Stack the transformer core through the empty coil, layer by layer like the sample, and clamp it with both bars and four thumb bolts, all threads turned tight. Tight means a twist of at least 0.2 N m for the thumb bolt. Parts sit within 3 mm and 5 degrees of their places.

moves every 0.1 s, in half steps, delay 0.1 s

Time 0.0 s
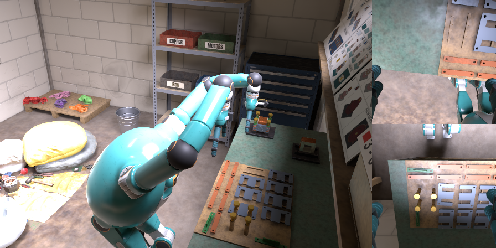C528 R536657511500600500525500597126t500425646i512574647m488574647e503635454 L586688608500600499474499404126t500575645i512426647m488426647e535656657

hold
R498492501 L500492500e507506502
R496476501499500498500e494478502 L498474501499500498500e515508502
R494458502e491462505 L496458501e519500501
R496448501499500498500e492456507 L496448501e520490496
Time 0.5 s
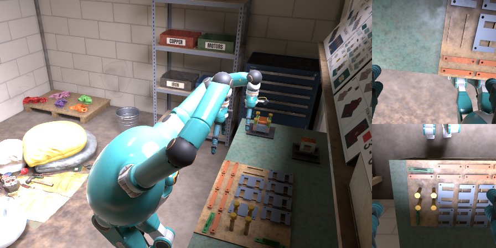C528 R535652511500600500525500597126t500425646i512574647m488574647e501631455 L585682608501600499474499404126t500575645i512426647m488426647e538657657

R498448501e492454509 L498446501500500500500e509470495
R502458499e493458506 L500456500e499460496
R504474499501500502500e494464500 L502474499e499468498
R508494498e499482496 L506498498501500502500e504486499
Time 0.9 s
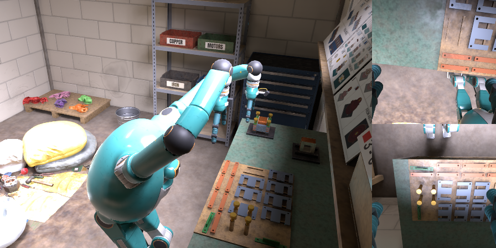C528 R535643511501600500525500597126t500425646i512574647m488574647e500622456 L585673608501600499474499404126t500575645i512426647m488426647e539650656

R508506498501500502500 L506508498
hold
hold
hold
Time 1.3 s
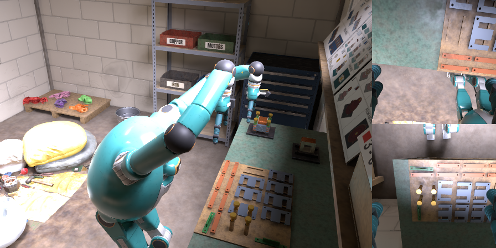C528 R536644511500600500525500597126t500425646i512574647m488574647e500622455 L586674608500600499474499404126t500575645i512426647m488426647e539650656

L498498501500500500500
hold
B501501501
B502502503
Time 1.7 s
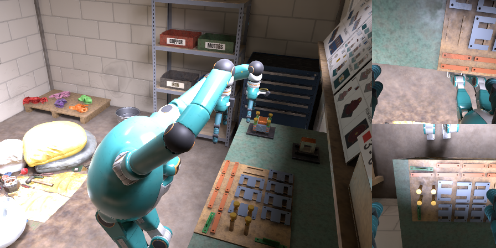C528 R536644511500600501525500597126t500425646i512574647m488574647e500621456 L586674608500600499474499404126t500575645i512426647m488426647e539650656

B502503504
B502503505
B503504506
L500498500 B504505507
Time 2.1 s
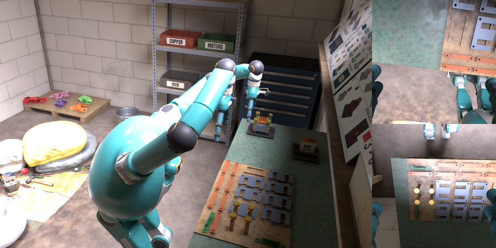C528 R538643513500600500524500597126t500425646i512574647m488574647e503621457 L586674611500600499475499403126t500575645i512426647m488426647e539650659

B504505508
B504506508
B505507509
B506507510
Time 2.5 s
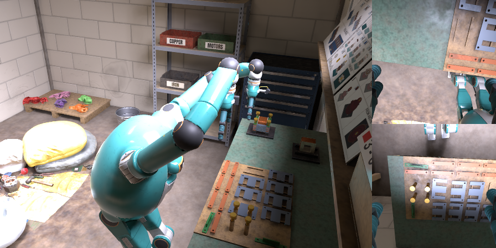C528 R541643517500600500522500598126t500425646i512574647m488574647e508621461 L587673616500600499478499403126t500575645i512426647m488426647e539650663

B506507511
B506507511
B506508512
B506509512
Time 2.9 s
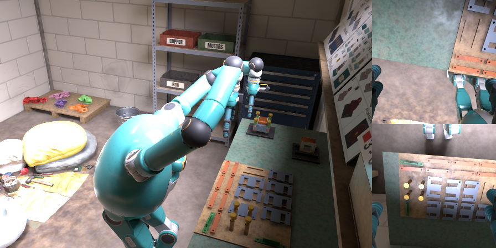C528 R546643523500600500518500598126t500425646i512574647m488574647e514621465 L588673623500600499481499402126t500575645i512426647m488426647e538650668

B506509512
B507508512
B507508513
B506508513
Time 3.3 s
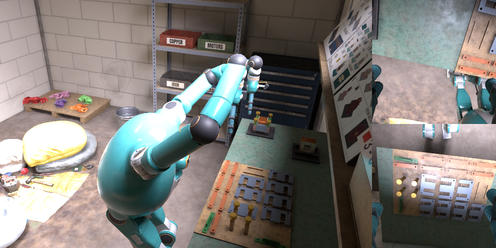C528 R551643529500600500514500599126t500425646i512574647m488574647e521621470 L589674631500600499485499401126t500575645i512426647m488426647e538650674

B506508512
B506508511
B506508511
B506508511
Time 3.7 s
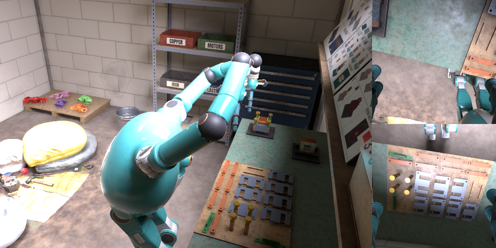C528 R555643536500600500511500599126t500425646i512574647m488574647e528621476 L590674639500600499488499401126t500575645i512426647m488426647e537650680

B506507511
B505507510
B505506509
B504506508
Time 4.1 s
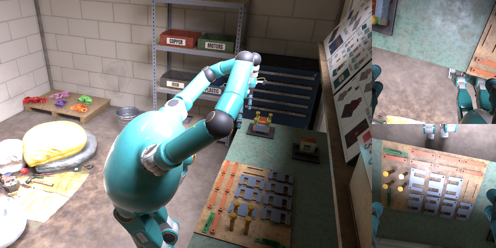C528 R558643541500600500508500600126t500425646i512574647m488574647e533621480 L590674646500600499491499400126t500575645i512426647m488426647e536650685

B504505507
B503504506
B503503505
B502503504
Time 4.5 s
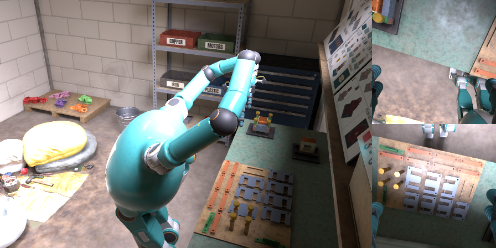C528 R560643545500600500506500600126t500425646i512574647m488574647e536621483 L590674650500600499493499400126t500575645i512426647m488426647e535650688

B502502503
hold
B500501501
hold
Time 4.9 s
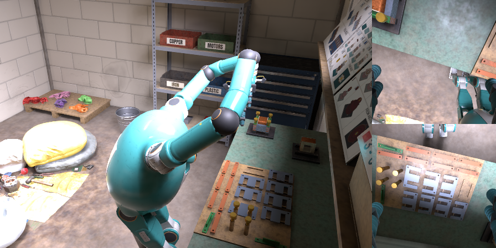C528 R561643546500600500505500600126t500425646i512574647m488574647e537621484 L590674651500600499494499400126t500575645i512426647m488426647e535650689

hold
hold
hold
hold
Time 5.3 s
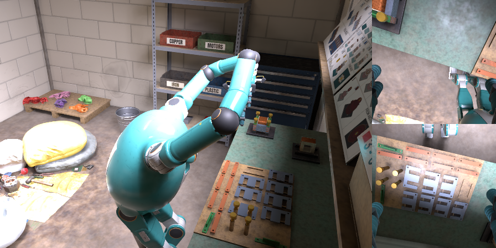C528 R561643546500600500505500600126t500425646i512574647m488574647e537621484 L590674651500600499494499400126t500575645i512426647m488426647e535650689

hold
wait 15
R502504501502498499500
R507508504504498499500
R514512506506496498500
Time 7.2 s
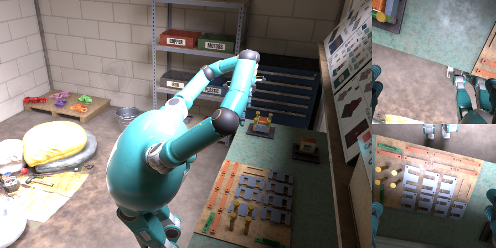C528 R562644546500600502504498600126t500425646i512574647m488574647e538622484 L590673651500600499494499400126t500575645i512426647m488426647e535650689

R517514507507494496500
R520518511509494495500
R524520511511492495500
R529524514512490492500e520526490
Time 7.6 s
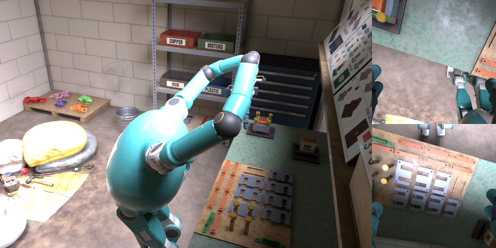C528 R566648549503600508499492600126t500425646i512574647m488574647e540625482 L590673651500600499494499400126t500575645i512426647m488426647e535650689

R532526516514490492500e521530487
R535530519516488491500e521532485
R537530520517486489500e518534482
R539532520519486486500e517536480
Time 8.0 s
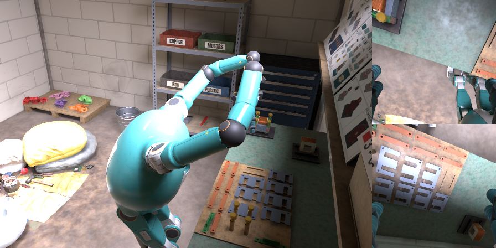C528 R574654553509598520489481598126t500425646i512574647m488574647e544632479 L590674651500600499494499400126t500575645i512426647m488426647e535649689

R542532521520486484500e518544476
R544530520521484481500e518546476
R544530522523484479500e517552472
R546526522524484476500e514554471
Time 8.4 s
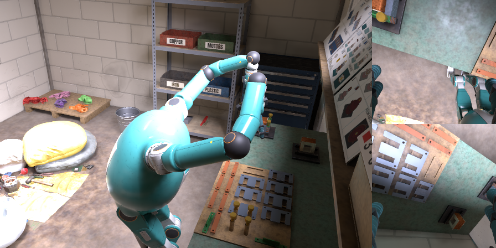C528 R583661558518591537475468591126t500425646i512574647m488574647e548642474 L590673651500600499494499400126t500575645i512426647m488426647e535649689

R546524520525484474500e511558467
R545522518527482471500e511560467
R544516514526482467500e505562467
R543512510526484463500e502566466
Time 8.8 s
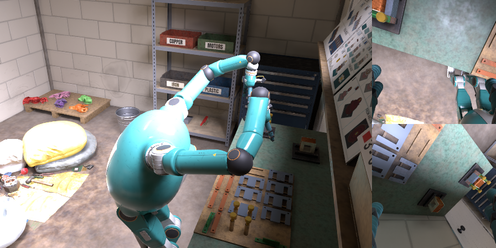C528 R594665562530577557456459580126t500425646i512574647m488574647e550655468 L590674651500600499494499400126t500575645i512426647m488426647e535649689

R540506507525484459500e498568465
R536502502525486457500e493570464
R530490497525488453500e487566464
R526488488524490449500e480570460
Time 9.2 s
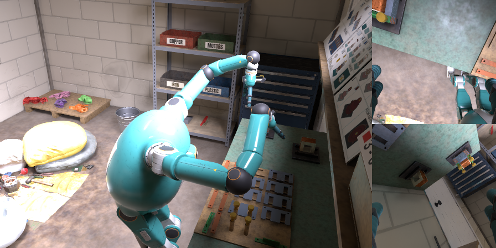C528 R602664563545552573435463566126t500425646i512574647m488574647e549669460 L590674651500600499494499400126t500575645i512426647m488426647e534649689

R521478479523492445500e473566458
R517468468522494441500e470566461
R513458454520500440500e465566460
R509444441520506435500e457560461
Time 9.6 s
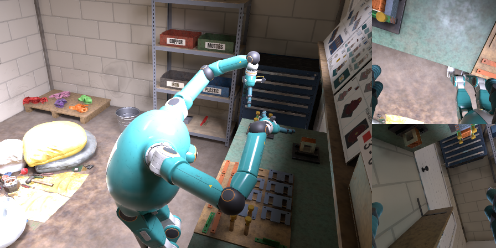C528 R606656557557517581421484559126t500425646i512574647m488574647e543683451 L590674651500600499494499400126t500575645i512426647m488426647e534649689

R504436424519512432500e451556461
R497428407517516430500e444550460
R489426395512520430500e441546463
R477422388507524427500
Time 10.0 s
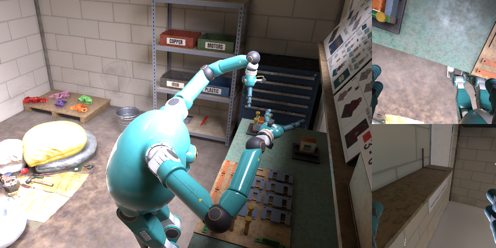C528 R606640537564475573429517568126t500425646i512574647m488574647e531693443 L590673651501600499494499400126t500575645i512426647m488426647e534649689

R460428387500526425500
R443434394494526425500
R429444409488526426500
R417458427480526427500e437522477
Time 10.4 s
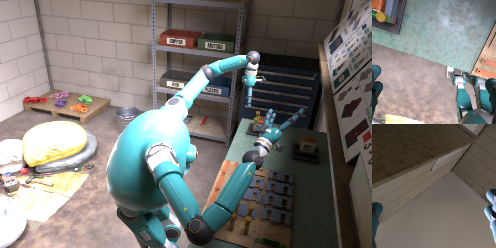C528 R594625514554444563463552577126t500425646i512574647m488574647e515698435 L590674651500600499494499400126t500575645i512426647m488426647e534649689

R409472446472524429500e435512478
R404488466463520432500e433504478
R404504485457516434500
R410522500452514439500
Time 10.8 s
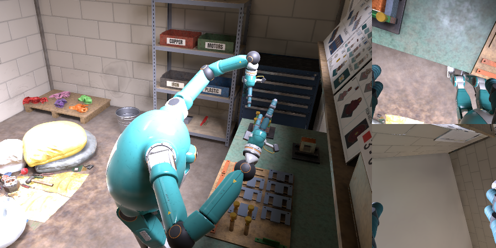C528 R573622506533439572510578561126t500425646i512574647m488574647e501699430 L590673651500600499494499400126t500575645i512426647m488426647e534649689

R417536510445512443500
R424552517441508449500
R433566520438504454500
R443578517435500459500e457470494
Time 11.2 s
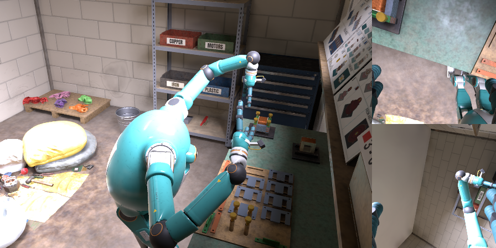C528 R555633509520465592546586523126t500425646i512574647m488574647e488695428 L590673651500600499494499400126t500575645i512426647m488426647e534649689

R452584512433498464500e457462494
R460590506432498468500e461460497
R465594496432496475500e464458498
R471594486432492481500e472460498
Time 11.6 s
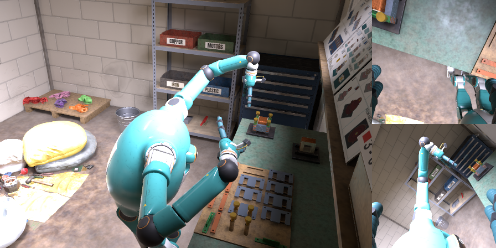C528 R546654511515510598566573482126t500425646i512574647m488574647e479687427 L590673651501600499494499400126t500575645i512426647m488426647e534649689

R474590476433492485500e479460500 Le504504499
R479584465435492486500e482460503
R480578456437492492500e484464503
R481566449440490495500e489462503
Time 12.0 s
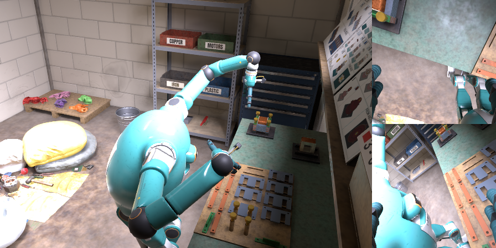C528 R541674503513553583575550456126t500425646i512574647m488574647e474679427 L590673651500600499494499400126t500575645i512426647m488426647e535649689

R484560446443490496500e491460505
R485550444446492500500e495468504
R487540441448494501500e497466505
R487532441451494502500e499470504
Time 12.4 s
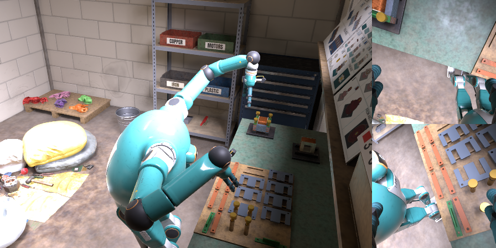C528 R537686490510582556578529444126t500425646i512574647m488574647e472672428 L590673651500600499494499400126t500575645i512426647m488426647e535649689

R487526443455494503500e499474504
R488518445460496506500e501478504
R489510449464496505500e504476505
R490506453466496504500e503480503
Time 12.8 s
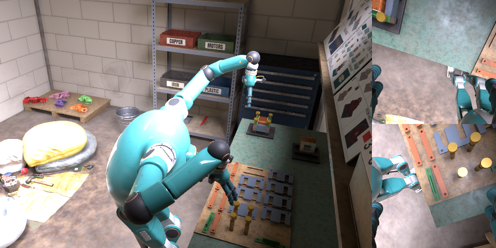C528 R534691478506596529580513441126t500425646i512574647m488574647e472667429 L590673651500600499494499400126t500575645i512426647m488426647e535649689

R492504459470496505500e505484503
R493502464475498506500e505486503
R493500469478498504500e503488503
R494498473482498503500e503490503
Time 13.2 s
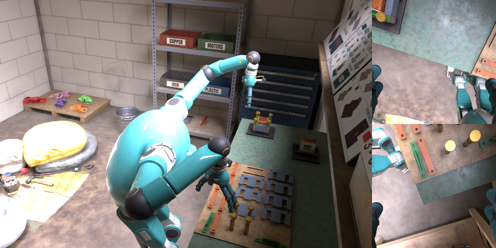C528 R533691469502599510581504441126t500425646i512574647m488574647e472664430 L590674651500600499494499400126t500575645i512426647m488426647e535649689

R496498478484500503500e502492501
R497498484489500503500
R497498489492500502500
R498500494496500501500
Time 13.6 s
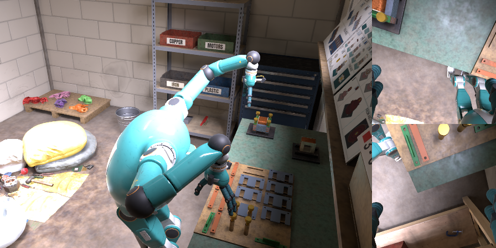C528 R532691465500600501581501441126t500425646i512574647m488574647e473663430 L590674651500600499494499400126t500575645i512426647m488426647e535649689

hold
hold
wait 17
B500500502
B499502508
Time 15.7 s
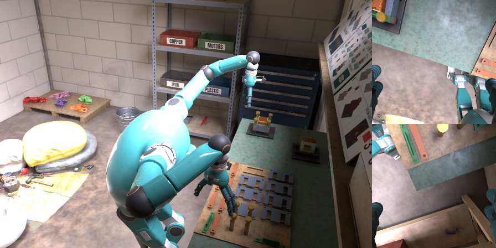C528 R532691465500600500581500441126t500425646i512574647m488574647e473663430 L590673651500600499494499400126t500575645i512426647m488426647e534649689

B497504516
B495506524
B494508533
B492510541
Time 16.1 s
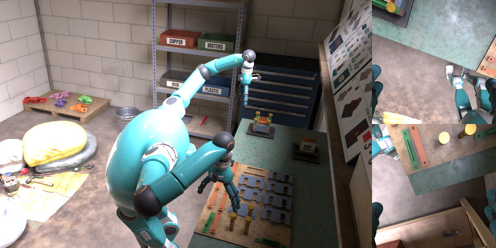C528 R537691472500600500585500447126t500425646i512574647m488574647e481663433 L582673662500600499501499400126t500575645i512426647m488426647e524649695

B491512548
B490514554
B488515561
B487516567
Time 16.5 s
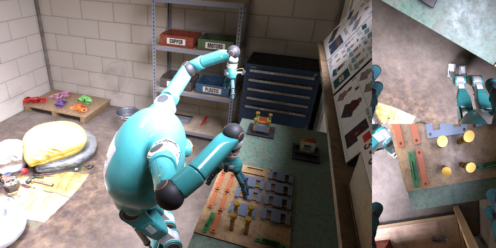C528 R548691489500600500592500461126t500425646i512574647m488574647e499663442 L562674684501600499517499401126t500575645i512426647m488426647e499649708

B486517571
B486518575
B485518578
B484519581
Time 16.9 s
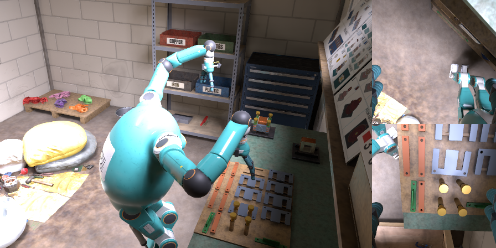C528 R558691516500600500599500483126t500425646i512574647m488574647e521663459 L528674709501600499539499408126t500575645i512426647m488426647e461649718

B484519582
B484519582
B484520582
B484520581
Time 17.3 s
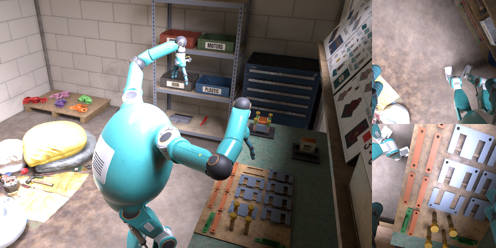C528 R561691548499600500600500508126t500425646i512574647m488574647e539663483 L484674727501600500560499420126t500575645i512426647m488426647e417649720

B484519579
B485518575
B486517571
B487515567
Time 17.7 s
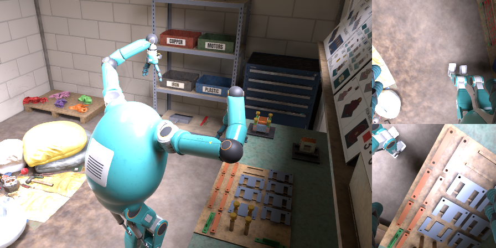C528 R557691577500600500595500530126t500425646i512574647m488574647e551663509 L441673734501600500577499436126t500575645i512426647m488426647e378649711

B489514562
B490513555
B491512549
B492510542
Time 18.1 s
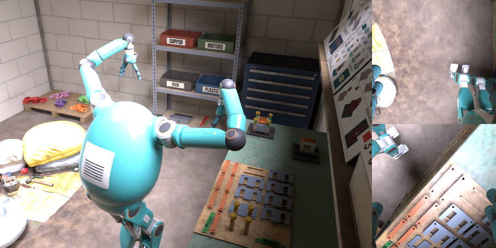C528 R550691597500600500589500546126t500425646i512574647m488574647e555663530 L409674732501600500587499450126t500575645i512426647m488426647e350649699

B494508534
B495507525
B497505517
B499502509
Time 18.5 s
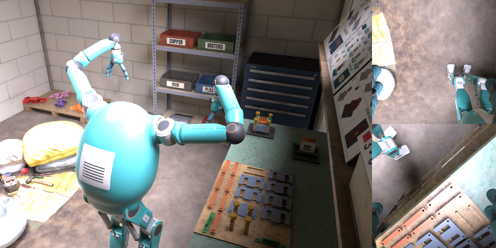C528 R545691606500600500585500553126t500425646i512574647m488574647e556663540 L393674729501600500591499458126t500575645i512426647m488426647e338649692

hold
hold
hold
hold
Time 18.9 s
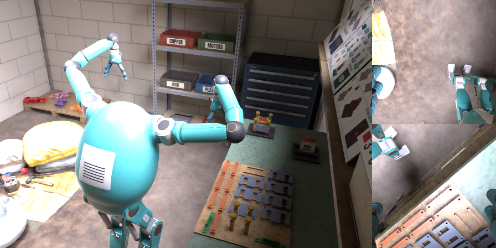C528 R545691607500600500584500554126t500425646i512574647m488574647e556663540 L393673729501600500591499458126t500575645i512426647m488426647e338649691

R501500496t500501500i500499500m500499500
R515506475500506500500t500503501i500498501m500498501
R533514448500514500500t500508503i500494502m500494502
R544522424500520500500t500502501i500498501m500498501e467534426
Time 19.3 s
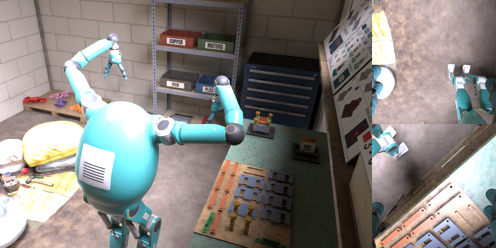C528 R549692602500600500587500549126t500428647i512572647m488572647e555666535 L393674729501600500591499458126t500575645i512426647m488426647e338649691

R552528409500522500500t500506502i500495501m500495501e451530412
R559532399499526498500t500510502i500492502m500492502e442532411
R564534393498528499500t500511503i500492502m500492502e432524414
R563536391498528499500t500496498i500503499m500503499e429516425
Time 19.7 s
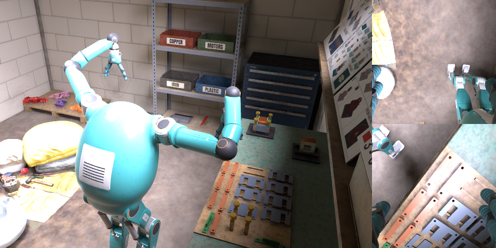C528 R561699580500600500595500532109t500438649i512564649m488564649e542672516 L393673729501600500591499458126t500575645i512426647m488426647e337649691

R563536389499526498500t500490496i500507497m500507497e434518439
R565534391499526498500
R565534391499528498500t500495498i500504498m500504498
R563534391499528498500
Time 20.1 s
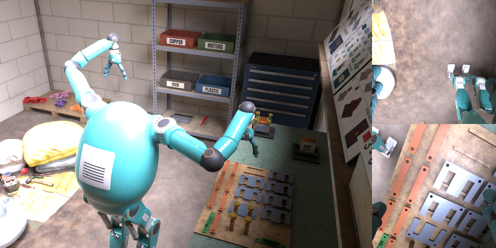C528 R575707556500600500599500512125t500428646i512570647m488570647e530677505 L393673729501600500591499458126t500575645i512426647m488426647e338649691

R564534393498526499500
R566536393498526499500
R566536393499528496500
R564534393499528496500
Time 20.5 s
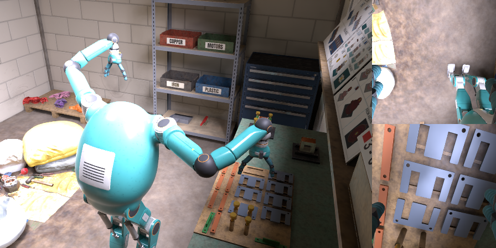C528 R589715533500600500600500491126t500428646i512571647m488571646e525680502 L393674729501600500591499458126t500575645i512426647m488426647e338649691

R563534397499526498500
R558530407498524499500
R551526420497520497500
R542522439499516496500
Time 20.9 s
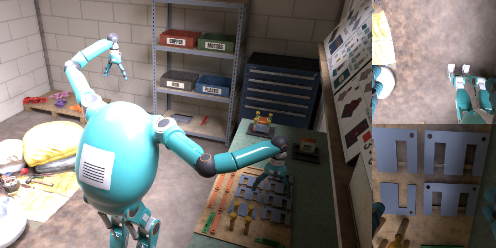C528 R601721512501600500596499474126t500428646i512571646m488571646e528680504 L393673729501600500591499458126t500575645i512426647m488426647e338649691

R530518455499512498500
R518510478
R507502496499502498500
hold
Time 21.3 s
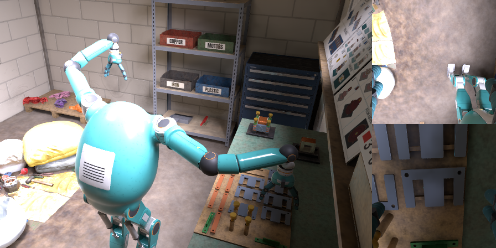C528 R605724505501600500595499468126t500428646i512571646m488571646e531680505 L393673729501600500591499458126t500575645i512426647m488426647e338649691

hold
R502500499
hold
R501510502
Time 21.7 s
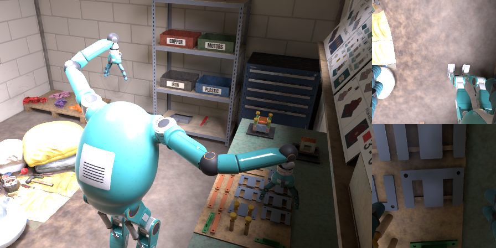C528 R605724505502600500595498468126t500428646i512571646m488571646e531680505 L393673729501600500591499458126t500575645i512426647m488426647e338649691

R499526502
R500544500
R499556498501502498500
R500556500e493536496
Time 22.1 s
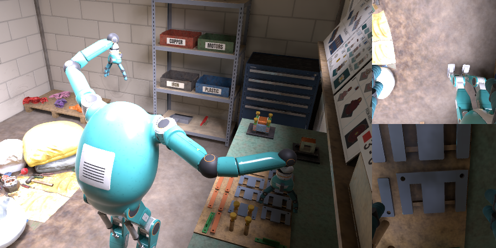C528 R605732506502600500595498467126t500428646i512571646m488571646e530684505 L393674729501600500591499458126t500575645i512426647m488426647e338649691

R500550500
R502540501
R502528499
R500518500
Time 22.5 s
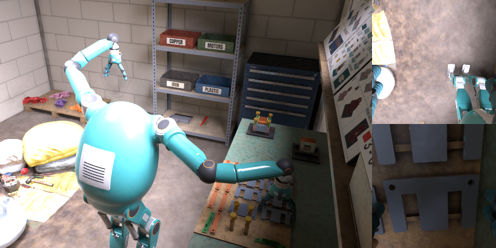C528 R605741506502600500594498467126t500428646i512571646m488571646e530689505 L393674729501600500591499458126t500575645i512426647m488426647e338649691

hold
hold
hold
Rt500509500i500491500m500491500
Rt500507501i500497501m500497501
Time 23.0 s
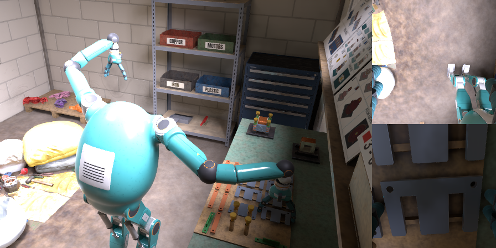C528 R605742506502600500594499467126t500427645i512571647m488571647e530689505 L393674729501600500591499458126t500575645i512426647m488426647e338649691

Rt500514503i500491502m500491502
Rt500521504i500485503m500485503
Rt500528503i500478503m500478503
Ri500480503m500480503
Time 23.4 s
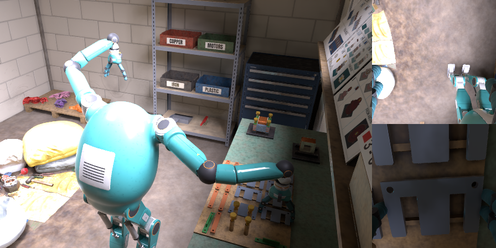C528 R605742506502600500594498467115t500433646i512565647m488565647e530689505 L393674729501600500591499458126t500575645i512426647m488426647e338649691

R500498500t500529503i500479503m500479503
R500494500
R500488500t500528502
R500482500
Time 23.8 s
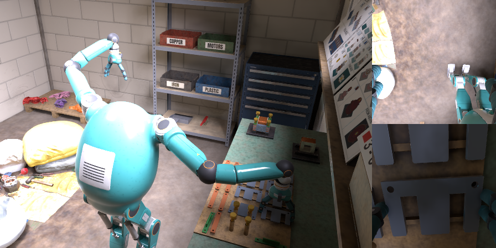C528 R605741506502600500594498467114t500434646i512565647m488565647e529689505 L393673729501600500591499458126t500575645i512426647m488426647e338649691

R500476500
R500472500
R500476500
hold
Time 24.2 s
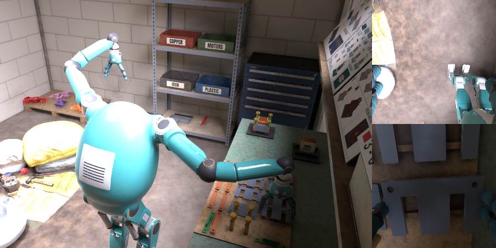C528 R605737506502600500594498467114t500434646i512565647m488565647e529686504 L393673729501600500591499458126t500575645i512426647m488426647e338649691

hold
hold
R500468500
R500434500501500502500
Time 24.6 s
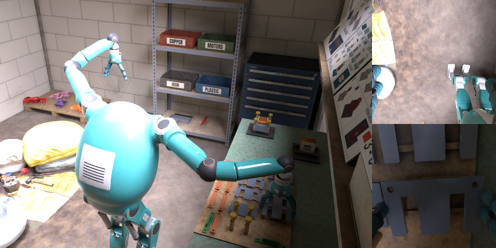C528 R605734505502600500594498467114t500434646i512565647m488565647e530685504 L393673729501600500591499458126t500575645i512426647m488426647e338649691

R498406501e511458507
R498398501501500502500
R498416501
R500444500501500502500
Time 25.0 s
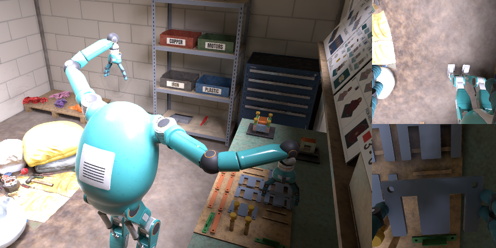C528 R605715506501600501595499467114t500434646i512565647m488565647e532675506 L393674729501600500591499458126t500575645i512426647m488426647e337649691

R500470500
hold
hold
hold
B502500499
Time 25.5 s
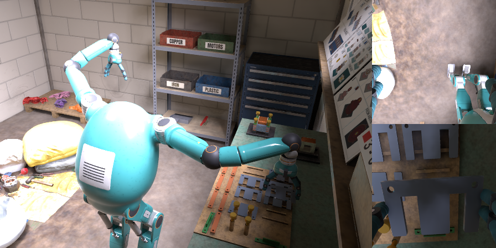C528 R605711506501600501595500467114t500434646i512565647m488565647e533673507 L393673729501600500591499458126t500575645i512426647m488426647e338649691

B508499498
B516498497
B525497495
B534497493
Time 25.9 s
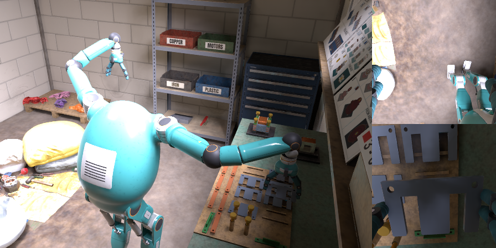C528 R607711509501600501594500466114t500434646i512565647m488565647e535673512 L397673734501600500590499457126t500575645i512426647m488426647e342649697

B542496492
B548496491
B554495489
B559494488
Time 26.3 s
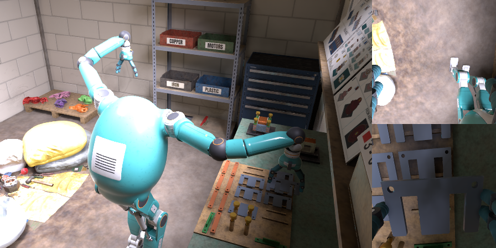C528 R615711522501600501593500464114t500434646i512565647m488565647e543673526 L412673753501600500589499455126t500575645i512426647m488426647e355649717

B563493487
B566493486
B568493486
R500498500 B569493486
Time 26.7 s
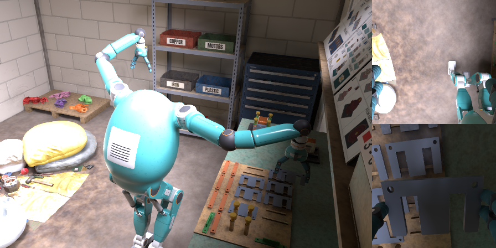C528 R627711539501600501592500460114t500434646i512565647m488565647e555673546 L433673778501600500587499451126t500575645i512426647m488426647e375649745

B570493486
B569493486
B566493487
B562494487
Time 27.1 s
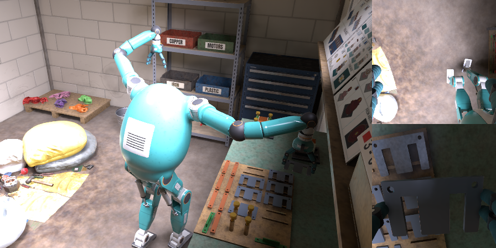C528 R641711556501600501590500456114t500434646i512565647m488565647e569673567 L457674804501600500585499447126t500575645i512426647m488426647e397649773

B558494488
B553495489
B547495491
B540496492
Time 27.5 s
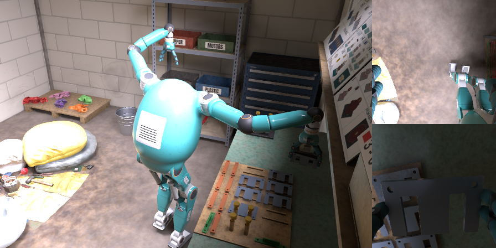C528 R651711570501600501588500453114t500434646i512565647m488565647e580673582 L476674823501600500583499445126t500575645i512426647m488426647e415649794

B532497493
B524498495
B515499497
B507499499
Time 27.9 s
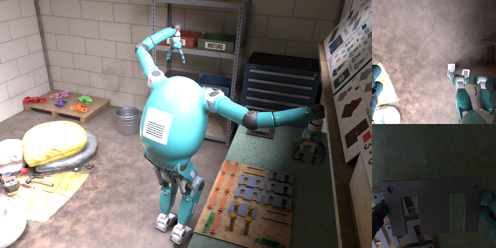C528 R657711576501600501588500452114t500434646i512565647m488565647e586673589 L486674832501600500582499443126t500575645i512426647m488426647e424649804

hold
hold
hold
hold
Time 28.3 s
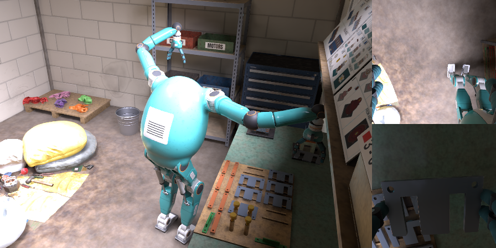C528 R657711575501600501588500452114t500434646i512565647m488565647e586673589 L485673832501600500582499443126t500575645i512426647m488426647e424649804

R510494526500498500500
R520490552
R530488581500496500500
R539488601499494498500
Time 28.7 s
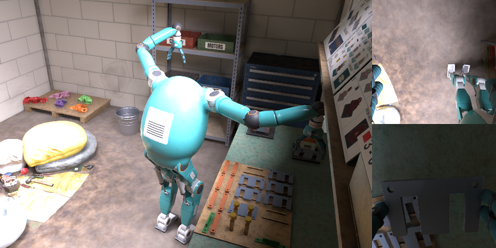C528 R660710586501600501588500453114t500434646i512565647m488565647e589673591 L485673832501600500582499443126t500575645i512426647m488426647e425649804

R544490612499492498500
R543492616500494500500
R543492616500494500500
R543492616500494500500
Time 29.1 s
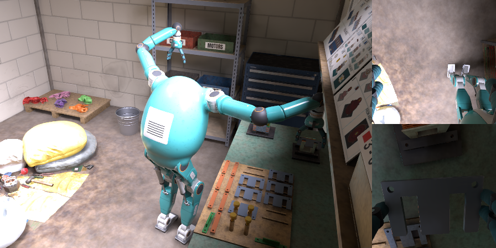C528 R670708610501600500591499458114t500434646i512565647m488565647e599671598 L486673832501600500582499443126t500575645i512426647m488426647e425649804

R545494616499492498500
R545498614499492498500
R543508615502494499500
R542520613502494499500
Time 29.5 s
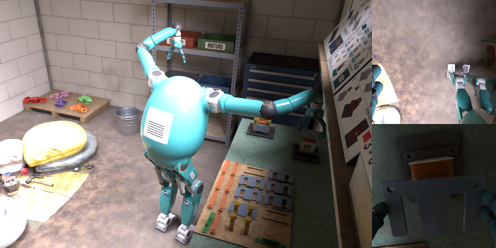C528 R680709636501600500593499463114t500434646i512565647m488565647e611667611 L486673832501600500582499443126t500575645i512426647m488426647e425649804

R539540603499494498500
R535562590499494498500
R523578556499494498500
R511584524
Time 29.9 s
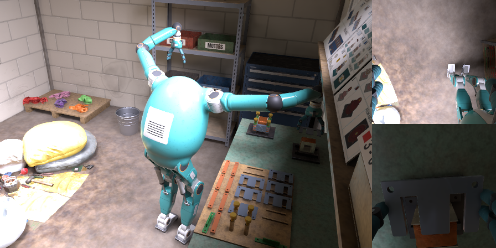C528 R687721655502600499594498467114t500434646i512565647m488565647e618664624 L486674832501600500582499443126t500575645i512426647m488426647e425649804

R502570499502498499500
R498548492
R496524493
Rt500527502i500478503m500478503
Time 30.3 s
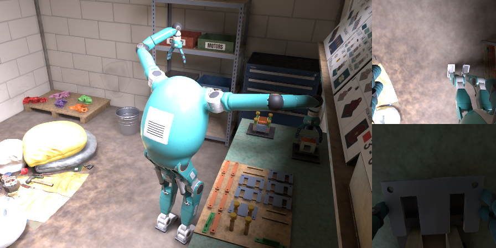C528 R687733654502600500595498467114t500434646i512565647m488565647e619664624 L486673832501600500582499443126t500575645i512426647m488426647e425649804

R499498498
hold
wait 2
R497506503500498500500
R495516504
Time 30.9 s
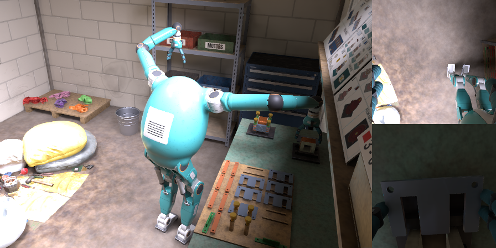C528 R687734654502600500595498468114t500434646i512565647m488565647e619664624 L486673832501600500582499443126t500575645i512426647m488426647e425649804

R494514500
R496508493
R493504483
R491502476
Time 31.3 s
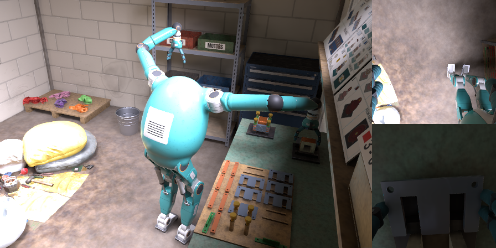C528 R686736653502600500595498468114t500434646i512565647m488565647e618665622 L486674832501600500582499443126t500575645i512426647m488426647e425649804

R490498467
R488498462
R486498460
R487498462
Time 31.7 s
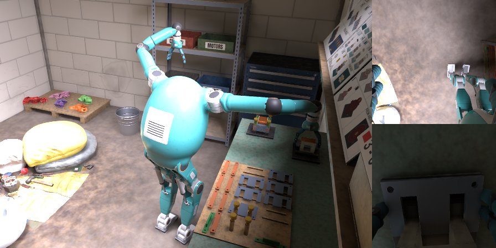C528 R683737645502600500595498468114t500434646i512565647m488565647e614667616 L486673832501600500582499443126t500575645i512426647m488426647e425649804

R488498468
R490500474
R494500481
R497500489
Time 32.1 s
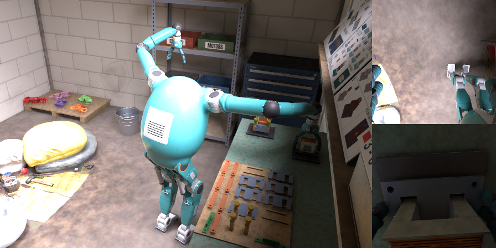C528 R681737639502600500595498468114t500434646i512565647m488565647e611669611 L486673832501600500582499443126t500575645i512426647m488426647e425649804

R498500494
R498500499
R498500501
hold
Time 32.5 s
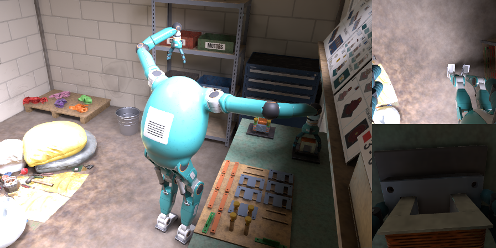C528 R681737638502600500595498468114t500434646i512565647m488565647e611669611 L486673832501600500582499443126t500575645i512426647m488426647e425649804

hold
R500500500t500520502i500479503m500480503
Rt500513503i500487503m500488503
Rt500504503i500498502m500498502
Rt500498502i500506500m500506500
Rt500493500i500505500
Rt500494499i500506499m500506499
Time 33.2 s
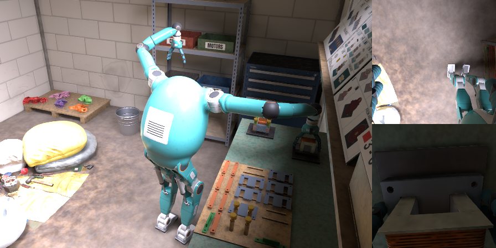C528 R681737638502600500595498468120t500431647i512568648m488568648e611669611 L485674832501600500582499443126t500575645i512426647m488426647e425649804

Rt500495498i500505499m500505499
Rm500503499
hold
R498486499t500502500i500498500m500498500e496512493
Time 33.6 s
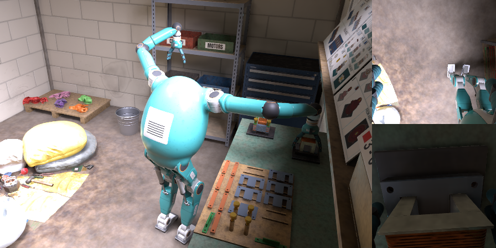C528 R681737638502600500595498468126t500426646i512574647m488574647e611669611 L485674832501600500582499443126t500575645i512426647m488426647e425649804

R491458492500502500500t500507503i500494502m500495502e491518484
R465454473500526500500t500503501i500498500m500499500e470518461
R427476445502562499500t500506502i500496501m500496501e435528430
R402496423502590501500t500509502i500494502m500493502e410544416
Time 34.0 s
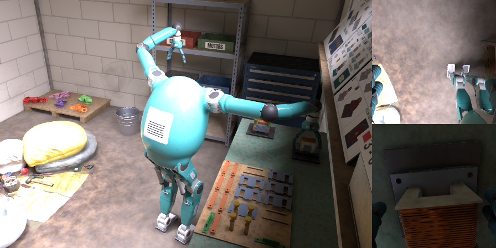C528 R676730634502600500589498455124t500430647i512571648m488571648e603674602 L486674832501600500582499443126t500575645i512426647m488426647e425649804

R391500416502600501500i500492503e397538420
R389500416502602501500t500494497i500500499m500503498
R389500414502602501500t500491497i500504498
R389500414502602501500t500491497m500506498
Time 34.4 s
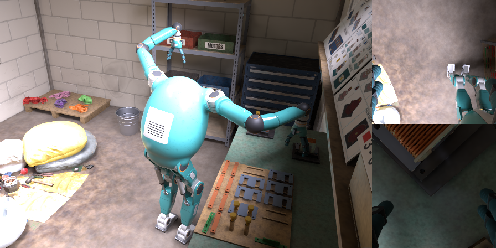C528 R652730616502600500536499407117t500433647i512567648m488567648e580680586 L485673832501600500582499443126t500575645i512426647m488426647e425649804

R391500414502602501500
R391500414504602501500m500501500
R391500414504602501500e381528486
R391500414502602501500e386538497
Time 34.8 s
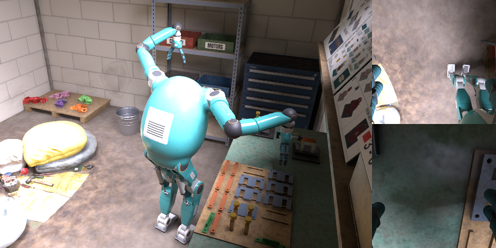C528 R628730597502600501461501408126t500427645i512571647m488572647e552684580 L485674832501600500582499443126t500575645i512426647m488426647e425649804

R391502416503602503500e389524506
R391500414503602503500e393508513
R391500414502600501500e398502520
R391500414501600502500e407500526
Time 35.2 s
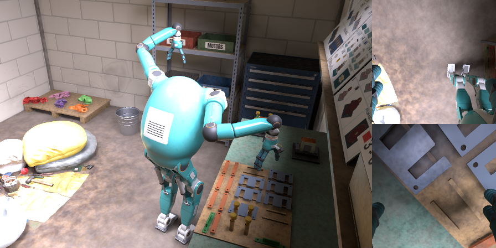C528 R604730579502600502408502461126t500427645i512571647m488572647e528687583 L485673832501600500582499443126t500575645i512426647m488426647e424649804

R391502414501602504500e419500529
R393500413502602501500e427498528
R393500413502600501500e437496527
R391502414501600504500e449496526
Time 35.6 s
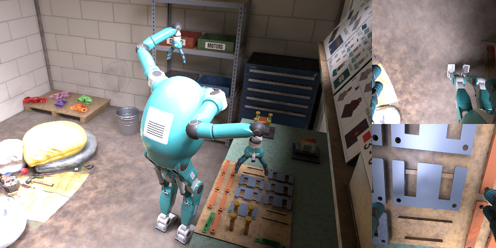C528 R581730560502600502407501536126t500427645i512571647m488572647e512687589 L485673832501600500582499443126t500575645i512426647m488426647e424649804

R389502416501602504500e461496522
R391500416501602502500e470494517
R391502416501600502500e481492512
R400504424501592504500e491492505
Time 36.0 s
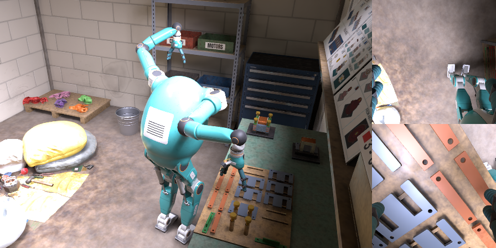C528 R557730542502600503458498591126t500427645i512571647m488572647e505686593 L485674832501600500582499443126t500575645i512426647m488426647e425649804

R416502435499576504500e500494500
R432502447499562502500e505496496
R443502455499554502500e509496495
R459504468501538502500
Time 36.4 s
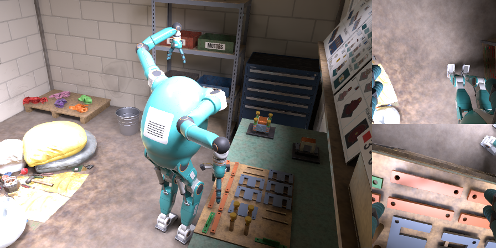C528 R539731528502600503512497599126t500427645i512571647m488572647e506685592 L485674832501600500582499443126t500575645i512426647m488426647e425649804

R481502485501518502500
hold
hold
R501500502498498501500
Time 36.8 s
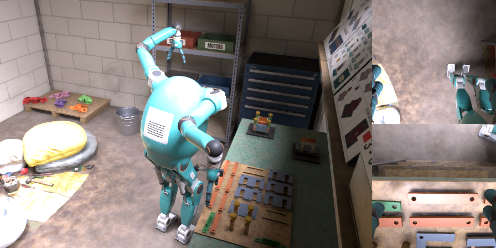C528 R535732525501600504525496597126t500427645i512571647m488572647e507684591 L485674832501600500582499443126t500575645i512426647m488426647e425649804

hold
hold
R506516505
R510532512500498500500
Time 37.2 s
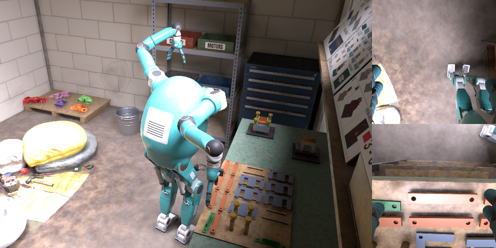C528 R535732525501600503525497597126t500427645i512571647m488572647e506685592 L485674832501600500582499443126t500575645i512426647m488426647e425649804

R510538512
R506534507
R503528503
R501518502
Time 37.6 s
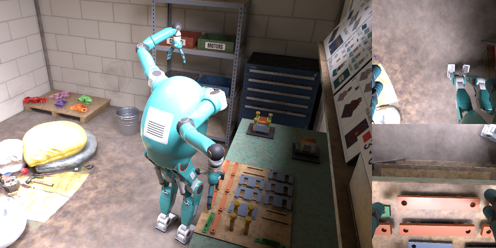C528 R537739528501600503524497597126t500427645i512571647m488572647e505689593 L485674832501600500582499443126t500575645i512426647m488426647e425649804

R501508502
hold
hold
R499500498
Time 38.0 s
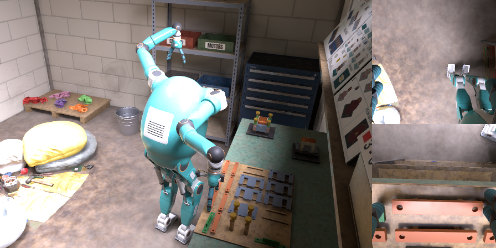C528 R537741528501600503524497597126t500427645i512571647m488571647e505690593 L485674832501600500582499443126t500575645i512426647m488426647e425649804

R496500495
R494500487
R493500483
R497500489
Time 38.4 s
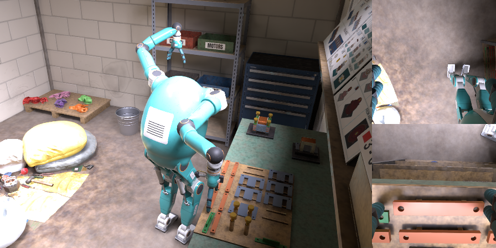C528 R536741526501600503524497597126t500427645i512571647m488572647e507689592 L485674832501600500582499443126t500575645i512426647m488426647e425649804

hold
R501502504
R502504508m500499500
R503506510
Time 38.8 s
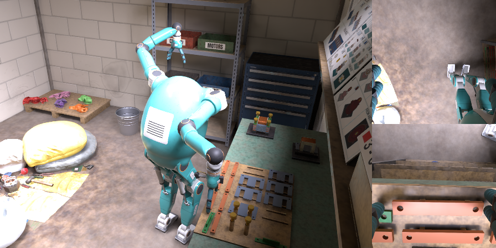C528 R536741526501600503524497597126t500427645i512571647m488572647e506689592 L485674832501600500582499443126t500575645i512426647m488426647e425649804

R502508508
R501506504
hold
hold
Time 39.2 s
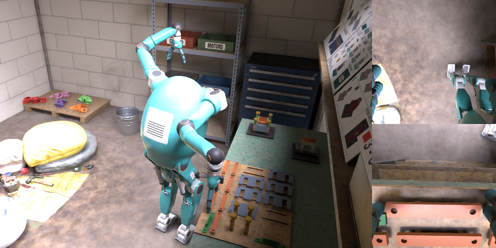C528 R536743527501600503524497597126t500427645i512571647m488571647e505690593 L485673832501600500582499443126t500575645i512426647m488426647e425649804

Rt500509500i500492500m500492500
Rt500512500i500489500m500488500
Rt500507501i500501500m500499500
Rt500502502i500501501m500498502
Rt500506503i500499501m500493503
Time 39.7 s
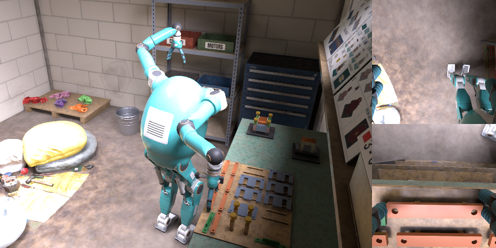C528 R536743527501600503524497597117t500434646i512567647m488569646e506690593 L485673832501600500582499443126t500575645i512426647m488426647e425649804

Rt500508503i500492502m500489503
R500498500t500508502
R500494500t500509501i500495501m500488502
R500488500e502500499
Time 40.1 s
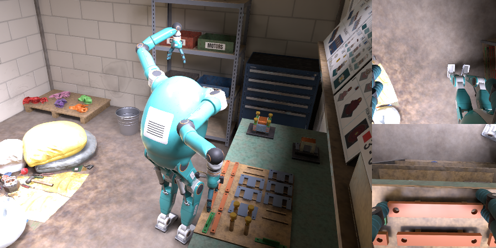C528 R536742527501600503524497597111t500435647i512560649m488567647e505690593 L485673832501600500582499443126t500575645i512426647m488426647e425649804

R500482500i500498500
R500480500t500509501i500498500m500487502
R499474498m500486502
R500478500
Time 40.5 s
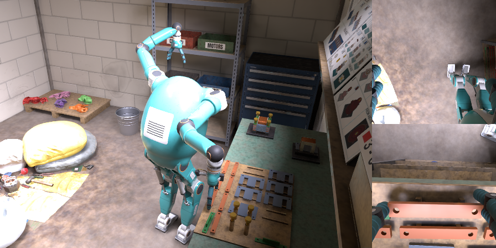C528 R536738527501600503524497597110t500436646i512557649m488567646e506688593 L485673832501600500582499443126t500575645i512426647m488426647e425649804

Rt500510501i500498499m500485502
R500498500
hold
hold
hold
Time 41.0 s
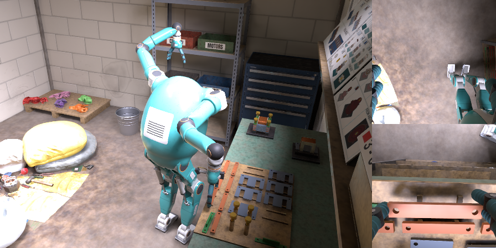C528 R536736527501600503524497597108t500436646i512555648m488567646e506687592 L485673832501600500582499443126t500575645i512426647m488426647e425649804

R519484513500492500500
R542470527500486500500
R573474547500476500500e500500500
R597488565500468500500e507512496
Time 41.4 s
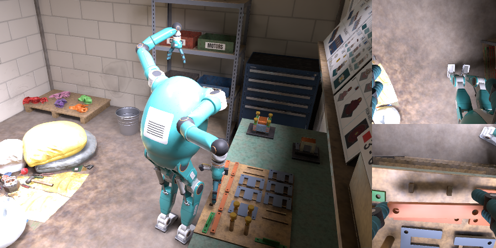C528 R545732532501600503513497599108t500436646i512555648m488567646e505686593 L485673832501600500582499443126t500575645i512426647m488426647e425649804

R610496574500466500500e513514494
R611500577499464498500e521510487
R611502577501464498500e532510482
R613502577502464499500e544512479
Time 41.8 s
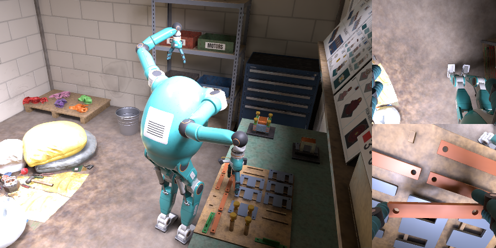C528 R569732549500600502487498599108t500436646i512555648m488567646e510689590 L485673832501600500582499443126t500575645i512426647m488426647e424649804

R613502577502464499500
R611502577501464498500
R610502575501464498500
R610502575500464500500e580506474
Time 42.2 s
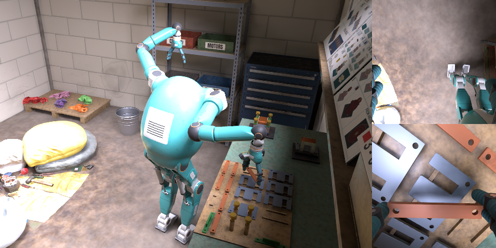C528 R593732565500600502460498592108t500436646i512555648m488567646e523690584 L485673832501600500582499443126t500575645i512426647m488426647e425649804

R610502575500464500500m500484503e591506477
R612502575501466498500e599506483
R612502575501466498500e603504490
R611502577499464498500e610500496
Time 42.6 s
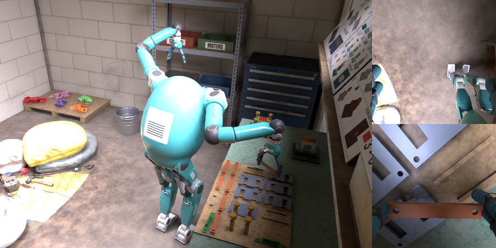C528 R617733582500600502438498578108t500436646i512555648m488567646e545691581 L486674832501600500582499443126t500575645i512426647m488426647e425649804

R611502577500464500500e612496504
R610502575500464500500e617494513
R610504575499464498500
R610502575501464498500
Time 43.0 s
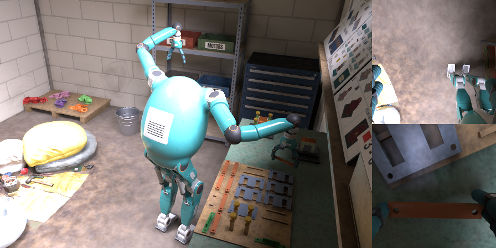C528 R642734598499600502419498558108t500436646i512555648m488567646e570689583 L486673832501600500582499443126t500575645i512426647m488426647e425649804

R610502575501464498500
R610502574499466498500
R597500565499470498500
R584500556499472498500
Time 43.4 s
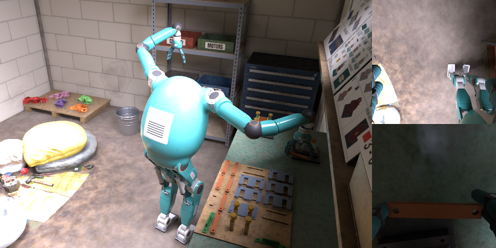C528 R665734614499600502407498536108t500436646i512555648m488567646e594686594 L486674832501600500582499443126t500575645i512426647m488426647e425649804

R568502544499478498500
R552502534499484498500
R528502517499490498500
hold
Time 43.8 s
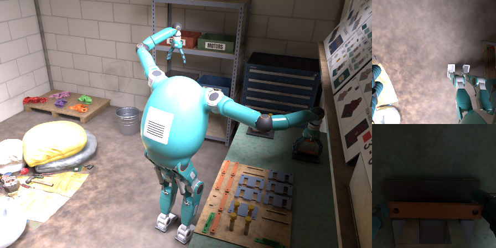C528 R676735622499600502403498523108t500436646i512555648m488567646e605683602 L486674832501600500582499443126t500575645i512426647m488426647e424649804

R500500500
hold
hold
R502506506502502499500
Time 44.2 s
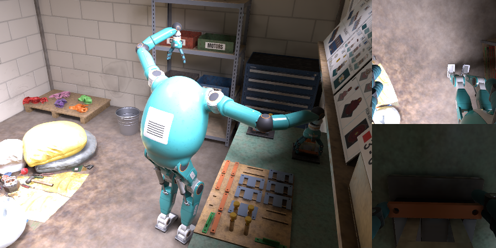C528 R676735622499600502403499523108t500436646i512555648m488567646e605683602 L486673832501600500582499443126t500575645i512426647m488426647e424649804

R503514510502504499500t500509501m500483503
R503514510
R502508508
R501504504
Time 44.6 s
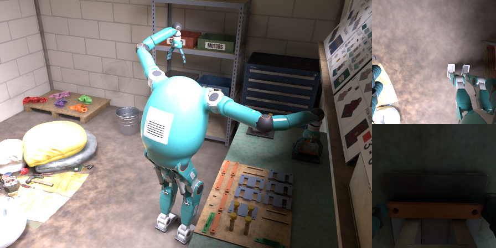C528 R677738624500600503403499525109t500435645i512555648m488567646e605684603 L486673832501600500582499443126t500575645i512426647m488426647e425649804

R501504502
hold
R501502502
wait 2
Rt500507502m500488503
Rt500502501m500496501
Rt500499500i500501500m500501500
Rt500498500i500503500m500502500
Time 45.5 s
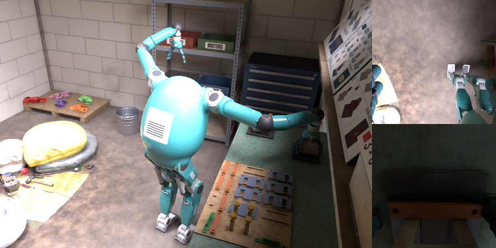C528 R677738624500600503403499525110t500434645i512555648m488567646e605684603 L485674832501600500582499443126t500575645i512426647m488426647e424649804

Rt500497500i500504500m500503500
R500502500t500496500i500505500m500504500
Rt500494500i500511500m500505501
Rt500496500i500511499m500502501
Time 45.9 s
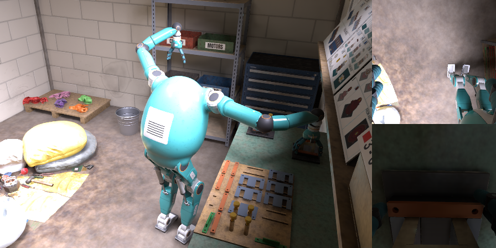C528 R677738624500600503403499525119t500430645i512560648m488572646e605684603 L485674832501600500582499443126t500575645i512426647m488426647e424649804

Ri500509499m500499501
hold
Ri500502499m500498500
Ri500501499
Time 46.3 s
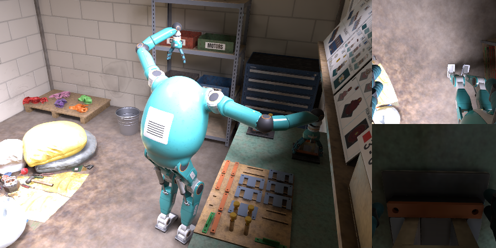C528 R677738624500600503403499525126t500427645i512571647m488571646e605684603 L485673832501600500582499443126t500575645i512426647m488426647e425649804

hold
Rt500501500
hold
R499498496500502500500
R490482482501512502500
R478468463501526502500
R453468435499556504500e458506465
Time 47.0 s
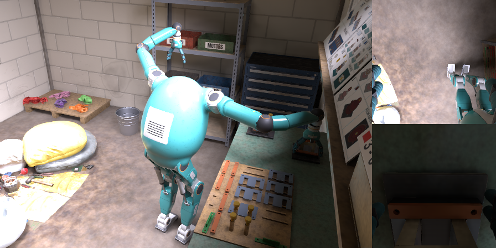C528 R676736621499600503405498531126t500428645i512571647m488572646e603684601 L486674832501600500582499443126t500575645i512426647m488426647e425649804

R427476411499584504500
R411484399499598504500
R405488399497602505500
R402492404498602507500
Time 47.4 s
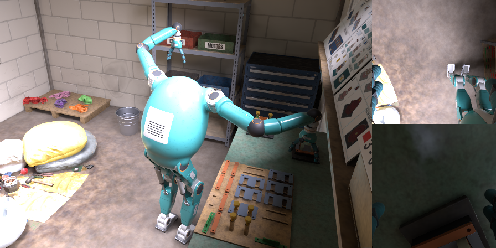C528 R659731602498600503441496581126t500428645i512571647m488572646e586686589 L485673832501600500582499443126t500575645i512426647m488426647e424649804

R401496407498602507500
R400498405495602506500
R400498405495602506500e411506476
R400496405496602507500e418506485
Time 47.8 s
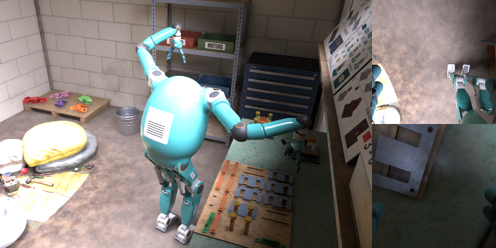C528 R638730581496600503514498599126t500428645i512571647m488572646e565688582 L485674832501600500582499443126t500575645i512426647m488426647e424649804

R400498405496600507500e422502490
R400498405495600506500e427498493
R400498405493602506500e432498497
R398498405494602508500
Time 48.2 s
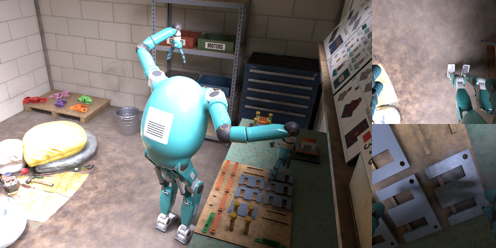C528 R616729561494600504579502562126t500428645i512571647m488572646e549688580 L485673832501600500582499443126t500575645i512426647m488426647e425649804

R402498408494600508500
R410500416492590507500
R422500427492578507500
R439502443493562506500e482498503
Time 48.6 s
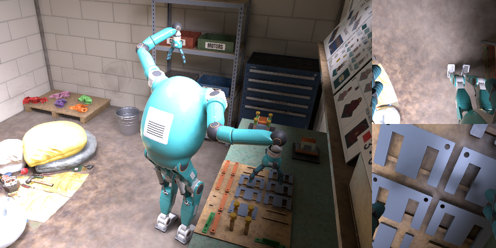C528 R595729542491600505599509495126t500428645i512571647m488572646e540685581 L485673832501600500582499443126t500575645i512426647m488426647e425649804

R456502459495544504500e492502500
R477502480496524501500
R494500493
R500500500
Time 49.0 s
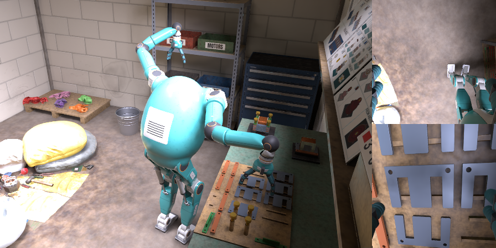C528 R587729534491599505594510467126t500428645i512571647m488572646e539685581 L485673832501600500582499443126t500575645i512426647m488426647e424649804

hold
R500504500
R505518503
R508534506501498502500
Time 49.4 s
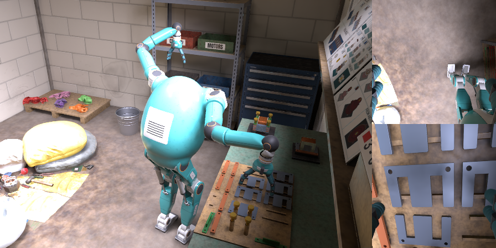C528 R587730534490599504594510467126t500428645i512571647m488572646e539686581 L485674832501600500582499443126t500575645i512426647m488426647e425649804

R506538507
R504534505
R499526504
R499518502
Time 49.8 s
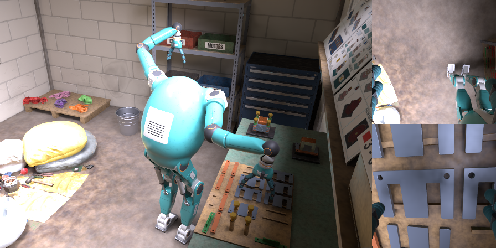C528 R589737536490599504594511468126t500428645i512571647m488572646e538690581 L486673832501600500582499443126t500575645i512426647m488426647e425649804

R506510498
R515504495
R517500495
R517500495
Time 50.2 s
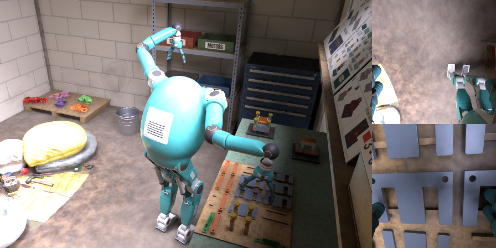C528 R590739535490599504594511468126t500428645i512571647m488571647e541690581 L485674832501600500582499443126t500575645i512426647m488426647e425649804

Ri500501500
hold
R496496501
R494490500
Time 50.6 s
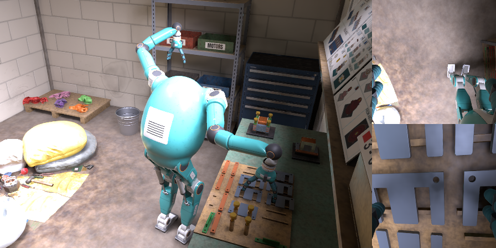C528 R592739535490599504594511468126t500428645i512571647m488571647e542690581 L485674832501600500582499443126t500575645i512426647m488426647e425649804

R494478500
R496468501
R499476502
hold
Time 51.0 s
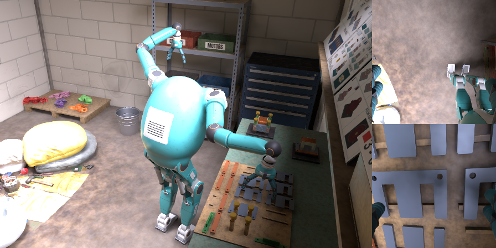C528 R591734535490599504594511468126t500428645i512571647m488571646e541687580 L485673832501600500582499443126t500575645i512426647m488426647e425649804

hold
hold
hold
R529496491499498496500e527504498
R561492482497500490500
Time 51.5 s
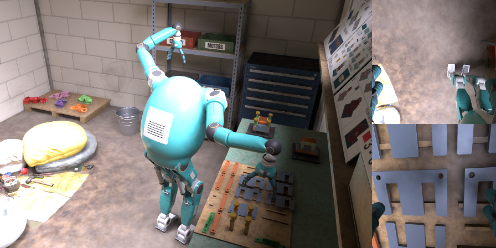C528 R593733534491599504594510468126t500428645i512571647m488571646e543687580 L485673832501600500582499443126t500575645i512426647m488426647e425649804

R589490475496500487500
R596492473496500487500
R583496477495500489500
R557498483496500493500
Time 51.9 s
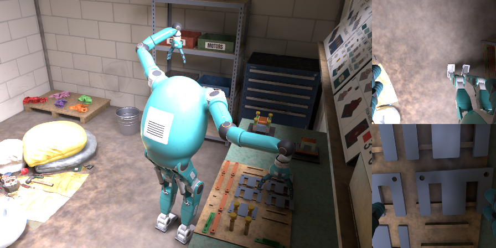C528 R612732529500600502595501468126t500428645i512572647m488571646e560684581 L486674832501600500582499443126t500575645i512426647m488426647e424649804

R529500491
hold
hold
hold
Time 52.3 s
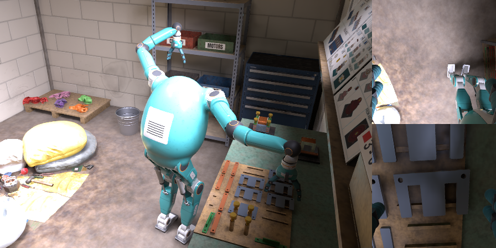C528 R616732528501600501595499468126t500428645i512571647m488571646e565683582 L485674832501600500582499443126t500575645i512426647m488426647e424649804

R499498498499500498500
R500502500
R498518501
R498536501
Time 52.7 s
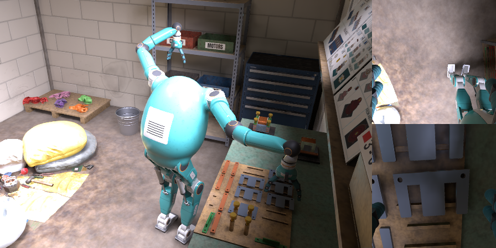C528 R615733528502600501595498468126t500428645i512571647m488571646e564684581 L485674832501600500582499443126t500575645i512426647m488426647e424649804

R500540500499498498500
R501536502
R501528502e500520500
R500520500e504518501
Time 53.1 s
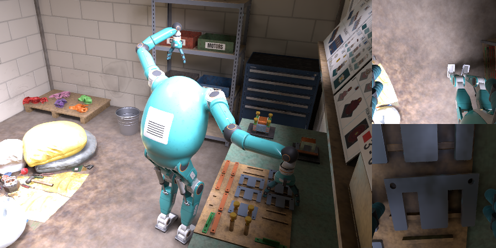C528 R615741528503600500595498469126t500428645i512571647m488571646e563689582 L485674832501600500582499443126t500575645i512426647m488426647e425649804

R500510500
hold
hold
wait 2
Rt500509500i500492500m500491500
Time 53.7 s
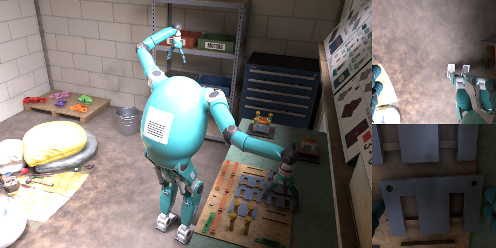C528 R615742528503600500595498469126t500428645i512571647m488571646e563690582 L485673832501600500582499443126t500575645i512426647m488426647e425649804

Rt500507502i500498501m500497501
Rt500511503i500492502m500492502
Rt500519504i500487504m500486504
Rt500527503i500479504m500478504
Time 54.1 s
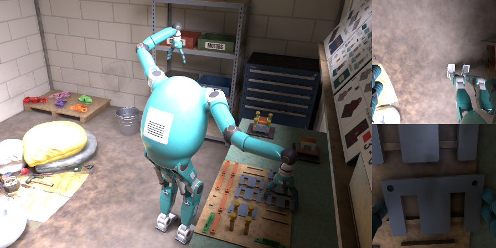C528 R615742528503600500595498469116t500434647i512567648m488567647e563690582 L485674832501600500582499443126t500575645i512426647m488426647e425649804

hold
R502500499t500527502i500480503m500478503
R502494499
R502488499
R500482500t500526502
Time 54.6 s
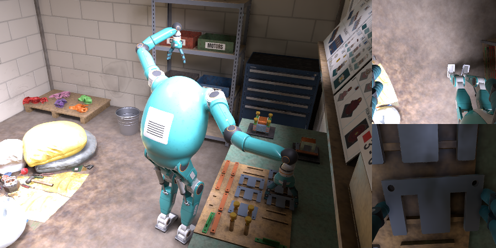C528 R616742528503600501595498469114t500435647i512566648m488566648e563689582 L486673832501600500582499443126t500575645i512426647m488426647e425649804

R498476501
R498472501
R500476500
hold
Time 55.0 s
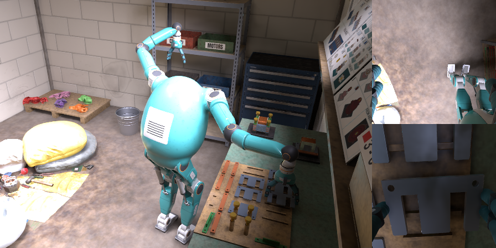C528 R616737528503600500595497469114t500435647i512566648m488566648e563687581 L485673832501600500582499443126t500575645i512426647m488426647e425649804

hold
hold
R516494525500476500500
R534488550501448502500
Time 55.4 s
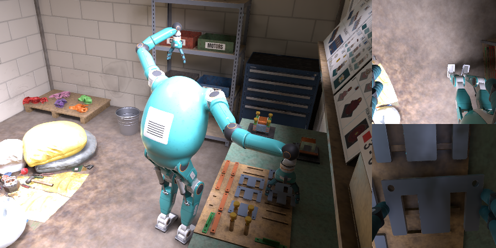C528 R616736528503600500595498470114t500435647i512566648m488566648e562687581 L486673832501600500582499443126t500575645i512426647m488426647e425649804

R554486576499420502500
R566488593498402501500e509510502
R570488602500394500500e518508503
R570488602501392502500e529502506
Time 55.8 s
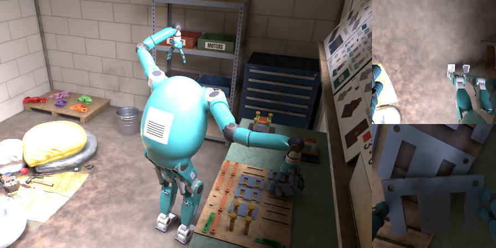C528 R628734546502600501594498533114t500435647i512566648m488566648e564688582 L486674832501600500582499443126t500575645i512426647m488426647e425649804

R570488602499392502500e542498508
R573490603501392502500
R573490603502392501500
R570490602501392502500
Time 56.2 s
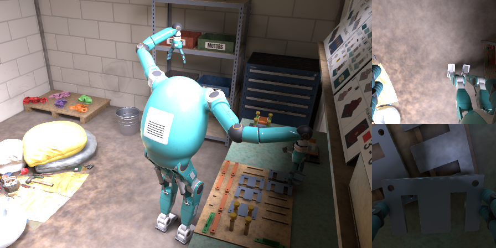C528 R644732568500600501540499591114t500435647i512566648m488566648e574687584 L486674832501600500582499443126t500575645i512426647m488426647e425649804

R570490602500392500500
R571490604502392499500e567494528
R569494605502394501500e571496535
R568498603502394501500
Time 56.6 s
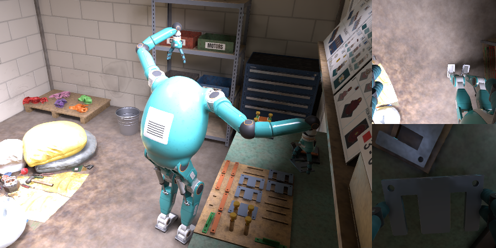C528 R659730591499600501461499592114t500435647i512566648m488566648e588685590 L485673832501600500582499443126t500575645i512426647m488426647e425649804

R563504598502398501500
R552508591502410499500
R538512570502434499500
R523512548502460499500
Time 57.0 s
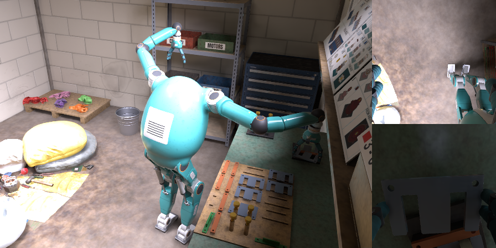C528 R672732611498600501410497544114t500435647i512566648m488566648e601683599 L486673832501600500582499443126t500575645i512426647m488426647e425649804

R511506522502482499500
R502500508
hold
hold
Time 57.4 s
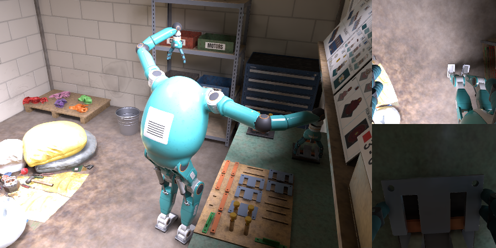C528 R674734616497600502405497532114t500435647i512566648m488566648e602683600 L486673832501600500582499443126t500575645i512426647m488426647e425649804

R499498498
hold
R501502502499500498500
R502506506
R503508511
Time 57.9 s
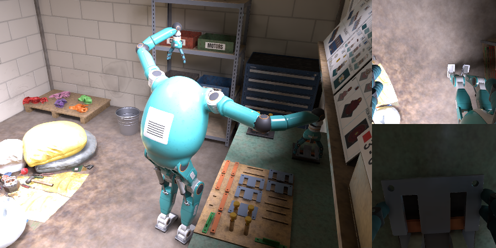C528 R674735616498600502406498533114t500435647i512566648m488566648e602683600 L486673832501600500582499443126t500575645i512426647m488426647e425649804

R506504521
R511500530
R513496536
R512496538
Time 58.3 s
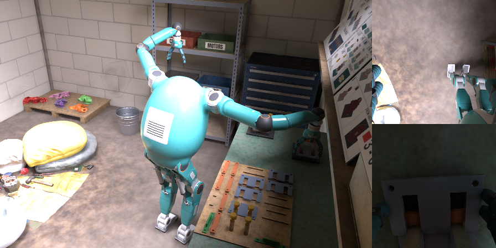C528 R676735622498600502406498533114t500435647i512566648m488566648e605683603 L486673832501600500582499443126t500575645i512426647m488426647e425649804

R512498540
R511498536
R511498530
R507498523
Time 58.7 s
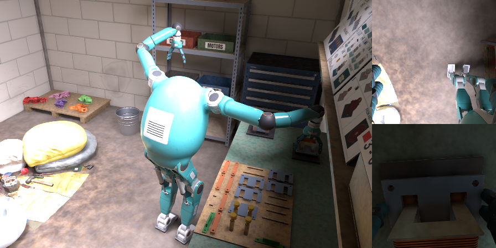C528 R678735629498600501406498533114t500435647i512566648m488566648e609682606 L486673832501600500582499443126t500575645i512426647m488426647e425649804

R505500515
R502500508
R501500502
R500500500
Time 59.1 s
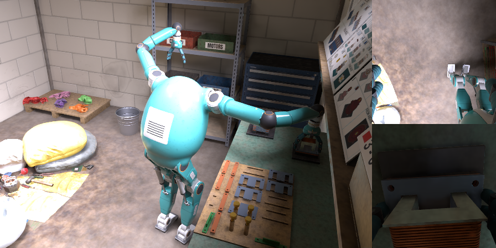C528 R679736632498600502406498533114t500435647i512566648m488566648e610681607 L486673832501600500582499443126t500575645i512426647m488426647e425649804

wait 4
R499500498499498498500
hold
hold
hold
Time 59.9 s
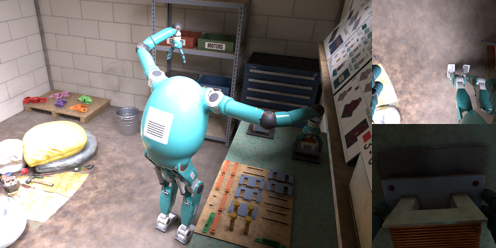C528 R679736632498600502405498532114t500435647i512566648m488566648e609682607 L486674832501600500582499443126t500575645i512426647m488426647e425649804

R500502500t500513502i500490502m500489502
Rt500499500i500500501m500500501
Rt500499500i500501500m500501500
Rt500498500i500502500m500503500
Rt500498500i500502500
hold
Rt500498500m500499500
Rt500497500m500501500
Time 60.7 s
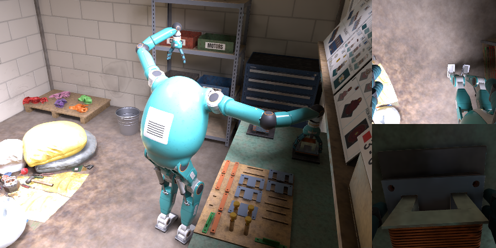C528 R679736632499600501405498532125t500428646i512570648m488570647e609682607 L485674832501600500582499443126t500575645i512426647m488426647e425649804

Ri500500499
Ri500501499
hold
Rt500500499m500501499
hold
R496488493500502500500
R489466483501504502500t500499500
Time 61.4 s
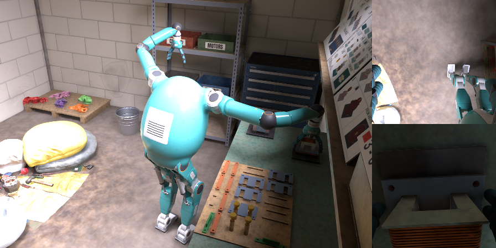C528 R679735631499600501405498532126t500428645i512571647m488571647e609682606 L486674832501600500582499443126t500575645i512426647m488426647e425649804

R464454469501514502500
R429456452500532500500e439498443
R401468442500544500500e411500426
R387480444500546500500
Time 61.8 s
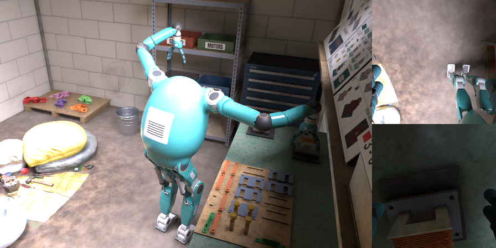C528 R665726622499600502414498551126t500427646i512571647m488572646e597681596 L486673832501600500582499443126t500575645i512426647m488426647e424649804

R381492452500548500500
R379500457501548502500
R375506460501548502500
R375510460501548502500
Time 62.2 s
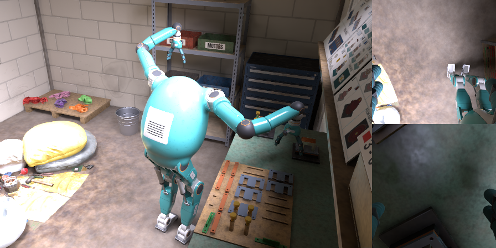C528 R639725612500600501437499578126t500427646i512571647m488572646e572686583 L486674832501600500582499443126t500575645i512426647m488426647e424649804

R376512462501548502500
R376512462503548503500
R376512462503548503500
R376512462501548502500
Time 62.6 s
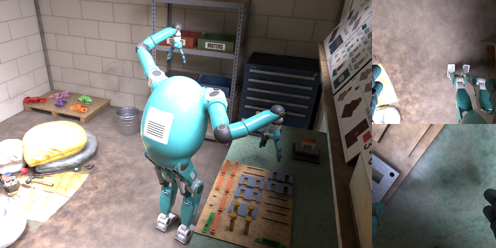C528 R612728603500600502469498595126t500427646i512571647m488572646e543689580 L486674832501600500582499443126t500575645i512426647m488426647e424649804

R376512464501548502500e364520526
R376512464502548501500
R383512466501544502500
R397510468501540502500
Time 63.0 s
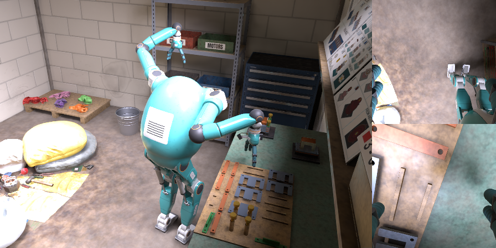C528 R585730595501600502504498600126t500427646i512571647m488572646e514693589 L485673832501600500582499443126t500575645i512426647m488426647e425649804

R415510473501534502500
R437510479501524502500
R461506489501514502500
R484502494501506502500
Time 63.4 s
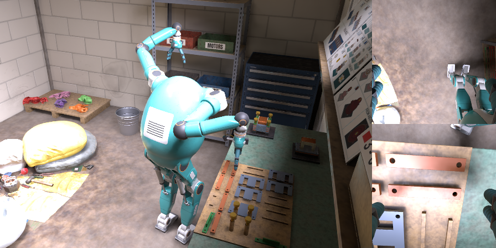C528 R571732591501600502524498597126t500427646i512571647m488572646e500694598 L485673832501600500582499443126t500575645i512426647m488426647e425649804

hold
hold
hold
R499516498
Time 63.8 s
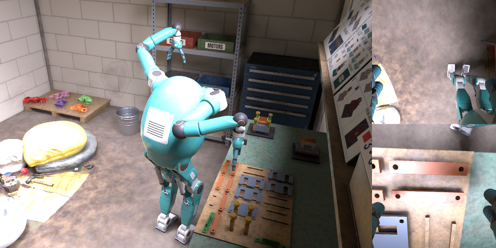C528 R571732591500600502524498597126t500427646i512571647m488572646e500694598 L485674832501600500582499443126t500575645i512426647m488426647e425649804

R498530494e500526506
R498532494
R499528496
R500522500
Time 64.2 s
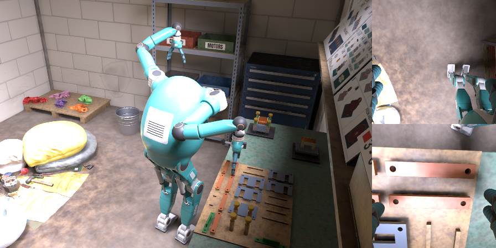C528 R570738590500600502524498597126t500427646i512571647m488572646e499699599 L485674832501600500582499443126t500575645i512426647m488426647e424649804

R498516501
R500508500
hold
hold
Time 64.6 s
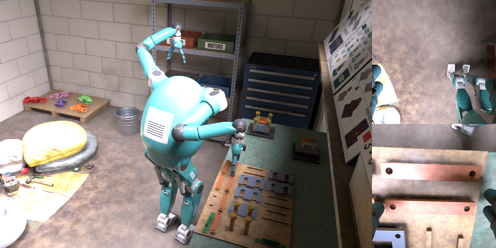C528 R570740590500600502524498597126t500427645i512571647m488572646e499700600 L485674832501600500582499443126t500575645i512426647m488426647e424649804

hold
R501502502502500499500t500501500
R501502504
R503502511
R505500517
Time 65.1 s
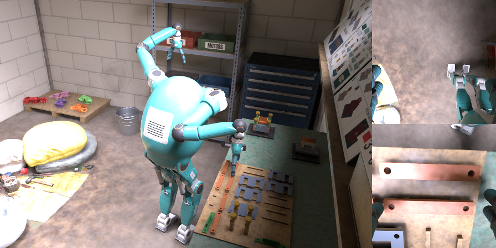C528 R571740591500600502524498597126t500426645i512571647m488572646e499700600 L485673832501600500582499443126t500575645i512426647m488426647e424649804

R504500513
R501500504
R498502494
R497506490t500502501
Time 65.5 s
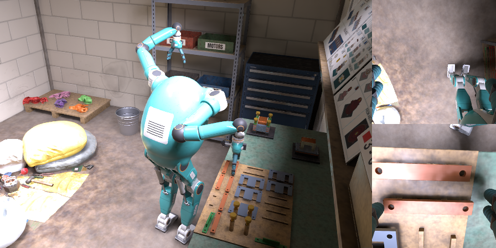C528 R571740592500600503524497597126t500427645i512571647m488572646e499701600 L485674832501600500582499443126t500575645i512426647m488426647e424649804

R497510490t500501500
R498512492
Rt500499500
hold
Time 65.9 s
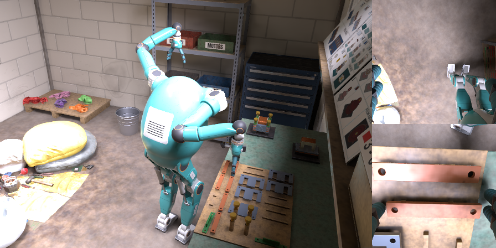C528 R571743591500600503524497597126t500428645i512571647m488572646e499702600 L485673832501600500582499443126t500575645i512426647m488426647e424649804

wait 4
R500498500
hold
hold
hold
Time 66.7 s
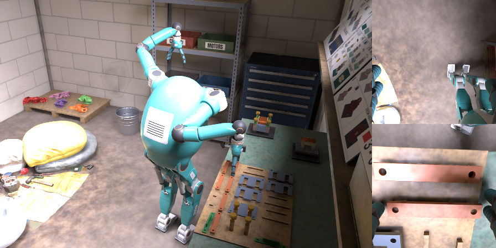C528 R570742591500600503524497597126t500427646i512571647m488572646e499701600 L485674832501600500582499443126t500575645i512426647m488426647e424649804

Rt500508500i500493499m500491500
Rt500512500i500489499m500488500
Rt500508500i500498500m500498500
Rt500501501i500502501m500499501
R500500500t500505503i500500502m500493503
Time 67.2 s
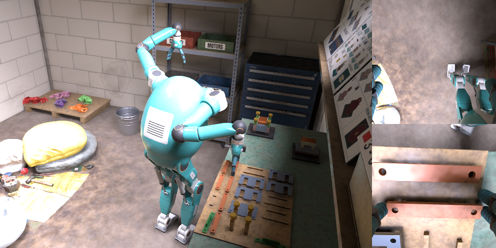C528 R571742591500600503524497597116t500434646i512566647m488569646e499701600 L485673832501600500582499443126t500575645i512426647m488426647e424649804

Rt500507503i500494502m500488504
R500498500m500490503
R500494500t500510501i500494500m500488502
R500488500i500496500
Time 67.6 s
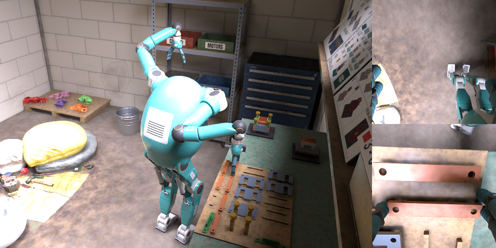C528 R571742591500600503524497597111t500435647i512560649m488567647e499701600 L485673832501600500582499443126t500575645i512426647m488426647e424649804

R500482500t500509501
R500478500t500509501i500498500m500486502
R500476500t500510501i500498500m500485502
R500480500
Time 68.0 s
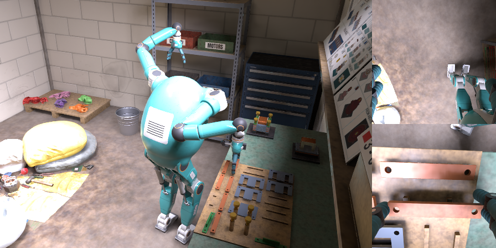C528 R571737591500600503524497597109t500436646i512557649m488567646e499698599 L485673832501600500582499443126t500575645i512426647m488426647e424649804

hold
hold
hold
hold
R527490515500464500500i500499500m500484503e527498479
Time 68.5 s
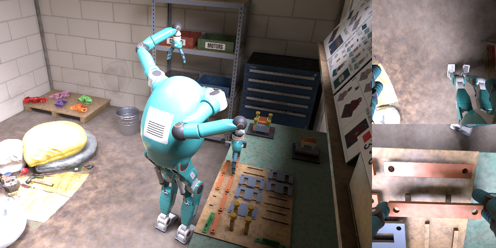C528 R571736591500600503524497597109t500436646i512556649m488567646e499697599 L485673832501600500582499443126t500575645i512426647m488426647e424649804

R557480531499428498500e559492459
R575478542499406498500e579486449
R583478546499396498500e589484448
R585476547499390498500e600484451
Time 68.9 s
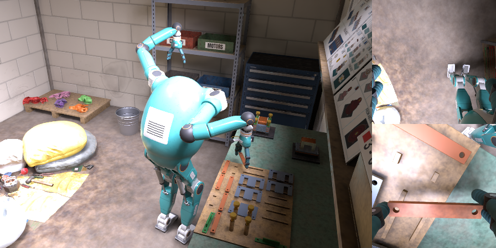C528 R585732599500600502460498592108t500436646i512555649m488567646e515695589 L486673832501600500582499443126t500575645i512426647m488426647e425649804

R586476549499388498500e606484458
R586478551499388498500e613486466
R586478551499388498500e616486476
R588478549499388496500e615486486
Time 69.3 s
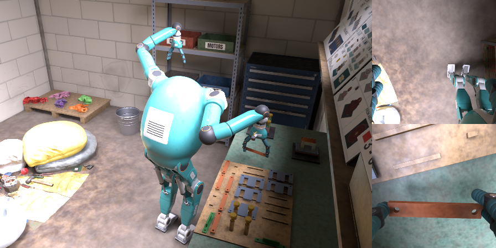C528 R604727610499600502405499531108t500436646i512555649m488567646e539691581 L485673832501600500582499443126t500575645i512426647m488426647e425649804

R586476549499388496500e613486495
R586476549499388498500
R586478549498388499500
R586478549498386499500e597456517
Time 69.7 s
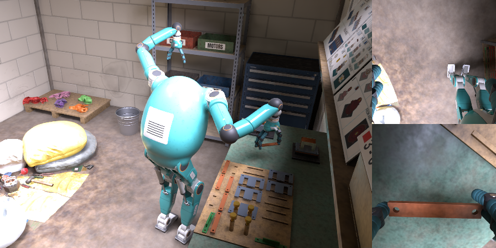C528 R623722620500600501414500449108t500436646i512555649m488567646e564687582 L486674832501600500582499443126t500575645i512426647m488426647e424649804

R586478549499386498500e590452523
R586478549499388498500
R588476549499388498500
R588478549499388498500
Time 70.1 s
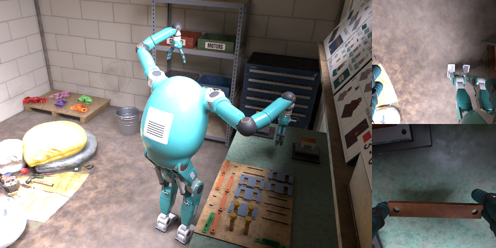C528 R642717631500600500481500402108t500436646i512555649m488567646e585680589 L485673832501600500582499443126t500575645i512426647m488426647e425649804

R586476549499386498500
R586476549498386499500
R586478549498388499500
R586480549498388499500
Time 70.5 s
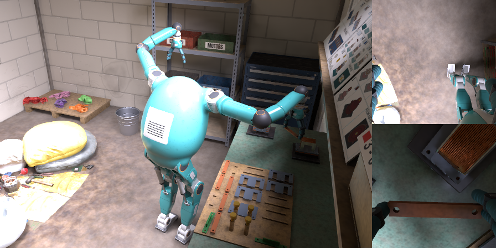C528 R661712642500600500561500421108t500436646i512555649m488567646e602674601 L485673832501600500582499443126t500575645i512426647m488426647e425649804

R587484547498390501500
R590512542500414500500
R588546534499444498500
R561578509499472498500
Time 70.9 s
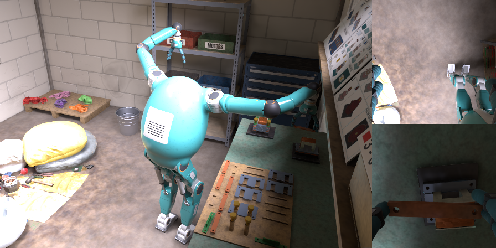C528 R680715651500600500596500473108t500436646i512555649m488567646e615667617 L485674832501600500582499443126t500575645i512426647m488426647e425649804

R530594489
R506584479
R497560484501500498500
R497532490
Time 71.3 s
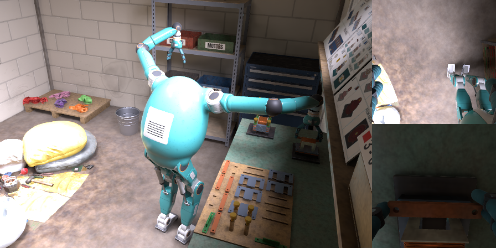C528 R684732648500600500597500477108t500436646i512555649m488567646e616669618 L486673832501600500582499443126t500575645i512426647m488426647e425649804

Rt500509501m500483503
hold
hold
R496506495
R495514491498500501500
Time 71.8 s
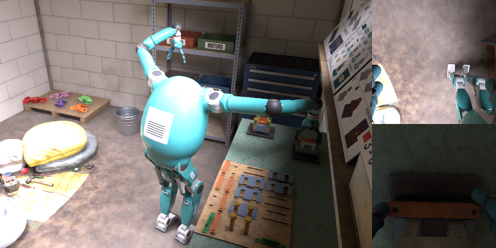C528 R684733648501600500597499477109t500435646i512555649m488567646e616669617 L485673832501600500582499443126t500575645i512426647m488426647e425649804

R497514490
R498508494
R498506494
R499504496
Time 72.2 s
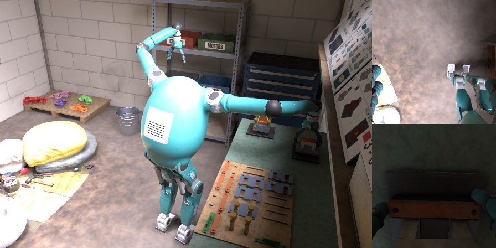C528 R683736646500600499597499477109t500435646i512555649m488567646e615670616 L486674832501600500582499443126t500575645i512426647m488426647e425649804

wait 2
Rt500505501m500492502
Rt500501500m500500501
Rt500498500i500502500m500502500
Rt500497500i500503500m500502500
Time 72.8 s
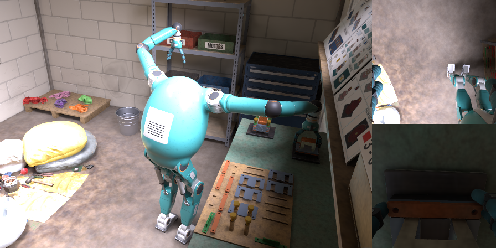C528 R683736646500600499597499477112t500433645i512556649m488569646e615670616 L485674832501600500582499443126t500575645i512426647m488426647e425649804

Rt500496500i500505500m500503500
Rt500493500i500510500m500506500
Rt500495500i500511499m500503500
Ri500509498m500500501
Ri500505498
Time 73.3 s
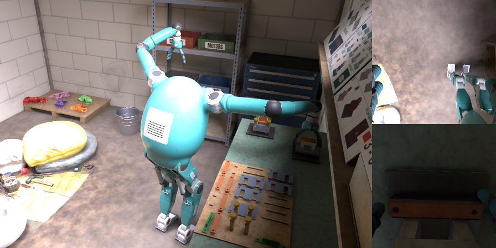C528 R683736646500600499597499477126t500427645i512567648m488574646e615670616 L485674832501600500582499443126t500575645i512426647m488426647e425649804

Ri500503499m500498501
Rt500501500i500502499
Rm500499500
Ri500501500
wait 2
R499474498
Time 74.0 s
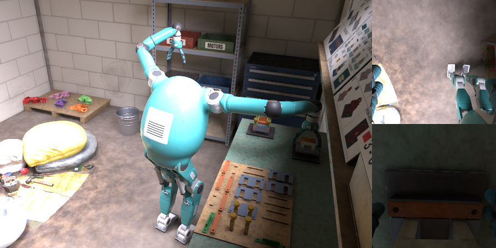C528 R683736646500600499597499477126t500428645i512572647m488571647e615670616 L485674832501600500582499443126t500575645i512426647m488426647e425649804

R496444493
R482420476500502500500
R465412454500504500500
R446430431500504500500e451512440
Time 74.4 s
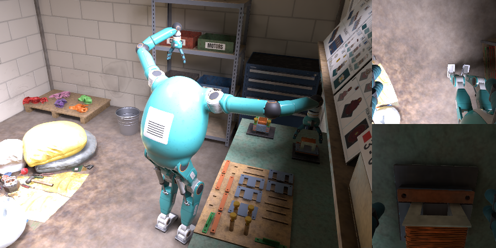C528 R680723643501600500597499476126t500428645i512572647m488571647e611671611 L486674832501600500582499443126t500575645i512426647m488426647e425649804

R429458411500504500500e434516428
R423486402500504500500
R422506400501504502500
R424520400501504502500
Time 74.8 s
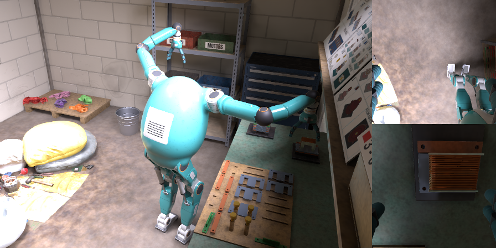C528 R665716623502600500596498473126t500428645i512571647m488571647e595676595 L485674832501600500582499443126t500575645i512426647m488426647e425649804

R424528402
R423532402499504502500
R425534403501504502500
R425534403500504500500
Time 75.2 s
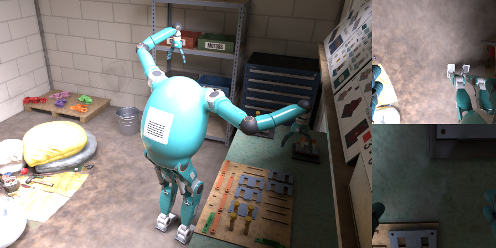C528 R649722602501600500596499471126t500428645i512571647m488571647e575682585 L485673832501600500582499443126t500575645i512426647m488426647e425649804

R428534405500504500500
R432532414500504500500
R440528424
R456522442499502502500e459516496
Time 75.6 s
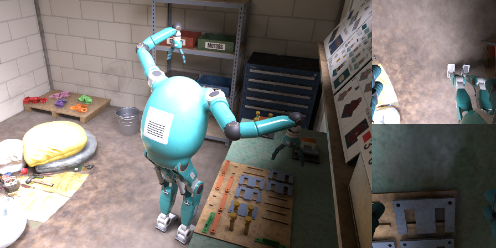C528 R634729582502600501595498468126t500428645i512571647m488571647e558685581 L485673832501600500582499443126t500575645i512426647m488426647e425649804

R470518461e472512498
R486510481500502500500
hold
R500500500
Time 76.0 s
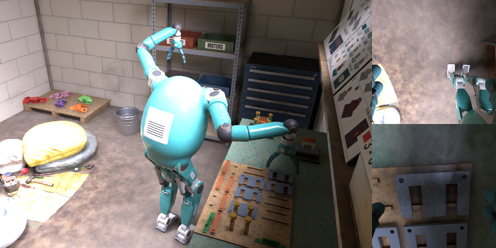C528 R628732575502600501594499467126t500428645i512571647m488571647e554687580 L485673832501600500582499443126t500575645i512426647m488426647e424649804

hold
R500504500
R500518500
R501534502500498500500
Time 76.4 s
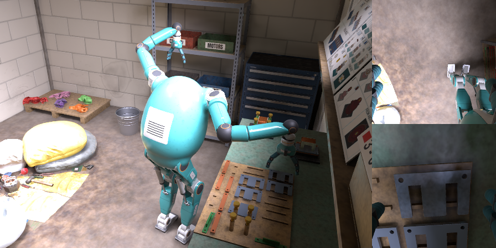C528 R628733575501600500594499467126t500428645i512571647m488571647e554688580 L485674832501600500582499443126t500575645i512426647m488426647e424649804

R501540502
R501536502
R502528499
R500520500
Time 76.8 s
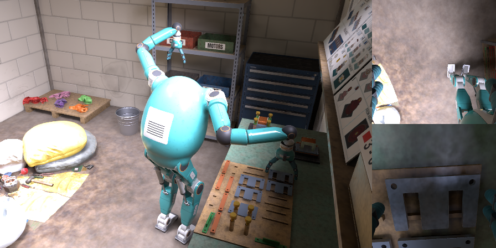C528 R628741576501600500595499468126t500428645i512571647m488571647e554691581 L485673832501600500582499443126t500575645i512426647m488426647e425649804

R500510500
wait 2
Rt500505500i500496500m500496500
Rt500511500i500489500m500489500
Rt500507502i500495501m500495501
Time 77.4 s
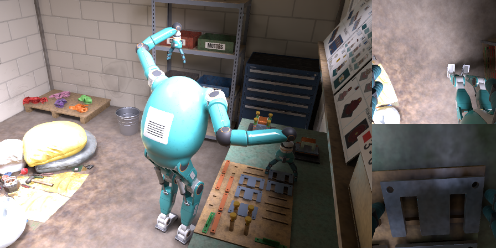C528 R628742576502600500595499468121t500430645i512569647m488569647e554692581 L485673832501600500582499443126t500575645i512426647m488426647e424649804

Rt500515504i500490503m500490503
Rt500525504i500483504m500483504
Rt500528503i500480504m500480504
Rt500528502i500479503m500479503
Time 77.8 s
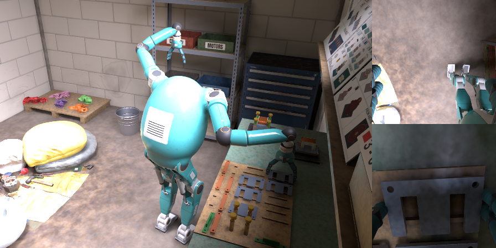C528 R628742576501600500595499468114t500435647i512566648m488566648e554692581 L485674832501600500582499443126t500575645i512426647m488426647e424649804

R500498500m500478503
R500492500
R500484500
R500478500
R500474500e502494499
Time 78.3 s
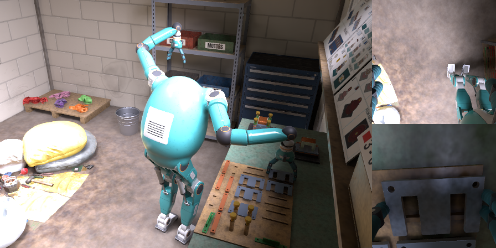C528 R628740575502600500595499468114t500435647i512566648m488566648e554690581 L486673832501600500582499443126t500575645i512426647m488426647e425649804

R500472500
R500482500
hold
hold
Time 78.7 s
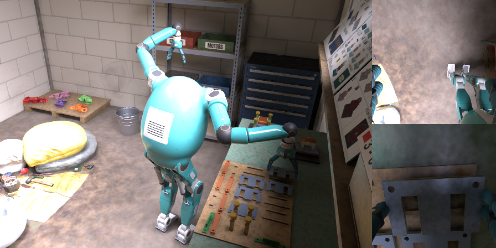C528 R628736575502600501595499468114t500435647i512566648m488566648e554689581 L486673832501600500582499443126t500575645i512426647m488426647e424649804

R518488524
R536476550
R555466579
R567462599e577486512
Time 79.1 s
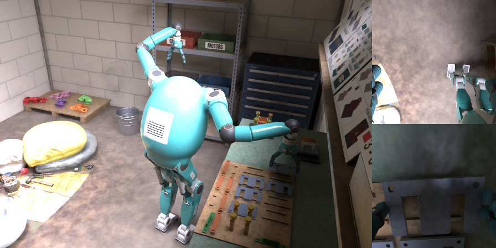C528 R635732585501600500595499468114t500435647i512566648m488566648e561687581 L486673832501600500582499443126t500575645i512426647m488426647e425649804

R574460607
R575460609
R575458609
R575460609
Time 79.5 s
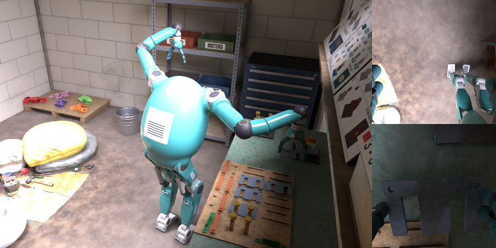C528 R651724609501600500595499468114t500435647i512566648m488566648e581682587 L486673832501600500582499443126t500575645i512426647m488426647e425649804

R575462609
R576464609
R576468609
R579476610
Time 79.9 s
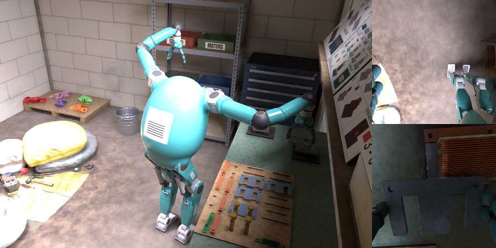C528 R668716632501600500595500468114t500435647i512566648m488566648e602675601 L486673832501600500582499443126t500575645i512426647m488426647e425649804

R579492610500500500500
R577512602
R562546575
R542574544
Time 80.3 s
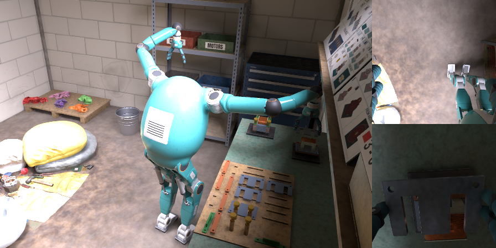C528 R684720654500600500595500467114t500435647i512566648m488566648e617666621 L486674832501600500582499443126t500575645i512426647m488426647e425649804

R521574513
R505556494
R497530490
R498510494
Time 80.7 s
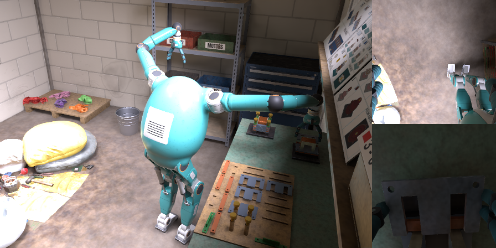C528 R686732655500600500594500467114t500435647i512566648m488566648e619666624 L486673832501600500582499443126t500575645i512426647m488426647e425649804

hold
hold
R497504497500498500500
R495508491
R494508481
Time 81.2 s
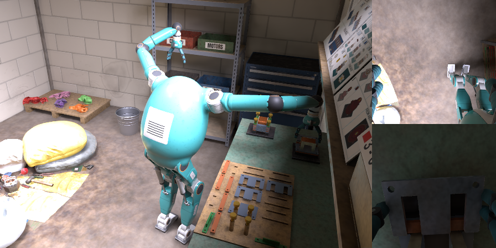C528 R686733654500600500595500468114t500435647i512566648m488566648e618666623 L486673832501600500582499443126t500575645i512426647m488426647e425649804

R492502473
R488498468
R487498464
R486498460499500502500t500526502i500478503e484504475
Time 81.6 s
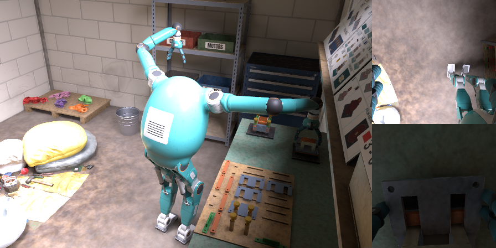C528 R684734648501600500595500468114t500435647i512566648m488566648e616669617 L486673832501600500582499443126t500575645i512426647m488426647e425649804

R487498462
R488498468
R490500474
R494500481
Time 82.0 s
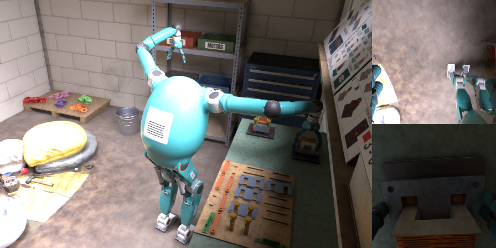C528 R682734641500600500595500468114t500435646i512566648m488566648e613670612 L486674832501600500582499443126t500575645i512426647m488426647e424649804

R497502489
R498500494
R499500498
hold
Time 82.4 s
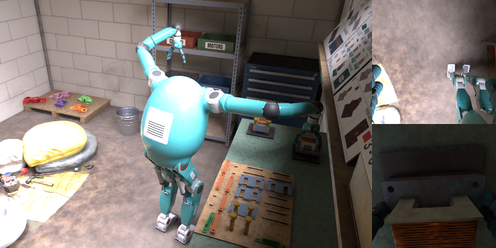C528 R681734638500600500595500468114t500435646i512566648m488566648e612671611 L486674832501600500582499443126t500575645i512426647m488426647e424649804

hold
R500502500500500500500t500520503i500484503m500483503
Rt500507501i500495501m500495501
Rt500499500i500501500m500501500
Rt500498500i500502500m500502500
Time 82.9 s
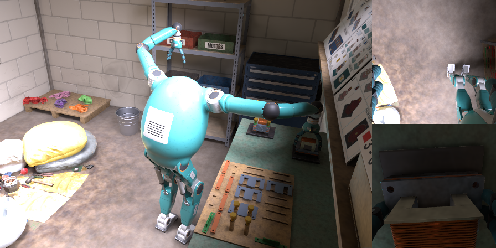C528 R681735638500600500595500468118t500433646i512567647m488567647e612671611 L485674832501600500582499443126t500575645i512426647m488426647e424649804

Rt500497500i500503500m500503500
Ri500503501m500503501
Ri500501500m500501500
Rt500497500
Ri500500499m500500499
Rm500502499
Ri500502499
hold
Ri500501500
R500494500
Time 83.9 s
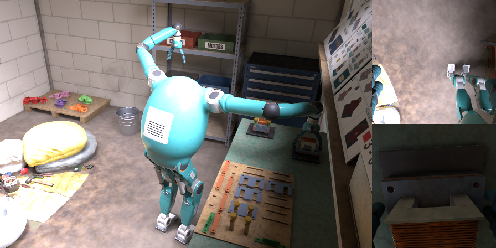C528 R681735638500600500595500468126t500427646i512571647m488571647e612671611 L485674832501600500582499443126t500575645i512426647m488426647e424649804

R498470499
R494442495500502500500
R481418487500508500500
R463404475500516500500
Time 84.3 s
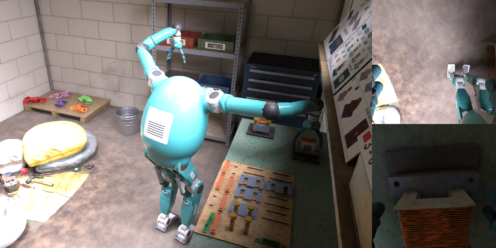C528 R680726638500600500594500467126t500427646i512571647m488571647e610670609 L486674832501600500582499443126t500575645i512426647m488426647e424649804

R437412458500526500500
R416432444500534500500e438504439
R403458433499538502500
R393478430499538502500
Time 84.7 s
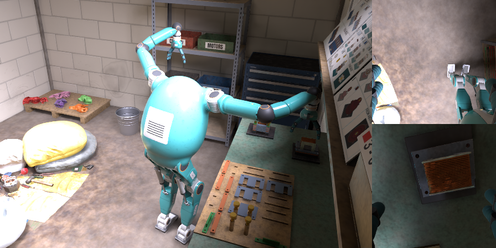C528 R666709628501600500586499449126t500427646i512571647m488571647e597671597 L486674832501600500582499443126t500575645i512426647m488426647e425649804

R391494428501538502500
R393504428501538502500
R393514428501538502500
R393520428501538502500
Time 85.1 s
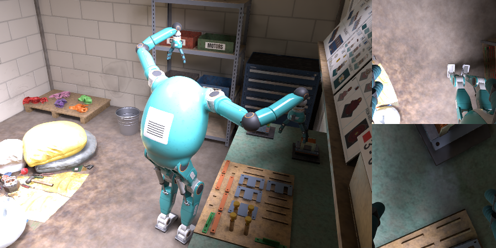C528 R642708612501600499568499427126t500427646i512571647m488571647e575677585 L485673832501600500582499443126t500575645i512426647m488426647e425649804

R393526428501536502500
R395528429501536502500
R396530431501538502500
R396532431501538502500
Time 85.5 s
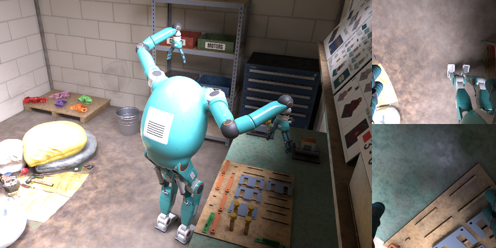C528 R619713597500600500545500411126t500427646i512571647m488571647e549684580 L485673832501600500582499443126t500575645i512426647m488426647e425649804

R398532430501536502500
R398532430500536500500e393530520
R397532429500536500500e395532527
R397532429501536502500e405526533
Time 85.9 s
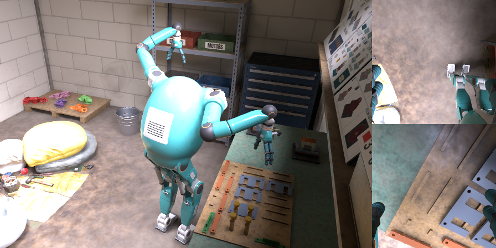C528 R597720581500600500519500402126t500427646i512571647m488571647e525691584 L485673832501600500582499443126t500575645i512426647m488426647e424649804

R398532430499536502500e415520536
R398532432499536502500e424520539
R408528438498534501500
R421524446498530501500
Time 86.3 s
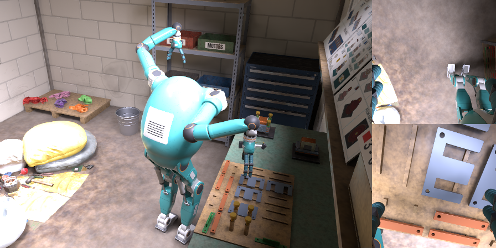C528 R575727567499600500491500400126t500427646i512571647m488571647e508695592 L485674832501600500582499443126t500575645i512426647m488426647e425650804

R440520460500522500500
R456518471500514500500
R476510484498508501500
hold
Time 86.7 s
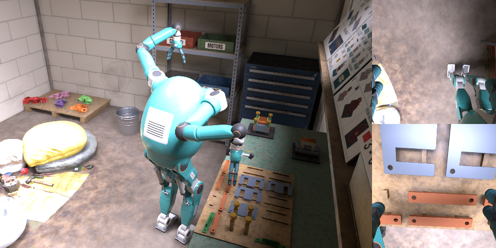C528 R563732559500600500477500403126t500427646i512571647m488571647e503696596 L485673832501600500582499443126t500575645i512426647m488426647e425649804

hold
hold
hold
R501516498
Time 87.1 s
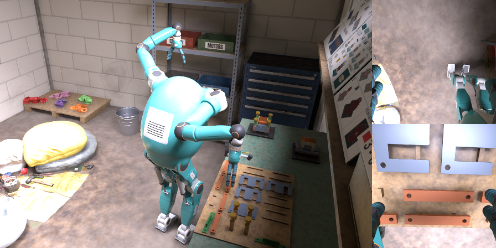C528 R562732558500600499476499403126t500427646i512571647m488571647e503696596 L485673832501600500582499443126t500575645i512426647m488426647e425650804

R501532496
R501538496e505526503
R501532498
R500524500
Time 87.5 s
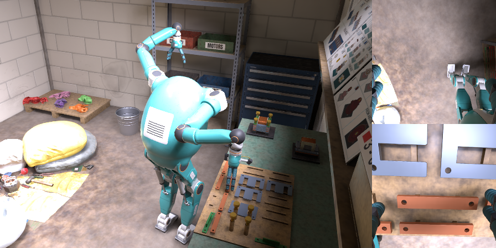C528 R563739558500600500476500403126t500427646i512571647m488571647e503700597 L485673832501600500582499443126t500575645i512426647m488426647e424649804

R500516500500500500500
R500508500
hold
hold
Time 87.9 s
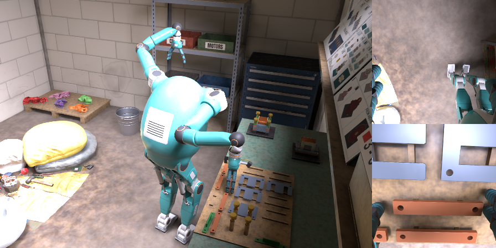C528 R563741557500600500476500403126t500427646i512571647m488571647e503701597 L485674832501600500582499443126t500575645i512426647m488426647e425649804

R501500502
R501500504
R503500511
R505500517
R504500513
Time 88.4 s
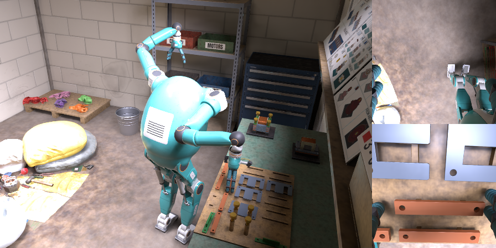C528 R563741560500600500476500403126t500427646i512571647m488572646e502701598 L485673832501600500582499443126t500575645i512426647m488426647e425649804

R501502504
R499504496
R497504490
R497506490m500499501
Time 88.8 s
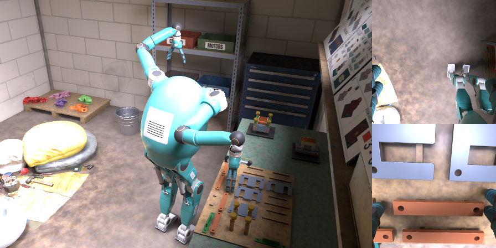C528 R563741559500600500476500403126t500427646i512571647m488572646e502702598 L485673832501600500582499443126t500575645i512426647m488426647e425649804

R498508492
hold
hold
R500500500
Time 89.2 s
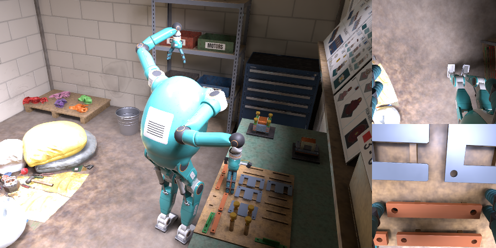C528 R563742558500600500476500403126t500427646i512571647m488571647e503702598 L485674832501600500582499443126t500575645i512426647m488426647e425649804

hold
Rt500503500i500496500m500497500
Rt500511500i500488500m500489500
hold
Rt500503500i500501500m500501500
Rt500502502i500502501m500498502
Rt500506503i500499502m500493503
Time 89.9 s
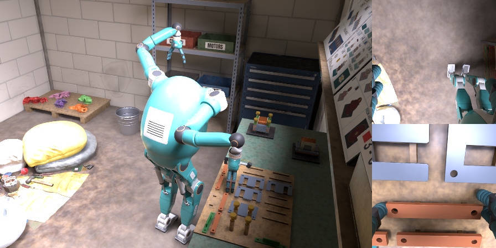C528 R563743558500600500476500403115t500434646i512564647m488568646e503702598 L485673832501600500582499443126t500575645i512426647m488426647e425649804

Rt500508503i500493502m500490503
R500496500t500509502i500492501m500489502
R500492500t500509501
R502486499m500489502
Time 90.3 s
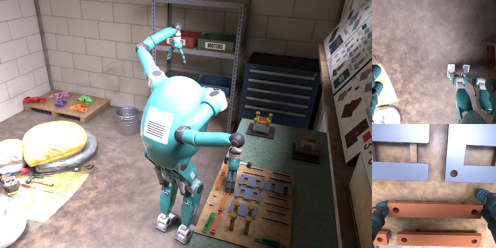C528 R563742558500600500476500403110t500435647i512558649m488567647e502701598 L485674832501600500582499443126t500575645i512426647m488426647e425649804

R500480500t500509501i500498500m500488502
R500476500t500509501i500498500m500486502
R500476500i500498500
R500484500
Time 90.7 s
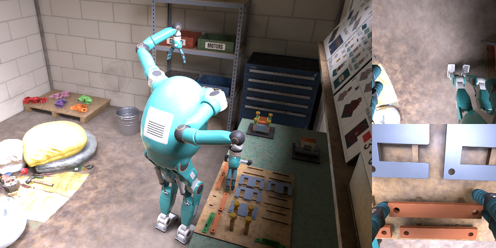C528 R563738558500600500476500403109t500436647i512555649m488568647e503699597 L485673832501600500582499443126t500575645i512426647m488426647e425649804

hold
hold
hold
R517484509500508500500e510500493
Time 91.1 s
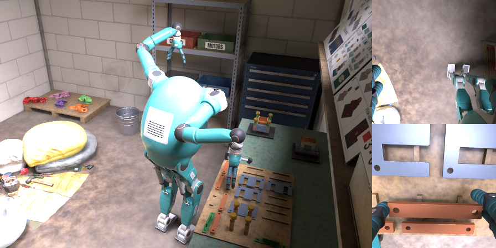C528 R563736558500600500476500403108t500436646i512555649m488567646e503698596 L485673832501600500582499443126t500575645i512426647m488426647e425649804

R540468521500516500500t500510501i500499500m500485503e526496482
R570472538500528500500e547496469
R595486551502538499500e560496463
R608494560502542499500e566480461
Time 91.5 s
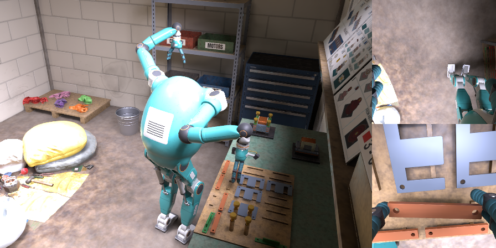C528 R577731566500600500457500410108t500436646i512554649m488567646e512697591 L485673832501600500582499443126t500575645i512426647m488426647e424649804

R611498563500544500500e576480462
R609498563500544500500
R611500563501544498500
R611500563501544498500
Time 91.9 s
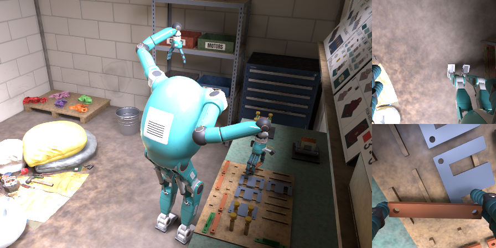C528 R601731579499600501431500428108t500436646i512554649m488567646e530695583 L485673832501600500582499443126t500575645i512426647m488426647e425649804

R611498563502544499500e602474480
R609500563502544499500e609470488
R608500561500546500500e610486498
R611500563499546498500
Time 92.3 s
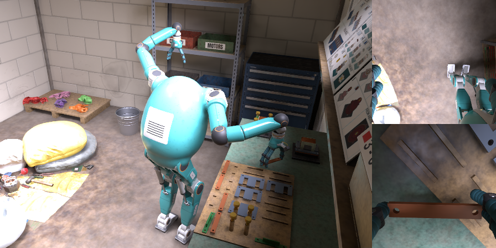C528 R625731593499600501411499455108t500436646i512554649m488567646e554691581 L485674832501600500582499443126t500575645i512426647m488426647e425649804

R611498563499544498500
R610500561502544499500
R610500561502544499500
R608500561500542500500
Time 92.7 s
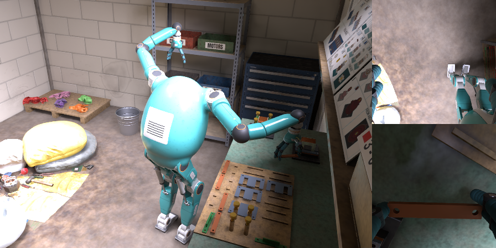C528 R649731606498600502401499486108t500436646i512554649m488567646e580688586 L486673832501600500582499443126t500575645i512426647m488426647e425649804

R603498559499542498500e600462547
R593498552499538498500
R580500543499532498500
R565502535499526498500
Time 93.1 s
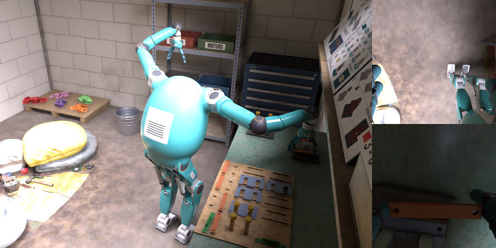C528 R669731618499600502401498515108t500436646i512554649m488567646e599682597 L485674832501600500582499443126t500575645i512426647m488426647e424649804

R550502527499518498500
R525502513500510500500
R507500504
hold
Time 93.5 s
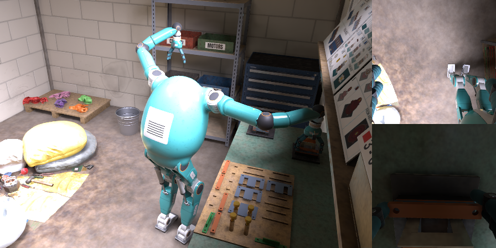C528 R676732622499600502403498524108t500436646i512554649m488567646e605681603 L486674832501600500582499443126t500575645i512426647m488426647e424649804

hold
R501506504501500498500
R502514508
R500514508
R500508506
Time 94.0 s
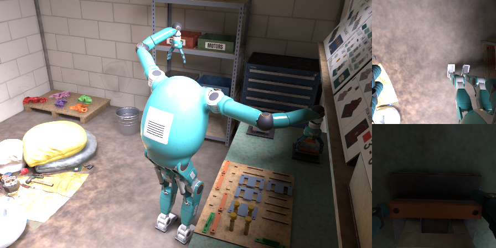C528 R677734623500600503403499524108t500436646i512554649m488567646e605682602 L486673832501600500582499443126t500575645i512426647m488426647e424649804

R502504506
R501504504
R501502502
hold
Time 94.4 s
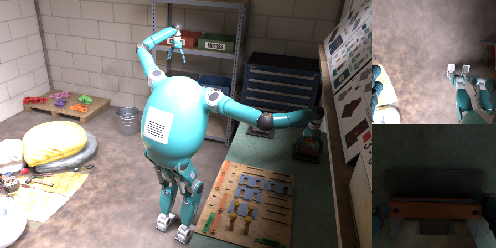C528 R677735624500600503403499524108t500436646i512554649m488567647e605682603 L486673832501600500582499443126t500575645i512426647m488426647e424649804

R500500500
hold
Rt500507501m500488502
Rt500502501m500496501
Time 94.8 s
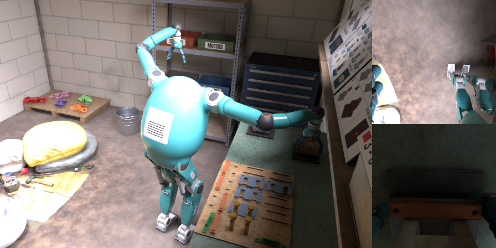C528 R677735624500600503403499524109t500435646i512554649m488567646e605682603 L485674832501600500582499443126t500575645i512426647m488426647e424649804

Rt500499500i500501500m500501500
Rt500498500i500503500m500502500
Rt500497500i500504500m500504500
Rt500496500i500505500m500504500
Rt500494500i500512500m500504501
Ri500512499m500501501
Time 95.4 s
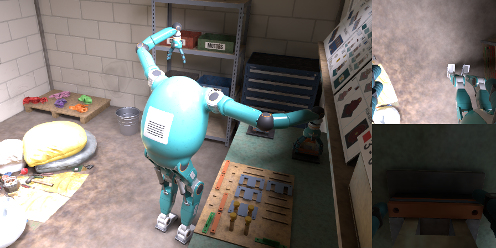C528 R677735624500600503403499524118t500431646i512559649m488573646e605682603 L485674832501600500582499443126t500575645i512426647m488426647e424649804

Ri500510498m500498500
hold
hold
hold
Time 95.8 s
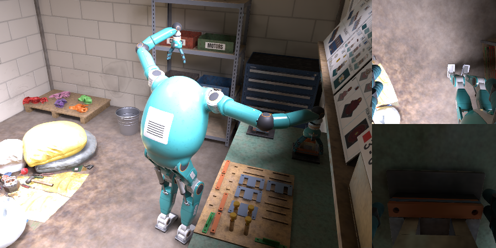C528 R677735624500600503403499524126t500427646i512570647m488571647e605682603 L485674832501600500582499443126t500575645i512426647m488426647e424649804

R490484482500512500500i500501500
R475468459500528500500t500501500
R446468433498558501500
R422480413499584502500
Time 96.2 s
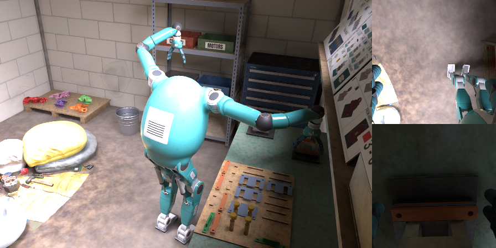C528 R673731618500600503408499538126t500427646i512571647m488571646e599682597 L486674832501600500582499443126t500575645i512426647m488426647e424649804

R405490405501598502500
R397496408501602502500
R394500411498602501500
R394502413499602502500
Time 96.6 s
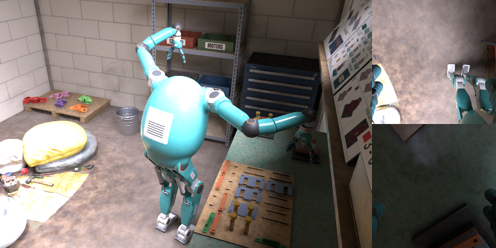C528 R652729598501600502457499590126t500428646i512571647m488571646e576684585 L485673832501600500582499443126t500575645i512426647m488426647e424649804

R394504413501602502500e394516473
R393504413501602502500e394516482
R393504413501602502500e397512489
R394504411500602500500e403508496
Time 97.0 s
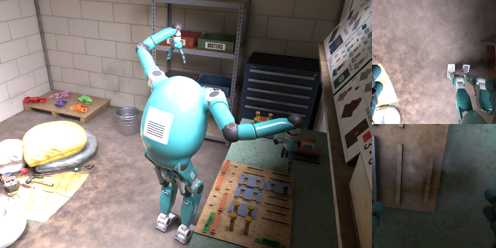C528 R629729579501600501532499595126t500428646i512571647m488571646e553687580 L485673832501600500582499443126t500575645i512426647m488426647e425649804

R394506411500602500500e409506502
R394504413500602500500e414504507
R393504413501600502500e424504510
R394504413501598502500e434500511
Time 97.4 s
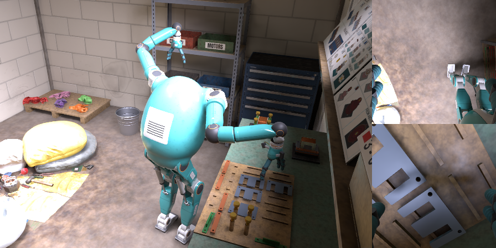C528 R606730560501600501589499546126t500428646i512571647m488571646e534689582 L485673832501600500582499443126t500575645i512426647m488426647e424649804

R403504421500592500500e445502512
R417504431500580500500e458502513
R434506447500562500500
R453506462500546500500
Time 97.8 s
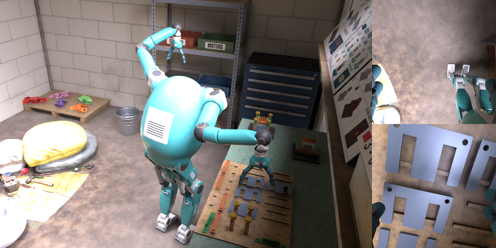C528 R586731543501600501599499483126t500428646i512571647m488571646e525689584 L485674832501600500582499443126t500575645i512426647m488426647e425649804

R475504480500526500500
R492502494
hold
R500500500
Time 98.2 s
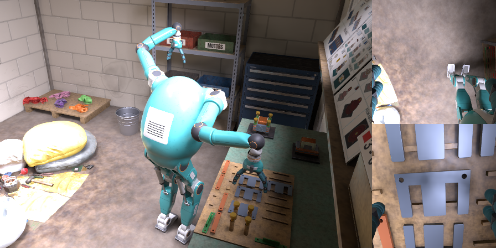C528 R581732540502600501594499467126t500428646i512571647m488571646e523689584 L485673832501600500582499443126t500575645i512426647m488426647e425649804

R500504500
R500518500
R502536501498498501500
R502540501
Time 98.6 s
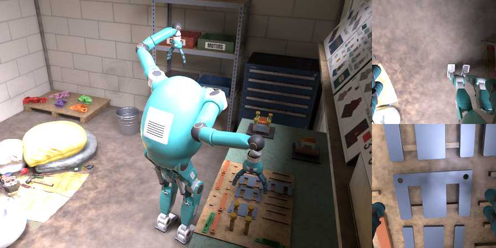C528 R581736540501600500595499468126t500428646i512571647m488571646e523691585 L485674832501600500582499443126t500575645i512426647m488426647e425649804

R502536501
R500528500
R500520500
R500510500
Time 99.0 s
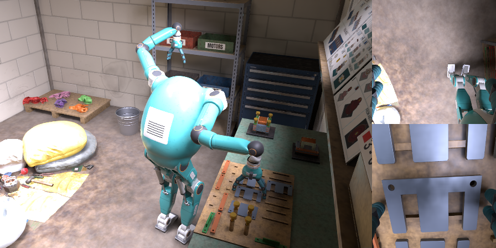C528 R581742540501600500595499468126t500428646i512571647m488571646e523694585 L485674832501600500582499443126t500575645i512426647m488426647e425649804

R500504500
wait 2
Rt500504500i500497500m500495501
Rt500511500i500489500m500489501
Rt500506502i500496501m500494502
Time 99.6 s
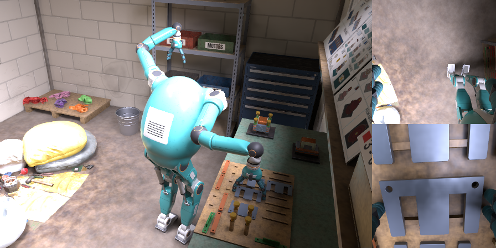C528 R581743540501600500595499468118t500432646i512567647m488567647e523694585 L485674832501600500582499443126t500575645i512426647m488426647e425649804

Rt500514504i500491503m500490503
Rt500524504i500484504m500482503
Rt500527503i500481504m500480503
R500500500t500527503i500480503m500479503
R500496500t500527502m500478503
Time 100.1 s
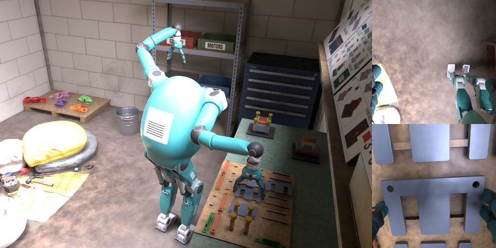C528 R581742540501600500595499468114t500434647i512566648m488565648e523694585 L485674832501600500582499443126t500575645i512426647m488426647e425649804

R500492500
R500484500e500498500
R500478500e505496496
R502474499
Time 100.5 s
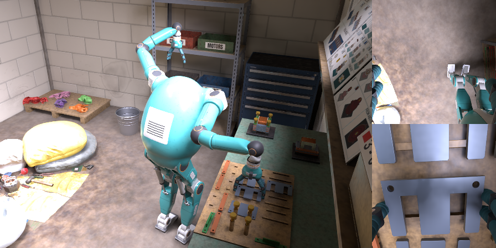C528 R581740540501600500595499468114t500434647i512566648m488565648e523694585 L485673832501600500582499443126t500575645i512426647m488426647e425649804

R500472500
R500480500
hold
hold
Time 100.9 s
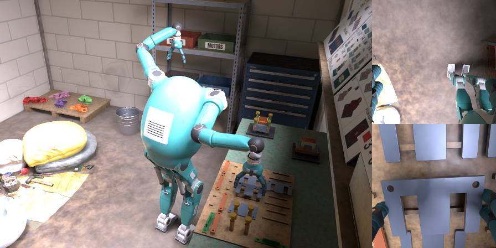C528 R581736540501600500595499468114t500434647i512566648m488565648e523692585 L485674832501600500582499443126t500575645i512426647m488426647e424649804

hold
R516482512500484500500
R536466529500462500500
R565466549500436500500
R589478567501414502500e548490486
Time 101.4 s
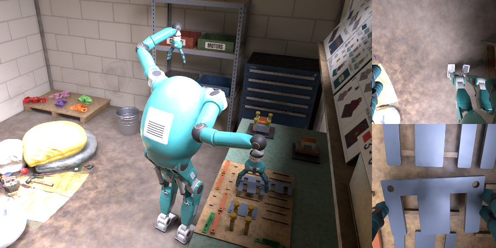C528 R587732544501600500599499487114t500434647i512566648m488565648e526689583 L485673832501600500582499443126t500575645i512426647m488426647e425649804

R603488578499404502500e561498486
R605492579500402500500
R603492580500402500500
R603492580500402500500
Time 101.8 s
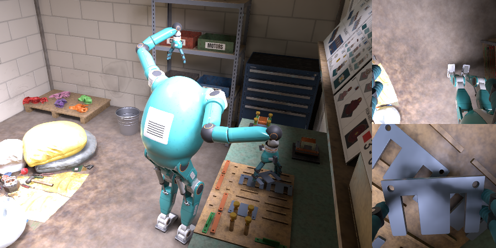C528 R609730560500600500583499556113t500435647i512565648m488565648e541687581 L486674832501600500582499443126t500575645i512426647m488426647e425649804

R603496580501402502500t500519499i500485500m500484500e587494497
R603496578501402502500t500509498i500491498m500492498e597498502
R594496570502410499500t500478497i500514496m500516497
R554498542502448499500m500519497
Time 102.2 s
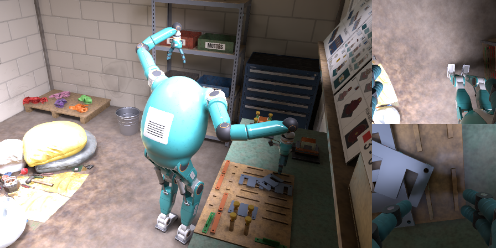C528 R631728577500600500524500597061t500464648i512542650m488541649e561685581 L486673832501600500582499443126t500575645i512426647m488426647e424649804

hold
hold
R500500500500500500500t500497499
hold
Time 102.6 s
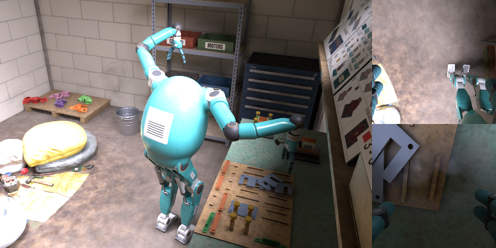C528 R635728581500600501510499599104t500439646i512560647m488560647e563685581 L485674832501600500582499443126t500575645i512426647m488426647e424649804

Rt500503500i500499500m500498500
R494500495500504500500t500515500i500491500m500490500
R486498489500510500500t500513500i500489500m500488500
R481500485500518500500i500489500m500488500
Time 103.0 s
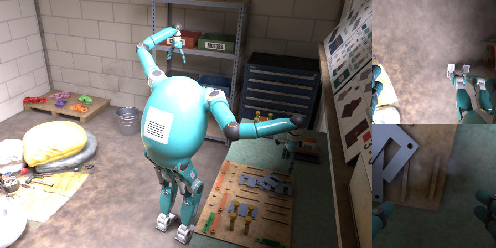C528 R635728580499600501512499599091t500447646i512556647m488555647e562685581 L486674832501600500582499443126t500575645i512426647m488426647e424649804

R475504480500524500500i500489497m500488495
R469506474500530500500t500502500i500489493m500488491
R464506469500534500500t500504499i500487488m500487485
R459506466500538500500t500507494i500487486m500489488
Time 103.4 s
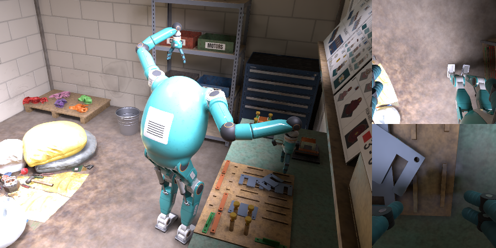C528 R629729575499600501531499595070t500452646i512541642m488539640e555686580 L486674832501600500582499443126t500575645i512426647m488426647e424649804

R456508463500540500500t500509491i500496493m500496493
R457508463500538500500t500509488i500497495m500497498
R461508466500536500500t500510492i500500499m500500499e463510501
R466506471500534500500t500508500i500496498m500496498e471512502
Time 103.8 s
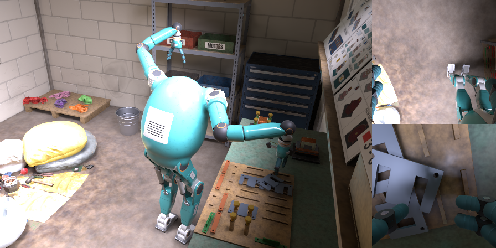C528 R620730568500600501557499582051t500464635i512532632m488531631e547687580 L485673832501600500582499443126t500575645i512426647m488426647e424649804

R469506474500530500500t500497503i500498499m500499500
R475506478500524500500t500499497
R478504482500520500500t500500494
R483504486500516500500t500503495
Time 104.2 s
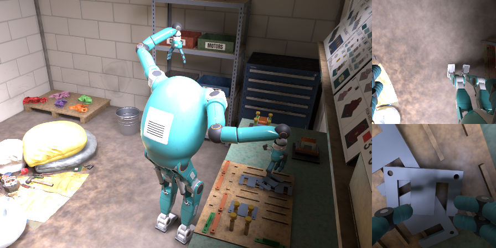C528 R613732562500600501573499569047t500466634i512530631m488530631e542688581 L485673832501600500582499443126t500575645i512426647m488426647e425649804

R489504491500510500500t500505499i500495499m500495499
R494504493500506500500t500500499i500501500m500500499
Rt500500499i500501500m500501500
hold
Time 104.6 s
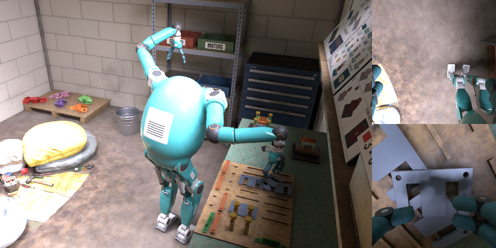C528 R611733560500600501578499563042t500469630i512528630m488528630e541689581 L485673832501600500582499443126t500575645i512426647m488426647e425649804

hold
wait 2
R501500502
hold
hold
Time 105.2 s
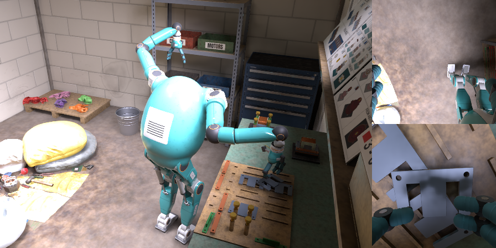C528 R611733561500600501577499563044t500469630i512530630m488530631e541689581 L485674832501600500582499443126t500575645i512426647m488426647e425649804

R500518500
R500536500
R502540499
R500534500
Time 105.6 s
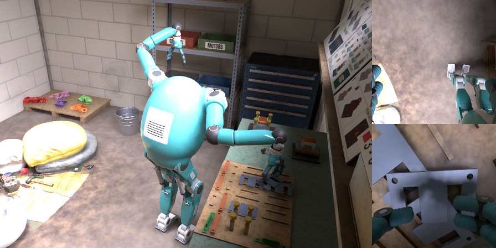C528 R611739561500600502577499563044t500469630i512530630m488530631e541692581 L485674832501600500582499443126t500575645i512426647m488426647e425649804

R499526498
R500518500
R500510500
hold
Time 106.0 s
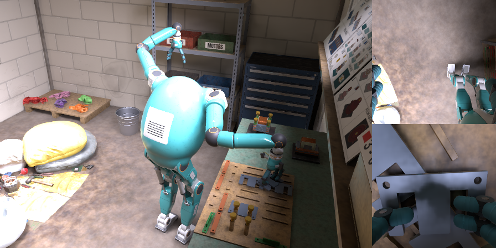C528 R611743561500600501577499563044t500469630i512530630m488530631e541694581 L485673832501600500582499443126t500575645i512426647m488426647e425649804

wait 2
Rt500506500i500495500m500495500
hold
Rm500495500
Rt500503500i500495500m500495500
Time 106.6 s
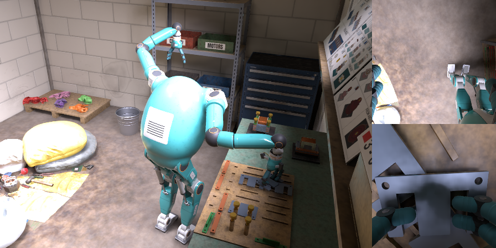C528 R611743560500600501577499563036t500473630i512526630m488526631e541694581 L485673832501600500582499443126t500575645i512426647m488426647e425649804

Rt500498500i500495500m500495500
R500500500i500499501m500500499
Rt500504497i500497498m500497498
Rt500511495i500493496m500493496
Rt500509496i500494497m500493498
Rt500511496i500491497m500491497
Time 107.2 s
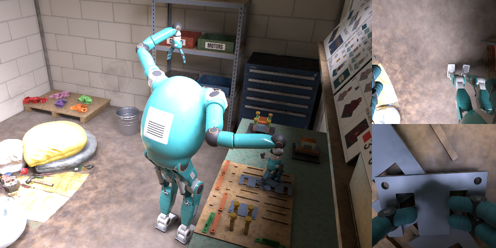C528 R611743560500600501577499563033t500473630i512523631m488523630e541694581 L485674832501600500582499443126t500575645i512426647m488426647e425649804

Rm500490497
Rt500512495i500490496
Rm500489496
hold
Rt500513494i500489495m500488495
hold
Rt500514493i500488495
hold
Rt500515493i500487495m500487495
hold
hold
R500500500
hold
hold
R500498500
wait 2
R500496500
hold
R500496500
R500494500
R500492500
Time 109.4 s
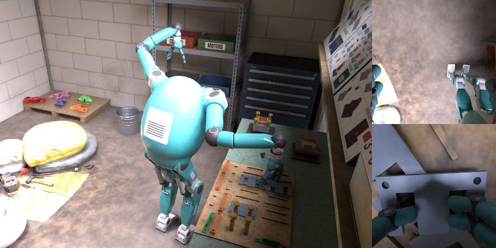C528 R611742560500600501577499563033t500473630i512523631m488523631e540693581 L486673832501600500582499443126t500575645i512426647m488426647e425649804

R500490500
R500488500
R498484501
R498482501
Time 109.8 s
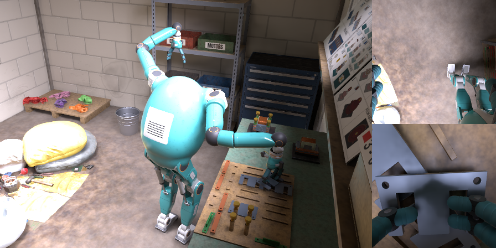C528 R611740560500600502577499563033t500473630i512523631m488523631e540692581 L486673832501600500582499443126t500575645i512426647m488426647e425649804

R500480500e504498499
R500484500e506500498
Re504498499
hold
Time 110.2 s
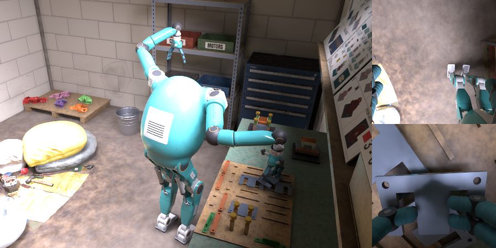C528 R611737560500600501577499563033t500473630i512523631m488523631e541692581 L486673832501600500582499443126t500575645i512426647m488426647e424649804

hold
hold
R517496514500476500500
R536492529500450500500
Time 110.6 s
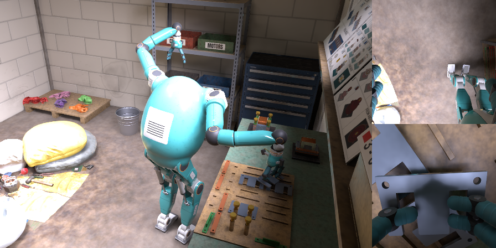C528 R612737561500600502573499568033t500473630i512523631m488523631e542691581 L485673832501600500582499443126t500575645i512426647m488426647e425649804

R553492545500428500500t500516491i500488494m500487494
R562496552498414501500
R565502558498408501500e554500500
R564506554498412499500
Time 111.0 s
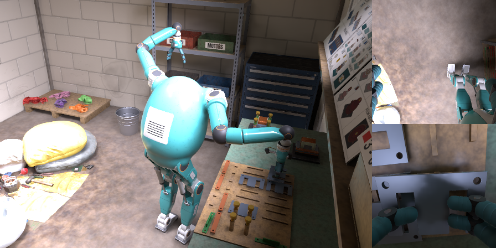C528 R625737572500600501521500598033t500473630i512523631m488523631e552690580 L486673832501600500582499443126t500575645i512426647m488426647e424649804

R550518541499430498500
R533528528500450500500
R515528514500474500500
R504522505
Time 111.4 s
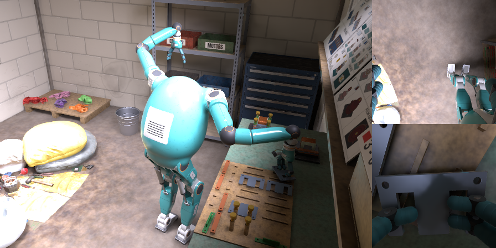C528 R633742579500600500481500598033t500473630i512523631m488523631e559691581 L486674832501600500582499443126t500575645i512426647m488426647e424649804

R498512501500500500500
R500504500500500500500
hold
R500498500
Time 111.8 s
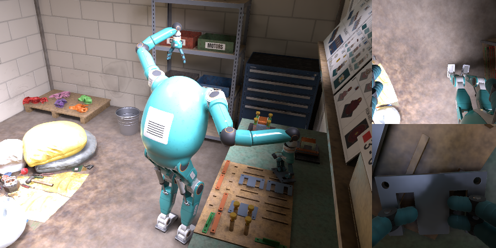C528 R633744579500600500481500598033t500473630i512523631m488523631e559692581 L485674832501600500582499443126t500575645i512426647m488426647e424649804

R500500500t500513494i500491496m500490496
Rt500504498i500497499m500497499
Rt500499500i500501500m500501500
Rt500498500i500502500m500502500
Rt500496500i500504500m500504500
Rt500493500i500508500m500507500
Rt500496500m500507500
Rt500498499
Rm500502500
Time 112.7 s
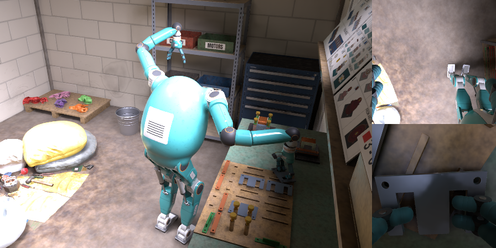C528 R633744579500600500481500598046t500467630i512530631m488530631e559692581 L485674832501600500582499443126t500575645i512426647m488426647e424649804

hold
Rt500501500i500500499
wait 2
R499472498t500497503i500505505m500505505
R498444499502500499500t500493510i500513516m500513516
R493440498504500501500t500481515i500521515m500521515
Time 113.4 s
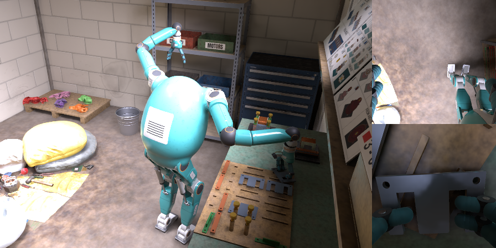C528 R633740578501600500481500598050t500466631i512534633m488534634e559689581 L486673832501600500582499443126t500575645i512426647m488426647e424649804

R490454495t500475512i500523509m500523509e499484498
R494474495502500501500t500472507i500525503m500525503
Rt500479502i500517501m500517501
Rt500486500i500511500m500512500
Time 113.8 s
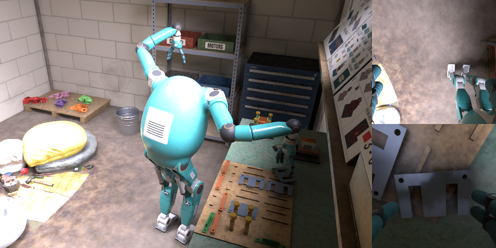C528 R631732578500600503481497598108t500438646i512563647m488563647e559687581 L485673832501600500582499443126t500575645i512426647m488426647e424649804

Rt500493499i500505500m500505499
Ri500503500
Ri500502500 L500500500
R500502500m500501500
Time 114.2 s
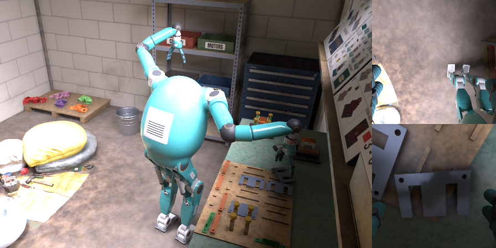C528 R631732578500600503481497598126t500428645i512571647m488571647e559687581 L485674832501600500582499443126t500575645i512426647m488426647e424649804

R501518502
R501536502
R500540500
R498536501
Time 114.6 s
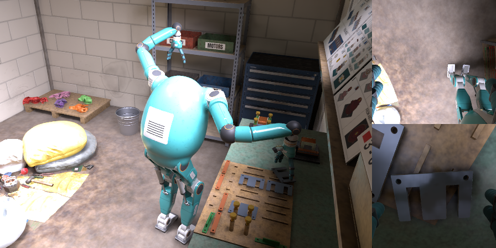C528 R631737578500600503481497598126t500427645i512572647m488572647e558690581 L485674832501600500582499443126t500575645i512426647m488426647e424649804

R498528501
R500520500
R500512500
hold
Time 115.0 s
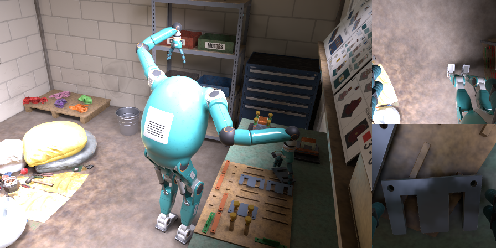C528 R631742578500600503481497598126t500427645i512572647m488572647e558692581 L485674832501600500582499443126t500575645i512426647m488426647e424649804

hold
hold
Rt500509500i500492500m500491500
Rt500508502i500498501m500498501
Rt500512503i500492502m500492502
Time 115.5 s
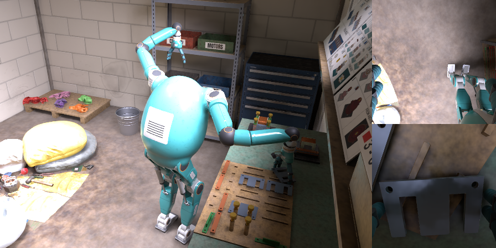C528 R631742578500600503481497598118t500432646i512567647m488567647e558692581 L486674832501600500582499443126t500575645i512426647m488426647e424649804

Rt500519504i500486504m500486504
Rt500527503i500478504m500478504
R501500502
R501498502t500527502i500480503m500479503
R501494502
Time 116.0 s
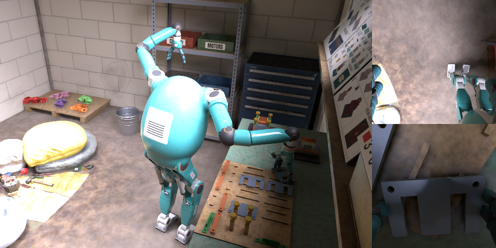C528 R631742578500600503481497598114t500435647i512566648m488566648e558692581 L485674832501600500582499443126t500575645i512426647m488426647e424649804

R500488500t500526502
R500480500i500479503
R500476500
R499472498
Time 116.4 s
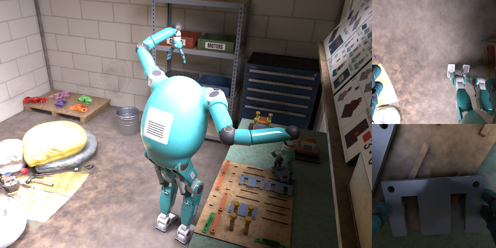C528 R631740578500600503481497598114t500435647i512566648m488566648e558690581 L486674832501600500582499443126t500575645i512426647m488426647e424649804

R499476498
hold
hold
hold
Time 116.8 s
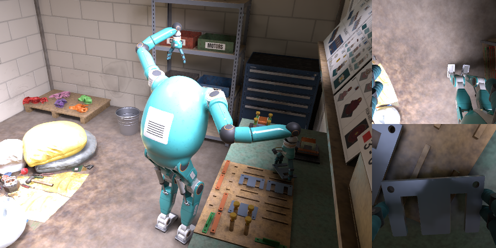C528 R631736578500600503481497598114t500435647i512566648m488566648e558689581 L486674832501600500582499443126t500575645i512426647m488426647e424649804

R519492513500488500500
R540484530500472500500
R565478549500456500500e570490512
R581478561500446500500
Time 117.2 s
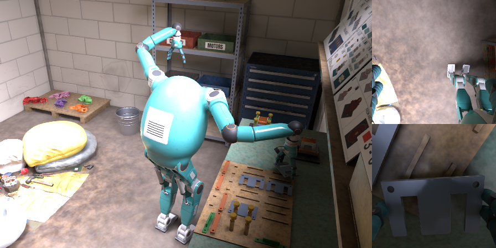C528 R637734582499600503468497595114t500435647i512566648m488566648e566687582 L485674832501600500582499443126t500575645i512426647m488426647e424649804

R591476567499440498500
R592476569499438498500
R591480573500436500500
R587486574500438500500
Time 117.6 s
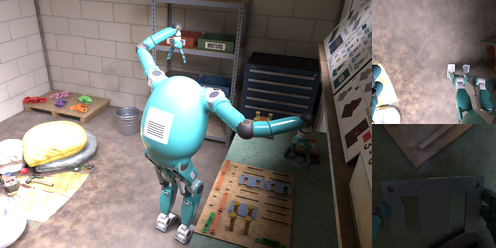C528 R657730597499600503429497571114t500435647i512566648m488566648e587682590 L486673832501600500582499443126t500575645i512426647m488426647e424649804

R574494572499444498500
R559502566499452498500
R538508551499468498500
R524510537499482498500
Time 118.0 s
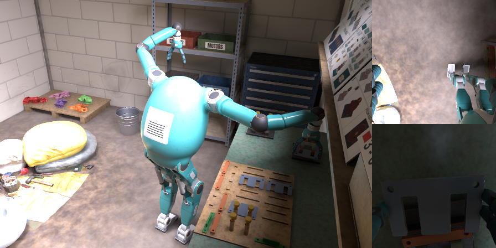C528 R672730612498600502407497538114t500435647i512566648m488566648e601680599 L486674832501600500582499443126t500575645i512426647m488426647e424649804

R510506518499492498500
hold
hold
R498498501502500499500
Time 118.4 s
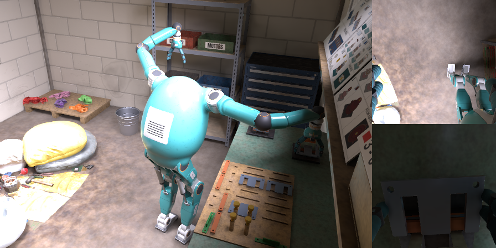C528 R674731615499600501405498532114t500435647i512566648m488566648e602680600 L486674832501600500582499443126t500575645i512426647m488426647e424649804

hold
R501500502
R502506506
R504508513502498499500
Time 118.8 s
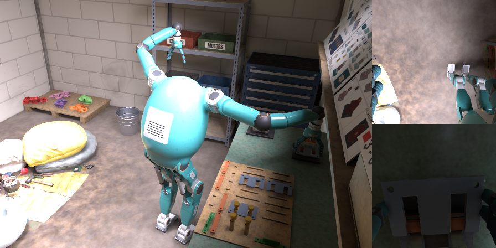C528 R674731615499600502405498532114t500435647i512566648m488566648e602680600 L486674832501600500582499443126t500575645i512426647m488426647e424649804

R507504523
R509498531e512506511
R511496536
R512498538
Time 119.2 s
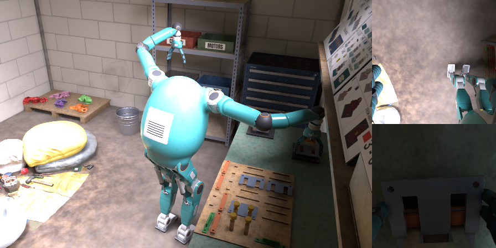C528 R675733621499600503405498531114t500435647i512566648m488566648e604681602 L486674832501600500582499443126t500575645i512426647m488426647e424649804

R514496540
R511498536
R509498531
R507500523
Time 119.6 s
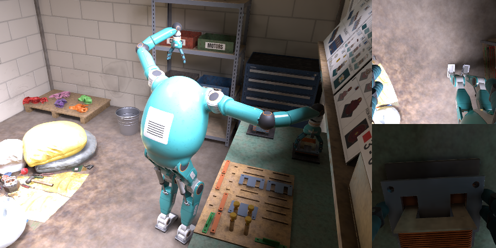C528 R678733629499600503405498532114t500435647i512566648m488566648e608680605 L486674832501600500582499443126t500575645i512426647m488426647e424649804

R505498515
R502500508
hold
R500500500
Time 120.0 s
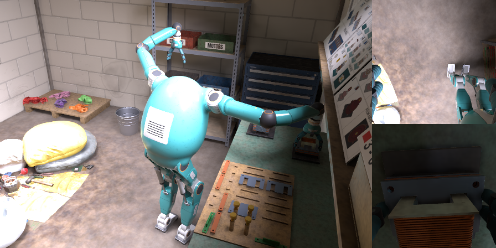C528 R679733632499600503405498531114t500435647i512566648m488566648e609680607 L486674832501600500582499443126t500575645i512426647m488426647e424649804

hold
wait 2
R498500501t500513502i500490502m500490502
Rt500501500i500500501m500500501
Rt500499500i500502500m500502500
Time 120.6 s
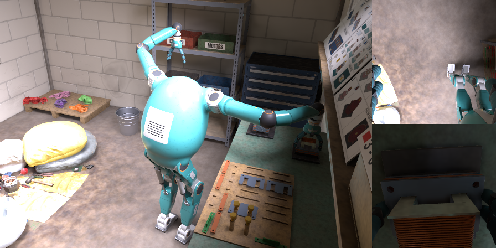C528 R679733632499600503405498531115t500434646i512566648m488566648e609680606 L486674832501600500582499443126t500575645i512426647m488426647e424649804

Rt500498500i500503500m500503500
Rt500498500
hold
Ri500499500m500499500
Rt500498500i500499500m500500499
Rt500497500i500501499m500501499
Ri500503499m500502499
Rm500502500
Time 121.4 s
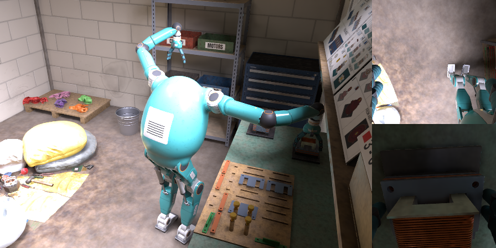C528 R679733632499600503405498531125t500428646i512570647m488570647e609680606 L485674832501600500582499443126t500575645i512426647m488426647e424649804

hold
Rm500501500
R498488492500502500500
R490466480500504500500
R468454457500510500500
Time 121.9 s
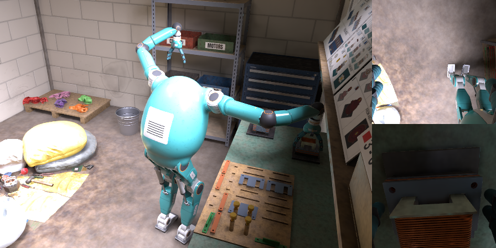C528 R678730630499600503406498533126t500428646i512571647m488571647e608679605 L486674832501600500582499443126t500575645i512426647m488426647e424649804

R438456431500522500500
R413466413501532502500
R402480410499536502500
R399492413499536502500
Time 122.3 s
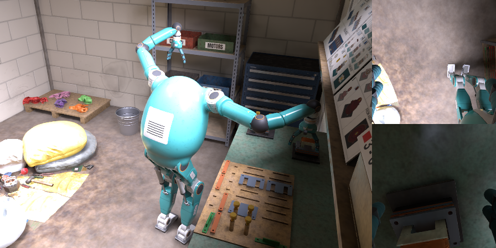C528 R661722613500600503415498552126t500428646i512571647m488571647e592682592 L485674832501600500582499443126t500575645i512426647m488426647e424649804

R395500415501534502500
R393504415501534502500
R392508418501536502500
R392510420501536502500e391520476
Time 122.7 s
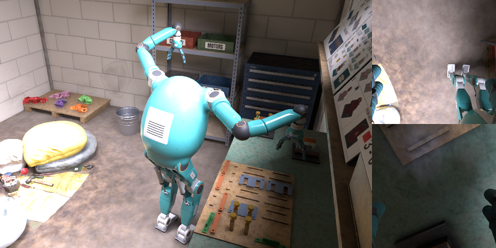C528 R638723594500600503431498573126t500428646i512571647m488571647e568686582 L485674832501600500582499443126t500575645i512426647m488426647e424649804

R392510420501534502500e391520485
R392510420501534502500e391514493
R392510418501536502500e396510500
R394510417499536502500e402508508
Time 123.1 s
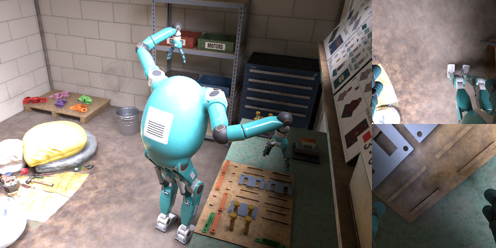C528 R614725577501600503453497588126t500428646i512571647m488571647e544690580 L485674832501600500582499443126t500575645i512426647m488426647e424649804

R394510419498534501500e408506513
R392510420500534500500e413504518
R392510420501534502500e422500519
R392510418499534502500e434500522
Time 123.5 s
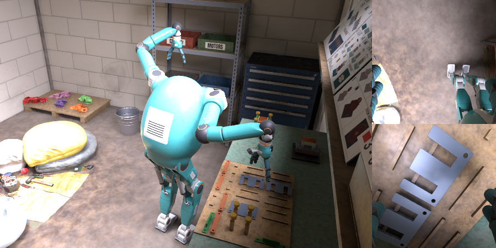C528 R591727559501600503477497597126t500428646i512571647m488571647e525691584 L485674832501600500582499443126t500575645i512426647m488426647e424649804

R394510419499536502500e444500521
R394510419500536500500e451496519
R394510419500534500500e461494516
R398510424499532502500e472492512
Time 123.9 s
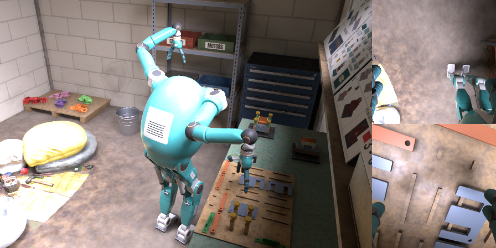C528 R568729541502600503504496600126t500428646i512571647m488571647e514690588 L485673832501600500582499443126t500575645i512426647m488426647e424649804

R411508433499528502500e483490507
R428510447501524502500e491492505
R443510457498518501500e496494501
R462506472498512501500e498496501
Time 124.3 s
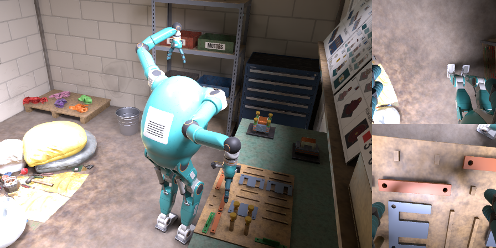C528 R551732529502600503522497598126t500428646i512571647m488571647e512688589 L485674832501600500582499443126t500575645i512426647m488426647e424649804

R484502488
R497500497
hold
hold
R501516498
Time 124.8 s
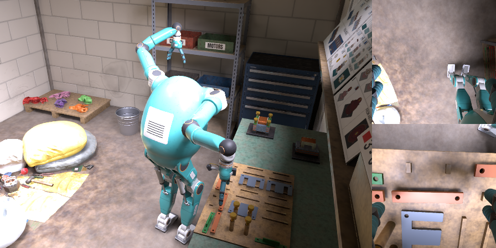C528 R549732528502600503524497597126t500428646i512571647m488571647e512688589 L486674832501600500582499443126t500575645i512426647m488426647e424649804

R500530494499502502500
R500534494
R501530498
R500524500
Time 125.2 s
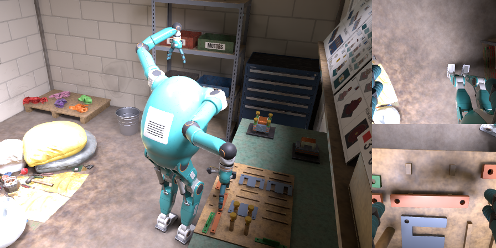C528 R549738527500600502525498597126t500428646i512571647m488571647e512691589 L486674832501600500582499443126t500575645i512426647m488426647e424649804

R500516500
R500508500
hold
Rt500500499
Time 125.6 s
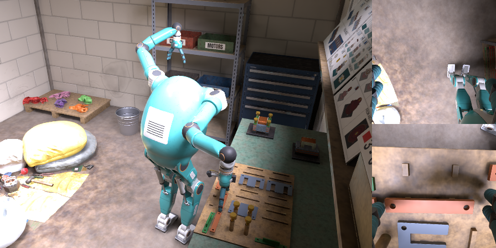C528 R549740527500600502525498597126t500427646i512571647m488571647e512692589 L485674832501600500582499443126t500575645i512426647m488426647e424649804

hold
hold
hold
R501502504
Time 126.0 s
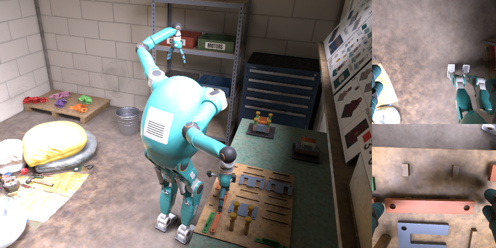C528 R549740527500600502525498597126t500427645i512571647m488571647e512692589 L485674832501600500582499443126t500575645i512426647m488426647e424649804

R503502511
R505502517t500501501
R504500513
hold
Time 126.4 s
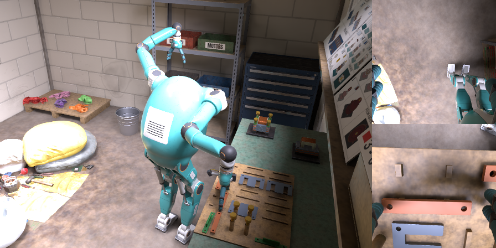C528 R550740529500600502525498597126t500426645i512571647m488571647e510693590 L485674832501600500582499443126t500575645i512426647m488426647e424649804

R499502496t500502501
R497506490
R497510490t500502501
R498512492t500502501
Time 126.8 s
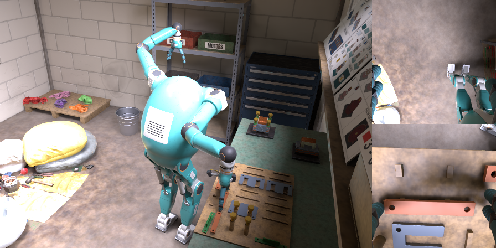C528 R549742528500600502525498597126t500427646i512571647m488571647e511693590 L485674832501600500582499443126t500575645i512426647m488426647e424649804

Rt500501500
Rt500499500
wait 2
Rt500508500i500493500m500493500
Rt500511500i500489500m500489500
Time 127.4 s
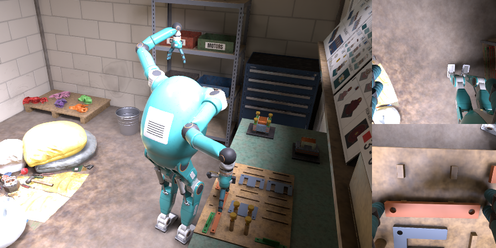C528 R549742527500600502525498597124t500429646i512569647m488569647e512693590 L485674832501600500582499443126t500575645i512426647m488426647e424649804

Rt500511499i500490499m500490499
Rt500499501i500503500m500501501
Rt500503503i500503502m500497503
R500500500t500507504i500499503m500492504
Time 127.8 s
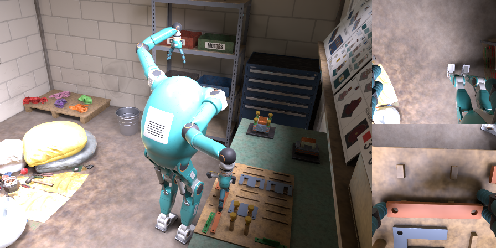C528 R549743527500600502525498597117t500433646i512565648m488568647e512693590 L485674832501600500582499443126t500575645i512426647m488426647e424649804

R500498500i500495502m500492503
R500494500t500509501i500493500m500490501
R500488500i500496500e502502499
R502482499m500489502
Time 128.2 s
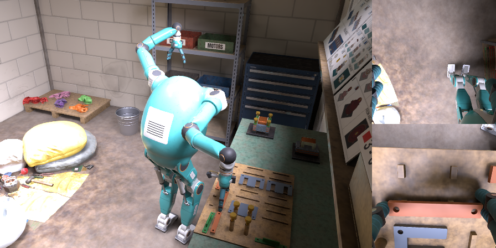C528 R549741527500600502525498597111t500435647i512558649m488567647e512693590 L485673832501600500582499443126t500575645i512426647m488426647e424649804

R502480499t500509501i500498500m500487502
R500474500
R498480501t500509501m500486502
R500490500t500510501i500498499m500485502
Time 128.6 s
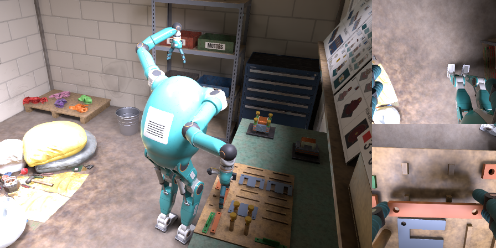C528 R549737527500600502525498597109t500436647i512557649m488567647e512691589 L485674832501600500582499443126t500575645i512426647m488426647e424649804

hold
R500498500
hold
hold
R521492521500476500500
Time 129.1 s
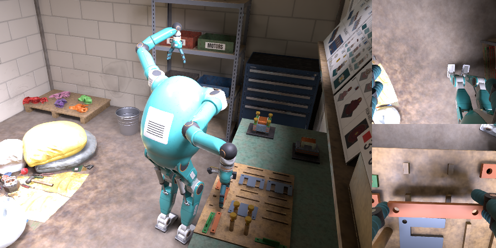C528 R549736527500600502525498597108t500436646i512555648m488567646e512691589 L485674832501600500582499443126t500575645i512426647m488426647e424649804

R546482543500452500500
R570476565499432498500
R584472577499416498500e502502499
R590470586499408498500e513500494
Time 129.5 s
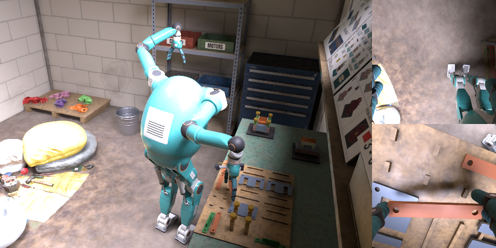C528 R563732540500600501477499597108t500436646i512555648m488567646e511690590 L485674832501600500582499443126t500575645i512426647m488426647e424649804

R595470588501404498500e524494489
R596472590502402499500e533492484
R596470590502402499500e544488479
R596470590502404499500e553486476
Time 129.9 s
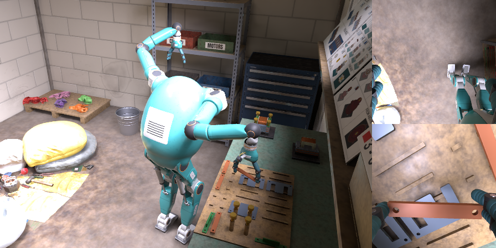C528 R583725559500600501418499557108t500436646i512555648m488567646e518688586 L485673832501600500582499443126t500575645i512426647m488426647e424649804

R595470588501404498500e564486477
R595472588499404498500e575486478
R594472591500404500500e584484479
R594470591502404499500e593480483
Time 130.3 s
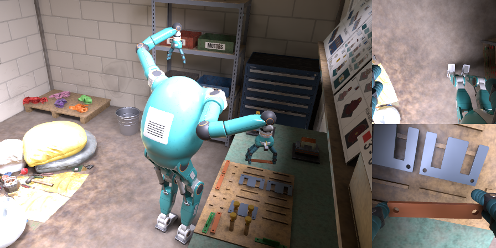C528 R604719579500600501401500488108t500436646i512555648m488567646e534685581 L485673832501600500582499443126t500575645i512426647m488426647e424649804

R595470588502404499500e601480488
R596472590499404498500e610482496
R596474590499404498500
R594476589500404500500t500509501m500484503
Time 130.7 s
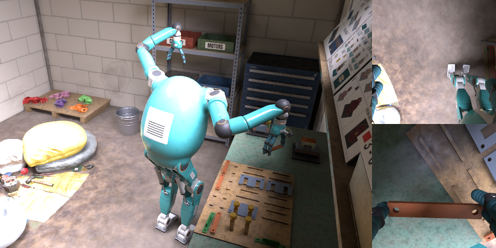C528 R625713598500600501434500424108t500436646i512555648m488567646e557680580 L486674832501600500582499443126t500575645i512426647m488426647e424649804

R595478588502404499500
R596480590502404499500
R598482590499404498500
R598488590499402498500
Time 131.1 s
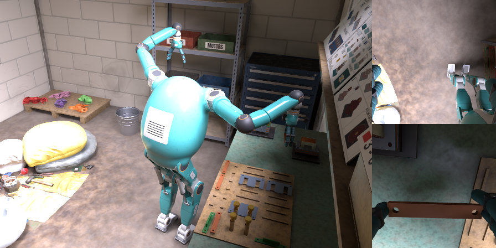C528 R646708618499600501501501400108t500435646i512555648m488567646e583675588 L486674832501600500582499443126t500575645i512426647m488426647e424649804

R598492590499402498500
R600502589500404500500
R599512587500404500500
R598530581499402498500
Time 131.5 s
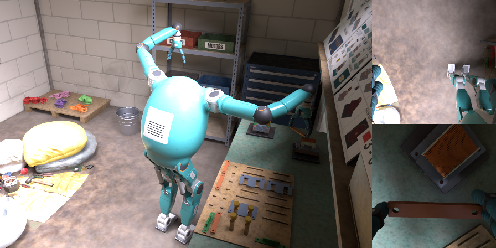C528 R667709637498600501568502426108t500435646i512555648m488567646e605669604 L486674832501600500582499443126t500575645i512426647m488426647e424649804

R590548571499406498500
R569570548501426498500
R545582526501450498500
R522576504501476498500
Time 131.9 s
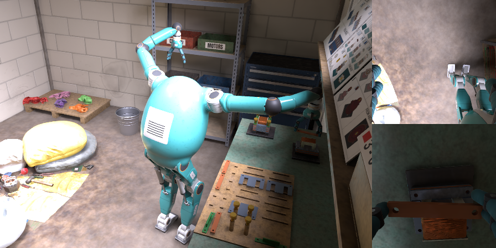C528 R683723649499600500596501474109t500435646i512555648m488567646e616666618 L486674832501600500582499443126t500575645i512426647m488426647e424649804

R507558494501492498500
R500532492
hold
R498502499500502500500
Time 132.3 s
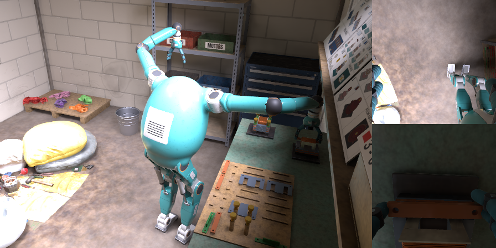C528 R684730648500600501597500477109t500435646i512555648m488567646e616667618 L486674832501600500582499443126t500575645i512426647m488426647e424649804

hold
hold
R500506494
R499510490502502499500
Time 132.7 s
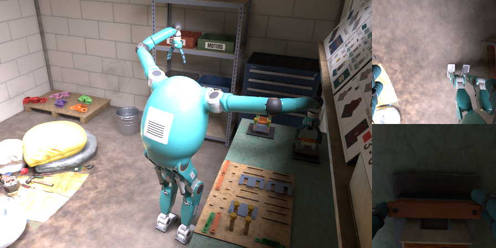C528 R684731648500600500597500477109t500435646i512555648m488567646e616667618 L485674832501600500582499443126t500575645i512426647m488426647e424649804

R499510490
R498508494500500500500
R499506496
R499504496
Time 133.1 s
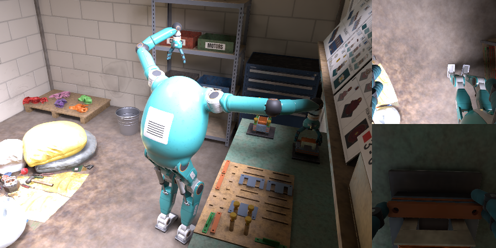C528 R683733646500600501597500476109t500435646i512555648m488567646e615668617 L486674832501600500582499443126t500575645i512426647m488426647e424649804

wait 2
Rt500507501m500488502
Rt500502500m500496501
Rt500499500i500501500m500501500
Rt500498500i500503500m500502500
Rt500497500i500504500m500504500
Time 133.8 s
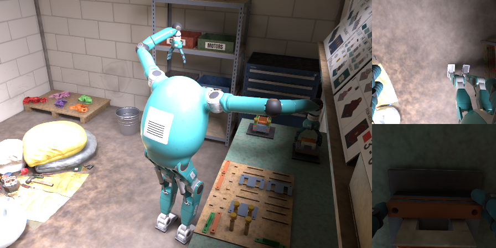C528 R683733646500600501597500476111t500433645i512555648m488568646e615668617 L486674832501600500582499443126t500575645i512426647m488426647e424649804

Rt500496500i500505500m500504500
R500502500t500494500i500512499m500505500
Rt500496500i500511499m500501501
Ri500509499m500499501
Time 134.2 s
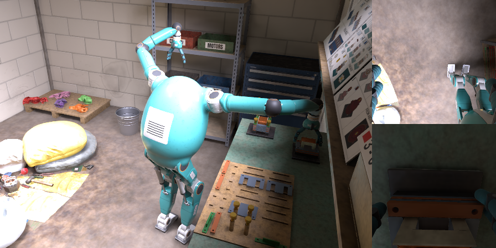C528 R683734646500600501597500476124t500428645i512564648m488574646e615668616 L486674832501600500582499443126t500575645i512426647m488426647e424649804

Ri500505499
hold
hold
hold
R498470499t500510500i500493499m500492500
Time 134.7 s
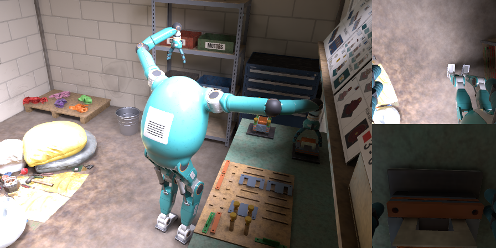C528 R683734646500600501597500476126t500427645i512571647m488572647e615668617 L485674832501600500582499443126t500575645i512426647m488426647e424649804

R494438495500504500500t500513501i500489500m500488500e494490493
R484418480500526500500t500512500i500489500m500489500
R471414465500550500500t500508500i500489500m500489500
R458426450500576500500t500505500i500489500m500489500
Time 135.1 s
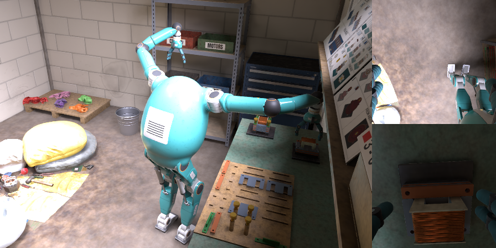C528 R680717642500600501591500458101t500441646i512559647m488559647e612667612 L485674832501600500582499443126t500575645i512426647m488426647e424649804

R446446439501598502500t500504500i500489500m500489500
R439464429501606502500t500505500i500489500m500489500e447508443
R436476425501608502500t500507500i500489495m500489495
R433486424501608502500t500508500i500489491m500489491
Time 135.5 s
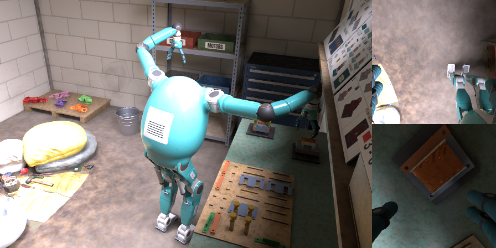C528 R667708627500600502537501407081t500447646i512545646m488545646e600670600 L485673832501600500582499443126t500575645i512426647m488426647e424649804

R433494424499608502500t500509499i500487485m500487485
R435500423499606502500t500509496i500490488m500489488
R435504421500606500500t500509492i500497493m500496493
R435508421500608500500t500509489i500498497m500498497
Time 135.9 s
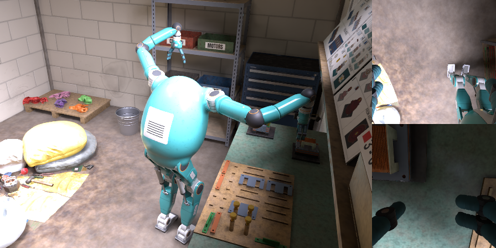C528 R653708610500600501459501409056t500458642i512531632m488531632e585673589 L486674832501600500582499443126t500575645i512426647m488426647e424649804

R435512423501608502500t500511489i500501500m500502500
R435514423501606502500t500509498i500497499m500497499
R435516423500606500500t500497502i500499500m500499500
R436520425500608500500t500498499
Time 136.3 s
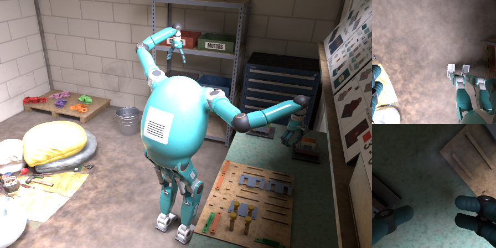C528 R638711593501600501406501466045t500468635i512530631m488530631e568675582 L486674832501600500582499443126t500575645i512426647m488426647e424649804

R436522425501608502500t500501494
R436522425501606502500t500504496i500498499m500498499
R435522423500606500500t500507498i500494498m500494498
R435522423500606500500t500499500i500499500m500499500
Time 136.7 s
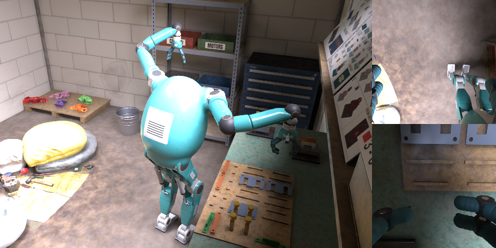C528 R624716577501600501411500545042t500469631i512528630m488528630e552676580 L486674832501600500582499443126t500575645i512426647m488426647e424649804

R435524423500606500500t500503498i500497500m500498500e444514500
R436524425500608500500t500498499i500503501m500503501e448516501
R436524427500608500500e453512504
R435522423501606502500e457508504
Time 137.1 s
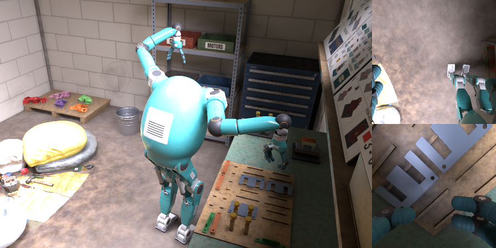C528 R610721561501600501471499596042t500469630i512528630m488528630e540679580 L486673832501600500582499443126t500575645i512426647m488426647e424649804

R435524423501606502500e464510505
R438524425500606500500m500501500e470512503
R438524425498606501500e475512506
R438524425498606501500e482510503
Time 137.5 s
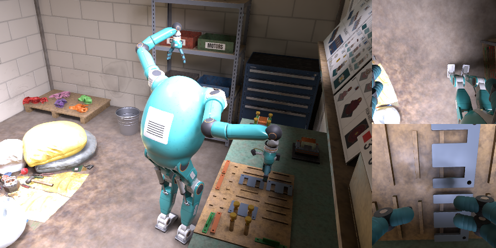C528 R596726544501600501548499588044t500469630i512530631m488530631e534682581 L485674832501600500582499443126t500575645i512426647m488426647e424649804

R436524425500606500500e490508501
R436524425500606500500e494508502
R436524425499606502500e502506501
R439524429499602502500e510504499
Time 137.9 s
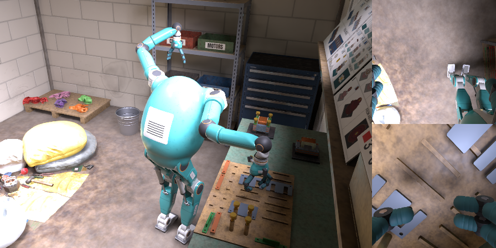C528 R582732528500600501597499526044t500468630i512530631m488530631e533683582 L485674832501600500582499443126t500575645i512426647m488426647e424649804

R445522435498594501500e516504497
R455520447498576501500
R465516460498558501500
R481508479498532501500
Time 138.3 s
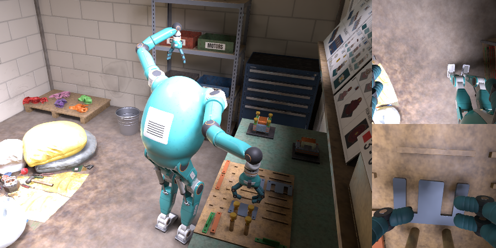C528 R572736516501600501595500468044t500468630i512530631m488530631e537684581 L485674832501600500582499443126t500575645i512426647m488426647e424649804

R494502493
hold
hold
R500518500
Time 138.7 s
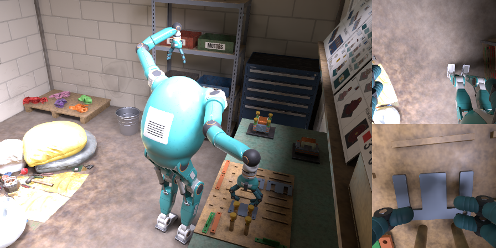C528 R571736515500600501593500464044t500468630i512530631m488530631e537684581 L485674832501600500582499443126t500575645i512426647m488426647e424649804

R500534500
R502540499
R502534499
R501526502
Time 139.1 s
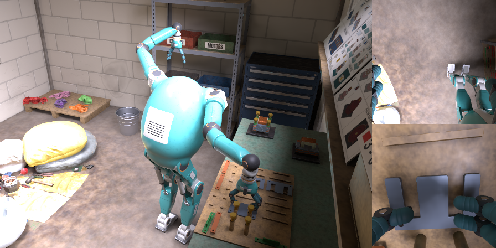C528 R572744515500600501593500464044t500468630i512530631m488530631e537688581 L485674832501600500582499443126t500575645i512426647m488426647e424649804

R501518502
R500510500
hold
hold
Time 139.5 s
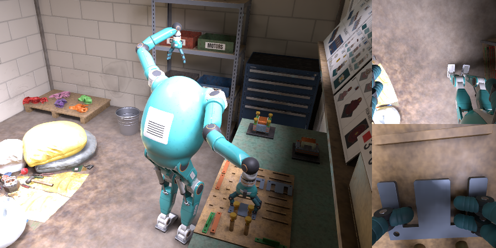C528 R571746515500600501593500464044t500468630i512530631m488530631e537689581 L485674832501600500582499443126t500575645i512426647m488426647e424649804

hold
Rt500507500i500495500m500495500
hold
Ri500495500m500495500
Ri500495500m500495500
Rt500497499i500495500m500495500
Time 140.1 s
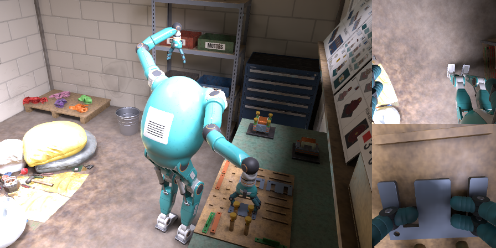C528 R571746515500600501593500464034t500474630i512525631m488525630e537689581 L485674832501600500582499443126t500575645i512426647m488426647e424649804

Rt500498499i500499500m500499500
R500502500t500505497i500496498m500496498
Rt500511495i500492496m500493496
Rt500515494i500489495m500489495
hold
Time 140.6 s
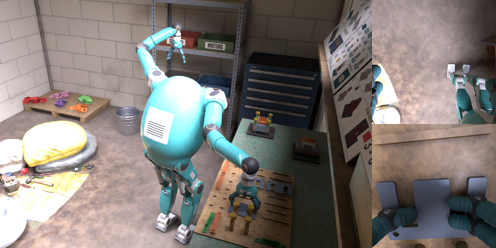C528 R571746515500600501593500464033t500473629i512523631m488524631e537689581 L485674832501600500582499443126t500575645i512426647m488426647e424649804

Rt500516493i500487494m500487494
hold
Ri500486494
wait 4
R500500500
hold
hold
R500498500
hold
hold
hold
R500496500
hold
R500494500
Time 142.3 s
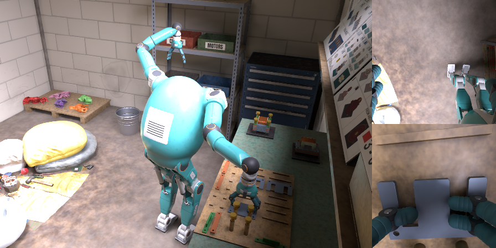C528 R571746515500600501593500464033t500473630i512523631m488523631e537689581 L486674832501600500582499443126t500575645i512426647m488426647e424649804

R500494500
R500492500
R500488500
R500486500
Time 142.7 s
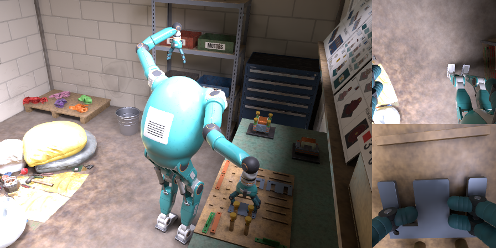C528 R571745515500600501593500464033t500473630i512523631m488523631e537688581 L486674832501600500582499443126t500575645i512426647m488426647e424649804

R500484500
R500480500
R500480500
R500488500
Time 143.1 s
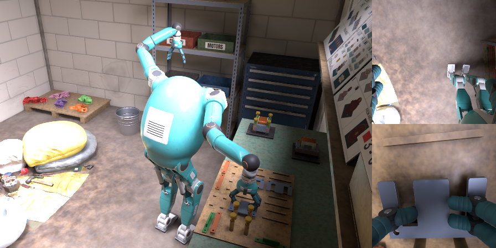C528 R572741515500600501593500464033t500473631i512523631m488523631e537686581 L486674832501600500582499443126t500575645i512426647m488426647e424649804

hold
hold
R524492511501484502500e508504500
R553484524501464502500t500517491m500487495
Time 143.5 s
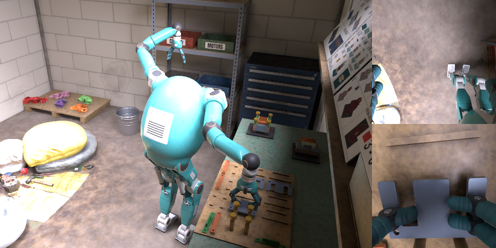C528 R573741516500600501595500468033t500473631i512523631m488523631e537686581 L485673832501600500582499443126t500575645i512426647m488426647e424649804

R584482535499446502500
R594486541499438504500
R586502537501444504500
R562518527501458504500
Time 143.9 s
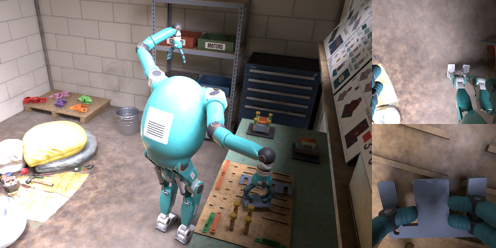C528 R592739524497600500600503509033t500473631i512523631m488523631e545685580 L486674832501600500582499443126t500575645i512426647m488426647e424649804

R532528516501478502500
R510526505
R500514500
hold
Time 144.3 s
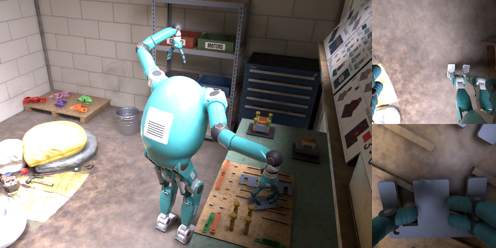C528 R596744526497600500598503519033t500473631i512523631m488523631e547688580 L485674832501600500582499443126t500575645i512426647m488426647e424649804

R498500501500500500500
hold
R500502500t500513493i500490496m500490496
Rt500505498i500497499m500497499
Rt500499500i500501500m500501500
Rt500498500i500502500m500502500
Rt500496500i500504500m500504500
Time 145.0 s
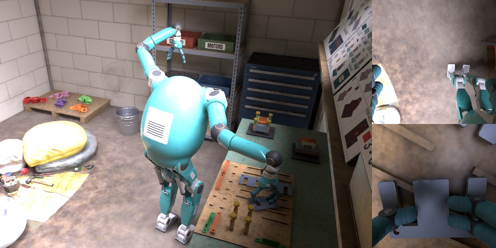C528 R596744526497600500598503519033t500473631i512523631m488523631e547688580 L485674832501600500582499443126t500575645i512426647m488426647e424649804

Rt500495500i500505500m500505500
Rt500495499i500507500m500507500
Rt500497499
Rt500499499
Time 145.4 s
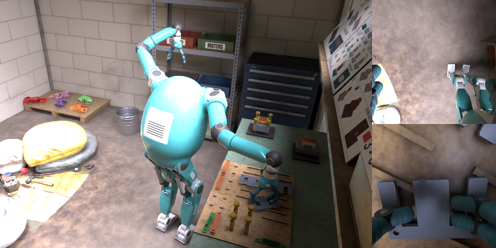C528 R596744526497600500598503519044t500468630i512529631m488529631e547688580 L485674832501600500582499443126t500575645i512426647m488426647e424649804

hold
R500500500t500501500
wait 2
R500486500t500496506i500511511m500511511e500500500
R500472500500496500500t500488514i500519516m500519516
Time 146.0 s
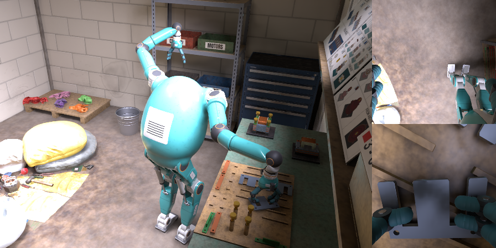C528 R596743526497600500598503519049t500467631i512533633m488533633e547688580 L485674832501600500582499443126t500575645i512426647m488426647e424649804

R500474500502472499500t500477514i500524513m500524513
R502484499502444501500t500474509i500524506m500524506
R502492501502432501500t500474504i500531500m500532500
R502494499502430501500i500520499m500522499
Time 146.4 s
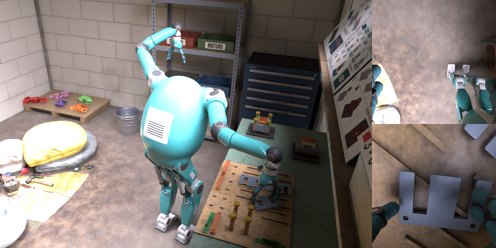C528 R596739526497600500586503551108t500438646i512564647m488564647e547685580 L486674832501600500582499443126t500575645i512426647m488426647e424649804

R500494500502430499500t500491500i500508500m500509500e498500501
R498494501502430499500t500495500m500498501
R498494501502430501500m500496501
R499492498502430501500
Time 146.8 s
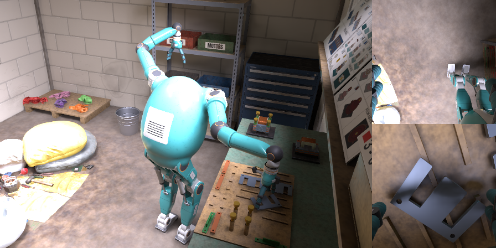C528 R596737526497600500549501587126t500428646i512573647m488572647e546684580 L485674832501600500582499443126t500575645i512426647m488426647e424649804

R499494498502430499500i500499500
R500496500502430499500
R500494500502430501500e502500499
R499492498502430501500
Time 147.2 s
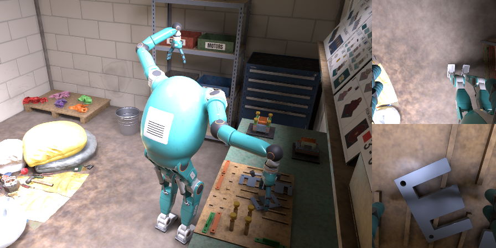C528 R596736526497600500498500600126t500427646i512572647m488571647e546682580 L485674832501600500582499443126t500575645i512426647m488426647e424649804

R499494498502430499500
R499494498502430499500
R500494500502430499500
R500494500502430499500e500500500
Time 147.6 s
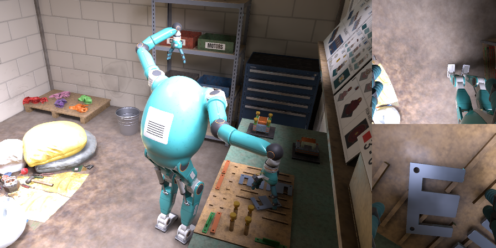C528 R596735525498600500448499585126t500427646i512572647m488571647e546681580 L485674832501600500582499443126t500575645i512426647m488426647e424649804

R499494498502430499500
R499496498502430499500
R499494498500430500500
R499494498500430500500
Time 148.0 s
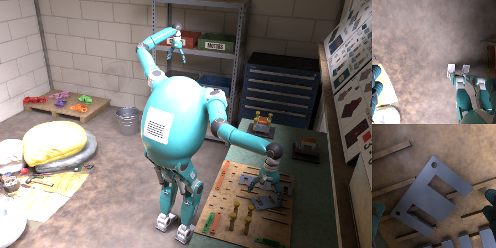C528 R596734525499600500412499548126t500427646i512572647m488571647e546680580 L486674832501600500582499443126t500575645i512426647m488426647e424649804

R499494498502430501500
R499494498502430501500e504500501
R499494496502432499500
R499496498502440499500
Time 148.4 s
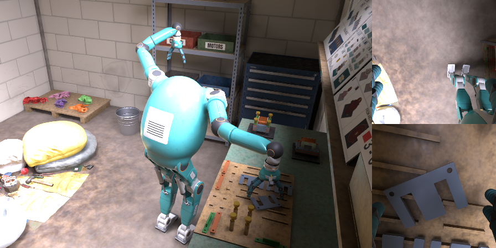C528 R595732524499600501400499497126t500427646i512572647m488571647e547679580 L486674832501600500582499443126t500575645i512426647m488426647e424649804

R499498498500464500500
hold
R500500500500498500500
hold
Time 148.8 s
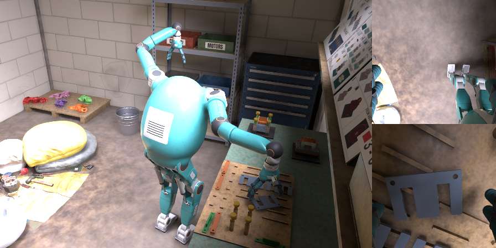C528 R595732524499600500402499481126t500427646i512572647m488571647e547679580 L485674832501600500582499443126t500575645i512426647m488426647e424649804

hold
R509518502500496500500
R516536506499494498500
R516540506499494498500
R509536503500496500500
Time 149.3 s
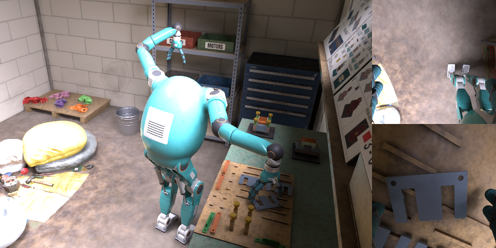C528 R597737525500600500402500478126t500427646i512572647m488571647e548682580 L486674832501600500582499443126t500575645i512426647m488426647e424649804

R504528501
R500520500
R500510500
hold
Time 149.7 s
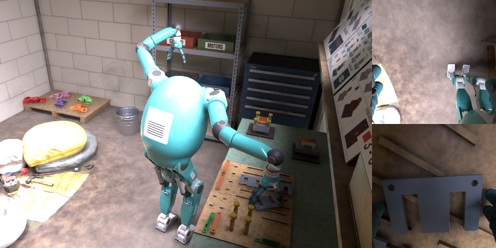C528 R598742525499600500403499477126t500427646i512572647m488571647e548684580 L486674832501600500582499443126t500575645i512426647m488426647e424649804

R500500500
hold
Rt500503500i500496500m500496500
Rt500511500i500489500m500489500
Rt500508500i500498500m500498500
Rt500505501i500496501m500496501
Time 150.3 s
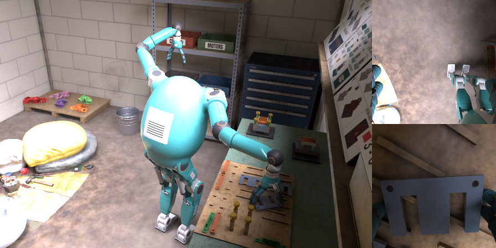C528 R598743525499600500403499477117t500433646i512567646m488567647e548684580 L486674832501600500582499443126t500575645i512426647m488426647e424649804

Rt500515504i500489503m500489503
Rt500525504i500478504m500478504
Rt500526504i500479504
R500496500t500527502i500477503m500477503
R500490500
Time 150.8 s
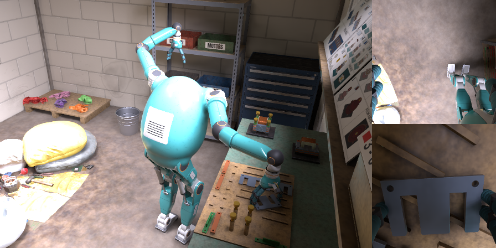C528 R598742525499600500403500477114t500434647i512565648m488565648e548684580 L485674832501600500582499443126t500575645i512426647m488426647e424649804

R500484500i500478502m500478502e500498500
R500478500
R500476500
R500472500
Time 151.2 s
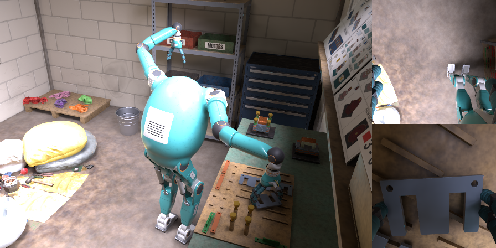C528 R598738525499600500403499477114t500433646i512564647m488564647e548683580 L486674832501600500582499443126t500575645i512426647m488426647e424649804

R501482502
hold
hold
hold
R516488525500486500500
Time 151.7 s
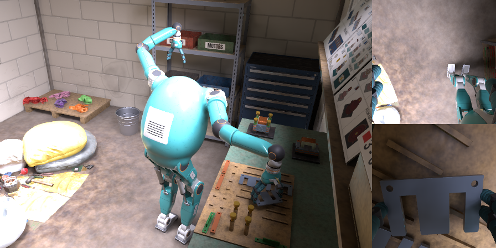C528 R598736525499600500403500477114t500433646i512564647m488564647e548681580 L486674832501600500582499443126t500575645i512426647m488426647e424649804

R534476552500470500500
R553468580500456500500e490492501
R565466597502446499500e498494501
R572466608502440499500
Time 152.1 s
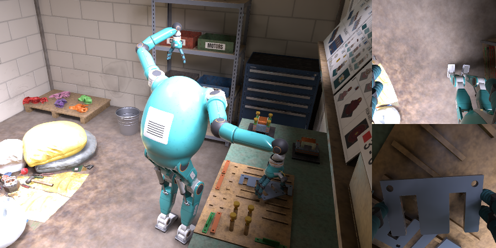C528 R607732538499600500412499453114t500433646i512564647m488565647e546680580 L485674832501600500582499443126t500575645i512426647m488426647e425649804

R573464612502438499500
R573464612502438499500
R573464612502438499500e544488501
R576464613502438499500e556492504
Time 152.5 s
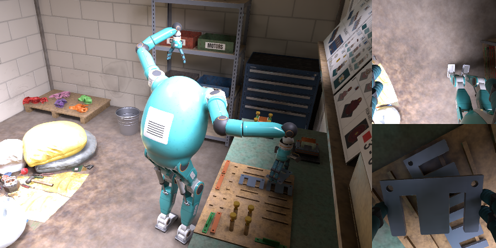C528 R623724562500600500442500418114t500433646i512564647m488564647e553676580 L486674832501600500582499443126t500575645i512426647m488426647e424649804

R576464613502438499500
R573466612502438499500
R573466612502440499500
R573466612500440500500
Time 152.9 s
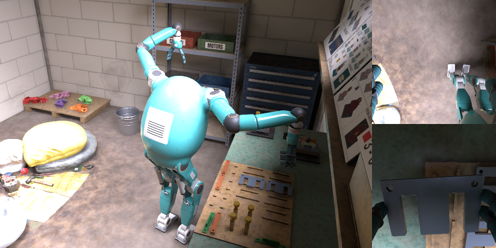C528 R639717586500600500486500401114t500433646i512564647m488564647e568672583 L486674832501600500582499443126t500575645i512426647m488426647e424649804

R573466612500438500500
R573470612502438499500e593498539
R575472611501438498500e600514547
R576476613499440498500
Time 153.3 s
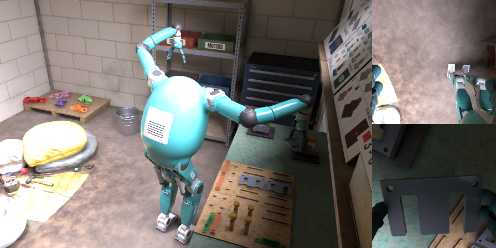C528 R655710611500600501532501405114t500433646i512564647m488564647e589671591 L486674832501600500582499443126t500575645i512426647m488426647e425649804

R576482613500440500500
R576490613500438500500
R578500612499438498500
R576520609499438498500
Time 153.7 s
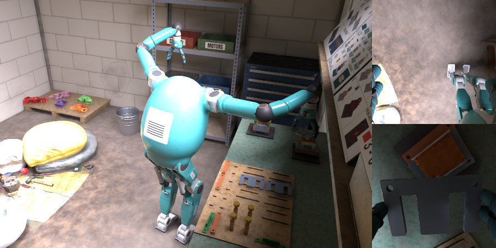C528 R672708635500600501571501430114t500433646i512564647m488564647e608667608 L486674832501600500582499443126t500575645i512426647m488426647e424649804

R572540600501440498500
R555566571501452498500
R537584539499466498500
R516578512499482498500
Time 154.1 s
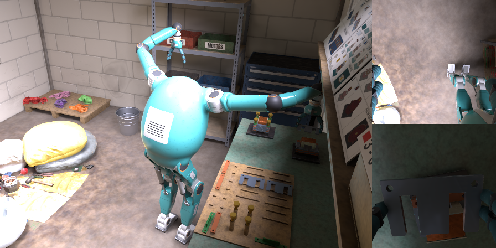C528 R685719654500600501593500463114t500433646i512564647m488564647e618663623 L486674832501600500582499443126t500575645i512426647m488426647e424649804

R503556497
R498530492e499514490
Re500512492
Rt500529503i500480503m500479503
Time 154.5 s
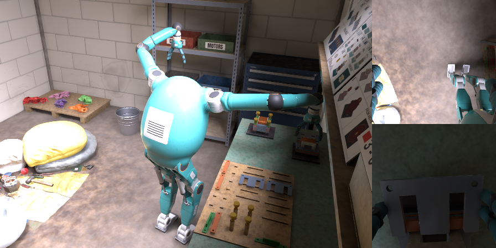C528 R687729654501600501595499468114t500433646i512564647m488564647e618665623 L486673832501600500582499443126t500575645i512426647m488426647e424649804

hold
R499500498
R497506497
R495510491
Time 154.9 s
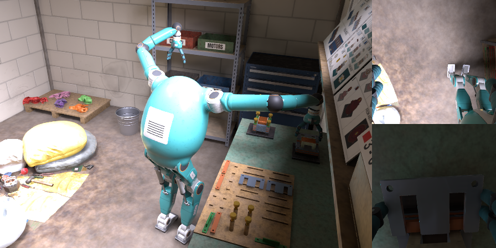C528 R686730654501600501595499468114t500433646i512565647m488565647e618665623 L486674832501600500582499443126t500575645i512426647m488426647e424649804

R494508481
R492502473
R488498468
R487498462
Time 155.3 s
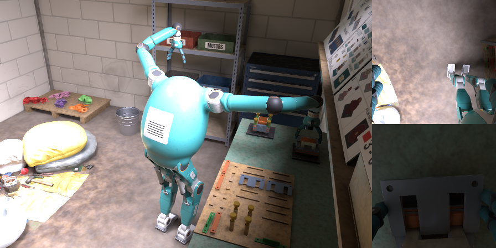C528 R685731649501600501595499468114t500434646i512565647m488565647e616667618 L486674832501600500582499443126t500575645i512426647m488426647e424649804

R487498462
R487498462
R488498468
R491500471e487500483
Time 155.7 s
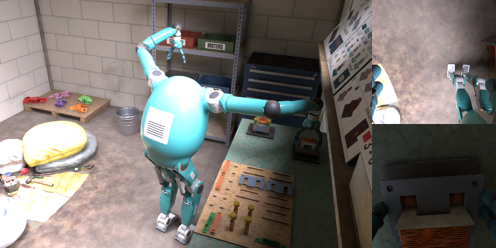C528 R682731641501600501595499468114t500433646i512565647m488565647e612669612 L486674832501600500582499443126t500575645i512426647m488426647e424649804

R494500481
R497502489
hold
hold
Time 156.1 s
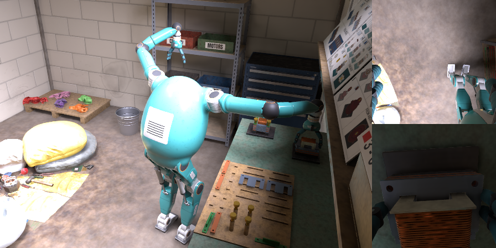C528 R681732638501600501595499468114t500433646i512565647m488565647e611669611 L485674832501600500582499443126t500575645i512426647m488426647e424649804

R500500500500500500500
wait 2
R500502500t500514503i500490502m500490502
Rt500500499i500500501m500500501
Rt500499500i500502500m500502500
Rt500497500i500502500m500502500
Rt500497501i500503500m500503500
Rt500497500i500503500m500503500
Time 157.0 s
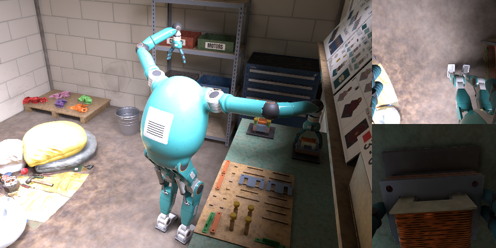C528 R681732638501600501595499468120t500430646i512567647m488567647e611669611 L486674832501600500582499443126t500575645i512426647m488426647e424649804

hold
Ri500501500m500501500
Ri500501500m500501500
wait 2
R500474500
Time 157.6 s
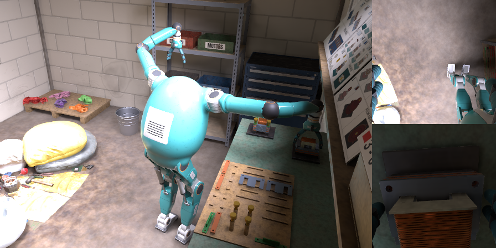C528 R681732638501600501595499468126t500428646i512571647m488571647e611669611 L485674832501600500582499443126t500575645i512426647m488426647e424649804

R500446500
R499426498501500502500
R500420500
R501434502499500502500
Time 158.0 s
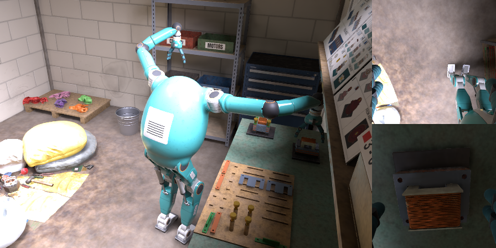C528 R681717638501600502595500468126t500428646i512571647m488571647e611668611 L485674832501600500582499443126t500575645i512426647m488426647e424649804

R500454500
R500476500
hold
hold
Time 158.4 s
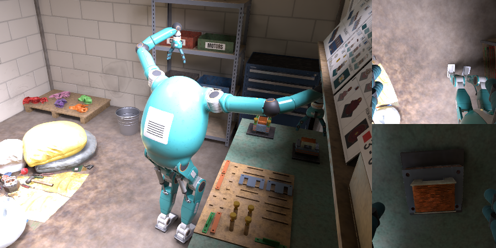C528 R681711638500600501595501468126t500428646i512571647m488571647e612666613 L485674832501600500582499443126t500575645i512426647m488426647e424649804

hold
B496499500
B484496500
B468492500
B456490500
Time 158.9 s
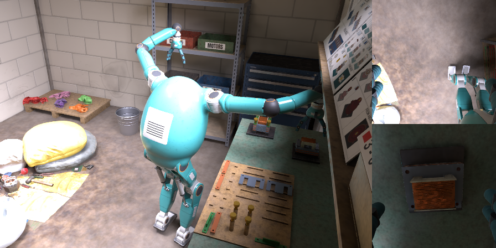C528 R679711633499600500595501468126t500428646i512571647m488571647e610666607 L484674827501600499582499443126t500575645i512426647m488426647e422649798

B453489500
B459490500
B473493500
hold
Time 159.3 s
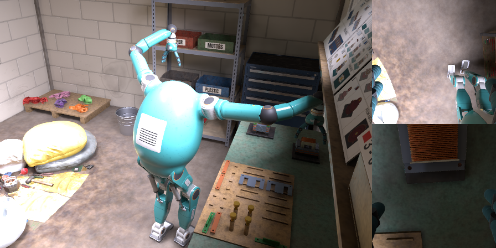C528 R672711614500600501595501468126t500428646i512571647m488571647e603666590 L476673808501600500582499443126t500575645i512426647m488426647e416649781

hold
hold
hold
hold
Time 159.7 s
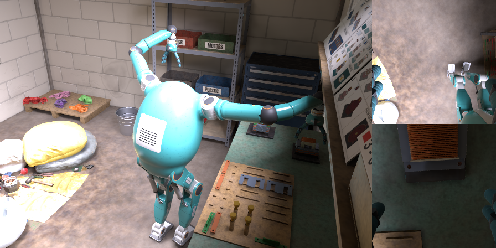C528 R673711616500600501595500468126t500428646i512571647m488571647e604666590 L477674810501600500582499443126t500575645i512426647m488426647e416649781

hold
hold
hold
hold
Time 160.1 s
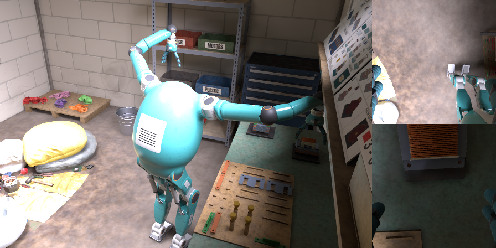C528 R672711615500600501595501468126t500428646i512571647m488571647e604666590 L477674809501600500582499443126t500575645i512426647m488426647e416649781

hold
R477496478500508500500
R449494455500516500500
R425494431500524500500
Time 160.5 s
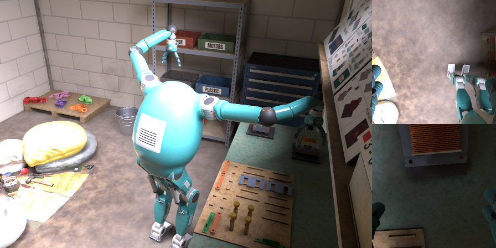C528 R667711610500600501593500462126t500428646i512571647m488571647e599669584 L477674809501600500582499443126t500575645i512426647m488426647e416649781

R410496416500528500500
R402496410501532502500
R400494409501532502500e403518433
R399494407501532502500
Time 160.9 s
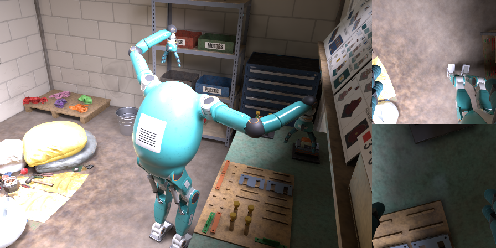C528 R647709592500600501582500442126t500428646i512571647m488571647e580675568 L477674809501600500582499443126t500575645i512426647m488426647e416649781

R397494406499532502500
R398494405499532502500
R399494407500532500500
R399496407500532500500
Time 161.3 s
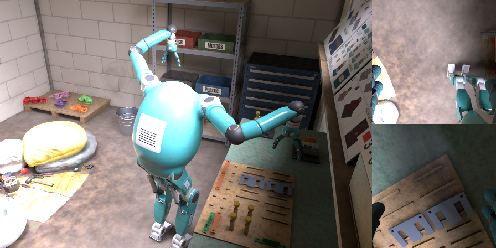C528 R625708571501600500565500424126t500428646i512571647m488571647e556678559 L477674809501600500582499443126t500575645i512426647m488426647e416649781

R399496407501532502500
R401494407501532502500e407508495
R400494405499532502500e413508501
R398496405498532501500e416504504
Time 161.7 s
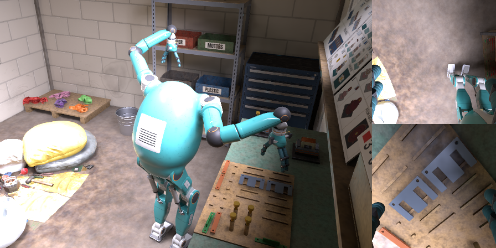C528 R603707551500600500545500411126t500428646i512571647m488571647e535680557 L477674809501600500582499443126t500575645i512426647m488426647e416649781

R399500407498534501500e421500509
R399506407500534500500e429502513
R401514407500532500500e439504514
R401516407498532501500e448502514
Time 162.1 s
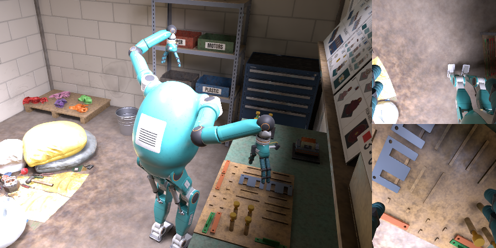C528 R581708530501600500521500402126t500428646i512571647m488571647e519680560 L477674809501600500582499443126t500575645i512426647m488426647e416649781

R401516407499532502500e458498513
R401516407498532501500e467494510
R401516407498532501500e479492506
R402528410498532501500e490496503
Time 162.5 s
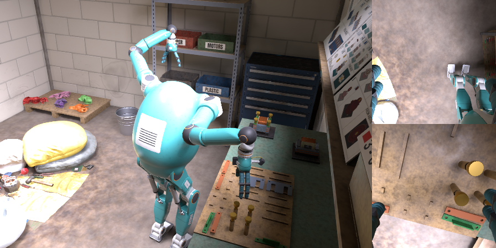C528 R559712510501600500497500400126t500428646i512571647m488571647e512679562 L477674809501600500582499443126t500575645i512426647m488426647e416649781

R408544415498530501500e500504500
R424564429498526501500
R445576448498522501500
R470570469
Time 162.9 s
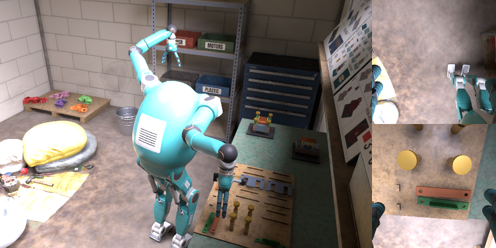C528 R542724495501600500477501403126t500428646i512571647m488571647e513682562 L477673809501600500582499443126t500575645i512426647m488426647e416649781

R487556485499504502500
R496530495
R502510499498500501500
hold
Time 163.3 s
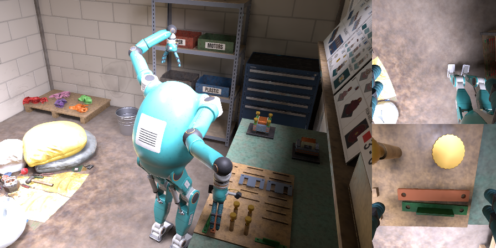C528 R540732493500600500475500403126t500428646i512571647m488571647e513685562 L477674809501600500582499443126t500575645i512426647m488426647e416649781

R500500500
R500504500
R502518499
R504534501
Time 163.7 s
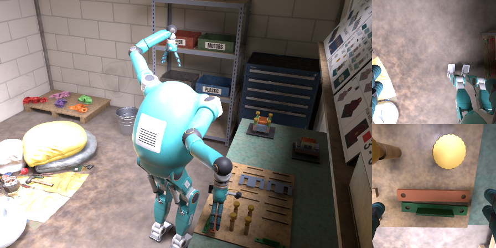C528 R540734493500600499475499403126t500428646i512571647m488571647e513686562 L477674809501600500582499443126t500575645i512426647m488426647e416649781

R504540499e503530503
R504538499499498498500
R502528499
R500520500
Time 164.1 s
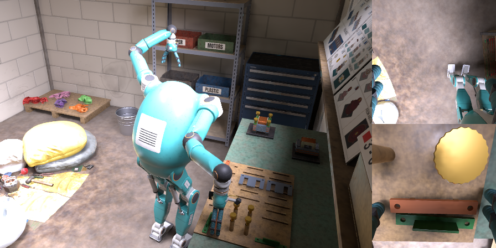C528 R541741493501600499476499403126t500428646i512571647m488571647e513691562 L477674809501600500582499443126t500575645i512426647m488426647e416649781

R500510500
hold
hold
Rt500509500i500493500m500493500
Rt500512500i500489500m500489500
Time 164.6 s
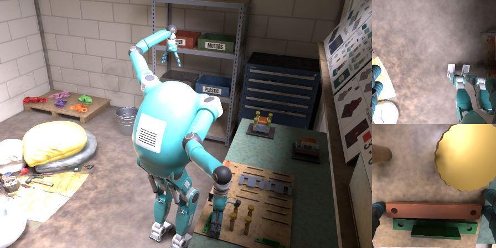C528 R541743493501600499476499403123t500430646i512569647m488569647e513692562 L477674809501600500582499443126t500575645i512426647m488426647e416649781

Ri500490499m500490499
Rt500500501i500503500m500500501
Rt500504503i500503502m500496503
Rt500508503i500499502m500492504
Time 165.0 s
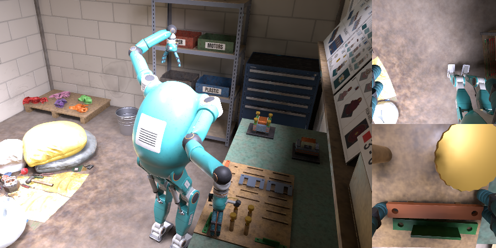C528 R541743493501600499476499403116t500433646i512565648m488568647e513692562 L477674809501600500582499443126t500575645i512426647m488426647e416649781

R500498500
R500494500t500510502i500493501m500490502
R500488500t500509501m500489502
R500482500i500497500m500488502
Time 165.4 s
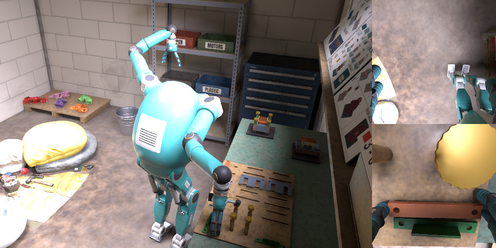C528 R541741493501600499476499403110t500436647i512559649m488568647e513691562 L477674809501600500582499443126t500575645i512426647m488426647e416649781

R500478500m500487502
R500474500i500499500m500486502
R500478500t500509501i500499499
hold
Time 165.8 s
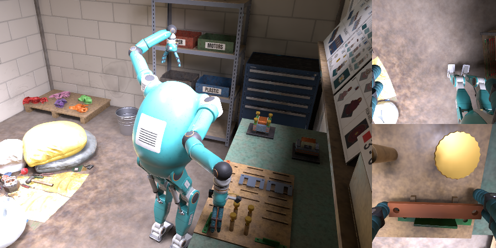C528 R541737493501600499476499403109t500436646i512557649m488567647e513688562 L477674809501600500582499443126t500575645i512426647m488426647e416649781

Rt500511501i500498499m500486502
hold
hold
R503470503
R511436509500502500500t500509501m500484503
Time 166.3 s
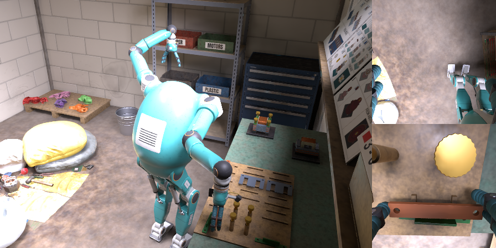C528 R541734493501600499476500403108t500437646i512555648m488568646e513687562 L477674809501600500582499443126t500575645i512426647m488426647e416649781

R529412527500510500500e496466499
R550408550500520500500e496474499
R571422569500528500500
R585442581502530499500
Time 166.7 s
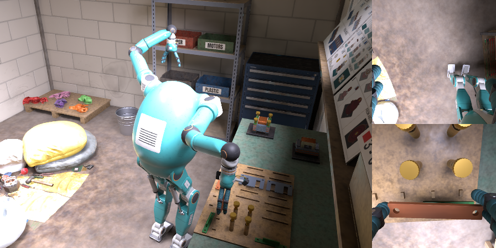C528 R551716503501600498464499407108t500436646i512555648m488568646e511681562 L477674809501600500582499443126t500575645i512426647m488426647e416649781

R594464589502532499500e511506497
R598480592502532499500e523516493
R599490593504532499500e533512490
R600492595504534499500e538502488
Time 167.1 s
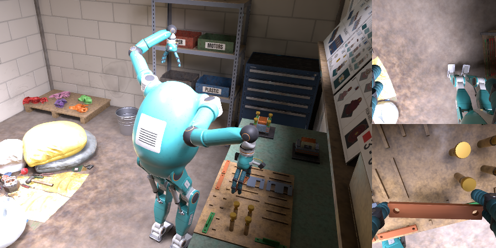C528 R572710522500600499443499418108t500436646i512555648m488568646e516682561 L477674809501600500582499443126t500575645i512426647m488426647e416649781

R600500595502534499500
R600506595502532499500
R600510595504532499500
R599514593504532499500e564482489
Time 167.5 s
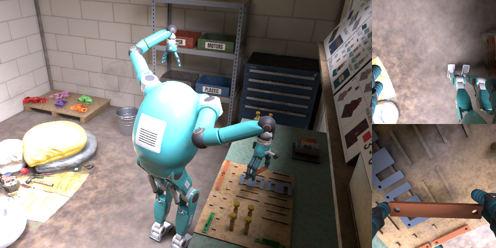C528 R593711543500600500424499434108t500436646i512555648m488568646e527683558 L477674809501600500582499443126t500575645i512426647m488426647e416649781

R599518593502532499500
R597518594502532499500
R597520594502532499500
R597520592502532499500
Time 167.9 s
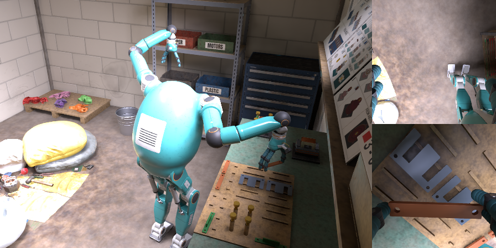C528 R614715563499600501411499454108t500436646i512555648m488568646e545680557 L477674809501600500582499443126t500575645i512426647m488426647e416649781

R597522592502532499500e600506514
R597522592500534500500e605506523
R598520592499534498500
R598520592501532498500
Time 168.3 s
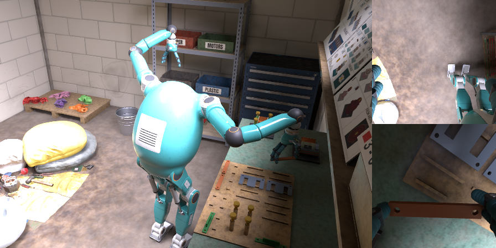C528 R636720583498600501403499478108t500436646i512555648m488568646e567680562 L477674809501600500582499443126t500575645i512426647m488426647e416649781

R597520592502532499500
R597520592500532500500m500483504
R597520592500532500500
R594520591501530498500
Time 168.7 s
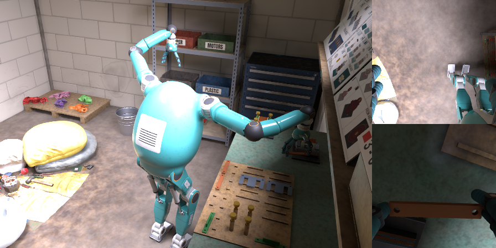C528 R657724603498600502400498502108t500436646i512555648m488567646e590677574 L477673809501600500582499443126t500575645i512426647m488426647e416649781

R587518580501528498500
R575516569499524498500
R560514555499520498500
R543512539500514500500
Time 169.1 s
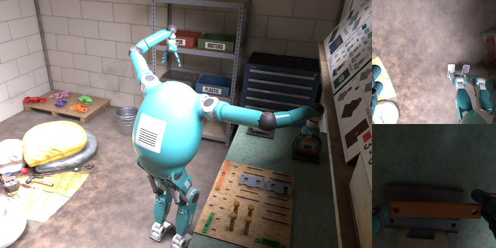C528 R673728619498600502402498520108t500436645i512555648m488567647e605672591 L477674809501600500582499443126t500575645i512426647m488426647e416649781

R523506520502508499500
R508500506501502498500
R499500498
hold
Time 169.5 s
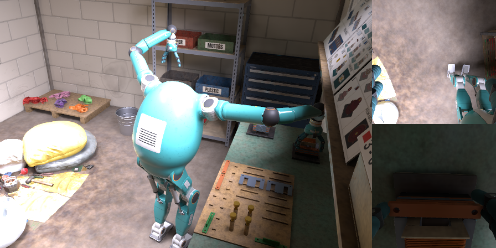C528 R676729621499600502403498523108t500436645i512555648m488567647e607670594 L477674809501600500582499443126t500575645i512426647m488426647e416649781

R500500500
R502504506502500499500
R502508508504500499500
R502508508
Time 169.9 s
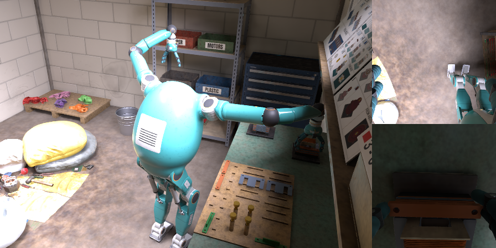C528 R677730622499600504403498523108t500436645i512555648m488567647e607671594 L477674809501600500582499443126t500575645i512426647m488426647e416649781

R502508506
R502506506
R501504504
R501502502
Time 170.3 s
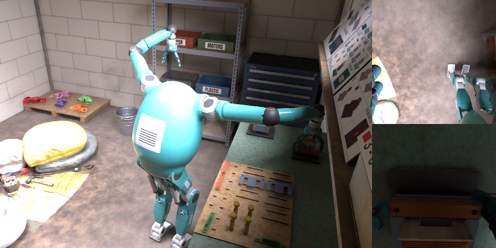C528 R677731623499600504403498523108t500436645i512555648m488567647e608671595 L477674809501600500582499443126t500575645i512426647m488426647e416649781

hold
hold
Rt500507501m500488502
Rt500502501m500496501
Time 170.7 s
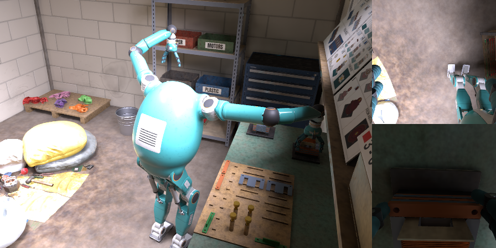C528 R677732624499600504403498523108t500436645i512555648m488567647e608670595 L477674809501600500582499443126t500575645i512426647m488426647e416649781

Rt500499500i500501500m500501500
Rt500498500i500503500m500502500
Rt500497500i500504500m500503500
Rt500496500i500505500m500504500
Rt500494500i500512499m500504500
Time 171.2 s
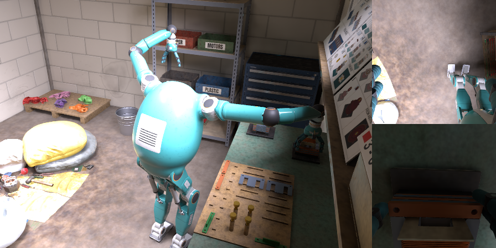C528 R677731624499600504403498523115t500432645i512558648m488570646e608670595 L477674809501600500582499443126t500575645i512426647m488426647e416649781

Ri500512499m500502500
Rm500499500
Ri500505499
hold
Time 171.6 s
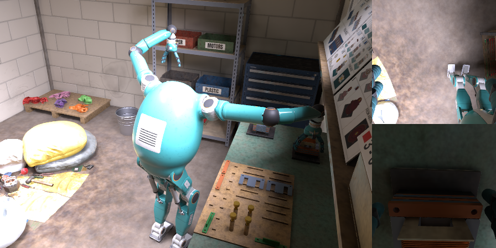C528 R677731624499600504403498523126t500427645i512571647m488572646e608671595 L477674809501600500582499443126t500575645i512426647m488426647e416649781

hold
R490478486500494500500
R477454471500482500500
R443452450500450500500
R410462435501420502500t500501500
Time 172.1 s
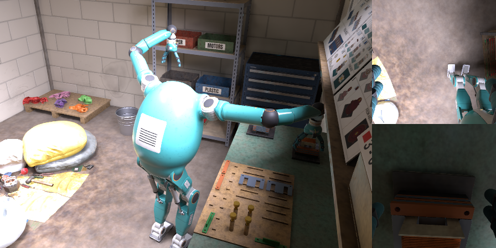C528 R673725619499600504401499512126t500427645i512571647m488572646e603673587 L477674809501600500582499443126t500575645i512426647m488426647e416649781

R388476431502406501500
R380488436502404501500e404532416
R375500439502402501500
R373506444502402501500
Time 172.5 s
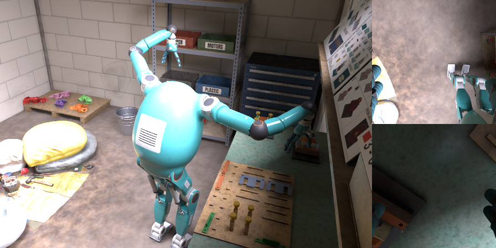C528 R649721605498600504415500447126t500428645i512571647m488572646e583681569 L477673809501600500582499443126t500575645i512426647m488426647e416649781

R371512447504402501500e385518445
R371514447505402503500e377504453
R371514447505402503500
R372512449505400503500
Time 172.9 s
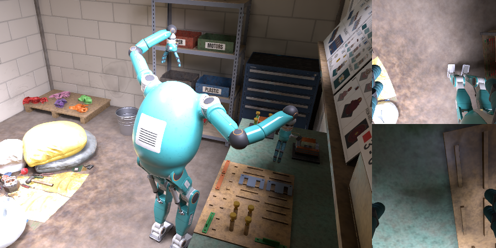C528 R622723593496600504472503404126t500428645i512571647m488572646e556685559 L477674809501600500582499443126t500575645i512426647m488426647e416649781

R372514451507402502500
R372514449507402502500
R374514448507404502500
R379514451507408502500
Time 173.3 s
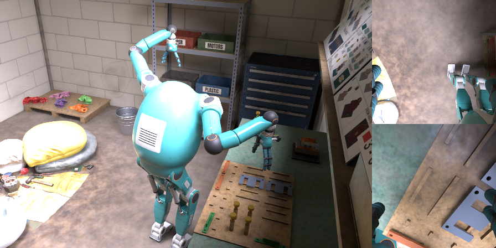C528 R594726582493600504544507410126t500428645i512571647m488572646e527692559 L477674809501600500582499443126t500575645i512426647m488426647e416649781

R388514454507414502500e376500533
R397512458507420502500e389492540
R419510466507436502500
R443508477504454501500
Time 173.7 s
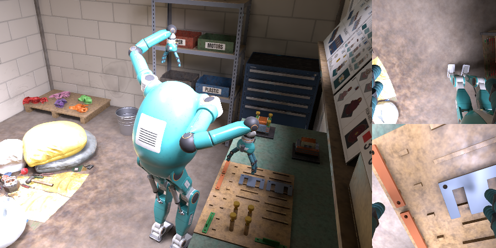C528 R570728572491599504587510452126t500428645i512571647m488572646e503693567 L477674809501600500582499443126t500575645i512426647m488426647e416649781

R469506488502474501500
R488502495501490502500
hold
hold
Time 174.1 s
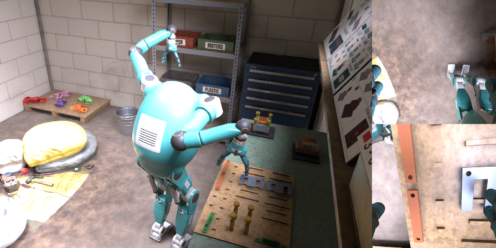C528 R564729570490599505594511468126t500428645i512571647m488572646e499693569 L477674809501600500582499443126t500575645i512426647m488426647e416649781

R504518499
R503534497
R502538499
R500534500
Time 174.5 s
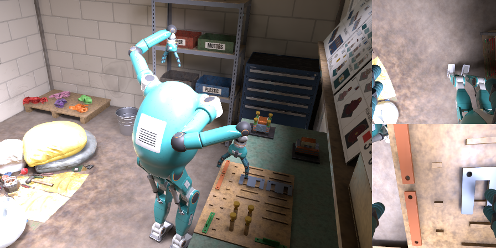C528 R565734569489599505594512468126t500428645i512571647m488572646e499697570 L477674809501600500582499443126t500575645i512426647m488426647e416649781

R500526500
R498518501
R490508503
R483502505
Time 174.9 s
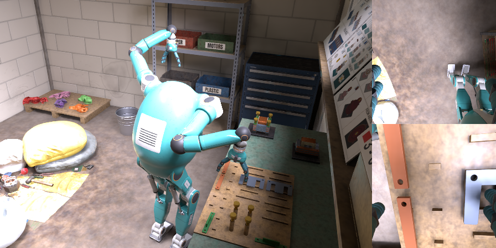C528 R565739570490599505594511468126t500428645i512571647m488572646e498699571 L477674809501600500582499443126t500575645i512426647m488426647e416649781

R481500506
R483500507
R489500505i500499500m500499501
R496500501
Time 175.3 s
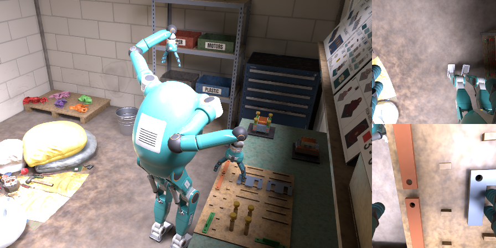C528 R561739571490599504594511467126t500428645i512572646m488572646e495699573 L477674809501600500582499443126t500575645i512426647m488426647e416649781

R503496497
R508490498
R506478498e508492491
R504468499e508488491
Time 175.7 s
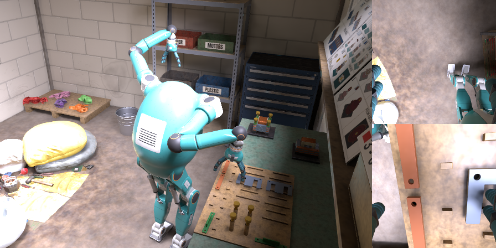C528 R562737571490599504594511468126t500428645i512572646m488571647e496698572 L477674809501600500582499443126t500575645i512426647m488426647e416649781

R502476499e500488494
hold
hold
hold
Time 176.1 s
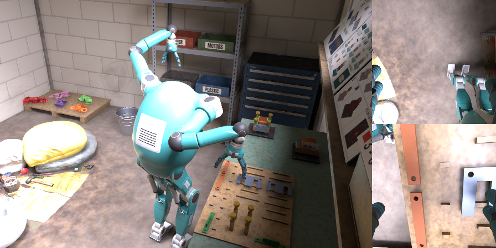C528 R562733571490599504594511467126t500428645i512572646m488571647e497696571 L477673809501600500582499443126t500575645i512426647m488426647e416649781

R529496491499502496500
R559492482497504490500
R587492476496500487500
R596492473496498487500
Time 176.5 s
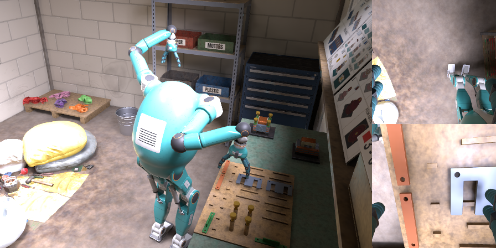C528 R570732568494600503594507466126t500428645i512572646m488571647e505696566 L477674809501600500582499443126t500575645i512426647m488426647e416649781

R581496478497498489500e561504475
R554500486495498491500e544508487
R527500494
hold
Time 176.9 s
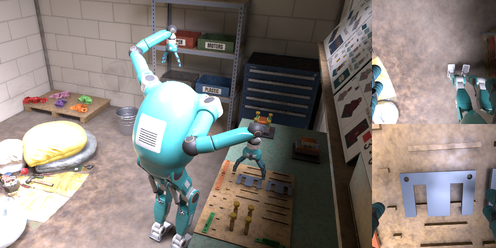C528 R586732564501600501595499468126t500428645i512572646m488571647e515696563 L477674809501600500582499443126t500575645i512426647m488426647e416649781

hold
hold
R499518502500502500500
R499536504
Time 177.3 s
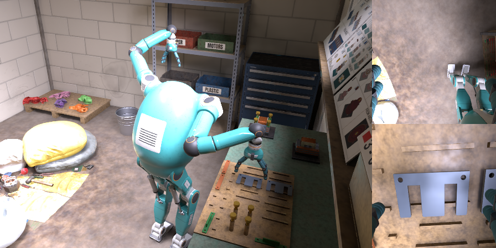C528 R586732564502600500595498467126t500428645i512572646m488571647e514697563 L477674809501600500582499443126t500575645i512426647m488426647e416649781

R499542504500502500500
R501536502
R500528500500502500500
R500520500
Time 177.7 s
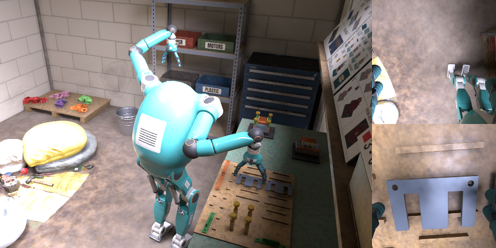C528 R586740564501600500594499466126t500428645i512572646m488571647e513702564 L477674809501600500582499443126t500575645i512426647m488426647e416649781

R500510500
hold
R500500500
hold
Rt500505500i500495500m500497499
Rt500511500i500489500m500489499
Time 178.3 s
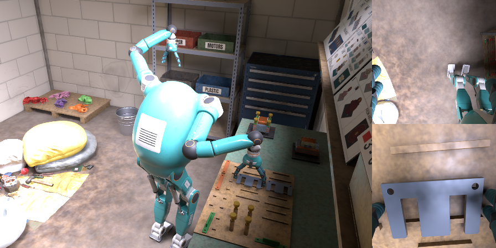C528 R586742564502600500594499466124t500429645i512570647m488570647e513702565 L477674809501600500582499443126t500575645i512426647m488426647e416649781

Rt500507502i500495501m500496501
Rt500515503i500489503m500490503
Rt500526504i500482504m500482504
Rt500528503i500479504m500480504
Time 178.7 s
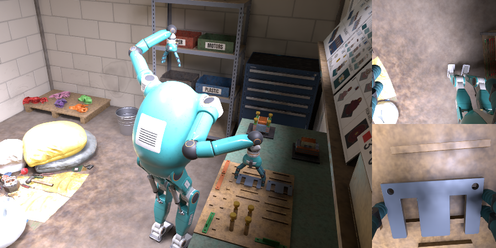C528 R586742564501600500594499466114t500434646i512566647m488566647e513702565 L477674809501600500582499443126t500575645i512426647m488426647e416649781

Rt500528502i500478503m500479503
R500496500t500528502m500479503
R500492500
R500486500i500478503
R500478500
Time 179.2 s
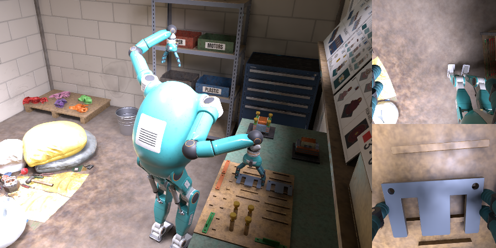C528 R586741564501600501594499466114t500435646i512565647m488566647e513701564 L477674809501600500582499443126t500575645i512426647m488426647e416649781

R500474500
R500474500e505492496
R500482500
hold
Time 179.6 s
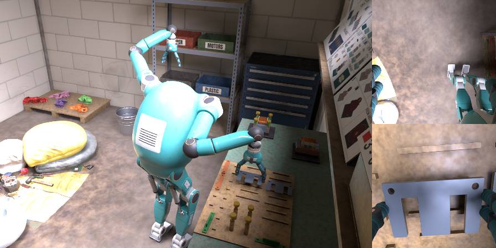C528 R586736565502600500594499466114t500435646i512565647m488566647e514700564 L477674809501600500582499443126t500575645i512426647m488426647e416649781

hold
hold
R525492515500526500500
R553486530502554499500
R578484543502576501500
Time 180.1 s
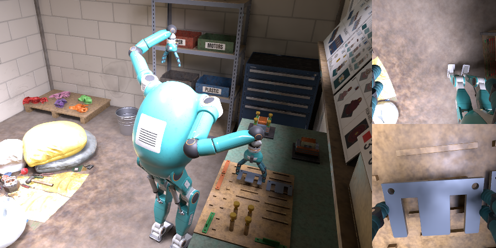C528 R590735567502600500588499453114t500435646i512565647m488566647e520699562 L477673809501600500582499443126t500575645i512426647m488426647e416649781

R589484553502592501500
R594484557502598499500e608472484
R594484555502598499500e606468491
R596482557502602499500e611468500
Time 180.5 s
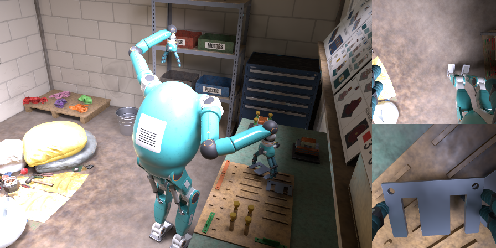C528 R609732578500600501540501408114t500435646i512565647m488566647e543694558 L477673809501600500582499443126t500575645i512426647m488426647e416649781

R601482559502606501500e613450508
R604484561501608502500
R604484561500610500500
R604482561500610500500
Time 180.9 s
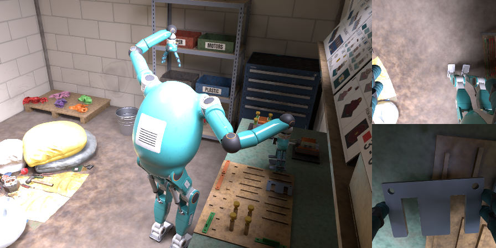C528 R631729590499600502463501407114t500435646i512565647m488566647e568686562 L477674809501600500582499443126t500575645i512426647m488426647e416649781

R604482561501608502500
R604482561500608500500
R604482561500608500500
R599486558500604500500
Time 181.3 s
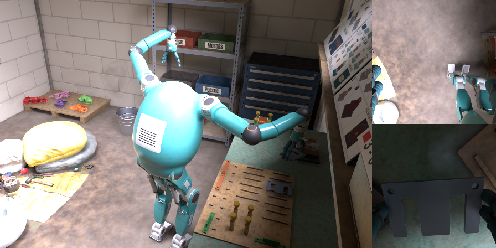C528 R654726604498600502407499464114t500435646i512565647m488566647e591680575 L477674809501600500582499443126t500575645i512426647m488426647e416649781

R593492553500596500500
R570504539500574500500
R545518524500548500500
R522518510500524500500
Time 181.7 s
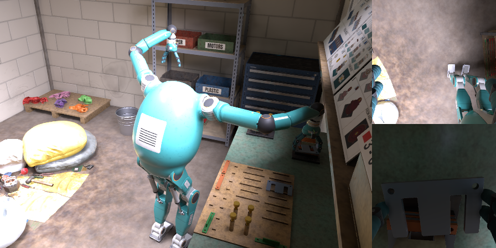C528 R672726614498600503403497525114t500435646i512565647m488566647e603674588 L477674809501600500582499443126t500575645i512426647m488426647e416649781

R507508504499508498500
R500500500
hold
hold
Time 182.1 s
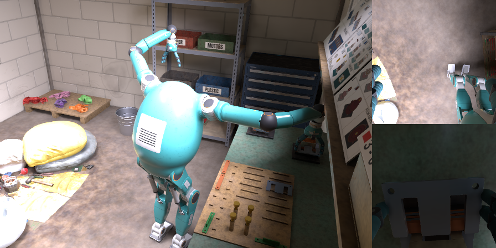C528 R674728615499600503405498532114t500435646i512565647m488566647e604674589 L477674809501600500582499443126t500575645i512426647m488426647e416649781

hold
R499504504
R501508510
R505506517
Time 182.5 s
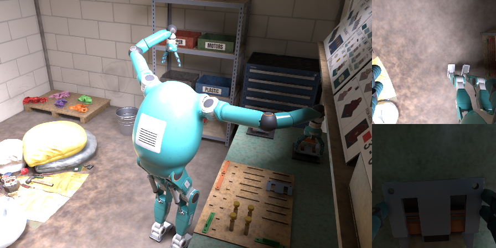C528 R673729615499600502405498532114t500435646i512565647m488566647e604674589 L477674809501600500582499443126t500575645i512426647m488426647e416649781

R510500526502502499500
R510498534
R512496538500500500500
R512496538
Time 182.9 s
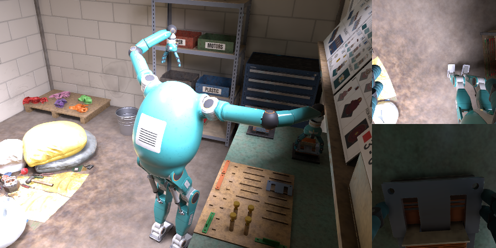C528 R676729622499600503405498533114t500435646i512565647m488566647e607672593 L477674809501600500582499443126t500575645i512426647m488426647e416649781

R512498538
R510498533
R509498529
R506500519
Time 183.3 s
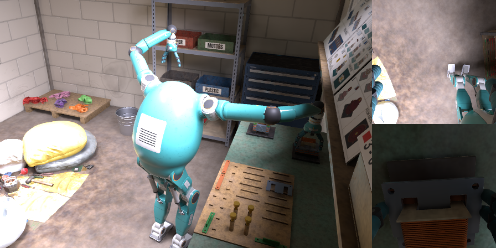C528 R678729630499600503405498533114t500435646i512565647m488566647e610669599 L477674809501600500582499443126t500575645i512426647m488426647e416649781

R503500511
R502500506
R501500502
hold
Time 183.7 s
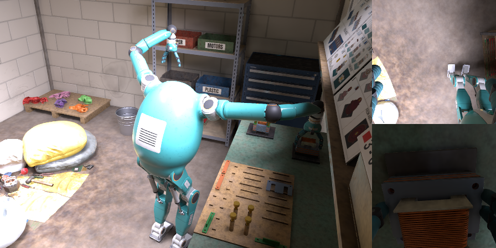C528 R679730631499600503405498532114t500435646i512565647m488566647e611668601 L477674809501600500582499443126t500575645i512426647m488426647e416649781

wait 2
Rt500514502i500489502m500489502
Rt500499500i500500501m500500501
Rt500499500i500502500m500502500
Rt500498500i500503500m500503500
R500500500t500497500i500503500m500503500
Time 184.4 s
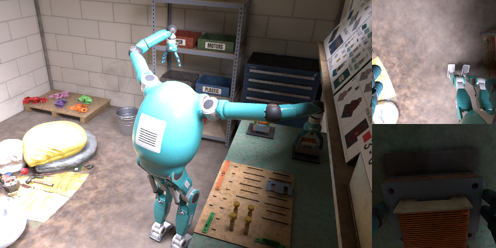C528 R679730631499600503405498532120t500431646i512568647m488569647e611668600 L477674809501600500582499443126t500575645i512426647m488426647e416649781

Ri500503500m500503500
Rt500497500i500501500m500500501
Rm500500499
Ri500501500
Rm500501499
hold
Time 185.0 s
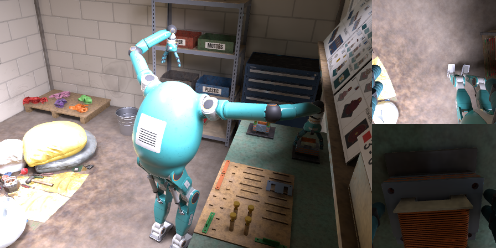C528 R679730631499600503405498532126t500428646i512572647m488570647e611668600 L477674809501600500582499443126t500575645i512426647m488426647e416649781

hold
R500476500m500501500
R500450500
R500432500
R500428500498500501500
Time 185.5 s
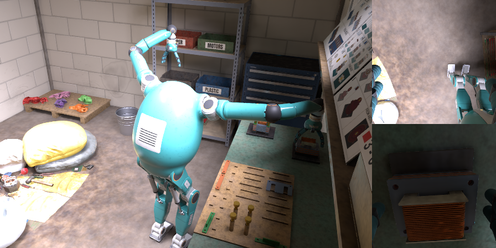C528 R679723631499600503405498532126t500428646i512572647m488572647e611667601 L477674809501600500582499443126t500575645i512426647m488426647e416649781

R500438500498500499500
R500458500
R500480500
R500494500
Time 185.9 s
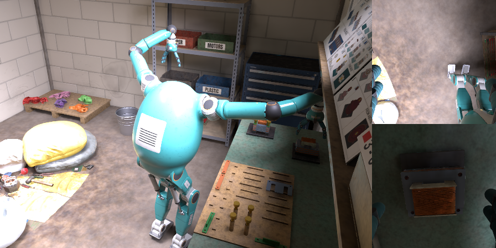C528 R679711631500600502405499532126t500428646i512572647m488572647e611666602 L477674809501600500582499443126t500575645i512426647m488426647e416649781

hold
hold
B501501500
B507505500
B519512500
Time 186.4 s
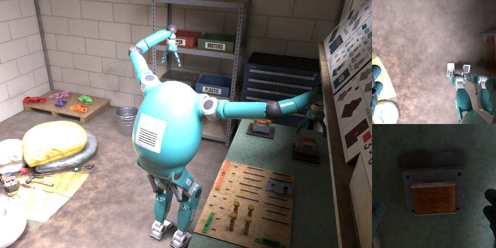C528 R679711631499600502405499532126t500428646i512572647m488572647e611666603 L477673809501600500582499443126t500575645i512426647m488426647e416649782

B532520500
B542526500
B548530500
B548530500
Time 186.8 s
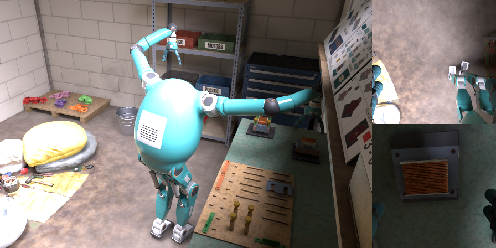C528 R679711649499600502405499532126t500428646i512572647m488572647e612666623 L478674827501600500582499443126t500575645i512426647m488426647e417649802

B544527500
B536522500
B525516500
B511507500
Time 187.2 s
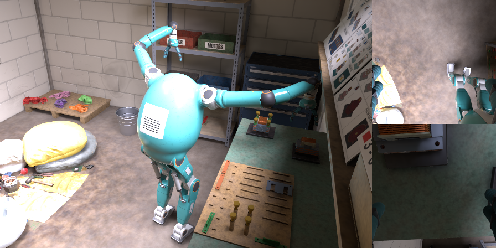C528 R680711670499600502405499532126t500428646i512572647m488572647e613666642 L479674849501600500582499443126t500575645i512426647m488426647e417649821

hold
hold
hold
hold
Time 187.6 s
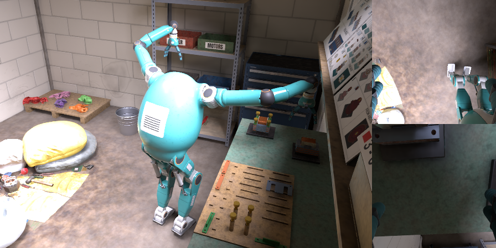C528 R680711670499600502405499532126t500428646i512572647m488572647e613666642 L479673849501600500582499443126t500575645i512426647m488426647e417649821

hold
hold
hold
hold
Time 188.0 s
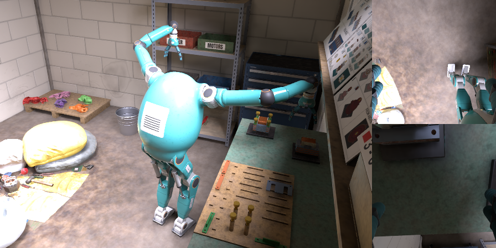C528 R680711671499600502405499532126t500428646i512572647m488572647e613666642 L478674850501600500582499443126t500575645i512426647m488426647e417649821

hold
R476502482500508500500
R452504460500516500500
R437508444500520500500e459548425
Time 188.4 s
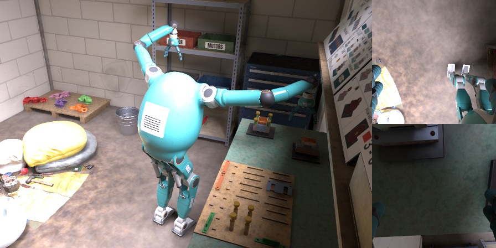C528 R677712669499600502407499536126t500428646i512572647m488572647e610671636 L479674850501600500582499443126t500575645i512426647m488426647e417649821

R427512438501522502500e443524421
R414514430501526502500e424504412
R406512422501530502500e411508412
R402512417501532502500e407522419
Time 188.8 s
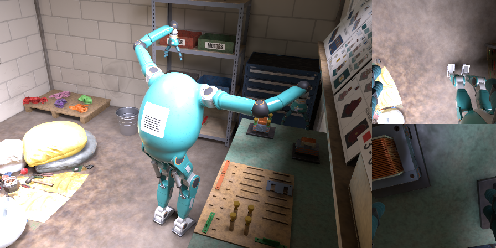C528 R660714654500600502415499552126t500428646i512572647m488572647e594675617 L479673850501600500582499443126t500575645i512426647m488426647e417649821

R400516417501532502500e402532429
R400518417501532502500
R400518417501532502500
R402516417501532502500
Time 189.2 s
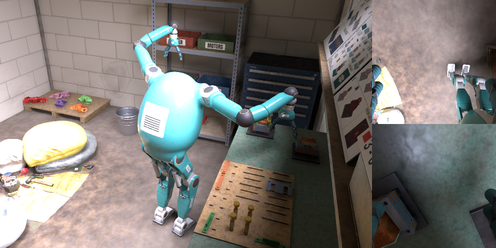C528 R638717636501600502430499571126t500428646i512572647m488572647e571682603 L479674850501600500582499443126t500575645i512426647m488426647e417649821

R401516415501530504500
R401516415501530504500
R402514417501532502500
R402514417499532502500e386520497
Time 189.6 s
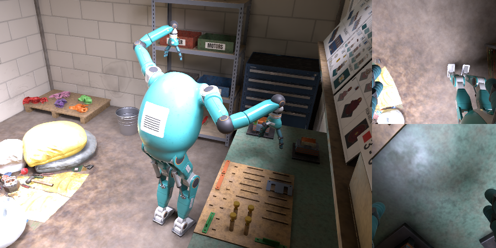C528 R617720618500600503449498586126t500428646i512572647m488572647e546687598 L479674850501600500582499443126t500575645i512426647m488426647e417649821

R400516417499532502500e391520506
R402516417501532502500e393516513
R401514415501530502500e399512520
R401516415501530502500e411512525
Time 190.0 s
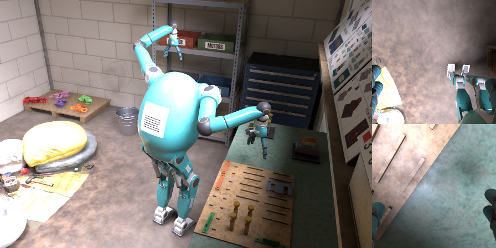C528 R595724600500600503471498596126t500428646i512572647m488572647e522690600 L478674850501600500582499443126t500575645i512426647m488426647e417649821

R402516417500532500500
R402516417498532501500
R402514417499532502500
R402514417501530502500e447504526
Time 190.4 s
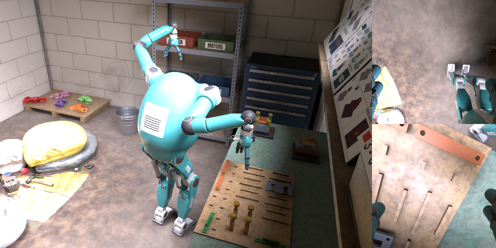C528 R574727581501600503494497600126t500428646i512572647m488572647e506691606 L478674850501600500582499443126t500575645i512426647m488426647e417649821

R407514419501530502500e459506523
R417514431499526502500
R430512442499522502500
R444512452498518501500
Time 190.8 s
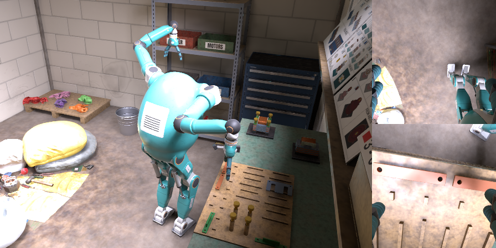C528 R554730565500600503515497599126t500428646i512572647m488572647e499691610 L478674850501600500582499443126t500575645i512426647m488426647e417649821

R455510461498516501500
R475506478
R491502492
hold
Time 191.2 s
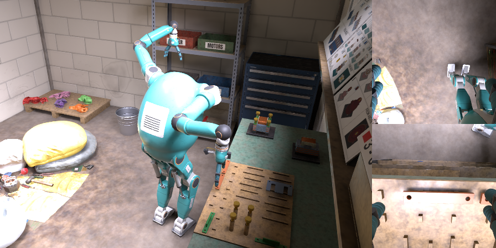C528 R547732558501600503524497597126t500428646i512572647m488572647e498691611 L478674850501600500582499443126t500575645i512426647m488426647e417649821

hold
R503516503
R506530507e499524504
R506536507
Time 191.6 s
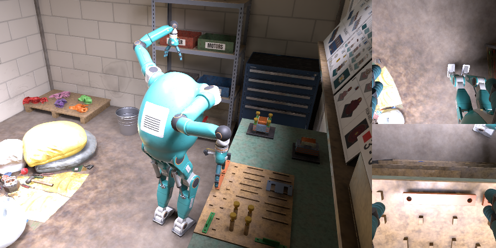C528 R547735559500600502524498597126t500428646i512572647m488572647e498693611 L478674850501600500582499443126t500575645i512426647m488426647e417649821

R503532503
R501524502
R501516502
R500508500
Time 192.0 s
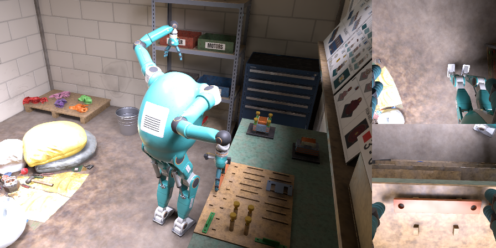C528 R547740560500600503524497597126t500428646i512572647m488572647e498696612 L478674850501600500582499443126t500575645i512426647m488426647e417649821

hold
hold
R499502498m500499500
R499502496
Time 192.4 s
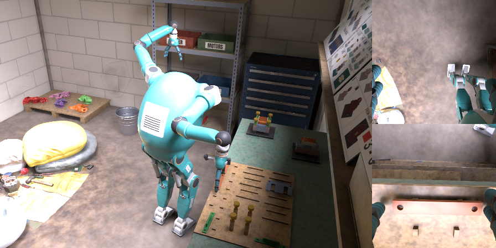C528 R547741559501600503524497597126t500428646i512572647m488573646e498696612 L478674850501600500582499443126t500575645i512426647m488426647e417649821

R497502489
R495500483
R496500487m500498501
hold
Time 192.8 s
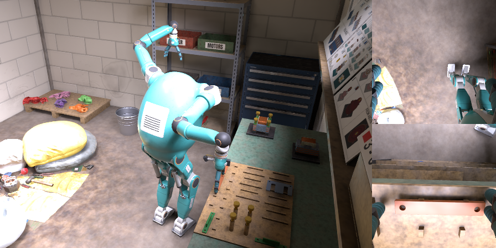C528 R547741557500600503524497597126t500428646i512572647m488572646e499695611 L478674850501600500582499443126t500575645i512426647m488426647e417649821

R501502504
R503504510
R503508510m500498501
R502508508m500499500
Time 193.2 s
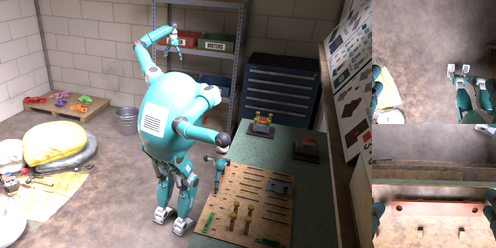C528 R547742558500600502524498597126t500428646i512572647m488571647e498696612 L478674850501600500582499443126t500575645i512426647m488426647e417649821

Rm500501500
R500502500m500501500
hold
hold
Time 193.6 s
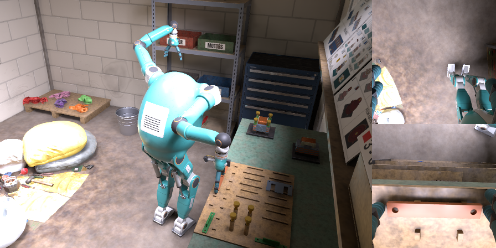C528 R547742559500600502524498597126t500428646i512572647m488572647e498696612 L478674850501600500582499443126t500575645i512426647m488426647e417649821

Rt500504500i500497500m500496500
Rt500512500i500489500m500489500
Rm500489500
Rt500503500i500502500m500502500
Rt500501502i500504501m500498502
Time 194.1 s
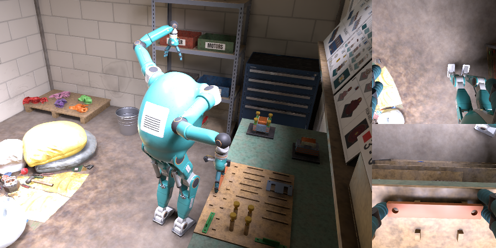C528 R547743559500600502524498597114t500435645i512563647m488568646e498697612 L478674850501600500582499443126t500575645i512426647m488426647e417649821

Rt500505503i500500502m500493503
Rt500507503i500494502m500489503
R500496500
R500492500t500508501i500494500m500489502
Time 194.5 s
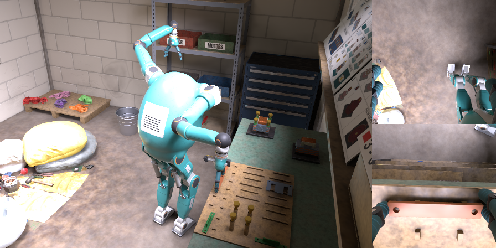C528 R547742559500600502524498597113t500435647i512562649m488568647e498696612 L478674850501600500582499443126t500575645i512426647m488426647e417649821

R500484500
R500480500m500489502
R500476500t500509501i500499500m500487502
R500476500i500499500
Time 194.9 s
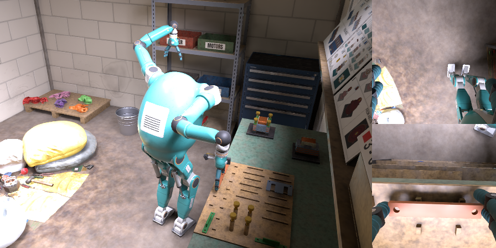C528 R547738559500600502524498597110t500436647i512558649m488568647e498694611 L478674850501600500582499443126t500575645i512426647m488426647e417649821

R500484500t500510501i500498500m500486502
hold
hold
hold
R526490517499476498500e506506498
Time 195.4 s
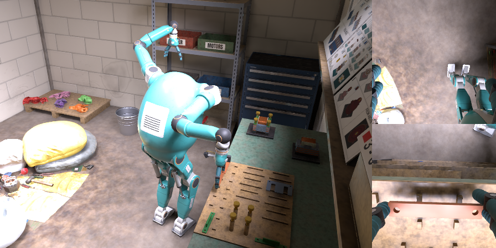C528 R547736559500600502524498597109t500436646i512557649m488568646e498693611 L478674850501600500582499443126t500575645i512426647m488426647e417649821

R555482538499446498500e514502492
R582476557500420500500e525494484
R598472569500402500500m500484503e535488477
R608470574499392498500e546486474
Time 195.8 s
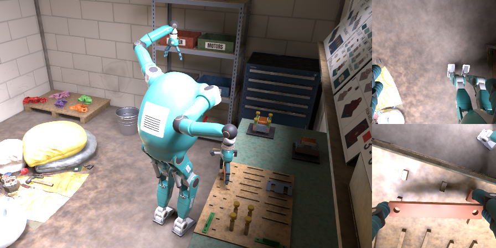C528 R560732568500600502479498598109t500436646i512557649m488568646e503692608 L478674850501600500582499443126t500575645i512426647m488426647e417649821

R609470578499390498500e558484470
R610472580499388498500e570482469
R611472577502388499500e580480468
R611472577502388499500e591480470
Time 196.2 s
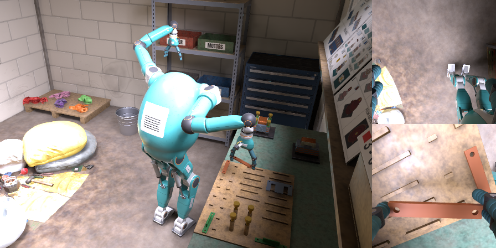C528 R584726585500600501413499550109t500436646i512557649m488568646e518688601 L478673850501600500582499443126t500575645i512426647m488426647e417649821

R612470579499388498500e599480476
R611470577499388498500e607480482
R611470577500388500500e614480491
R611472577500390500500
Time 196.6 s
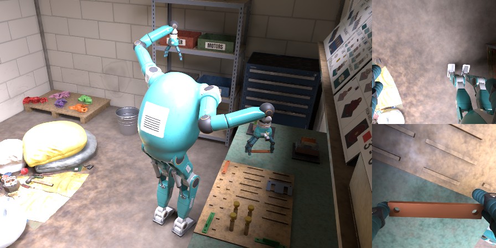C528 R608719601499600501405500468109t500436646i512557649m488568646e541683597 L478673850501600500582499443126t500575645i512426647m488426647e417649821

R612474579499388498500
R611474577501388498500
R611476577500388500500
R613478577500388500500
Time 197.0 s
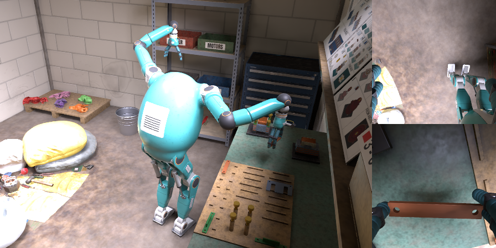C528 R633714618499600501461501408109t500436646i512557649m488568646e568677602 L478673850501600500582499443126t500575645i512426647m488426647e417649821

R615482576499388498500
R615488576499388498500
R614496574500388500500
R613508570500390500500
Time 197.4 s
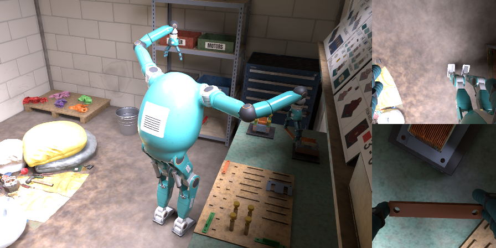C528 R658711635499600500543501410109t500436646i512557649m488568646e593671616 L478674850501600500582499443126t500575645i512426647m488426647e417649821

R611520565499394498500
R594542549499406498500
R574562530499424498500
R544564508499454498500
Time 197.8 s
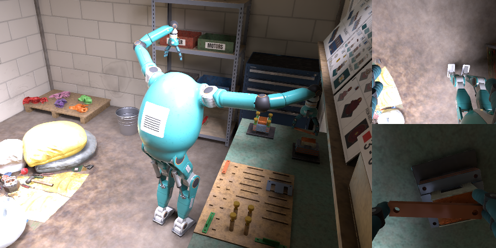C528 R679717648498600500593502463109t500436646i512557649m488568646e609667635 L479674850501600500582499443126t500575645i512426647m488426647e417649821

R519554494499482498500
R505536490
R500514494
hold
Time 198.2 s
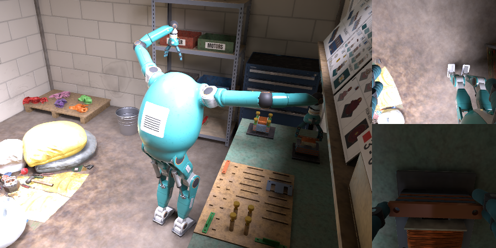C528 R684727648499600499597501476109t500436646i512557649m488568646e610667638 L479673850501600500582499443126t500575645i512426647m488426647e417649821

hold
R499508498499500498500
R497516497499498498500
R496516495
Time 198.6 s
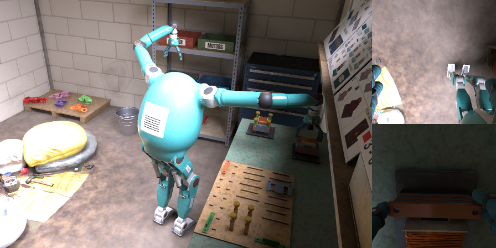C528 R683728647500600499597500476109t500436646i512557649m488568646e610668636 L479674850501600500582499443126t500575645i512426647m488426647e417649821

R498510492
R498506494
R499504496t500509501m500483503
hold
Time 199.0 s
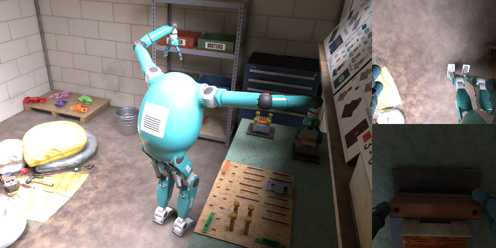C528 R683730646500600499597500477109t500436646i512557649m488567646e609668635 L478674850501600500582499443126t500575645i512426647m488426647e417649821

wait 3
Rt500505501m500492502
Rt500501500m500500501
Rt500499500i500502500m500502500
Rt500497500i500503500m500502500
Rt500496500i500505500m500503500
Rt500493500i500508500m500505500
Rt500495500i500509499m500503500
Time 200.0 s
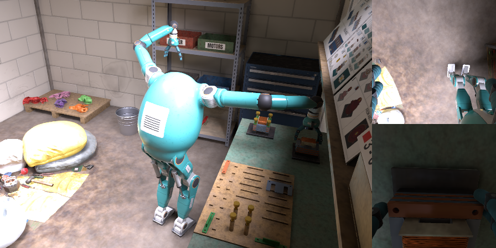C528 R683731646500600499597500477117t500431645i512560649m488571646e609669635 L478674850501600500582499443126t500575645i512426647m488426647e417649821

Ri500508498m500499500
Ri500505498
Ri500504498
hold
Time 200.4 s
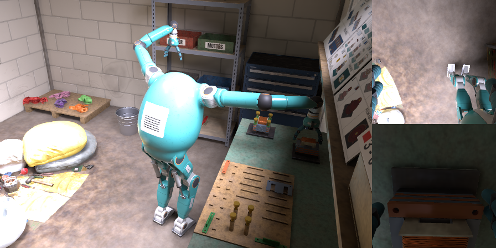C528 R683731646500600499597500477126t500427645i512569647m488571646e609669635 L478674850501600500582499443126t500575645i512426647m488426647e417649821

hold
R497472497498502501500i500501500
R493444490500512500500
R482442474500548500500
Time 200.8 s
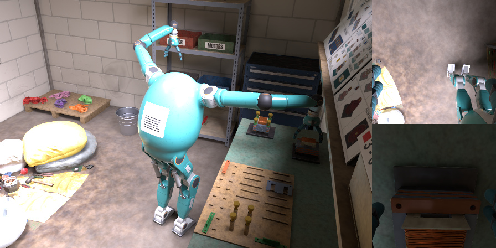C528 R682724645500600499596500473126t500427645i512571647m488571646e608668635 L479674850501600500582499443126t500575645i512426647m488426647e417649821

R473454460500584500500
R467466452499602498500
R463478446499608498500e466500456
R462488444499610498500e465498458
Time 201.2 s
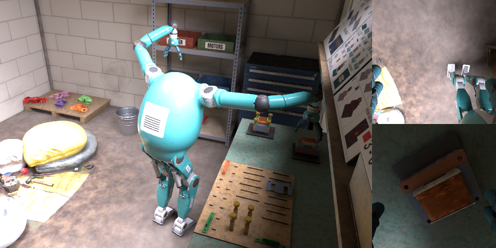C528 R675717635500600499556499417126t500427645i512572647m488571646e602668626 L478674850501600500582499443126t500575645i512426647m488426647e417649821

R462492443499610498500
R462496443501610498500
R462498443502610499500
R462500443502610499500
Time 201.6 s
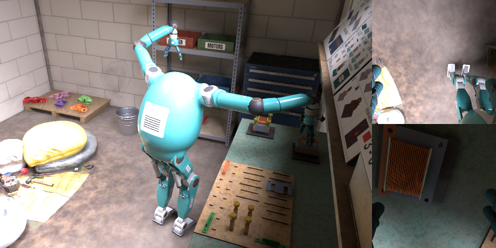C528 R667715623500600499477499403126t500427645i512572647m488571646e594669618 L478674850501600500582499443126t500575645i512426647m488426647e417649821

R462502443499610498500
R462504443499610498500e466514471
R464506442502610499500e467524474
R464508444502608499500e468520476
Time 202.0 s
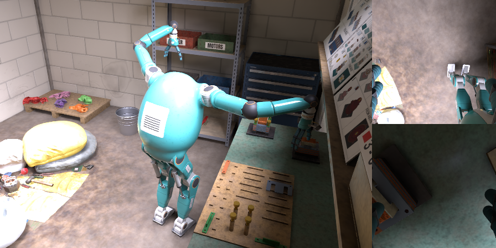C528 R659716610500600500413500451126t500427645i512572647m488571646e586672611 L478674850501600500582499443126t500575645i512426647m488426647e417649821

R462510444500608500500e464512477
R462510443499610498500
R462510443499610498500
R462508443502610499500
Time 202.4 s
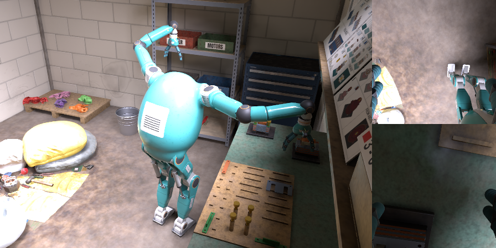C528 R651718598501600500405501530126t500427645i512572647m488571646e578674606 L478674850501600500582499443126t500575645i512426647m488426647e417649821

R462510443502610499500
R462512444502610499500e469510486
R462510444500610500500e469512488
R462510444500608500500e474510489
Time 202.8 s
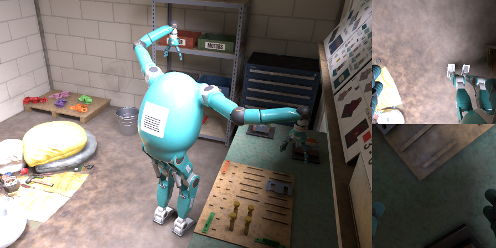C528 R642720585501600501458500591126t500427645i512572647m488571646e571676603 L478674850501600500582499443126t500575645i512426647m488426647e417649821

R462510443501608498500e474508489
R464510442501610498500e477506492
R464510442502610499500e481504493
R462510444502610499500e481504493
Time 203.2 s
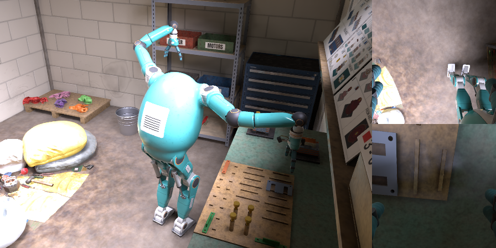C528 R634723573502600501538498593126t500427645i512572647m488571646e566677601 L478673850501600500582499443126t500575645i512426647m488426647e417649821

R462512444500610500500e484506494
R462512443500610500500e489506497
R462512444502608499500e491504498
R463516446500608500500e493506498
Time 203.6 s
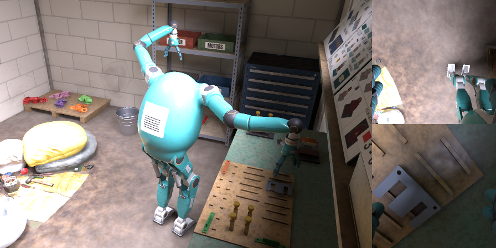C528 R626725561502600501594498535126t500427645i512572647m488571646e563678600 L478674850501600500582499443126t500575645i512426647m488426647e417649821

R466522448500606500500e498510499
R473530460500586500500
R482532474500562500500
R492520486500532500500
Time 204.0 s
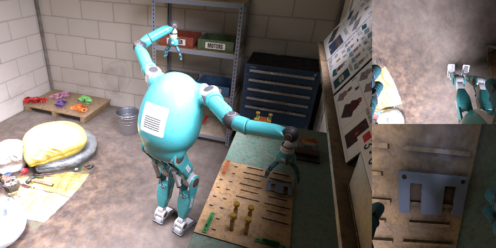C528 R620731552502600500596499472126t500427645i512572647m488571646e563681600 L478674850501600500582499443126t500575645i512426647m488426647e417649821

R496506495500510500500
hold
hold
R503518503
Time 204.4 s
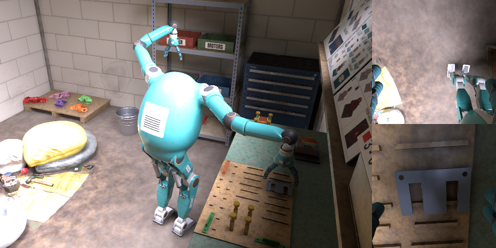C528 R620732551502600500594499467126t500427645i512572647m488571646e563681600 L478674850501600500582499443126t500575645i512426647m488426647e417649821

R504536505
R504542505
R503536503
R501528502
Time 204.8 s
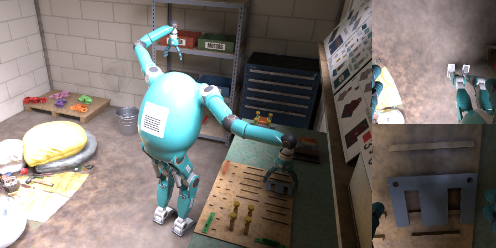C528 R621740552502600500595499467126t500427645i512572647m488571646e563686600 L479674850501600500582499443126t500575645i512426647m488426647e417649821

R500520500
hold
hold
hold
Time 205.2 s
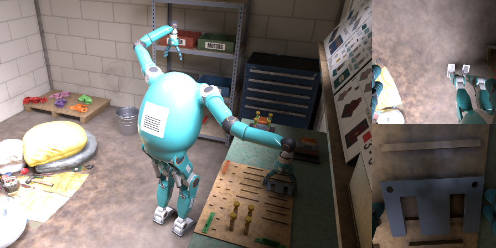C528 R620742552502600500594499467126t500427645i512572647m488571646e563687600 L478674850501600500582499443126t500575645i512426647m488426647e417649821

R500500500t500509500i500492500m500494501
Rt500511500i500489500
Ri500494500m500494501
Rt500497500i500501500m500495500
Rt500508503i500492502m500493502
Rt500519504i500483503m500486503
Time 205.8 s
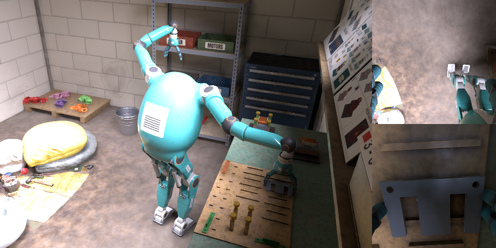C528 R621743552502600500594499467118t500431645i512567646m488566646e563687600 L479674850501600500582499443126t500575645i512426647m488426647e417649821

Rt500530503i500477503m500480503
Rt500529503m500480503
R500498500t500529502i500477502m500479502
R500494500
R500486500
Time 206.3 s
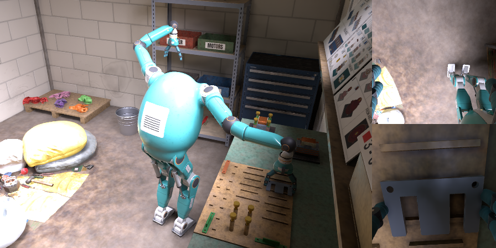C528 R620742552501600500594499467114t500434646i512565647m488565647e563687600 L479674850501600500582499443126t500575645i512426647m488426647e417649821

R500480500
R500476500
R500472500
R500476500
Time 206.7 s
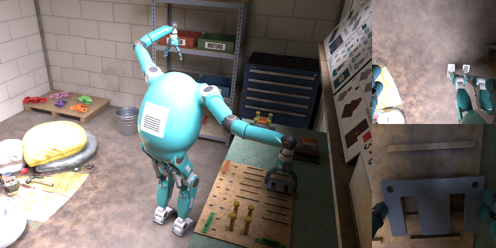C528 R621738552502600500595499467114t500434646i512565646m488565647e563684600 L479674850501600500582499443126t500575645i512426647m488426647e417649821

hold
hold
hold
R513488521500464500500e498506501
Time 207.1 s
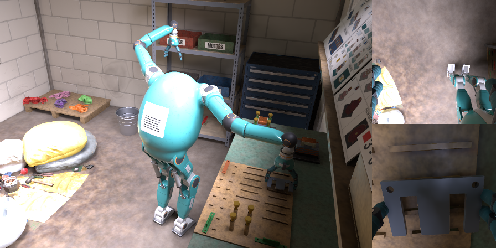C528 R621736552502600500594499467114t500434646i512565646m488565647e563683600 L479674850501600500582499443126t500575645i512426647m488426647e417649821

R527478542500426500500e496500501
R536476556498404501500
R537476560498396501500
R538476564500394500500
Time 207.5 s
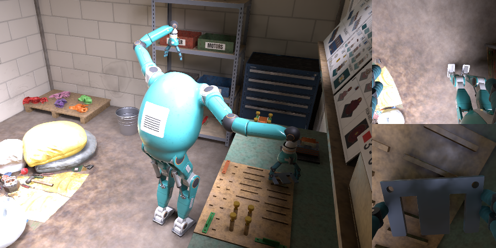C528 R628732563502600500595498532114t500434646i512565646m488565647e562682600 L479673850501600500582499443126t500575645i512426647m488426647e417649821

R540476563501392502500e514492506
R540478563499392502500e519494507
R540478563498392501500e516490506
R537476562498394501500e521488506
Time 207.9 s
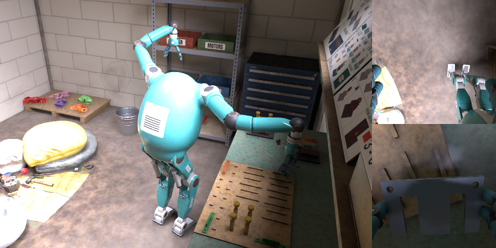C528 R636727577501600500542499591114t500434646i512565646m488565647e566680601 L479673850501600500582499443126t500575645i512426647m488426647e417649821

R538476564500394500500
R538478564501392502500
R540476563499392502500m500478503
R540476563498394501500
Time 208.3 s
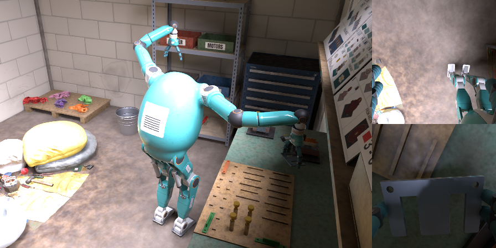C528 R644723590500600500463500593114t500434646i512565646m488565647e572677603 L479674850501600500582499443126t500575645i512426647m488426647e417649821

R537478562500394500500e534492515
R537478562500392500500e534494517
R538478564498392501500e539490520
R540478563498392501500
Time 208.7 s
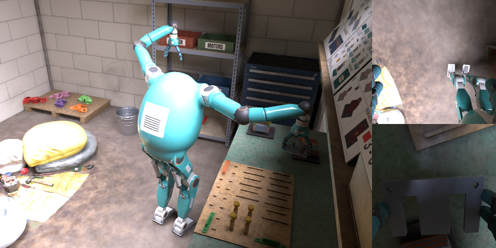C528 R653718604501600500407501537114t500434646i512565646m488565647e580675607 L479674850501600500582499443126t500575645i512426647m488426647e417649821

R540478563501392502500
R538478564499394502500
R538480564498394501500
R540480563500392500500
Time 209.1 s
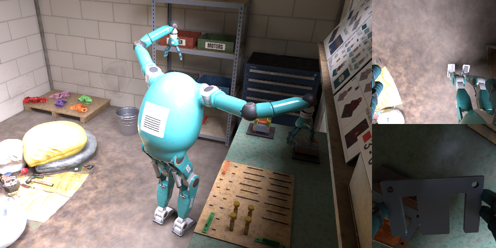C528 R661714618500600499409500459114t500434646i512565646m488565647e589671613 L479674850501600500582499443126t500575645i512426647m488426647e417649821

R540482563500392500500
R540484563498392501500
R540486563498392501500
R540488565499392502500
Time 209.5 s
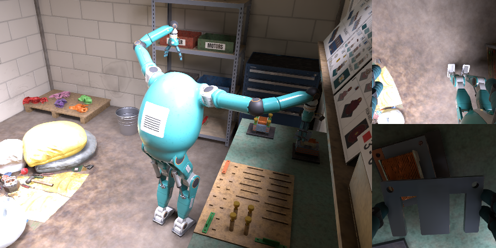C528 R670711632501600499468499405114t500434646i512565646m488565647e598668622 L479674850501600500582499443126t500575645i512426647m488426647e417649821

R540492565499392502500
R540498565500392500500
R542502563500392500500
R541512559501392502500
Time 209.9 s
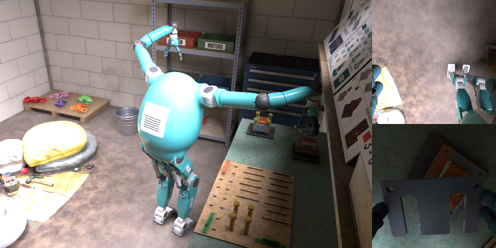C528 R679711646501600499546499411114t500434646i512565646m488565647e607666633 L479674850501600500582499443126t500575645i512426647m488426647e417649821

R539524555501394502500
R532544543498408501500
R523558527500426500500
R511556507500456500500
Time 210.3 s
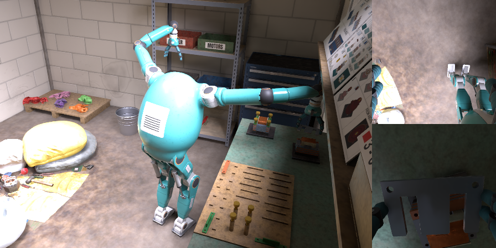C528 R686720655500600500592500461114t500434646i512565646m488565647e613663644 L479674850501600500582499443126t500575645i512426647m488426647e417649821

R503546495
R498526494
hold
hold
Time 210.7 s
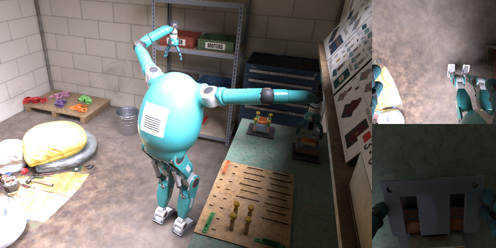C528 R687726655500600499594499467114t500434646i512565646m488565647e613664644 L479674850501600500582499443126t500575645i512426647m488426647e417649821

hold
R499506496500498500500
R497512490501498502500
R493510483
R493502475
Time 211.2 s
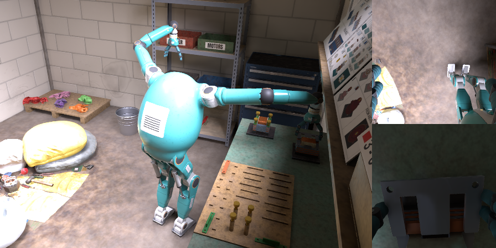C528 R686728653500600500595500468114t500434646i512565646m488565647e612664643 L479674850501600500582499443126t500575645i512426647m488426647e417649821

R488498466
R487498462
R486498460
R488496462
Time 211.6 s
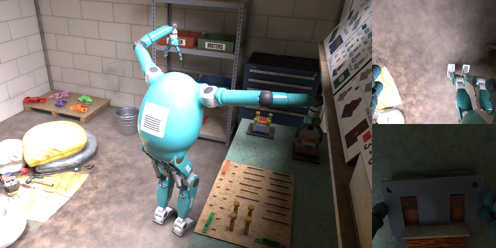C528 R684729646500600500595500468114t500434646i512565646m488565647e609667636 L479674850501600500582499443126t500575645i512426647m488426647e417649821

R488498466
R490498474
R495498483
R497498489
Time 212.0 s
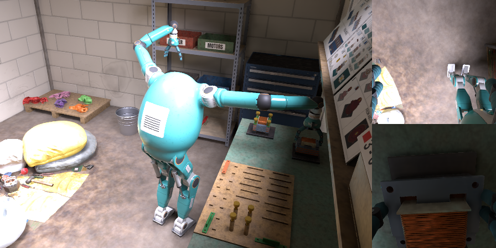C528 R681729639500600500595500468114t500434646i512565646m488565647e607668633 L479674850501600500582499443126t500575645i512426647m488426647e417649821

hold
R499500498
hold
hold
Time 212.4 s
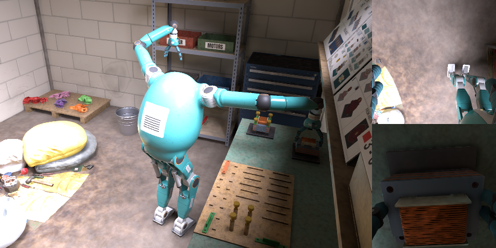C528 R681729638500600500595500468114t500434646i512565646m488565647e607668632 L478674850501600500582499443126t500575645i512426647m488426647e417649821

R500500500t500521503i500482503m500483503
Rt500507501i500494501m500494501
Rt500499500i500501500m500501500
Rt500498500i500502500m500502500
R498500501t500497500i500503500m500503500
Rt500497500i500504500m500504500
Rt500496500i500504500m500504500
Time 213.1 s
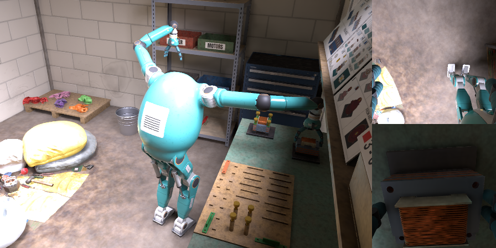C528 R681729638500600500595500468122t500429645i512569646m488569646e607668632 L478674850501600500582499443126t500575645i512426647m488426647e417649821

Rt500498500
hold
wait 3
R496472499
R484444494500502500500
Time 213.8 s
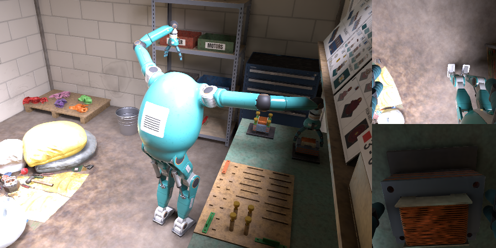C528 R681726638500600500595500468126t500427645i512572646m488572646e607668632 L479674850501600500582499443126t500575645i512426647m488426647e417649821

R451438481500516500500
R415444467500532500500e434522420
R391462456500542500500e414534409
R381484452500544500500
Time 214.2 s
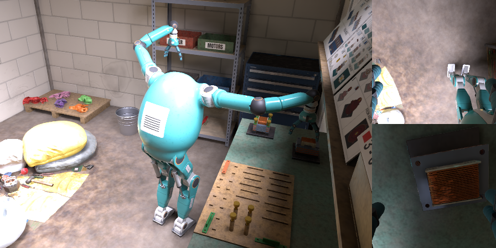C528 R665715632500600500587499450126t500427645i512572646m488572646e593671617 L478674850501600500582499443126t500575645i512426647m488426647e417649821

R377500451501544502500
R375510454501544502500
R375516454501544502500
R375520454502544501500
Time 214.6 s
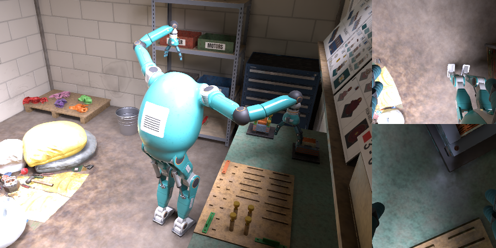C528 R638716621501600499566498425126t500427645i512572646m488572646e569677602 L478674850501600500582499443126t500575645i512426647m488426647e417649821

R377524453502544501500
R377526453502544501500
R377526453502544501500
R377526453501544502500
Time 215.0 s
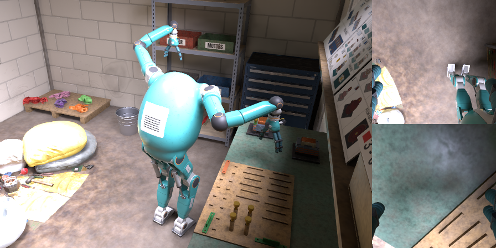C528 R612721611501600500538499407126t500427645i512572646m488572646e541682597 L478674850501600500582499443126t500575645i512426647m488426647e417649821

R379526453501544502500e375528515
R379526453501542502500e378530526
R379524453501542502500
R382524454501542502500
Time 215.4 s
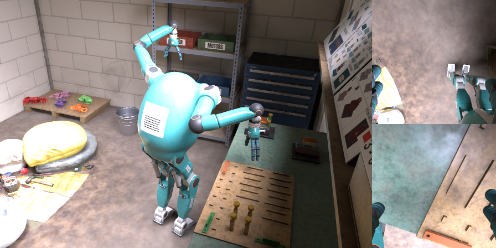C528 R585726601500600499506499400126t500427645i512572646m488572646e513688603 L479674850501600500582499443126t500575645i512426647m488426647e417649821

R392522459500540500500
R406520464500534500500
R427516472501526502500
R450514480501518502500e466514525
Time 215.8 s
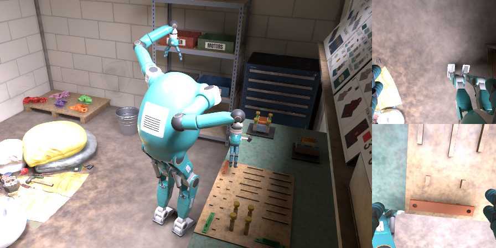C528 R565731593500600500480500402126t500427645i512572646m488572646e495691613 L478674850501600500582499443126t500575645i512426647m488426647e417649821

R474508489501510502500
hold
hold
hold
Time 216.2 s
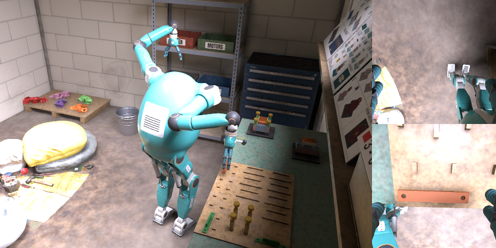C528 R561732592500600500476500403126t500427645i512572646m488572646e493692614 L478674850501600500582499443126t500575645i512426647m488426647e417649821

R502518501
R502536501
R501542502
R500538500498502499500
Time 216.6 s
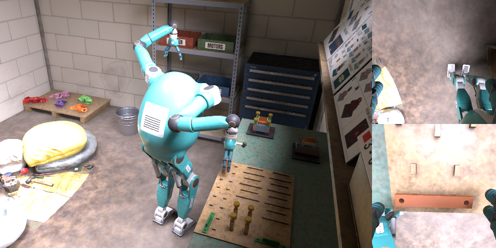C528 R562738592499600500476500403126t500427645i512572646m488572646e493696615 L479674850501600500582499443126t500575645i512426647m488426647e417649821

R500528500
R500520500500500500500
R500510500
hold
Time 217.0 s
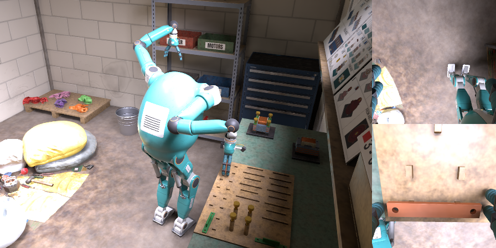C528 R562742592500600499475499403126t500427645i512572646m488572646e493698616 L478674850501600500582499443126t500575645i512426647m488426647e417649821

hold
Rt500509500i500490500m500491500
Rt500507501i500497501m500498501
Rt500506501i500495501m500496501
Rt500497500i500495500m500501500
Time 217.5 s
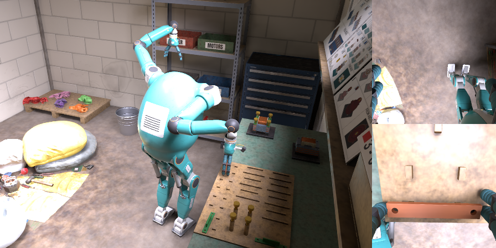C528 R562742592500600499475499403117t500433646i512567647m488569647e493698616 L478674850501600500582499443126t500575645i512426647m488426647e417649821

Ri500496500m500501500
Ri500497499
Rt500502500i500501500m500499500
Rt500508501i500497501m500494501
Rt500504500i500498500m500498500
Rt500501500i500500499m500501500
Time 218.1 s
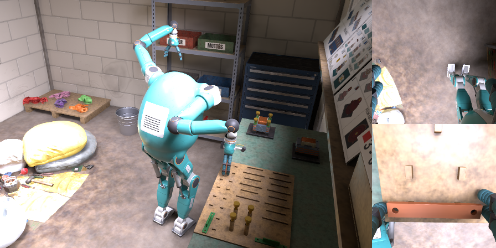C528 R562742592500600499475499403113t500434646i512560647m488568647e493698616 L478674850501600500582499443126t500575645i512426647m488426647e417649821

Rt500503501i500498500m500496501
Rt500508502i500495501m500492502
Rt500512502i500492502m500490502
hold
R500498500t500511501i500494500m500489502
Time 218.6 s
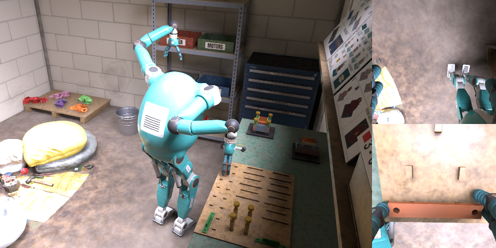C528 R562742592500600499475499403108t500437647i512554648m488569647e493698616 L478674850501600500582499443126t500575645i512426647m488426647e417649821

R500494500m500487503
R500488500i500497500m500485503
R500482500t500510501i500498500m500483503
R500478500
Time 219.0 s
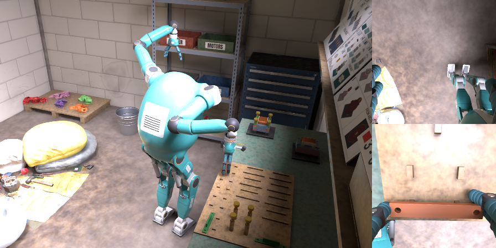C528 R562740592500600499475499403105t500437646i512550648m488569646e493697616 L478674850501600500582499443126t500575645i512426647m488426647e417649821

R500476500
R500480500
Rm500486502
R500496500t500510501
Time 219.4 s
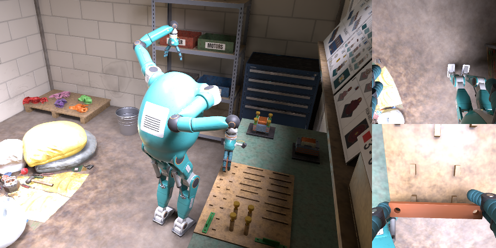C528 R562736592500600499475499403105t500437646i512550648m488569646e493694615 L478674850501600500582499443126t500575645i512426647m488426647e417649821

Rt500509501i500501500m500487503
Rt500507501m500487503
R515498502500506500500t500506501i500503500m500488503e514508492
R542494508500516500500t500505501m500489503
R575490513500528500500
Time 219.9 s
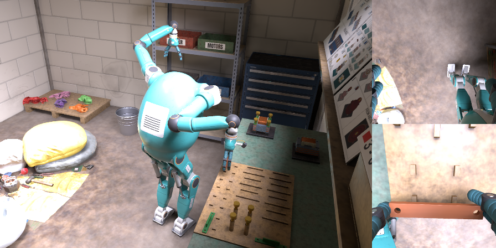C528 R564736592500600499472499404106t500437646i512551648m488569646e496695613 L478674850501600500582499443126t500575645i512426647m488426647e417649821

R599488518500538500500t500507501m500486503
R615488522502542499500t500510501i500498500m500485503
R622488524502546499500t500511501i500497500m500484503
R626488525499548498500t500512501e623498463
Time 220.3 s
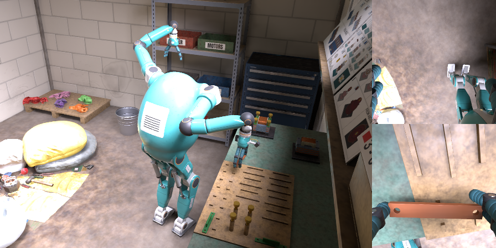C528 R586733596499600500446500416106t500437646i512552648m488568646e518693602 L478674850501600500582499443126t500575645i512426647m488426647e417649821

R626488525499548498500t500511501
R626488525500548500500t500510502m500486503
R625488525500548500500t500508502i500501500m500487503
R625486525499548498500t500507501i500502499m500488502
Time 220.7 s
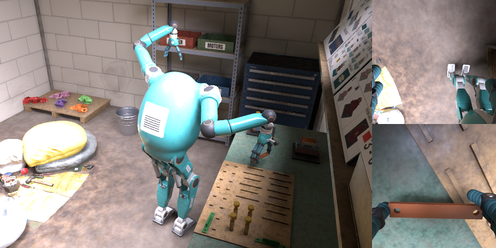C528 R614731602498600501420499440105t500437646i512550648m488569646e546691598 L478674850501600500582499443126t500575645i512426647m488426647e417649821

R626488523499548498500t500506501
R626488523499548498500i500503500m500489503e623488528
R626488525501548498500t500506501
R625488525500548500500t500505501i500503500m500491502e612464548
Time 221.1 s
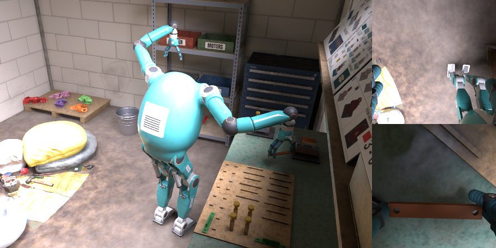C528 R641728607499600502404499473107t500436645i512552647m488568646e573687604 L479674850501600500582499443126t500575645i512426647m488426647e417649821

R623488528500548500500t500506501i500501500m500489502e614452560
R615490534499546498500t500510502i500497500m500486503
R603494542499540498500t500512502i500495500m500485503
R579494541499534498500
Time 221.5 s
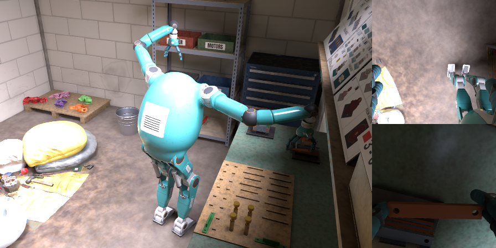C528 R667726614498600503400498507107t500436646i512552648m488568646e597679619 L479674850501600500582499443126t500575645i512426647m488426647e417649821

R549496538499524498500t500512501i500497500m500484503
R525498528499514498500t500511501i500499500m500486503
Rt500509501i500501500m500487503
Rt500507501i500503500m500488502
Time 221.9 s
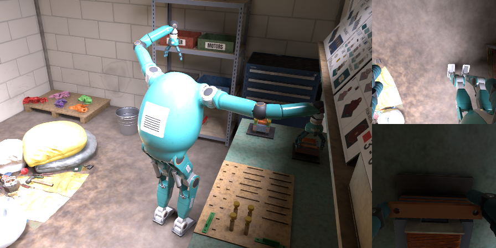C528 R676726621499600503403498523105t500437645i512549647m488568646e603677626 L478674850501600500582499443126t500575645i512426647m488426647e417649821

Rt500505501i500504500m500489502
R500500500t500504501i500504500m500490502
R501504504m500491502
R503512510t500506501m500491502
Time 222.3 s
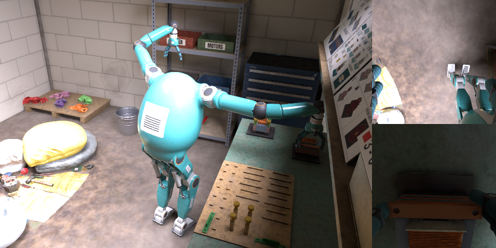C528 R676726621499600503403499523108t500435645i512553648m488568646e603677626 L479674850501600500582499443126t500575645i512426647m488426647e417649821

R503516511t500509501i500499499m500489502
R503514510t500511502i500497500m500487503
R502508508t500511502i500496500m500486503
R500504506i500498501m500487503
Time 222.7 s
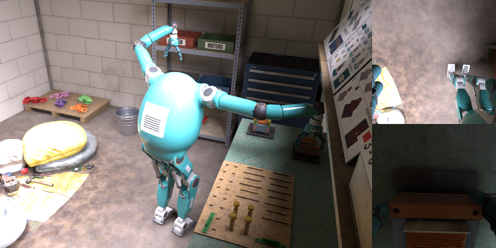C528 R677729623499600503403499523106t500436645i512552647m488568646e604679626 L479674850501600500582499443126t500575645i512426647m488426647e417649821

Rt500508501m500487503
R500500500i500501500m500488503
Rt500507501
hold
Ri500501500
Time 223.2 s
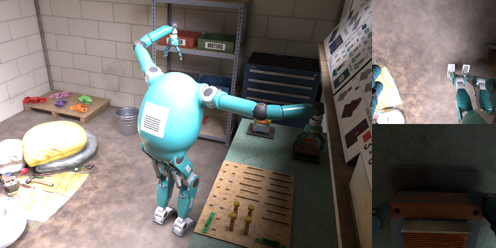C528 R677729624499600503403499523106t500437645i512552648m488569646e604679626 L478674850501600500582499443126t500575645i512426647m488426647e417649821

R500500500t500506501i500502500m500489503
Rt500501502i500507501m500493503
Rt500497502i500513501m500498503
Rt500491501i500514500m500504501
R500502500i500515498m500504500
Rt500495499m500504499
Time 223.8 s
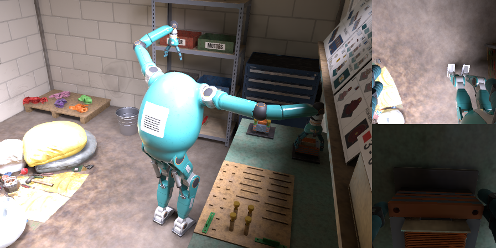C528 R677729624499600503403499523124t500429647i512567648m488572647e604679626 L478674850501600500582499443126t500575645i512426647m488426647e417649821

Rt500496499i500507499
hold
Ri500501500m500501500
R500488500
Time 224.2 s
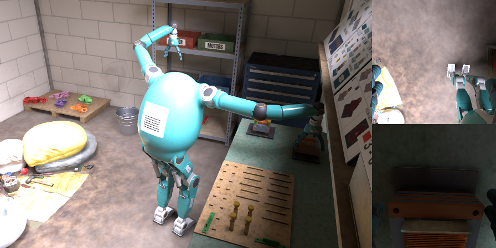C528 R677729624499600503403499523126t500425646i512574647m488574646e603679626 L478674850501600500582499443126t500575645i512426647m488426647e417649821

R500466500
R495444504498500501500
R486430508
R482436510
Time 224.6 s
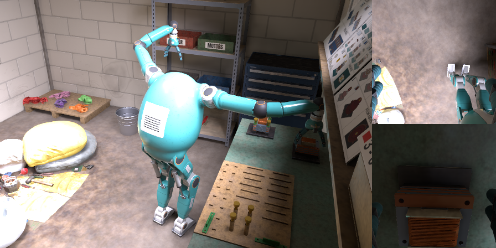C528 R676718625499600502403499523126t500424646i512574647m488574646e603674626 L479674850501600500582499443126t500575645i512426647m488426647e417649821

R483452505
R489472503498500501500
hold
hold
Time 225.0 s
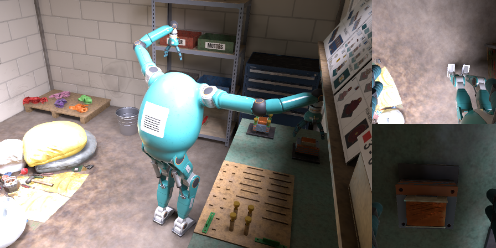C528 R673711625499600501403499523126t500424646i512574647m488574646e602672625 L478674850501600500582499443126t500575645i512426647m488426647e417649821

hold
B497499500
B491498500
B481496500
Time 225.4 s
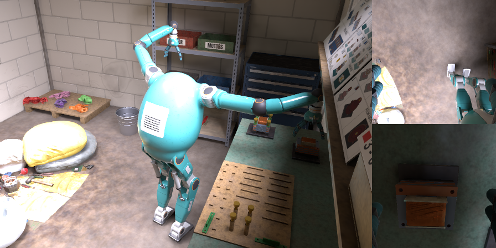C528 R673712624499600501403499523126t500424646i512574647m488574646e601672623 L478674849501600500582499443126t500575645i512426647m488426647e417649820

B470493500
B460490499
B452489499
B446488499
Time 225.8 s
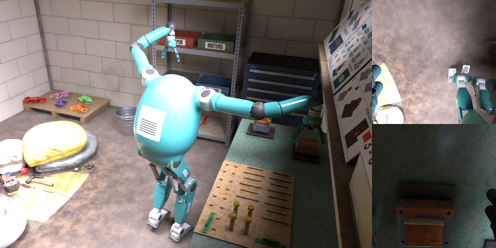C528 R667712608499600501403499523126t500424646i512574647m488574646e595672608 L472674833501600500582499443126t500575645i512426647m488426647e411649804

B441486500
B437485500
B435485499
B435485499
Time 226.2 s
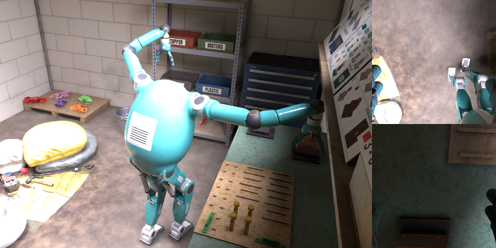C528 R656712582499600501403499523126t500424646i512574647m488574646e585672582 L462674807501600500582499443126t500575645i512426647m488426647e401649779

B436485499
B439486500
B443487500
B449488499
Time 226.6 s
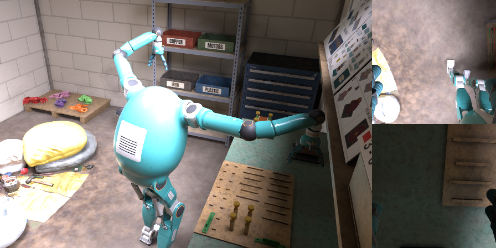C528 R646712556499600501403499523126t500424646i512574647m488574646e575672556 L452673781501600500582499443126t500575645i512426647m488426647e391649753

B457490499
B465492500
B475494500
B485496500
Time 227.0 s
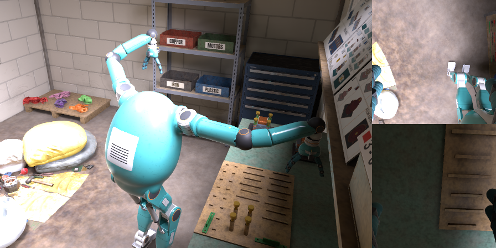C528 R640712540499600501403499523126t500424646i512574647m488574646e569672540 L446673765501600500582499443126t500575645i512426647m488426647e385649738

hold
hold
hold
hold
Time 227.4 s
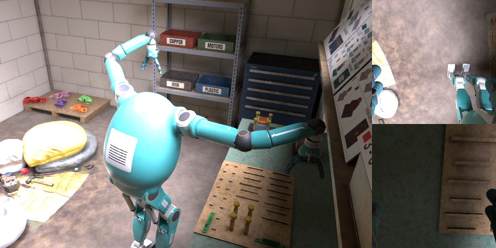C528 R640712540499600501403499523126t500424646i512574647m488574646e568672539 L446674765501600500582499443126t500575645i512426647m488426647e385649737

hold
hold
hold
hold
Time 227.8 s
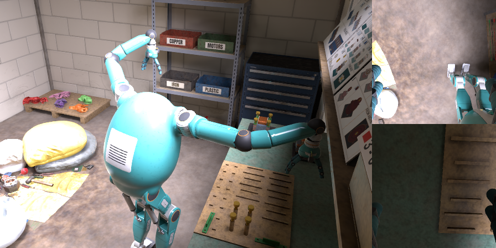C528 R640712539499600501403499523126t500424646i512574647m488574646e568672539 L446674765501600500582499443126t500575645i512426647m488426647e385649737

hold
R495500497500502500500t500501500m500499500
R474500489500510500500t500510500i500491500m500490500
R446498479500522500500t500512500i500488500m500488500
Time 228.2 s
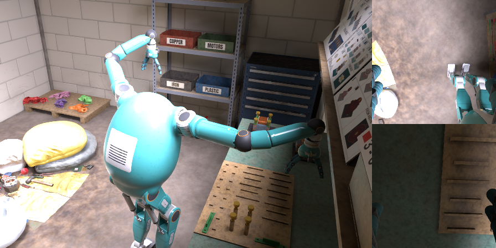C528 R637712538499600501404499526126t500427646i512572647m488571647e566673537 L446674765501600500582499443126t500575645i512426647m488426647e385649737

R412498466500536500500t500511500i500489500m500488500e420516430
R389500456500544500500t500508499i500490499m500489499e397512422
R379500451500548500500t500507500i500490500m500488500
R376500449502550501500t500506500i500490500m500488500
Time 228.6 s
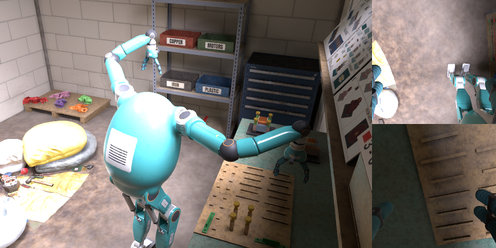C528 R615711530500600500416500554099t500440646i512557647m488555646e546677521 L446673765501600500582499443126t500575645i512426647m488426647e385649737

R376500449502550501500t500506500i500489500m500494500
R374500450501550502500t500507500i500496500m500495500e374500463
R374500450501550502500t500508500i500496500m500496500e373492473
R376500449502550501500t500508500i500497500m500496500
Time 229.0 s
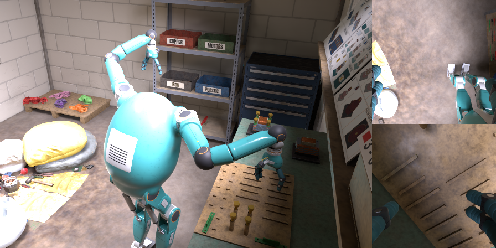C528 R588711519500600500442500582083t500448646i512548647m488548646e519679513 L446674765501600500582499443126t500575645i512426647m488426647e385649737

R376504449502550501500t500502500i500494500m500494500
R376506448501550502500i500498500m500499500
R376510449501550502500t500502500
R379514451500550500500t500506500i500495500m500495500e390522523
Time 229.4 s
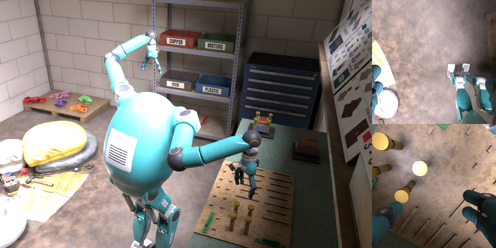C528 R561712508501600501477500597077t500451646i512545647m488544647e492681514 L446674765501600500582499443126t500575645i512426647m488426647e385649737

R381524450500550500500t500515499i500488499m500489500e397530531
R385536451501550502500t500501500i500499500m500499500e405532537
R402552458501544502500i500505500m500505500e422536538
R422562469500536500500t500493500m500507500e438540537
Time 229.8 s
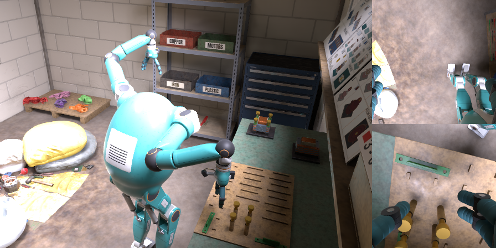C528 R537720498501600501513499599067t500457646i512541647m488541647e472689521 L446674765501600500582499443126t500575645i512426647m488426647e385649737

R452560481500522500500i500504500e464534525
R479548492501510502500e482530516
R493528498
hold
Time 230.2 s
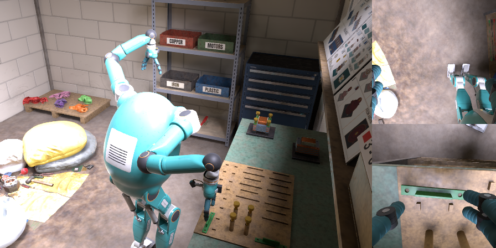C528 R530730495500600501523499597074t500454646i512545647m488544647e466695525 L446674765501600500582499443126t500575645i512426647m488426647e385649737

hold
hold
R500518500
R502534499499498498500
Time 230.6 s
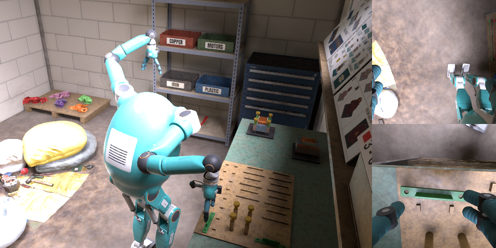C528 R530732495500600501523499597074t500454646i512545647m488544647e466696525 L446674765501600500582499443126t500575645i512426647m488426647e385649737

R502540499
R500536500
R500528500
R500518500
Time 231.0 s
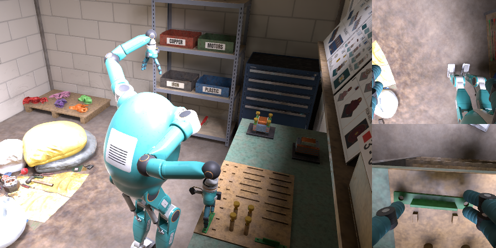C528 R530739495501600501523499597074t500454646i512545647m488544647e466700527 L446674765501600500582499443126t500575645i512426647m488426647e385649737

R500510500
hold
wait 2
Rt500508500i500492500m500492500
Rt500502500i500499500m500499500
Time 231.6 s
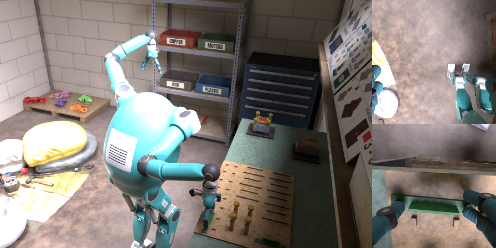C528 R531741495501600501523499597074t500454646i512544647m488544647e466701527 L446674765501600500582499443126t500575645i512426647m488426647e385649737

Rt500506500i500496500m500495500
Rt500505500i500495500m500495500
Ri500495500m500495500
Rt500501500i500495500m500495500
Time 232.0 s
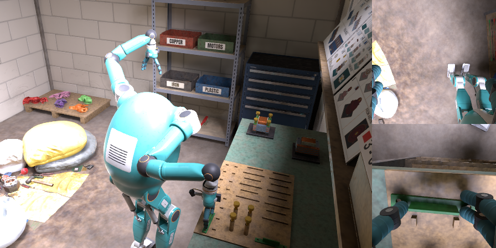C528 R530741495501600501523499597061t500460646i512539647m488539647e466701527 L446674765501600500582499443126t500575645i512426647m488426647e385649737

Rt500503500i500499500m500498500
Rt500508498i500496499m500494499
Rt500514497i500492498m500490498
Rt500514497m500489498
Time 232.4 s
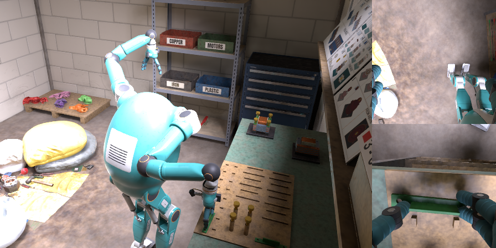C528 R530741495501600501523499597056t500463645i512533646m488539647e466701527 L446674765501600500582499443126t500575645i512426647m488426647e385649737

R500498500t500514498i500492499m500485498
R500494500m500484498
R500488500t500511499i500497500m500486499
R500482500t500508499i500501500m500487499
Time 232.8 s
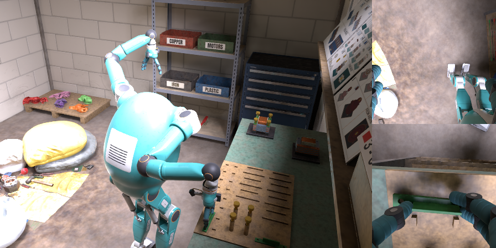C528 R530740495501600501523499597051t500465645i512526645m488540647e466700527 L446674765501600500582499443126t500575645i512426647m488426647e385649737

R500478500t500505499i500503501m500488499
R499474498t500503500i500505501m500490499
R500478500t500503500
Rm500491499
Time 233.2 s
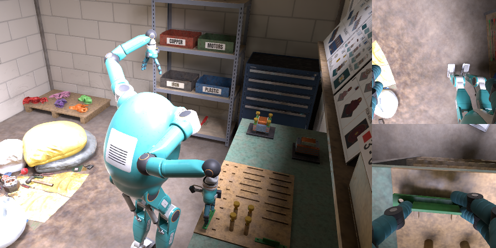C528 R530735495501600501523499597054t500464646i512530646m488540647e466697526 L446674765501600500582499443126t500575645i512426647m488426647e385649737

R500498500t500505499m500489499
Rt500507499i500499500m500488499
Rt500508499
R500484500i500498500
R500458500e506482492
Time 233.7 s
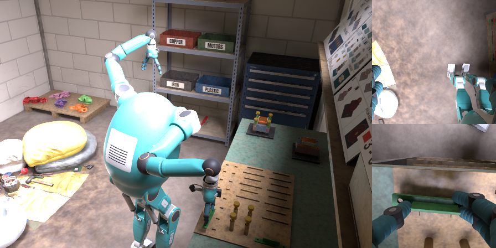C528 R530734495501600501523499597054t500463646i512530646m488539647e466696526 L446674765501600500582499443126t500575645i512426647m488426647e385649737

R500434500501500502500m500490499e509466487
R498416501t500507499i500501500e512450484
R500418500t500506499m500491499
R500436500i500502500
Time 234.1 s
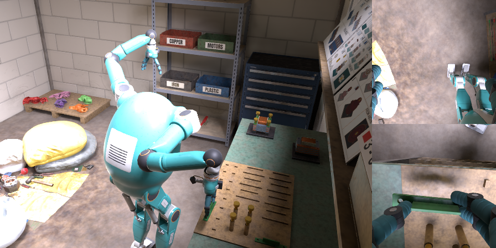C528 R530719495500600501522499597054t500464646i512529646m488539647e468687523 L446674765501600500582499443126t500575645i512426647m488426647e385649737

R500462500t500505499
R500484500
Rt500507499i500499500m500489499
Rt500508499m500488498
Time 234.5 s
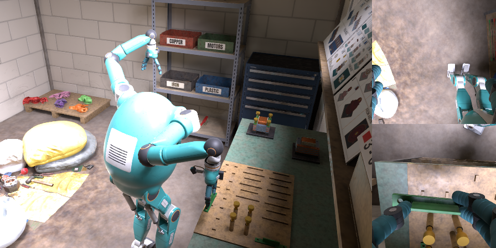C528 R530712495500600501522499597054t500463646i512530646m488539647e468684523 L446674765501600500582499443126t500575645i512426647m488426647e385649737

Rt500509499i500498500
B503500500
Rt500508499m500490499 B511499500
Rt500507499i500501500m500490499 B524497500
Rt500506499m500491499 B536496500
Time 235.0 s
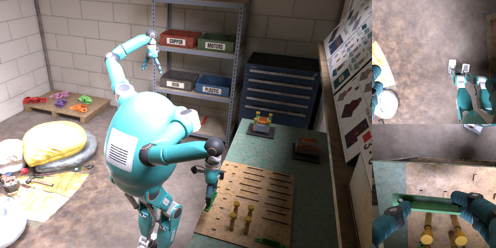C528 R533713498501600501522499597053t500464646i512529646m488539647e471684526 L449673767501600500582499443126t500575645i512426647m488426647e388649740

Rt500505499i500502500 B547495500
B555494500
B560493500
Rt500507499i500499500m500489498 B562493499
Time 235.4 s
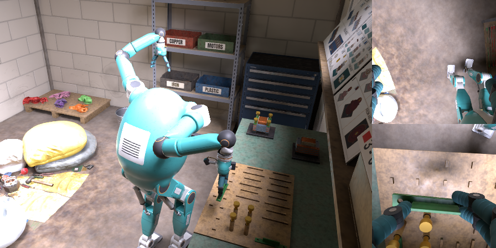C528 R548713516500600501522499597055t500463646i512531646m488539647e486684544 L464674786501600500582499443126t500575645i512426647m488426647e403649758

Rt500508499i500498500m500488498 B563493499
Rt500509499 B561493500
B557494500
Rt500508499m500490499 B550494500
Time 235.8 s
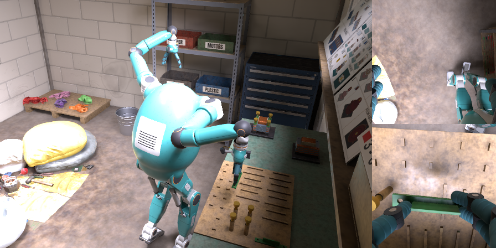C528 R566712536500600501523499597053t500464646i512529646m488539647e504684564 L483674806501600500582499443126t500575645i512426647m488426647e421649778

Rt500506499i500501500m500490499 B540495500
Rm500491499 B529497500
Rt500505499i500502500 B518498500
hold
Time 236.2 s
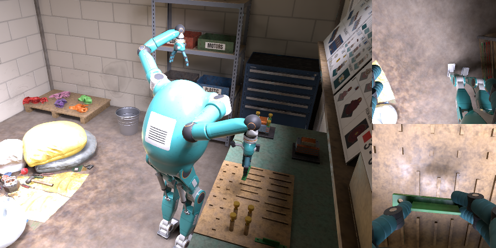C528 R576712547500600501523499597054t500463646i512530646m488539647e513684574 L492674817501600500582499443126t500575645i512426647m488426647e430649789

Rt500506499m500489499
Rt500507499i500499500
Rt500509499i500498500m500488499
hold
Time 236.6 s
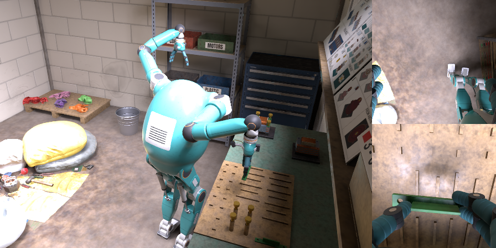C528 R575713546500600501523499597054t500463646i512530646m488539647e513684574 L491673816501600500582499443126t500575645i512426647m488426647e430649788

Rt500508499m500489499
Rt500506499i500501500m500490499
Rt500505499
Ri500502500m500491499
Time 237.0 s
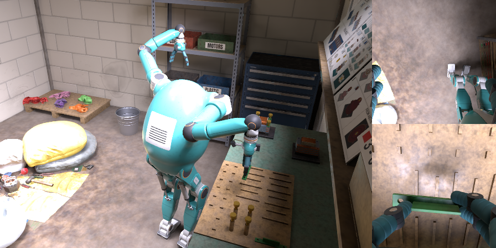C528 R575713546500600501523499597054t500463646i512530646m488539647e513684574 L491674816501600500582499443126t500575645i512426647m488426647e430649788

hold
R506498507500492500500t500506499m500489498
R527496527500466500500t500507499i500499500m500488498
R552494549500438500500t500508499
R570494567500416500500i500498500e546502478
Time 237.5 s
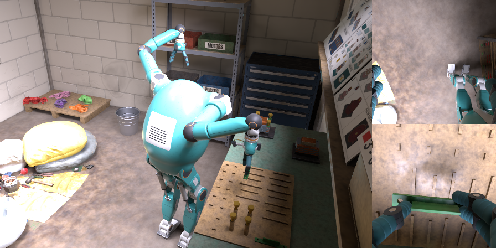C528 R579712550500600501505499600054t500463646i512530646m488539647e516683573 L491674816501600500582499443126t500575645i512426647m488426647e430649788

R579496576500402500500m500489499e559506474
R585496581500396500500m500490499e569502471
R585494583500392500500e581500471
R586496585500392500500t500506499i500501500m500491499e591500475
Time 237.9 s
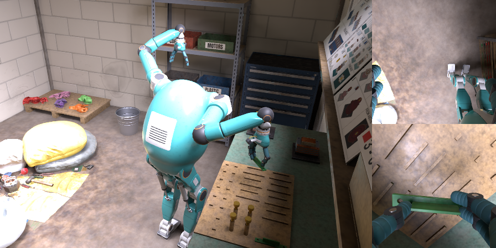C528 R597711567500600500437500577053t500464646i512529646m488539647e532683567 L492673816501600500582499443126t500575645i512426647m488426647e430649788

R587498587500392500500i500502500e601500480
R587496587500392500500t500505499e597476488
R586496585500392500500e596466494
R585498583501390502500t500507499m500489498
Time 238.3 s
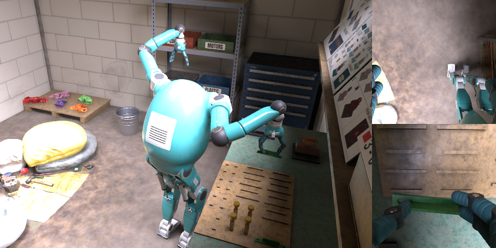C528 R615710585499600499400499506054t500463646i512530646m488539647e553679564 L492674816501600500582499443126t500575645i512426647m488426647e430649789

R586498585502390501500t500508499i500499500m500488498
R588498584502392499500t500509499i500498500
R586496585500392500500
R586496585500392500500m500489499
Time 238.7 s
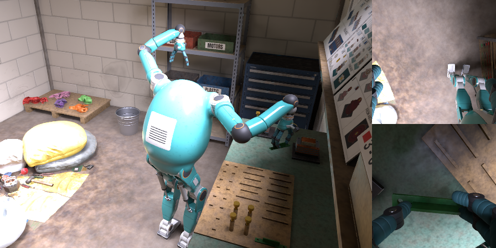C528 R634710604499600500427499431054t500463646i512529646m488539647e579677568 L492674816501600500582499443126t500575645i512426647m488426647e430649789

R586498585500392500500t500507499m500490499
R586498585500390500500t500506499i500501500
R585498583500390500500i500502500m500491499
R587500582500390500500t500505499
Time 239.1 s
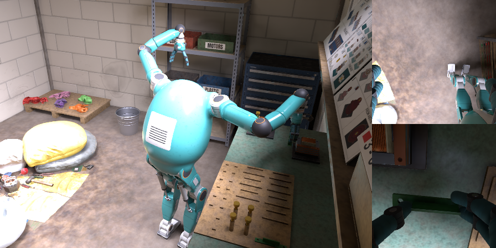C528 R653710622499600499501499400054t500464646i512529646m488539647e602673580 L492674816501600500582499443126t500575645i512426647m488426647e430649789

R587502582501390502500
R589504582501390502500t500506499m500489498
R588512576502392501500t500508499i500499500m500488498
R582526565502398499500t500509499i500498500
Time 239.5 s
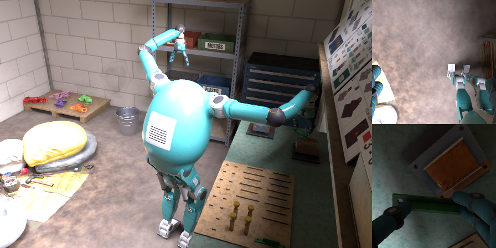C528 R672710640498600498574501433054t500463646i512530646m488539647e618667598 L492674816501600500582499443126t500575645i512426647m488426647e430649788

R571536548502412499500
R543542516500444500500m500489499
R517538493499474498500t500507499m500490499
R502522487501490498500t500506499i500501500
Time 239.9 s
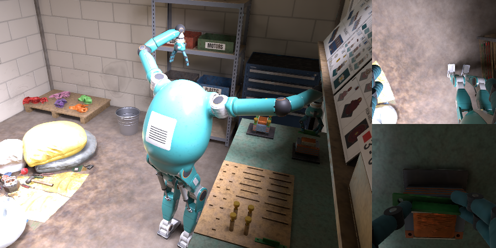C528 R685718648498600498598502480053t500464646i512529646m488539647e623663608 L492674817501600500582499443126t500575645i512426647m488426647e430649789

Rt500505499i500502500m500491499
hold
Rm500490499
R498502501t500507499i500499500m500488498
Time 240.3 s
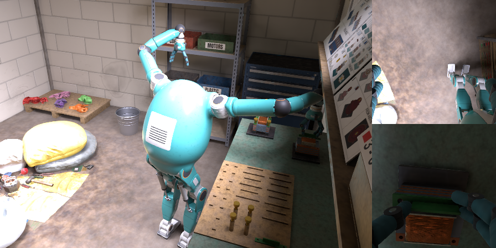C528 R685720647499600499599501483054t500463646i512530646m488539647e623663607 L492674816501600500582499443126t500575645i512426647m488426647e430649788

R496508499t500508499
R493512498i500498500
R495510497502500499500m500489499
R497508497m500490499
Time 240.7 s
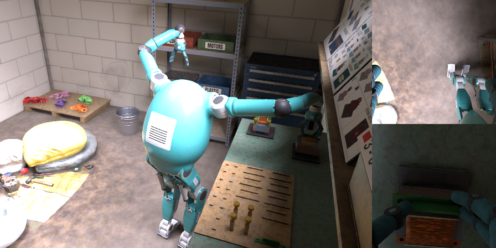C528 R684722647499600499599501483054t500463646i512529646m488539647e622664606 L492674816501600500582499443126t500575645i512426647m488426647e430649788

R499506496t500507499i500501500
R499504496t500506499m500490499
Rm500491499
Ri500501500
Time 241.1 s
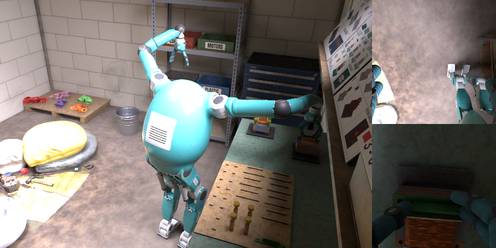C528 R684723646499600500599501483054t500463646i512529646m488539647e622665605 L492674816501600500582499443126t500575645i512426647m488426647e430649789

Rm500489499
Rt500507499
R498498501
Ri500499500
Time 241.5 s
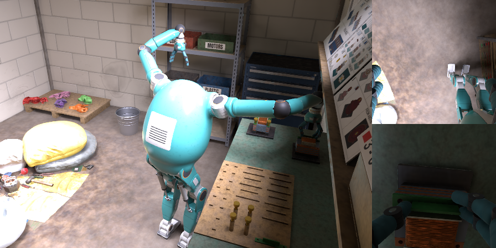C528 R683723646499600500599501483054t500463646i512530646m488539647e622665605 L492674816501600500582499443126t500575645i512426647m488426647e430649788

R498496501
hold
R498498499
R498502499
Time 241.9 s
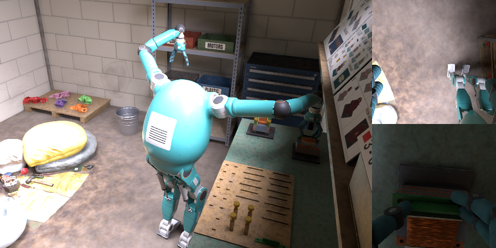C528 R683723646499600500599500483054t500463646i512529646m488539647e622665604 L492674816501600500582499443126t500575645i512426647m488426647e430649788

hold
Rt500506499i500501500m500490499
Rm500491499
hold
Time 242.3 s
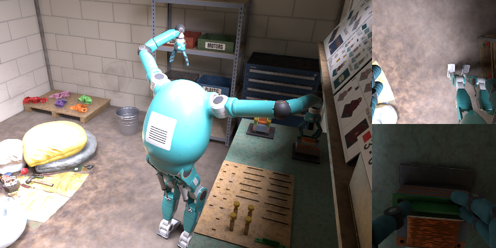C528 R683723646499600500599501483054t500463646i512530646m488539647e622665604 L492674816501600500582499443126t500575645i512426647m488426647e430649789

Rm500489498
R500500500t500504500m500493499
Rt500501500m500498500
Rt500499500i500501500m500501500
Rt500498500i500503500m500503500
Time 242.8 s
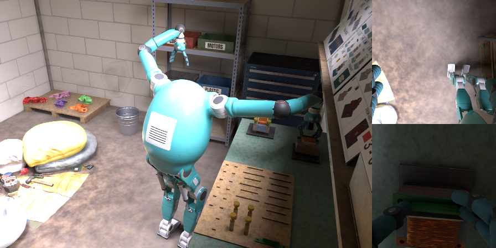C528 R683723646499600500599501483056t500462646i512530646m488540647e622665604 L492674816501600500582499443126t500575645i512426647m488426647e430649789

Rt500497500i500504500m500504500
Rt500495500i500508500m500506500
Rt500493500i500513501m500506500
Rm500503500
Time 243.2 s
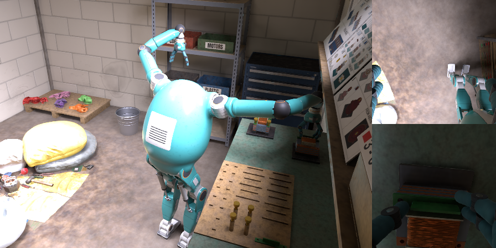C528 R683723646499600500599500483067t500457646i512538646m488545647e622665604 L492674816501600500582499443126t500575645i512426647m488426647e430649789

Ri500507500m500500499
Rm500499500
hold
Ri500501500
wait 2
R500474500
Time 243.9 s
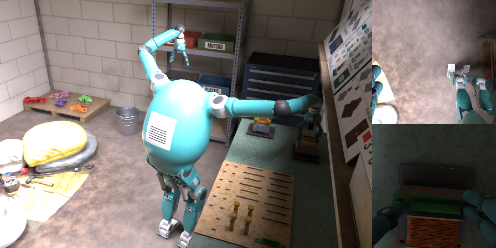C528 R683723646499600500599500483074t500454646i512545647m488545647e622665604 L492674816501600500582499443126t500575645i512426647m488426647e430649789

R502448499
R502444499
R500454500
R500474500
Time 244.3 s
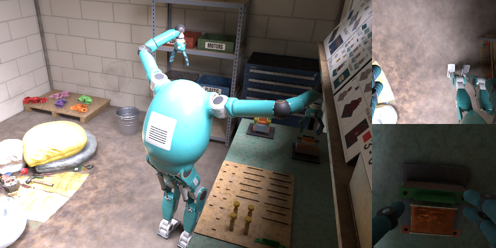C528 R683713646499600500599500483074t500454646i512545647m488545647e622664605 L492674816501600500582499443126t500575645i512426647m488426647e430649788

R500490500502498499500
hold
R500500500500500500500
B499500501
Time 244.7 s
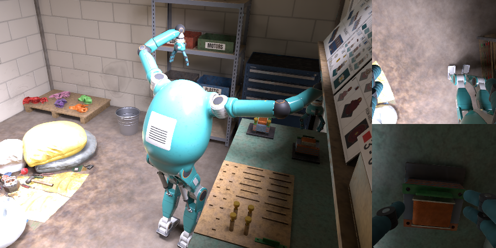C528 R683711646500600501599500484074t500454646i512545647m488545647e622664605 L492674816501600500582499443126t500575645i512426647m488426647e430649789

B493499505
B482497513
B468494522
B456492530
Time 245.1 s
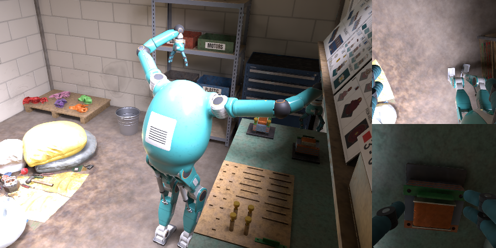C528 R682711647499600500599501486074t500454646i512545647m488545647e621664603 L486674813501600499583499445126t500575645i512426647m488426647e423649779

B448490536
R499500496 B442488541
B439488543
B439488544
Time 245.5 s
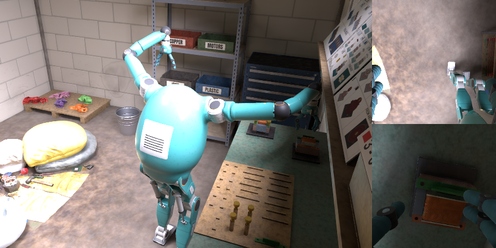C528 R674711645500600500600500497074t500454646i512545647m488545647e619664595 L461674787501600500589499455126t500575645i512426647m488426647e401649746

B442488541
B448489537
B457492531
B468494523
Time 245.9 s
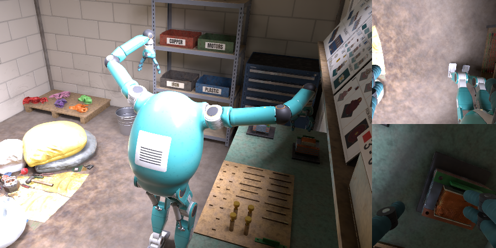C528 R667711642500600500600500509074t500454646i512545647m488545647e619664587 L438673758501600501594499466126t500575645i512426647m488426647e385649713

B480496514
hold
hold
hold
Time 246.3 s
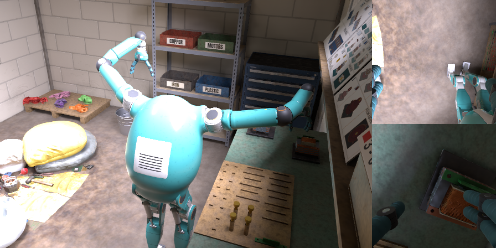C528 R665711642500600500599500513074t500454646i512545647m488545647e619664585 L432673749501600501595499469126t500575645i512426647m488426647e382649705

hold
hold
hold
hold
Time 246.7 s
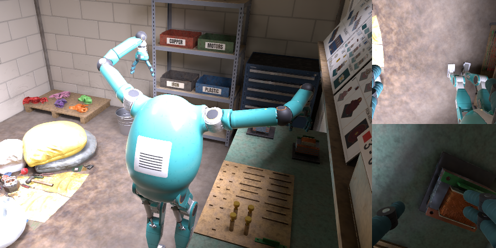C528 R665711642500600500599500513074t500454646i512545647m488545647e619664586 L432673750501600500595499469126t500575645i512426647m488426647e382649706

hold
hold
hold
R488502472500516500500
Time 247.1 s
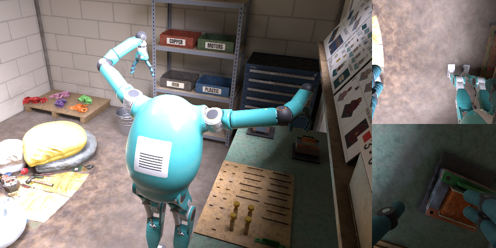C528 R665711642500600500599500513074t500454646i512545647m488545647e619664586 L432674750501600500595499469126t500575645i512426647m488426647e382649705

R475504443500534500500
R466504422500544500500
R463508413500548500500
R457512400500556500500e460538408
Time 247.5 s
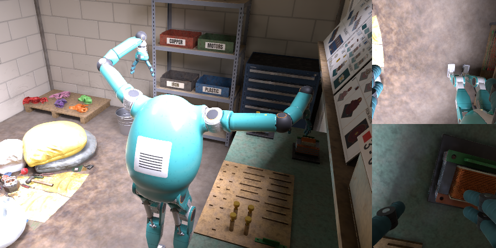C528 R660712630500600500599500487074t500454646i512545647m488545647e615673570 L432674750501600500595499469126t500575645i512426647m488426647e382649705

R450512388501564502500e448536403
R447512380501568502500e432528397
R447514378501568502500e421508403
R449512378499568502500e415506411
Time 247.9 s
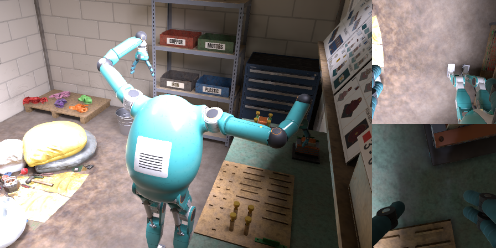C528 R649715605500600501582500443074t500454646i512545647m488545647e600678548 L432673750501600500595499469126t500575645i512426647m488426647e382649705

R449510378498568501500e409514421
R449512380500568500500
R447514380501568502500
R449512378501570502500
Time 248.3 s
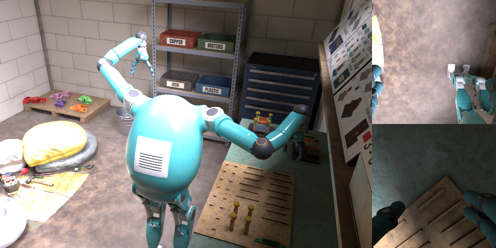C528 R638717579500600501543501410074t500454646i512545647m488545647e579682532 L432674750501600500595499469126t500575645i512426647m488426647e382649705

R449512378500568500500
R447512380498568501500
R449512380499568502500
R449512378500568500500e416512484
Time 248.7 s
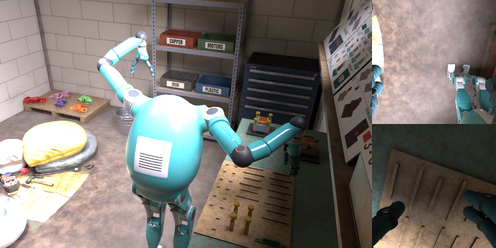C528 R626720552500600501492501400074t500454646i512545647m488545647e558684524 L432674750501600500595499469126t500575645i512426647m488426647e382649705

R449514378500568500500e419514489
R449514380500568500500e429508494
R449514380498568501500e439504498
R447512378498568501500e448500499
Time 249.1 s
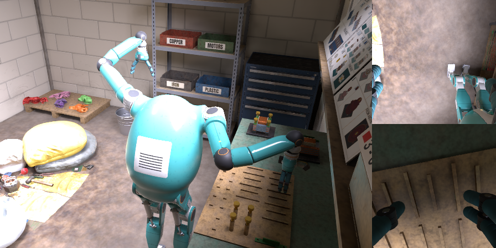C528 R615723526500600501444502417074t500454646i512545647m488545647e542686523 L432674750501600500595499469126t500575645i512426647m488426647e382649705

R447512378500568500500e460500499
R449514378500568500500e473506502
R449514380498568501500e488508502
R451514385499566502500e498502501
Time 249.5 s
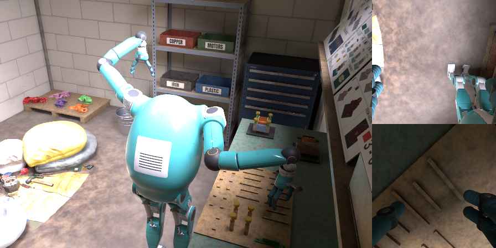C528 R604726499501600502410501456074t500454646i512545647m488545647e536687523 L432674750501600500595499469126t500575645i512426647m488426647e382649706

R453512391499562502500e506496500
R458510402498554501500
R464510415498548501500
R470510430498540501500
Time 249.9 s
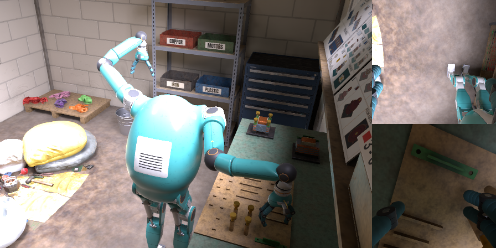C528 R593729476500600502400500499074t500454646i512545647m488545647e539685523 L432674750501600500595499469126t500575645i512426647m488426647e382649705

R479510446498530501500
R489506470498516501500
hold
hold
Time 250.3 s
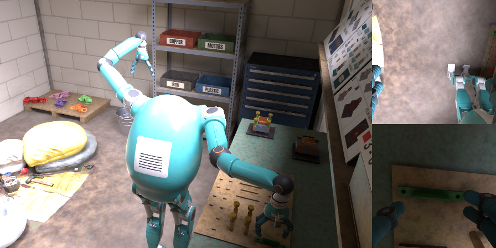C528 R589730467500600502402500519074t500454646i512545647m488545647e542683522 L432674750501600500595499469126t500575645i512426647m488426647e382649705

R500500500498500501500
R502500499
R502502501
R505518503
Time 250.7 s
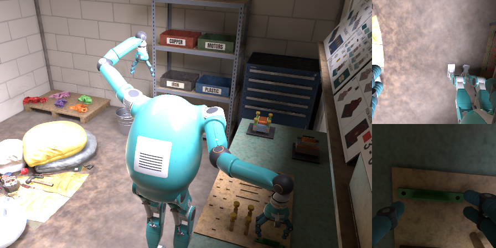C528 R589730467500600501402500519074t500454646i512545647m488545647e542683522 L432674750501600500595499469126t500575645i512426647m488426647e382649705

R507536502
R508540500
R506536500499498498500
R502528501e499524502
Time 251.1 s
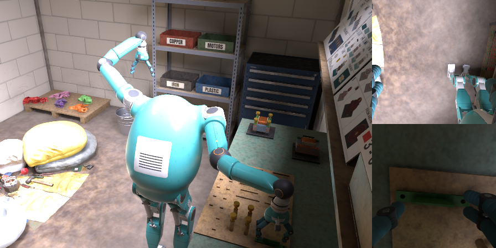C528 R591737467500600501402500518074t500454646i512545647m488545647e542687523 L432674750501600500595499469126t500575645i512426647m488426647e382649705

R500520500
hold
R500502500
hold
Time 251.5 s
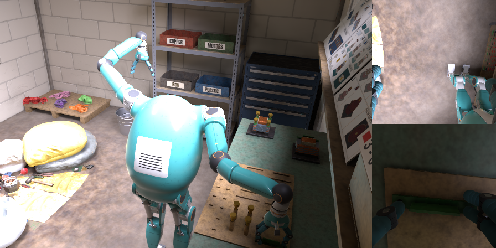C528 R591741467501600501402500518074t500454646i512545647m488545647e542690523 L432673750501600500595499469126t500575645i512426647m488426647e382649706

R500500500
Rt500504500i500496500m500496500
Rt500511500i500489500m500489500
Rt500503500i500497500m500497500
Rt500501500i500498500m500498500
Rt500501500i500499500m500499500
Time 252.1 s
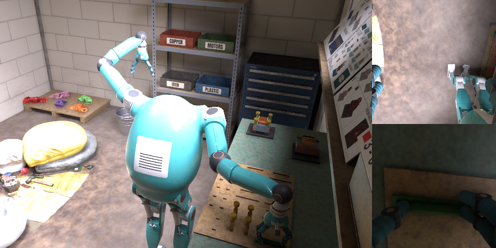C528 R591741467501600501402500518063t500459646i512539647m488540647e542690523 L432674750501600500595499469126t500575645i512426647m488426647e382649706

Rt500507499i500494500m500494500
R500502500t500513498i500490499m500490499
Rt500514497i500490498m500489498
R500500500m500489498
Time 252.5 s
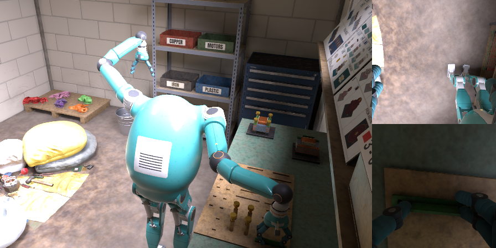C528 R591741467501600501402500518054t500464645i512531646m488539647e542690523 L432674750501600500595499469126t500575645i512426647m488426647e382649706

Rt500513498i500494499m500485498
Rt500511498
R500496500t500509499i500498501m500487499
R500490500t500507499i500501501m500488499
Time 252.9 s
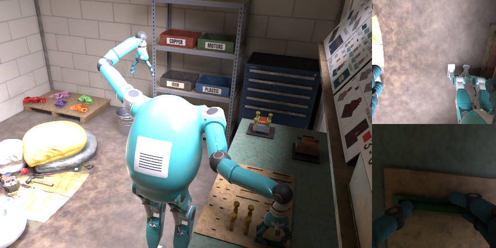C528 R591741467500600501402500518051t500465645i512526645m488540647e542690523 L432674750501600500595499469126t500575645i512426647m488426647e382649706

R500484500t500505500i500503501m500489499
R500478500t500504499i500504500m500491499
R500474500t500503499i500504500
R500476500m500492499
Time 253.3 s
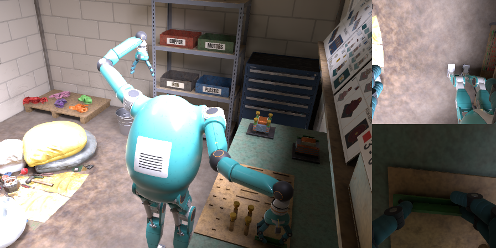C528 R591737467501600501402501518054t500464645i512529646m488540647e542687523 L432674750501600500595499469126t500575645i512426647m488426647e382649706

R500486500t500506499i500501500m500489499
R500494500t500510499i500497500m500487499
Rt500512498i500496499m500486498
hold
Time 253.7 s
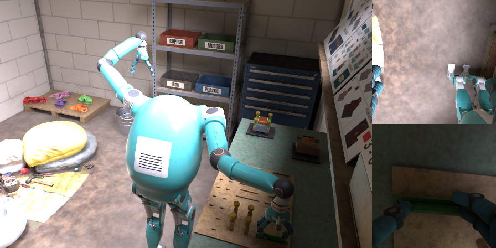C528 R591735467501600501402501518053t500464645i512529646m488540647e542686523 L432674750501600500595499469126t500575645i512426647m488426647e382649706

R502498506t500509499i500499500m500488499
R514496527t500507499i500501501m500489499
R528492552t500506500i500502501m500490499
R540490571t500505500m500490499e485516500
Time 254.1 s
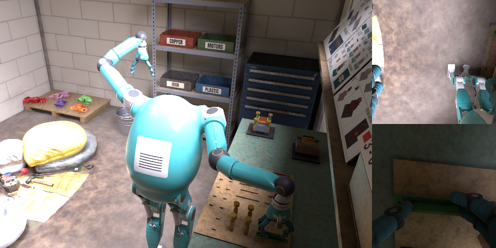C528 R594734473501600501402501518053t500464645i512528646m488540647e540687523 L432674750501600500595499469126t500575645i512426647m488426647e382649706

R546490582i500502500m500491499e490522503
R556490596t500505499e502520501
R562488609e511518503
R564488615
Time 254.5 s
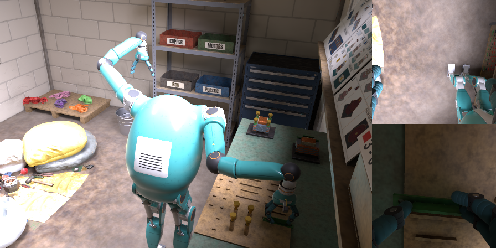C528 R606732493500600500402500518054t500464646i512530646m488540647e540691523 L432673750501600500595499469126t500575645i512426647m488426647e382649705

R562490615t500506499m500489499
R562490615t500507499i500499500e545514503
R564488615504500499500
R564488615
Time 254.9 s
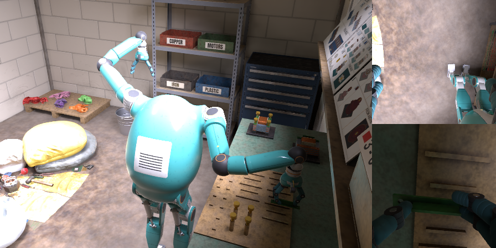C528 R619729518500600501402500518054t500464646i512530646m488540647e549694524 L432673750501600500595499469126t500575645i512426647m488426647e382649705

R564490615e560476505
R564490615
R562488615t500506499m500491499
R564490615i500501500
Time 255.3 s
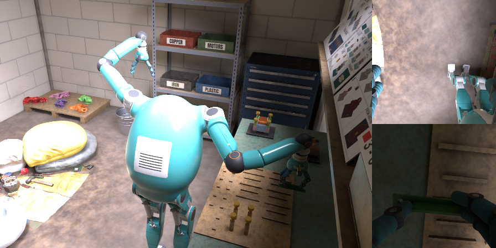C528 R633727543500600501402500518054t500464646i512529646m488540647e564690526 L432674750501600500595499469126t500575645i512426647m488426647e382649706

R564490615502500499500e589498532
R563488613
R563488613502500499500m500490499e585466541
R563490613e586460549
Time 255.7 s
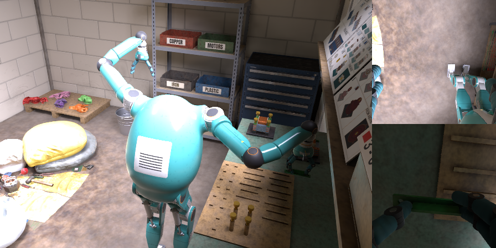C528 R647725568500600502402500518054t500464646i512530646m488540647e583686534 L432674750501600500595499469126t500575645i512426647m488426647e382649705

R563490613502500499500i500499500m500489498
R564490615t500507499
R564488615
R562488611m500491499
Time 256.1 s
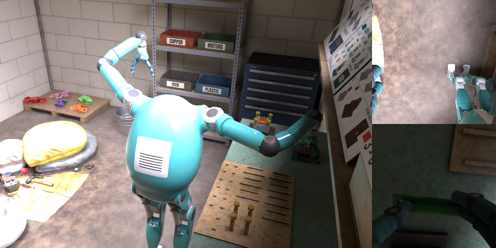C528 R661723593499600502402499518054t500464646i512529646m488539647e602680549 L432674750501600500595499469126t500575645i512426647m488426647e382649705

R561488607
R553488595
R545490580
R539494566t500506499i500501500
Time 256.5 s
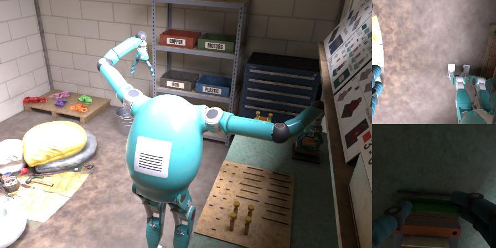C528 R672721614499600502402499518054t500464646i512529646m488540647e614674568 L432674750501600500595499469126t500575645i512426647m488426647e382649705

R530496552
R517498528
Rm500490499
R500500500502500499500
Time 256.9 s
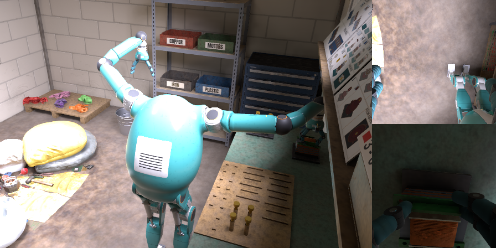C528 R677720621500600502402499518054t500464646i512530646m488540647e617671576 L432674750501600500595499469126t500575645i512426647m488426647e382649705

Rt500507499i500499500m500489499
hold
R500506506501498498500
R500512513501496498500m500490499
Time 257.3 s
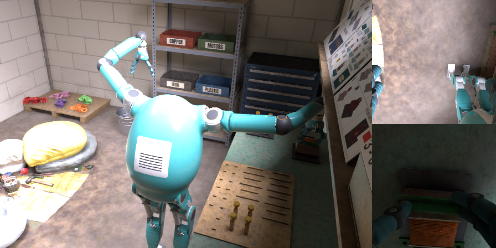C528 R677721621500600503401500517054t500464646i512529646m488539647e617672576 L432674750501600500595499469126t500575645i512426647m488426647e382649705

R499510511
R500506508
R502506506
R503504503t500506499i500501500m500491499
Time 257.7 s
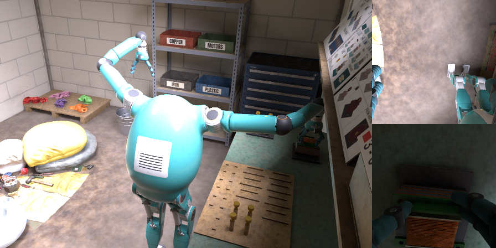C528 R677723623501600504401500516054t500464646i512529646m488540647e617672576 L432674750501600500595499469126t500575645i512426647m488426647e382649705

hold
R500500500
Rm500490499
hold
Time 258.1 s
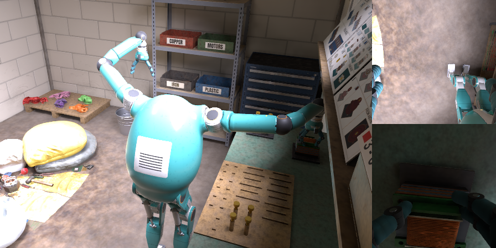C528 R677723623501600504401500516054t500464646i512530646m488540647e617672577 L432674750501600500595499469126t500575645i512426647m488426647e382649705

Rt500505499i500499500m500492499
Rt500502500i500499500m500497500
Rt500499500i500501500m500501500
Rt500498500i500503500m500502500
Rt500497500i500505500m500503500
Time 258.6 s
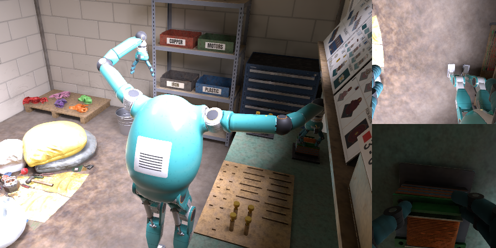C528 R677723623501600504401500516056t500463646i512530646m488541647e617672577 L432674750501600500595499469126t500575645i512426647m488426647e382649705

R500500500t500496500i500505500m500504500
Rt500492500i500513501m500507500
Rm500504500
Rm500501500
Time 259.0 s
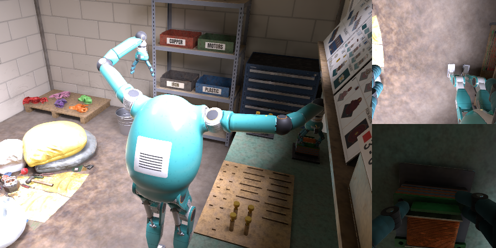C528 R677723623501600504401500516069t500457646i512539647m488546647e617672577 L432674750501600500595499469126t500575645i512426647m488426647e382649705

hold
Rm500498500
hold
hold
R500474500
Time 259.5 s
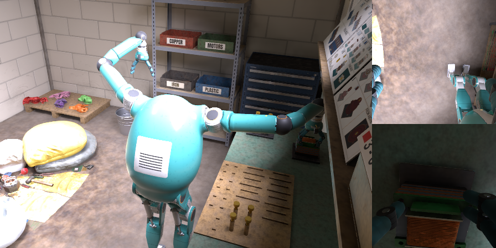C528 R677723623501600504401500516074t500454646i512544647m488545647e617672577 L432674750501600500595499469126t500575645i512426647m488426647e382649705

R500448500498500501500
R500442500497500503500
R500454500
R500474500498500501500
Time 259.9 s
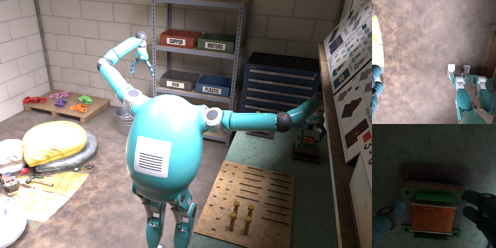C528 R677712623499600502401499516074t500454646i512544647m488545647e618669580 L432674750501600500595499469126t500575645i512426647m488426647e382649705

R500492500
hold
hold
B499502496
B497508484
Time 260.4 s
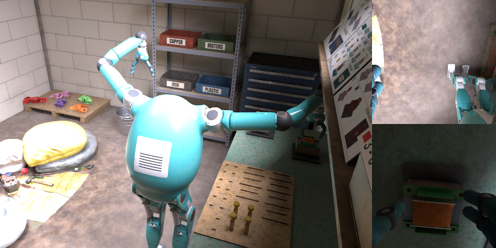C528 R677711623500600502401499516074t500454646i512544647m488545647e618668579 L432674750501600500595499469126t500575645i512426647m488426647e382649706

B495516468
B493524453
B491529444
B490531440
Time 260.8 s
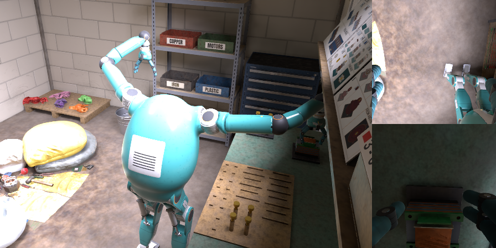C528 R669712602500600502404499527074t500454646i512544647m488545647e602668563 L439673755501600500591499459126t500575645i512426647m488426647e385649718

B491530443
B492526450
B494519462
B497510478
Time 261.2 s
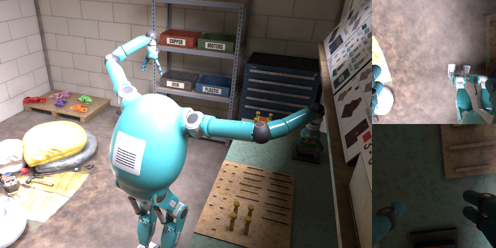C528 R651711573500600502409499542074t500454646i512544647m488545647e581668545 L449674760501600500583499444126t500575645i512426647m488426647e390649732

hold
hold
hold
hold
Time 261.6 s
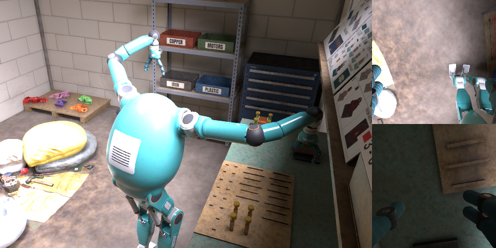C528 R649712569500600502410499544074t500454646i512544647m488545647e580668544 L452674761501600500582499443126t500575645i512426647m488426647e390649733

hold
hold
hold
R480500481500494500500t500503500i500497500m500497500
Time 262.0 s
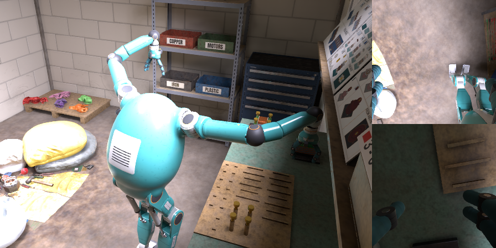C528 R649711569500600502410499544074t500454646i512544647m488545647e580668544 L452674761501600500582499443126t500575645i512426647m488426647e390649733

R456498459500490500500t500511500i500489500m500489500
R435500436500486500500t500512500i500488500m500488500e443524429
R421502424500480500500t500511500i500488500m500488500e428518421
R412500416501478502500t500512500i500488500m500488500
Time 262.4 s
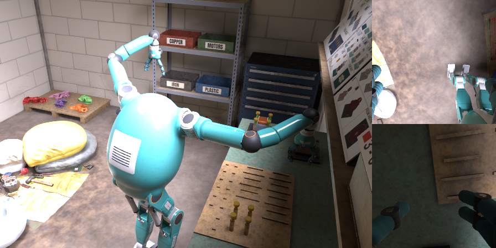C528 R638711559501600501407500536055t500463646i512535647m488535647e569674530 L452674761501600500582499443126t500575645i512426647m488426647e390649733

R410500414501478502500t500503499i500497499m500497499
R409504412498478501500t500512497i500491498m500491498
R410504410498478501500t500502500i500499500m500498500e404508445
R410502410501476502500t500510498i500492499m500492499e398492453
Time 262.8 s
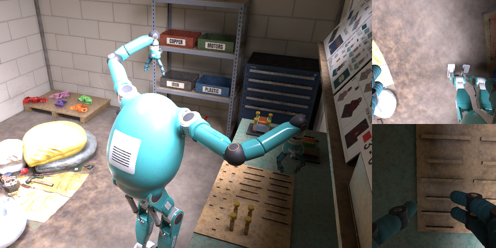C528 R619712540501600501402501520036t500474644i512526646m488527646e549679516 L452674761501600500582499443126t500575645i512426647m488426647e390649733

R409500412501476502500t500500501i500499501m500499501
R410500414501478502500t500505499i500495499m500496499
R411502412499478502500t500497502i500501501m500501501
R410504410499478502500t500498501
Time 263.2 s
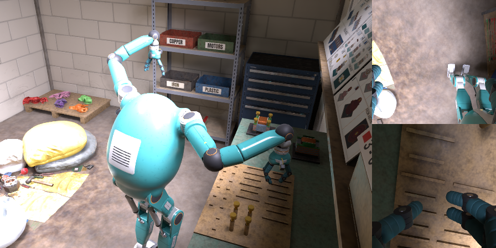C528 R599712520501600502400501503028t500478644i512522646m488523646e527679509 L452673761501600500582499443126t500575645i512426647m488426647e390649733

R411504412498478501500e414514490
R418508422500480500500i500501500
R430514433500482500500
R450524452499486502500
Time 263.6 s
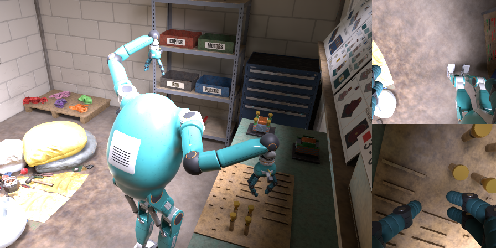C528 R580713503501600501401501487032t500475645i512524647m488524647e509682508 L452674761501600500582499443126t500575645i512426647m488426647e390649733

R473528473499492502500
R490518488
hold
hold
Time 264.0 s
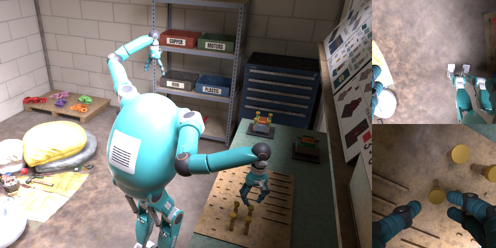C528 R575718497500600501402500482032t500475645i512524647m488524647e506684508 L452674761501600500582499443126t500575645i512426647m488426647e390649733

hold
R498514501
R498526501500498500500
R498528501
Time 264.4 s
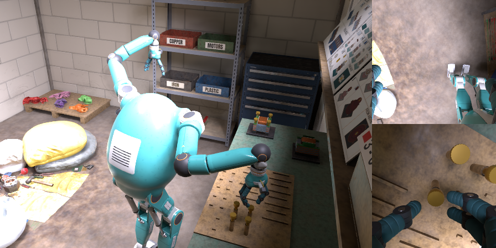C528 R575720497500600501402500481032t500475645i512524647m488524647e505685509 L452674761501600500582499443126t500575645i512426647m488426647e390649733

R498524501
R498520501e501520502
R500514500e502518501
Re500506500
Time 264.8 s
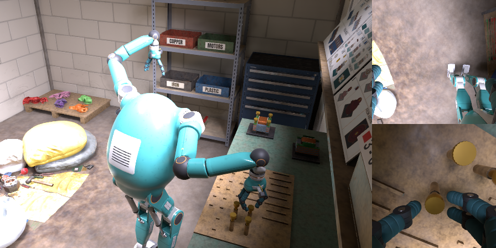C528 R574725497500600501402500481032t500475645i512524647m488524647e505689509 L452674761501600500582499443126t500575645i512426647m488426647e390649733

R500502500
hold
hold
Rt500504500i500496500m500495500
Rt500511500i500489500m500488500
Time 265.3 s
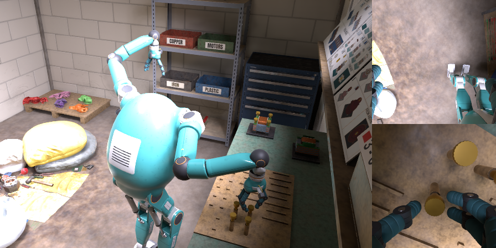C528 R574725497500600501402500481032t500475645i512524647m488524647e505689509 L452674761501600500582499443126t500575645i512426647m488426647e390649733

Rt500504499i500497499m500496499
Rt500502500i500498500m500497500
Rt500504499i500497499m500497499
Rt500511497i500492498m500491498
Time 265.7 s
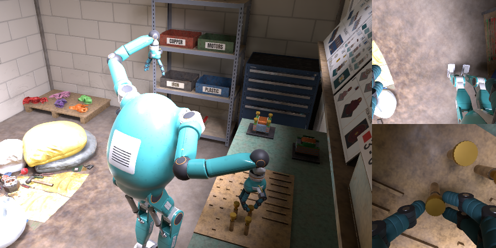C528 R574725497500600501402500481021t500480645i512519646m488518647e505689509 L452674761501600500582499443126t500575645i512426647m488426647e390649733

Rt500516494i500487496m500487495
Rt500516493i500487495m500486495
hold
R500492500
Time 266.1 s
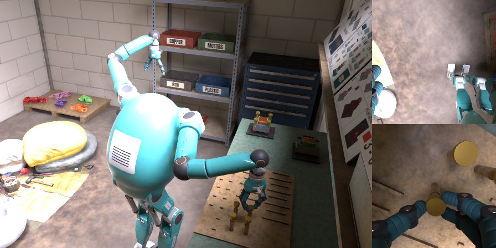C528 R574725497500600501402500481016t500483645i512517646m488516646e505689509 L452674761501600500582499443126t500575645i512426647m488426647e390649733

R500482500
R500468500
R500456500
R500450500
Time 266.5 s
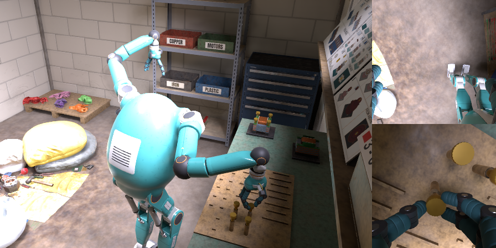C528 R575720497500600501402500481016t500483645i512517646m488516646e505685509 L452674761501600500582499443126t500575645i512426647m488426647e390649733

R500450500
R500458500
R500470500
R500484500
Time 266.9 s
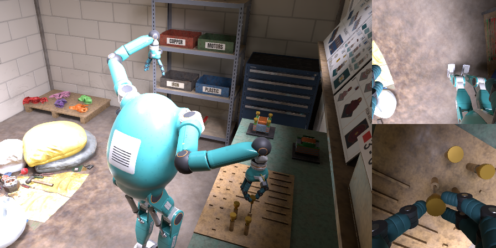C528 R574710497500600501402500481016t500483645i512517646m488516646e507679508 L452674761501600500582499443126t500575645i512426647m488426647e390649733

R500494500
hold
hold
R500486500
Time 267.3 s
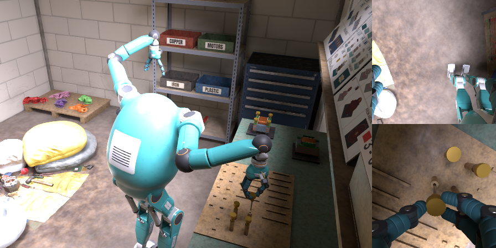C528 R574709497500600501402500481016t500483645i512517646m488516646e507679508 L452674761501600500582499443126t500575645i512426647m488426647e390649733

R500472500
R500470500e508488500
R500474500
hold
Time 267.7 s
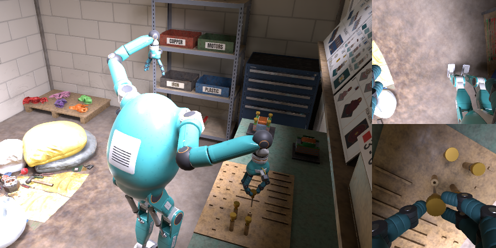C528 R574703497500600501402500481016t500483645i512517646m488516646e508676508 L452674761501600500582499443126t500575645i512426647m488426647e390649733

R500494500
hold
hold
hold
B506500500
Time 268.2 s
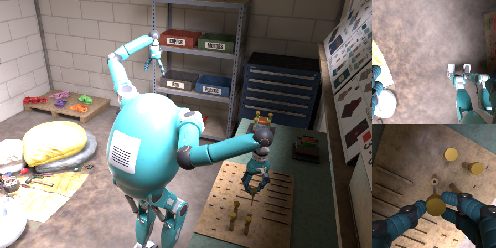C528 R574702497500600501402500481016t500483645i512517646m488516646e508675508 L452674761501600500582499443126t500575645i512426647m488426647e390649733

B517499500
B529498500
R507500508 B541498500
B550498500
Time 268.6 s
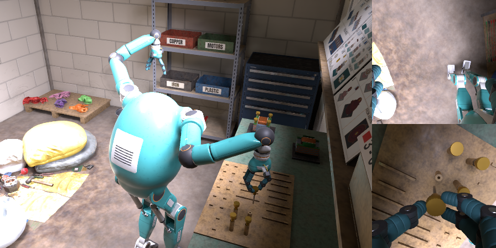C528 R580703504500600501402500481016t500483645i512517646m488516646e515675517 L457673767501600500582499443126t500575645i512426647m488426647e397649742

B557498500
B562497500
B564497500
B565497500
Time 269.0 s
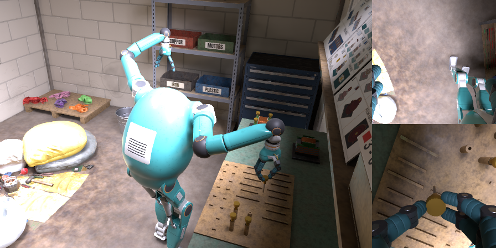C528 R595703524500600501402500481016t500483645i512517646m488516646e531675538 L472674788501600500582499443126t500575645i512426647m488426647e413649763

B563497500
B559497500
B552498500
B544498500
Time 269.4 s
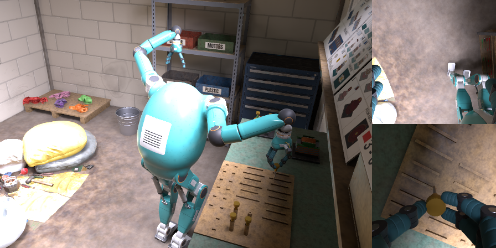C528 R612703546500600501402500481016t500483645i512517646m488516646e547675559 L489674810501600500582499443126t500575645i512426647m488426647e429649784

B534499500
B523499500
B511499500
hold
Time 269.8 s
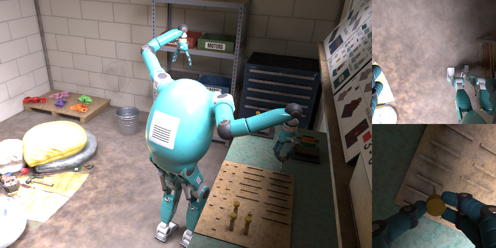C528 R620702557500600500402500481016t500483645i512517646m488516646e553675568 L497674821501600500582499443126t500575645i512426647m488426647e436649792

hold
hold
hold
hold
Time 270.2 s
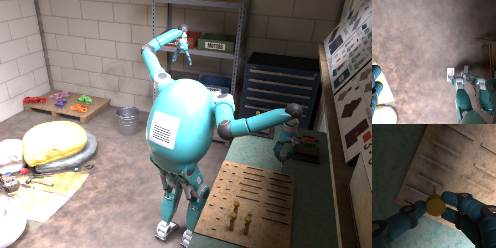C528 R619703556500600501402500481016t500483645i512517646m488516646e553675567 L497673820501600500582499443126t500575645i512426647m488426647e435649792

hold
hold
R521496523500478500500
R544490549500454500500
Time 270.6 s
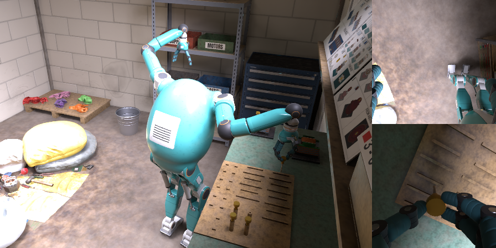C528 R620703557500600501402500479016t500483645i512517646m488516646e555675567 L497674820501600500582499443126t500575645i512426647m488426647e435649792

R568490574500432500500
R583490590500416500500e583496504
R591490600500408500500
R591490602499406498500
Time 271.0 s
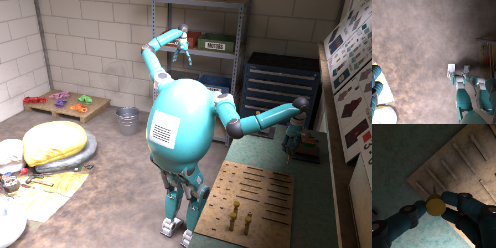C528 R636700574500600501427500431016t500483645i512517646m488516646e571673568 L497674820501600500582499443126t500575645i512426647m488426647e435648792

R591490602499406498500
R591490602500406500500
R591490602500404500500
R593490602499404498500
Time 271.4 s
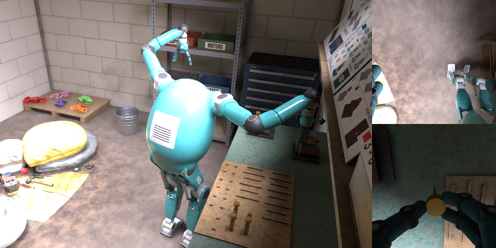C528 R656698596500600500490500400016t500483645i512517646m488516646e594669576 L497674820501600500582499443126t500575645i512426647m488426647e435649792

R593492602499404498500
R591492602500404500500
R591496600500406500500
R590504598499406498500
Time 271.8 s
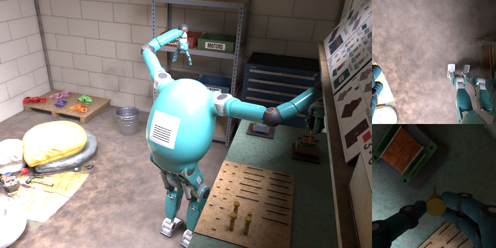C528 R676696618500600501559501419016t500483645i512517646m488516646e615664592 L497674820501600500582499443126t500575645i512426647m488426647e435648792

R583516590499410498500e568490586
R572528579499422498500
R548536550499448496500
R524540524499474498500
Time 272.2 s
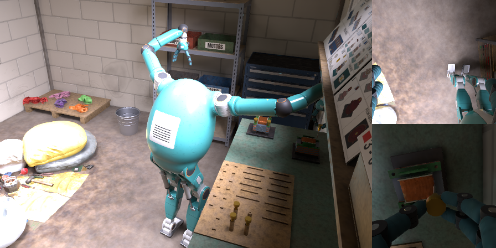C528 R693701637500600500595500468016t500483645i512517646m488516646e627661609 L497674820501600500582499443126t500575645i512426647m488426647e435648792

R508526506501490498500
hold
hold
R500500500
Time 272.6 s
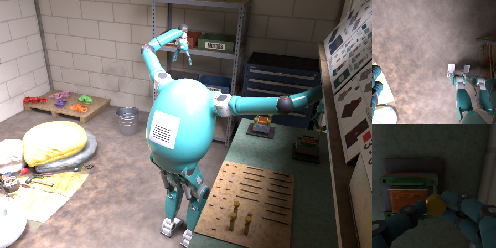C528 R695705638501600501597499475016t500483645i512517646m488516646e627661609 L497674820501600500582499443126t500575645i512426647m488426647e435648792

R501502502500500500500
R498504509500496500500
R498508513500490500500
R499510511500486500500
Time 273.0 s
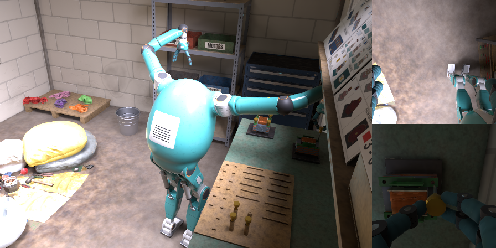C528 R694706640502600501597499477016t500483645i512517646m488516646e627661609 L497674820501600500582499443126t500575645i512426647m488426647e435648792

R501508504500482500500
R500508500500480500500
R499508498500482500500
R499512498501482502500
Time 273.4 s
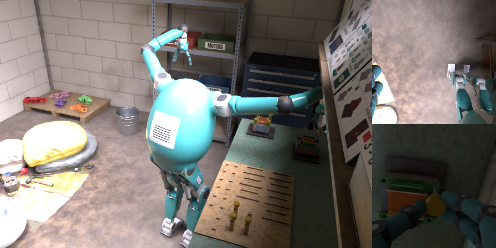C528 R694708640502600501599499490016t500483645i512517646m488516646e627661609 L497674820501600500582499443126t500575645i512426647m488426647e435648792

R500516500501480502500
R500520500500480500500
R499522498499480498500
R499524498500480500500
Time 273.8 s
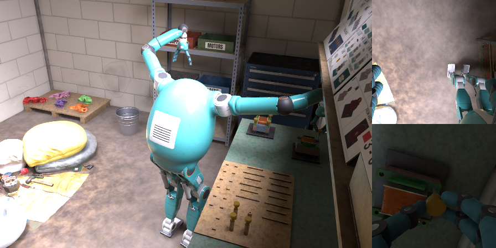C528 R694712640501600501600499505016t500483645i512517646m488516646e627662608 L497674820501600500582499443126t500575645i512426647m488426647e435648792

R500524500500480500500
R501524502502480499500
R500522500502480499500e500514494
R500516500500482500500e501516496
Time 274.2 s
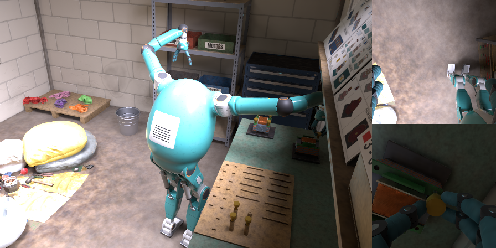C528 R694717640501600502598499520016t500483645i512517646m488516646e626663608 L497674820501600500582499443126t500575645i512426647m488426647e435648792

R500512500500482500500
hold
R500502500500496500500
hold
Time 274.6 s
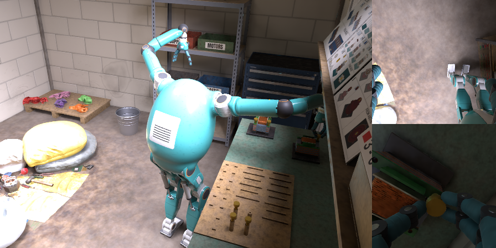C528 R694719640501600502596498530016t500483645i512517646m488516646e627665607 L497673820501600500582499443126t500575645i512426647m488426647e435649792

hold
R499502502500546500500
R499502502500594500500
R499502502501612502500
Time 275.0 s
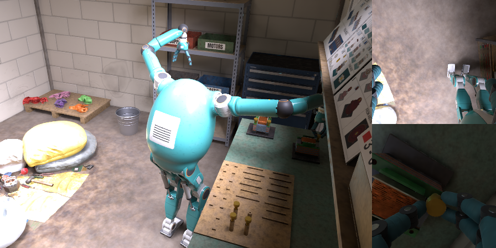C528 R694719640501600501600498508016t500483645i512517646m488516646e627665607 L497674820501600500582499443126t500575645i512426647m488426647e435649792

R501502504501612502500
R501502504500612500500
R501502502500612500500
R501502502500612500500
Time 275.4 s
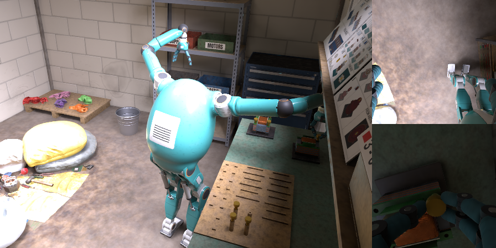C528 R694719641501600500573499432016t500483645i512517646m488516646e627664608 L497674820501600500582499443126t500575645i512426647m488426647e435649792

R502502501501614502500e500490508
R502502501501614502500
R502502501500612500500
R502502499500612500500
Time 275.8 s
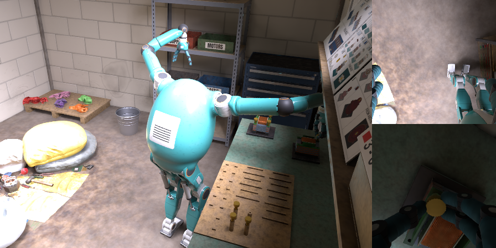C528 R695719641499600500499500400016t500483645i512517646m488516646e628663610 L497674820501600500582499443126t500575645i512426647m488426647e435649792

R502502499500612500500
R502502499500612500500
R502502499500612500500
R501502498500612500500
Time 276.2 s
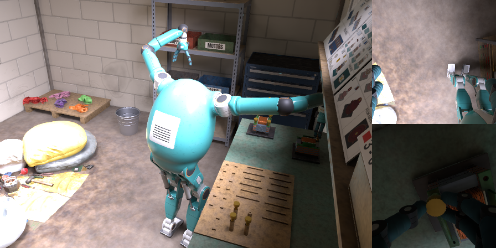C528 R695719641499600500426499433016t500483645i512517646m488516646e628663611 L497674820501600500582499443126t500575645i512426647m488426647e435649792

R501502498500612500500
R501502498500612500500
R499502498500612500500
R499502496502610499500
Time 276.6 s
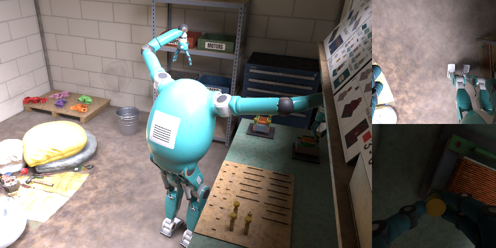C528 R696719641499600501401498510016t500483645i512517646m488516646e628663610 L497674820501600500582499443126t500575645i512426647m488426647e435649792

R499502496502610501500
R499502496501612502500
R498502499500612500500
R498502499500610500500
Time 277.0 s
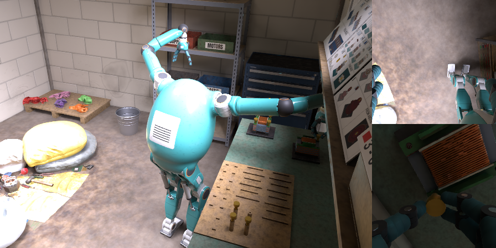C528 R695719640499600503441497580016t500483645i512516646m488515646e627664609 L497674820501600500582499443126t500575645i512426647m488426647e435649792

R498502499501610502500
R498502499501610502500
R496502499500612500500
R496502501500612500500
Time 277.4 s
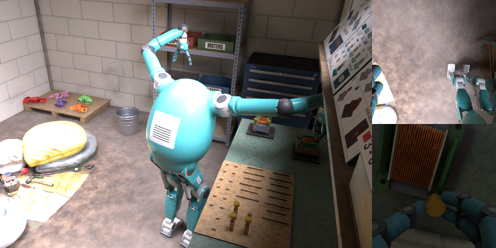C528 R695719640500600503519497598016t500483645i512517646m488515646e627665608 L497674820501600500582499443126t500575645i512426647m488426647e435649792

R496502501501604502500e498494499
R498502501501564502500
R498502501500522500500
R498502501500504500500
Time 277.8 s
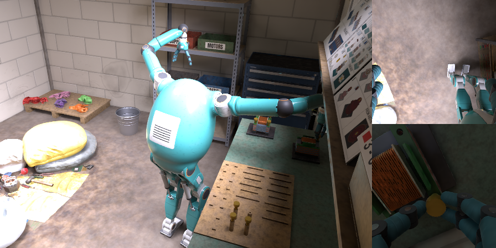C528 R695719640501600502571498571016t500483645i512517646m488515646e627664608 L497674820501600500582499443126t500575645i512426647m488426647e435648792

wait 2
Rt500512496i500491498m500490497
Rt500504499i500497499m500497499
Rt500499500i500501500m500501500
Rt500498500i500502500m500502500
Rt500497500i500503500m500503500
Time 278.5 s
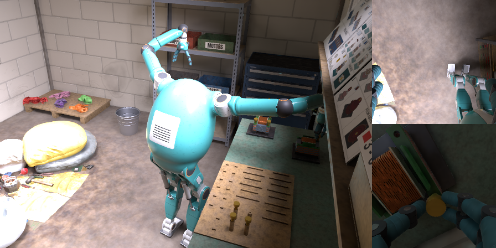C528 R695719640501600502572498570020t500481645i512518646m488517647e627664608 L497674820501600500582499443126t500575645i512426647m488426647e435648792

Rt500496500i500504500m500504500
hold
Ri500501500
Rm500502500
Rt500499500i500501500
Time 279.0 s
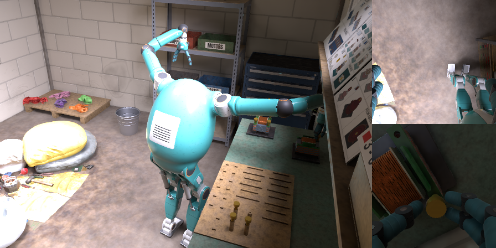C528 R694720640501600502571498570028t500477645i512522646m488522647e627664608 L497674820501600500582499443126t500575645i512426647m488426647e435648792

hold
Rt500499500
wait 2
R496474493500498500500t500498500i500501500m500502499
R485452484500494500500m500502499
R455460453500484500500m500501500
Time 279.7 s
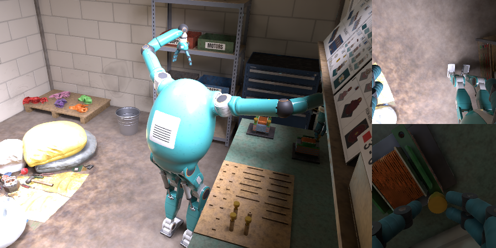C528 R693714638501600503570498572031t500475645i512523646m488523646e626664606 L497674820501600500582499443126t500575645i512426647m488426647e435648792

R424480422500476500500e440536412
R409494406500472500500e423538404
R406502403498470501500
R404504403498470501500
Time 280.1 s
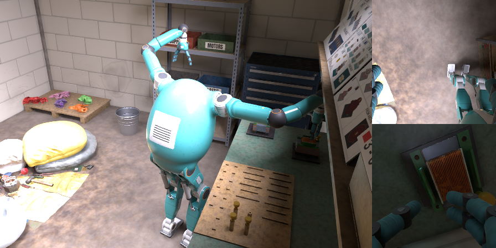C528 R675712620501600502554497584032t500475645i512523646m488524647e610673586 L497674820501600500582499443126t500575645i512426647m488426647e435649792

R406504403498470501500
R406506401499470502500
R406506401499470502500
R406504403499470502500
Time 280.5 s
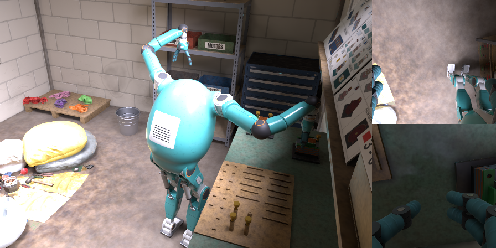C528 R655713599501600502534498594032t500475645i512523646m488524647e588680573 L497674820501600500582499443126t500575645i512426647m488426647e435649792

R406504403499470502500
R406504403499470502500
R406504403498470501500
R406504403500470500500e400516493
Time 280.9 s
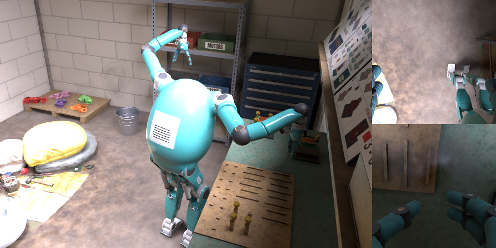C528 R634714577501600501512499599032t500475645i512523646m488524647e565683567 L497674820501600500582499443126t500575645i512426647m488426647e435649792

R404504403501470502500e406514499
R406504403499470502500e414506505
R406504401498468501500e419502510
R406504403498468501500e428500511
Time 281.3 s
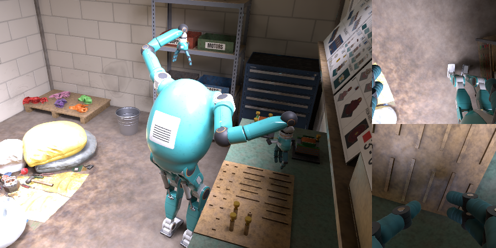C528 R613715556501600502489498599032t500475645i512523646m488524647e546685568 L497674820501600500582499443126t500575645i512426647m488426647e435649792

R406502403498470501500e437494513
R406504403498470501500e444492515
R406504403498470501500e456488513
R406504403499470502500e467484510
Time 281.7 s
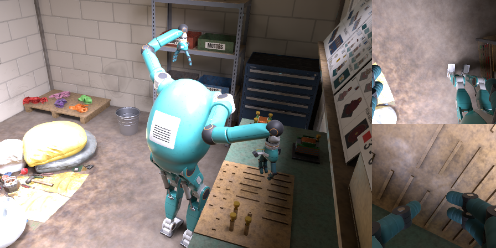C528 R593715535501600502468499595032t500475645i512523646m488524647e533684571 L497674820501600500582499443126t500575645i512426647m488426647e436649792

R406504403499468502500e477480507
R407504405498468501500e489480503
R410502408498470501500e500480500
R421504419498474501500e513484496
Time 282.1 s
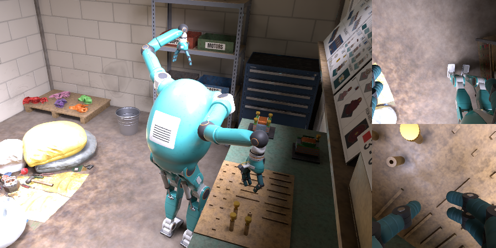C528 R572716515501600502447499585032t500475645i512523646m488524647e531679572 L497674820501600500582499443126t500575645i512426647m488426647e435649792

R436504432496478501500e522488491
R448504445497482503500e529490491
R460504456499486502500e533490490
R477504473498492501500e521494494
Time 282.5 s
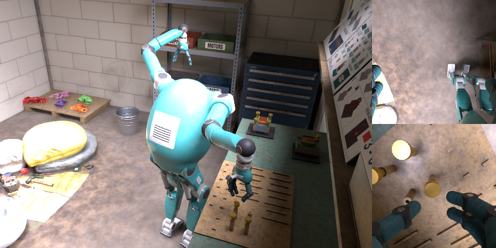C528 R560717502501600502436499577032t500475645i512523646m488524647e537677570 L497673820501600500582499443126t500575645i512426647m488426647e435648792

R495502489498496501500
hold
hold
R506514505
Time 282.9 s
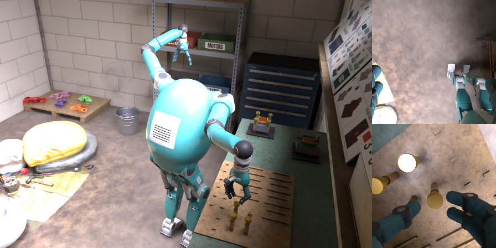C528 R559717501500600501435500576032t500475645i512523646m488524647e538676570 L497674820501600500582499443126t500575645i512426647m488426647e435649792

R509526508
R508530506
R506526505
R503520503
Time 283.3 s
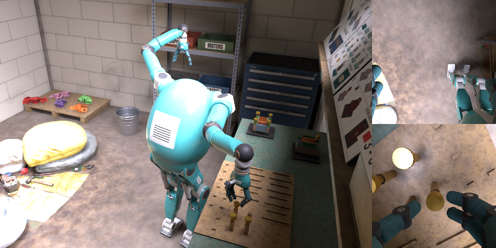C528 R560723502500600501435500576032t500475645i512523646m488524647e536680570 L497674820501600500582499443126t500575645i512426647m488426647e435649792

R502514499
hold
R500502500
hold
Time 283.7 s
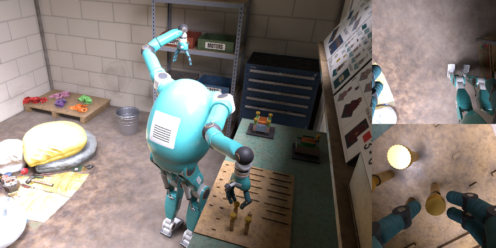C528 R561725502500600501435500576032t500475645i512523646m488524647e536681570 L497674820501600500582499443126t500575645i512426647m488426647e435649792

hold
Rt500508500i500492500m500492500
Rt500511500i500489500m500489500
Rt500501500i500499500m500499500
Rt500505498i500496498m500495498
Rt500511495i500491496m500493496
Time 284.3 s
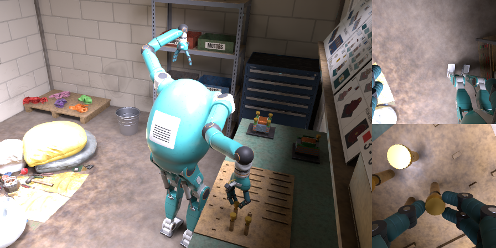C528 R561725502500600501435500576021t500480646i512519647m488518647e536681570 L497674820501600500582499443126t500575645i512426647m488426647e435649792

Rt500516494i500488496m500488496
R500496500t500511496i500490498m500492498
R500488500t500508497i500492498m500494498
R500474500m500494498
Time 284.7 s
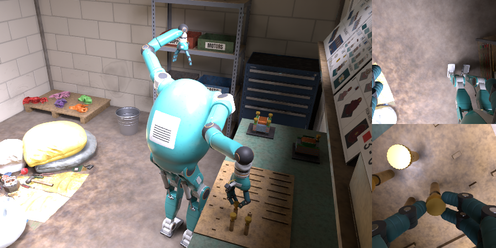C528 R561725502500600501435500576017t500483644i512517646m488516646e536681570 L497674820501600500582499443126t500575645i512426647m488426647e435649792

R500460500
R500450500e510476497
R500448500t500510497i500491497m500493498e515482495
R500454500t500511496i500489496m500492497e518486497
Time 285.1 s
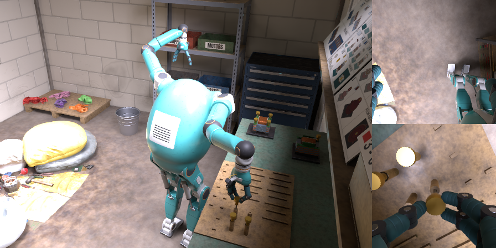C528 R561716502500600501435500576017t500483644i512517646m488515646e538676570 L497673820501600500582499443126t500575645i512426647m488426647e435648792

R500464500t500513495i500488496m500491497e518490497
R500478500e512494498
R500490500
hold
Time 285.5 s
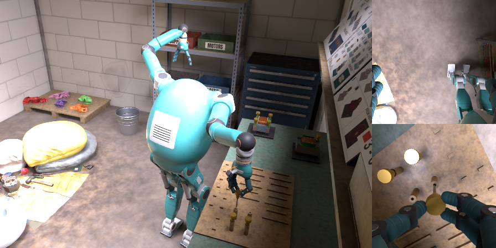C528 R561709502501600501435500576016t500483645i512517646m488515646e540675569 L497674820501600500582499443126t500575645i512426647m488426647e435649792

hold
hold
hold
R520504523500480500500
R540508551500458500500
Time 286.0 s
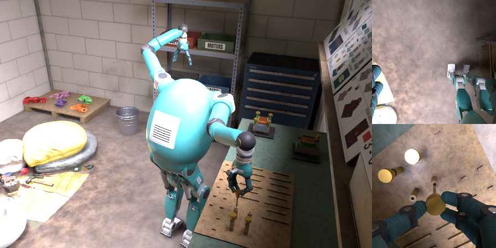C528 R562709504500600501431500572016t500483645i512517646m488515646e539676570 L497674820501600500582499443126t500575645i512426647m488426647e435649792

R554512569500442500500
R562512582502434499500
R572508595502424499500e468520512
R580502606501416498500e476506509
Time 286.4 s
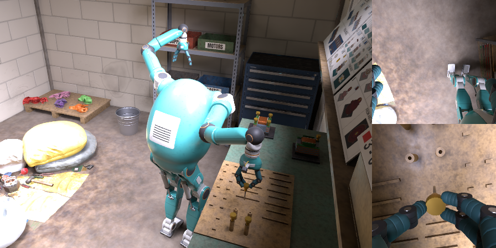C528 R575711521500600500405500531016t500483645i512517646m488515646e531683572 L497673820501600500582499443126t500575645i512426647m488426647e435648792

R583496611501412498500e490500503
R583492611504412499500e508498498
R583488611504412499500
R583486611502412499500
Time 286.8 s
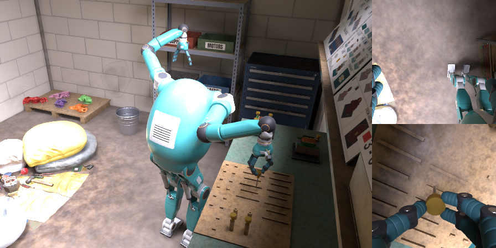C528 R593710544500600500405500467016t500483645i512517646m488515646e531683572 L497674820501600500582499443126t500575645i512426647m488426647e435649792

R583482611502412499500
R583480609502412499500
R583478609504412499500
R583480609504412499500
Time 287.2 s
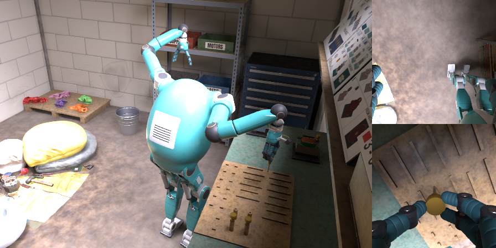C528 R610706568500600501445501416016t500483645i512517646m488515646e543680568 L497674820501600500582499443126t500575645i512426647m488426647e435649792

R583486609502412499500
R583490609501412498500
R583494609501414498500e611498502
R583494609501414498500
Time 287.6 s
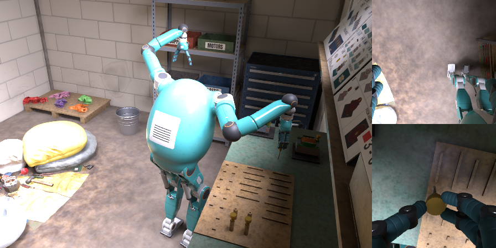C528 R628703591500600501508501400016t500483645i512517646m488515646e565677567 L497674820501600500582499443126t500575645i512426647m488426647e435649792

R582494607501414498500
R582494607501414498500
R583494609499414498500
R582494607499414498500
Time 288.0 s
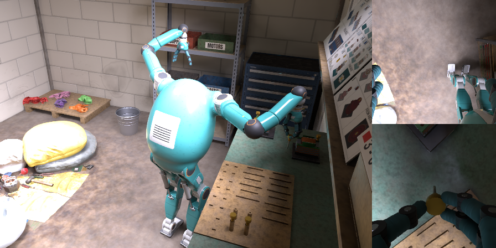C528 R646702615500600502567501426016t500483645i512517646m488515646e591674574 L497674820501600500582499443126t500575645i512426647m488426647e435648792

R582496607501414498500
R582496605501414498500
R576498598499420498500
R566504589499430498500
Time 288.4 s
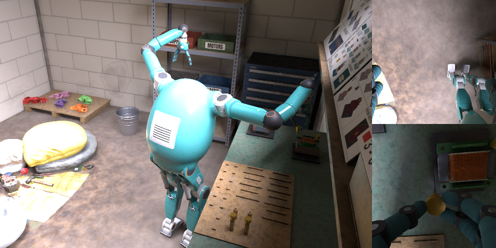C528 R664701638500600502598501480016t500483645i512517646m488515646e613669589 L497674820501600500582499443126t500575645i512426647m488426647e435648792

R548516561501448498500
R529526533501468498500
R512520513501486498500t500512495i500488495
hold
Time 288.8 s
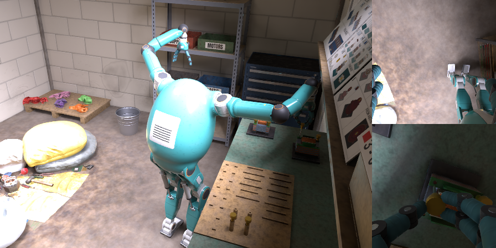C528 R671705647500600502600500507016t500483645i512517646m488515646e619667596 L497674820501600500582499443126t500575645i512426647m488426647e435648792

hold
hold
R499500504498498501500
R498502509498492501500
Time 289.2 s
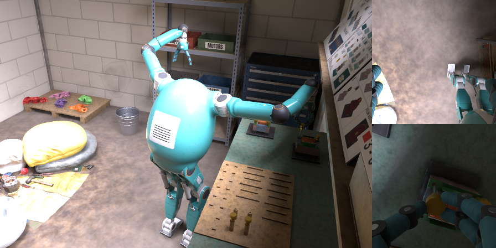C528 R671705647500600502600500508016t500483645i512517646m488515645e619667596 L497674820501600500582499443126t500575645i512426647m488426647e435648792

R498504507498486501500
R499506502499484498500
R499508498500482500500
R499508498500482500500
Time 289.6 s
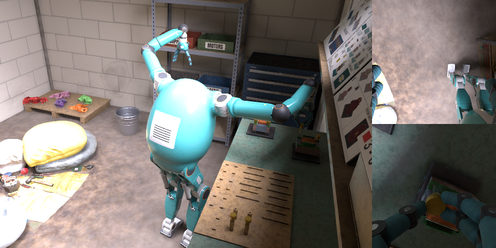C528 R671707648500600502598499519016t500483645i512517646m488515645e619667596 L497674820501600500582499443126t500575645i512426647m488426647e435648792

R499512498500482500500
R499516498500480500500e494496495
R499520498500480500500
R500524500500480500500
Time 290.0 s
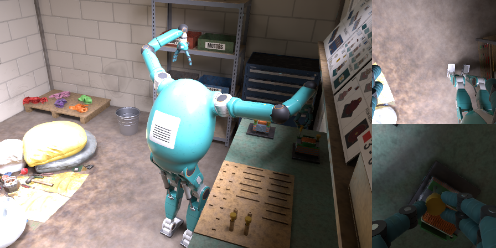C528 R671710648500600502594499533016t500483645i512517646m488515645e619667596 L497674820501600500582499443126t500575645i512426647m488426647e435649792

R500524500500480500500
R500524500500480500500
R500524500500480500500
R500522500500482500500
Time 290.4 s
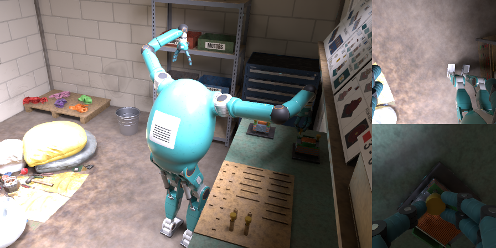C528 R671716648500600502588499547016t500483645i512517646m488515645e618668595 L497674820501600500582499443126t500575645i512426647m488426647e435649792

R500518500500482500500
R500512500500482500500
R500506500
R500502500502496499500
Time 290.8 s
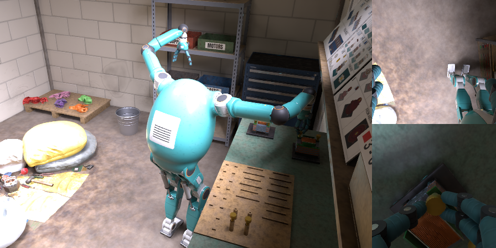C528 R671719648500600501582499557016t500483644i512517646m488515646e618668595 L497674820501600500582499443126t500575645i512426647m488426647e435649792

hold
R498498501500500500500
R498498501500508500500
R499498502500550500500
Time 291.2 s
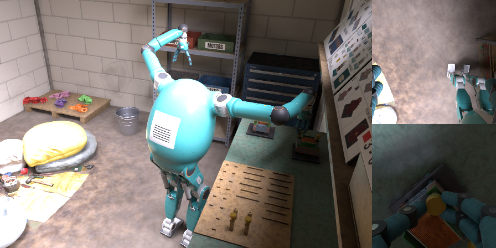C528 R671719648500600502583499556016t500483644i512517646m488515646e618669595 L497674820501600500582499443126t500575645i512426647m488426647e435649792

R499498502500594500500e502508501
R499498502501614502500
R499498502501618502500
R499498502500620500500
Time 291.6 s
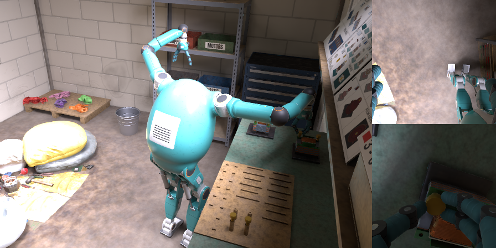C528 R671719648500600502598500481016t500483644i512517646m488515646e618670595 L497674820501600500582499443126t500575645i512426647m488426647e436649792

R501498502500620500500
R501498502500618500500e501488504
R502498501500618500500
R502500501500620500500
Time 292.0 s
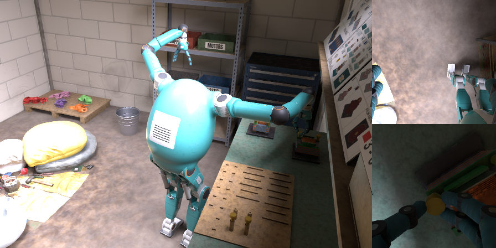C528 R671719648500600500548500412016t500483645i512517646m488515646e619668595 L497673820501600500582499443126t500575645i512426647m488426647e435649792

R502498501500620500500
R504498499500620500500e506504505
R504498499500620500500
R503498497500620500500
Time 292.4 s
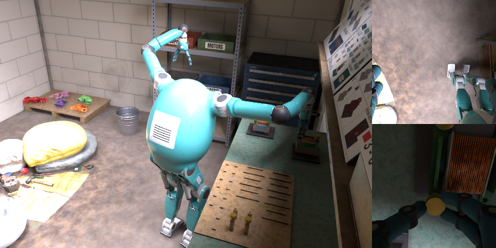C528 R671719649500600500461500408016t500483645i512517646m488515646e619668596 L497673820501600500582499443126t500575645i512426647m488426647e435648792

R503498497500618500500
R503498497501618502500
R501498496501620502500e498492501
R501498496500620500500
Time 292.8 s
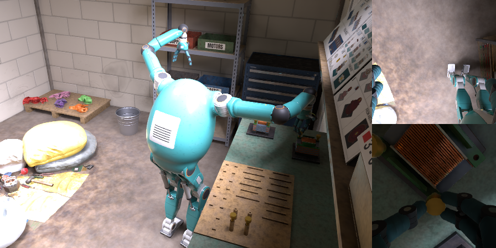C528 R672719649498600501404499472016t500483645i512517646m488515646e619668596 L497674820501600500582499443126t500575645i512426647m488426647e435649792

R501498496498618501500e499506498
R499498496500618500500
R498498494500620500500
R497498497501620502500
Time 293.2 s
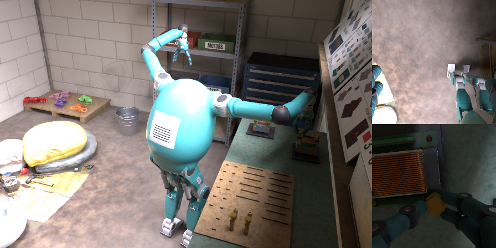C528 R672719648499600502417498556016t500483645i512517646m488515646e619669596 L497674820501600500582499443126t500575645i512426647m488426647e435649792

R497498497501620502500
R497498497501618502500
R495498497499618502500e498494499
R496498499501620502500
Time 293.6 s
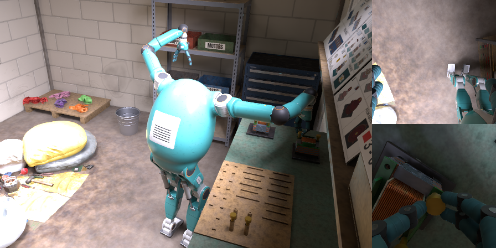C528 R672719648499600502492498600016t500483645i512517646m488515646e619668595 L497674820501600500582499443126t500575645i512426647m488426647e435649792

R496498499500612500500
R496498499500570500500
hold
hold
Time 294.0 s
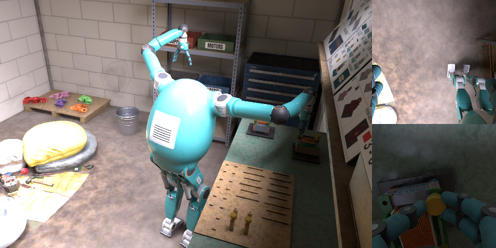C528 R671719648500600502544498590016t500483644i512517646m488515646e618668595 L497674820501600500582499443126t500575645i512426647m488426647e435649792

R498498501500500500500
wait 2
Rt500509497i500491497m500494498
Rt500503499i500497499m500498499
Rt500499500i500501500m500501500
Rt500498500i500502500m500502500
Rt500497500i500503500m500503500
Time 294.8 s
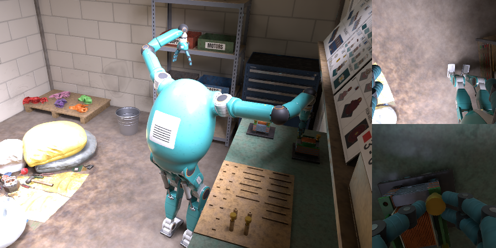C528 R671719648500600502544498590019t500481645i512519646m488517646e618668595 L497674820501600500582499443126t500575645i512426647m488426647e435649792

Rt500497500i500503500m500503500
hold
Ri500501500
hold
Rt500499500i500501500m500502500
Rt500498500m500503500
hold
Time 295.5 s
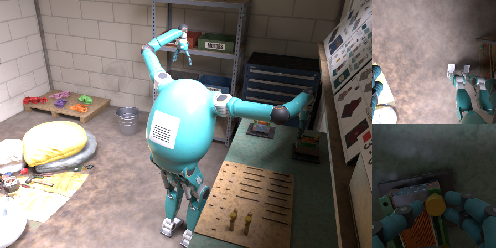C528 R671719648500600502544498590026t500478645i512522646m488520646e618668595 L497674820501600500582499443126t500575645i512426647m488426647e435649792

Ri500501500
R500496500t500498500i500502500m500502500
R500478500500494500500
R500462500500492500500
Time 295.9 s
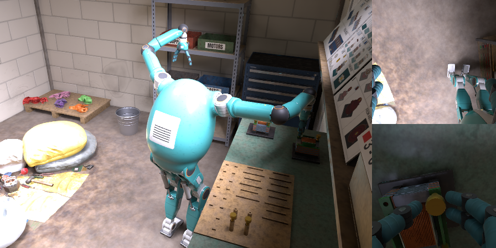C528 R671718648500600502544498590030t500476645i512523646m488523646e618668595 L497674820501600500582499443126t500575645i512426647m488426647e435649792

R500464500498498501500
R500474500498506501500
R500486500
hold
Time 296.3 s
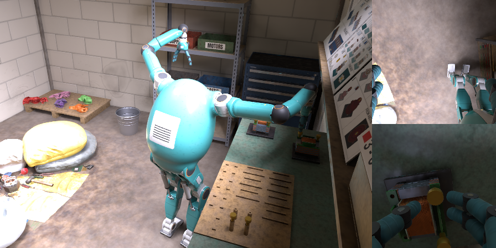C528 R671711648500600502543499590032t500475645i512524646m488524646e619667596 L497674820501600500582499443126t500575645i512426647m488426647e435649792

hold
hold
B496501500
B487503500
B473506500
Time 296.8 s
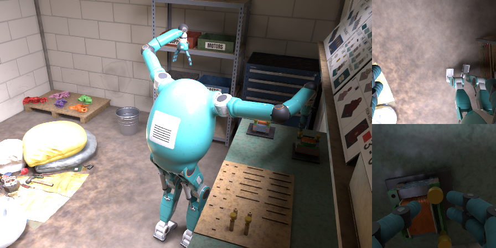C528 R671711647499600501543499590032t500475645i512524646m488524646e617667595 L497674820501600500582499443126t500575645i512426647m488426647e434649791

B460508500
B450510499
B443512499
B441513499
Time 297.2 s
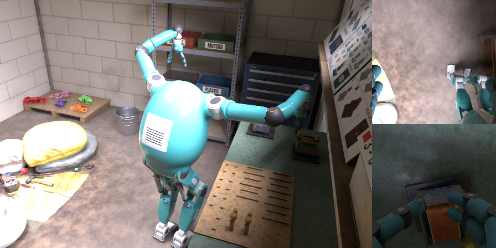C528 R657711634499600501544499590032t500475645i512524646m488524646e602667580 L483674807501600500582499442126t500575645i512426647m488426647e419649776

B442512500
B447511500
B456510500
R502502501 B467507499
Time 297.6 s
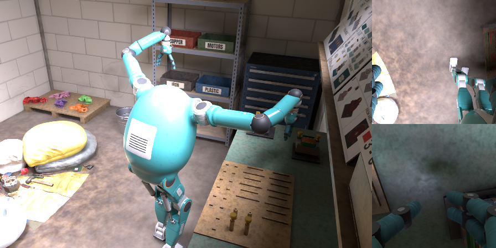C528 R638711616500600502544499590032t500475645i512524646m488524646e585667564 L464673789501600500582499442126t500575645i512426647m488426647e402649760

B480504499
hold
hold
hold
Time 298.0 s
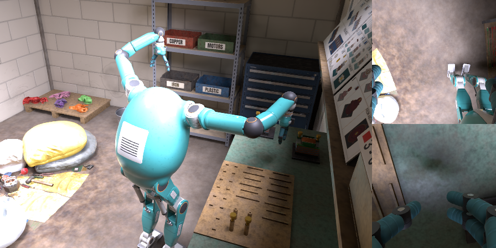C528 R632711611500600502544499590032t500475645i512524646m488524646e581667560 L459673784501600500582499442126t500575645i512426647m488426647e398649757

hold
hold
hold
hold
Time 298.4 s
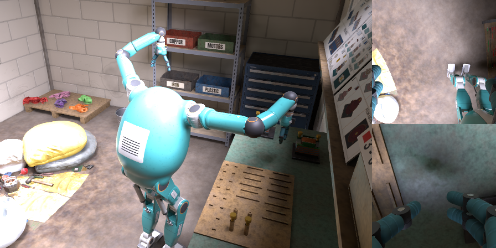C528 R633711611500600502544499590032t500475645i512524646m488524646e581667560 L460673784501600500582499442126t500575645i512426647m488426647e398649757

hold
hold
hold
R486500473500498500500
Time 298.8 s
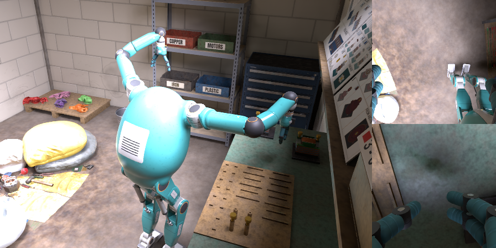C528 R633711611500600501544499590032t500475645i512524646m488524646e581667560 L460674785501600500582499442126t500575645i512426647m488426647e398649757

R473500443500496500500
R462502422500494500500
R455502411500492500500
R449504398500492500500
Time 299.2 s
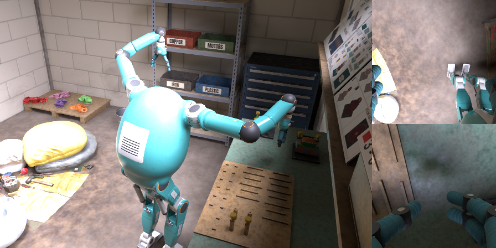C528 R627711599500600502541499591032t500475645i512524646m488524646e571673549 L460674785501600500582499442126t500575645i512426647m488426647e398649757

R443506388498490501500e416526442
R442506384498490501500
R442504384500490500500
R444504383501490502500
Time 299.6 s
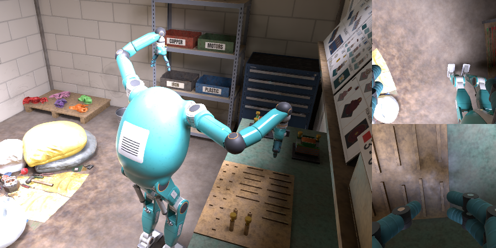C528 R615712574501600501534498594032t500475645i512524646m488524646e551679537 L460674785501600500582499442126t500575645i512426647m488426647e398649757

R445506385499492502500
R443506386498492501500
R442504384498490501500
R442504384498490501500
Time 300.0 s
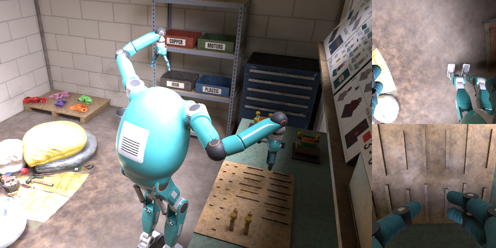C528 R602713549500600502527498596032t500475645i512524646m488524646e532682532 L460674785501600500582499442126t500575645i512426647m488426647e398649757

R444506383498490501500e436506494
R444506383498490501500e441506497
R442506384498490501500e449498498
R442504384498490501500e458492500
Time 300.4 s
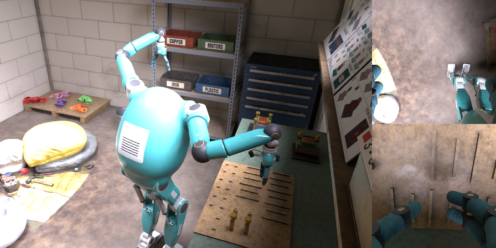C528 R590715524500600501520499598032t500475645i512524646m488524646e519683531 L460673785501600500582499442126t500575645i512426647m488426647e398648757

R443506386498490501500e469490501
R443506386498492501500e480486502
R445506387498492501500e490484501
R451504400498492501500e500482500
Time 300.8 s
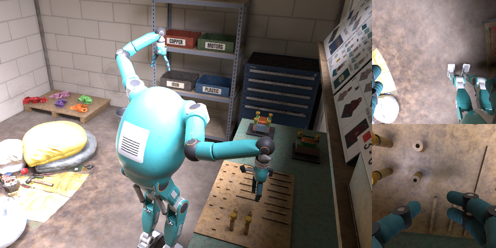C528 R577716499500600502514498599032t500475645i512524646m488524646e515680532 L460674785501600500582499442126t500575645i512426647m488426647e398649757

R458504416498492501500e508484500
R468506434498492501500
R476506449
R487504471498498501500
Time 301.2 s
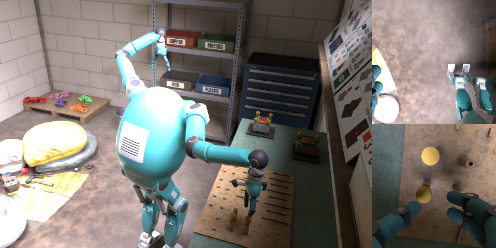C528 R568717482500600502508498600032t500475645i512524646m488524646e517677531 L460674785501600500582499442126t500575645i512426647m488426647e398649757

R495502491
hold
hold
R507512502
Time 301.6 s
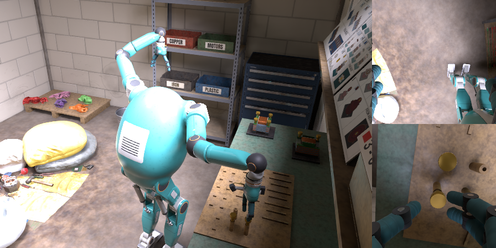C528 R567717479500600501508499600032t500475645i512524646m488524646e518677531 L460674785501600500582499442126t500575645i512426647m488426647e398649757

R510526505
R510530505499498498500
R506526505
R503520503
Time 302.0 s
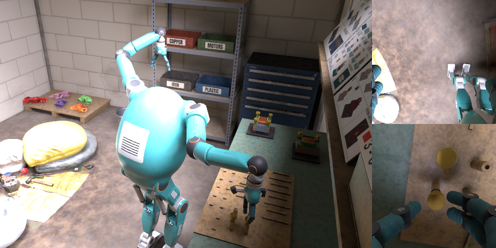C528 R569722480501600501507499600032t500475645i512524646m488524646e517680531 L460674785501600500582499442126t500575645i512426647m488426647e398649757

R501514502
R500508500
hold
hold
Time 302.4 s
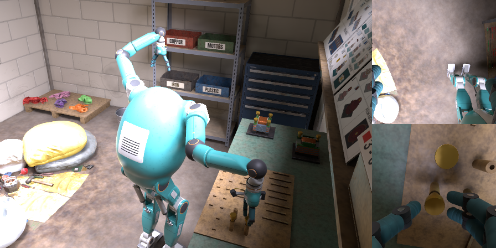C528 R569725480501600501507499600032t500475645i512524646m488524646e517681531 L460674785501600500582499442126t500575645i512426647m488426647e398649757

hold
Rt500507500i500492500m500493500
Rt500511500i500489500m500489500
hold
Rt500503499i500498499m500498499
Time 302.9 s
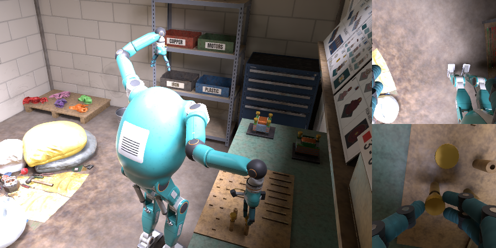C528 R569725480501600501507499600018t500482646i512517647m488516647e517681531 L460674785501600500582499442126t500575645i512426647m488426647e398649757

Rt500507497i500495497m500497498
Rt500512494i500491495m500493496
R500496500i500490496m500492497
R500488500t500513495i500488496m500491497
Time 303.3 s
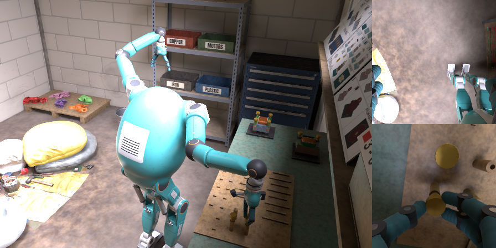C528 R569725480501600501507499600017t500483644i512517646m488516645e517681531 L460674785501600500582499442126t500575645i512426647m488426647e398649757

R500474500m500491497
R500460500
R500452500e508476500
R499450498t500514495i500488496m500490497e511476501
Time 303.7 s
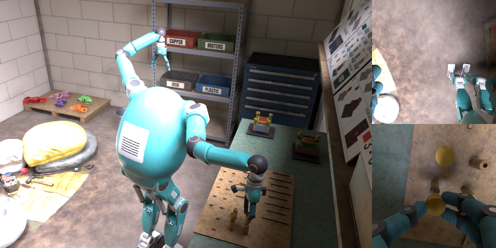C528 R569717480501600501507499600016t500483644i512517646m488516645e518677531 L460674785501600500582499442126t500575645i512426647m488426647e398649757

R498454499
R500464500
R500476500i500487496
hold
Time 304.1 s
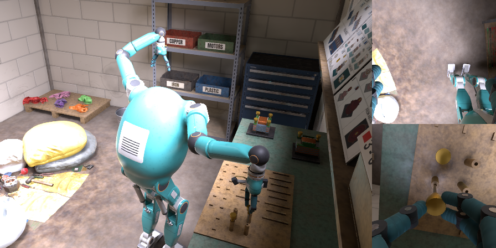C528 R569709480501600501507499600016t500483645i512517646m488516646e519672532 L460674785501600500582499442126t500575645i512426647m488426647e398649757

hold
hold
R496484507
R494470514501500502500e494496502
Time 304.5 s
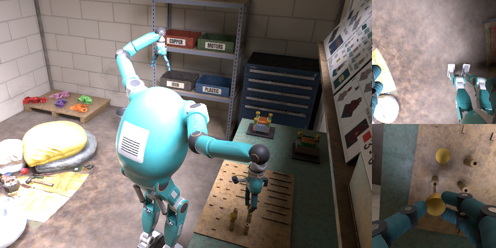C528 R569708481501600501507499600016t500483645i512517646m488516646e519671532 L460674784501600500582499442126t500575645i512426647m488426647e398649757

R490468516e496500499
R494476514e494502500
R496486507500502500500
Ri500486495m500494498
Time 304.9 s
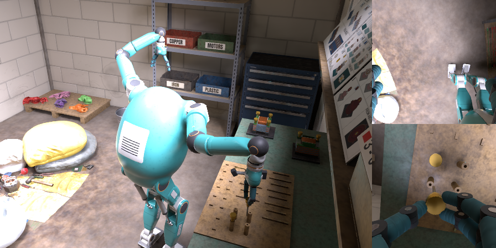C528 R567703483500600501507499600015t500483645i512518647m488514645e518671532 L460674785501600500582499442126t500575645i512426647m488426647e398648757

hold
hold
B504498500
B514493500
B528487500
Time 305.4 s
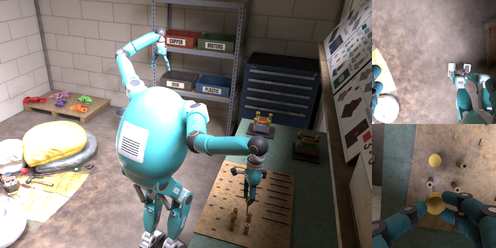C528 R568703484501600501508499600015t500483645i512518647m488514645e520671533 L460673785501600500582499442126t500575645i512426647m488426647e400648758

B540481500
B548477500
B550476500
B546478500
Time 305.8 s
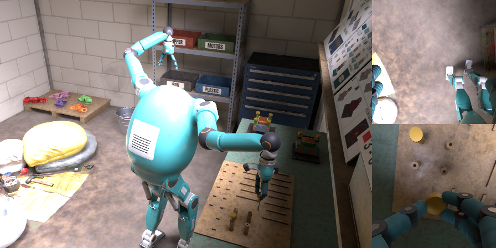C528 R586703494500600501508499600015t500483645i512518647m488514645e539671544 L478674795501600500582499442126t500575645i512426647m488426647e419648769

B537482500
B525488500
R493498498500500500500 B511495500
hold
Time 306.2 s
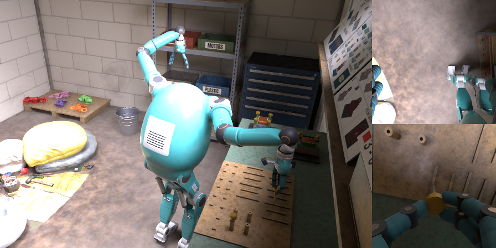C528 R600703502500600500508500600015t500483645i512518647m488514645e550671550 L493674803500600500582500442126t500575645i512426647m488426647e431648775

hold
hold
hold
hold
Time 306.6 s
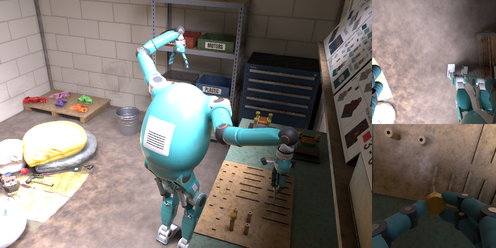C528 R599702501500600501508499600015t500483645i512518647m488514645e549671550 L491673802501600500582499442126t500575645i512426647m488426647e430648775

hold
hold
hold
hold
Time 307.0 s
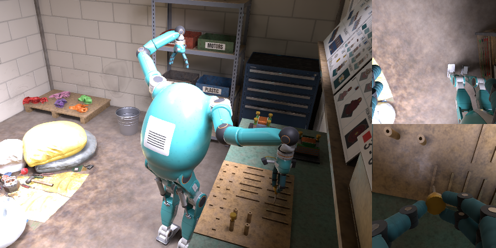C528 R599702502500600501508499600015t500483645i512518647m488514645e549671550 L492674803501600500582499442126t500575645i512426647m488426647e430648775

R521498527500472500500
R541498554500440500500
R555498573500420500500e506514498
R565500585500408500500e516516499
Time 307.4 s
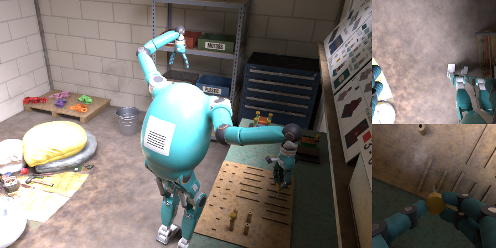C528 R606702511500600500470500596015t500484645i512518647m488514645e550672550 L492674803501600500582499442126t500575645i512426647m488426647e430648775

R572500593502398499500e527512498
R574502599502392501500i500485494m500495498e535508500
R576502600500390500500e546506501
R576504600500388500500e551506503
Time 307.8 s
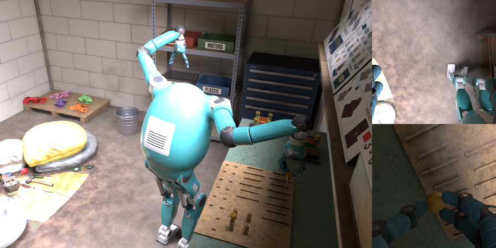C528 R622703532500600500411500545015t500484645i512518647m488514645e557675550 L492674803501600500582499442126t500575645i512426647m488426647e430649775

R574502601502388499500e558504506
R574502601502388499500e563502508
R576502598500388500500e571500514
R576502598500388500500e577498519
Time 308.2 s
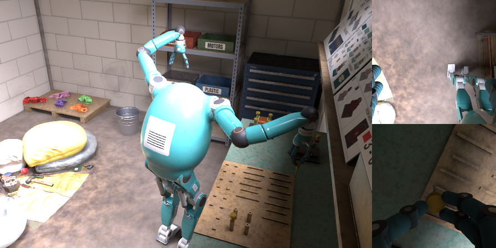C528 R639703554500600500407500463015t500484645i512518647m488514645e571675552 L492674803501600500582499442126t500575645i512426647m488426647e430648775

R576504600502390499500e580496524
R576504600502390499500e582494530
R576504598500388500500
R576502598500388500500
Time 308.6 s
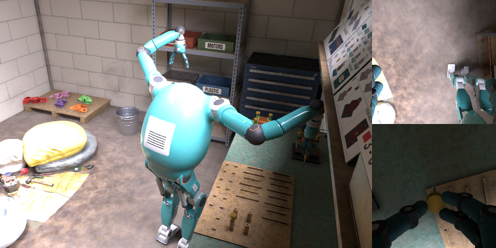C528 R655704576500600501465500406015t500484645i512518647m488514645e589673558 L492674803501600500582499442126t500575645i512426647m488426647e430648775

R576502600499388498500
R574502601499388498500
R576502598500388500500
R575502597500390500500
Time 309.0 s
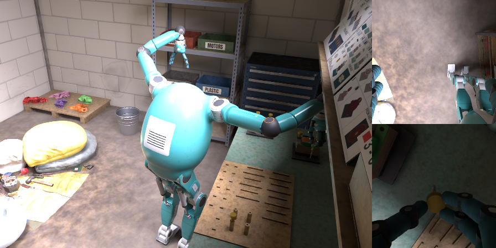C528 R672705598500600500547501411015t500484645i512518647m488514645e606669571 L492674803501600500582499442126t500575645i512426647m488426647e430648775

R569502590501398498500
R562502580501410498500
R551502564499426498500
R538502551499442498500
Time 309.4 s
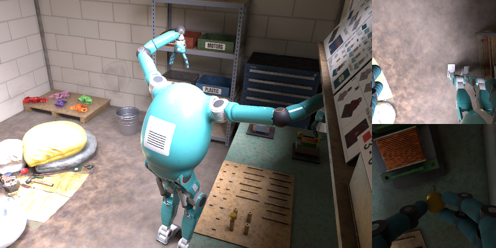C528 R685705615500600501592500460015t500484645i512518647m488514645e619664587 L492674803501600500582499442126t500575645i512426647m488426647e430648775

R521502527499468498500
hold
R500500500502498499500t500514494m500496499
hold
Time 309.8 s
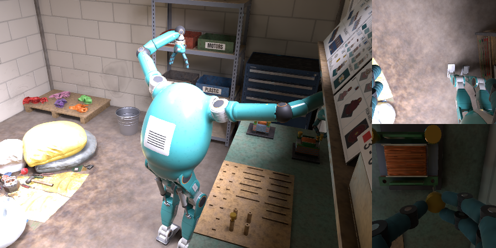C528 R688705619501600501597500474015t500484645i512518647m488514645e620662590 L492674803501600500582499442126t500575645i512426647m488426647e430648775

hold
R498498509501496498500
R498496513501492496500
R498500509501486498500
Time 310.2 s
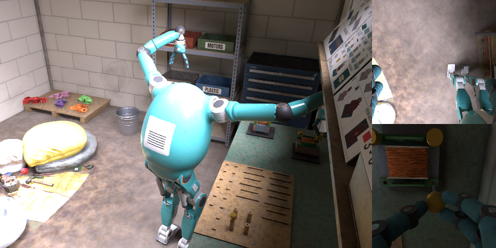C528 R688705620502600502597498477015t500484645i512518647m488514646e620663590 L492674803501600500582499442126t500575645i512426647m488426647e430648775

R501506504502484499500
R502508499500482500500
R500508500500482500500
R500512500500480500500
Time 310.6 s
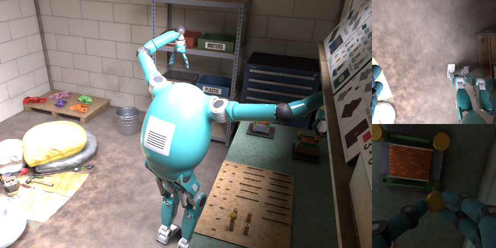C528 R688707621502600503599498490015t500484645i512518647m488514646e620663590 L492674803501600500582499442126t500575645i512426647m488426647e430648775

R499516498500480500500
R499520498500480500500
R500524500500480500500
R500526500500482500500i500484493
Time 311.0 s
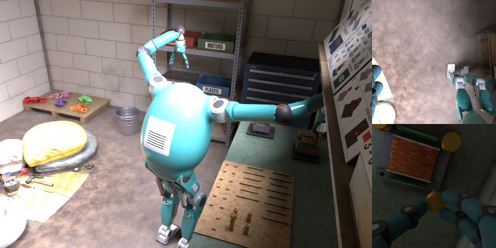C528 R688711621502600503600498505015t500484645i512518647m488514646e620664589 L492674803501600500582499442126t500575645i512426647m488426647e430648775

R500524500500482500500
R500522500500480500500
R500522500500480500500
R500518500500482500500
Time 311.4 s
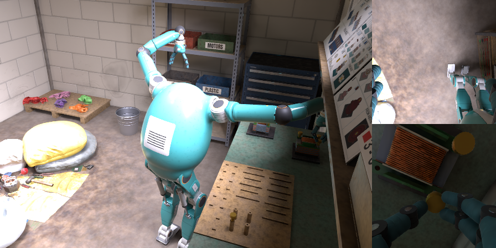C528 R688716621501600503598498520015t500484645i512518646m488514646e620664588 L492674803501600500582499442126t500575645i512426647m488426647e430648775

R502512499500482500500
R500506500
hold
hold
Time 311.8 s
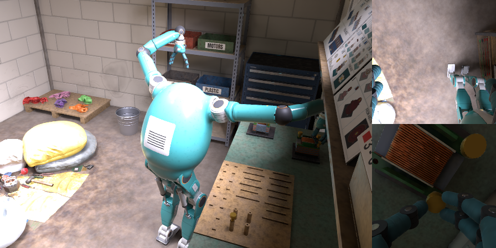C528 R688718621501600503596498527015t500484644i512518646m488514646e620665588 L492674803501600500582499442126t500575645i512426647m488426647e430648775

R498500501500546500500
R499500502500592500500
R499500502500608500500
R499500502500610500500
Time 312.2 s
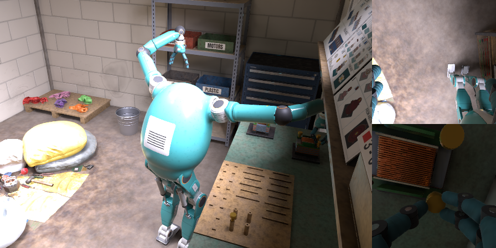C528 R688718621502600502597498475015t500484645i512518646m488514646e620665588 L492674803501600500582499442126t500575645i512426647m488426647e430648775

R499500502502610499500
R499500504502610499500
R501500504501612502500
R501500504501612502500
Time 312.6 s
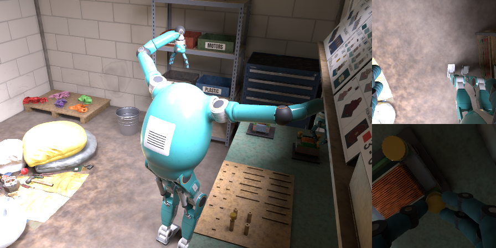C528 R688718622502600500547499412015t500484645i512518646m488514646e620664589 L492674803501600500582499442126t500575645i512426647m488426647e430648775

R502500501500610500500
R502500501500610500500e503490510
R502500501500612500500
R502500499500612500500
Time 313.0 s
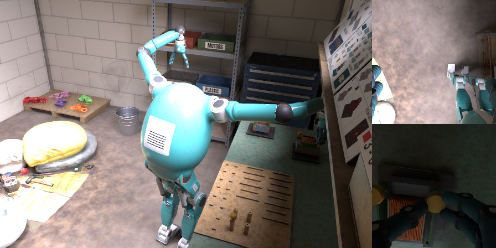C528 R688718622500600499466499406015t500484645i512518646m488514646e621663591 L492674803501600500582499442126t500575645i512426647m488426647e430648775

R504500499500610500500
R504500499500610500500
R501500498500610500500
R501500498501610502500
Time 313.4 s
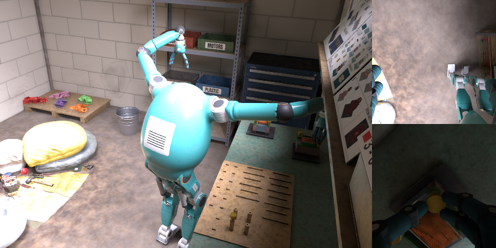C528 R689718622499600499408498461015t500484645i512518646m488514646e622662593 L492674803501600500582499442126t500575645i512426647m488426647e430648775

R501500498501612502500
R501500496498612501500
R501500496500610500500
R499500496500610500500
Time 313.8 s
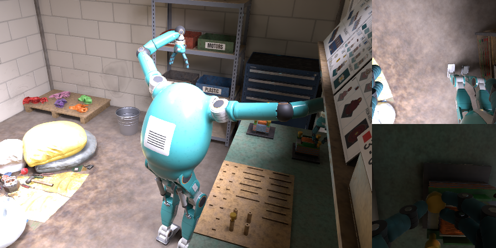C528 R690718622497600501409497541015t500484645i512518646m488514646e622662593 L492674803501600500582499442126t500575645i512426647m488426647e430648775

R498500494501612502500
R498500494501610502500
R496500495500610500500
R497500497500612500500
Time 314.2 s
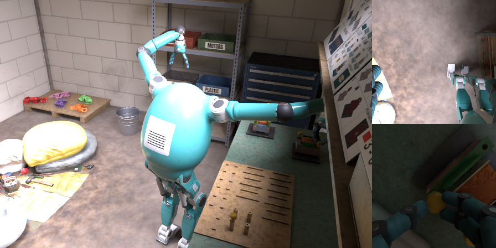C528 R690718621498600503469496595015t500484645i512518646m488514646e622663592 L492674803501600500582499442126t500575645i512426647m488426647e430648775

R495500497501612502500
R495498497501610502500
R496498499500610500500
R496500499500602500500
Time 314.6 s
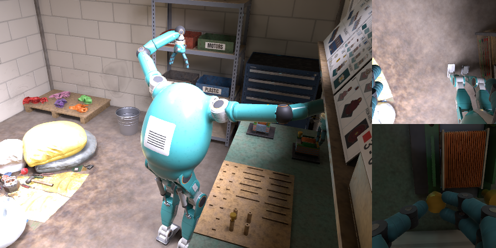C528 R689718621499600504549497587015t500484645i512518646m488514646e621664590 L492674803501600500582499442126t500575645i512426647m488426647e430648775

R496500499500564500500
R498498501500524500500
hold
hold
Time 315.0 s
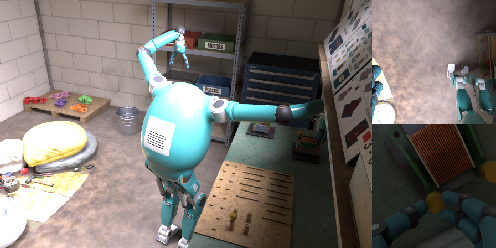C528 R689718621500600504572497570015t500484644i512518646m488515646e620665589 L492674803501600500582499442126t500575645i512426647m488426647e430648775

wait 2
R498500501t500507497i500491497m500498499
Rt500501500i500499500m500499500
Rt500498500i500501500m500502500
Rt500497500i500502500m500503500
Rt500496500i500503500m500504500
Ri500503500m500504500
R500500500
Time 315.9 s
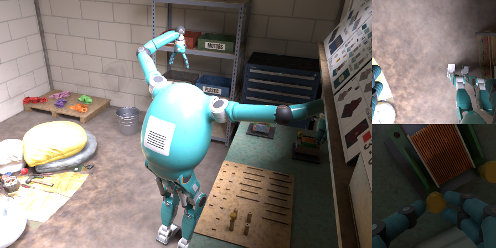C528 R689718621500600504572497570023t500480645i512521647m488518646e620665589 L492674803501600500582499442126t500575645i512426647m488426647e430648775

Ri500500499
Rt500499500m500502500
Rt500498500i500501500m500502500
Ri500501500
Rt500498501i500501501m500502501
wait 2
R494474493t500498500i500501500m500501500
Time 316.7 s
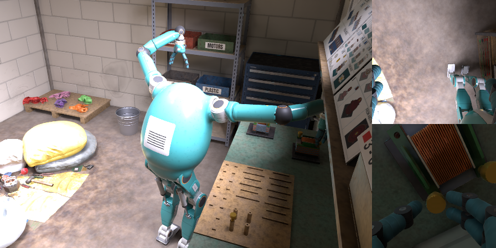C528 R689718621500600504572497570030t500476646i512523647m488523647e620665589 L492674803501600500582499442126t500575645i512426647m488426647e430648775

R485454484500498500500
R455460455500490500500e468514449
R425480424500482500500e442526417
R410494408500480500500e424538406
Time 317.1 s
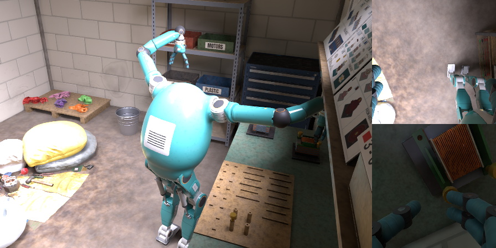C528 R679710611501600504566497575032t500475646i512524647m488524647e613668578 L492674803501600500582499442126t500575645i512426647m488426647e430648775

R405502405498482501500
R405506405499482502500
R407508405499480502500
R407506405501480502500
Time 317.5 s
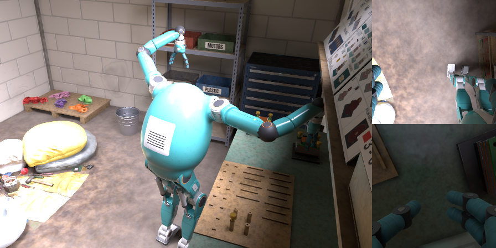C528 R659711591501600503555497583032t500475646i512524647m488524647e594676561 L492674803501600500582499442126t500575645i512426647m488426647e430648775

R405504405500480500500
R405504405498480501500
R407506405499480502500
R407506405499480502500
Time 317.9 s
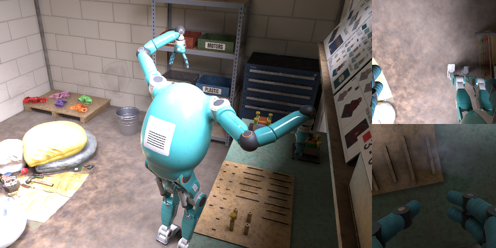C528 R638712570501600503542497591032t500475646i512524647m488524647e571682552 L492674803501600500582499442126t500575645i512426647m488426647e430648775

R407506405498480501500e393500484
R407504407498480501500e393486492
R407504407498480501500
R407504405500480500500
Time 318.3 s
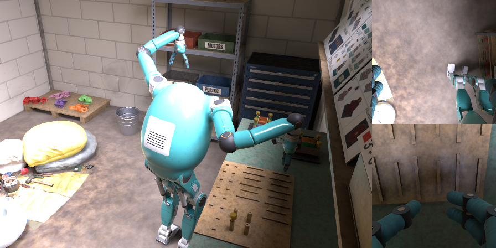C528 R618713549501600502528498596032t500475646i512524647m488524647e548681550 L492674803501600500582499442126t500575645i512426647m488426647e430649775

R407506405501480502500
R407506405499480502500e430504511
R407506405498480501500e437504513
R407504405498480501500e446498514
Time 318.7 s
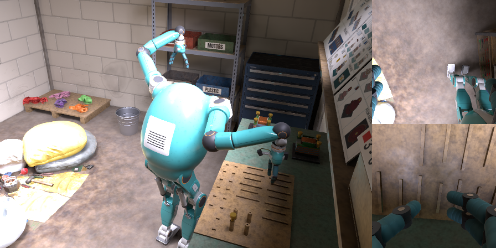C528 R598714529501600503513497599032t500475646i512524647m488524647e532682552 L492673803501600500582499442126t500575645i512426647m488426647e430648775

R407504405498480501500e456494513
R407504407498480501500e464492513
R407506407498480501500e474488510
R407506407498480501500e487490506
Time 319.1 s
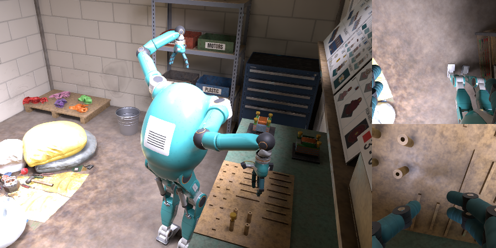C528 R577716508501600502499498600032t500475646i512524647m488524647e524680554 L492674803501600500582499442126t500575645i512426647m488426647e430649775

R410504410496480501500e500492500
R422504421496482501500e511494495
R434504432498486501500e520492492
R446506445499488502500e524492491
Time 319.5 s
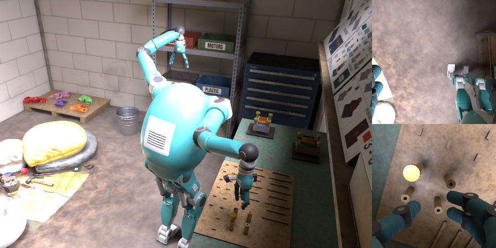C528 R560717491501600502486498599032t500475646i512524647m488524647e526678554 L492673803501600500582499442126t500575645i512426647m488426647e430648775

R458506456499490502500e524490495
R480504475498494501500e515496495
Re504500501
hold
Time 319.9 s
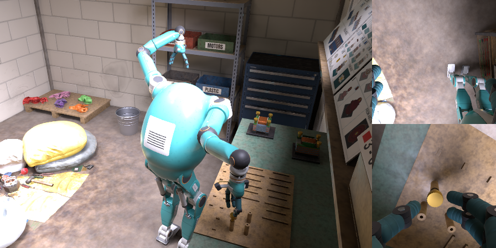C528 R554718485501600501481499598032t500475646i512524647m488524647e530677552 L492674803501600500582499442126t500575645i512426647m488426647e430648775

R500500500
hold
R500502500
R504514501
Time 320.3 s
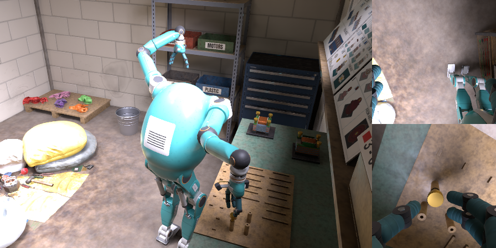C528 R554718485501600501482499598032t500475646i512524647m488524647e530677553 L492674803501600500582499442126t500575645i512426647m488426647e430648775

R507526502500498500500
R504528501
R502526501
R502522501
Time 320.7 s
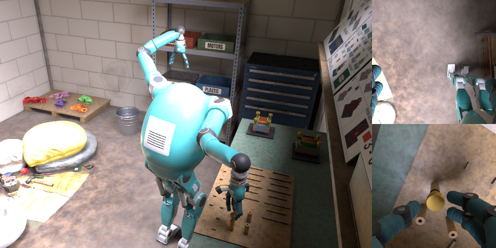C528 R555723485501600501481499598032t500475646i512524647m488524647e529680553 L492674803501600500582499442126t500575645i512426647m488426647e430648775

R500516500
hold
hold
hold
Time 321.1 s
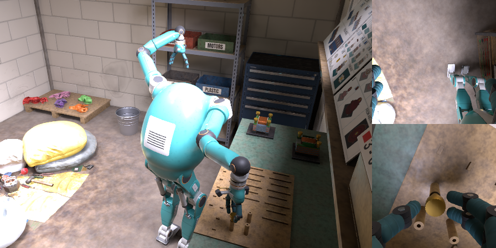C528 R555725485501600501481499598032t500475646i512524647m488524647e529681553 L492674803501600500582499442126t500575645i512426647m488426647e430648775

Rt500509500i500491500m500491500
Rt500502500i500498500m500498500
Rt500507498i500494499m500494499
Rt500506500i500494500m500494500
Rt500505500i500495500m500495500
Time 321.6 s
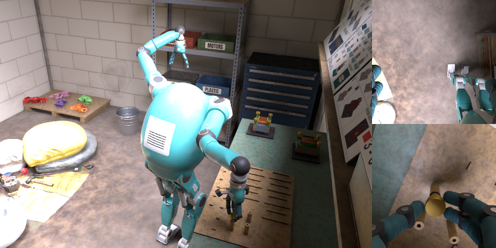C528 R555725485501600501481499598020t500481645i512518646m488518647e528681553 L492674803501600500582499442126t500575645i512426647m488426647e430648775

Rt500499500i500499500m500499500
Rt500506497i500496498m500496498
Rt500512495i500491496m500491496
Rt500516493i500489495m500489495
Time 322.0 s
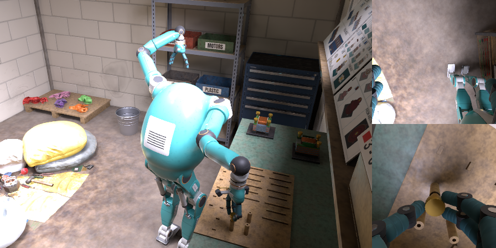C528 R555725485501600501481499598018t500482645i512517646m488516646e529681553 L492674803501600500582499442126t500575645i512426647m488426647e430648775

Rt500514494
R500496500t500515494i500488496m500489496
R500488500
R500474500
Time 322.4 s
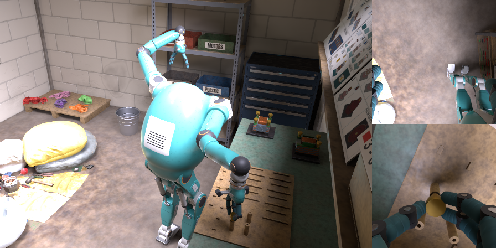C528 R555724485501600501481499598016t500483644i512517646m488516646e529681553 L492674803501600500582499442126t500575645i512426647m488426647e430648775

R500460500
R500450500e511478497
R500448500e517484495
R502454499e518488497
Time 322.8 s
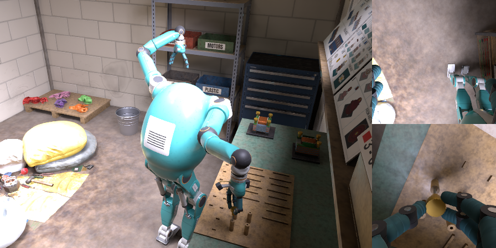C528 R555715485501600501481499598016t500483644i512517646m488516646e531677552 L492674803501600500582499442126t500575645i512426647m488426647e430648775

R500464500e516490497
R500478500e512494498
R500490500
R500498500501500502500
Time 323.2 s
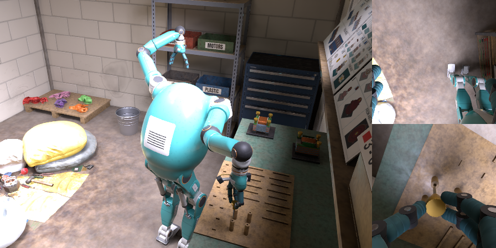C528 R555709485501600501481499598016t500483644i512517646m488516646e533675552 L492674803501600500582499442126t500575645i512426647m488426647e430648775

hold
hold
R516496520
R534494542500496500500
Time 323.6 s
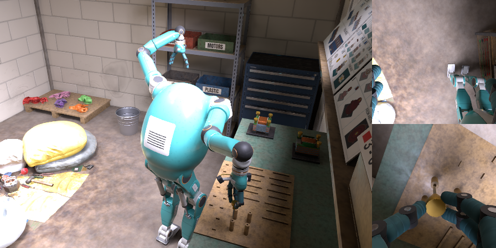C528 R556709487500600501481499598016t500483644i512517646m488516646e532676552 L492673803501600500582499442126t500575645i512426647m488426647e430648775

R554502569499476498500
R571510591499450498500e454532514
R580510606500426500500e462518513
R580504607502408499500e480508508
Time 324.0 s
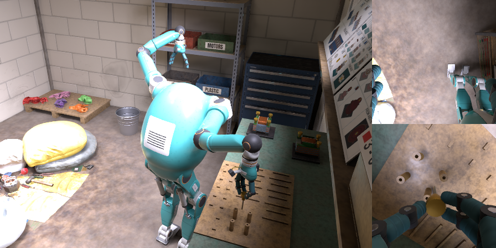C528 R570710505500600499449500586016t500483644i512517646m488516646e524682554 L492673803501600500582499442126t500575645i512426647m488426647e430648775

R580498607504400499500e495504504
R580494607504396499500
R580490607504394499500
R582488607502392499500
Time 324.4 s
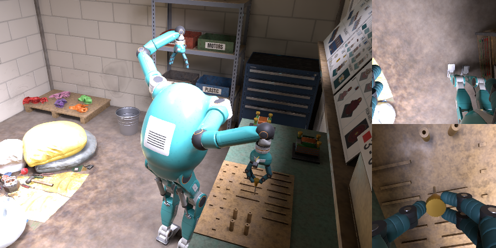C528 R587709528500600500404500527016t500483644i512517646m488516646e525682554 L492674803501600500582499442126t500575645i512426647m488426647e430649775

R582484605502392499500
R582480605502394499500
R580478606503394497500
R579476604503394497500
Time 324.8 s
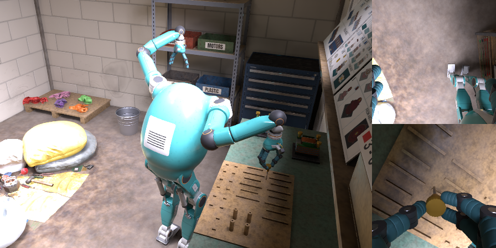C528 R604705551501600501413501450016t500483644i512517646m488516646e537679551 L492674803501600500582499442126t500575645i512426647m488426647e430649775

R581476603502394499500
R581480603500394500500
R582492605501396498500
R582502605501396498500
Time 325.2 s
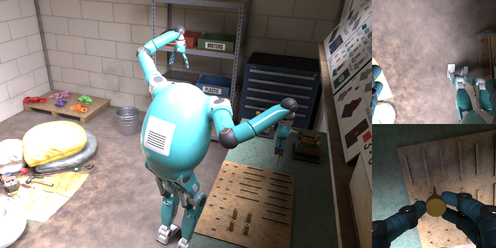C528 R622701573501600502475502403016t500483644i512517646m488516646e559676550 L492674803501600500582499442126t500575645i512426647m488426647e430649775

R580506606501396498500
R580508606499396498500
R581508603499396498500
R581508603499394498500
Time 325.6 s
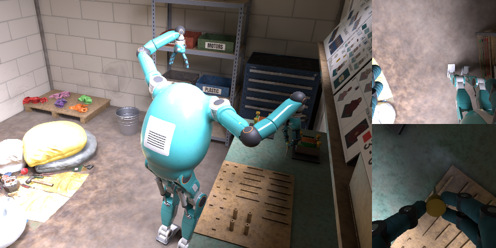C528 R639703596500600502551501414016t500483644i512517646m488516646e584675556 L492674803501600500582499442126t500575645i512426647m488426647e430649775

R582508605501394498500
R579508604501398498500
R568506588499412498500
R557504571499426498500
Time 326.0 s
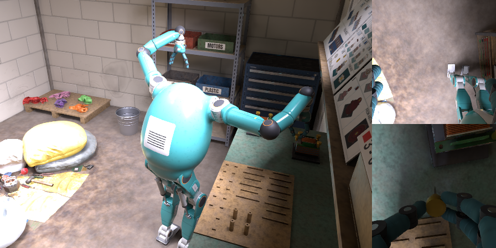C528 R656704617499600502596501472016t500483644i512517646m488516646e605671569 L492674803501600500582499442126t500575645i512426647m488426647e430649775

R547506559501438498500
R540506549501450498500
R523504529499472498500
R507502510499490498500
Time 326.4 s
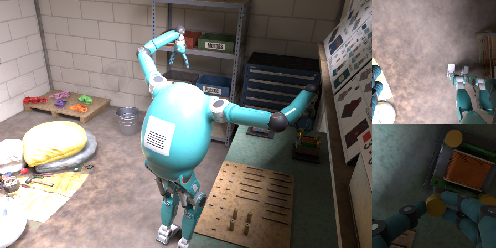C528 R664706628500600502600500508016t500483644i512517646m488516646e613668578 L492674803501600500582499442126t500575645i512426647m488426647e430649775

R500500500
hold
hold
hold
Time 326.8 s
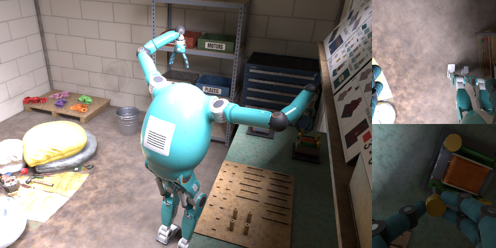C528 R665706628500600502600500509016t500483644i512517646m488516646e613668578 L492674803501600500582499442126t500575645i512426647m488426647e430649775

R499502504501500498500
R498506507501498498500
R499508504500490500500
R500508500500484500500
R500508500500482500500
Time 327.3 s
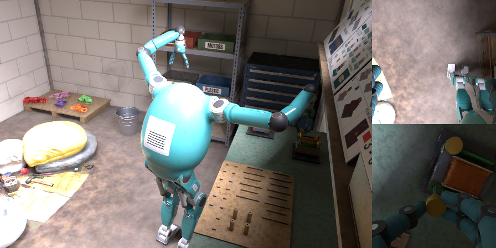C528 R664707629501600502599499514016t500483644i512517646m488516646e612669577 L492674803501600500582499442126t500575645i512426647m488426647e430649775

R500508500500482500500
R501510502500480500500
R500516500500480500500e497496497
R500522500500480500500
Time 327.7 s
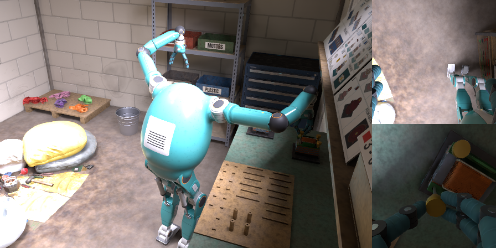C528 R664709629501600503596498527016t500483644i512517646m488516646e612669577 L492674803501600500582499442126t500575645i512426647m488426647e430648775

R500524500500480500500
R500524500500480500500
R500524500500480500500
R500524500500482500500
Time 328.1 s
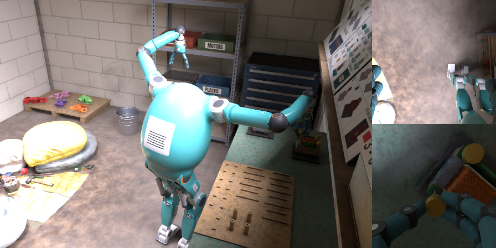C528 R664714629500600503591498542016t500483644i512517646m488516646e612670576 L492674803501600500582499442126t500575645i512426647m488426647e430648775

R500522500502482499500
R499516498502482499500
R500512500500482500500
R500506500
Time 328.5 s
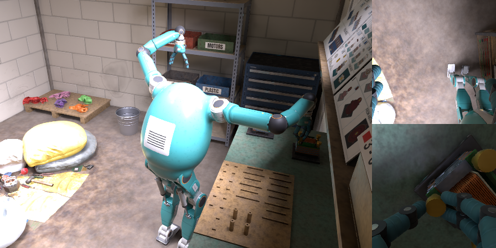C528 R664719629500600504584498554016t500483644i512517646m488516646e611671576 L492674803501600500582499442126t500575645i512426647m488426647e430648775

R500502500500496500500
hold
hold
R498502501500550500500
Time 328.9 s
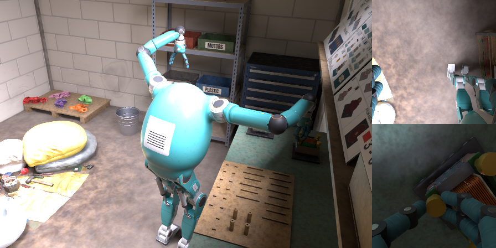C528 R665719629500600504582498557016t500483644i512517646m488516646e611671576 L492674803501600500582499442126t500575645i512426647m488426647e430648775

R499502502500598500500
R499502504500618500500e498490501
R499500504501620502500
R501500504501620502500
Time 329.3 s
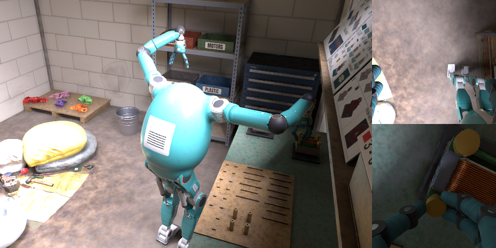C528 R664719629502600502600498492016t500483644i512517646m488516646e611669576 L492674803501600500582499442126t500575645i512426647m488426647e430648775

R501500504500620500500
R503500503500620500500
R503500503500620500500
R503500503500618500500
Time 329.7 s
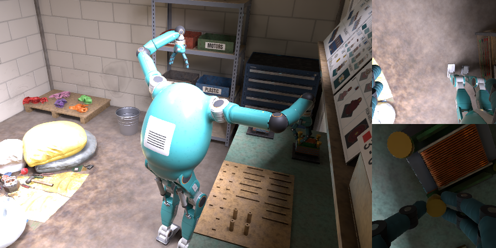C528 R665719630502600500556499417016t500483644i512517646m488516646e612669577 L492674803501600500582499442126t500575645i512426647m488426647e430648775

R504500501500618500500
R504500501501620502500
R504500499500620500500
R504500499500618500500
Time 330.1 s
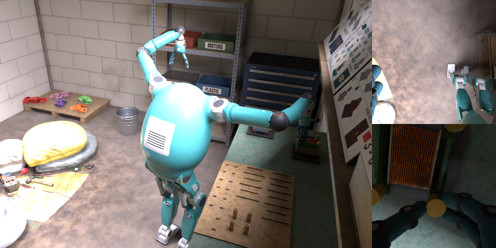C528 R665719630500600499471499404016t500483644i512517646m488516646e613668578 L492674803501600500582499442126t500575645i512426647m488426647e430648775

R504500499500618500500e501490504
R503500497500620500500
R503500497500620500500e502506501
R501500498500618500500
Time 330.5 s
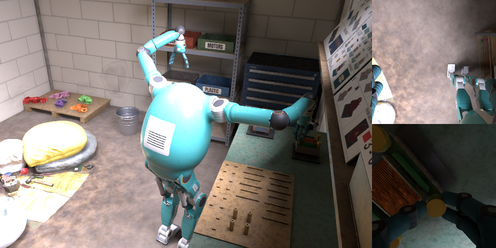C528 R666719629498600499407498462016t500483644i512517646m488516646e613667579 L492674803501600500582499442126t500575645i512426647m488426647e430648775

R501500496500618500500t500513495i500487495
R501500496500620500500
R499500496500620500500
R499500496500620500500
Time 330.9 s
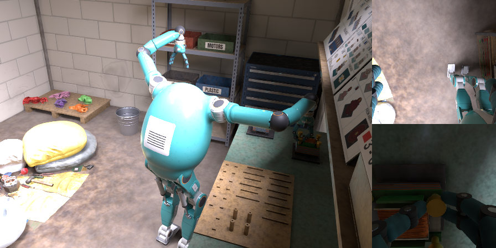C528 R666719629497600501412497548016t500483644i512517646m488516646e613668578 L492674803501600500582499442126t500575645i512426647m488426647e430648775

R499500496501618502500e494494495
R497500497501618502500e496504495
R498500499500620500500
R498500499500620500500
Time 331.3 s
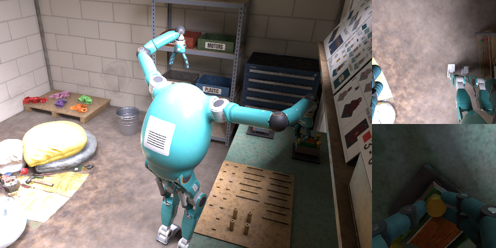C528 R665719629498600503482497598016t500483645i512516646m488516646e612669577 L492674803501600500582499442126t500575645i512426647m488426647e430648775

R496500499500610500500
R498500501500570500500
hold
R500498500501504502500
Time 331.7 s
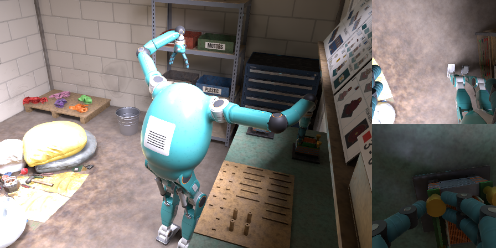C528 R665719629500600503544497590016t500483645i512516646m488516646e611669576 L492674803501600500582499442126t500575645i512426647m488426647e430648775

hold
R500500500500500500500
Rt500510496i500490496m500491497
Rt500504499i500497499m500497499
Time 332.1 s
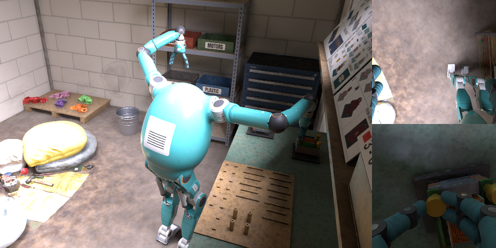C528 R665719629499600503545497589016t500483645i512516646m488516646e611669576 L492674803501600500582499442126t500575645i512426647m488426647e430648775

R500500500500498500500t500499500i500501500m500501500
R500500500500496500500t500498500i500502500m500502500
R500500500500486500500t500497500i500503500m500503500
R500500500500446500500
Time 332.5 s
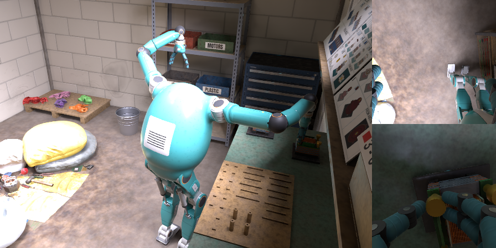C528 R665719629499600503542497591020t500481645i512519647m488518646e611669576 L492674803501600500582499442126t500575645i512426647m488426647e430648775

R500500500500406500500
R502498499499388498500i500501500m500501500
R502498499499382498500t500499500i500501500
R501500502500382500500e503500503
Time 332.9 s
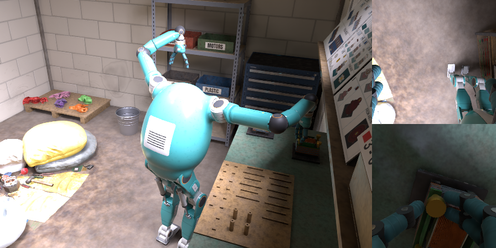C528 R665719628498600503475497597024t500479645i512520647m488520646e612671577 L492674803501600500582499442126t500575645i512426647m488426647e430648775

R501500502500382500500m500501500
R501500502499382498500t500499500
R501500502499382498500
R500498500499382498500e503498503
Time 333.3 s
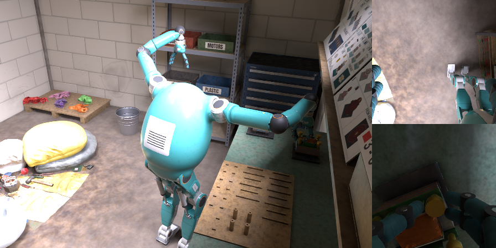C528 R665719629498600501409497542026t500478645i512521647m488521646e613671577 L492674803501600500582499442126t500575645i512426647m488426647e430648775

R501498502500382500500
R501500502500382500500
R501500502499382498500
R498498501499382498500
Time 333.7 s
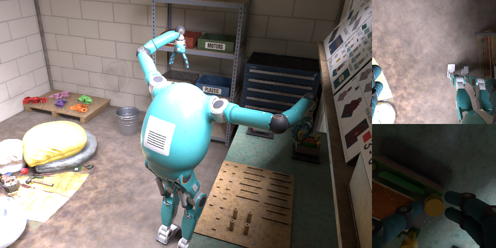C528 R665719629498600500410498457026t500478645i512521647m488521646e614672578 L492674803501600500582499442126t500575645i512426647m488426647e430648775

R498498501500384500500
R498500501500384500500e497502497
R498500501500382500500
R498500501500382500500
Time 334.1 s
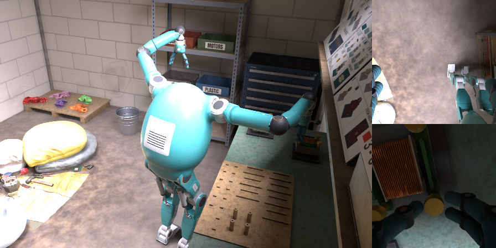C528 R665719629500600500476500403026t500478645i512521647m488521646e613673577 L492674803501600500582499442126t500575645i512426647m488426647e430648775

R500498500502382499500
R499500498500382500500
R498500499500382500500e497500497
R498498499500382500500
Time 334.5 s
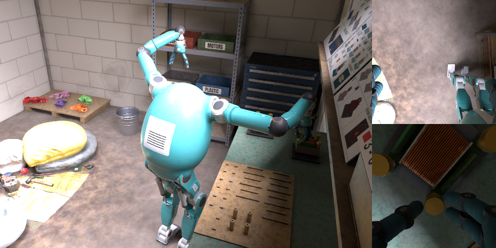C528 R665719629501600501559500420026t500478645i512521647m488521646e613675577 L492674803501600500582499442126t500575645i512426647m488426647e430648775

R499498498500382500500
R499500498498382501500
R500500500498382501500
R502500499500382500500
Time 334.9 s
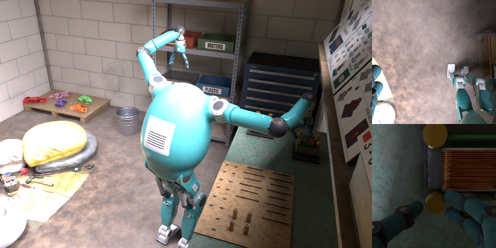C528 R664718629500600501600500495026t500478645i512521647m488521646e613676577 L492674803501600500582499442126t500575645i512426647m488426647e430648775

R501500498500392500500
R499500498500432500500
R500500500500474500500
hold
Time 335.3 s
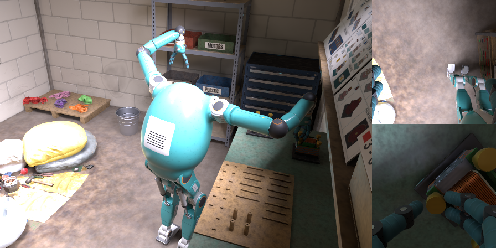C528 R665718629500600502584499555026t500478645i512521647m488521646e613677577 L492674803501600500582499442126t500575645i512426647m488426647e430648775

hold
Rt500503500i500496500m500496500
R500500500498502501500t500504500i500495500m500495500
R501500502i500495500
R501500502500504500500t500504501i500500499m500495500e501490502
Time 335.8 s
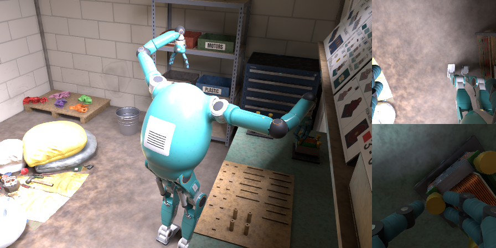C528 R665718629500600501584500555021t500480645i512519647m488518647e614677577 L492674803501600500582499442126t500575645i512426647m488426647e430648775

R500500500500506500500t500499500i500499500m500499500
R500500500500516500500t500504499i500496499m500497499
R501500502500554500500t500508497i500492498m500494498
R501500502501594502500t500509496m500493497
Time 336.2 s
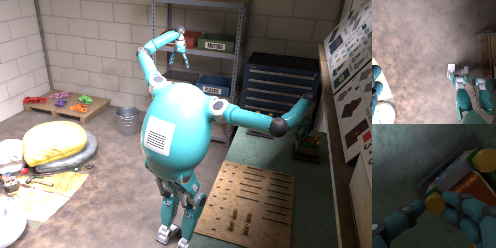C528 R665718629499600501589500545019t500481645i512517647m488517647e614675577 L492674803501600500582499442126t500575645i512426647m488426647e430649775

R500500500501614502500t500509497i500493498m500493498
R500500500500618500500t500510497i500493498m500493498
R501500502500618500500t500511496i500492497m500492497e498492499
R501500502500618500500
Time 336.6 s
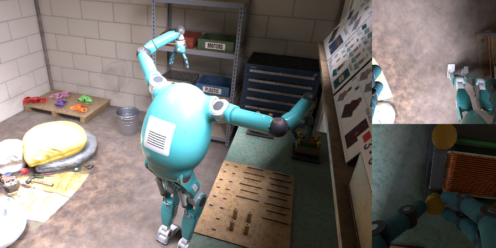C528 R665718629499600501593501464017t500482645i512516646m488516646e614675577 L492674803501600500582499442126t500575645i512426647m488426647e430649775

R500500500500618500500
R500500500500618500500i500492498
R502500499500618500500e498490499
R502500499500618500500
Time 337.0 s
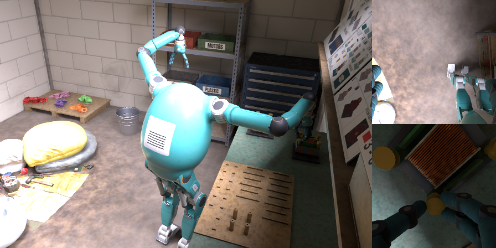C528 R665718630499600501532502405017t500482645i512516646m488516646e613674577 L492674803501600500582499442126t500575645i512426647m488426647e430649775

R502500499500618500500
R502500499500618500500
R502500499500618500500
R502500499500618500500e498492499
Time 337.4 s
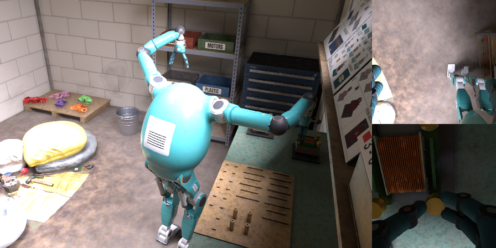C528 R665718629500600501447501415017t500482645i512516647m488516646e613673577 L492674803501600500582499442126t500575645i512426647m488426647e430649775

R502500499500618500500
R501500498501618502500
R499500498501618502500
R499500498500618500500e498490499
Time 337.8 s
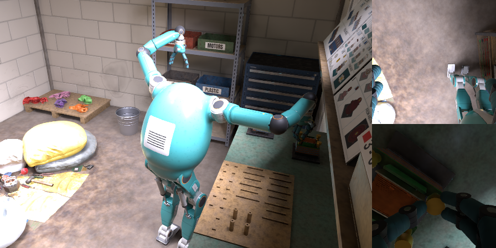C528 R665718629499600501401499487017t500482645i512516647m488516646e613672577 L492674803501600500582499442126t500575645i512426647m488426647e430648775

R499500498500618500500
R499500498500618500500
R499500498500618500500
R499500498500618500500
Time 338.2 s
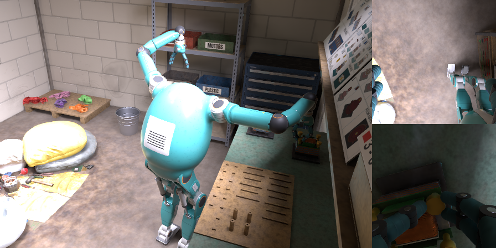C528 R665718629500600501427499568017t500482645i512516647m488516646e613670577 L492674803501600500582499442126t500575645i512426647m488426647e430648775

R498500501500618500500e498490501
R498502501500618500500
R498502501500618500500
R498500501500610500500
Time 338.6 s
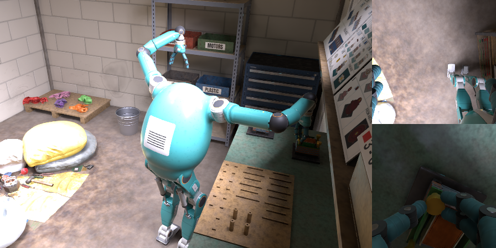C528 R665719629500600500506500600017t500482645i512516647m488516646e612669577 L492674803501600500582499442126t500575645i512426647m488426647e430648775

R500500500501570502500
hold
R500500500500504500500
hold
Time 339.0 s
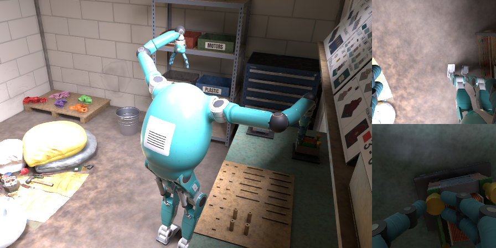C528 R665718629499600501546500589017t500482645i512516647m488516646e612669577 L492674803501600500582499442126t500575645i512426647m488426647e430648775

hold
Rt500508497i500494498m500494498
R500500500500498500500t500503499i500498499m500498499
R500500500500496500500t500499500i500501500m500501500
R500500500500486500500t500498500i500502500m500502500
R500502500500446500500t500497500i500503500m500503500e498496499
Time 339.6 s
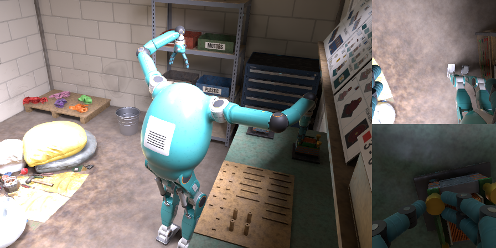C528 R665718629499600501544500590019t500481645i512517647m488517646e612669577 L492674803501600500582499442126t500575645i512426647m488426647e430648775

R502502499500404500500t500497500i500503500m500503500
R502500499500386500500
R502498501500382500500t500499500i500502500m500502500
R500500500500382500500
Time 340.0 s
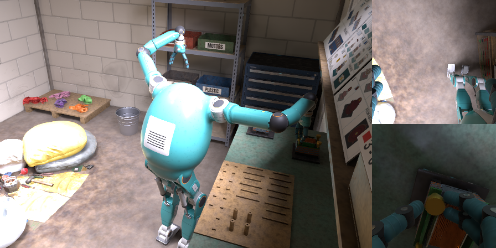C528 R665719629499600501476499597025t500478645i512520647m488520646e613670577 L492674803501600500582499442126t500575645i512426647m488426647e430649775

R500500500500382500500e500500500
R500500500499382498500
R501500502499382498500
R501500502500382500500
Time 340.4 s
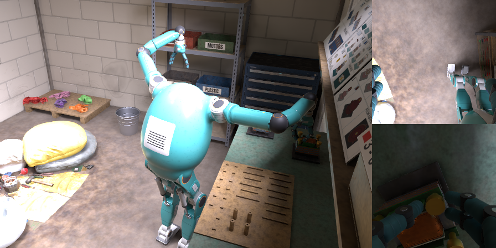C528 R665719629500600500410500543026t500478645i512521647m488521646e613671577 L492674803501600500582499442126t500575645i512426647m488426647e430648775

R501500502500380500500
R501500502500380500500
R501500502500382500500e500500500
R500500500500382500500
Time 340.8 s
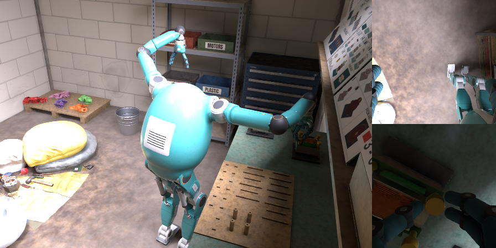C528 R665719629500600501410500457026t500478645i512521647m488521646e613672577 L492674803501600500582499442126t500575645i512426647m488426647e430648775

R498500501500382500500
R498500501500382500500
R498500501500382500500
R498500501500382500500e500500500
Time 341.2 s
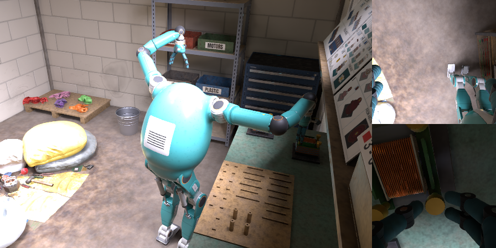C528 R665719630499600501476501403026t500478645i512521647m488521646e613674577 L492674803501600500582499442126t500575645i512426647m488426647e430648775

R500500500500382500500
R499500498500382500500
R499500498500382500500
R499500498500380500500
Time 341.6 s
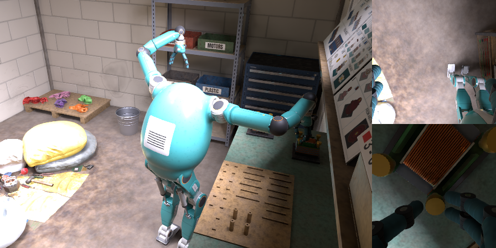C528 R665719629499600501560501420026t500478645i512521647m488521646e614674577 L492674803501600500582499442126t500575645i512426647m488426647e430648775

R500500500500380500500e497502497
R500500500500382500500
R499500498500382500500
R499500498500382500500
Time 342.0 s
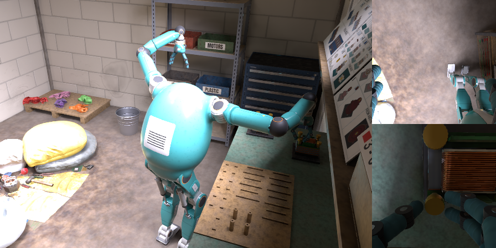C528 R665719629499600501600501496026t500478645i512521647m488521646e614675577 L492674803501600500582499442126t500575645i512426647m488426647e430648775

R499500498500390500500
R500500500500430500500
hold
R500500500500496500500
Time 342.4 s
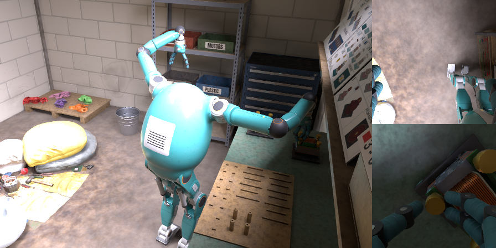C528 R665719629499600501583500556026t500478645i512521647m488521646e614677577 L492674803501600500582499442126t500575645i512426647m488426647e430648775

hold
hold
Rt500504500i500495500m500496500
Rt500505500
R500500500500502500500i500494500m500496500
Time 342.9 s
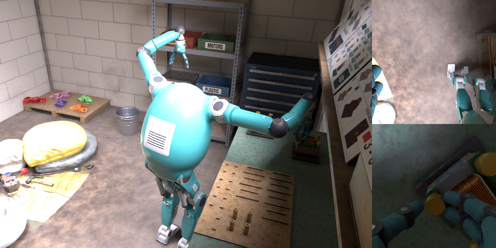C528 R665719629499600501582500557021t500480645i512519647m488519646e614677577 L492674803501600500582499442126t500575645i512426647m488426647e430648775

R500500500500504500500i500494500m500495500
R500500500500506500500t500499500i500499499m500495500
R500500500500516500500t500503499i500497499m500499500
R500500500500556500500t500508497i500494497m500497498e498492499
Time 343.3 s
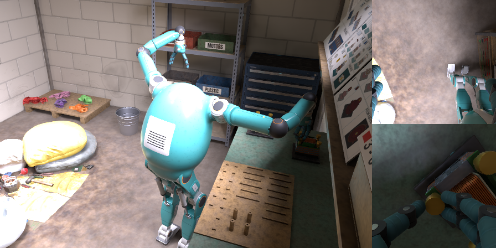C528 R665719629499600501586500551019t500480646i512517647m488517647e614677577 L492674803501600500582499442126t500575645i512426647m488426647e430648775

R500500500500596500500t500510497i500493498m500496498
R500500500500614500500m500495498
R501500502500618500500m500494498
R501500502500618500500t500509497i500492498e498490499
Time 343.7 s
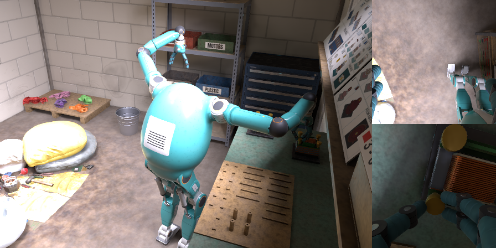C528 R665719629499600501597501475017t500482645i512516647m488517646e614675577 L492674803501600500582499442126t500575645i512426647m488426647e430649775

R501500502500618500500t500510496i500492497m500493497
R500500500500618500500t500511496i500491497
R502500499500618500500
R502500499500618500500
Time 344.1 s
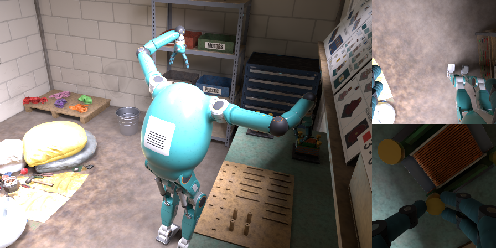C528 R665719629499600501543501410017t500482645i512516647m488516646e613674577 L492674803501600500582499442126t500575645i512426647m488426647e430649775

R502500499500618500500i500492497m500493498e498490499
R502500499500618500500
R502500499500618500500
R502500499500618500500
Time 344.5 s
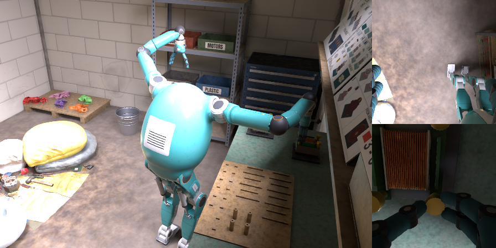C528 R665719630499600501458501409017t500482645i512516647m488516646e613673577 L492674803501600500582499442126t500575645i512426647m488426647e430648775

R502500499500618500500
R501500498500618500500e498492499
R501500498500618500500
R501500498501618502500
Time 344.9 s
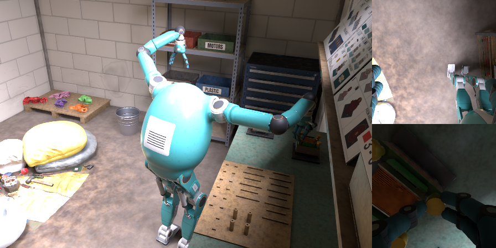C528 R665719629500600501403500475017t500483645i512516647m488516646e613672577 L492674803501600500582499442126t500575645i512426647m488426647e430648775

R499500498501618502500
R499500498500618500500e498492499
R499500498500618500500
R499500498500618500500
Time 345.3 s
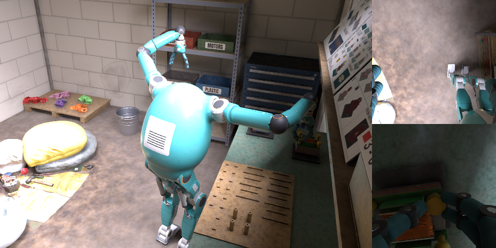C528 R665719629499600501419499559017t500483645i512516647m488517646e613671577 L492674803501600500582499442126t500575645i512426647m488426647e430648775

R499500498500618500500
R498500499500618500500e498488501
R498500501501620502500
R498500501501620502500
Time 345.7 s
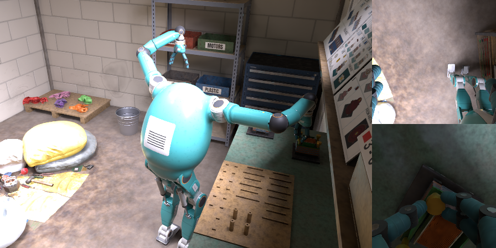C528 R665719629499600501495499600017t500483645i512516647m488517646e612669577 L492674803501600500582499442126t500575645i512426647m488426647e430648775

R498500501500610500500
R498500501500568500500
R500500500500526500500
Rt500509497i500493498m500493498
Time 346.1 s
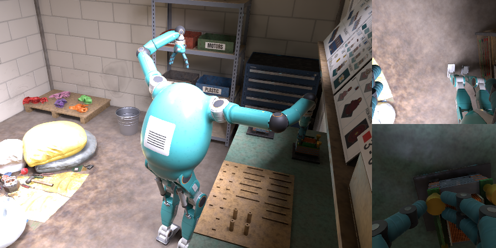C528 R665719629499600501546500589017t500483645i512516647m488517646e612669577 L492674803501600500582499442126t500575645i512426647m488426647e430648775

Rt500507497i500494498m500495498
Rt500505498i500495499m500496499
R500500500500498500500t500502499i500498499m500499499
Rt500499500i500501500m500501500
R500500500500496500500t500498500i500502500m500502500
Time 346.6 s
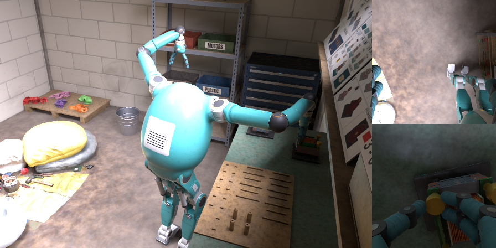C528 R665719629499600501545500589019t500481645i512517647m488517646e612669577 L492674803501600500582499442126t500575645i512426647m488426647e430648775

R500500500500486500500t500497500i500503500m500503500
R500500500500446500500t500497500i500503500m500503500
R502500499500406500500
R502500499500386500500i500502500e500500500
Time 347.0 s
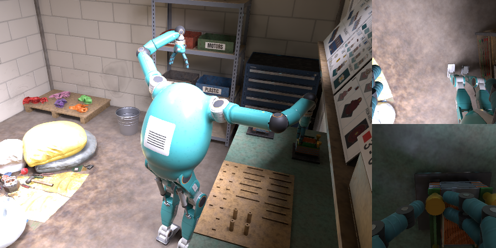C528 R665719629499600501509499600025t500478645i512520647m488520646e612670577 L492674803501600500582499442126t500575645i512426647m488426647e430648775

R502500499500382500500m500501500
R501500502500382500500
R501500502500382500500
R502500499500380500500
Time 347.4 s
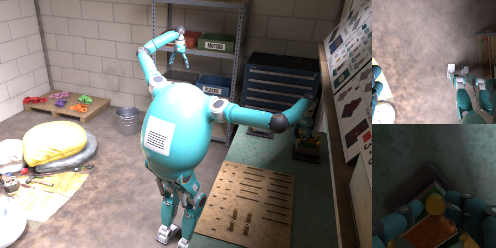C528 R665719629499600501429499570026t500478645i512521647m488521646e613671577 L492674803501600500582499442126t500575645i512426647m488426647e430648775

R502500499500380500500e500502500
R501502502499382498500
R499500502499382498500
R499500502500382500500
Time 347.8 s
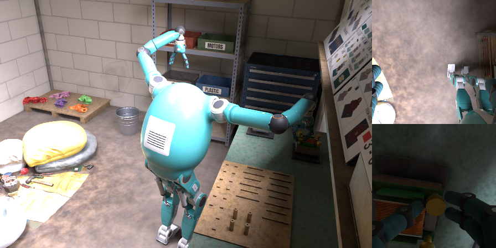C528 R665719629500600500401500489026t500478645i512521647m488521647e613672577 L492674803501600500582499442126t500575645i512426647m488426647e430648775

R501500502500382500500e500500500
R500500500500382500500
R498500501500382500500
R498500501500382500500
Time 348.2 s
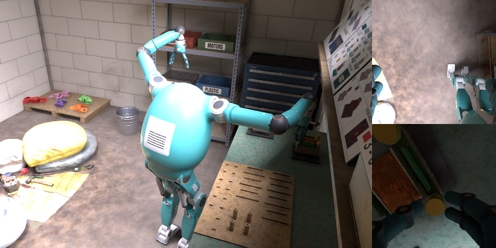C528 R665719629500600501446500416026t500478645i512521647m488521647e613673577 L492674803501600500582499442126t500575645i512426647m488426647e430648775

R498500501500382500500
R498500501500382500500
R500500500500380500500e500500500
R499500498500380500500
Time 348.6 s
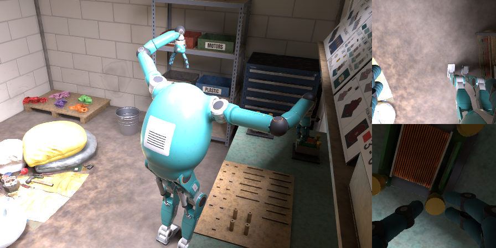C528 R665719629499600501531501405026t500478645i512521647m488521646e613674577 L492674803501600500582499442126t500575645i512426647m488426647e430648775

R499500498500382500500
R499500498500382500500
R500500500500382500500
R498500501500382500500e500500500
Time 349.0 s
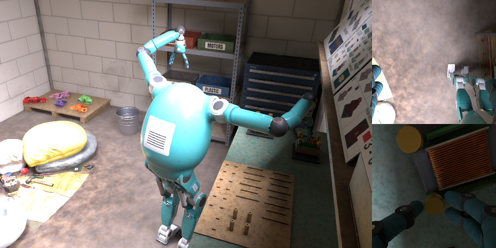C528 R665719629499600501593501464026t500478645i512521647m488521646e614675577 L492674803501600500582499442126t500575645i512426647m488426647e430648775

R499500498500382500500
R499500498500382500500
R501500498500390500500
R502500499500430500500
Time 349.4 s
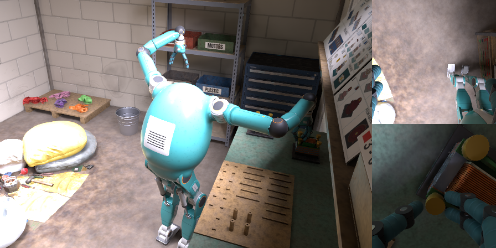C528 R665719629499600501588500547026t500478645i512521647m488521646e614676577 L492674803501600500582499442126t500575645i512426647m488426647e430648775

R500500500500474500500
hold
hold
Rt500504500i500495500m500496500
Rt500505500i500494500m500495500
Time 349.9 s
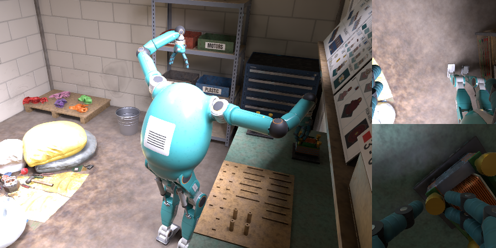C528 R665719629499600501582500557025t500478645i512521647m488521646e614676577 L492674803501600500582499442126t500575645i512426647m488426647e430648775

R500500500500502500500t500505500i500494500
R500498500500504500500t500502500i500494500m500495500
R500500500500506500500i500498499m500499500
R500500500500516500500t500505498i500495498m500497499
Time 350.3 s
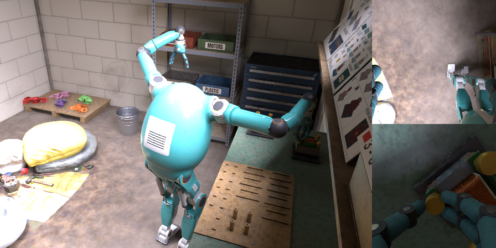C528 R665719629499600501584500555019t500481646i512517648m488517647e614676577 L492674803501600500582499442126t500575645i512426647m488426647e430648775

R500500500500556500500t500509497i500493497m500494498
R498500501500596500500t500512496i500491497m500492497e498490499
R499500502500614500500
R501500502500618500500t500511496i500490497m500492497
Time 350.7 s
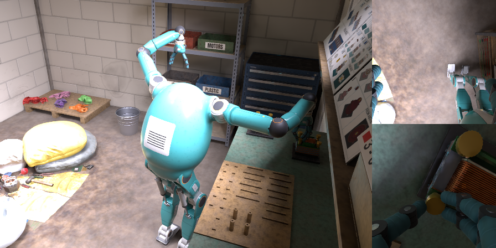C528 R665719629499600501600501497017t500483646i512516647m488516647e613675577 L492674803501600500582499442126t500575645i512426647m488426647e430649775

R501500502500618500500
R501500502500618500500
R502500501500618500500e501490502
R502500501500618500500
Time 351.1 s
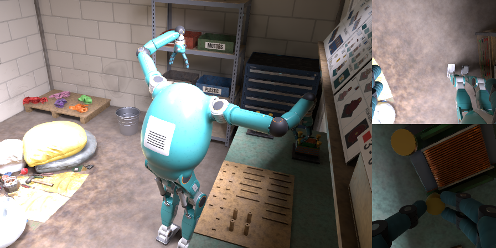C528 R665719629499600501562501421017t500482646i512516647m488516646e613674577 L492674803501600500582499442126t500575645i512426647m488426647e430648775

R502500499500618500500
R502500499500618500500
R502500499500618500500e498492499
R502500499500618500500
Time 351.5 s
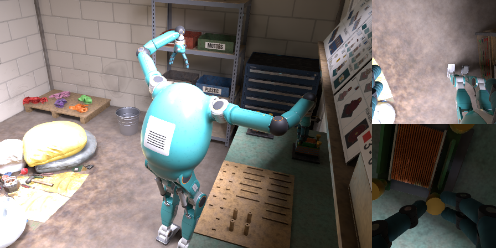C528 R665719630499600501479501402017t500482646i512516647m488516646e613673577 L492674803501600500582499442126t500575645i512426647m488426647e430648775

R502500499500620500500
R501500498500620500500
R501500498500618500500e498492499
R501500498500618500500
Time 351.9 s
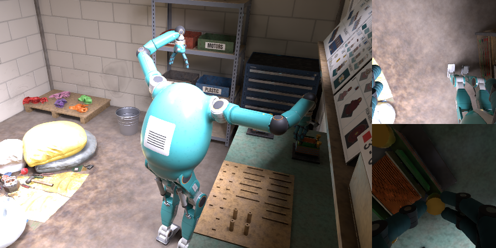C528 R665719629499600501411500455017t500482646i512516647m488516646e613672577 L492674803501600500582499442126t500575645i512426647m488426647e430648775

R501500498500618500500
R501500498500618500500
R499500498500618500500e498492499
R499500498500618500500
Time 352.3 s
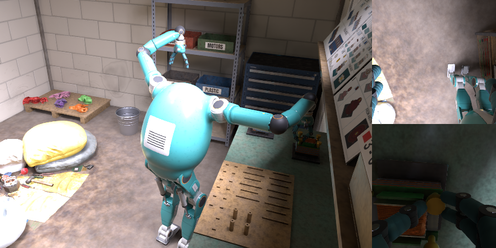C528 R665719629500600501408499540017t500483646i512516647m488516646e613671577 L492674803501600500582499442126t500575645i512426647m488426647e430648775

R499500498500618500500
R499500498500618500500
R498500499502618499500e494494495
R498500499502618499500
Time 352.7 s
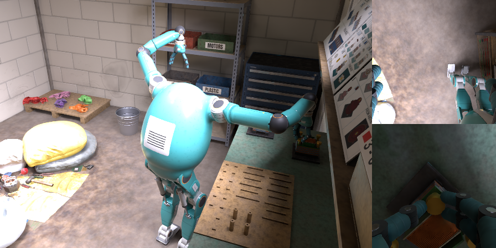C528 R665719629500600501473499596017t500483646i512516647m488516646e612670577 L492674803501600500582499442126t500575645i512426647m488426647e430648775

R498500501501618502500
R498500501501610502500
R498500501500570500500
R500500500500526500500
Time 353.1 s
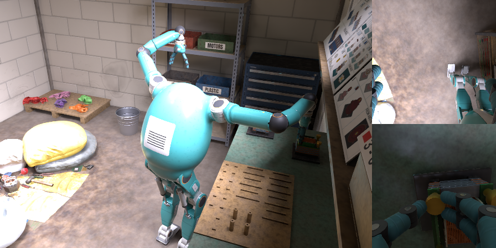C528 R665719629500600501544499590017t500483646i512516647m488516646e612669577 L492674803501600500582499442126t500575645i512426647m488426647e430648775

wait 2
Rt500506498i500495499m500496499
Rt500501500i500499500m500499500
R500500500500496500500t500498500i500501500m500502500
R500502500500486500500t500497500i500503500m500503500
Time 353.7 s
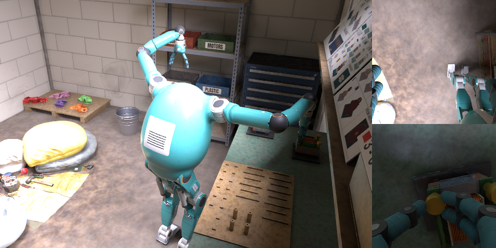C528 R665719629499600501546499589018t500482646i512517648m488517647e612669577 L492674803501600500582499442126t500575645i512426647m488426647e430648775

R500502500500446500500t500496500i500504500m500504500e498496499
R500500500500404500500m500504500
R502500499500386500500i500504500m500502500
R502500499500382500500i500502500
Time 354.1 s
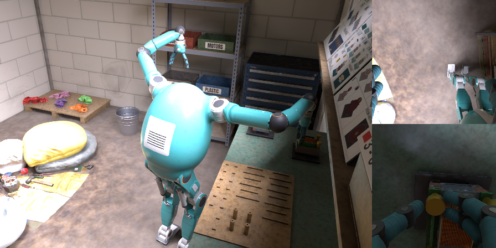C528 R665719629499600501498499600026t500478646i512521648m488521647e612670577 L492674803501600500582499442126t500575645i512426647m488426647e430648775

R502500499499382498500i500501499
R501500502499382498500e500500500
R501500502500382500500
R501498502500380500500
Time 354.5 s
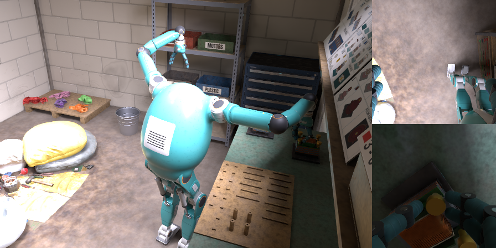C528 R665719629500600501421499562027t500477646i512522647m488521647e613670577 L492674803501600500582499442126t500575645i512426647m488426647e430648775

R501498502500380500500
R500500500500382500500
R501502502500382500500
R501500502500382500500e500500500
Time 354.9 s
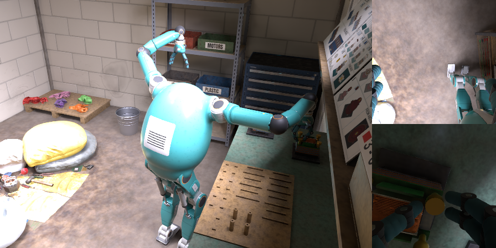C528 R665719629499600501402499478027t500477646i512522647m488521647e613672577 L492674803501600500582499442126t500575645i512426647m488426647e430648775

R499500502500382500500
R498500501500382500500
R498500501500382500500
R498500501500382500500e500502500
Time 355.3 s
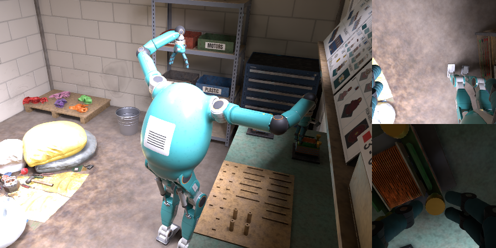C528 R665719629499600501455500411027t500477646i512522647m488521647e614673578 L492674803501600500582499442126t500575645i512426647m488426647e430648775

R500500500501382498500
R500500500501380498500
R498500499500380500500
R498500499498382501500
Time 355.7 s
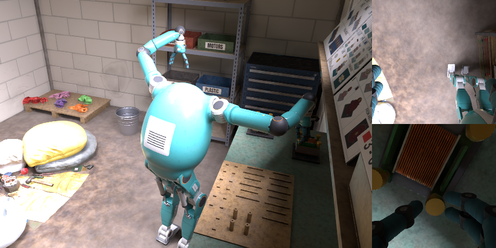C528 R665719630500600501541501409027t500477646i512522647m488521647e613675577 L492674803501600500582499442126t500575645i512426647m488426647e430648775

R499500498500382500500e500500500
R499500498500382500500
R499500498500382500500
R500500500500382500500
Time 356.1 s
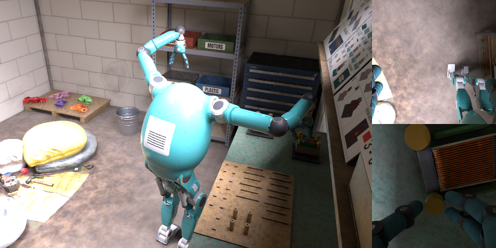C528 R665719629500600501597501474027t500477646i512522647m488521647e613675577 L492674803501600500582499442126t500575645i512426647m488426647e430648775

R499500498500382500500
R501500498500390500500e500500500
R502500499500430500500
hold
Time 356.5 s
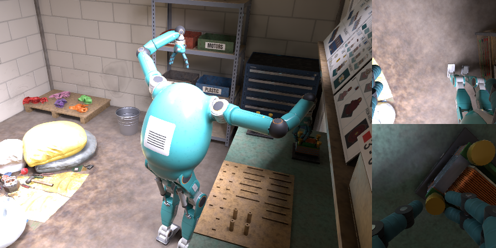C528 R665719629499600501585500552027t500477646i512522647m488521647e613676577 L492674803501600500582499442126t500575645i512426647m488426647e430648775

R500500500500496500500
R500500500
Rt500506500i500496500m500495500
Ri500495500
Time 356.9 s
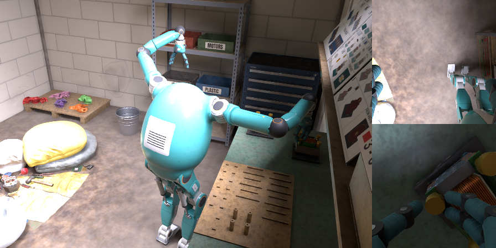C528 R665719629499600501582500557027t500477646i512522647m488521647e614676577 L492674803501600500582499442126t500575645i512426647m488426647e430648775

Rt500506500i500495500m500495500
R500500500500502500500t500501499i500495500m500494500
R500500500499504498500i500498500m500499500
R500500500500506500500t500508497i500496498m500495498
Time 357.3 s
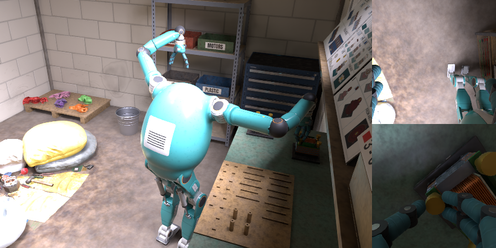C528 R665719629499600501583500556019t500481646i512517647m488517647e613676577 L492674803501600500582499442126t500575645i512426647m488426647e430648775

R498500501500516500500t500515494i500492496m500491496
R498500501500552500500t500519492i500488495m500487494
R501500502500588500500t500518493m500487495
R501500502500604500500
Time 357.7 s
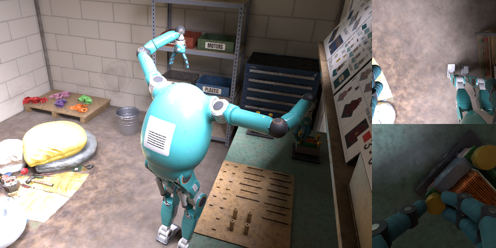C528 R665719629500600501595500531016t500483645i512517646m488516646e613676577 L492674803501600500582499442126t500575645i512426647m488426647e430648775

R501498502500608500500e501488502
R501500502500608500500
R501500502500608500500
R502500501500608500500
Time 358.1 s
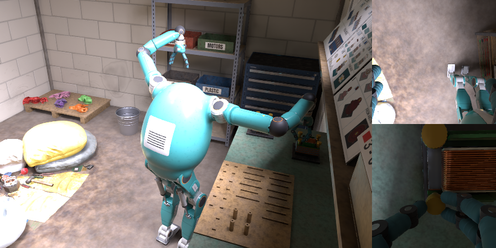C528 R665719629499600500588501453016t500483645i512516646m488516646e613674577 L492673803501600500582499442126t500575645i512426647m488426647e430648775

R502500501500608500500
R502500499500610500500
R502500499500610500500e498492499
R504500499500608500500
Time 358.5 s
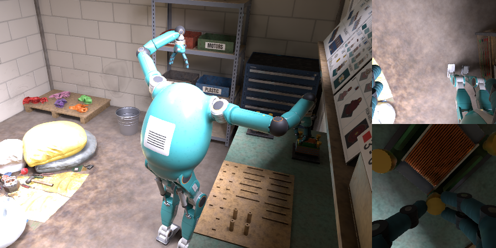C528 R665719630499600501527501404016t500483645i512516646m488516646e614674577 L492674803501600500582499442126t500575645i512426647m488426647e430648775

R504500499500608500500
R502500499500610500500
R501500498500610500500e498492499
R501500498500608500500
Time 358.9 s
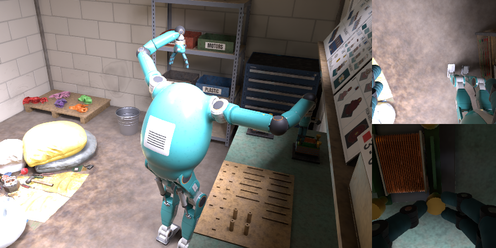C528 R665719630499600501449500414016t500483645i512516646m488516646e613673577 L492674803501600500582499442126t500575645i512426647m488426647e430648775

R501500498500602500500
R501500498500564500500
R499500498500524500500
R499500498
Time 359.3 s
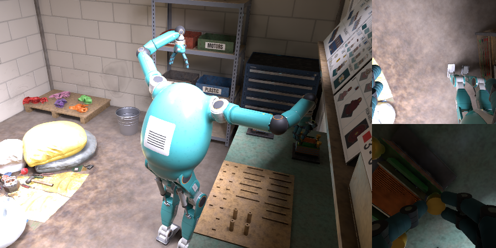C528 R665719630499600501410500457016t500483645i512516646m488516646e613672577 L492674803501600500582499442126t500575645i512426647m488426647e430648775

hold
Rt500512495i500491497m500490496
Rt500504499i500497499m500497499
R499500498500498500500t500499500i500501500m500501500
R499500498500496500500t500498500i500502500m500502500
R499500498500486500500t500497500i500504500m500503500
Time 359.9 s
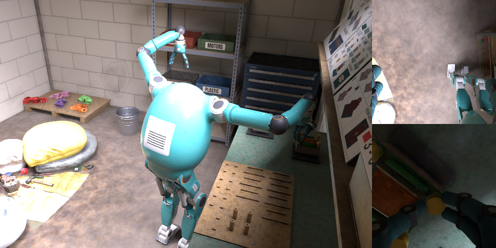C528 R665719629499600501410500457019t500481646i512517646m488517647e613672577 L492674803501600500582499442126t500575645i512426647m488426647e430648775

R500500500500454500500t500497500i500505500m500504500
R500500500500420500500t500496499i500504500m500504500
R500500500500402500500e500500500
R498500501500400500500t500498500
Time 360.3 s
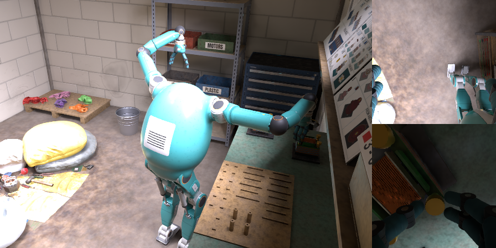C528 R665719629499600501436501424027t500478645i512522646m488521647e613673577 L492674803501600500582499442126t500575645i512426647m488426647e430648775

R498500501500400500500
R498502501500400500500
R498504501499400498500
R500504500499406498500
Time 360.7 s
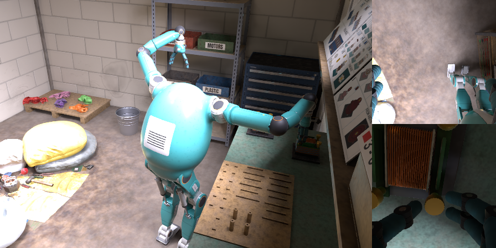C528 R665720629499600501505501400029t500476646i512522646m488522647e613674577 L492674803501600500582499442126t500575645i512426647m488426647e430648775

R500502500500442500500
R500500500500480500500
R500500500500496500500
hold
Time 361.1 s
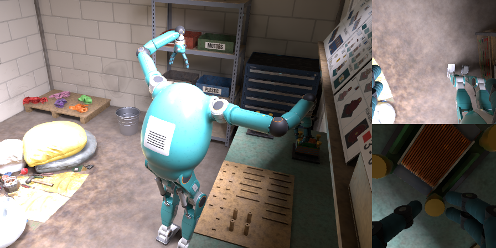C528 R665720629499600501540501408029t500476646i512522646m488522647e613675577 L492674803501600500582499442126t500575645i512426647m488426647e430648775

hold
Rt500505500i500497501m500496500
Rt500511500i500489501m500489500e498492499
R498500501500502500500t500507498i500496499m500495499
Rt500513494i500489496m500490496
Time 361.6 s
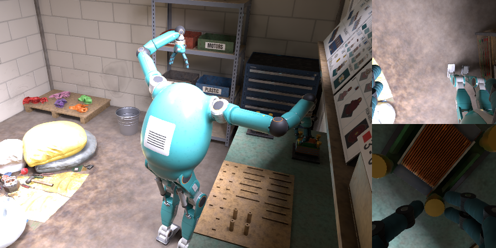C528 R665720629499600501540501408020t500481646i512520648m488517647e613674577 L492674803501600500582499442126t500575645i512426647m488426647e430648775

R501500502500502500500t500521489i500483492m500485493
R501498502500502500500t500522489i500481492m500484493
R502498501500506500500t500522490i500480492
R502498501502510499500m500486495
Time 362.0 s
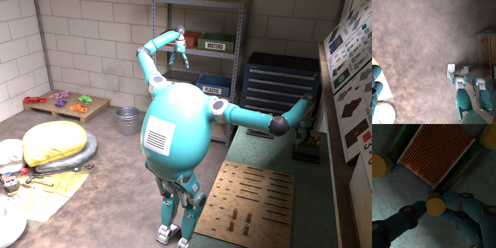C528 R664720629499600500537501407016t500483644i512519647m488514645e613674577 L492674803501600500582499442126t500575645i512426647m488426647e430648775

R502496501502524499500
R502496501500534500500
R502498499500524500500
hold
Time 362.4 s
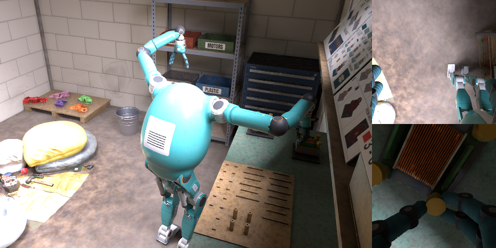C528 R664720630499600500521501402015t500484644i512518646m488514645e613674577 L492674803501600500582499442126t500575645i512426647m488426647e430648775

R502496499
hold
R502498499500508500500
R502498499500542500500
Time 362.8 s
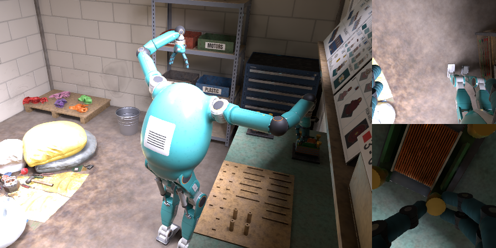C528 R664720630499600501519501402015t500484644i512517646m488514645e613674577 L492674803501600500582499442126t500575645i512426647m488426647e430648775

R504498499500580500500
R504498499499598498500
R504498499499598498500e498492499
R503498497500588500500
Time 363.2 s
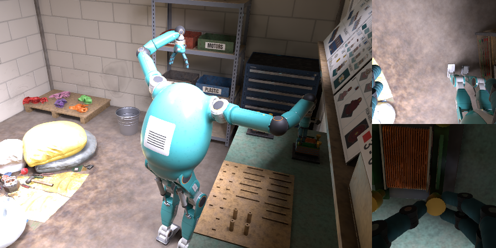C528 R665720630499600501463500407015t500484644i512517646m488514645e613673577 L492674803501600500582499442126t500575645i512426647m488426647e430648775

R501498498500574500500
R501498498500560500500
R501498498500546500500
R501498498500526500500
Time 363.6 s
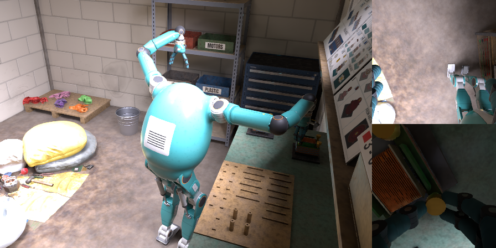C528 R665720630499600501423500436015t500483645i512517646m488514645e613673577 L492674803501600500582499442126t500575645i512426647m488426647e430648775

R501498498500510500500
hold
hold
R501498496500526500500
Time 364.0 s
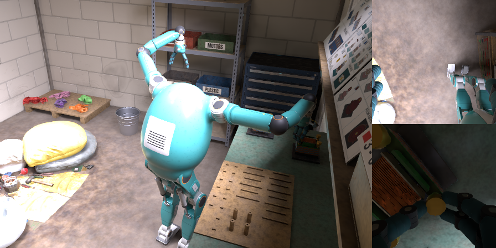C528 R665720630499600501419500441015t500483645i512517646m488514646e613672577 L492674803501600500582499442126t500575645i512426647m488426647e430648775

R501498496500544500500
R501498496500532500500
R499498496500514500500
hold
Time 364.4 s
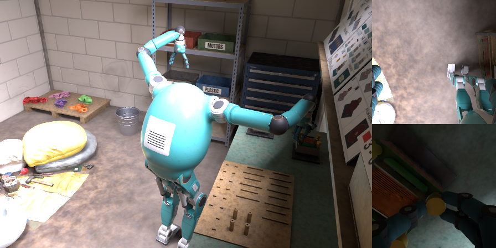C528 R665720630499600501409500458015t500483645i512517646m488514646e613673577 L492674803501600500582499442126t500575645i512426647m488426647e430648775

hold
R499498496500524500500
R501498496500542500500
R499498496498532501500
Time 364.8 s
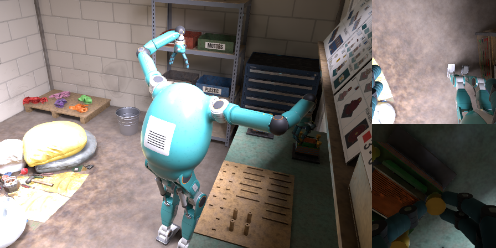C528 R665720630499600502405500468015t500483645i512517646m488514646e613673577 L492674803501600500582499442126t500575645i512426647m488426647e430648775

R499498496498514501500
hold
Ri500484493m500485493
Rt500517493i500487495m500488495
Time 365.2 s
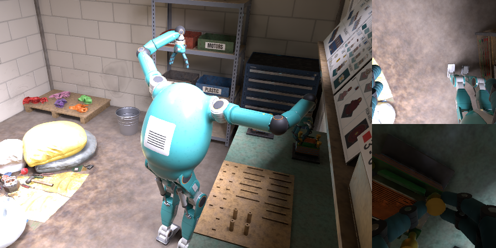C528 R665720630499600501403500477016t500483645i512517646m488515646e613672577 L492674803501600500582499442126t500575645i512426647m488426647e430648775

Rt500506498i500496499m500496499
Rt500499500i500501500m500501500
Rt500498500i500502500m500502500
Rt500497500i500503500m500503500
Rt500497500i500504500m500504500
Rt500494500i500506500m500508500
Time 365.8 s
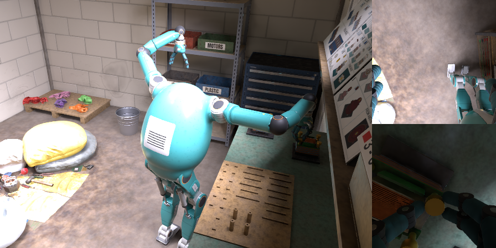C528 R665720629499600501402499478023t500479645i512520646m488518646e613672577 L492674803501600500582499442126t500575645i512426647m488426647e430648775

hold
hold
hold
hold
hold
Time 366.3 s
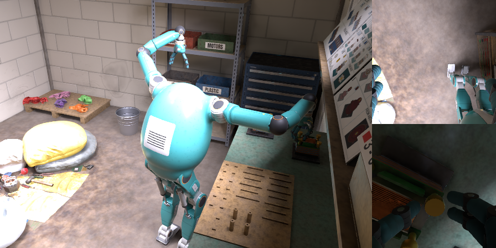C528 R665720629499600501402499478034t500474645i512525646m488525646e613672577 L492674803501600500582499442126t500575645i512426647m488426647e430648775

R500478500e501492502
R500460500e501488504
R499458498e501490504
R499468498500502500500
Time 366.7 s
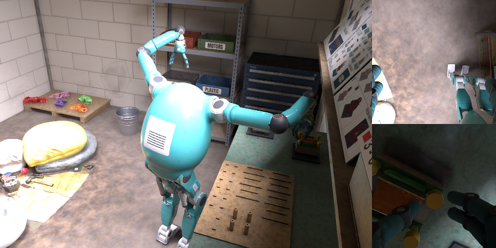C528 R665714629499600501402499478034t500474645i512525646m488525646e613671578 L492674803501600500582499442126t500575645i512426647m488426647e430649775

R502482499
R502494499
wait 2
B501500500
B509503500
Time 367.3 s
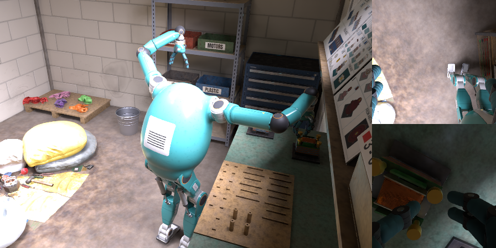C528 R665711629499600501402500479034t500474645i512525646m488525646e614670578 L492674803501600500582499442126t500575645i512426647m488426647e430649775

B523509500
B537514500
B545517500
B546517500
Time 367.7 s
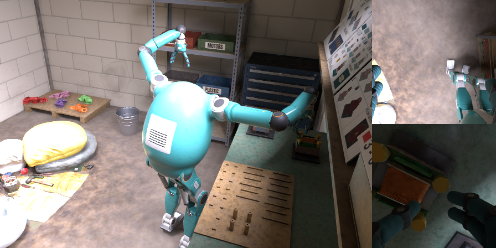C528 R668711640499600501402500479034t500474645i512525646m488525646e617670593 L495673814501600500582499442126t500575645i512426647m488426647e434649789

B539515500
B526510500
hold
hold
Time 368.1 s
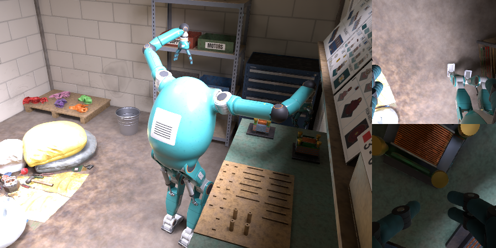C528 R673711657499600501402499479034t500474645i512525646m488525646e621670605 L499674831501600499582499442126t500575645i512426647m488426647e437649802

hold
hold
hold
hold
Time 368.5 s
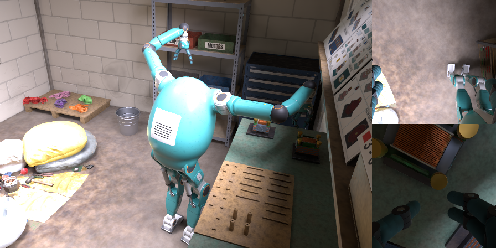C528 R672711655499600501402500479034t500474645i512525646m488525646e620670604 L498673829501600500582499442126t500575645i512426647m488426647e437649801

hold
hold
hold
hold
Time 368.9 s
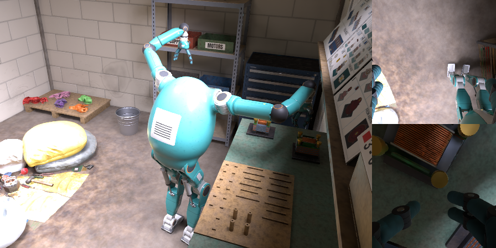C528 R672711655499600501402500479034t500474645i512525646m488525646e620670605 L498673829501600500582499442126t500575645i512426647m488426647e437649801

R509488495500466500500m500501500
R517478489500432500500t500504499i500497499m500498499
R522480483500408500500t500502500i500498500m500498500
R525488480500392500500t500504499i500497500m500497500
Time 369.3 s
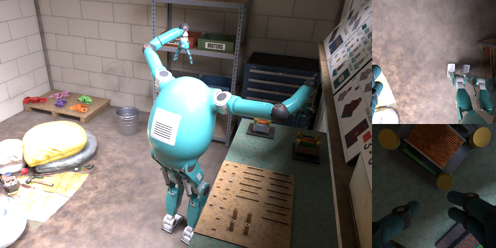C528 R675708654499600501414500448031t500476645i512524646m488525646e622670606 L498674829501600500582499442126t500575645i512426647m488426647e437649801

R529494479499386498500t500509498i500493499m500493499
R531498478499386498500t500501500i500499500m500500501e504494507
R529500479499386498500t500497502i500502501m500501501e504492507
R529502477500384500500t500494502i500504501
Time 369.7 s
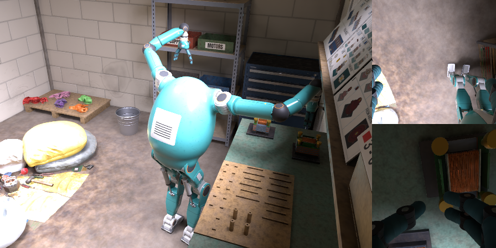C528 R681707649499600501482501402023t500481644i512520646m488521646e623669608 L498674829501600500582499442126t500575645i512426647m488426647e437649801

R529502477499384498500t500497501
R529504479499386498500
R529506479499386498500
R529508479499384498500
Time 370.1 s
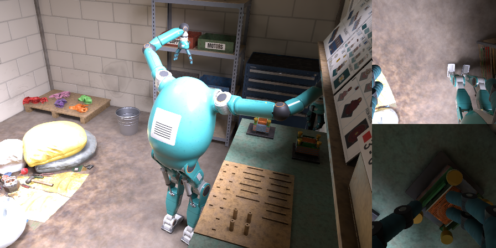C528 R687708644499600501562501422030t500476646i512523647m488523647e624669610 L498674829501600500582499442126t500575645i512426647m488426647e437649801

R529510479499384498500
R527514479498388501500
R520520484498404501500e505492509
R516524489499426498500e501496502
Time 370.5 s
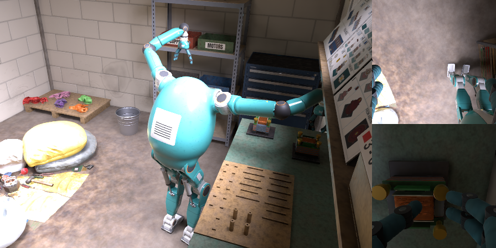C528 R693711640499600501600501494030t500476646i512523647m488523647e626668612 L498674829501600500582499442126t500575645i512426647m488426647e437648801

R508518493499458498500
R501506498500486500500
hold
hold
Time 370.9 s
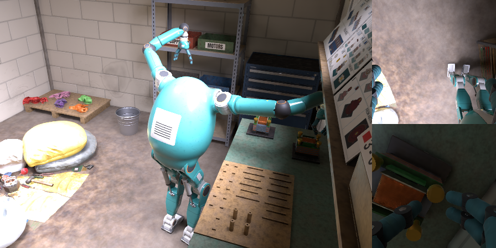C528 R695713639500600501598500520030t500476646i512523647m488523647e626668612 L498674829501600500582499442126t500575645i512426647m488426647e437649801

R500510506
R501518510
R500520508
R499518504502500499500
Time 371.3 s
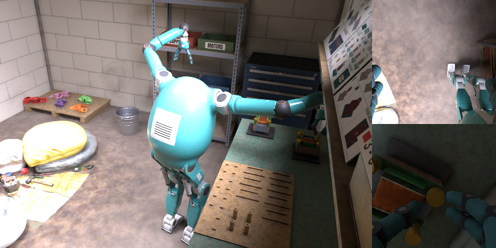C528 R695716640500600501598500519030t500476646i512523647m488523647e626669613 L498674829501600500582499442126t500575645i512426647m488426647e437649801

R501514502
R500510500
hold
hold
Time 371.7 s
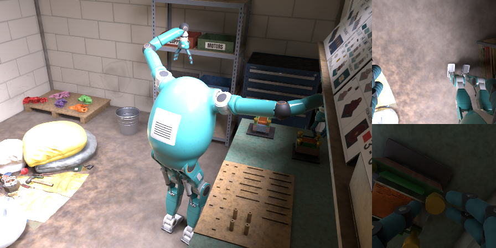C528 R695719640500600502598500519030t500476646i512523647m488523647e626669612 L498674829501600500582499442126t500575645i512426647m488426647e437649801

hold
Rt500506500i500491500m500495500
Ri500489500
R501500502i500495500m500495500
Rt500506500i500500499m500495500
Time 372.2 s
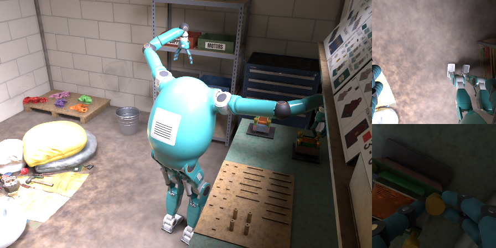C528 R695719641500600502598500519020t500481646i512517647m488519647e626669612 L498674829501600500582499442126t500575645i512426647m488426647e437649801

R500500500498502501500t500501500m500495500
Rt500503499i500496499m500498499
R500500500500506500500t500507497i500492498m500495498
R500500500500516500500t500509496i500491498m500495497
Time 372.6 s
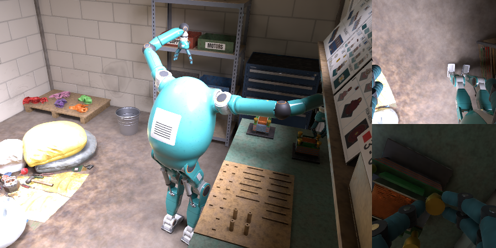C528 R695719641500600501599500517019t500481646i512517647m488517647e626669612 L498674829501600500582499442126t500575645i512426647m488426647e437649801

R500500500501556502500
R501500502501596502500m500495498
R501500502500614500500
R501500502500616500500t500509497m500494498
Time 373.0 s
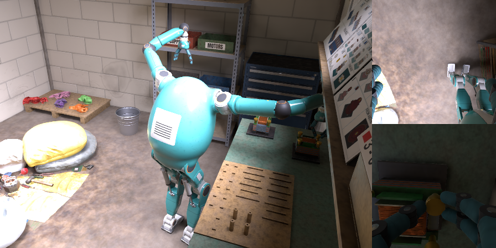C528 R695719641499600501591501458017t500482645i512516646m488517646e626669613 L498674829501600500582499442126t500575645i512426647m488426647e437649801

R500500500500618500500t500510497i500492498m500493498e498492501
R500500500500618500500t500511496i500491498m500492498
R500500500500618500500
R500500500502618501500i500491497
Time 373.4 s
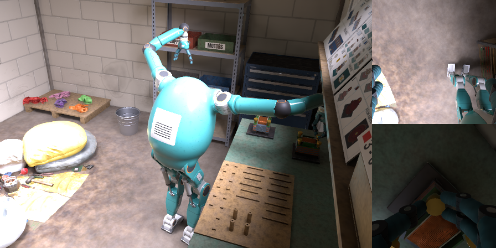C528 R695719641500600501526501403017t500482646i512516647m488517646e626668613 L498674829501600500582499442126t500575645i512426647m488426647e437649801

R500500500502618501500
R500500500501618502500
R500500500500618500500e501488502
R500500500500618500500
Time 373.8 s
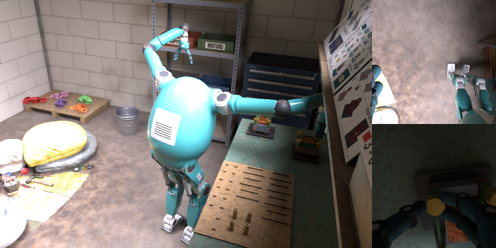C528 R695719641500600502442501419017t500482646i512515647m488516646e626667613 L499674829501600500582499442126t500575645i512426647m488426647e437649801

R500500500500618500500
R500500500501618502500
R500500500501618502500
R500502500500618500500
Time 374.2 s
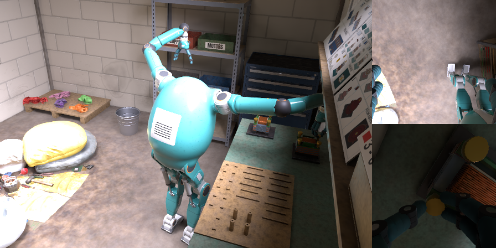C528 R695719640500600501400500493017t500482646i512515647m488516646e626666613 L498674829501600500582499442126t500575645i512426647m488426647e437649801

R500502500500618500500
R500500500502618499500
R500500500500618500500e498492501
R500502500500618500500
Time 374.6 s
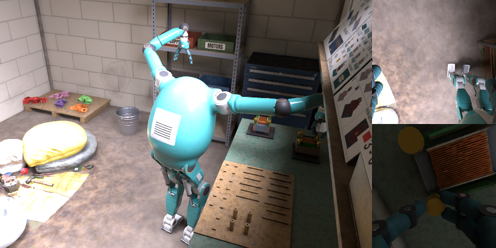C528 R695719640500600501431499572017t500482646i512515647m488516646e626666613 L498674829501600500582499442126t500575645i512426647m488426647e437649801

R498502501500618500500
R498502501502618499500
R500502500501618502500
R500502500501618502500
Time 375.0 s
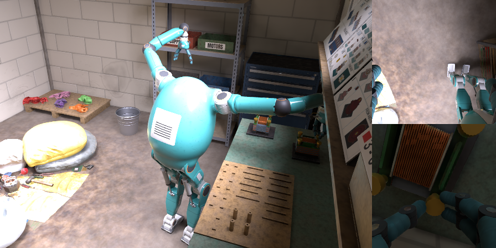C528 R695719640500600501512499599017t500482646i512515647m488516646e626665613 L498674829501600500582499442126t500575645i512426647m488426647e437649801

R498502501500618500500
R498500501500610500500
R500500500500570500500
R500502500500526500500
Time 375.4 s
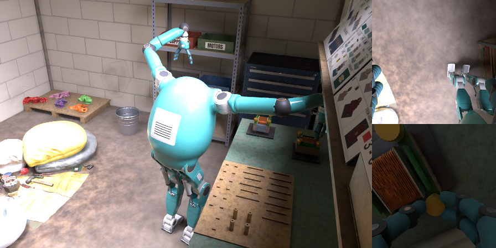C528 R695719640500600501575499566017t500482646i512515647m488516646e626665613 L498674829501600500582499442126t500575645i512426647m488426647e437649801

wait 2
Rt500509497i500494498m500494498
Rt500503499i500498499m500498499
R500500500500496500500t500499500i500501500m500501500
R500500500500486500500t500498500i500502500m500502500
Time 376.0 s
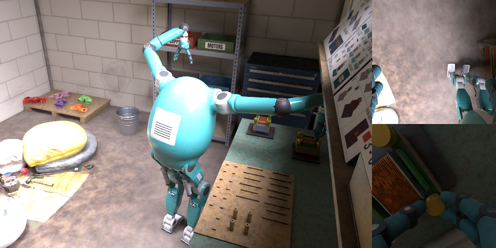C528 R695719640500600501576499565018t500482646i512516647m488517647e625665613 L498674829501600500582499442126t500575645i512426647m488426647e437649801

R500502500500446500500t500497500i500503500m500503500
R502502499500404500500t500496500i500503500m500504500
R502500499500386500500
R502498499499382498500t500499500i500503500
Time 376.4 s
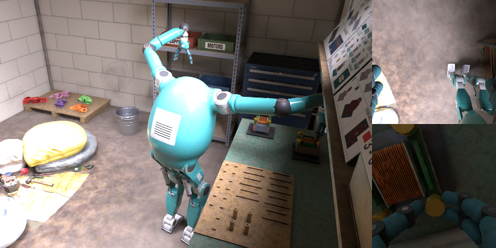C528 R695719640500600502536499593025t500478646i512519647m488520647e626666613 L498674829501600500582499442126t500575645i512426647m488426647e437649801

R502500499499382498500
R500500500500382500500
R501500502498382501500
R502500501499382498500
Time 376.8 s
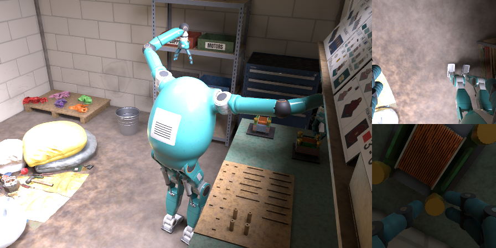C528 R695719640499600502451498587027t500477646i512521647m488522647e626667613 L498674829501600500582499442126t500575645i512426647m488426647e437649801

R502500501499382498500e500498500
R500500500500382500500
R501500502500382500500
R501500502499382498500
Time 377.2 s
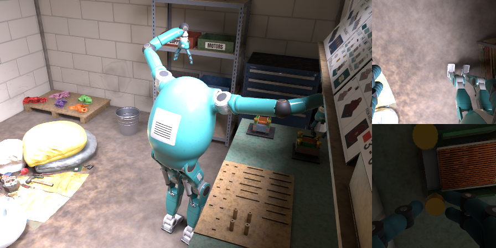C528 R695719640500600502402499518027t500477646i512522647m488522647e626668613 L498673829501600500582499442126t500575645i512426647m488426647e437648801

R501500502499382498500
R498500501500382500500
R498500501500382500500
R498500501499382498500e502500499
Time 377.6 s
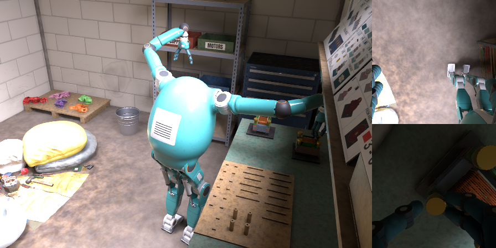C528 R695719641500600502424501435027t500477646i512522647m488522647e626669613 L498674829501600500582499442126t500575645i512426647m488426647e437648801

R498500501499382498500
R498500501500380500500
R500500500500380500500
R500500500499382498500
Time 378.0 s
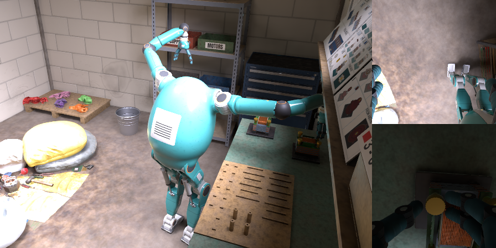C528 R695719641499600502502502400027t500477646i512522647m488522647e626669613 L498674829501600500582499442126t500575645i512426647m488426647e437649801

R498500501499382498500
R498500501500382500500e501494502
R499500498500382500500
R499498498499382498500
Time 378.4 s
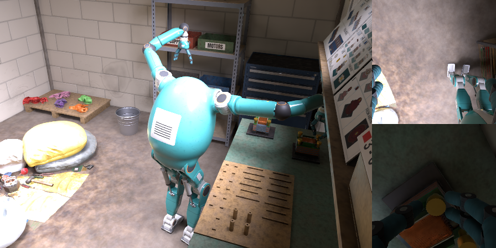C528 R695719641499600502579502438027t500477646i512522647m488522647e626669612 L498674829501600500582499442126t500575645i512426647m488426647e437649801

R499500498499382498500
R500500500498390501500
R500500500498430501500
R500500500500474500500
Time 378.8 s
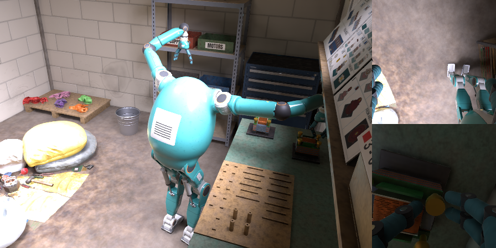C528 R695719641499600501599500515027t500477646i512522647m488522647e626670612 L498674829501600500582499442126t500575645i512426647m488426647e437649801

hold
hold
Rt500505500i500495500m500496500
Rt500506500m500495500
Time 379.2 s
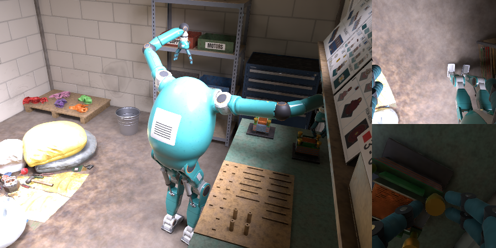C528 R695719641500600501598500520026t500478646i512521647m488521647e626671612 L498674829501600500582499442126t500575645i512426647m488426647e437649801

R500498500500502500500t500506500i500495500m500495500
R499498498500504500500t500501500i500495500m500495500
R501500498500506500500t500503499i500498499m500498499
R500500500500516500500t500507497i500495498m500496498
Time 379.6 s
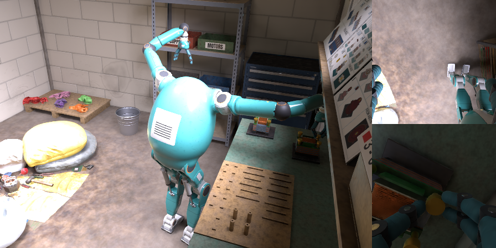C528 R695719640500600502598500517019t500481646i512517647m488517647e626670612 L498674829501600500582499442126t500575645i512426647m488426647e437649801

R500500500500556500500t500512495i500493497m500493497
R500500500500596500500t500513495i500492497
R501500502500614500500i500492497m500492497
R500500500500618500500m500493498
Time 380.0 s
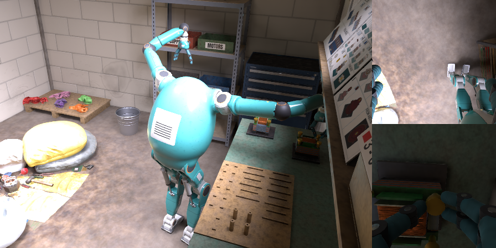C528 R695719641500600501591501459017t500483645i512517646m488517646e626671612 L498674829501600500582499442126t500575645i512426647m488426647e437649801

R502500499500618500500t500511496e498490501
R502500499500618500500
R502500499500618500500
R502500499502618499500
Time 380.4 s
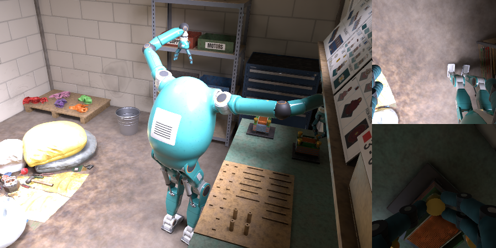C528 R695719641500600501526501403017t500483645i512516646m488516646e626669613 L498674829501600500582499442126t500575645i512426647m488426647e437648801

R502500499502618499500
R501500498501618502500
R501500498501618502500
R499500498500618500500e498494499
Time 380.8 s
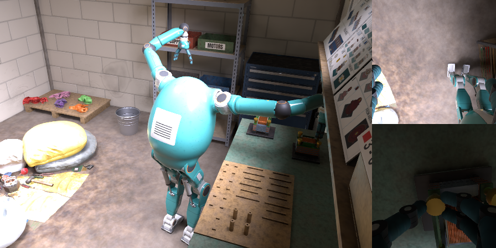C528 R695719641500600501442501418017t500483645i512516646m488517646e627669613 L498674829501600500582499442126t500575645i512426647m488426647e437648801

R499500498500618500500
R499500498501618502500
R499500498501620502500
R499500498500618500500
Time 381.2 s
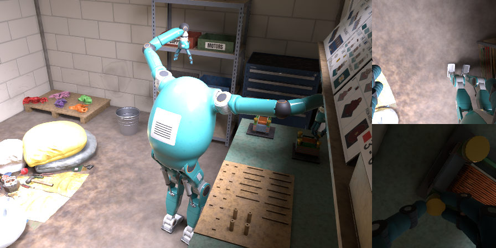C528 R695719640499600501400500493017t500483646i512516646m488516646e626668613 L498674829501600500582499442126t500575645i512426647m488426647e437648801

R499500498500618500500e498490501
R499500498500618500500
R498500501500618500500
R498500501500618500500
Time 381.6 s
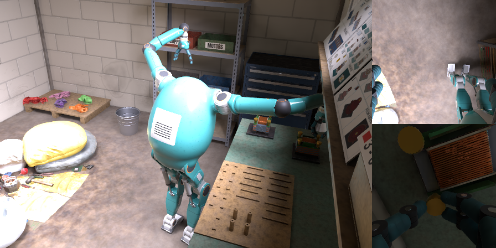C528 R695719640500600501431499573017t500483646i512516646m488516646e626667613 L498674829501600500582499442126t500575645i512426647m488426647e437649801

R498500501501618502500
R498500501501618502500
R498500501500618500500
R498500501500618500500
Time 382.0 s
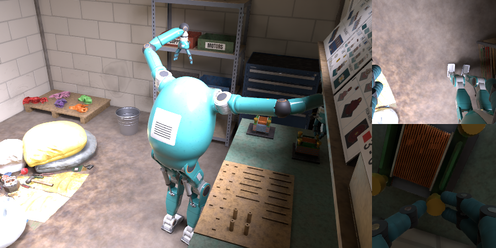C528 R695719640499600501512499599017t500483645i512516646m488517646e626667613 L498674829501600500582499442126t500575645i512426647m488426647e437649801

R498500501502618499500e499494498
R498500501500610500500
R500500500500570500500
R500500500500526500500
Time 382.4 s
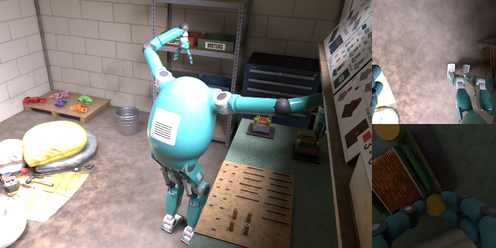C528 R695719640500600501576499565017t500483645i512517646m488517646e626666613 L498674829501600500582499442126t500575645i512426647m488426647e437649801

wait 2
Rt500508497i500494498m500494498
Rt500503499i500498499m500498499
R500500500500496500500t500499500i500501500m500501500
R500500500500486500500t500498500i500502500m500502500
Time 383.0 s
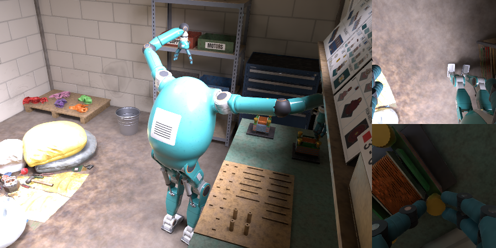C528 R695719640500600501576499565018t500482646i512518646m488517646e625666613 L498674829501600500582499442126t500575645i512426647m488426647e437649801

R502500499500446500500t500497500i500503500m500503500
R502500499500404500500t500497500i500503500m500503500
R502500499500386500500m500503500
R502502499500382500500t500498500m500501500
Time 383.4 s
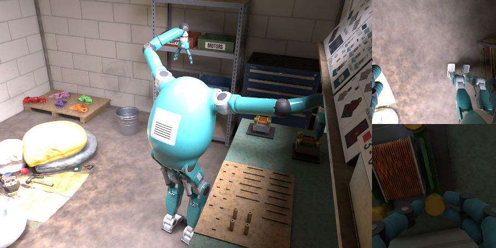C528 R695719640500600501526499596025t500479646i512521647m488521647e626667613 L498674829501600500582499442126t500575645i512426647m488426647e437649801

R502500499500382500500m500501500e501498502
R500500500499382498500
R501500502499382498500
R502500501500382500500
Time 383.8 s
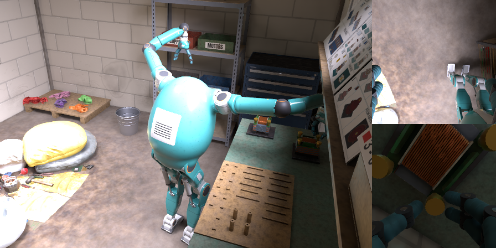C528 R695719640500600502442499582027t500478646i512521647m488521647e626667613 L498674829501600500582499442126t500575645i512426647m488426647e437648801

R502498501500382500500
R501500502499380498500
R500502500499380498500
R500500500500382500500e501498502
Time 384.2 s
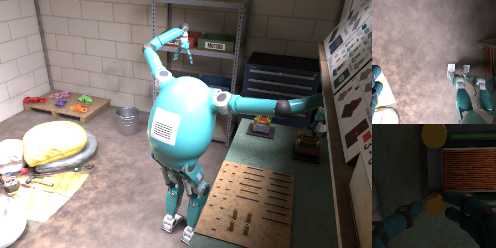C528 R695719641500600502400500506027t500477646i512521647m488522647e626668613 L498674829501600500582499442126t500575645i512426647m488426647e437648801

R501500502500382500500
R499500502499382498500
R499500502499382498500
R498500501499382498500
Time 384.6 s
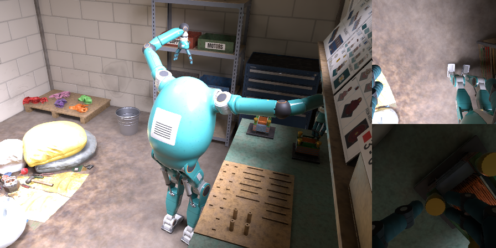C528 R695719641500600502432501427027t500477646i512521647m488522647e626669613 L498674829501600500582499442126t500575645i512426647m488426647e437648801

R498500501500382500500
R498500501500382500500e500498500
R500500500499380498500
R499500498499380498500
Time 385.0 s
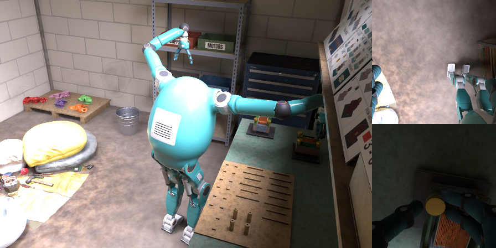C528 R695719641500600502513502401027t500477646i512521647m488522647e626669612 L498674829501600500582499442126t500575645i512426647m488426647e437648801

R498500499500382500500
R498500501498382501500
R500500500499382498500
R499498498500382500500
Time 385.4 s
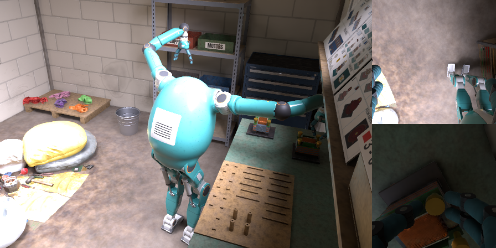C528 R695719641500600502585501448027t500477646i512521647m488522647e626671612 L498674829501600500582499442126t500575645i512426647m488426647e437648801

R499500498500382500500
R500500500500390500500e498496501
R499500498500430500500
R500500500500474500500
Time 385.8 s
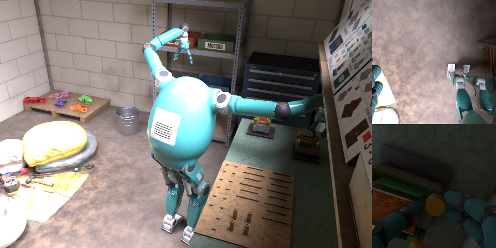C528 R695719640499600502598500518027t500477646i512521647m488522647e626670612 L498674829501600500582499442126t500575645i512426647m488426647e437649801

R500500500
hold
Rt500505500i500496500m500496500
Rt500506500i500495500m500495500
Ri500495500m500495500
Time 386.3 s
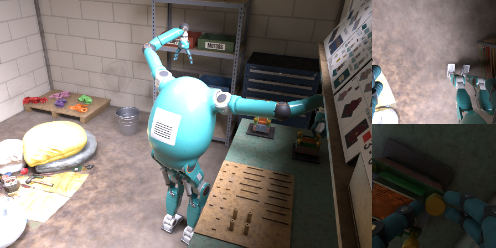C528 R695719641499600502598500520021t500481646i512519647m488519647e626670612 L498674829501600500582499442126t500575645i512426647m488426647e437649801

R500500500499502498500t500501500i500495500m500495500
R500498500499504498500t500502499i500499500m500499500
R500500500500506500500t500507498i500496499m500497499
R500500500500516500500t500511496i500494497m500494497
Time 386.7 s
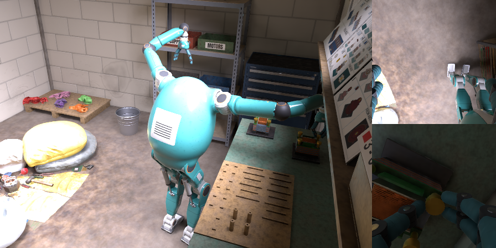C528 R695719640500600502598500517019t500482646i512517647m488517647e626671612 L498674829501600500582499442126t500575645i512426647m488426647e437649801

R500500500500554500500t500513495i500491497m500492497
R501500502501596502500i500492497
R501498502501614502500i500491497m500492497
R501498502500618500500
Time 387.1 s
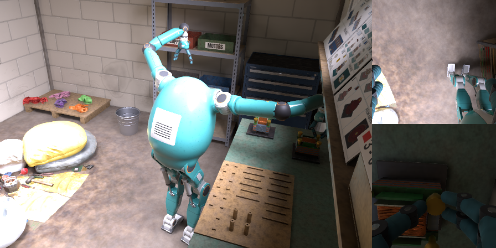C528 R695719641499600501591501459017t500483646i512517647m488517646e626670612 L498674829501600500582499442126t500575645i512426647m488426647e437649801

R502500501500618500500
R502500499500618500500e501488504
R502498499500618500500
R502500499500618500500
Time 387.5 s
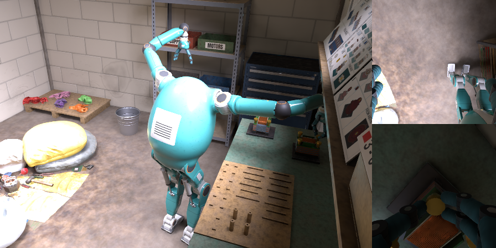C528 R695719641500600501526501404017t500483646i512516647m488516646e626669613 L498674829501600500582499442126t500575645i512426647m488426647e437649801

R502500499501618502500
R502500499501618502500
R501500498500620500500
R499500498500620500500
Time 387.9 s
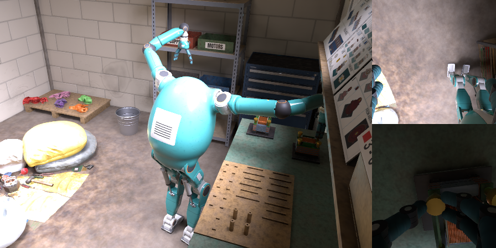C528 R695719641499600501442501419017t500483646i512516647m488516646e627669613 L498674829501600500582499442126t500575645i512426647m488426647e437649801

R499500498500618500500
R499500498500618500500e498494499
R499500498500618500500
R499500498501618502500
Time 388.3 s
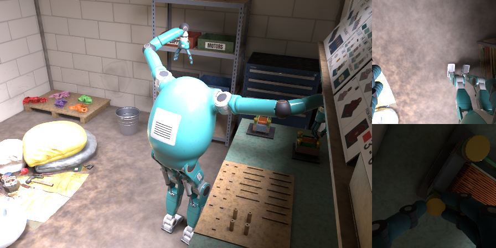C528 R695719641500600501400500493017t500483646i512516646m488516646e626668613 L498674829501600500582499442126t500575645i512426647m488426647e437648801

R499500498502618501500
R498500499500618500500
R498500499500618500500e498490499
R498500499500618500500
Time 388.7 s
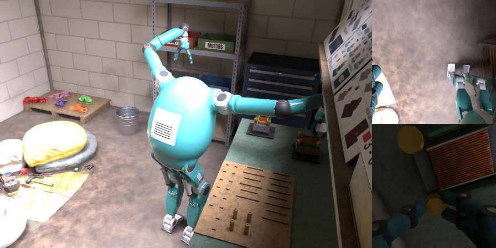C528 R695719640500600502431499573017t500483646i512516646m488516646e626667613 L499674829501600500582499442126t500575645i512426647m488426647e437649801

R498500501501618502500
R498500501501618502500
R498500501500618500500
R498500501500618500500
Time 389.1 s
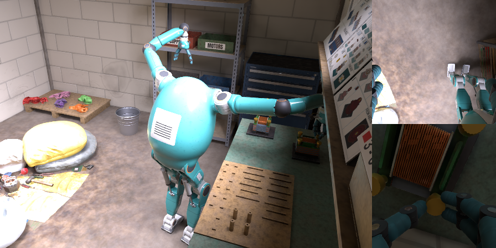C528 R695719640500600501512499599016t500483645i512516646m488516646e626666613 L498674829501600500582499442126t500575645i512426647m488426647e437649801

R498500501500620500500
R498500501500612500500
R498500501500570500500
hold
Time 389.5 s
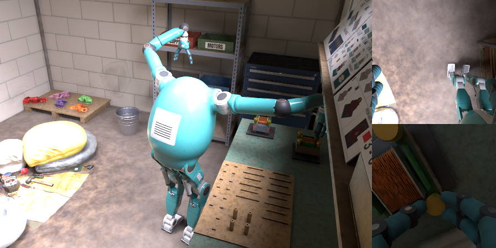C528 R695719640500600501576499565016t500483645i512516646m488516646e626666612 L498674829501600500582499442126t500575645i512426647m488426647e437649801

hold
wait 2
Rt500507498i500495499m500495499
Rt500501500i500499500m500499500
R500500500500496500500t500499500i500501500m500501500
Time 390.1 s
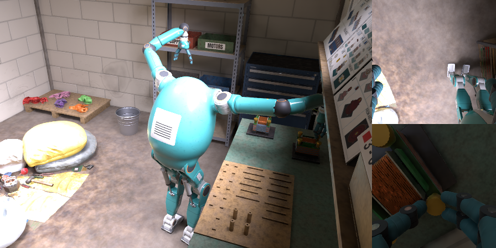C528 R695719640500600501577499564017t500483646i512517647m488517646e625666612 L498674829501600500582499442126t500575645i512426647m488426647e437649801

R500500500500486500500t500498500i500502500m500502500
R500500500500446500500t500496500i500503500m500504500
R502500499500406500500i500503500e498496501
R502500499500386500500
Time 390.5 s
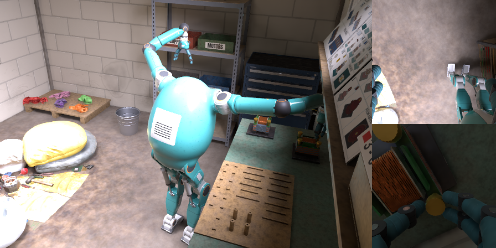C528 R695719640500600501556499583023t500479646i512520647m488520647e626666612 L498674829501600500582499442126t500575645i512426647m488426647e437649801

R502500499500382500500
R502500501500382500500
R502500501499382498500
R502500501499380498500
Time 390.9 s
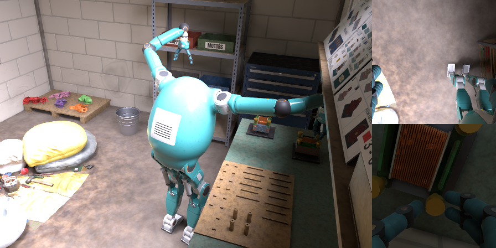C528 R695719640500600502472498596026t500478646i512521647m488521647e626667613 L498674829501600500582499442126t500575645i512426647m488426647e437649801

R500500500500380500500
R500500500500382500500
R501500502500382500500e501494504
R501500502500382500500
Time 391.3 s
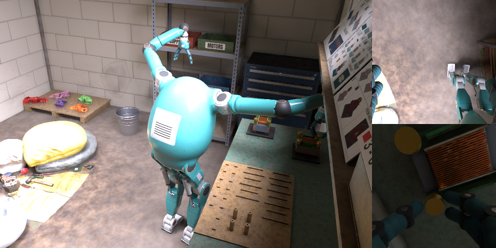C528 R695719640500600502408499539026t500478646i512521647m488521647e626667613 L498674829501600500582499442126t500575645i512426647m488426647e437649801

R501500502499382498500
R501500502499380498500
R500500500499380498500
R498500501500382500500
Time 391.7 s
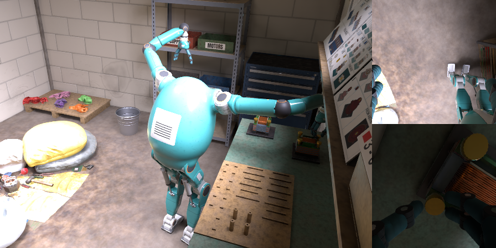C528 R695719641500600501412500453026t500478646i512521647m488521647e626668613 L498674829501600500582499442126t500575645i512426647m488426647e437649801

R498500501500382500500
R498500501500382500500
R498500501500382500500
R500500500499382498500e499498498
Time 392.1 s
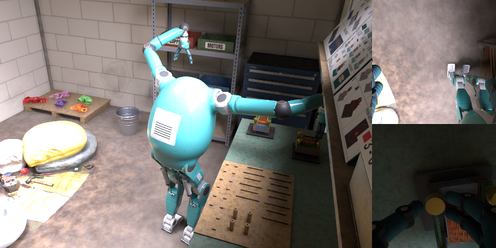C528 R695719641499600501480501402026t500478646i512521647m488521647e626670613 L498674829501600500582499442126t500575645i512426647m488426647e437649801

R500500500499380498500
R498500501500380500500
R498500501500382500500
R499500498500382500500
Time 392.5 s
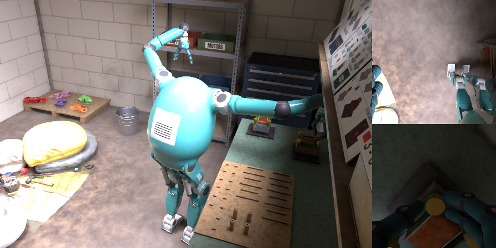C528 R695719641500600501564501423026t500478646i512521647m488521647e626670612 L498674829501600500582499442126t500575645i512426647m488426647e437648801

R499500498499382498500
R499500498499382498500
R499500498500390500500
R499500498500430500500
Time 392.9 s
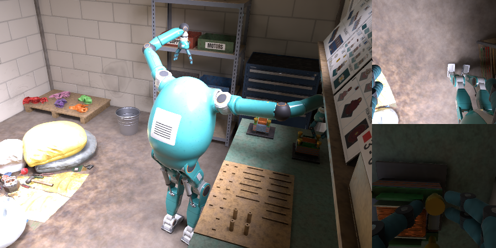C528 R695719641500600502600500500026t500478646i512521647m488521647e626671612 L498674829501600500582499442126t500575645i512426647m488426647e437648801

R500500500500474500500
hold
hold
hold
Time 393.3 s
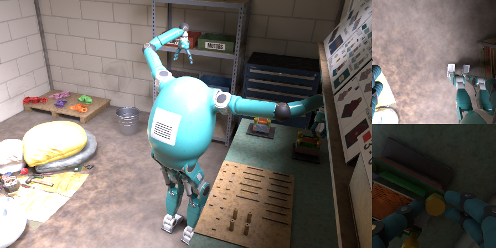C528 R694719641500600502598500521026t500478646i512521647m488521647e626671612 L498674829501600500582499442126t500575645i512426647m488426647e437648801

Rt500506500i500495500m500496500
Ri500494500m500495500
R500498500500502500500t500506500i500494500m500495500
R500498500500504500500t500501499i500494499m500495500
R502500499500506500500t500505498i500496498m500497499
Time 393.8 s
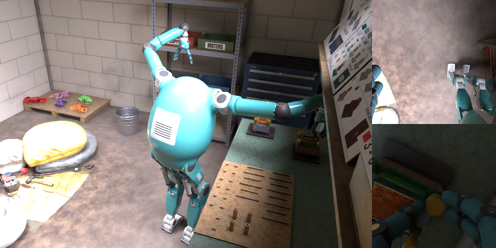C528 R694719641500600502598500520019t500482647i512518648m488518647e626671612 L498674829501600500582499442126t500575645i512426647m488426647e437648801

R500500500500516500500t500512495i500492496m500493497
R500500500500554500500t500518493i500489496m500490496e498490501
R500500500500594500500t500519492i500488495m500489495
R500498500500612500500m500489496
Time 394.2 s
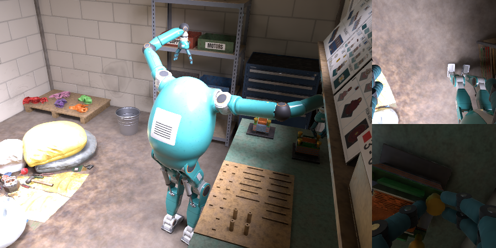C528 R695719641500600501600500491016t500483646i512516647m488516646e626670612 L498674829501600500582499442126t500575645i512426647m488426647e437649801

R502498499501616502500t500517493
R502498499501616502500
R502498499500616500500i500488496
R502500499500616500500
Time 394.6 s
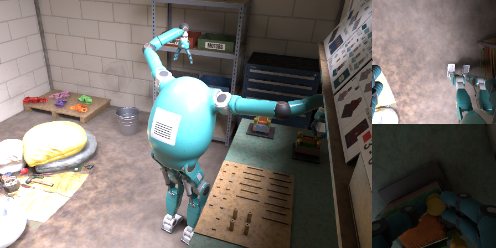C528 R695719641499600502558502419016t500483646i512516646m488516646e626670613 L498674829501600500582499442126t500575645i512426647m488426647e437649801

R502500499500618500500
R502498499500618500500e499488502
R501500498501616502500
R499500498501616502500
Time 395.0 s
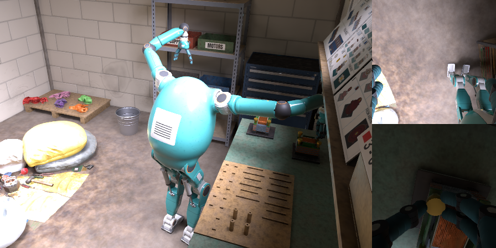C528 R695719641500600501475501403016t500483646i512516646m488516646e626668613 L498674829501600500582499442126t500575645i512426647m488426647e437649801

R499500498500616500500
R499500498500616500500
R499500498501610502500
R499500498501570502500
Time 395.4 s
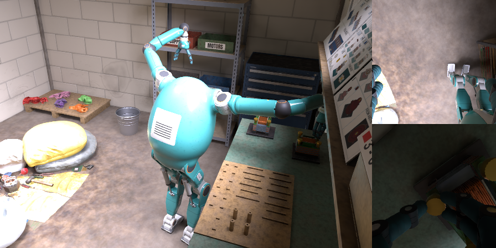C528 R695719641500600502410501456016t500483646i512516646m488516646e626668613 L499674829501600500582499442126t500575645i512426647m488426647e437649801

hold
R498498501500504500500
hold
hold
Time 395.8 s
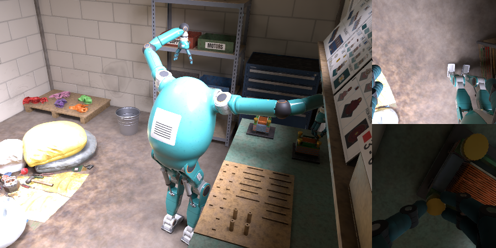C528 R695719641499600502403500475016t500483646i512516646m488516646e626668613 L499674829501600500582499442126t500575645i512426647m488426647e437649801

Rt500513495i500491497m500491497
Rt500504498i500497499m500497499
R500500500500496500500t500499500i500501500m500501500
R500500500500486500500t500498500i500502500m500502500
R500500500500452500500t500497500i500504500m500504500
R498500501499418498500t500496500i500504500m500504500
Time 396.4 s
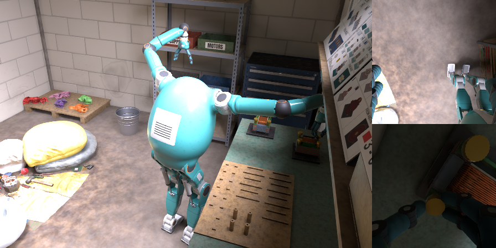C528 R695719641499600502406500466020t500480646i512518647m488518646e627668613 L498674829501600500582499442126t500575645i512426647m488426647e437649801

R499500502499400498500t500495499i500505500m500504500
R498498501500398500500t500497499i500503500e500496500
R500500500500398500500t500499500
R500500500500396500500
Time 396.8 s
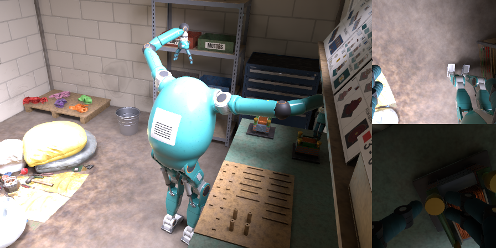C528 R695719641499600501453501412029t500476645i512522647m488522646e626668613 L498673829501600500582499442126t500575645i512426647m488426647e437648801

R500500500500396500500
R500500500500398500500
R498500499499398498500
R498502499499396498500
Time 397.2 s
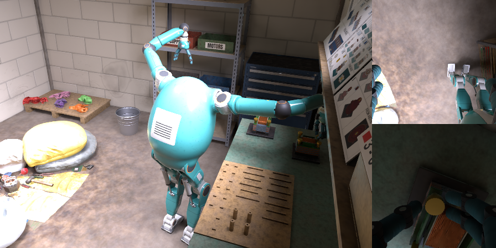C528 R695719641499600501528501404029t500476646i512522647m488522646e626670613 L498674829501600500582499442126t500575645i512426647m488426647e437648801

R500502500500396500500
R500502500500404500500
R500502500500440500500
R498502501500478500500
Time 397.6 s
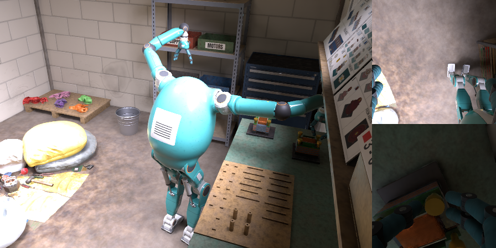C528 R695720641500600501584501446029t500476646i512522647m488522646e626671612 L498674829501600500582499442126t500575645i512426647m488426647e437648801

hold
R500500500
Rt500505500i500496500m500496500
Rt500511500i500489500m500489500
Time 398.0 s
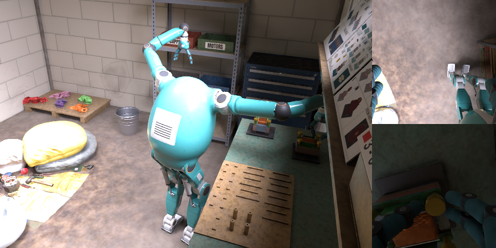C528 R695720641500600501586501449028t500477646i512522647m488522646e626671612 L498674829501600500582499442126t500575645i512426647m488426647e437648801

Rt500507498i500495499m500496499
Rt500514494i500489496m500490496
Rt500521489i500483492m500485493
R500500500500502500500t500523488i500482492m500484493
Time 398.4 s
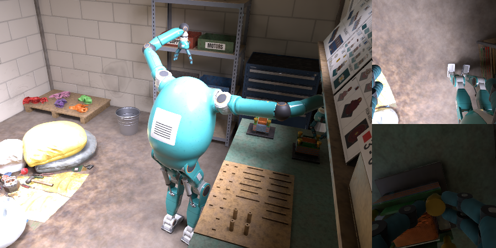C528 R695720641500600501586501449017t500483645i512517646m488516645e626671612 L498674829501600500582499442126t500575645i512426647m488426647e437648801

R500498500500504500500t500523489m500484494
R502498499500506500500
R502498499500512500500
R500498500500524500500
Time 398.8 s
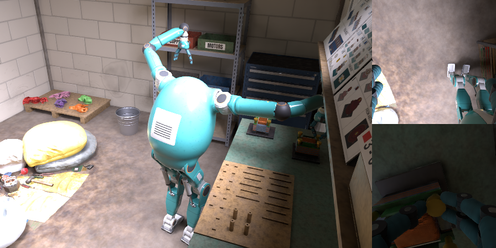C528 R695720641499600501583501444016t500483645i512516646m488516645e626671612 L498674829501600500582499442126t500575645i512426647m488426647e437648801

R500498500500534500500e498492501
R501498498500526500500
hold
hold
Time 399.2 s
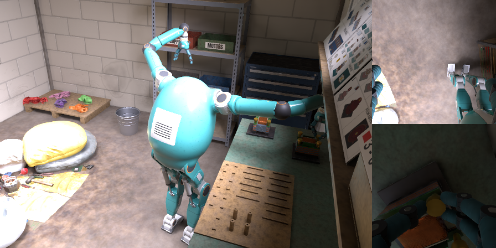C528 R695720641499600501573501432015t500483645i512516646m488516645e626670612 L498674829501600500582499442126t500575645i512426647m488426647e437649801

hold
R500498500500544500500
R502498499500588500500
R502498499500604500500
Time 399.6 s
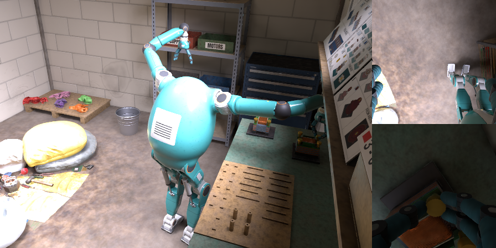C528 R695720641500600501548501412015t500483645i512516646m488516645e626670612 L498674829501600500582499442126t500575645i512426647m488426647e437649801

R502498499500604500500
R501498498500590500500
R499498498500574500500
R499498498500560500500
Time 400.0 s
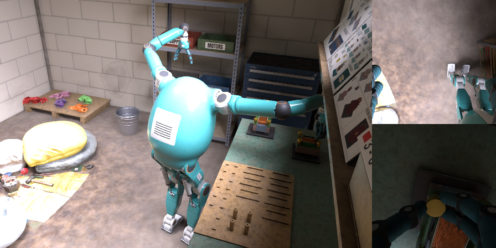C528 R695720641500600501485501401015t500483645i512515645m488516646e626669613 L499674829501600500582499442126t500575645i512426647m488426647e437649801

R499498498500546500500
R499498498500526500500
hold
hold
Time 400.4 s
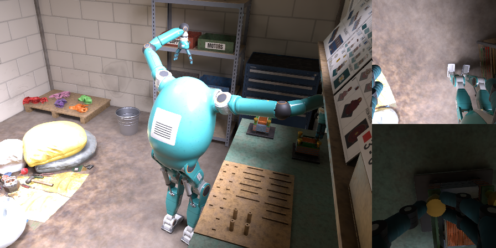C528 R695720641500600501465501406015t500483645i512515645m488516646e626669613 L498674829501600500582499442126t500575645i512426647m488426647e437649801

R499498498500524500500e498492501
R499498498500542500500
R499498498500532500500
Ri500485494m500483493
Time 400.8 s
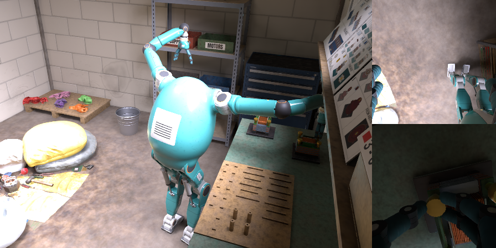C528 R695720641500600501448501415015t500483645i512514645m488517646e626668613 L499674829501600500582499442126t500575645i512426647m488426647e437649801

R498498499500504500500
hold
R498498499500504500500
R498498499501522502500
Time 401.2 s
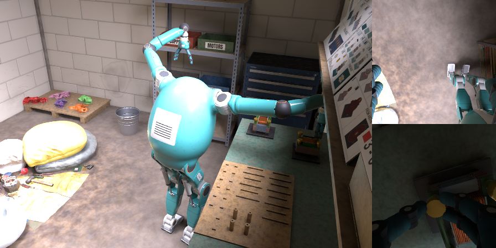C528 R696720641500600501445501416015t500483645i512514645m488517646e626668613 L499674829501600500582499442126t500575645i512426647m488426647e437649801

R498498499501540502500i500487495m500482493
R496498501500530500500
hold
Ri500490496m500481492
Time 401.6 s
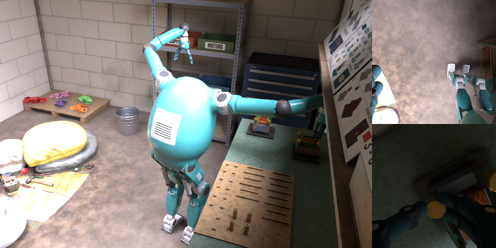C528 R696720640500600501431501428014t500483645i512512645m488517646e626668613 L499674829501600500582499442126t500575645i512426647m488426647e437649801

hold
Rt500517492i500493497m500485494
Rt500506498i500498499m500495499
Rt500499500i500501500m500501500
R495498504500498500500t500498500i500502500m500502500
R497500503500486500500t500497500i500503500m500503500
R497500503502446499500t500497500i500503500m500503500
R497500503500404500500i500503500m500502500
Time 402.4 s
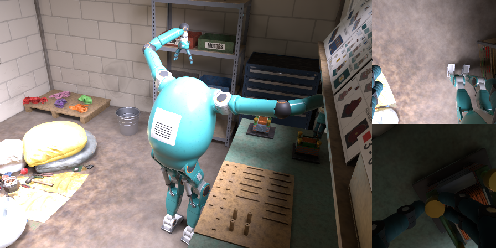C528 R695720640500600501437501422021t500480645i512515645m488520646e626669613 L498674829501600500582499442126t500575645i512426647m488426647e437649801

R497500503500384500500i500502500
R498500501500382500500t500500499
R500500500500382500500
R500500500500382500500t500501500e500500500
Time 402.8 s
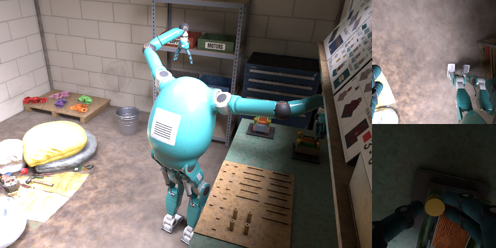C528 R695720641500600501517502401024t500478645i512518646m488521646e626670613 L498674829501600500582499442126t500575645i512426647m488426647e437649801

R498500501500382500500
R498498499499388498500
R499500498499430498500
R500500500500476500500
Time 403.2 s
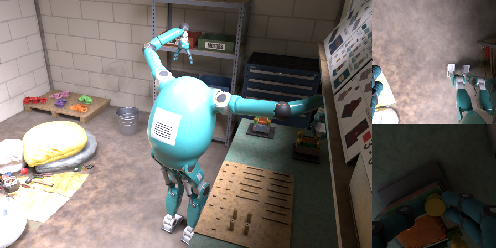C528 R695720641500600501584501445024t500479645i512518646m488521646e626671612 L498674829501600500582499442126t500575645i512426647m488426647e437648801

hold
R500500500500500500500
hold
Rt500503501i500498501m500497501
Ri500497501m500490501
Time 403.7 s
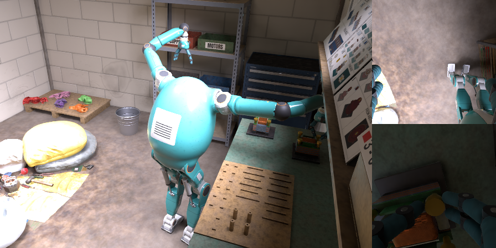C528 R695720641500600501586501449023t500479645i512518646m488521646e626671612 L498674829501600500582499442126t500575645i512426647m488426647e437648801

Rt500504500m500490500
R500500500t500499500i500501500m500494500
Rt500506498i500496499m500496498
R501500502500502500500t500516494i500489496m500490495
R499500502500504500500t500523490i500483494m500484493
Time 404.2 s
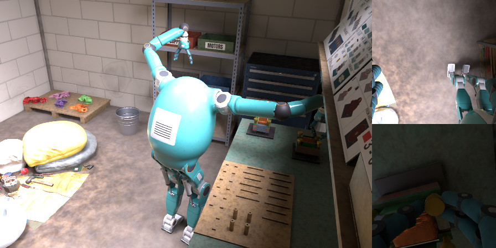C528 R695720641500600501586501449019t500481646i512517647m488516647e626671612 L498674829501600500582499442126t500575645i512426647m488426647e437648801

R501498502500506500500t500518492i500487495m500486494
R500498500500512500500t500518492i500486494
R500498500500524500500t500519492m500485494
R500498500500534500500t500521491i500484494m500483493
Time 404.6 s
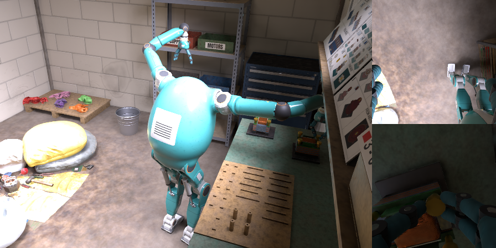C528 R695720641500600501582501443016t500483645i512516646m488516647e626671612 L498674829501600500582499442126t500575645i512426647m488426647e437648801

R500498500500526500500t500523489i500483493m500481492
Ri500482493m500480492
Ri500483493m500480491
hold
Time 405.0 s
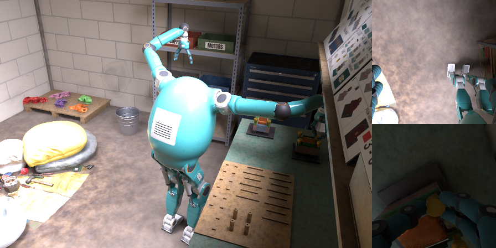C528 R695720641500600501573501432015t500483645i512515646m488516647e626671612 L499674829501600500582499442126t500575645i512426647m488426647e437648801

R500498500500504500500
R500498500501524502500
R500498500501540502500
R500498500500530500500
hold
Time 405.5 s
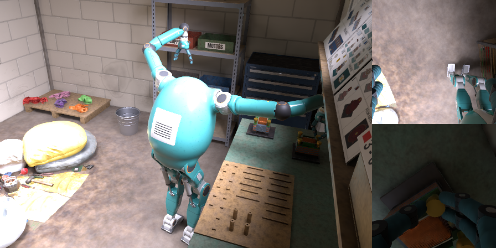C528 R695720641499600501560502420015t500483645i512514646m488516647e627670613 L499674829501600500582499442126t500575645i512426647m488426647e437648801

R498498499500504500500
hold
Rt500518492i500488495m500483493
Rt500506498i500496499m500494499
Rt500499500i500501500m500501500
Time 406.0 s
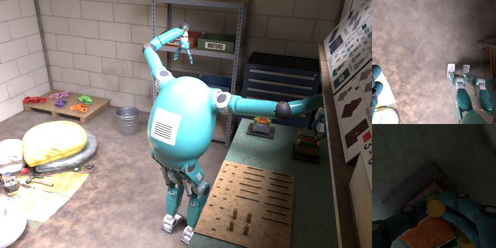C528 R695720641500600501559501419016t500483645i512514646m488517647e627670613 L499674829501600500582499442126t500575645i512426647m488426647e437648801

Rt500498500i500502500m500502500
R498500499500502500500t500497500i500503500m500503500
Rt500496500i500503500m500504500
R500500500t500493500i500508500m500507500
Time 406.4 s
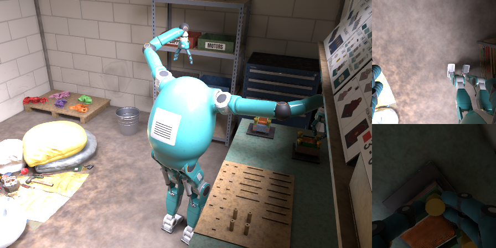C528 R695720641500600501558501418023t500479646i512518647m488520647e626670612 L498674829501600500582499442126t500575645i512426647m488426647e437648801

Rt500495500i500509500m500505499
Ri500506500
Ri500502500
hold
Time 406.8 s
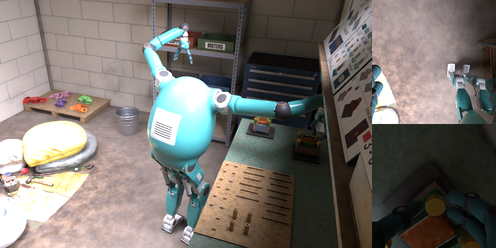C528 R695720641499600501558501418034t500474646i512525647m488525647e626670612 L498674829501600500582499442126t500575645i512426647m488426647e437648801

hold
R496476501500492500500t500502500i500498500m500499500
R489454503500476500500t500506498i500496499m500496499
R469456507500444500500t500502500i500498500m500498500e489498484
R452470512500412500500t500506498i500496499m500495499
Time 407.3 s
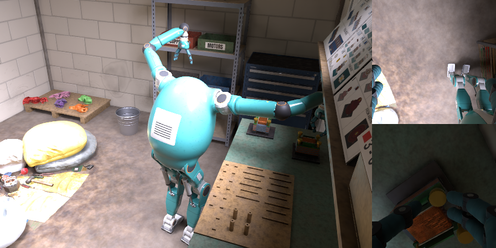C528 R692713642500600502574501433028t500478645i512523646m488523646e625670611 L498674829501600500582499442126t500575645i512426647m488426647e437648801

R443484513500396500500t500498501i500500501m500500501
R439492514500394500500e476508468
R438498515498394501500e471504467
R440506516498398501500m500501500e472502469
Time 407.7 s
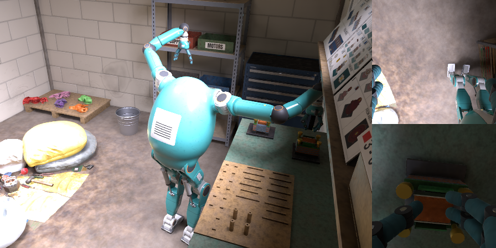C528 R679710645500600501600500505029t500477645i512523647m488523647e620673604 L498674829501600500582499442126t500575645i512426647m488426647e437649801

R453520512501416502500e475498474
R469534507501440502500e482502480
R484536503501468502500
R494528502
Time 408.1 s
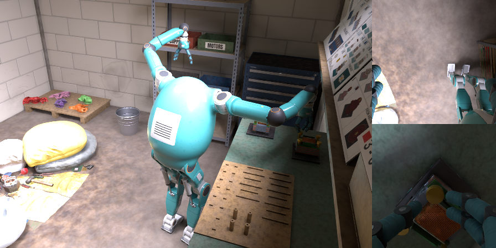C528 R671716647500600501587500549030t500476646i512523647m488523647e616673599 L498674829501600500582499442126t500575645i512426647m488426647e437648801

R498516501
R500506500
Ri500500499
hold
hold
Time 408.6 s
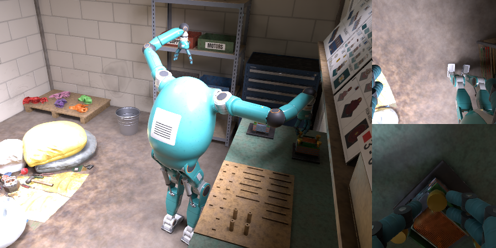C528 R671718647500600501587500550030t500476646i512523646m488523647e616674599 L498674829501600500582499442126t500575645i512426647m488426647e437648801

R499500504
R500500508
R500500508
hold
hold
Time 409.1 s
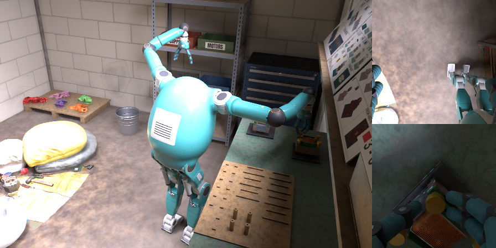C528 R671718648499600501587500550030t500476646i512523646m488523647e616674599 L498674829501600500582499442126t500575645i512426647m488426647e437648801

hold
Rt500509500i500492500m500491500
Rt500502499i500499500m500498499
Rt500506498i500497499m500495498
R500500500502502499500t500501500i500496500m500495500
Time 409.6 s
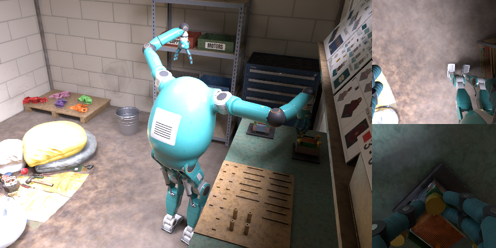C528 R671718648500600501587500550022t500480645i512520646m488519646e616674599 L498674829501600500582499442126t500575645i512426647m488426647e437648801

Rt500499501i500496501m500497501
R500498500500502500500i500497501m500502501
R500500500500506500500t500503499i500500499m500499499
R500500500500516500500t500507497i500497498m500496498
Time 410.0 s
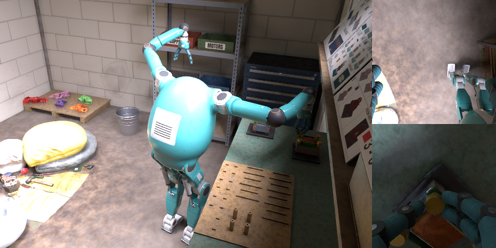C528 R671718648500600502588499547021t500480646i512518647m488518647e616674599 L498674829501600500582499442126t500575645i512426647m488426647e437648801

R498500501500554500500t500508497i500496498m500494498
R499500502500594500500t500505498m500496499
R501500502500614500500t500505499m500495499e498490501
R501500502501618502500t500506498i500495498
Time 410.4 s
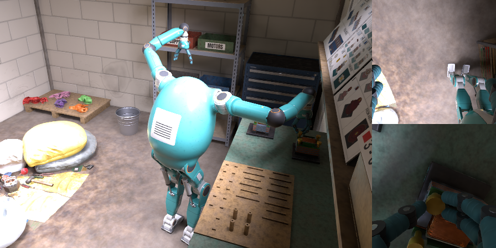C528 R671718648500600501599500489018t500482645i512517646m488517646e616673599 L498674829501600500582499442126t500575645i512426647m488426647e437649801

R500500500501618502500t500507498m500494498
R500500500500618500500t500508497i500494498m500493498
R501500502500618500500t500509497e498490499
R502500501500618500500i500493498m500493498
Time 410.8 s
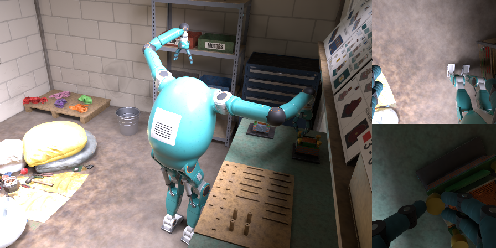C528 R671718648500600501555501417017t500482645i512517646m488516646e616672599 L498673829501600500582499442126t500575645i512426647m488426647e437649801

R502500499500618500500
R502500499500618500500t500509497
R502500499500618500500e498490501
R502500499500616500500
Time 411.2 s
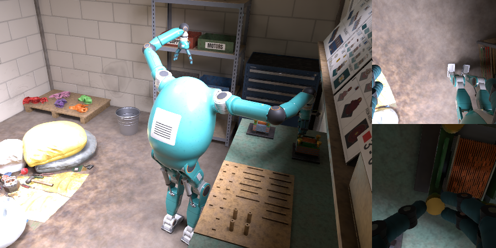C528 R671718649500600501471501404017t500482645i512516646m488516646e616670600 L498674829501600500582499442126t500575645i512426647m488426647e437649801

R502500499500616500500
R501500498500618500500
R501500498500618500500e502510499
R499500498500618500500
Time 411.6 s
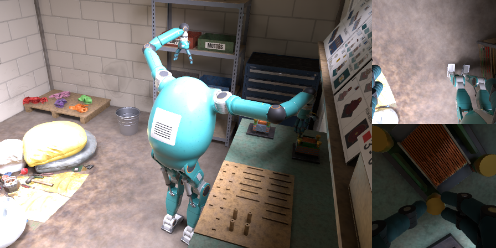C528 R672718648500600500408500461017t500482645i512517646m488516646e616670600 L498674829501600500582499442126t500575645i512426647m488426647e437648801

R499500498500618500500
R499502498500618500500
R499500498500618500500e498490501
R499500498502618501500
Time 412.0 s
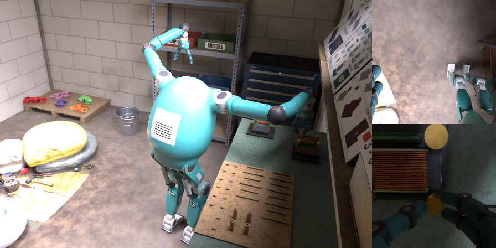C528 R672718648500600501411499546017t500482645i512516646m488516646e616670600 L498674829501600500582499442126t500575645i512426647m488426647e437649801

R499502498501618502500i500494498m500492497
R499500498500618500500e499508498
R498500499500618500500
R498500501500618500500
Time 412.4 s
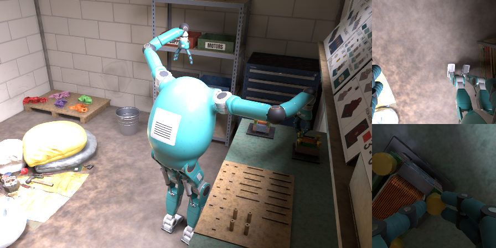C528 R671718648499600501479499598017t500482645i512517646m488516646e615670599 L498674829501600500582499442126t500575645i512426647m488426647e437649801

R498500501501618502500
R498500501500610500500
R500500500500568500500
R500500500500524500500
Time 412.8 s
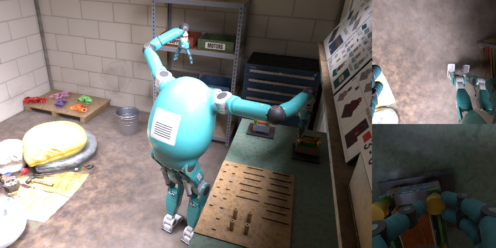C528 R671718648500600501550499587017t500482645i512517646m488516646e615670599 L498674829501600500582499442126t500575645i512426647m488426647e437649801

Rt500507498i500495499m500493498
Rt500506498i500496499m500494498
Rt500504498i500497499m500496498
Rt500502499i500499499m500498499
Rt500499500i500501500m500501500
R500500500500496500500t500498500i500502500m500502500
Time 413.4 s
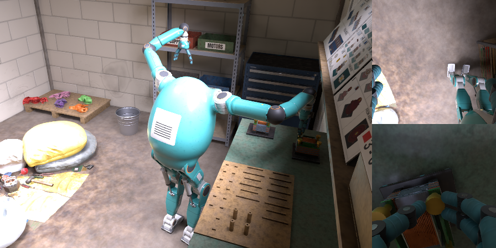C528 R671718648499600501551499586019t500481645i512518646m488517646e615670599 L498674829501600500582499442126t500575645i512426647m488426647e437649801

R500500500500486500500t500497500i500503500m500503500
R500502500500446500500t500498500
R502500499500406500500t500499500i500501500
R502500499500386500500m500502500
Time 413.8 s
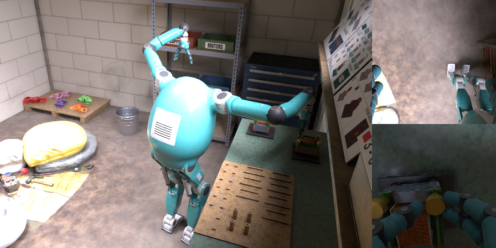C528 R671718648499600501515499599024t500479645i512520646m488520646e616671599 L498674829501600500582499442126t500575645i512426647m488426647e437649801

R502500499500382500500t500499500i500501500e502502501
R502500499500382500500
R501500502499382498500
R501500502499382498500
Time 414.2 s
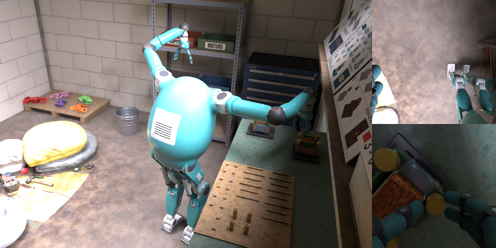C528 R671719648499600501433499574026t500478645i512521646m488521646e616672600 L498674829501600500582499442126t500575645i512426647m488426647e437648801

R501500502500382500500
R501500502500382500500e503500503
R501500502499380498500
R500500500499380498500
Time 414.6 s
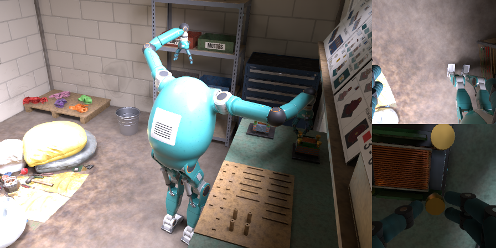C528 R672719648500600501400500495026t500478645i512521646m488521646e616673600 L498674829501600500582499442126t500575645i512426647m488426647e437649801

R500500500500382500500
R498500501500382500500
R499500502500382500500e500500500
R498500501499382498500
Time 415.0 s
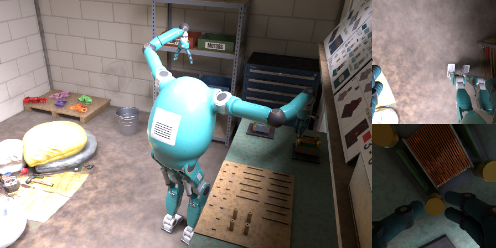C528 R671719648500600501441501420026t500478645i512521646m488521646e617674600 L498674829501600500582499442126t500575645i512426647m488426647e437649801

R498500501499382498500
R498500501500382500500
R500500500498382501500
R499500498500382500500
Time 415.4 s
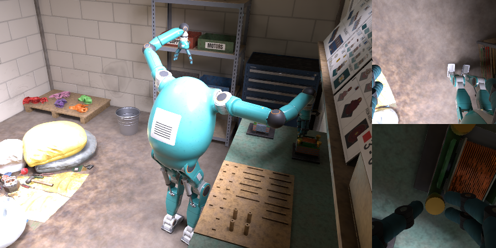C528 R671719649500600501524501403026t500478645i512521646m488521646e617676600 L498674829501600500582499442126t500575645i512426647m488426647e437649801

R498500499500382500500e497504497
R498500499499382498500
R500500500499382498500
R500500500500382500500
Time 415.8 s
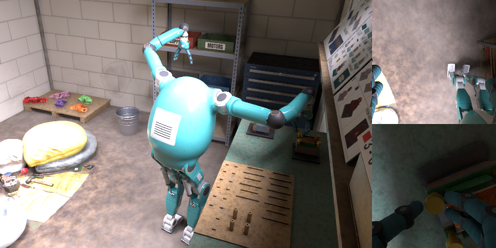C528 R671719648500600501590500457026t500478645i512521646m488521646e617677599 L498674829501600500582499442126t500575645i512426647m488426647e437649801

R499500498500382500500
R499500498500382500500e500498500
R502500499500388500500
R502500499500430500500
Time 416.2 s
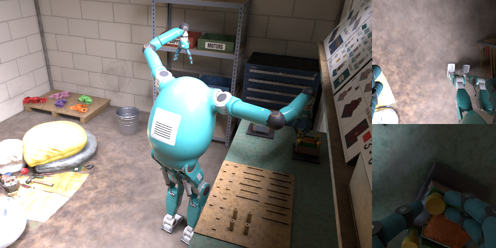C528 R671719648500600502591500541026t500478645i512521646m488521646e617678600 L498673829501600500582499442126t500575645i512426647m488426647e437649801

R500500500500476500500
R500500500500496500500
hold
hold
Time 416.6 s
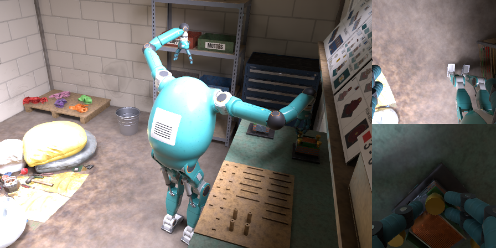C528 R671719648499600502586500551025t500478645i512521646m488521646e617678600 L498674829501600500582499442126t500575645i512426647m488426647e437649801

Rt500503500i500497500m500497500
Rt500504500i500496500m500496500
R500500500498502499500
R500500500498504499500t500504500i500496500m500496500
R500500500500506500500t500499500i500501500m500496500
R500500500500516500500m500496500
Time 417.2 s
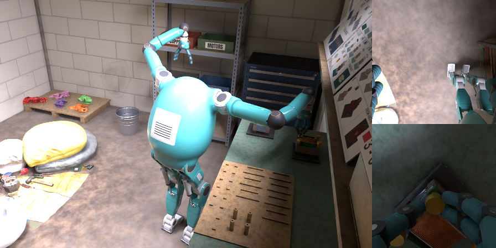C528 R671719648500600501587500549020t500481645i512518647m488517646e617678600 L498674829501600500582499442126t500575645i512426647m488426647e437649801

R500500500500556500500t500503499i500498499m500499499
R498500501500596500500t500507498i500495499m500497499
R498500501501614502500t500509497i500493498m500495498
R501500502502616501500t500509497i500493498m500493498e498492499
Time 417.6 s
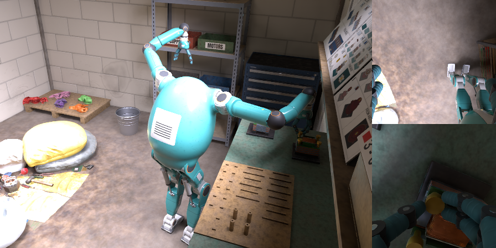C528 R671719648499600501600501491018t500482645i512517646m488516646e617678600 L498674829501600500582499442126t500575645i512426647m488426647e437649801

R501500502500618500500t500509497i500492498
R501500502500618500500t500510497
R502500501500618500500m500493498
R502500501500618500500
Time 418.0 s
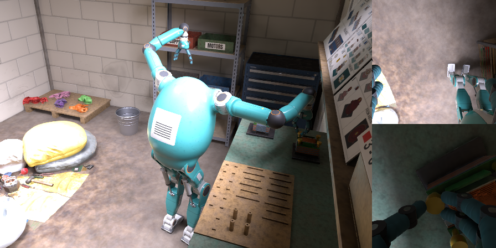C528 R671719648499600501556501417017t500482645i512517646m488515646e617676600 L498674829501600500582499442126t500575645i512426647m488426647e437649801

R502502501500618500500t500510496e498490499
R502502501500618500500
R504500499500620500500
R504502499501620502500
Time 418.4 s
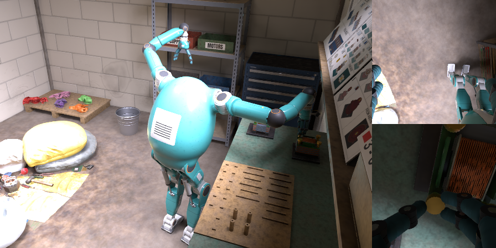C528 R671719649500600501472501404017t500482645i512517646m488515646e617675600 L498674829501600500582499442126t500575645i512426647m488426647e437649801

R503502497500618500500
R503500497500618500500e498492499
R503502497500618500500
R501502498500618500500
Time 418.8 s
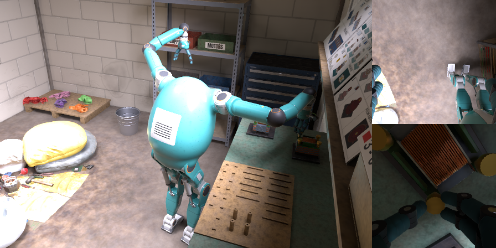C528 R671719649499600501408500461017t500482645i512517646m488515646e617674600 L498674829501600500582499442126t500575645i512426647m488426647e437649801

R501502496500618500500
R501502496500618500500e498492499
R499502496500620500500
R499502496500620500500
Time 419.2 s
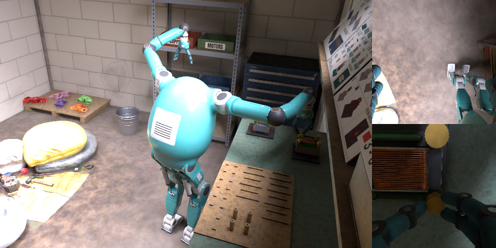C528 R672719648500600501411499546017t500482645i512517646m488515646e616673600 L498674829501600500582499442126t500575645i512426647m488426647e437649801

R499502496501618502500e495492497
R497502497501618502500
R498502499500618500500i500492497
R498502499500618500500
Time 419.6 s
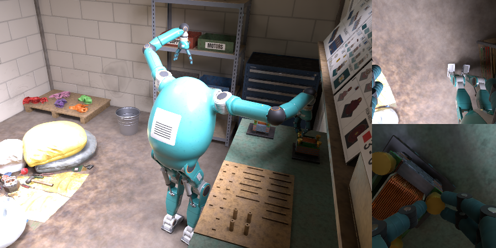C528 R672719648500600501479499598017t500482645i512517646m488515646e616671599 L498674829501600500582499442126t500575645i512426647m488426647e437649801

R498502499500618500500
R496502499501610502500e498490499
R498502501500570500500
R498502501500526500500
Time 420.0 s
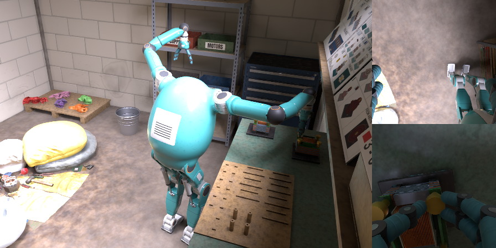C528 R671719648500600501550499586017t500482645i512517646m488515646e615670599 L498673829501600500582499442126t500575645i512426647m488426647e437648801

hold
hold
Rt500507498i500493498m500495498
R498500501500496500500t500502499i500498499m500498499
R498502501500494500500t500499500i500501500m500501500
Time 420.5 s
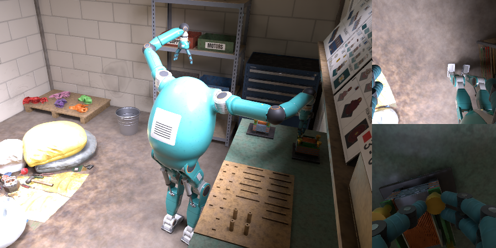C528 R671719648500600501552499586017t500482645i512517646m488516646e615670599 L498674829501600500582499442126t500575645i512426647m488426647e437649801

R498502501500484500500t500498500i500502500m500502500
R500500500500444500500t500497500i500503500m500503500
R500500500500404500500
R500500500500386500500t500499500i500501500
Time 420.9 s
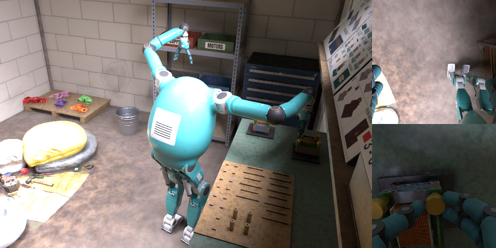C528 R671719648500600501515499599023t500479645i512520646m488519646e615671599 L498674829501600500582499442126t500575645i512426647m488426647e437649801

R502500501500382500500
R502500501500380500500e503498503
R502500501499380498500t500499500m500502500
R501500502499382498500i500501500
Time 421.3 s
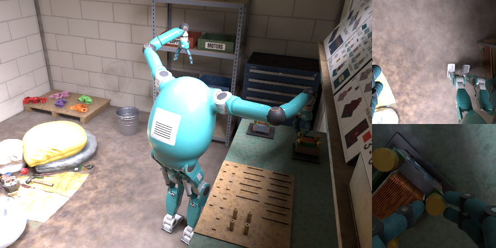C528 R672719648500600502433499574024t500479645i512520646m488519646e616672599 L498674829501600500582499442126t500575645i512426647m488426647e437649801

R500500500500382500500m500502500
R500500500500382500500
R501500502499382498500
R501500502499380498500
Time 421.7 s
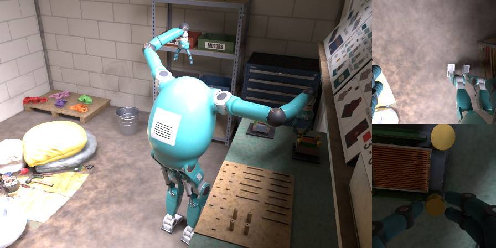C528 R672719648500600502400500495026t500478645i512521646m488521646e616674600 L498674829501600500582499442126t500575645i512426647m488426647e437649801

R500500500499380498500e500500500
R498500501500382500500t500499500
R499500502500382500500
R501500502499382498500
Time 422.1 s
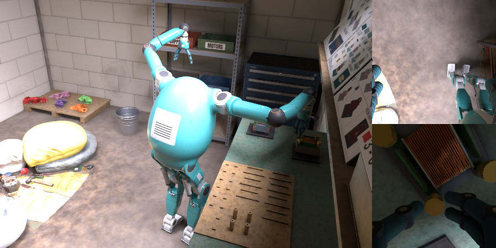C528 R671719648499600502441501419027t500477645i512521646m488521646e617674600 L498674829501600500582499442126t500575645i512426647m488426647e437649801

R498500501499382498500
R498500499498382501500
R498500499500380500500e500500500
R500500500500380500500
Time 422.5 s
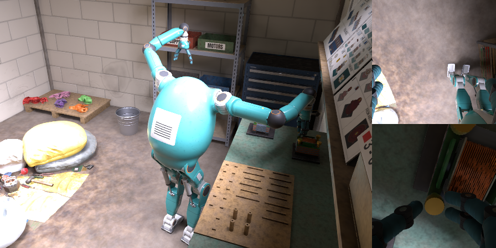C528 R671719648499600501525501403027t500477645i512521646m488521646e617676600 L498674829501600500582499442126t500575645i512426647m488426647e437649801

R500500500499382498500
R500500500499382498500
R498500499500382500500
R498500499500382500500
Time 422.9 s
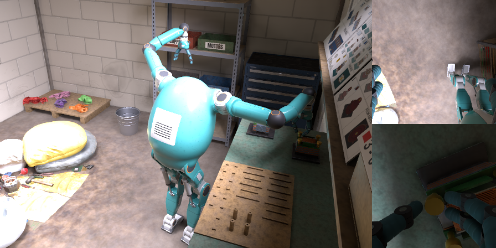C528 R671719648500600501591501458027t500477645i512521646m488521646e617677600 L498674829501600500582499442126t500575645i512426647m488426647e437649801

R499500498500382500500e500500500
R501500498500380500500
R502500499500388500500
R500500500500430500500
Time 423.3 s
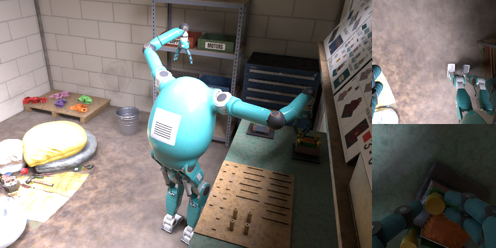C528 R671719648500600501591500542027t500477645i512521646m488521646e617678600 L498674829501600500582499442126t500575645i512426647m488426647e437649801

hold
hold
hold
Rt500507500i500496500m500495500
Rt500509500
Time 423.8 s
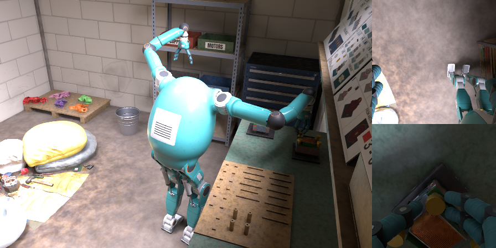C528 R671719648499600501586500552025t500478645i512521646m488521646e617678600 L498674829501600500582499442126t500575645i512426647m488426647e437649801

R500498500499502498500t500504500i500496500
Rt500499500i500496500m500498500
R500500500500506500500t500503499i500499500
R500500500500516500500t500508498i500497499m500496499
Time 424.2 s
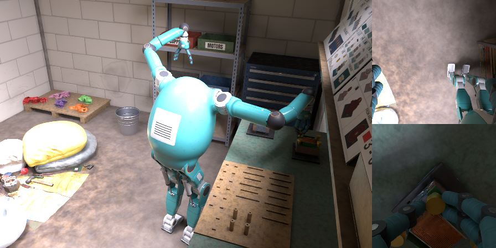C528 R671719648500600501587499550020t500481646i512518647m488518647e617678600 L498674829501600500582499442126t500575645i512426647m488426647e437649801

R501500502500554500500t500512496i500495498m500493498
R501500502500596500500t500509497m500494498
R501500502500614500500e503488503
R501500502501618502500t500510497i500494498m500494498
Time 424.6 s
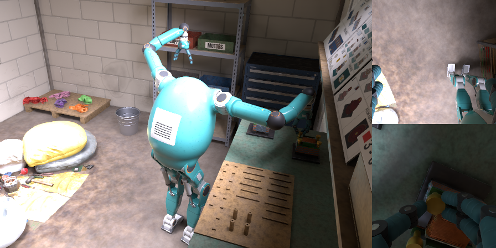C528 R671719648500600501600500492017t500483646i512517646m488517647e617677600 L498674829501600500582499442126t500575645i512426647m488426647e437649801

R501500502501618502500t500511496m500493498
R502500501500618500500t500512495i500493497m500492497
R502500501500618500500
R502500501500618500500i500493498e501490502
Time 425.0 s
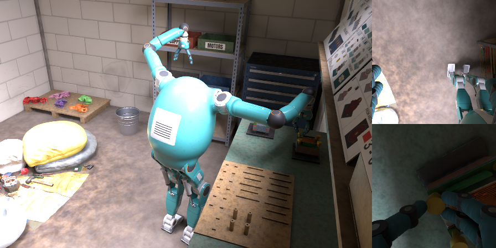C528 R671719649499600501557501418017t500483645i512517646m488516646e617677600 L498674829501600500582499442126t500575645i512426647m488426647e437648801

R502500499500620500500t500511496
R504500499500620500500
R504500499500618500500
R501500498500618500500e498492499
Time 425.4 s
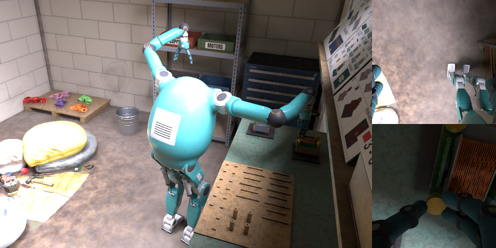C528 R671719649499600501473501404017t500483645i512517646m488516646e617675600 L498674829501600500582499442126t500575645i512426647m488426647e437649801

R501500498500618500500
R501500498500618500500
R501500498501618502500
R499500496501618502500e498492499
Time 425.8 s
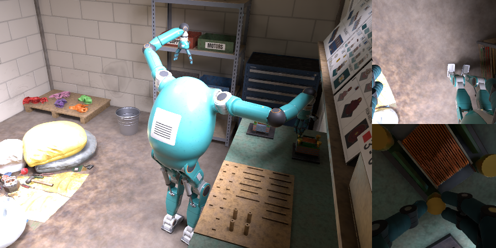C528 R672719649499600502408500460017t500483645i512517646m488516646e617674600 L498674829501600500582499442126t500575645i512426647m488426647e437649801

R499500496500618500500
R499500498500618500500
R498500499500618500500
R498500499500618500500e498492499
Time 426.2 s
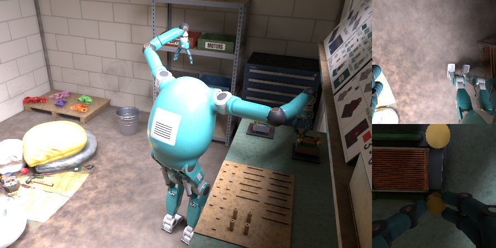C528 R672719648500600502411499545017t500483646i512517646m488516646e616673600 L498674829501600500582499442126t500575645i512426647m488426647e437649801

R498500499501618502500
R498500499501618502500
R496500499500618500500
R496500501500618500500e495490497
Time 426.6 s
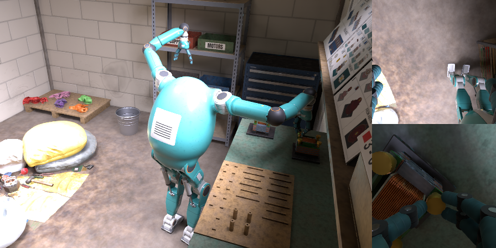C528 R671719648500600501478499598017t500483645i512517646m488516646e616672599 L499674829501600500582499442126t500575645i512426647m488426647e437649801

R496500501500620500500
R496500501500610500500
R499500502502568499500
R499500502502526499500
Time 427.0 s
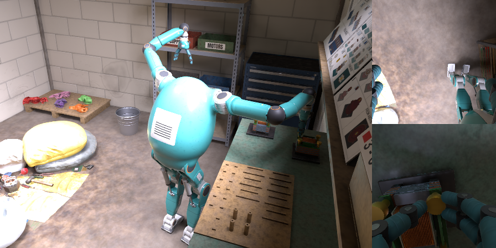C528 R671719648500600501549499587017t500483645i512517646m488516646e615670599 L498674829501600500582499442126t500575645i512426647m488426647e437649801

hold
hold
Rt500509497i500494498m500495498
R501500502500496500500t500503499i500498499m500498499
R501500502500494500500t500499500i500501500m500501500
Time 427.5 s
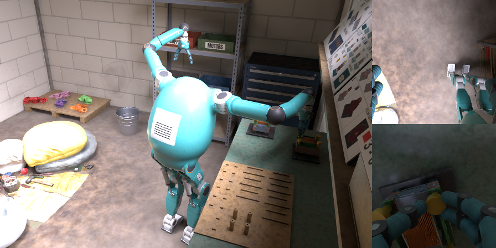C528 R671719648500600501551499586017t500483646i512517646m488517646e615670599 L498674829501600500582499442126t500575645i512426647m488426647e437649801

R501500502500484500500t500498500i500502500m500502500
R500500500500446500500t500497500i500503500m500503500
R500502500500406500500t500497500i500504500m500503500
R502502499500386500500i500502500e500500500
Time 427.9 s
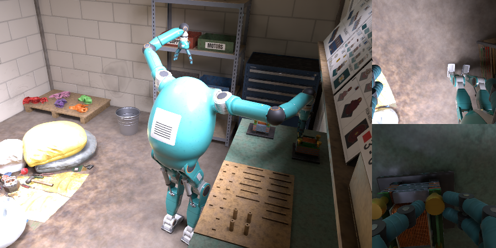C528 R671719648500600501515499599024t500479646i512520646m488519646e615671599 L498674829501600500582499442126t500575645i512426647m488426647e437649801

R502500499500382500500t500498500
R502498499499380498500m500501500
R502500501499380498500
R501500502498382501500
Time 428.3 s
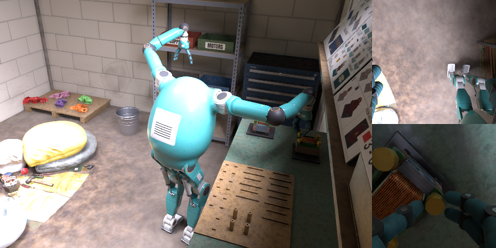C528 R671719648500600502432499574027t500477646i512521646m488521646e616672599 L498674829501600500582499442126t500575645i512426647m488426647e437649801

R501500502498382501500
R500500500500382500500e500502500
R500500500500382500500
R501500502499382498500
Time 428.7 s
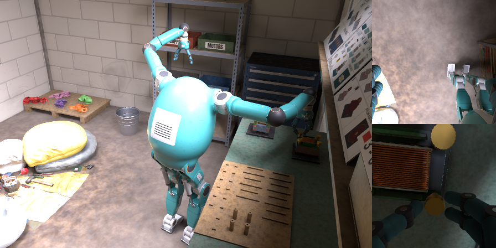C528 R671719648499600501400499495027t500477646i512521646m488521646e616673600 L498674829501600500582499442126t500575645i512426647m488426647e437649801

R501500502499380498500
R500500500500382500500
R498500501500382500500e500500500
R498500501500382500500
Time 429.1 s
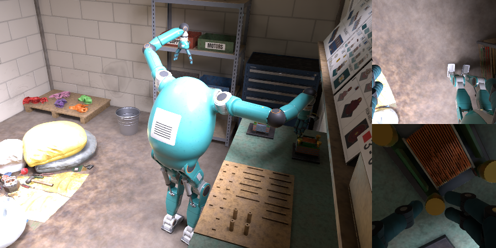C528 R671719648499600501441500419027t500477646i512521646m488521646e617674600 L498674829501600500582499442126t500575645i512426647m488426647e437649801

R498500501500380500500
R498500501500380500500
R498500501500382500500
R500500500500382500500
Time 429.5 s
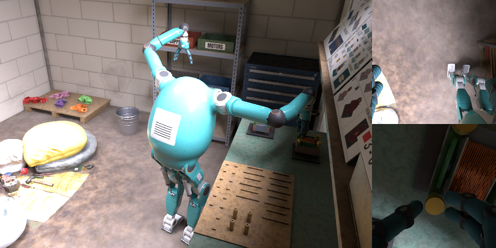C528 R671719649499600501526501403027t500477646i512521646m488521646e617676600 L498674829501600500582499442126t500575645i512426647m488426647e437649801

R499500498499382498500e497500497
R499500498499382498500
R499500498500382500500
R500500500500382500500
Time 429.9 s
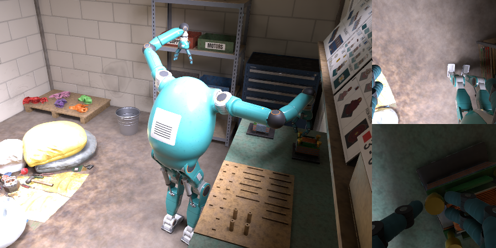C528 R671719648500600501591501459027t500477646i512521646m488521646e617677600 L498674829501600500582499442126t500575645i512426647m488426647e437649801

R500500500500380500500
R499500498500380500500
R499500498500390500500
R500500500500430500500
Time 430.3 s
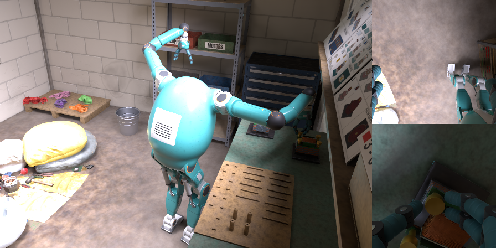C528 R671719648500600501591500542027t500477646i512521646m488521646e617678600 L498674829501600500582499442126t500575645i512426647m488426647e437649801

hold
hold
hold
Rt500506500i500496500m500495500
hold
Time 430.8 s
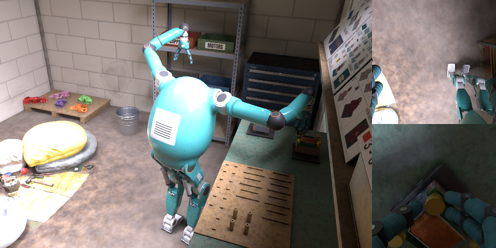C528 R671719648500600501585500552025t500478646i512521646m488520646e617679600 L498674829501600500582499442126t500575645i512426647m488426647e437649801

Rt500506500i500496500
R500498500500502500500t500501499i500496500m500498500
R500498500500506500500t500500499i500495500m500500499
R500500500500518500500t500506498i500498499m500497499
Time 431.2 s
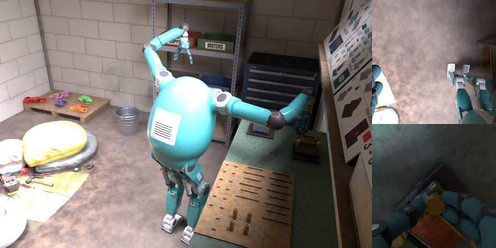C528 R671719648500600501586500550020t500481646i512517647m488518647e617679600 L498674829501600500582499442126t500575645i512426647m488426647e437649801

R498500501500556500500t500512496i500495498m500492498e498490499
R498500501500596500500t500515495i500493497m500490497
R501500502500614500500t500513495i500492497
R501500502500618500500t500513495i500491497
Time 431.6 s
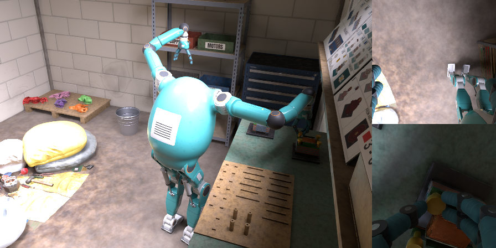C528 R671719648500600501600500492017t500483645i512517646m488517646e617677600 L498674829501600500582499442126t500575645i512426647m488426647e437649801

R502500501500618500500t500514494i500490496m500489496
R502500501500618500500t500516494i500489496m500488496e500494500
R502500501500618500500t500517493i500488496
R502500499500618500500
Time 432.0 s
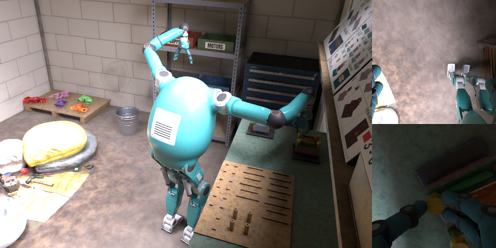C528 R671719649499600500557501418016t500483645i512517646m488516646e617676600 L498673829501600500582499442126t500575645i512426647m488426647e437648801

R502500499502620499500e498492499
R502500499502620499500
R501500498501618502500
R501500498501618502500
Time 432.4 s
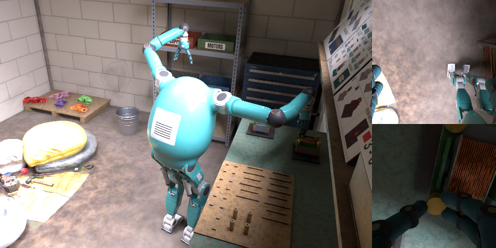C528 R671719649499600501473501404016t500483645i512516646m488516646e617675600 L498674829501600500582499442126t500575645i512426647m488426647e437649801

R501500498500620500500
R499500498500612500500e498492499
R499500498500570500500
hold
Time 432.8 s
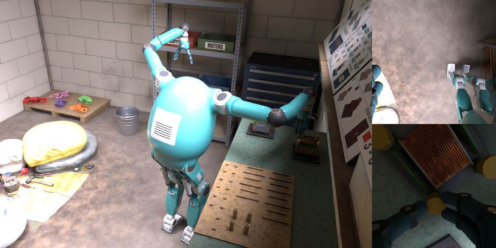C528 R672719649500600501415500447016t500483646i512516646m488516646e616674600 L499674829501600500582499442126t500575645i512426647m488426647e437649801

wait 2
Rt500508497i500494498m500494498
Rt500501500i500499500m500499500
R499500498500496500500t500499500i500502500m500502500
R500500500500486500500t500498500i500503500m500503500
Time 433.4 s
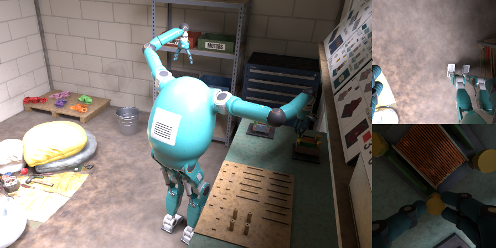C528 R671719648500600501415500448019t500481646i512517647m488517647e616674600 L498674829501600500582499442126t500575645i512426647m488426647e437649801

R500500500500456500500t500497500i500504500m500504500
R498500501500424500500t500495499i500505500m500505500
R498500501500410500500i500503500m500503500
R498500501500408500500t500498500i500502500m500502500
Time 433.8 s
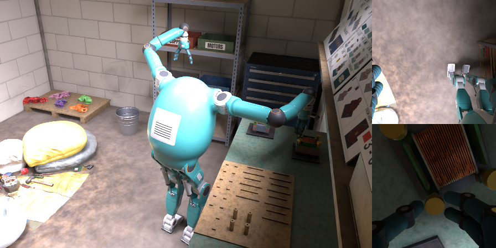C528 R671719648499600501449501414028t500477645i512522647m488522647e617675600 L498674829501600500582499442126t500575645i512426647m488426647e437649801

R500500500500406500500
R500502500500406500500e500498500
R498504501500406500500
R498504501499414498500
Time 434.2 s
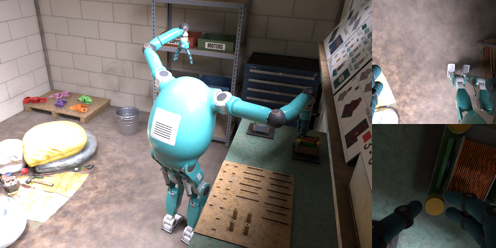C528 R671719649499600501516501401029t500476646i512522647m488522647e617675600 L498673829501600500582499442126t500575645i512426647m488426647e437648801

R500502500500446500500
R500500500500480500500
hold
hold
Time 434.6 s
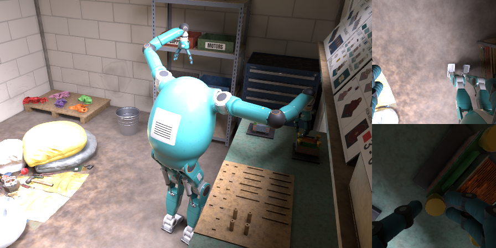C528 R671720649499600501540501408029t500476646i512522647m488522647e617676600 L498674829501600500582499442126t500575645i512426647m488426647e437648801

Rt500505500i500496500m500496500
Rt500509500i500492500m500492500
Rt500507498i500495499m500495499
R500500500500502500500t500501500i500497500m500497500
Rt500506498i500496499m500496499
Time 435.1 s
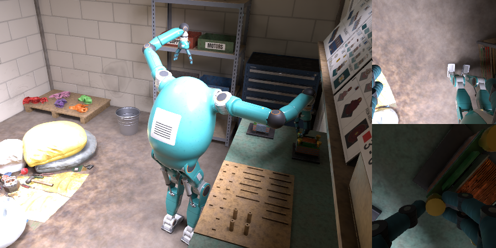C528 R671720649499600501539501408020t500481646i512518647m488518647e617676600 L498674829501600500582499442126t500575645i512426647m488426647e437648801

R500500500500504500500t500516494i500489496m500489496
R500500500500506500500t500524489i500482493m500483493
R500500500500510500500t500525487i500481492m500482492
R500500500500524500500t500524488m500482493
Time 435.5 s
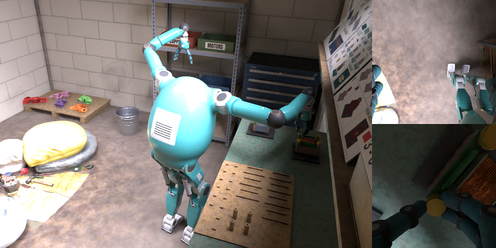C528 R671720649499600501535501406016t500484645i512516646m488516646e617676600 L498674829501600500582499442126t500575645i512426647m488426647e437648801

R500500500500534500500
R499500498500524500500
R499500498500510500500
hold
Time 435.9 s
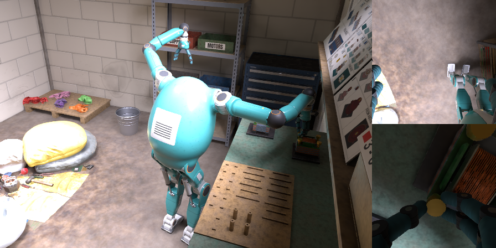C528 R671720649500600501519501402015t500484645i512516646m488516646e617676600 L498674829501600500582499442126t500575645i512426647m488426647e437648801

hold
R499500498500536500500
R500500500500574500500
R501500498501590502500e501490502
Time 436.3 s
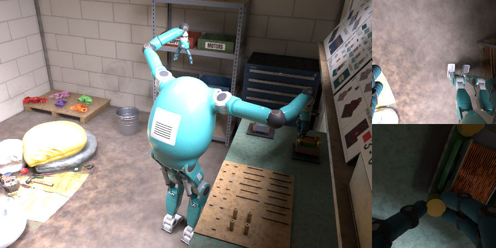C528 R671720649500600501492501400015t500484645i512516646m488516646e617676600 L498674829501600500582499442126t500575645i512426647m488426647e437648801

R499498498501590502500
R499498498500580500500
R499500498500570500500
R499500498500558500500
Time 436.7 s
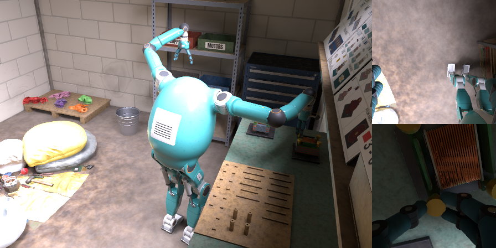C528 R672720649499600501437500422015t500484645i512516646m488516646e617675600 L499674829501600500582499442126t500575645i512426647m488426647e437649801

R499498498500544500500
R499498498500524500500
hold
R498500499502502499500
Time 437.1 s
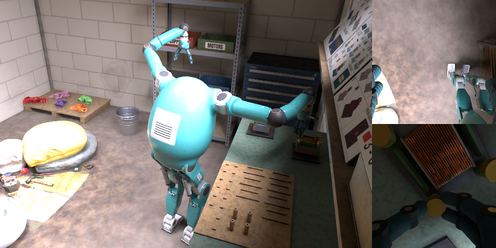C528 R672720649499600501423500436015t500484645i512516646m488516646e617674600 L499674829501600500582499442126t500575645i512426647m488426647e437649801

hold
hold
R499498498500522500500
R499498498500542500500
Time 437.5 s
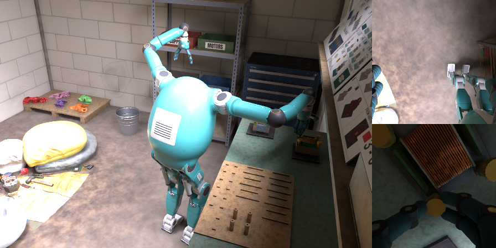C528 R672720649500600501419500441015t500484645i512516646m488516646e616675600 L499674829501600500582499442126t500575645i512426647m488426647e437649801

R499500498500532500500
hold
hold
R499498498500524500500
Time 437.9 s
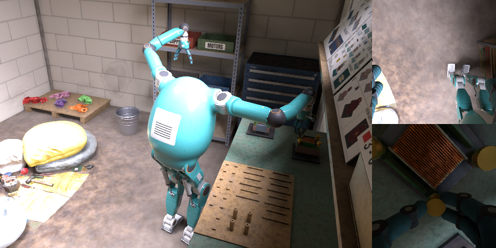C528 R672720649500600501412500453015t500484645i512516646m488516646e617675600 L498674829501600500582499442126t500575645i512426647m488426647e437649801

R499498498500542500500
R499500498500532500500e498492499
hold
R498498501
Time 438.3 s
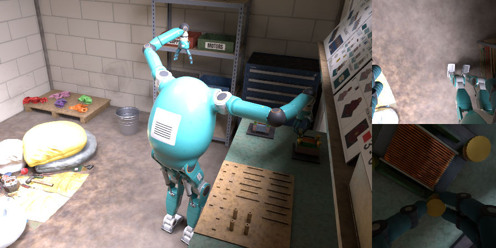C528 R672720648500600501404500471015t500484645i512515646m488516646e616673600 L498674829501600500582499442126t500575645i512426647m488426647e437648801

hold
R498500501500506500500
R498500501500524500500
R498498499500540500500
R498498499500530500500
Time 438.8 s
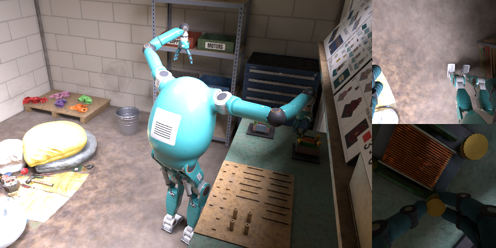C528 R672720648500600501402500482015t500484645i512515646m488516646e616673600 L499674829501600500582499442126t500575645i512426647m488426647e437649801

hold
R498500501502504499500
hold
hold
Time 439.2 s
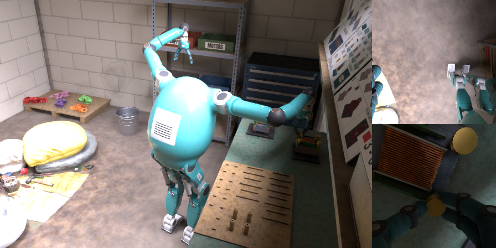C528 R672720648500600501400500491015t500484645i512515646m488516646e616674599 L499674829501600500582499442126t500575645i512426647m488426647e437649801

R498498501501524502500
R498498501501542502500
R498500501500532500500
R498500501500514500500
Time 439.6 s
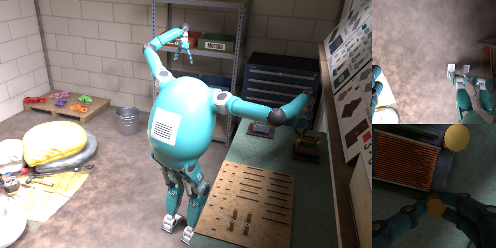C528 R672720648499600502400499508015t500484645i512515646m488516646e616674600 L499674829501600500582499442126t500575645i512426647m488426647e437649801

hold
hold
R498498501500522500500
R498498499500540500500
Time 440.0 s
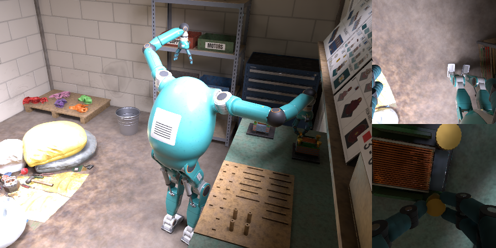C528 R672720648499600501401499513015t500484645i512515646m488516646e616673600 L499674829501600500582499442126t500575645i512426647m488426647e437649801

R498500501500532500500
hold
hold
Rt500523489i500484494m500481492
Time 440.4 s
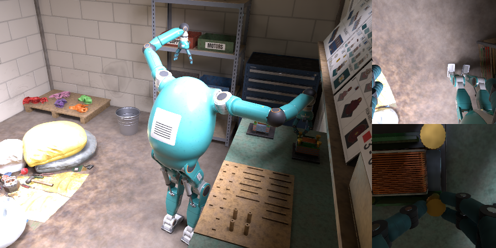C528 R672720648500600501405499531015t500484645i512515646m488516646e616673600 L498674829501600500582499442126t500575645i512426647m488426647e437649801

Rt500518492i500488495m500486494
Rt500506498i500496499m500495499
Rt500499500i500501500m500501500
R498500501500496500500t500498500i500502500m500502500
R500500500500486500500t500498500i500503500m500504500
R500500500500454500500t500497500i500504500m500505500
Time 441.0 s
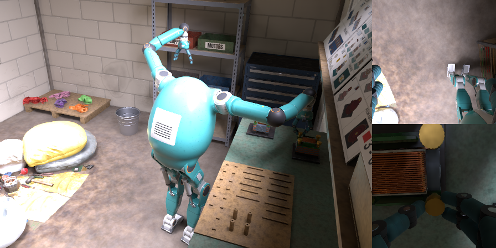C528 R671720648500600501404499529020t500480646i512517646m488518646e616674600 L498674829501600500582499442126t500575645i512426647m488426647e437649801

R500500500500420500500i500504500
R500500500500402500500i500502500m500502500e500498500
R501500502500400500500
R499500502499400498500t500499500i500501500
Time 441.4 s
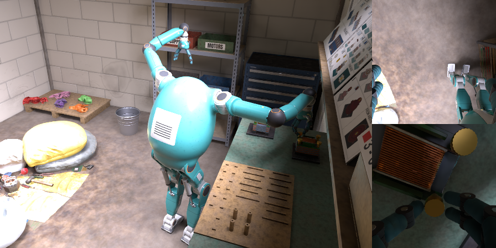C528 R671720648499600501405500470026t500478646i512521646m488522647e616674600 L498673829501600500582499442126t500575645i512426647m488426647e437648801

R499500502499400498500m500501500
R500498500500400500500t500499500
R500500500500400500500i500501500
R498500501500400500500
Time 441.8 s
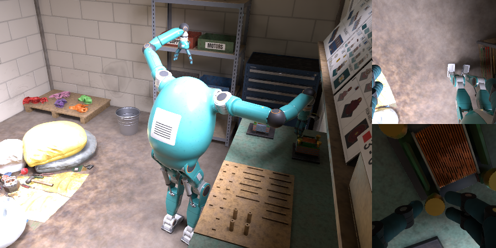C528 R671720648499600501450501413028t500477646i512521646m488522647e617675600 L498674829501600500582499442126t500575645i512426647m488426647e437648801

R498500501500398500500
R500500500500398500500e500500500
R500500500500406500500
R498500501500442500500
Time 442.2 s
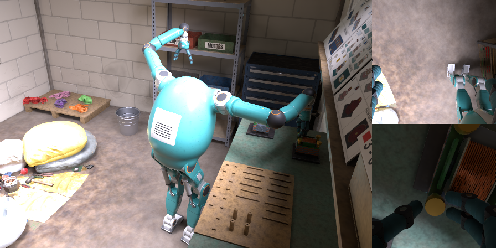C528 R671720649499600501523501403028t500477646i512522646m488523647e617676600 L498674829501600500582499442126t500575645i512426647m488426647e437648801

R498500499500480500500
R500500500
hold
Rt500505500i500497500m500496500
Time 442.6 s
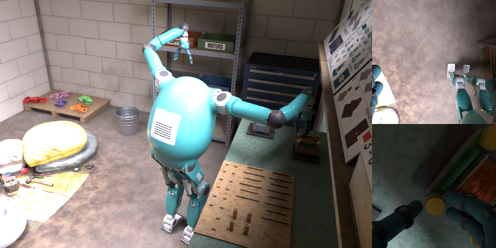C528 R671720649499600501539501408028t500477646i512522646m488523647e617676600 L498674829501600500582499442126t500575645i512426647m488426647e437648801

Rt500511500i500489500m500489500
Rt500506498i500496499m500495499
R502500499t500501500i500498500m500498500
R502500499499500498500t500508497i500495498m500495498
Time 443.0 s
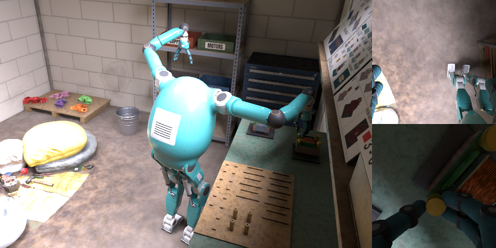C528 R671720649499600501539501408019t500481646i512518646m488518647e617676600 L498674829501600500582499442126t500575645i512426647m488426647e437648801

R500500500499502498500t500518493i500488496m500488496
R500500500500504500500t500526488i500482493m500482493
R502500499500506500500i500482493m500481493
R502500499500512500500t500524488m500481492
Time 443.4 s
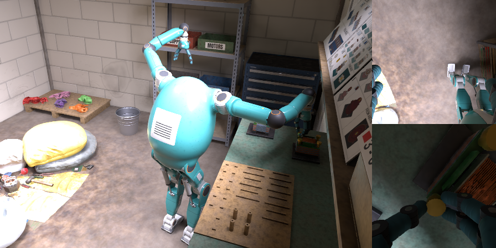C528 R671720649500600501537501407015t500484645i512516646m488516646e617676600 L498674829501600500582499442126t500575645i512426647m488426647e437648801

R502500499500524500500
R502500499500534500500
R502500499500526500500
hold
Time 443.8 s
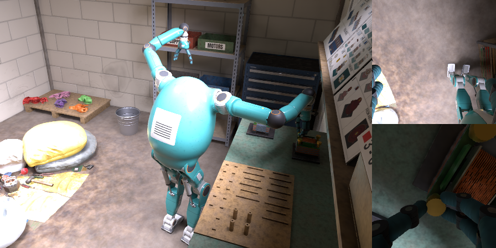C528 R671720649500600501520501402015t500484645i512516646m488516646e617676600 L498674829501600500582499442126t500575645i512426647m488426647e437648801

hold
R501500498500524500500
R502500499500542500500
R501500498500534500500
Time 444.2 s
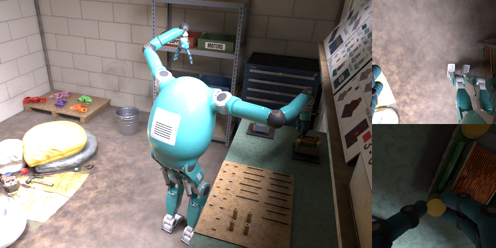C528 R671720649500600501505501400015t500484645i512515646m488517646e617676600 L498674829501600500582499442126t500575645i512426647m488426647e437648801

hold
Ri500487494
hold
Rt500518492i500490496m500484494
Rt500506498i500497499m500494499
Rt500499500i500501500m500501500
Rt500498500i500502500m500502500
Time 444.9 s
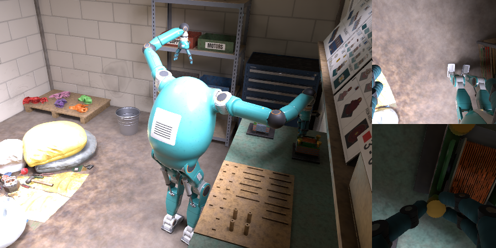C528 R672720649500600501499501400017t500482646i512514646m488518647e617676600 L499674829501600500582499442126t500575645i512426647m488426647e437648801

Rt500497500i500503500m500503500
R498500501t500497500i500504500m500504500
R498500501t500493499i500509500m500506499
Ri500510501m500505500
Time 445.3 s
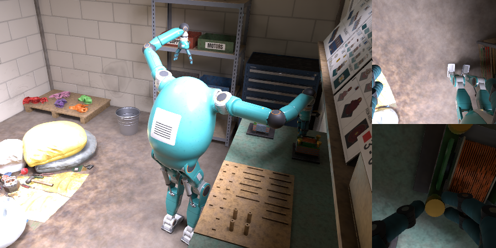C528 R671720649500600501499501400026t500478646i512519646m488522647e617676600 L498674829501600500582499442126t500575645i512426647m488426647e437648801

Rt500496500i500507501m500503500
Ri500502500
hold
Ri500499500
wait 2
R501478498500496500500t500502500i500499500m500498500
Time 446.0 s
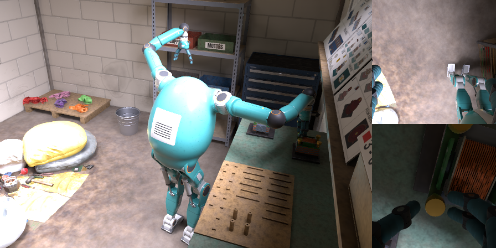C528 R671720649500600501499501400034t500474646i512525647m488525647e617676600 L498674829501600500582499442126t500575645i512426647m488426647e437648801

R505458490500484500500t500506498i500496499m500495499
R517456474500452500500t500503499i500498499m500498499e504488505
R529468456500420500500t500506499i500495499m500496499e496478499
R534480446500404500500t500498501i500500501m500501501e493476498
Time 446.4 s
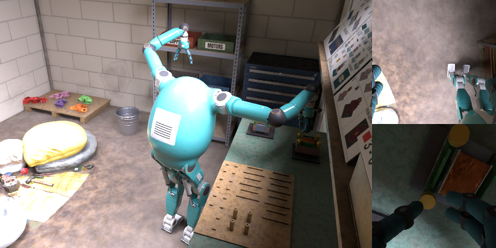C528 R675712643500600501532501405026t500478644i512522646m488521646e617673600 L498674829501600500582499442126t500575645i512426647m488426647e437649801

R535488442500400500500i500501501e498484501
R535492442499400498500m500502501
R535494442499402498500
R535502442498402499500
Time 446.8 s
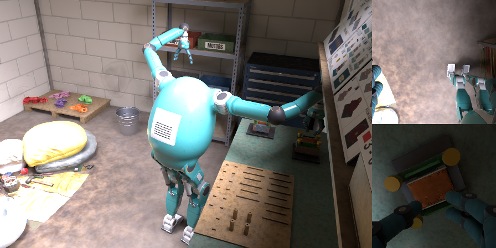C528 R682710630500600502587501451029t500476645i512523647m488522647e617672601 L498673829501600500582499442126t500575645i512426647m488426647e437649801

R533508444498404499500
R527516457500426500500
R517522474500450500500
R509516489499474498500
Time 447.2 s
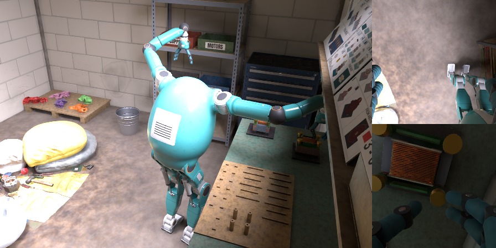C528 R688713621499600502600501505030t500476645i512523647m488523647e618672602 L498674829501600500582499442126t500575645i512426647m488426647e437649801

hold
hold
hold
R499510502
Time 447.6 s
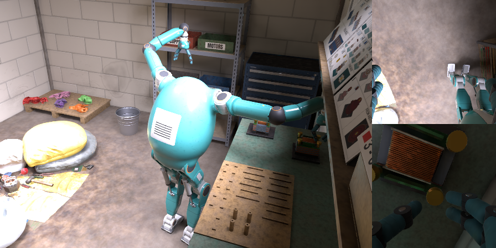C528 R688713621500600502600500508030t500476645i512523647m488523647e618672602 L498674829501600500582499442126t500575645i512426647m488426647e437649801

R497520503499500502500
R499522502
R501518502
R501514502
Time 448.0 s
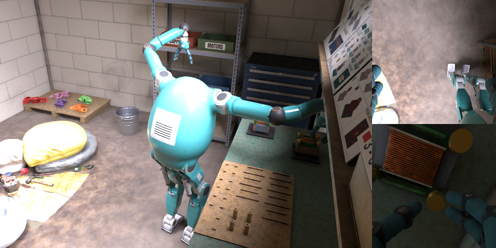C528 R688718621499600501600501508030t500476645i512523647m488523647e618673602 L498674829501600500582499442126t500575645i512426647m488426647e437649801

R500510500
R500506500
hold
hold
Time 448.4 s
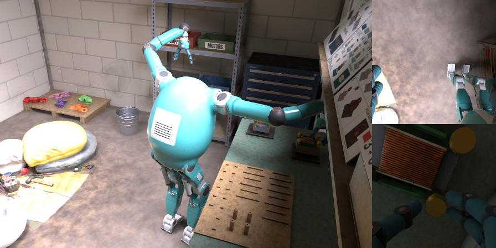C528 R688719621499600501600501508030t500476645i512523647m488523647e618673601 L498674829501600500582499442126t500575645i512426647m488426647e437649801

hold
Rt500508500i500491500m500495500
Rt500510500i500490500
R500498500t500505500i500495500m500494500
R500498500499502498500t500500499i500500499m500494500
Rt500503499i500496498m500498499
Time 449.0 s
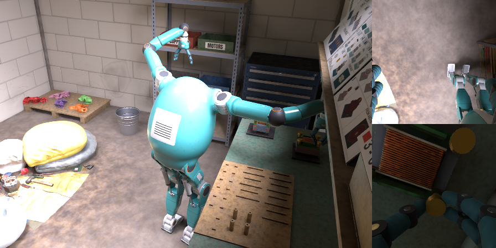C528 R688719621499600501600501508020t500482646i512518648m488519647e618673601 L498674829501600500582499442126t500575645i512426647m488426647e437649801

R500500500500502500500t500508497i500492497m500496498
R500500500500506500500t500510497i500491498m500496498
R500498500500516500500m500495498
R500498500500554500500
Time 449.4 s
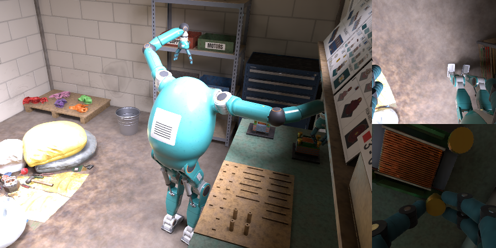C528 R688719621500600501600500504018t500482645i512517647m488517647e618673601 L498674829501600500582499442126t500575645i512426647m488426647e437649801

R501500502500596500500
R501500502500614500500
R502500499500618500500t500510496
R502500499500618500500t500511496i500491497m500494498
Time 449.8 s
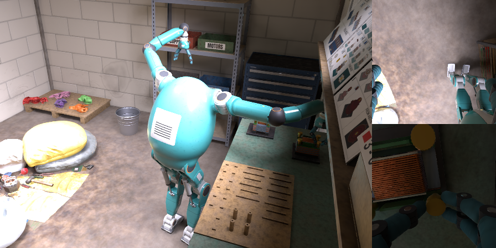C528 R688719622500600501579501439017t500482645i512517647m488517646e618673602 L498674829501600500582499442126t500575645i512426647m488426647e437649801

R502500499500618500500t500512496i500490497e498490501
R502500499500618500500m500493498
R501500498500618500500
R501500498500618500500m500494498
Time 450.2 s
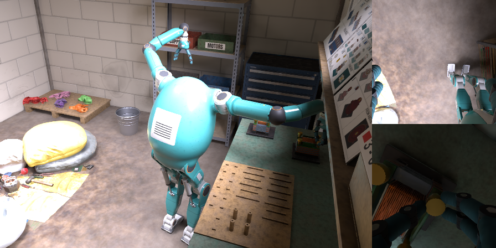C528 R689719622500600501504501400017t500483646i512516647m488517646e618672602 L498674829501600500582499442126t500575645i512426647m488426647e437649801

R501500498500618500500
R499500498500618500500
R499500498501618502500
R499500498501618502500
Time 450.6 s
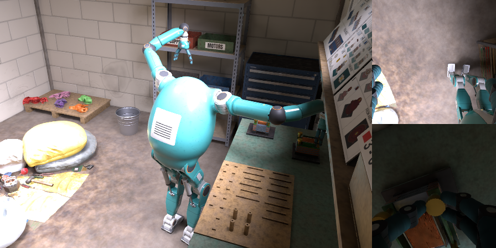C528 R689719622500600501425501433017t500482646i512516647m488516646e618672602 L498674829501600500582499442126t500575645i512426647m488426647e437649801

R499500498500618500500
R499500498500618500500
R499500498500618500500e500492500
R499500498501618502500
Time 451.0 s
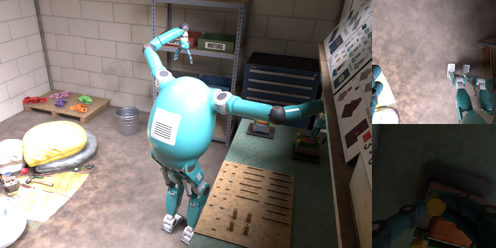C528 R689719621500600502401499515017t500482646i512516647m488516646e618671602 L498674829501600500582499442126t500575645i512426647m488426647e437649801

R498500499501618502500
R498500499500618500500
R498500499500618500500
R498500501500618500500
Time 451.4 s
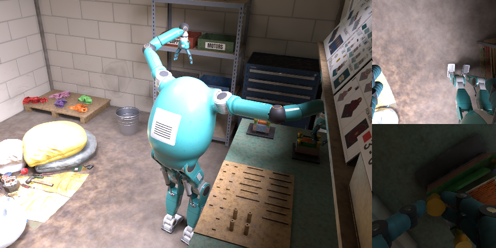C528 R689719621500600501449499586017t500483646i512516647m488517646e618670601 L499674829501600500582499442126t500575645i512426647m488426647e437649801

R498500501501618502500e498490501
R498500501501618502500
R498500501500618500500
R498502501500618500500
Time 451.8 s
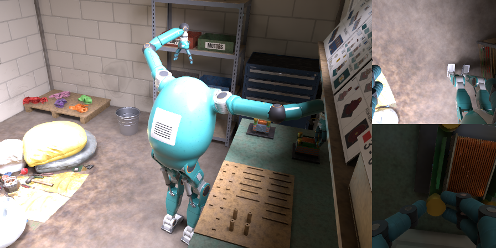C528 R689719621499600501534499594017t500483646i512516647m488517646e617669601 L498674829501600500582499442126t500575645i512426647m488426647e437648801

R498502501500610500500
R500500500500570500500
R500500500
R500502500500504500500
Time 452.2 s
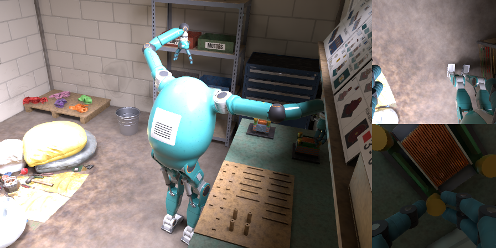C528 R688719621500600501583499555017t500483646i512517647m488517646e617668601 L498674829501600500582499442126t500575645i512426647m488426647e437648801

hold
Rt500509497i500493498m500495499
Rt500503499i500498499m500498499
R500500500500498500500t500499500i500501500m500501500
R500500500500496500500t500498500i500502500m500502500
R500502500500486500500t500497500i500503500m500503500
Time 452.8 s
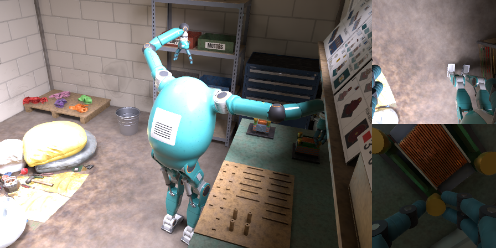C528 R688719621500600501583499556019t500482646i512518647m488518647e617669601 L498674829501600500582499442126t500575645i512426647m488426647e437648801

R500502500500446500500t500496500i500504500m500504500
R502500499500404500500
R502498499500386500500
R502500499500382500500m500499500
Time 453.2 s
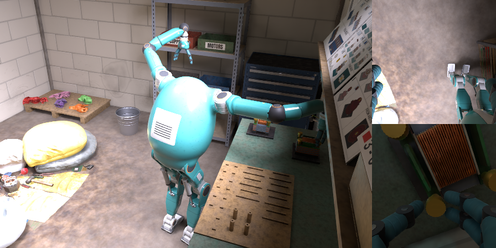C528 R688719621500600501547499589027t500478646i512522647m488522647e617669601 L498674829501600500582499442126t500575645i512426647m488426647e437648801

R502500499500382500500i500500499m500499500
R502500499500382500500
R502500501499382498500
R501500502499382498500
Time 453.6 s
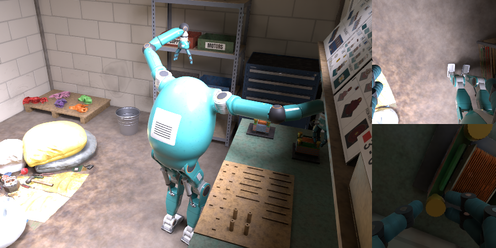C528 R689719621499600501461498592027t500477646i512522647m488521647e618671602 L498674829501600500582499442126t500575645i512426647m488426647e437648801

R500500500500382500500
R500500500500382500500e501494502
R502500501500380500500
R501498502500380500500
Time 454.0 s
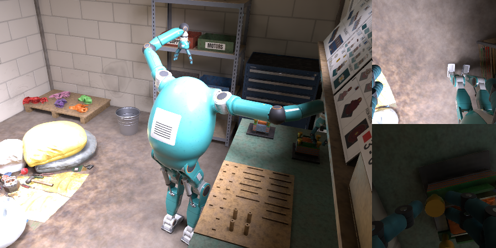C528 R689719621499600501404499528027t500477646i512522646m488521647e618670602 L498674829501600500582499442126t500575645i512426647m488426647e437649801

R501498502500382500500
R499500502500382500500m500501500
R499500502500382500500
R498500501500382500500
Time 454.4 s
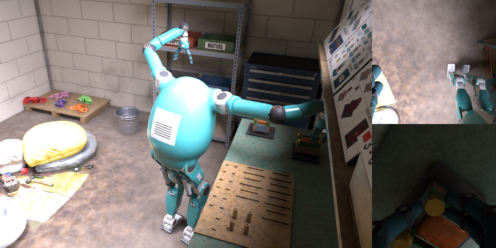C528 R689719622499600501417500444027t500477646i512522646m488521647e618671602 L498674829501600500582499442126t500575645i512426647m488426647e437649801

R500500500500382500500
R500500500502380499500
R498500501502380499500
R498500499500382500500
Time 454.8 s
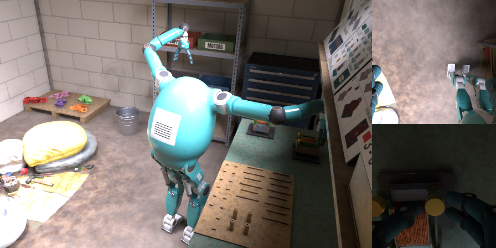C528 R689719622499600501492501400027t500477646i512522646m488522647e618672602 L498674829501600500582499442126t500575645i512426647m488426647e437649801

R498500499499382498500
R500500500499382498500
R500500500500382500500
R499500498500382500500
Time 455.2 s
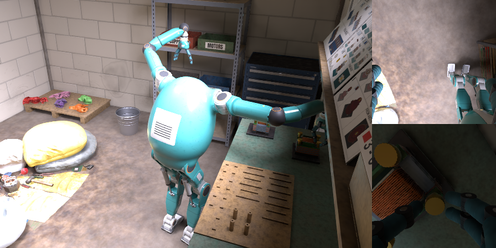C528 R688719622500600501572501430028t500477646i512522646m488522647e618673601 L498674829501600500582499442126t500575645i512426647m488426647e437649801

R499500498500382500500
R499500498500390500500
R500500500500430500500
R500500500500474500500
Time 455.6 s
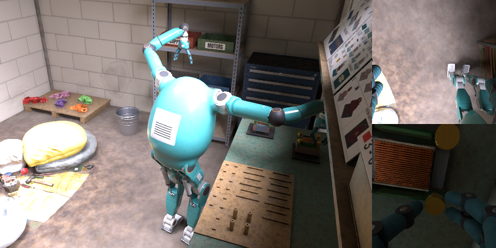C528 R688719621500600501600500505028t500477646i512522646m488522647e618674601 L498674829501600500582499442126t500575645i512426647m488426647e437649801

hold
hold
Rt500505500i500496500m500496500
Rt500506500i500495500m500495500
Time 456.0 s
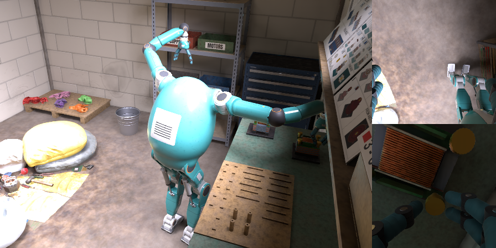C528 R688719621500600501600500510026t500478646i512521646m488521647e618674601 L498674829501600500582499442126t500575645i512426647m488426647e437649801

R500500500500502500500t500506500m500495500
R500500500500504500500t500501500i500495500m500495500
R500500500500506500500i500500499m500495500
R500500500501516502500t500505498i500498499m500498499
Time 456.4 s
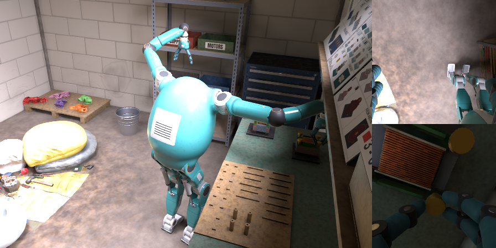C528 R688719621500600501600500507020t500481646i512518647m488517647e618674601 L498674829501600500582499442126t500575645i512426647m488426647e437649801

R500500500501556502500t500510496i500495498m500496498
R499500502500596500500t500514495i500492498m500493497e498492499
R501500502500614500500
R501500502500618500500i500492498m500492497
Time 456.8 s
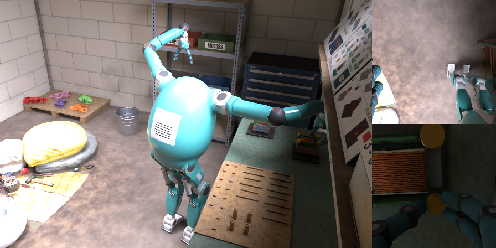C528 R688719622499600501586501449017t500483645i512517646m488517646e618673601 L498673829501600500582499442126t500575645i512426647m488426647e437649801

R502500501500618500500t500511496
R502500499500618500500
R502500499500618500500
R502500499500618500500
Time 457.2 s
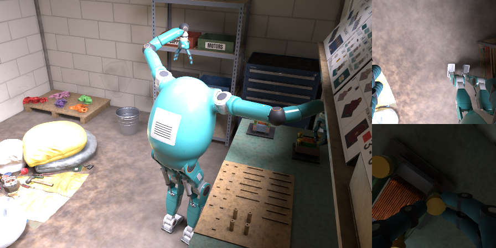C528 R688719622500600502516502401017t500483646i512517646m488516646e618673601 L498674829501600500582499442126t500575645i512426647m488426647e437649801

R501500498500618500500
R501500498501618502500
R501500498501618502500e501490502
R501500498500620500500
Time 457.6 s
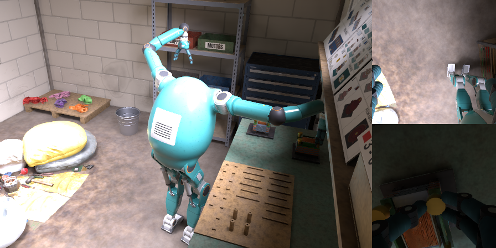C528 R689719622500600502434501425017t500483646i512517646m488516646e618672602 L498674829501600500582499442126t500575645i512426647m488426647e437648801

R501500498498620501500
R499500496501618502500
R499500496501618502500
R499500496500618500500
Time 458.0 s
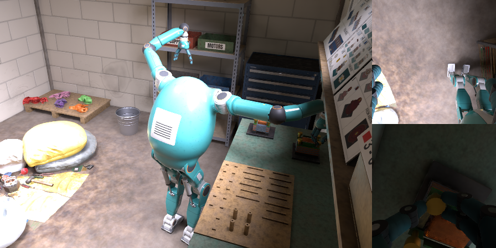C528 R689719622500600502400499504017t500483646i512517646m488516646e618671602 L499674829501600500582499442126t500575645i512426647m488426647e437648801

R497500497498618501500
R498500499500618500500
R498502499501618502500e498492501
R498500499501618502500
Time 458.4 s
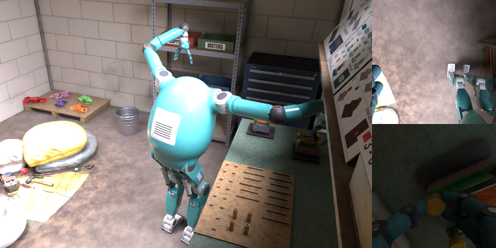C528 R689719621500600501440499580017t500483646i512517646m488516646e618670602 L499674829501600500582499442126t500575645i512426647m488426647e437648801

R496500499500618500500
R496502499500618500500
R496502501500618500500
R496500501501618502500
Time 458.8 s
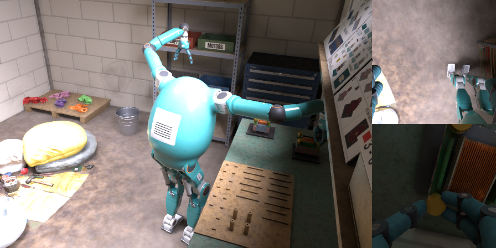C528 R689719621500600501523499597017t500483646i512517646m488516646e617669601 L498674829501600500582499442126t500575645i512426647m488426647e437648801

R496500501501618502500
R499502502500610500500e498490501
R499502502500570500500
hold
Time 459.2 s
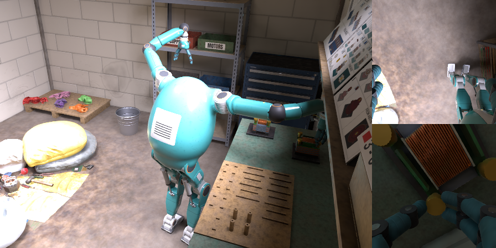C528 R688719621499600501583500556017t500483646i512517646m488516646e617668602 L498674829501600500582499442126t500575645i512426647m488426647e437649801

R500502500500504500500
hold
hold
Rt500508497i500494498m500494498
R500500500500498500500t500503499i500498499m500498499
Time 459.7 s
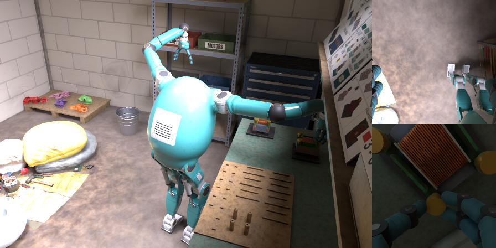C528 R688719621500600501584500555017t500483646i512517646m488516646e617668602 L498674829501600500582499442126t500575645i512426647m488426647e437649801

R500500500500496500500t500499500i500501500m500501500
R501502502500486500500t500498500i500502500m500502500
R500502500500446500500t500497500i500503500m500503500
R500500500500404500500t500497500i500503500m500504500
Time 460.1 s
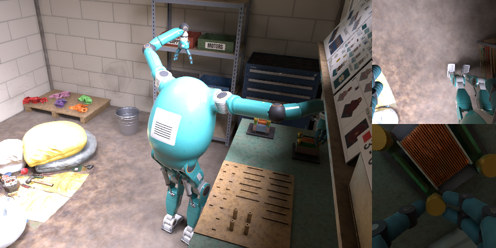C528 R688719621500600501572500569022t500480646i512520647m488519646e617668602 L498674829501600500582499442126t500575645i512426647m488426647e437649801

R500500500500386500500
R502500499500382500500t500498500i500501500m500501500
R502500499500382500500
R502500501500382500500
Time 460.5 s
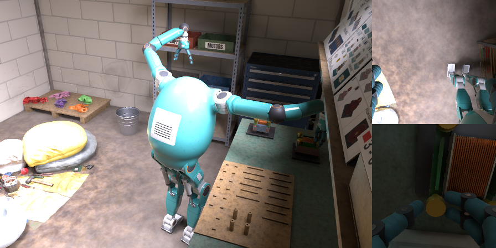C528 R689719621500600501494499600026t500478646i512521647m488521646e617670602 L498674829501600500582499442126t500575645i512426647m488426647e437649801

R502500501500380500500
R502498501500380500500
R500500500500382500500
R500500500500382500500
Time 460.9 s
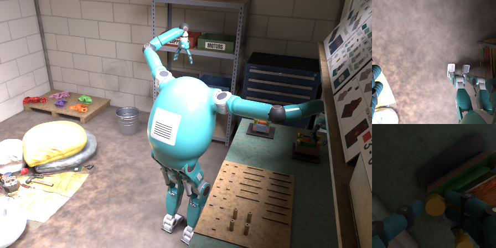C528 R689719621499600501419499558026t500478646i512521647m488521646e618671602 L498674829501600500582499442126t500575645i512426647m488426647e437649801

R501500502500382500500
R501500502500382500500
R501500502500380500500
R500500500502380499500
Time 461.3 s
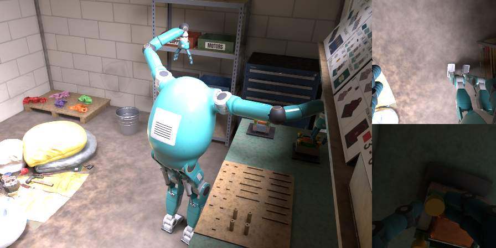C528 R689719621499600501404500473026t500478646i512521647m488521646e618672602 L498674829501600500582499442126t500575645i512426647m488426647e437649801

R498500501502382499500
R498500501499382498500e497496497
R499500502499382498500
R499500502500382500500
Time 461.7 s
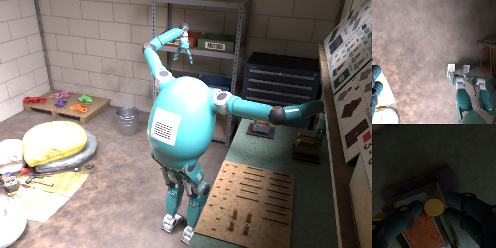C528 R689719622500600501459501409026t500478646i512521647m488521646e618672601 L498673829501600500582499442126t500575645i512426647m488426647e437648801

R500500500500382500500
R499500498500382500500
R498500499500382500500
R498500499500380500500
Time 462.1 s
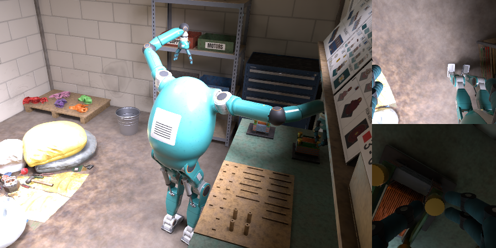C528 R688719622499600501545501411026t500478646i512521647m488521646e618673601 L498674829501600500582499442126t500575645i512426647m488426647e437649801

R499500498500380500500
R499500498500382500500
R500500500500382500500
R500500500500390500500
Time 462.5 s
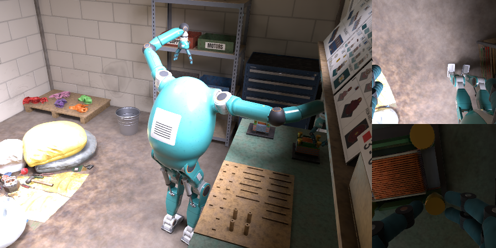C528 R688719621499600501598501479026t500478646i512521647m488521646e618673601 L498674829501600500582499442126t500575645i512426647m488426647e437649801

R500500500500430500500
hold
hold
hold
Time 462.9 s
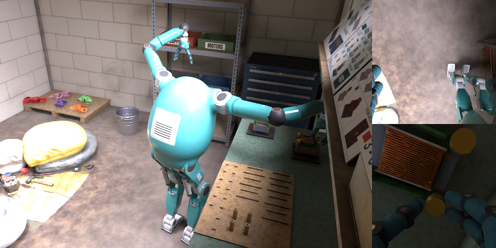C528 R688719621499600501600501509026t500478646i512521647m488521646e618674601 L498674829501600500582499442126t500575645i512426647m488426647e437649801

Rt500506500i500495500m500495500
hold
Rt500506500i500495500
R499498498502502499500t500501500i500498500m500495500
R499498498502506499500t500505498i500497499m500497499
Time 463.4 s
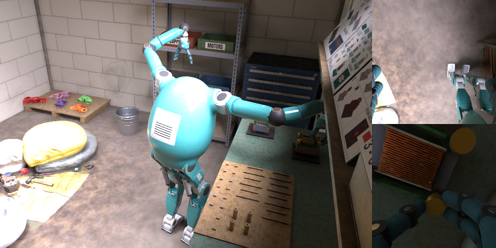C528 R688719621499600502600500509019t500482646i512518647m488518647e618674601 L498674829501600500582499442126t500575645i512426647m488426647e437649801

R500500500500518500500t500509496i500494498m500495498
R500500500500556500500t500513495i500491497m500493497
R501500502500594500500t500512495
R501500502500614500500i500491497m500492497
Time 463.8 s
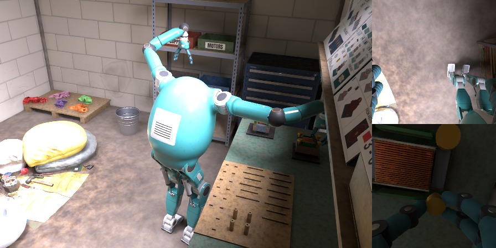C528 R688719621500600502595501469017t500483646i512517647m488517646e618674601 L498674829501600500582499442126t500575645i512426647m488426647e437649801

R502500501500618500500
R502500499500618500500e498490501
R502498499500618500500
R502498499501618502500
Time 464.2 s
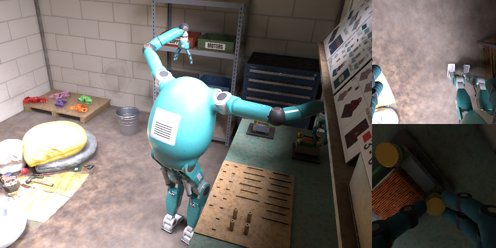C528 R688719622500600501537501407017t500483646i512517646m488516646e618673601 L498674829501600500582499442126t500575645i512426647m488426647e437649801

R502500499501618502500
R502500499500618500500
R501500498500618500500
R501500498500618500500
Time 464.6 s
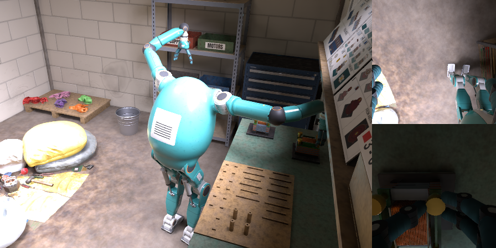C528 R689719622500600502452501412017t500483646i512517646m488516646e618672602 L498674829501600500582499442126t500575645i512426647m488426647e437649801

R501500498499620502500
R501500498501620502500
R501500496500618500500
R499500496500618500500e498488499
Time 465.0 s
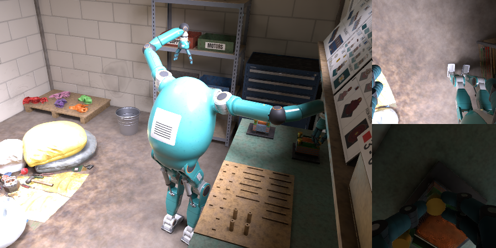C528 R689719622500600502402500482017t500483645i512517646m488516646e618672602 L498674829501600500582499442126t500575645i512426647m488426647e437649801

R499500496498618501500
R499500496499618502500
R497500497501618502500
R497500497500618500500
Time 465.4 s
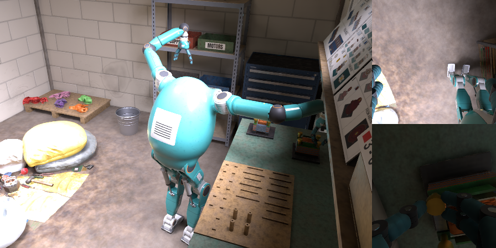C528 R689719621499600501423499564016t500483645i512517646m488516646e618670602 L498674829501600500582499442126t500575645i512426647m488426647e437649801

R498500499500618500500
R498500499500618500500
R498500499500618500500
R496500499500618500500
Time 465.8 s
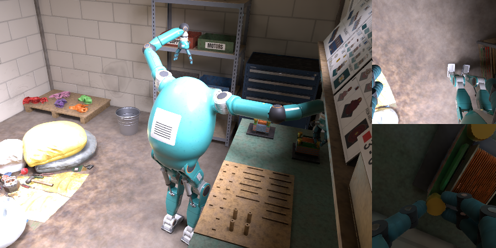C528 R689719621500600501501499600016t500483645i512517646m488516646e618670602 L498674829501600500582499442126t500575645i512426647m488426647e437649801

R496500501501620502500
R498500501501620502500
R498500501500610500500
R498500501500568500500
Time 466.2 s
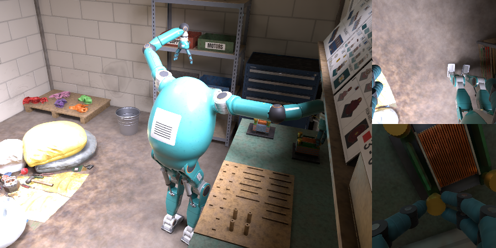C528 R688719621499600501577500564016t500483645i512517646m488516646e617669601 L498674829501600500582499442126t500575645i512426647m488426647e437649801

R500500500500524500500
R500500500500504500500
hold
Rt500508497i500494498m500494498
Rt500503499i500498499m500498499
Rt500499500i500501500m500501500
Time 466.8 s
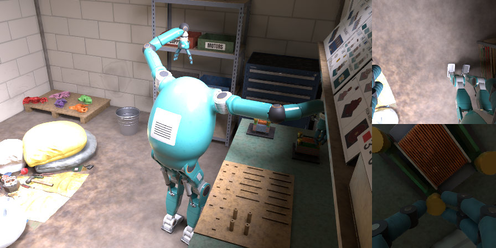C528 R688719621500600502583499555018t500483645i512518647m488517646e617669601 L498674829501600500582499442126t500575645i512426647m488426647e437649801

R500500500500496500500t500498500i500502500m500502500
R500500500500486500500t500497500i500503500m500503500
R500500500500446500500t500497500i500503500m500503500
R500500500500404500500e502498501
R502500499500386500500t500498500
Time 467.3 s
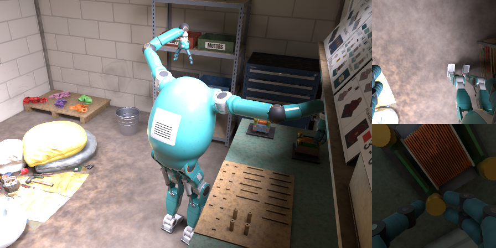C528 R688719621499600502564499577024t500479646i512521647m488520646e617669601 L498674829501600500582499442126t500575645i512426647m488426647e437649801

R502500499500382500500
R502500501500382500500
R502500501499382498500
R502500499499382498500
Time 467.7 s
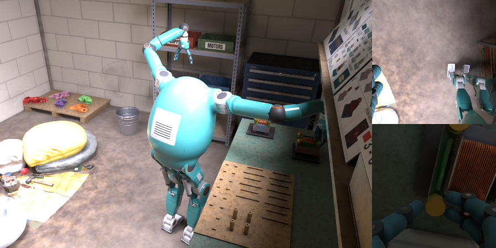C528 R689719621499600501482498598026t500478646i512522647m488521646e618670602 L498674829501600500582499442126t500575645i512426647m488426647e437649801

R500500500500382500500m500501500
R500500500500382500500
R501500502500382500500
R501500502500382500500
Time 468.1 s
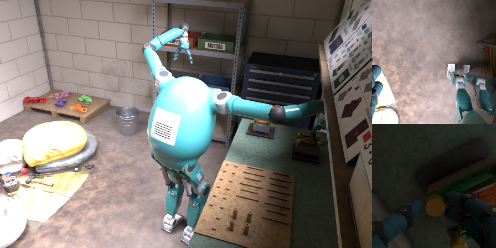C528 R689719621499600501413499549027t500478646i512522647m488522646e618671602 L498674829501600500582499442126t500575645i512426647m488426647e437648801

R501500502500382500500
R501500502499382498500
R501500502499382498500
R500498500500380500500
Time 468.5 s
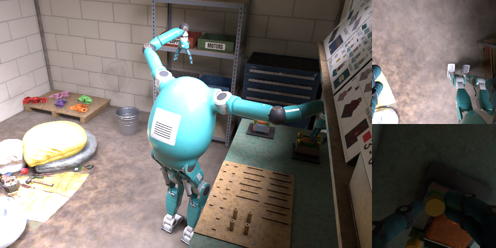C528 R689720622500600501407500464027t500478646i512522647m488522646e618672602 L498674829501600500582499442126t500575645i512426647m488426647e437648801

R498500501500382500500
R498500501500382500500e498496499
R498500501500382500500
R498500501500382500500
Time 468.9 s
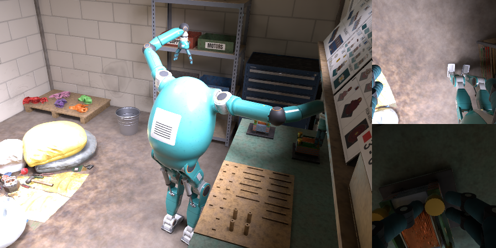C528 R689719622500600501469501405027t500478646i512522647m488522646e618672602 L498674829501600500582499442126t500575645i512426647m488426647e437649801

R498500501500382500500
R499500498500382500500
R499500498500382500500
R499500498500382500500
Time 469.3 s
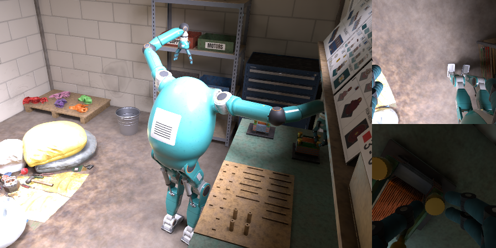C528 R689719622500600501554501416027t500478646i512522647m488522646e618673601 L498674829501600500582499442126t500575645i512426647m488426647e437649801

R498500499500382500500
R499500498500382500500
R500500500502388499500
R500500500500430500500
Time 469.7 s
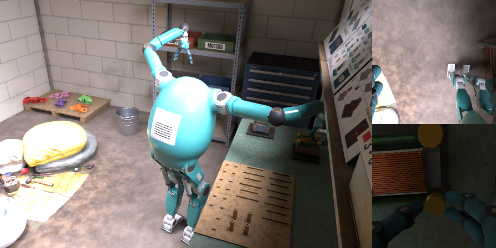C528 R688719621500600501599501488027t500478646i512522647m488522646e618674601 L498674829501600500582499442126t500575645i512426647m488426647e437649801

R500500500500476500500
R500500500500496500500
hold
hold
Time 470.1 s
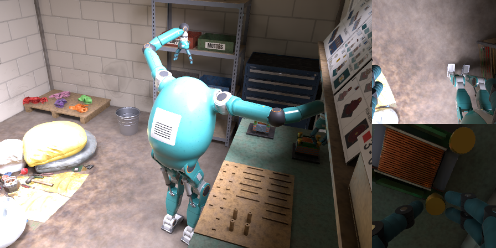C528 R688719621500600502600500509027t500478646i512522647m488522646e618674601 L498674829501600500582499442126t500575645i512426647m488426647e437649801

Rt500504500i500495500m500496500
Rt500505500
R500500500500502500500t500505500i500495500m500496500
R500498500500504500500t500505500i500494500m500495500
R500498500500506500500t500500499i500499500
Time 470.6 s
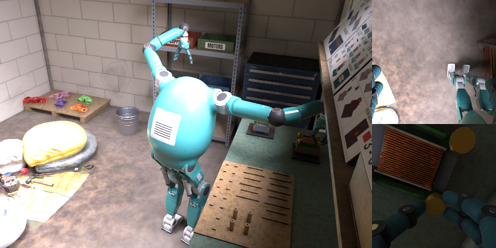C528 R688719621500600502600500508020t500482646i512518647m488518646e618674601 L498674829501600500582499442126t500575645i512426647m488426647e437649801

R500500500500516500500t500502499i500498499m500499500
R501500502500550500500t500508497i500494497m500496498
R501500502500584500500t500514495i500489496m500492497
R501500502500600500500t500518493i500487495m500488495
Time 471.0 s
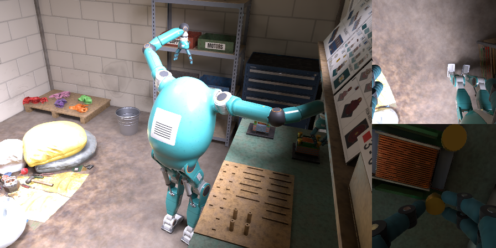C528 R688719621500600502598501481018t500482646i512517647m488517646e618674601 L498674829501600500582499442126t500575645i512426647m488426647e437649801

R501500502500604500500
R502500501500604500500t500512495i500491497m500493497e501490502
R502500499500604500500t500513495i500490497m500492497
R502500499500606500500t500515494i500489496m500490497
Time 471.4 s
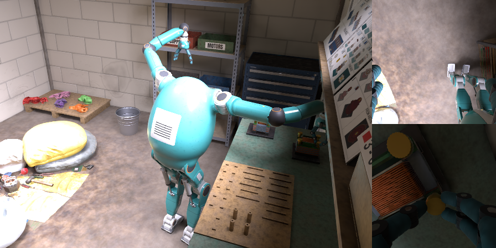C528 R688719622500600501558501418016t500483645i512516647m488516646e618673601 L498674829501600500582499442126t500575645i512426647m488426647e437649801

R502500499500606500500t500517493i500487495m500489496
R502500499500604500500
R502500499500604500500
R501500498500604500500
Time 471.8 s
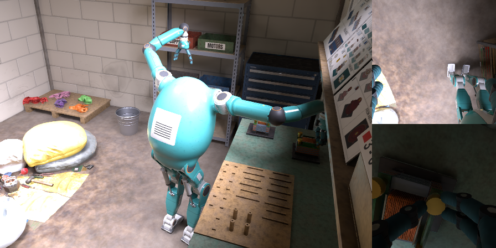C528 R689719622500600501483501401016t500483645i512516646m488516646e618672602 L498674829501600500582499442126t500575645i512426647m488426647e437649801

R501500498501604502500
R501500498501606502500
R501500498500606500500
R501500498500604500500
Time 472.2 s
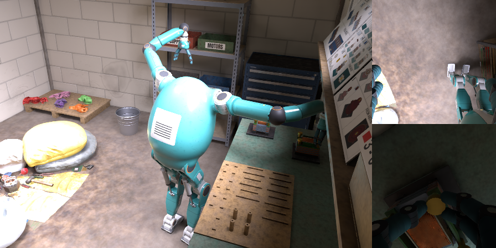C528 R689719622500600502418500442016t500483645i512516646m488516646e618672602 L498674829501600500582499442126t500575645i512426647m488426647e437649801

R499500498500596500500e500490500
R499500498500562500500
hold
hold
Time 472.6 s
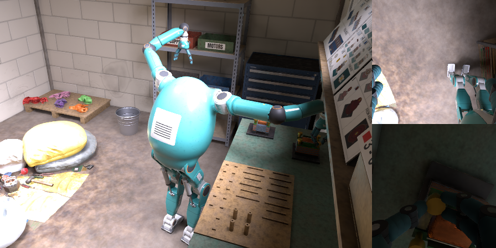C528 R689719622500600501400500495016t500483645i512516646m488516646e618671602 L498674829501600500582499442126t500575645i512426647m488426647e437649801

Rt500515494i500489496m500490496
Rt500512495i500491497m500492497
Rt500504499i500497499m500497499
Rt500499500i500501500m500501500
R499500498500496500500t500498500i500502500m500502500
R499500498500486500500t500497500i500503500m500503500
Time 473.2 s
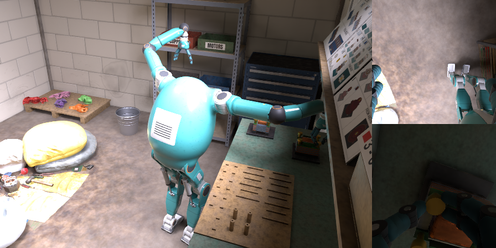C528 R689719622500600501400500493020t500481646i512518647m488518646e618671602 L498674829501600500582499442126t500575645i512426647m488426647e437649801

R500500500500450500500t500496500i500504500m500504500
R501500502500410500500t500496500i500504500m500505500
R501500502500392500500m500503500
R499500502500388500500
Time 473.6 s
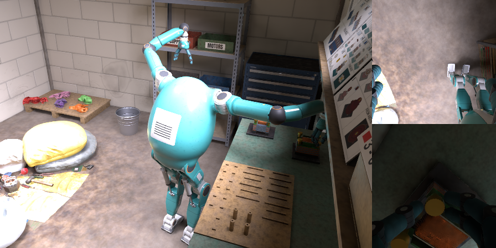C528 R689719622500600502419501441028t500477646i512522647m488522646e618672602 L498674829501600500582499442126t500575645i512426647m488426647e437649801

R498500501500388500500
R498500501499388498500
R498500501499388498500
R500500500500388500500
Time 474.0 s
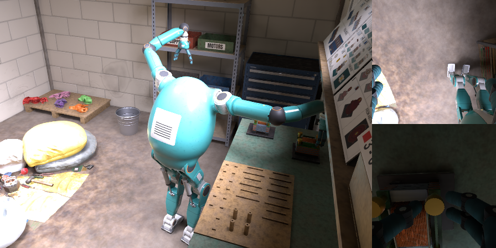C528 R689719622500600501490501401029t500476646i512522647m488522646e618673601 L498674829501600500582499442126t500575645i512426647m488426647e437649801

R500500500500388500500
R498502501500388500500
R498502499500388500500
R499502498500394500500
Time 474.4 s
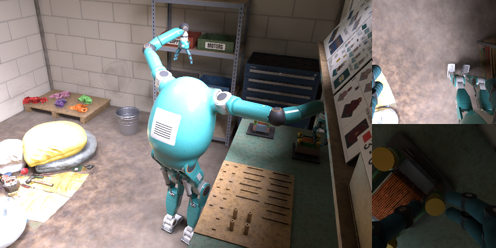C528 R688720622500600501567501426029t500476646i512522647m488522646e618673601 L498674829501600500582499442126t500575645i512426647m488426647e437649801

R500502500500434500500
R500502500500476500500
hold
hold
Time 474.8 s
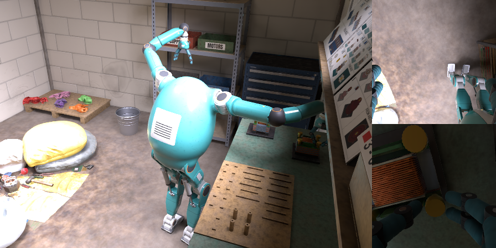C528 R688720622500600501586501449029t500476646i512522647m488522646e618674601 L498674829501600500582499442126t500575645i512426647m488426647e437649801

Rt500505500i500496500m500496500
R499500498t500511500i500489500m500489500
Rt500507498i500495499m500496499
R499500496500502500500t500516493i500489496m500490496
Rt500523488i500485493m500484493
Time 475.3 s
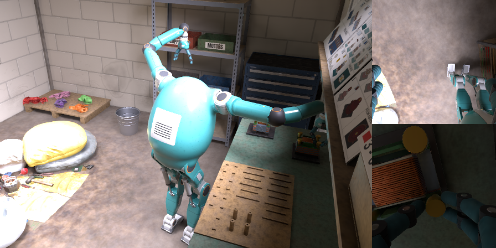C528 R689720622500600502586501449020t500480646i512516647m488518647e618674601 L498674829501600500582499442126t500575645i512426647m488426647e437649801

R499500496500502500500t500524488i500484493m500482493
R499498498500506500500t500522490i500484494
R499498498500512500500
R499498498498526501500
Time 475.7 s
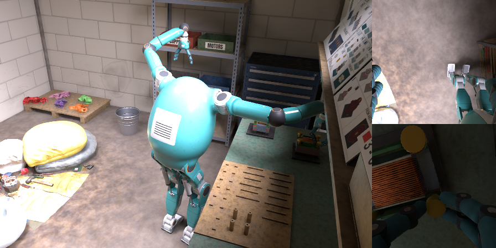C528 R688720622499600502584501446016t500483644i512515646m488517645e618674601 L498674829501600500582499442126t500575645i512426647m488426647e437649801

R499498498498534501500
R499498498500526500500
hold
hold
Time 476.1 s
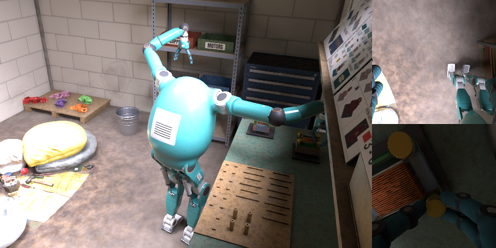C528 R689720622500600502573501432016t500483645i512515646m488517645e618674601 L499674829501600500582499442126t500575645i512426647m488426647e437649801

R499498498500540500500
R499498498500580500500
R499498498500596500500e500490500
R499498498500596500500
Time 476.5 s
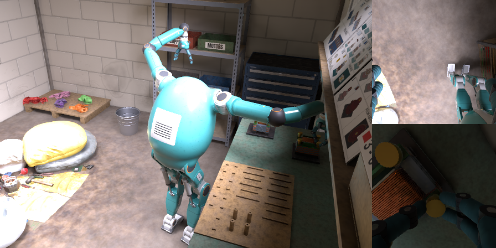C528 R689720622500600502543502410016t500483645i512515646m488517646e618673601 L499674829501600500582499442126t500575645i512426647m488426647e437649801

R499498498500588500500
R499498498501574502500
R498498499501560502500
R498498499500546500500
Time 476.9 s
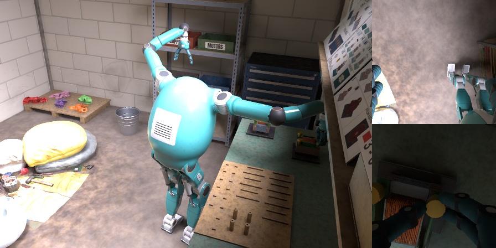C528 R689720622500600502486502401015t500483645i512513645m488517646e618672602 L499674829501600500582499442126t500575645i512426647m488426647e437649801

R496498499500526500500
hold
hold
R496498499500526500500
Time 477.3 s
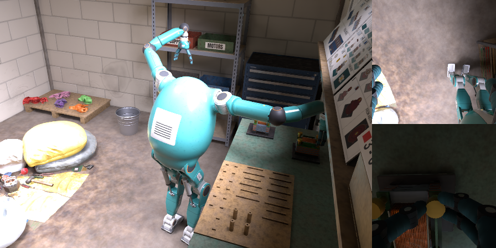C528 R689720622500600502471502404014t500483645i512513645m488517646e618672602 L499674829501600500582499442126t500575645i512426647m488426647e437649801

R496498499501544502500
R496498499501534502500
hold
hold
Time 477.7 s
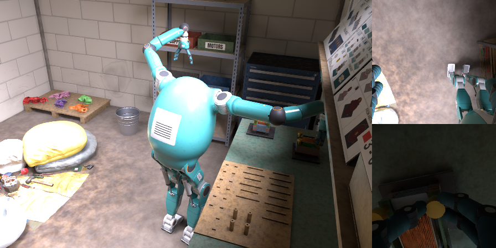C528 R689720622500600502452501412014t500483645i512512645m488517646e618672602 L499674829501600500582499442126t500575645i512426647m488426647e437649801

R496498501500524500500
R496498501500544500500
R494498502500534500500
hold
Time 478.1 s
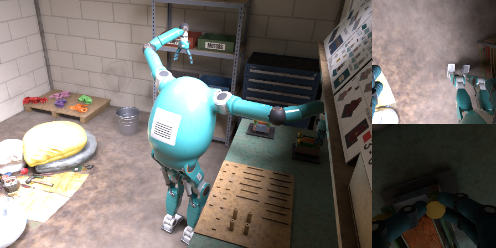C528 R689720621500600501437501422014t500483645i512512645m488517646e618672602 L499674829501600500582499442126t500575645i512426647m488426647e437649801

Ri500489495m500482493
hold
R494498502501506502500
R496498501501526502500
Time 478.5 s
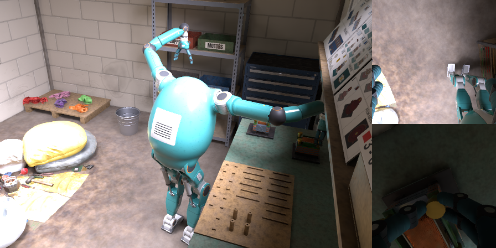C528 R689720621500600501435501424014t500483645i512512645m488517646e618672602 L499674829501600500582499442126t500575645i512426647m488426647e437649801

R496498501501542502500
R495498504500532500500
R495498504500514500500
Ri500492496m500481492
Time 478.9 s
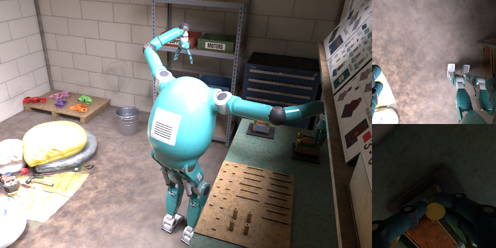C528 R690720621500600501422501438013t500483645i512509644m488517646e618672602 L499673829501600500582499442126t500575645i512426647m488426647e437649801

hold
Rt500517493i500495497m500485494
Rt500506498i500498499m500495498
Rt500499500i500501500m500501500
Rt500498500i500502500m500502500
Rt500497500i500504500m500503500
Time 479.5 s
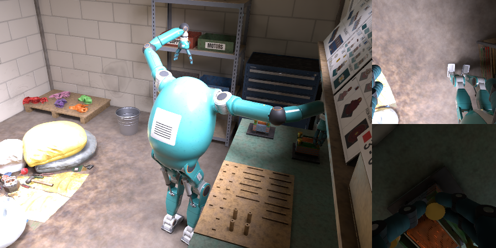C528 R690720621500600501421501438016t500481645i512510645m488519646e618672602 L499674829501600500582499442126t500575645i512426647m488426647e437649801

Rt500497500i500505500m500504500
Rt500494500i500513501m500505501
R499498504t500493500i500514501
Rt500496500i500513501
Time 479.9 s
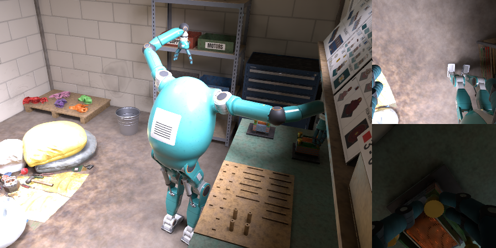C528 R689720621500600501421501438028t500476645i512519645m488523646e618672602 L498674829501600500582499442126t500575645i512426647m488426647e437649801

Rt500499500i500505501
R500500500i500500501
hold
Ri500498500
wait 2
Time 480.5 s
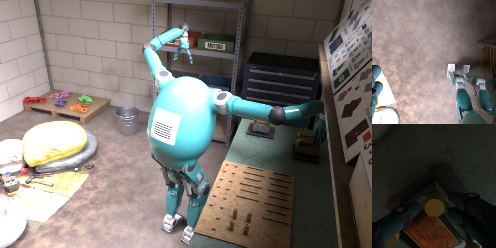C528 R689720622500600501421501439034t500474645i512525646m488524647e618672602 L498674829501600500582499442126t500575645i512426647m488426647e437649801

Rt500501500i500499500m500498500
R500500500500498500500t500507499i500494499m500494499
R500500500500496500500t500502500i500498500m500498500
R500500500500488500500t500508498i500493498m500493498
R500500500500454500500t500499501i500500501m500502501
R500500500500418500500
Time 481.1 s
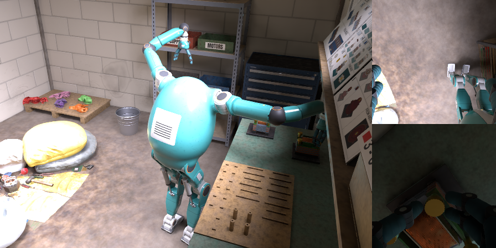C528 R689720622500600501427501432024t500479644i512520646m488519646e618672602 L498674829501600500582499442126t500575645i512426647m488426647e437649801

R498500501500400500500m500503501
R498500501500398500500i500501500
R498500501500398500500
R498500499500398500500
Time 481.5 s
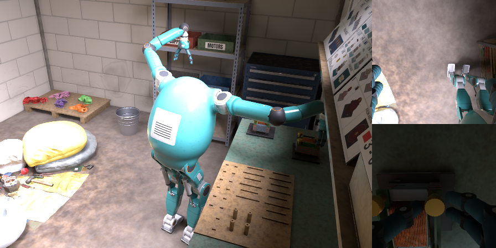C528 R689720622499600501491501400028t500477646i512522647m488522647e618673602 L498674829501600500582499442126t500575645i512426647m488426647e437649801

R499500498500398500500
R500500500500398500500
R500500500500398500500
R499500498500406500500
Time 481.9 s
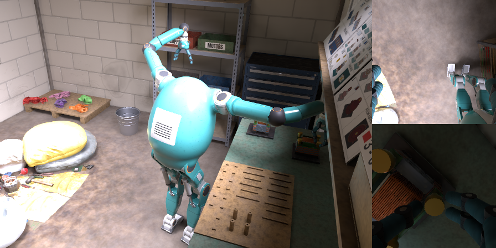C528 R688720622499600501562501422028t500477646i512522647m488522647e618674602 L498674829501600500582499442126t500575645i512426647m488426647e437649801

R499500498500442500500
R500500500500478500500
hold
hold
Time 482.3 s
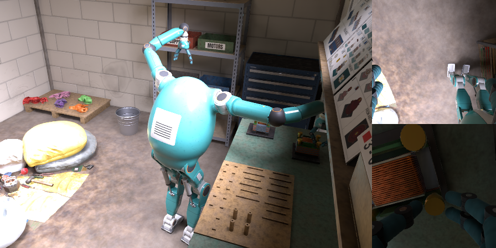C528 R688720621499600501586501449028t500477646i512522647m488522647e618674601 L498674829501600500582499442126t500575645i512426647m488426647e437649801

Rt500501500i500499500m500499500
Rt500510500i500491500m500490500
R498500501502502499500t500504499i500498499m500497499
Rt500511496i500491497m500491497
R500500500t500518491i500486494m500487494
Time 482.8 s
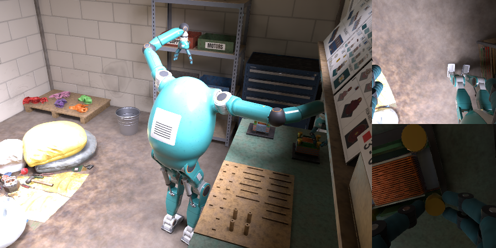C528 R688720622499600502586502448020t500481646i512519647m488518647e618674601 L498674829501600500582499442126t500575645i512426647m488426647e437649801

Rt500523489i500482493m500483493
R501498502499502498500
R501498502499506498500i500483494
R500498500500512500500
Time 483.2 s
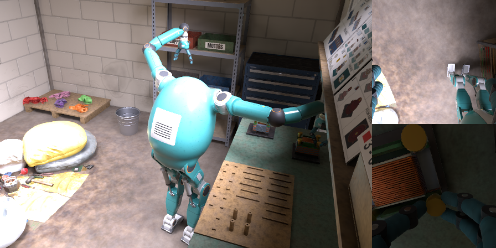C528 R688720622500600502585501447016t500483644i512517645m488515645e618674601 L498674829501600500582499442126t500575645i512426647m488426647e437649801

R500498500500524500500
R500498500500534500500
R501498502500526500500
hold
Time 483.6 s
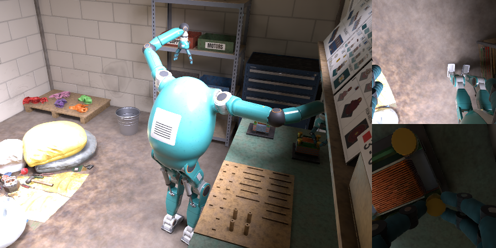C528 R688720622500600502574501433015t500483644i512516646m488516645e618674601 L498674829501600500582499442126t500575645i512426647m488426647e437649801

R500498500
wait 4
R500496500
hold
hold
R500496500500524500500e498488501
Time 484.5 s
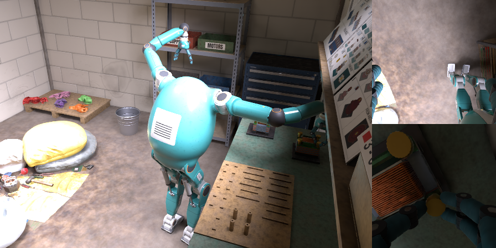C528 R688720622500600502573501432015t500483644i512516646m488516645e618674601 L499674829501600500582499442126t500575645i512426647m488426647e437649801

R500496500500542500500
R500496500500532500500
R499498498
R499498498500504500500
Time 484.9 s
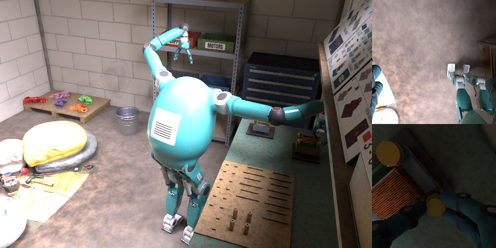C528 R688720622500600502558501419015t500483644i512515646m488516646e617673601 L499674829501600500582499442126t500575645i512426647m488426647e437649801

hold
Rt500516493i500489496m500487496
Rt500506498i500496499m500496499
Rt500499500i500501500m500501500
Rt500498500i500502500m500502500
Rt500497500i500503500m500503500
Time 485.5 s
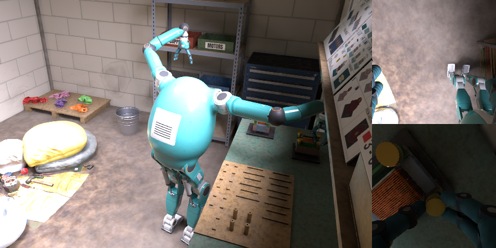C528 R688720622500600502558501418020t500481645i512517646m488518646e617673601 L498674829501600500582499442126t500575645i512426647m488426647e437649801

Rt500497500i500504500m500504500
Rt500494500i500507500m500506500
Ri500507500
Ri500504500
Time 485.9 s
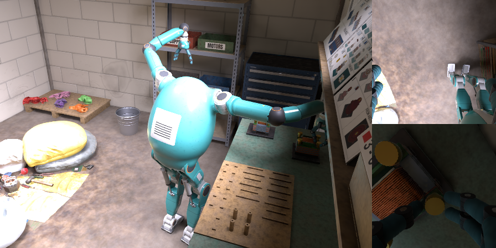C528 R688720622500600501558501418031t500475645i512523646m488523646e617673601 L498674829501600500582499442126t500575645i512426647m488426647e437649801

hold
Rm500501500
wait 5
R500502500
hold
hold
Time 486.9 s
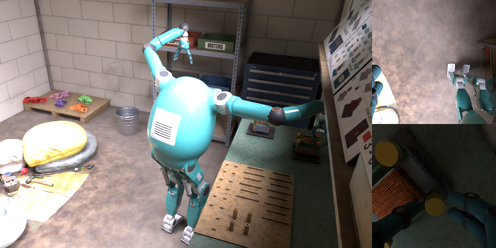C528 R688720622500600501558501418034t500474645i512525646m488525646e617673601 L498674829501600500582499442126t500575645i512426647m488426647e437649801

hold
R496476501500502500500t500501500i500499500m500499500
R487456504500504500500t500506499i500495499m500495499
R453454516500512500500t500502500i500499500m500499500
R418468525500520500500t500507498i500494499m500494499
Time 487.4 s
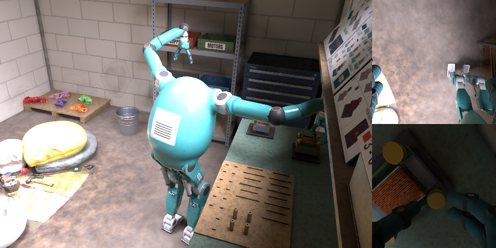C528 R686714623500600502556501417029t500477645i512523646m488523646e615672599 L498674829501600500582499442126t500575645i512426647m488426647e437649801

R406486528500522500500t500499501i500501501m500501501
R414502526501520502500t500498501
R441516518501516504500
R466526510501510502500
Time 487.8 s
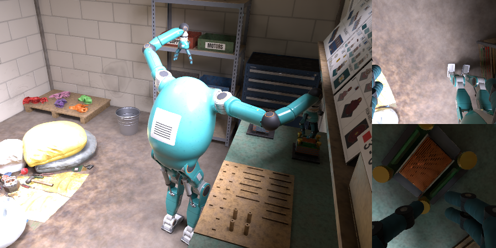C528 R667712628501600501542501409028t500477645i512522647m488522647e606677591 L498674829501600500582499442126t500575645i512426647m488426647e437649801

R485520507501504502500
hold
hold
hold
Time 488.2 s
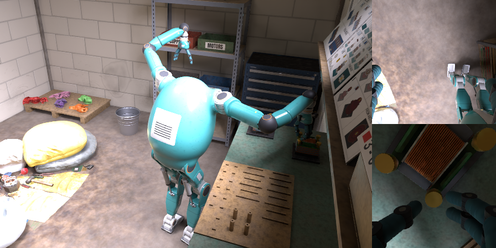C528 R665715629500600501540501408030t500476645i512523647m488523647e605678590 L498674829501600500582499442126t500575645i512426647m488426647e437649801

R500508500
R501518502
R501520504
R501518502501498502500
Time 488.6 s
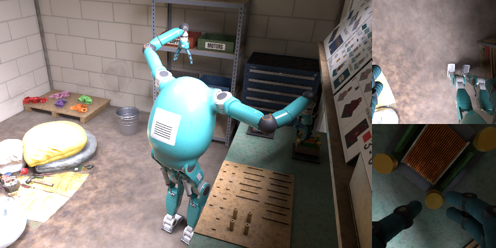C528 R665717629500600501540501408030t500476645i512523647m488523647e605679590 L498674829501600500582499442126t500575645i512426647m488426647e437649801

R500512500
R500508500500500500500
R500504500
R500502500
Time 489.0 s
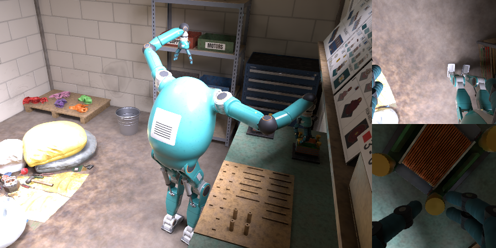C528 R665720630499600501540501408030t500476645i512523647m488523647e605679590 L498674829501600500582499442126t500575645i512426647m488426647e437649801

hold
hold
Rt500508500i500491500m500491500
Rt500502499i500498499m500498499
R500500500500502500500t500510497i500492498m500492498
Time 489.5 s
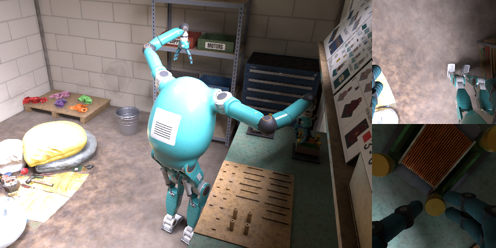C528 R665720629499600501540501408022t500480645i512520647m488518647e605679590 L498674829501600500582499442126t500575645i512426647m488426647e437649801

Rt500507497
Rt500509497i500493498m500494498
R502500499500502500500i500493498m500494498
R500500500500506500500t500509497
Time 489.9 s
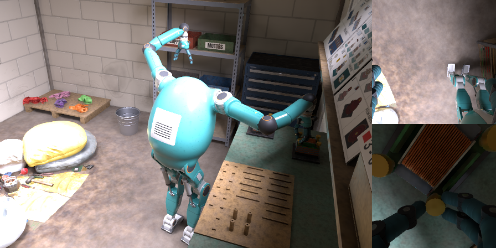C528 R665720630499600501539501408018t500482644i512517646m488516645e605679590 L498674829501600500582499442126t500575645i512426647m488426647e437649801

R500500500500512500500t500510497i500492498m500494498
R502500499500524500500t500511496m500493498
R502500499500534500500t500511496i500491497m500492498
R500500500500524500500t500512495i500491497m500491497
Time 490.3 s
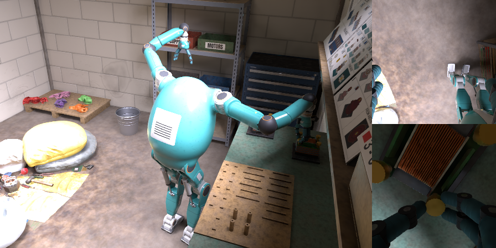C528 R665720630499600501523501403017t500483644i512516646m488516646e605679590 L498674829501600500582499442126t500575645i512426647m488426647e437649801

R500500500500510500500t500513495i500491497m500490497
Rt500514494i500490496m500489496
hold
R500500500500504500500t500516494i500489496m500487496
R500500500500522500500
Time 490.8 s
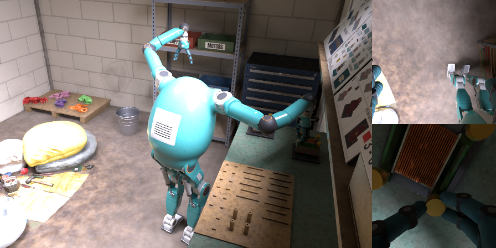C528 R665720630499600501519501402016t500483644i512516646m488516646e605679590 L498674829501600500582499442126t500575645i512426647m488426647e437649801

R500500500500540500500t500517493i500488496m500486495
R500500500500530500500
R500500500500512500500t500518492i500487495m500485494
Rt500519491i500487495m500484494
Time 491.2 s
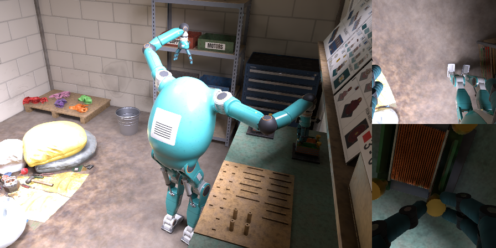C528 R665720630499600501500501400016t500483644i512515646m488517646e605679590 L498674829501600500582499442126t500575645i512426647m488426647e437649801

hold
Rt500516493i500490496m500487495
Rt500505498i500496499m500495499
Rt500499500i500501500m500501500
Rt500498500i500502500m500502500
Rt500497500i500503500m500503500
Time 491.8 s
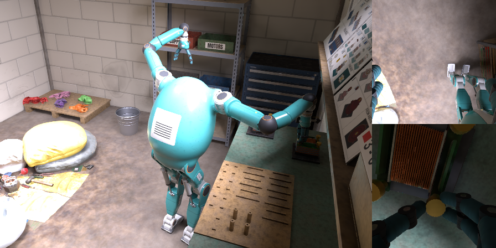C528 R665720630499600501500501400019t500481645i512517646m488518646e605679590 L498674829501600500582499442126t500575645i512426647m488426647e437649801

Rt500496500i500504500m500504500
Rt500494500i500508500m500506500
Ri500508500
Ri500505500
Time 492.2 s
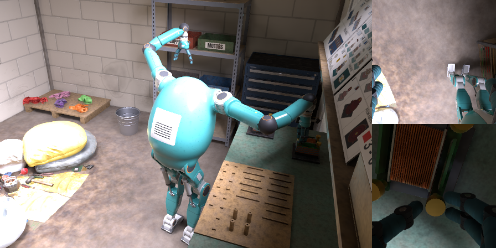C528 R665720630499600501499501400031t500475645i512523646m488523646e605679590 L498674829501600500582499442126t500575645i512426647m488426647e437649801

hold
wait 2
R498474501t500490500i500509500m500510500
R488448502t500483500i500516500m500516500
R459432510
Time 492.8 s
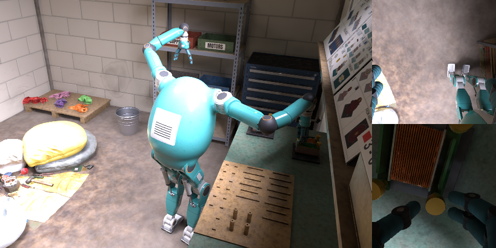C528 R665716630499600501499501400042t500470645i512529646m488529646e605678590 L498674829501600500582499442126t500575645i512426647m488426647e437649801

R429426519t500491500i500509500e478472488
R410428527e465464481
R402432529e471470486
R407440526e473476487
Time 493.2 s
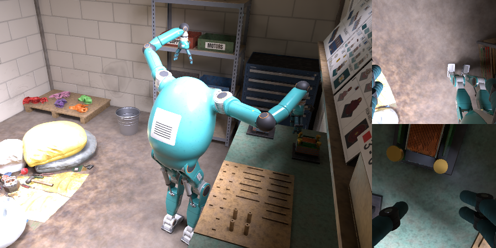C528 R649701634500600501499501400065t500458645i512541646m488540646e599672587 L498674829501600500582499442126t500575645i512426647m488426647e437649801

R419450522e472468490
R439464518e477470492
R456476513e484480496
R477488507e491490497
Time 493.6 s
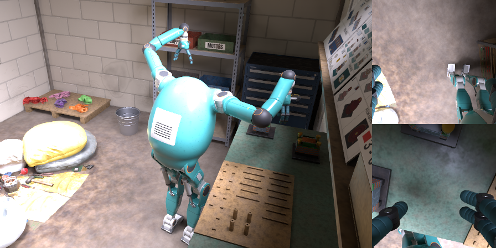C528 R633691639500600501500501400066t500458645i512541646m488540646e594667585 L498674829501600500582499442126t500575645i512426647m488426647e437649801

hold
hold
hold
hold
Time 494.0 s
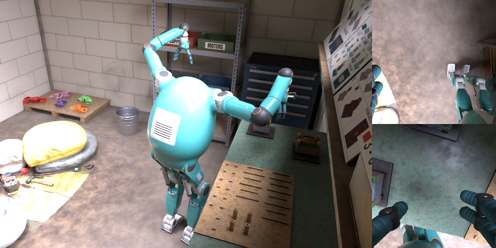C528 R631690639500600501500501400066t500458645i512541646m488540646e594666585 L498674829501600500582499442126t500575645i512426647m488426647e437649801

hold
hold
hold
hold
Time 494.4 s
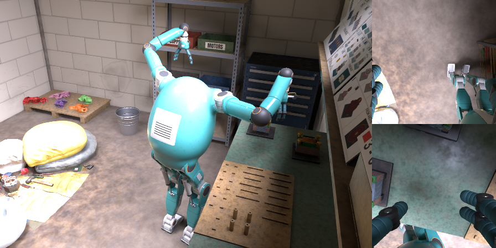C528 R631690639499600501500501400066t500458645i512541646m488540646e594666585 L498674829501600500582499442126t500575645i512426647m488426647e437649801

hold
hold
hold
hold
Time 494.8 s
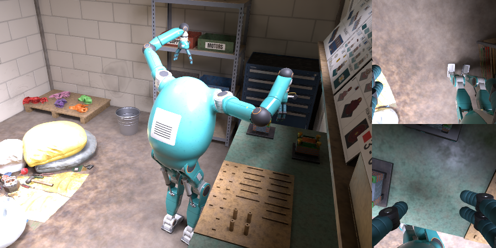C528 R631690639499600501500501400066t500458645i512541646m488540646e594666585 L498674829501600500582499442126t500575645i512426647m488426647e437649801

done
